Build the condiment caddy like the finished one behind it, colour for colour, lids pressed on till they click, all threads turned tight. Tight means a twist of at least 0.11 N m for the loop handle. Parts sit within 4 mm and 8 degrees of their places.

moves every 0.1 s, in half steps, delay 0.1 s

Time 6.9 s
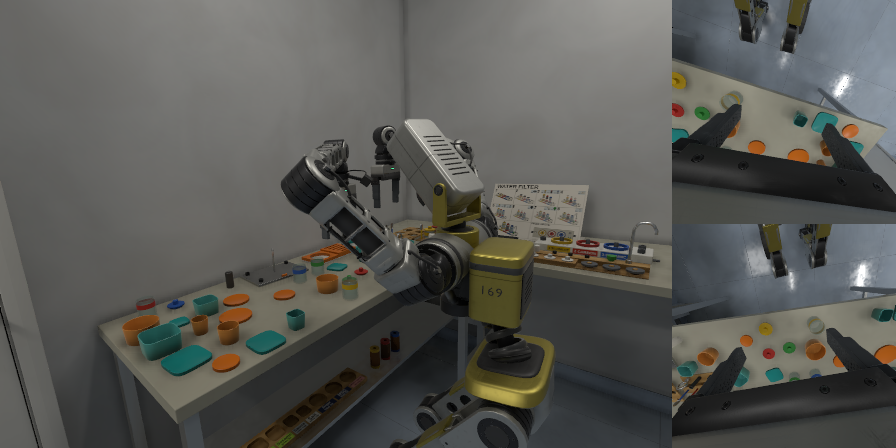C512 R538545530500600500438500421110e604509553 L498555480500600500438500421110e485514410

hold
R500496500 L500496500
R500488500e500488500 L500486500e500488500
R500474500e500472500 L500474500e500472500
R500462500e500460500 L500464500e500460500
R500454500e500456500 L500454500e500456500
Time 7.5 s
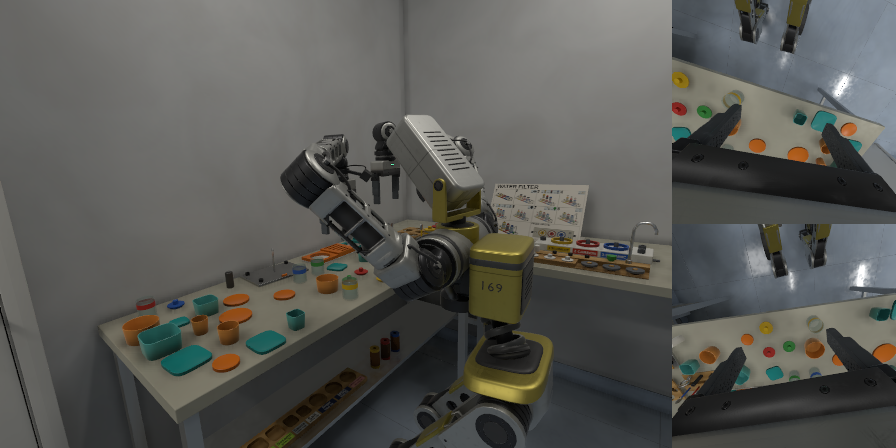C512 R538541530500600500438500421110e604506553 L498551480500600500438500421110e485511410

R500444500e498454498 L500444500e502454502
R500450500e498456498 L500450500e502456502
R500458500e500458500 L500458500e500458500
R500460500e500458500 L500460500e500458500
R500458500e500458500 L500458500e500458500
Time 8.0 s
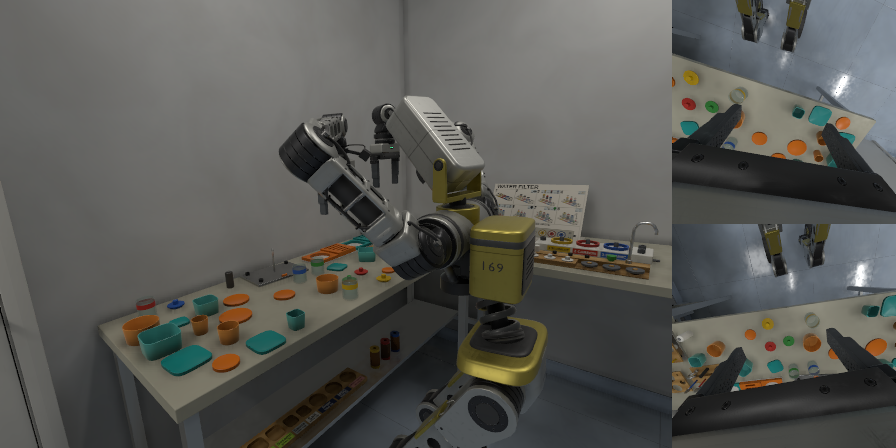C512 R538528530500600500438500421110e604494553 L498538480500600500438500421110e485499411

R500458500e500458500 L500458500e500458500
R500460500e500458500 L500460500e500458500
R500458500e500458500 L500458500e500458500
R500460500e500458500 L500460500e500460500
R500460500e500460500 L500460500e500460500
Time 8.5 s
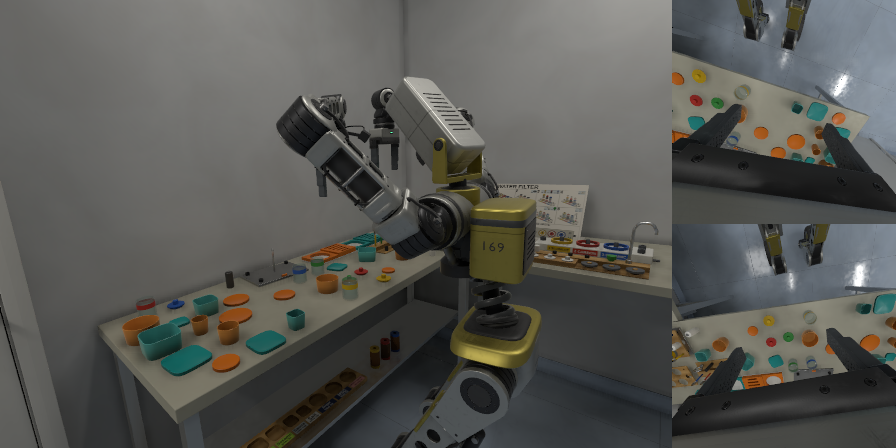C512 R538517530500600500438500421110e604483553 L498526480500600500438500421110e485488410

R500462500e500460500 L500462500e500460500
R500460500e500460502 L500460500e500460500
R500466500e500460502 L500466500e498460500
R500476500e502464504 L500476500e496466498
R500488500 L500488500
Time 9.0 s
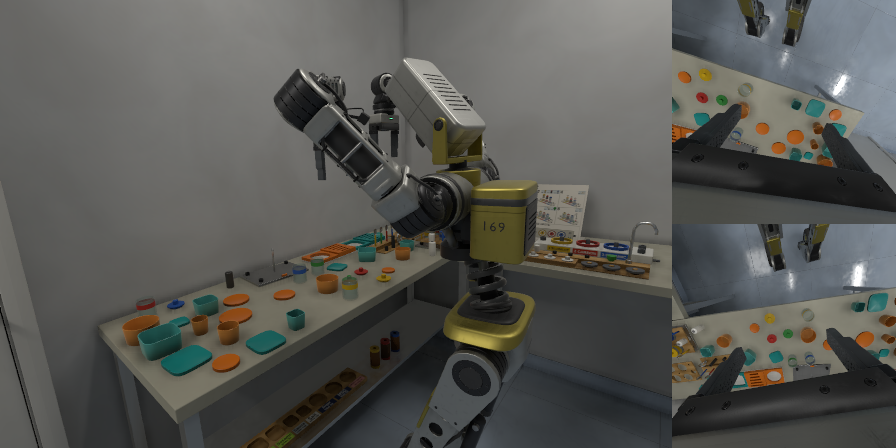C512 R538507530500600500438500421110e604472553 L498516480500600500438500421110e485477410

hold
hold
hold
hold
R502510514498512498460 L486508494500498500473
R506522534498528498460 L470518486500494500500
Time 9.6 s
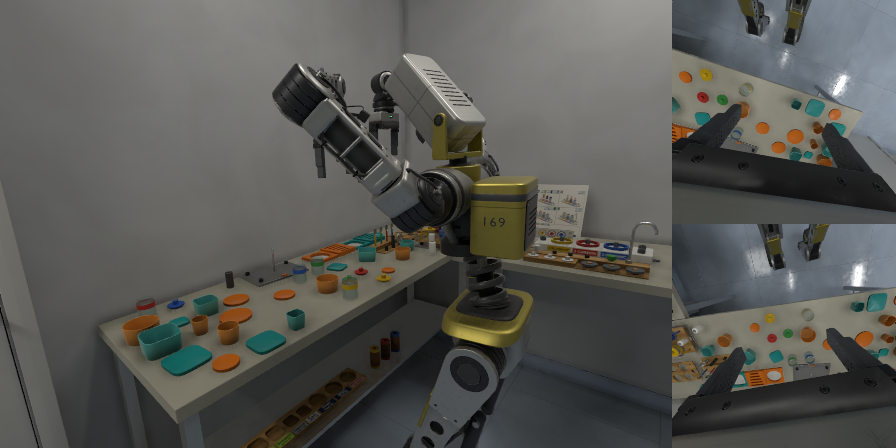C512 R538506530500600500438500421110e604470553 L498516480500600500438500421110e485475410

R509542564494552496460 L444534475500488500500
R513556588492572494460 L422548465500484500500
R515568602490584494500e531550548 L407558457500482500500e475546450
R515572606488588496500e531564556 L403562453500480500500e481546450
R515572606488590498500e533570554 L407562449500480500500
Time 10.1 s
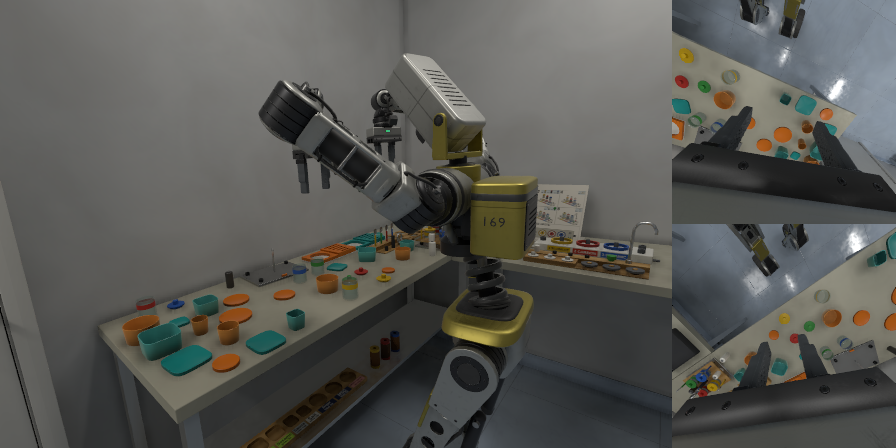C512 R541518548502600493407499463038e610478562 L482526472500600500448500415083e479484401

R513572608488590498500e535570546 L409564447500480502500
R511572606488590500500e534568536 L409568443498478502500
R509574608488590504500e536570530 L411570441498478500500
R509574608490588506500e536572526 L415570439500478500500
R509574608492588508500e532566520 L421570437500478502500e495558460
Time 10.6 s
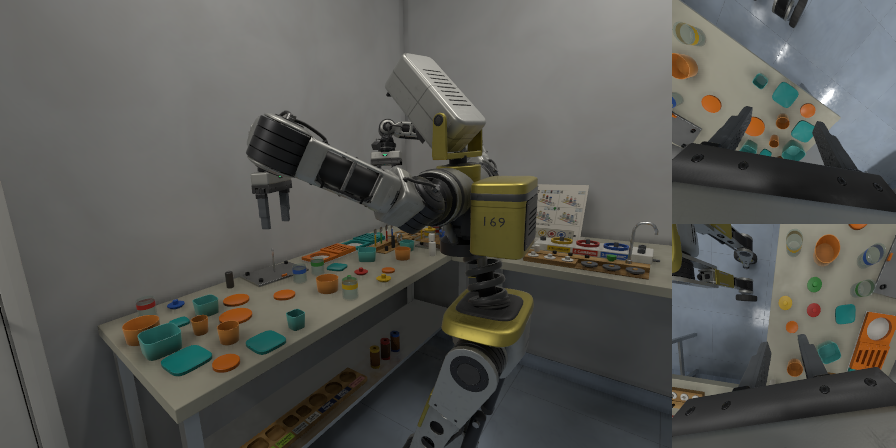C512 R545538577491598482411500545038e619497573 L457544458501600500466500406083e476498389

R509574608494588510500e530562514 L425572433500476502500e498562462
R509574610494588510500 L427574431500476502500e502562464
R509574612496586512500e520546506 L431576427500474502500e506556468
R509574614498586512500e514542506 L437578425500474500500e510548470
R509576614500586512500e506532504 L443578421500474500500e512546472
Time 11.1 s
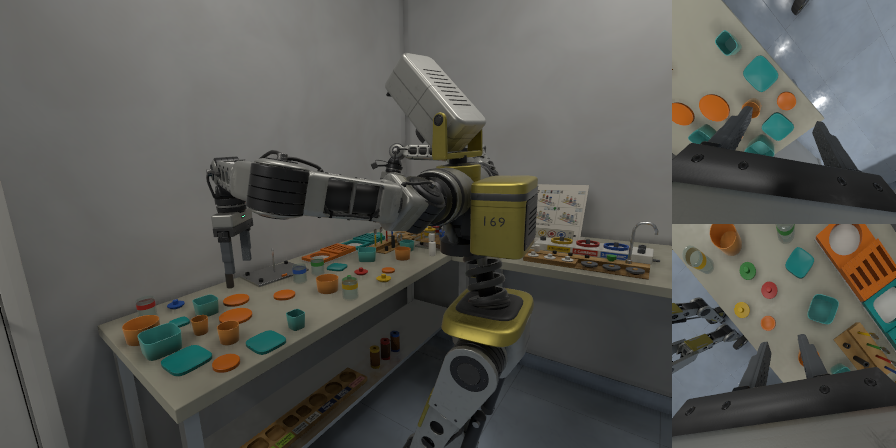C512 R548559607471595491472500596038e627512577 L436564440500600500487500401083e475513379

R509578612502586512500 L449578419498476502500
R511580612504584512500 L455580417498474502500
R511580610506582512500 L461580416500474500500
R511584608508580512500 L469578416500476500500
R511588600510574510500e450536517 L477572420500478502500
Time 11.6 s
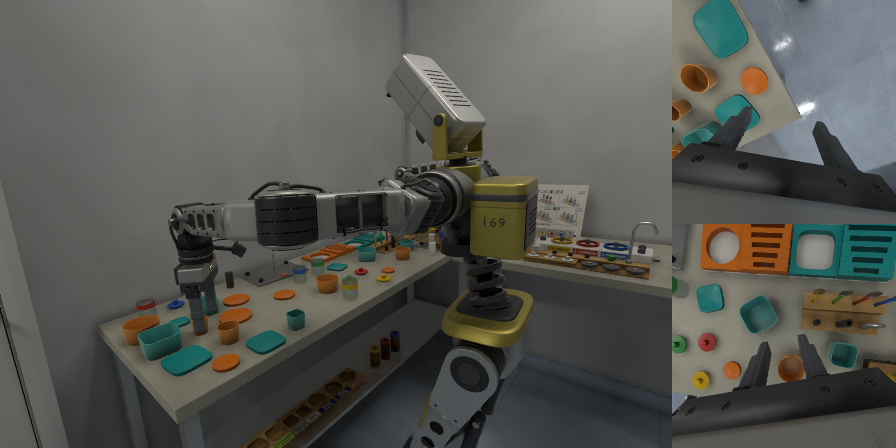C512 R552581637465592519549501587038e624519579 L423586418500600500511500401083e479523372

R509596580508560506500e446546513 L485552440500482502500
R505598556506542504500e442544511 L494532462500488500500
R498578528504522504500 L498514484
R494552508
R492524500 L500500500
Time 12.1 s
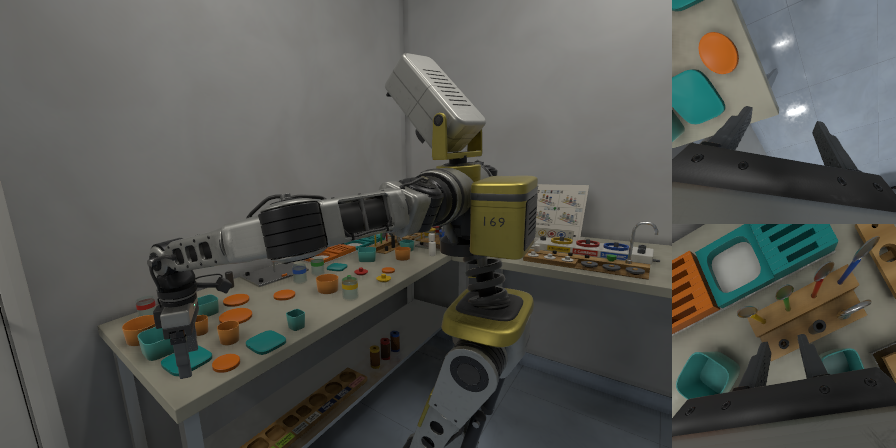C512 R556605655475589539584500554038e611529582 L419598404500600500525500403083e481526370

hold
R496500498
hold
hold
hold
R498512496
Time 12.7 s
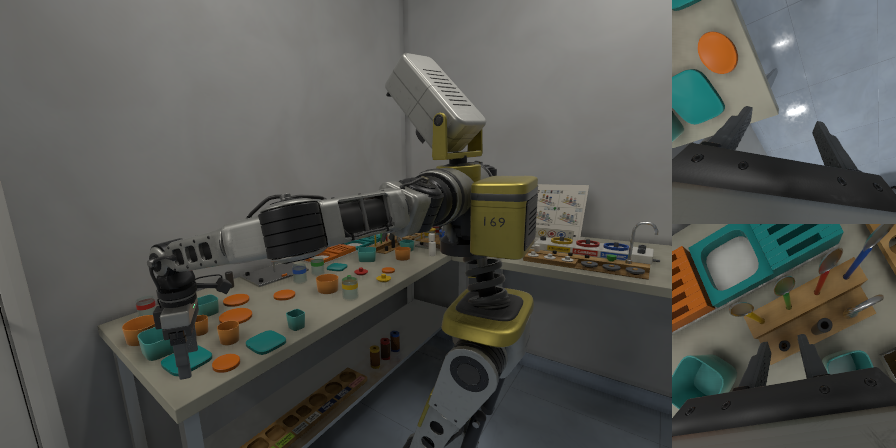C512 R555608655474588539584500554038e610531582 L419598404500600500525500403083e481526370

R498524494
R498538494
R498544496
R500538498
R500526500
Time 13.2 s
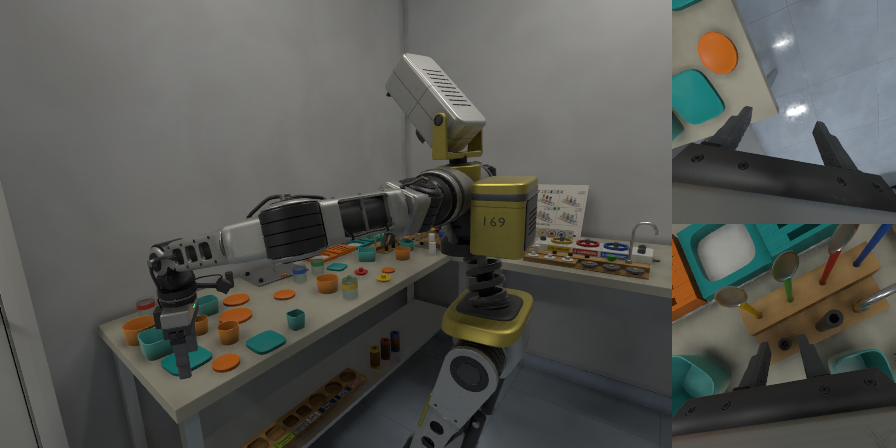C512 R555616654474588539584500554038e608534582 L419598404500600500525500403083e481526370

R500512500
hold
hold
hold
R500500500500500498462
hold
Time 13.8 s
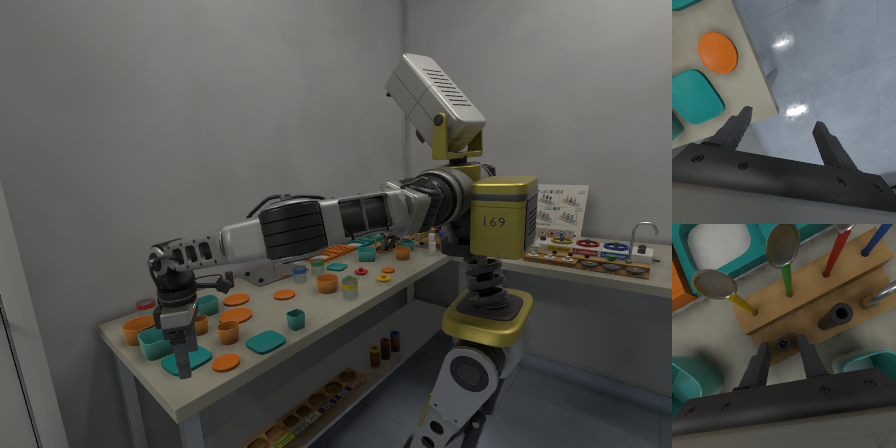C512 R555619654474588539584500555038e607537581 L419598404500600500525500403083e481526370

hold
hold
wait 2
R500482500
R500460500
R496434496500498500500
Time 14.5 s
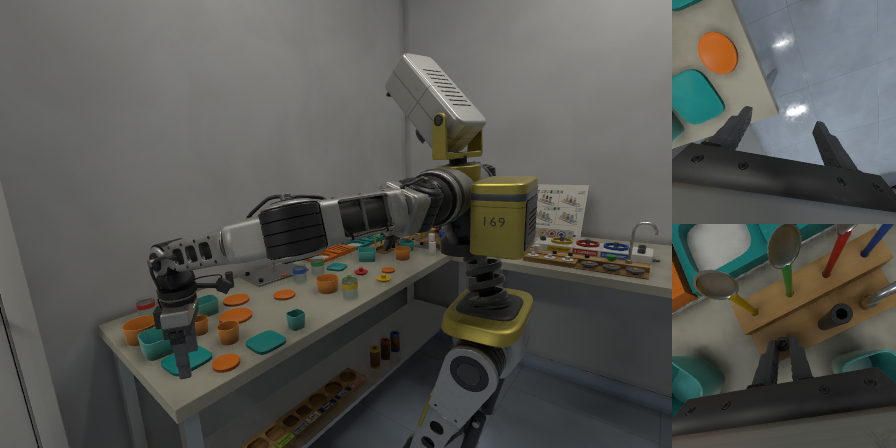C512 R554618654475589539584500555016e607536582 L419598404500600500525500403083e481526370

R486420486500496500500
R457420461500490500500
R429432433500482500500
R411446417500478500500
R405460413500476502500
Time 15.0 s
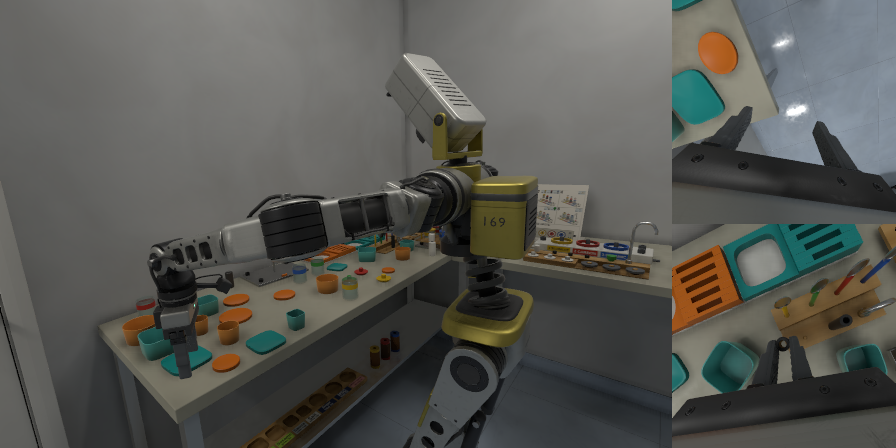C512 R546599646472588537579499561016e613525581 L419598404500600500525500403083e481526370

R403470411498476502500
R403476409498476500500
R401480407500474500500
R403484407500474500500
R407488411500476500500
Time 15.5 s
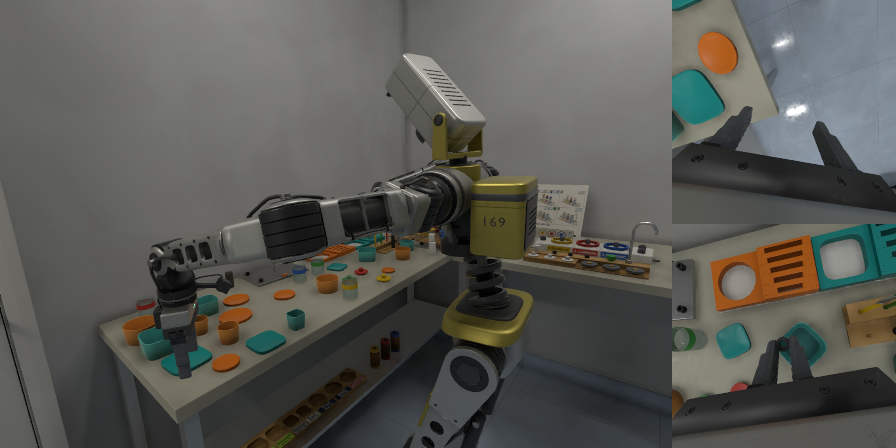C512 R520591622464588530564500577016e604521582 L419598404500600500525500403083e481526370

R413490419500478502500e438490493
R433492437498484502500e450492493
R459496461498490500500e468496494
R482498482500494500500
hold
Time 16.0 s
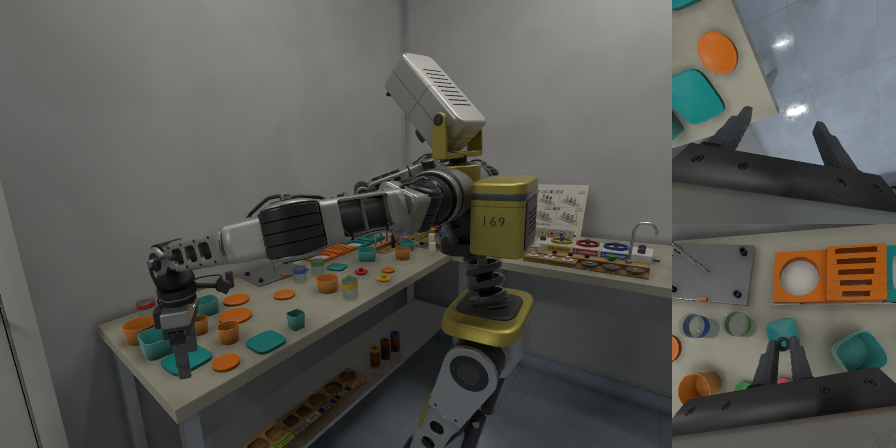C512 R500588604459588523550500587016e591519580 L419598404500600500525500403083e481526370

R500500500
hold
B501500501
B508500505
B522500513
B538501522
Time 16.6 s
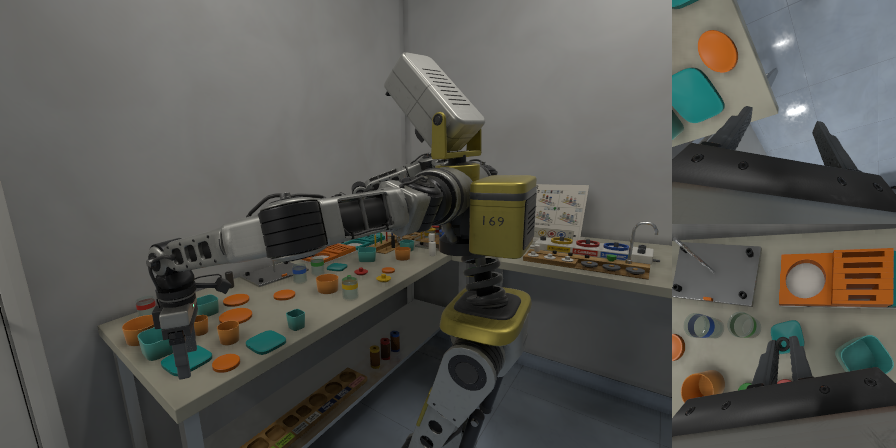C512 R496588603458588523548500588016e589519581 L419598403500600500526500403083e480526370

R494506502 B550501529
L498502500 B556502532
R498500498 B556502533
B551501530
B542501525
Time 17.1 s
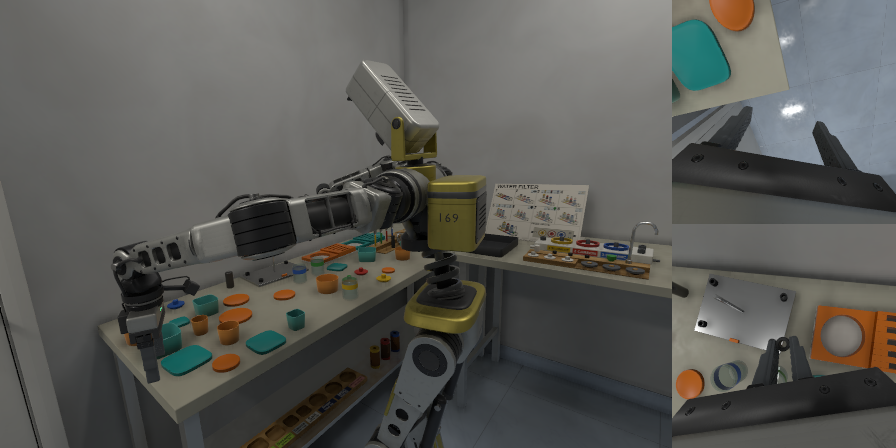C512 R457588609456588518538500593016e554519596 L402598401500600500536500407083e469526375

B528501517
R504498502 B512500507
hold
hold
hold
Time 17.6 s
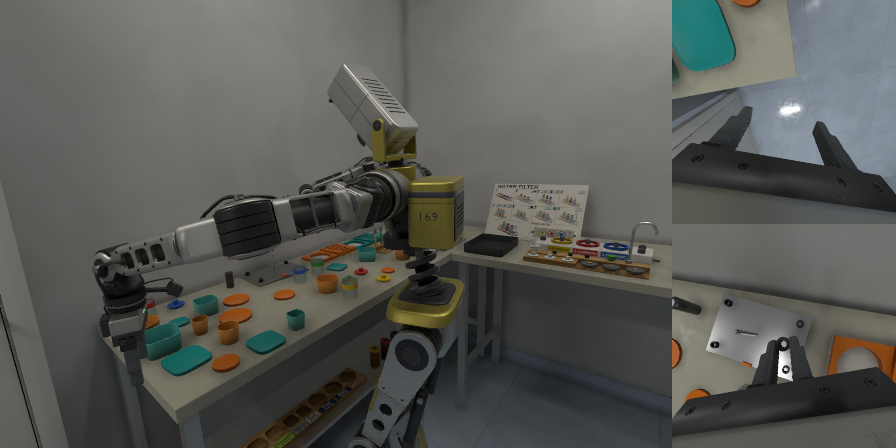C512 R443588610456588516534500594016e537519602 L397598400500600500540500408083e463526377

hold
hold
hold
hold
hold
R490496484
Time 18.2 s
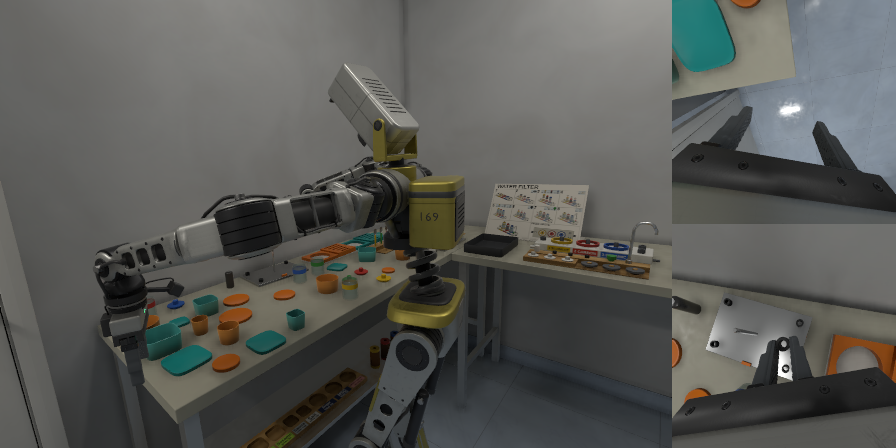C512 R443588610456588516534500594016e537519602 L397598400500600500540500408083e463526377

R480490466
R461486438
R453486423500498500500
R461500436
R478516464
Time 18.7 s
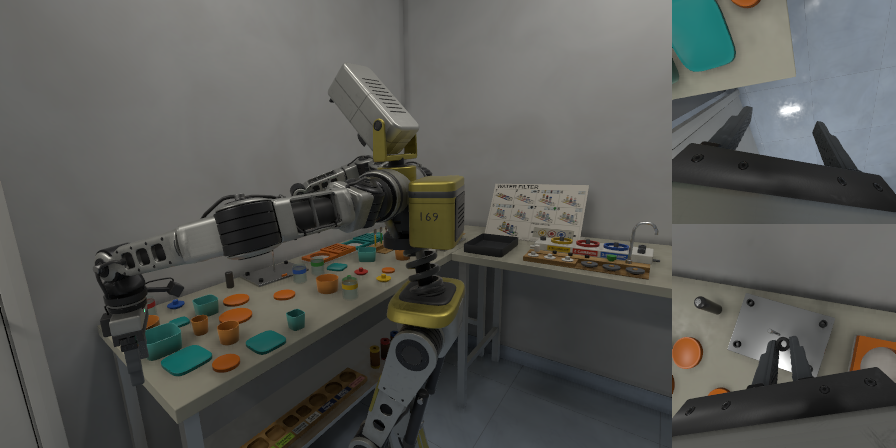C512 R435586596455588515533500594016e529517598 L397598400500600500540500408083e463526377

R492518486
hold
hold
hold
R494502502
R488504504
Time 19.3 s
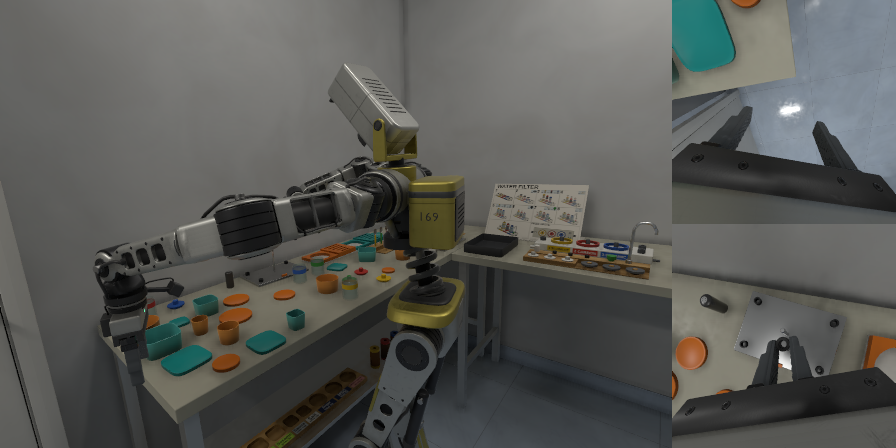C512 R433588593455588515533500594016e526519596 L397598400500600500540500408083e463526377

R484506504
R482506504
R482506504
R486506504
R492506504
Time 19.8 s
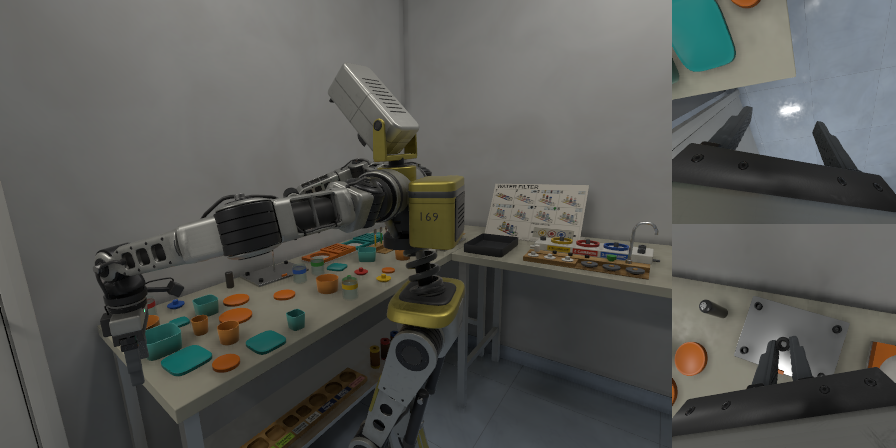C512 R429590595456588515533500594016e522520594 L397598400500600500540500408083e463526377

R498508500
R500510500
R500512500
R500514500
R500516500
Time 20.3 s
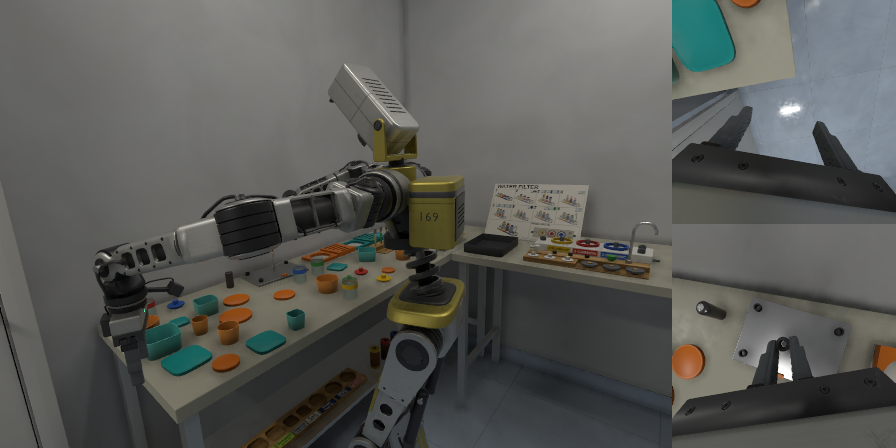C512 R428592595455588515533500594016e521522594 L397598400500600500540500408083e463526377

R500516500
R500514500
R500510500
hold
hold
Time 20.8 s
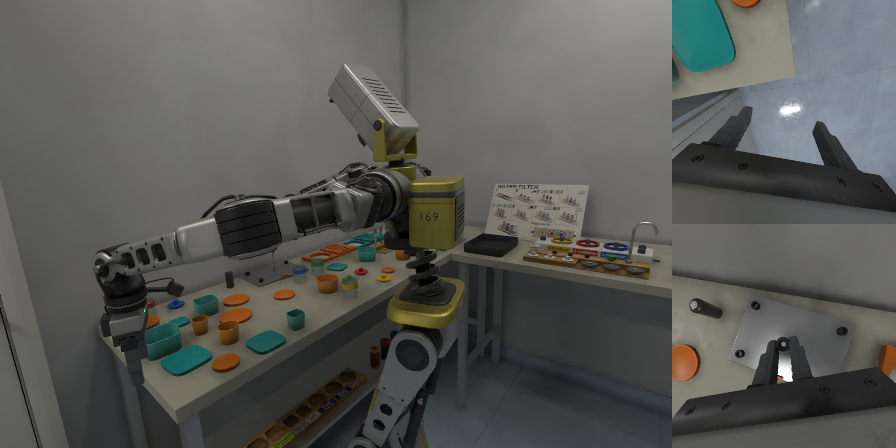C512 R428596595455588515533500594016e521524594 L397598400500600500540500408083e463526377

hold
R500514500
R500532500
R500554500e488522492
R500568500e484528488
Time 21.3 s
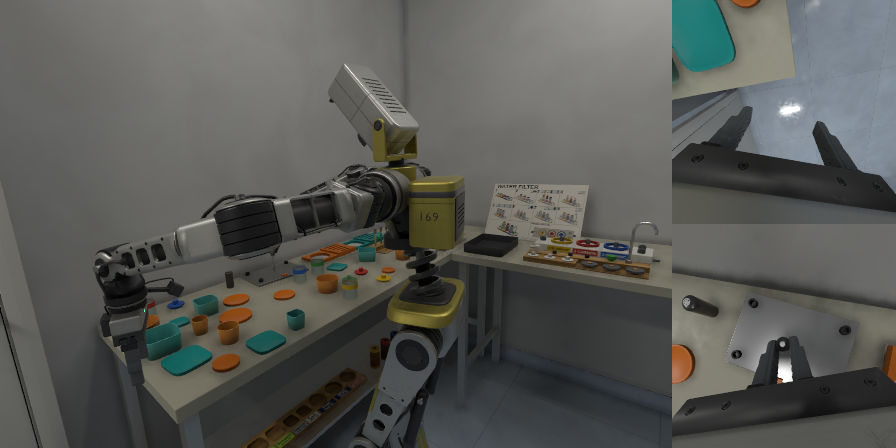C512 R428600595455588515533500594016e520526593 L397598400500600500540500408083e463526377

R500572500
R500566500
R500548500
R500528500
hold
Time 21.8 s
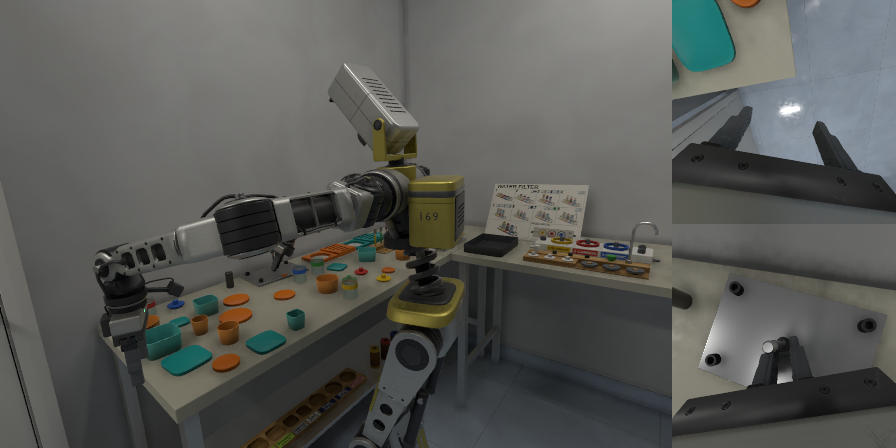C512 R428617595455588515533500594016e516534590 L397598400500600500540500408083e463526377

R500502500
R500500500
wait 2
R504498496
R508498494
R510500490500500498500
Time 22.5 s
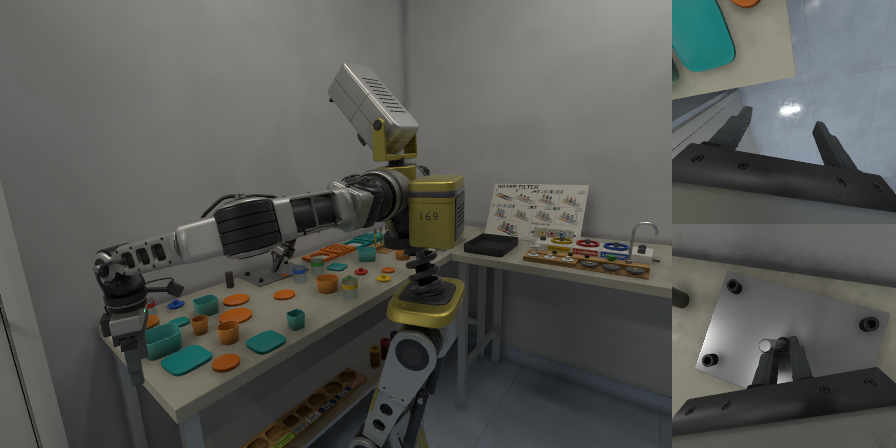C512 R428617595455588516533500594016e516535590 L397598400500600500540500408083e463526377

R514500486
R516500484
R516502484
R516502484
R518502482
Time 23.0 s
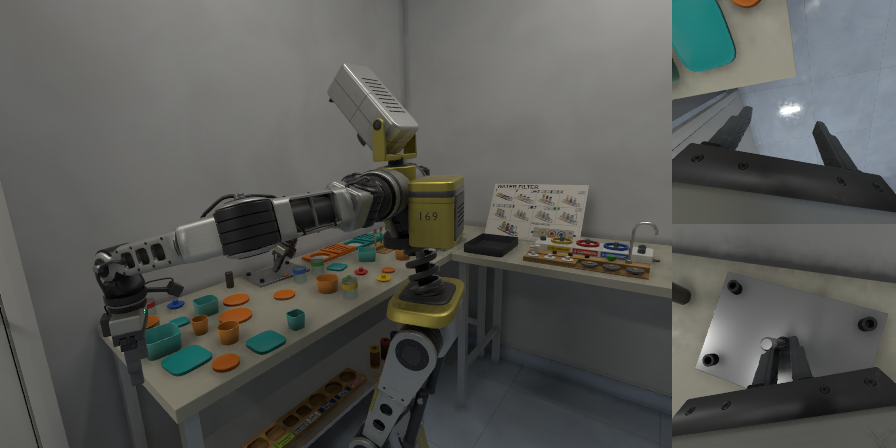C512 R430617593455588517534499594016e517534591 L397598400500600500540500408083e463526377

R516502482
hold
R508504490
R504504494
R502504496
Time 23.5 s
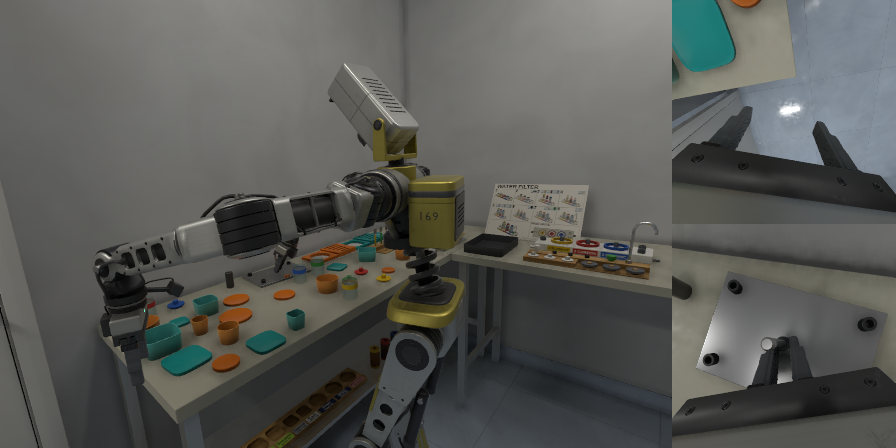C512 R431617592455588516534499594016e518533592 L397598400500600500540500408083e463526377

hold
R502502496
hold
R502502496500500500510
hold
hold
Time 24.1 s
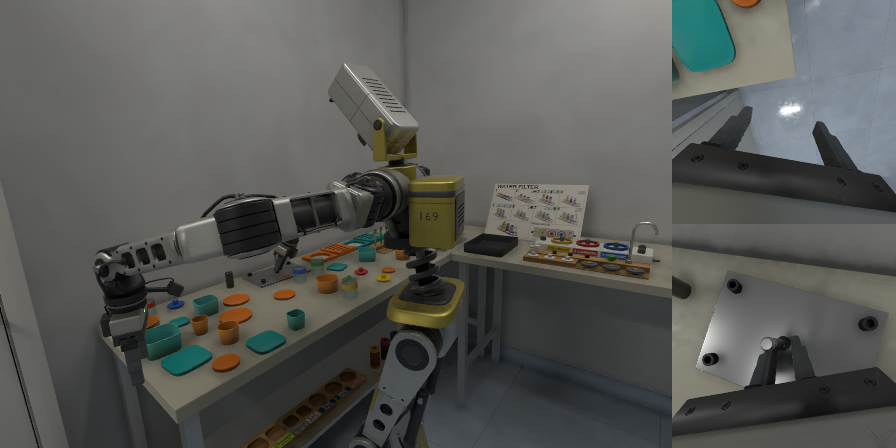C512 R432617592456588516534499594026e518533592 L397598400500600500540500408083e463526377

hold
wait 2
R500482500500500500512 L494500490
R500466500 L488498482
R500448500 L484498478
R500438500 L484500480
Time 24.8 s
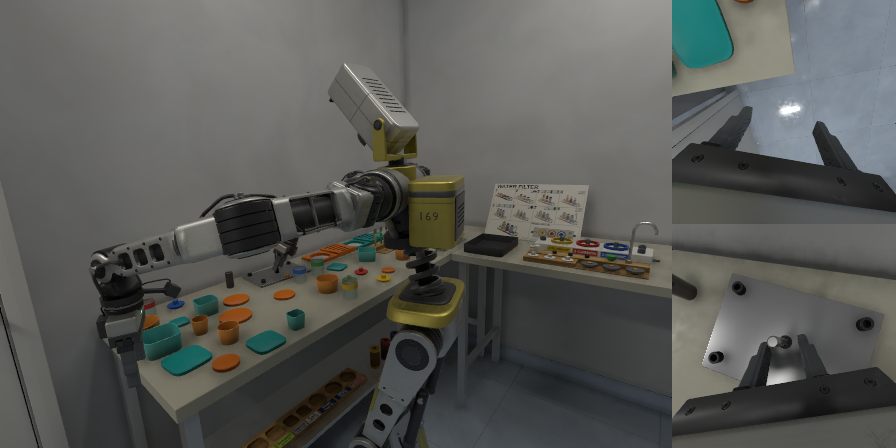C512 R432614592456588516534500594038e519531593 L396598398500600500540500408083e463526377

R500432500 L490500488
R500432500
R500432500e510460504
R504432498
R526436486
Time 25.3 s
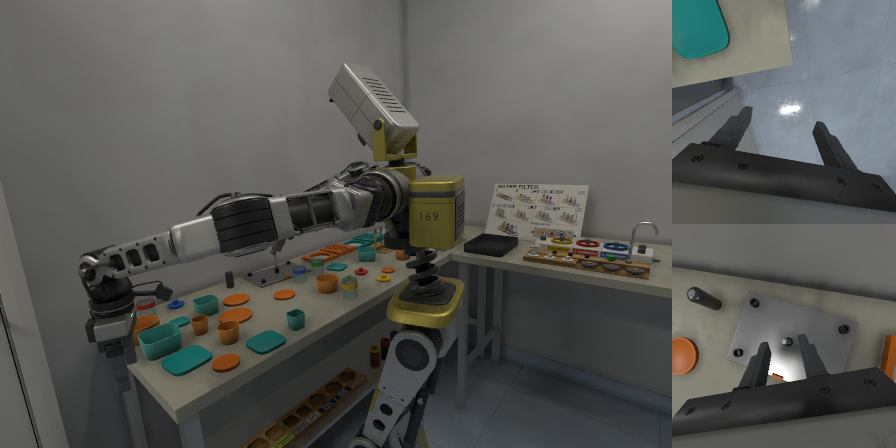C512 R432596592456588516533500594038e522522595 L394598396500600500540500408083e461525378

R552446469
R579478455
R595510445
R597530443e550498521
R589532447e540502515
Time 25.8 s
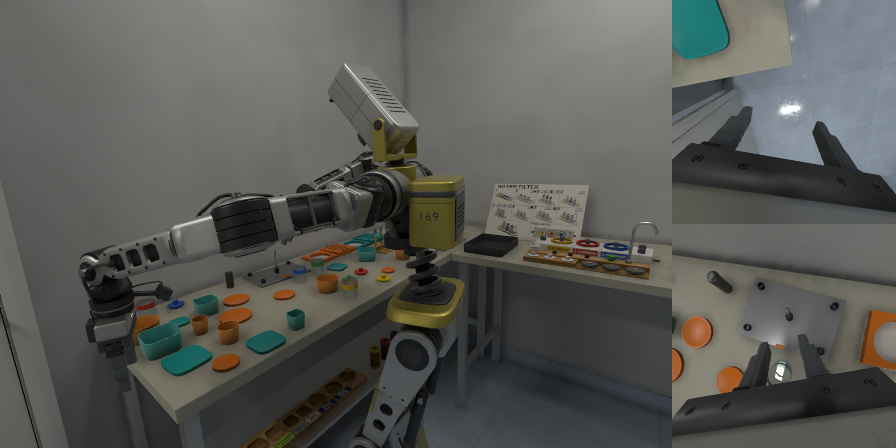C512 R447587582456588516533499594038e534514600 L394598396500600500540500408083e461526378

R568526461e526506510
R542518475
R518510488
hold
hold
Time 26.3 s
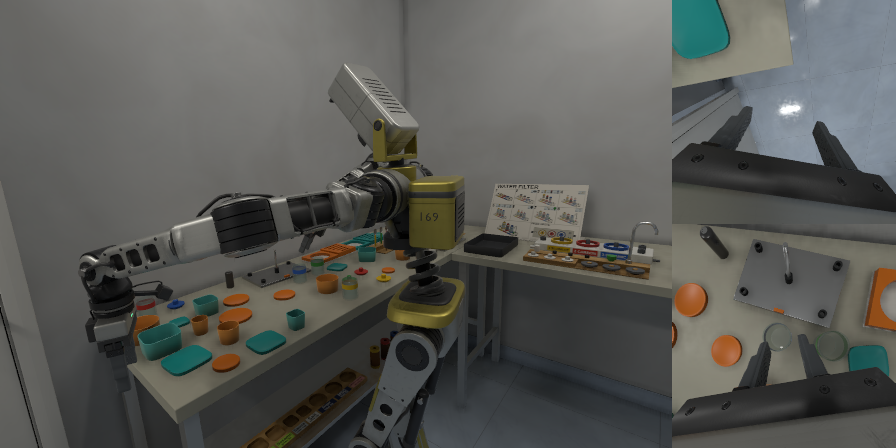C512 R463592573455588516534500594038e541515603 L394598396500600500540500408083e461526378

B499500499
B494500494
B483500485
B471501473
R506498500 B460501462
L500498500 B451502453
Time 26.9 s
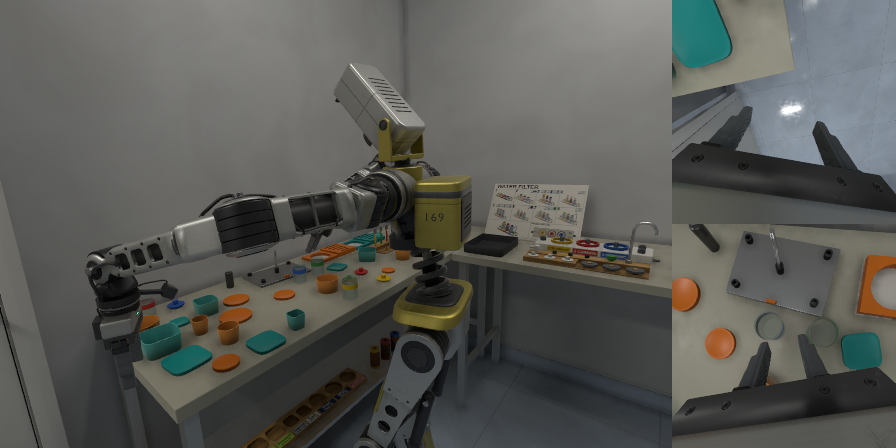C512 R472592574457588518537500593038e552515599 L396598399500600500536500407083e463526379

L500500502 B444503447
R502498500 B439503442
L500500500 B435504438
B434504437
B436504439
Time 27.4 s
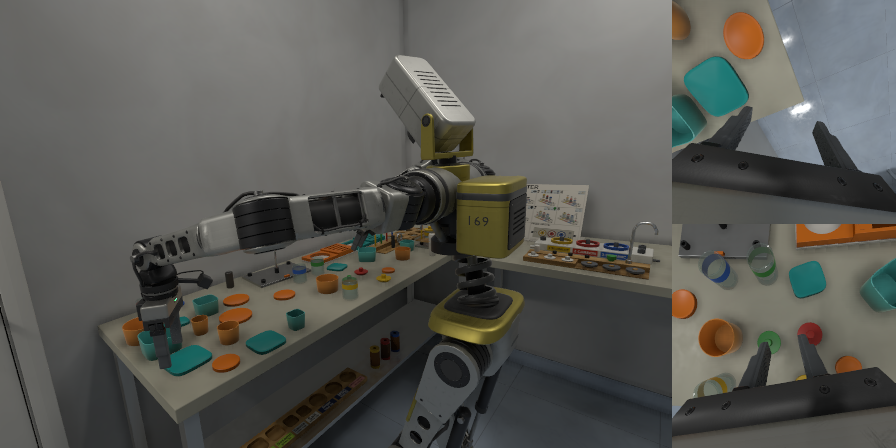C512 R519592570461588526555500583038e602515579 L408598414500600500517500401083e469526381

B440503442
B446503448
B454502455
B463501464
L498502500 B474501475
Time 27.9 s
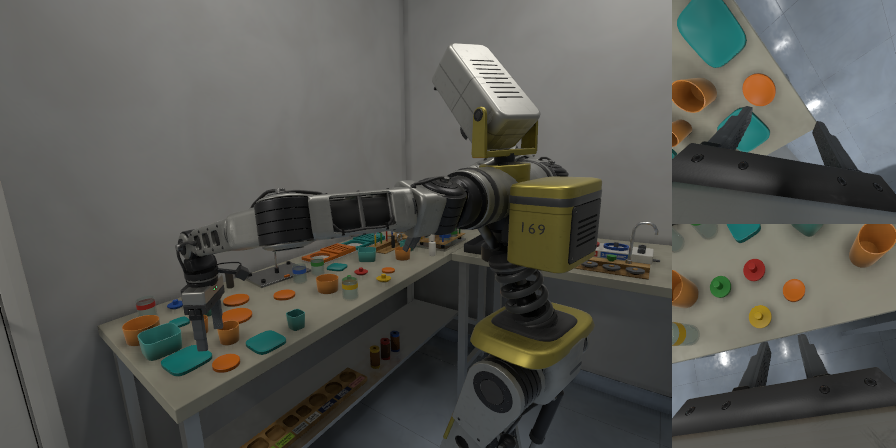C512 R564592555467588534571500570038e648515547 L424598427500600500496500400083e477526381

R496502502 B486501486
L498502498 B497500494
B504499494
L500500500 B509500488
B513500480
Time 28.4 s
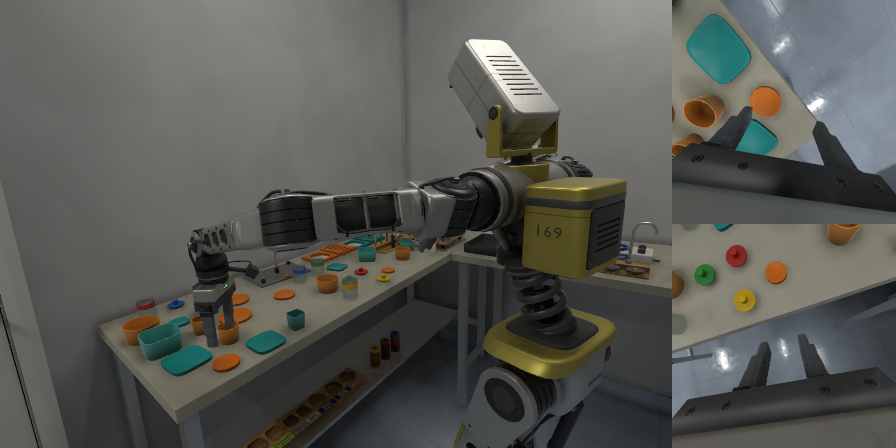C512 R574592552469588536575499566038e657515539 L427598430500600500490500400083e478526382

L500500502 B518500473
B522499465
L500500504 B526499458
R502500500 B530498452
B535498447
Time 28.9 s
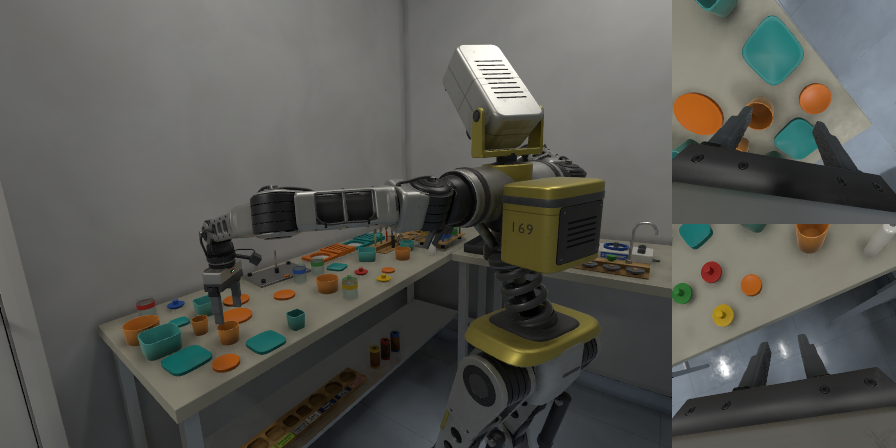C512 R583592563473588539582500557038e664515541 L424598459500600500479500402083e469526405

L500500502 B538498441
B541498436
B544497432
R502502500 B547497428
B549497424
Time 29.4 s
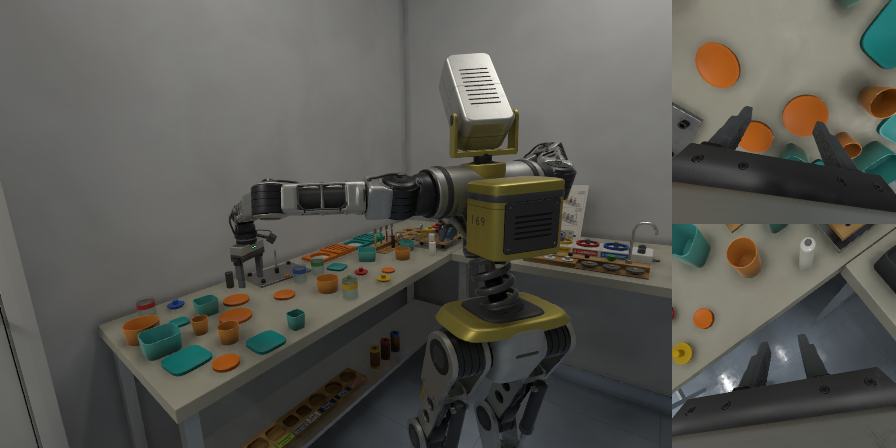C512 R606592582483588544593499537038e680515543 L427598517500600500458500409083e458526455

L502500502 B551496420
B553496418
B554496417
B554496416
B554495416
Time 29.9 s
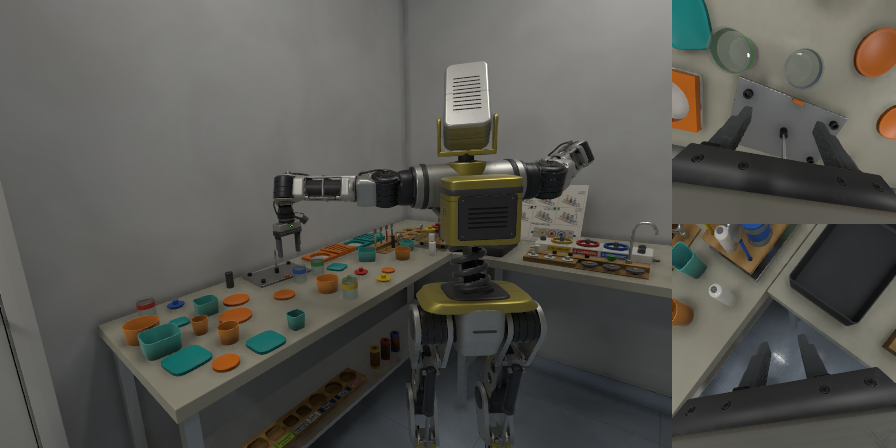C512 R641592600497588547600500508038e699515540 L450598591500600500433500426083e462526522

B554495416
R502500500 B554496416
B553496418
B551496420
B549496423
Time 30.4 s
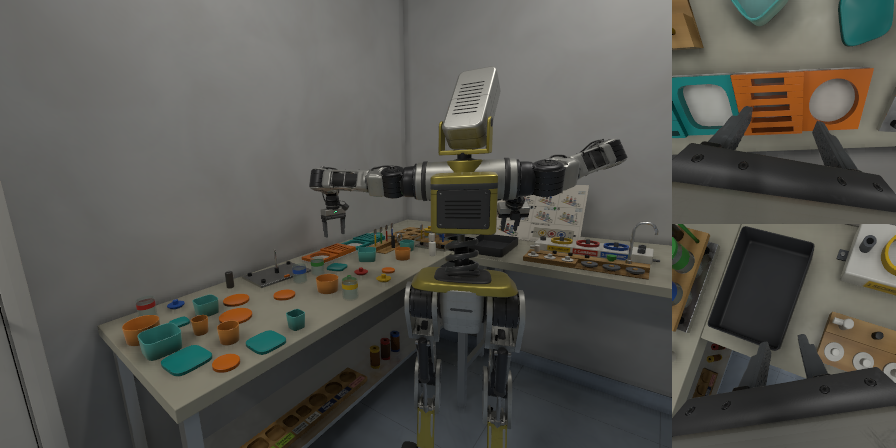C512 R681592606512588546597500476038e719515530 L498598657500600500413500451083e487526588

B547497426
B545498430
B542498435
B539498440
L498498498 B536498445
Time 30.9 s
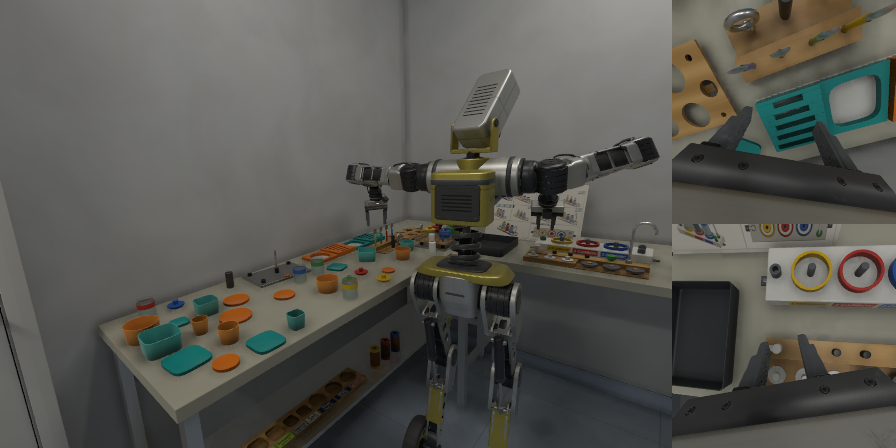C512 R716592601523588541587500451038e732515518 L554598699500600500403500476083e524526636

B532498450
L498500500 B528499457
R498500500 B523499464
R498498502 B519500470
B515500477
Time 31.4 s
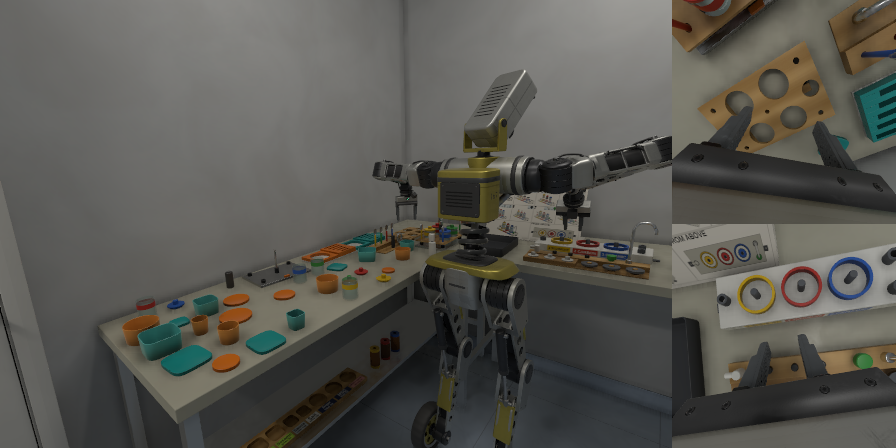C512 R738592592530588536577500436038e738515508 L595598718500600500400500494083e555526661

L498500500 B510500485
R498500502 L496500500 B505500492
hold
hold
hold
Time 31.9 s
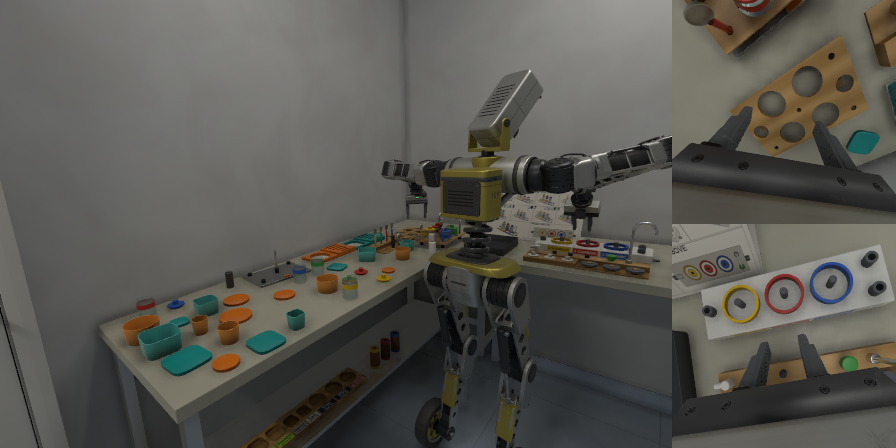C512 R744592589532588534574500432038e740515506 L607598722500600500400500499083e565526667

hold
L494510504
L484524508500498500500
L472540512
L466550514500498500500
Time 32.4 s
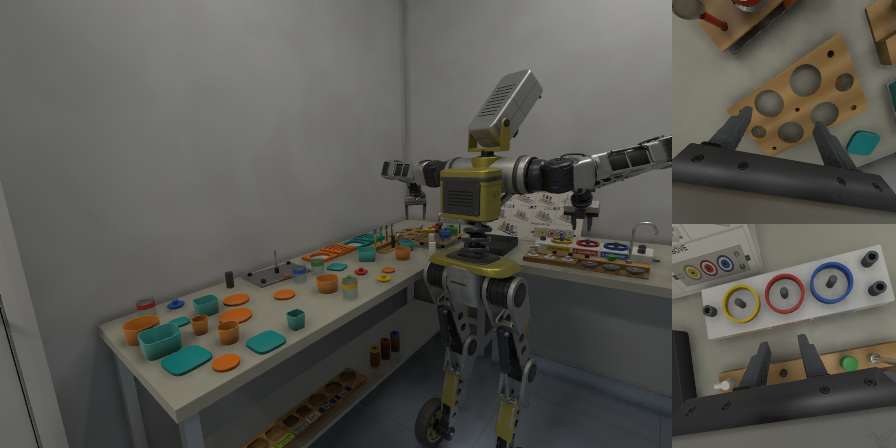C512 R743592589532588534574500432038e740515506 L606600723500600500400500498083e565526667

L470544512500498500500
L480530510
L490516506
hold
hold
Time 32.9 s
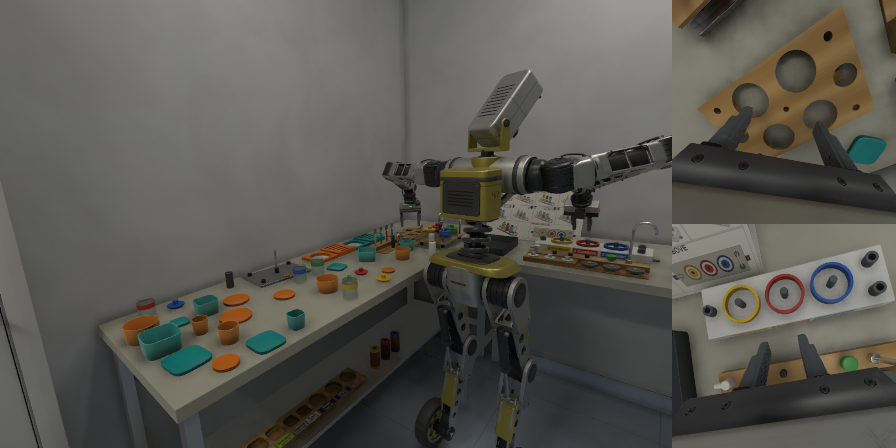C512 R743592589532588534574500432038e740515506 L599610726500600500400500497083e567528668

hold
L500510498
L498522498502498500500
L496536498
L496542498
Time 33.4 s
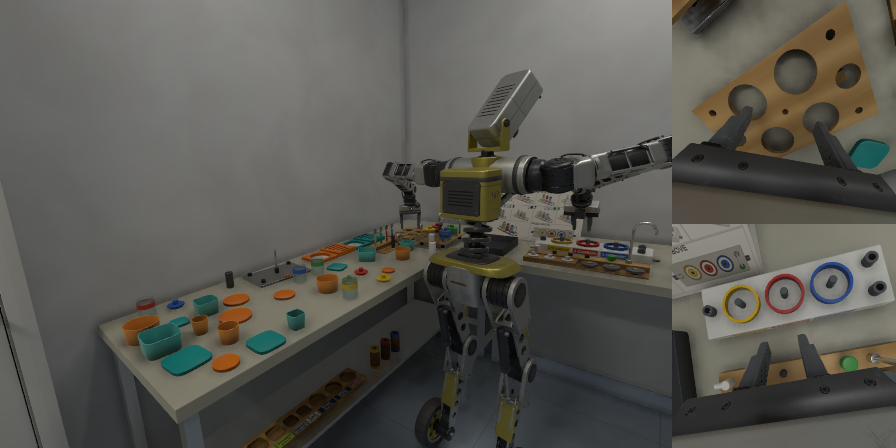C512 R743592589532588534574500432038e740515506 L599613726500600501400500496083e567528668

L498536500
L500524500e508516502
L500512500
hold
hold
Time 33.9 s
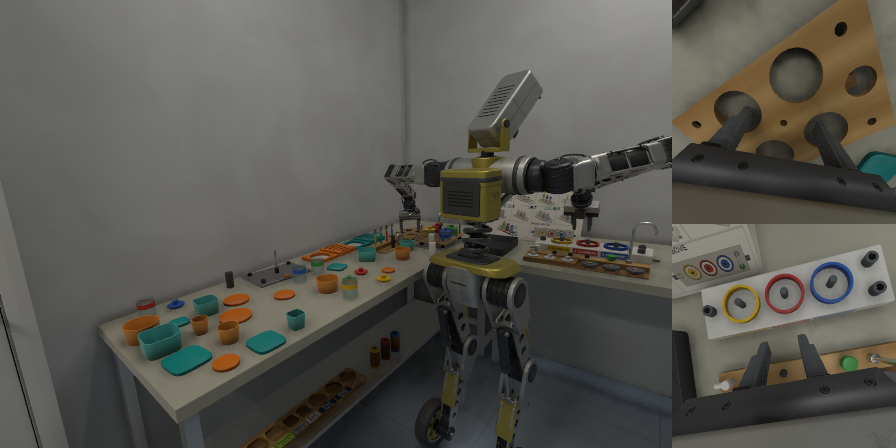C512 R743592589532588534574500432038e740515506 L598620726500600501400500496083e569531669

hold
L500500500500500500460
L500500500500500500460
L500500500500500500460
L500500500500500500490
L500500500500500500490
L500500500500500500490
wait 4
L502482500
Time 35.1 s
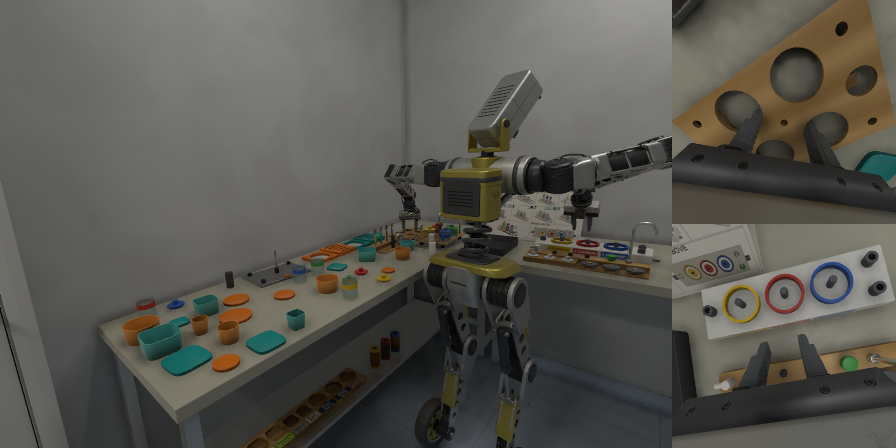C512 R743592589532588534574500432038e740515506 L598620726500600501400500496055e569531669

L504460496
L518428488
L532404478
L542392469
L544398467
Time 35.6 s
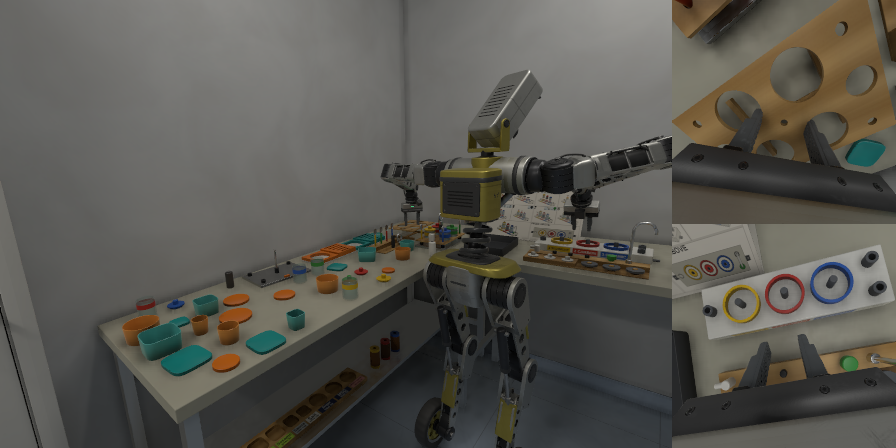C512 R743592589532588534574500432038e740515506 L602606723500600501400500496055e563529666

L536422476
L524452484
L512478492
hold
hold
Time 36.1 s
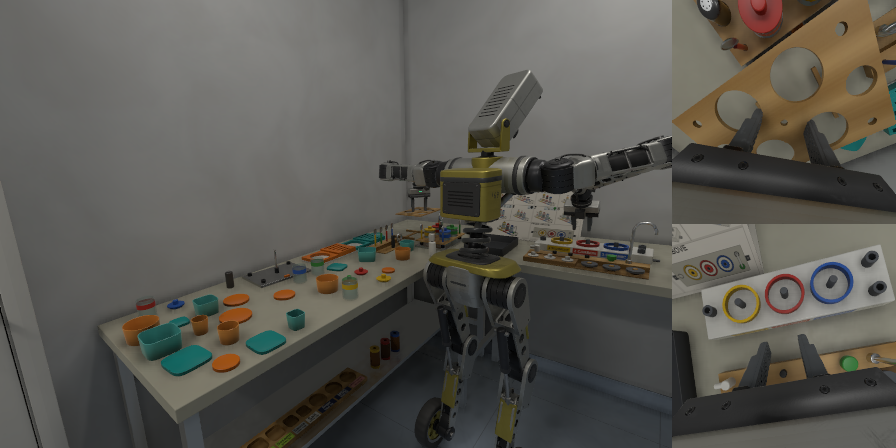C512 R743592589532588534574500432038e740515506 L610588717500600501400500496055e561527665

L500500500
hold
B496500502
B489500507
B482500512
B475500516
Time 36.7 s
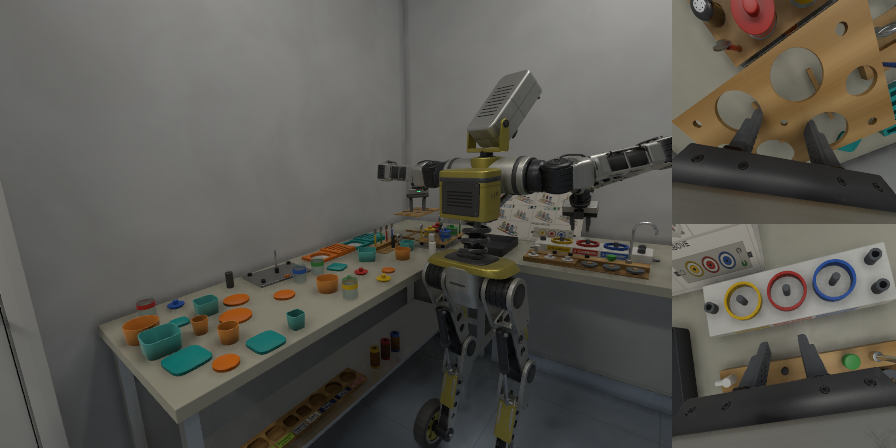C512 R741592589532588535575500433038e739515505 L606588716500600501400500495055e558527663

B467499520
L498498498 B460499524
R498498500 B454499528
B449499532
B444498535
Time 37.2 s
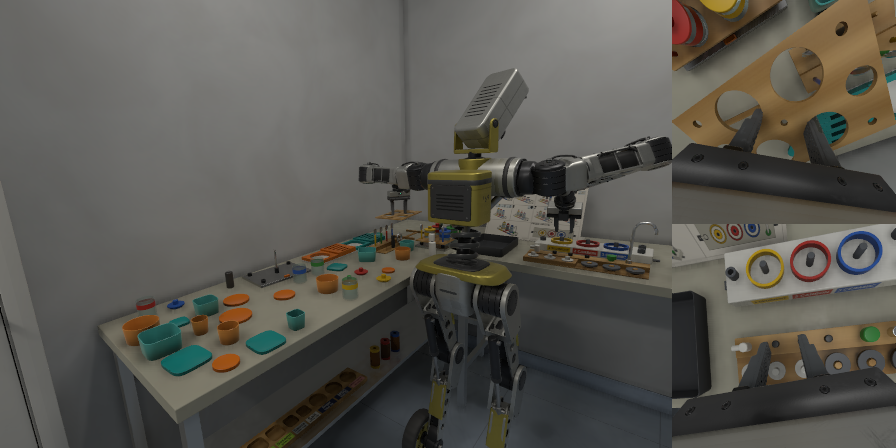C512 R721592586529588537580500440038e728515503 L575588700500600501401500486055e535527645

B440498538
L498498498 B436497540
B433497542
B430497544
B429497545
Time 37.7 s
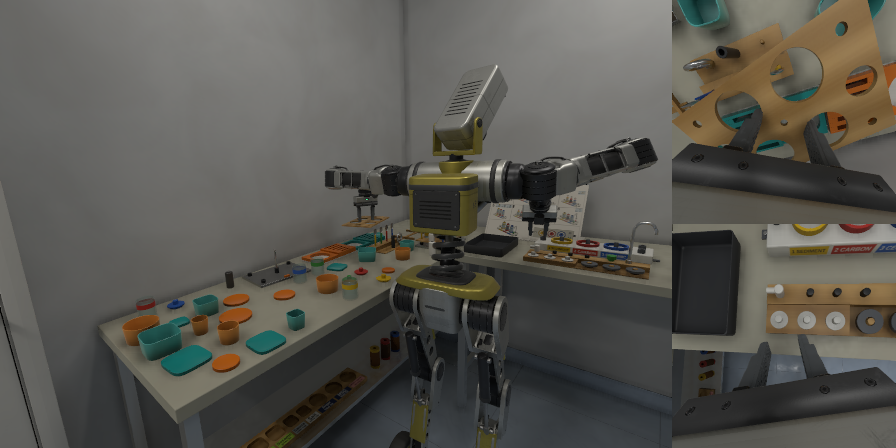C512 R689592578523588541588499453038e709515496 L528588668500600501404500472055e497527609

B428497545
R500500500 B428497545
B429497545
B431497544
B433497542
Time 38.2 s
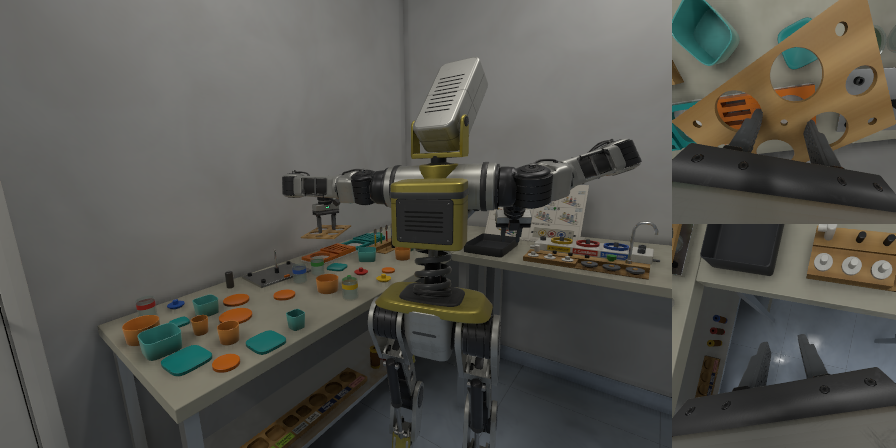C512 R655592562515588545595499468038e688515485 L480588624500600501410500456055e460527560

B436498540
B439498538
B444498535
B449498532
L502500502 B455499529
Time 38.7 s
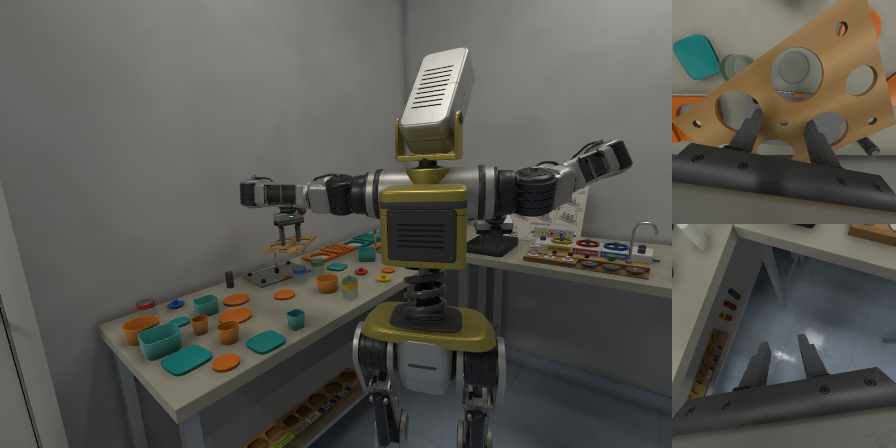C512 R628592544509588546598499482038e672515473 L447588580500600501418500443055e435527513

B461499525
B468500520
R502502500 B475500515
L502500504 B482500511
R502502500 B490500507
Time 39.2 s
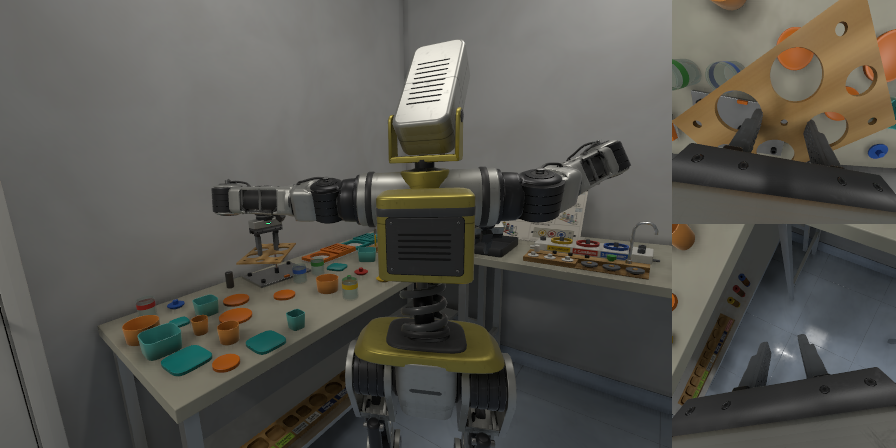C512 R615592533505588547600499490038e663515464 L431588554500600501422500437055e424527484

B498500505
B510500513
R500500502 B523500529
L498502500 B536501547
R498502504 L498502500 B545503559
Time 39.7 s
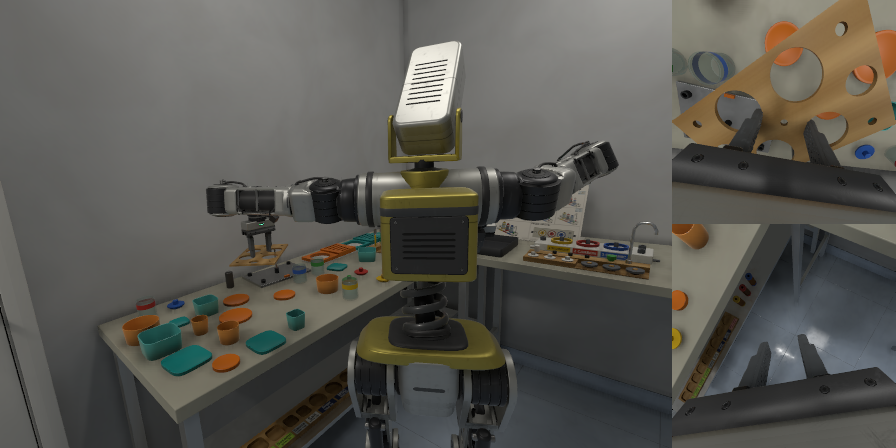C512 R609592542502588547600500497038e661515472 L424588551499600501427500432055e422527480

B549503563
R498500502 B547503561
B540502553
L500498498 B529501539
L500498498 B515500520
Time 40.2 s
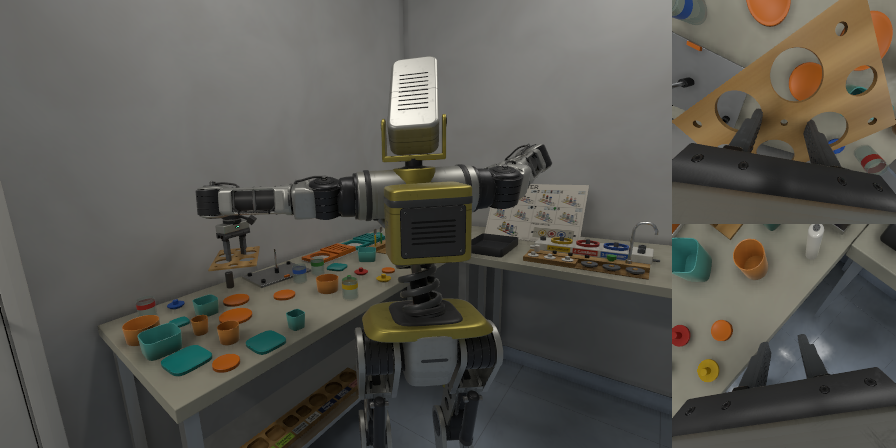C512 R586592578492588546598499518038e652515521 L403588547500600500443500418055e416527476

R502498496
R504498496 L504496500
hold
hold
hold
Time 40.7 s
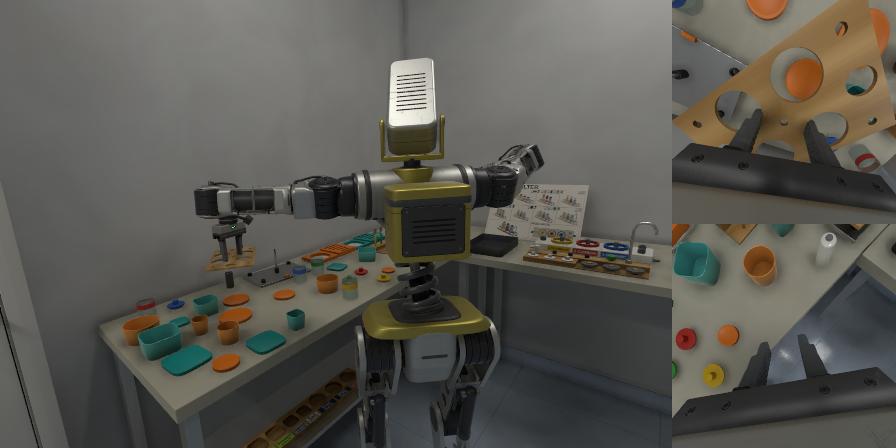C512 R584592580491588546598500520038e650515528 L402588546499600500445500417055e416527475

hold
L508498516500508500500
L518498536500520500500
L535496568500536500500
L549494591500550500500
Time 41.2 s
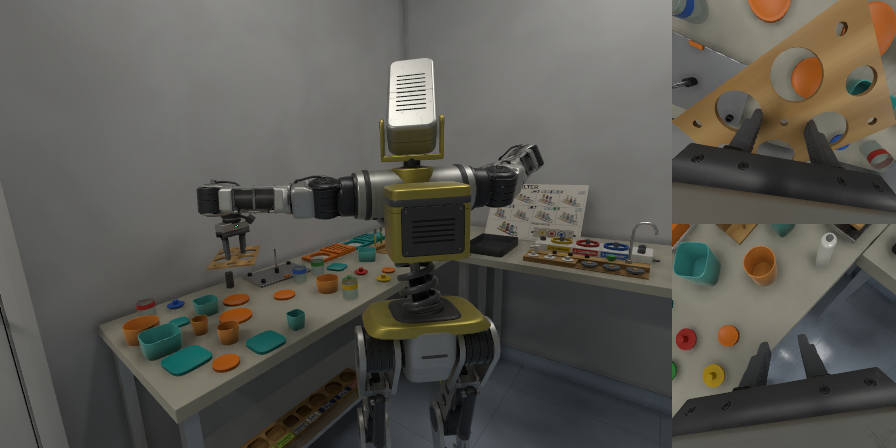C512 R583592580491588546598500520038e650515528 L404588551500600500437500423055e416526479

L557494607500560500500
L561496613500562500500
L561498615502562500500e555488615
L561498613502562502500e567494613
L555500607502560502500
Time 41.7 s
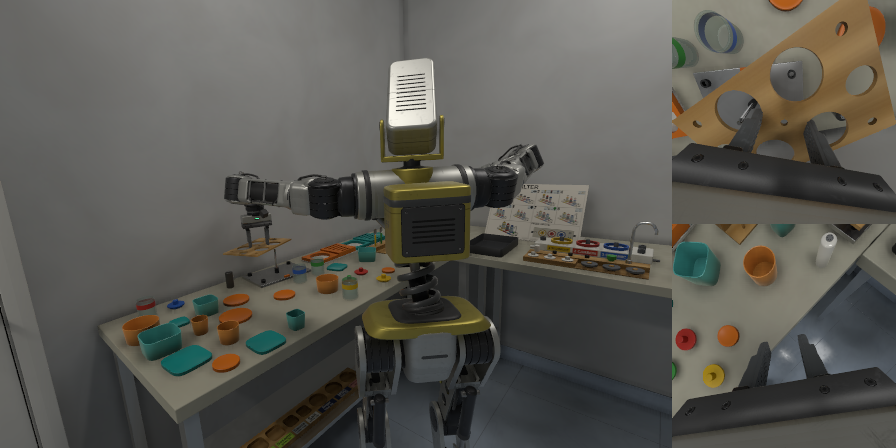C512 R583592580491588546598499520038e650516528 L420587581500600500405500468055e426523506

L551506597500554500500
L539510574500540500500
L527512548502526500500
L510510522502514500500
hold
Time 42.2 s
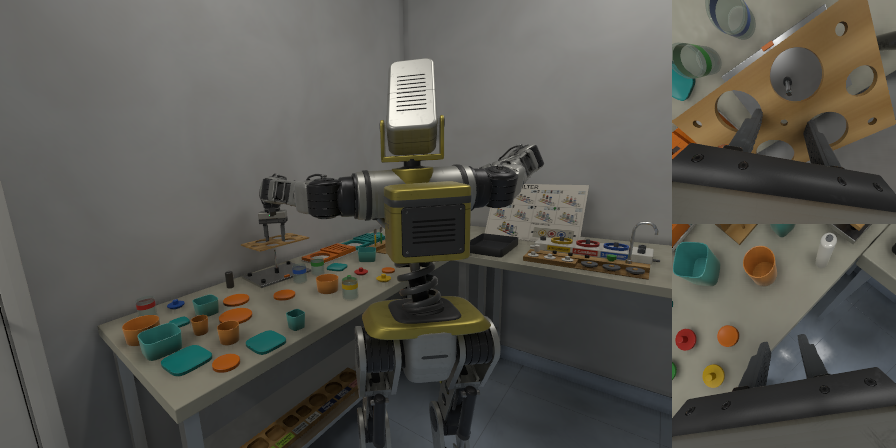C512 R584592580491588546598500520038e650516528 L431589601500600501400500506055e448528530

hold
hold
L500498500
hold
L500500496
L498502492
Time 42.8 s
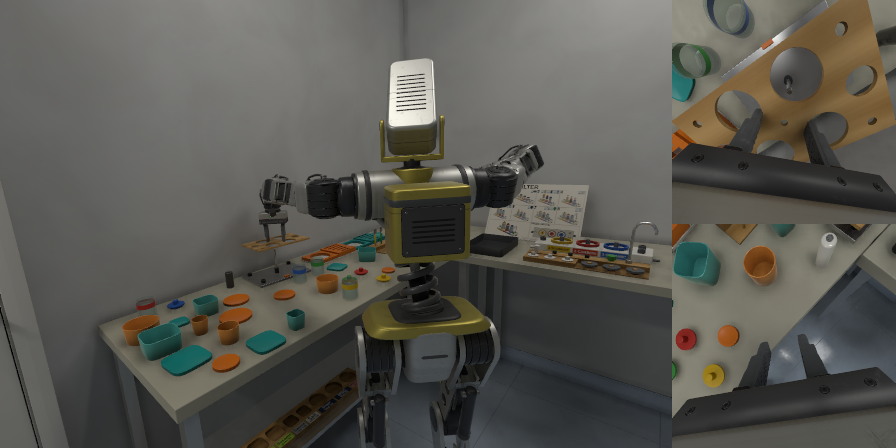C512 R583592580491588546598500520038e650516528 L431589601500600501400500507055e449529531

L498506484
L498508478
L498510474
L498510474
L500508478
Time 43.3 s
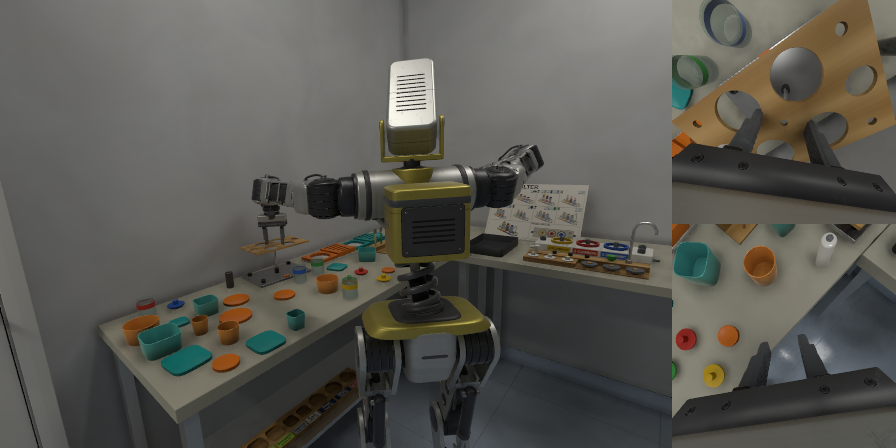C512 R583592580491588546598500520038e650516528 L431592596500600501400500507055e442528525

L500504484
L500506490
L500508496
L500510500498500502500
L500510500
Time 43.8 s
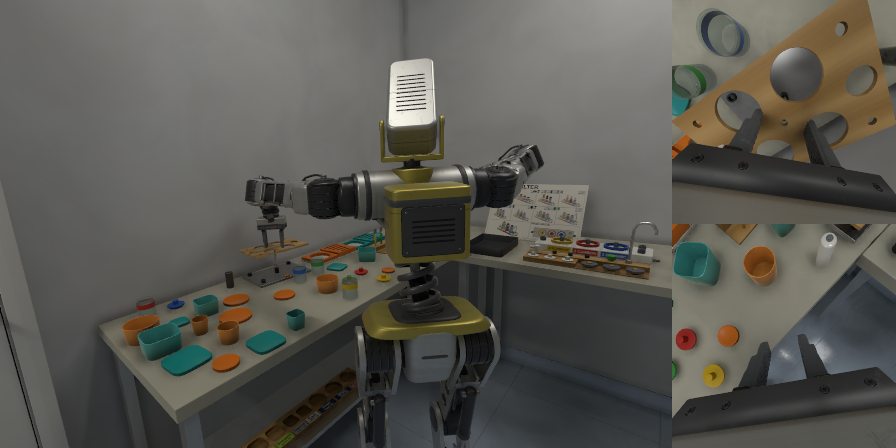C512 R583592580491588546598500520038e650516528 L431594593500600501400500507055e437528521

L500514500
L500516500
L500514500
L502514500
L500510500
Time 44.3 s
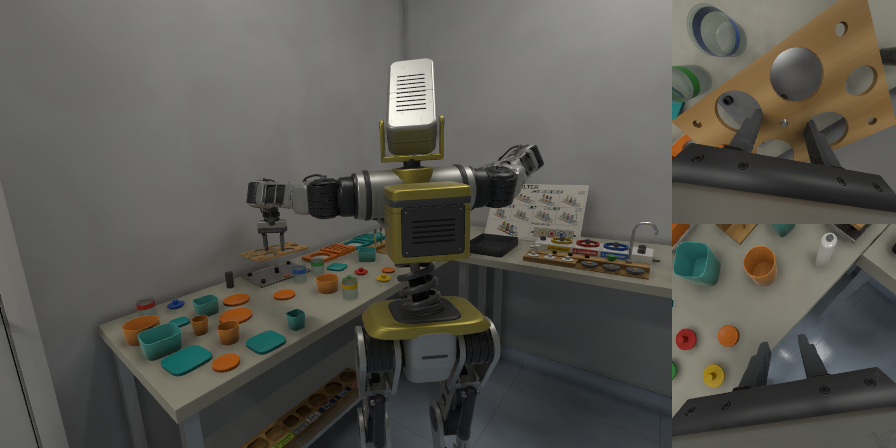C512 R583592580491588546598500520038e650516528 L431597593499600500400499507055e438530522

hold
hold
hold
L500516500e504502506
L500538500e508512508
L500560500e512526510
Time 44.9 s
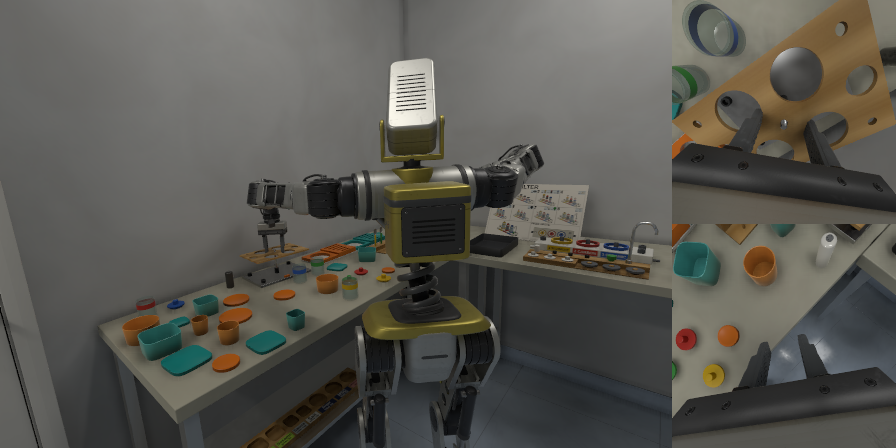C512 R583592580491588546598500520038e650515528 L431600593499600500400499507055e439530522

L500570500
L500556500
L500534500
L500514500
hold
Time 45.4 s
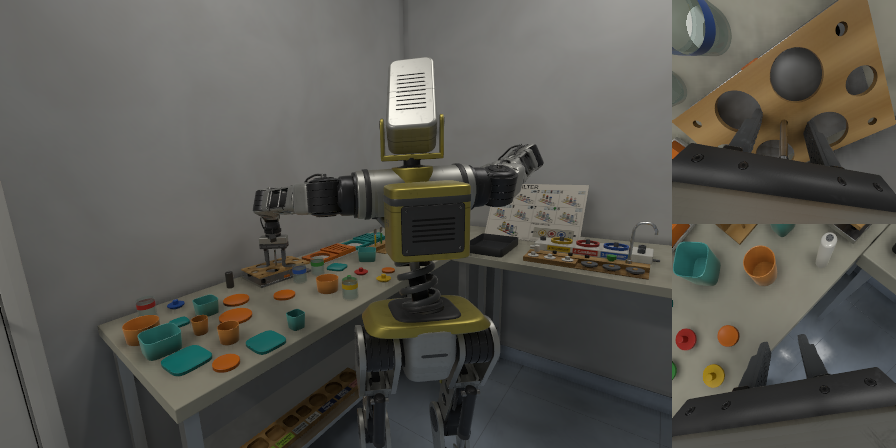C512 R583592580491588546598500520038e649515528 L431614593500600500400500507055e442538525

hold
L500500500500500500518
hold
hold
hold
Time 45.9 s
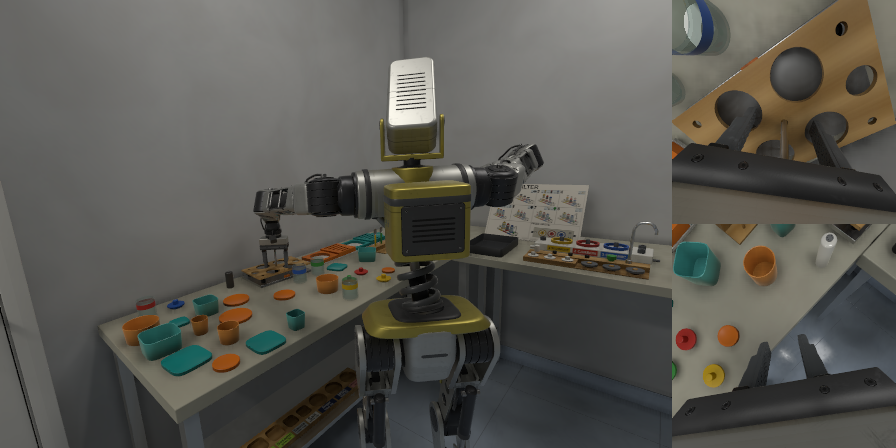C512 R583592580491588546598500520038e649515528 L431614593500600500400499507073e442538525

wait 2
L500484500
L500464500
L500444500
L500432500
L500426500
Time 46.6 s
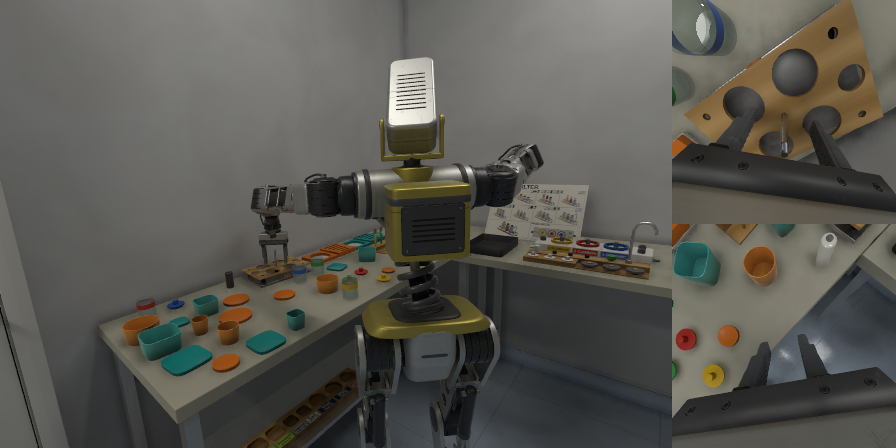C512 R583592580491588546598500520038e649515528 L431608593499600500400499507073e440534523

L498428498500502500500
L484432482498508500500e482464482
L466438464494518500500e476464472
L437458437488530502500e465478458
L415480415484542502500e459492449
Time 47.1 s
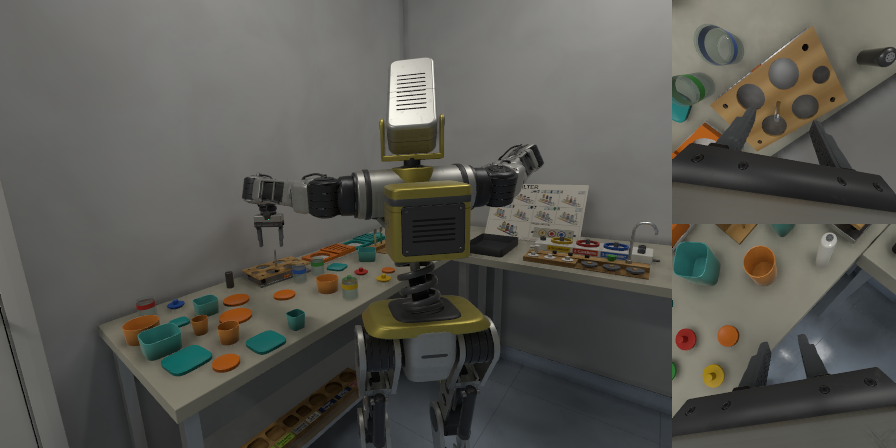C512 R584592580491588546598500520038e649515528 L427589589499600499401499514073e435525519

L405498407484548504500e457498441
L403506405484548506500e461500436
L403510405484548508500e465500438
L403512407486548508500e467506436
L403514409486548510500e471508434
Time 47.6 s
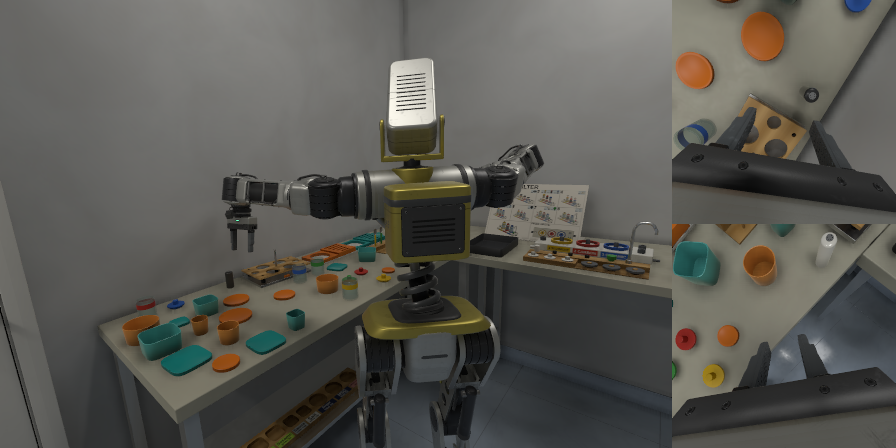C512 R584592580491588546598500520038e650516528 L402588565491599487415499553073e424524503

L401516407488548510500e473508432
L403518409488548512500
L403520409490546514500
L403520411490546514500
L401520413492548514500
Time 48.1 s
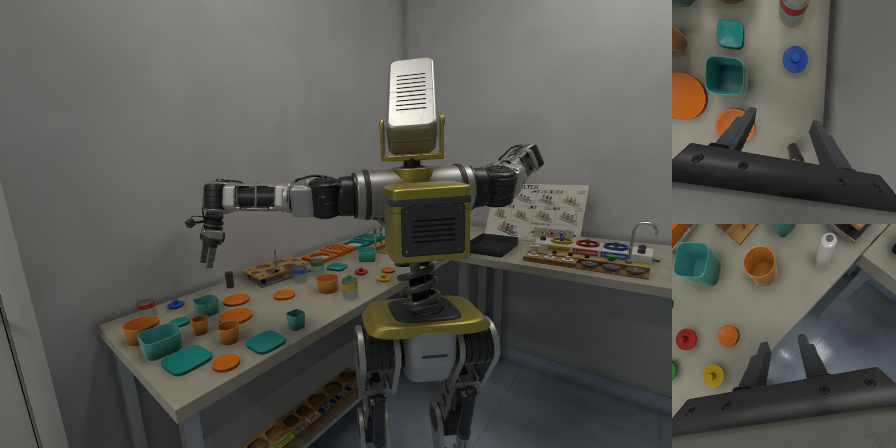C512 R584592580491588546598500520038e650515528 L375592540474595484446500584073e417527484

L401522415494548516500
L403522415496548516500
L407522417496546516500
L415522425498542516500
L437518445498530512500e506512466
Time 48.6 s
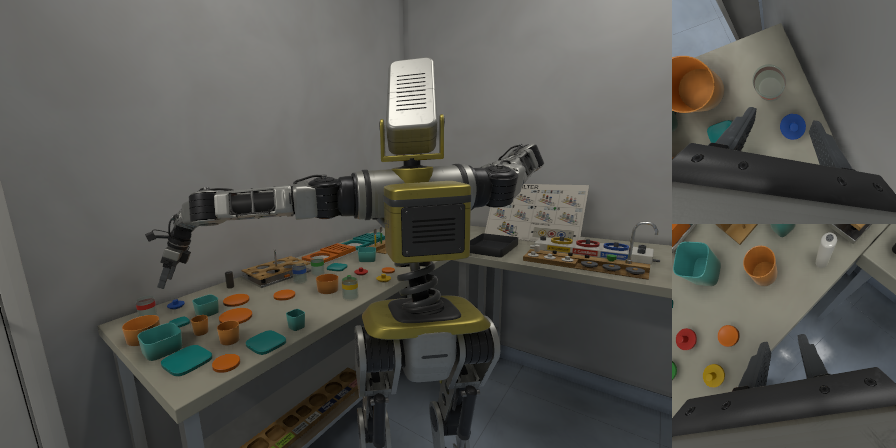C512 R583592580491588546598500520038e650515528 L349598517456590495488500599073e415530465

L464512466500518506500
L484506488500510504500
hold
L500500500500500500500
hold
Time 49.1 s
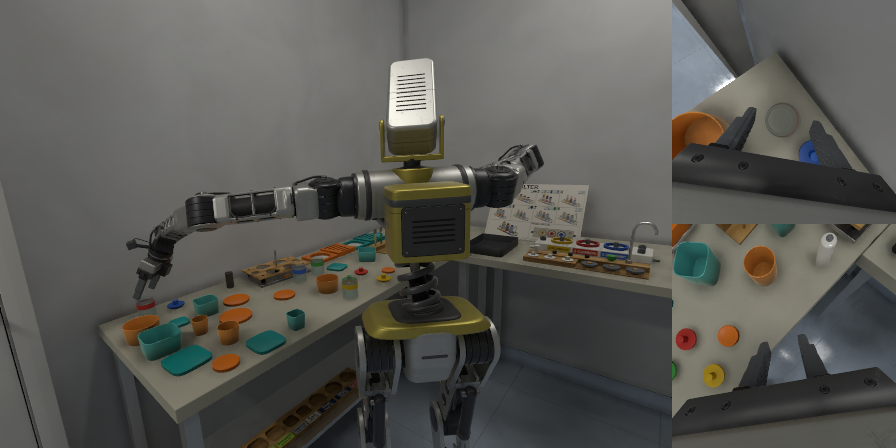C512 R583592580491588546598500520038e650516528 L339601509450587502504500600073e416532460

hold
L500512502500498500505
L500526502
L500540502500500500500
L498546502
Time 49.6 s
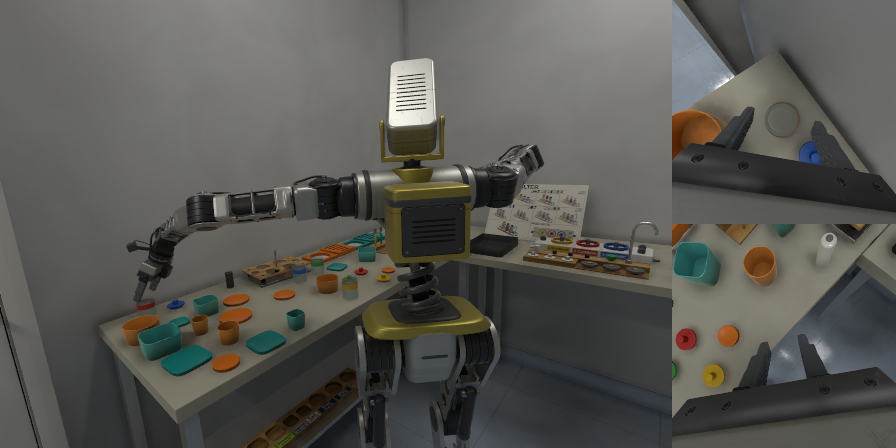C512 R584592580491588546598500520038e650516528 L339604509450587501503500600078e416532461

L500538502
L500524500
L500512498
hold
hold
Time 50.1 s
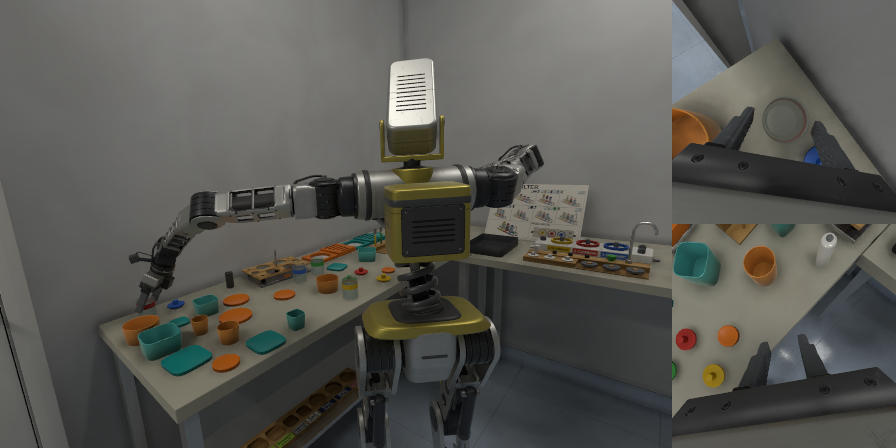C512 R583592580491588546598500520038e650516528 L339612509450587502503500600078e415532467

hold
L500500500500500500460
L500500500500500500460
L500500500500500500460
L500500500500500500460
L500500500500500500490
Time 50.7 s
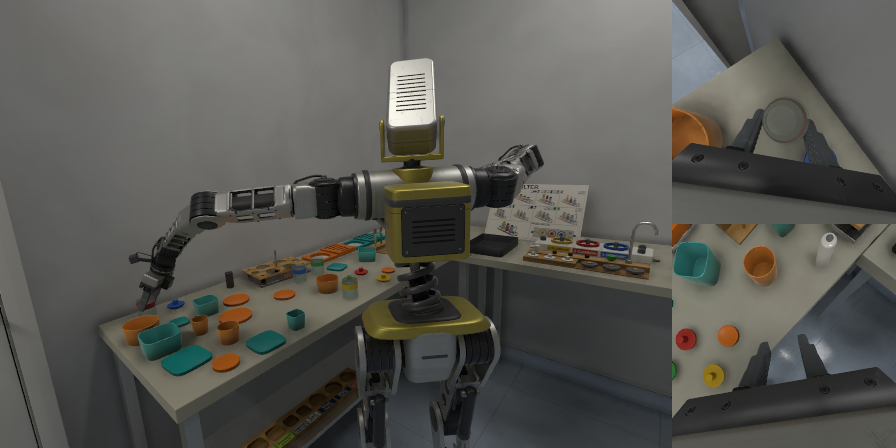C512 R583592580491588546598500520038e650516528 L339612509450587502503500600052e415532467

L500500500500500500490
L500500500500500500490
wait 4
L500482500
L502462502
L514434510500502500500
L528414524500504500500
L555420543500508500500
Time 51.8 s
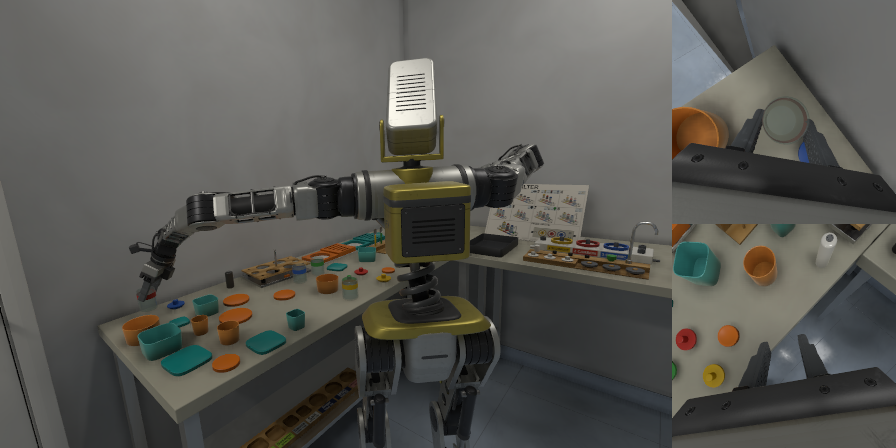C512 R583592580491588546598499520038e650516528 L341602511450587502505500600052e416532461

L581442563500512500500
L597460577500514500500
L601472581500516500500
L603480581500516500500
L603486581500516498500
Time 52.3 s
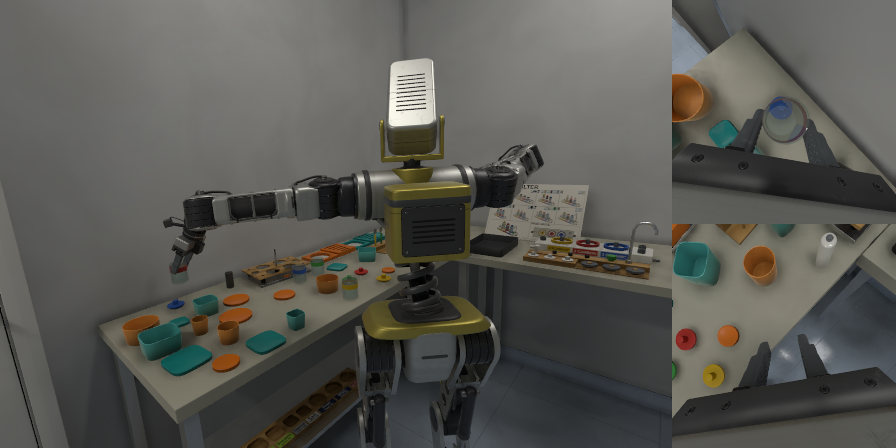C512 R583592580491588546598499520038e650516528 L364588529450586508516500599052e416531457

L603490581500516498500
L605494581500516498500
L603496581500516500500
L603498581500516500500
L603502579500516498500
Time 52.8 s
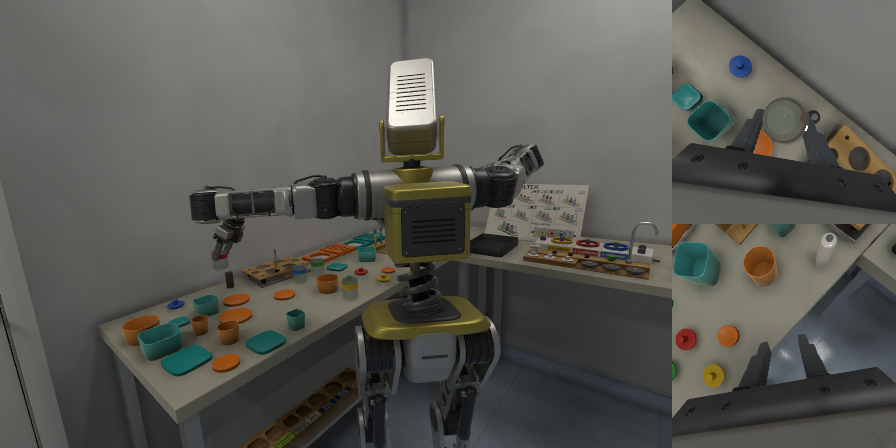C512 R583592580491588546598499520038e650516528 L392586550452587515531500595052e415529468

L603504579500516498500
Re500500500 L603510579500516500500e515488588
L601518579500516500500
L593528573500514500500
L583542563500512500500
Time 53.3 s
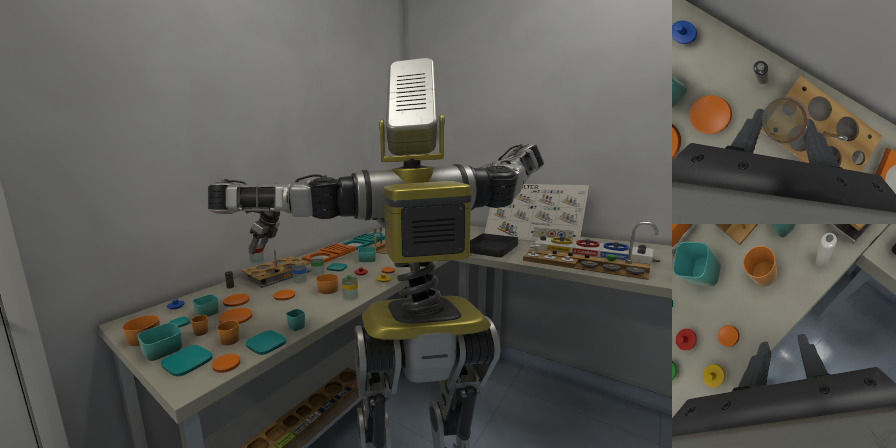C512 R584592580491588546598499520038e650515528 L420589571455587522544500590052e419527491

L553542541502508500500
L524536518
L506522504500502498500
hold
hold
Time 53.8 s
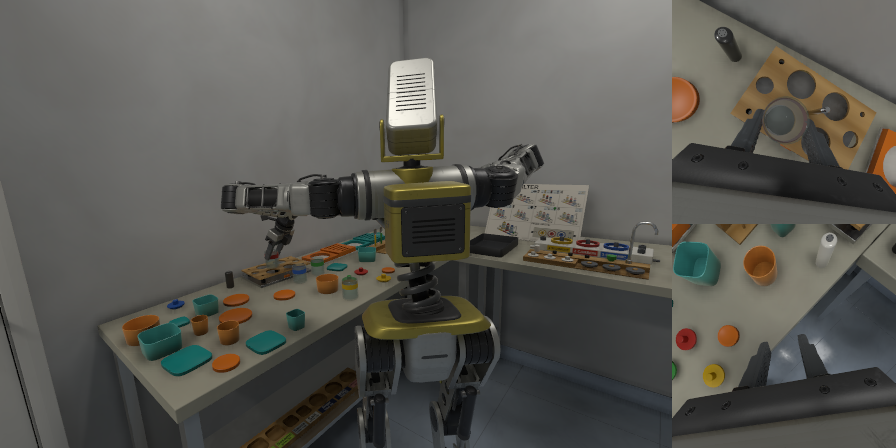C512 R583592580491588546598499520038e650515528 L430598579457587524549500587052e424530503

hold
L498502498
L498506498
L500510498502500502500
L500510500
L500510500
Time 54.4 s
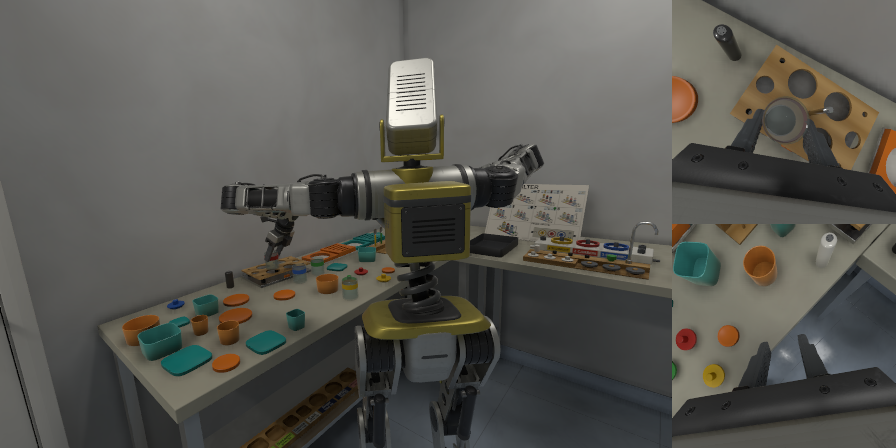C512 R583592580491588546598500520038e650516528 L430600578457587525549500587052e424530503

L500508500
L500510500
L500512500
L500516500
L500520500
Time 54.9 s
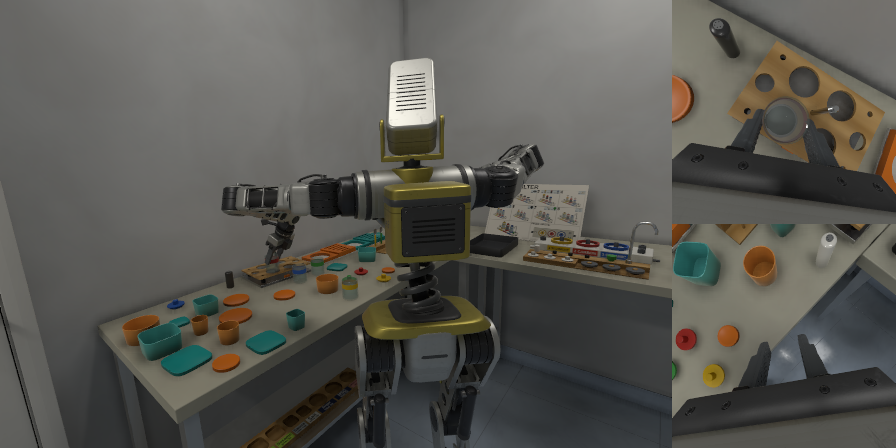C512 R583592580491588546598500520038e650516528 L430603578457587525549500587052e424531503

L500522500
L502522500
L502518500
L500514500
hold
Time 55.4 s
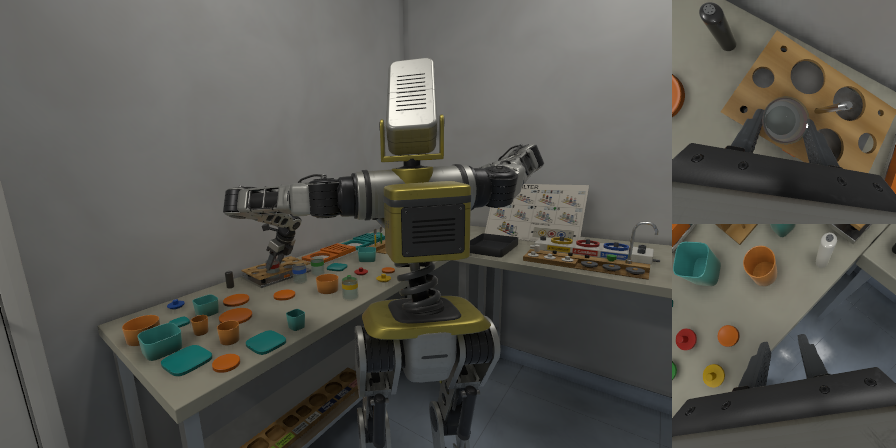C512 R583592580491588546598500520038e650516528 L430608579457587525549499587052e425533505

hold
L500500500
hold
L500500500500500500512
hold
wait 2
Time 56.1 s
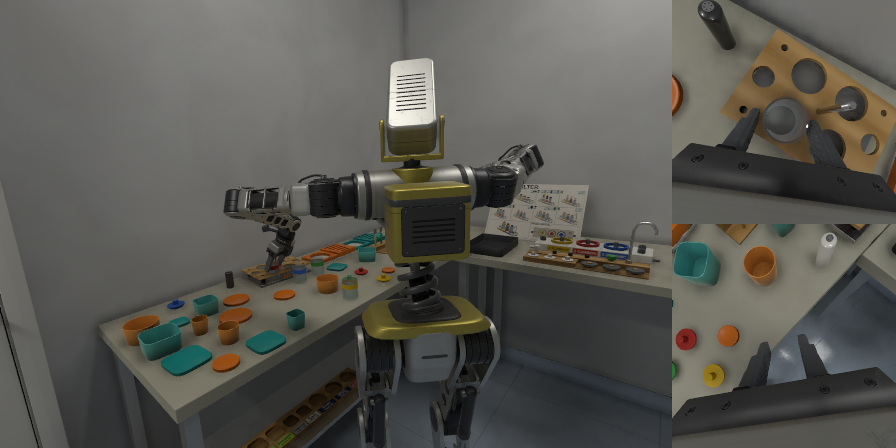C512 R583592580491588546598500520038e650515528 L430609579457587525549500587064e425534505

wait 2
L500486500500500500514
L500468500
L500450500e494476492
L502434498
L512420496498496498500
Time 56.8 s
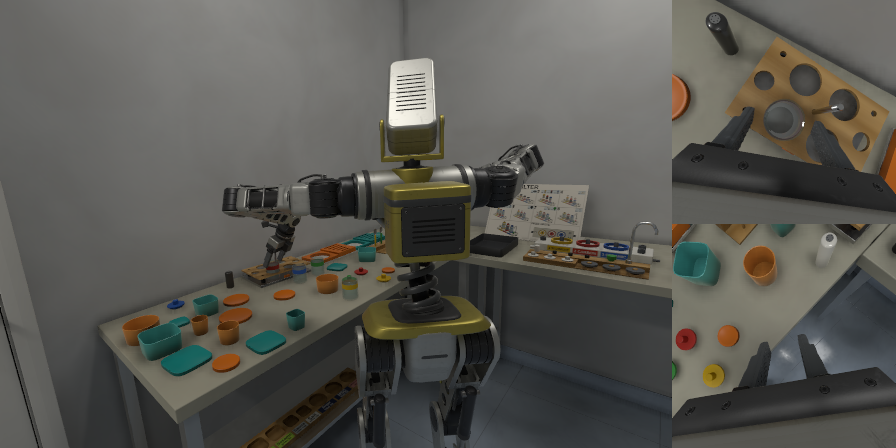C512 R583592580491588546598500520038e650516528 L430603579457587525549499587078e424531503

L530422492496490494500
L562466483494480490500
L592520475492472486500
L600550475492470484500
L590554477494474484500
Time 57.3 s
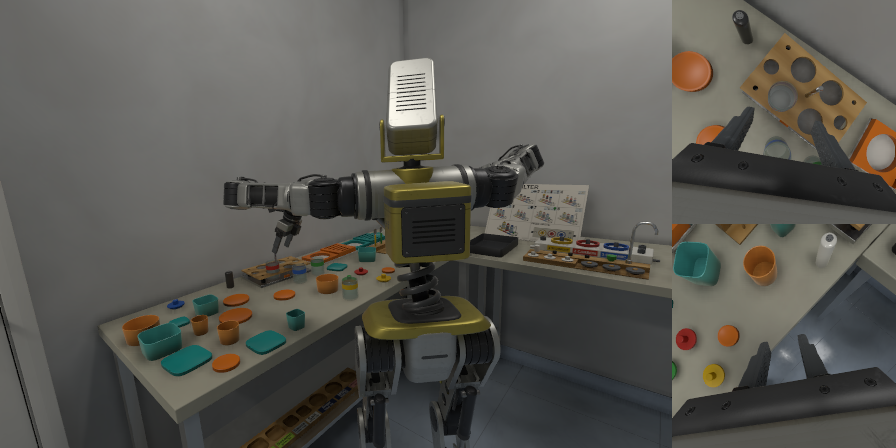C512 R584592580491588546598500520038e650516528 L442591575460590516537500593078e426527507

L564542483496482488500e520512530
L538528490498490492500
L516512496500494496500
L506504498
hold
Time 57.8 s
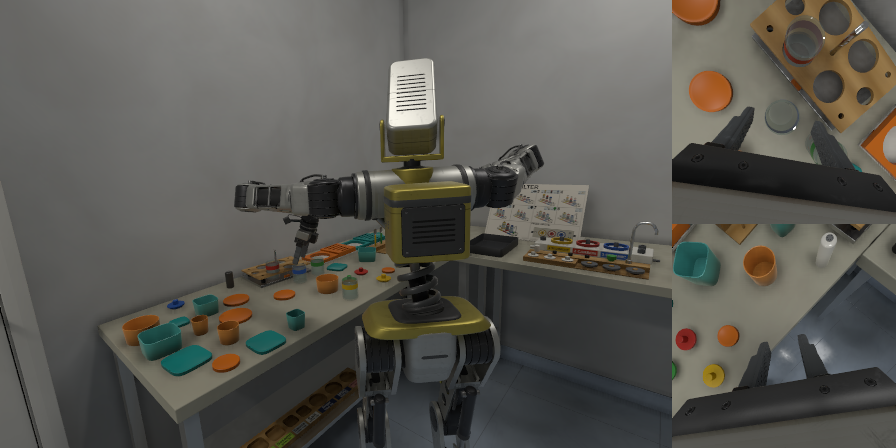C512 R583592580491588546598500520038e650516528 L457601571467594507522500598078e431531513

hold
L498512500500502500500
L498526500
L498540500
L498546500
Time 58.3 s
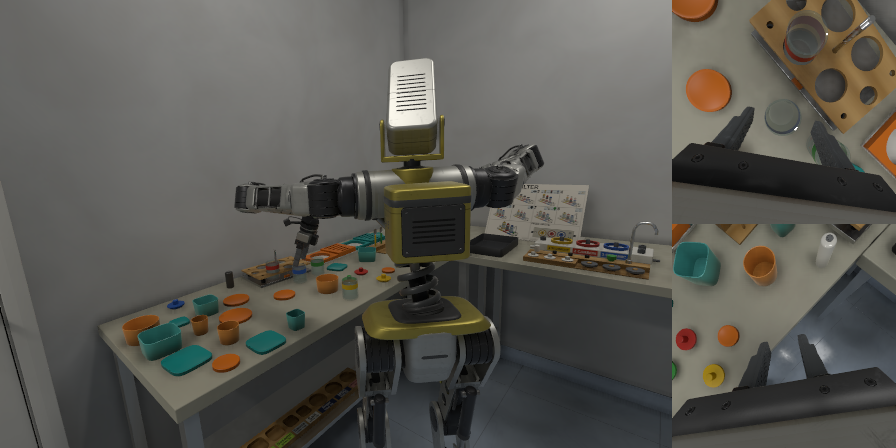C512 R583592580491588546598500520038e650516528 L457604571467594507523500597078e431532514

L498540500
L500526500
hold
L500502500
hold
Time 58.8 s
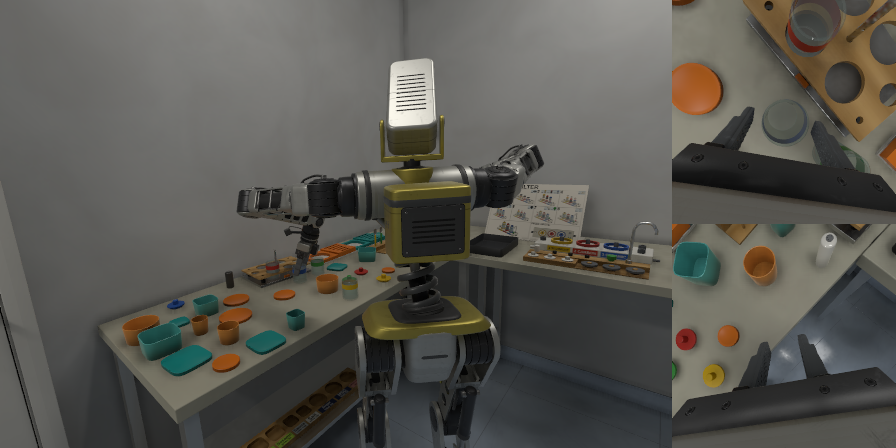C512 R583592580491588546598500520038e650516528 L457612571467594507523500597078e432535515

hold
L500500500500500500460
L500500500500500500460
L500500500500500500460
L500500500500500500490
L500500500500500500490
L500500500500500500490
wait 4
L500482500
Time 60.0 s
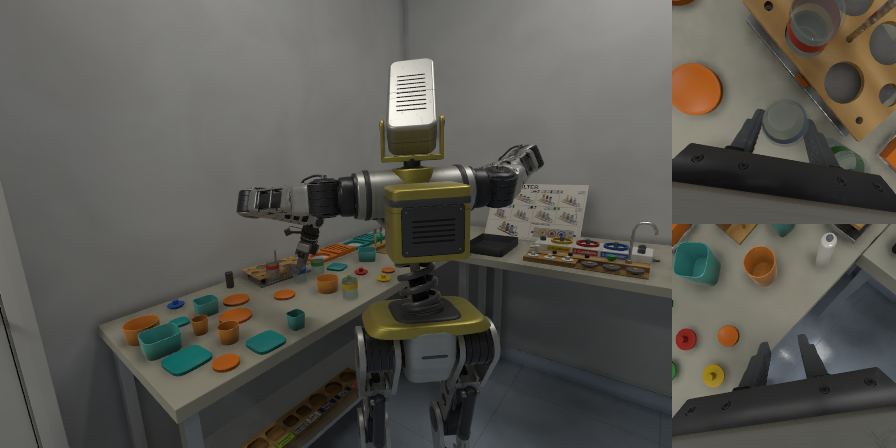C512 R583592580491588546598500520038e650516528 L457612571467594508523500597053e432535514

L498458502500502500500
L490424514500510500500
L478402530500518500500e488456490
L463396552500532500500
L449404571500546500500
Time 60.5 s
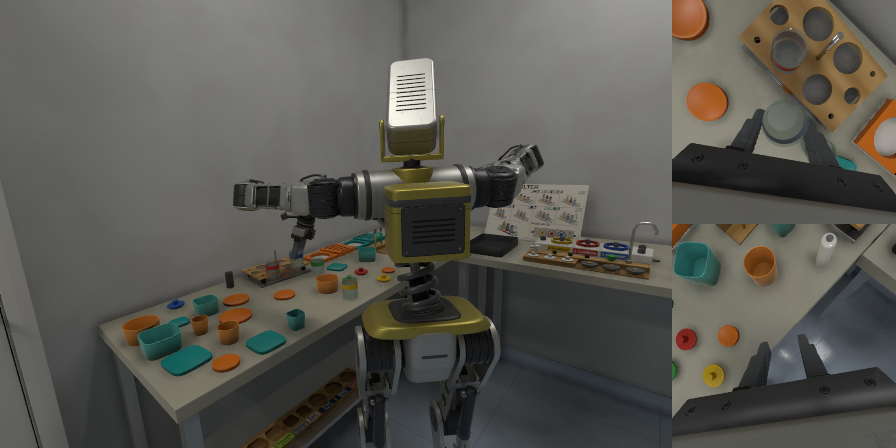C512 R583592580491588546598500520038e650515528 L454595575468594511532500595053e430529513

L439420585500556500500
L433438595502562500500
L431472599502564502500
L433510595502562502500
L453562569500546502500
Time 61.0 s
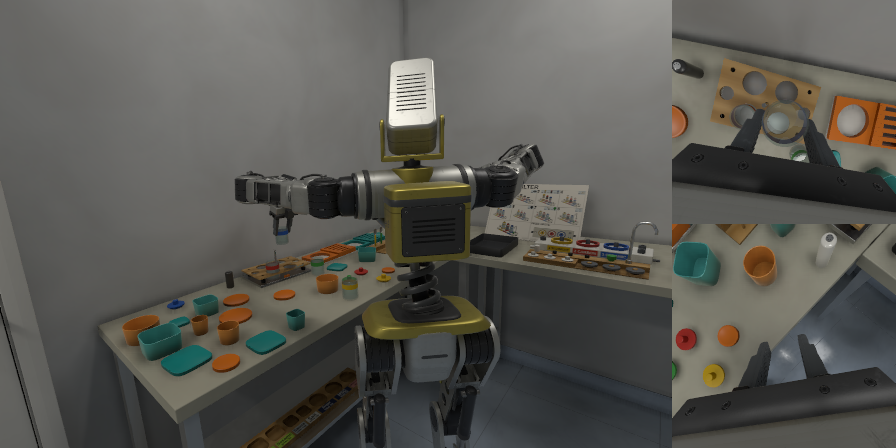C512 R583592580491588546598500520038e650515528 L437579599478594526576500565053e431524514

L474594536502526502500e518536524
L490588514
L498558502
L502530498
hold
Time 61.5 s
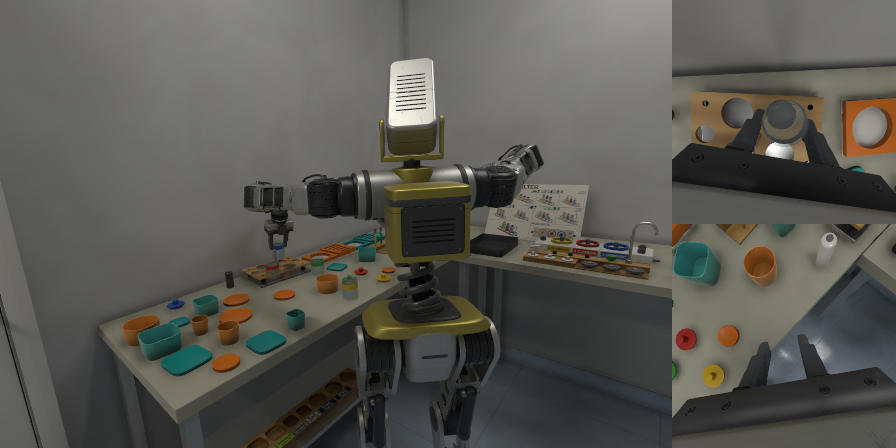C512 R583592580491588546598500520038e650515528 L432597607482594530586500551053e436532520

hold
hold
L500506500498500498500
L500510500
L500512500
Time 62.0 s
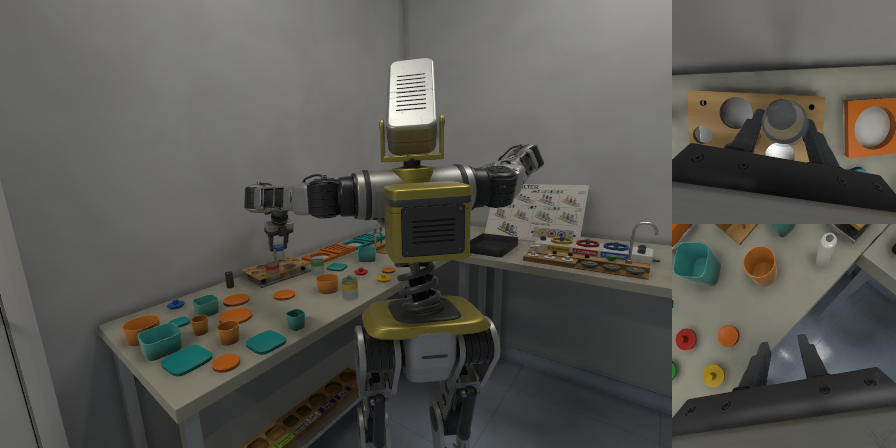C512 R583592580491588546598500520038e650515528 L432599606483594529586500551053e436533520

L502510500
L502510500
L500510500
L500510500
L500512500
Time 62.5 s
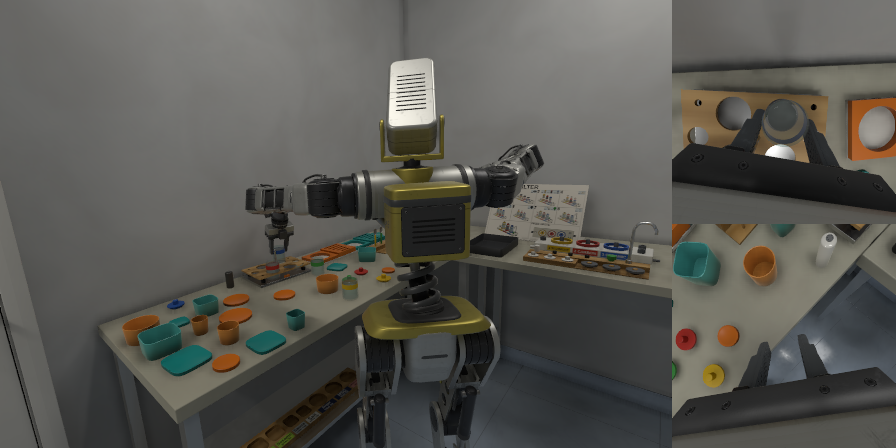C512 R583592580491588546598500520038e650515528 L432602607483594529586500551053e437534520

L500516500
L500520500
L500522500
L500522500
L500518500
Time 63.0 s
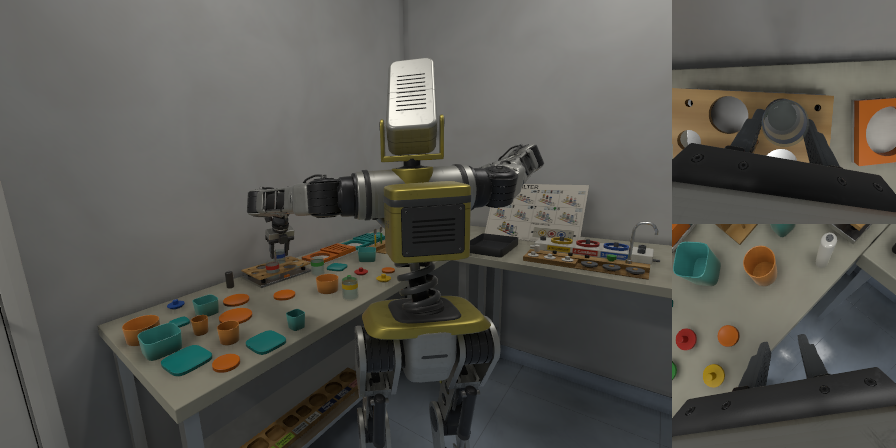C512 R583592580491588546598500520038e650515528 L432607607483594529586500551053e438536521

L500514500
L500508500
hold
L500504500498500498500
hold
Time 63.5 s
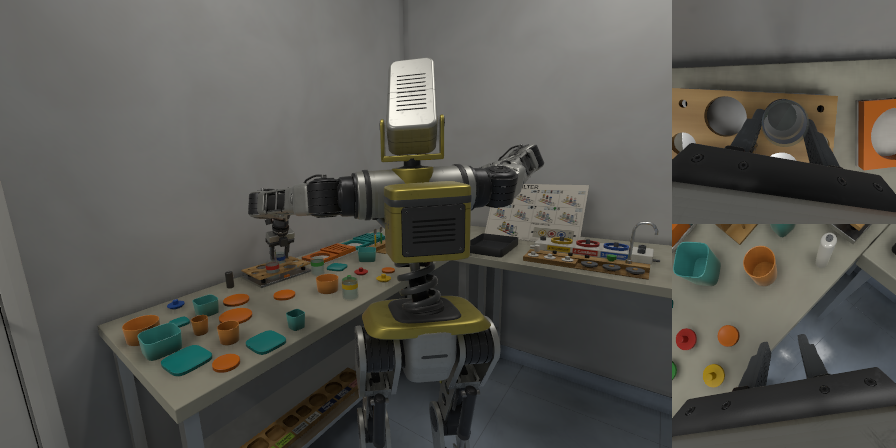C512 R584592580491588546598500520038e650515528 L432609607483594529586500551053e438538521

hold
L502504498500502500511
hold
hold
hold
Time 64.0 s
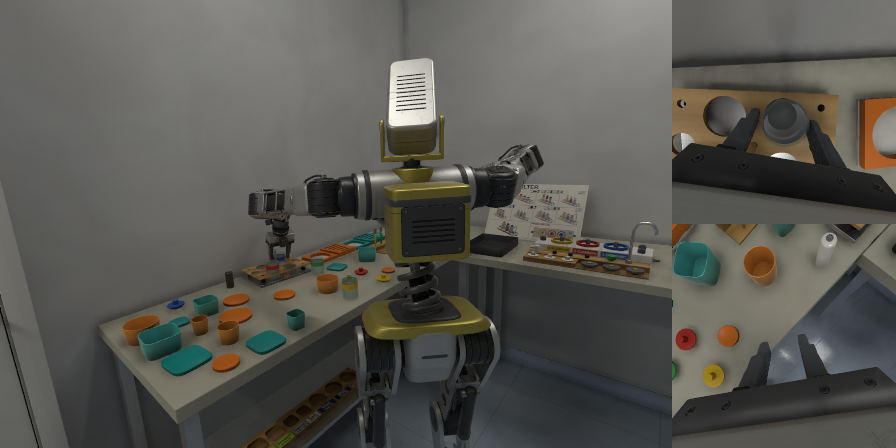C512 R583592580491588546598500520038e650516528 L432609606483594529586500551064e438538521

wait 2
L500482502
L498462500
L498440500
L492428492500496500500
L466430464500488500500e464462462
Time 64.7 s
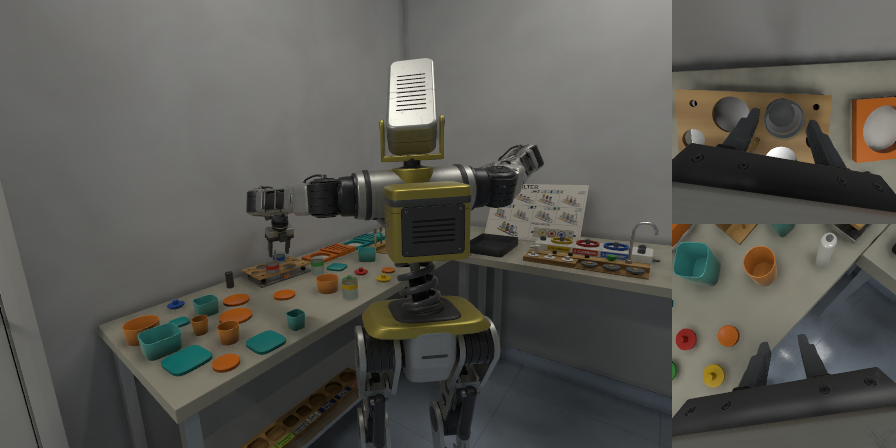C512 R583592580491588546598500520038e650515528 L432602607484594529586500551064e437535520

L435444435500478500500e449466441
L415466413498470500500e445478425
L409484407500468500500
L407498407500468500500
L407502407500468500500
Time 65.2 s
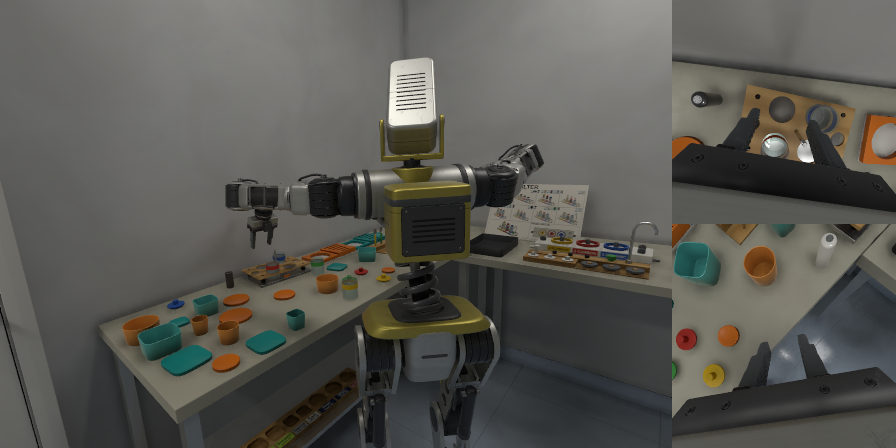C512 R583592580491588546598500520038e650515528 L415589589478594525574500567064e425528504

L409506405498468500500
L409510405498468500500
L409516407500470500500
L409520407500470500500
L409522407500468500500
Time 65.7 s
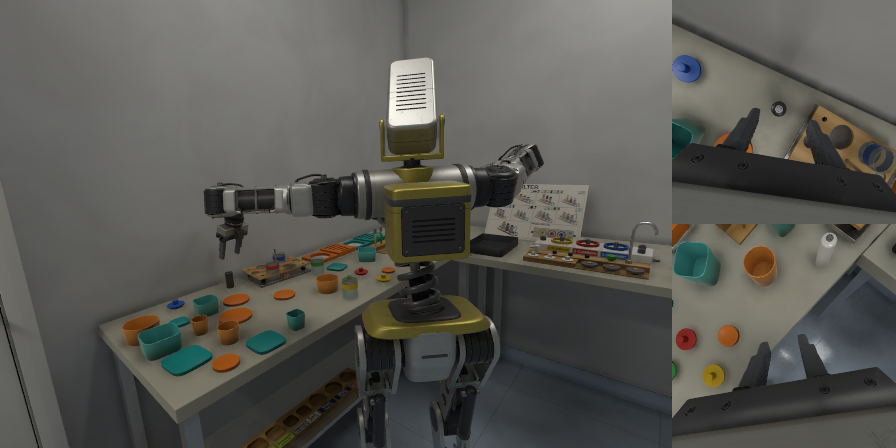C512 R583592580491588546598500520038e650515528 L390592564472594517551500586064e417529484

L411526407500468500500
L411532407500470500500
L413538409498470502500
L421546417498472502500
L431552427500476500500
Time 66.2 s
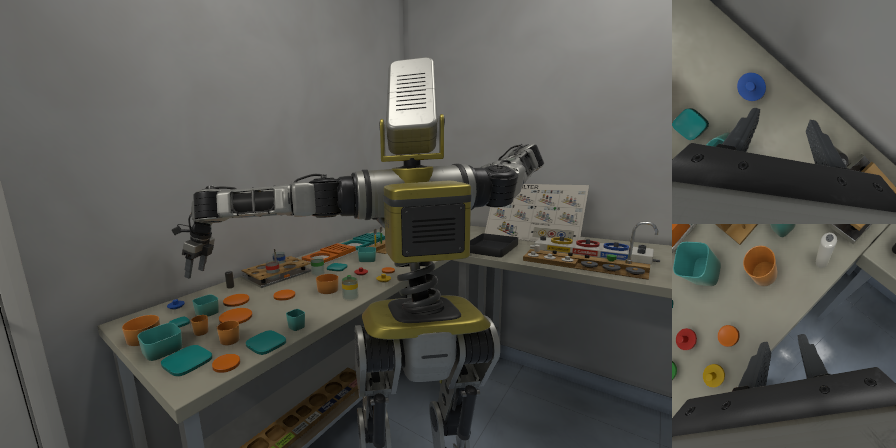C512 R583592580491588546598500520038e650515528 L365599539468594508524500597064e416530473

L453548453500484500500
L476538476500492502500
L492520494
hold
hold
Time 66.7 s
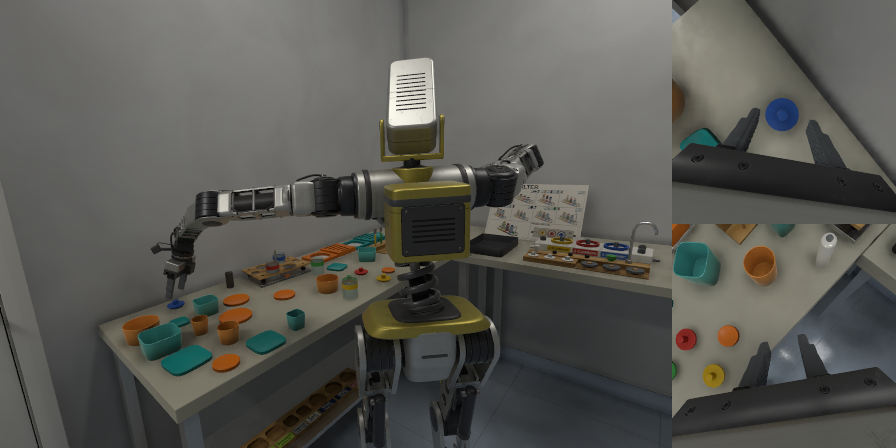C512 R583592580491588546598500520038e650515528 L354610528466594504512500599064e416532474

hold
L500510500500500500476
L498522498
L498532500
L498536500
L498532502
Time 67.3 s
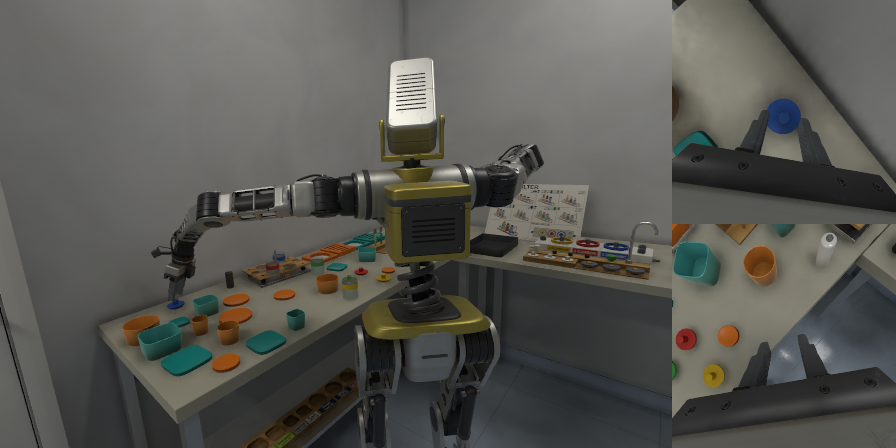C512 R583592580491588546598500520038e649515528 L354614528466594504512500599040e416533476

L500522500
hold
L500502500
hold
hold
L500502500500500500460
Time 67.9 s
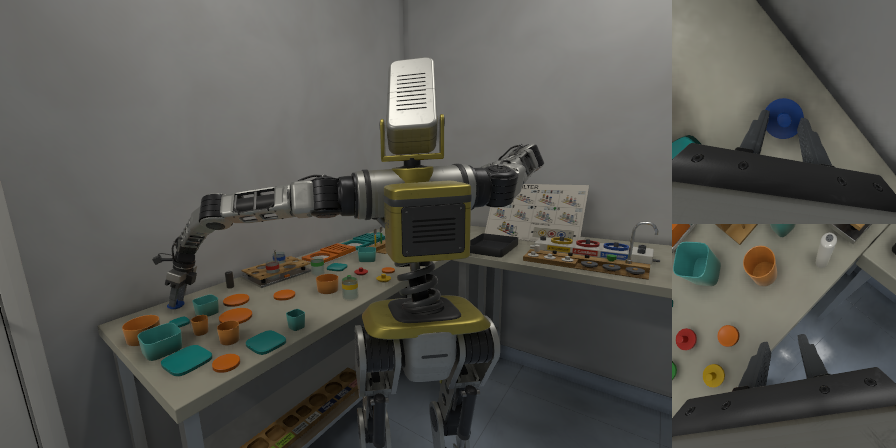C512 R584592580491588546598500520038e650515528 L354619528466594504512500599040e416535479

hold
hold
hold
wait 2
L500484500
L502462502
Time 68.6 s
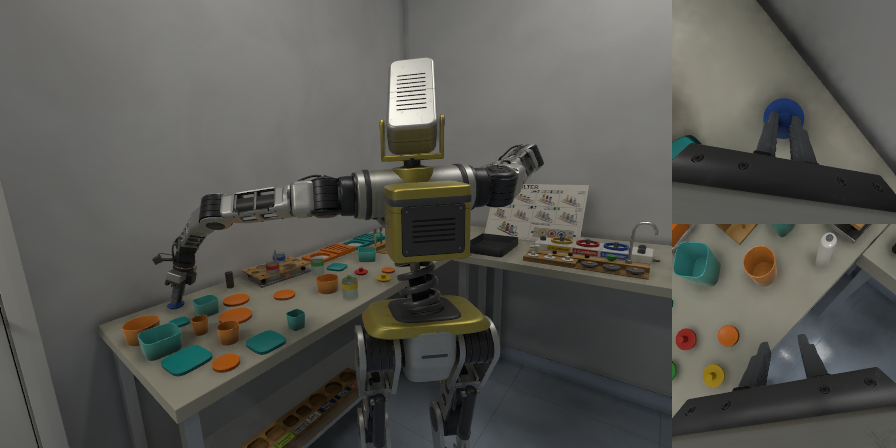C512 R584592580491588546598500520038e649515528 L354619528466594504512500599016e416535479

L512430512500504500500
L526410530500508500500
L549410551500514500500
L569424571500518498500
L579440581500522500500
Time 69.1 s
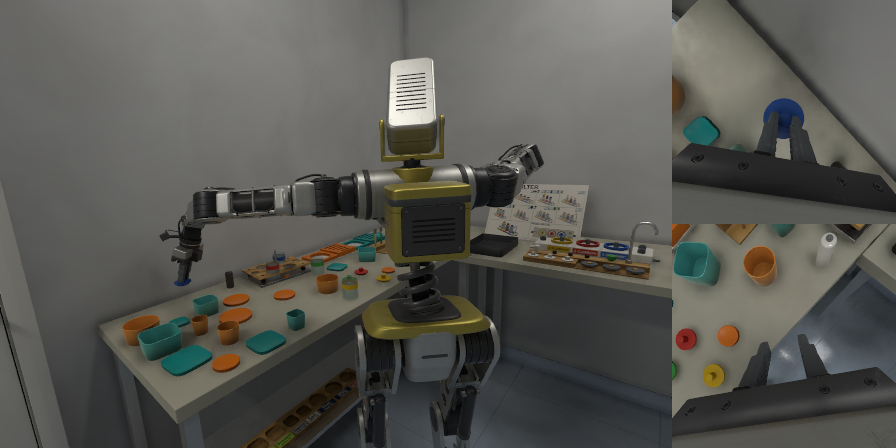C512 R583592580491588546598500520038e649515528 L362599536467594507519500598016e416530472

L583450587500524500500
L587460589498524500500
L589466593500524500500
L591472593500524498500
L591476593500526498500e513494564
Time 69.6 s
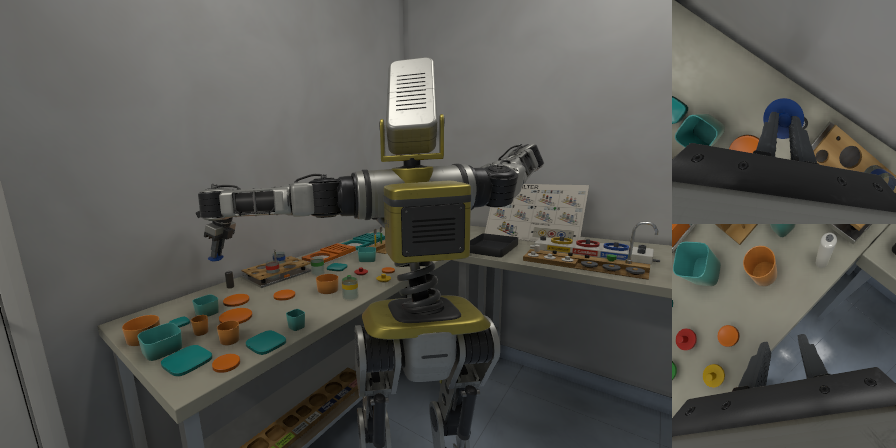C512 R583592580491588546598499520038e649515528 L385587560469594514540500592016e416530480

L591482593500526500500e517494570
L591486593500526500500e523496574
L591492593500524500500e529498578
L591496595500524500500
L593504595500526500500
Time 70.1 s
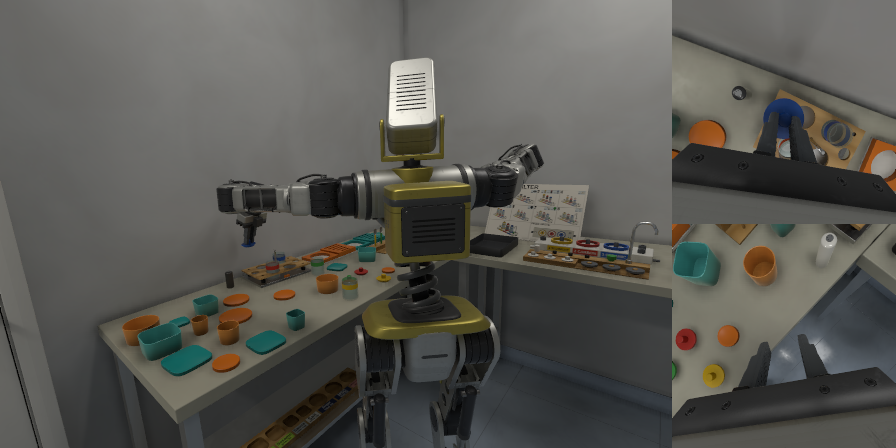C512 R583592580491588546598499520038e649515528 L410583585473594520561501580016e422529499

L591512591502526500500
L581532581502522500500
L567550567500518500500
L539552540500510500500
L512542512502504500500
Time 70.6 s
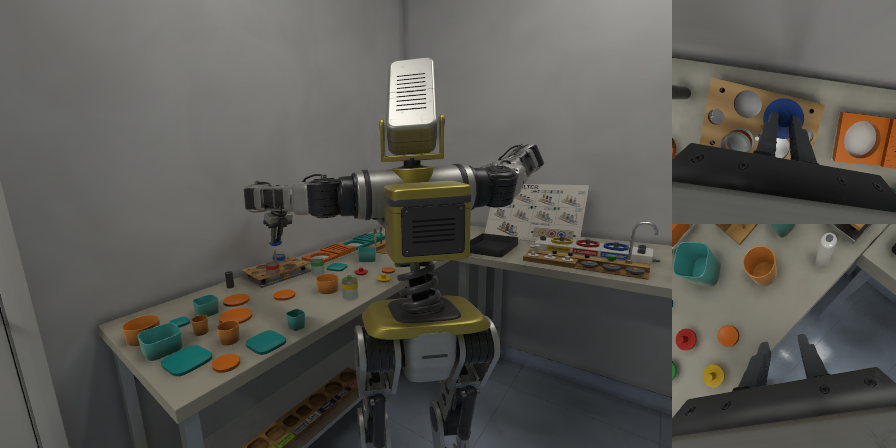C512 R584592580491588546598499520038e649515528 L432591606478594524575501566016e436532520

L498524498
hold
hold
L500500500
hold
L500504500
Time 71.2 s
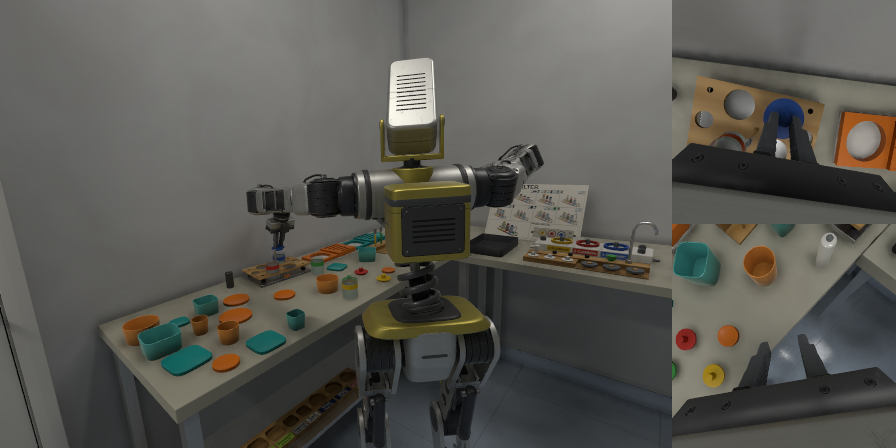C512 R583592580491588546598500520038e650515528 L432595606478594526576500565016e438535521

L500510500
L500512500
L500512502
L500510502
L500510500
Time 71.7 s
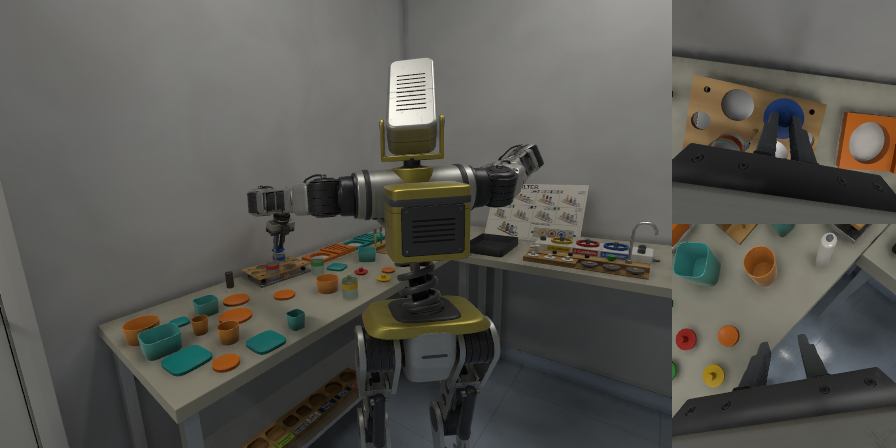C512 R583592580491588546598500520038e650515528 L432598607478594525576500565016e438536521

L500510500
L500510500
L502512500
L502512500
L500514500
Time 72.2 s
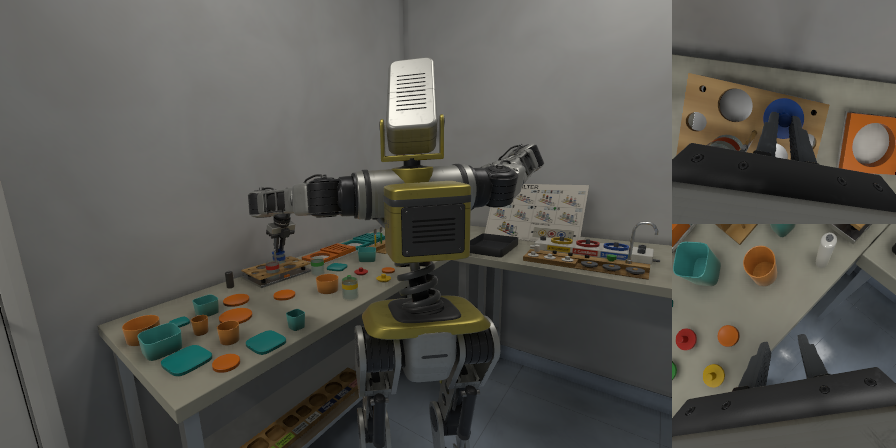C512 R583592580491588546598500520038e650515528 L432601607478594525576500565016e438537521

L498518502
L496526502
L496532500
L496536500
L496538500e508508510
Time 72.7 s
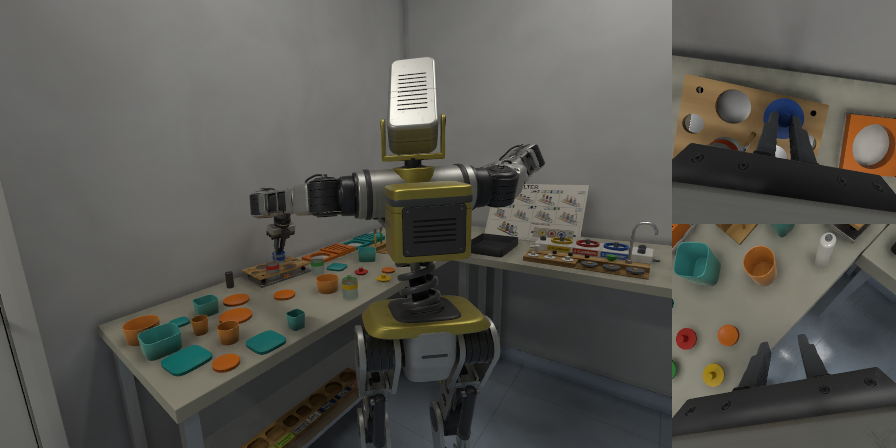C512 R584592580491588546598500520038e649515528 L432601607477594527576500565016e439538522

L496540500496500498500
L496538500
L498528498
L498516496
L500508496
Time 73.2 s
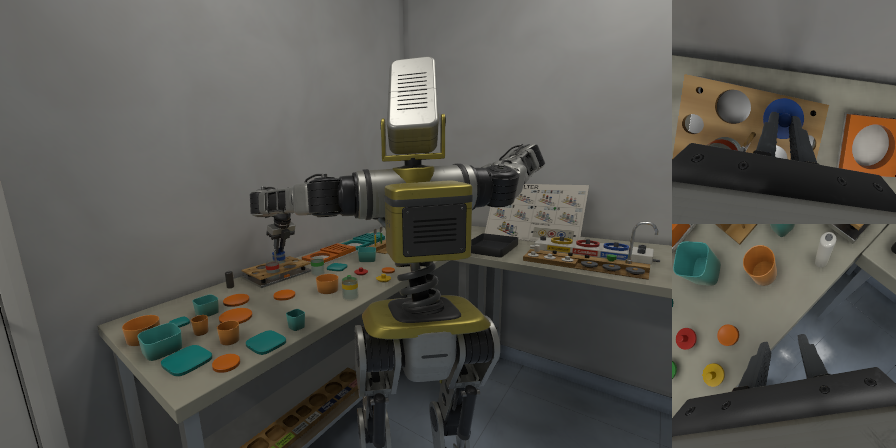C512 R584592580491588546598500520038e649515528 L432601607477594527576499565016e439537522

L500502496
L500500496
hold
hold
hold
L500500500500500500514
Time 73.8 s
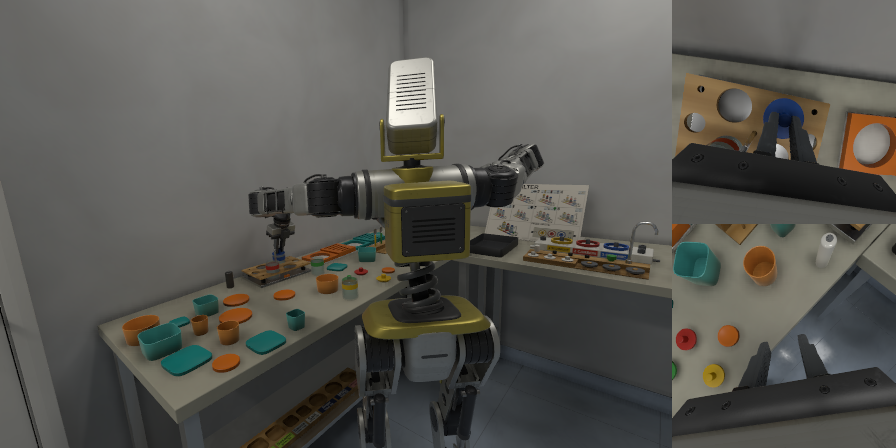C512 R583592580491588546598500520038e650515528 L432601607478594526576500565016e439537522

hold
hold
hold
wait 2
L500482500500500500510
L504462500
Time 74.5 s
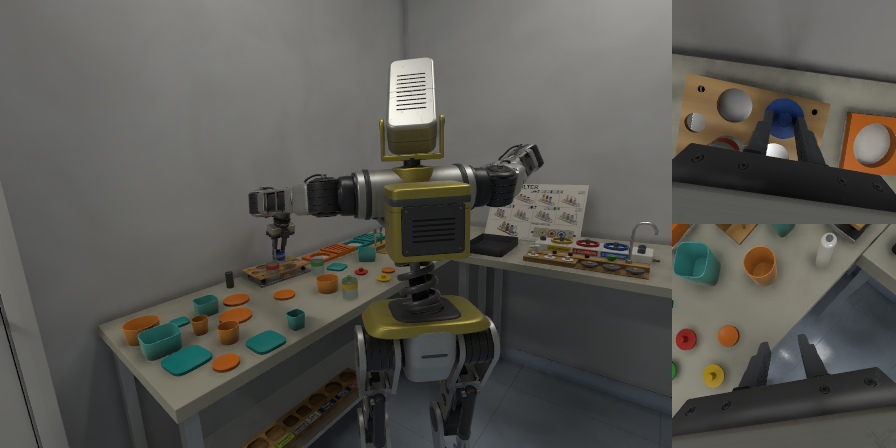C512 R583592580491588546598500520038e650515528 L432601607478594525576500565030e439537522

L518442496498500500500
L540434489496500498500
L578452479492500494500
L612480471490502490500e506486508
L628504466488502490500e514494514
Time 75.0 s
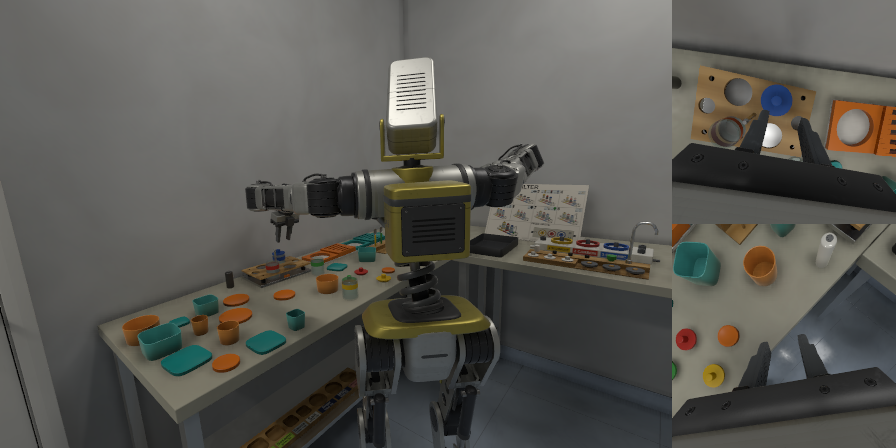C512 R583592580491588546598500520038e649515528 L441588604480595523576500565040e437531521

L628516464488500490500e522502522
L628524464488502490500e526508524
L626530466488502490500
L626534466488502490500
L626536466490502490500
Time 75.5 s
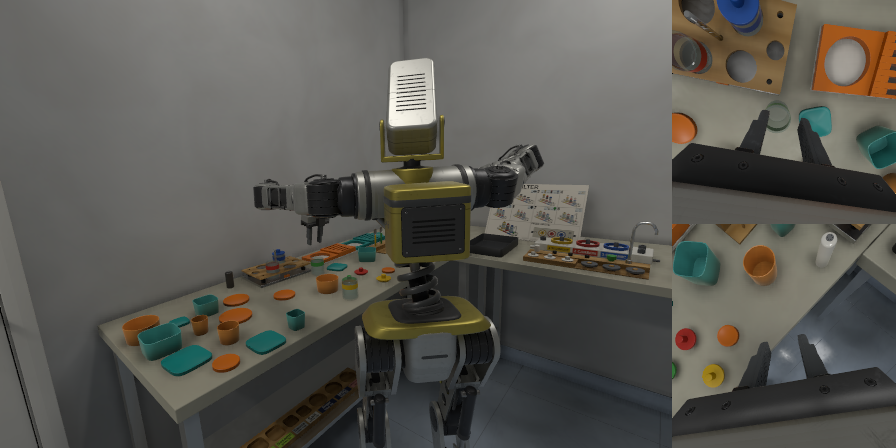C512 R583592580491588546598499520038e650516528 L475592595489599513577501564040e443532526

L622540466490500490500
L620544466488500490500e556524531
L614550469490502490500e558524529
L602552473492502492500
L570546481494500494500
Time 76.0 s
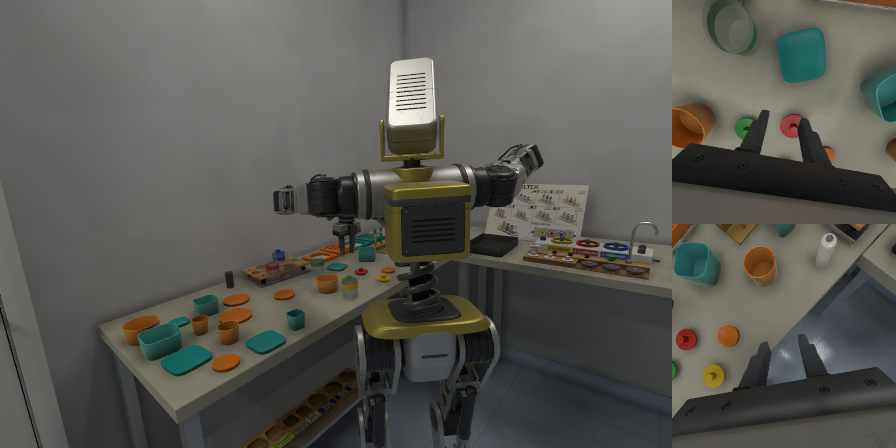C512 R583592580491588546598500520038e649515528 L508603585497600503578500563040e457539535

L538534492496500496500
L514520496
hold
hold
hold
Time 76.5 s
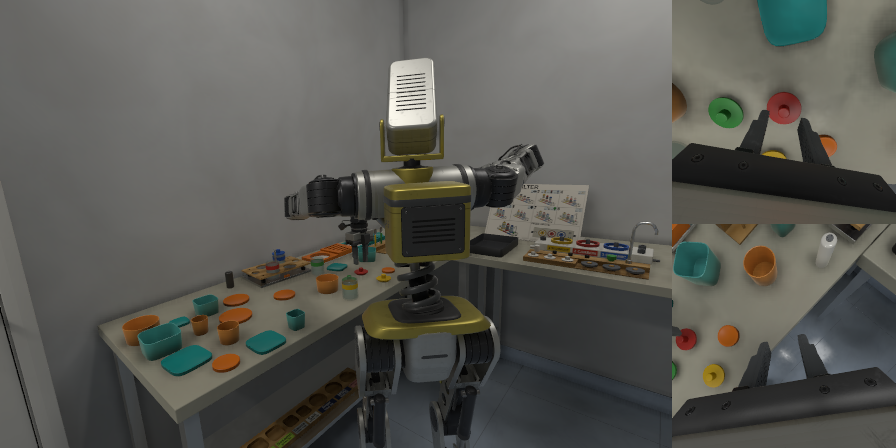C512 R583592580491588546598500520038e650515528 L518611582500600499578500563040e464543537

L500510500
L500520500
L500532500
L500536500502500500500
L500532500
L500520500
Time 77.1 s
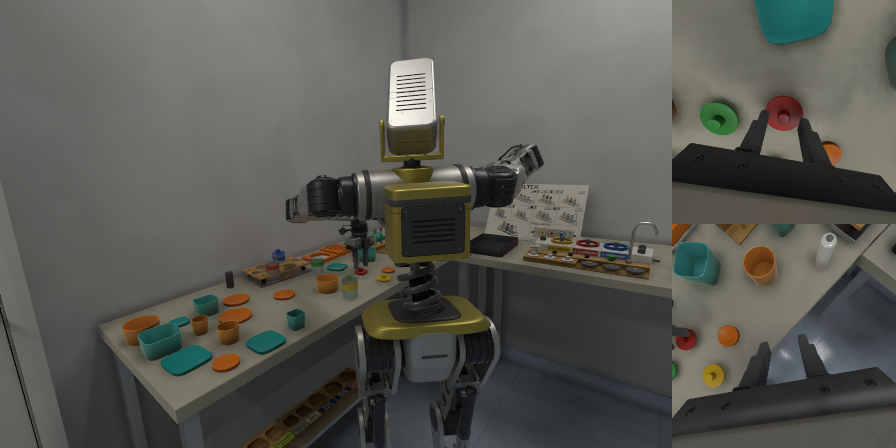C512 R584592580491588546598500520038e650515528 L518617582500600500578500563040e465547536

L500510500
hold
hold
L500500500500500500460
hold
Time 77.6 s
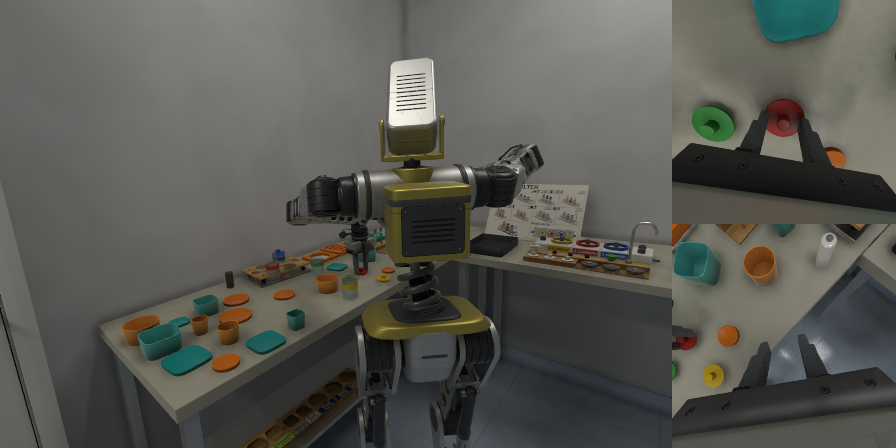C512 R584592580491588546598500520038e650515528 L518620582500600500578500563039e465548536

hold
hold
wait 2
L500484500
L496462500500498500500
L482432500500488500500
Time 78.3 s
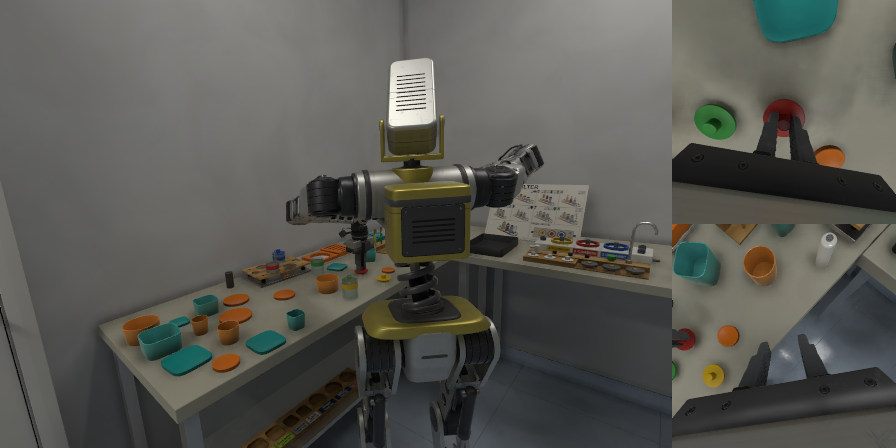C512 R583592580491588546598500520038e650515528 L518618582500600500578500563016e465548536

L462412498500474500500
L430416495498452500500e438452479
L400434493498432500500
L382456494498418500500
L376472494498414500500
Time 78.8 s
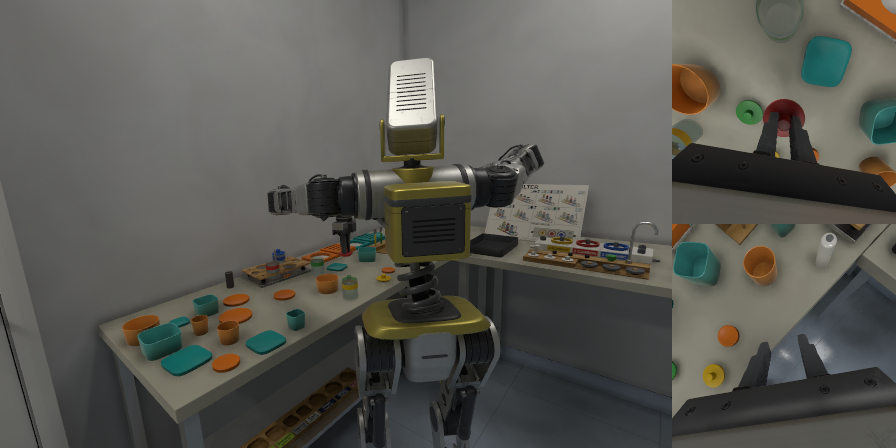C512 R583592580491588546598500520038e650515528 L500598582500600500545500589016e452538532

L374480494500412500500
L374486494500412500500
L374492494498412500500e451490451
L372498494498412500500e457488453
L372500494500412502500
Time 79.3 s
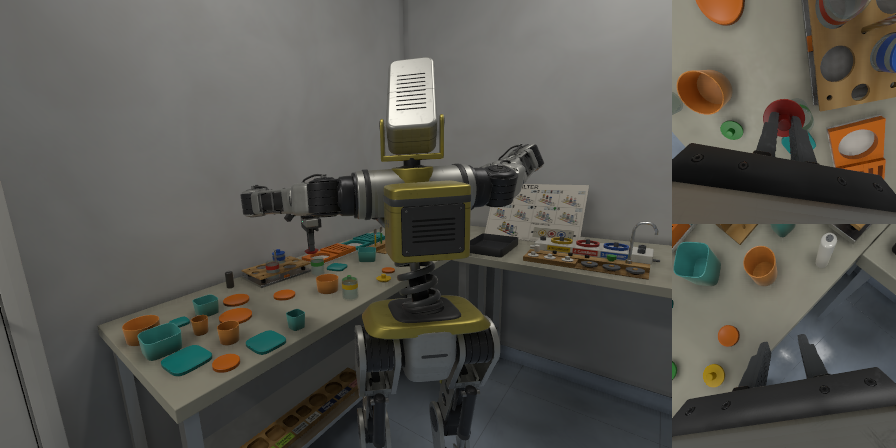C512 R583592580491588546598500520038e650515528 L466594580501600499465501594016e434535517

L372502494500412502500
L378504494500414500500
L388508493500422500500
L420508495500444500500
L452508499500466502500
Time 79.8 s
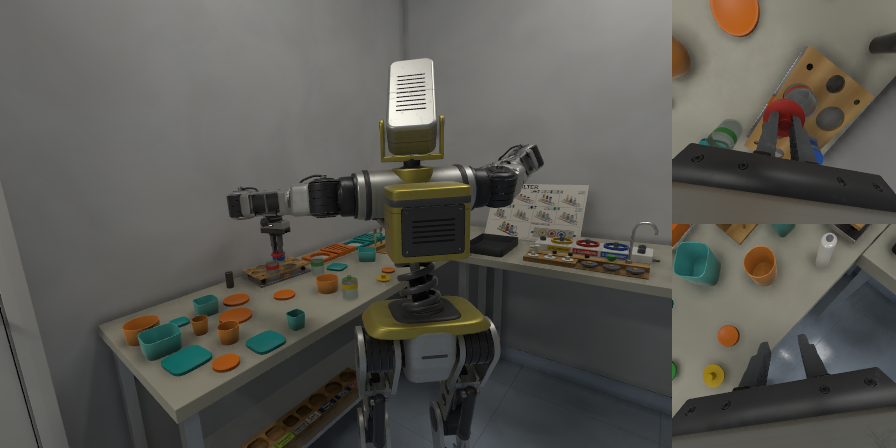C512 R583592580491588546598500520038e650516528 L434595578501600500410501543016e427535507

L478504500500484502500
hold
hold
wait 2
L502504500
L502510502
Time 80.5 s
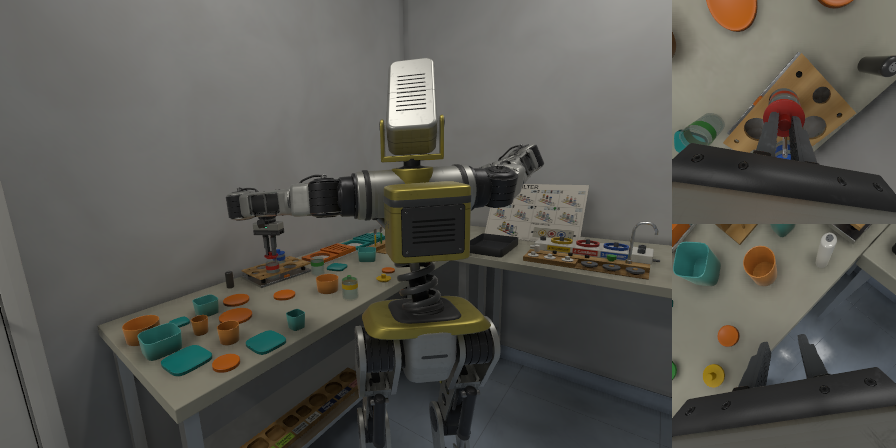C512 R583592580491588546598500520038e650516528 L430596578501600500405500533016e426535506

L502512502
L500512502498500502500
L500510500
L500510500
L500510500
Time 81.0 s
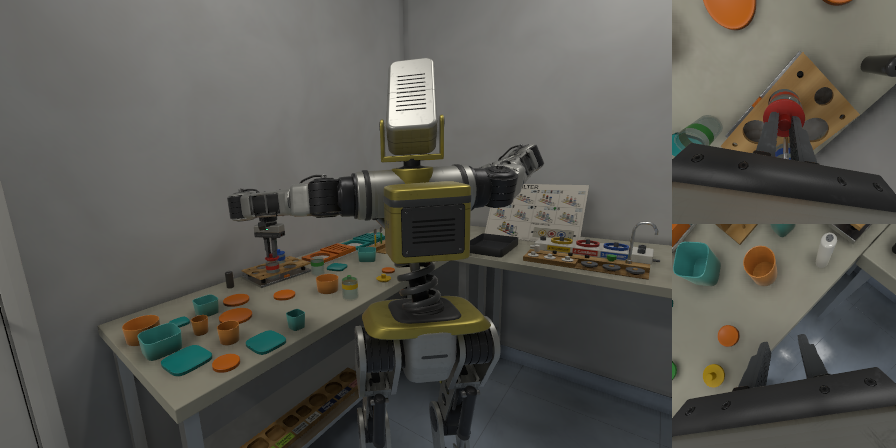C512 R583592580491588546598500520038e650516528 L430599579500600499406500533016e427536507

L500510500
L500510500
L498512500
L500516500
L500518500
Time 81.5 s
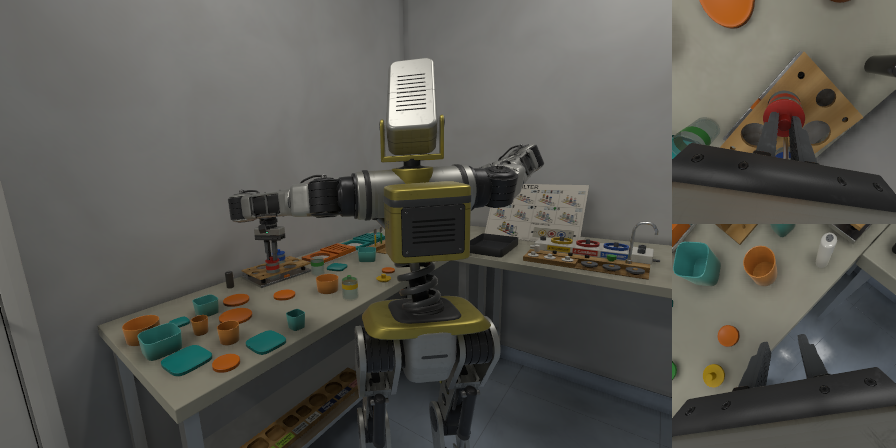C512 R583592580491588546598500520038e650516528 L430601579500600499406500533016e427537508

L500524500
L500530500
L500534498e502504502
L500536498
hold
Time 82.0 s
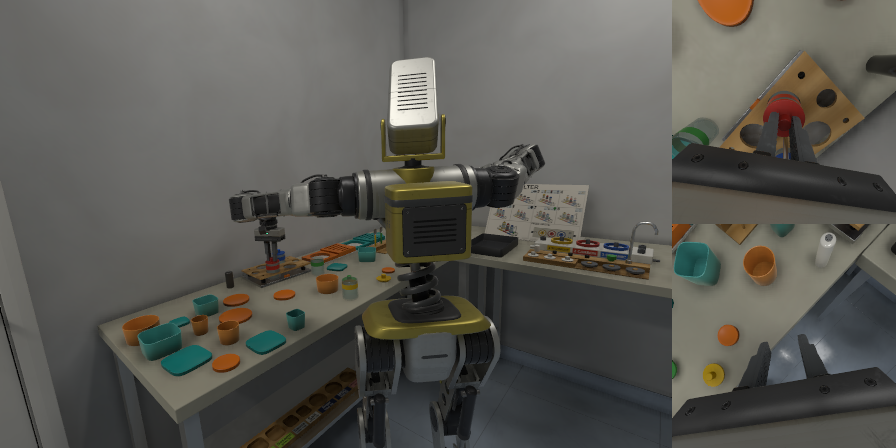C512 R584592580491588546598500520038e649515528 L430602579500600500405500533016e427537508

L500534498
L500526498
L500514498
L500504500
L500494500
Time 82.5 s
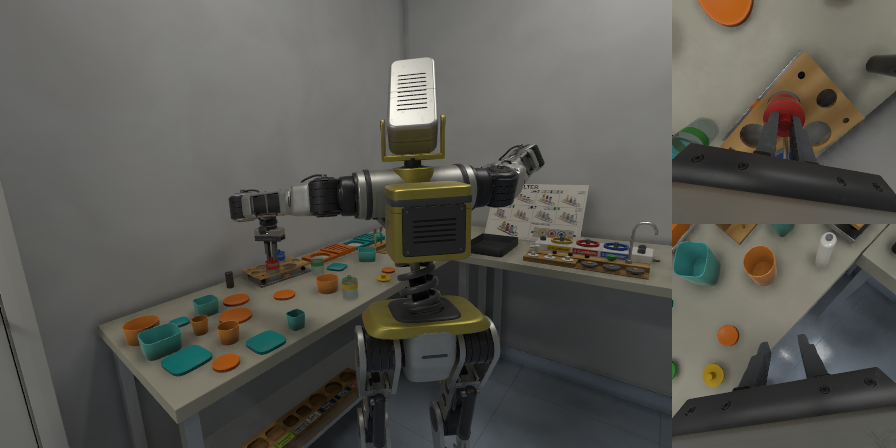C512 R584592580491588546598500520038e649515528 L430602579500600500405500533016e427537508

L500488500
L500486500
L500490500
L500496500
hold
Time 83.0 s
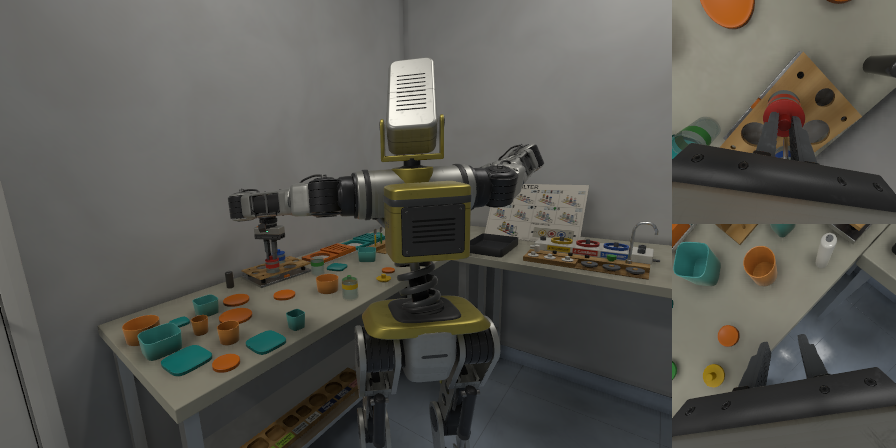C512 R583592580491588546598500520038e650515528 L430600579500600499406500533016e427536508

hold
L500506500
L500512500
L500510500
hold
hold
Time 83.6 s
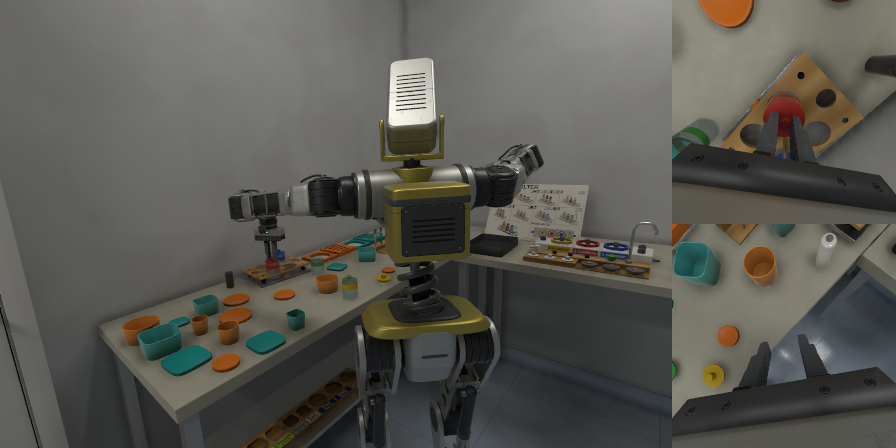C512 R583592580491588546598500520038e650515528 L430602579500600499406500533016e427537508

hold
L502500500500500500514
hold
L500500500
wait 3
L500484500500500500540
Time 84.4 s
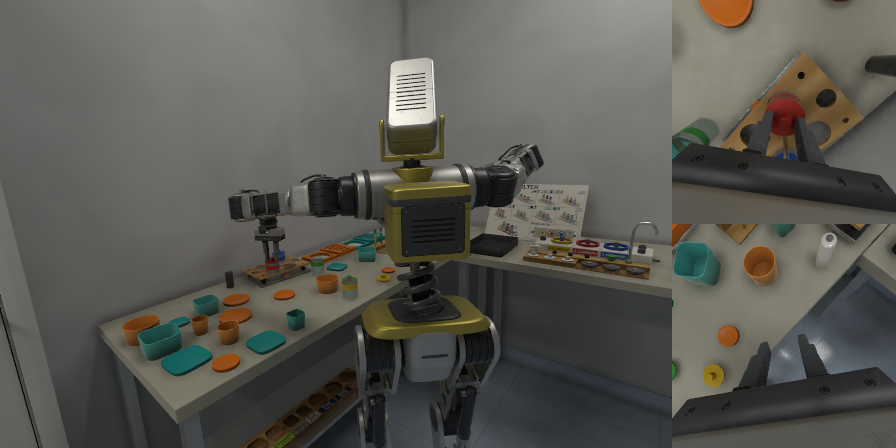C512 R583592580491588546598500520038e650515528 L430602579500600499406500533030e427537508

L504466498500500500540
L520448486498500500540
L540442471494498502512
L569458451490494502500
L593480435488492502500e490488484
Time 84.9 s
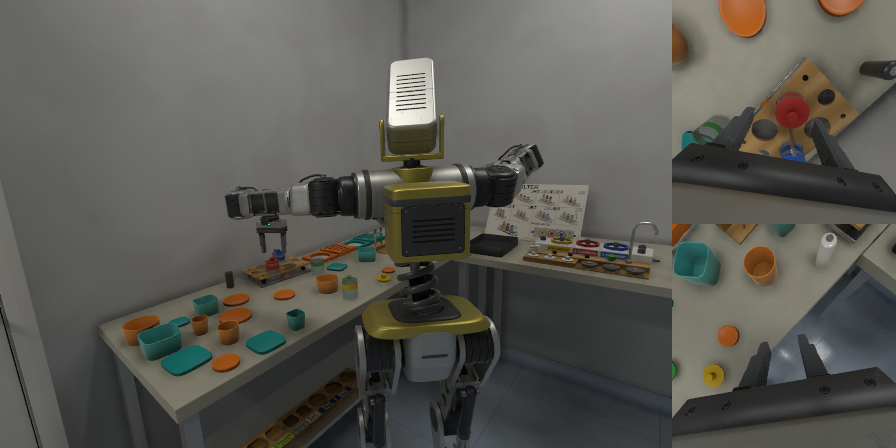C512 R583592580491588546598500520038e649515528 L434592576499600497405500532078e426534506

L603498427486492504500
L605508425486492504500
L605516425486492502500
L605518425486492502500
L607520425484492502500
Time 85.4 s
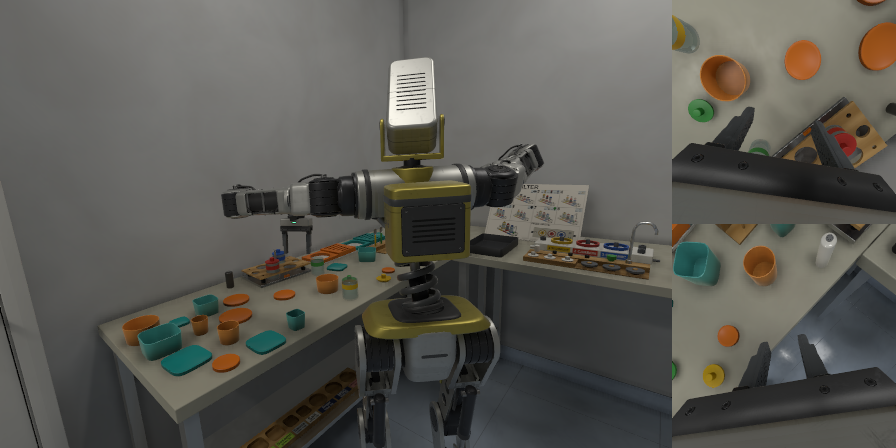C512 R583592580491588546598500520038e649515528 L461591557496599486403499525078e424533503

L607522425484492502500e522514536
L605524427486494500500e527512540
L603524427486494500500
L599524431486492500500
L591524437488492500500
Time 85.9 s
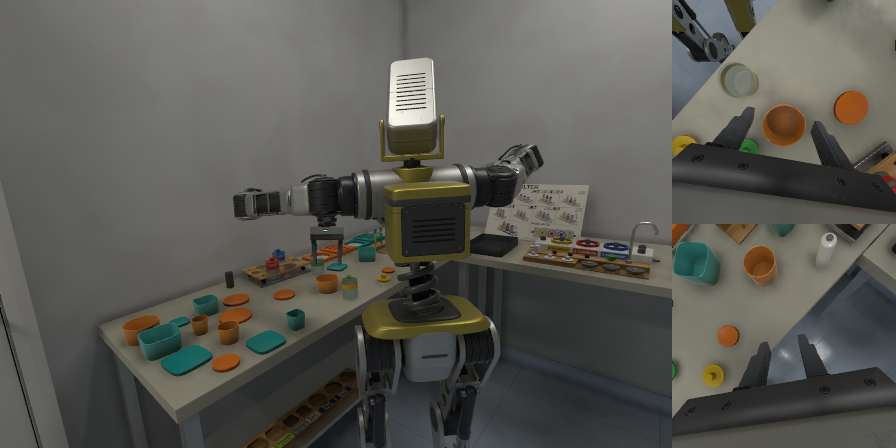C512 R583592580491588546598499520038e649515528 L488597537495596474402500519078e431537513

L567520453490494500500
L542512471
L520506486496498500500
hold
hold
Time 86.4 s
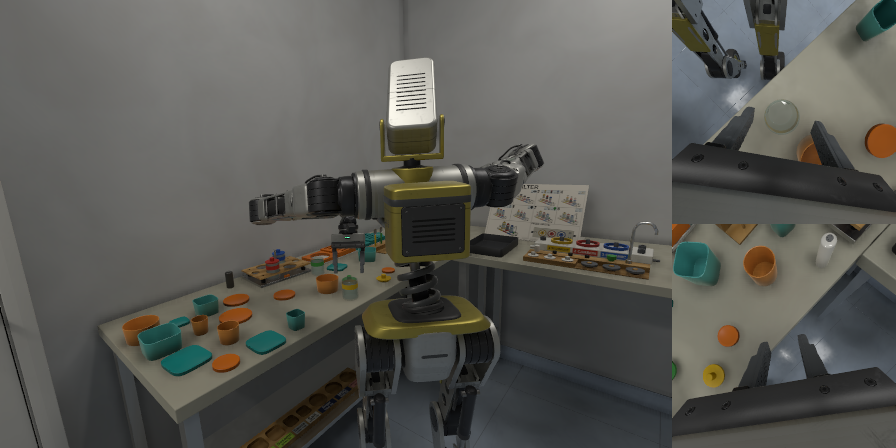C512 R583592580491588546598500520038e649515528 L504601525495594466401500515078e439543521

hold
L500512502
L500526502502500500500
L500540500
L500546500
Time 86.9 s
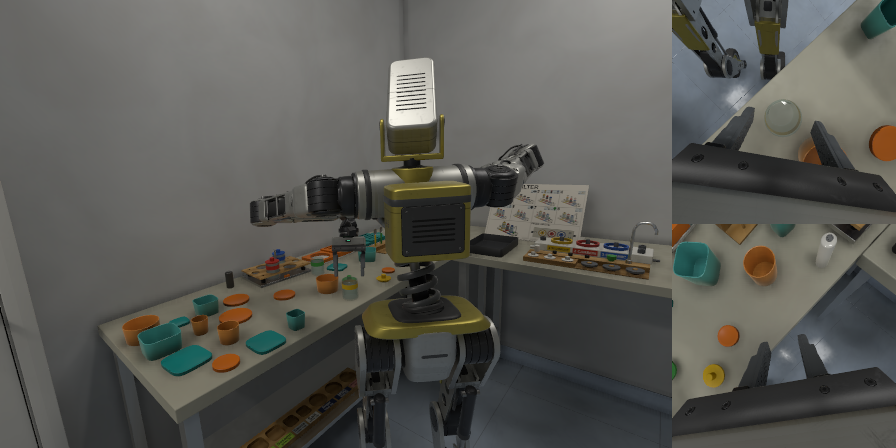C512 R583592580491588546598500520038e650515528 L504605526495594466401500514078e439544520

L500540500
L500526500
L500512500
hold
hold
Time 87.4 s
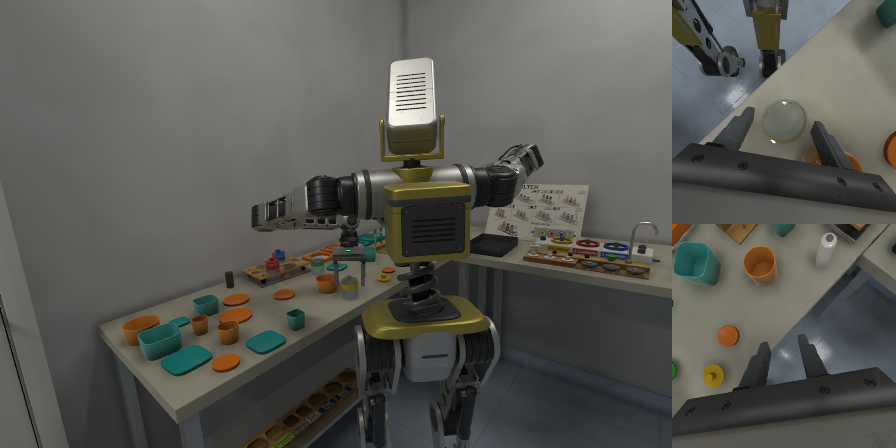C512 R583592580491588546598500520038e650515528 L504612526495594467401500514078e440548520

L500500500500500500460
L500500500500500500460
L500500500500500500460
L500500500500500500490
L500500500500500500490
L500500500500500500490
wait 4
L500482500
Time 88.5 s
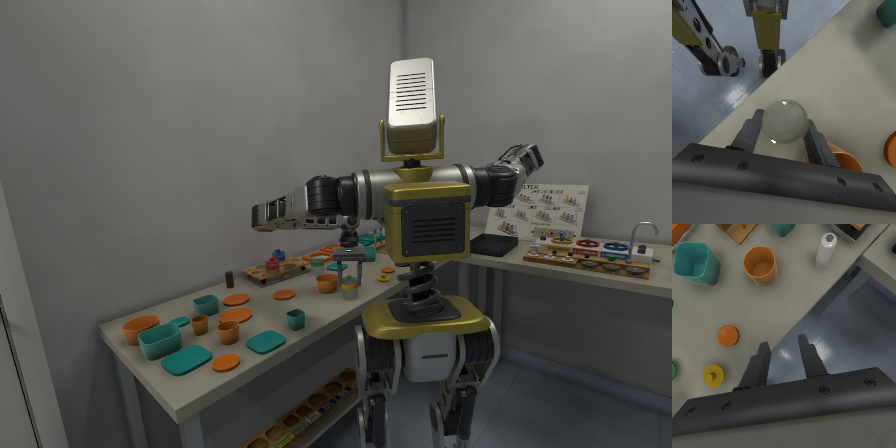C512 R583592580491588546598500520038e650515528 L504612526495594467401500514053e440548520

L498458502
L492422508500506500500
L482398518500516500500e490444506
L457402547500536500500
L431422573498558500500e492442502
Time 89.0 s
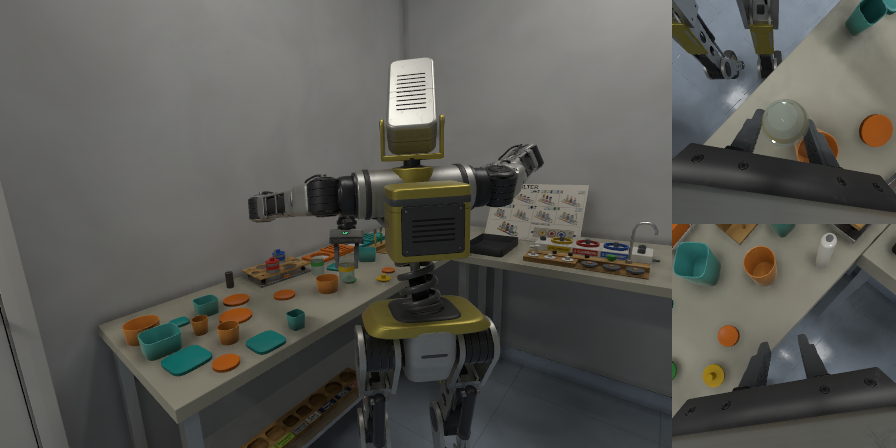C512 R583592580491588546598500520038e649515528 L501594529492594468403500523053e438541521

Re500502500 L413446589498570500500e494438500
L407464597500576500500e494440496
L405478601502580500500e498446496
L403490605502582502500e498462496
L403500607502582502500e496482494
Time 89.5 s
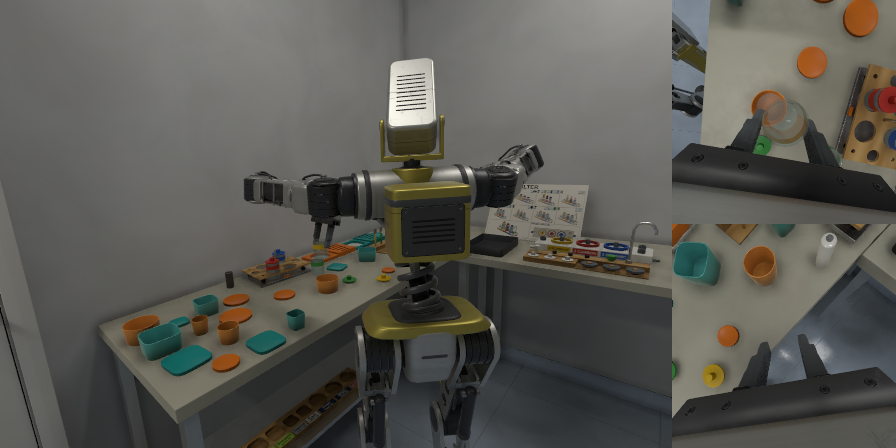C512 R584592580491588546598499520038e650516528 L478583554475594479438501579053e436525520

L403508607502582502500e496496496
L405520605502580502500e496502496
L409530605502580500500e498514500
L415544597502574500500e498526500
L427556583502564502500
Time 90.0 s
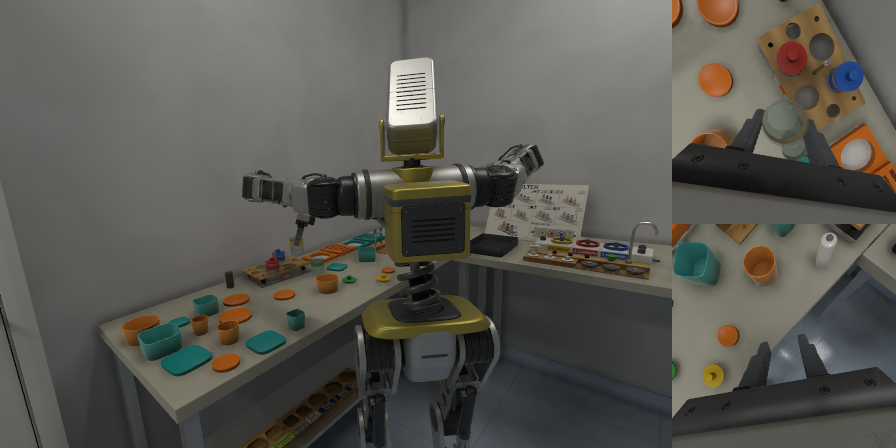C512 R584592580491588546598500520038e650515528 L454587582467595501507501600053e436524519

L453556555502542502500
L478546526502520502500
L494528508502508502500
hold
hold
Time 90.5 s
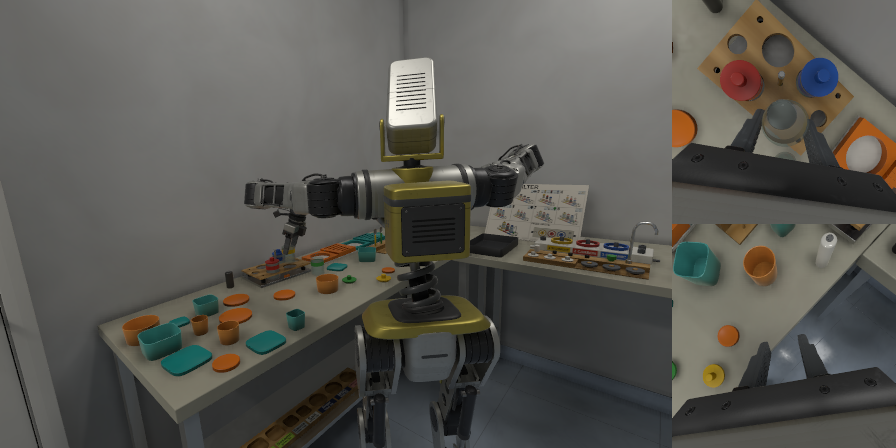C512 R583592580491588546598500520038e650515528 L445598592468594511533501594053e437530520

hold
L500504500
L502510502500500498500
L502512502
L502512500500498498500
L500510500
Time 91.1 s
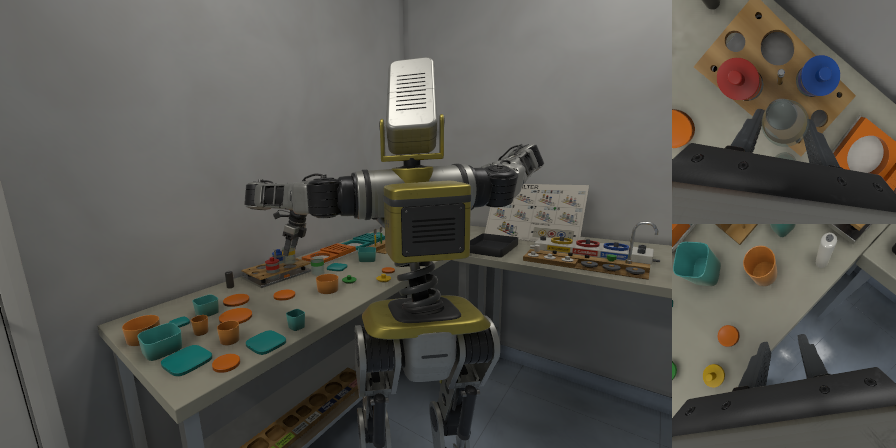C512 R583592580491588546598500520038e650515528 L445600592469594511533500594053e437531520

L500510500
L500510500
L500512500
L500516498
L500520496
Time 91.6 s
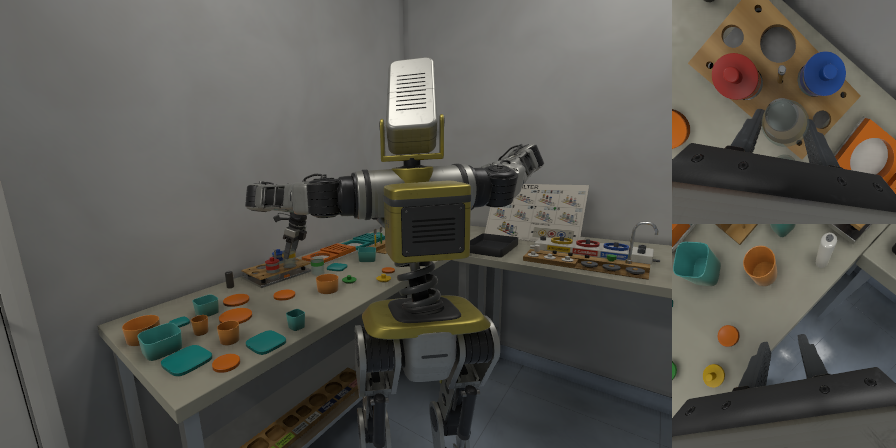C512 R583592580491588546598500520038e650515528 L445603592469595510532500595053e437532521

L500522498
L500520500
L500518500
L500516500
hold
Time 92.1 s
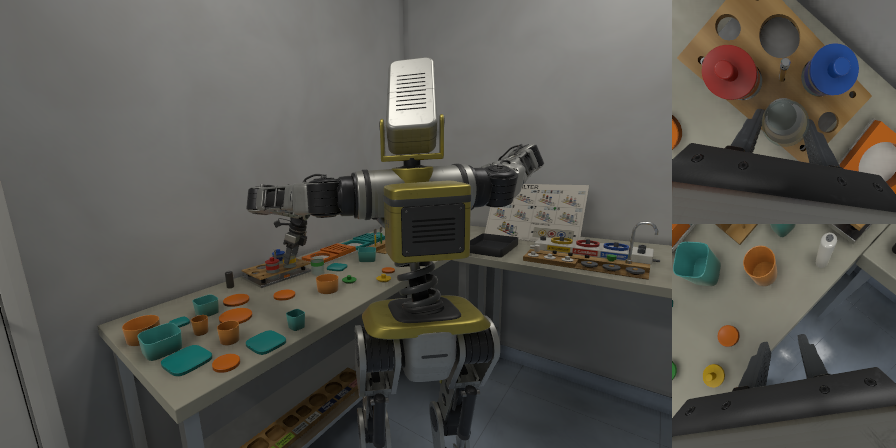C512 R583592580491588546598500520038e650515528 L445608591469595510532500595053e438535521

hold
L500504498500500500511
hold
hold
hold
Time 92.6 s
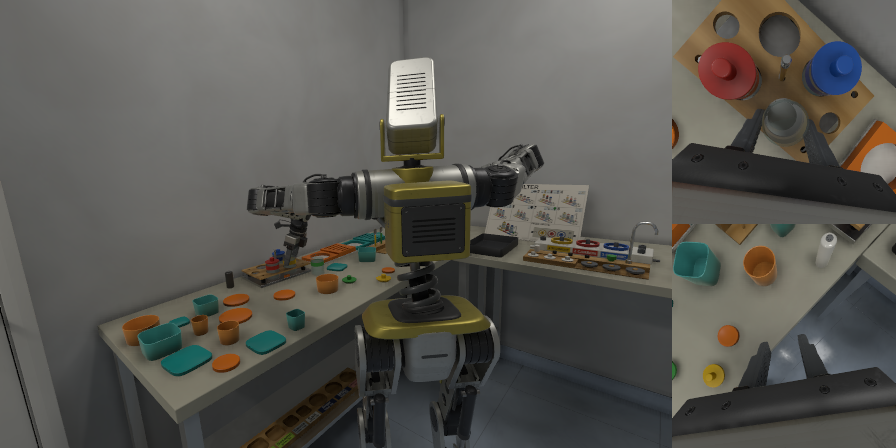C512 R584592580491588546598500520038e650515528 L445609591468594511532500595053e438535521

hold
hold
L500502500
hold
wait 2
L500484500500500500515
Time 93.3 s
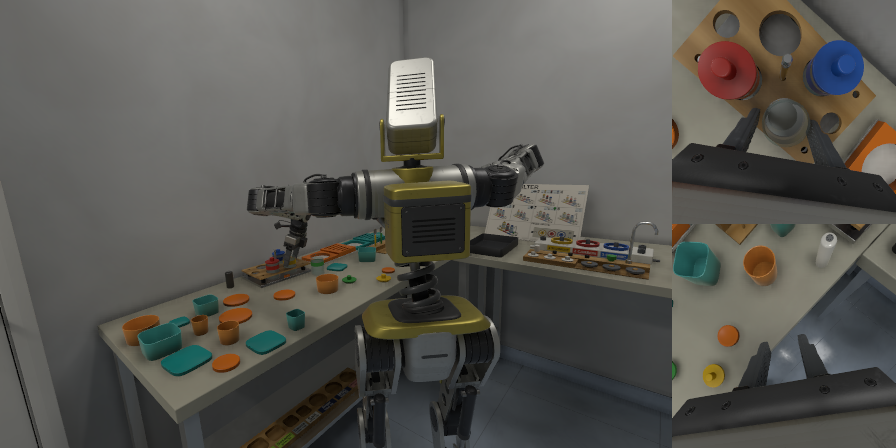C512 R583592580491588546598500520038e650515528 L445609591469594511532500595064e438535521

L500464500
L502442500500502500500
L510432500500506500500e490464492
L550448499500526500500
L592476497500546500500
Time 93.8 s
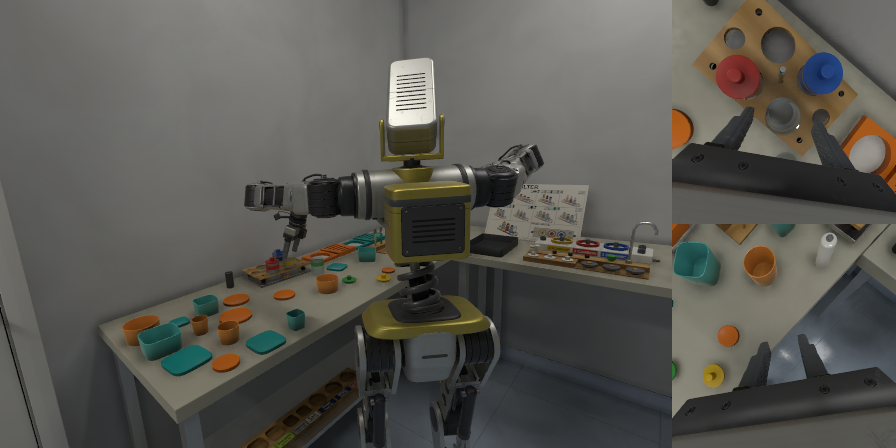C512 R583592580491588546598499520038e650516528 L446598591469594512534500594079e436530520

L612506497500556502500
L608526499500554502500
L580530499500540500500
L550522499500524498500
L522510500500512500500
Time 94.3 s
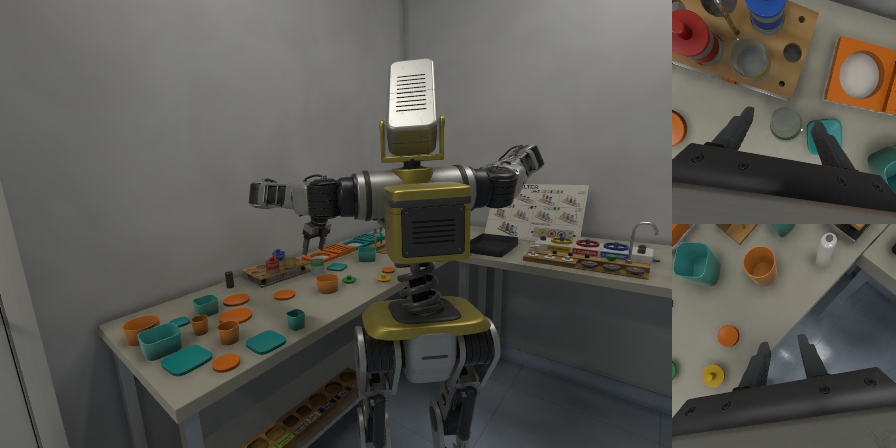C512 R584592580491588546598500520038e650516528 L471599591476594524571500571079e440530523

L508504500500504500500
hold
hold
L498512498
L498526498500498500500
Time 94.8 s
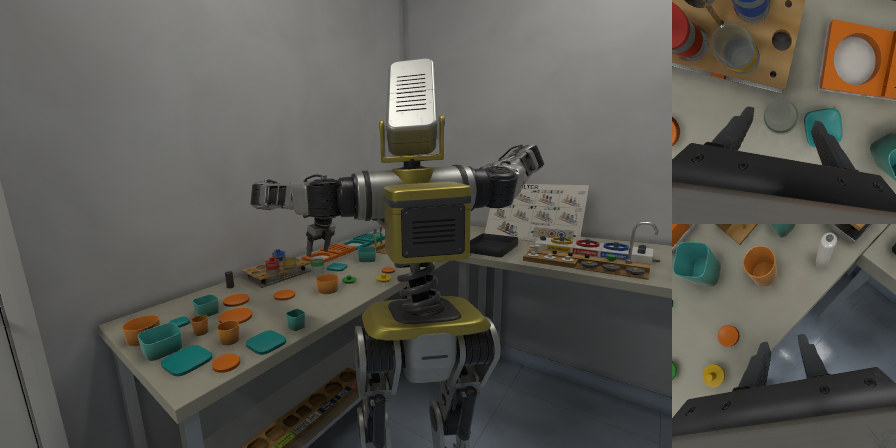C512 R583592580491588546598500520038e650516528 L474601591477594525574500567079e441531524

L498540498e506512504
L498546500e508512506
L498540500
L500528500
L500512500
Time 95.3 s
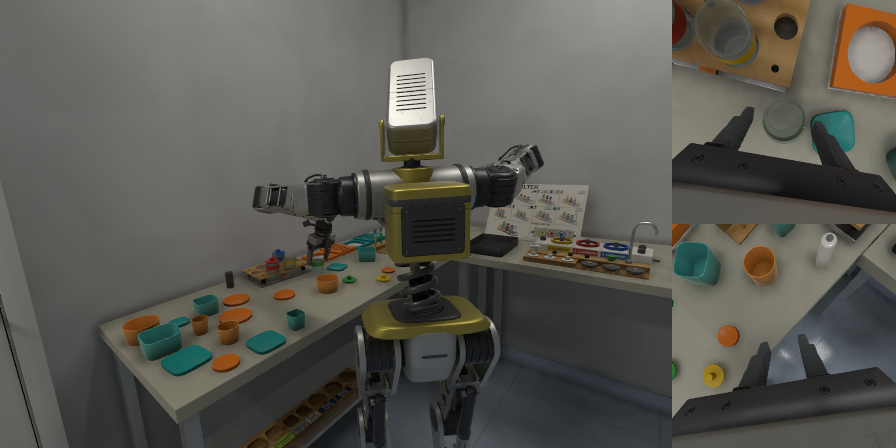C512 R583592580491588546598500520038e650516528 L474610590477594525574500567079e442534525

hold
hold
L500500500500500500460
L500500500500500500460
L500500500500500500460
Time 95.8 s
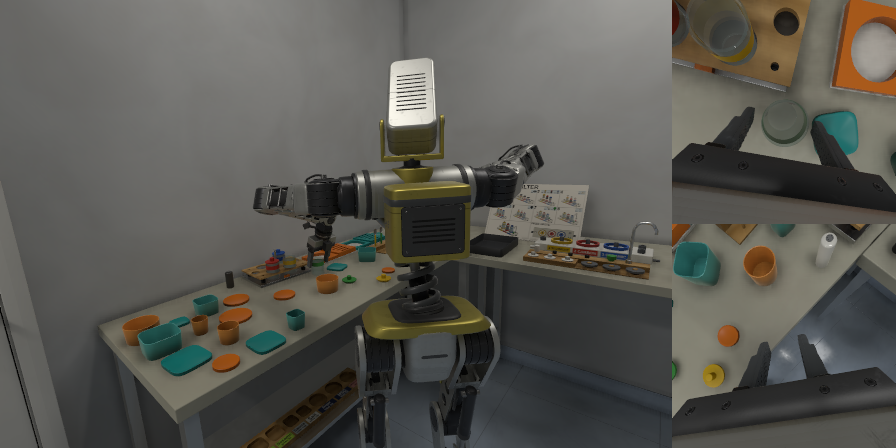C512 R583592580491588546598500520038e650516528 L474612590477594525574500567062e442535525

L500500500500500500460
L500500500500500500490
L500500500500500500490
L500500500500500500490
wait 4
L500480500
L500456500
L492422500500498500500
L478396500
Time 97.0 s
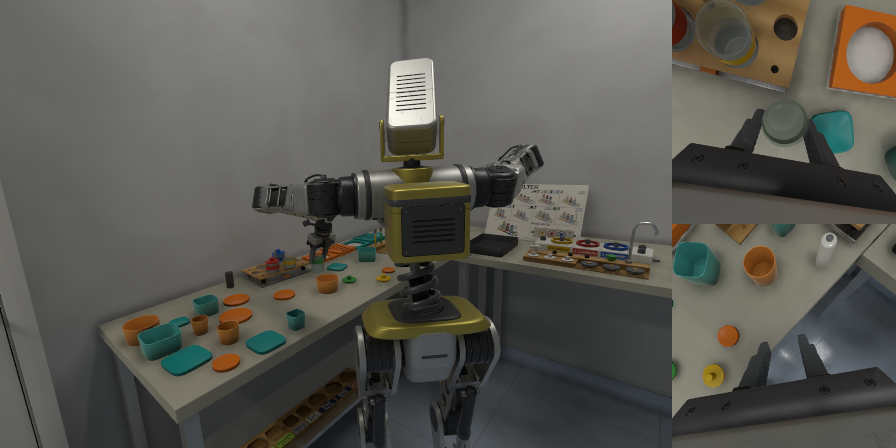C512 R583592580491588546598500520038e650516528 L474608590477594525574500567053e441533525

L444394503500496500500
L410412505500494500500
L386432505500490500500e463470456
L378444506500490500500
L374458508500490500500
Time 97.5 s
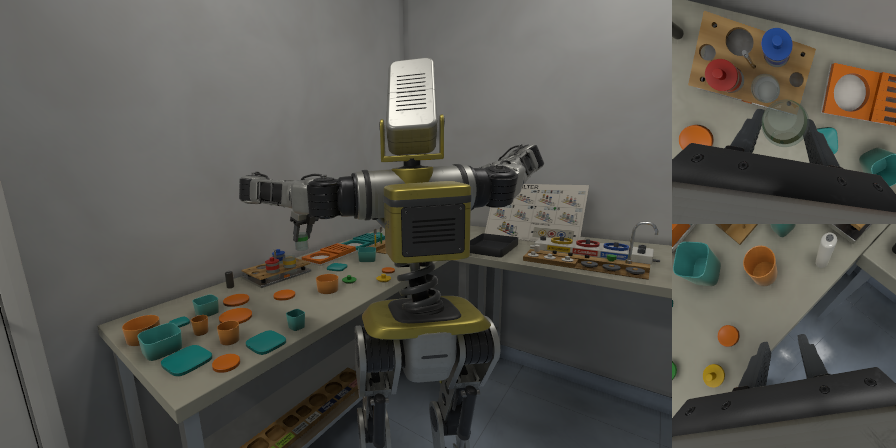C512 R583592580491588546598500520038e650516528 L456584591476594524570500571053e433524516

L370474508500490500500
L368498506500490500500
L378524506500492502500
L420566505502494502500e498524500
L464598502e504528506
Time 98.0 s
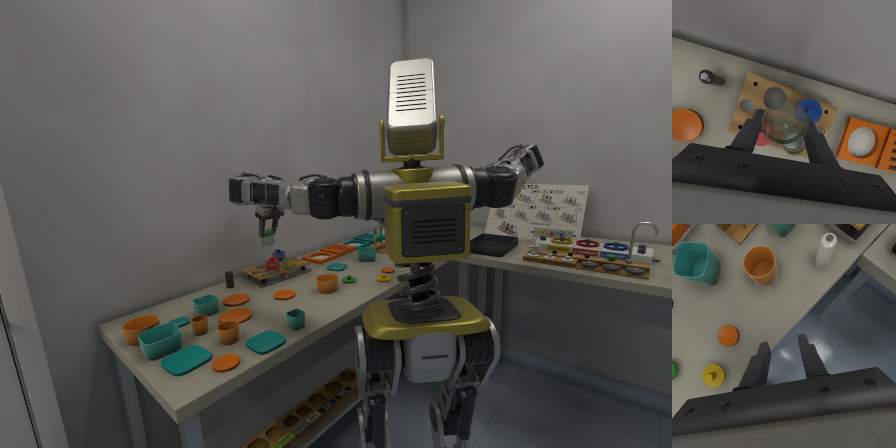C512 R583592580491588546598500520038e650516528 L421580593475594521564500577053e428525510

L490590500
L500558500
L502526500500500500500
L502508500
hold
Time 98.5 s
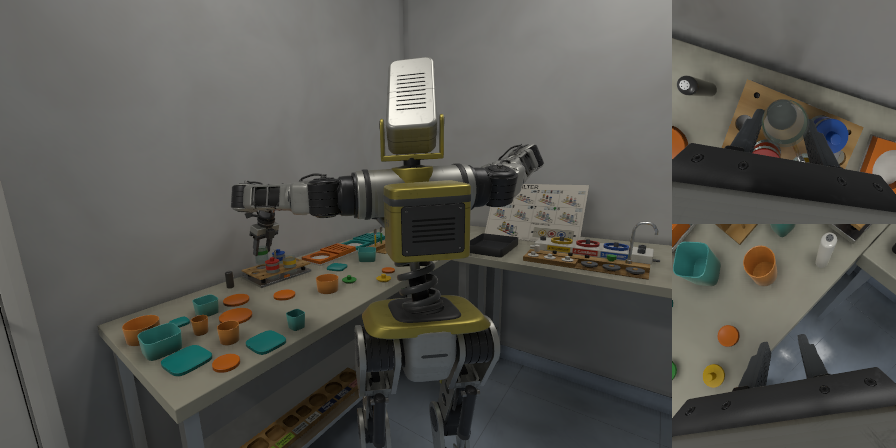C512 R583592580491588546598500520038e650515528 L417598593474594522563500578053e429530511

hold
L502504500
L502508502
L500510502498500498500
L500510500
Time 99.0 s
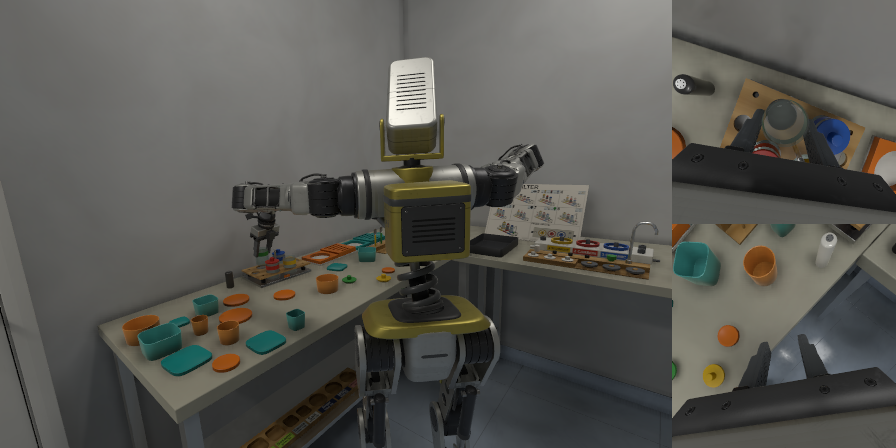C512 R583592580491588546598500520038e650515528 L417599594474594521563500578053e429531511

L500510500
L500510500
L500510500
L500512500
L500516500
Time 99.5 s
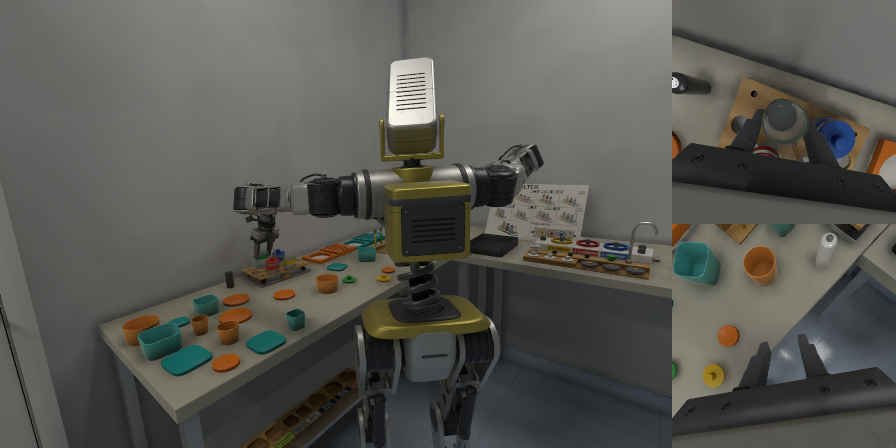C512 R583592580491588546598500520038e650515528 L417602594475595521563500578053e430532512

L500520500
L500522500
L500522498
L500518500
L500514500
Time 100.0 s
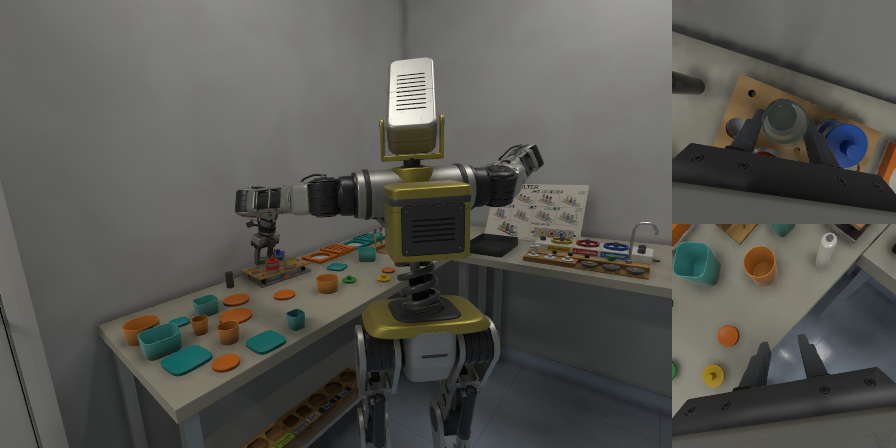C512 R583592580491588546598500520038e650515528 L417608593475595521563500578053e431534513

L500508500
hold
hold
L500504500500500500511
hold
hold
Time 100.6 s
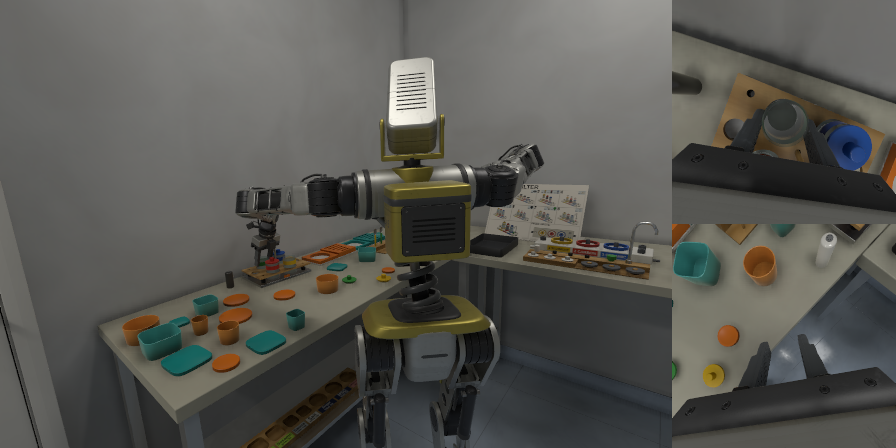C512 R584592580491588546598500520038e650515528 L417609594474594521563500578053e431535513

hold
hold
hold
L500482500
L500462500
L500440498
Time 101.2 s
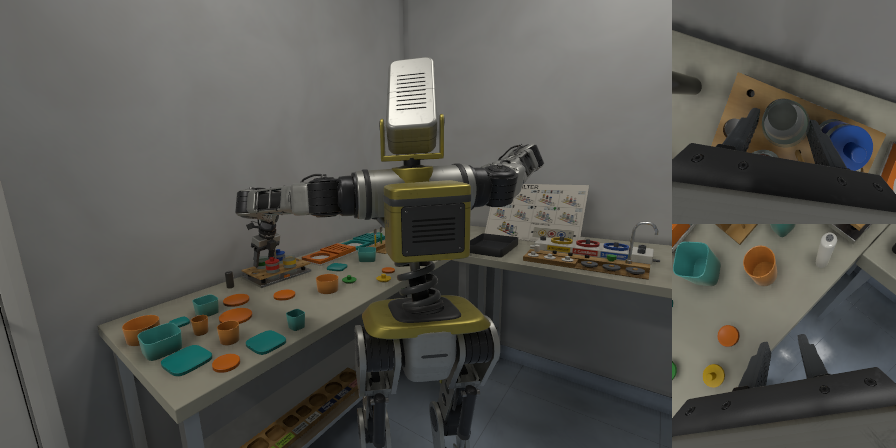C512 R583592580491588546598500520038e650515528 L417608594474594521563500578064e431535513

L506426498498498500500
Re500502500 L532416488498480498500e494460494
L564422477498458496500
L594450465498438496500
L613482459496424494500
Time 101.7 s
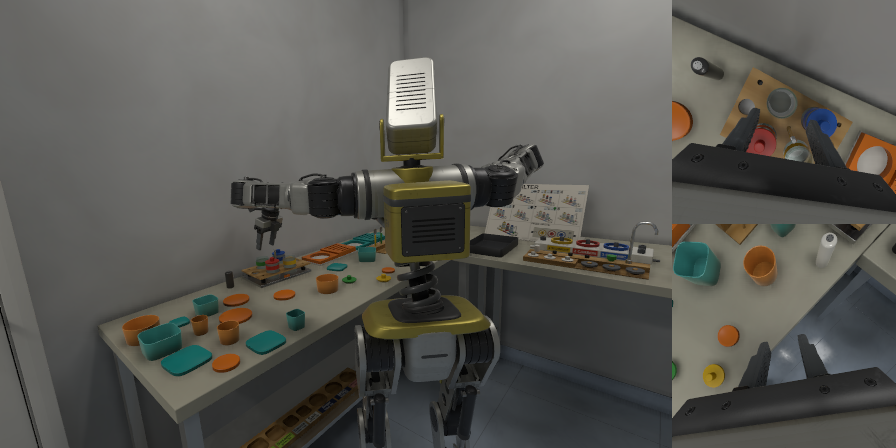C512 R583592580491588546598499520038e650516528 L423589591473595516551499586064e429527511

L623508454498418492500
L625520454498416492500e528502534
L623530454498418492500
L623534456500418494500
L625540456502420494500
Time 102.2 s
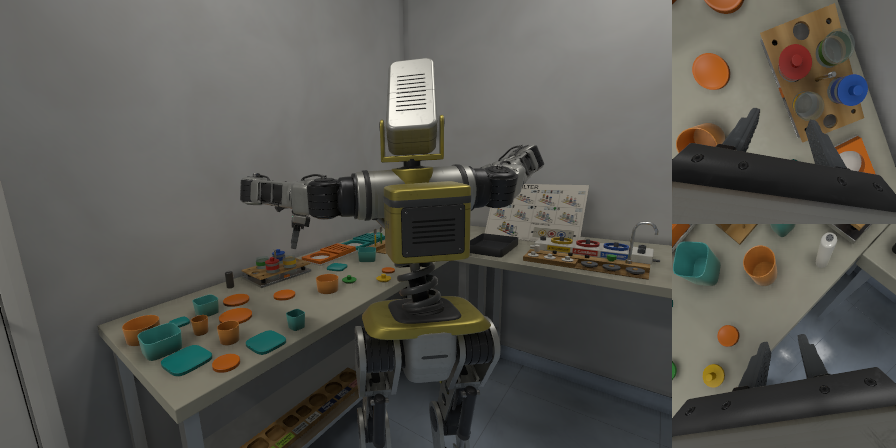C512 R584592580491588546598499520038e650516528 L455590579475597495480499598064e435526519

L623540458502422494500
L622544460504422494500e532526528
L620548460504422494500e532522526
L612550465504426496500
L602548469504432496500
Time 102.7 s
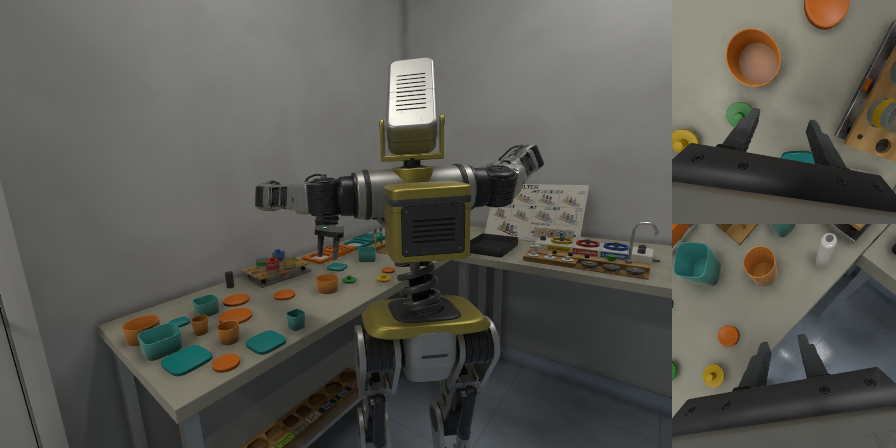C512 R583592580491588546598500520038e650516528 L488601568488598484420500560064e444533527

L574540477504450498500
L544530485504472498500
L518516496502488498500
hold
L500500500500498500500
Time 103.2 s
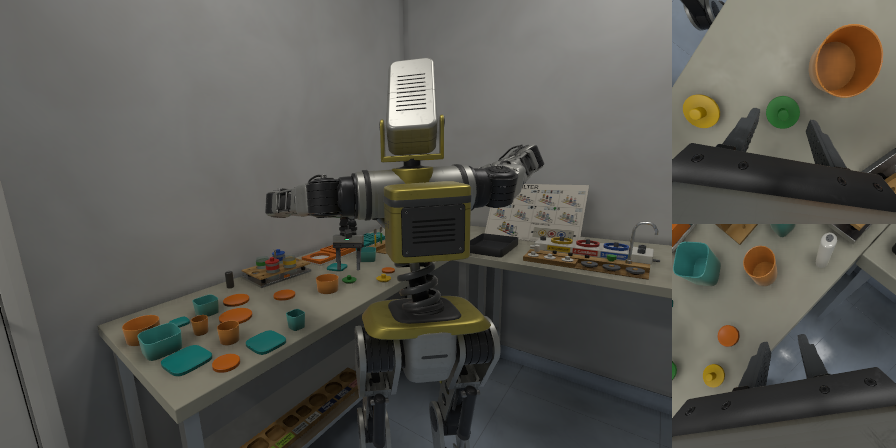C512 R583592580491588546598500520038e650516528 L505611562496599484403500525064e450540530

hold
hold
L498508502500500500476
L498520502
L500532502
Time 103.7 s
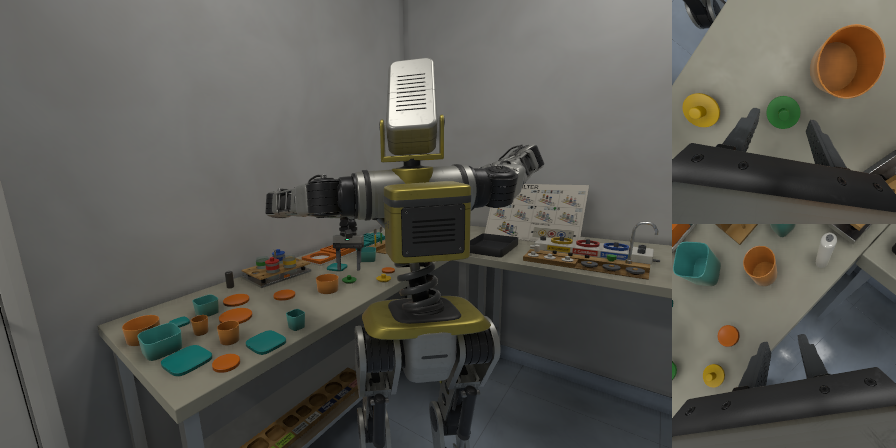C512 R583592580491588546598500520038e650516528 L505611562496599484403500524056e450540530

L500538502
L500532500
L500522500
L500510500
hold
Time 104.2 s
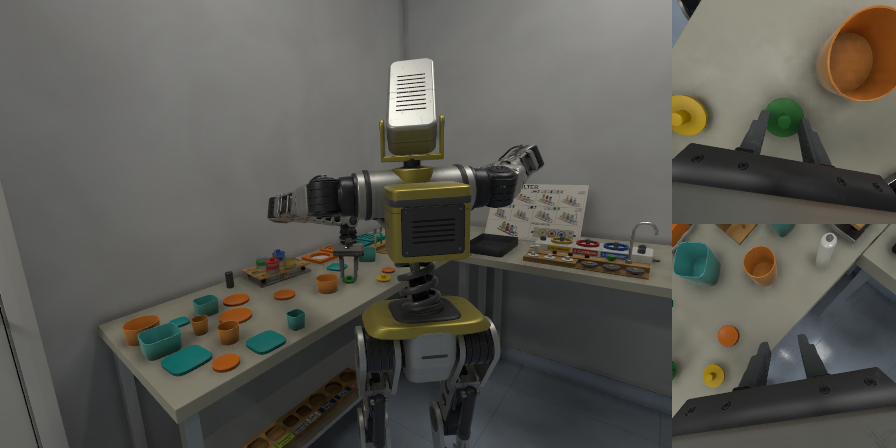C512 R583592580491588546598500520038e650516528 L505619563496599484403500525040e452544530

hold
L500500500498500500460
hold
hold
hold
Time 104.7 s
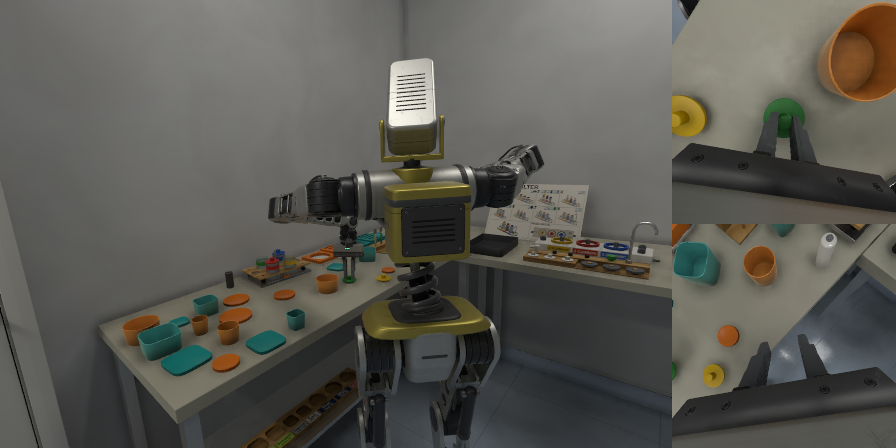C512 R584592580491588546598500520038e650516528 L505619563496598483403500525016e452544530

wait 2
L500482500
L498460500500502500500
L492426504500506500500e484456498
L480402506500512500500
L448398517500528500500
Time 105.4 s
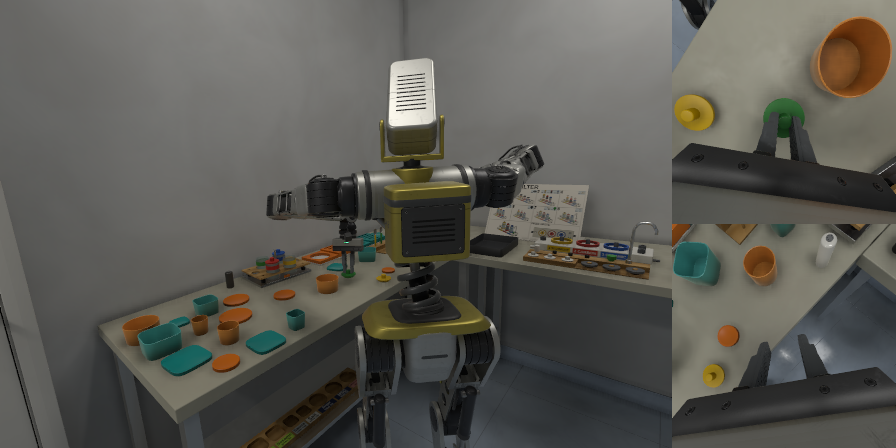C512 R583592580491588546598500520038e650516528 L504611563496598483404500527016e450540530

L418412525500548500500
L396430533500562500500
L384444537498568502500
L379458542498570502500e468474470
L379466544500572502500e468474466
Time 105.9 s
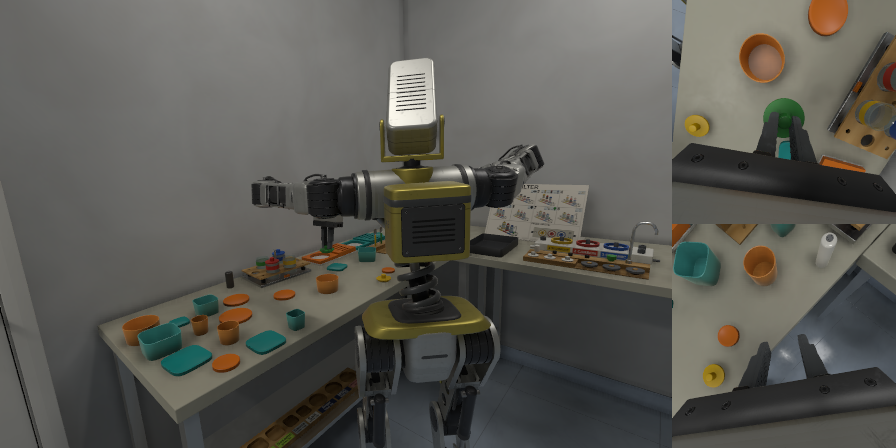C512 R583592580491588546598500520038e650516528 L482589570489599487425500566016e440529524

L377474542502576500500
L375480544500576500500
L375486544500576502500
L375494544502578502500
L377504546502578500500
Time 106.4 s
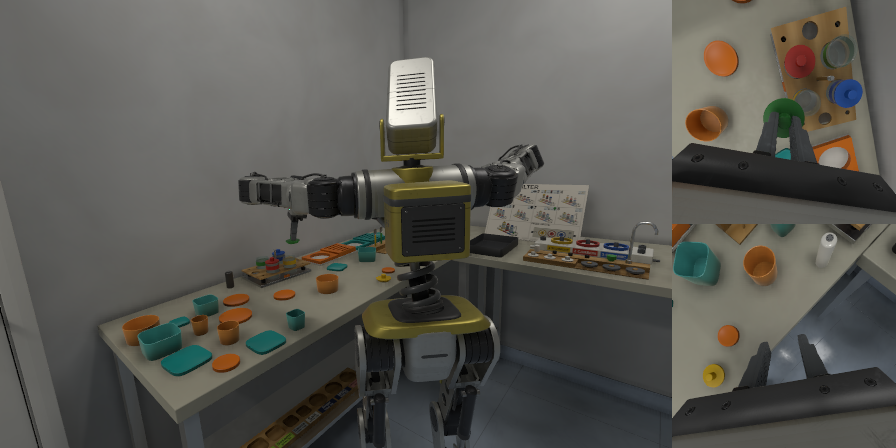C512 R583592580491588546598500520038e650516528 L449582582483599496483501599016e433525516

L379516544500574502500
L392538539500566502500e506516510
L414556533502556502500e512520516
L452558521502534500500
L484548508
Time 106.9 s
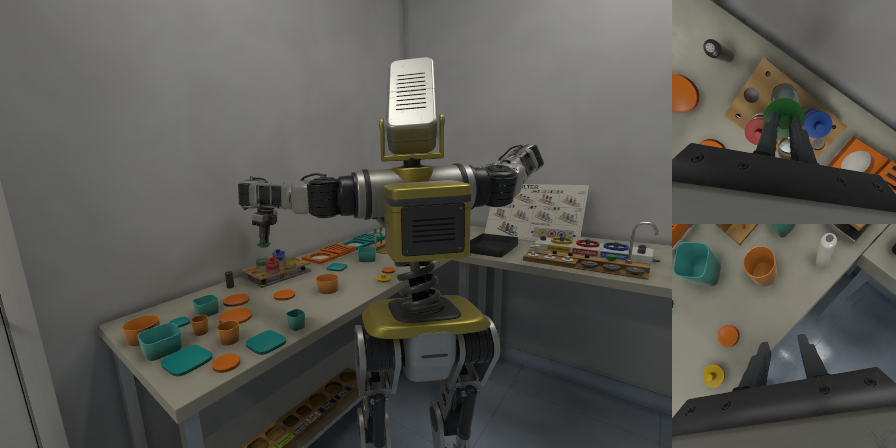C512 R583592580491588546598500520038e650516528 L419589592484599507544500590016e433529517

L502528504
hold
hold
hold
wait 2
L500506500
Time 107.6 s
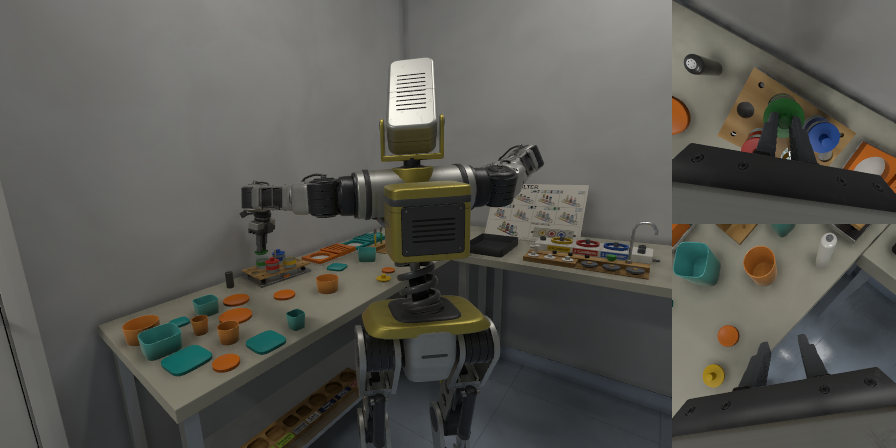C512 R583592580491588546598500520038e650516528 L417595594485598509549500587016e434532518

L500510500
L500512500
L500512500
L500512500
L500510500
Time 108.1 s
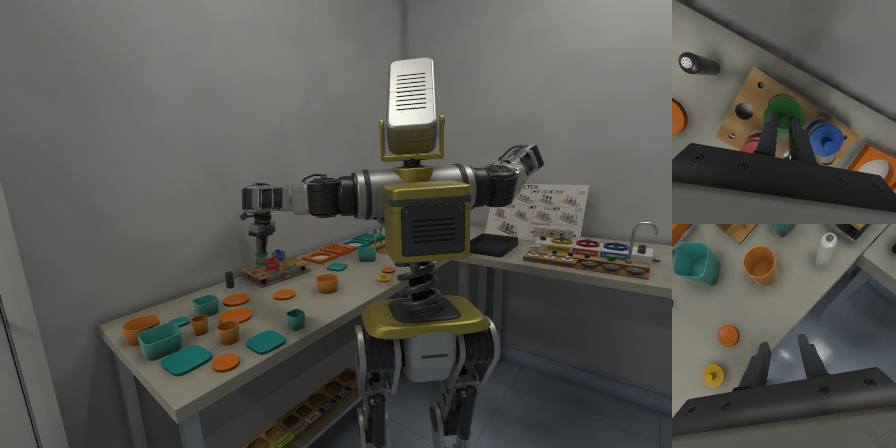C512 R583592580491588546598500520038e650516528 L417598593485599509549500587016e435533518

L500510500
L500510500
L502510500498502500500
L502512500
L500516500500500500500
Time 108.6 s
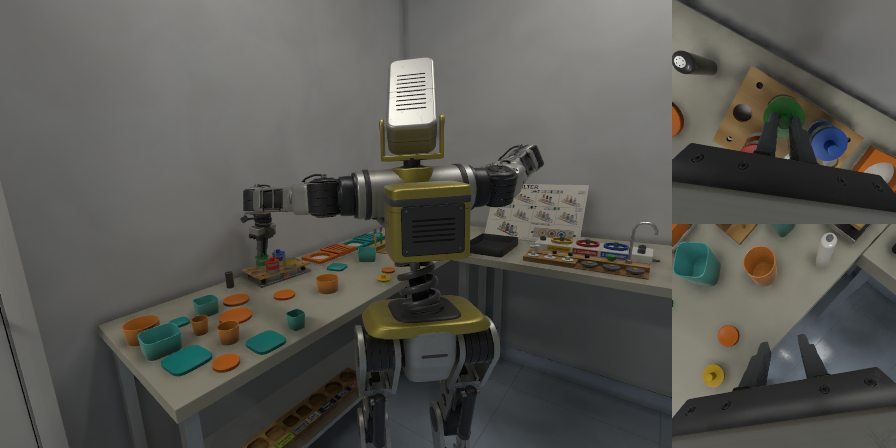C512 R583592580491588546598500520038e650516528 L417601594485599508549500587016e435534519

L498518500
L496526500
L496532500
L496534500
L496538498
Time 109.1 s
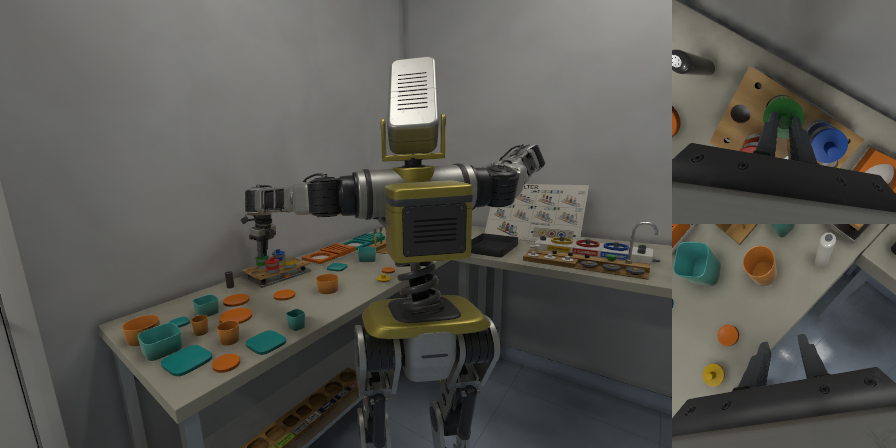C512 R584592580491588546598500520038e650516528 L417602594485598509549500587016e436535519

hold
hold
L498526498
L498516498
L500506496
L500500496
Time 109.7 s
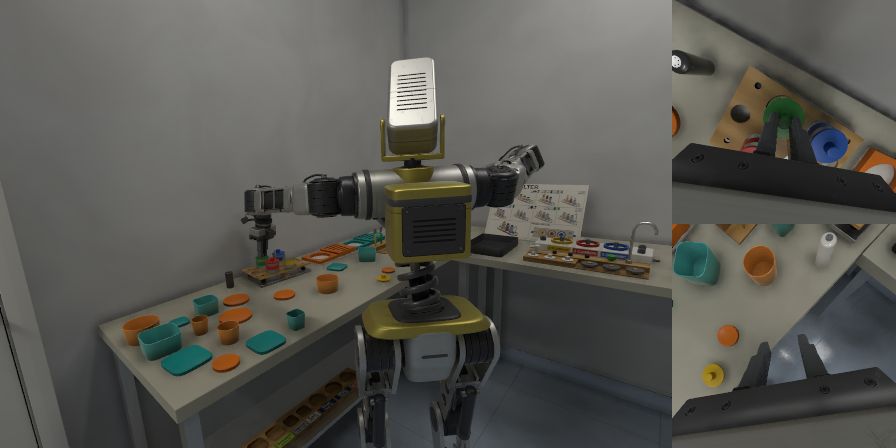C512 R584592580491588546598500520038e650516528 L417602594485598509549500587016e436535519

hold
L500498498
hold
hold
L500500502500500500514
hold
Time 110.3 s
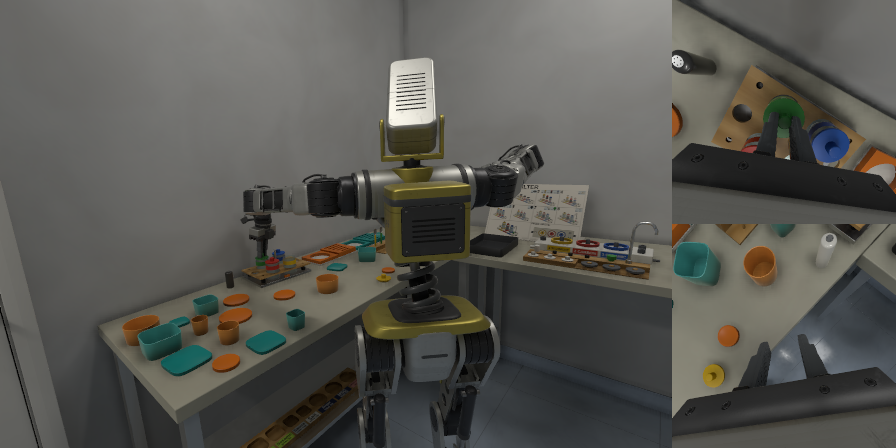C512 R583592580491588546598500520038e650516528 L417601593485599508549500587016e435535519

L500500500
hold
hold
hold
L500486500500500500524
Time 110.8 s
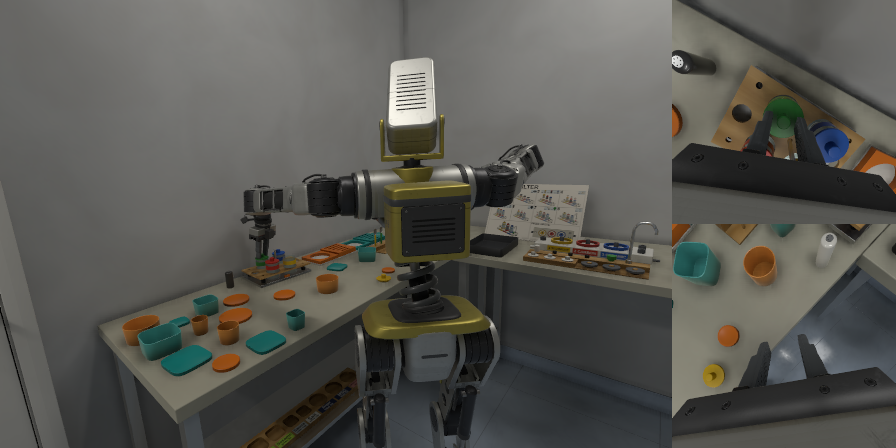C512 R583592580491588546598500520038e650516528 L417601594485599508549500587030e436535519

L500470498
L494450492500498502500
L482442482502496504500
L455460459504492508500e459472451
L431490433506488510500
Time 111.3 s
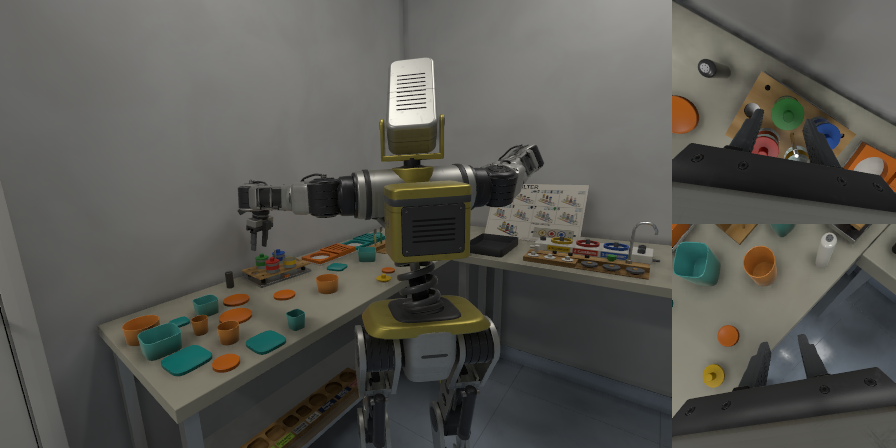C512 R584592580491588546598500520038e650516528 L414591591483598509547500588054e432531516

L421518421506486512500
L421534423504486512500
L429542431504486512500
L439540439504488510500
L455532457502492508500
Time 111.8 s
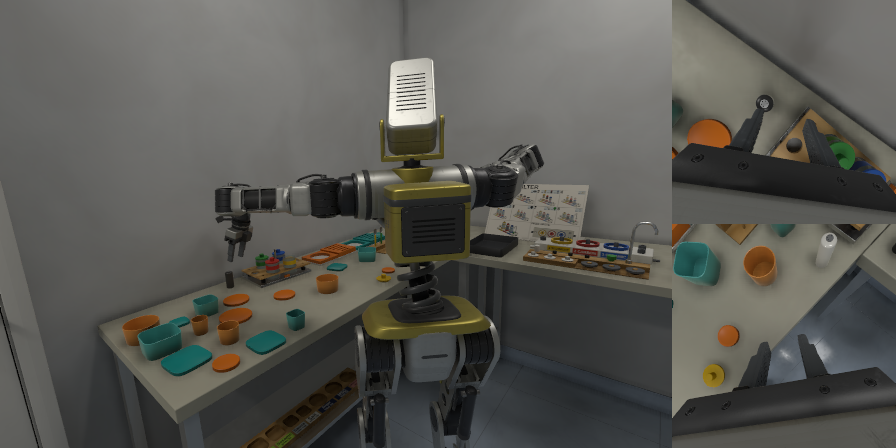C512 R583592580491588546598500520038e650516528 L394597571471595511536500593054e421530497

L472520474502496504500
L488510490502498502500
L498504496
hold
hold
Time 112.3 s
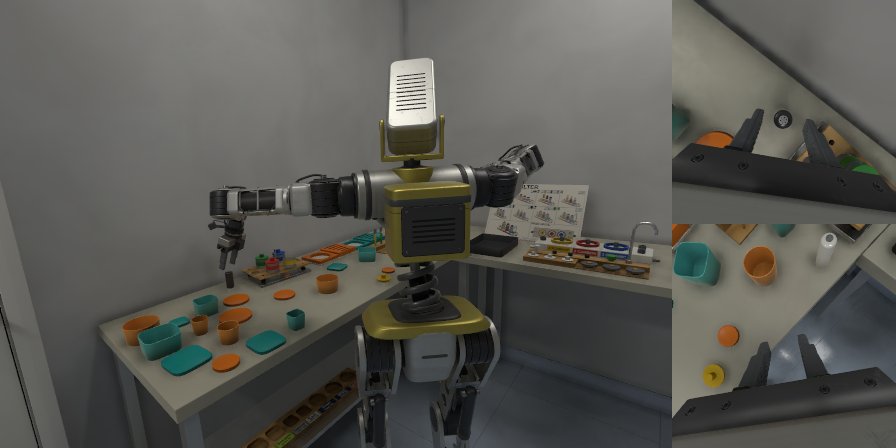C512 R584592580491588546598500520038e650516528 L389601566468594512533500594054e419531491

L502512500498500500500
L504528502
L504542502
L504550502
L502542500
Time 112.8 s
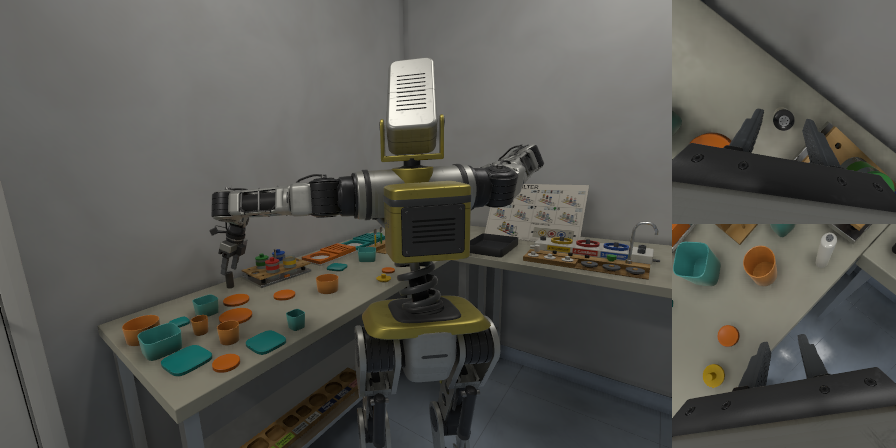C512 R583592580491588546598500520038e650516528 L389608567468594511533501594054e420533493

L502528498
L502512500
hold
hold
L498500500
hold
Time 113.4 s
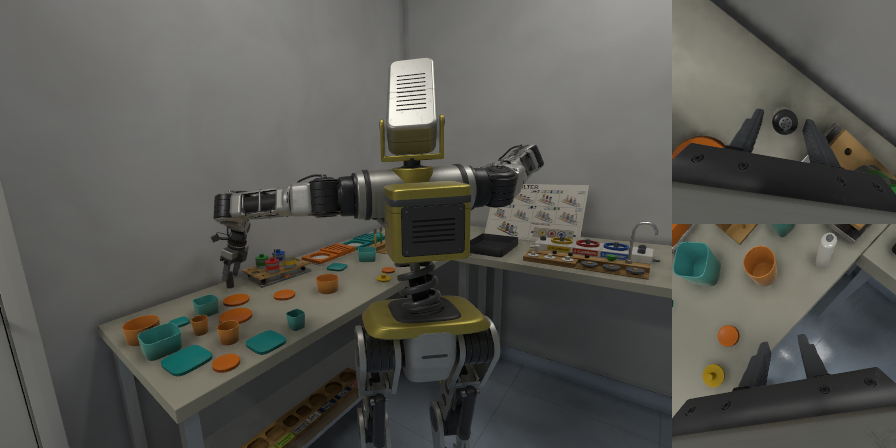C512 R583592580491588546598500520038e650516528 L390613567468594511533501594054e421535495

L500500500500500500460
L502500500500500500460
L500500500500500500460
hold
hold
hold
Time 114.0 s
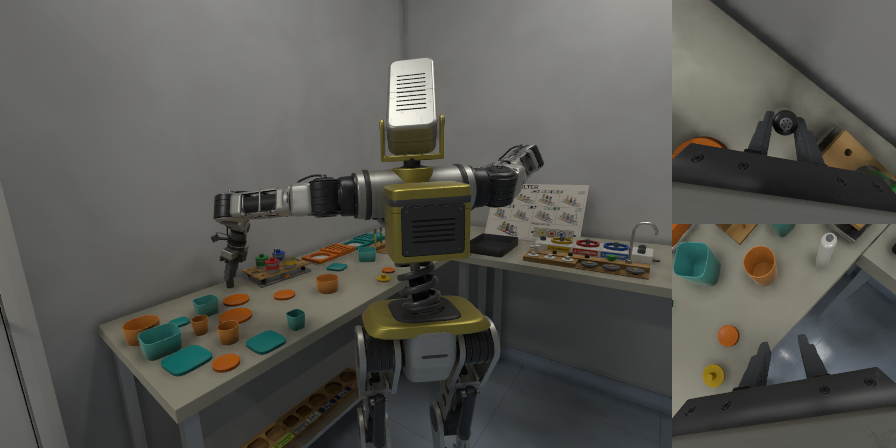C512 R583592580491588546598500520038e650516528 L390613567468594511533500595029e421535495

L500486500
L502468500
L512442506
L528426514e496474494
L556426525e500472506
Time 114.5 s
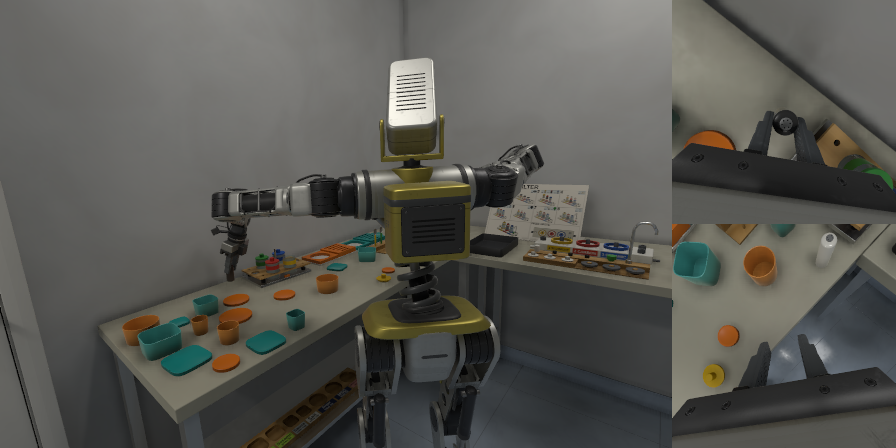C512 R583592580491588546598499520038e650516528 L391604567468594511533500594029e420533493

L580444535
L589474539500500498500
L578500537
L550520523
L522526510
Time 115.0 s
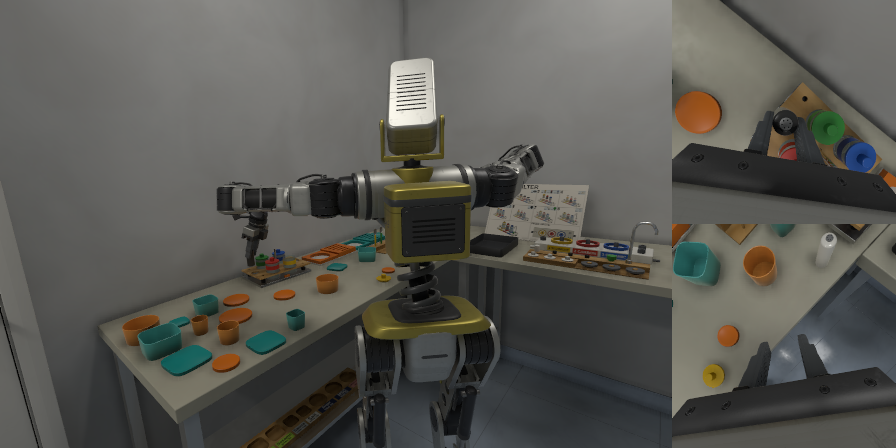C512 R584592580491588546598500520038e650516528 L411596576468594511533500594029e422530499

L506518500
L500506500
hold
L500500500
hold
L500504500
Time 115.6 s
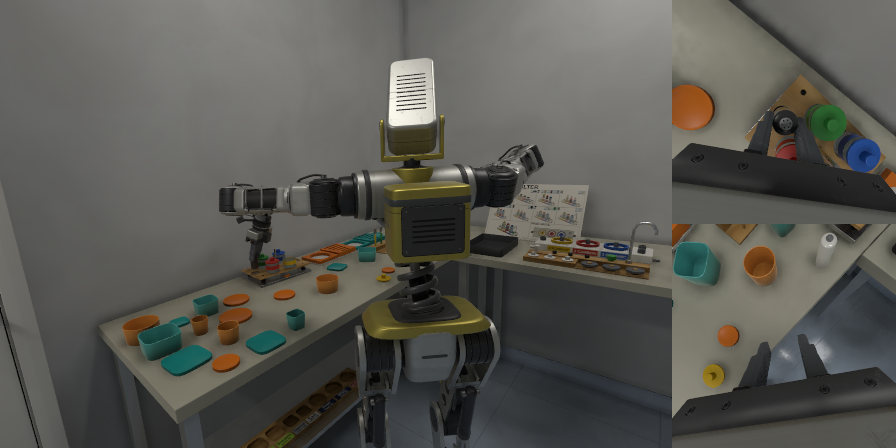C512 R583592580491588546598500520038e650516528 L413599577469594511533500594029e423531501

L500508500
L500512500
L500512500500500498500
L500510500
L500508502
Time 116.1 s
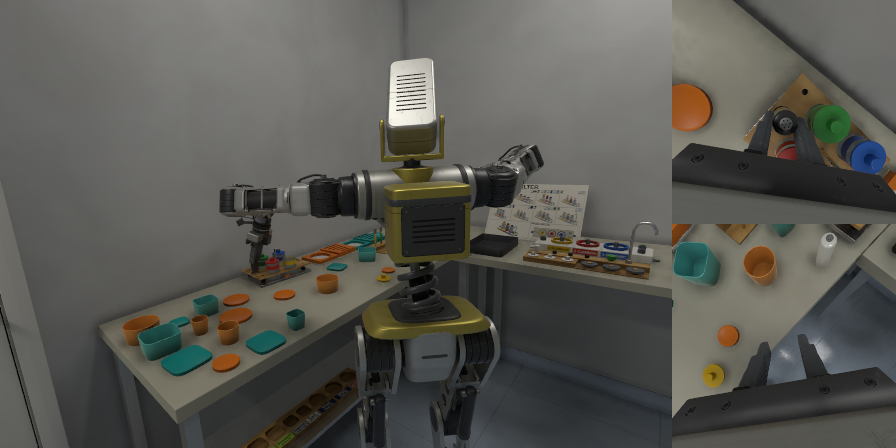C512 R583592580491588546598500520038e650516528 L413601577469595511533500595029e423531501

L500510502
L500512500
L500516500
L500520500
L500524500
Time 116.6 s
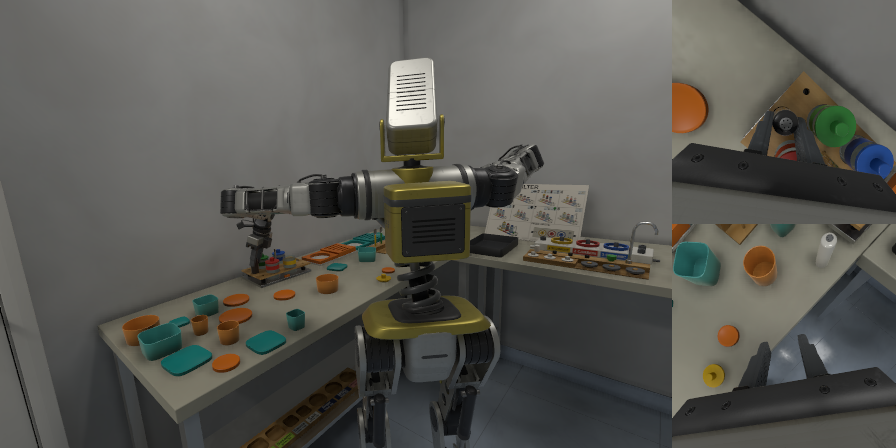C512 R583592580491588546598500520038e650516528 L413605577469595511533500595029e423533502

L500522500
L500518500
L500514498
L500508500
hold
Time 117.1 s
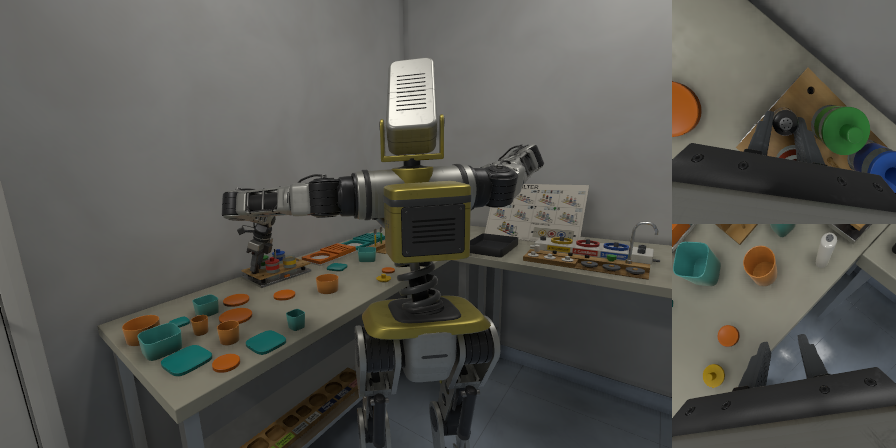C512 R583592580491588546598500520038e650516528 L413610577469595511533500595029e424534502

hold
hold
L500500500500500500512
hold
hold
hold
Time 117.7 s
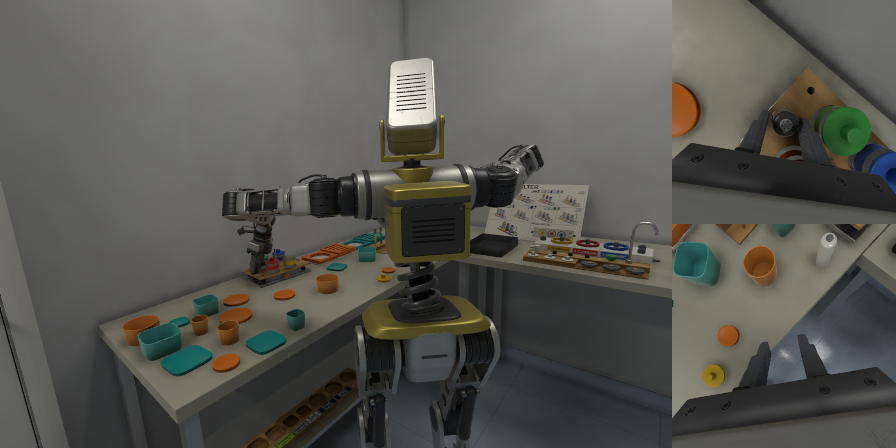C512 R583592580491588546598500520038e650516528 L412610577469595511533500595041e424535503

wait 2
R520500498498510500500 L500482500
R546502495496526500500 L500462500
R584504493494546500500e530500472 L500440500
R616506489492564500500e538504462 L508428498500502500500
R634506486490574502500e547508449 L546426495500510498500
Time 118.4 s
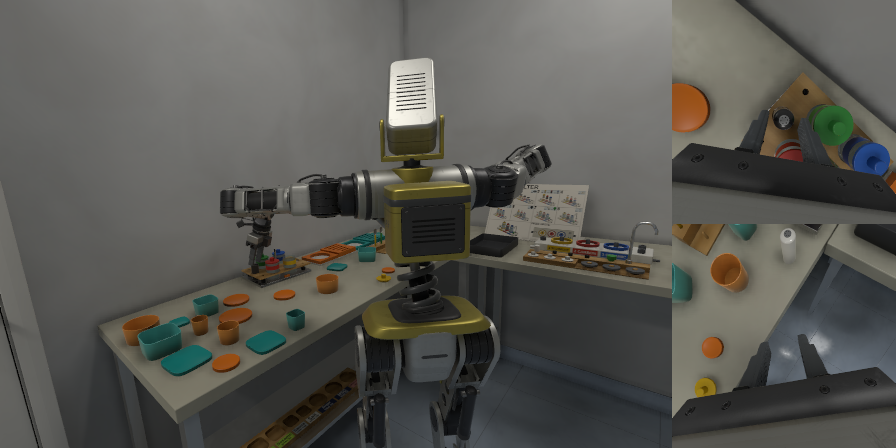C512 R597593579502590544600500495038e653516525 L413601577469595511533499594041e423532501

R638508484488578502500e543510449 L588438491498518494500
R640508484488580504500e539512449 L616460487496524492500
R638508482490580506500e539524445 L628482486494526490500
R638508482492580506500e533528450 L634494486494526490500e510492526
R636508480492580508500e525520456 L636502484494526490500e516494534
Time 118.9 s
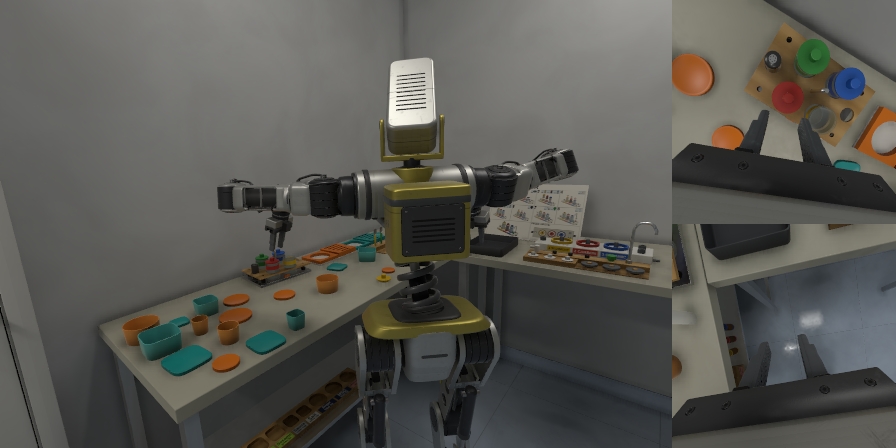C512 R634595574524594524571500429038e665520511 L439589574478597514550500586041e422528500

R634506482494578510500 L636506484494528492500
R632506482496578510500 L634510482492528492500
R632506484496578510500 L634512484492526492500
R630506484498578510500 L634516484492526490500
R626506486500576510500 L632518484492528490500e549502561
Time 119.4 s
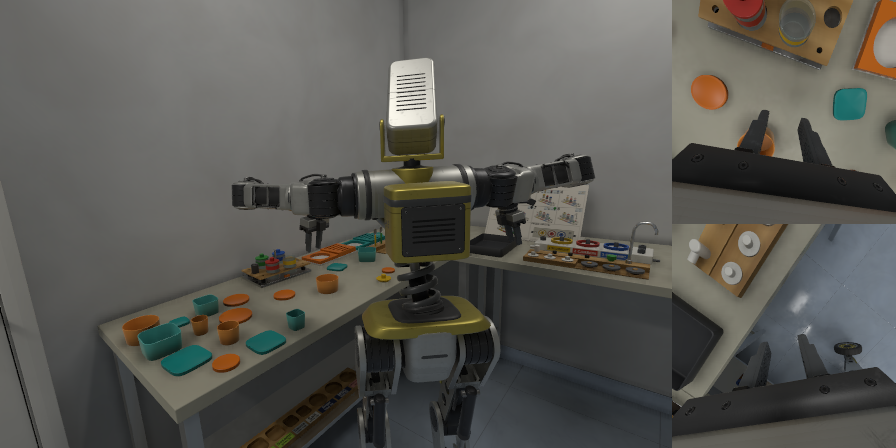C512 R670596569523597501504500400038e670524500 L476591569488599512570500571041e429528512

R616506487502572508500 L632520484492528492500
R588504491502554506500 L632524484494526494500
R556502495502534504500 L630528482492526494500
R526500498502514500500 L626532482492526494500
L626536484492526494500
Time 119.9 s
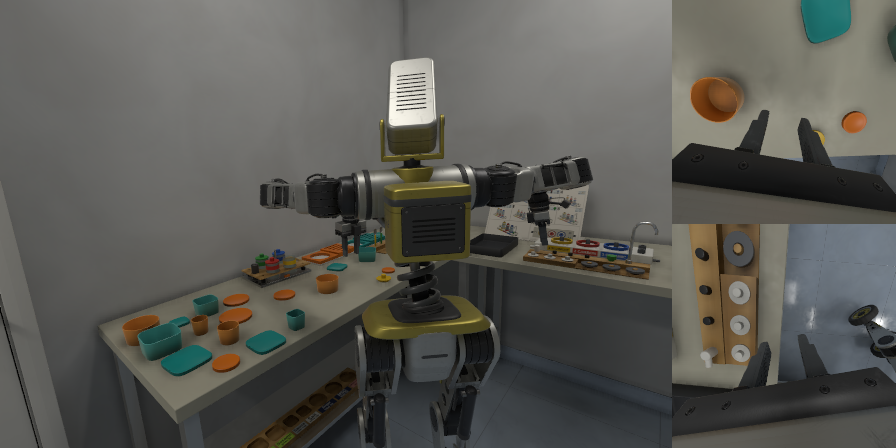C512 R693598566515599492456500410038e670526502 L511597564496600506586500551041e446531529

R500500500500500498500 L618546484492524494500e589526543
L604550487492522496500
L568548491496514498500
L534538494498508498500
L512522498
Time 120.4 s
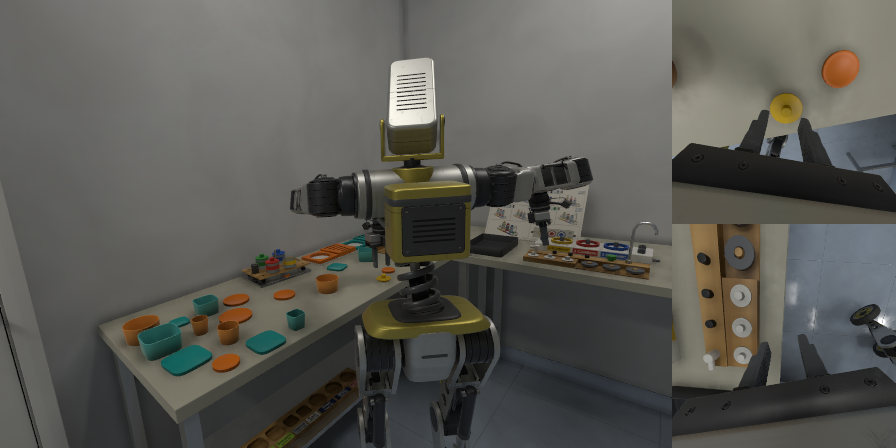C512 R693598566516598492455500411038e670526502 L537609561499600500594501535041e469539539

hold
hold
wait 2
L498508500
L498520500
L500532500
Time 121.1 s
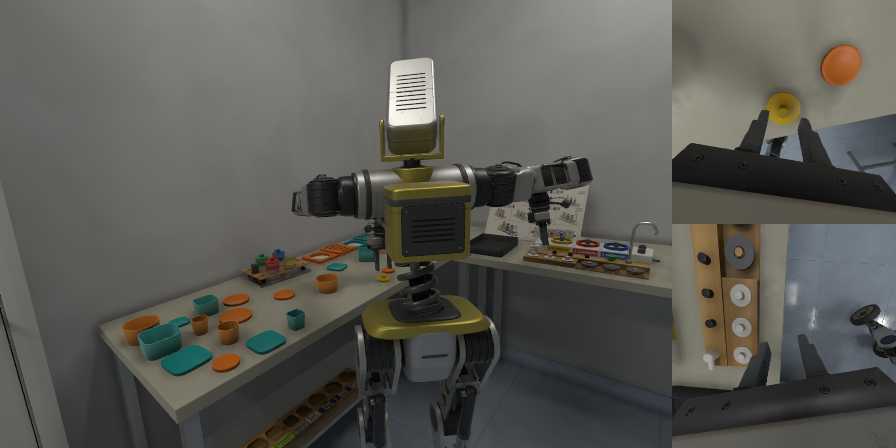C512 R693598566516598492455500410038e670526502 L538612560500600500594500534041e470541539

L500536500
L500530500
L500520498
L500510500
hold
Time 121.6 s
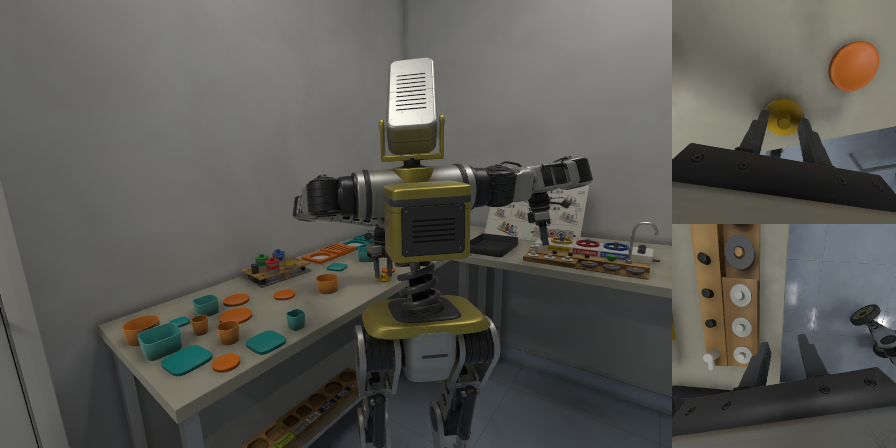C512 R693598566516598492455500410038e670526502 L538619560500600500594500534041e471545538

L500500500
hold
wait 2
L500500500500498500460
hold
hold
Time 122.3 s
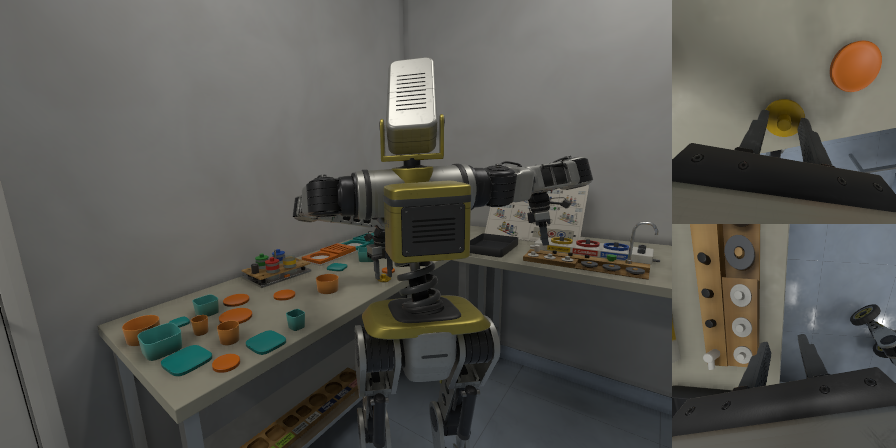C512 R693598566516598492455500410038e670526502 L537620560500600500594500534033e471546538

hold
hold
hold
L500484500
L498464502
L484436506500496500500
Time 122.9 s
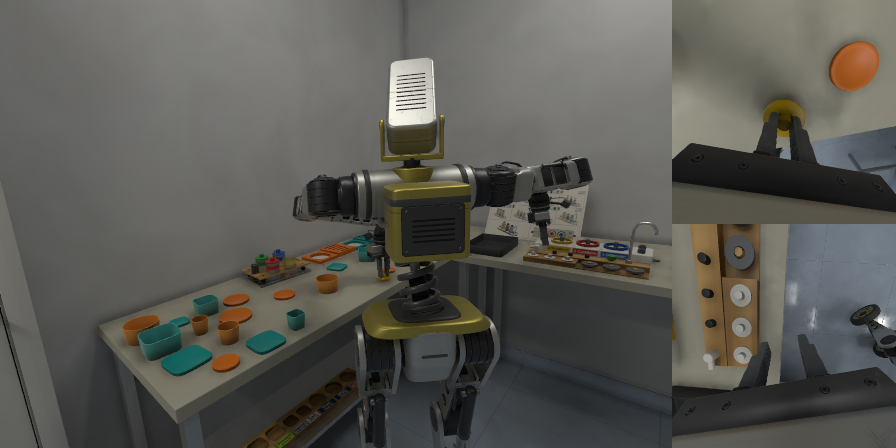C512 R693598566516598492455500410038e670526502 L538617560500600500594500535016e471545538

L466416510498490500500
L436420521500480500500e442452487
L410436529500470500500e426456475
L394456535498464500500
L386468537498462500500
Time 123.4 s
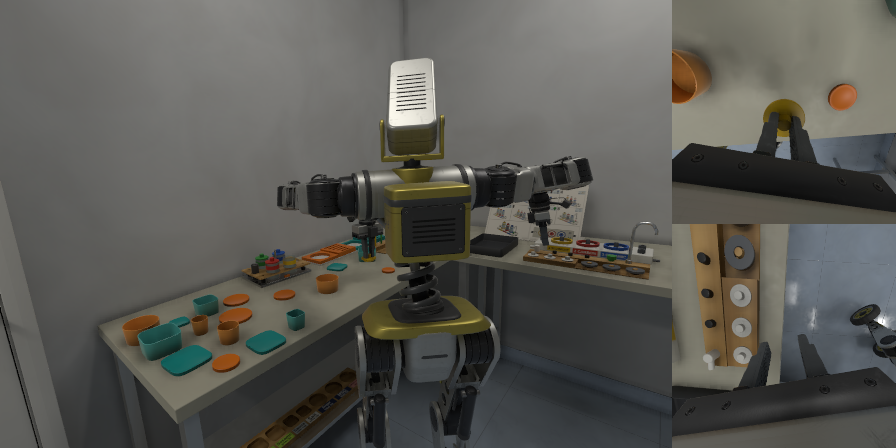C512 R693598566516598492455500410038e670526502 L522599566501600500586499551016e459535536

L384478539500462500500
L384484537500462500500
L382490538500462502500
L382494540500462502500e458490463
L382498540500462500500e468494470
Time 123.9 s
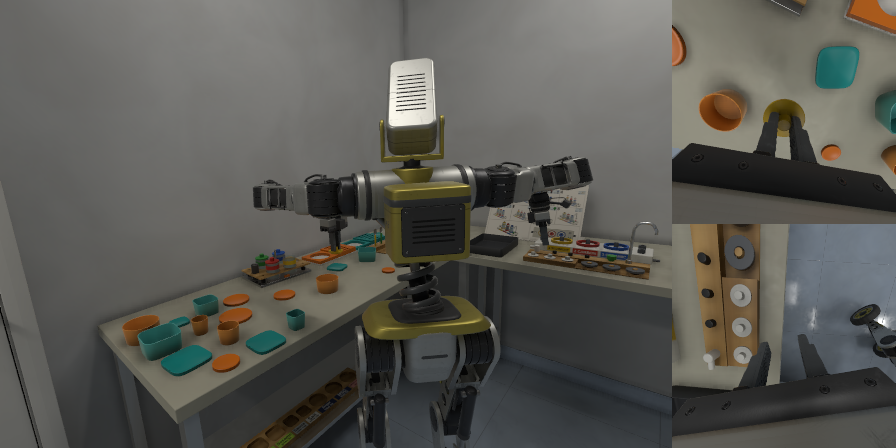C512 R693598566516598493455500410038e670526502 L490594576501600500563500578016e442532525

L382500540500462500500e474496474
L382504538500462502500e482498482
Re498494502 L384502539500462502500
L390504537500464500500
L398506533500468500500
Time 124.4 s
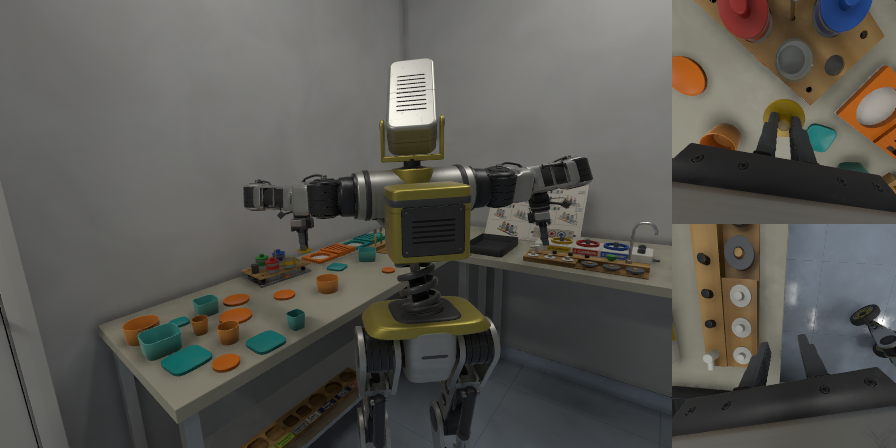C512 R693598566516598492455500410038e670526502 L459594587501600499531500595016e436531519

L426508523502476502500
L458506515502486502500
L482504506
hold
L502500502500500500500
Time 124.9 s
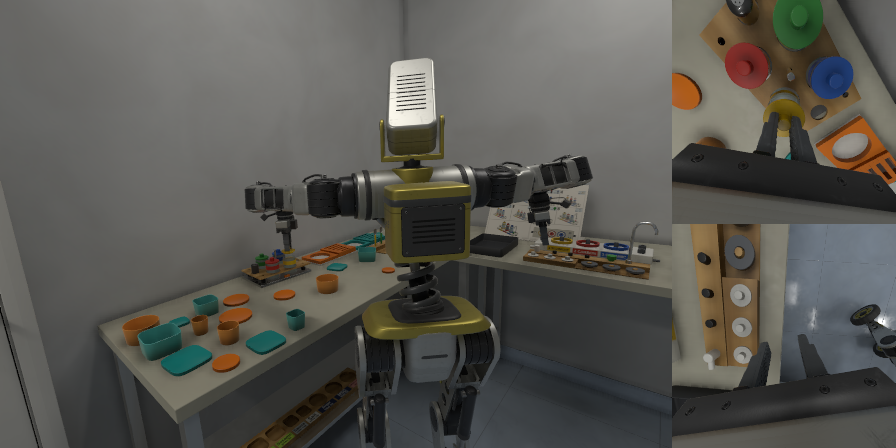C512 R693598566516598493455500410038e670525502 L445596591501600500516500599016e437532520

hold
hold
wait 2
L500506500
L500510500500500502500
L500512500
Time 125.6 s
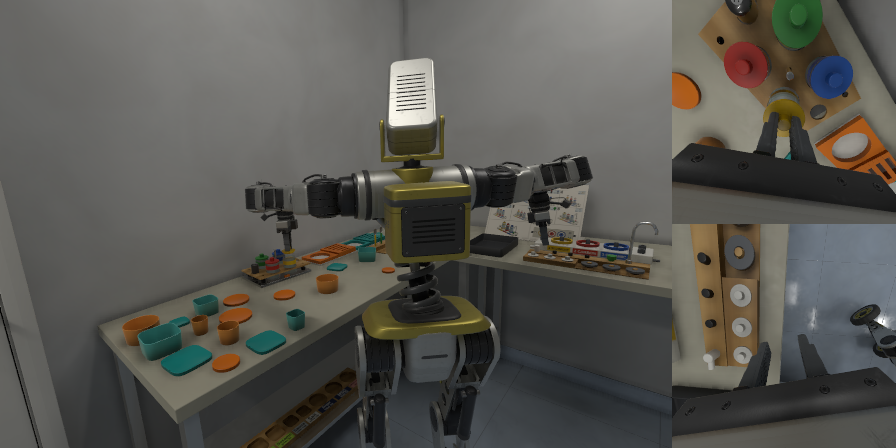C512 R693598566516598492455500410038e670525502 L445596592501600500516500599016e437533520

L500512500
L500512500
L500512500
L500510500
L498510500
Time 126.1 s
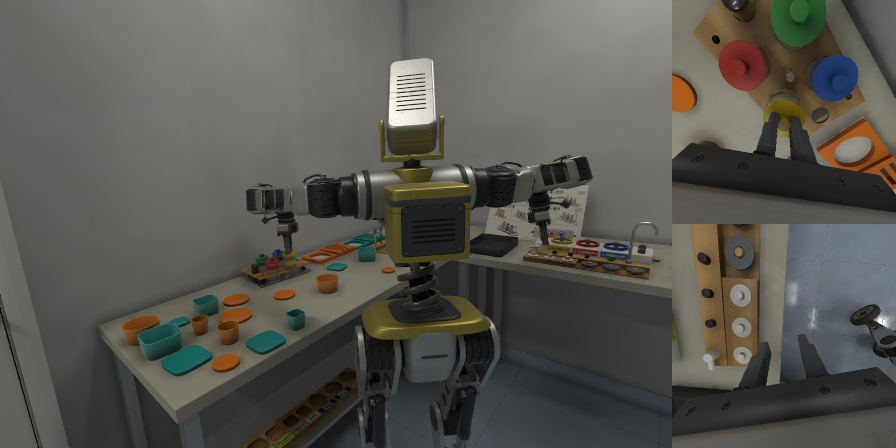C512 R693598566516598492455500410038e670525502 L445599592500600500516500599016e437534521

L498510500
L500512500
L500516500
L500518498
L500524498498500502500
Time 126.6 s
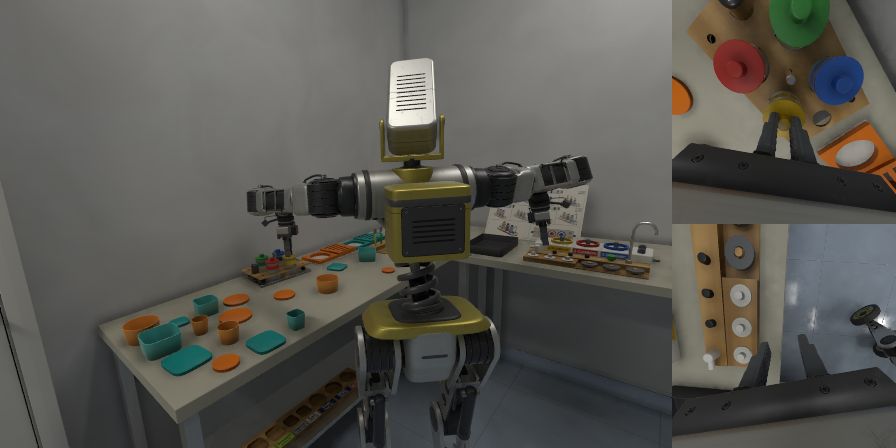C512 R693598566516598493455500410038e670525502 L445602592500600500516500599016e438535521

R500500502 L500530498
L500534498498500500500
L500536498
L500538498
L500536498
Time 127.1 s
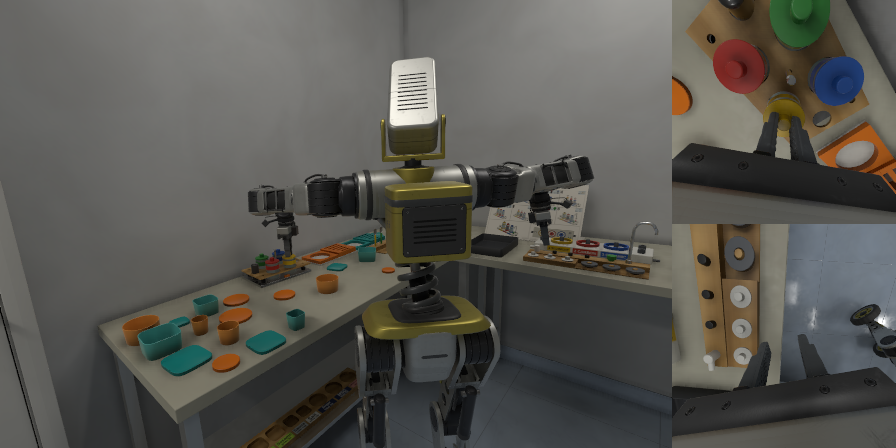C512 R694598566515599493455500410038e670525502 L445602592499600500516500599017e438536521

L500526498
L500516498
L500504498
L500496498
L500490498
L500486500
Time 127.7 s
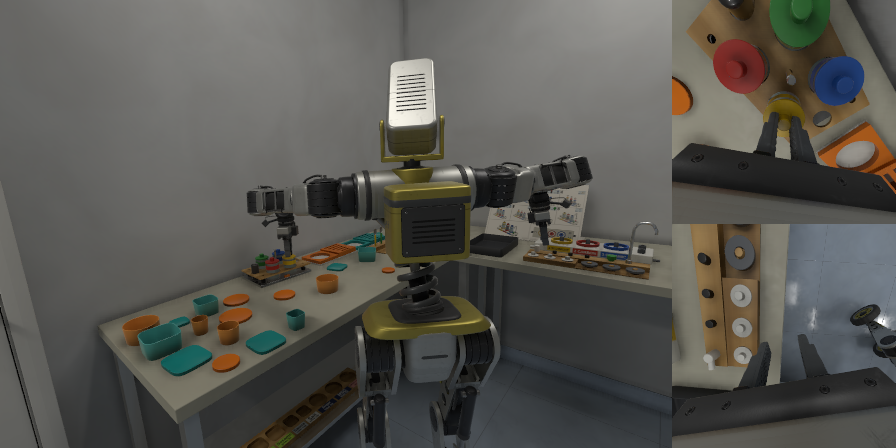C512 R693598566516598492455500410038e670525502 L445602592499600500516500599017e438535521

hold
L500496500
hold
hold
hold
L500506500
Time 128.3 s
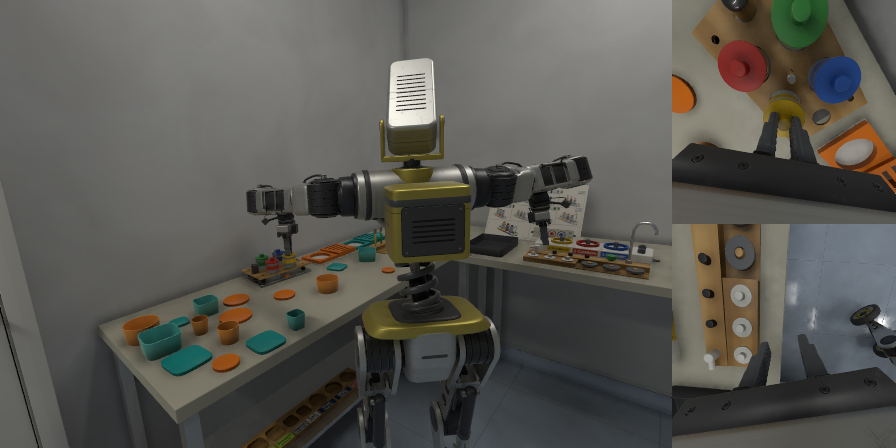C512 R693597566516598492455500410038e670525502 L445600592499600500516500599016e437535521

L500514500
hold
hold
hold
L500500500500500500514
hold
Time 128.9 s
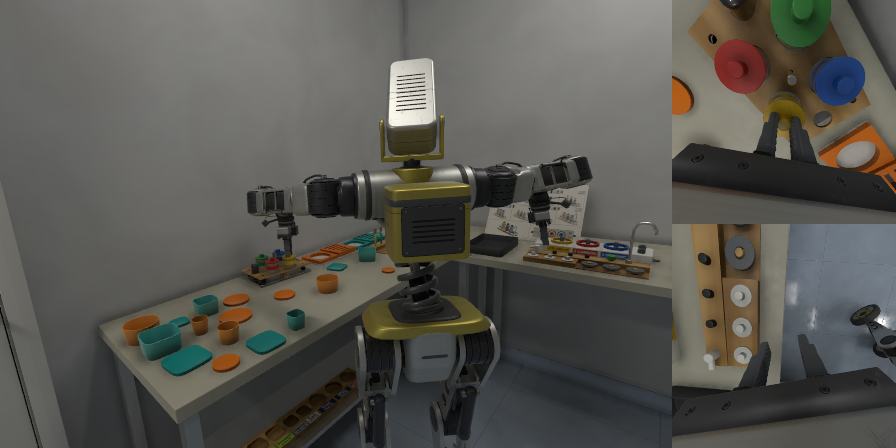C512 R693597566516598492455500410038e670525502 L445602592499600500516500599016e438536521

hold
hold
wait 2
R486500510500490500516 L500482500
R466502522498476498500 L500464500e496478498
R437504543498456492500 L500454500
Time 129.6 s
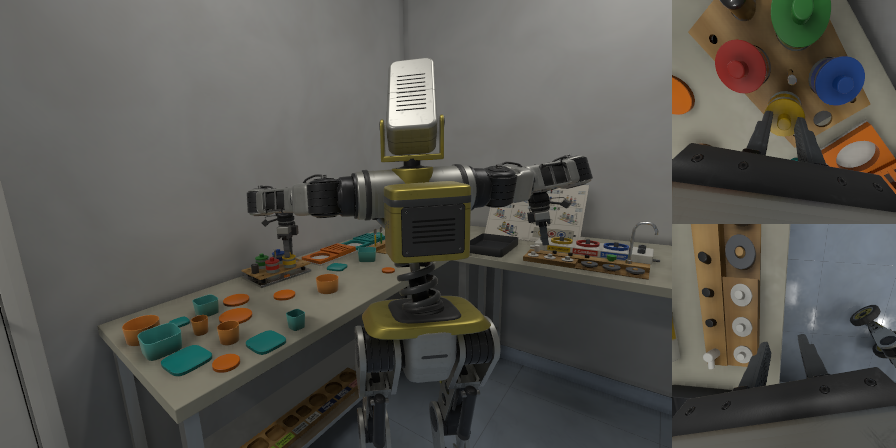C512 R692598567516598493458500409039e669525502 L445601592499600500516501599030e437535521

R415504561498440490500 L500458500
R399504573498430488500 L500476500
R393504575500426488500 L500492500
R391504577502424488500
R391504577504424488500
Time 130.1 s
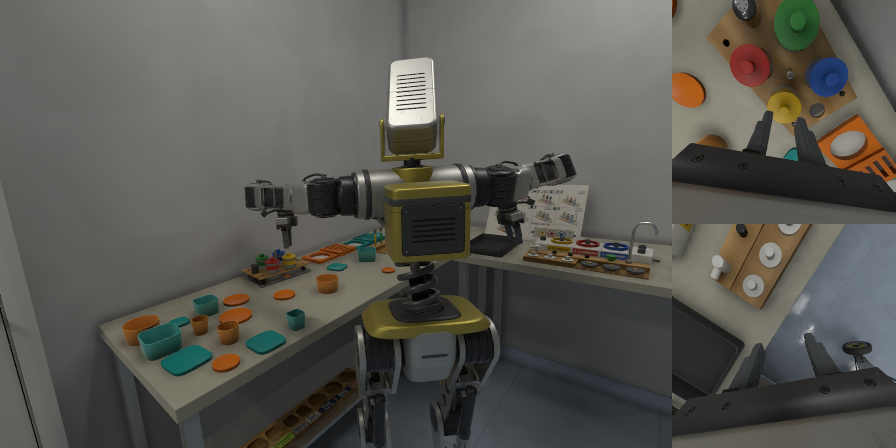C512 R670599583526596503512500401054e664523513 L445592592499600500516501599030e437531520

R389502577506424490500
R389502577508424490500
R387504579510424490500
R385504579510424492500e449504549
R385504577510424494500e449502543
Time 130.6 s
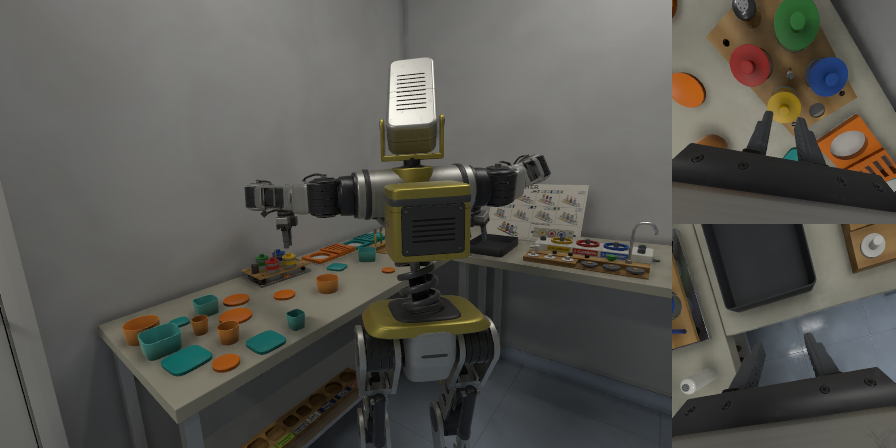C512 R640600605525593528574500433054e652524527 L445592592499600500516500599030e437531520

R385502577512426496500
R387502573512428498500
R395504567512432500500
R425504549510450500500
R454504531506470500500
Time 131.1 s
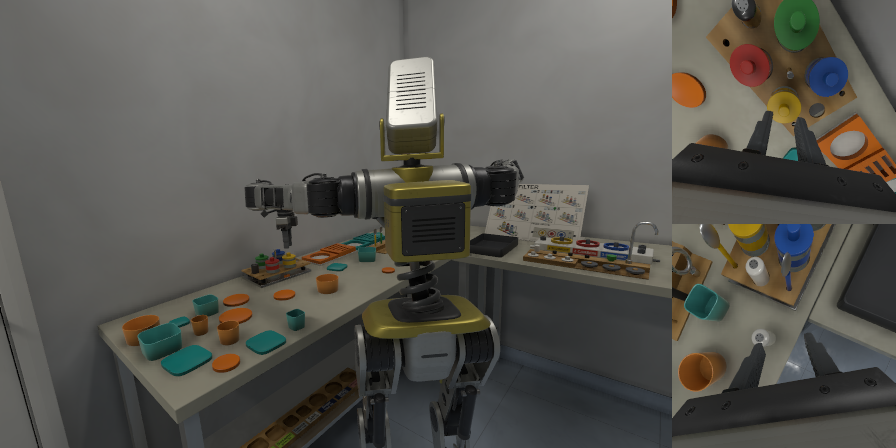C512 R609601625502588547600500495054e638528538 L445592592499600500516501599030e437531520

R480502514
R496500504502496502500
hold
hold
hold
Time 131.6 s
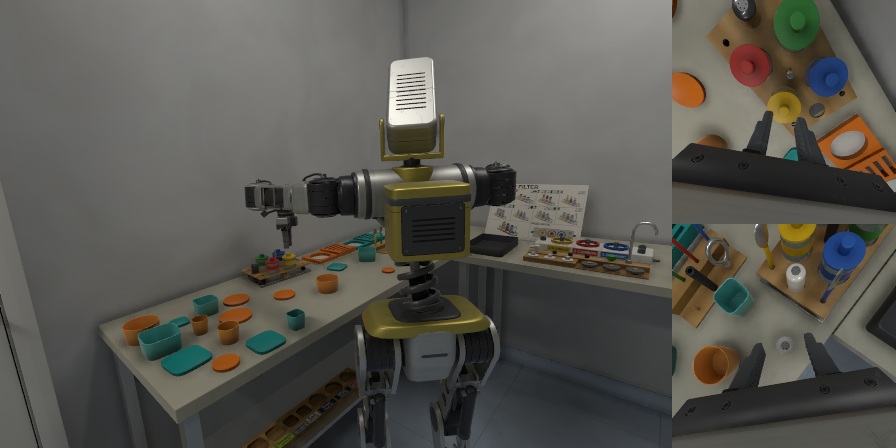C512 R603601629495587550600500510054e635530540 L445592592499600500516501599030e437531520

hold
R500514498
R500528498
R500544498
R500548498
R500540498
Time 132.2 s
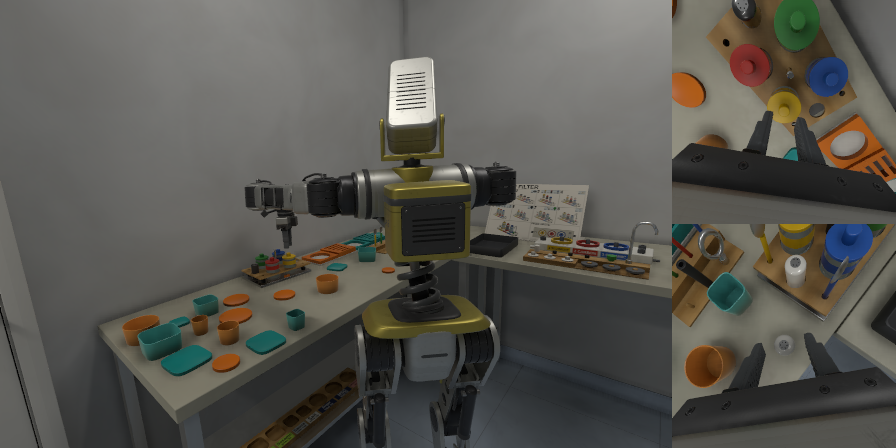C512 R603607628495587550600500509054e634533540 L445592592499600500516501599030e437531520

R500526500
R500514500
hold
hold
hold
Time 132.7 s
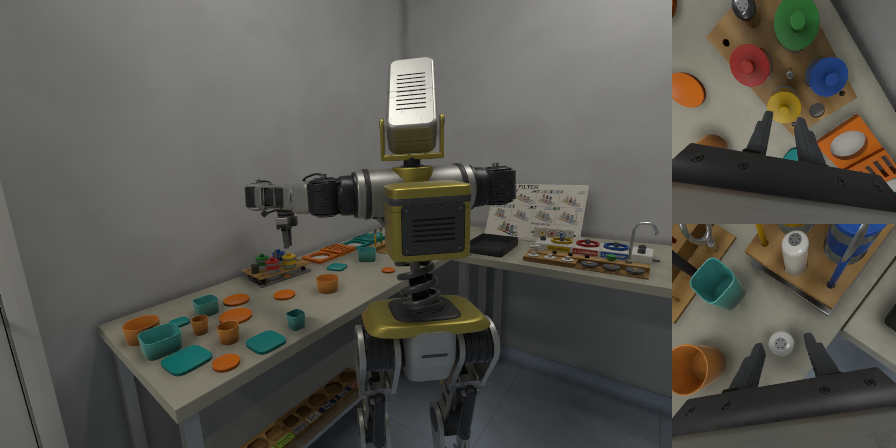C512 R603613628495587550600500509054e632537540 L445592592499600500516501599030e437531520

R500498500498502500460
R500498500498502500460
R500500502500500500460
R500500500500500500471
R500500500500500500500
hold
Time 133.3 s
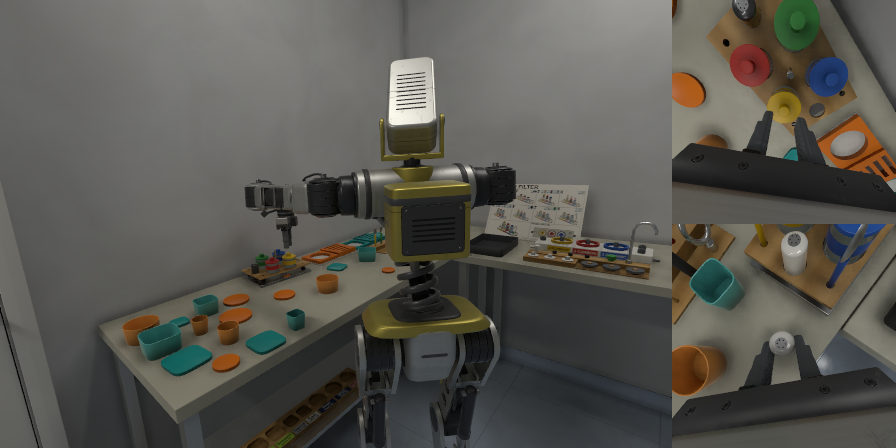C512 R603613628496587549600500509028e632537540 L445592592499600500516501599030e437531520

hold
hold
R498486498 L500492500
R494466496500496500500 L500482500
R482436488500482500500 L500478500
R464418476500468500500 L500480500
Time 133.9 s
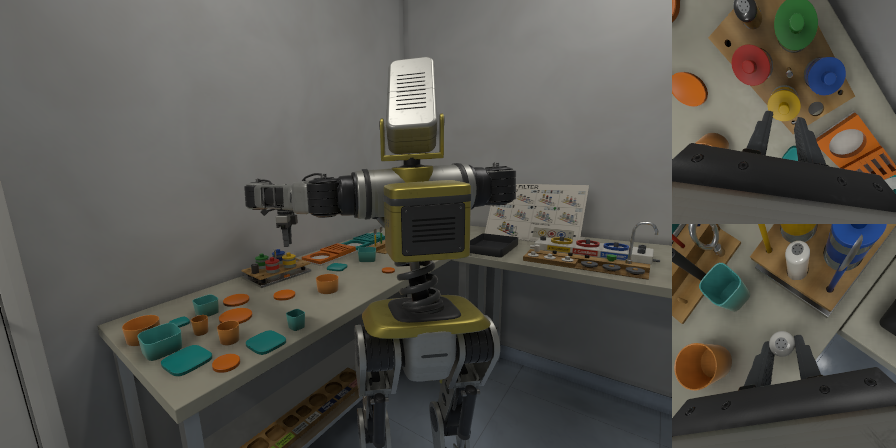C512 R602608628494587549599500511028e633535540 L445590592499600500516501599030e437530520

R446414465500456500500e532452484 L500488500e498496500
R439424459500448500500 Le500496502
R452446465500456500500 L498500500
R468466476500472500500
R482486488500486500500
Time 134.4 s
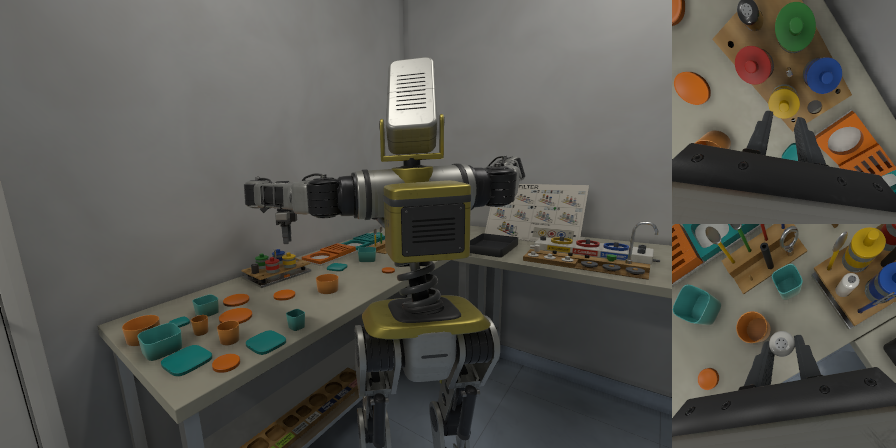C512 R589589619477587544588499548028e640524536 L445588592499600500516500599030e437529520

hold
hold
hold
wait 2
B500500502
B502500510
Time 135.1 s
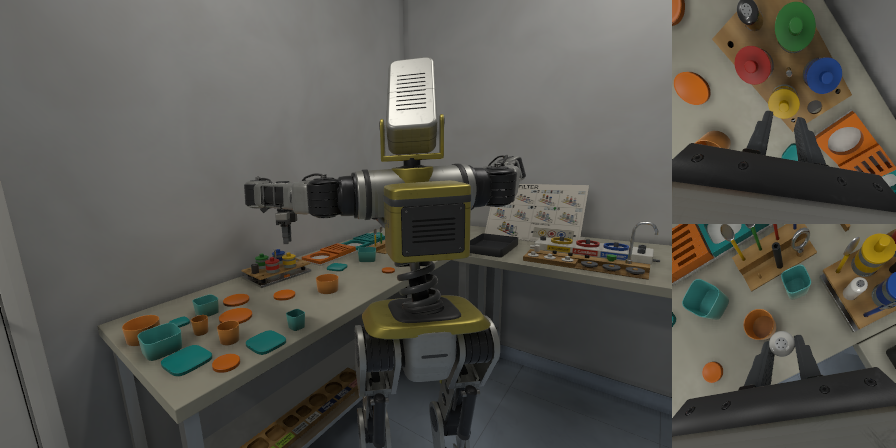C512 R588588618475587543586500551028e641524536 L445588592499600500516501599030e437529520

B505500522
B509500534
R496500502 L498502498 B511501545
L498500498 B513501554
L496500498 B515501562
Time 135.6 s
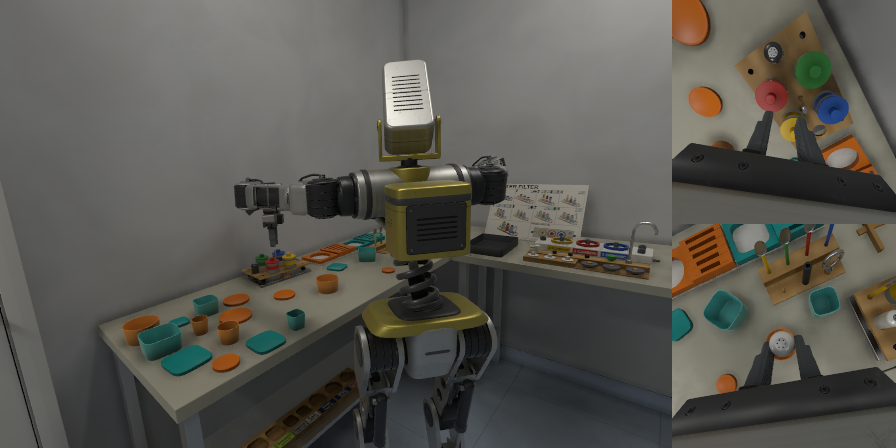C512 R568588626470587540579500561028e632524548 L430588583499600499504501600030e431529513

R498500500 B517501568
B519501573
B519501577
B519501579
L500500498 B519502579
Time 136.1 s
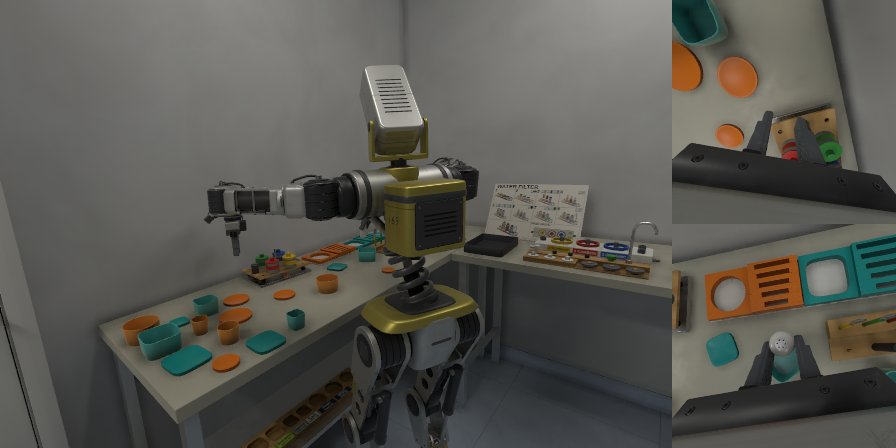C512 R521588635461587530560500580028e604524577 L399588556500600499478500597030e419529490

B519502576
B518501572
B516501566
B515501559
B513500551
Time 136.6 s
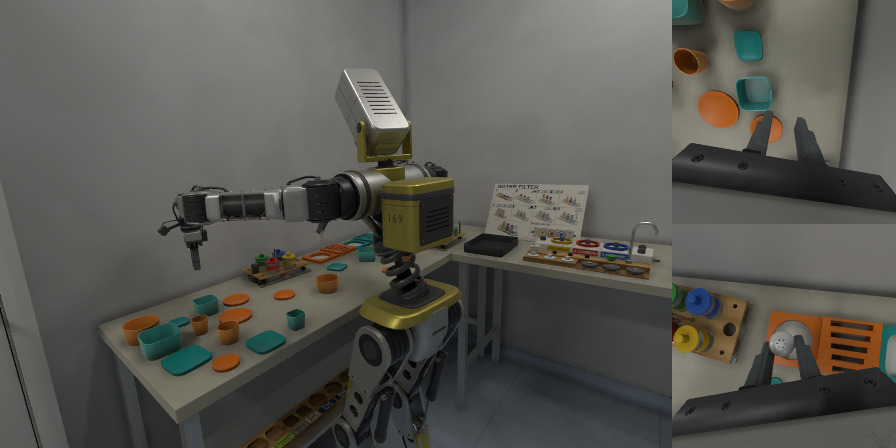C512 R472588631454587519537500593028e567524598 L376588522500600499452500588030e413529463

L500500502 B510500542
B507500531
R504498500 B505500519
L500500502
R504500504
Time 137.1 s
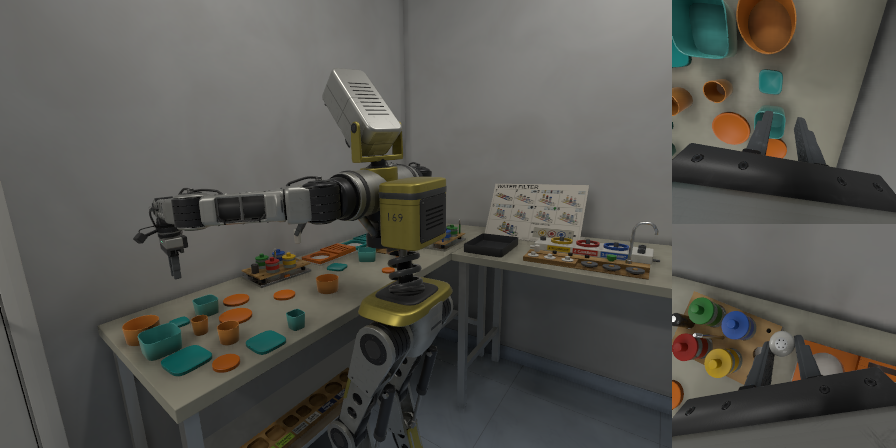C512 R451588625452587513525499597028e547524604 L369588506500600499442500581030e413529449

L502498502
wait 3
L500500500
hold
hold
R498506482500498500500
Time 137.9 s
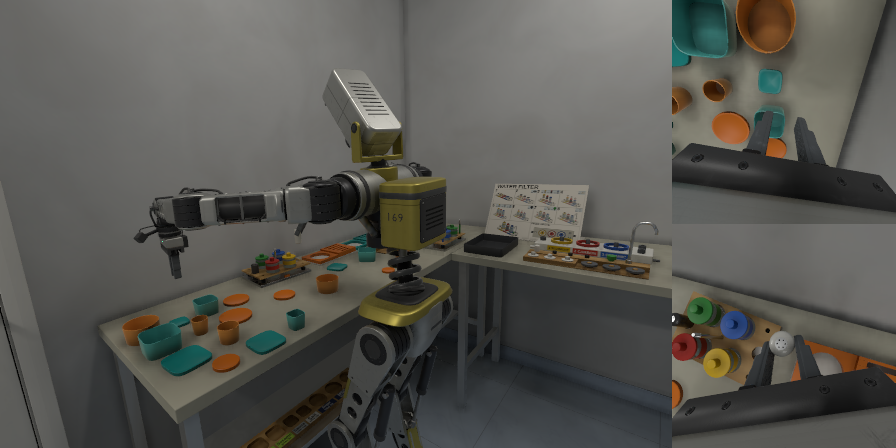C512 R452588626452587513525500597028e547524605 L369588506500600499442500581030e413529450

R495514460500494500500
R491528432500490500500
R487540414498486502500
R489542432498488502500
R496538464500494500500
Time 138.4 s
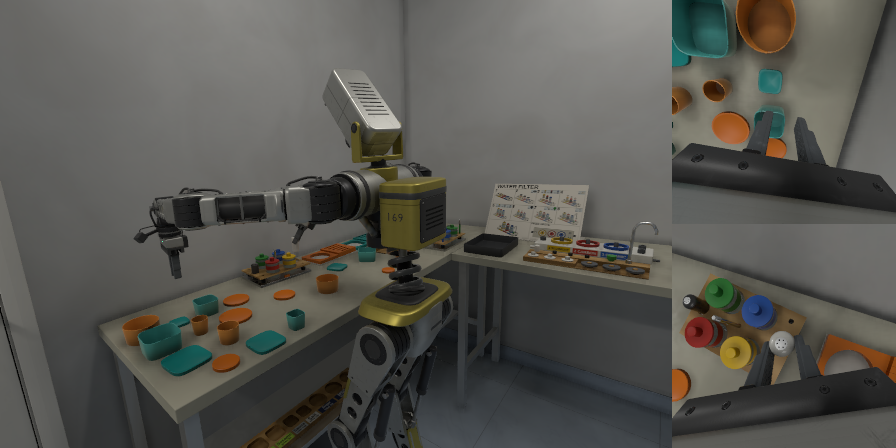C512 R450595611450586508517500599028e546525604 L369588506500600499442501581030e413529450

R500522488
R500506496
hold
hold
R500504502
R500510502
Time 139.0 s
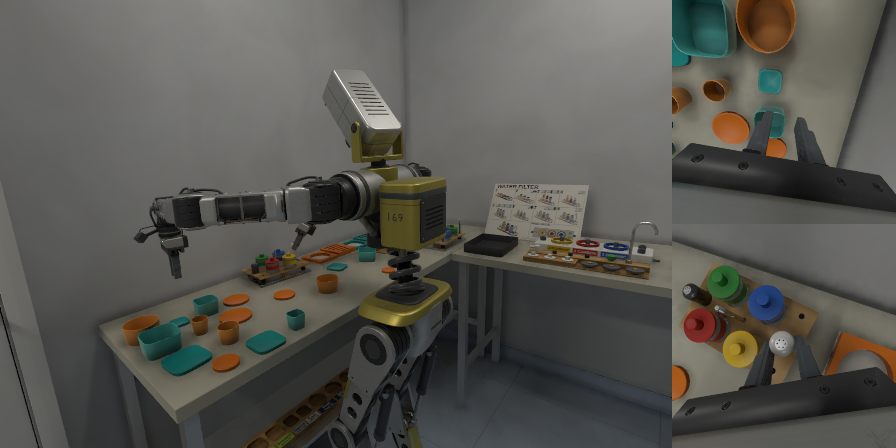C512 R449599608451587508516500599028e545527604 L369588506500600499442501581030e413529450

R500512500
R500510500500500502500
R500510500
R500510500
R500510502
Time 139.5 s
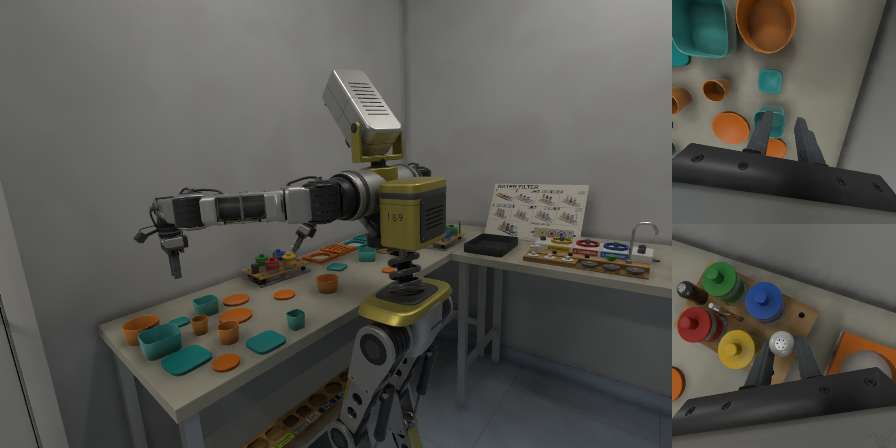C512 R449602608450586508516500599028e545529604 L369588506500600499442501581030e413529450

R500512500
R500516500
R500520498
R502524498
R502522500
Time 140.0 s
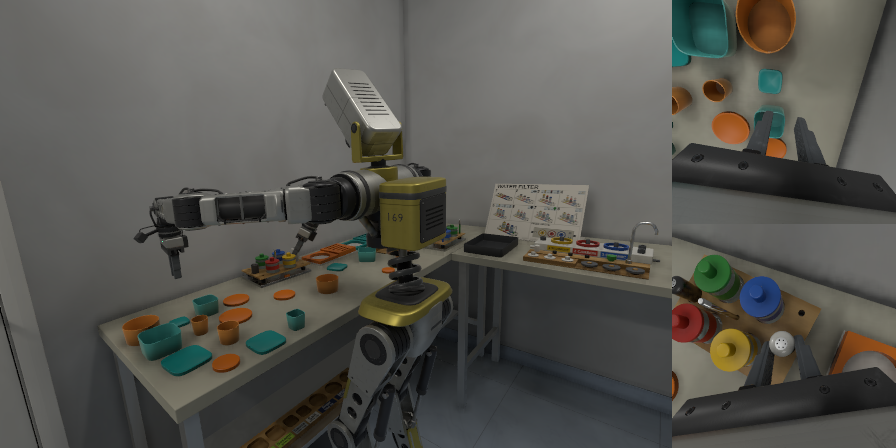C512 R449605608450586508516500599028e544531604 L369588506500600499442501581030e413529450

R500520500
R500516500
hold
hold
R500504500500500500512
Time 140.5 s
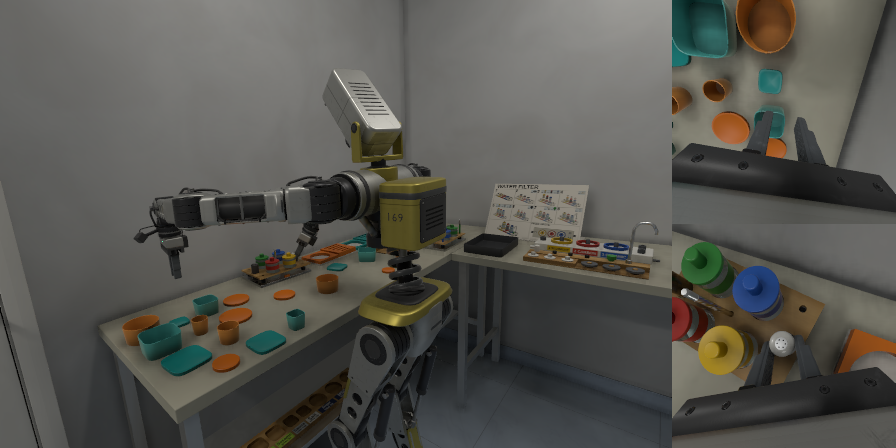C512 R449610608450586508516500599028e543533604 L369588506500600499442500581030e413529450

hold
hold
hold
R500498500
hold
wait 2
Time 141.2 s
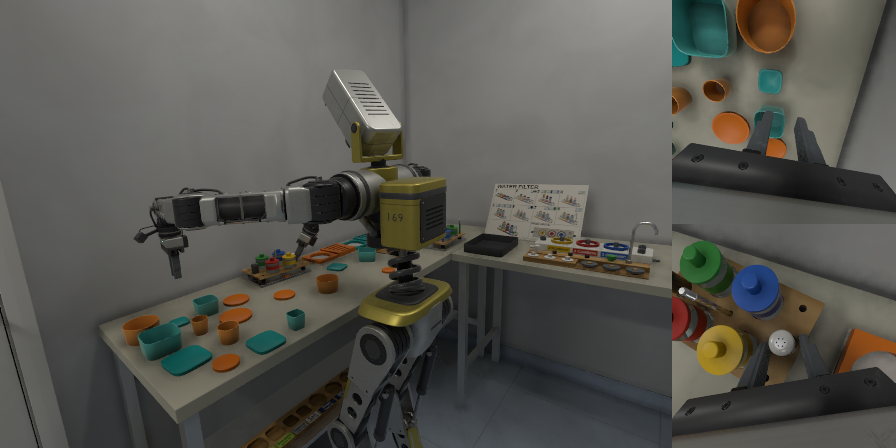C512 R449610608450586508516500599040e543534604 L369588506500600499442501581030e413529450

R500484500
R500464500e502474502
R500442500
R504428502500502498500
R522418512498506496500
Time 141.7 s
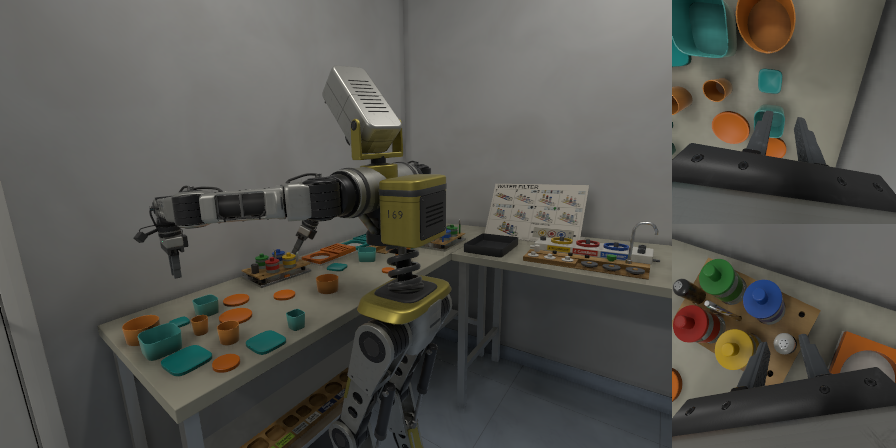C512 R450601608450586508516500599040e544529604 L369588506500600499442500581030e413528450

R544410525498514496500
R577430541498526494500
R601456553498534492500
R613478561496538490500
R617486563496540490500e586486495
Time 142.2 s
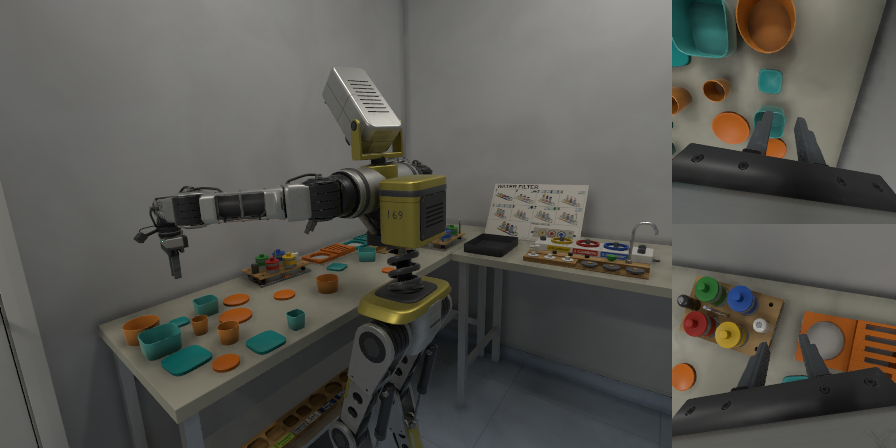C512 R468583618457589517537500593040e560519606 L369588506500600499442501581030e413528450

R619492562494540490500
R617494561494540490500
R617498561494540490500
R619502560492540490500
R619506560492540492500
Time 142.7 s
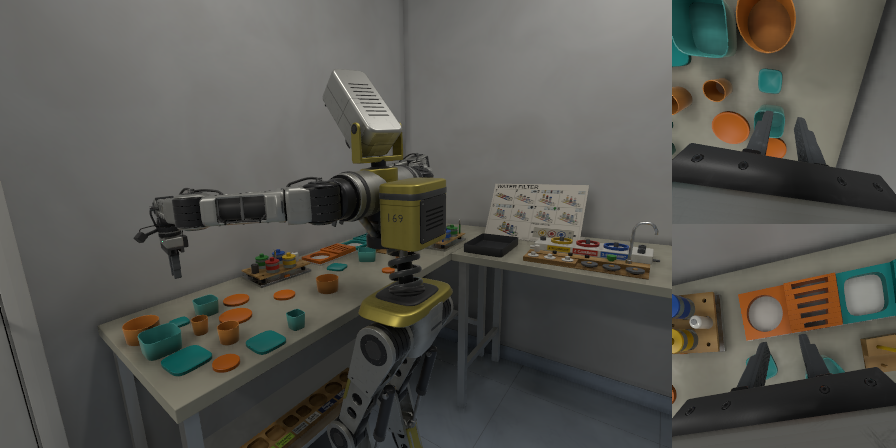C512 R500582634473593525568501573040e582519603 L369588506500600499442500581030e413529450

R619506560492542492500e560510479
R617508561492542492500e552510479
R617512559492540494500e542512481
R617516557490538494500
R615518557490538494500
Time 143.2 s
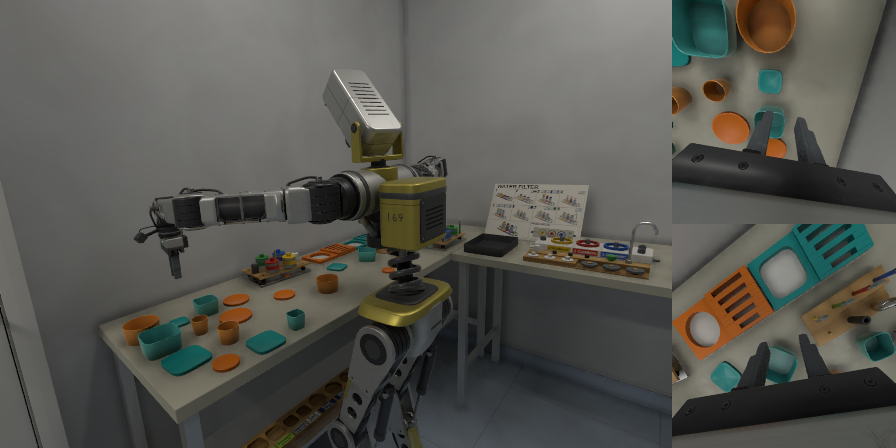C512 R532584650488596524591501542040e598523598 L369588506500600499442501581030e413529450

R615526555490540496500
R611532555492538496500
R599546549492534498500
R581556539494528498500
R546554523496516498500
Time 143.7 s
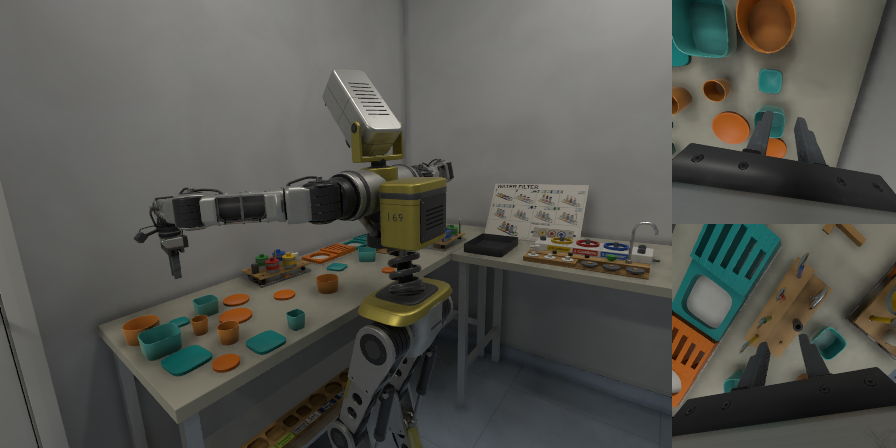C512 R561593663497598517600501509040e603526595 L369588506500600499442500581030e413529450

R514542508
R500524500
hold
R500500500
hold
R500502500
R500510500
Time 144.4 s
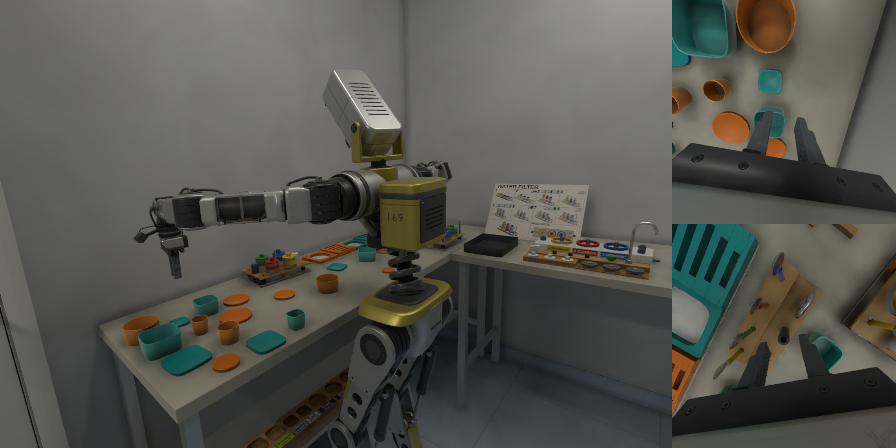C512 R565601665499599517600500505040e601527596 L369588506500600499442500581030e413529450

R498522500
R498534500502502500500
R498540500
R500534498
R500522498
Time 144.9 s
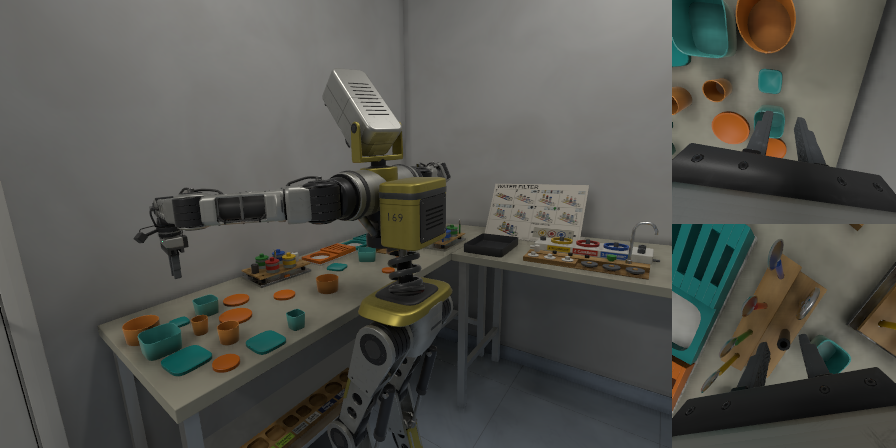C512 R564607665499598517600500504040e599528597 L369588506500600499442501581030e413529450

R500510500
hold
hold
R498500500500500500460
hold
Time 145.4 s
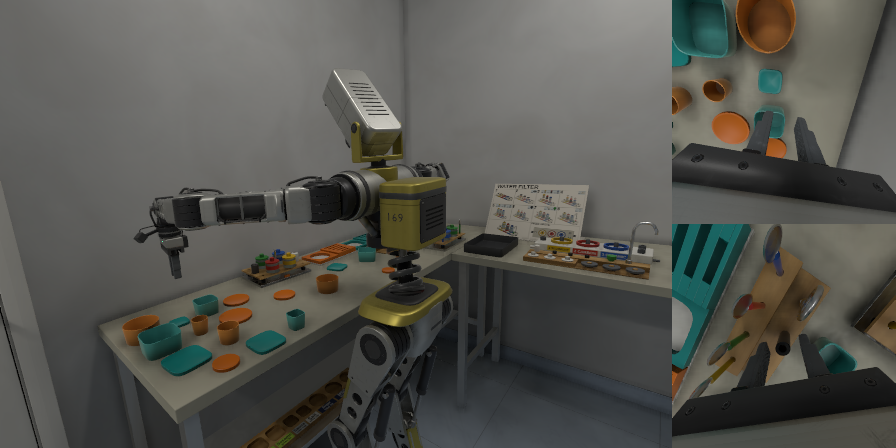C512 R565610665499598517600500504040e598529598 L369588506500600499442501581030e413529450

R500500500
hold
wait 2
R500482500
R500462500
R498436498
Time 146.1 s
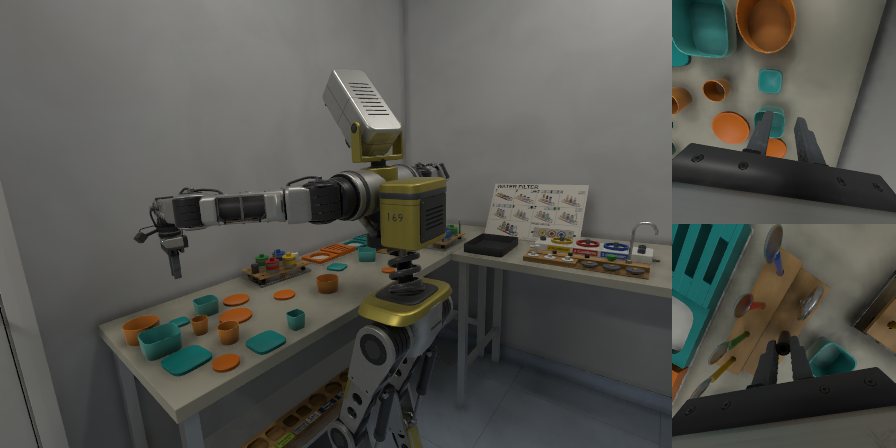C512 R564609665499598517600500504017e599529597 L369588506500600499442501581030e413529450

R492418494500498500500
R468406482500490500500
R442404467500484500500e504482496
R417418453500480500500e490480504
R403436445498476500500e480478510
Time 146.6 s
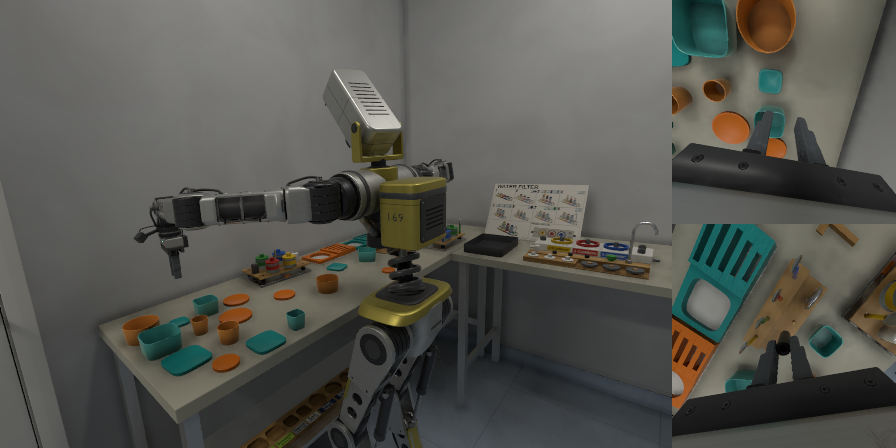C512 R558587661498598518599500511017e603526595 L369588506500600499442501581030e413529450

R397452441498472498500
R393462439500470500500
R389472435500470500500
R387476435500472502500
R387482435498472500500e436470521
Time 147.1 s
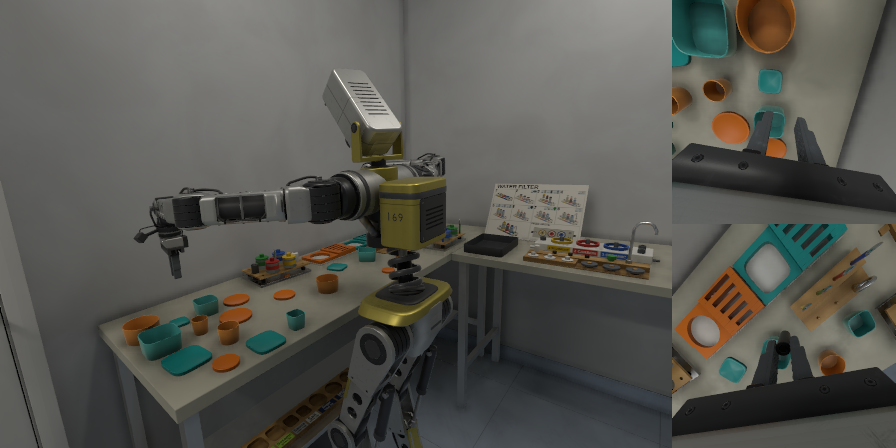C512 R530574646494598517593500536017e595520599 L369588506500600499442501581030e413529450

R387486435498470500500e428468519
R387488435500470502500
R387492433500470502500
R387494433500470500500
R387496435500470500500
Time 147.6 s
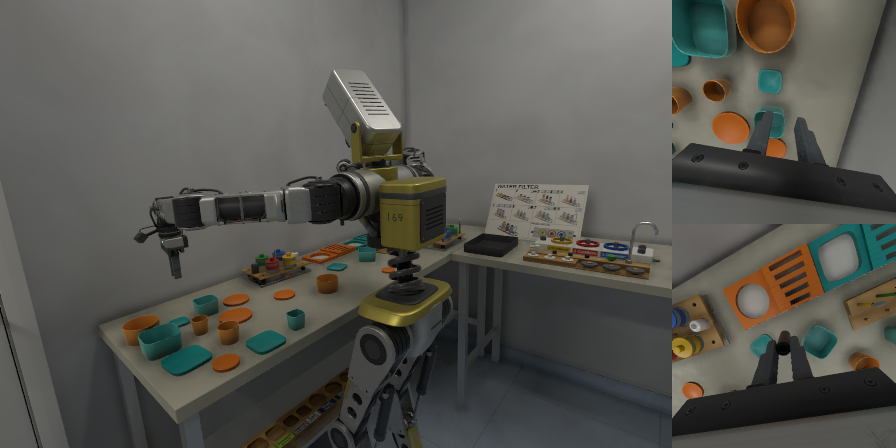C512 R499571628489598514580500560017e575513604 L369588506500600499442501581030e413529450

R387500435500470502500e404486497
R389502435500470502500e402486489
R389504435500470502500
R387508433500470500500
R387510433500470500500
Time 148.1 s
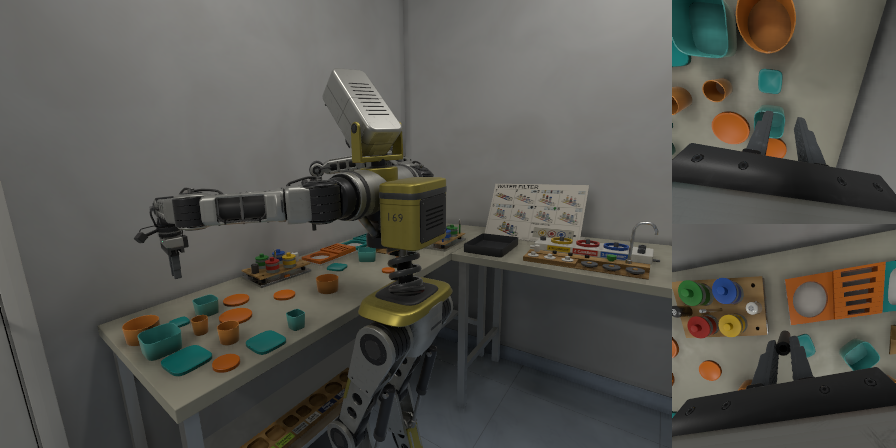C512 R469571611486598511560500580017e548510603 L369588506500600499442501581030e413529450

R389514435500470502500
R393518439500472502500
R403524443500476502500
R431526459500482502500
R462522478502490502500
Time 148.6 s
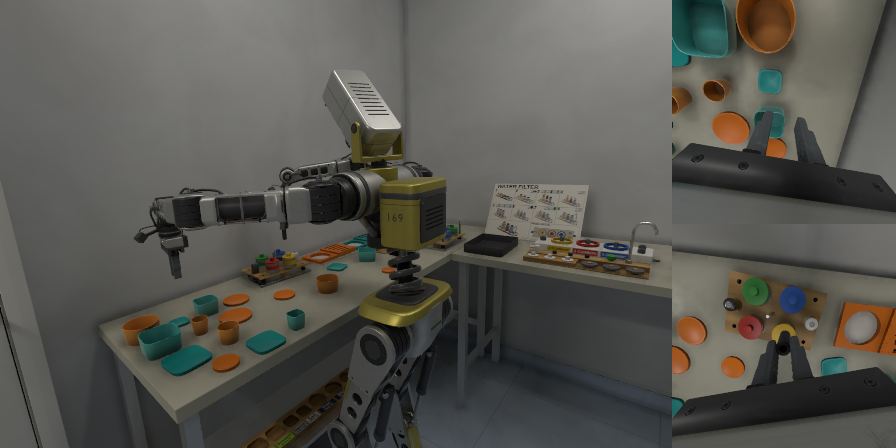C512 R440575594484599506537501593017e520515592 L369588506500600499442500581030e413529450

R484512494
R496504500500498500500
hold
R502500502500500500500
hold
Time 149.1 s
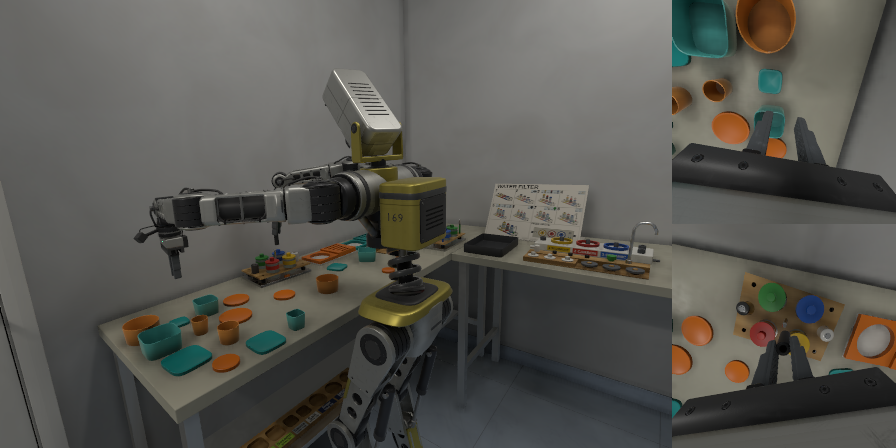C512 R434578591483598505532500595017e515518588 L369588506500600499442501581030e413529450

R500500500
R496504500
R492506502
R490510506
R488512506
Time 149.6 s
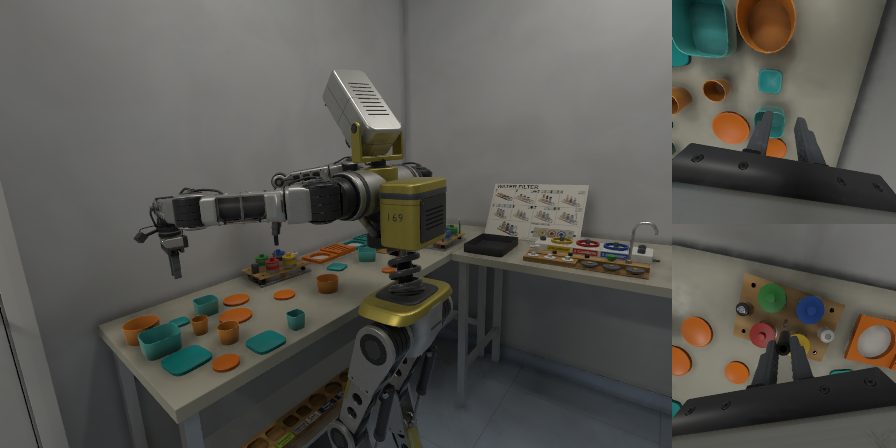C512 R434579591483598506533500595017e515518588 L369588506500600499442501581030e413529450

R488512504500502500500
R490510504
R496510504
R500510502
R500510500
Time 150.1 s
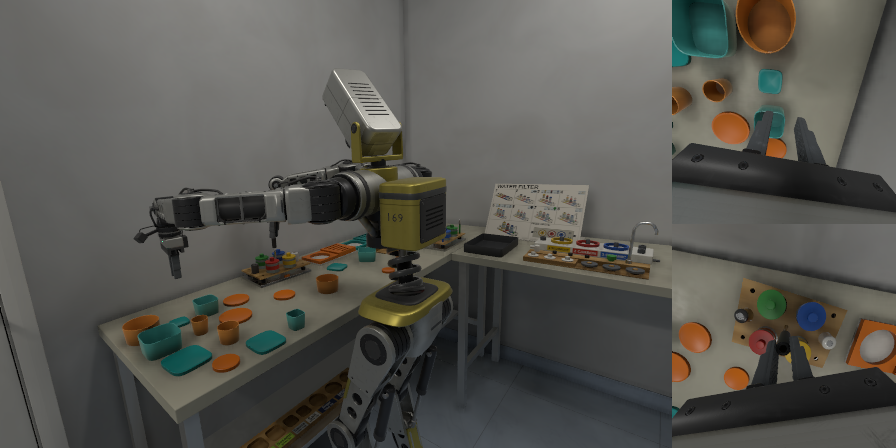C512 R431582592483598506533500594017e512521586 L369588506500600499442501581030e413529450

R500510500
R500514498
R500518500
R500518500
R500514500
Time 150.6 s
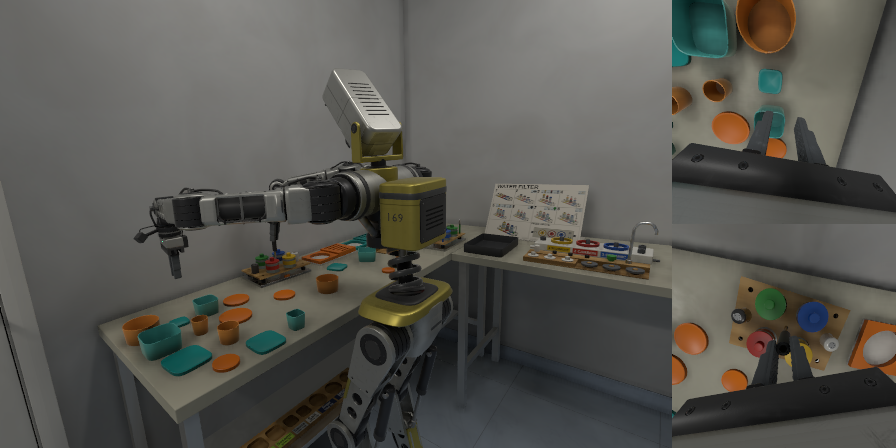C512 R431585592483598506533500594017e512523586 L369588506500600499442501581030e413529450

R500508500
hold
hold
R500506498
R500502498
hold
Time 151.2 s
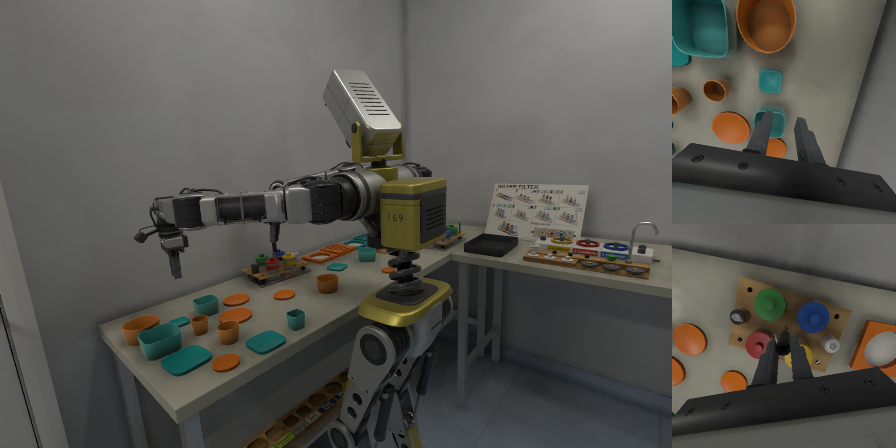C512 R431586592483598506533500594017e512523586 L369588506500600499442500581030e413529450

R500502496
hold
R500502498
R500504500
R500506502
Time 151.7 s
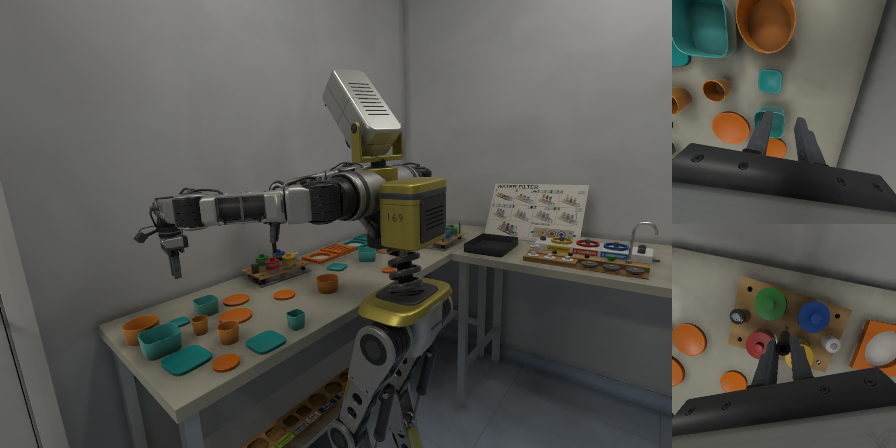C512 R431587592483598506533500594017e512523586 L369588506500600499442501581030e413529450

hold
hold
hold
R500516500
R500534502
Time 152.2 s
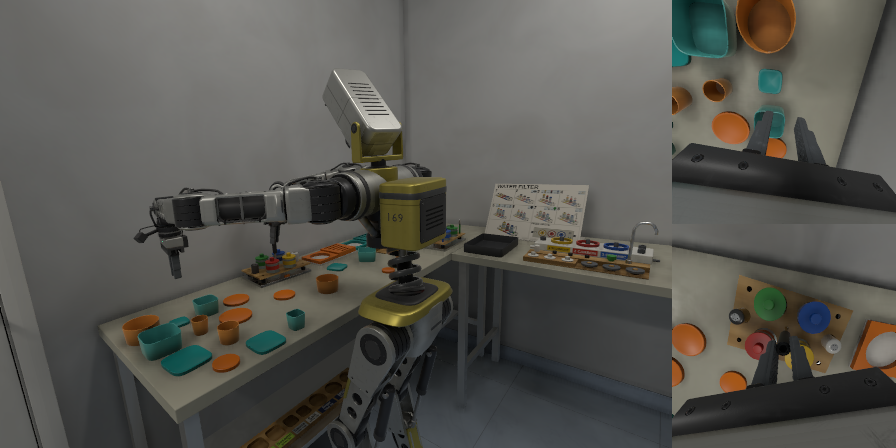C512 R431588592483598506533500594017e512524586 L369588506500600499442500581030e413529450

R500554502
R500562500
R500552500
R500532500
R500514500
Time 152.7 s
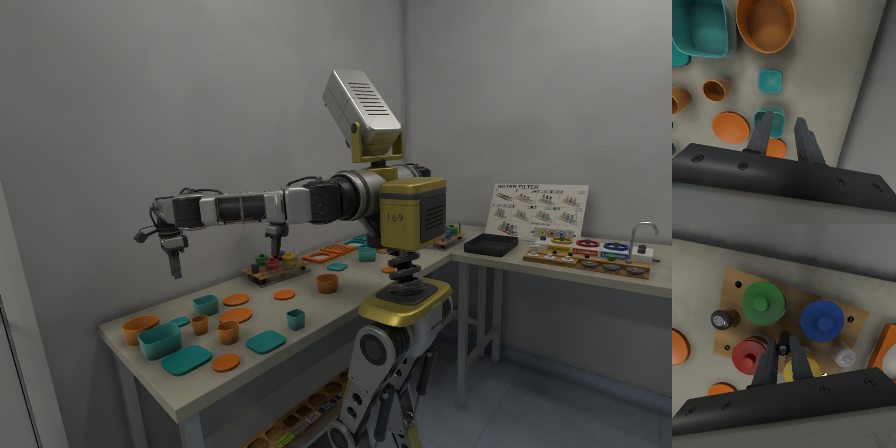C512 R431601592483598506533500594017e511530585 L369588506500600499442501581030e413529450

hold
hold
R500502500500500500511
hold
hold
hold
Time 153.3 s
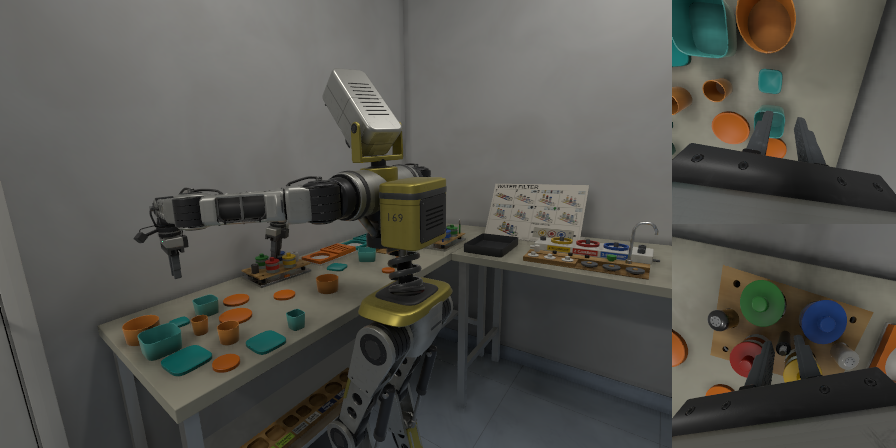C512 R431602592483598506533500594028e511532585 L369588506500600499442501581030e413529450

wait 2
R500482500
R500460500
R500434502
R508422506500498498500
R542428527500486498500e542450535
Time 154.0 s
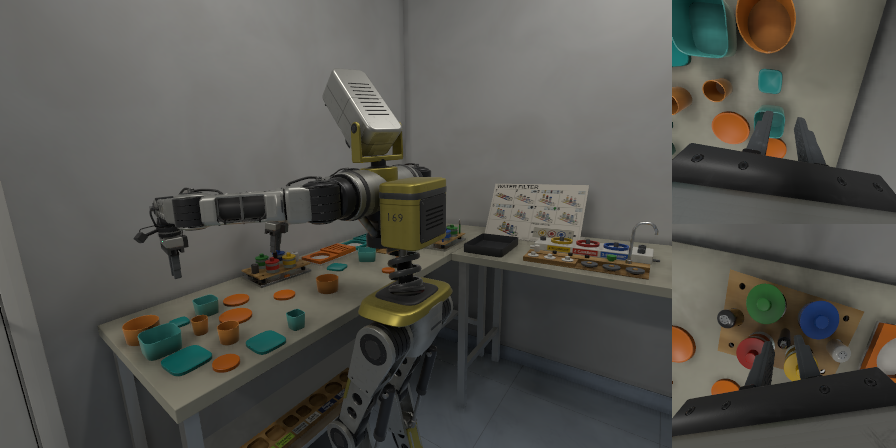C512 R431594592483598506533500594028e511527586 L369588506500600499442501581030e413529450

R581446549498474496500
R607468565498468494500
R611484569498466494500
R613494569500466494500
R613500569500466494500
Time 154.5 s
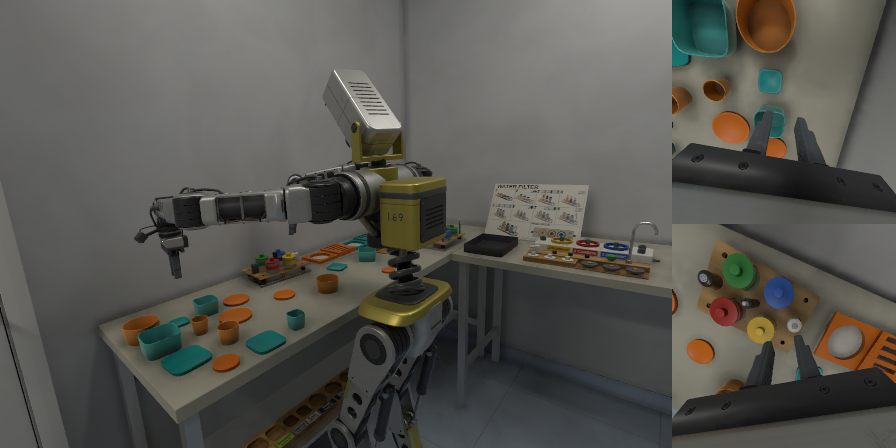C512 R452582605486599502512500599028e531519599 L369588507500600499442501581030e413529450

R613504569500466494500
R613506571500466494500
R613508571500466494500
R613510569502466492500
R611510569502466494500e572504503
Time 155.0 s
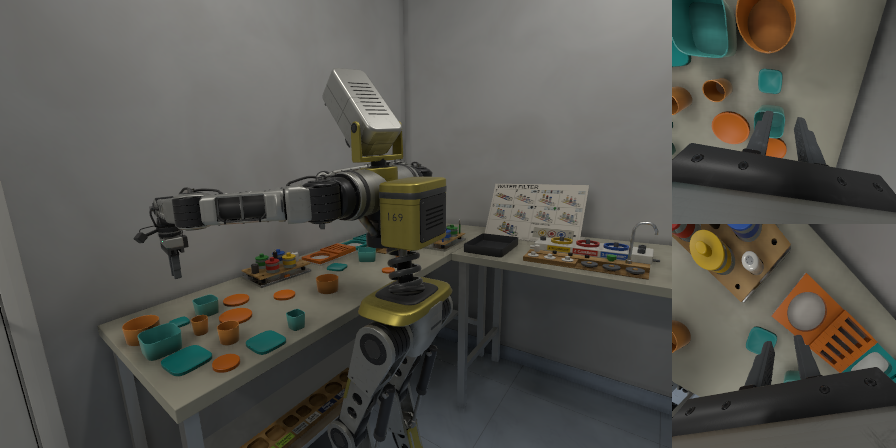C512 R483582624490599498480500598028e557520606 L369588506500600499442501581030e413529450

R611512571502466494500e566502499
R611512571502466494500
R611512571504464494500
R611514571504464494500
R611514571504466496500
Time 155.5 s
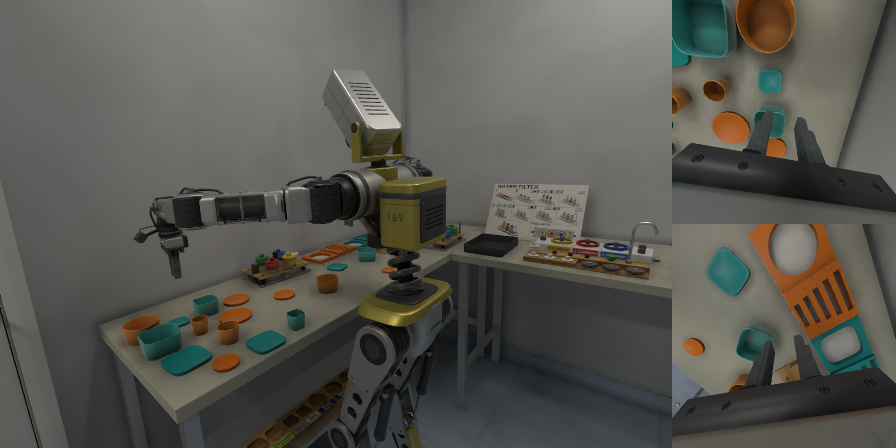C512 R513585642496600498450500587028e576522605 L369588506500600499442500581030e413529450

R607516567504468496500
R599514561502470496500
R573510547502476496500
R546506529502484498500
R520504514502492498500
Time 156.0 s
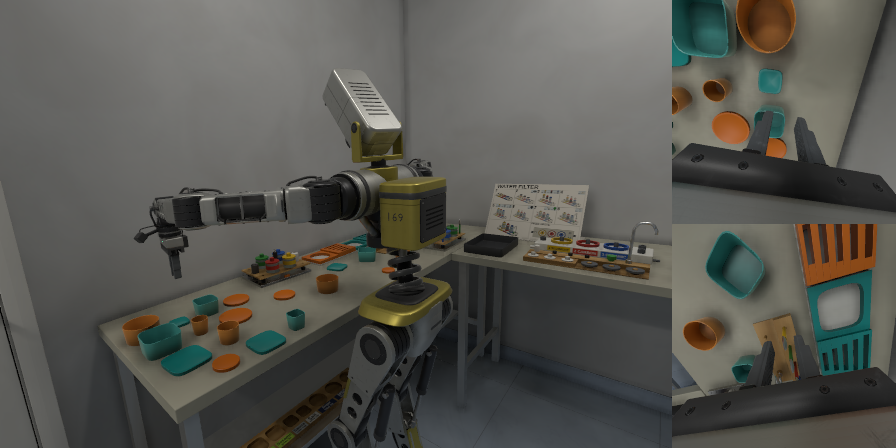C512 R539589659500600499428500570028e585525603 L369588506500600499442500581030e413529450

hold
R498500500
hold
R500502500500500500504
R500514502
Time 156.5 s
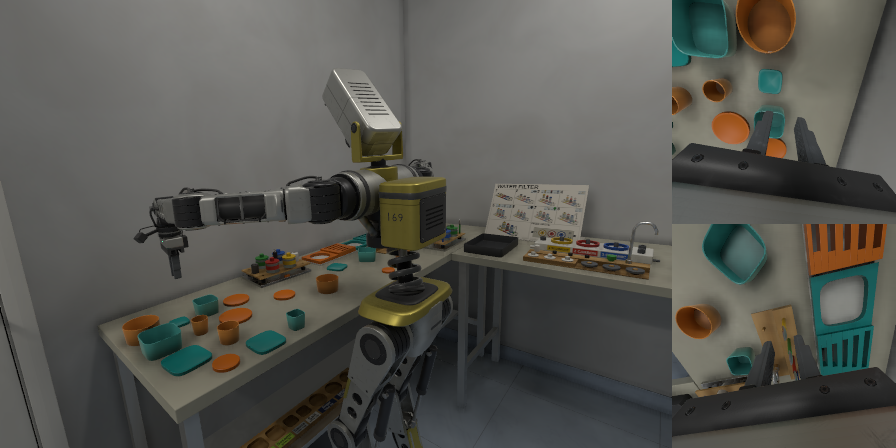C512 R542589660500600500426500567028e585526603 L369588506500600499442501581030e413529450

R498530502
R498546502
R500554502
R500546502
R500530500
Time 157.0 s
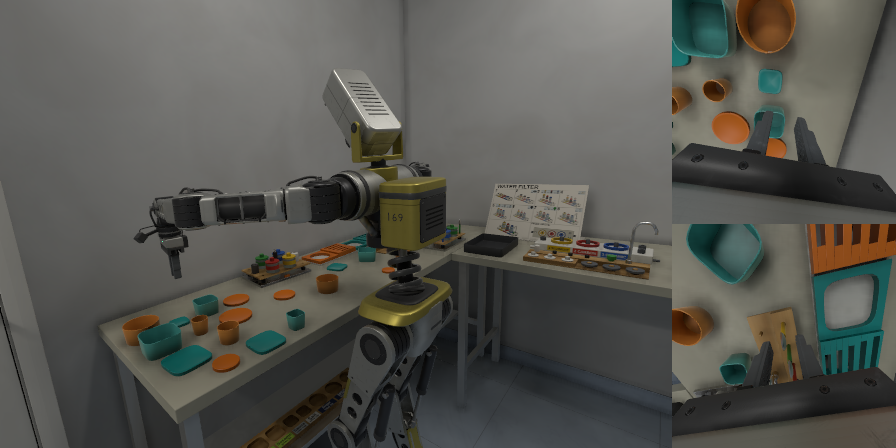C512 R542598661501600500426500567032e583528604 L369588506500600499442501581030e413529450

R500514500
hold
hold
R500498500500500500468
hold
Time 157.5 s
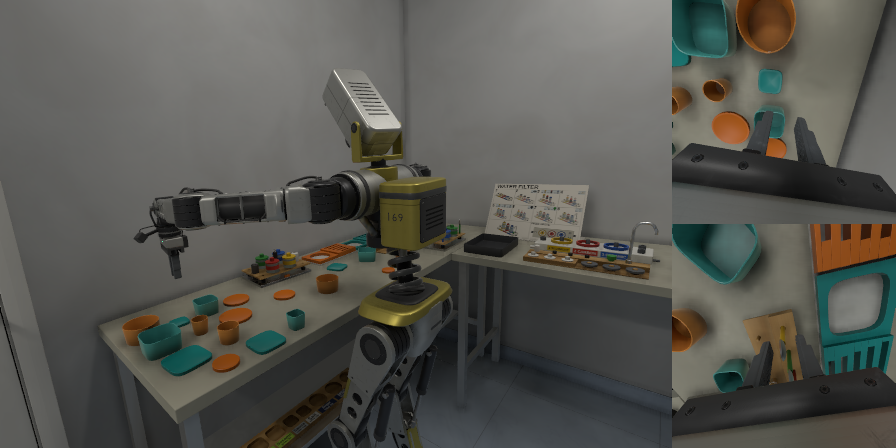C512 R542603661500600500426500567032e583530604 L369588506500600499442501581030e413529450

hold
hold
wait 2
R500484500e504488500
R500466500e506484498
R496442496e508480498
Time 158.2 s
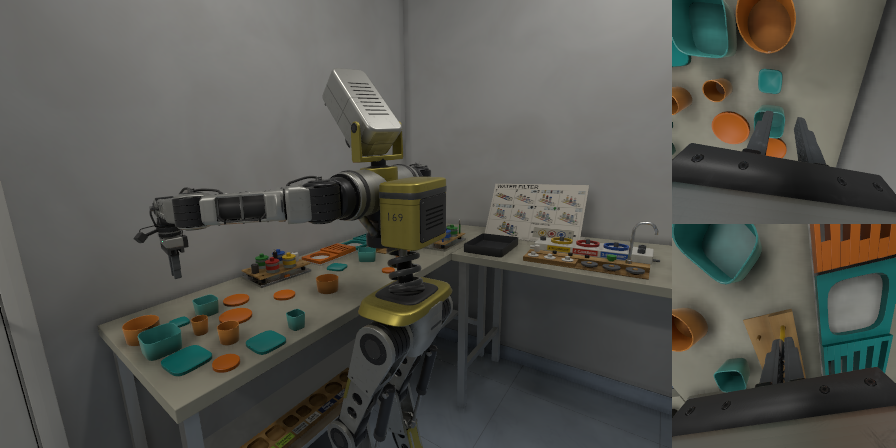C512 R542601661500600500426500567004e583529604 L369588506500600499442501581030e413529450

R486426490500502500500e510476496
R458428469e506474496
R429440445500504500500
R409454429
R403468425498504500500
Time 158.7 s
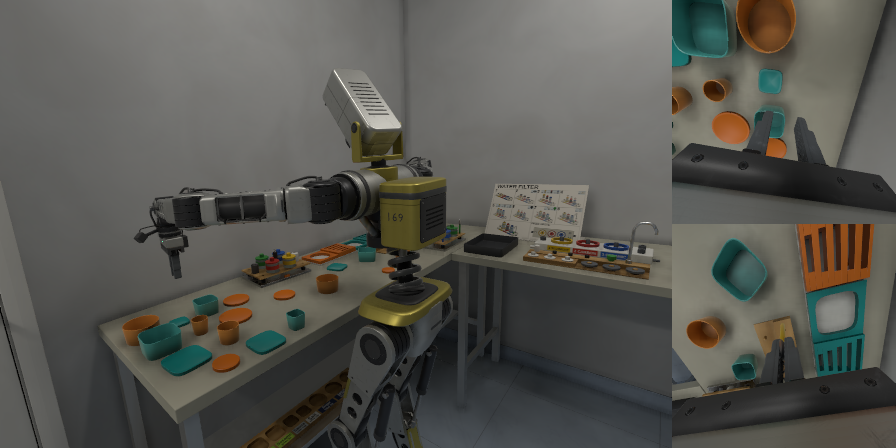C512 R533584654500600501427500568004e584523603 L369588506500600499442501581030e413529450

R401478425498504502500
R401484425498504502500
R401488425500504500500e442482507
R401492423500504500500e436482505
R401494423500504500500e428488503
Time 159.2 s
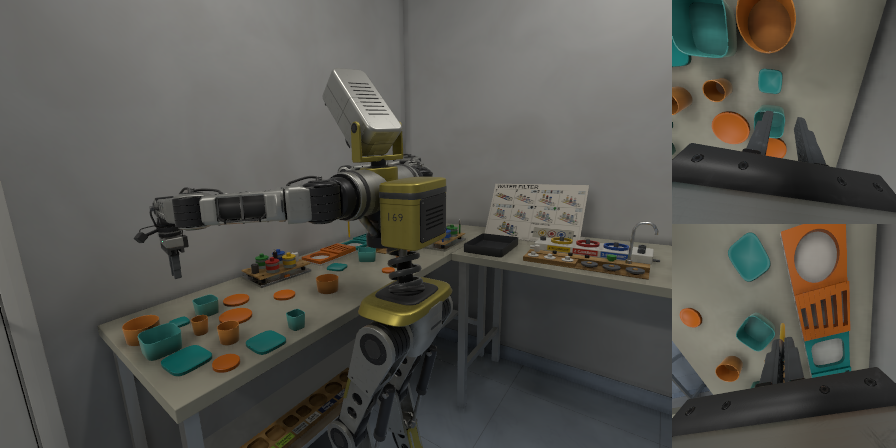C512 R507578634500600500429500571004e573519605 L369588506500600499442501581030e413529450

R401500423500504500500e422490499
R401504425500506502500
R401508425
R401514425498504502500
R403520425498504500500
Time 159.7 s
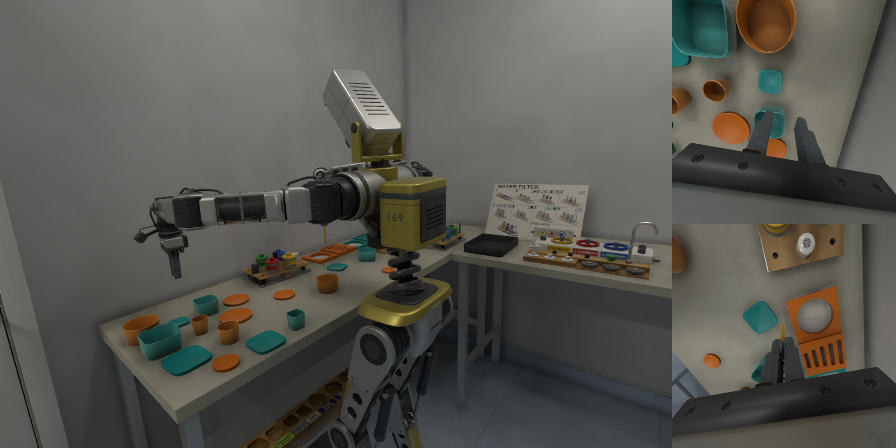C512 R480578614500600501432500574004e551517605 L369588506500600499442501581030e413529450

R411532431500504500500
R425544441
R454546465500502502500
R480536486
R496520498
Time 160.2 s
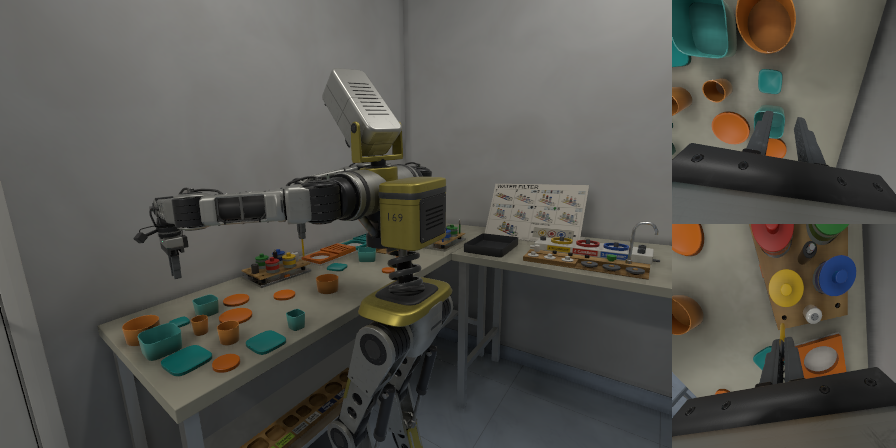C512 R459587598500600500435500576004e530522598 L369588506500600499442501581030e413529450

hold
hold
hold
R500504502
R498508504502500500500
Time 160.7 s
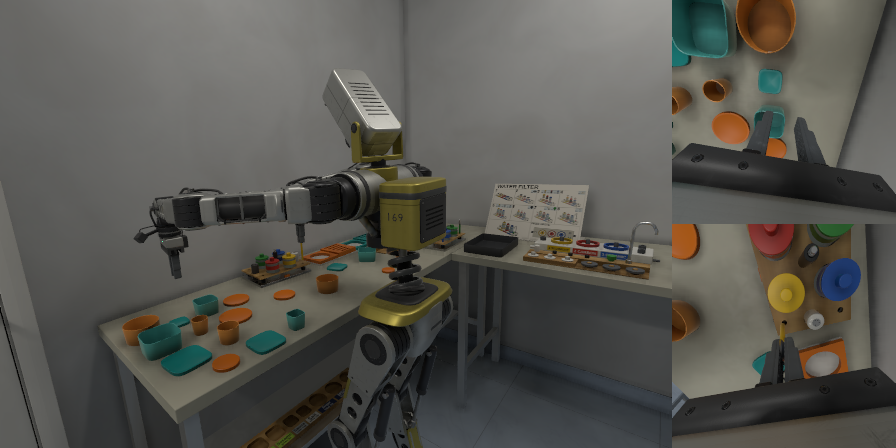C512 R458590597500600500435500576004e530523598 L369588506500600499442501581030e413529450

R498510502
R500510502502500500500
R500510502
R500510500
R500512500
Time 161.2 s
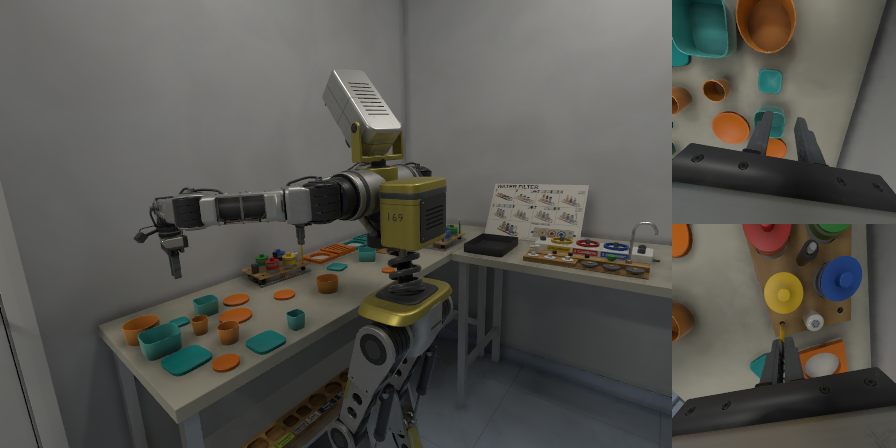C512 R458593598500600501435499576004e529524598 L369588506500600499442501581030e413529450

R500512500
R500516500
R500520498
R500522498e498502498
R500520500
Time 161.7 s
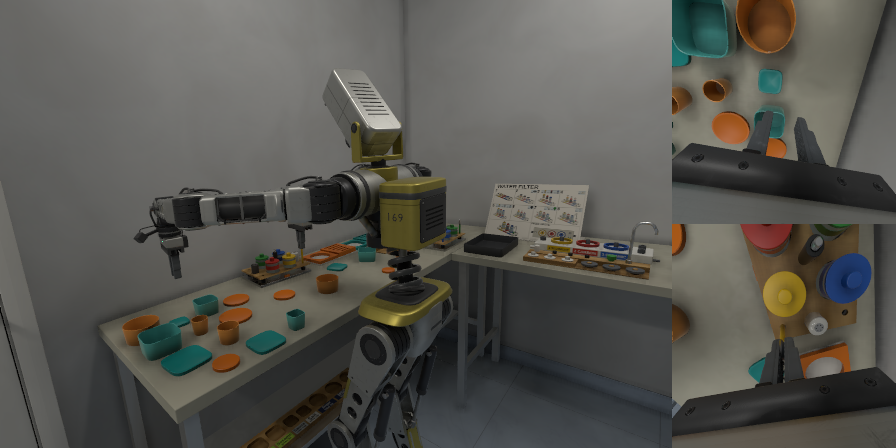C512 R458597598500600501435499576004e529526598 L369588506500600499442501581030e413529450

R500518500
R500516500
hold
hold
hold
R500502500500500500518
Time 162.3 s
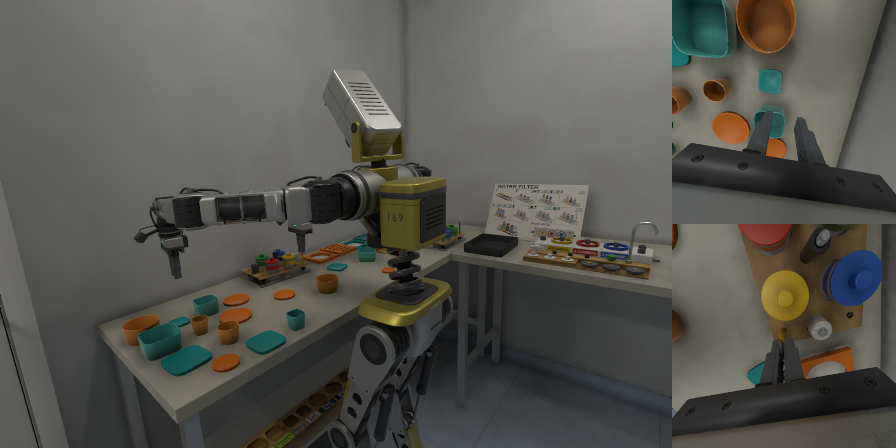C512 R458601598500600501435499576004e528527598 L369588506500600499442500581030e413529450

hold
hold
hold
hold
hold
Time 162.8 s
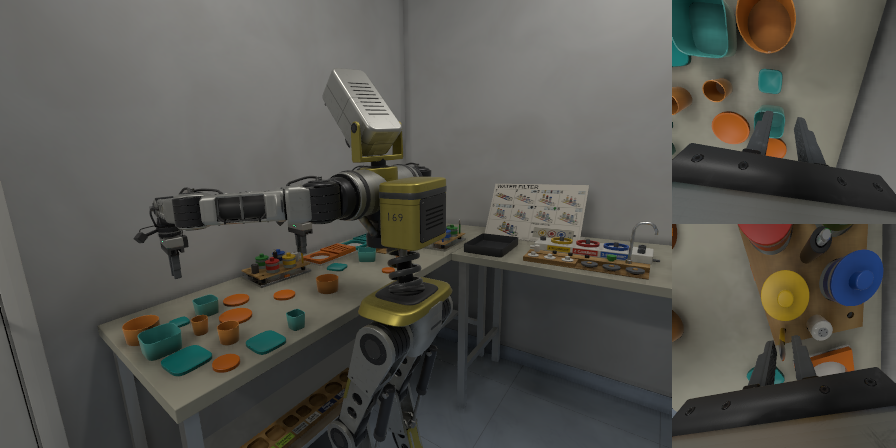C512 R458601598500600501435499576022e528527598 L369588506500600499442501581030e413529450

hold
hold
hold
hold
R500484500500500500510
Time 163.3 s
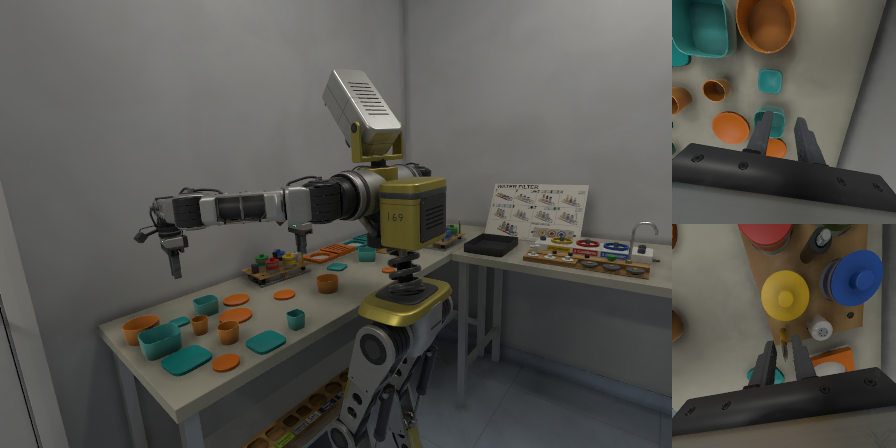C512 R458601598500600501435499576022e528527598 L369588506500600499442501581030e413529450

R500466500
R500448500
R506436504
R526432520
R551438541500498500500
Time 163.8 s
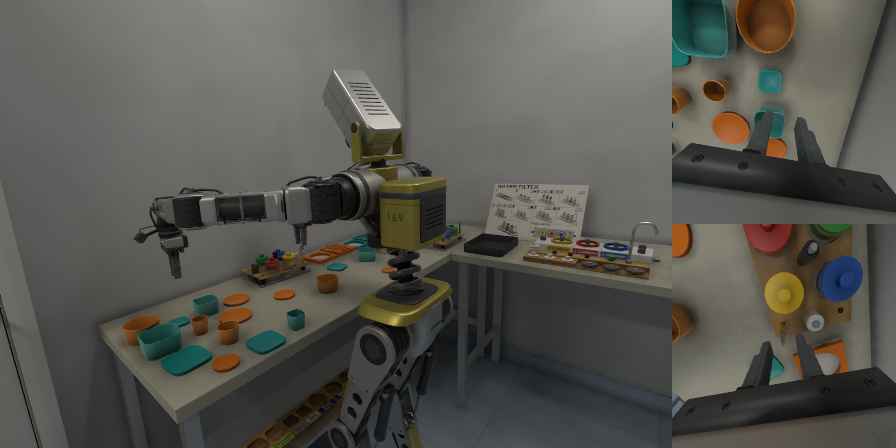C512 R458591598500600502435499576032e530522598 L369588506500600499442501581030e413529450

R577458561
R591478571500496500500
R597492575
R597498577500496500500
R597504577498496498500
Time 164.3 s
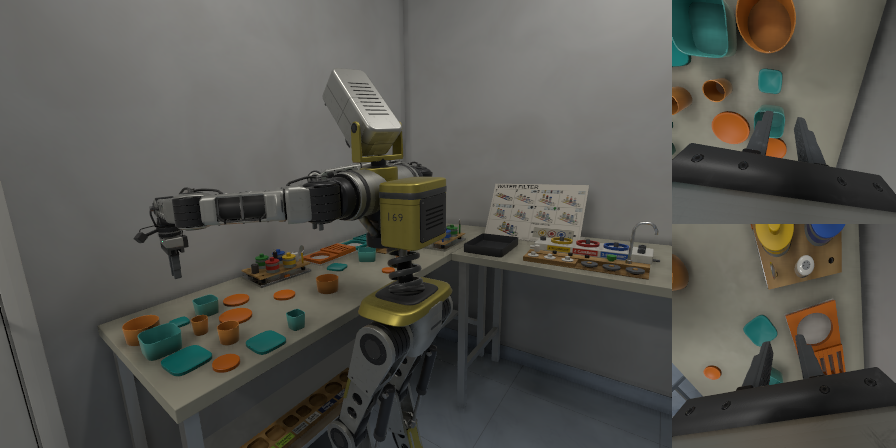C512 R479581614499600502433498574032e550518605 L369588506500600499442501581030e413529450

R597506577498496498500e574506505
R597508577500496500500e570504501
R597510577500496500500e568508497
R597512575e558508495
R595512577500496498500
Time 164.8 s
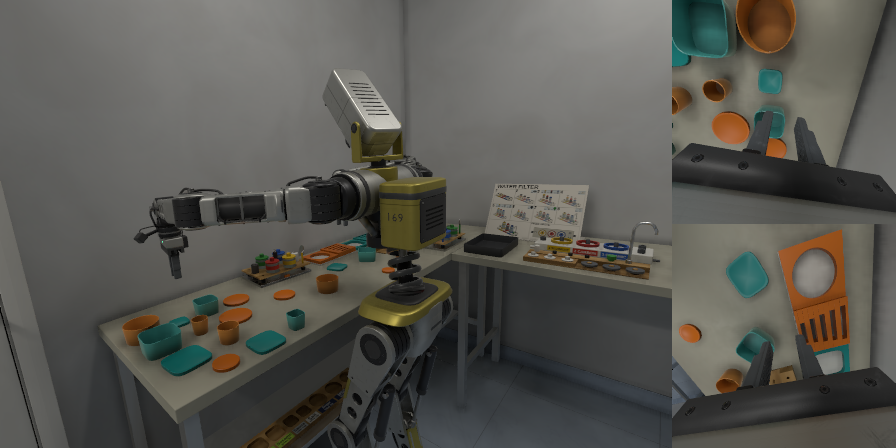C512 R505582634499600501430499572032e571520606 L369588506500600499442501581030e413529450

R595512577
R597514575500496500500
R597514575500496500500
R595516575500496500500
R589516573
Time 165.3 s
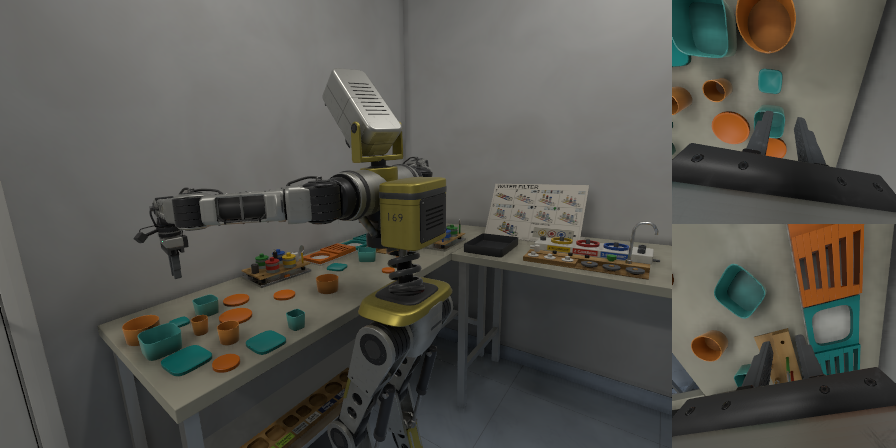C512 R531586655499600500428499569032e582523604 L369588506500600499442500581030e413529450

R583516565502496498500
R561510549502496498500
R536506530
R516504514
hold
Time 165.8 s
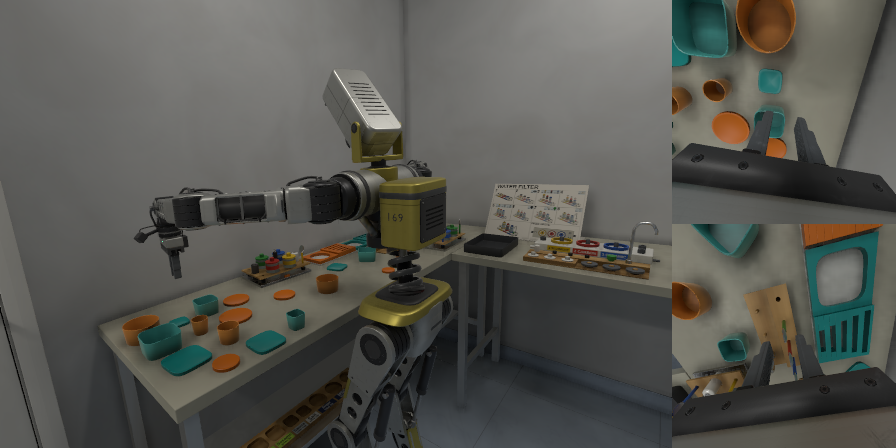C512 R550589669499600500426500568032e581526604 L369588506500600499442500581030e413529450

hold
hold
R498514500
R498530502500498500500
R498546502
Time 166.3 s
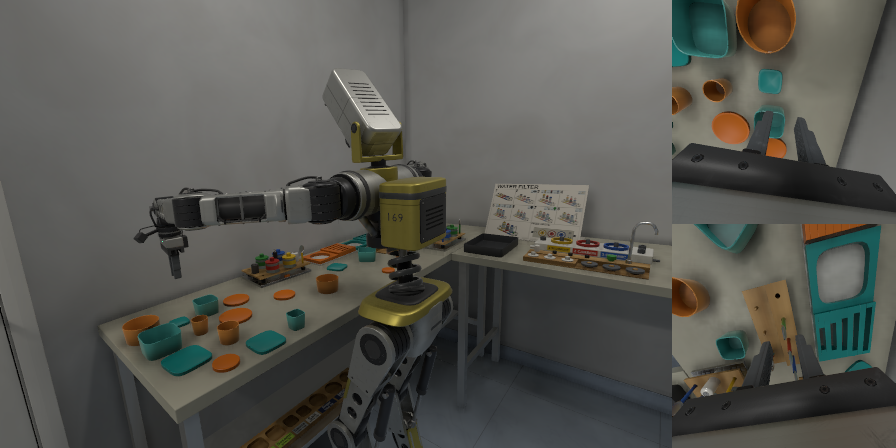C512 R551590670500600500426499567032e581527604 L369588506500600499442500581030e413529450

R498554500
R498546500
R500530500500500498500
R500514500
R500504500500500500500
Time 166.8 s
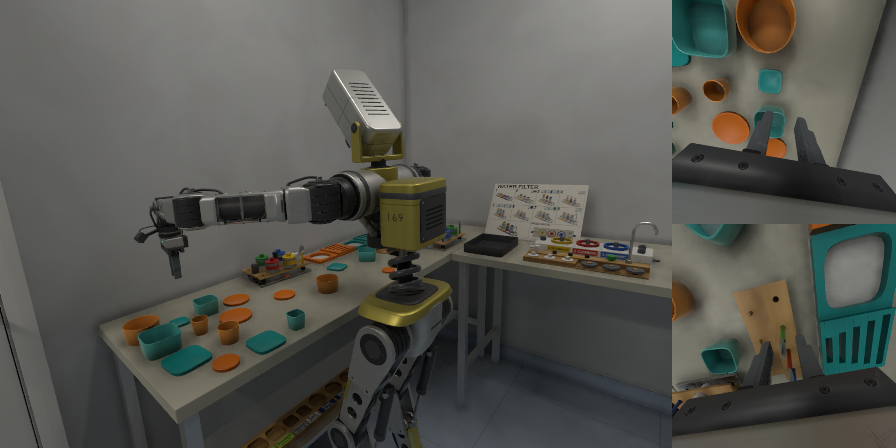C512 R550602670500600500426500567032e578531605 L369588506500600499442501581030e413529450

hold
hold
R500500500500500500468
hold
hold
hold
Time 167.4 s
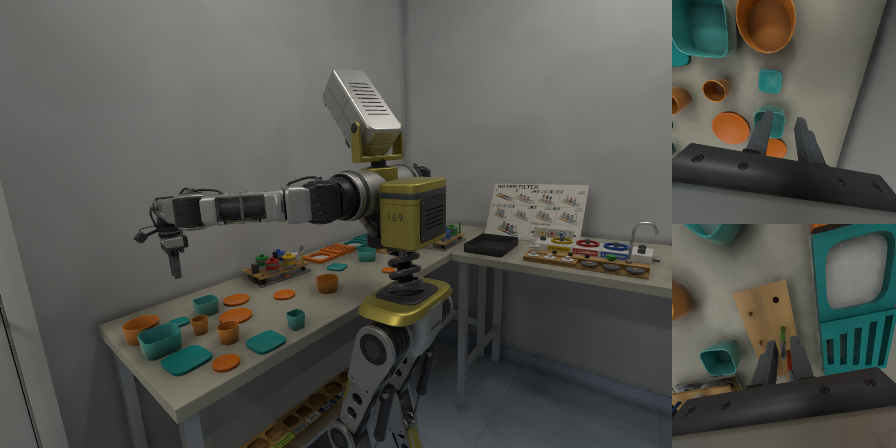C512 R550602670500600500426500567004e578532605 L369588506500600499442501581030e413529450

hold
hold
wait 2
R500482500 L508500516498490502500
R500460500 L520500536498476504500
R502432500500506500500 L537502564496456506500
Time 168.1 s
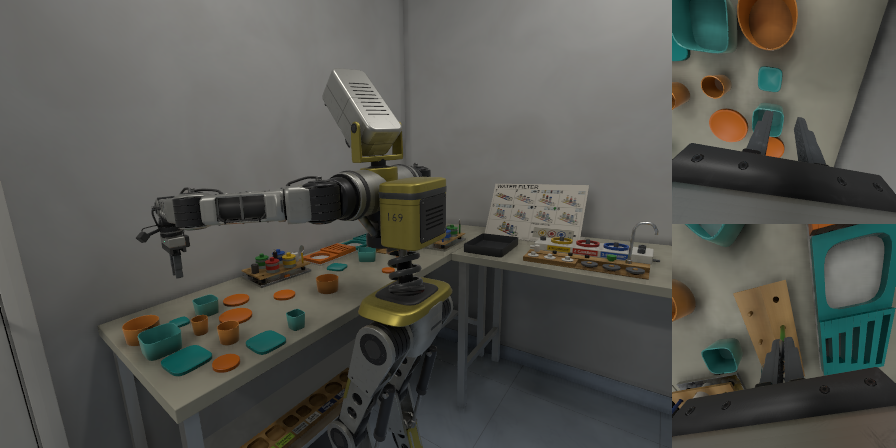C512 R550600670500600500426500567004e578531605 L370588509499600498438501578030e413529451

R508412498500516500500 L549504587492438506500
R520410496500544500500e524458494 L559504605490428506500
R534422494498574500500e528468492 L563504609488424506500
R538442492498590500500e530484490 L563504605488424504500
R540464491500592500500e532488490 L559504597490430504500
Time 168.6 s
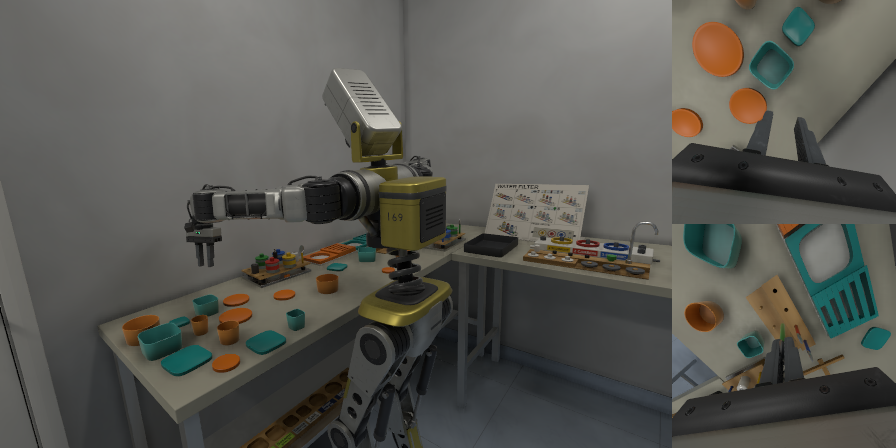C512 R555578669500600500458500591004e584523603 L385589534497599489404501529031e416529472

R538478494500590500500 L545504573492448502500
R536484492500584500500 L529502546494468500500
R526490494500564500500 L514500522498484500500
R518496496500540500500
R508498498500520500500
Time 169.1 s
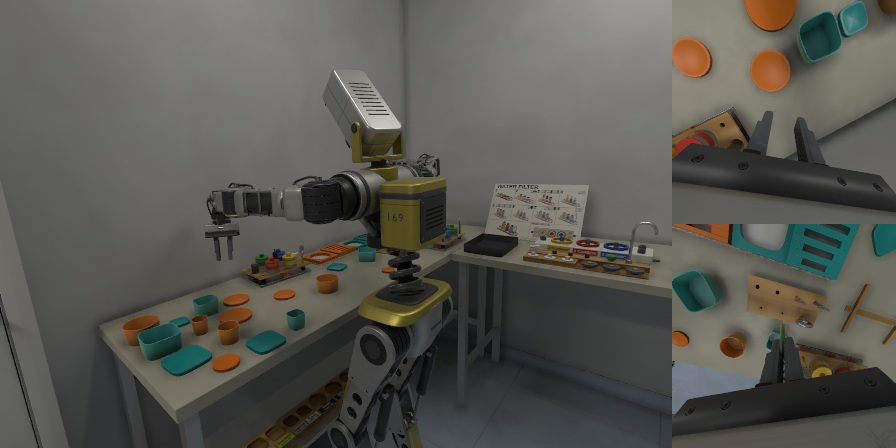C512 R564574667500600500527500596004e592521601 L394589548501598483400500494030e427531494

hold
hold
hold
B499500503
B497500510
B494500521
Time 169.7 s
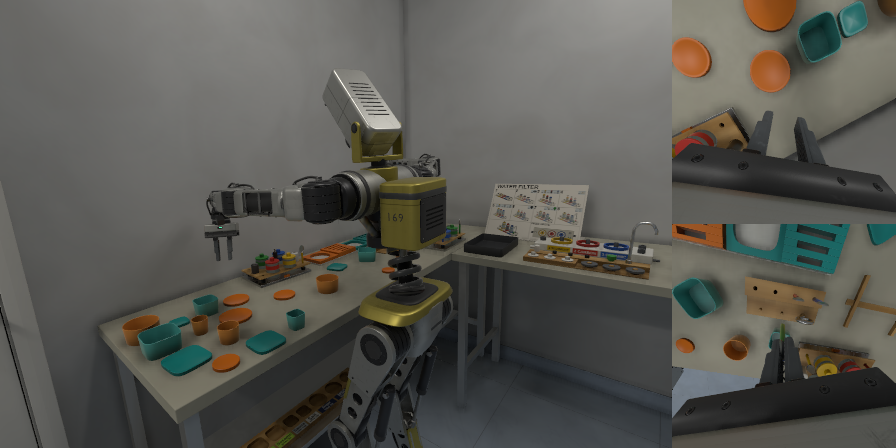C512 R564574667500600500532500595004e592521600 L393589547501599483400500494030e427531493

R498500500 L498500498 B491500533
L498500496 B488499544
R496498500 B485499554
L500500498 B483499562
R498500498 B481499568
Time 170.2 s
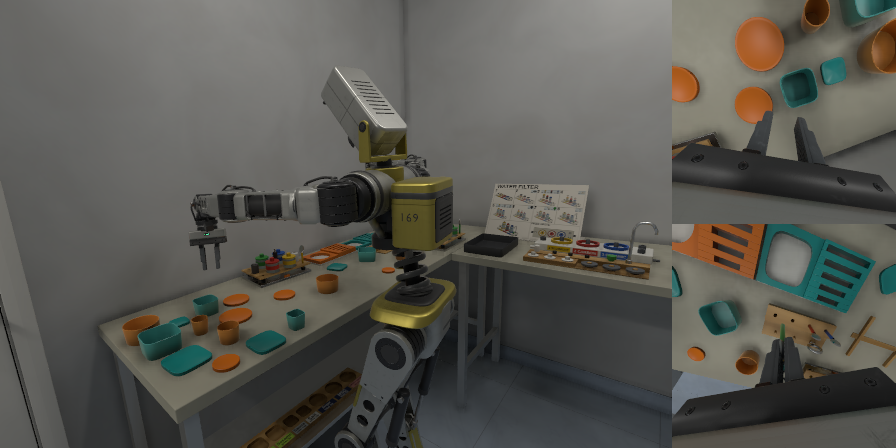C512 R539574666500600500517500599004e579521604 L390589520504599483402500479030e430531475

L500500498500498500500 B480499573
B479499577
B478498579
B478498579
B478498577
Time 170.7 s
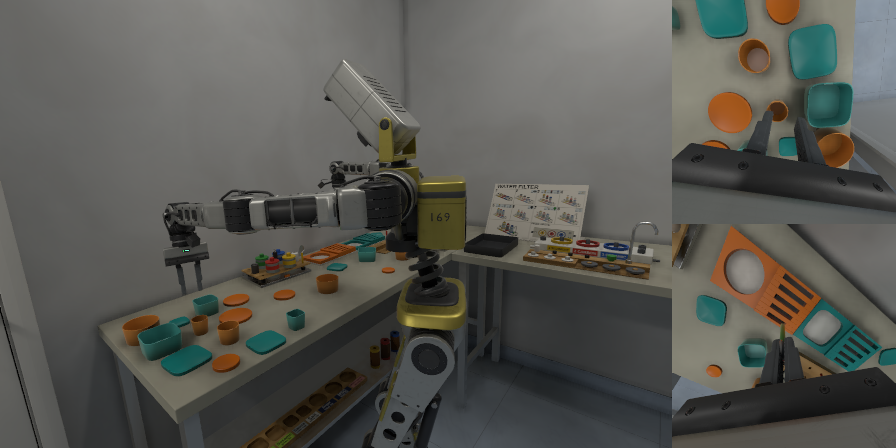C512 R497574653500600500489500599004e553521605 L394589471508599485413500451030e446531440

L500500500 B480499573
B481499568
B483499561
B485499553
R502500502 L500500502 B488500544
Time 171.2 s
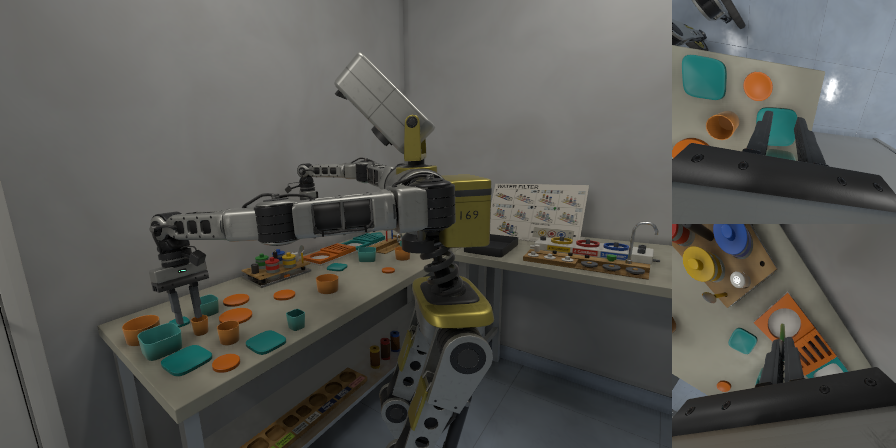C512 R463573632500600500464500593004e529521600 L411589430512599488428500431030e469531412

B491500534
L500500502 B494500522
R502500502 L500500504 B497500511
R502500504 L498500504500502500500 B503500509
B510500521
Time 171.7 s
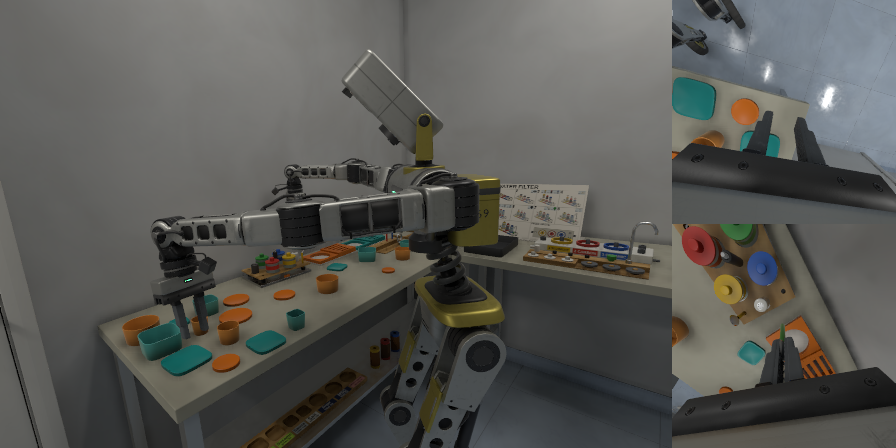C512 R453573622500600500455500589004e520521595 L419589416513599489435500424030e481531402

R496502498 L498502498 B518500539
R494500494 B524501554
L500502496 B527502561
R498500498 L500500496 B526502560
B522501551
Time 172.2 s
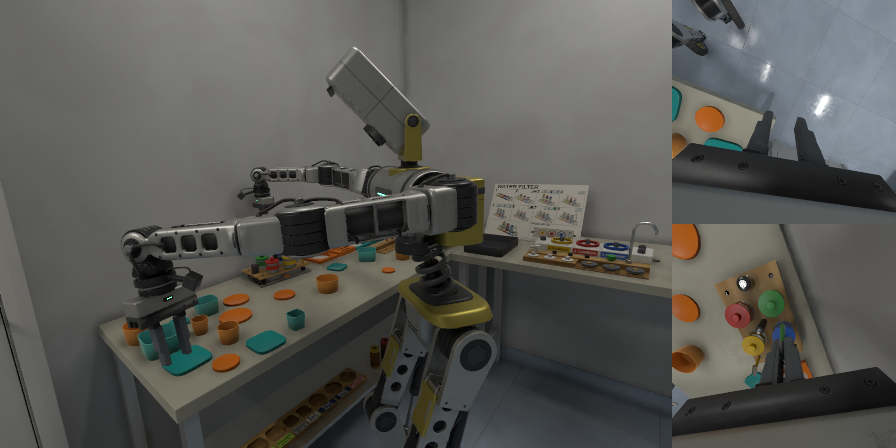C512 R417573599500600500440500580004e492521586 L419589391514599491448500415030e482531389

R502500502 B516500536
L500498504 B507500517
R504500504 L500498506
R506498506
hold
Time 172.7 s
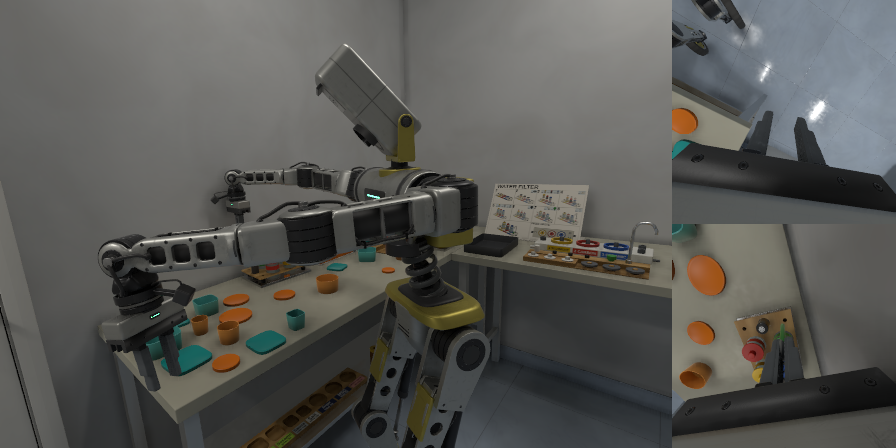C512 R401574586500600500434500575004e472521577 L422589378515599493456500410030e485531380

hold
hold
R500500500
hold
hold
R502514502
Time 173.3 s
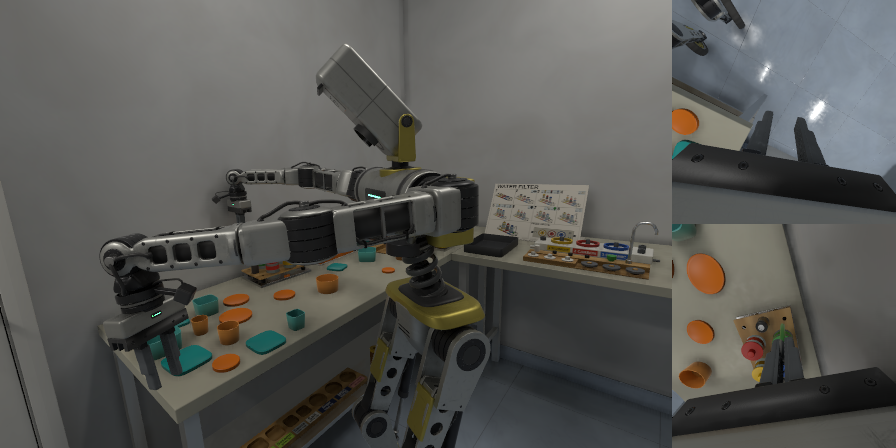C512 R402573586500600500434500575004e473521577 L421589378515599492456500410030e485531380

R506532506
R508558510500502502500
R508572510500504502500
R508564508
R504544504
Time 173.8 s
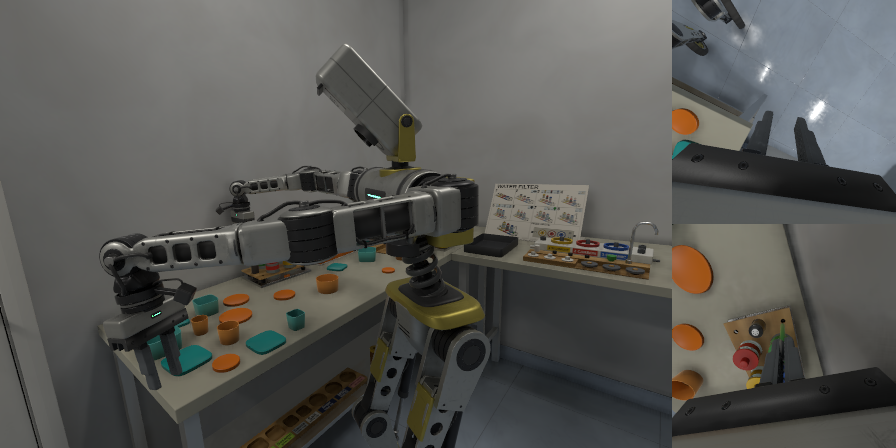C512 R403586588500600500435499576004e475525579 L421589378515599492456500410030e485531380

R500522500502500502500
R500506500
R500500500500500500500
hold
hold
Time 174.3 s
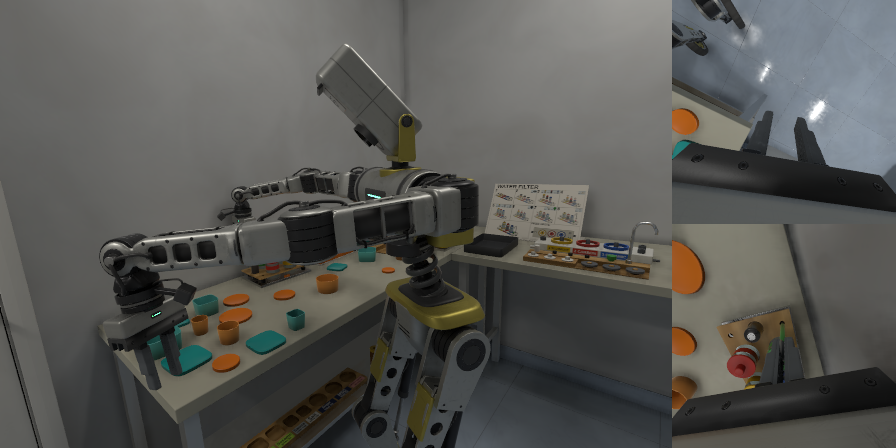C512 R404590588499600501435499576004e475526579 L421589378515599492456500410030e485531380

R500502500
R500504500
R500506498
R500506498
R500508498
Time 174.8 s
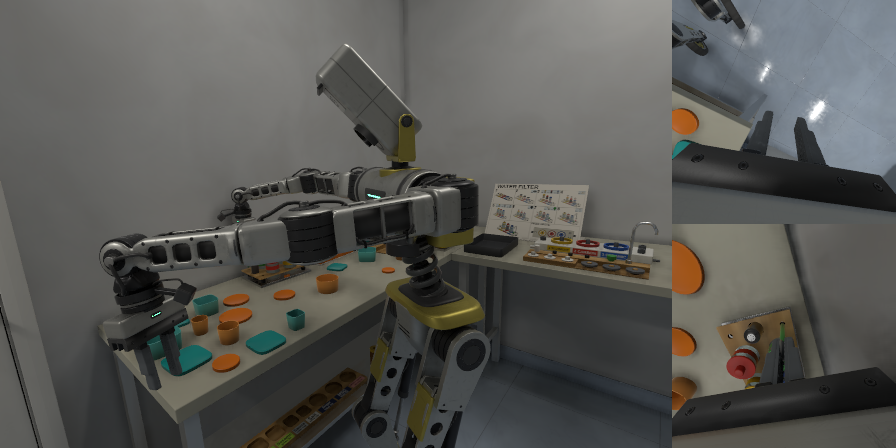C512 R403591588499600501435499576004e475526579 L421589378515599492456500410030e485531380

R500510500
R500510500
R500512500
R500516500
R500520500
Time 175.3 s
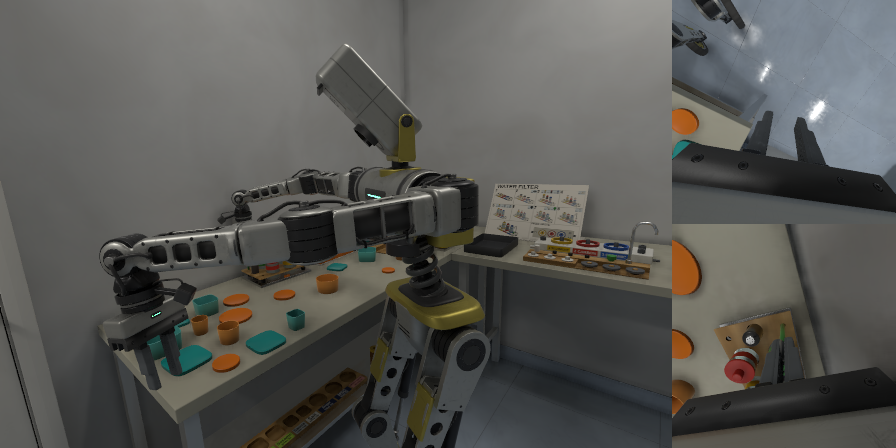C512 R404594588499600501435499576004e475527579 L421589378515599492456500410030e485531380

R500522500
R500522500
R500518500
R498514500
hold
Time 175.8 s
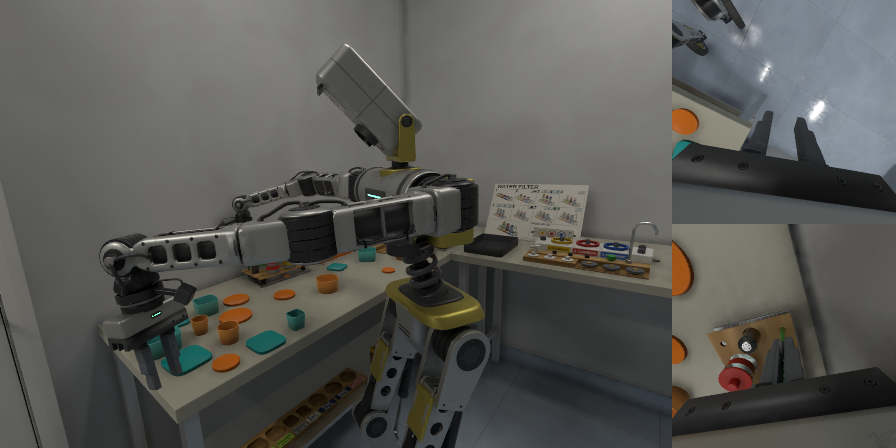C512 R404600588499600501435499576004e474528578 L421589378515599492456500410030e485531380

R500502500
hold
hold
R500500500500500500518
hold
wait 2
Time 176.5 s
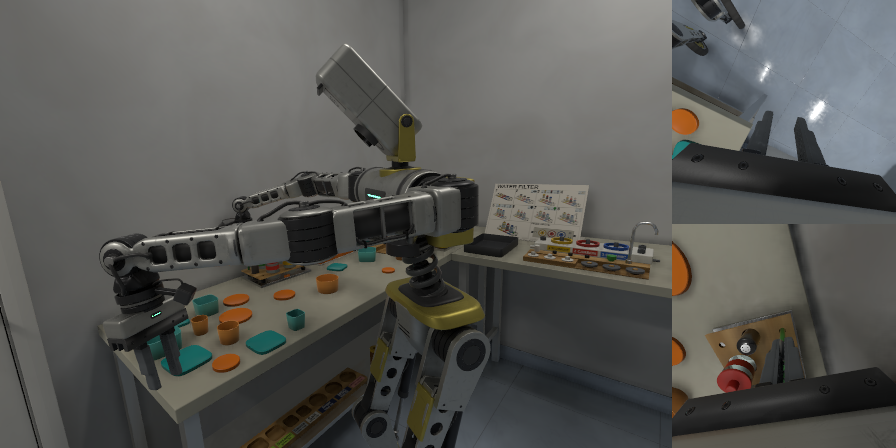C512 R404600588499600501435499576004e474529578 L421589378515599492456500410030e485531380

hold
hold
hold
hold
R500484500 L516500508502500502500
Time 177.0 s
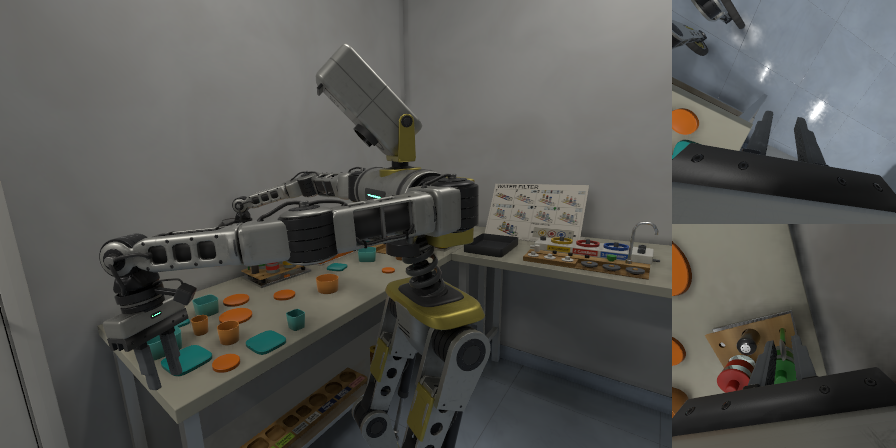C512 R404600588499600501435499576022e474529578 L421589378515599492456500410030e485531380

R500470500 L534500516502500504500
R500458500 L554500521504500508500
R500458500 L566500529504500510500
R500456498 L574500533504500510500
R510446480 L585500539506500510500e567498433
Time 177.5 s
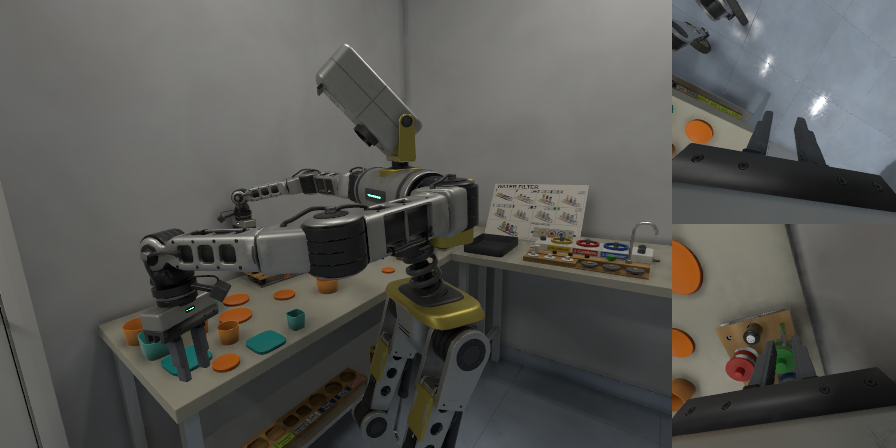C512 R403592588499600501435499576022e475527579 L434589383509599495456499410030e495531364

R521438458 L597500543508500512500e575498435
R535450430 L584500537508500510500
R547472405 L558500525506500506500
R551492395 L528500514
R553502393 L510500506
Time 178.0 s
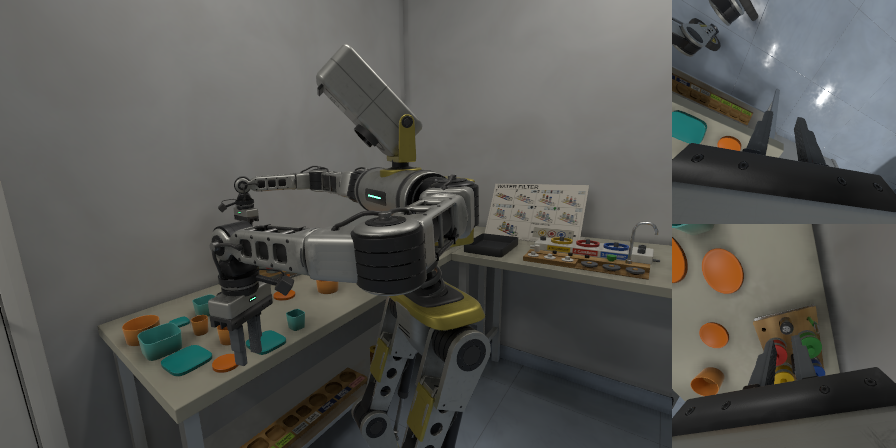C512 R412580571499600501435498576022e482526583 L454589392500600500456500410030e512531350

R555510391 L502500502500500500500
R555514389
R553518391e492494494
R553520391e482490488
R551522395e474490484
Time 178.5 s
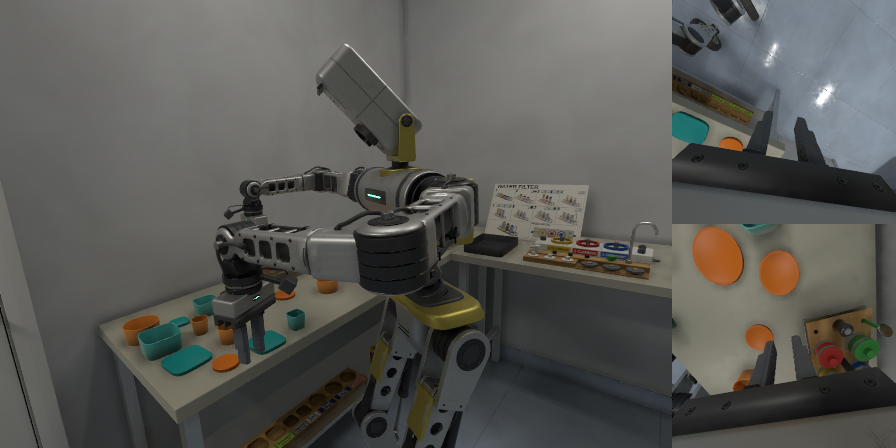C512 R426583542499600502435498576022e484526585 L454589392500600500456500410030e513531350

R547520403e470490482
R537516428
R523512454498500498500
R512506476
R504502492
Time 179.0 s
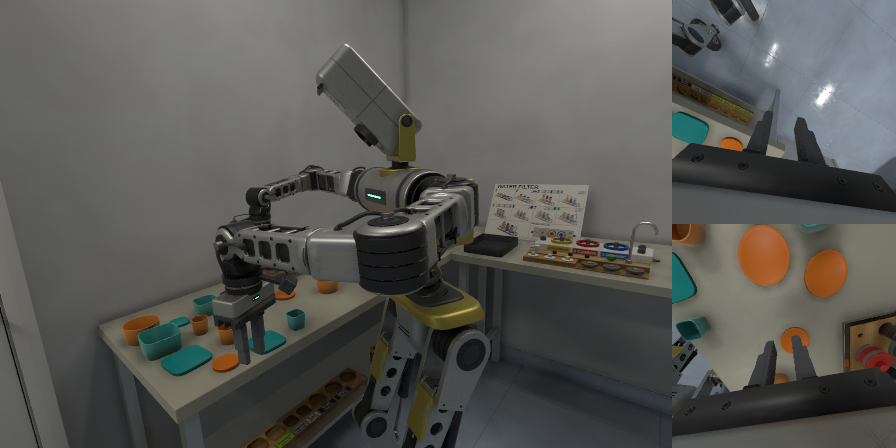C512 R435587522499600501435499576022e477524580 L454589392500600500456500410030e512531350

hold
hold
hold
B494500508
B481500524
R502498498 B467499542
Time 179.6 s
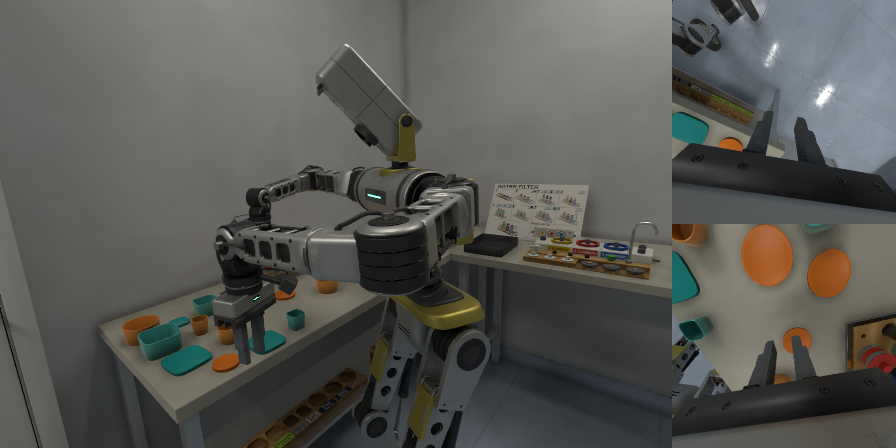C512 R435587521500600501434499576022e477524580 L455589392500600500456500410030e514531350

L506498498 B457498555
B454497560
R500500500 L502500500500498500500 B457498556
B466498545
L498500500500500500500 B479499528
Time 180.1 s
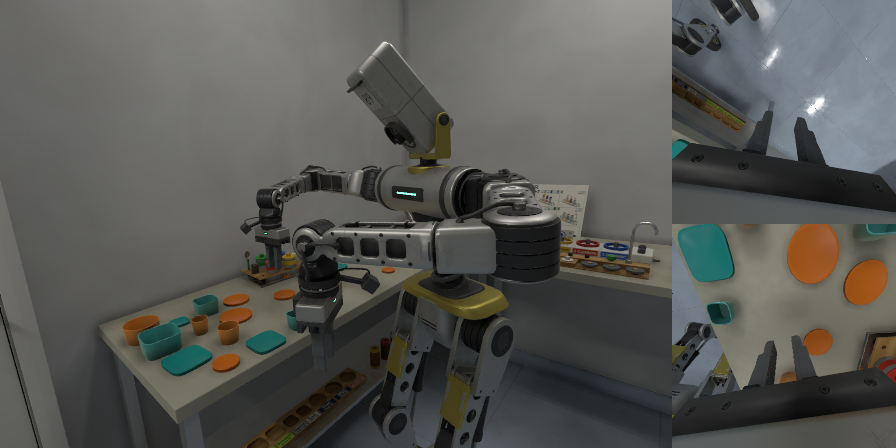C512 R448587507499600501421499562022e476524572 L492589384500600500475500403030e557531354

B491500508
R496504502 L494502500 B493500493
L496502500 B484500483
B472501474
R504496504 L504496504 B460501466
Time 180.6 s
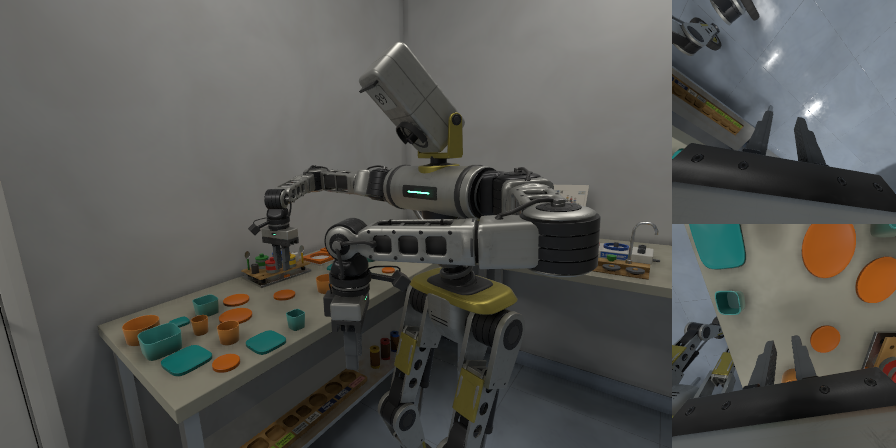C512 R454587508500600501420499559022e481524575 L501590386500600500478500403030e568531358

R502498502 B451502459
L500498502 B444502453
L500498502 B439503447
R502498502 B435503444
L500500502500502500500 B433504442
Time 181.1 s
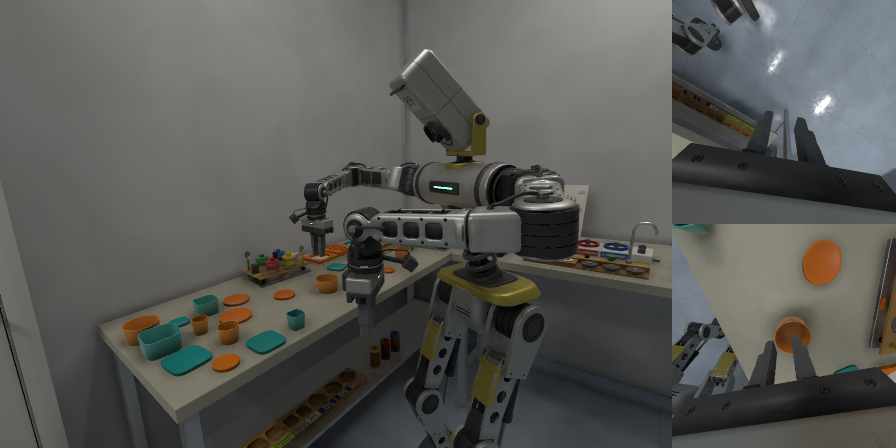C512 R484587540500600501430499572022e521524600 L511589412500600500462500407030e572531373

B432504442
R500500498500502500500 B434504442
B437503445
B442503450
B449502456
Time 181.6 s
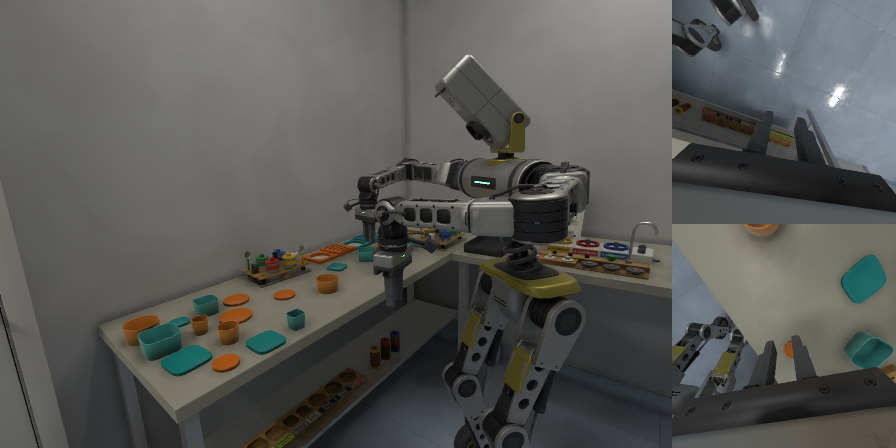C512 R531587573499600501448499585022e581524624 L530589442500600500442500418030e580531391

B457502462
L498502498 B466501470
B476500479
B487500489
R496502498500498500500 L498502498500498500500 B497500495
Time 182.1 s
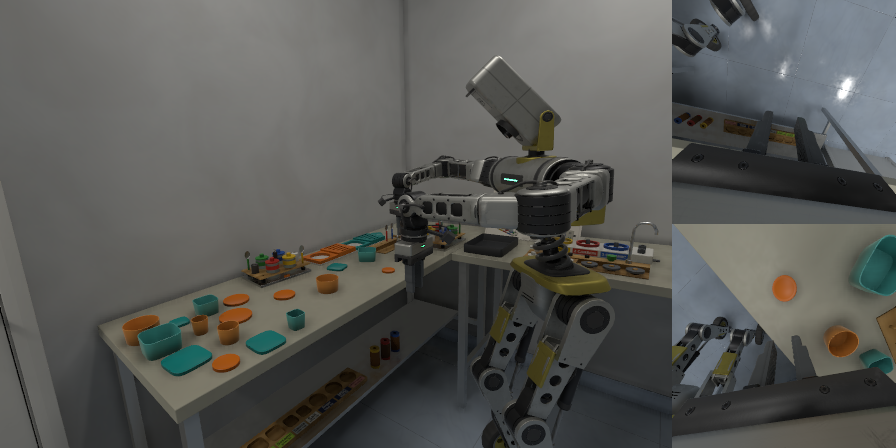C512 R563587588499600501460499591022e619524632 L544589458500600500432500426030e588531401

L498502496 B502500495
B504500489
B505500481
B506500473
R500500502 L500500502 B507500467
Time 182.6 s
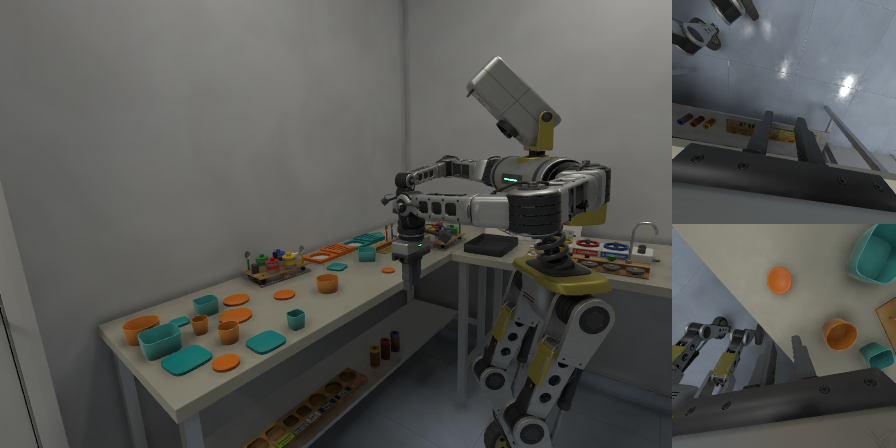C512 R565587591499600501462499593022e623524633 L542589462500600500430500428030e584531403

L500500502 B509499461
B511499455
R500500500 L498500502 B513499449
B514500443
R502500500 L500500500500502500500 B515499438
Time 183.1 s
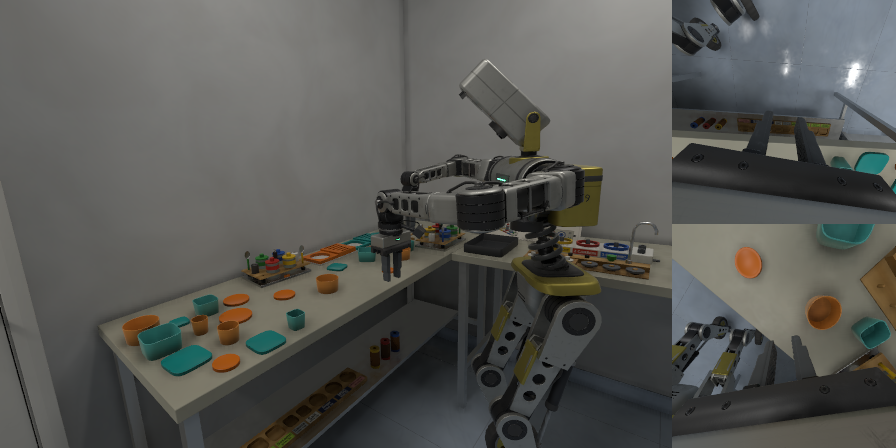C512 R574587604499600501477499597022e638524637 L531589481500600500420500440030e563531416

R502500502500502500500 B516499434
L500500502 B517499430
B518499426
B519499423
B520499420
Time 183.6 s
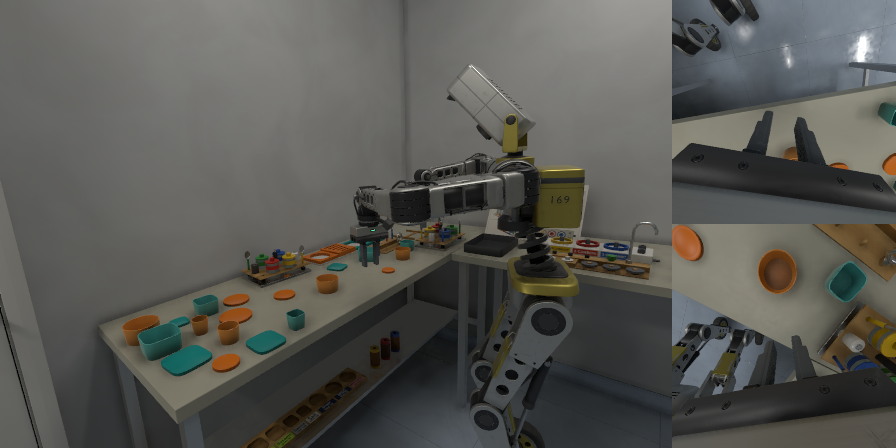C512 R593587623500600501503499600022e663524638 L520589514500600500407500463030e535531443

B521498418
B521498417
B521498416
B521499415
B521499415
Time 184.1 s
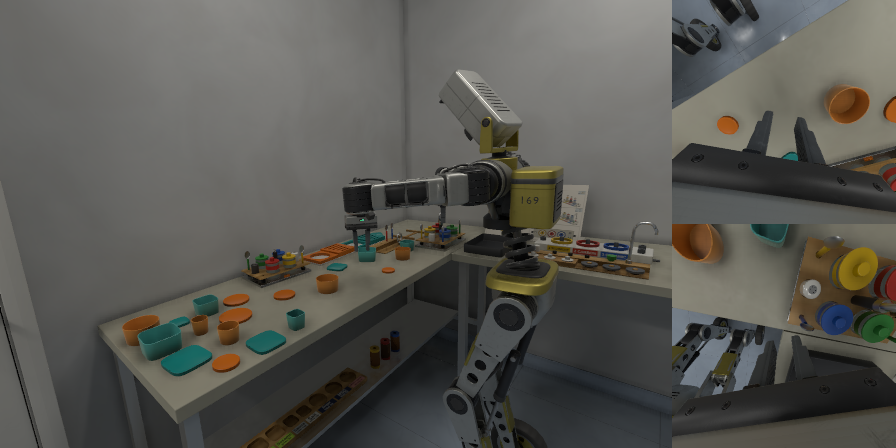C512 R621587638500600501534499594022e693524631 L518589557500600500400500493030e511531485

B521498416
B520498417
B520498419
B519499421
B519499424
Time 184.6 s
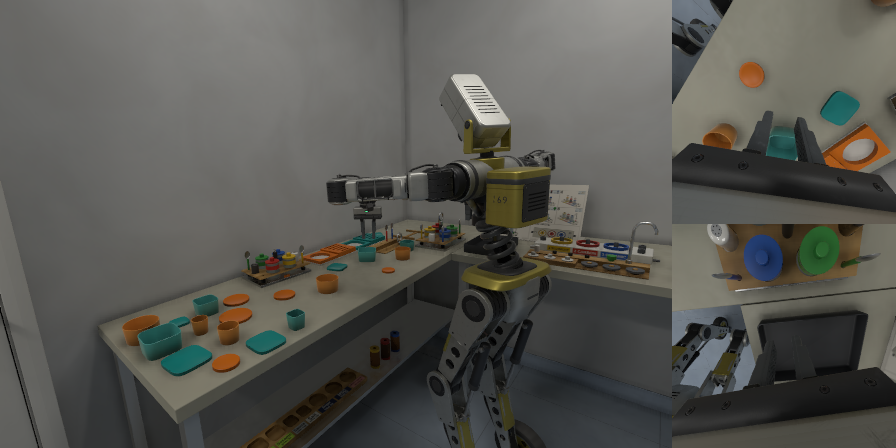C512 R653587644500600501561499579022e719524615 L530589599500600500403500524030e500531533

B518499428
B517499432
B516499436
B514499441
B513499447
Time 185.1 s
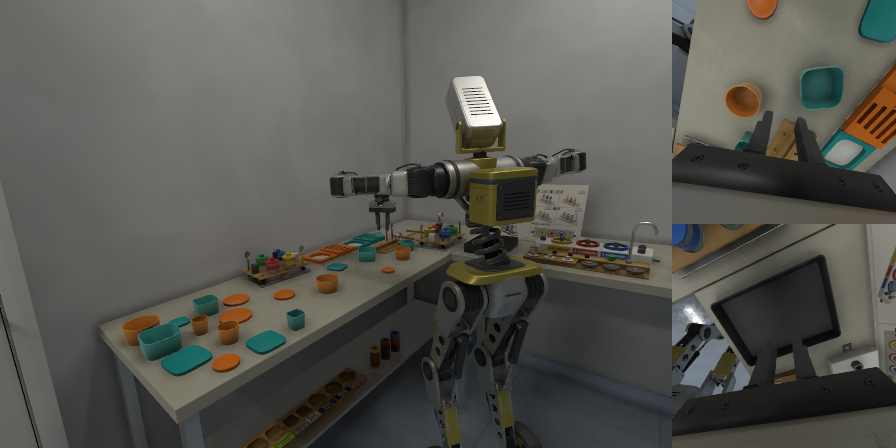C512 R680587641500600501580499560022e736524596 L549589630500600500413500549030e504531574

R498500500 B512499452
B511500458
B509500464
L498500498 B507500470
B505500477
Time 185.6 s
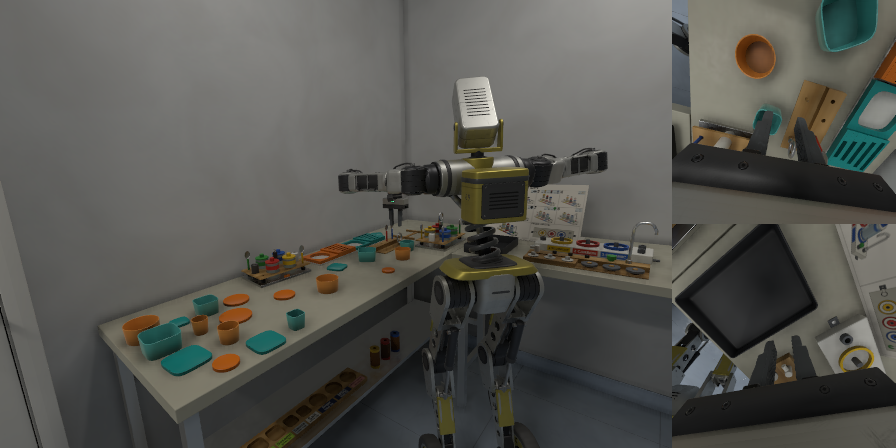C512 R697587635500600501589499545022e744524581 L566589647500600500423500564030e512531600

B504500484
R498500502 L498500498 B503500491
L498500500500498500500
hold
R500500498500498500500
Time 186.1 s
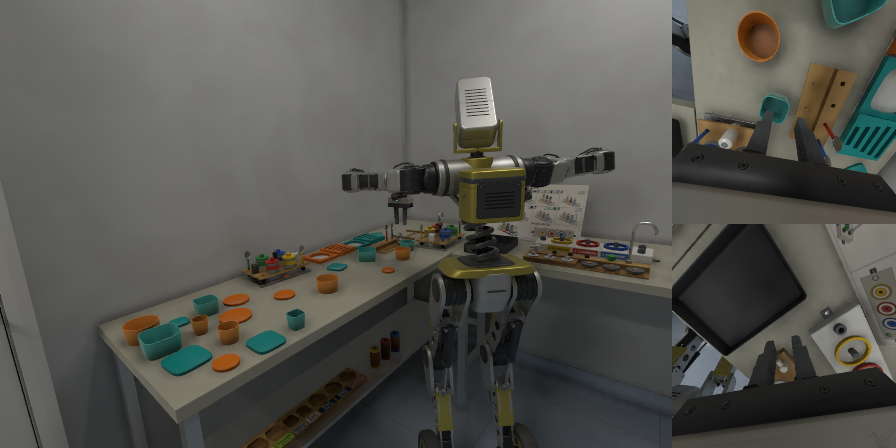C512 R702587633501600501591499540022e746524577 L572589651500600500426500567030e515531607

hold
R500500500
hold
hold
L498500512
L496500528
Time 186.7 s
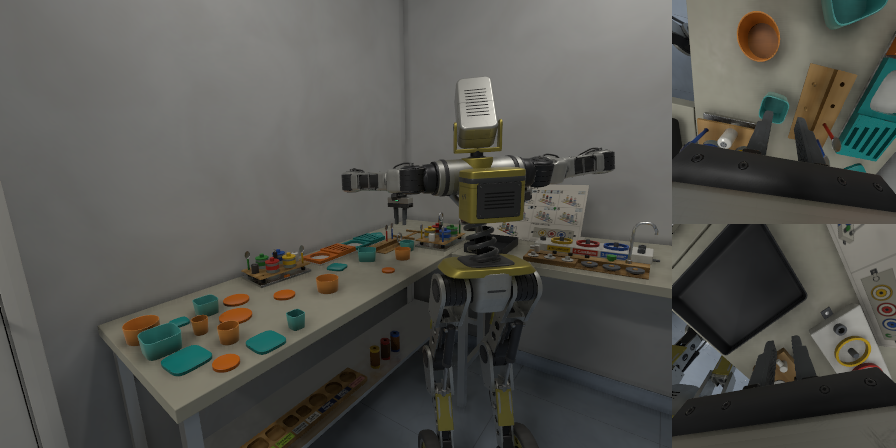C512 R701587633501600501591499541022e746524577 L572589651500600500426500567030e515531607

L493500554
L491500578
L489500596
L487500604
L487500600
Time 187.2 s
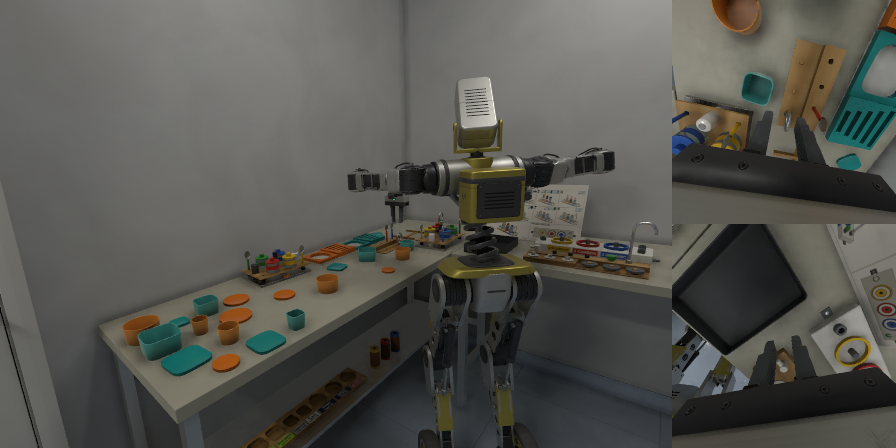C512 R701587633501600501591499541022e746524577 L570589668500600500426500567030e523532613

L489500590
L491500566
L495500540
L496498520
hold
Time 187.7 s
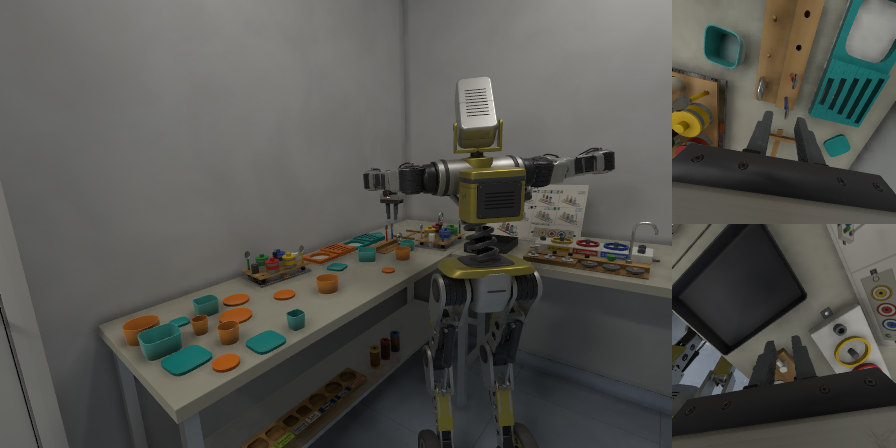C512 R701587633501600501591499541022e746524577 L567590688500600500426500567030e539532621

hold
L500500500500500500500
hold
hold
L500516500
L498532502e502508498
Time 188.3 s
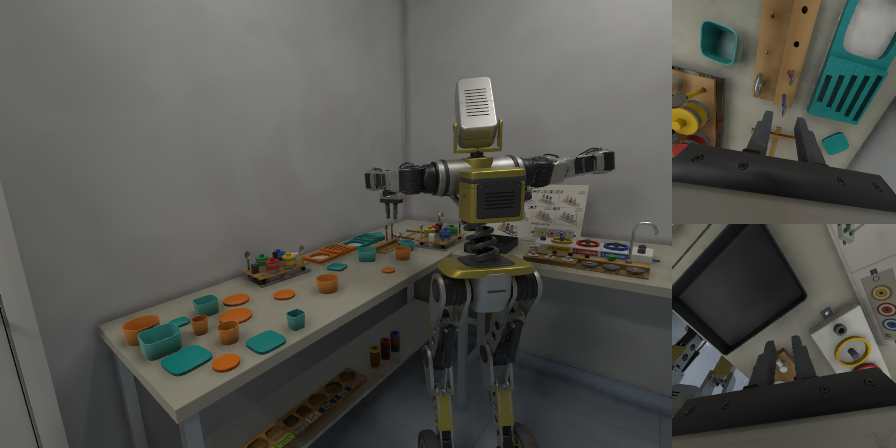C512 R701587633501600501591499541022e746524577 L567590689500600500426500567030e540532622

L498548502
L498552502
L500546500
L500528500
L500514498
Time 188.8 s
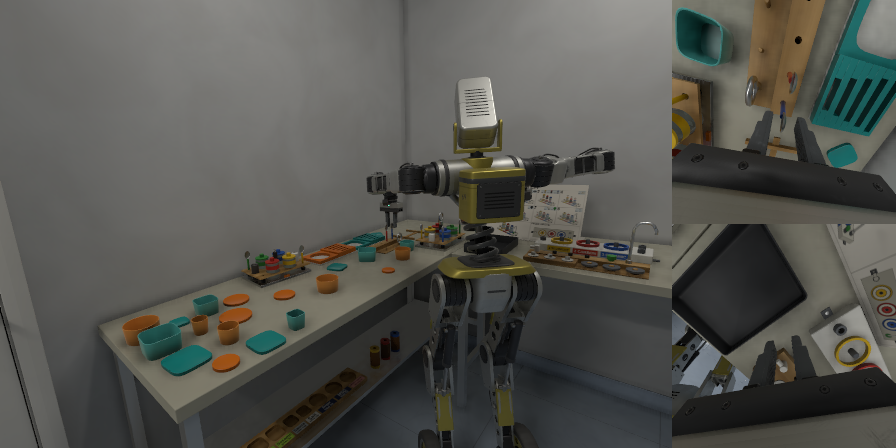C512 R701587633501600501591499541022e746524577 L567601689500600500426500567030e541537622

L500504500
hold
hold
L500500500500500500470
hold
hold
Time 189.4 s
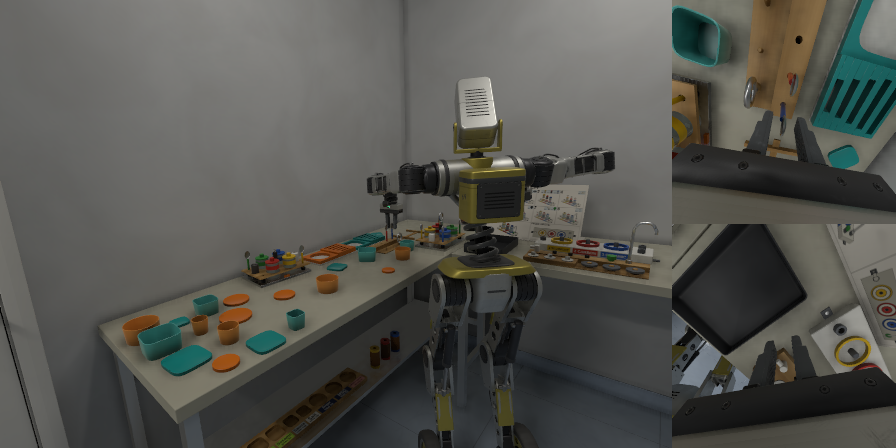C512 R701587633501600501591499541022e746524577 L567602689500600500426500567026e542538622

hold
hold
hold
L500482500
L500462500
L500436500
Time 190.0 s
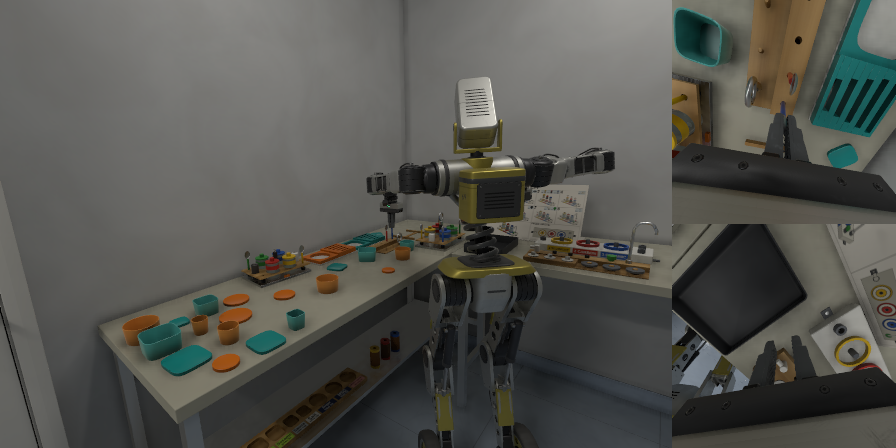C512 R701587633501600501591499541022e746524577 L567600689500600500426500567004e541537622

L500418500
L500394500e494446502
L494384496e494438498
L464398480
L429428461500502500500
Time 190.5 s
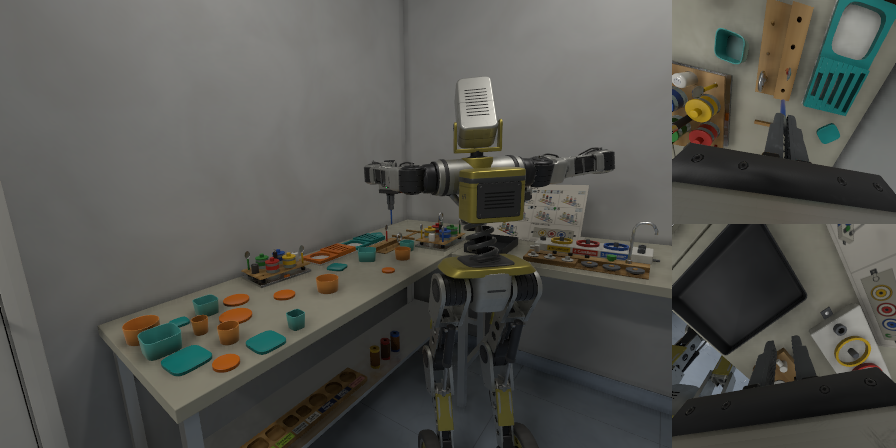C512 R701587633500600501591499541022e746524577 L566574688500600500426500567004e539526622

L403458447
L393478439498504498500
L389490437498504500500
L389498437e419498429
L389502439500502500500
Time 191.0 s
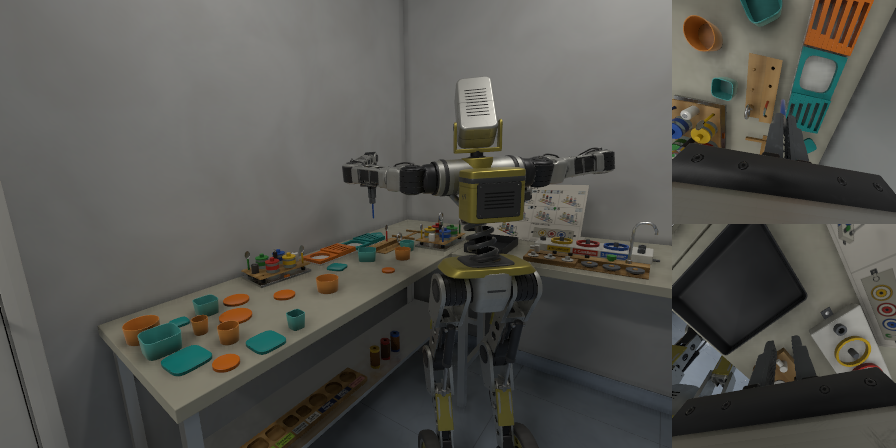C512 R701587633500600501591499541022e746524577 L539566673500600500427500569004e516522608

L389504439500504500500
L389506437498504500500
L389508437498504500500
L389512439
L389514439500502500500
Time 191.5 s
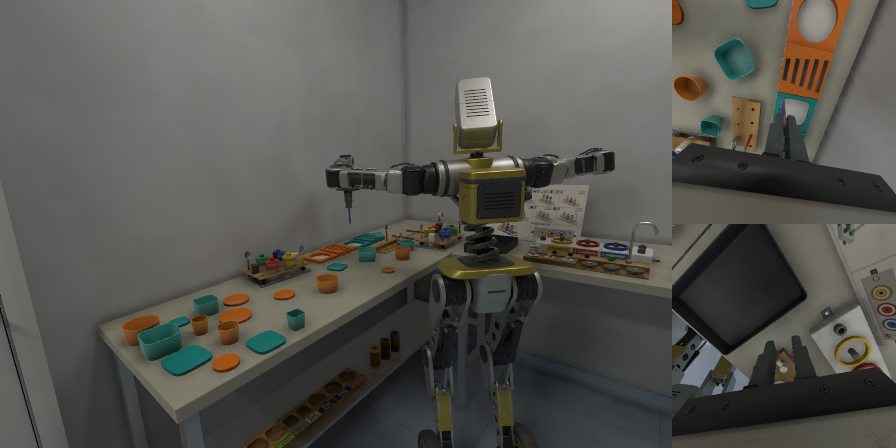C512 R701587633500600501591499541022e746525577 L509567657501600500430500571004e499524588

L389514439500504500500
L389516439e479502436
L389520439500502502500
L391520439500502502500
L391524439500504500500
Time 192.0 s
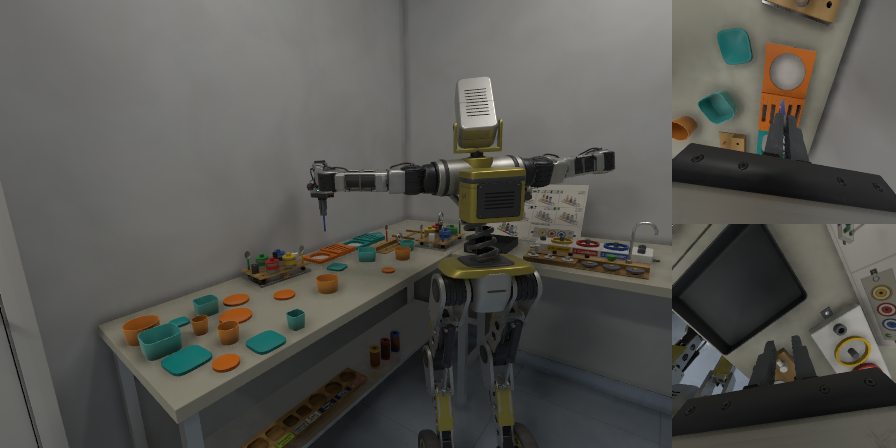C512 R701587633500600501591499541022e746524577 L478572640501600500432500573004e492526571

L391526439500504500500
L391530439
L395536441500502502500
L403544447500504502500
L415550455
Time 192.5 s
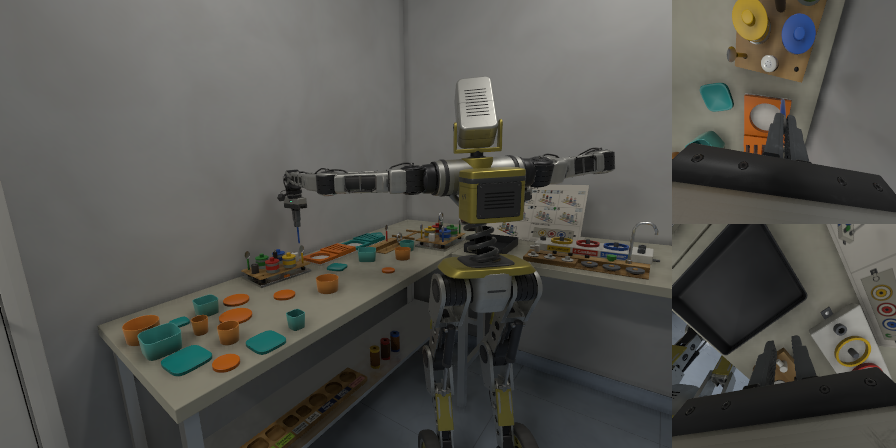C512 R701587633500600501591499541022e746524577 L449580624501600500433500575004e490528565

L446548473
L476540488
L494522498
hold
hold
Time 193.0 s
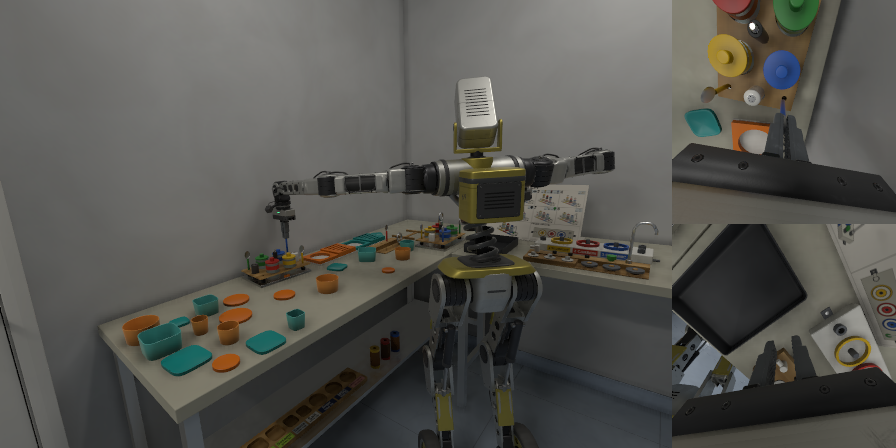C512 R701587633501600501591499541022e746524577 L439590619500600500434500575004e491530569

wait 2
L500506502
L500510502
L498512502
L498510502
L500510500
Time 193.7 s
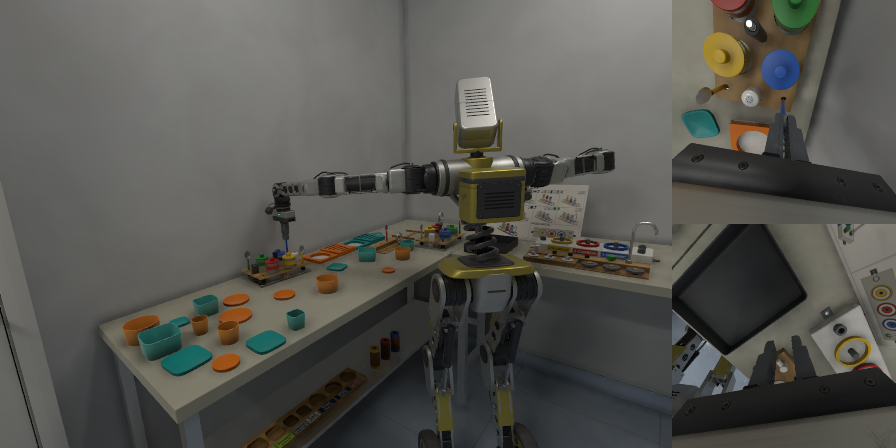C512 R701587633501600501591499541022e746524577 L439592619500600500434500575004e492531570

L500510500
L500512500
L500512500
L502516498
L502520498
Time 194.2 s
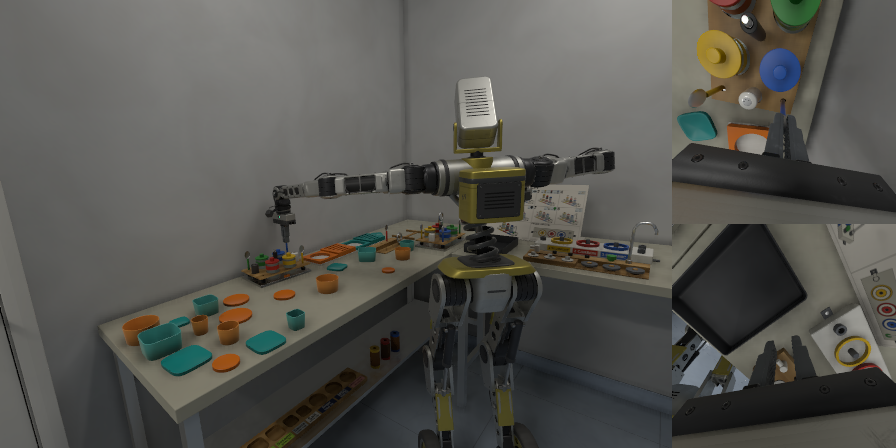C512 R701587633501600501591499541022e746524577 L439595619500600500434500575004e492532571

L500522500
L500520500
L500518500
L500514500
L500508500
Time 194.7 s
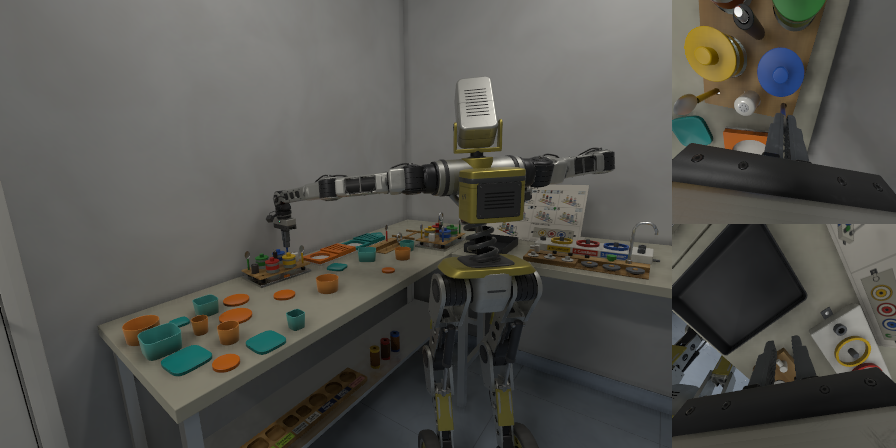C512 R701587633501600501591499541022e746524577 L439600619500600500434500575004e492534571

hold
hold
L500502500500500500518
hold
hold
hold
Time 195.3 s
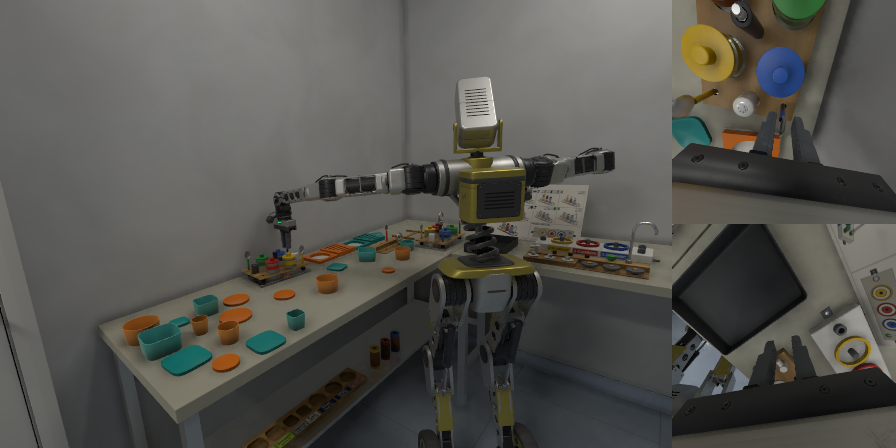C512 R701587633501600501591499541022e746524577 L439601619500600500434500575022e492534571

hold
hold
hold
hold
hold
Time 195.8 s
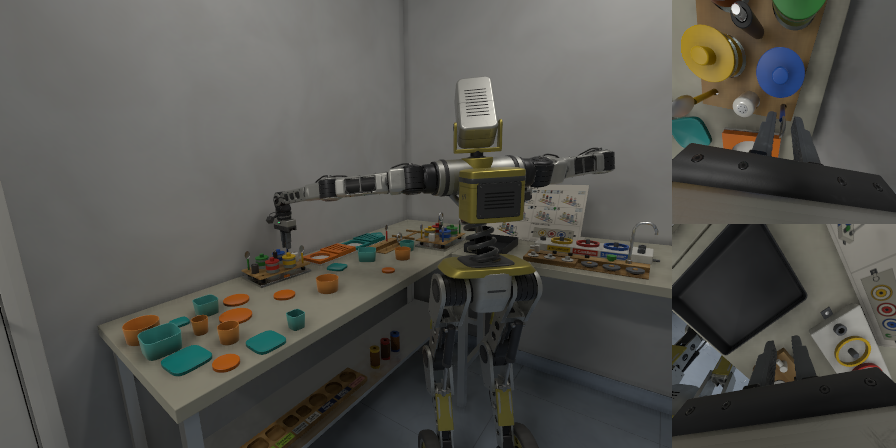C512 R701587633501600501591499541022e746524577 L439601619500600500434500575022e492534571

hold
L500482500500500500510
L500464500
L500446500
L506436502
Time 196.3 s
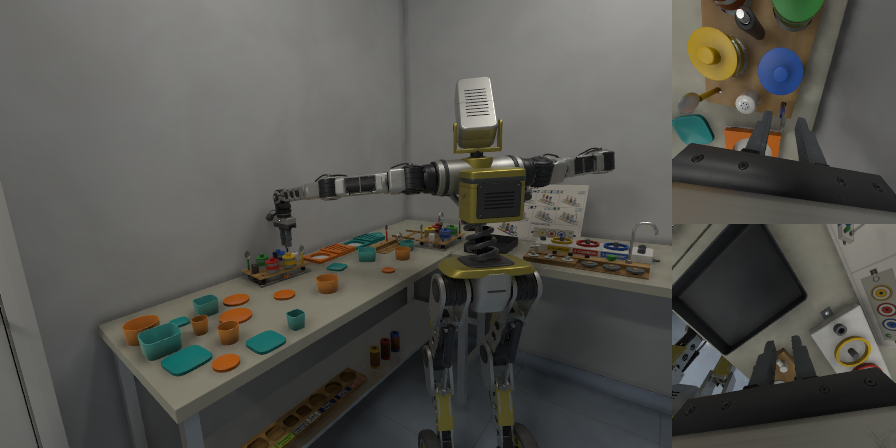C512 R701587633501600501591499541022e746524577 L439597619500600500434500575032e492533570

L534434518500498502500
L564440533498498502500
Re498500500 L591458547498498502500e496484480
L605478555496498502500
L611492557496496502500
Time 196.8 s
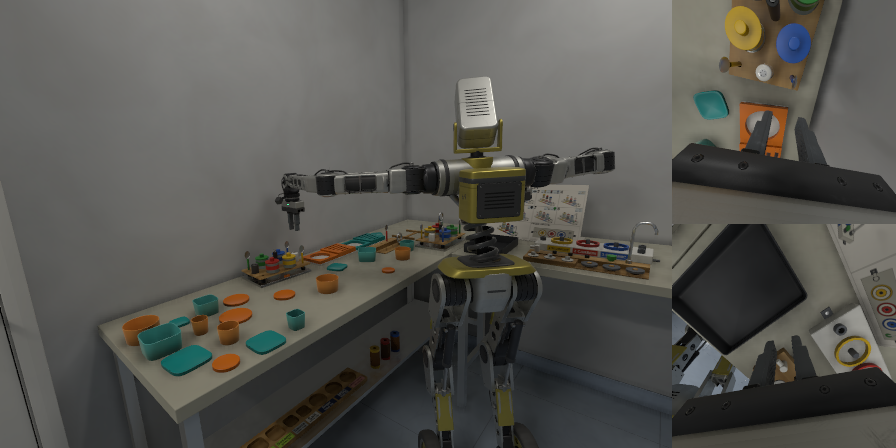C512 R701587633501600501591499541022e746524577 L452582626498600500433499575032e490528564

L613500557496496502500
L613502557496496502500
L613504559496498502500
Re498500500 L611506559498498502500e515496552
L611508557498496502500e519496560
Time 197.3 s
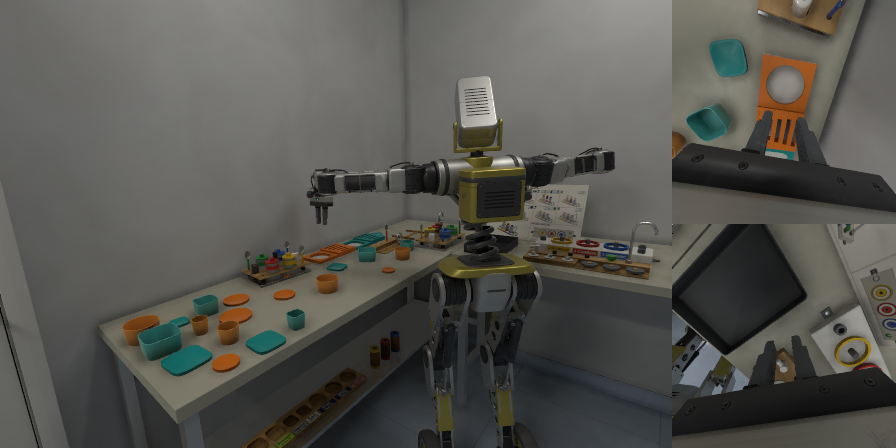C512 R701587633501600501591499541022e746524577 L482581641495600496431500573032e492528571

L611508557498496502500e523498566
L613510557496496502500e531502574
L611510557496496504500e539502578
L611510557e547502579
L611512557498498502500e555504579
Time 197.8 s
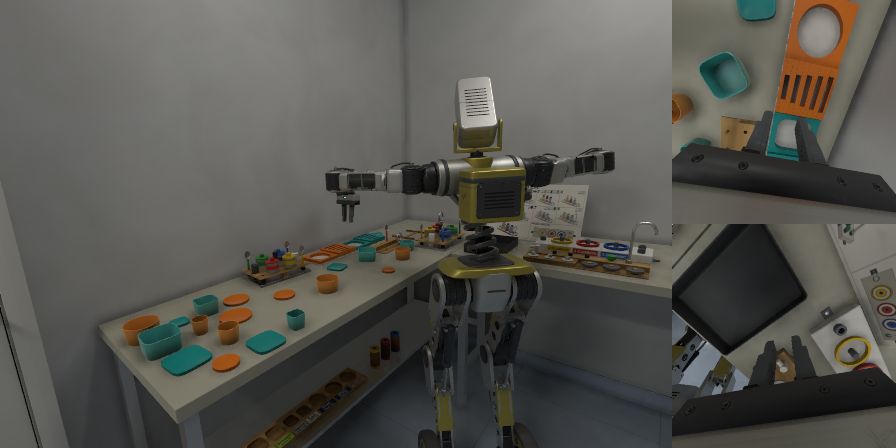C512 R701587633501600501591499541022e746525577 L512583656492599493429499570032e500528590

L611514557496498502500e567504583
L611514557496496502500e575502579
L611514557498496502500
L605514555498498504500
L597512551498498502500
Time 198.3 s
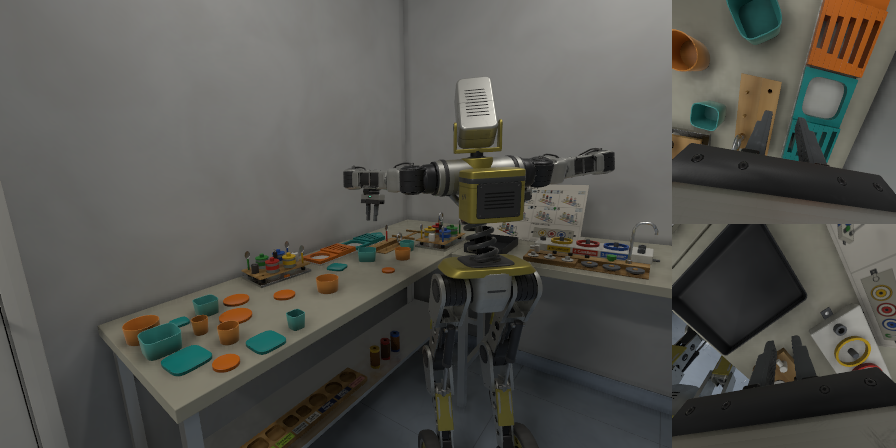C512 R701587633501600501591499541022e746525577 L542587671490599489427500568032e519529611

L572510537498498502500
L544508521
L518504510
hold
hold
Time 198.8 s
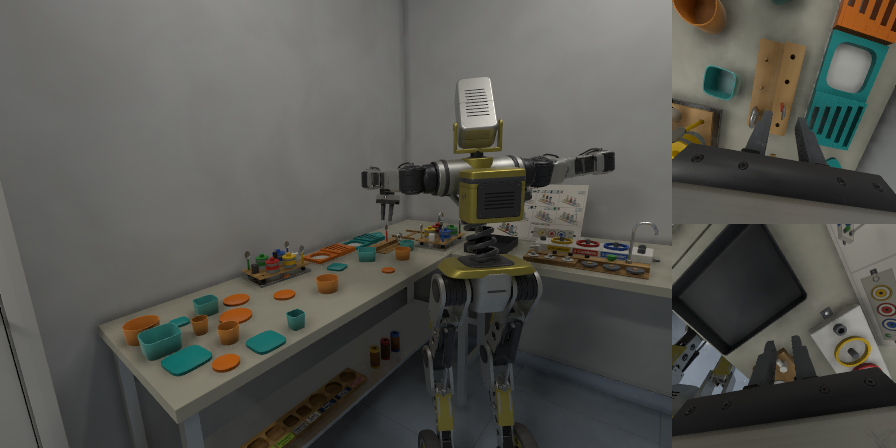C512 R701587633501600501591499541022e746525577 L559589679488598487426500567032e536531620

L500500500
L500502500
L500514502
L498530502
L498548502
L498556502500498498500
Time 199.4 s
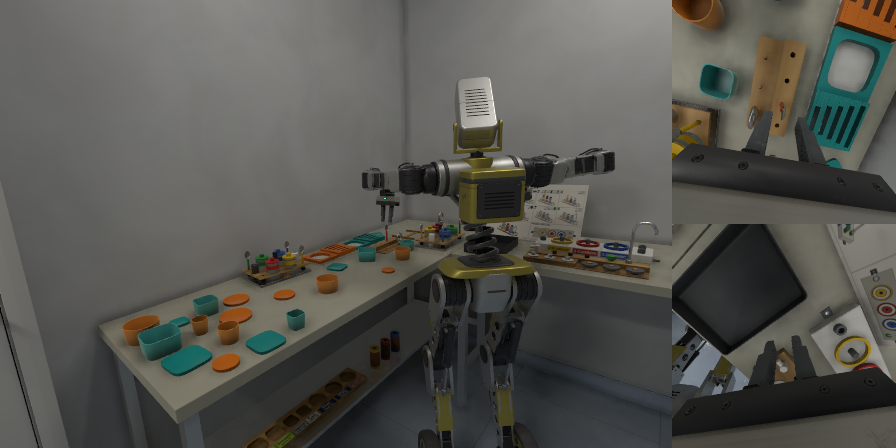C512 R701587633501600501591499541022e746525577 L559592680488598487426500567032e536533621

L500546500
L500530500500500500500
L500514500
hold
hold
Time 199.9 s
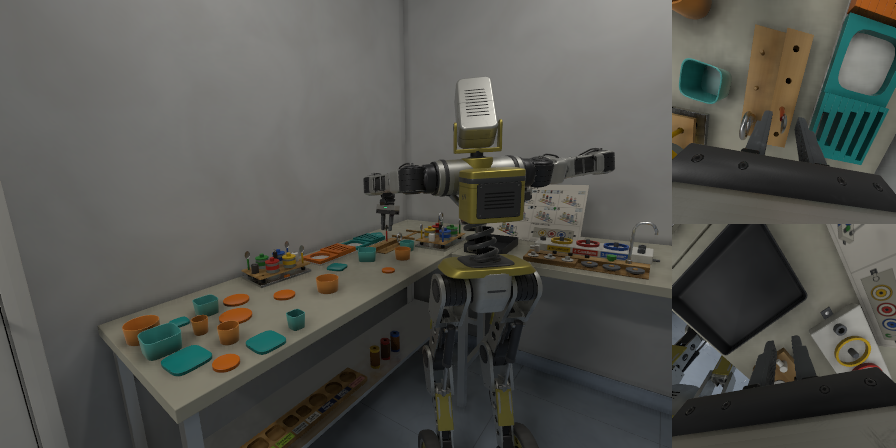C512 R701587633501600501591499541022e746525577 L559603680489599487426500567032e538538621

L500500500500500500468
hold
hold
hold
hold
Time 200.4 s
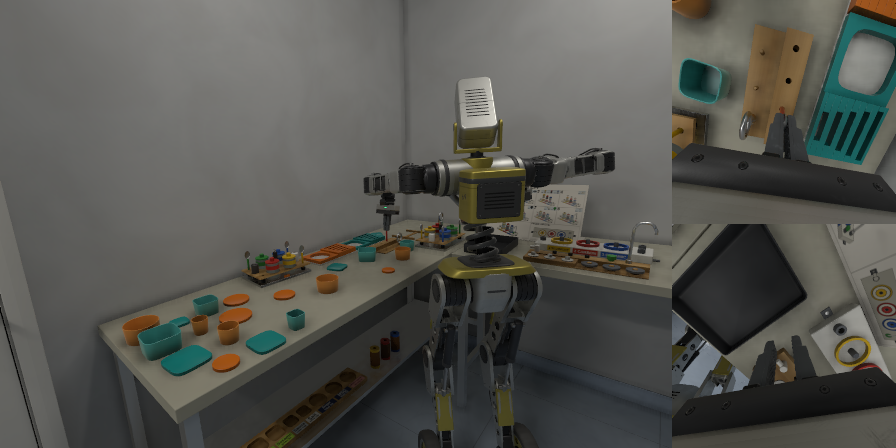C512 R701587633501600501591499541022e746525577 L559602680489599487426500567004e538538621

L500500500
hold
hold
L500482500
L498460498
L492436492e476462492
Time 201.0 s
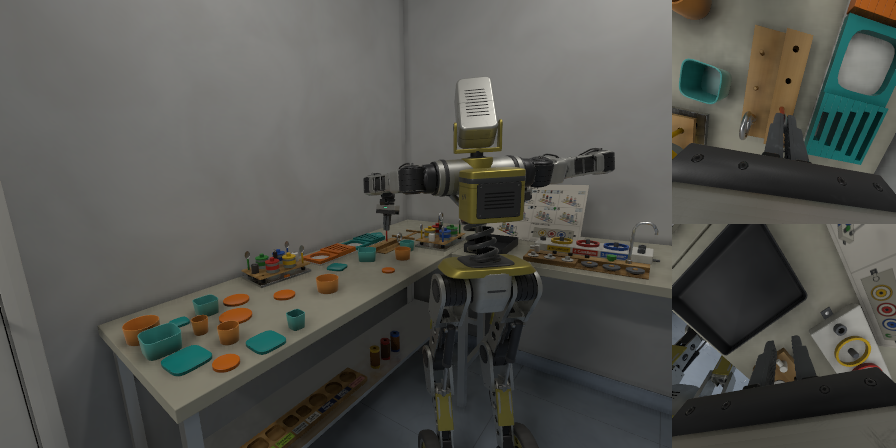C512 R701587633501600501591499541022e746525577 L559601680489599487426500567004e538537621

L480424482
L449428459
L419442433500502500500
L403454419
L401462417498504500500
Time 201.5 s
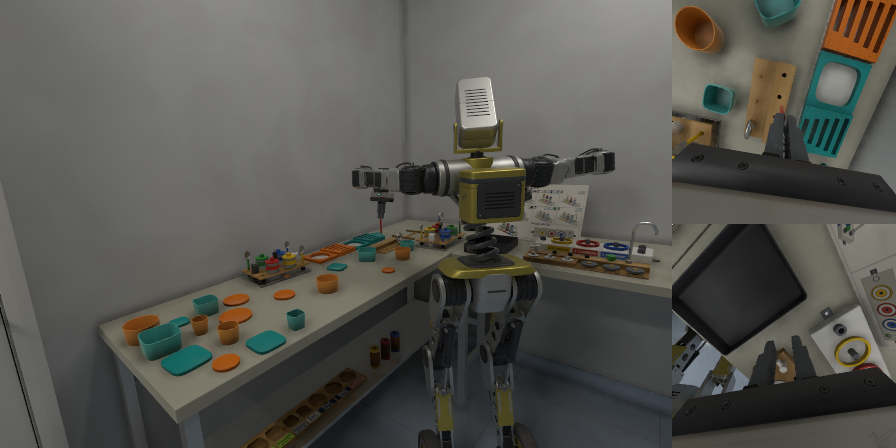C512 R701587633500600501591499541022e746525577 L548584671488599488426499567004e522528613

L401470417e417486415
L401472415498502500500e425484407
L399476413498502500500
L399478415498504500500
L399480417
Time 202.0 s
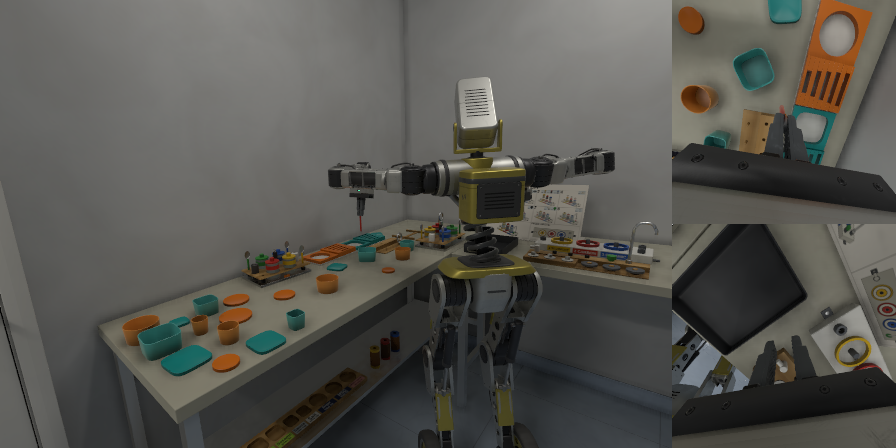C512 R701587633500600501591499541022e746525577 L521575649488599488428500569004e500525589

L399482415500502500500
L399484415500502500500
L399484415
L399486415498502502500
L399490415498504502500
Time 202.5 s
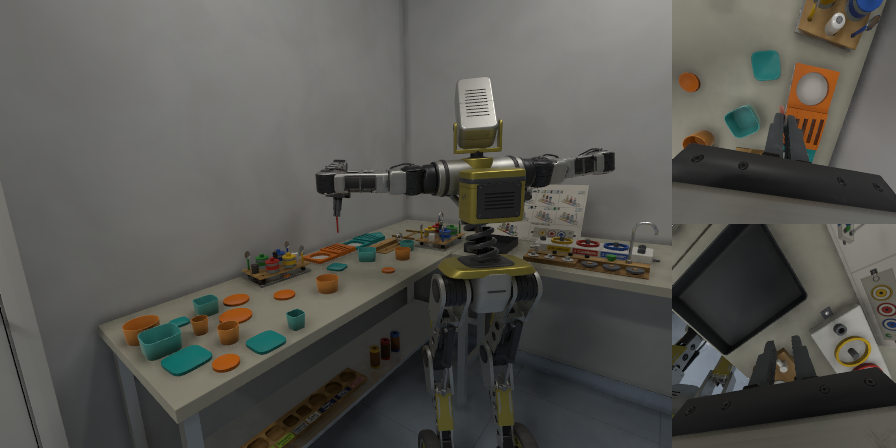C512 R701587633500600501591499541022e746525577 L494570626488599488429500571004e490527562

L399492415
L399494415500502500500
L399494415500504500500
L397496415e509510450
L399500415e509512458
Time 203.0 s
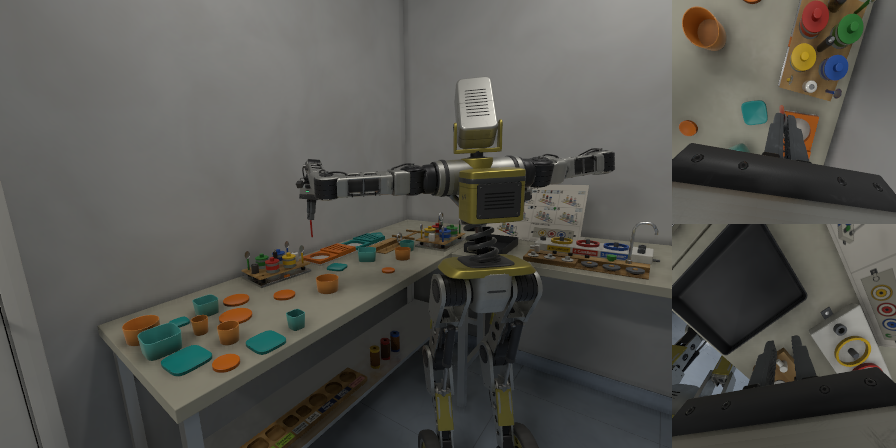C512 R701587633500600501591499541022e746525577 L466568603488599489431500573004e490529541

L399504415500504502500
L399510417
L399514417
L399524419498502502500
L405538423498504502500
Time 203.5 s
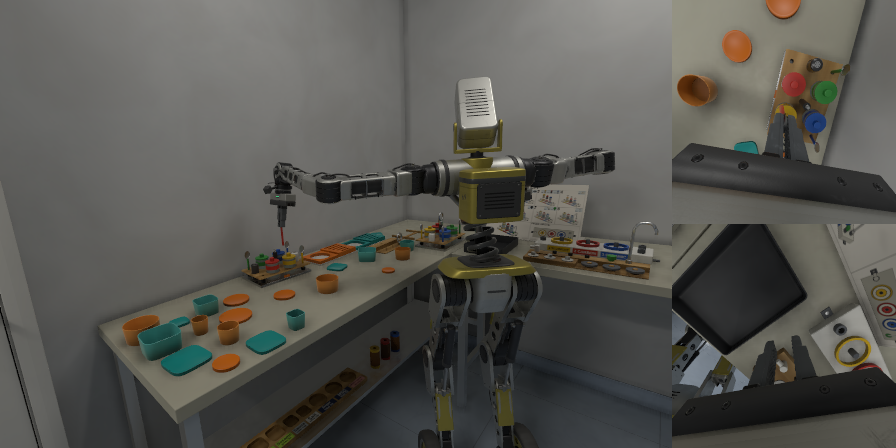C512 R701587633500600501591499541022e746525577 L439570580488599489433500574004e491530533

L427566443500504502500
L454586465
L476576484
L492552498
L500526502
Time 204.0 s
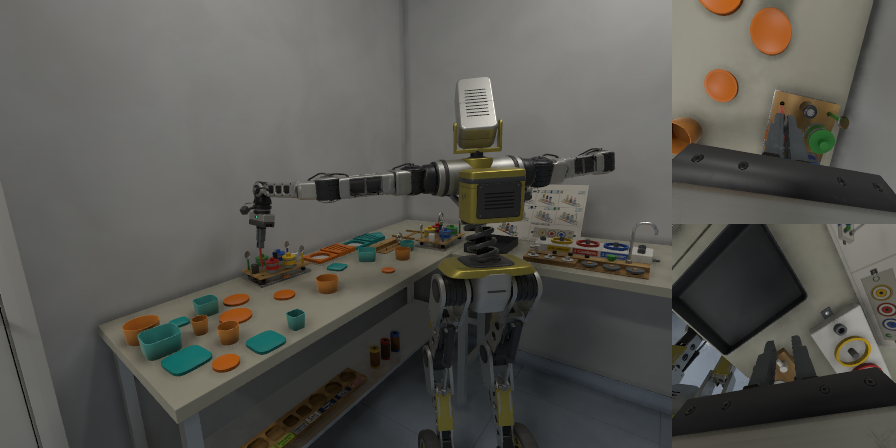C512 R701587633501600501591499541022e746525577 L422587567487598489434500575004e491530536

hold
hold
hold
hold
L500504502
L500508502
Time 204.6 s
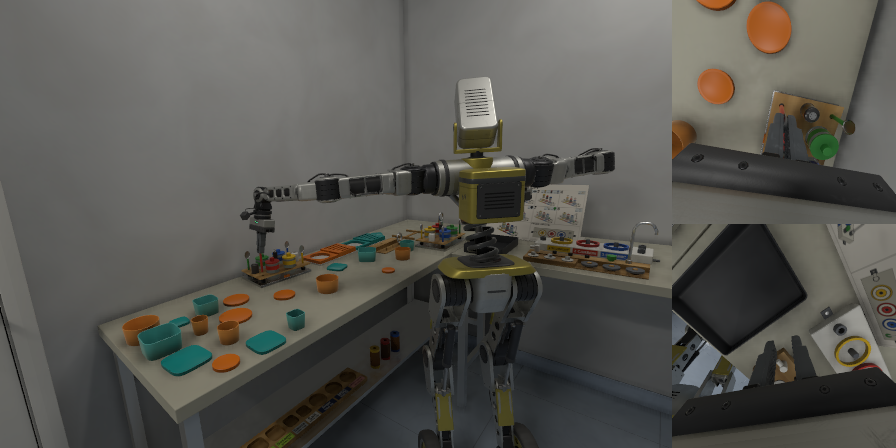C512 R701587633501600501591499541022e746525577 L422590567487598489434500576004e491530536

L498510502502500498500
L498510500
L500510500e500508502
L502510500
L500510498
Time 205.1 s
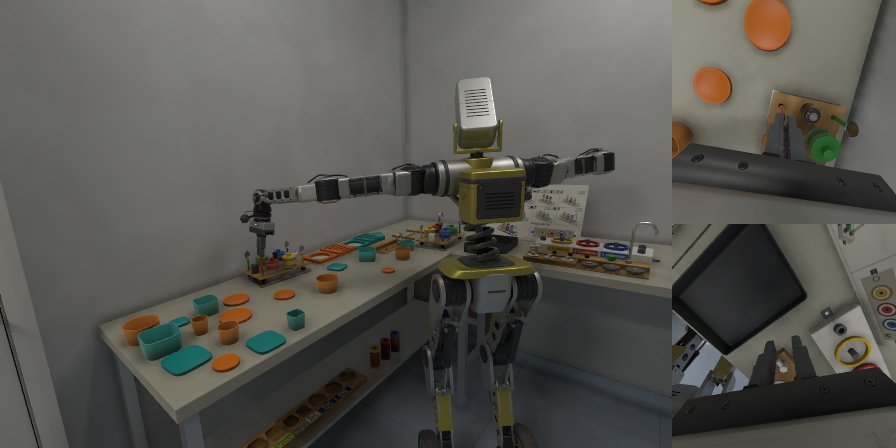C512 R701587633501600501591499541022e746525577 L422593567488599490434500576004e491531537

L500512498
L500516500
L500520500
L498522500
L498520500
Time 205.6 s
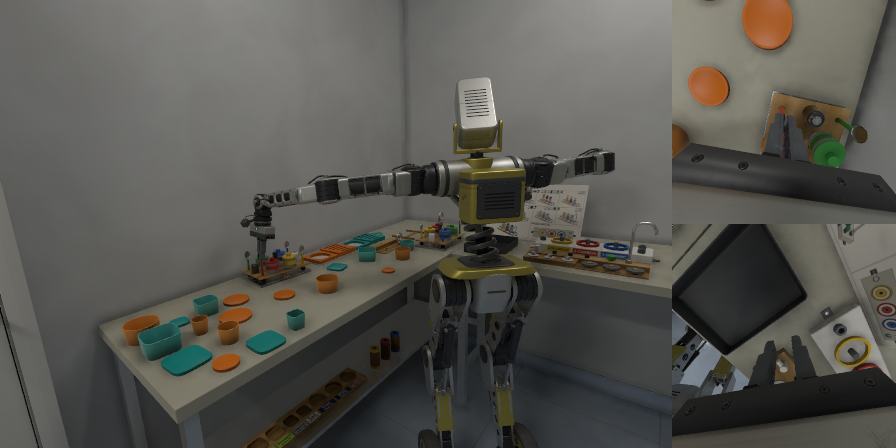C512 R701587633501600501591499541022e746525577 L422597567488599489434500576004e491532537

L500516500
L502514500
hold
hold
L500500500
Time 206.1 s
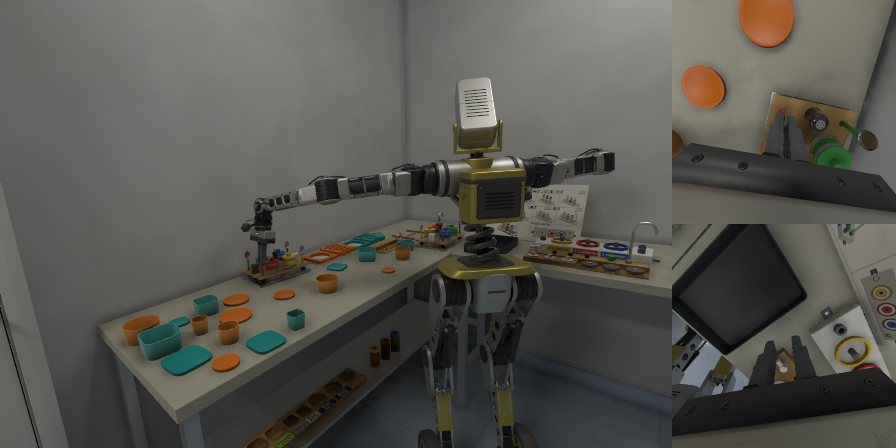C512 R701587633501600501591499541022e746525577 L422601567488599490434500576004e490532538

hold
L500500500500500500518
hold
hold
hold
hold
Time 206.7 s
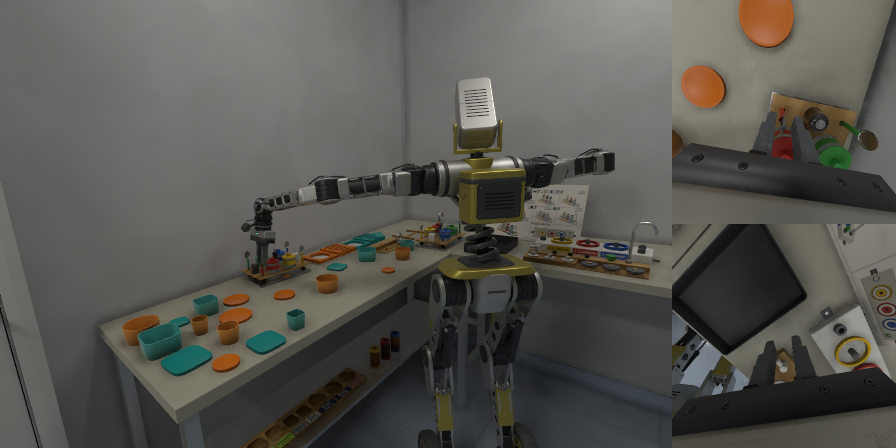C512 R701587633501600501591499541022e746525577 L422601567488599490434500576022e490532538

hold
hold
L500500500500500500478
hold
hold
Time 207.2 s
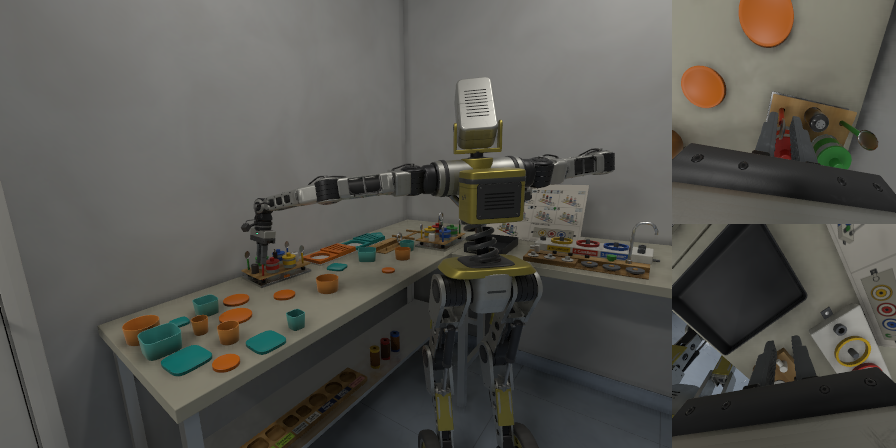C512 R701587633501600501591499541022e746525577 L422601567488599490435500576005e490532538

hold
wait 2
L498500500502500498500
L496500498506500496500
L496500498506500494500
L496500498506500494500
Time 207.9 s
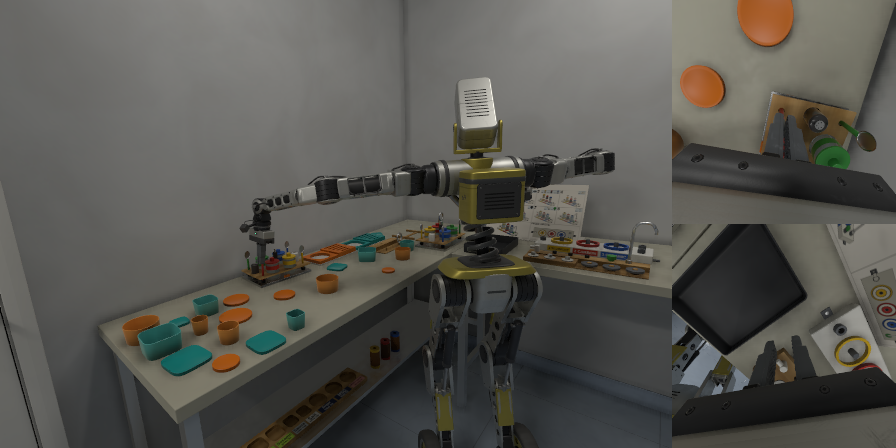C512 R701587633501600501591499541022e746525577 L421601567490599492435499576004e490532539

hold
hold
L500500500
hold
L500500500500500500518
hold
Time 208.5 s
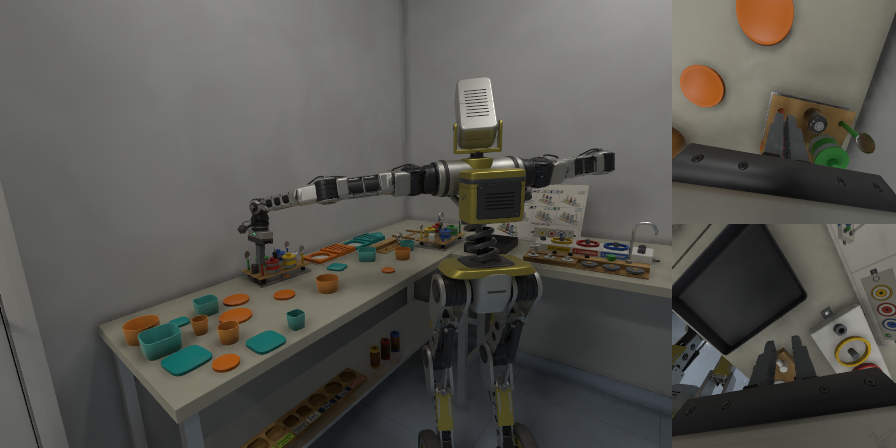C512 R701587633501600501591499541022e746525577 L421601566492599494435499576004e490532541

hold
hold
hold
hold
L500496500500500500512
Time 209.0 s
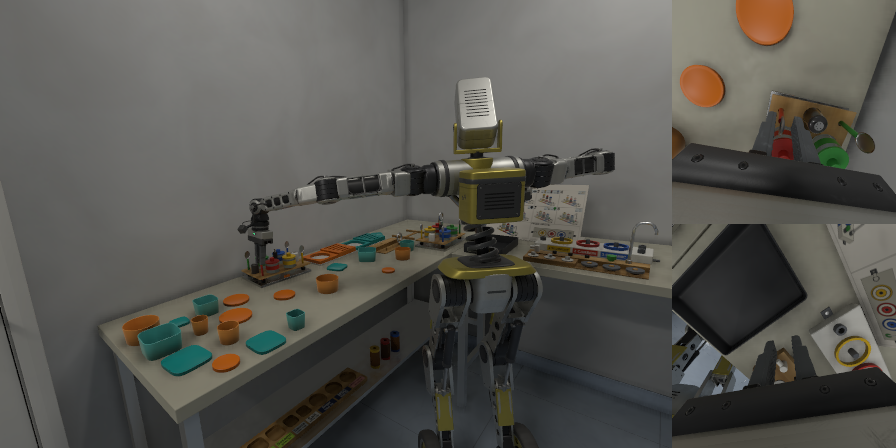C512 R701587633501600501591499541022e746525577 L421601566492599494435499576022e490532541

L500482500
L500464498
L500442498
L508432506
L538440530500498498500
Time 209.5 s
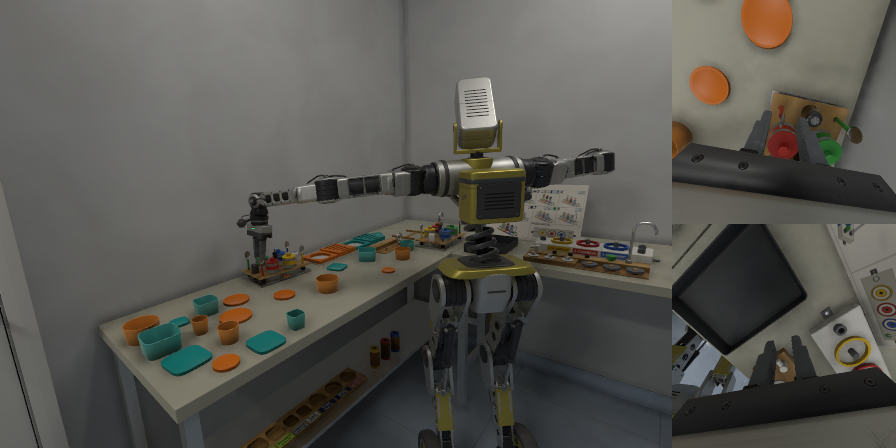C512 R701587633501600501591499541022e746525577 L421593566492599494435499576034e490531539

L573454553
L595472569502498498500e511512460
L605488575
L609500581502498498500
L611506581500496496500
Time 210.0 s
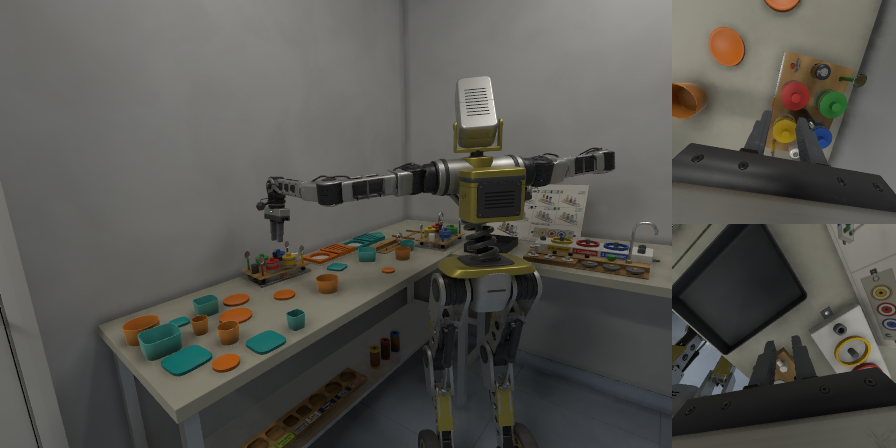C512 R701587633501600501591499541022e746524577 L440582580492600495433499575034e492532530

L613506583
L613508581502498496500
L611512581502498496500
L611514581502498496500e489496546
L611514581502498496500e489496558
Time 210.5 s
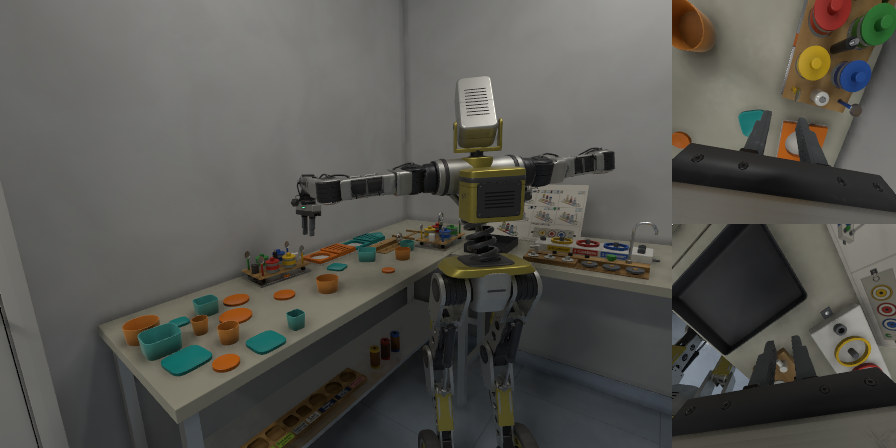C512 R701587633501600501591499541022e746524577 L469584601494600495432499573034e491531534

L611512581502496496500e491494566
L609512581
L609514579502498498500
L609516577502498498500
L607516579502498498500
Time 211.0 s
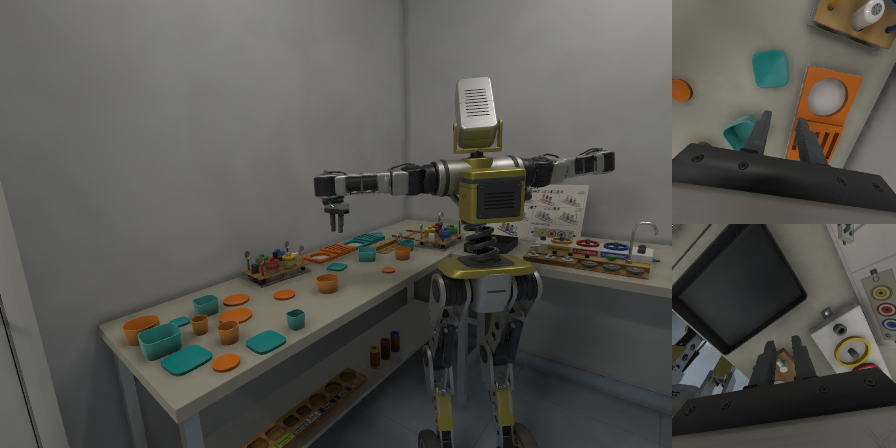C512 R701587633501600501591499541022e746525577 L499587622496600496430500571034e489529553

L607516579502496496500
L607516579e529488606
L607516579502498498500e537488606
L607514581504498498500e547496605
L607516579e557500601
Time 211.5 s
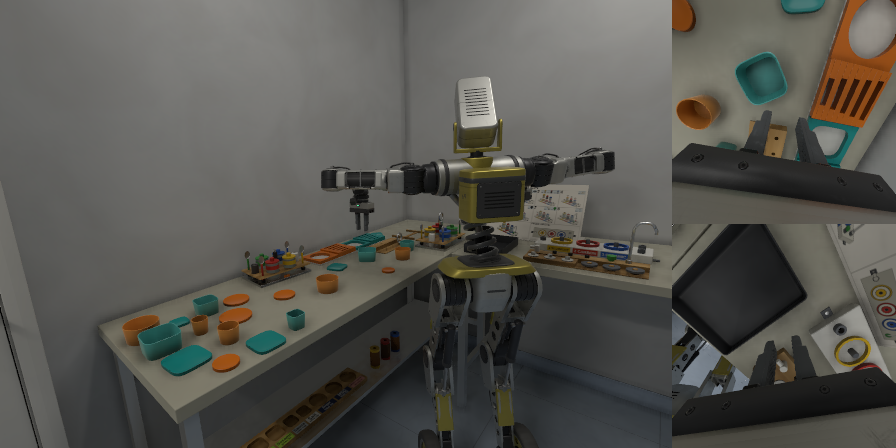C512 R701587633501600501591499541022e746524577 L528592643498600497428500570034e496526582

L607518579502498498500
L607518579502496498500
L607518579
L603518575504498498500
L597516571e591512563
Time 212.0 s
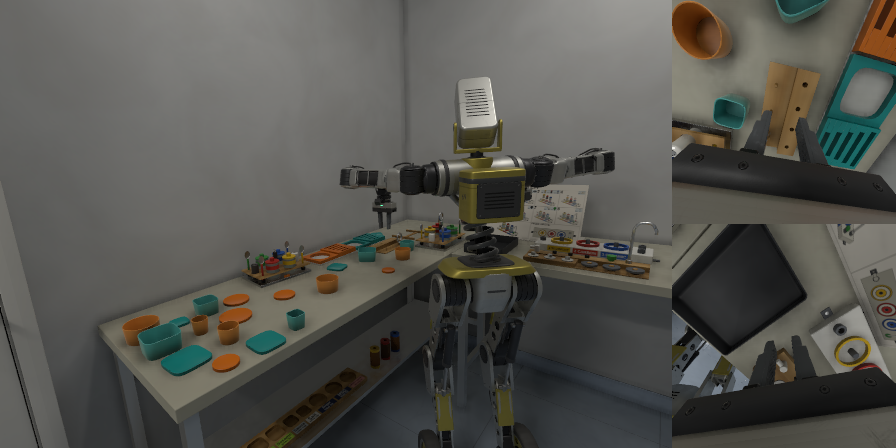C512 R701587633501600501591499541022e746525577 L557596665499600498426501568034e516528608

L575512555e577506545
L548508535
L520506518502498500500
hold
hold
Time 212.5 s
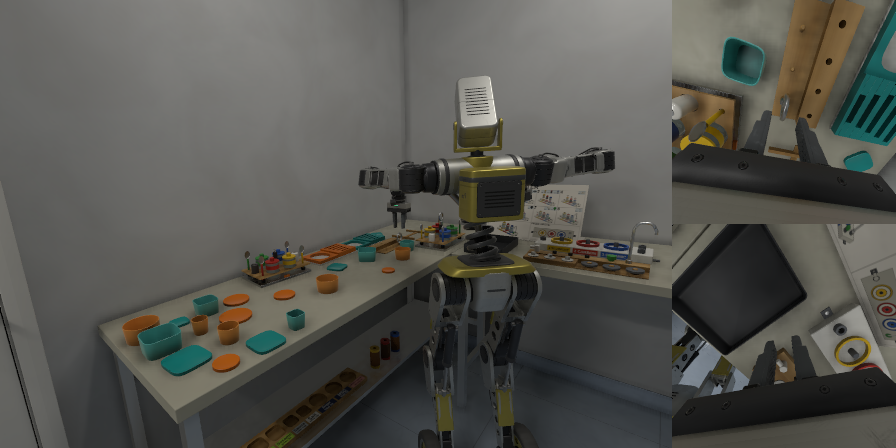C512 R701587633501600501591499541022e746524577 L575600677500600500426500567034e533531619

L498500500
hold
hold
L498514500500502500500
L500532500498502500500
L500548500
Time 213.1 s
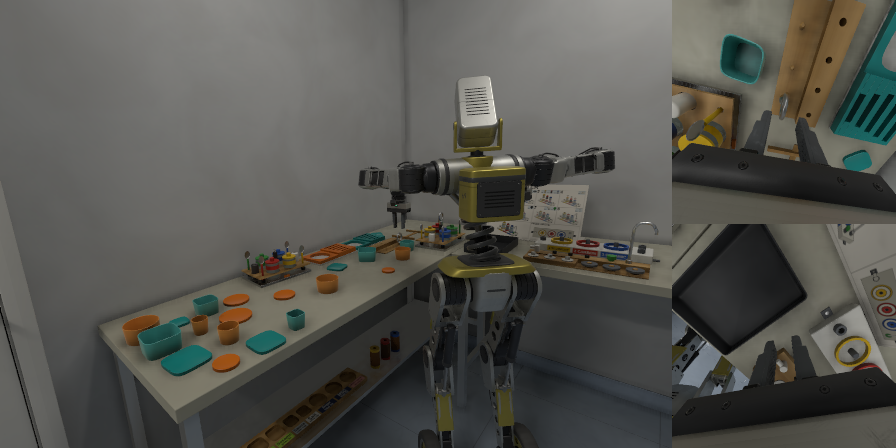C512 R701587633501600501591499541022e746524577 L574600677500600501426500567034e533531619

L500554500
L500544500
L500530500
hold
L500504500
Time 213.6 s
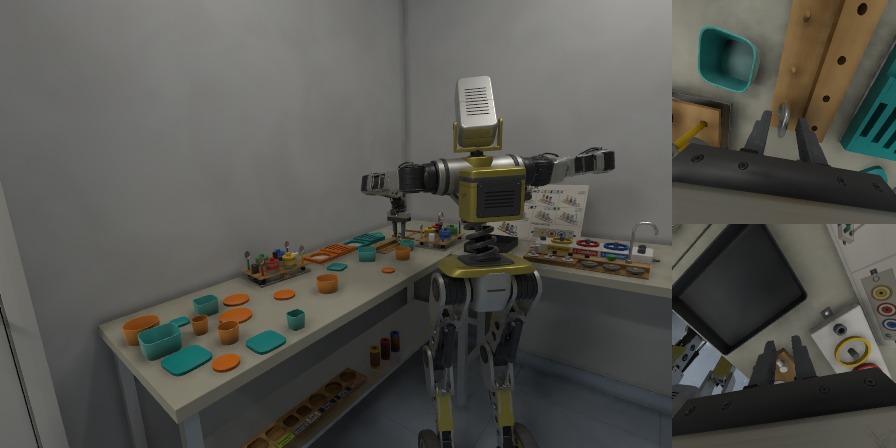C512 R701587633501600501591499541022e746524577 L574612677500600500426500567034e536537620

hold
hold
L500500500500500500466
hold
hold
hold
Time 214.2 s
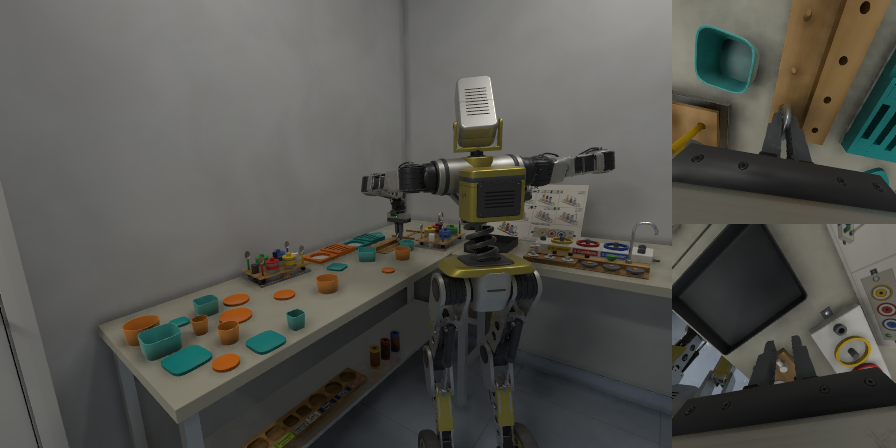C512 R701587633501600501591499541022e746524577 L574613677500600500426500567008e536538620

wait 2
L500482498
L500462498
L494438496500494500500e482464496
L482426488500484500500e468456488
L450430471500456500500e438456471
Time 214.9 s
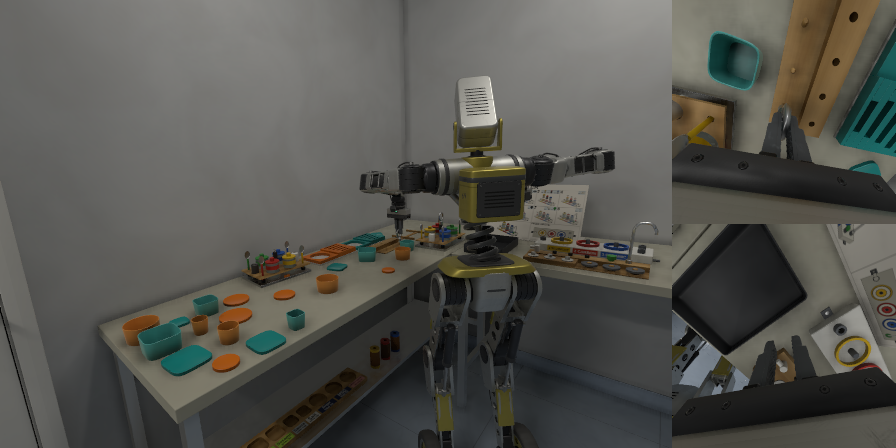C512 R701587633501600501591499541022e746524577 L574605677500600500425500566008e533534619

L419444451500428500500
L403460439500414500500
L403468437500410498500
L403474437498410500500
L401478439498410500500e431486419
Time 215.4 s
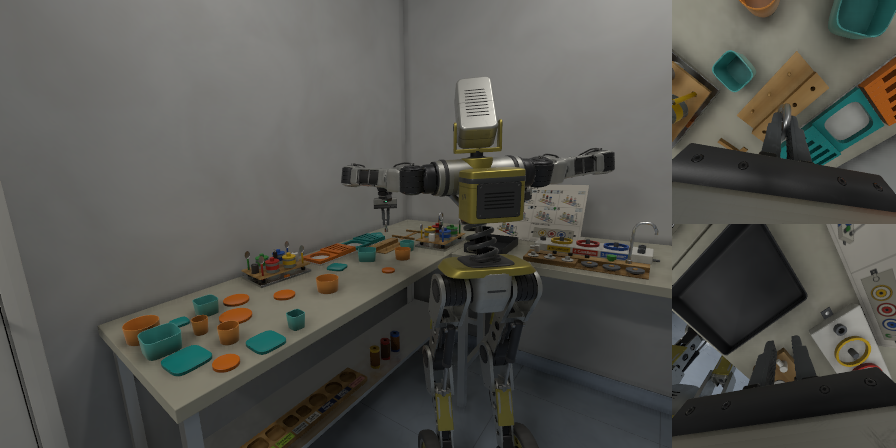C512 R701587633500600501591499541022e746525577 L554591664500600501400500509008e512525605

L401480439500410500500
L401482439500412500500
L401484439498412500500
L403486439498410500500
L403486439498410502500
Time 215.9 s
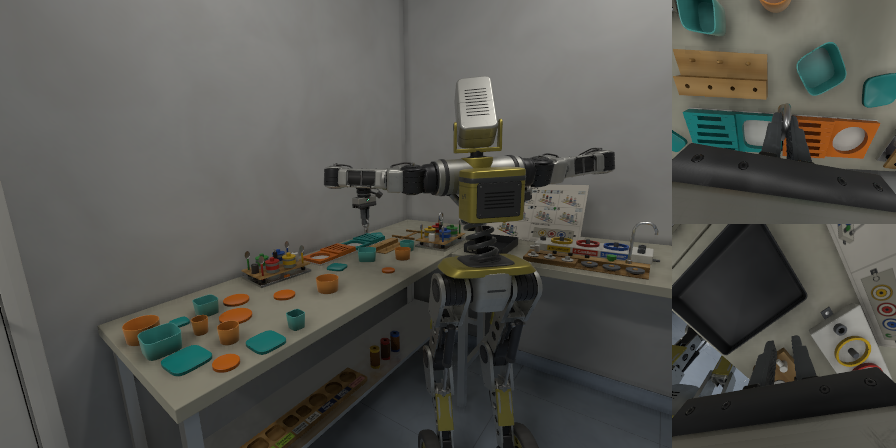C512 R701587633500600501591499541022e746524577 L527586648500600501426501432008e496524582

L403486439500412502500
L403488439500412502500
L401490437500410500500
L401490439500410500500
L403490437498412500500
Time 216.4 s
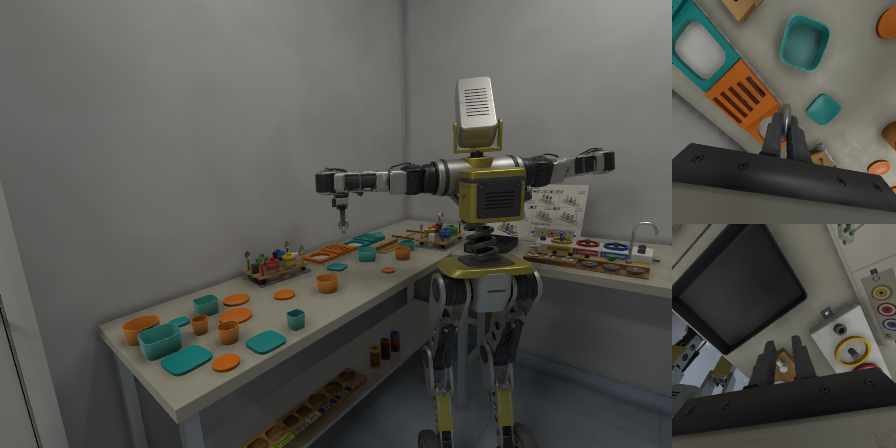C512 R701587633500600501591499541022e746524577 L500582631499600500501500400008e490527560

L403490439498412500500
L403492439498412500500e503512450
L403494439500412502500e505514458
L403494439500412502500e506514466
L403494439498410500500
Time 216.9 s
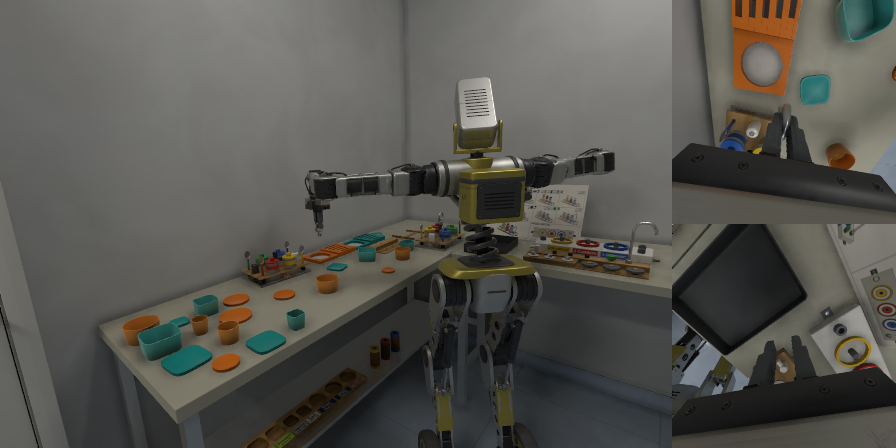C512 R701587633501600501591499541022e746525577 L474580615500600499575499434008e489530545

L403494439498410500500
L403496439498412502500
L403498439500414502500
L407500441500416502500
L413502447500422502500
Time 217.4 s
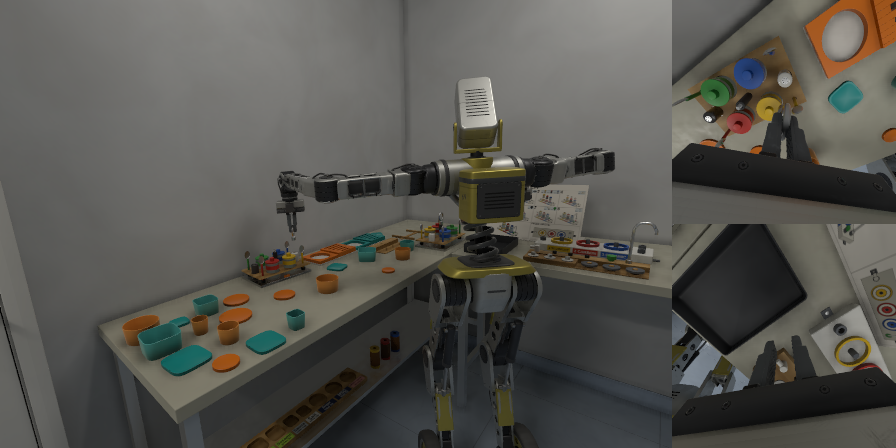C512 R701587633500600501591499541022e746525577 L448579598501600499599499511008e490531541

L436504463498442502500
L460506479498464500500
L482504490500484502500
hold
L500500500
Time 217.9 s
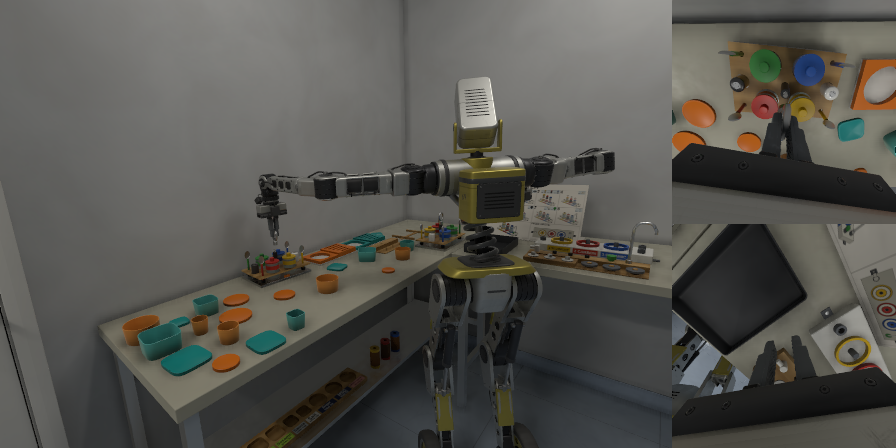C512 R701587633501600501591499541022e746525577 L433580589502600499583499555008e489529546

hold
hold
L498504504
L496506508500500498500
L494510512
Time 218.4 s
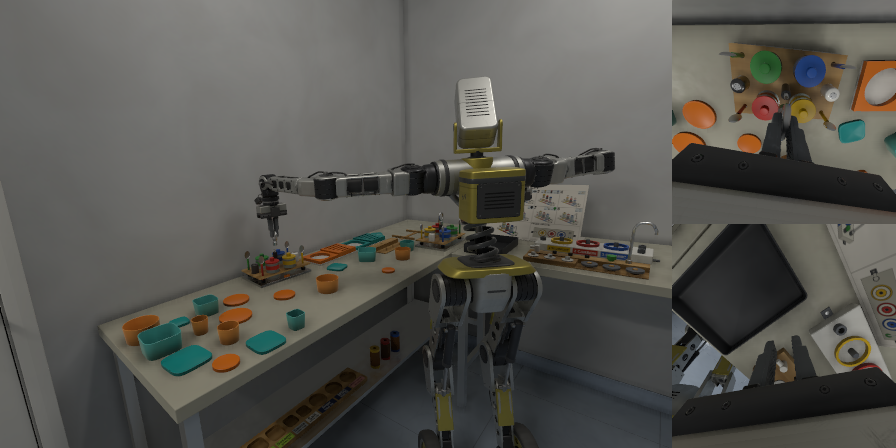C512 R701587633501600501591499541022e746525577 L432581590501600499584499555008e489529546

L494514514
L494512512
L496508510500502498500
L498508504
L500510500500500500500
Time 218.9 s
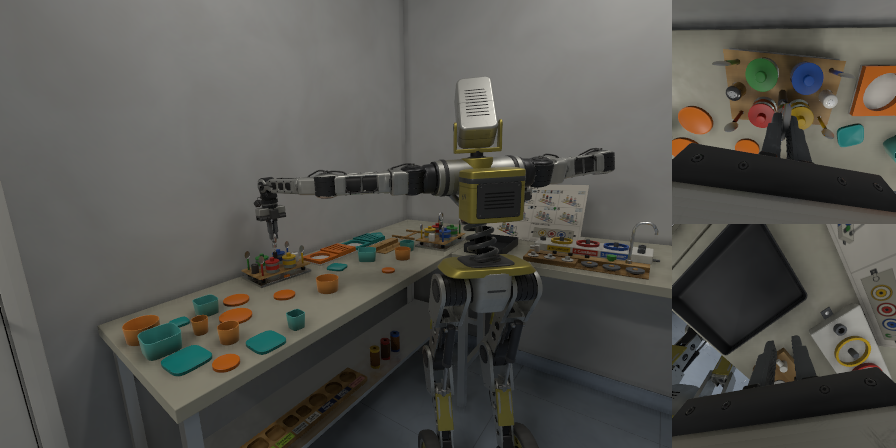C512 R701587633501600501591499541022e746525577 L431584593503600499584498554008e489528552

L500510500
L500510500
L500508502
L500506500
hold
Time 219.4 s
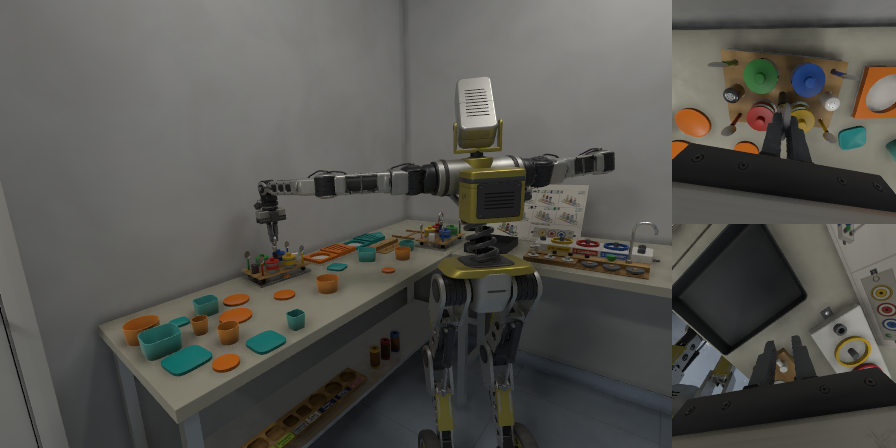C512 R701587633501600501591499541022e746525577 L431586593503600499584498554008e489529552

hold
hold
L500504500
L500508500500504500500
L500508500500526500500
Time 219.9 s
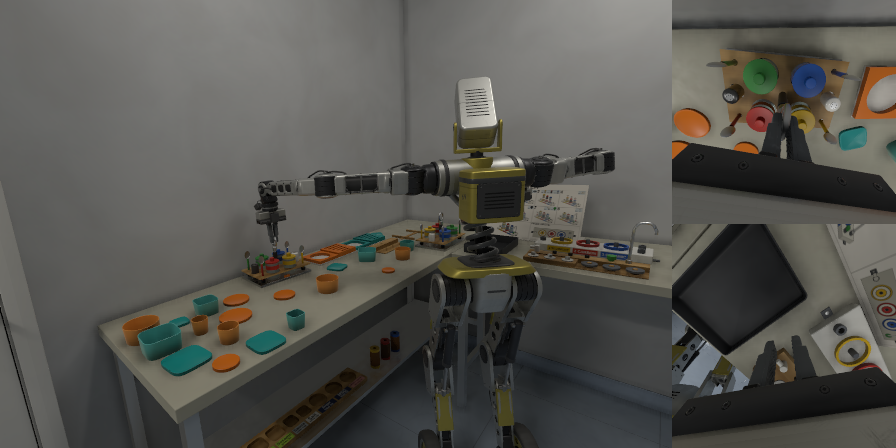C512 R701587633501600501591499541022e746525577 L431587593503600499584498554008e489529552

L500502502500556500500
L500502502500586500500
L500502502500606500500
L500502502500616500500
L500502502500620500500
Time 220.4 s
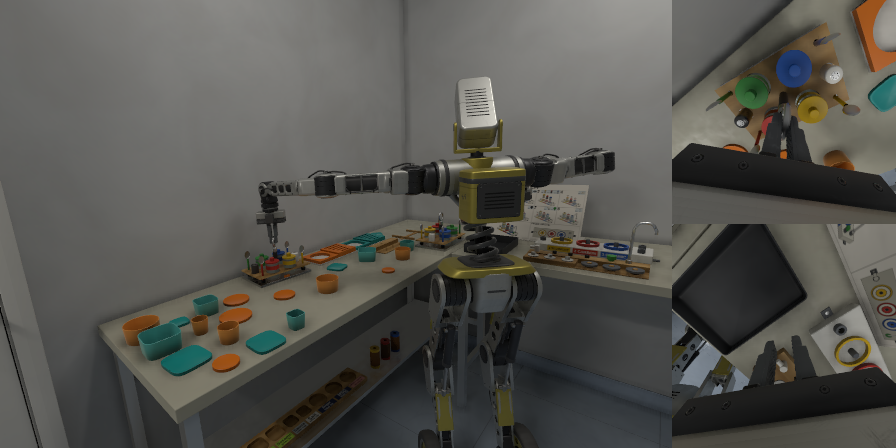C512 R701587633501600501591499541022e746525577 L431587592501600497599499489008e489529552

L500502502500620500500
L502502502500618500500
L502502502500618500500
L502502502500620498500
L502502502500620498500
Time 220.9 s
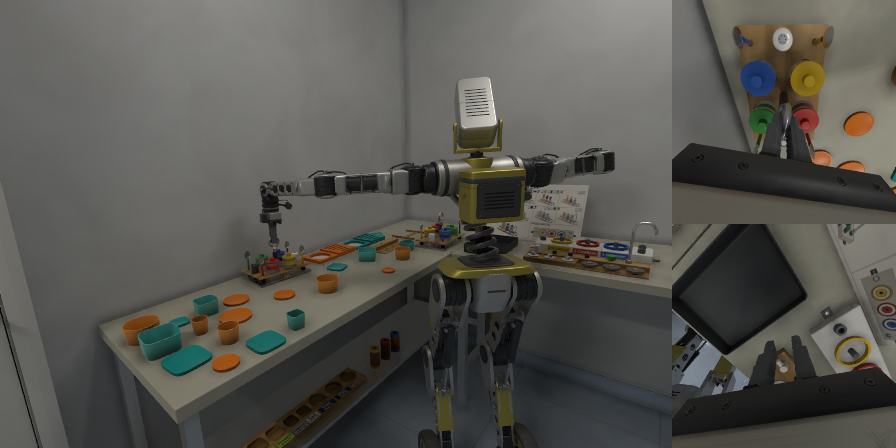C512 R701587633501600501591499541022e746525577 L430588592498600498536499407008e489529550

L502502502500620500500
Re502500500 L502502502500618500500e500508492
L502500502498618500500
L502500502500620500500
L502500502500620500500
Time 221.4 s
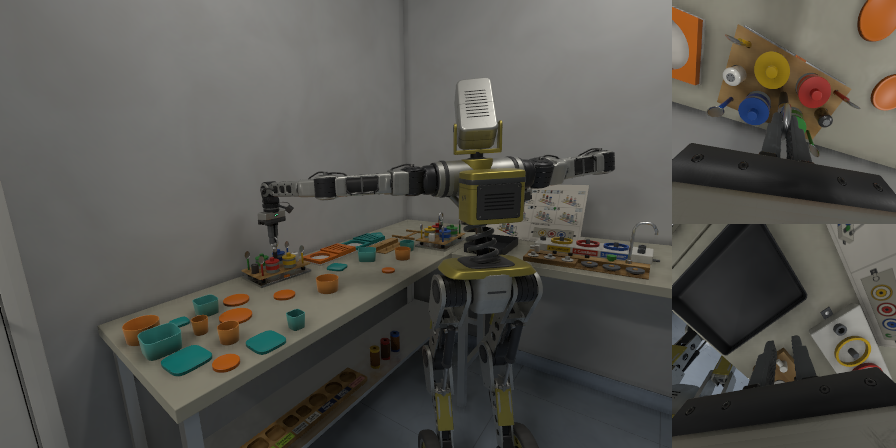C512 R701587633501600501591499541022e746525577 L430588593497600500434498425008e489530549

L502500500500618500500
L502500500500618500500
L502500500500618500500
L502500500500618500500
L502500500500618500500
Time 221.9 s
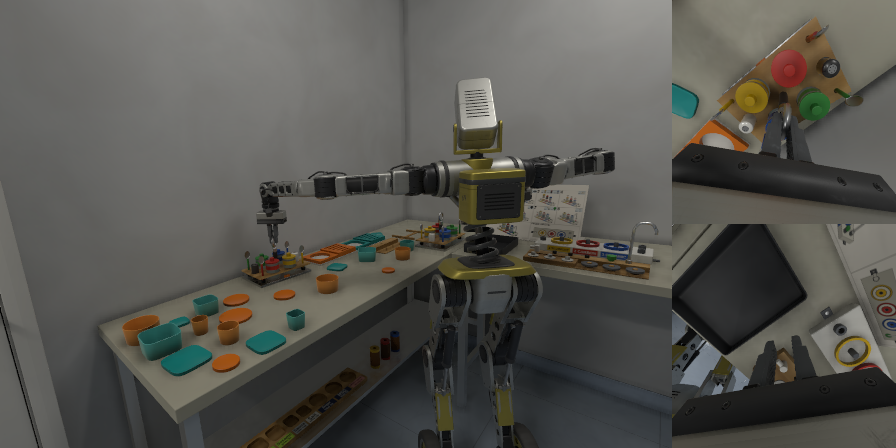C512 R701587633501600501591499541022e746525577 L431588593499600503403498525008e489529548

L502500500500616500500
L500500500500616500500
L500500500500618500500
L500500500500616500500
L500500500500608500500
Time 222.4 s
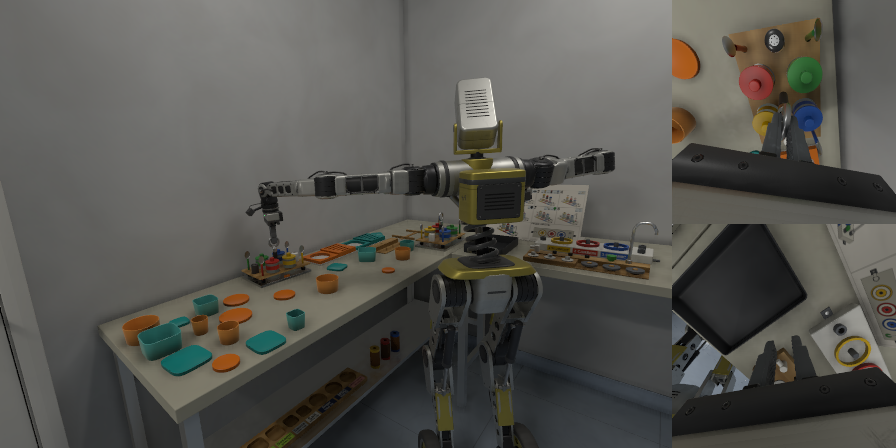C512 R701587633501600501591499541022e746525577 L431588593502600502477498597008e489529550

L500500500500590500500
L500500502500568500500
L500500502500538500500
hold
hold
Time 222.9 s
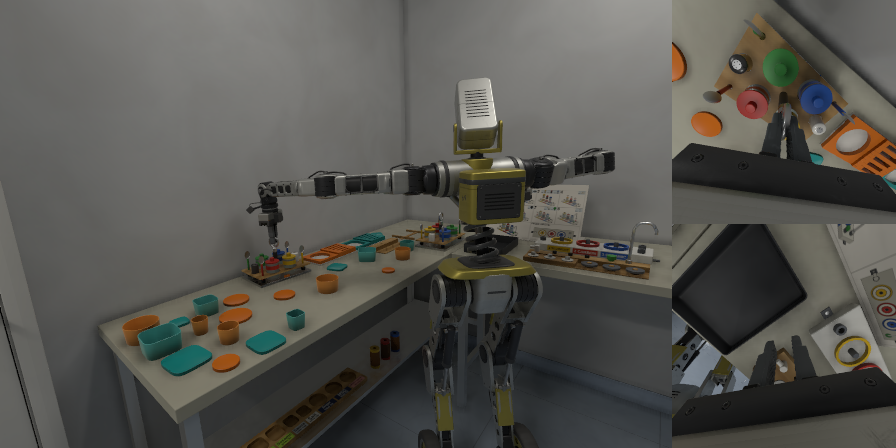C512 R701587633501600501591499541022e746525577 L431588592503600500538499593008e489529552

L500500502500500500540
L500500502500500500540
L500500502500498500540
L500500500500498500515
L500500500500496500500
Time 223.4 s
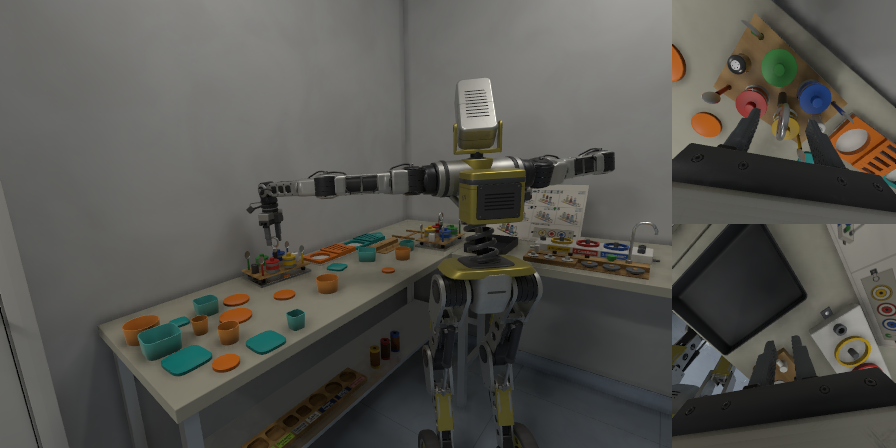C512 R701587633501600501591499541022e746525577 L431588593503600501538498593064e489529552

L500500500500474500500
L500500500500444500500
L500500498500414500500
L500500500500394500500
L498500500500386500500
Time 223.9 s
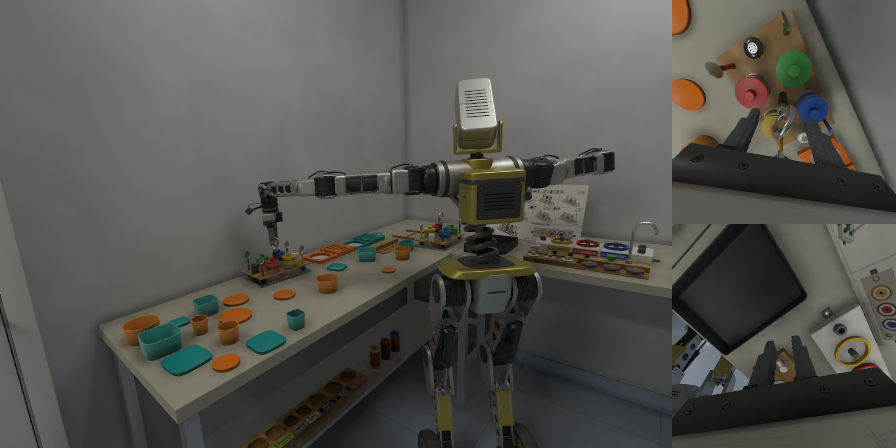C512 R701587633501600501591499541022e746525577 L431588593502600502490498600064e489529551

L498500500500382500500
L500500500500382500500
L500500500500382500500
L500500500500382500500
L498500500500382500500
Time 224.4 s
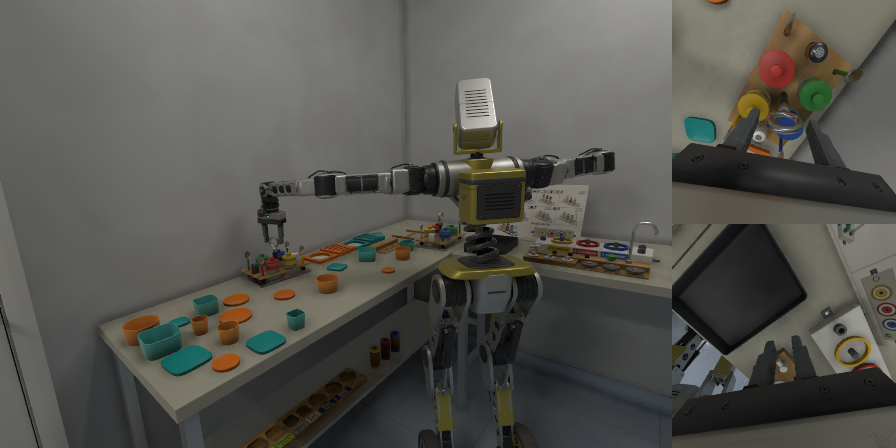C512 R701587633501600501591499541022e746525577 L431588593499600503407498538064e489528549

L498500498500382500500
L500500498500384500500
L500500498500384500500
L500500500500382500500
L500500500500382500500
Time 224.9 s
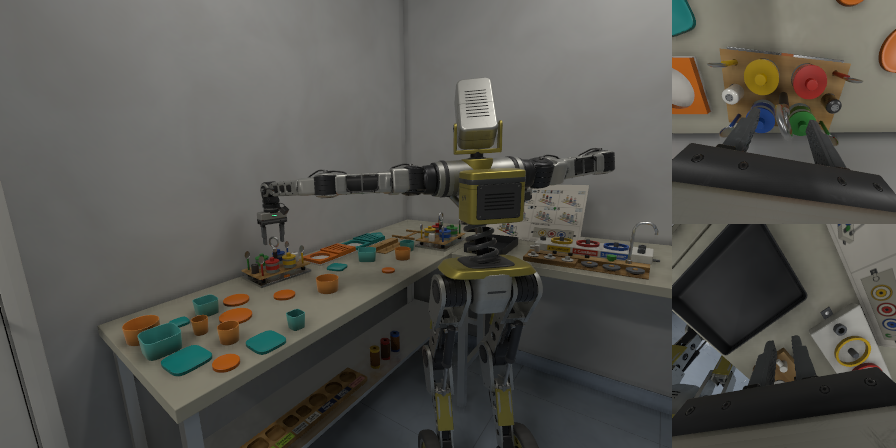C512 R701587633501600501591499541022e746525577 L431588593497600501424498436064e489528548

L500500500500382500500
L500500500500382500500
L502500500500382500500
L502500500500382500500
L500500498500382500500
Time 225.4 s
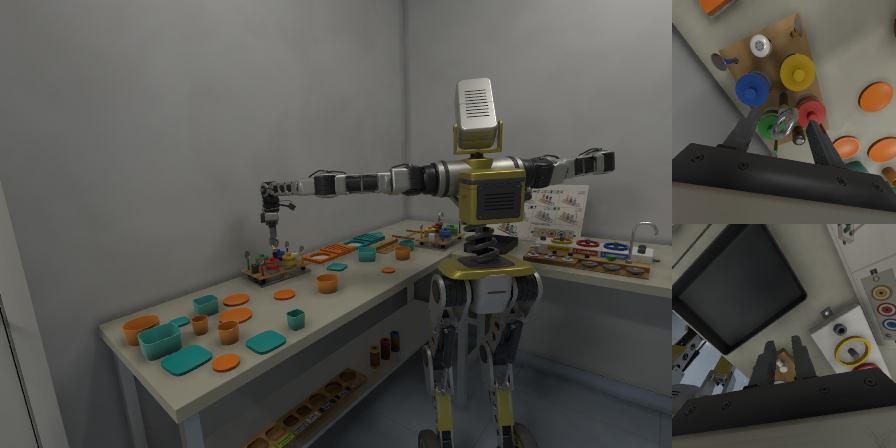C512 R701587633501600501591499541022e746525577 L431588593498600498522498403064e489528550

L500500500500384500500
L500500500500384500500
L502500500500382500500
L502500500500382500500
L500500500500386500500
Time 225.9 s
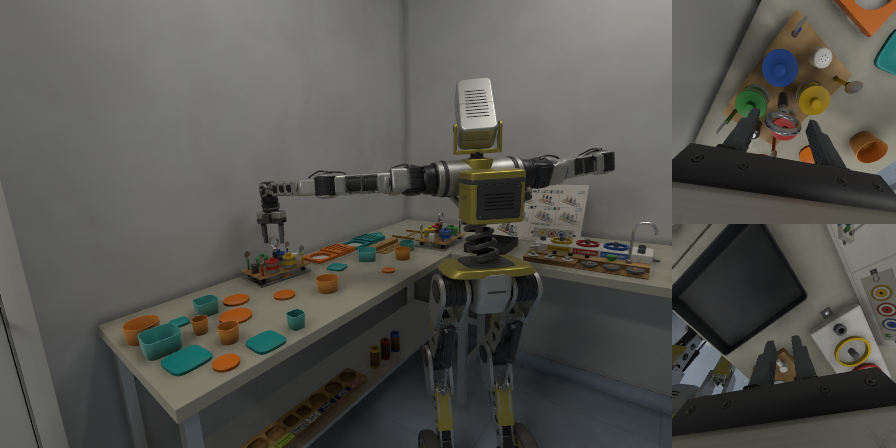C512 R701587633501600501591499541022e746525577 L431588592501600497597498475064e489529552

L500500502500392500500
L500500500500410502500
L500500500500434502500
L500500500500464500500
hold
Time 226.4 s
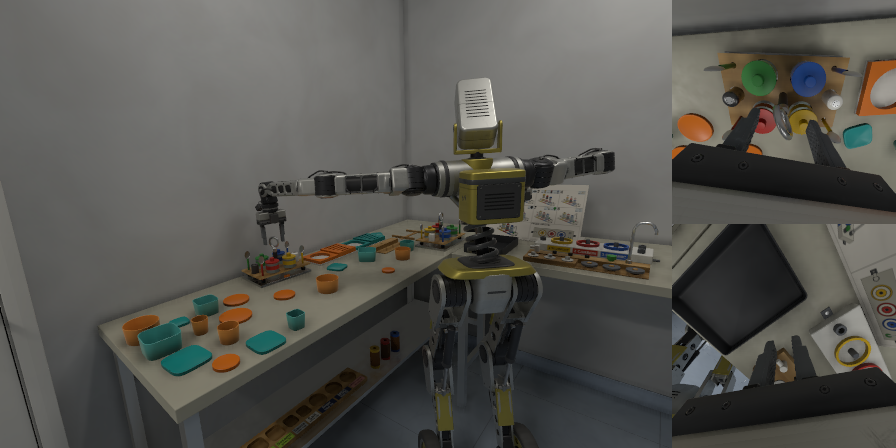C512 R701587633501600501591499541022e746525577 L431588592502600499585498553064e489529552

hold
hold
L500500500500500500460
L500500500500500500460
L500500500500500500460
L500500500500500500472
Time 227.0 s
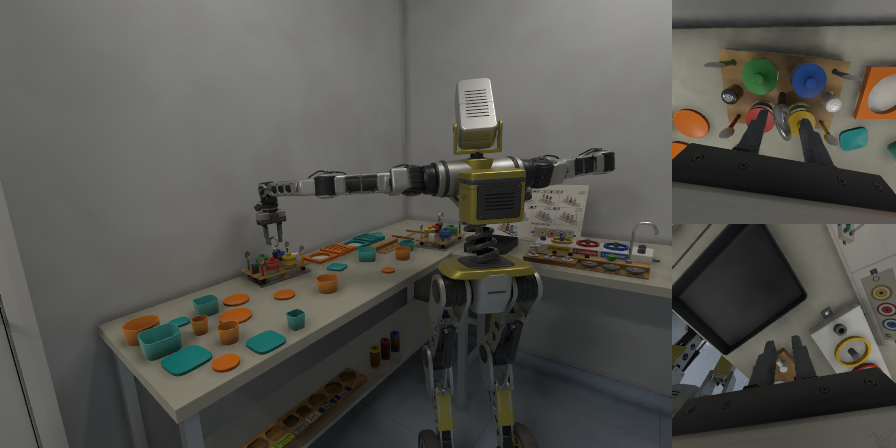C512 R701587633501600501591499541022e746525577 L431588593503600499584498554028e489529553

L500500500
hold
hold
hold
L502500500500528500500
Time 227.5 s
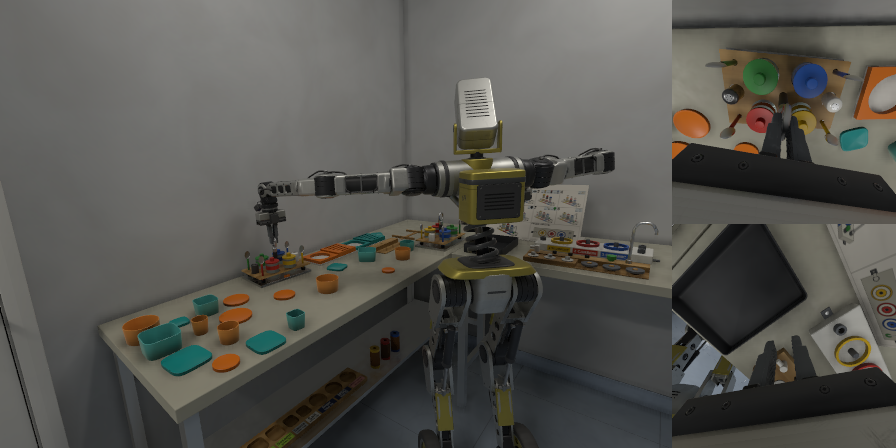C512 R701587633501600501591499541022e746525577 L431588592503600499584498554008e489529553

L502500500500558500500
L500500500500586500500
L500500500500606500500
L500500500500616500500
L500500500500618500500
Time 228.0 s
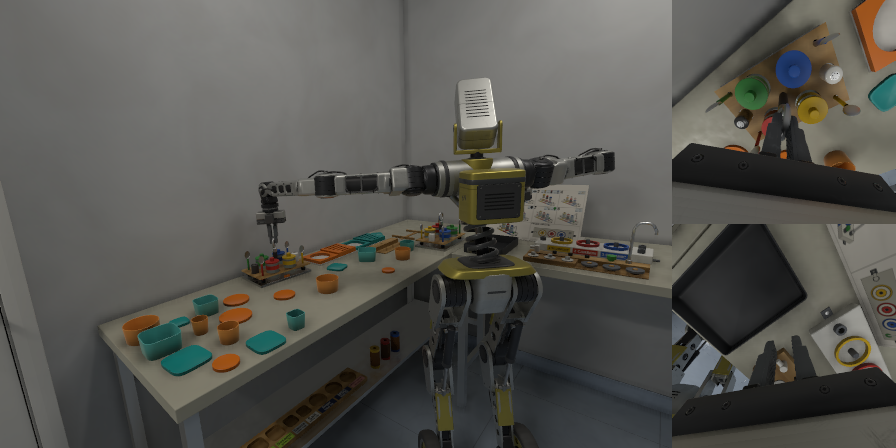C512 R701587633501600501591499541022e746525577 L431588592501600497599498488008e489529553

L500500500500618500500
L500500502500618500500
L500500502500618500500
L500500502500618500500
L500500502500618500500
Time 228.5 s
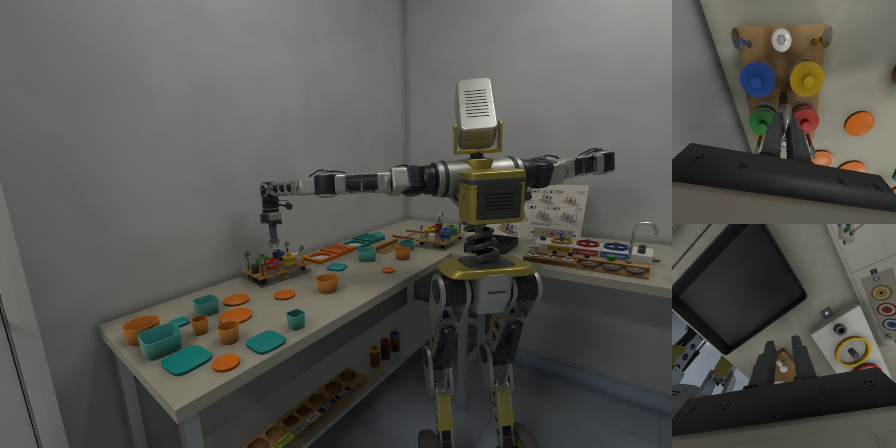C512 R701587633501600501591499541022e746525577 L431588592498600498535498406008e489528551

L500498502500618500500
L500498502500618500500
L500498502500618500500
L500498502500616500500
L500498502500616500500
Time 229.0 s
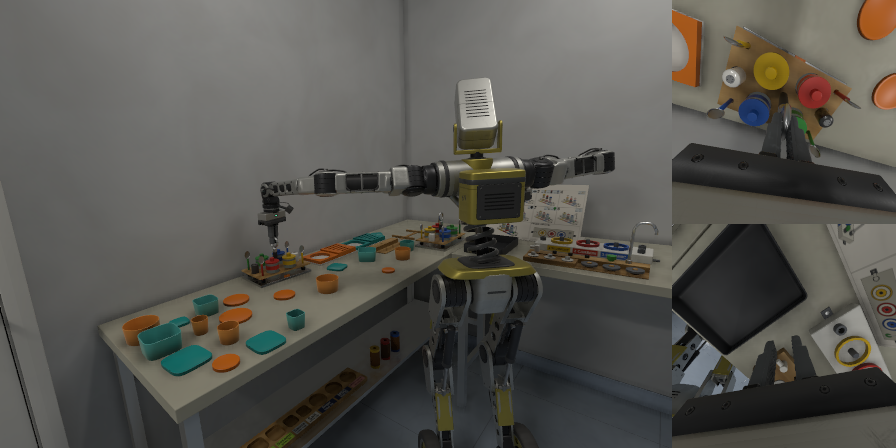C512 R701587633501600501591499541022e746525577 L431588592497600500433498426008e489527549

L500498502500618500500
L502498502500618500500
L502498502500618500500
L502498502500618500500
L502498502500618500500
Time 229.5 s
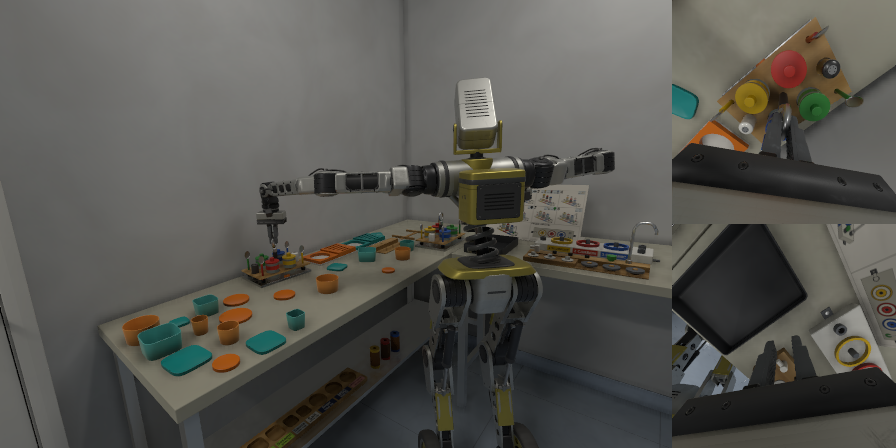C512 R701587633501600501591499541022e746525577 L431588593499600503403498526008e489527548

L502498502500618500500
L502498502500618500500
L502498502500616500500
L502498502500614500500
L502498502500608500500
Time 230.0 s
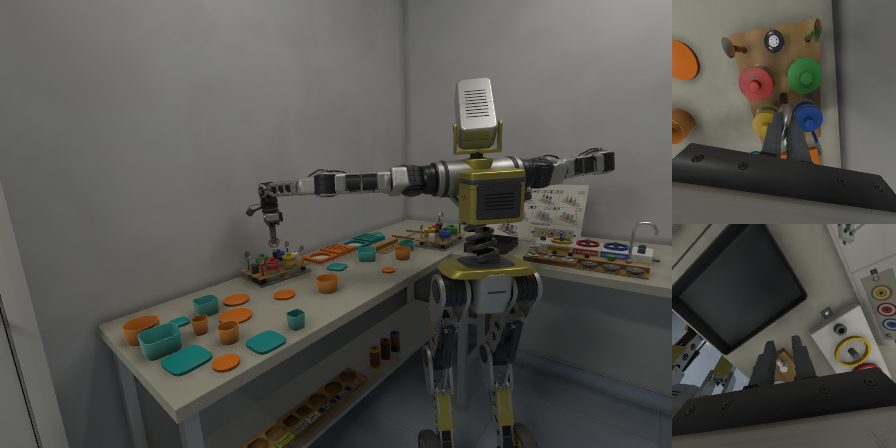C512 R701587633501600501591499541022e746525577 L431588593502600502477498597008e489528550

L502498502500590500500
L502498502500566500500
L502498502500536500500
hold
L502498502500502500500
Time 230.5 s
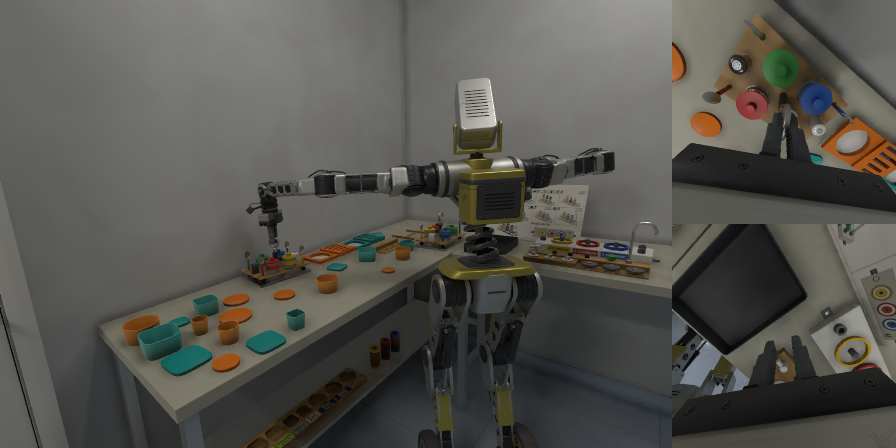C512 R701587633501600501591499541022e746525577 L431588592503600501538498593008e489528552

hold
L502498502500500500540
L502498502500500500540
L500498500500498500535
hold
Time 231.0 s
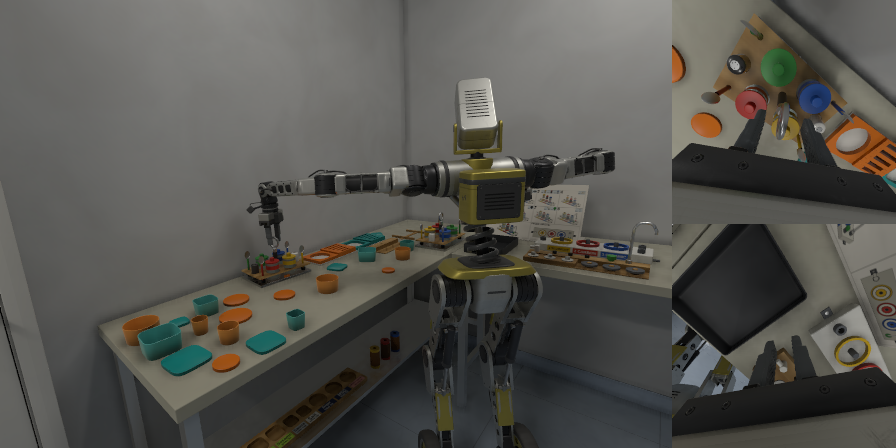C512 R701587633500600501591499541022e746525577 L431588593503600501538498592048e489528552

hold
hold
L500500500500496500500
L500500500500474500500
L500500500500446500500
L500500500500414500500
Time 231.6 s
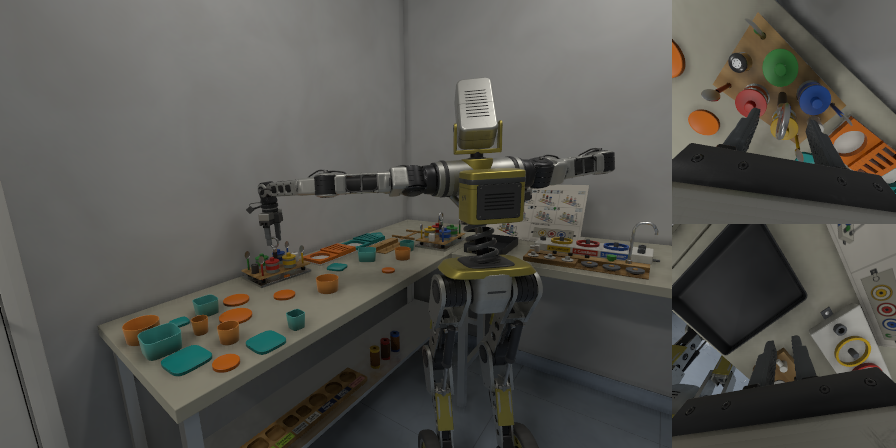C512 R701587633501600501591499541022e746525577 L431588593503600501530498595063e489528552

L498500500500394500500
L498500500500384500500
L500500500500382500500
L500500500500382500500
L500500498500382500500
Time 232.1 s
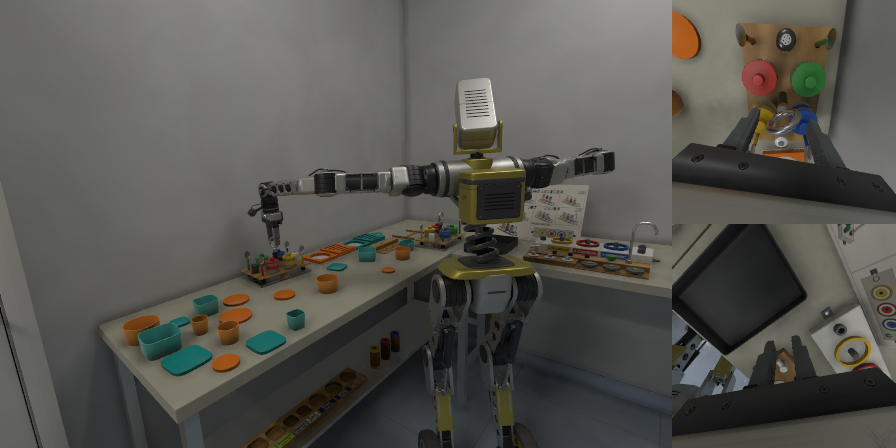C512 R701587633501600501591499541022e746525577 L431588593501600503440498580063e489527550

L498500500500382500500
L498500500500382500500
L500500500500384500500
L500500498500384500500
L500500498500382500500
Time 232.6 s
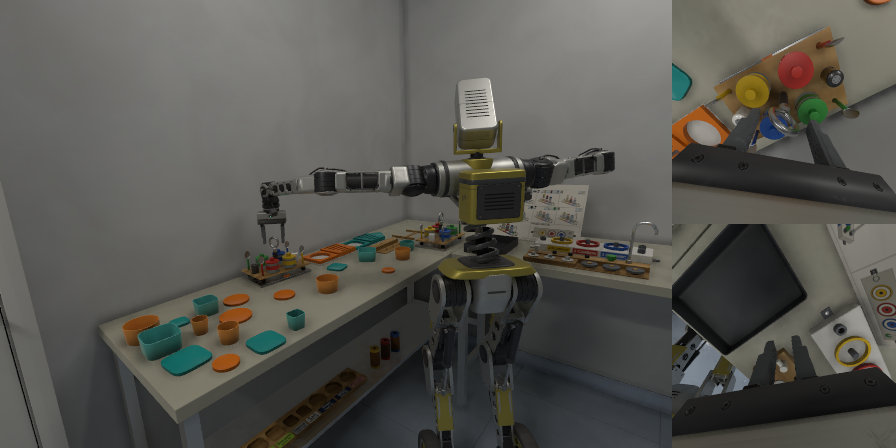C512 R701587633501600501591499541022e746525577 L431588593498600502401498484063e489526548

L500500500500382500500
L500500500500382500500
L500500500500382500500
L500500498502382500500
L502500500502382500500
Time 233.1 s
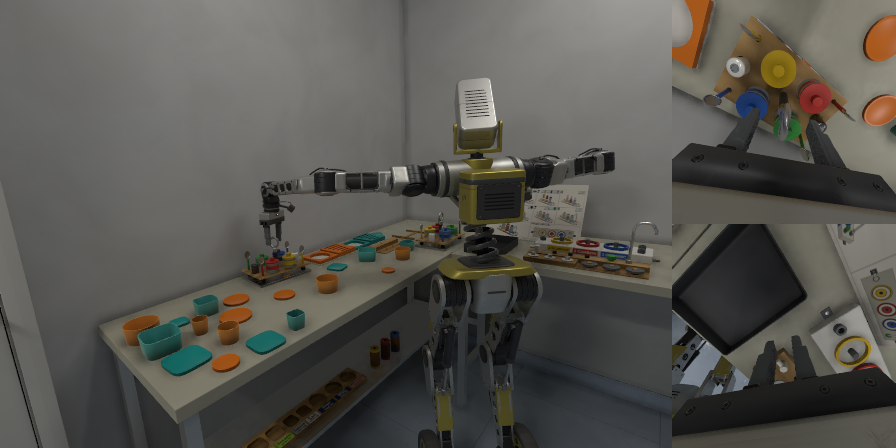C512 R701587633501600501591499541022e746525577 L431588593497600499469498405063e489526550

L500500500500382500500
L500500500500384500500
L500500500500384500500
L502500500500382500500
L502500500500382500500
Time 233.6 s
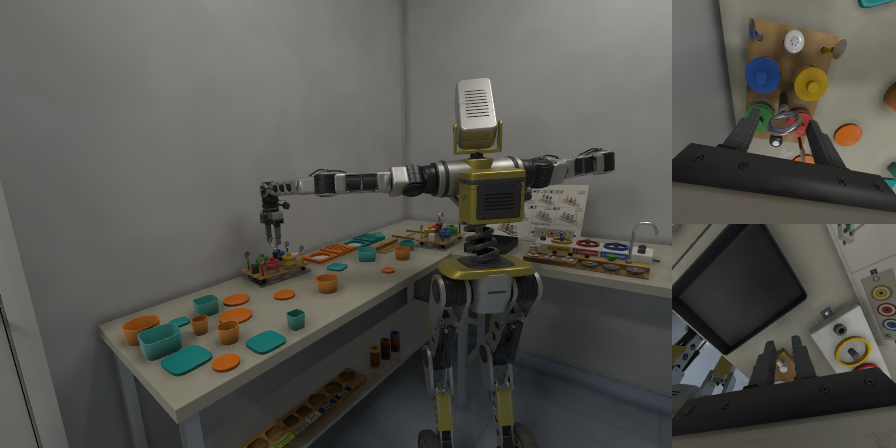C512 R701587633501600501591499541022e746525577 L431588592500600497569498428063e489528552

L500500500500384500500
L500500500500386500500
L502500500500392500500
L500500500500410500500
L500500500500434500500
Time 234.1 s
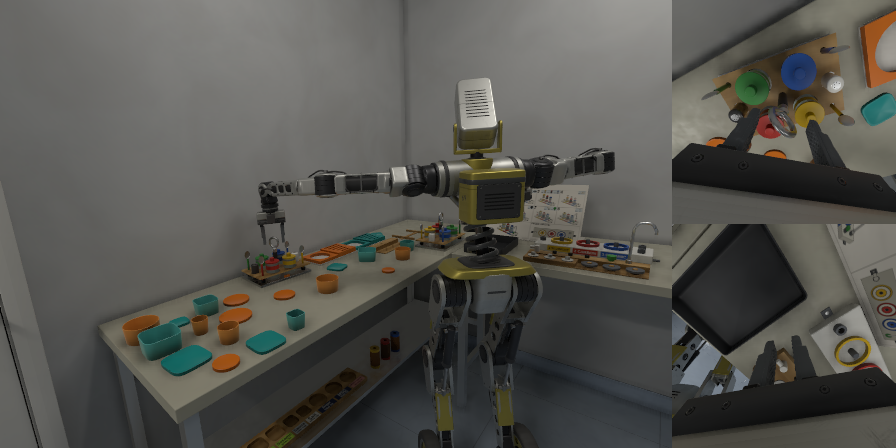C512 R701587633501600501591499541022e746525577 L431588592503600498597498525063e489528553

L500500502500464500500
hold
hold
L500500500500500500500
hold
L500500500500500500460
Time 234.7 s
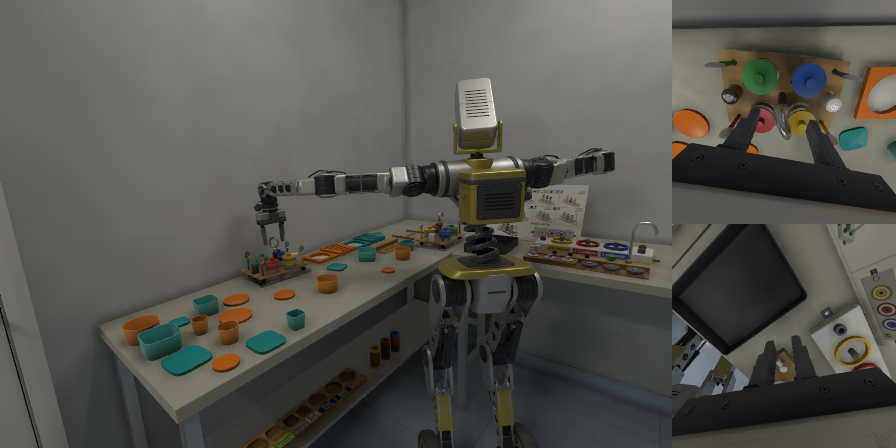C512 R701587633501600501591499541022e746525577 L431588593503600499584498554063e489528553

L500500500500500500460
L500500500500500500460
L500500500500500500474
hold
hold
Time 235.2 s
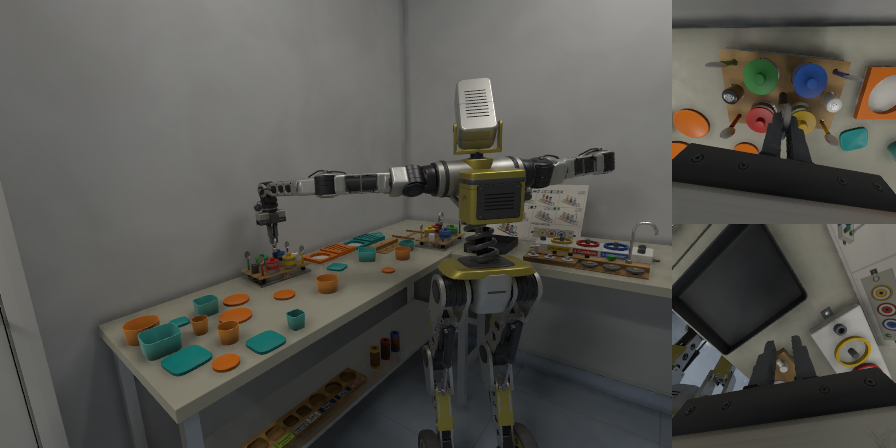C512 R701587633501600501591499541022e746525577 L431588592503600499584498555008e489528553

hold
hold
L502500500500528500500
L502500500500558500500
L502500500500586500500
L500500500500608500500
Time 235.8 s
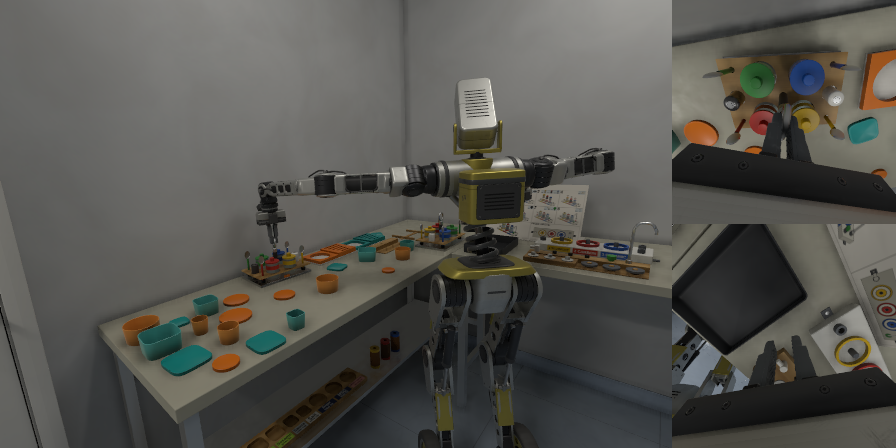C512 R701587633501600501591499541022e746525577 L431588592502600498593498536008e489528553

L500500500500618500500
L500500500500618500500
L500500500500616500500
L500500500500618500500
L500500502500618500500
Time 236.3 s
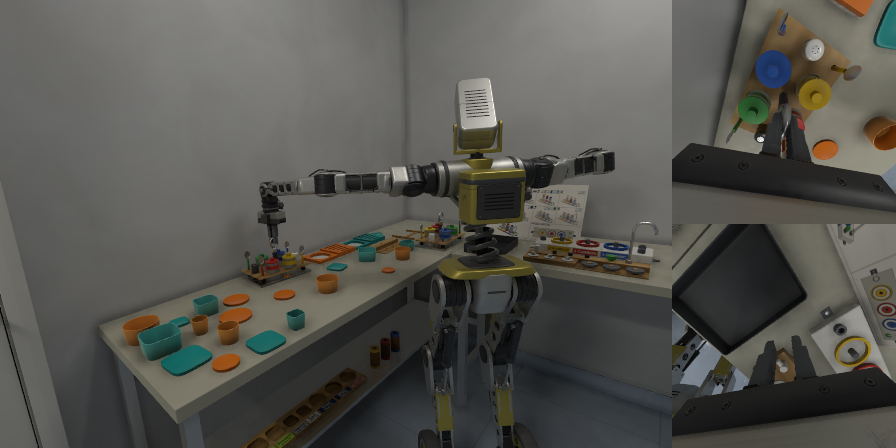C512 R701587633501600501591499541022e746525577 L431588592500600497578498438008e489527552

L500500502500618500500
L500500502500618500500
L500500502500618500500
L500500502500616500500
L500498502500616500500
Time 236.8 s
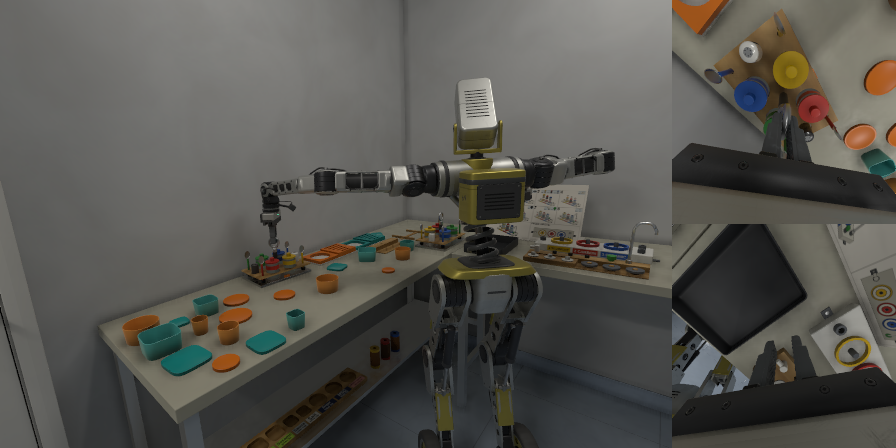C512 R701587633501600501591499541022e746525577 L431588592497600499481498402008e489526550

L500498502500618500500
L500498502500618500500
L500498502500618500500
L500498502500618500500
L502498502500618500500
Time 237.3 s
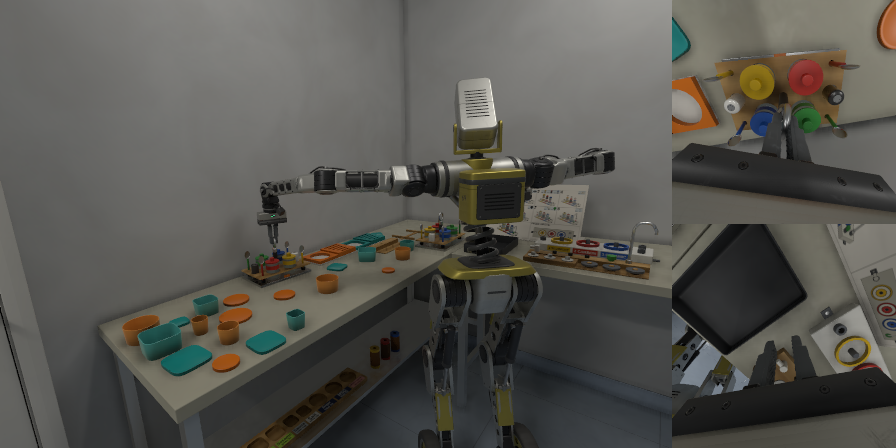C512 R701587633501600501591499541022e746525577 L431588592498600502404498471008e489525549

L502498502500618500500
L502498502500618500500
L502498502500618500500
L502498502500616500500
L502498502500616500500
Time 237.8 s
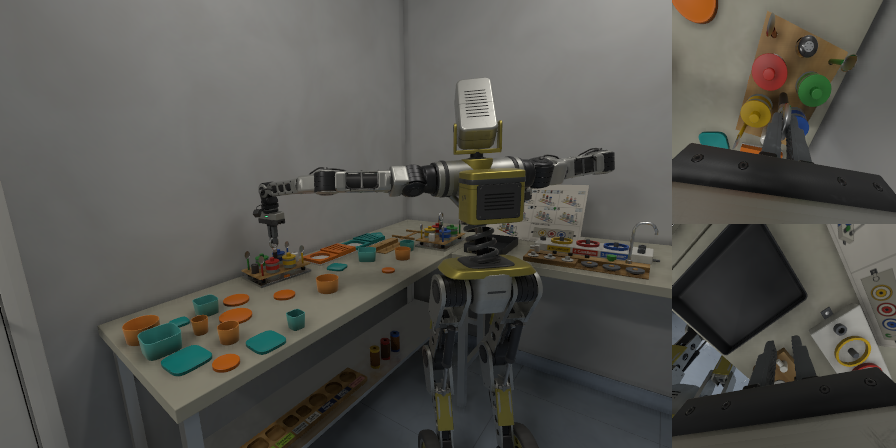C512 R701587633501600501591499541022e746525577 L431588593501600503431498572008e489526550

L502498502500614500500
L502498502500610500500
L502498502500590500500
L502498502500566500500
L502498502500536500500
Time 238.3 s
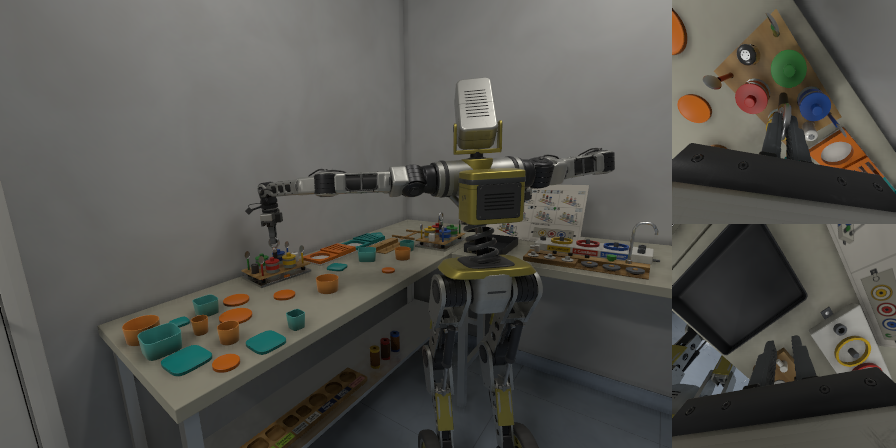C512 R701587633501600501591499541022e746525577 L431588592502600501522499597008e489527552

hold
L502498502500502500500
hold
L502498502500500500540
L502498502500500500540
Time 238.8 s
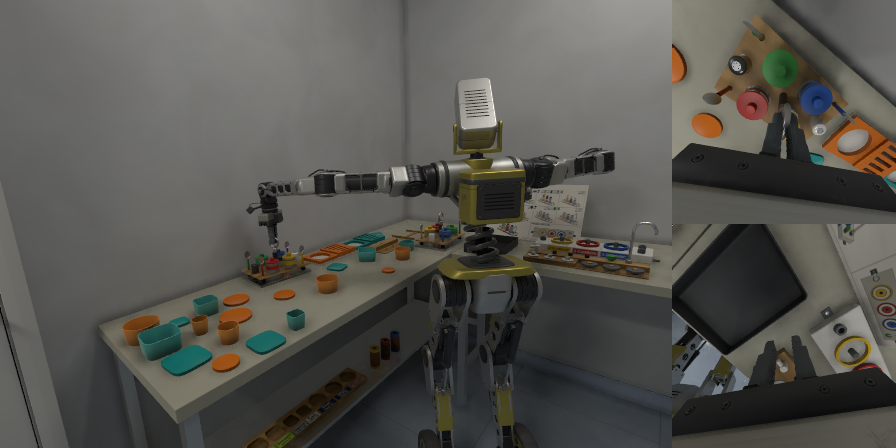C512 R701587633501600501591499541022e746525577 L431588592503600500538499592008e489528552

L502498500500498500540
L500500500500498500517
L498500500
hold
L500500500500496500500
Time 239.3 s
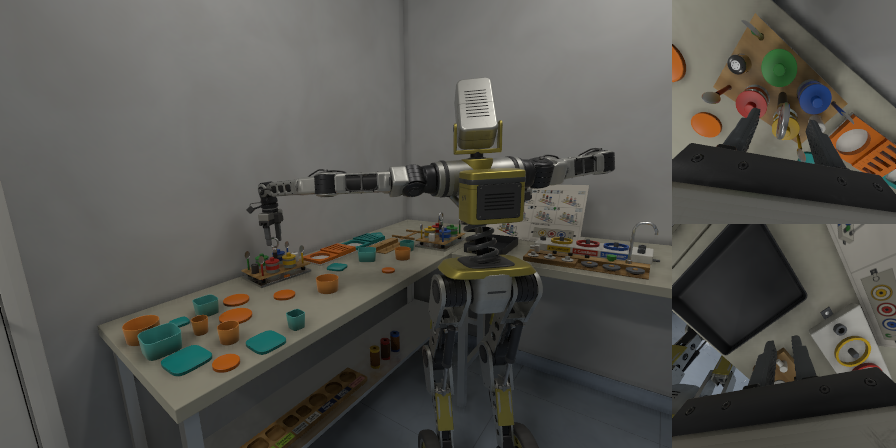C512 R701587633501600501591499541022e746525577 L431588593503600501538498593063e489528552

L500500500500472500500
L500500498500444500500
L500500500500416500500
L500500500500394500500
L498500500500384500500
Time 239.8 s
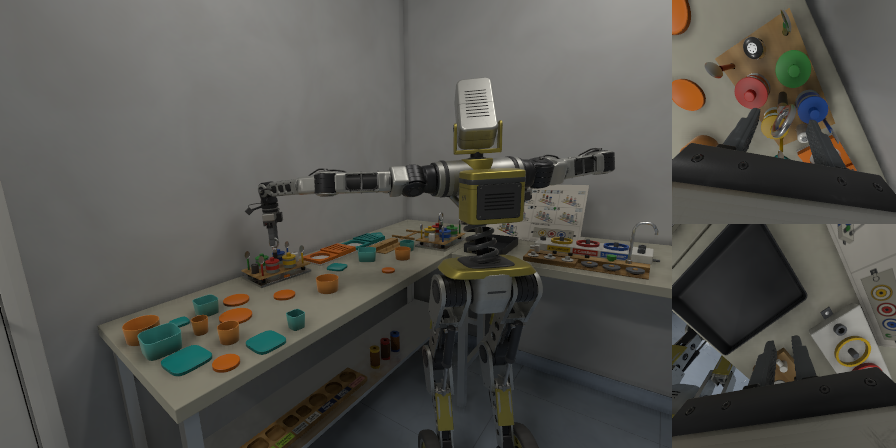C512 R701587633501600501591499541022e746525577 L431588593502600502491498600063e489527551

L498500500500382500500
L500500500500384500500
L500500500500384500500
L500498500500382500500
L500500500500384500500
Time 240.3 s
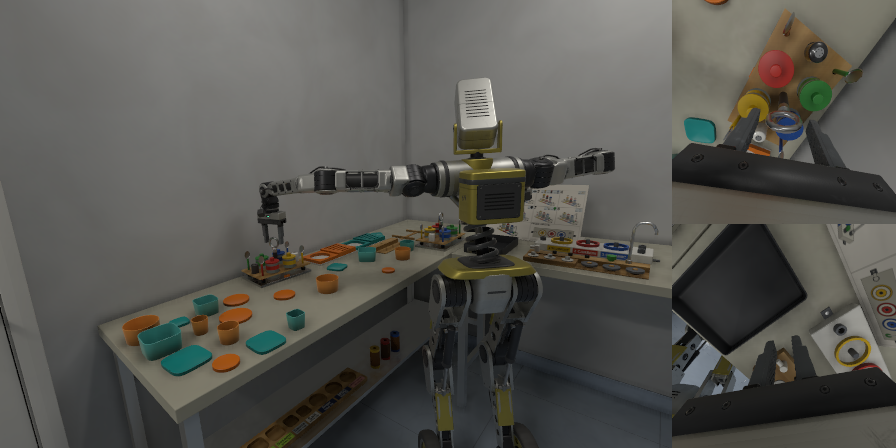C512 R701587633501600501591499541022e746525577 L431588593499600503408498538063e489525549

L498500500500392500500
L500500498500402500500e498508496
L500500498500422500500
L500500500500444500500
L500500500500468500500
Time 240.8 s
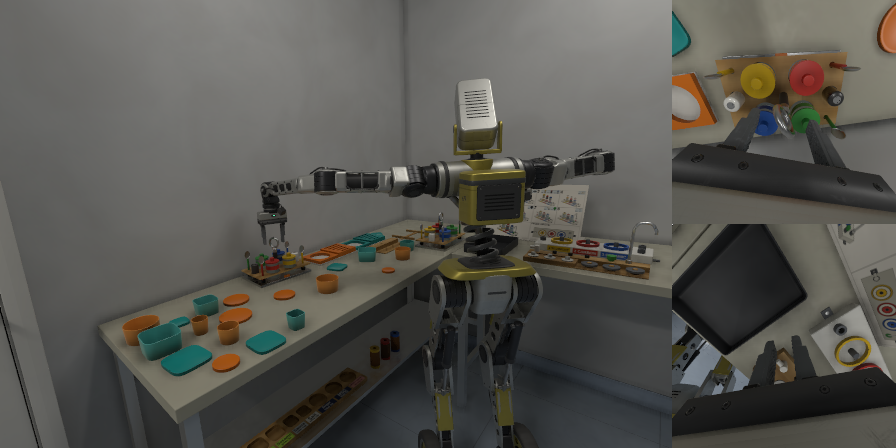C512 R701587633501600501591499541022e746525577 L431588593497600501411498454063e489525548

hold
hold
hold
L500500500500500500460
L500500500500500500460
L500500500500500500460
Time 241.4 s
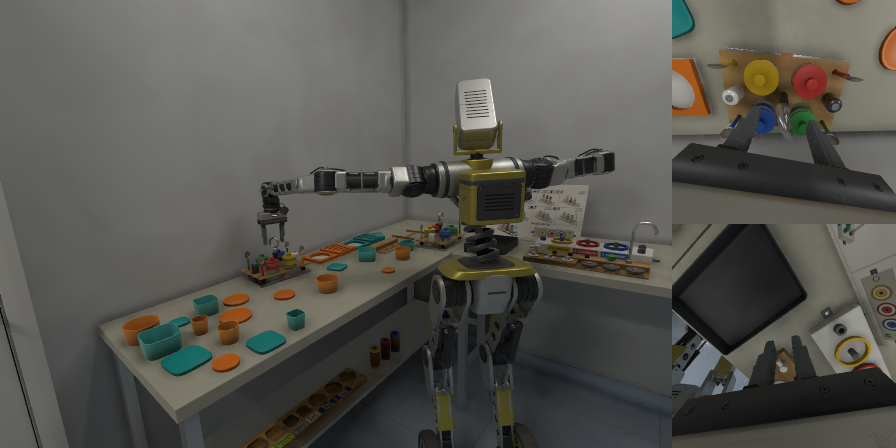C512 R701587633501600501591499541022e746525577 L431588593497600501416498446049e489525549

L500500500500500500477
hold
hold
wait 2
L500500502500520500500
L500500502500540500500
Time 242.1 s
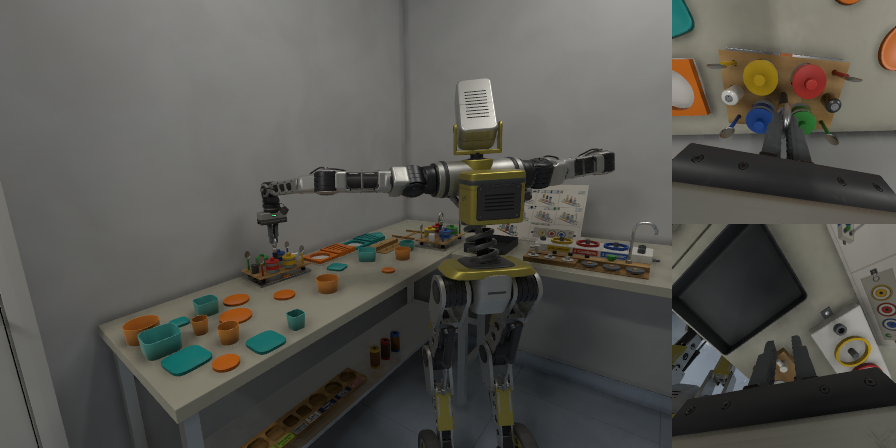C512 R701587633501600501591499541022e746525577 L431588592497600501416498446008e489525549

L500500502500546500500
L500500502500548500500
L500500502500548500500
L500500502500546500500
L500500502500534500500
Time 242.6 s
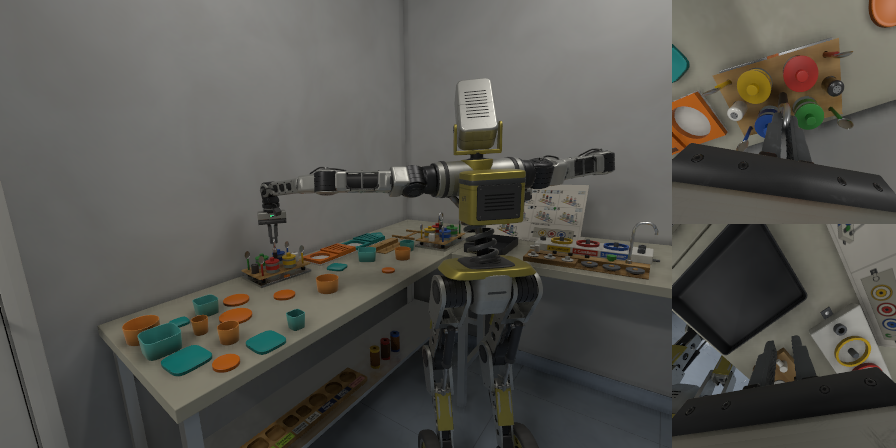C512 R701587633501600501591499541022e746525577 L431588593498600502402498482008e489525549

L500500502500520500500
hold
L500500502500506500500
hold
hold
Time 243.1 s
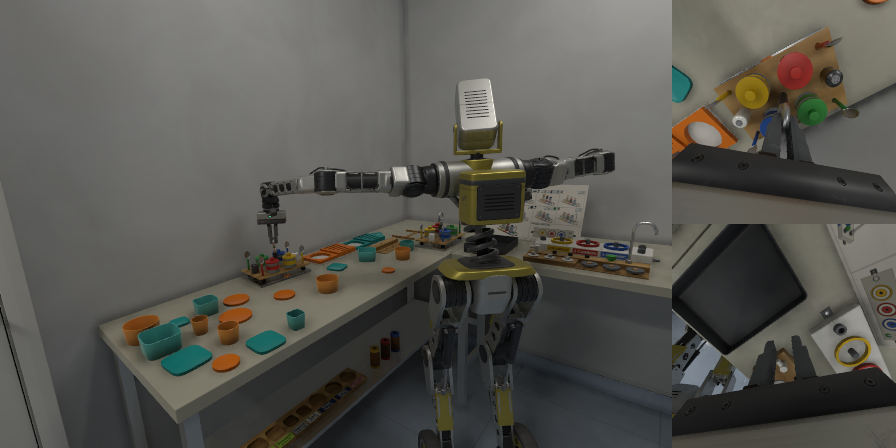C512 R701587633501600501591499541022e746525577 L431588593498600502400498496009e489526549

L500500502500504500540
L500500502500504500540
L502500500500504500540
L502500498500502500517
L500500498
hold
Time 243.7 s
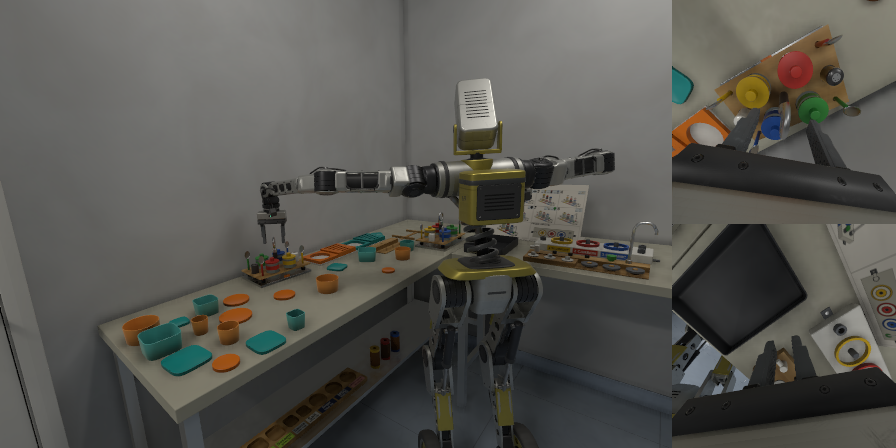C512 R701587633501600501591499541022e746525577 L431588593498600502400498498064e489525548

hold
hold
L500484500
L500466500
L502450500
L506438500
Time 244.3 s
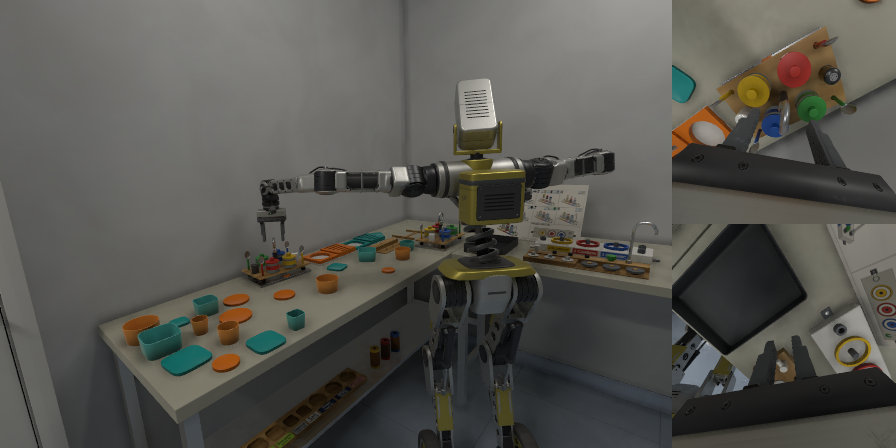C512 R701587633501600501591499541022e746525577 L431584593498600502400498498064e489525548

L528434496
L552440491
L554458491
L540476495
L520492500
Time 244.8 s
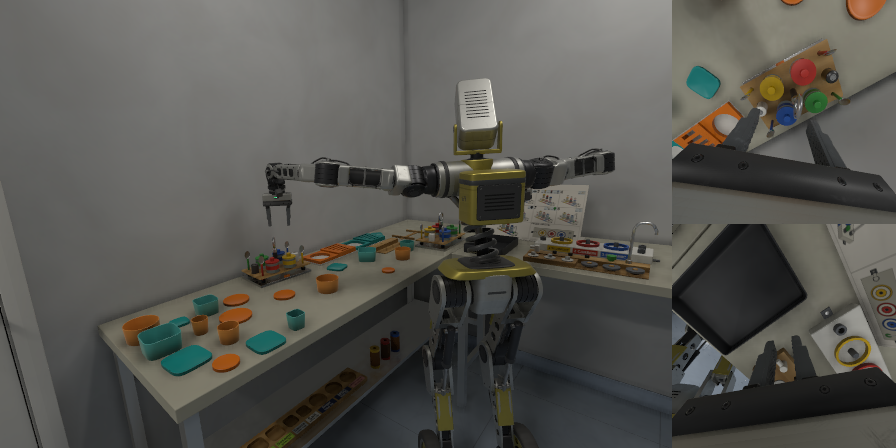C512 R701587633500600501591499541022e746525577 L439569591497600502400497498064e491517539

L506498500
hold
hold
hold
hold
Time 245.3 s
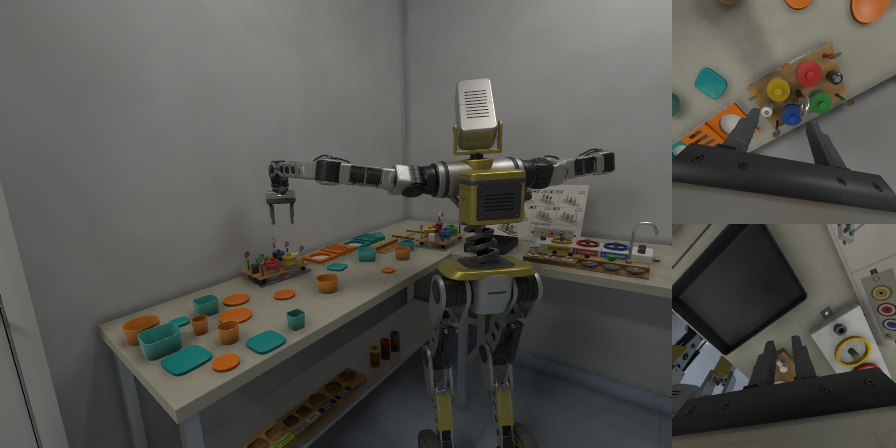C512 R701587633501600501591499541022e746525577 L442568591498600502400498498064e492516537

hold
hold
hold
hold
hold
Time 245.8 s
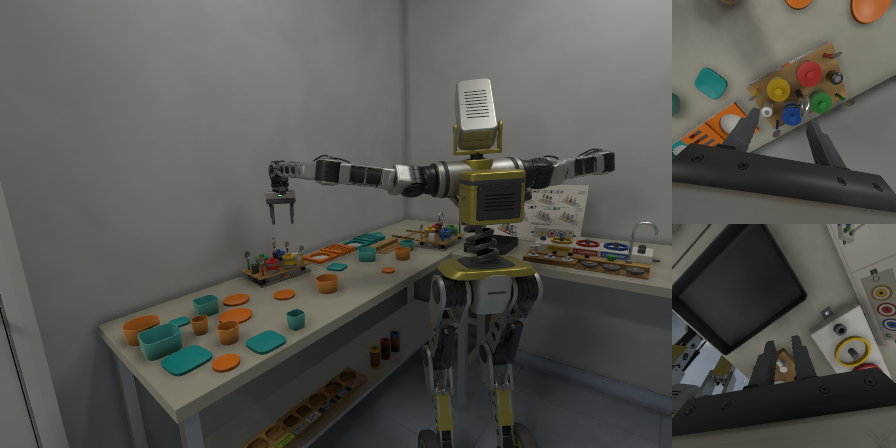C512 R701587633501600501591499541022e746525577 L442568591498600502400498498064e492516537

done
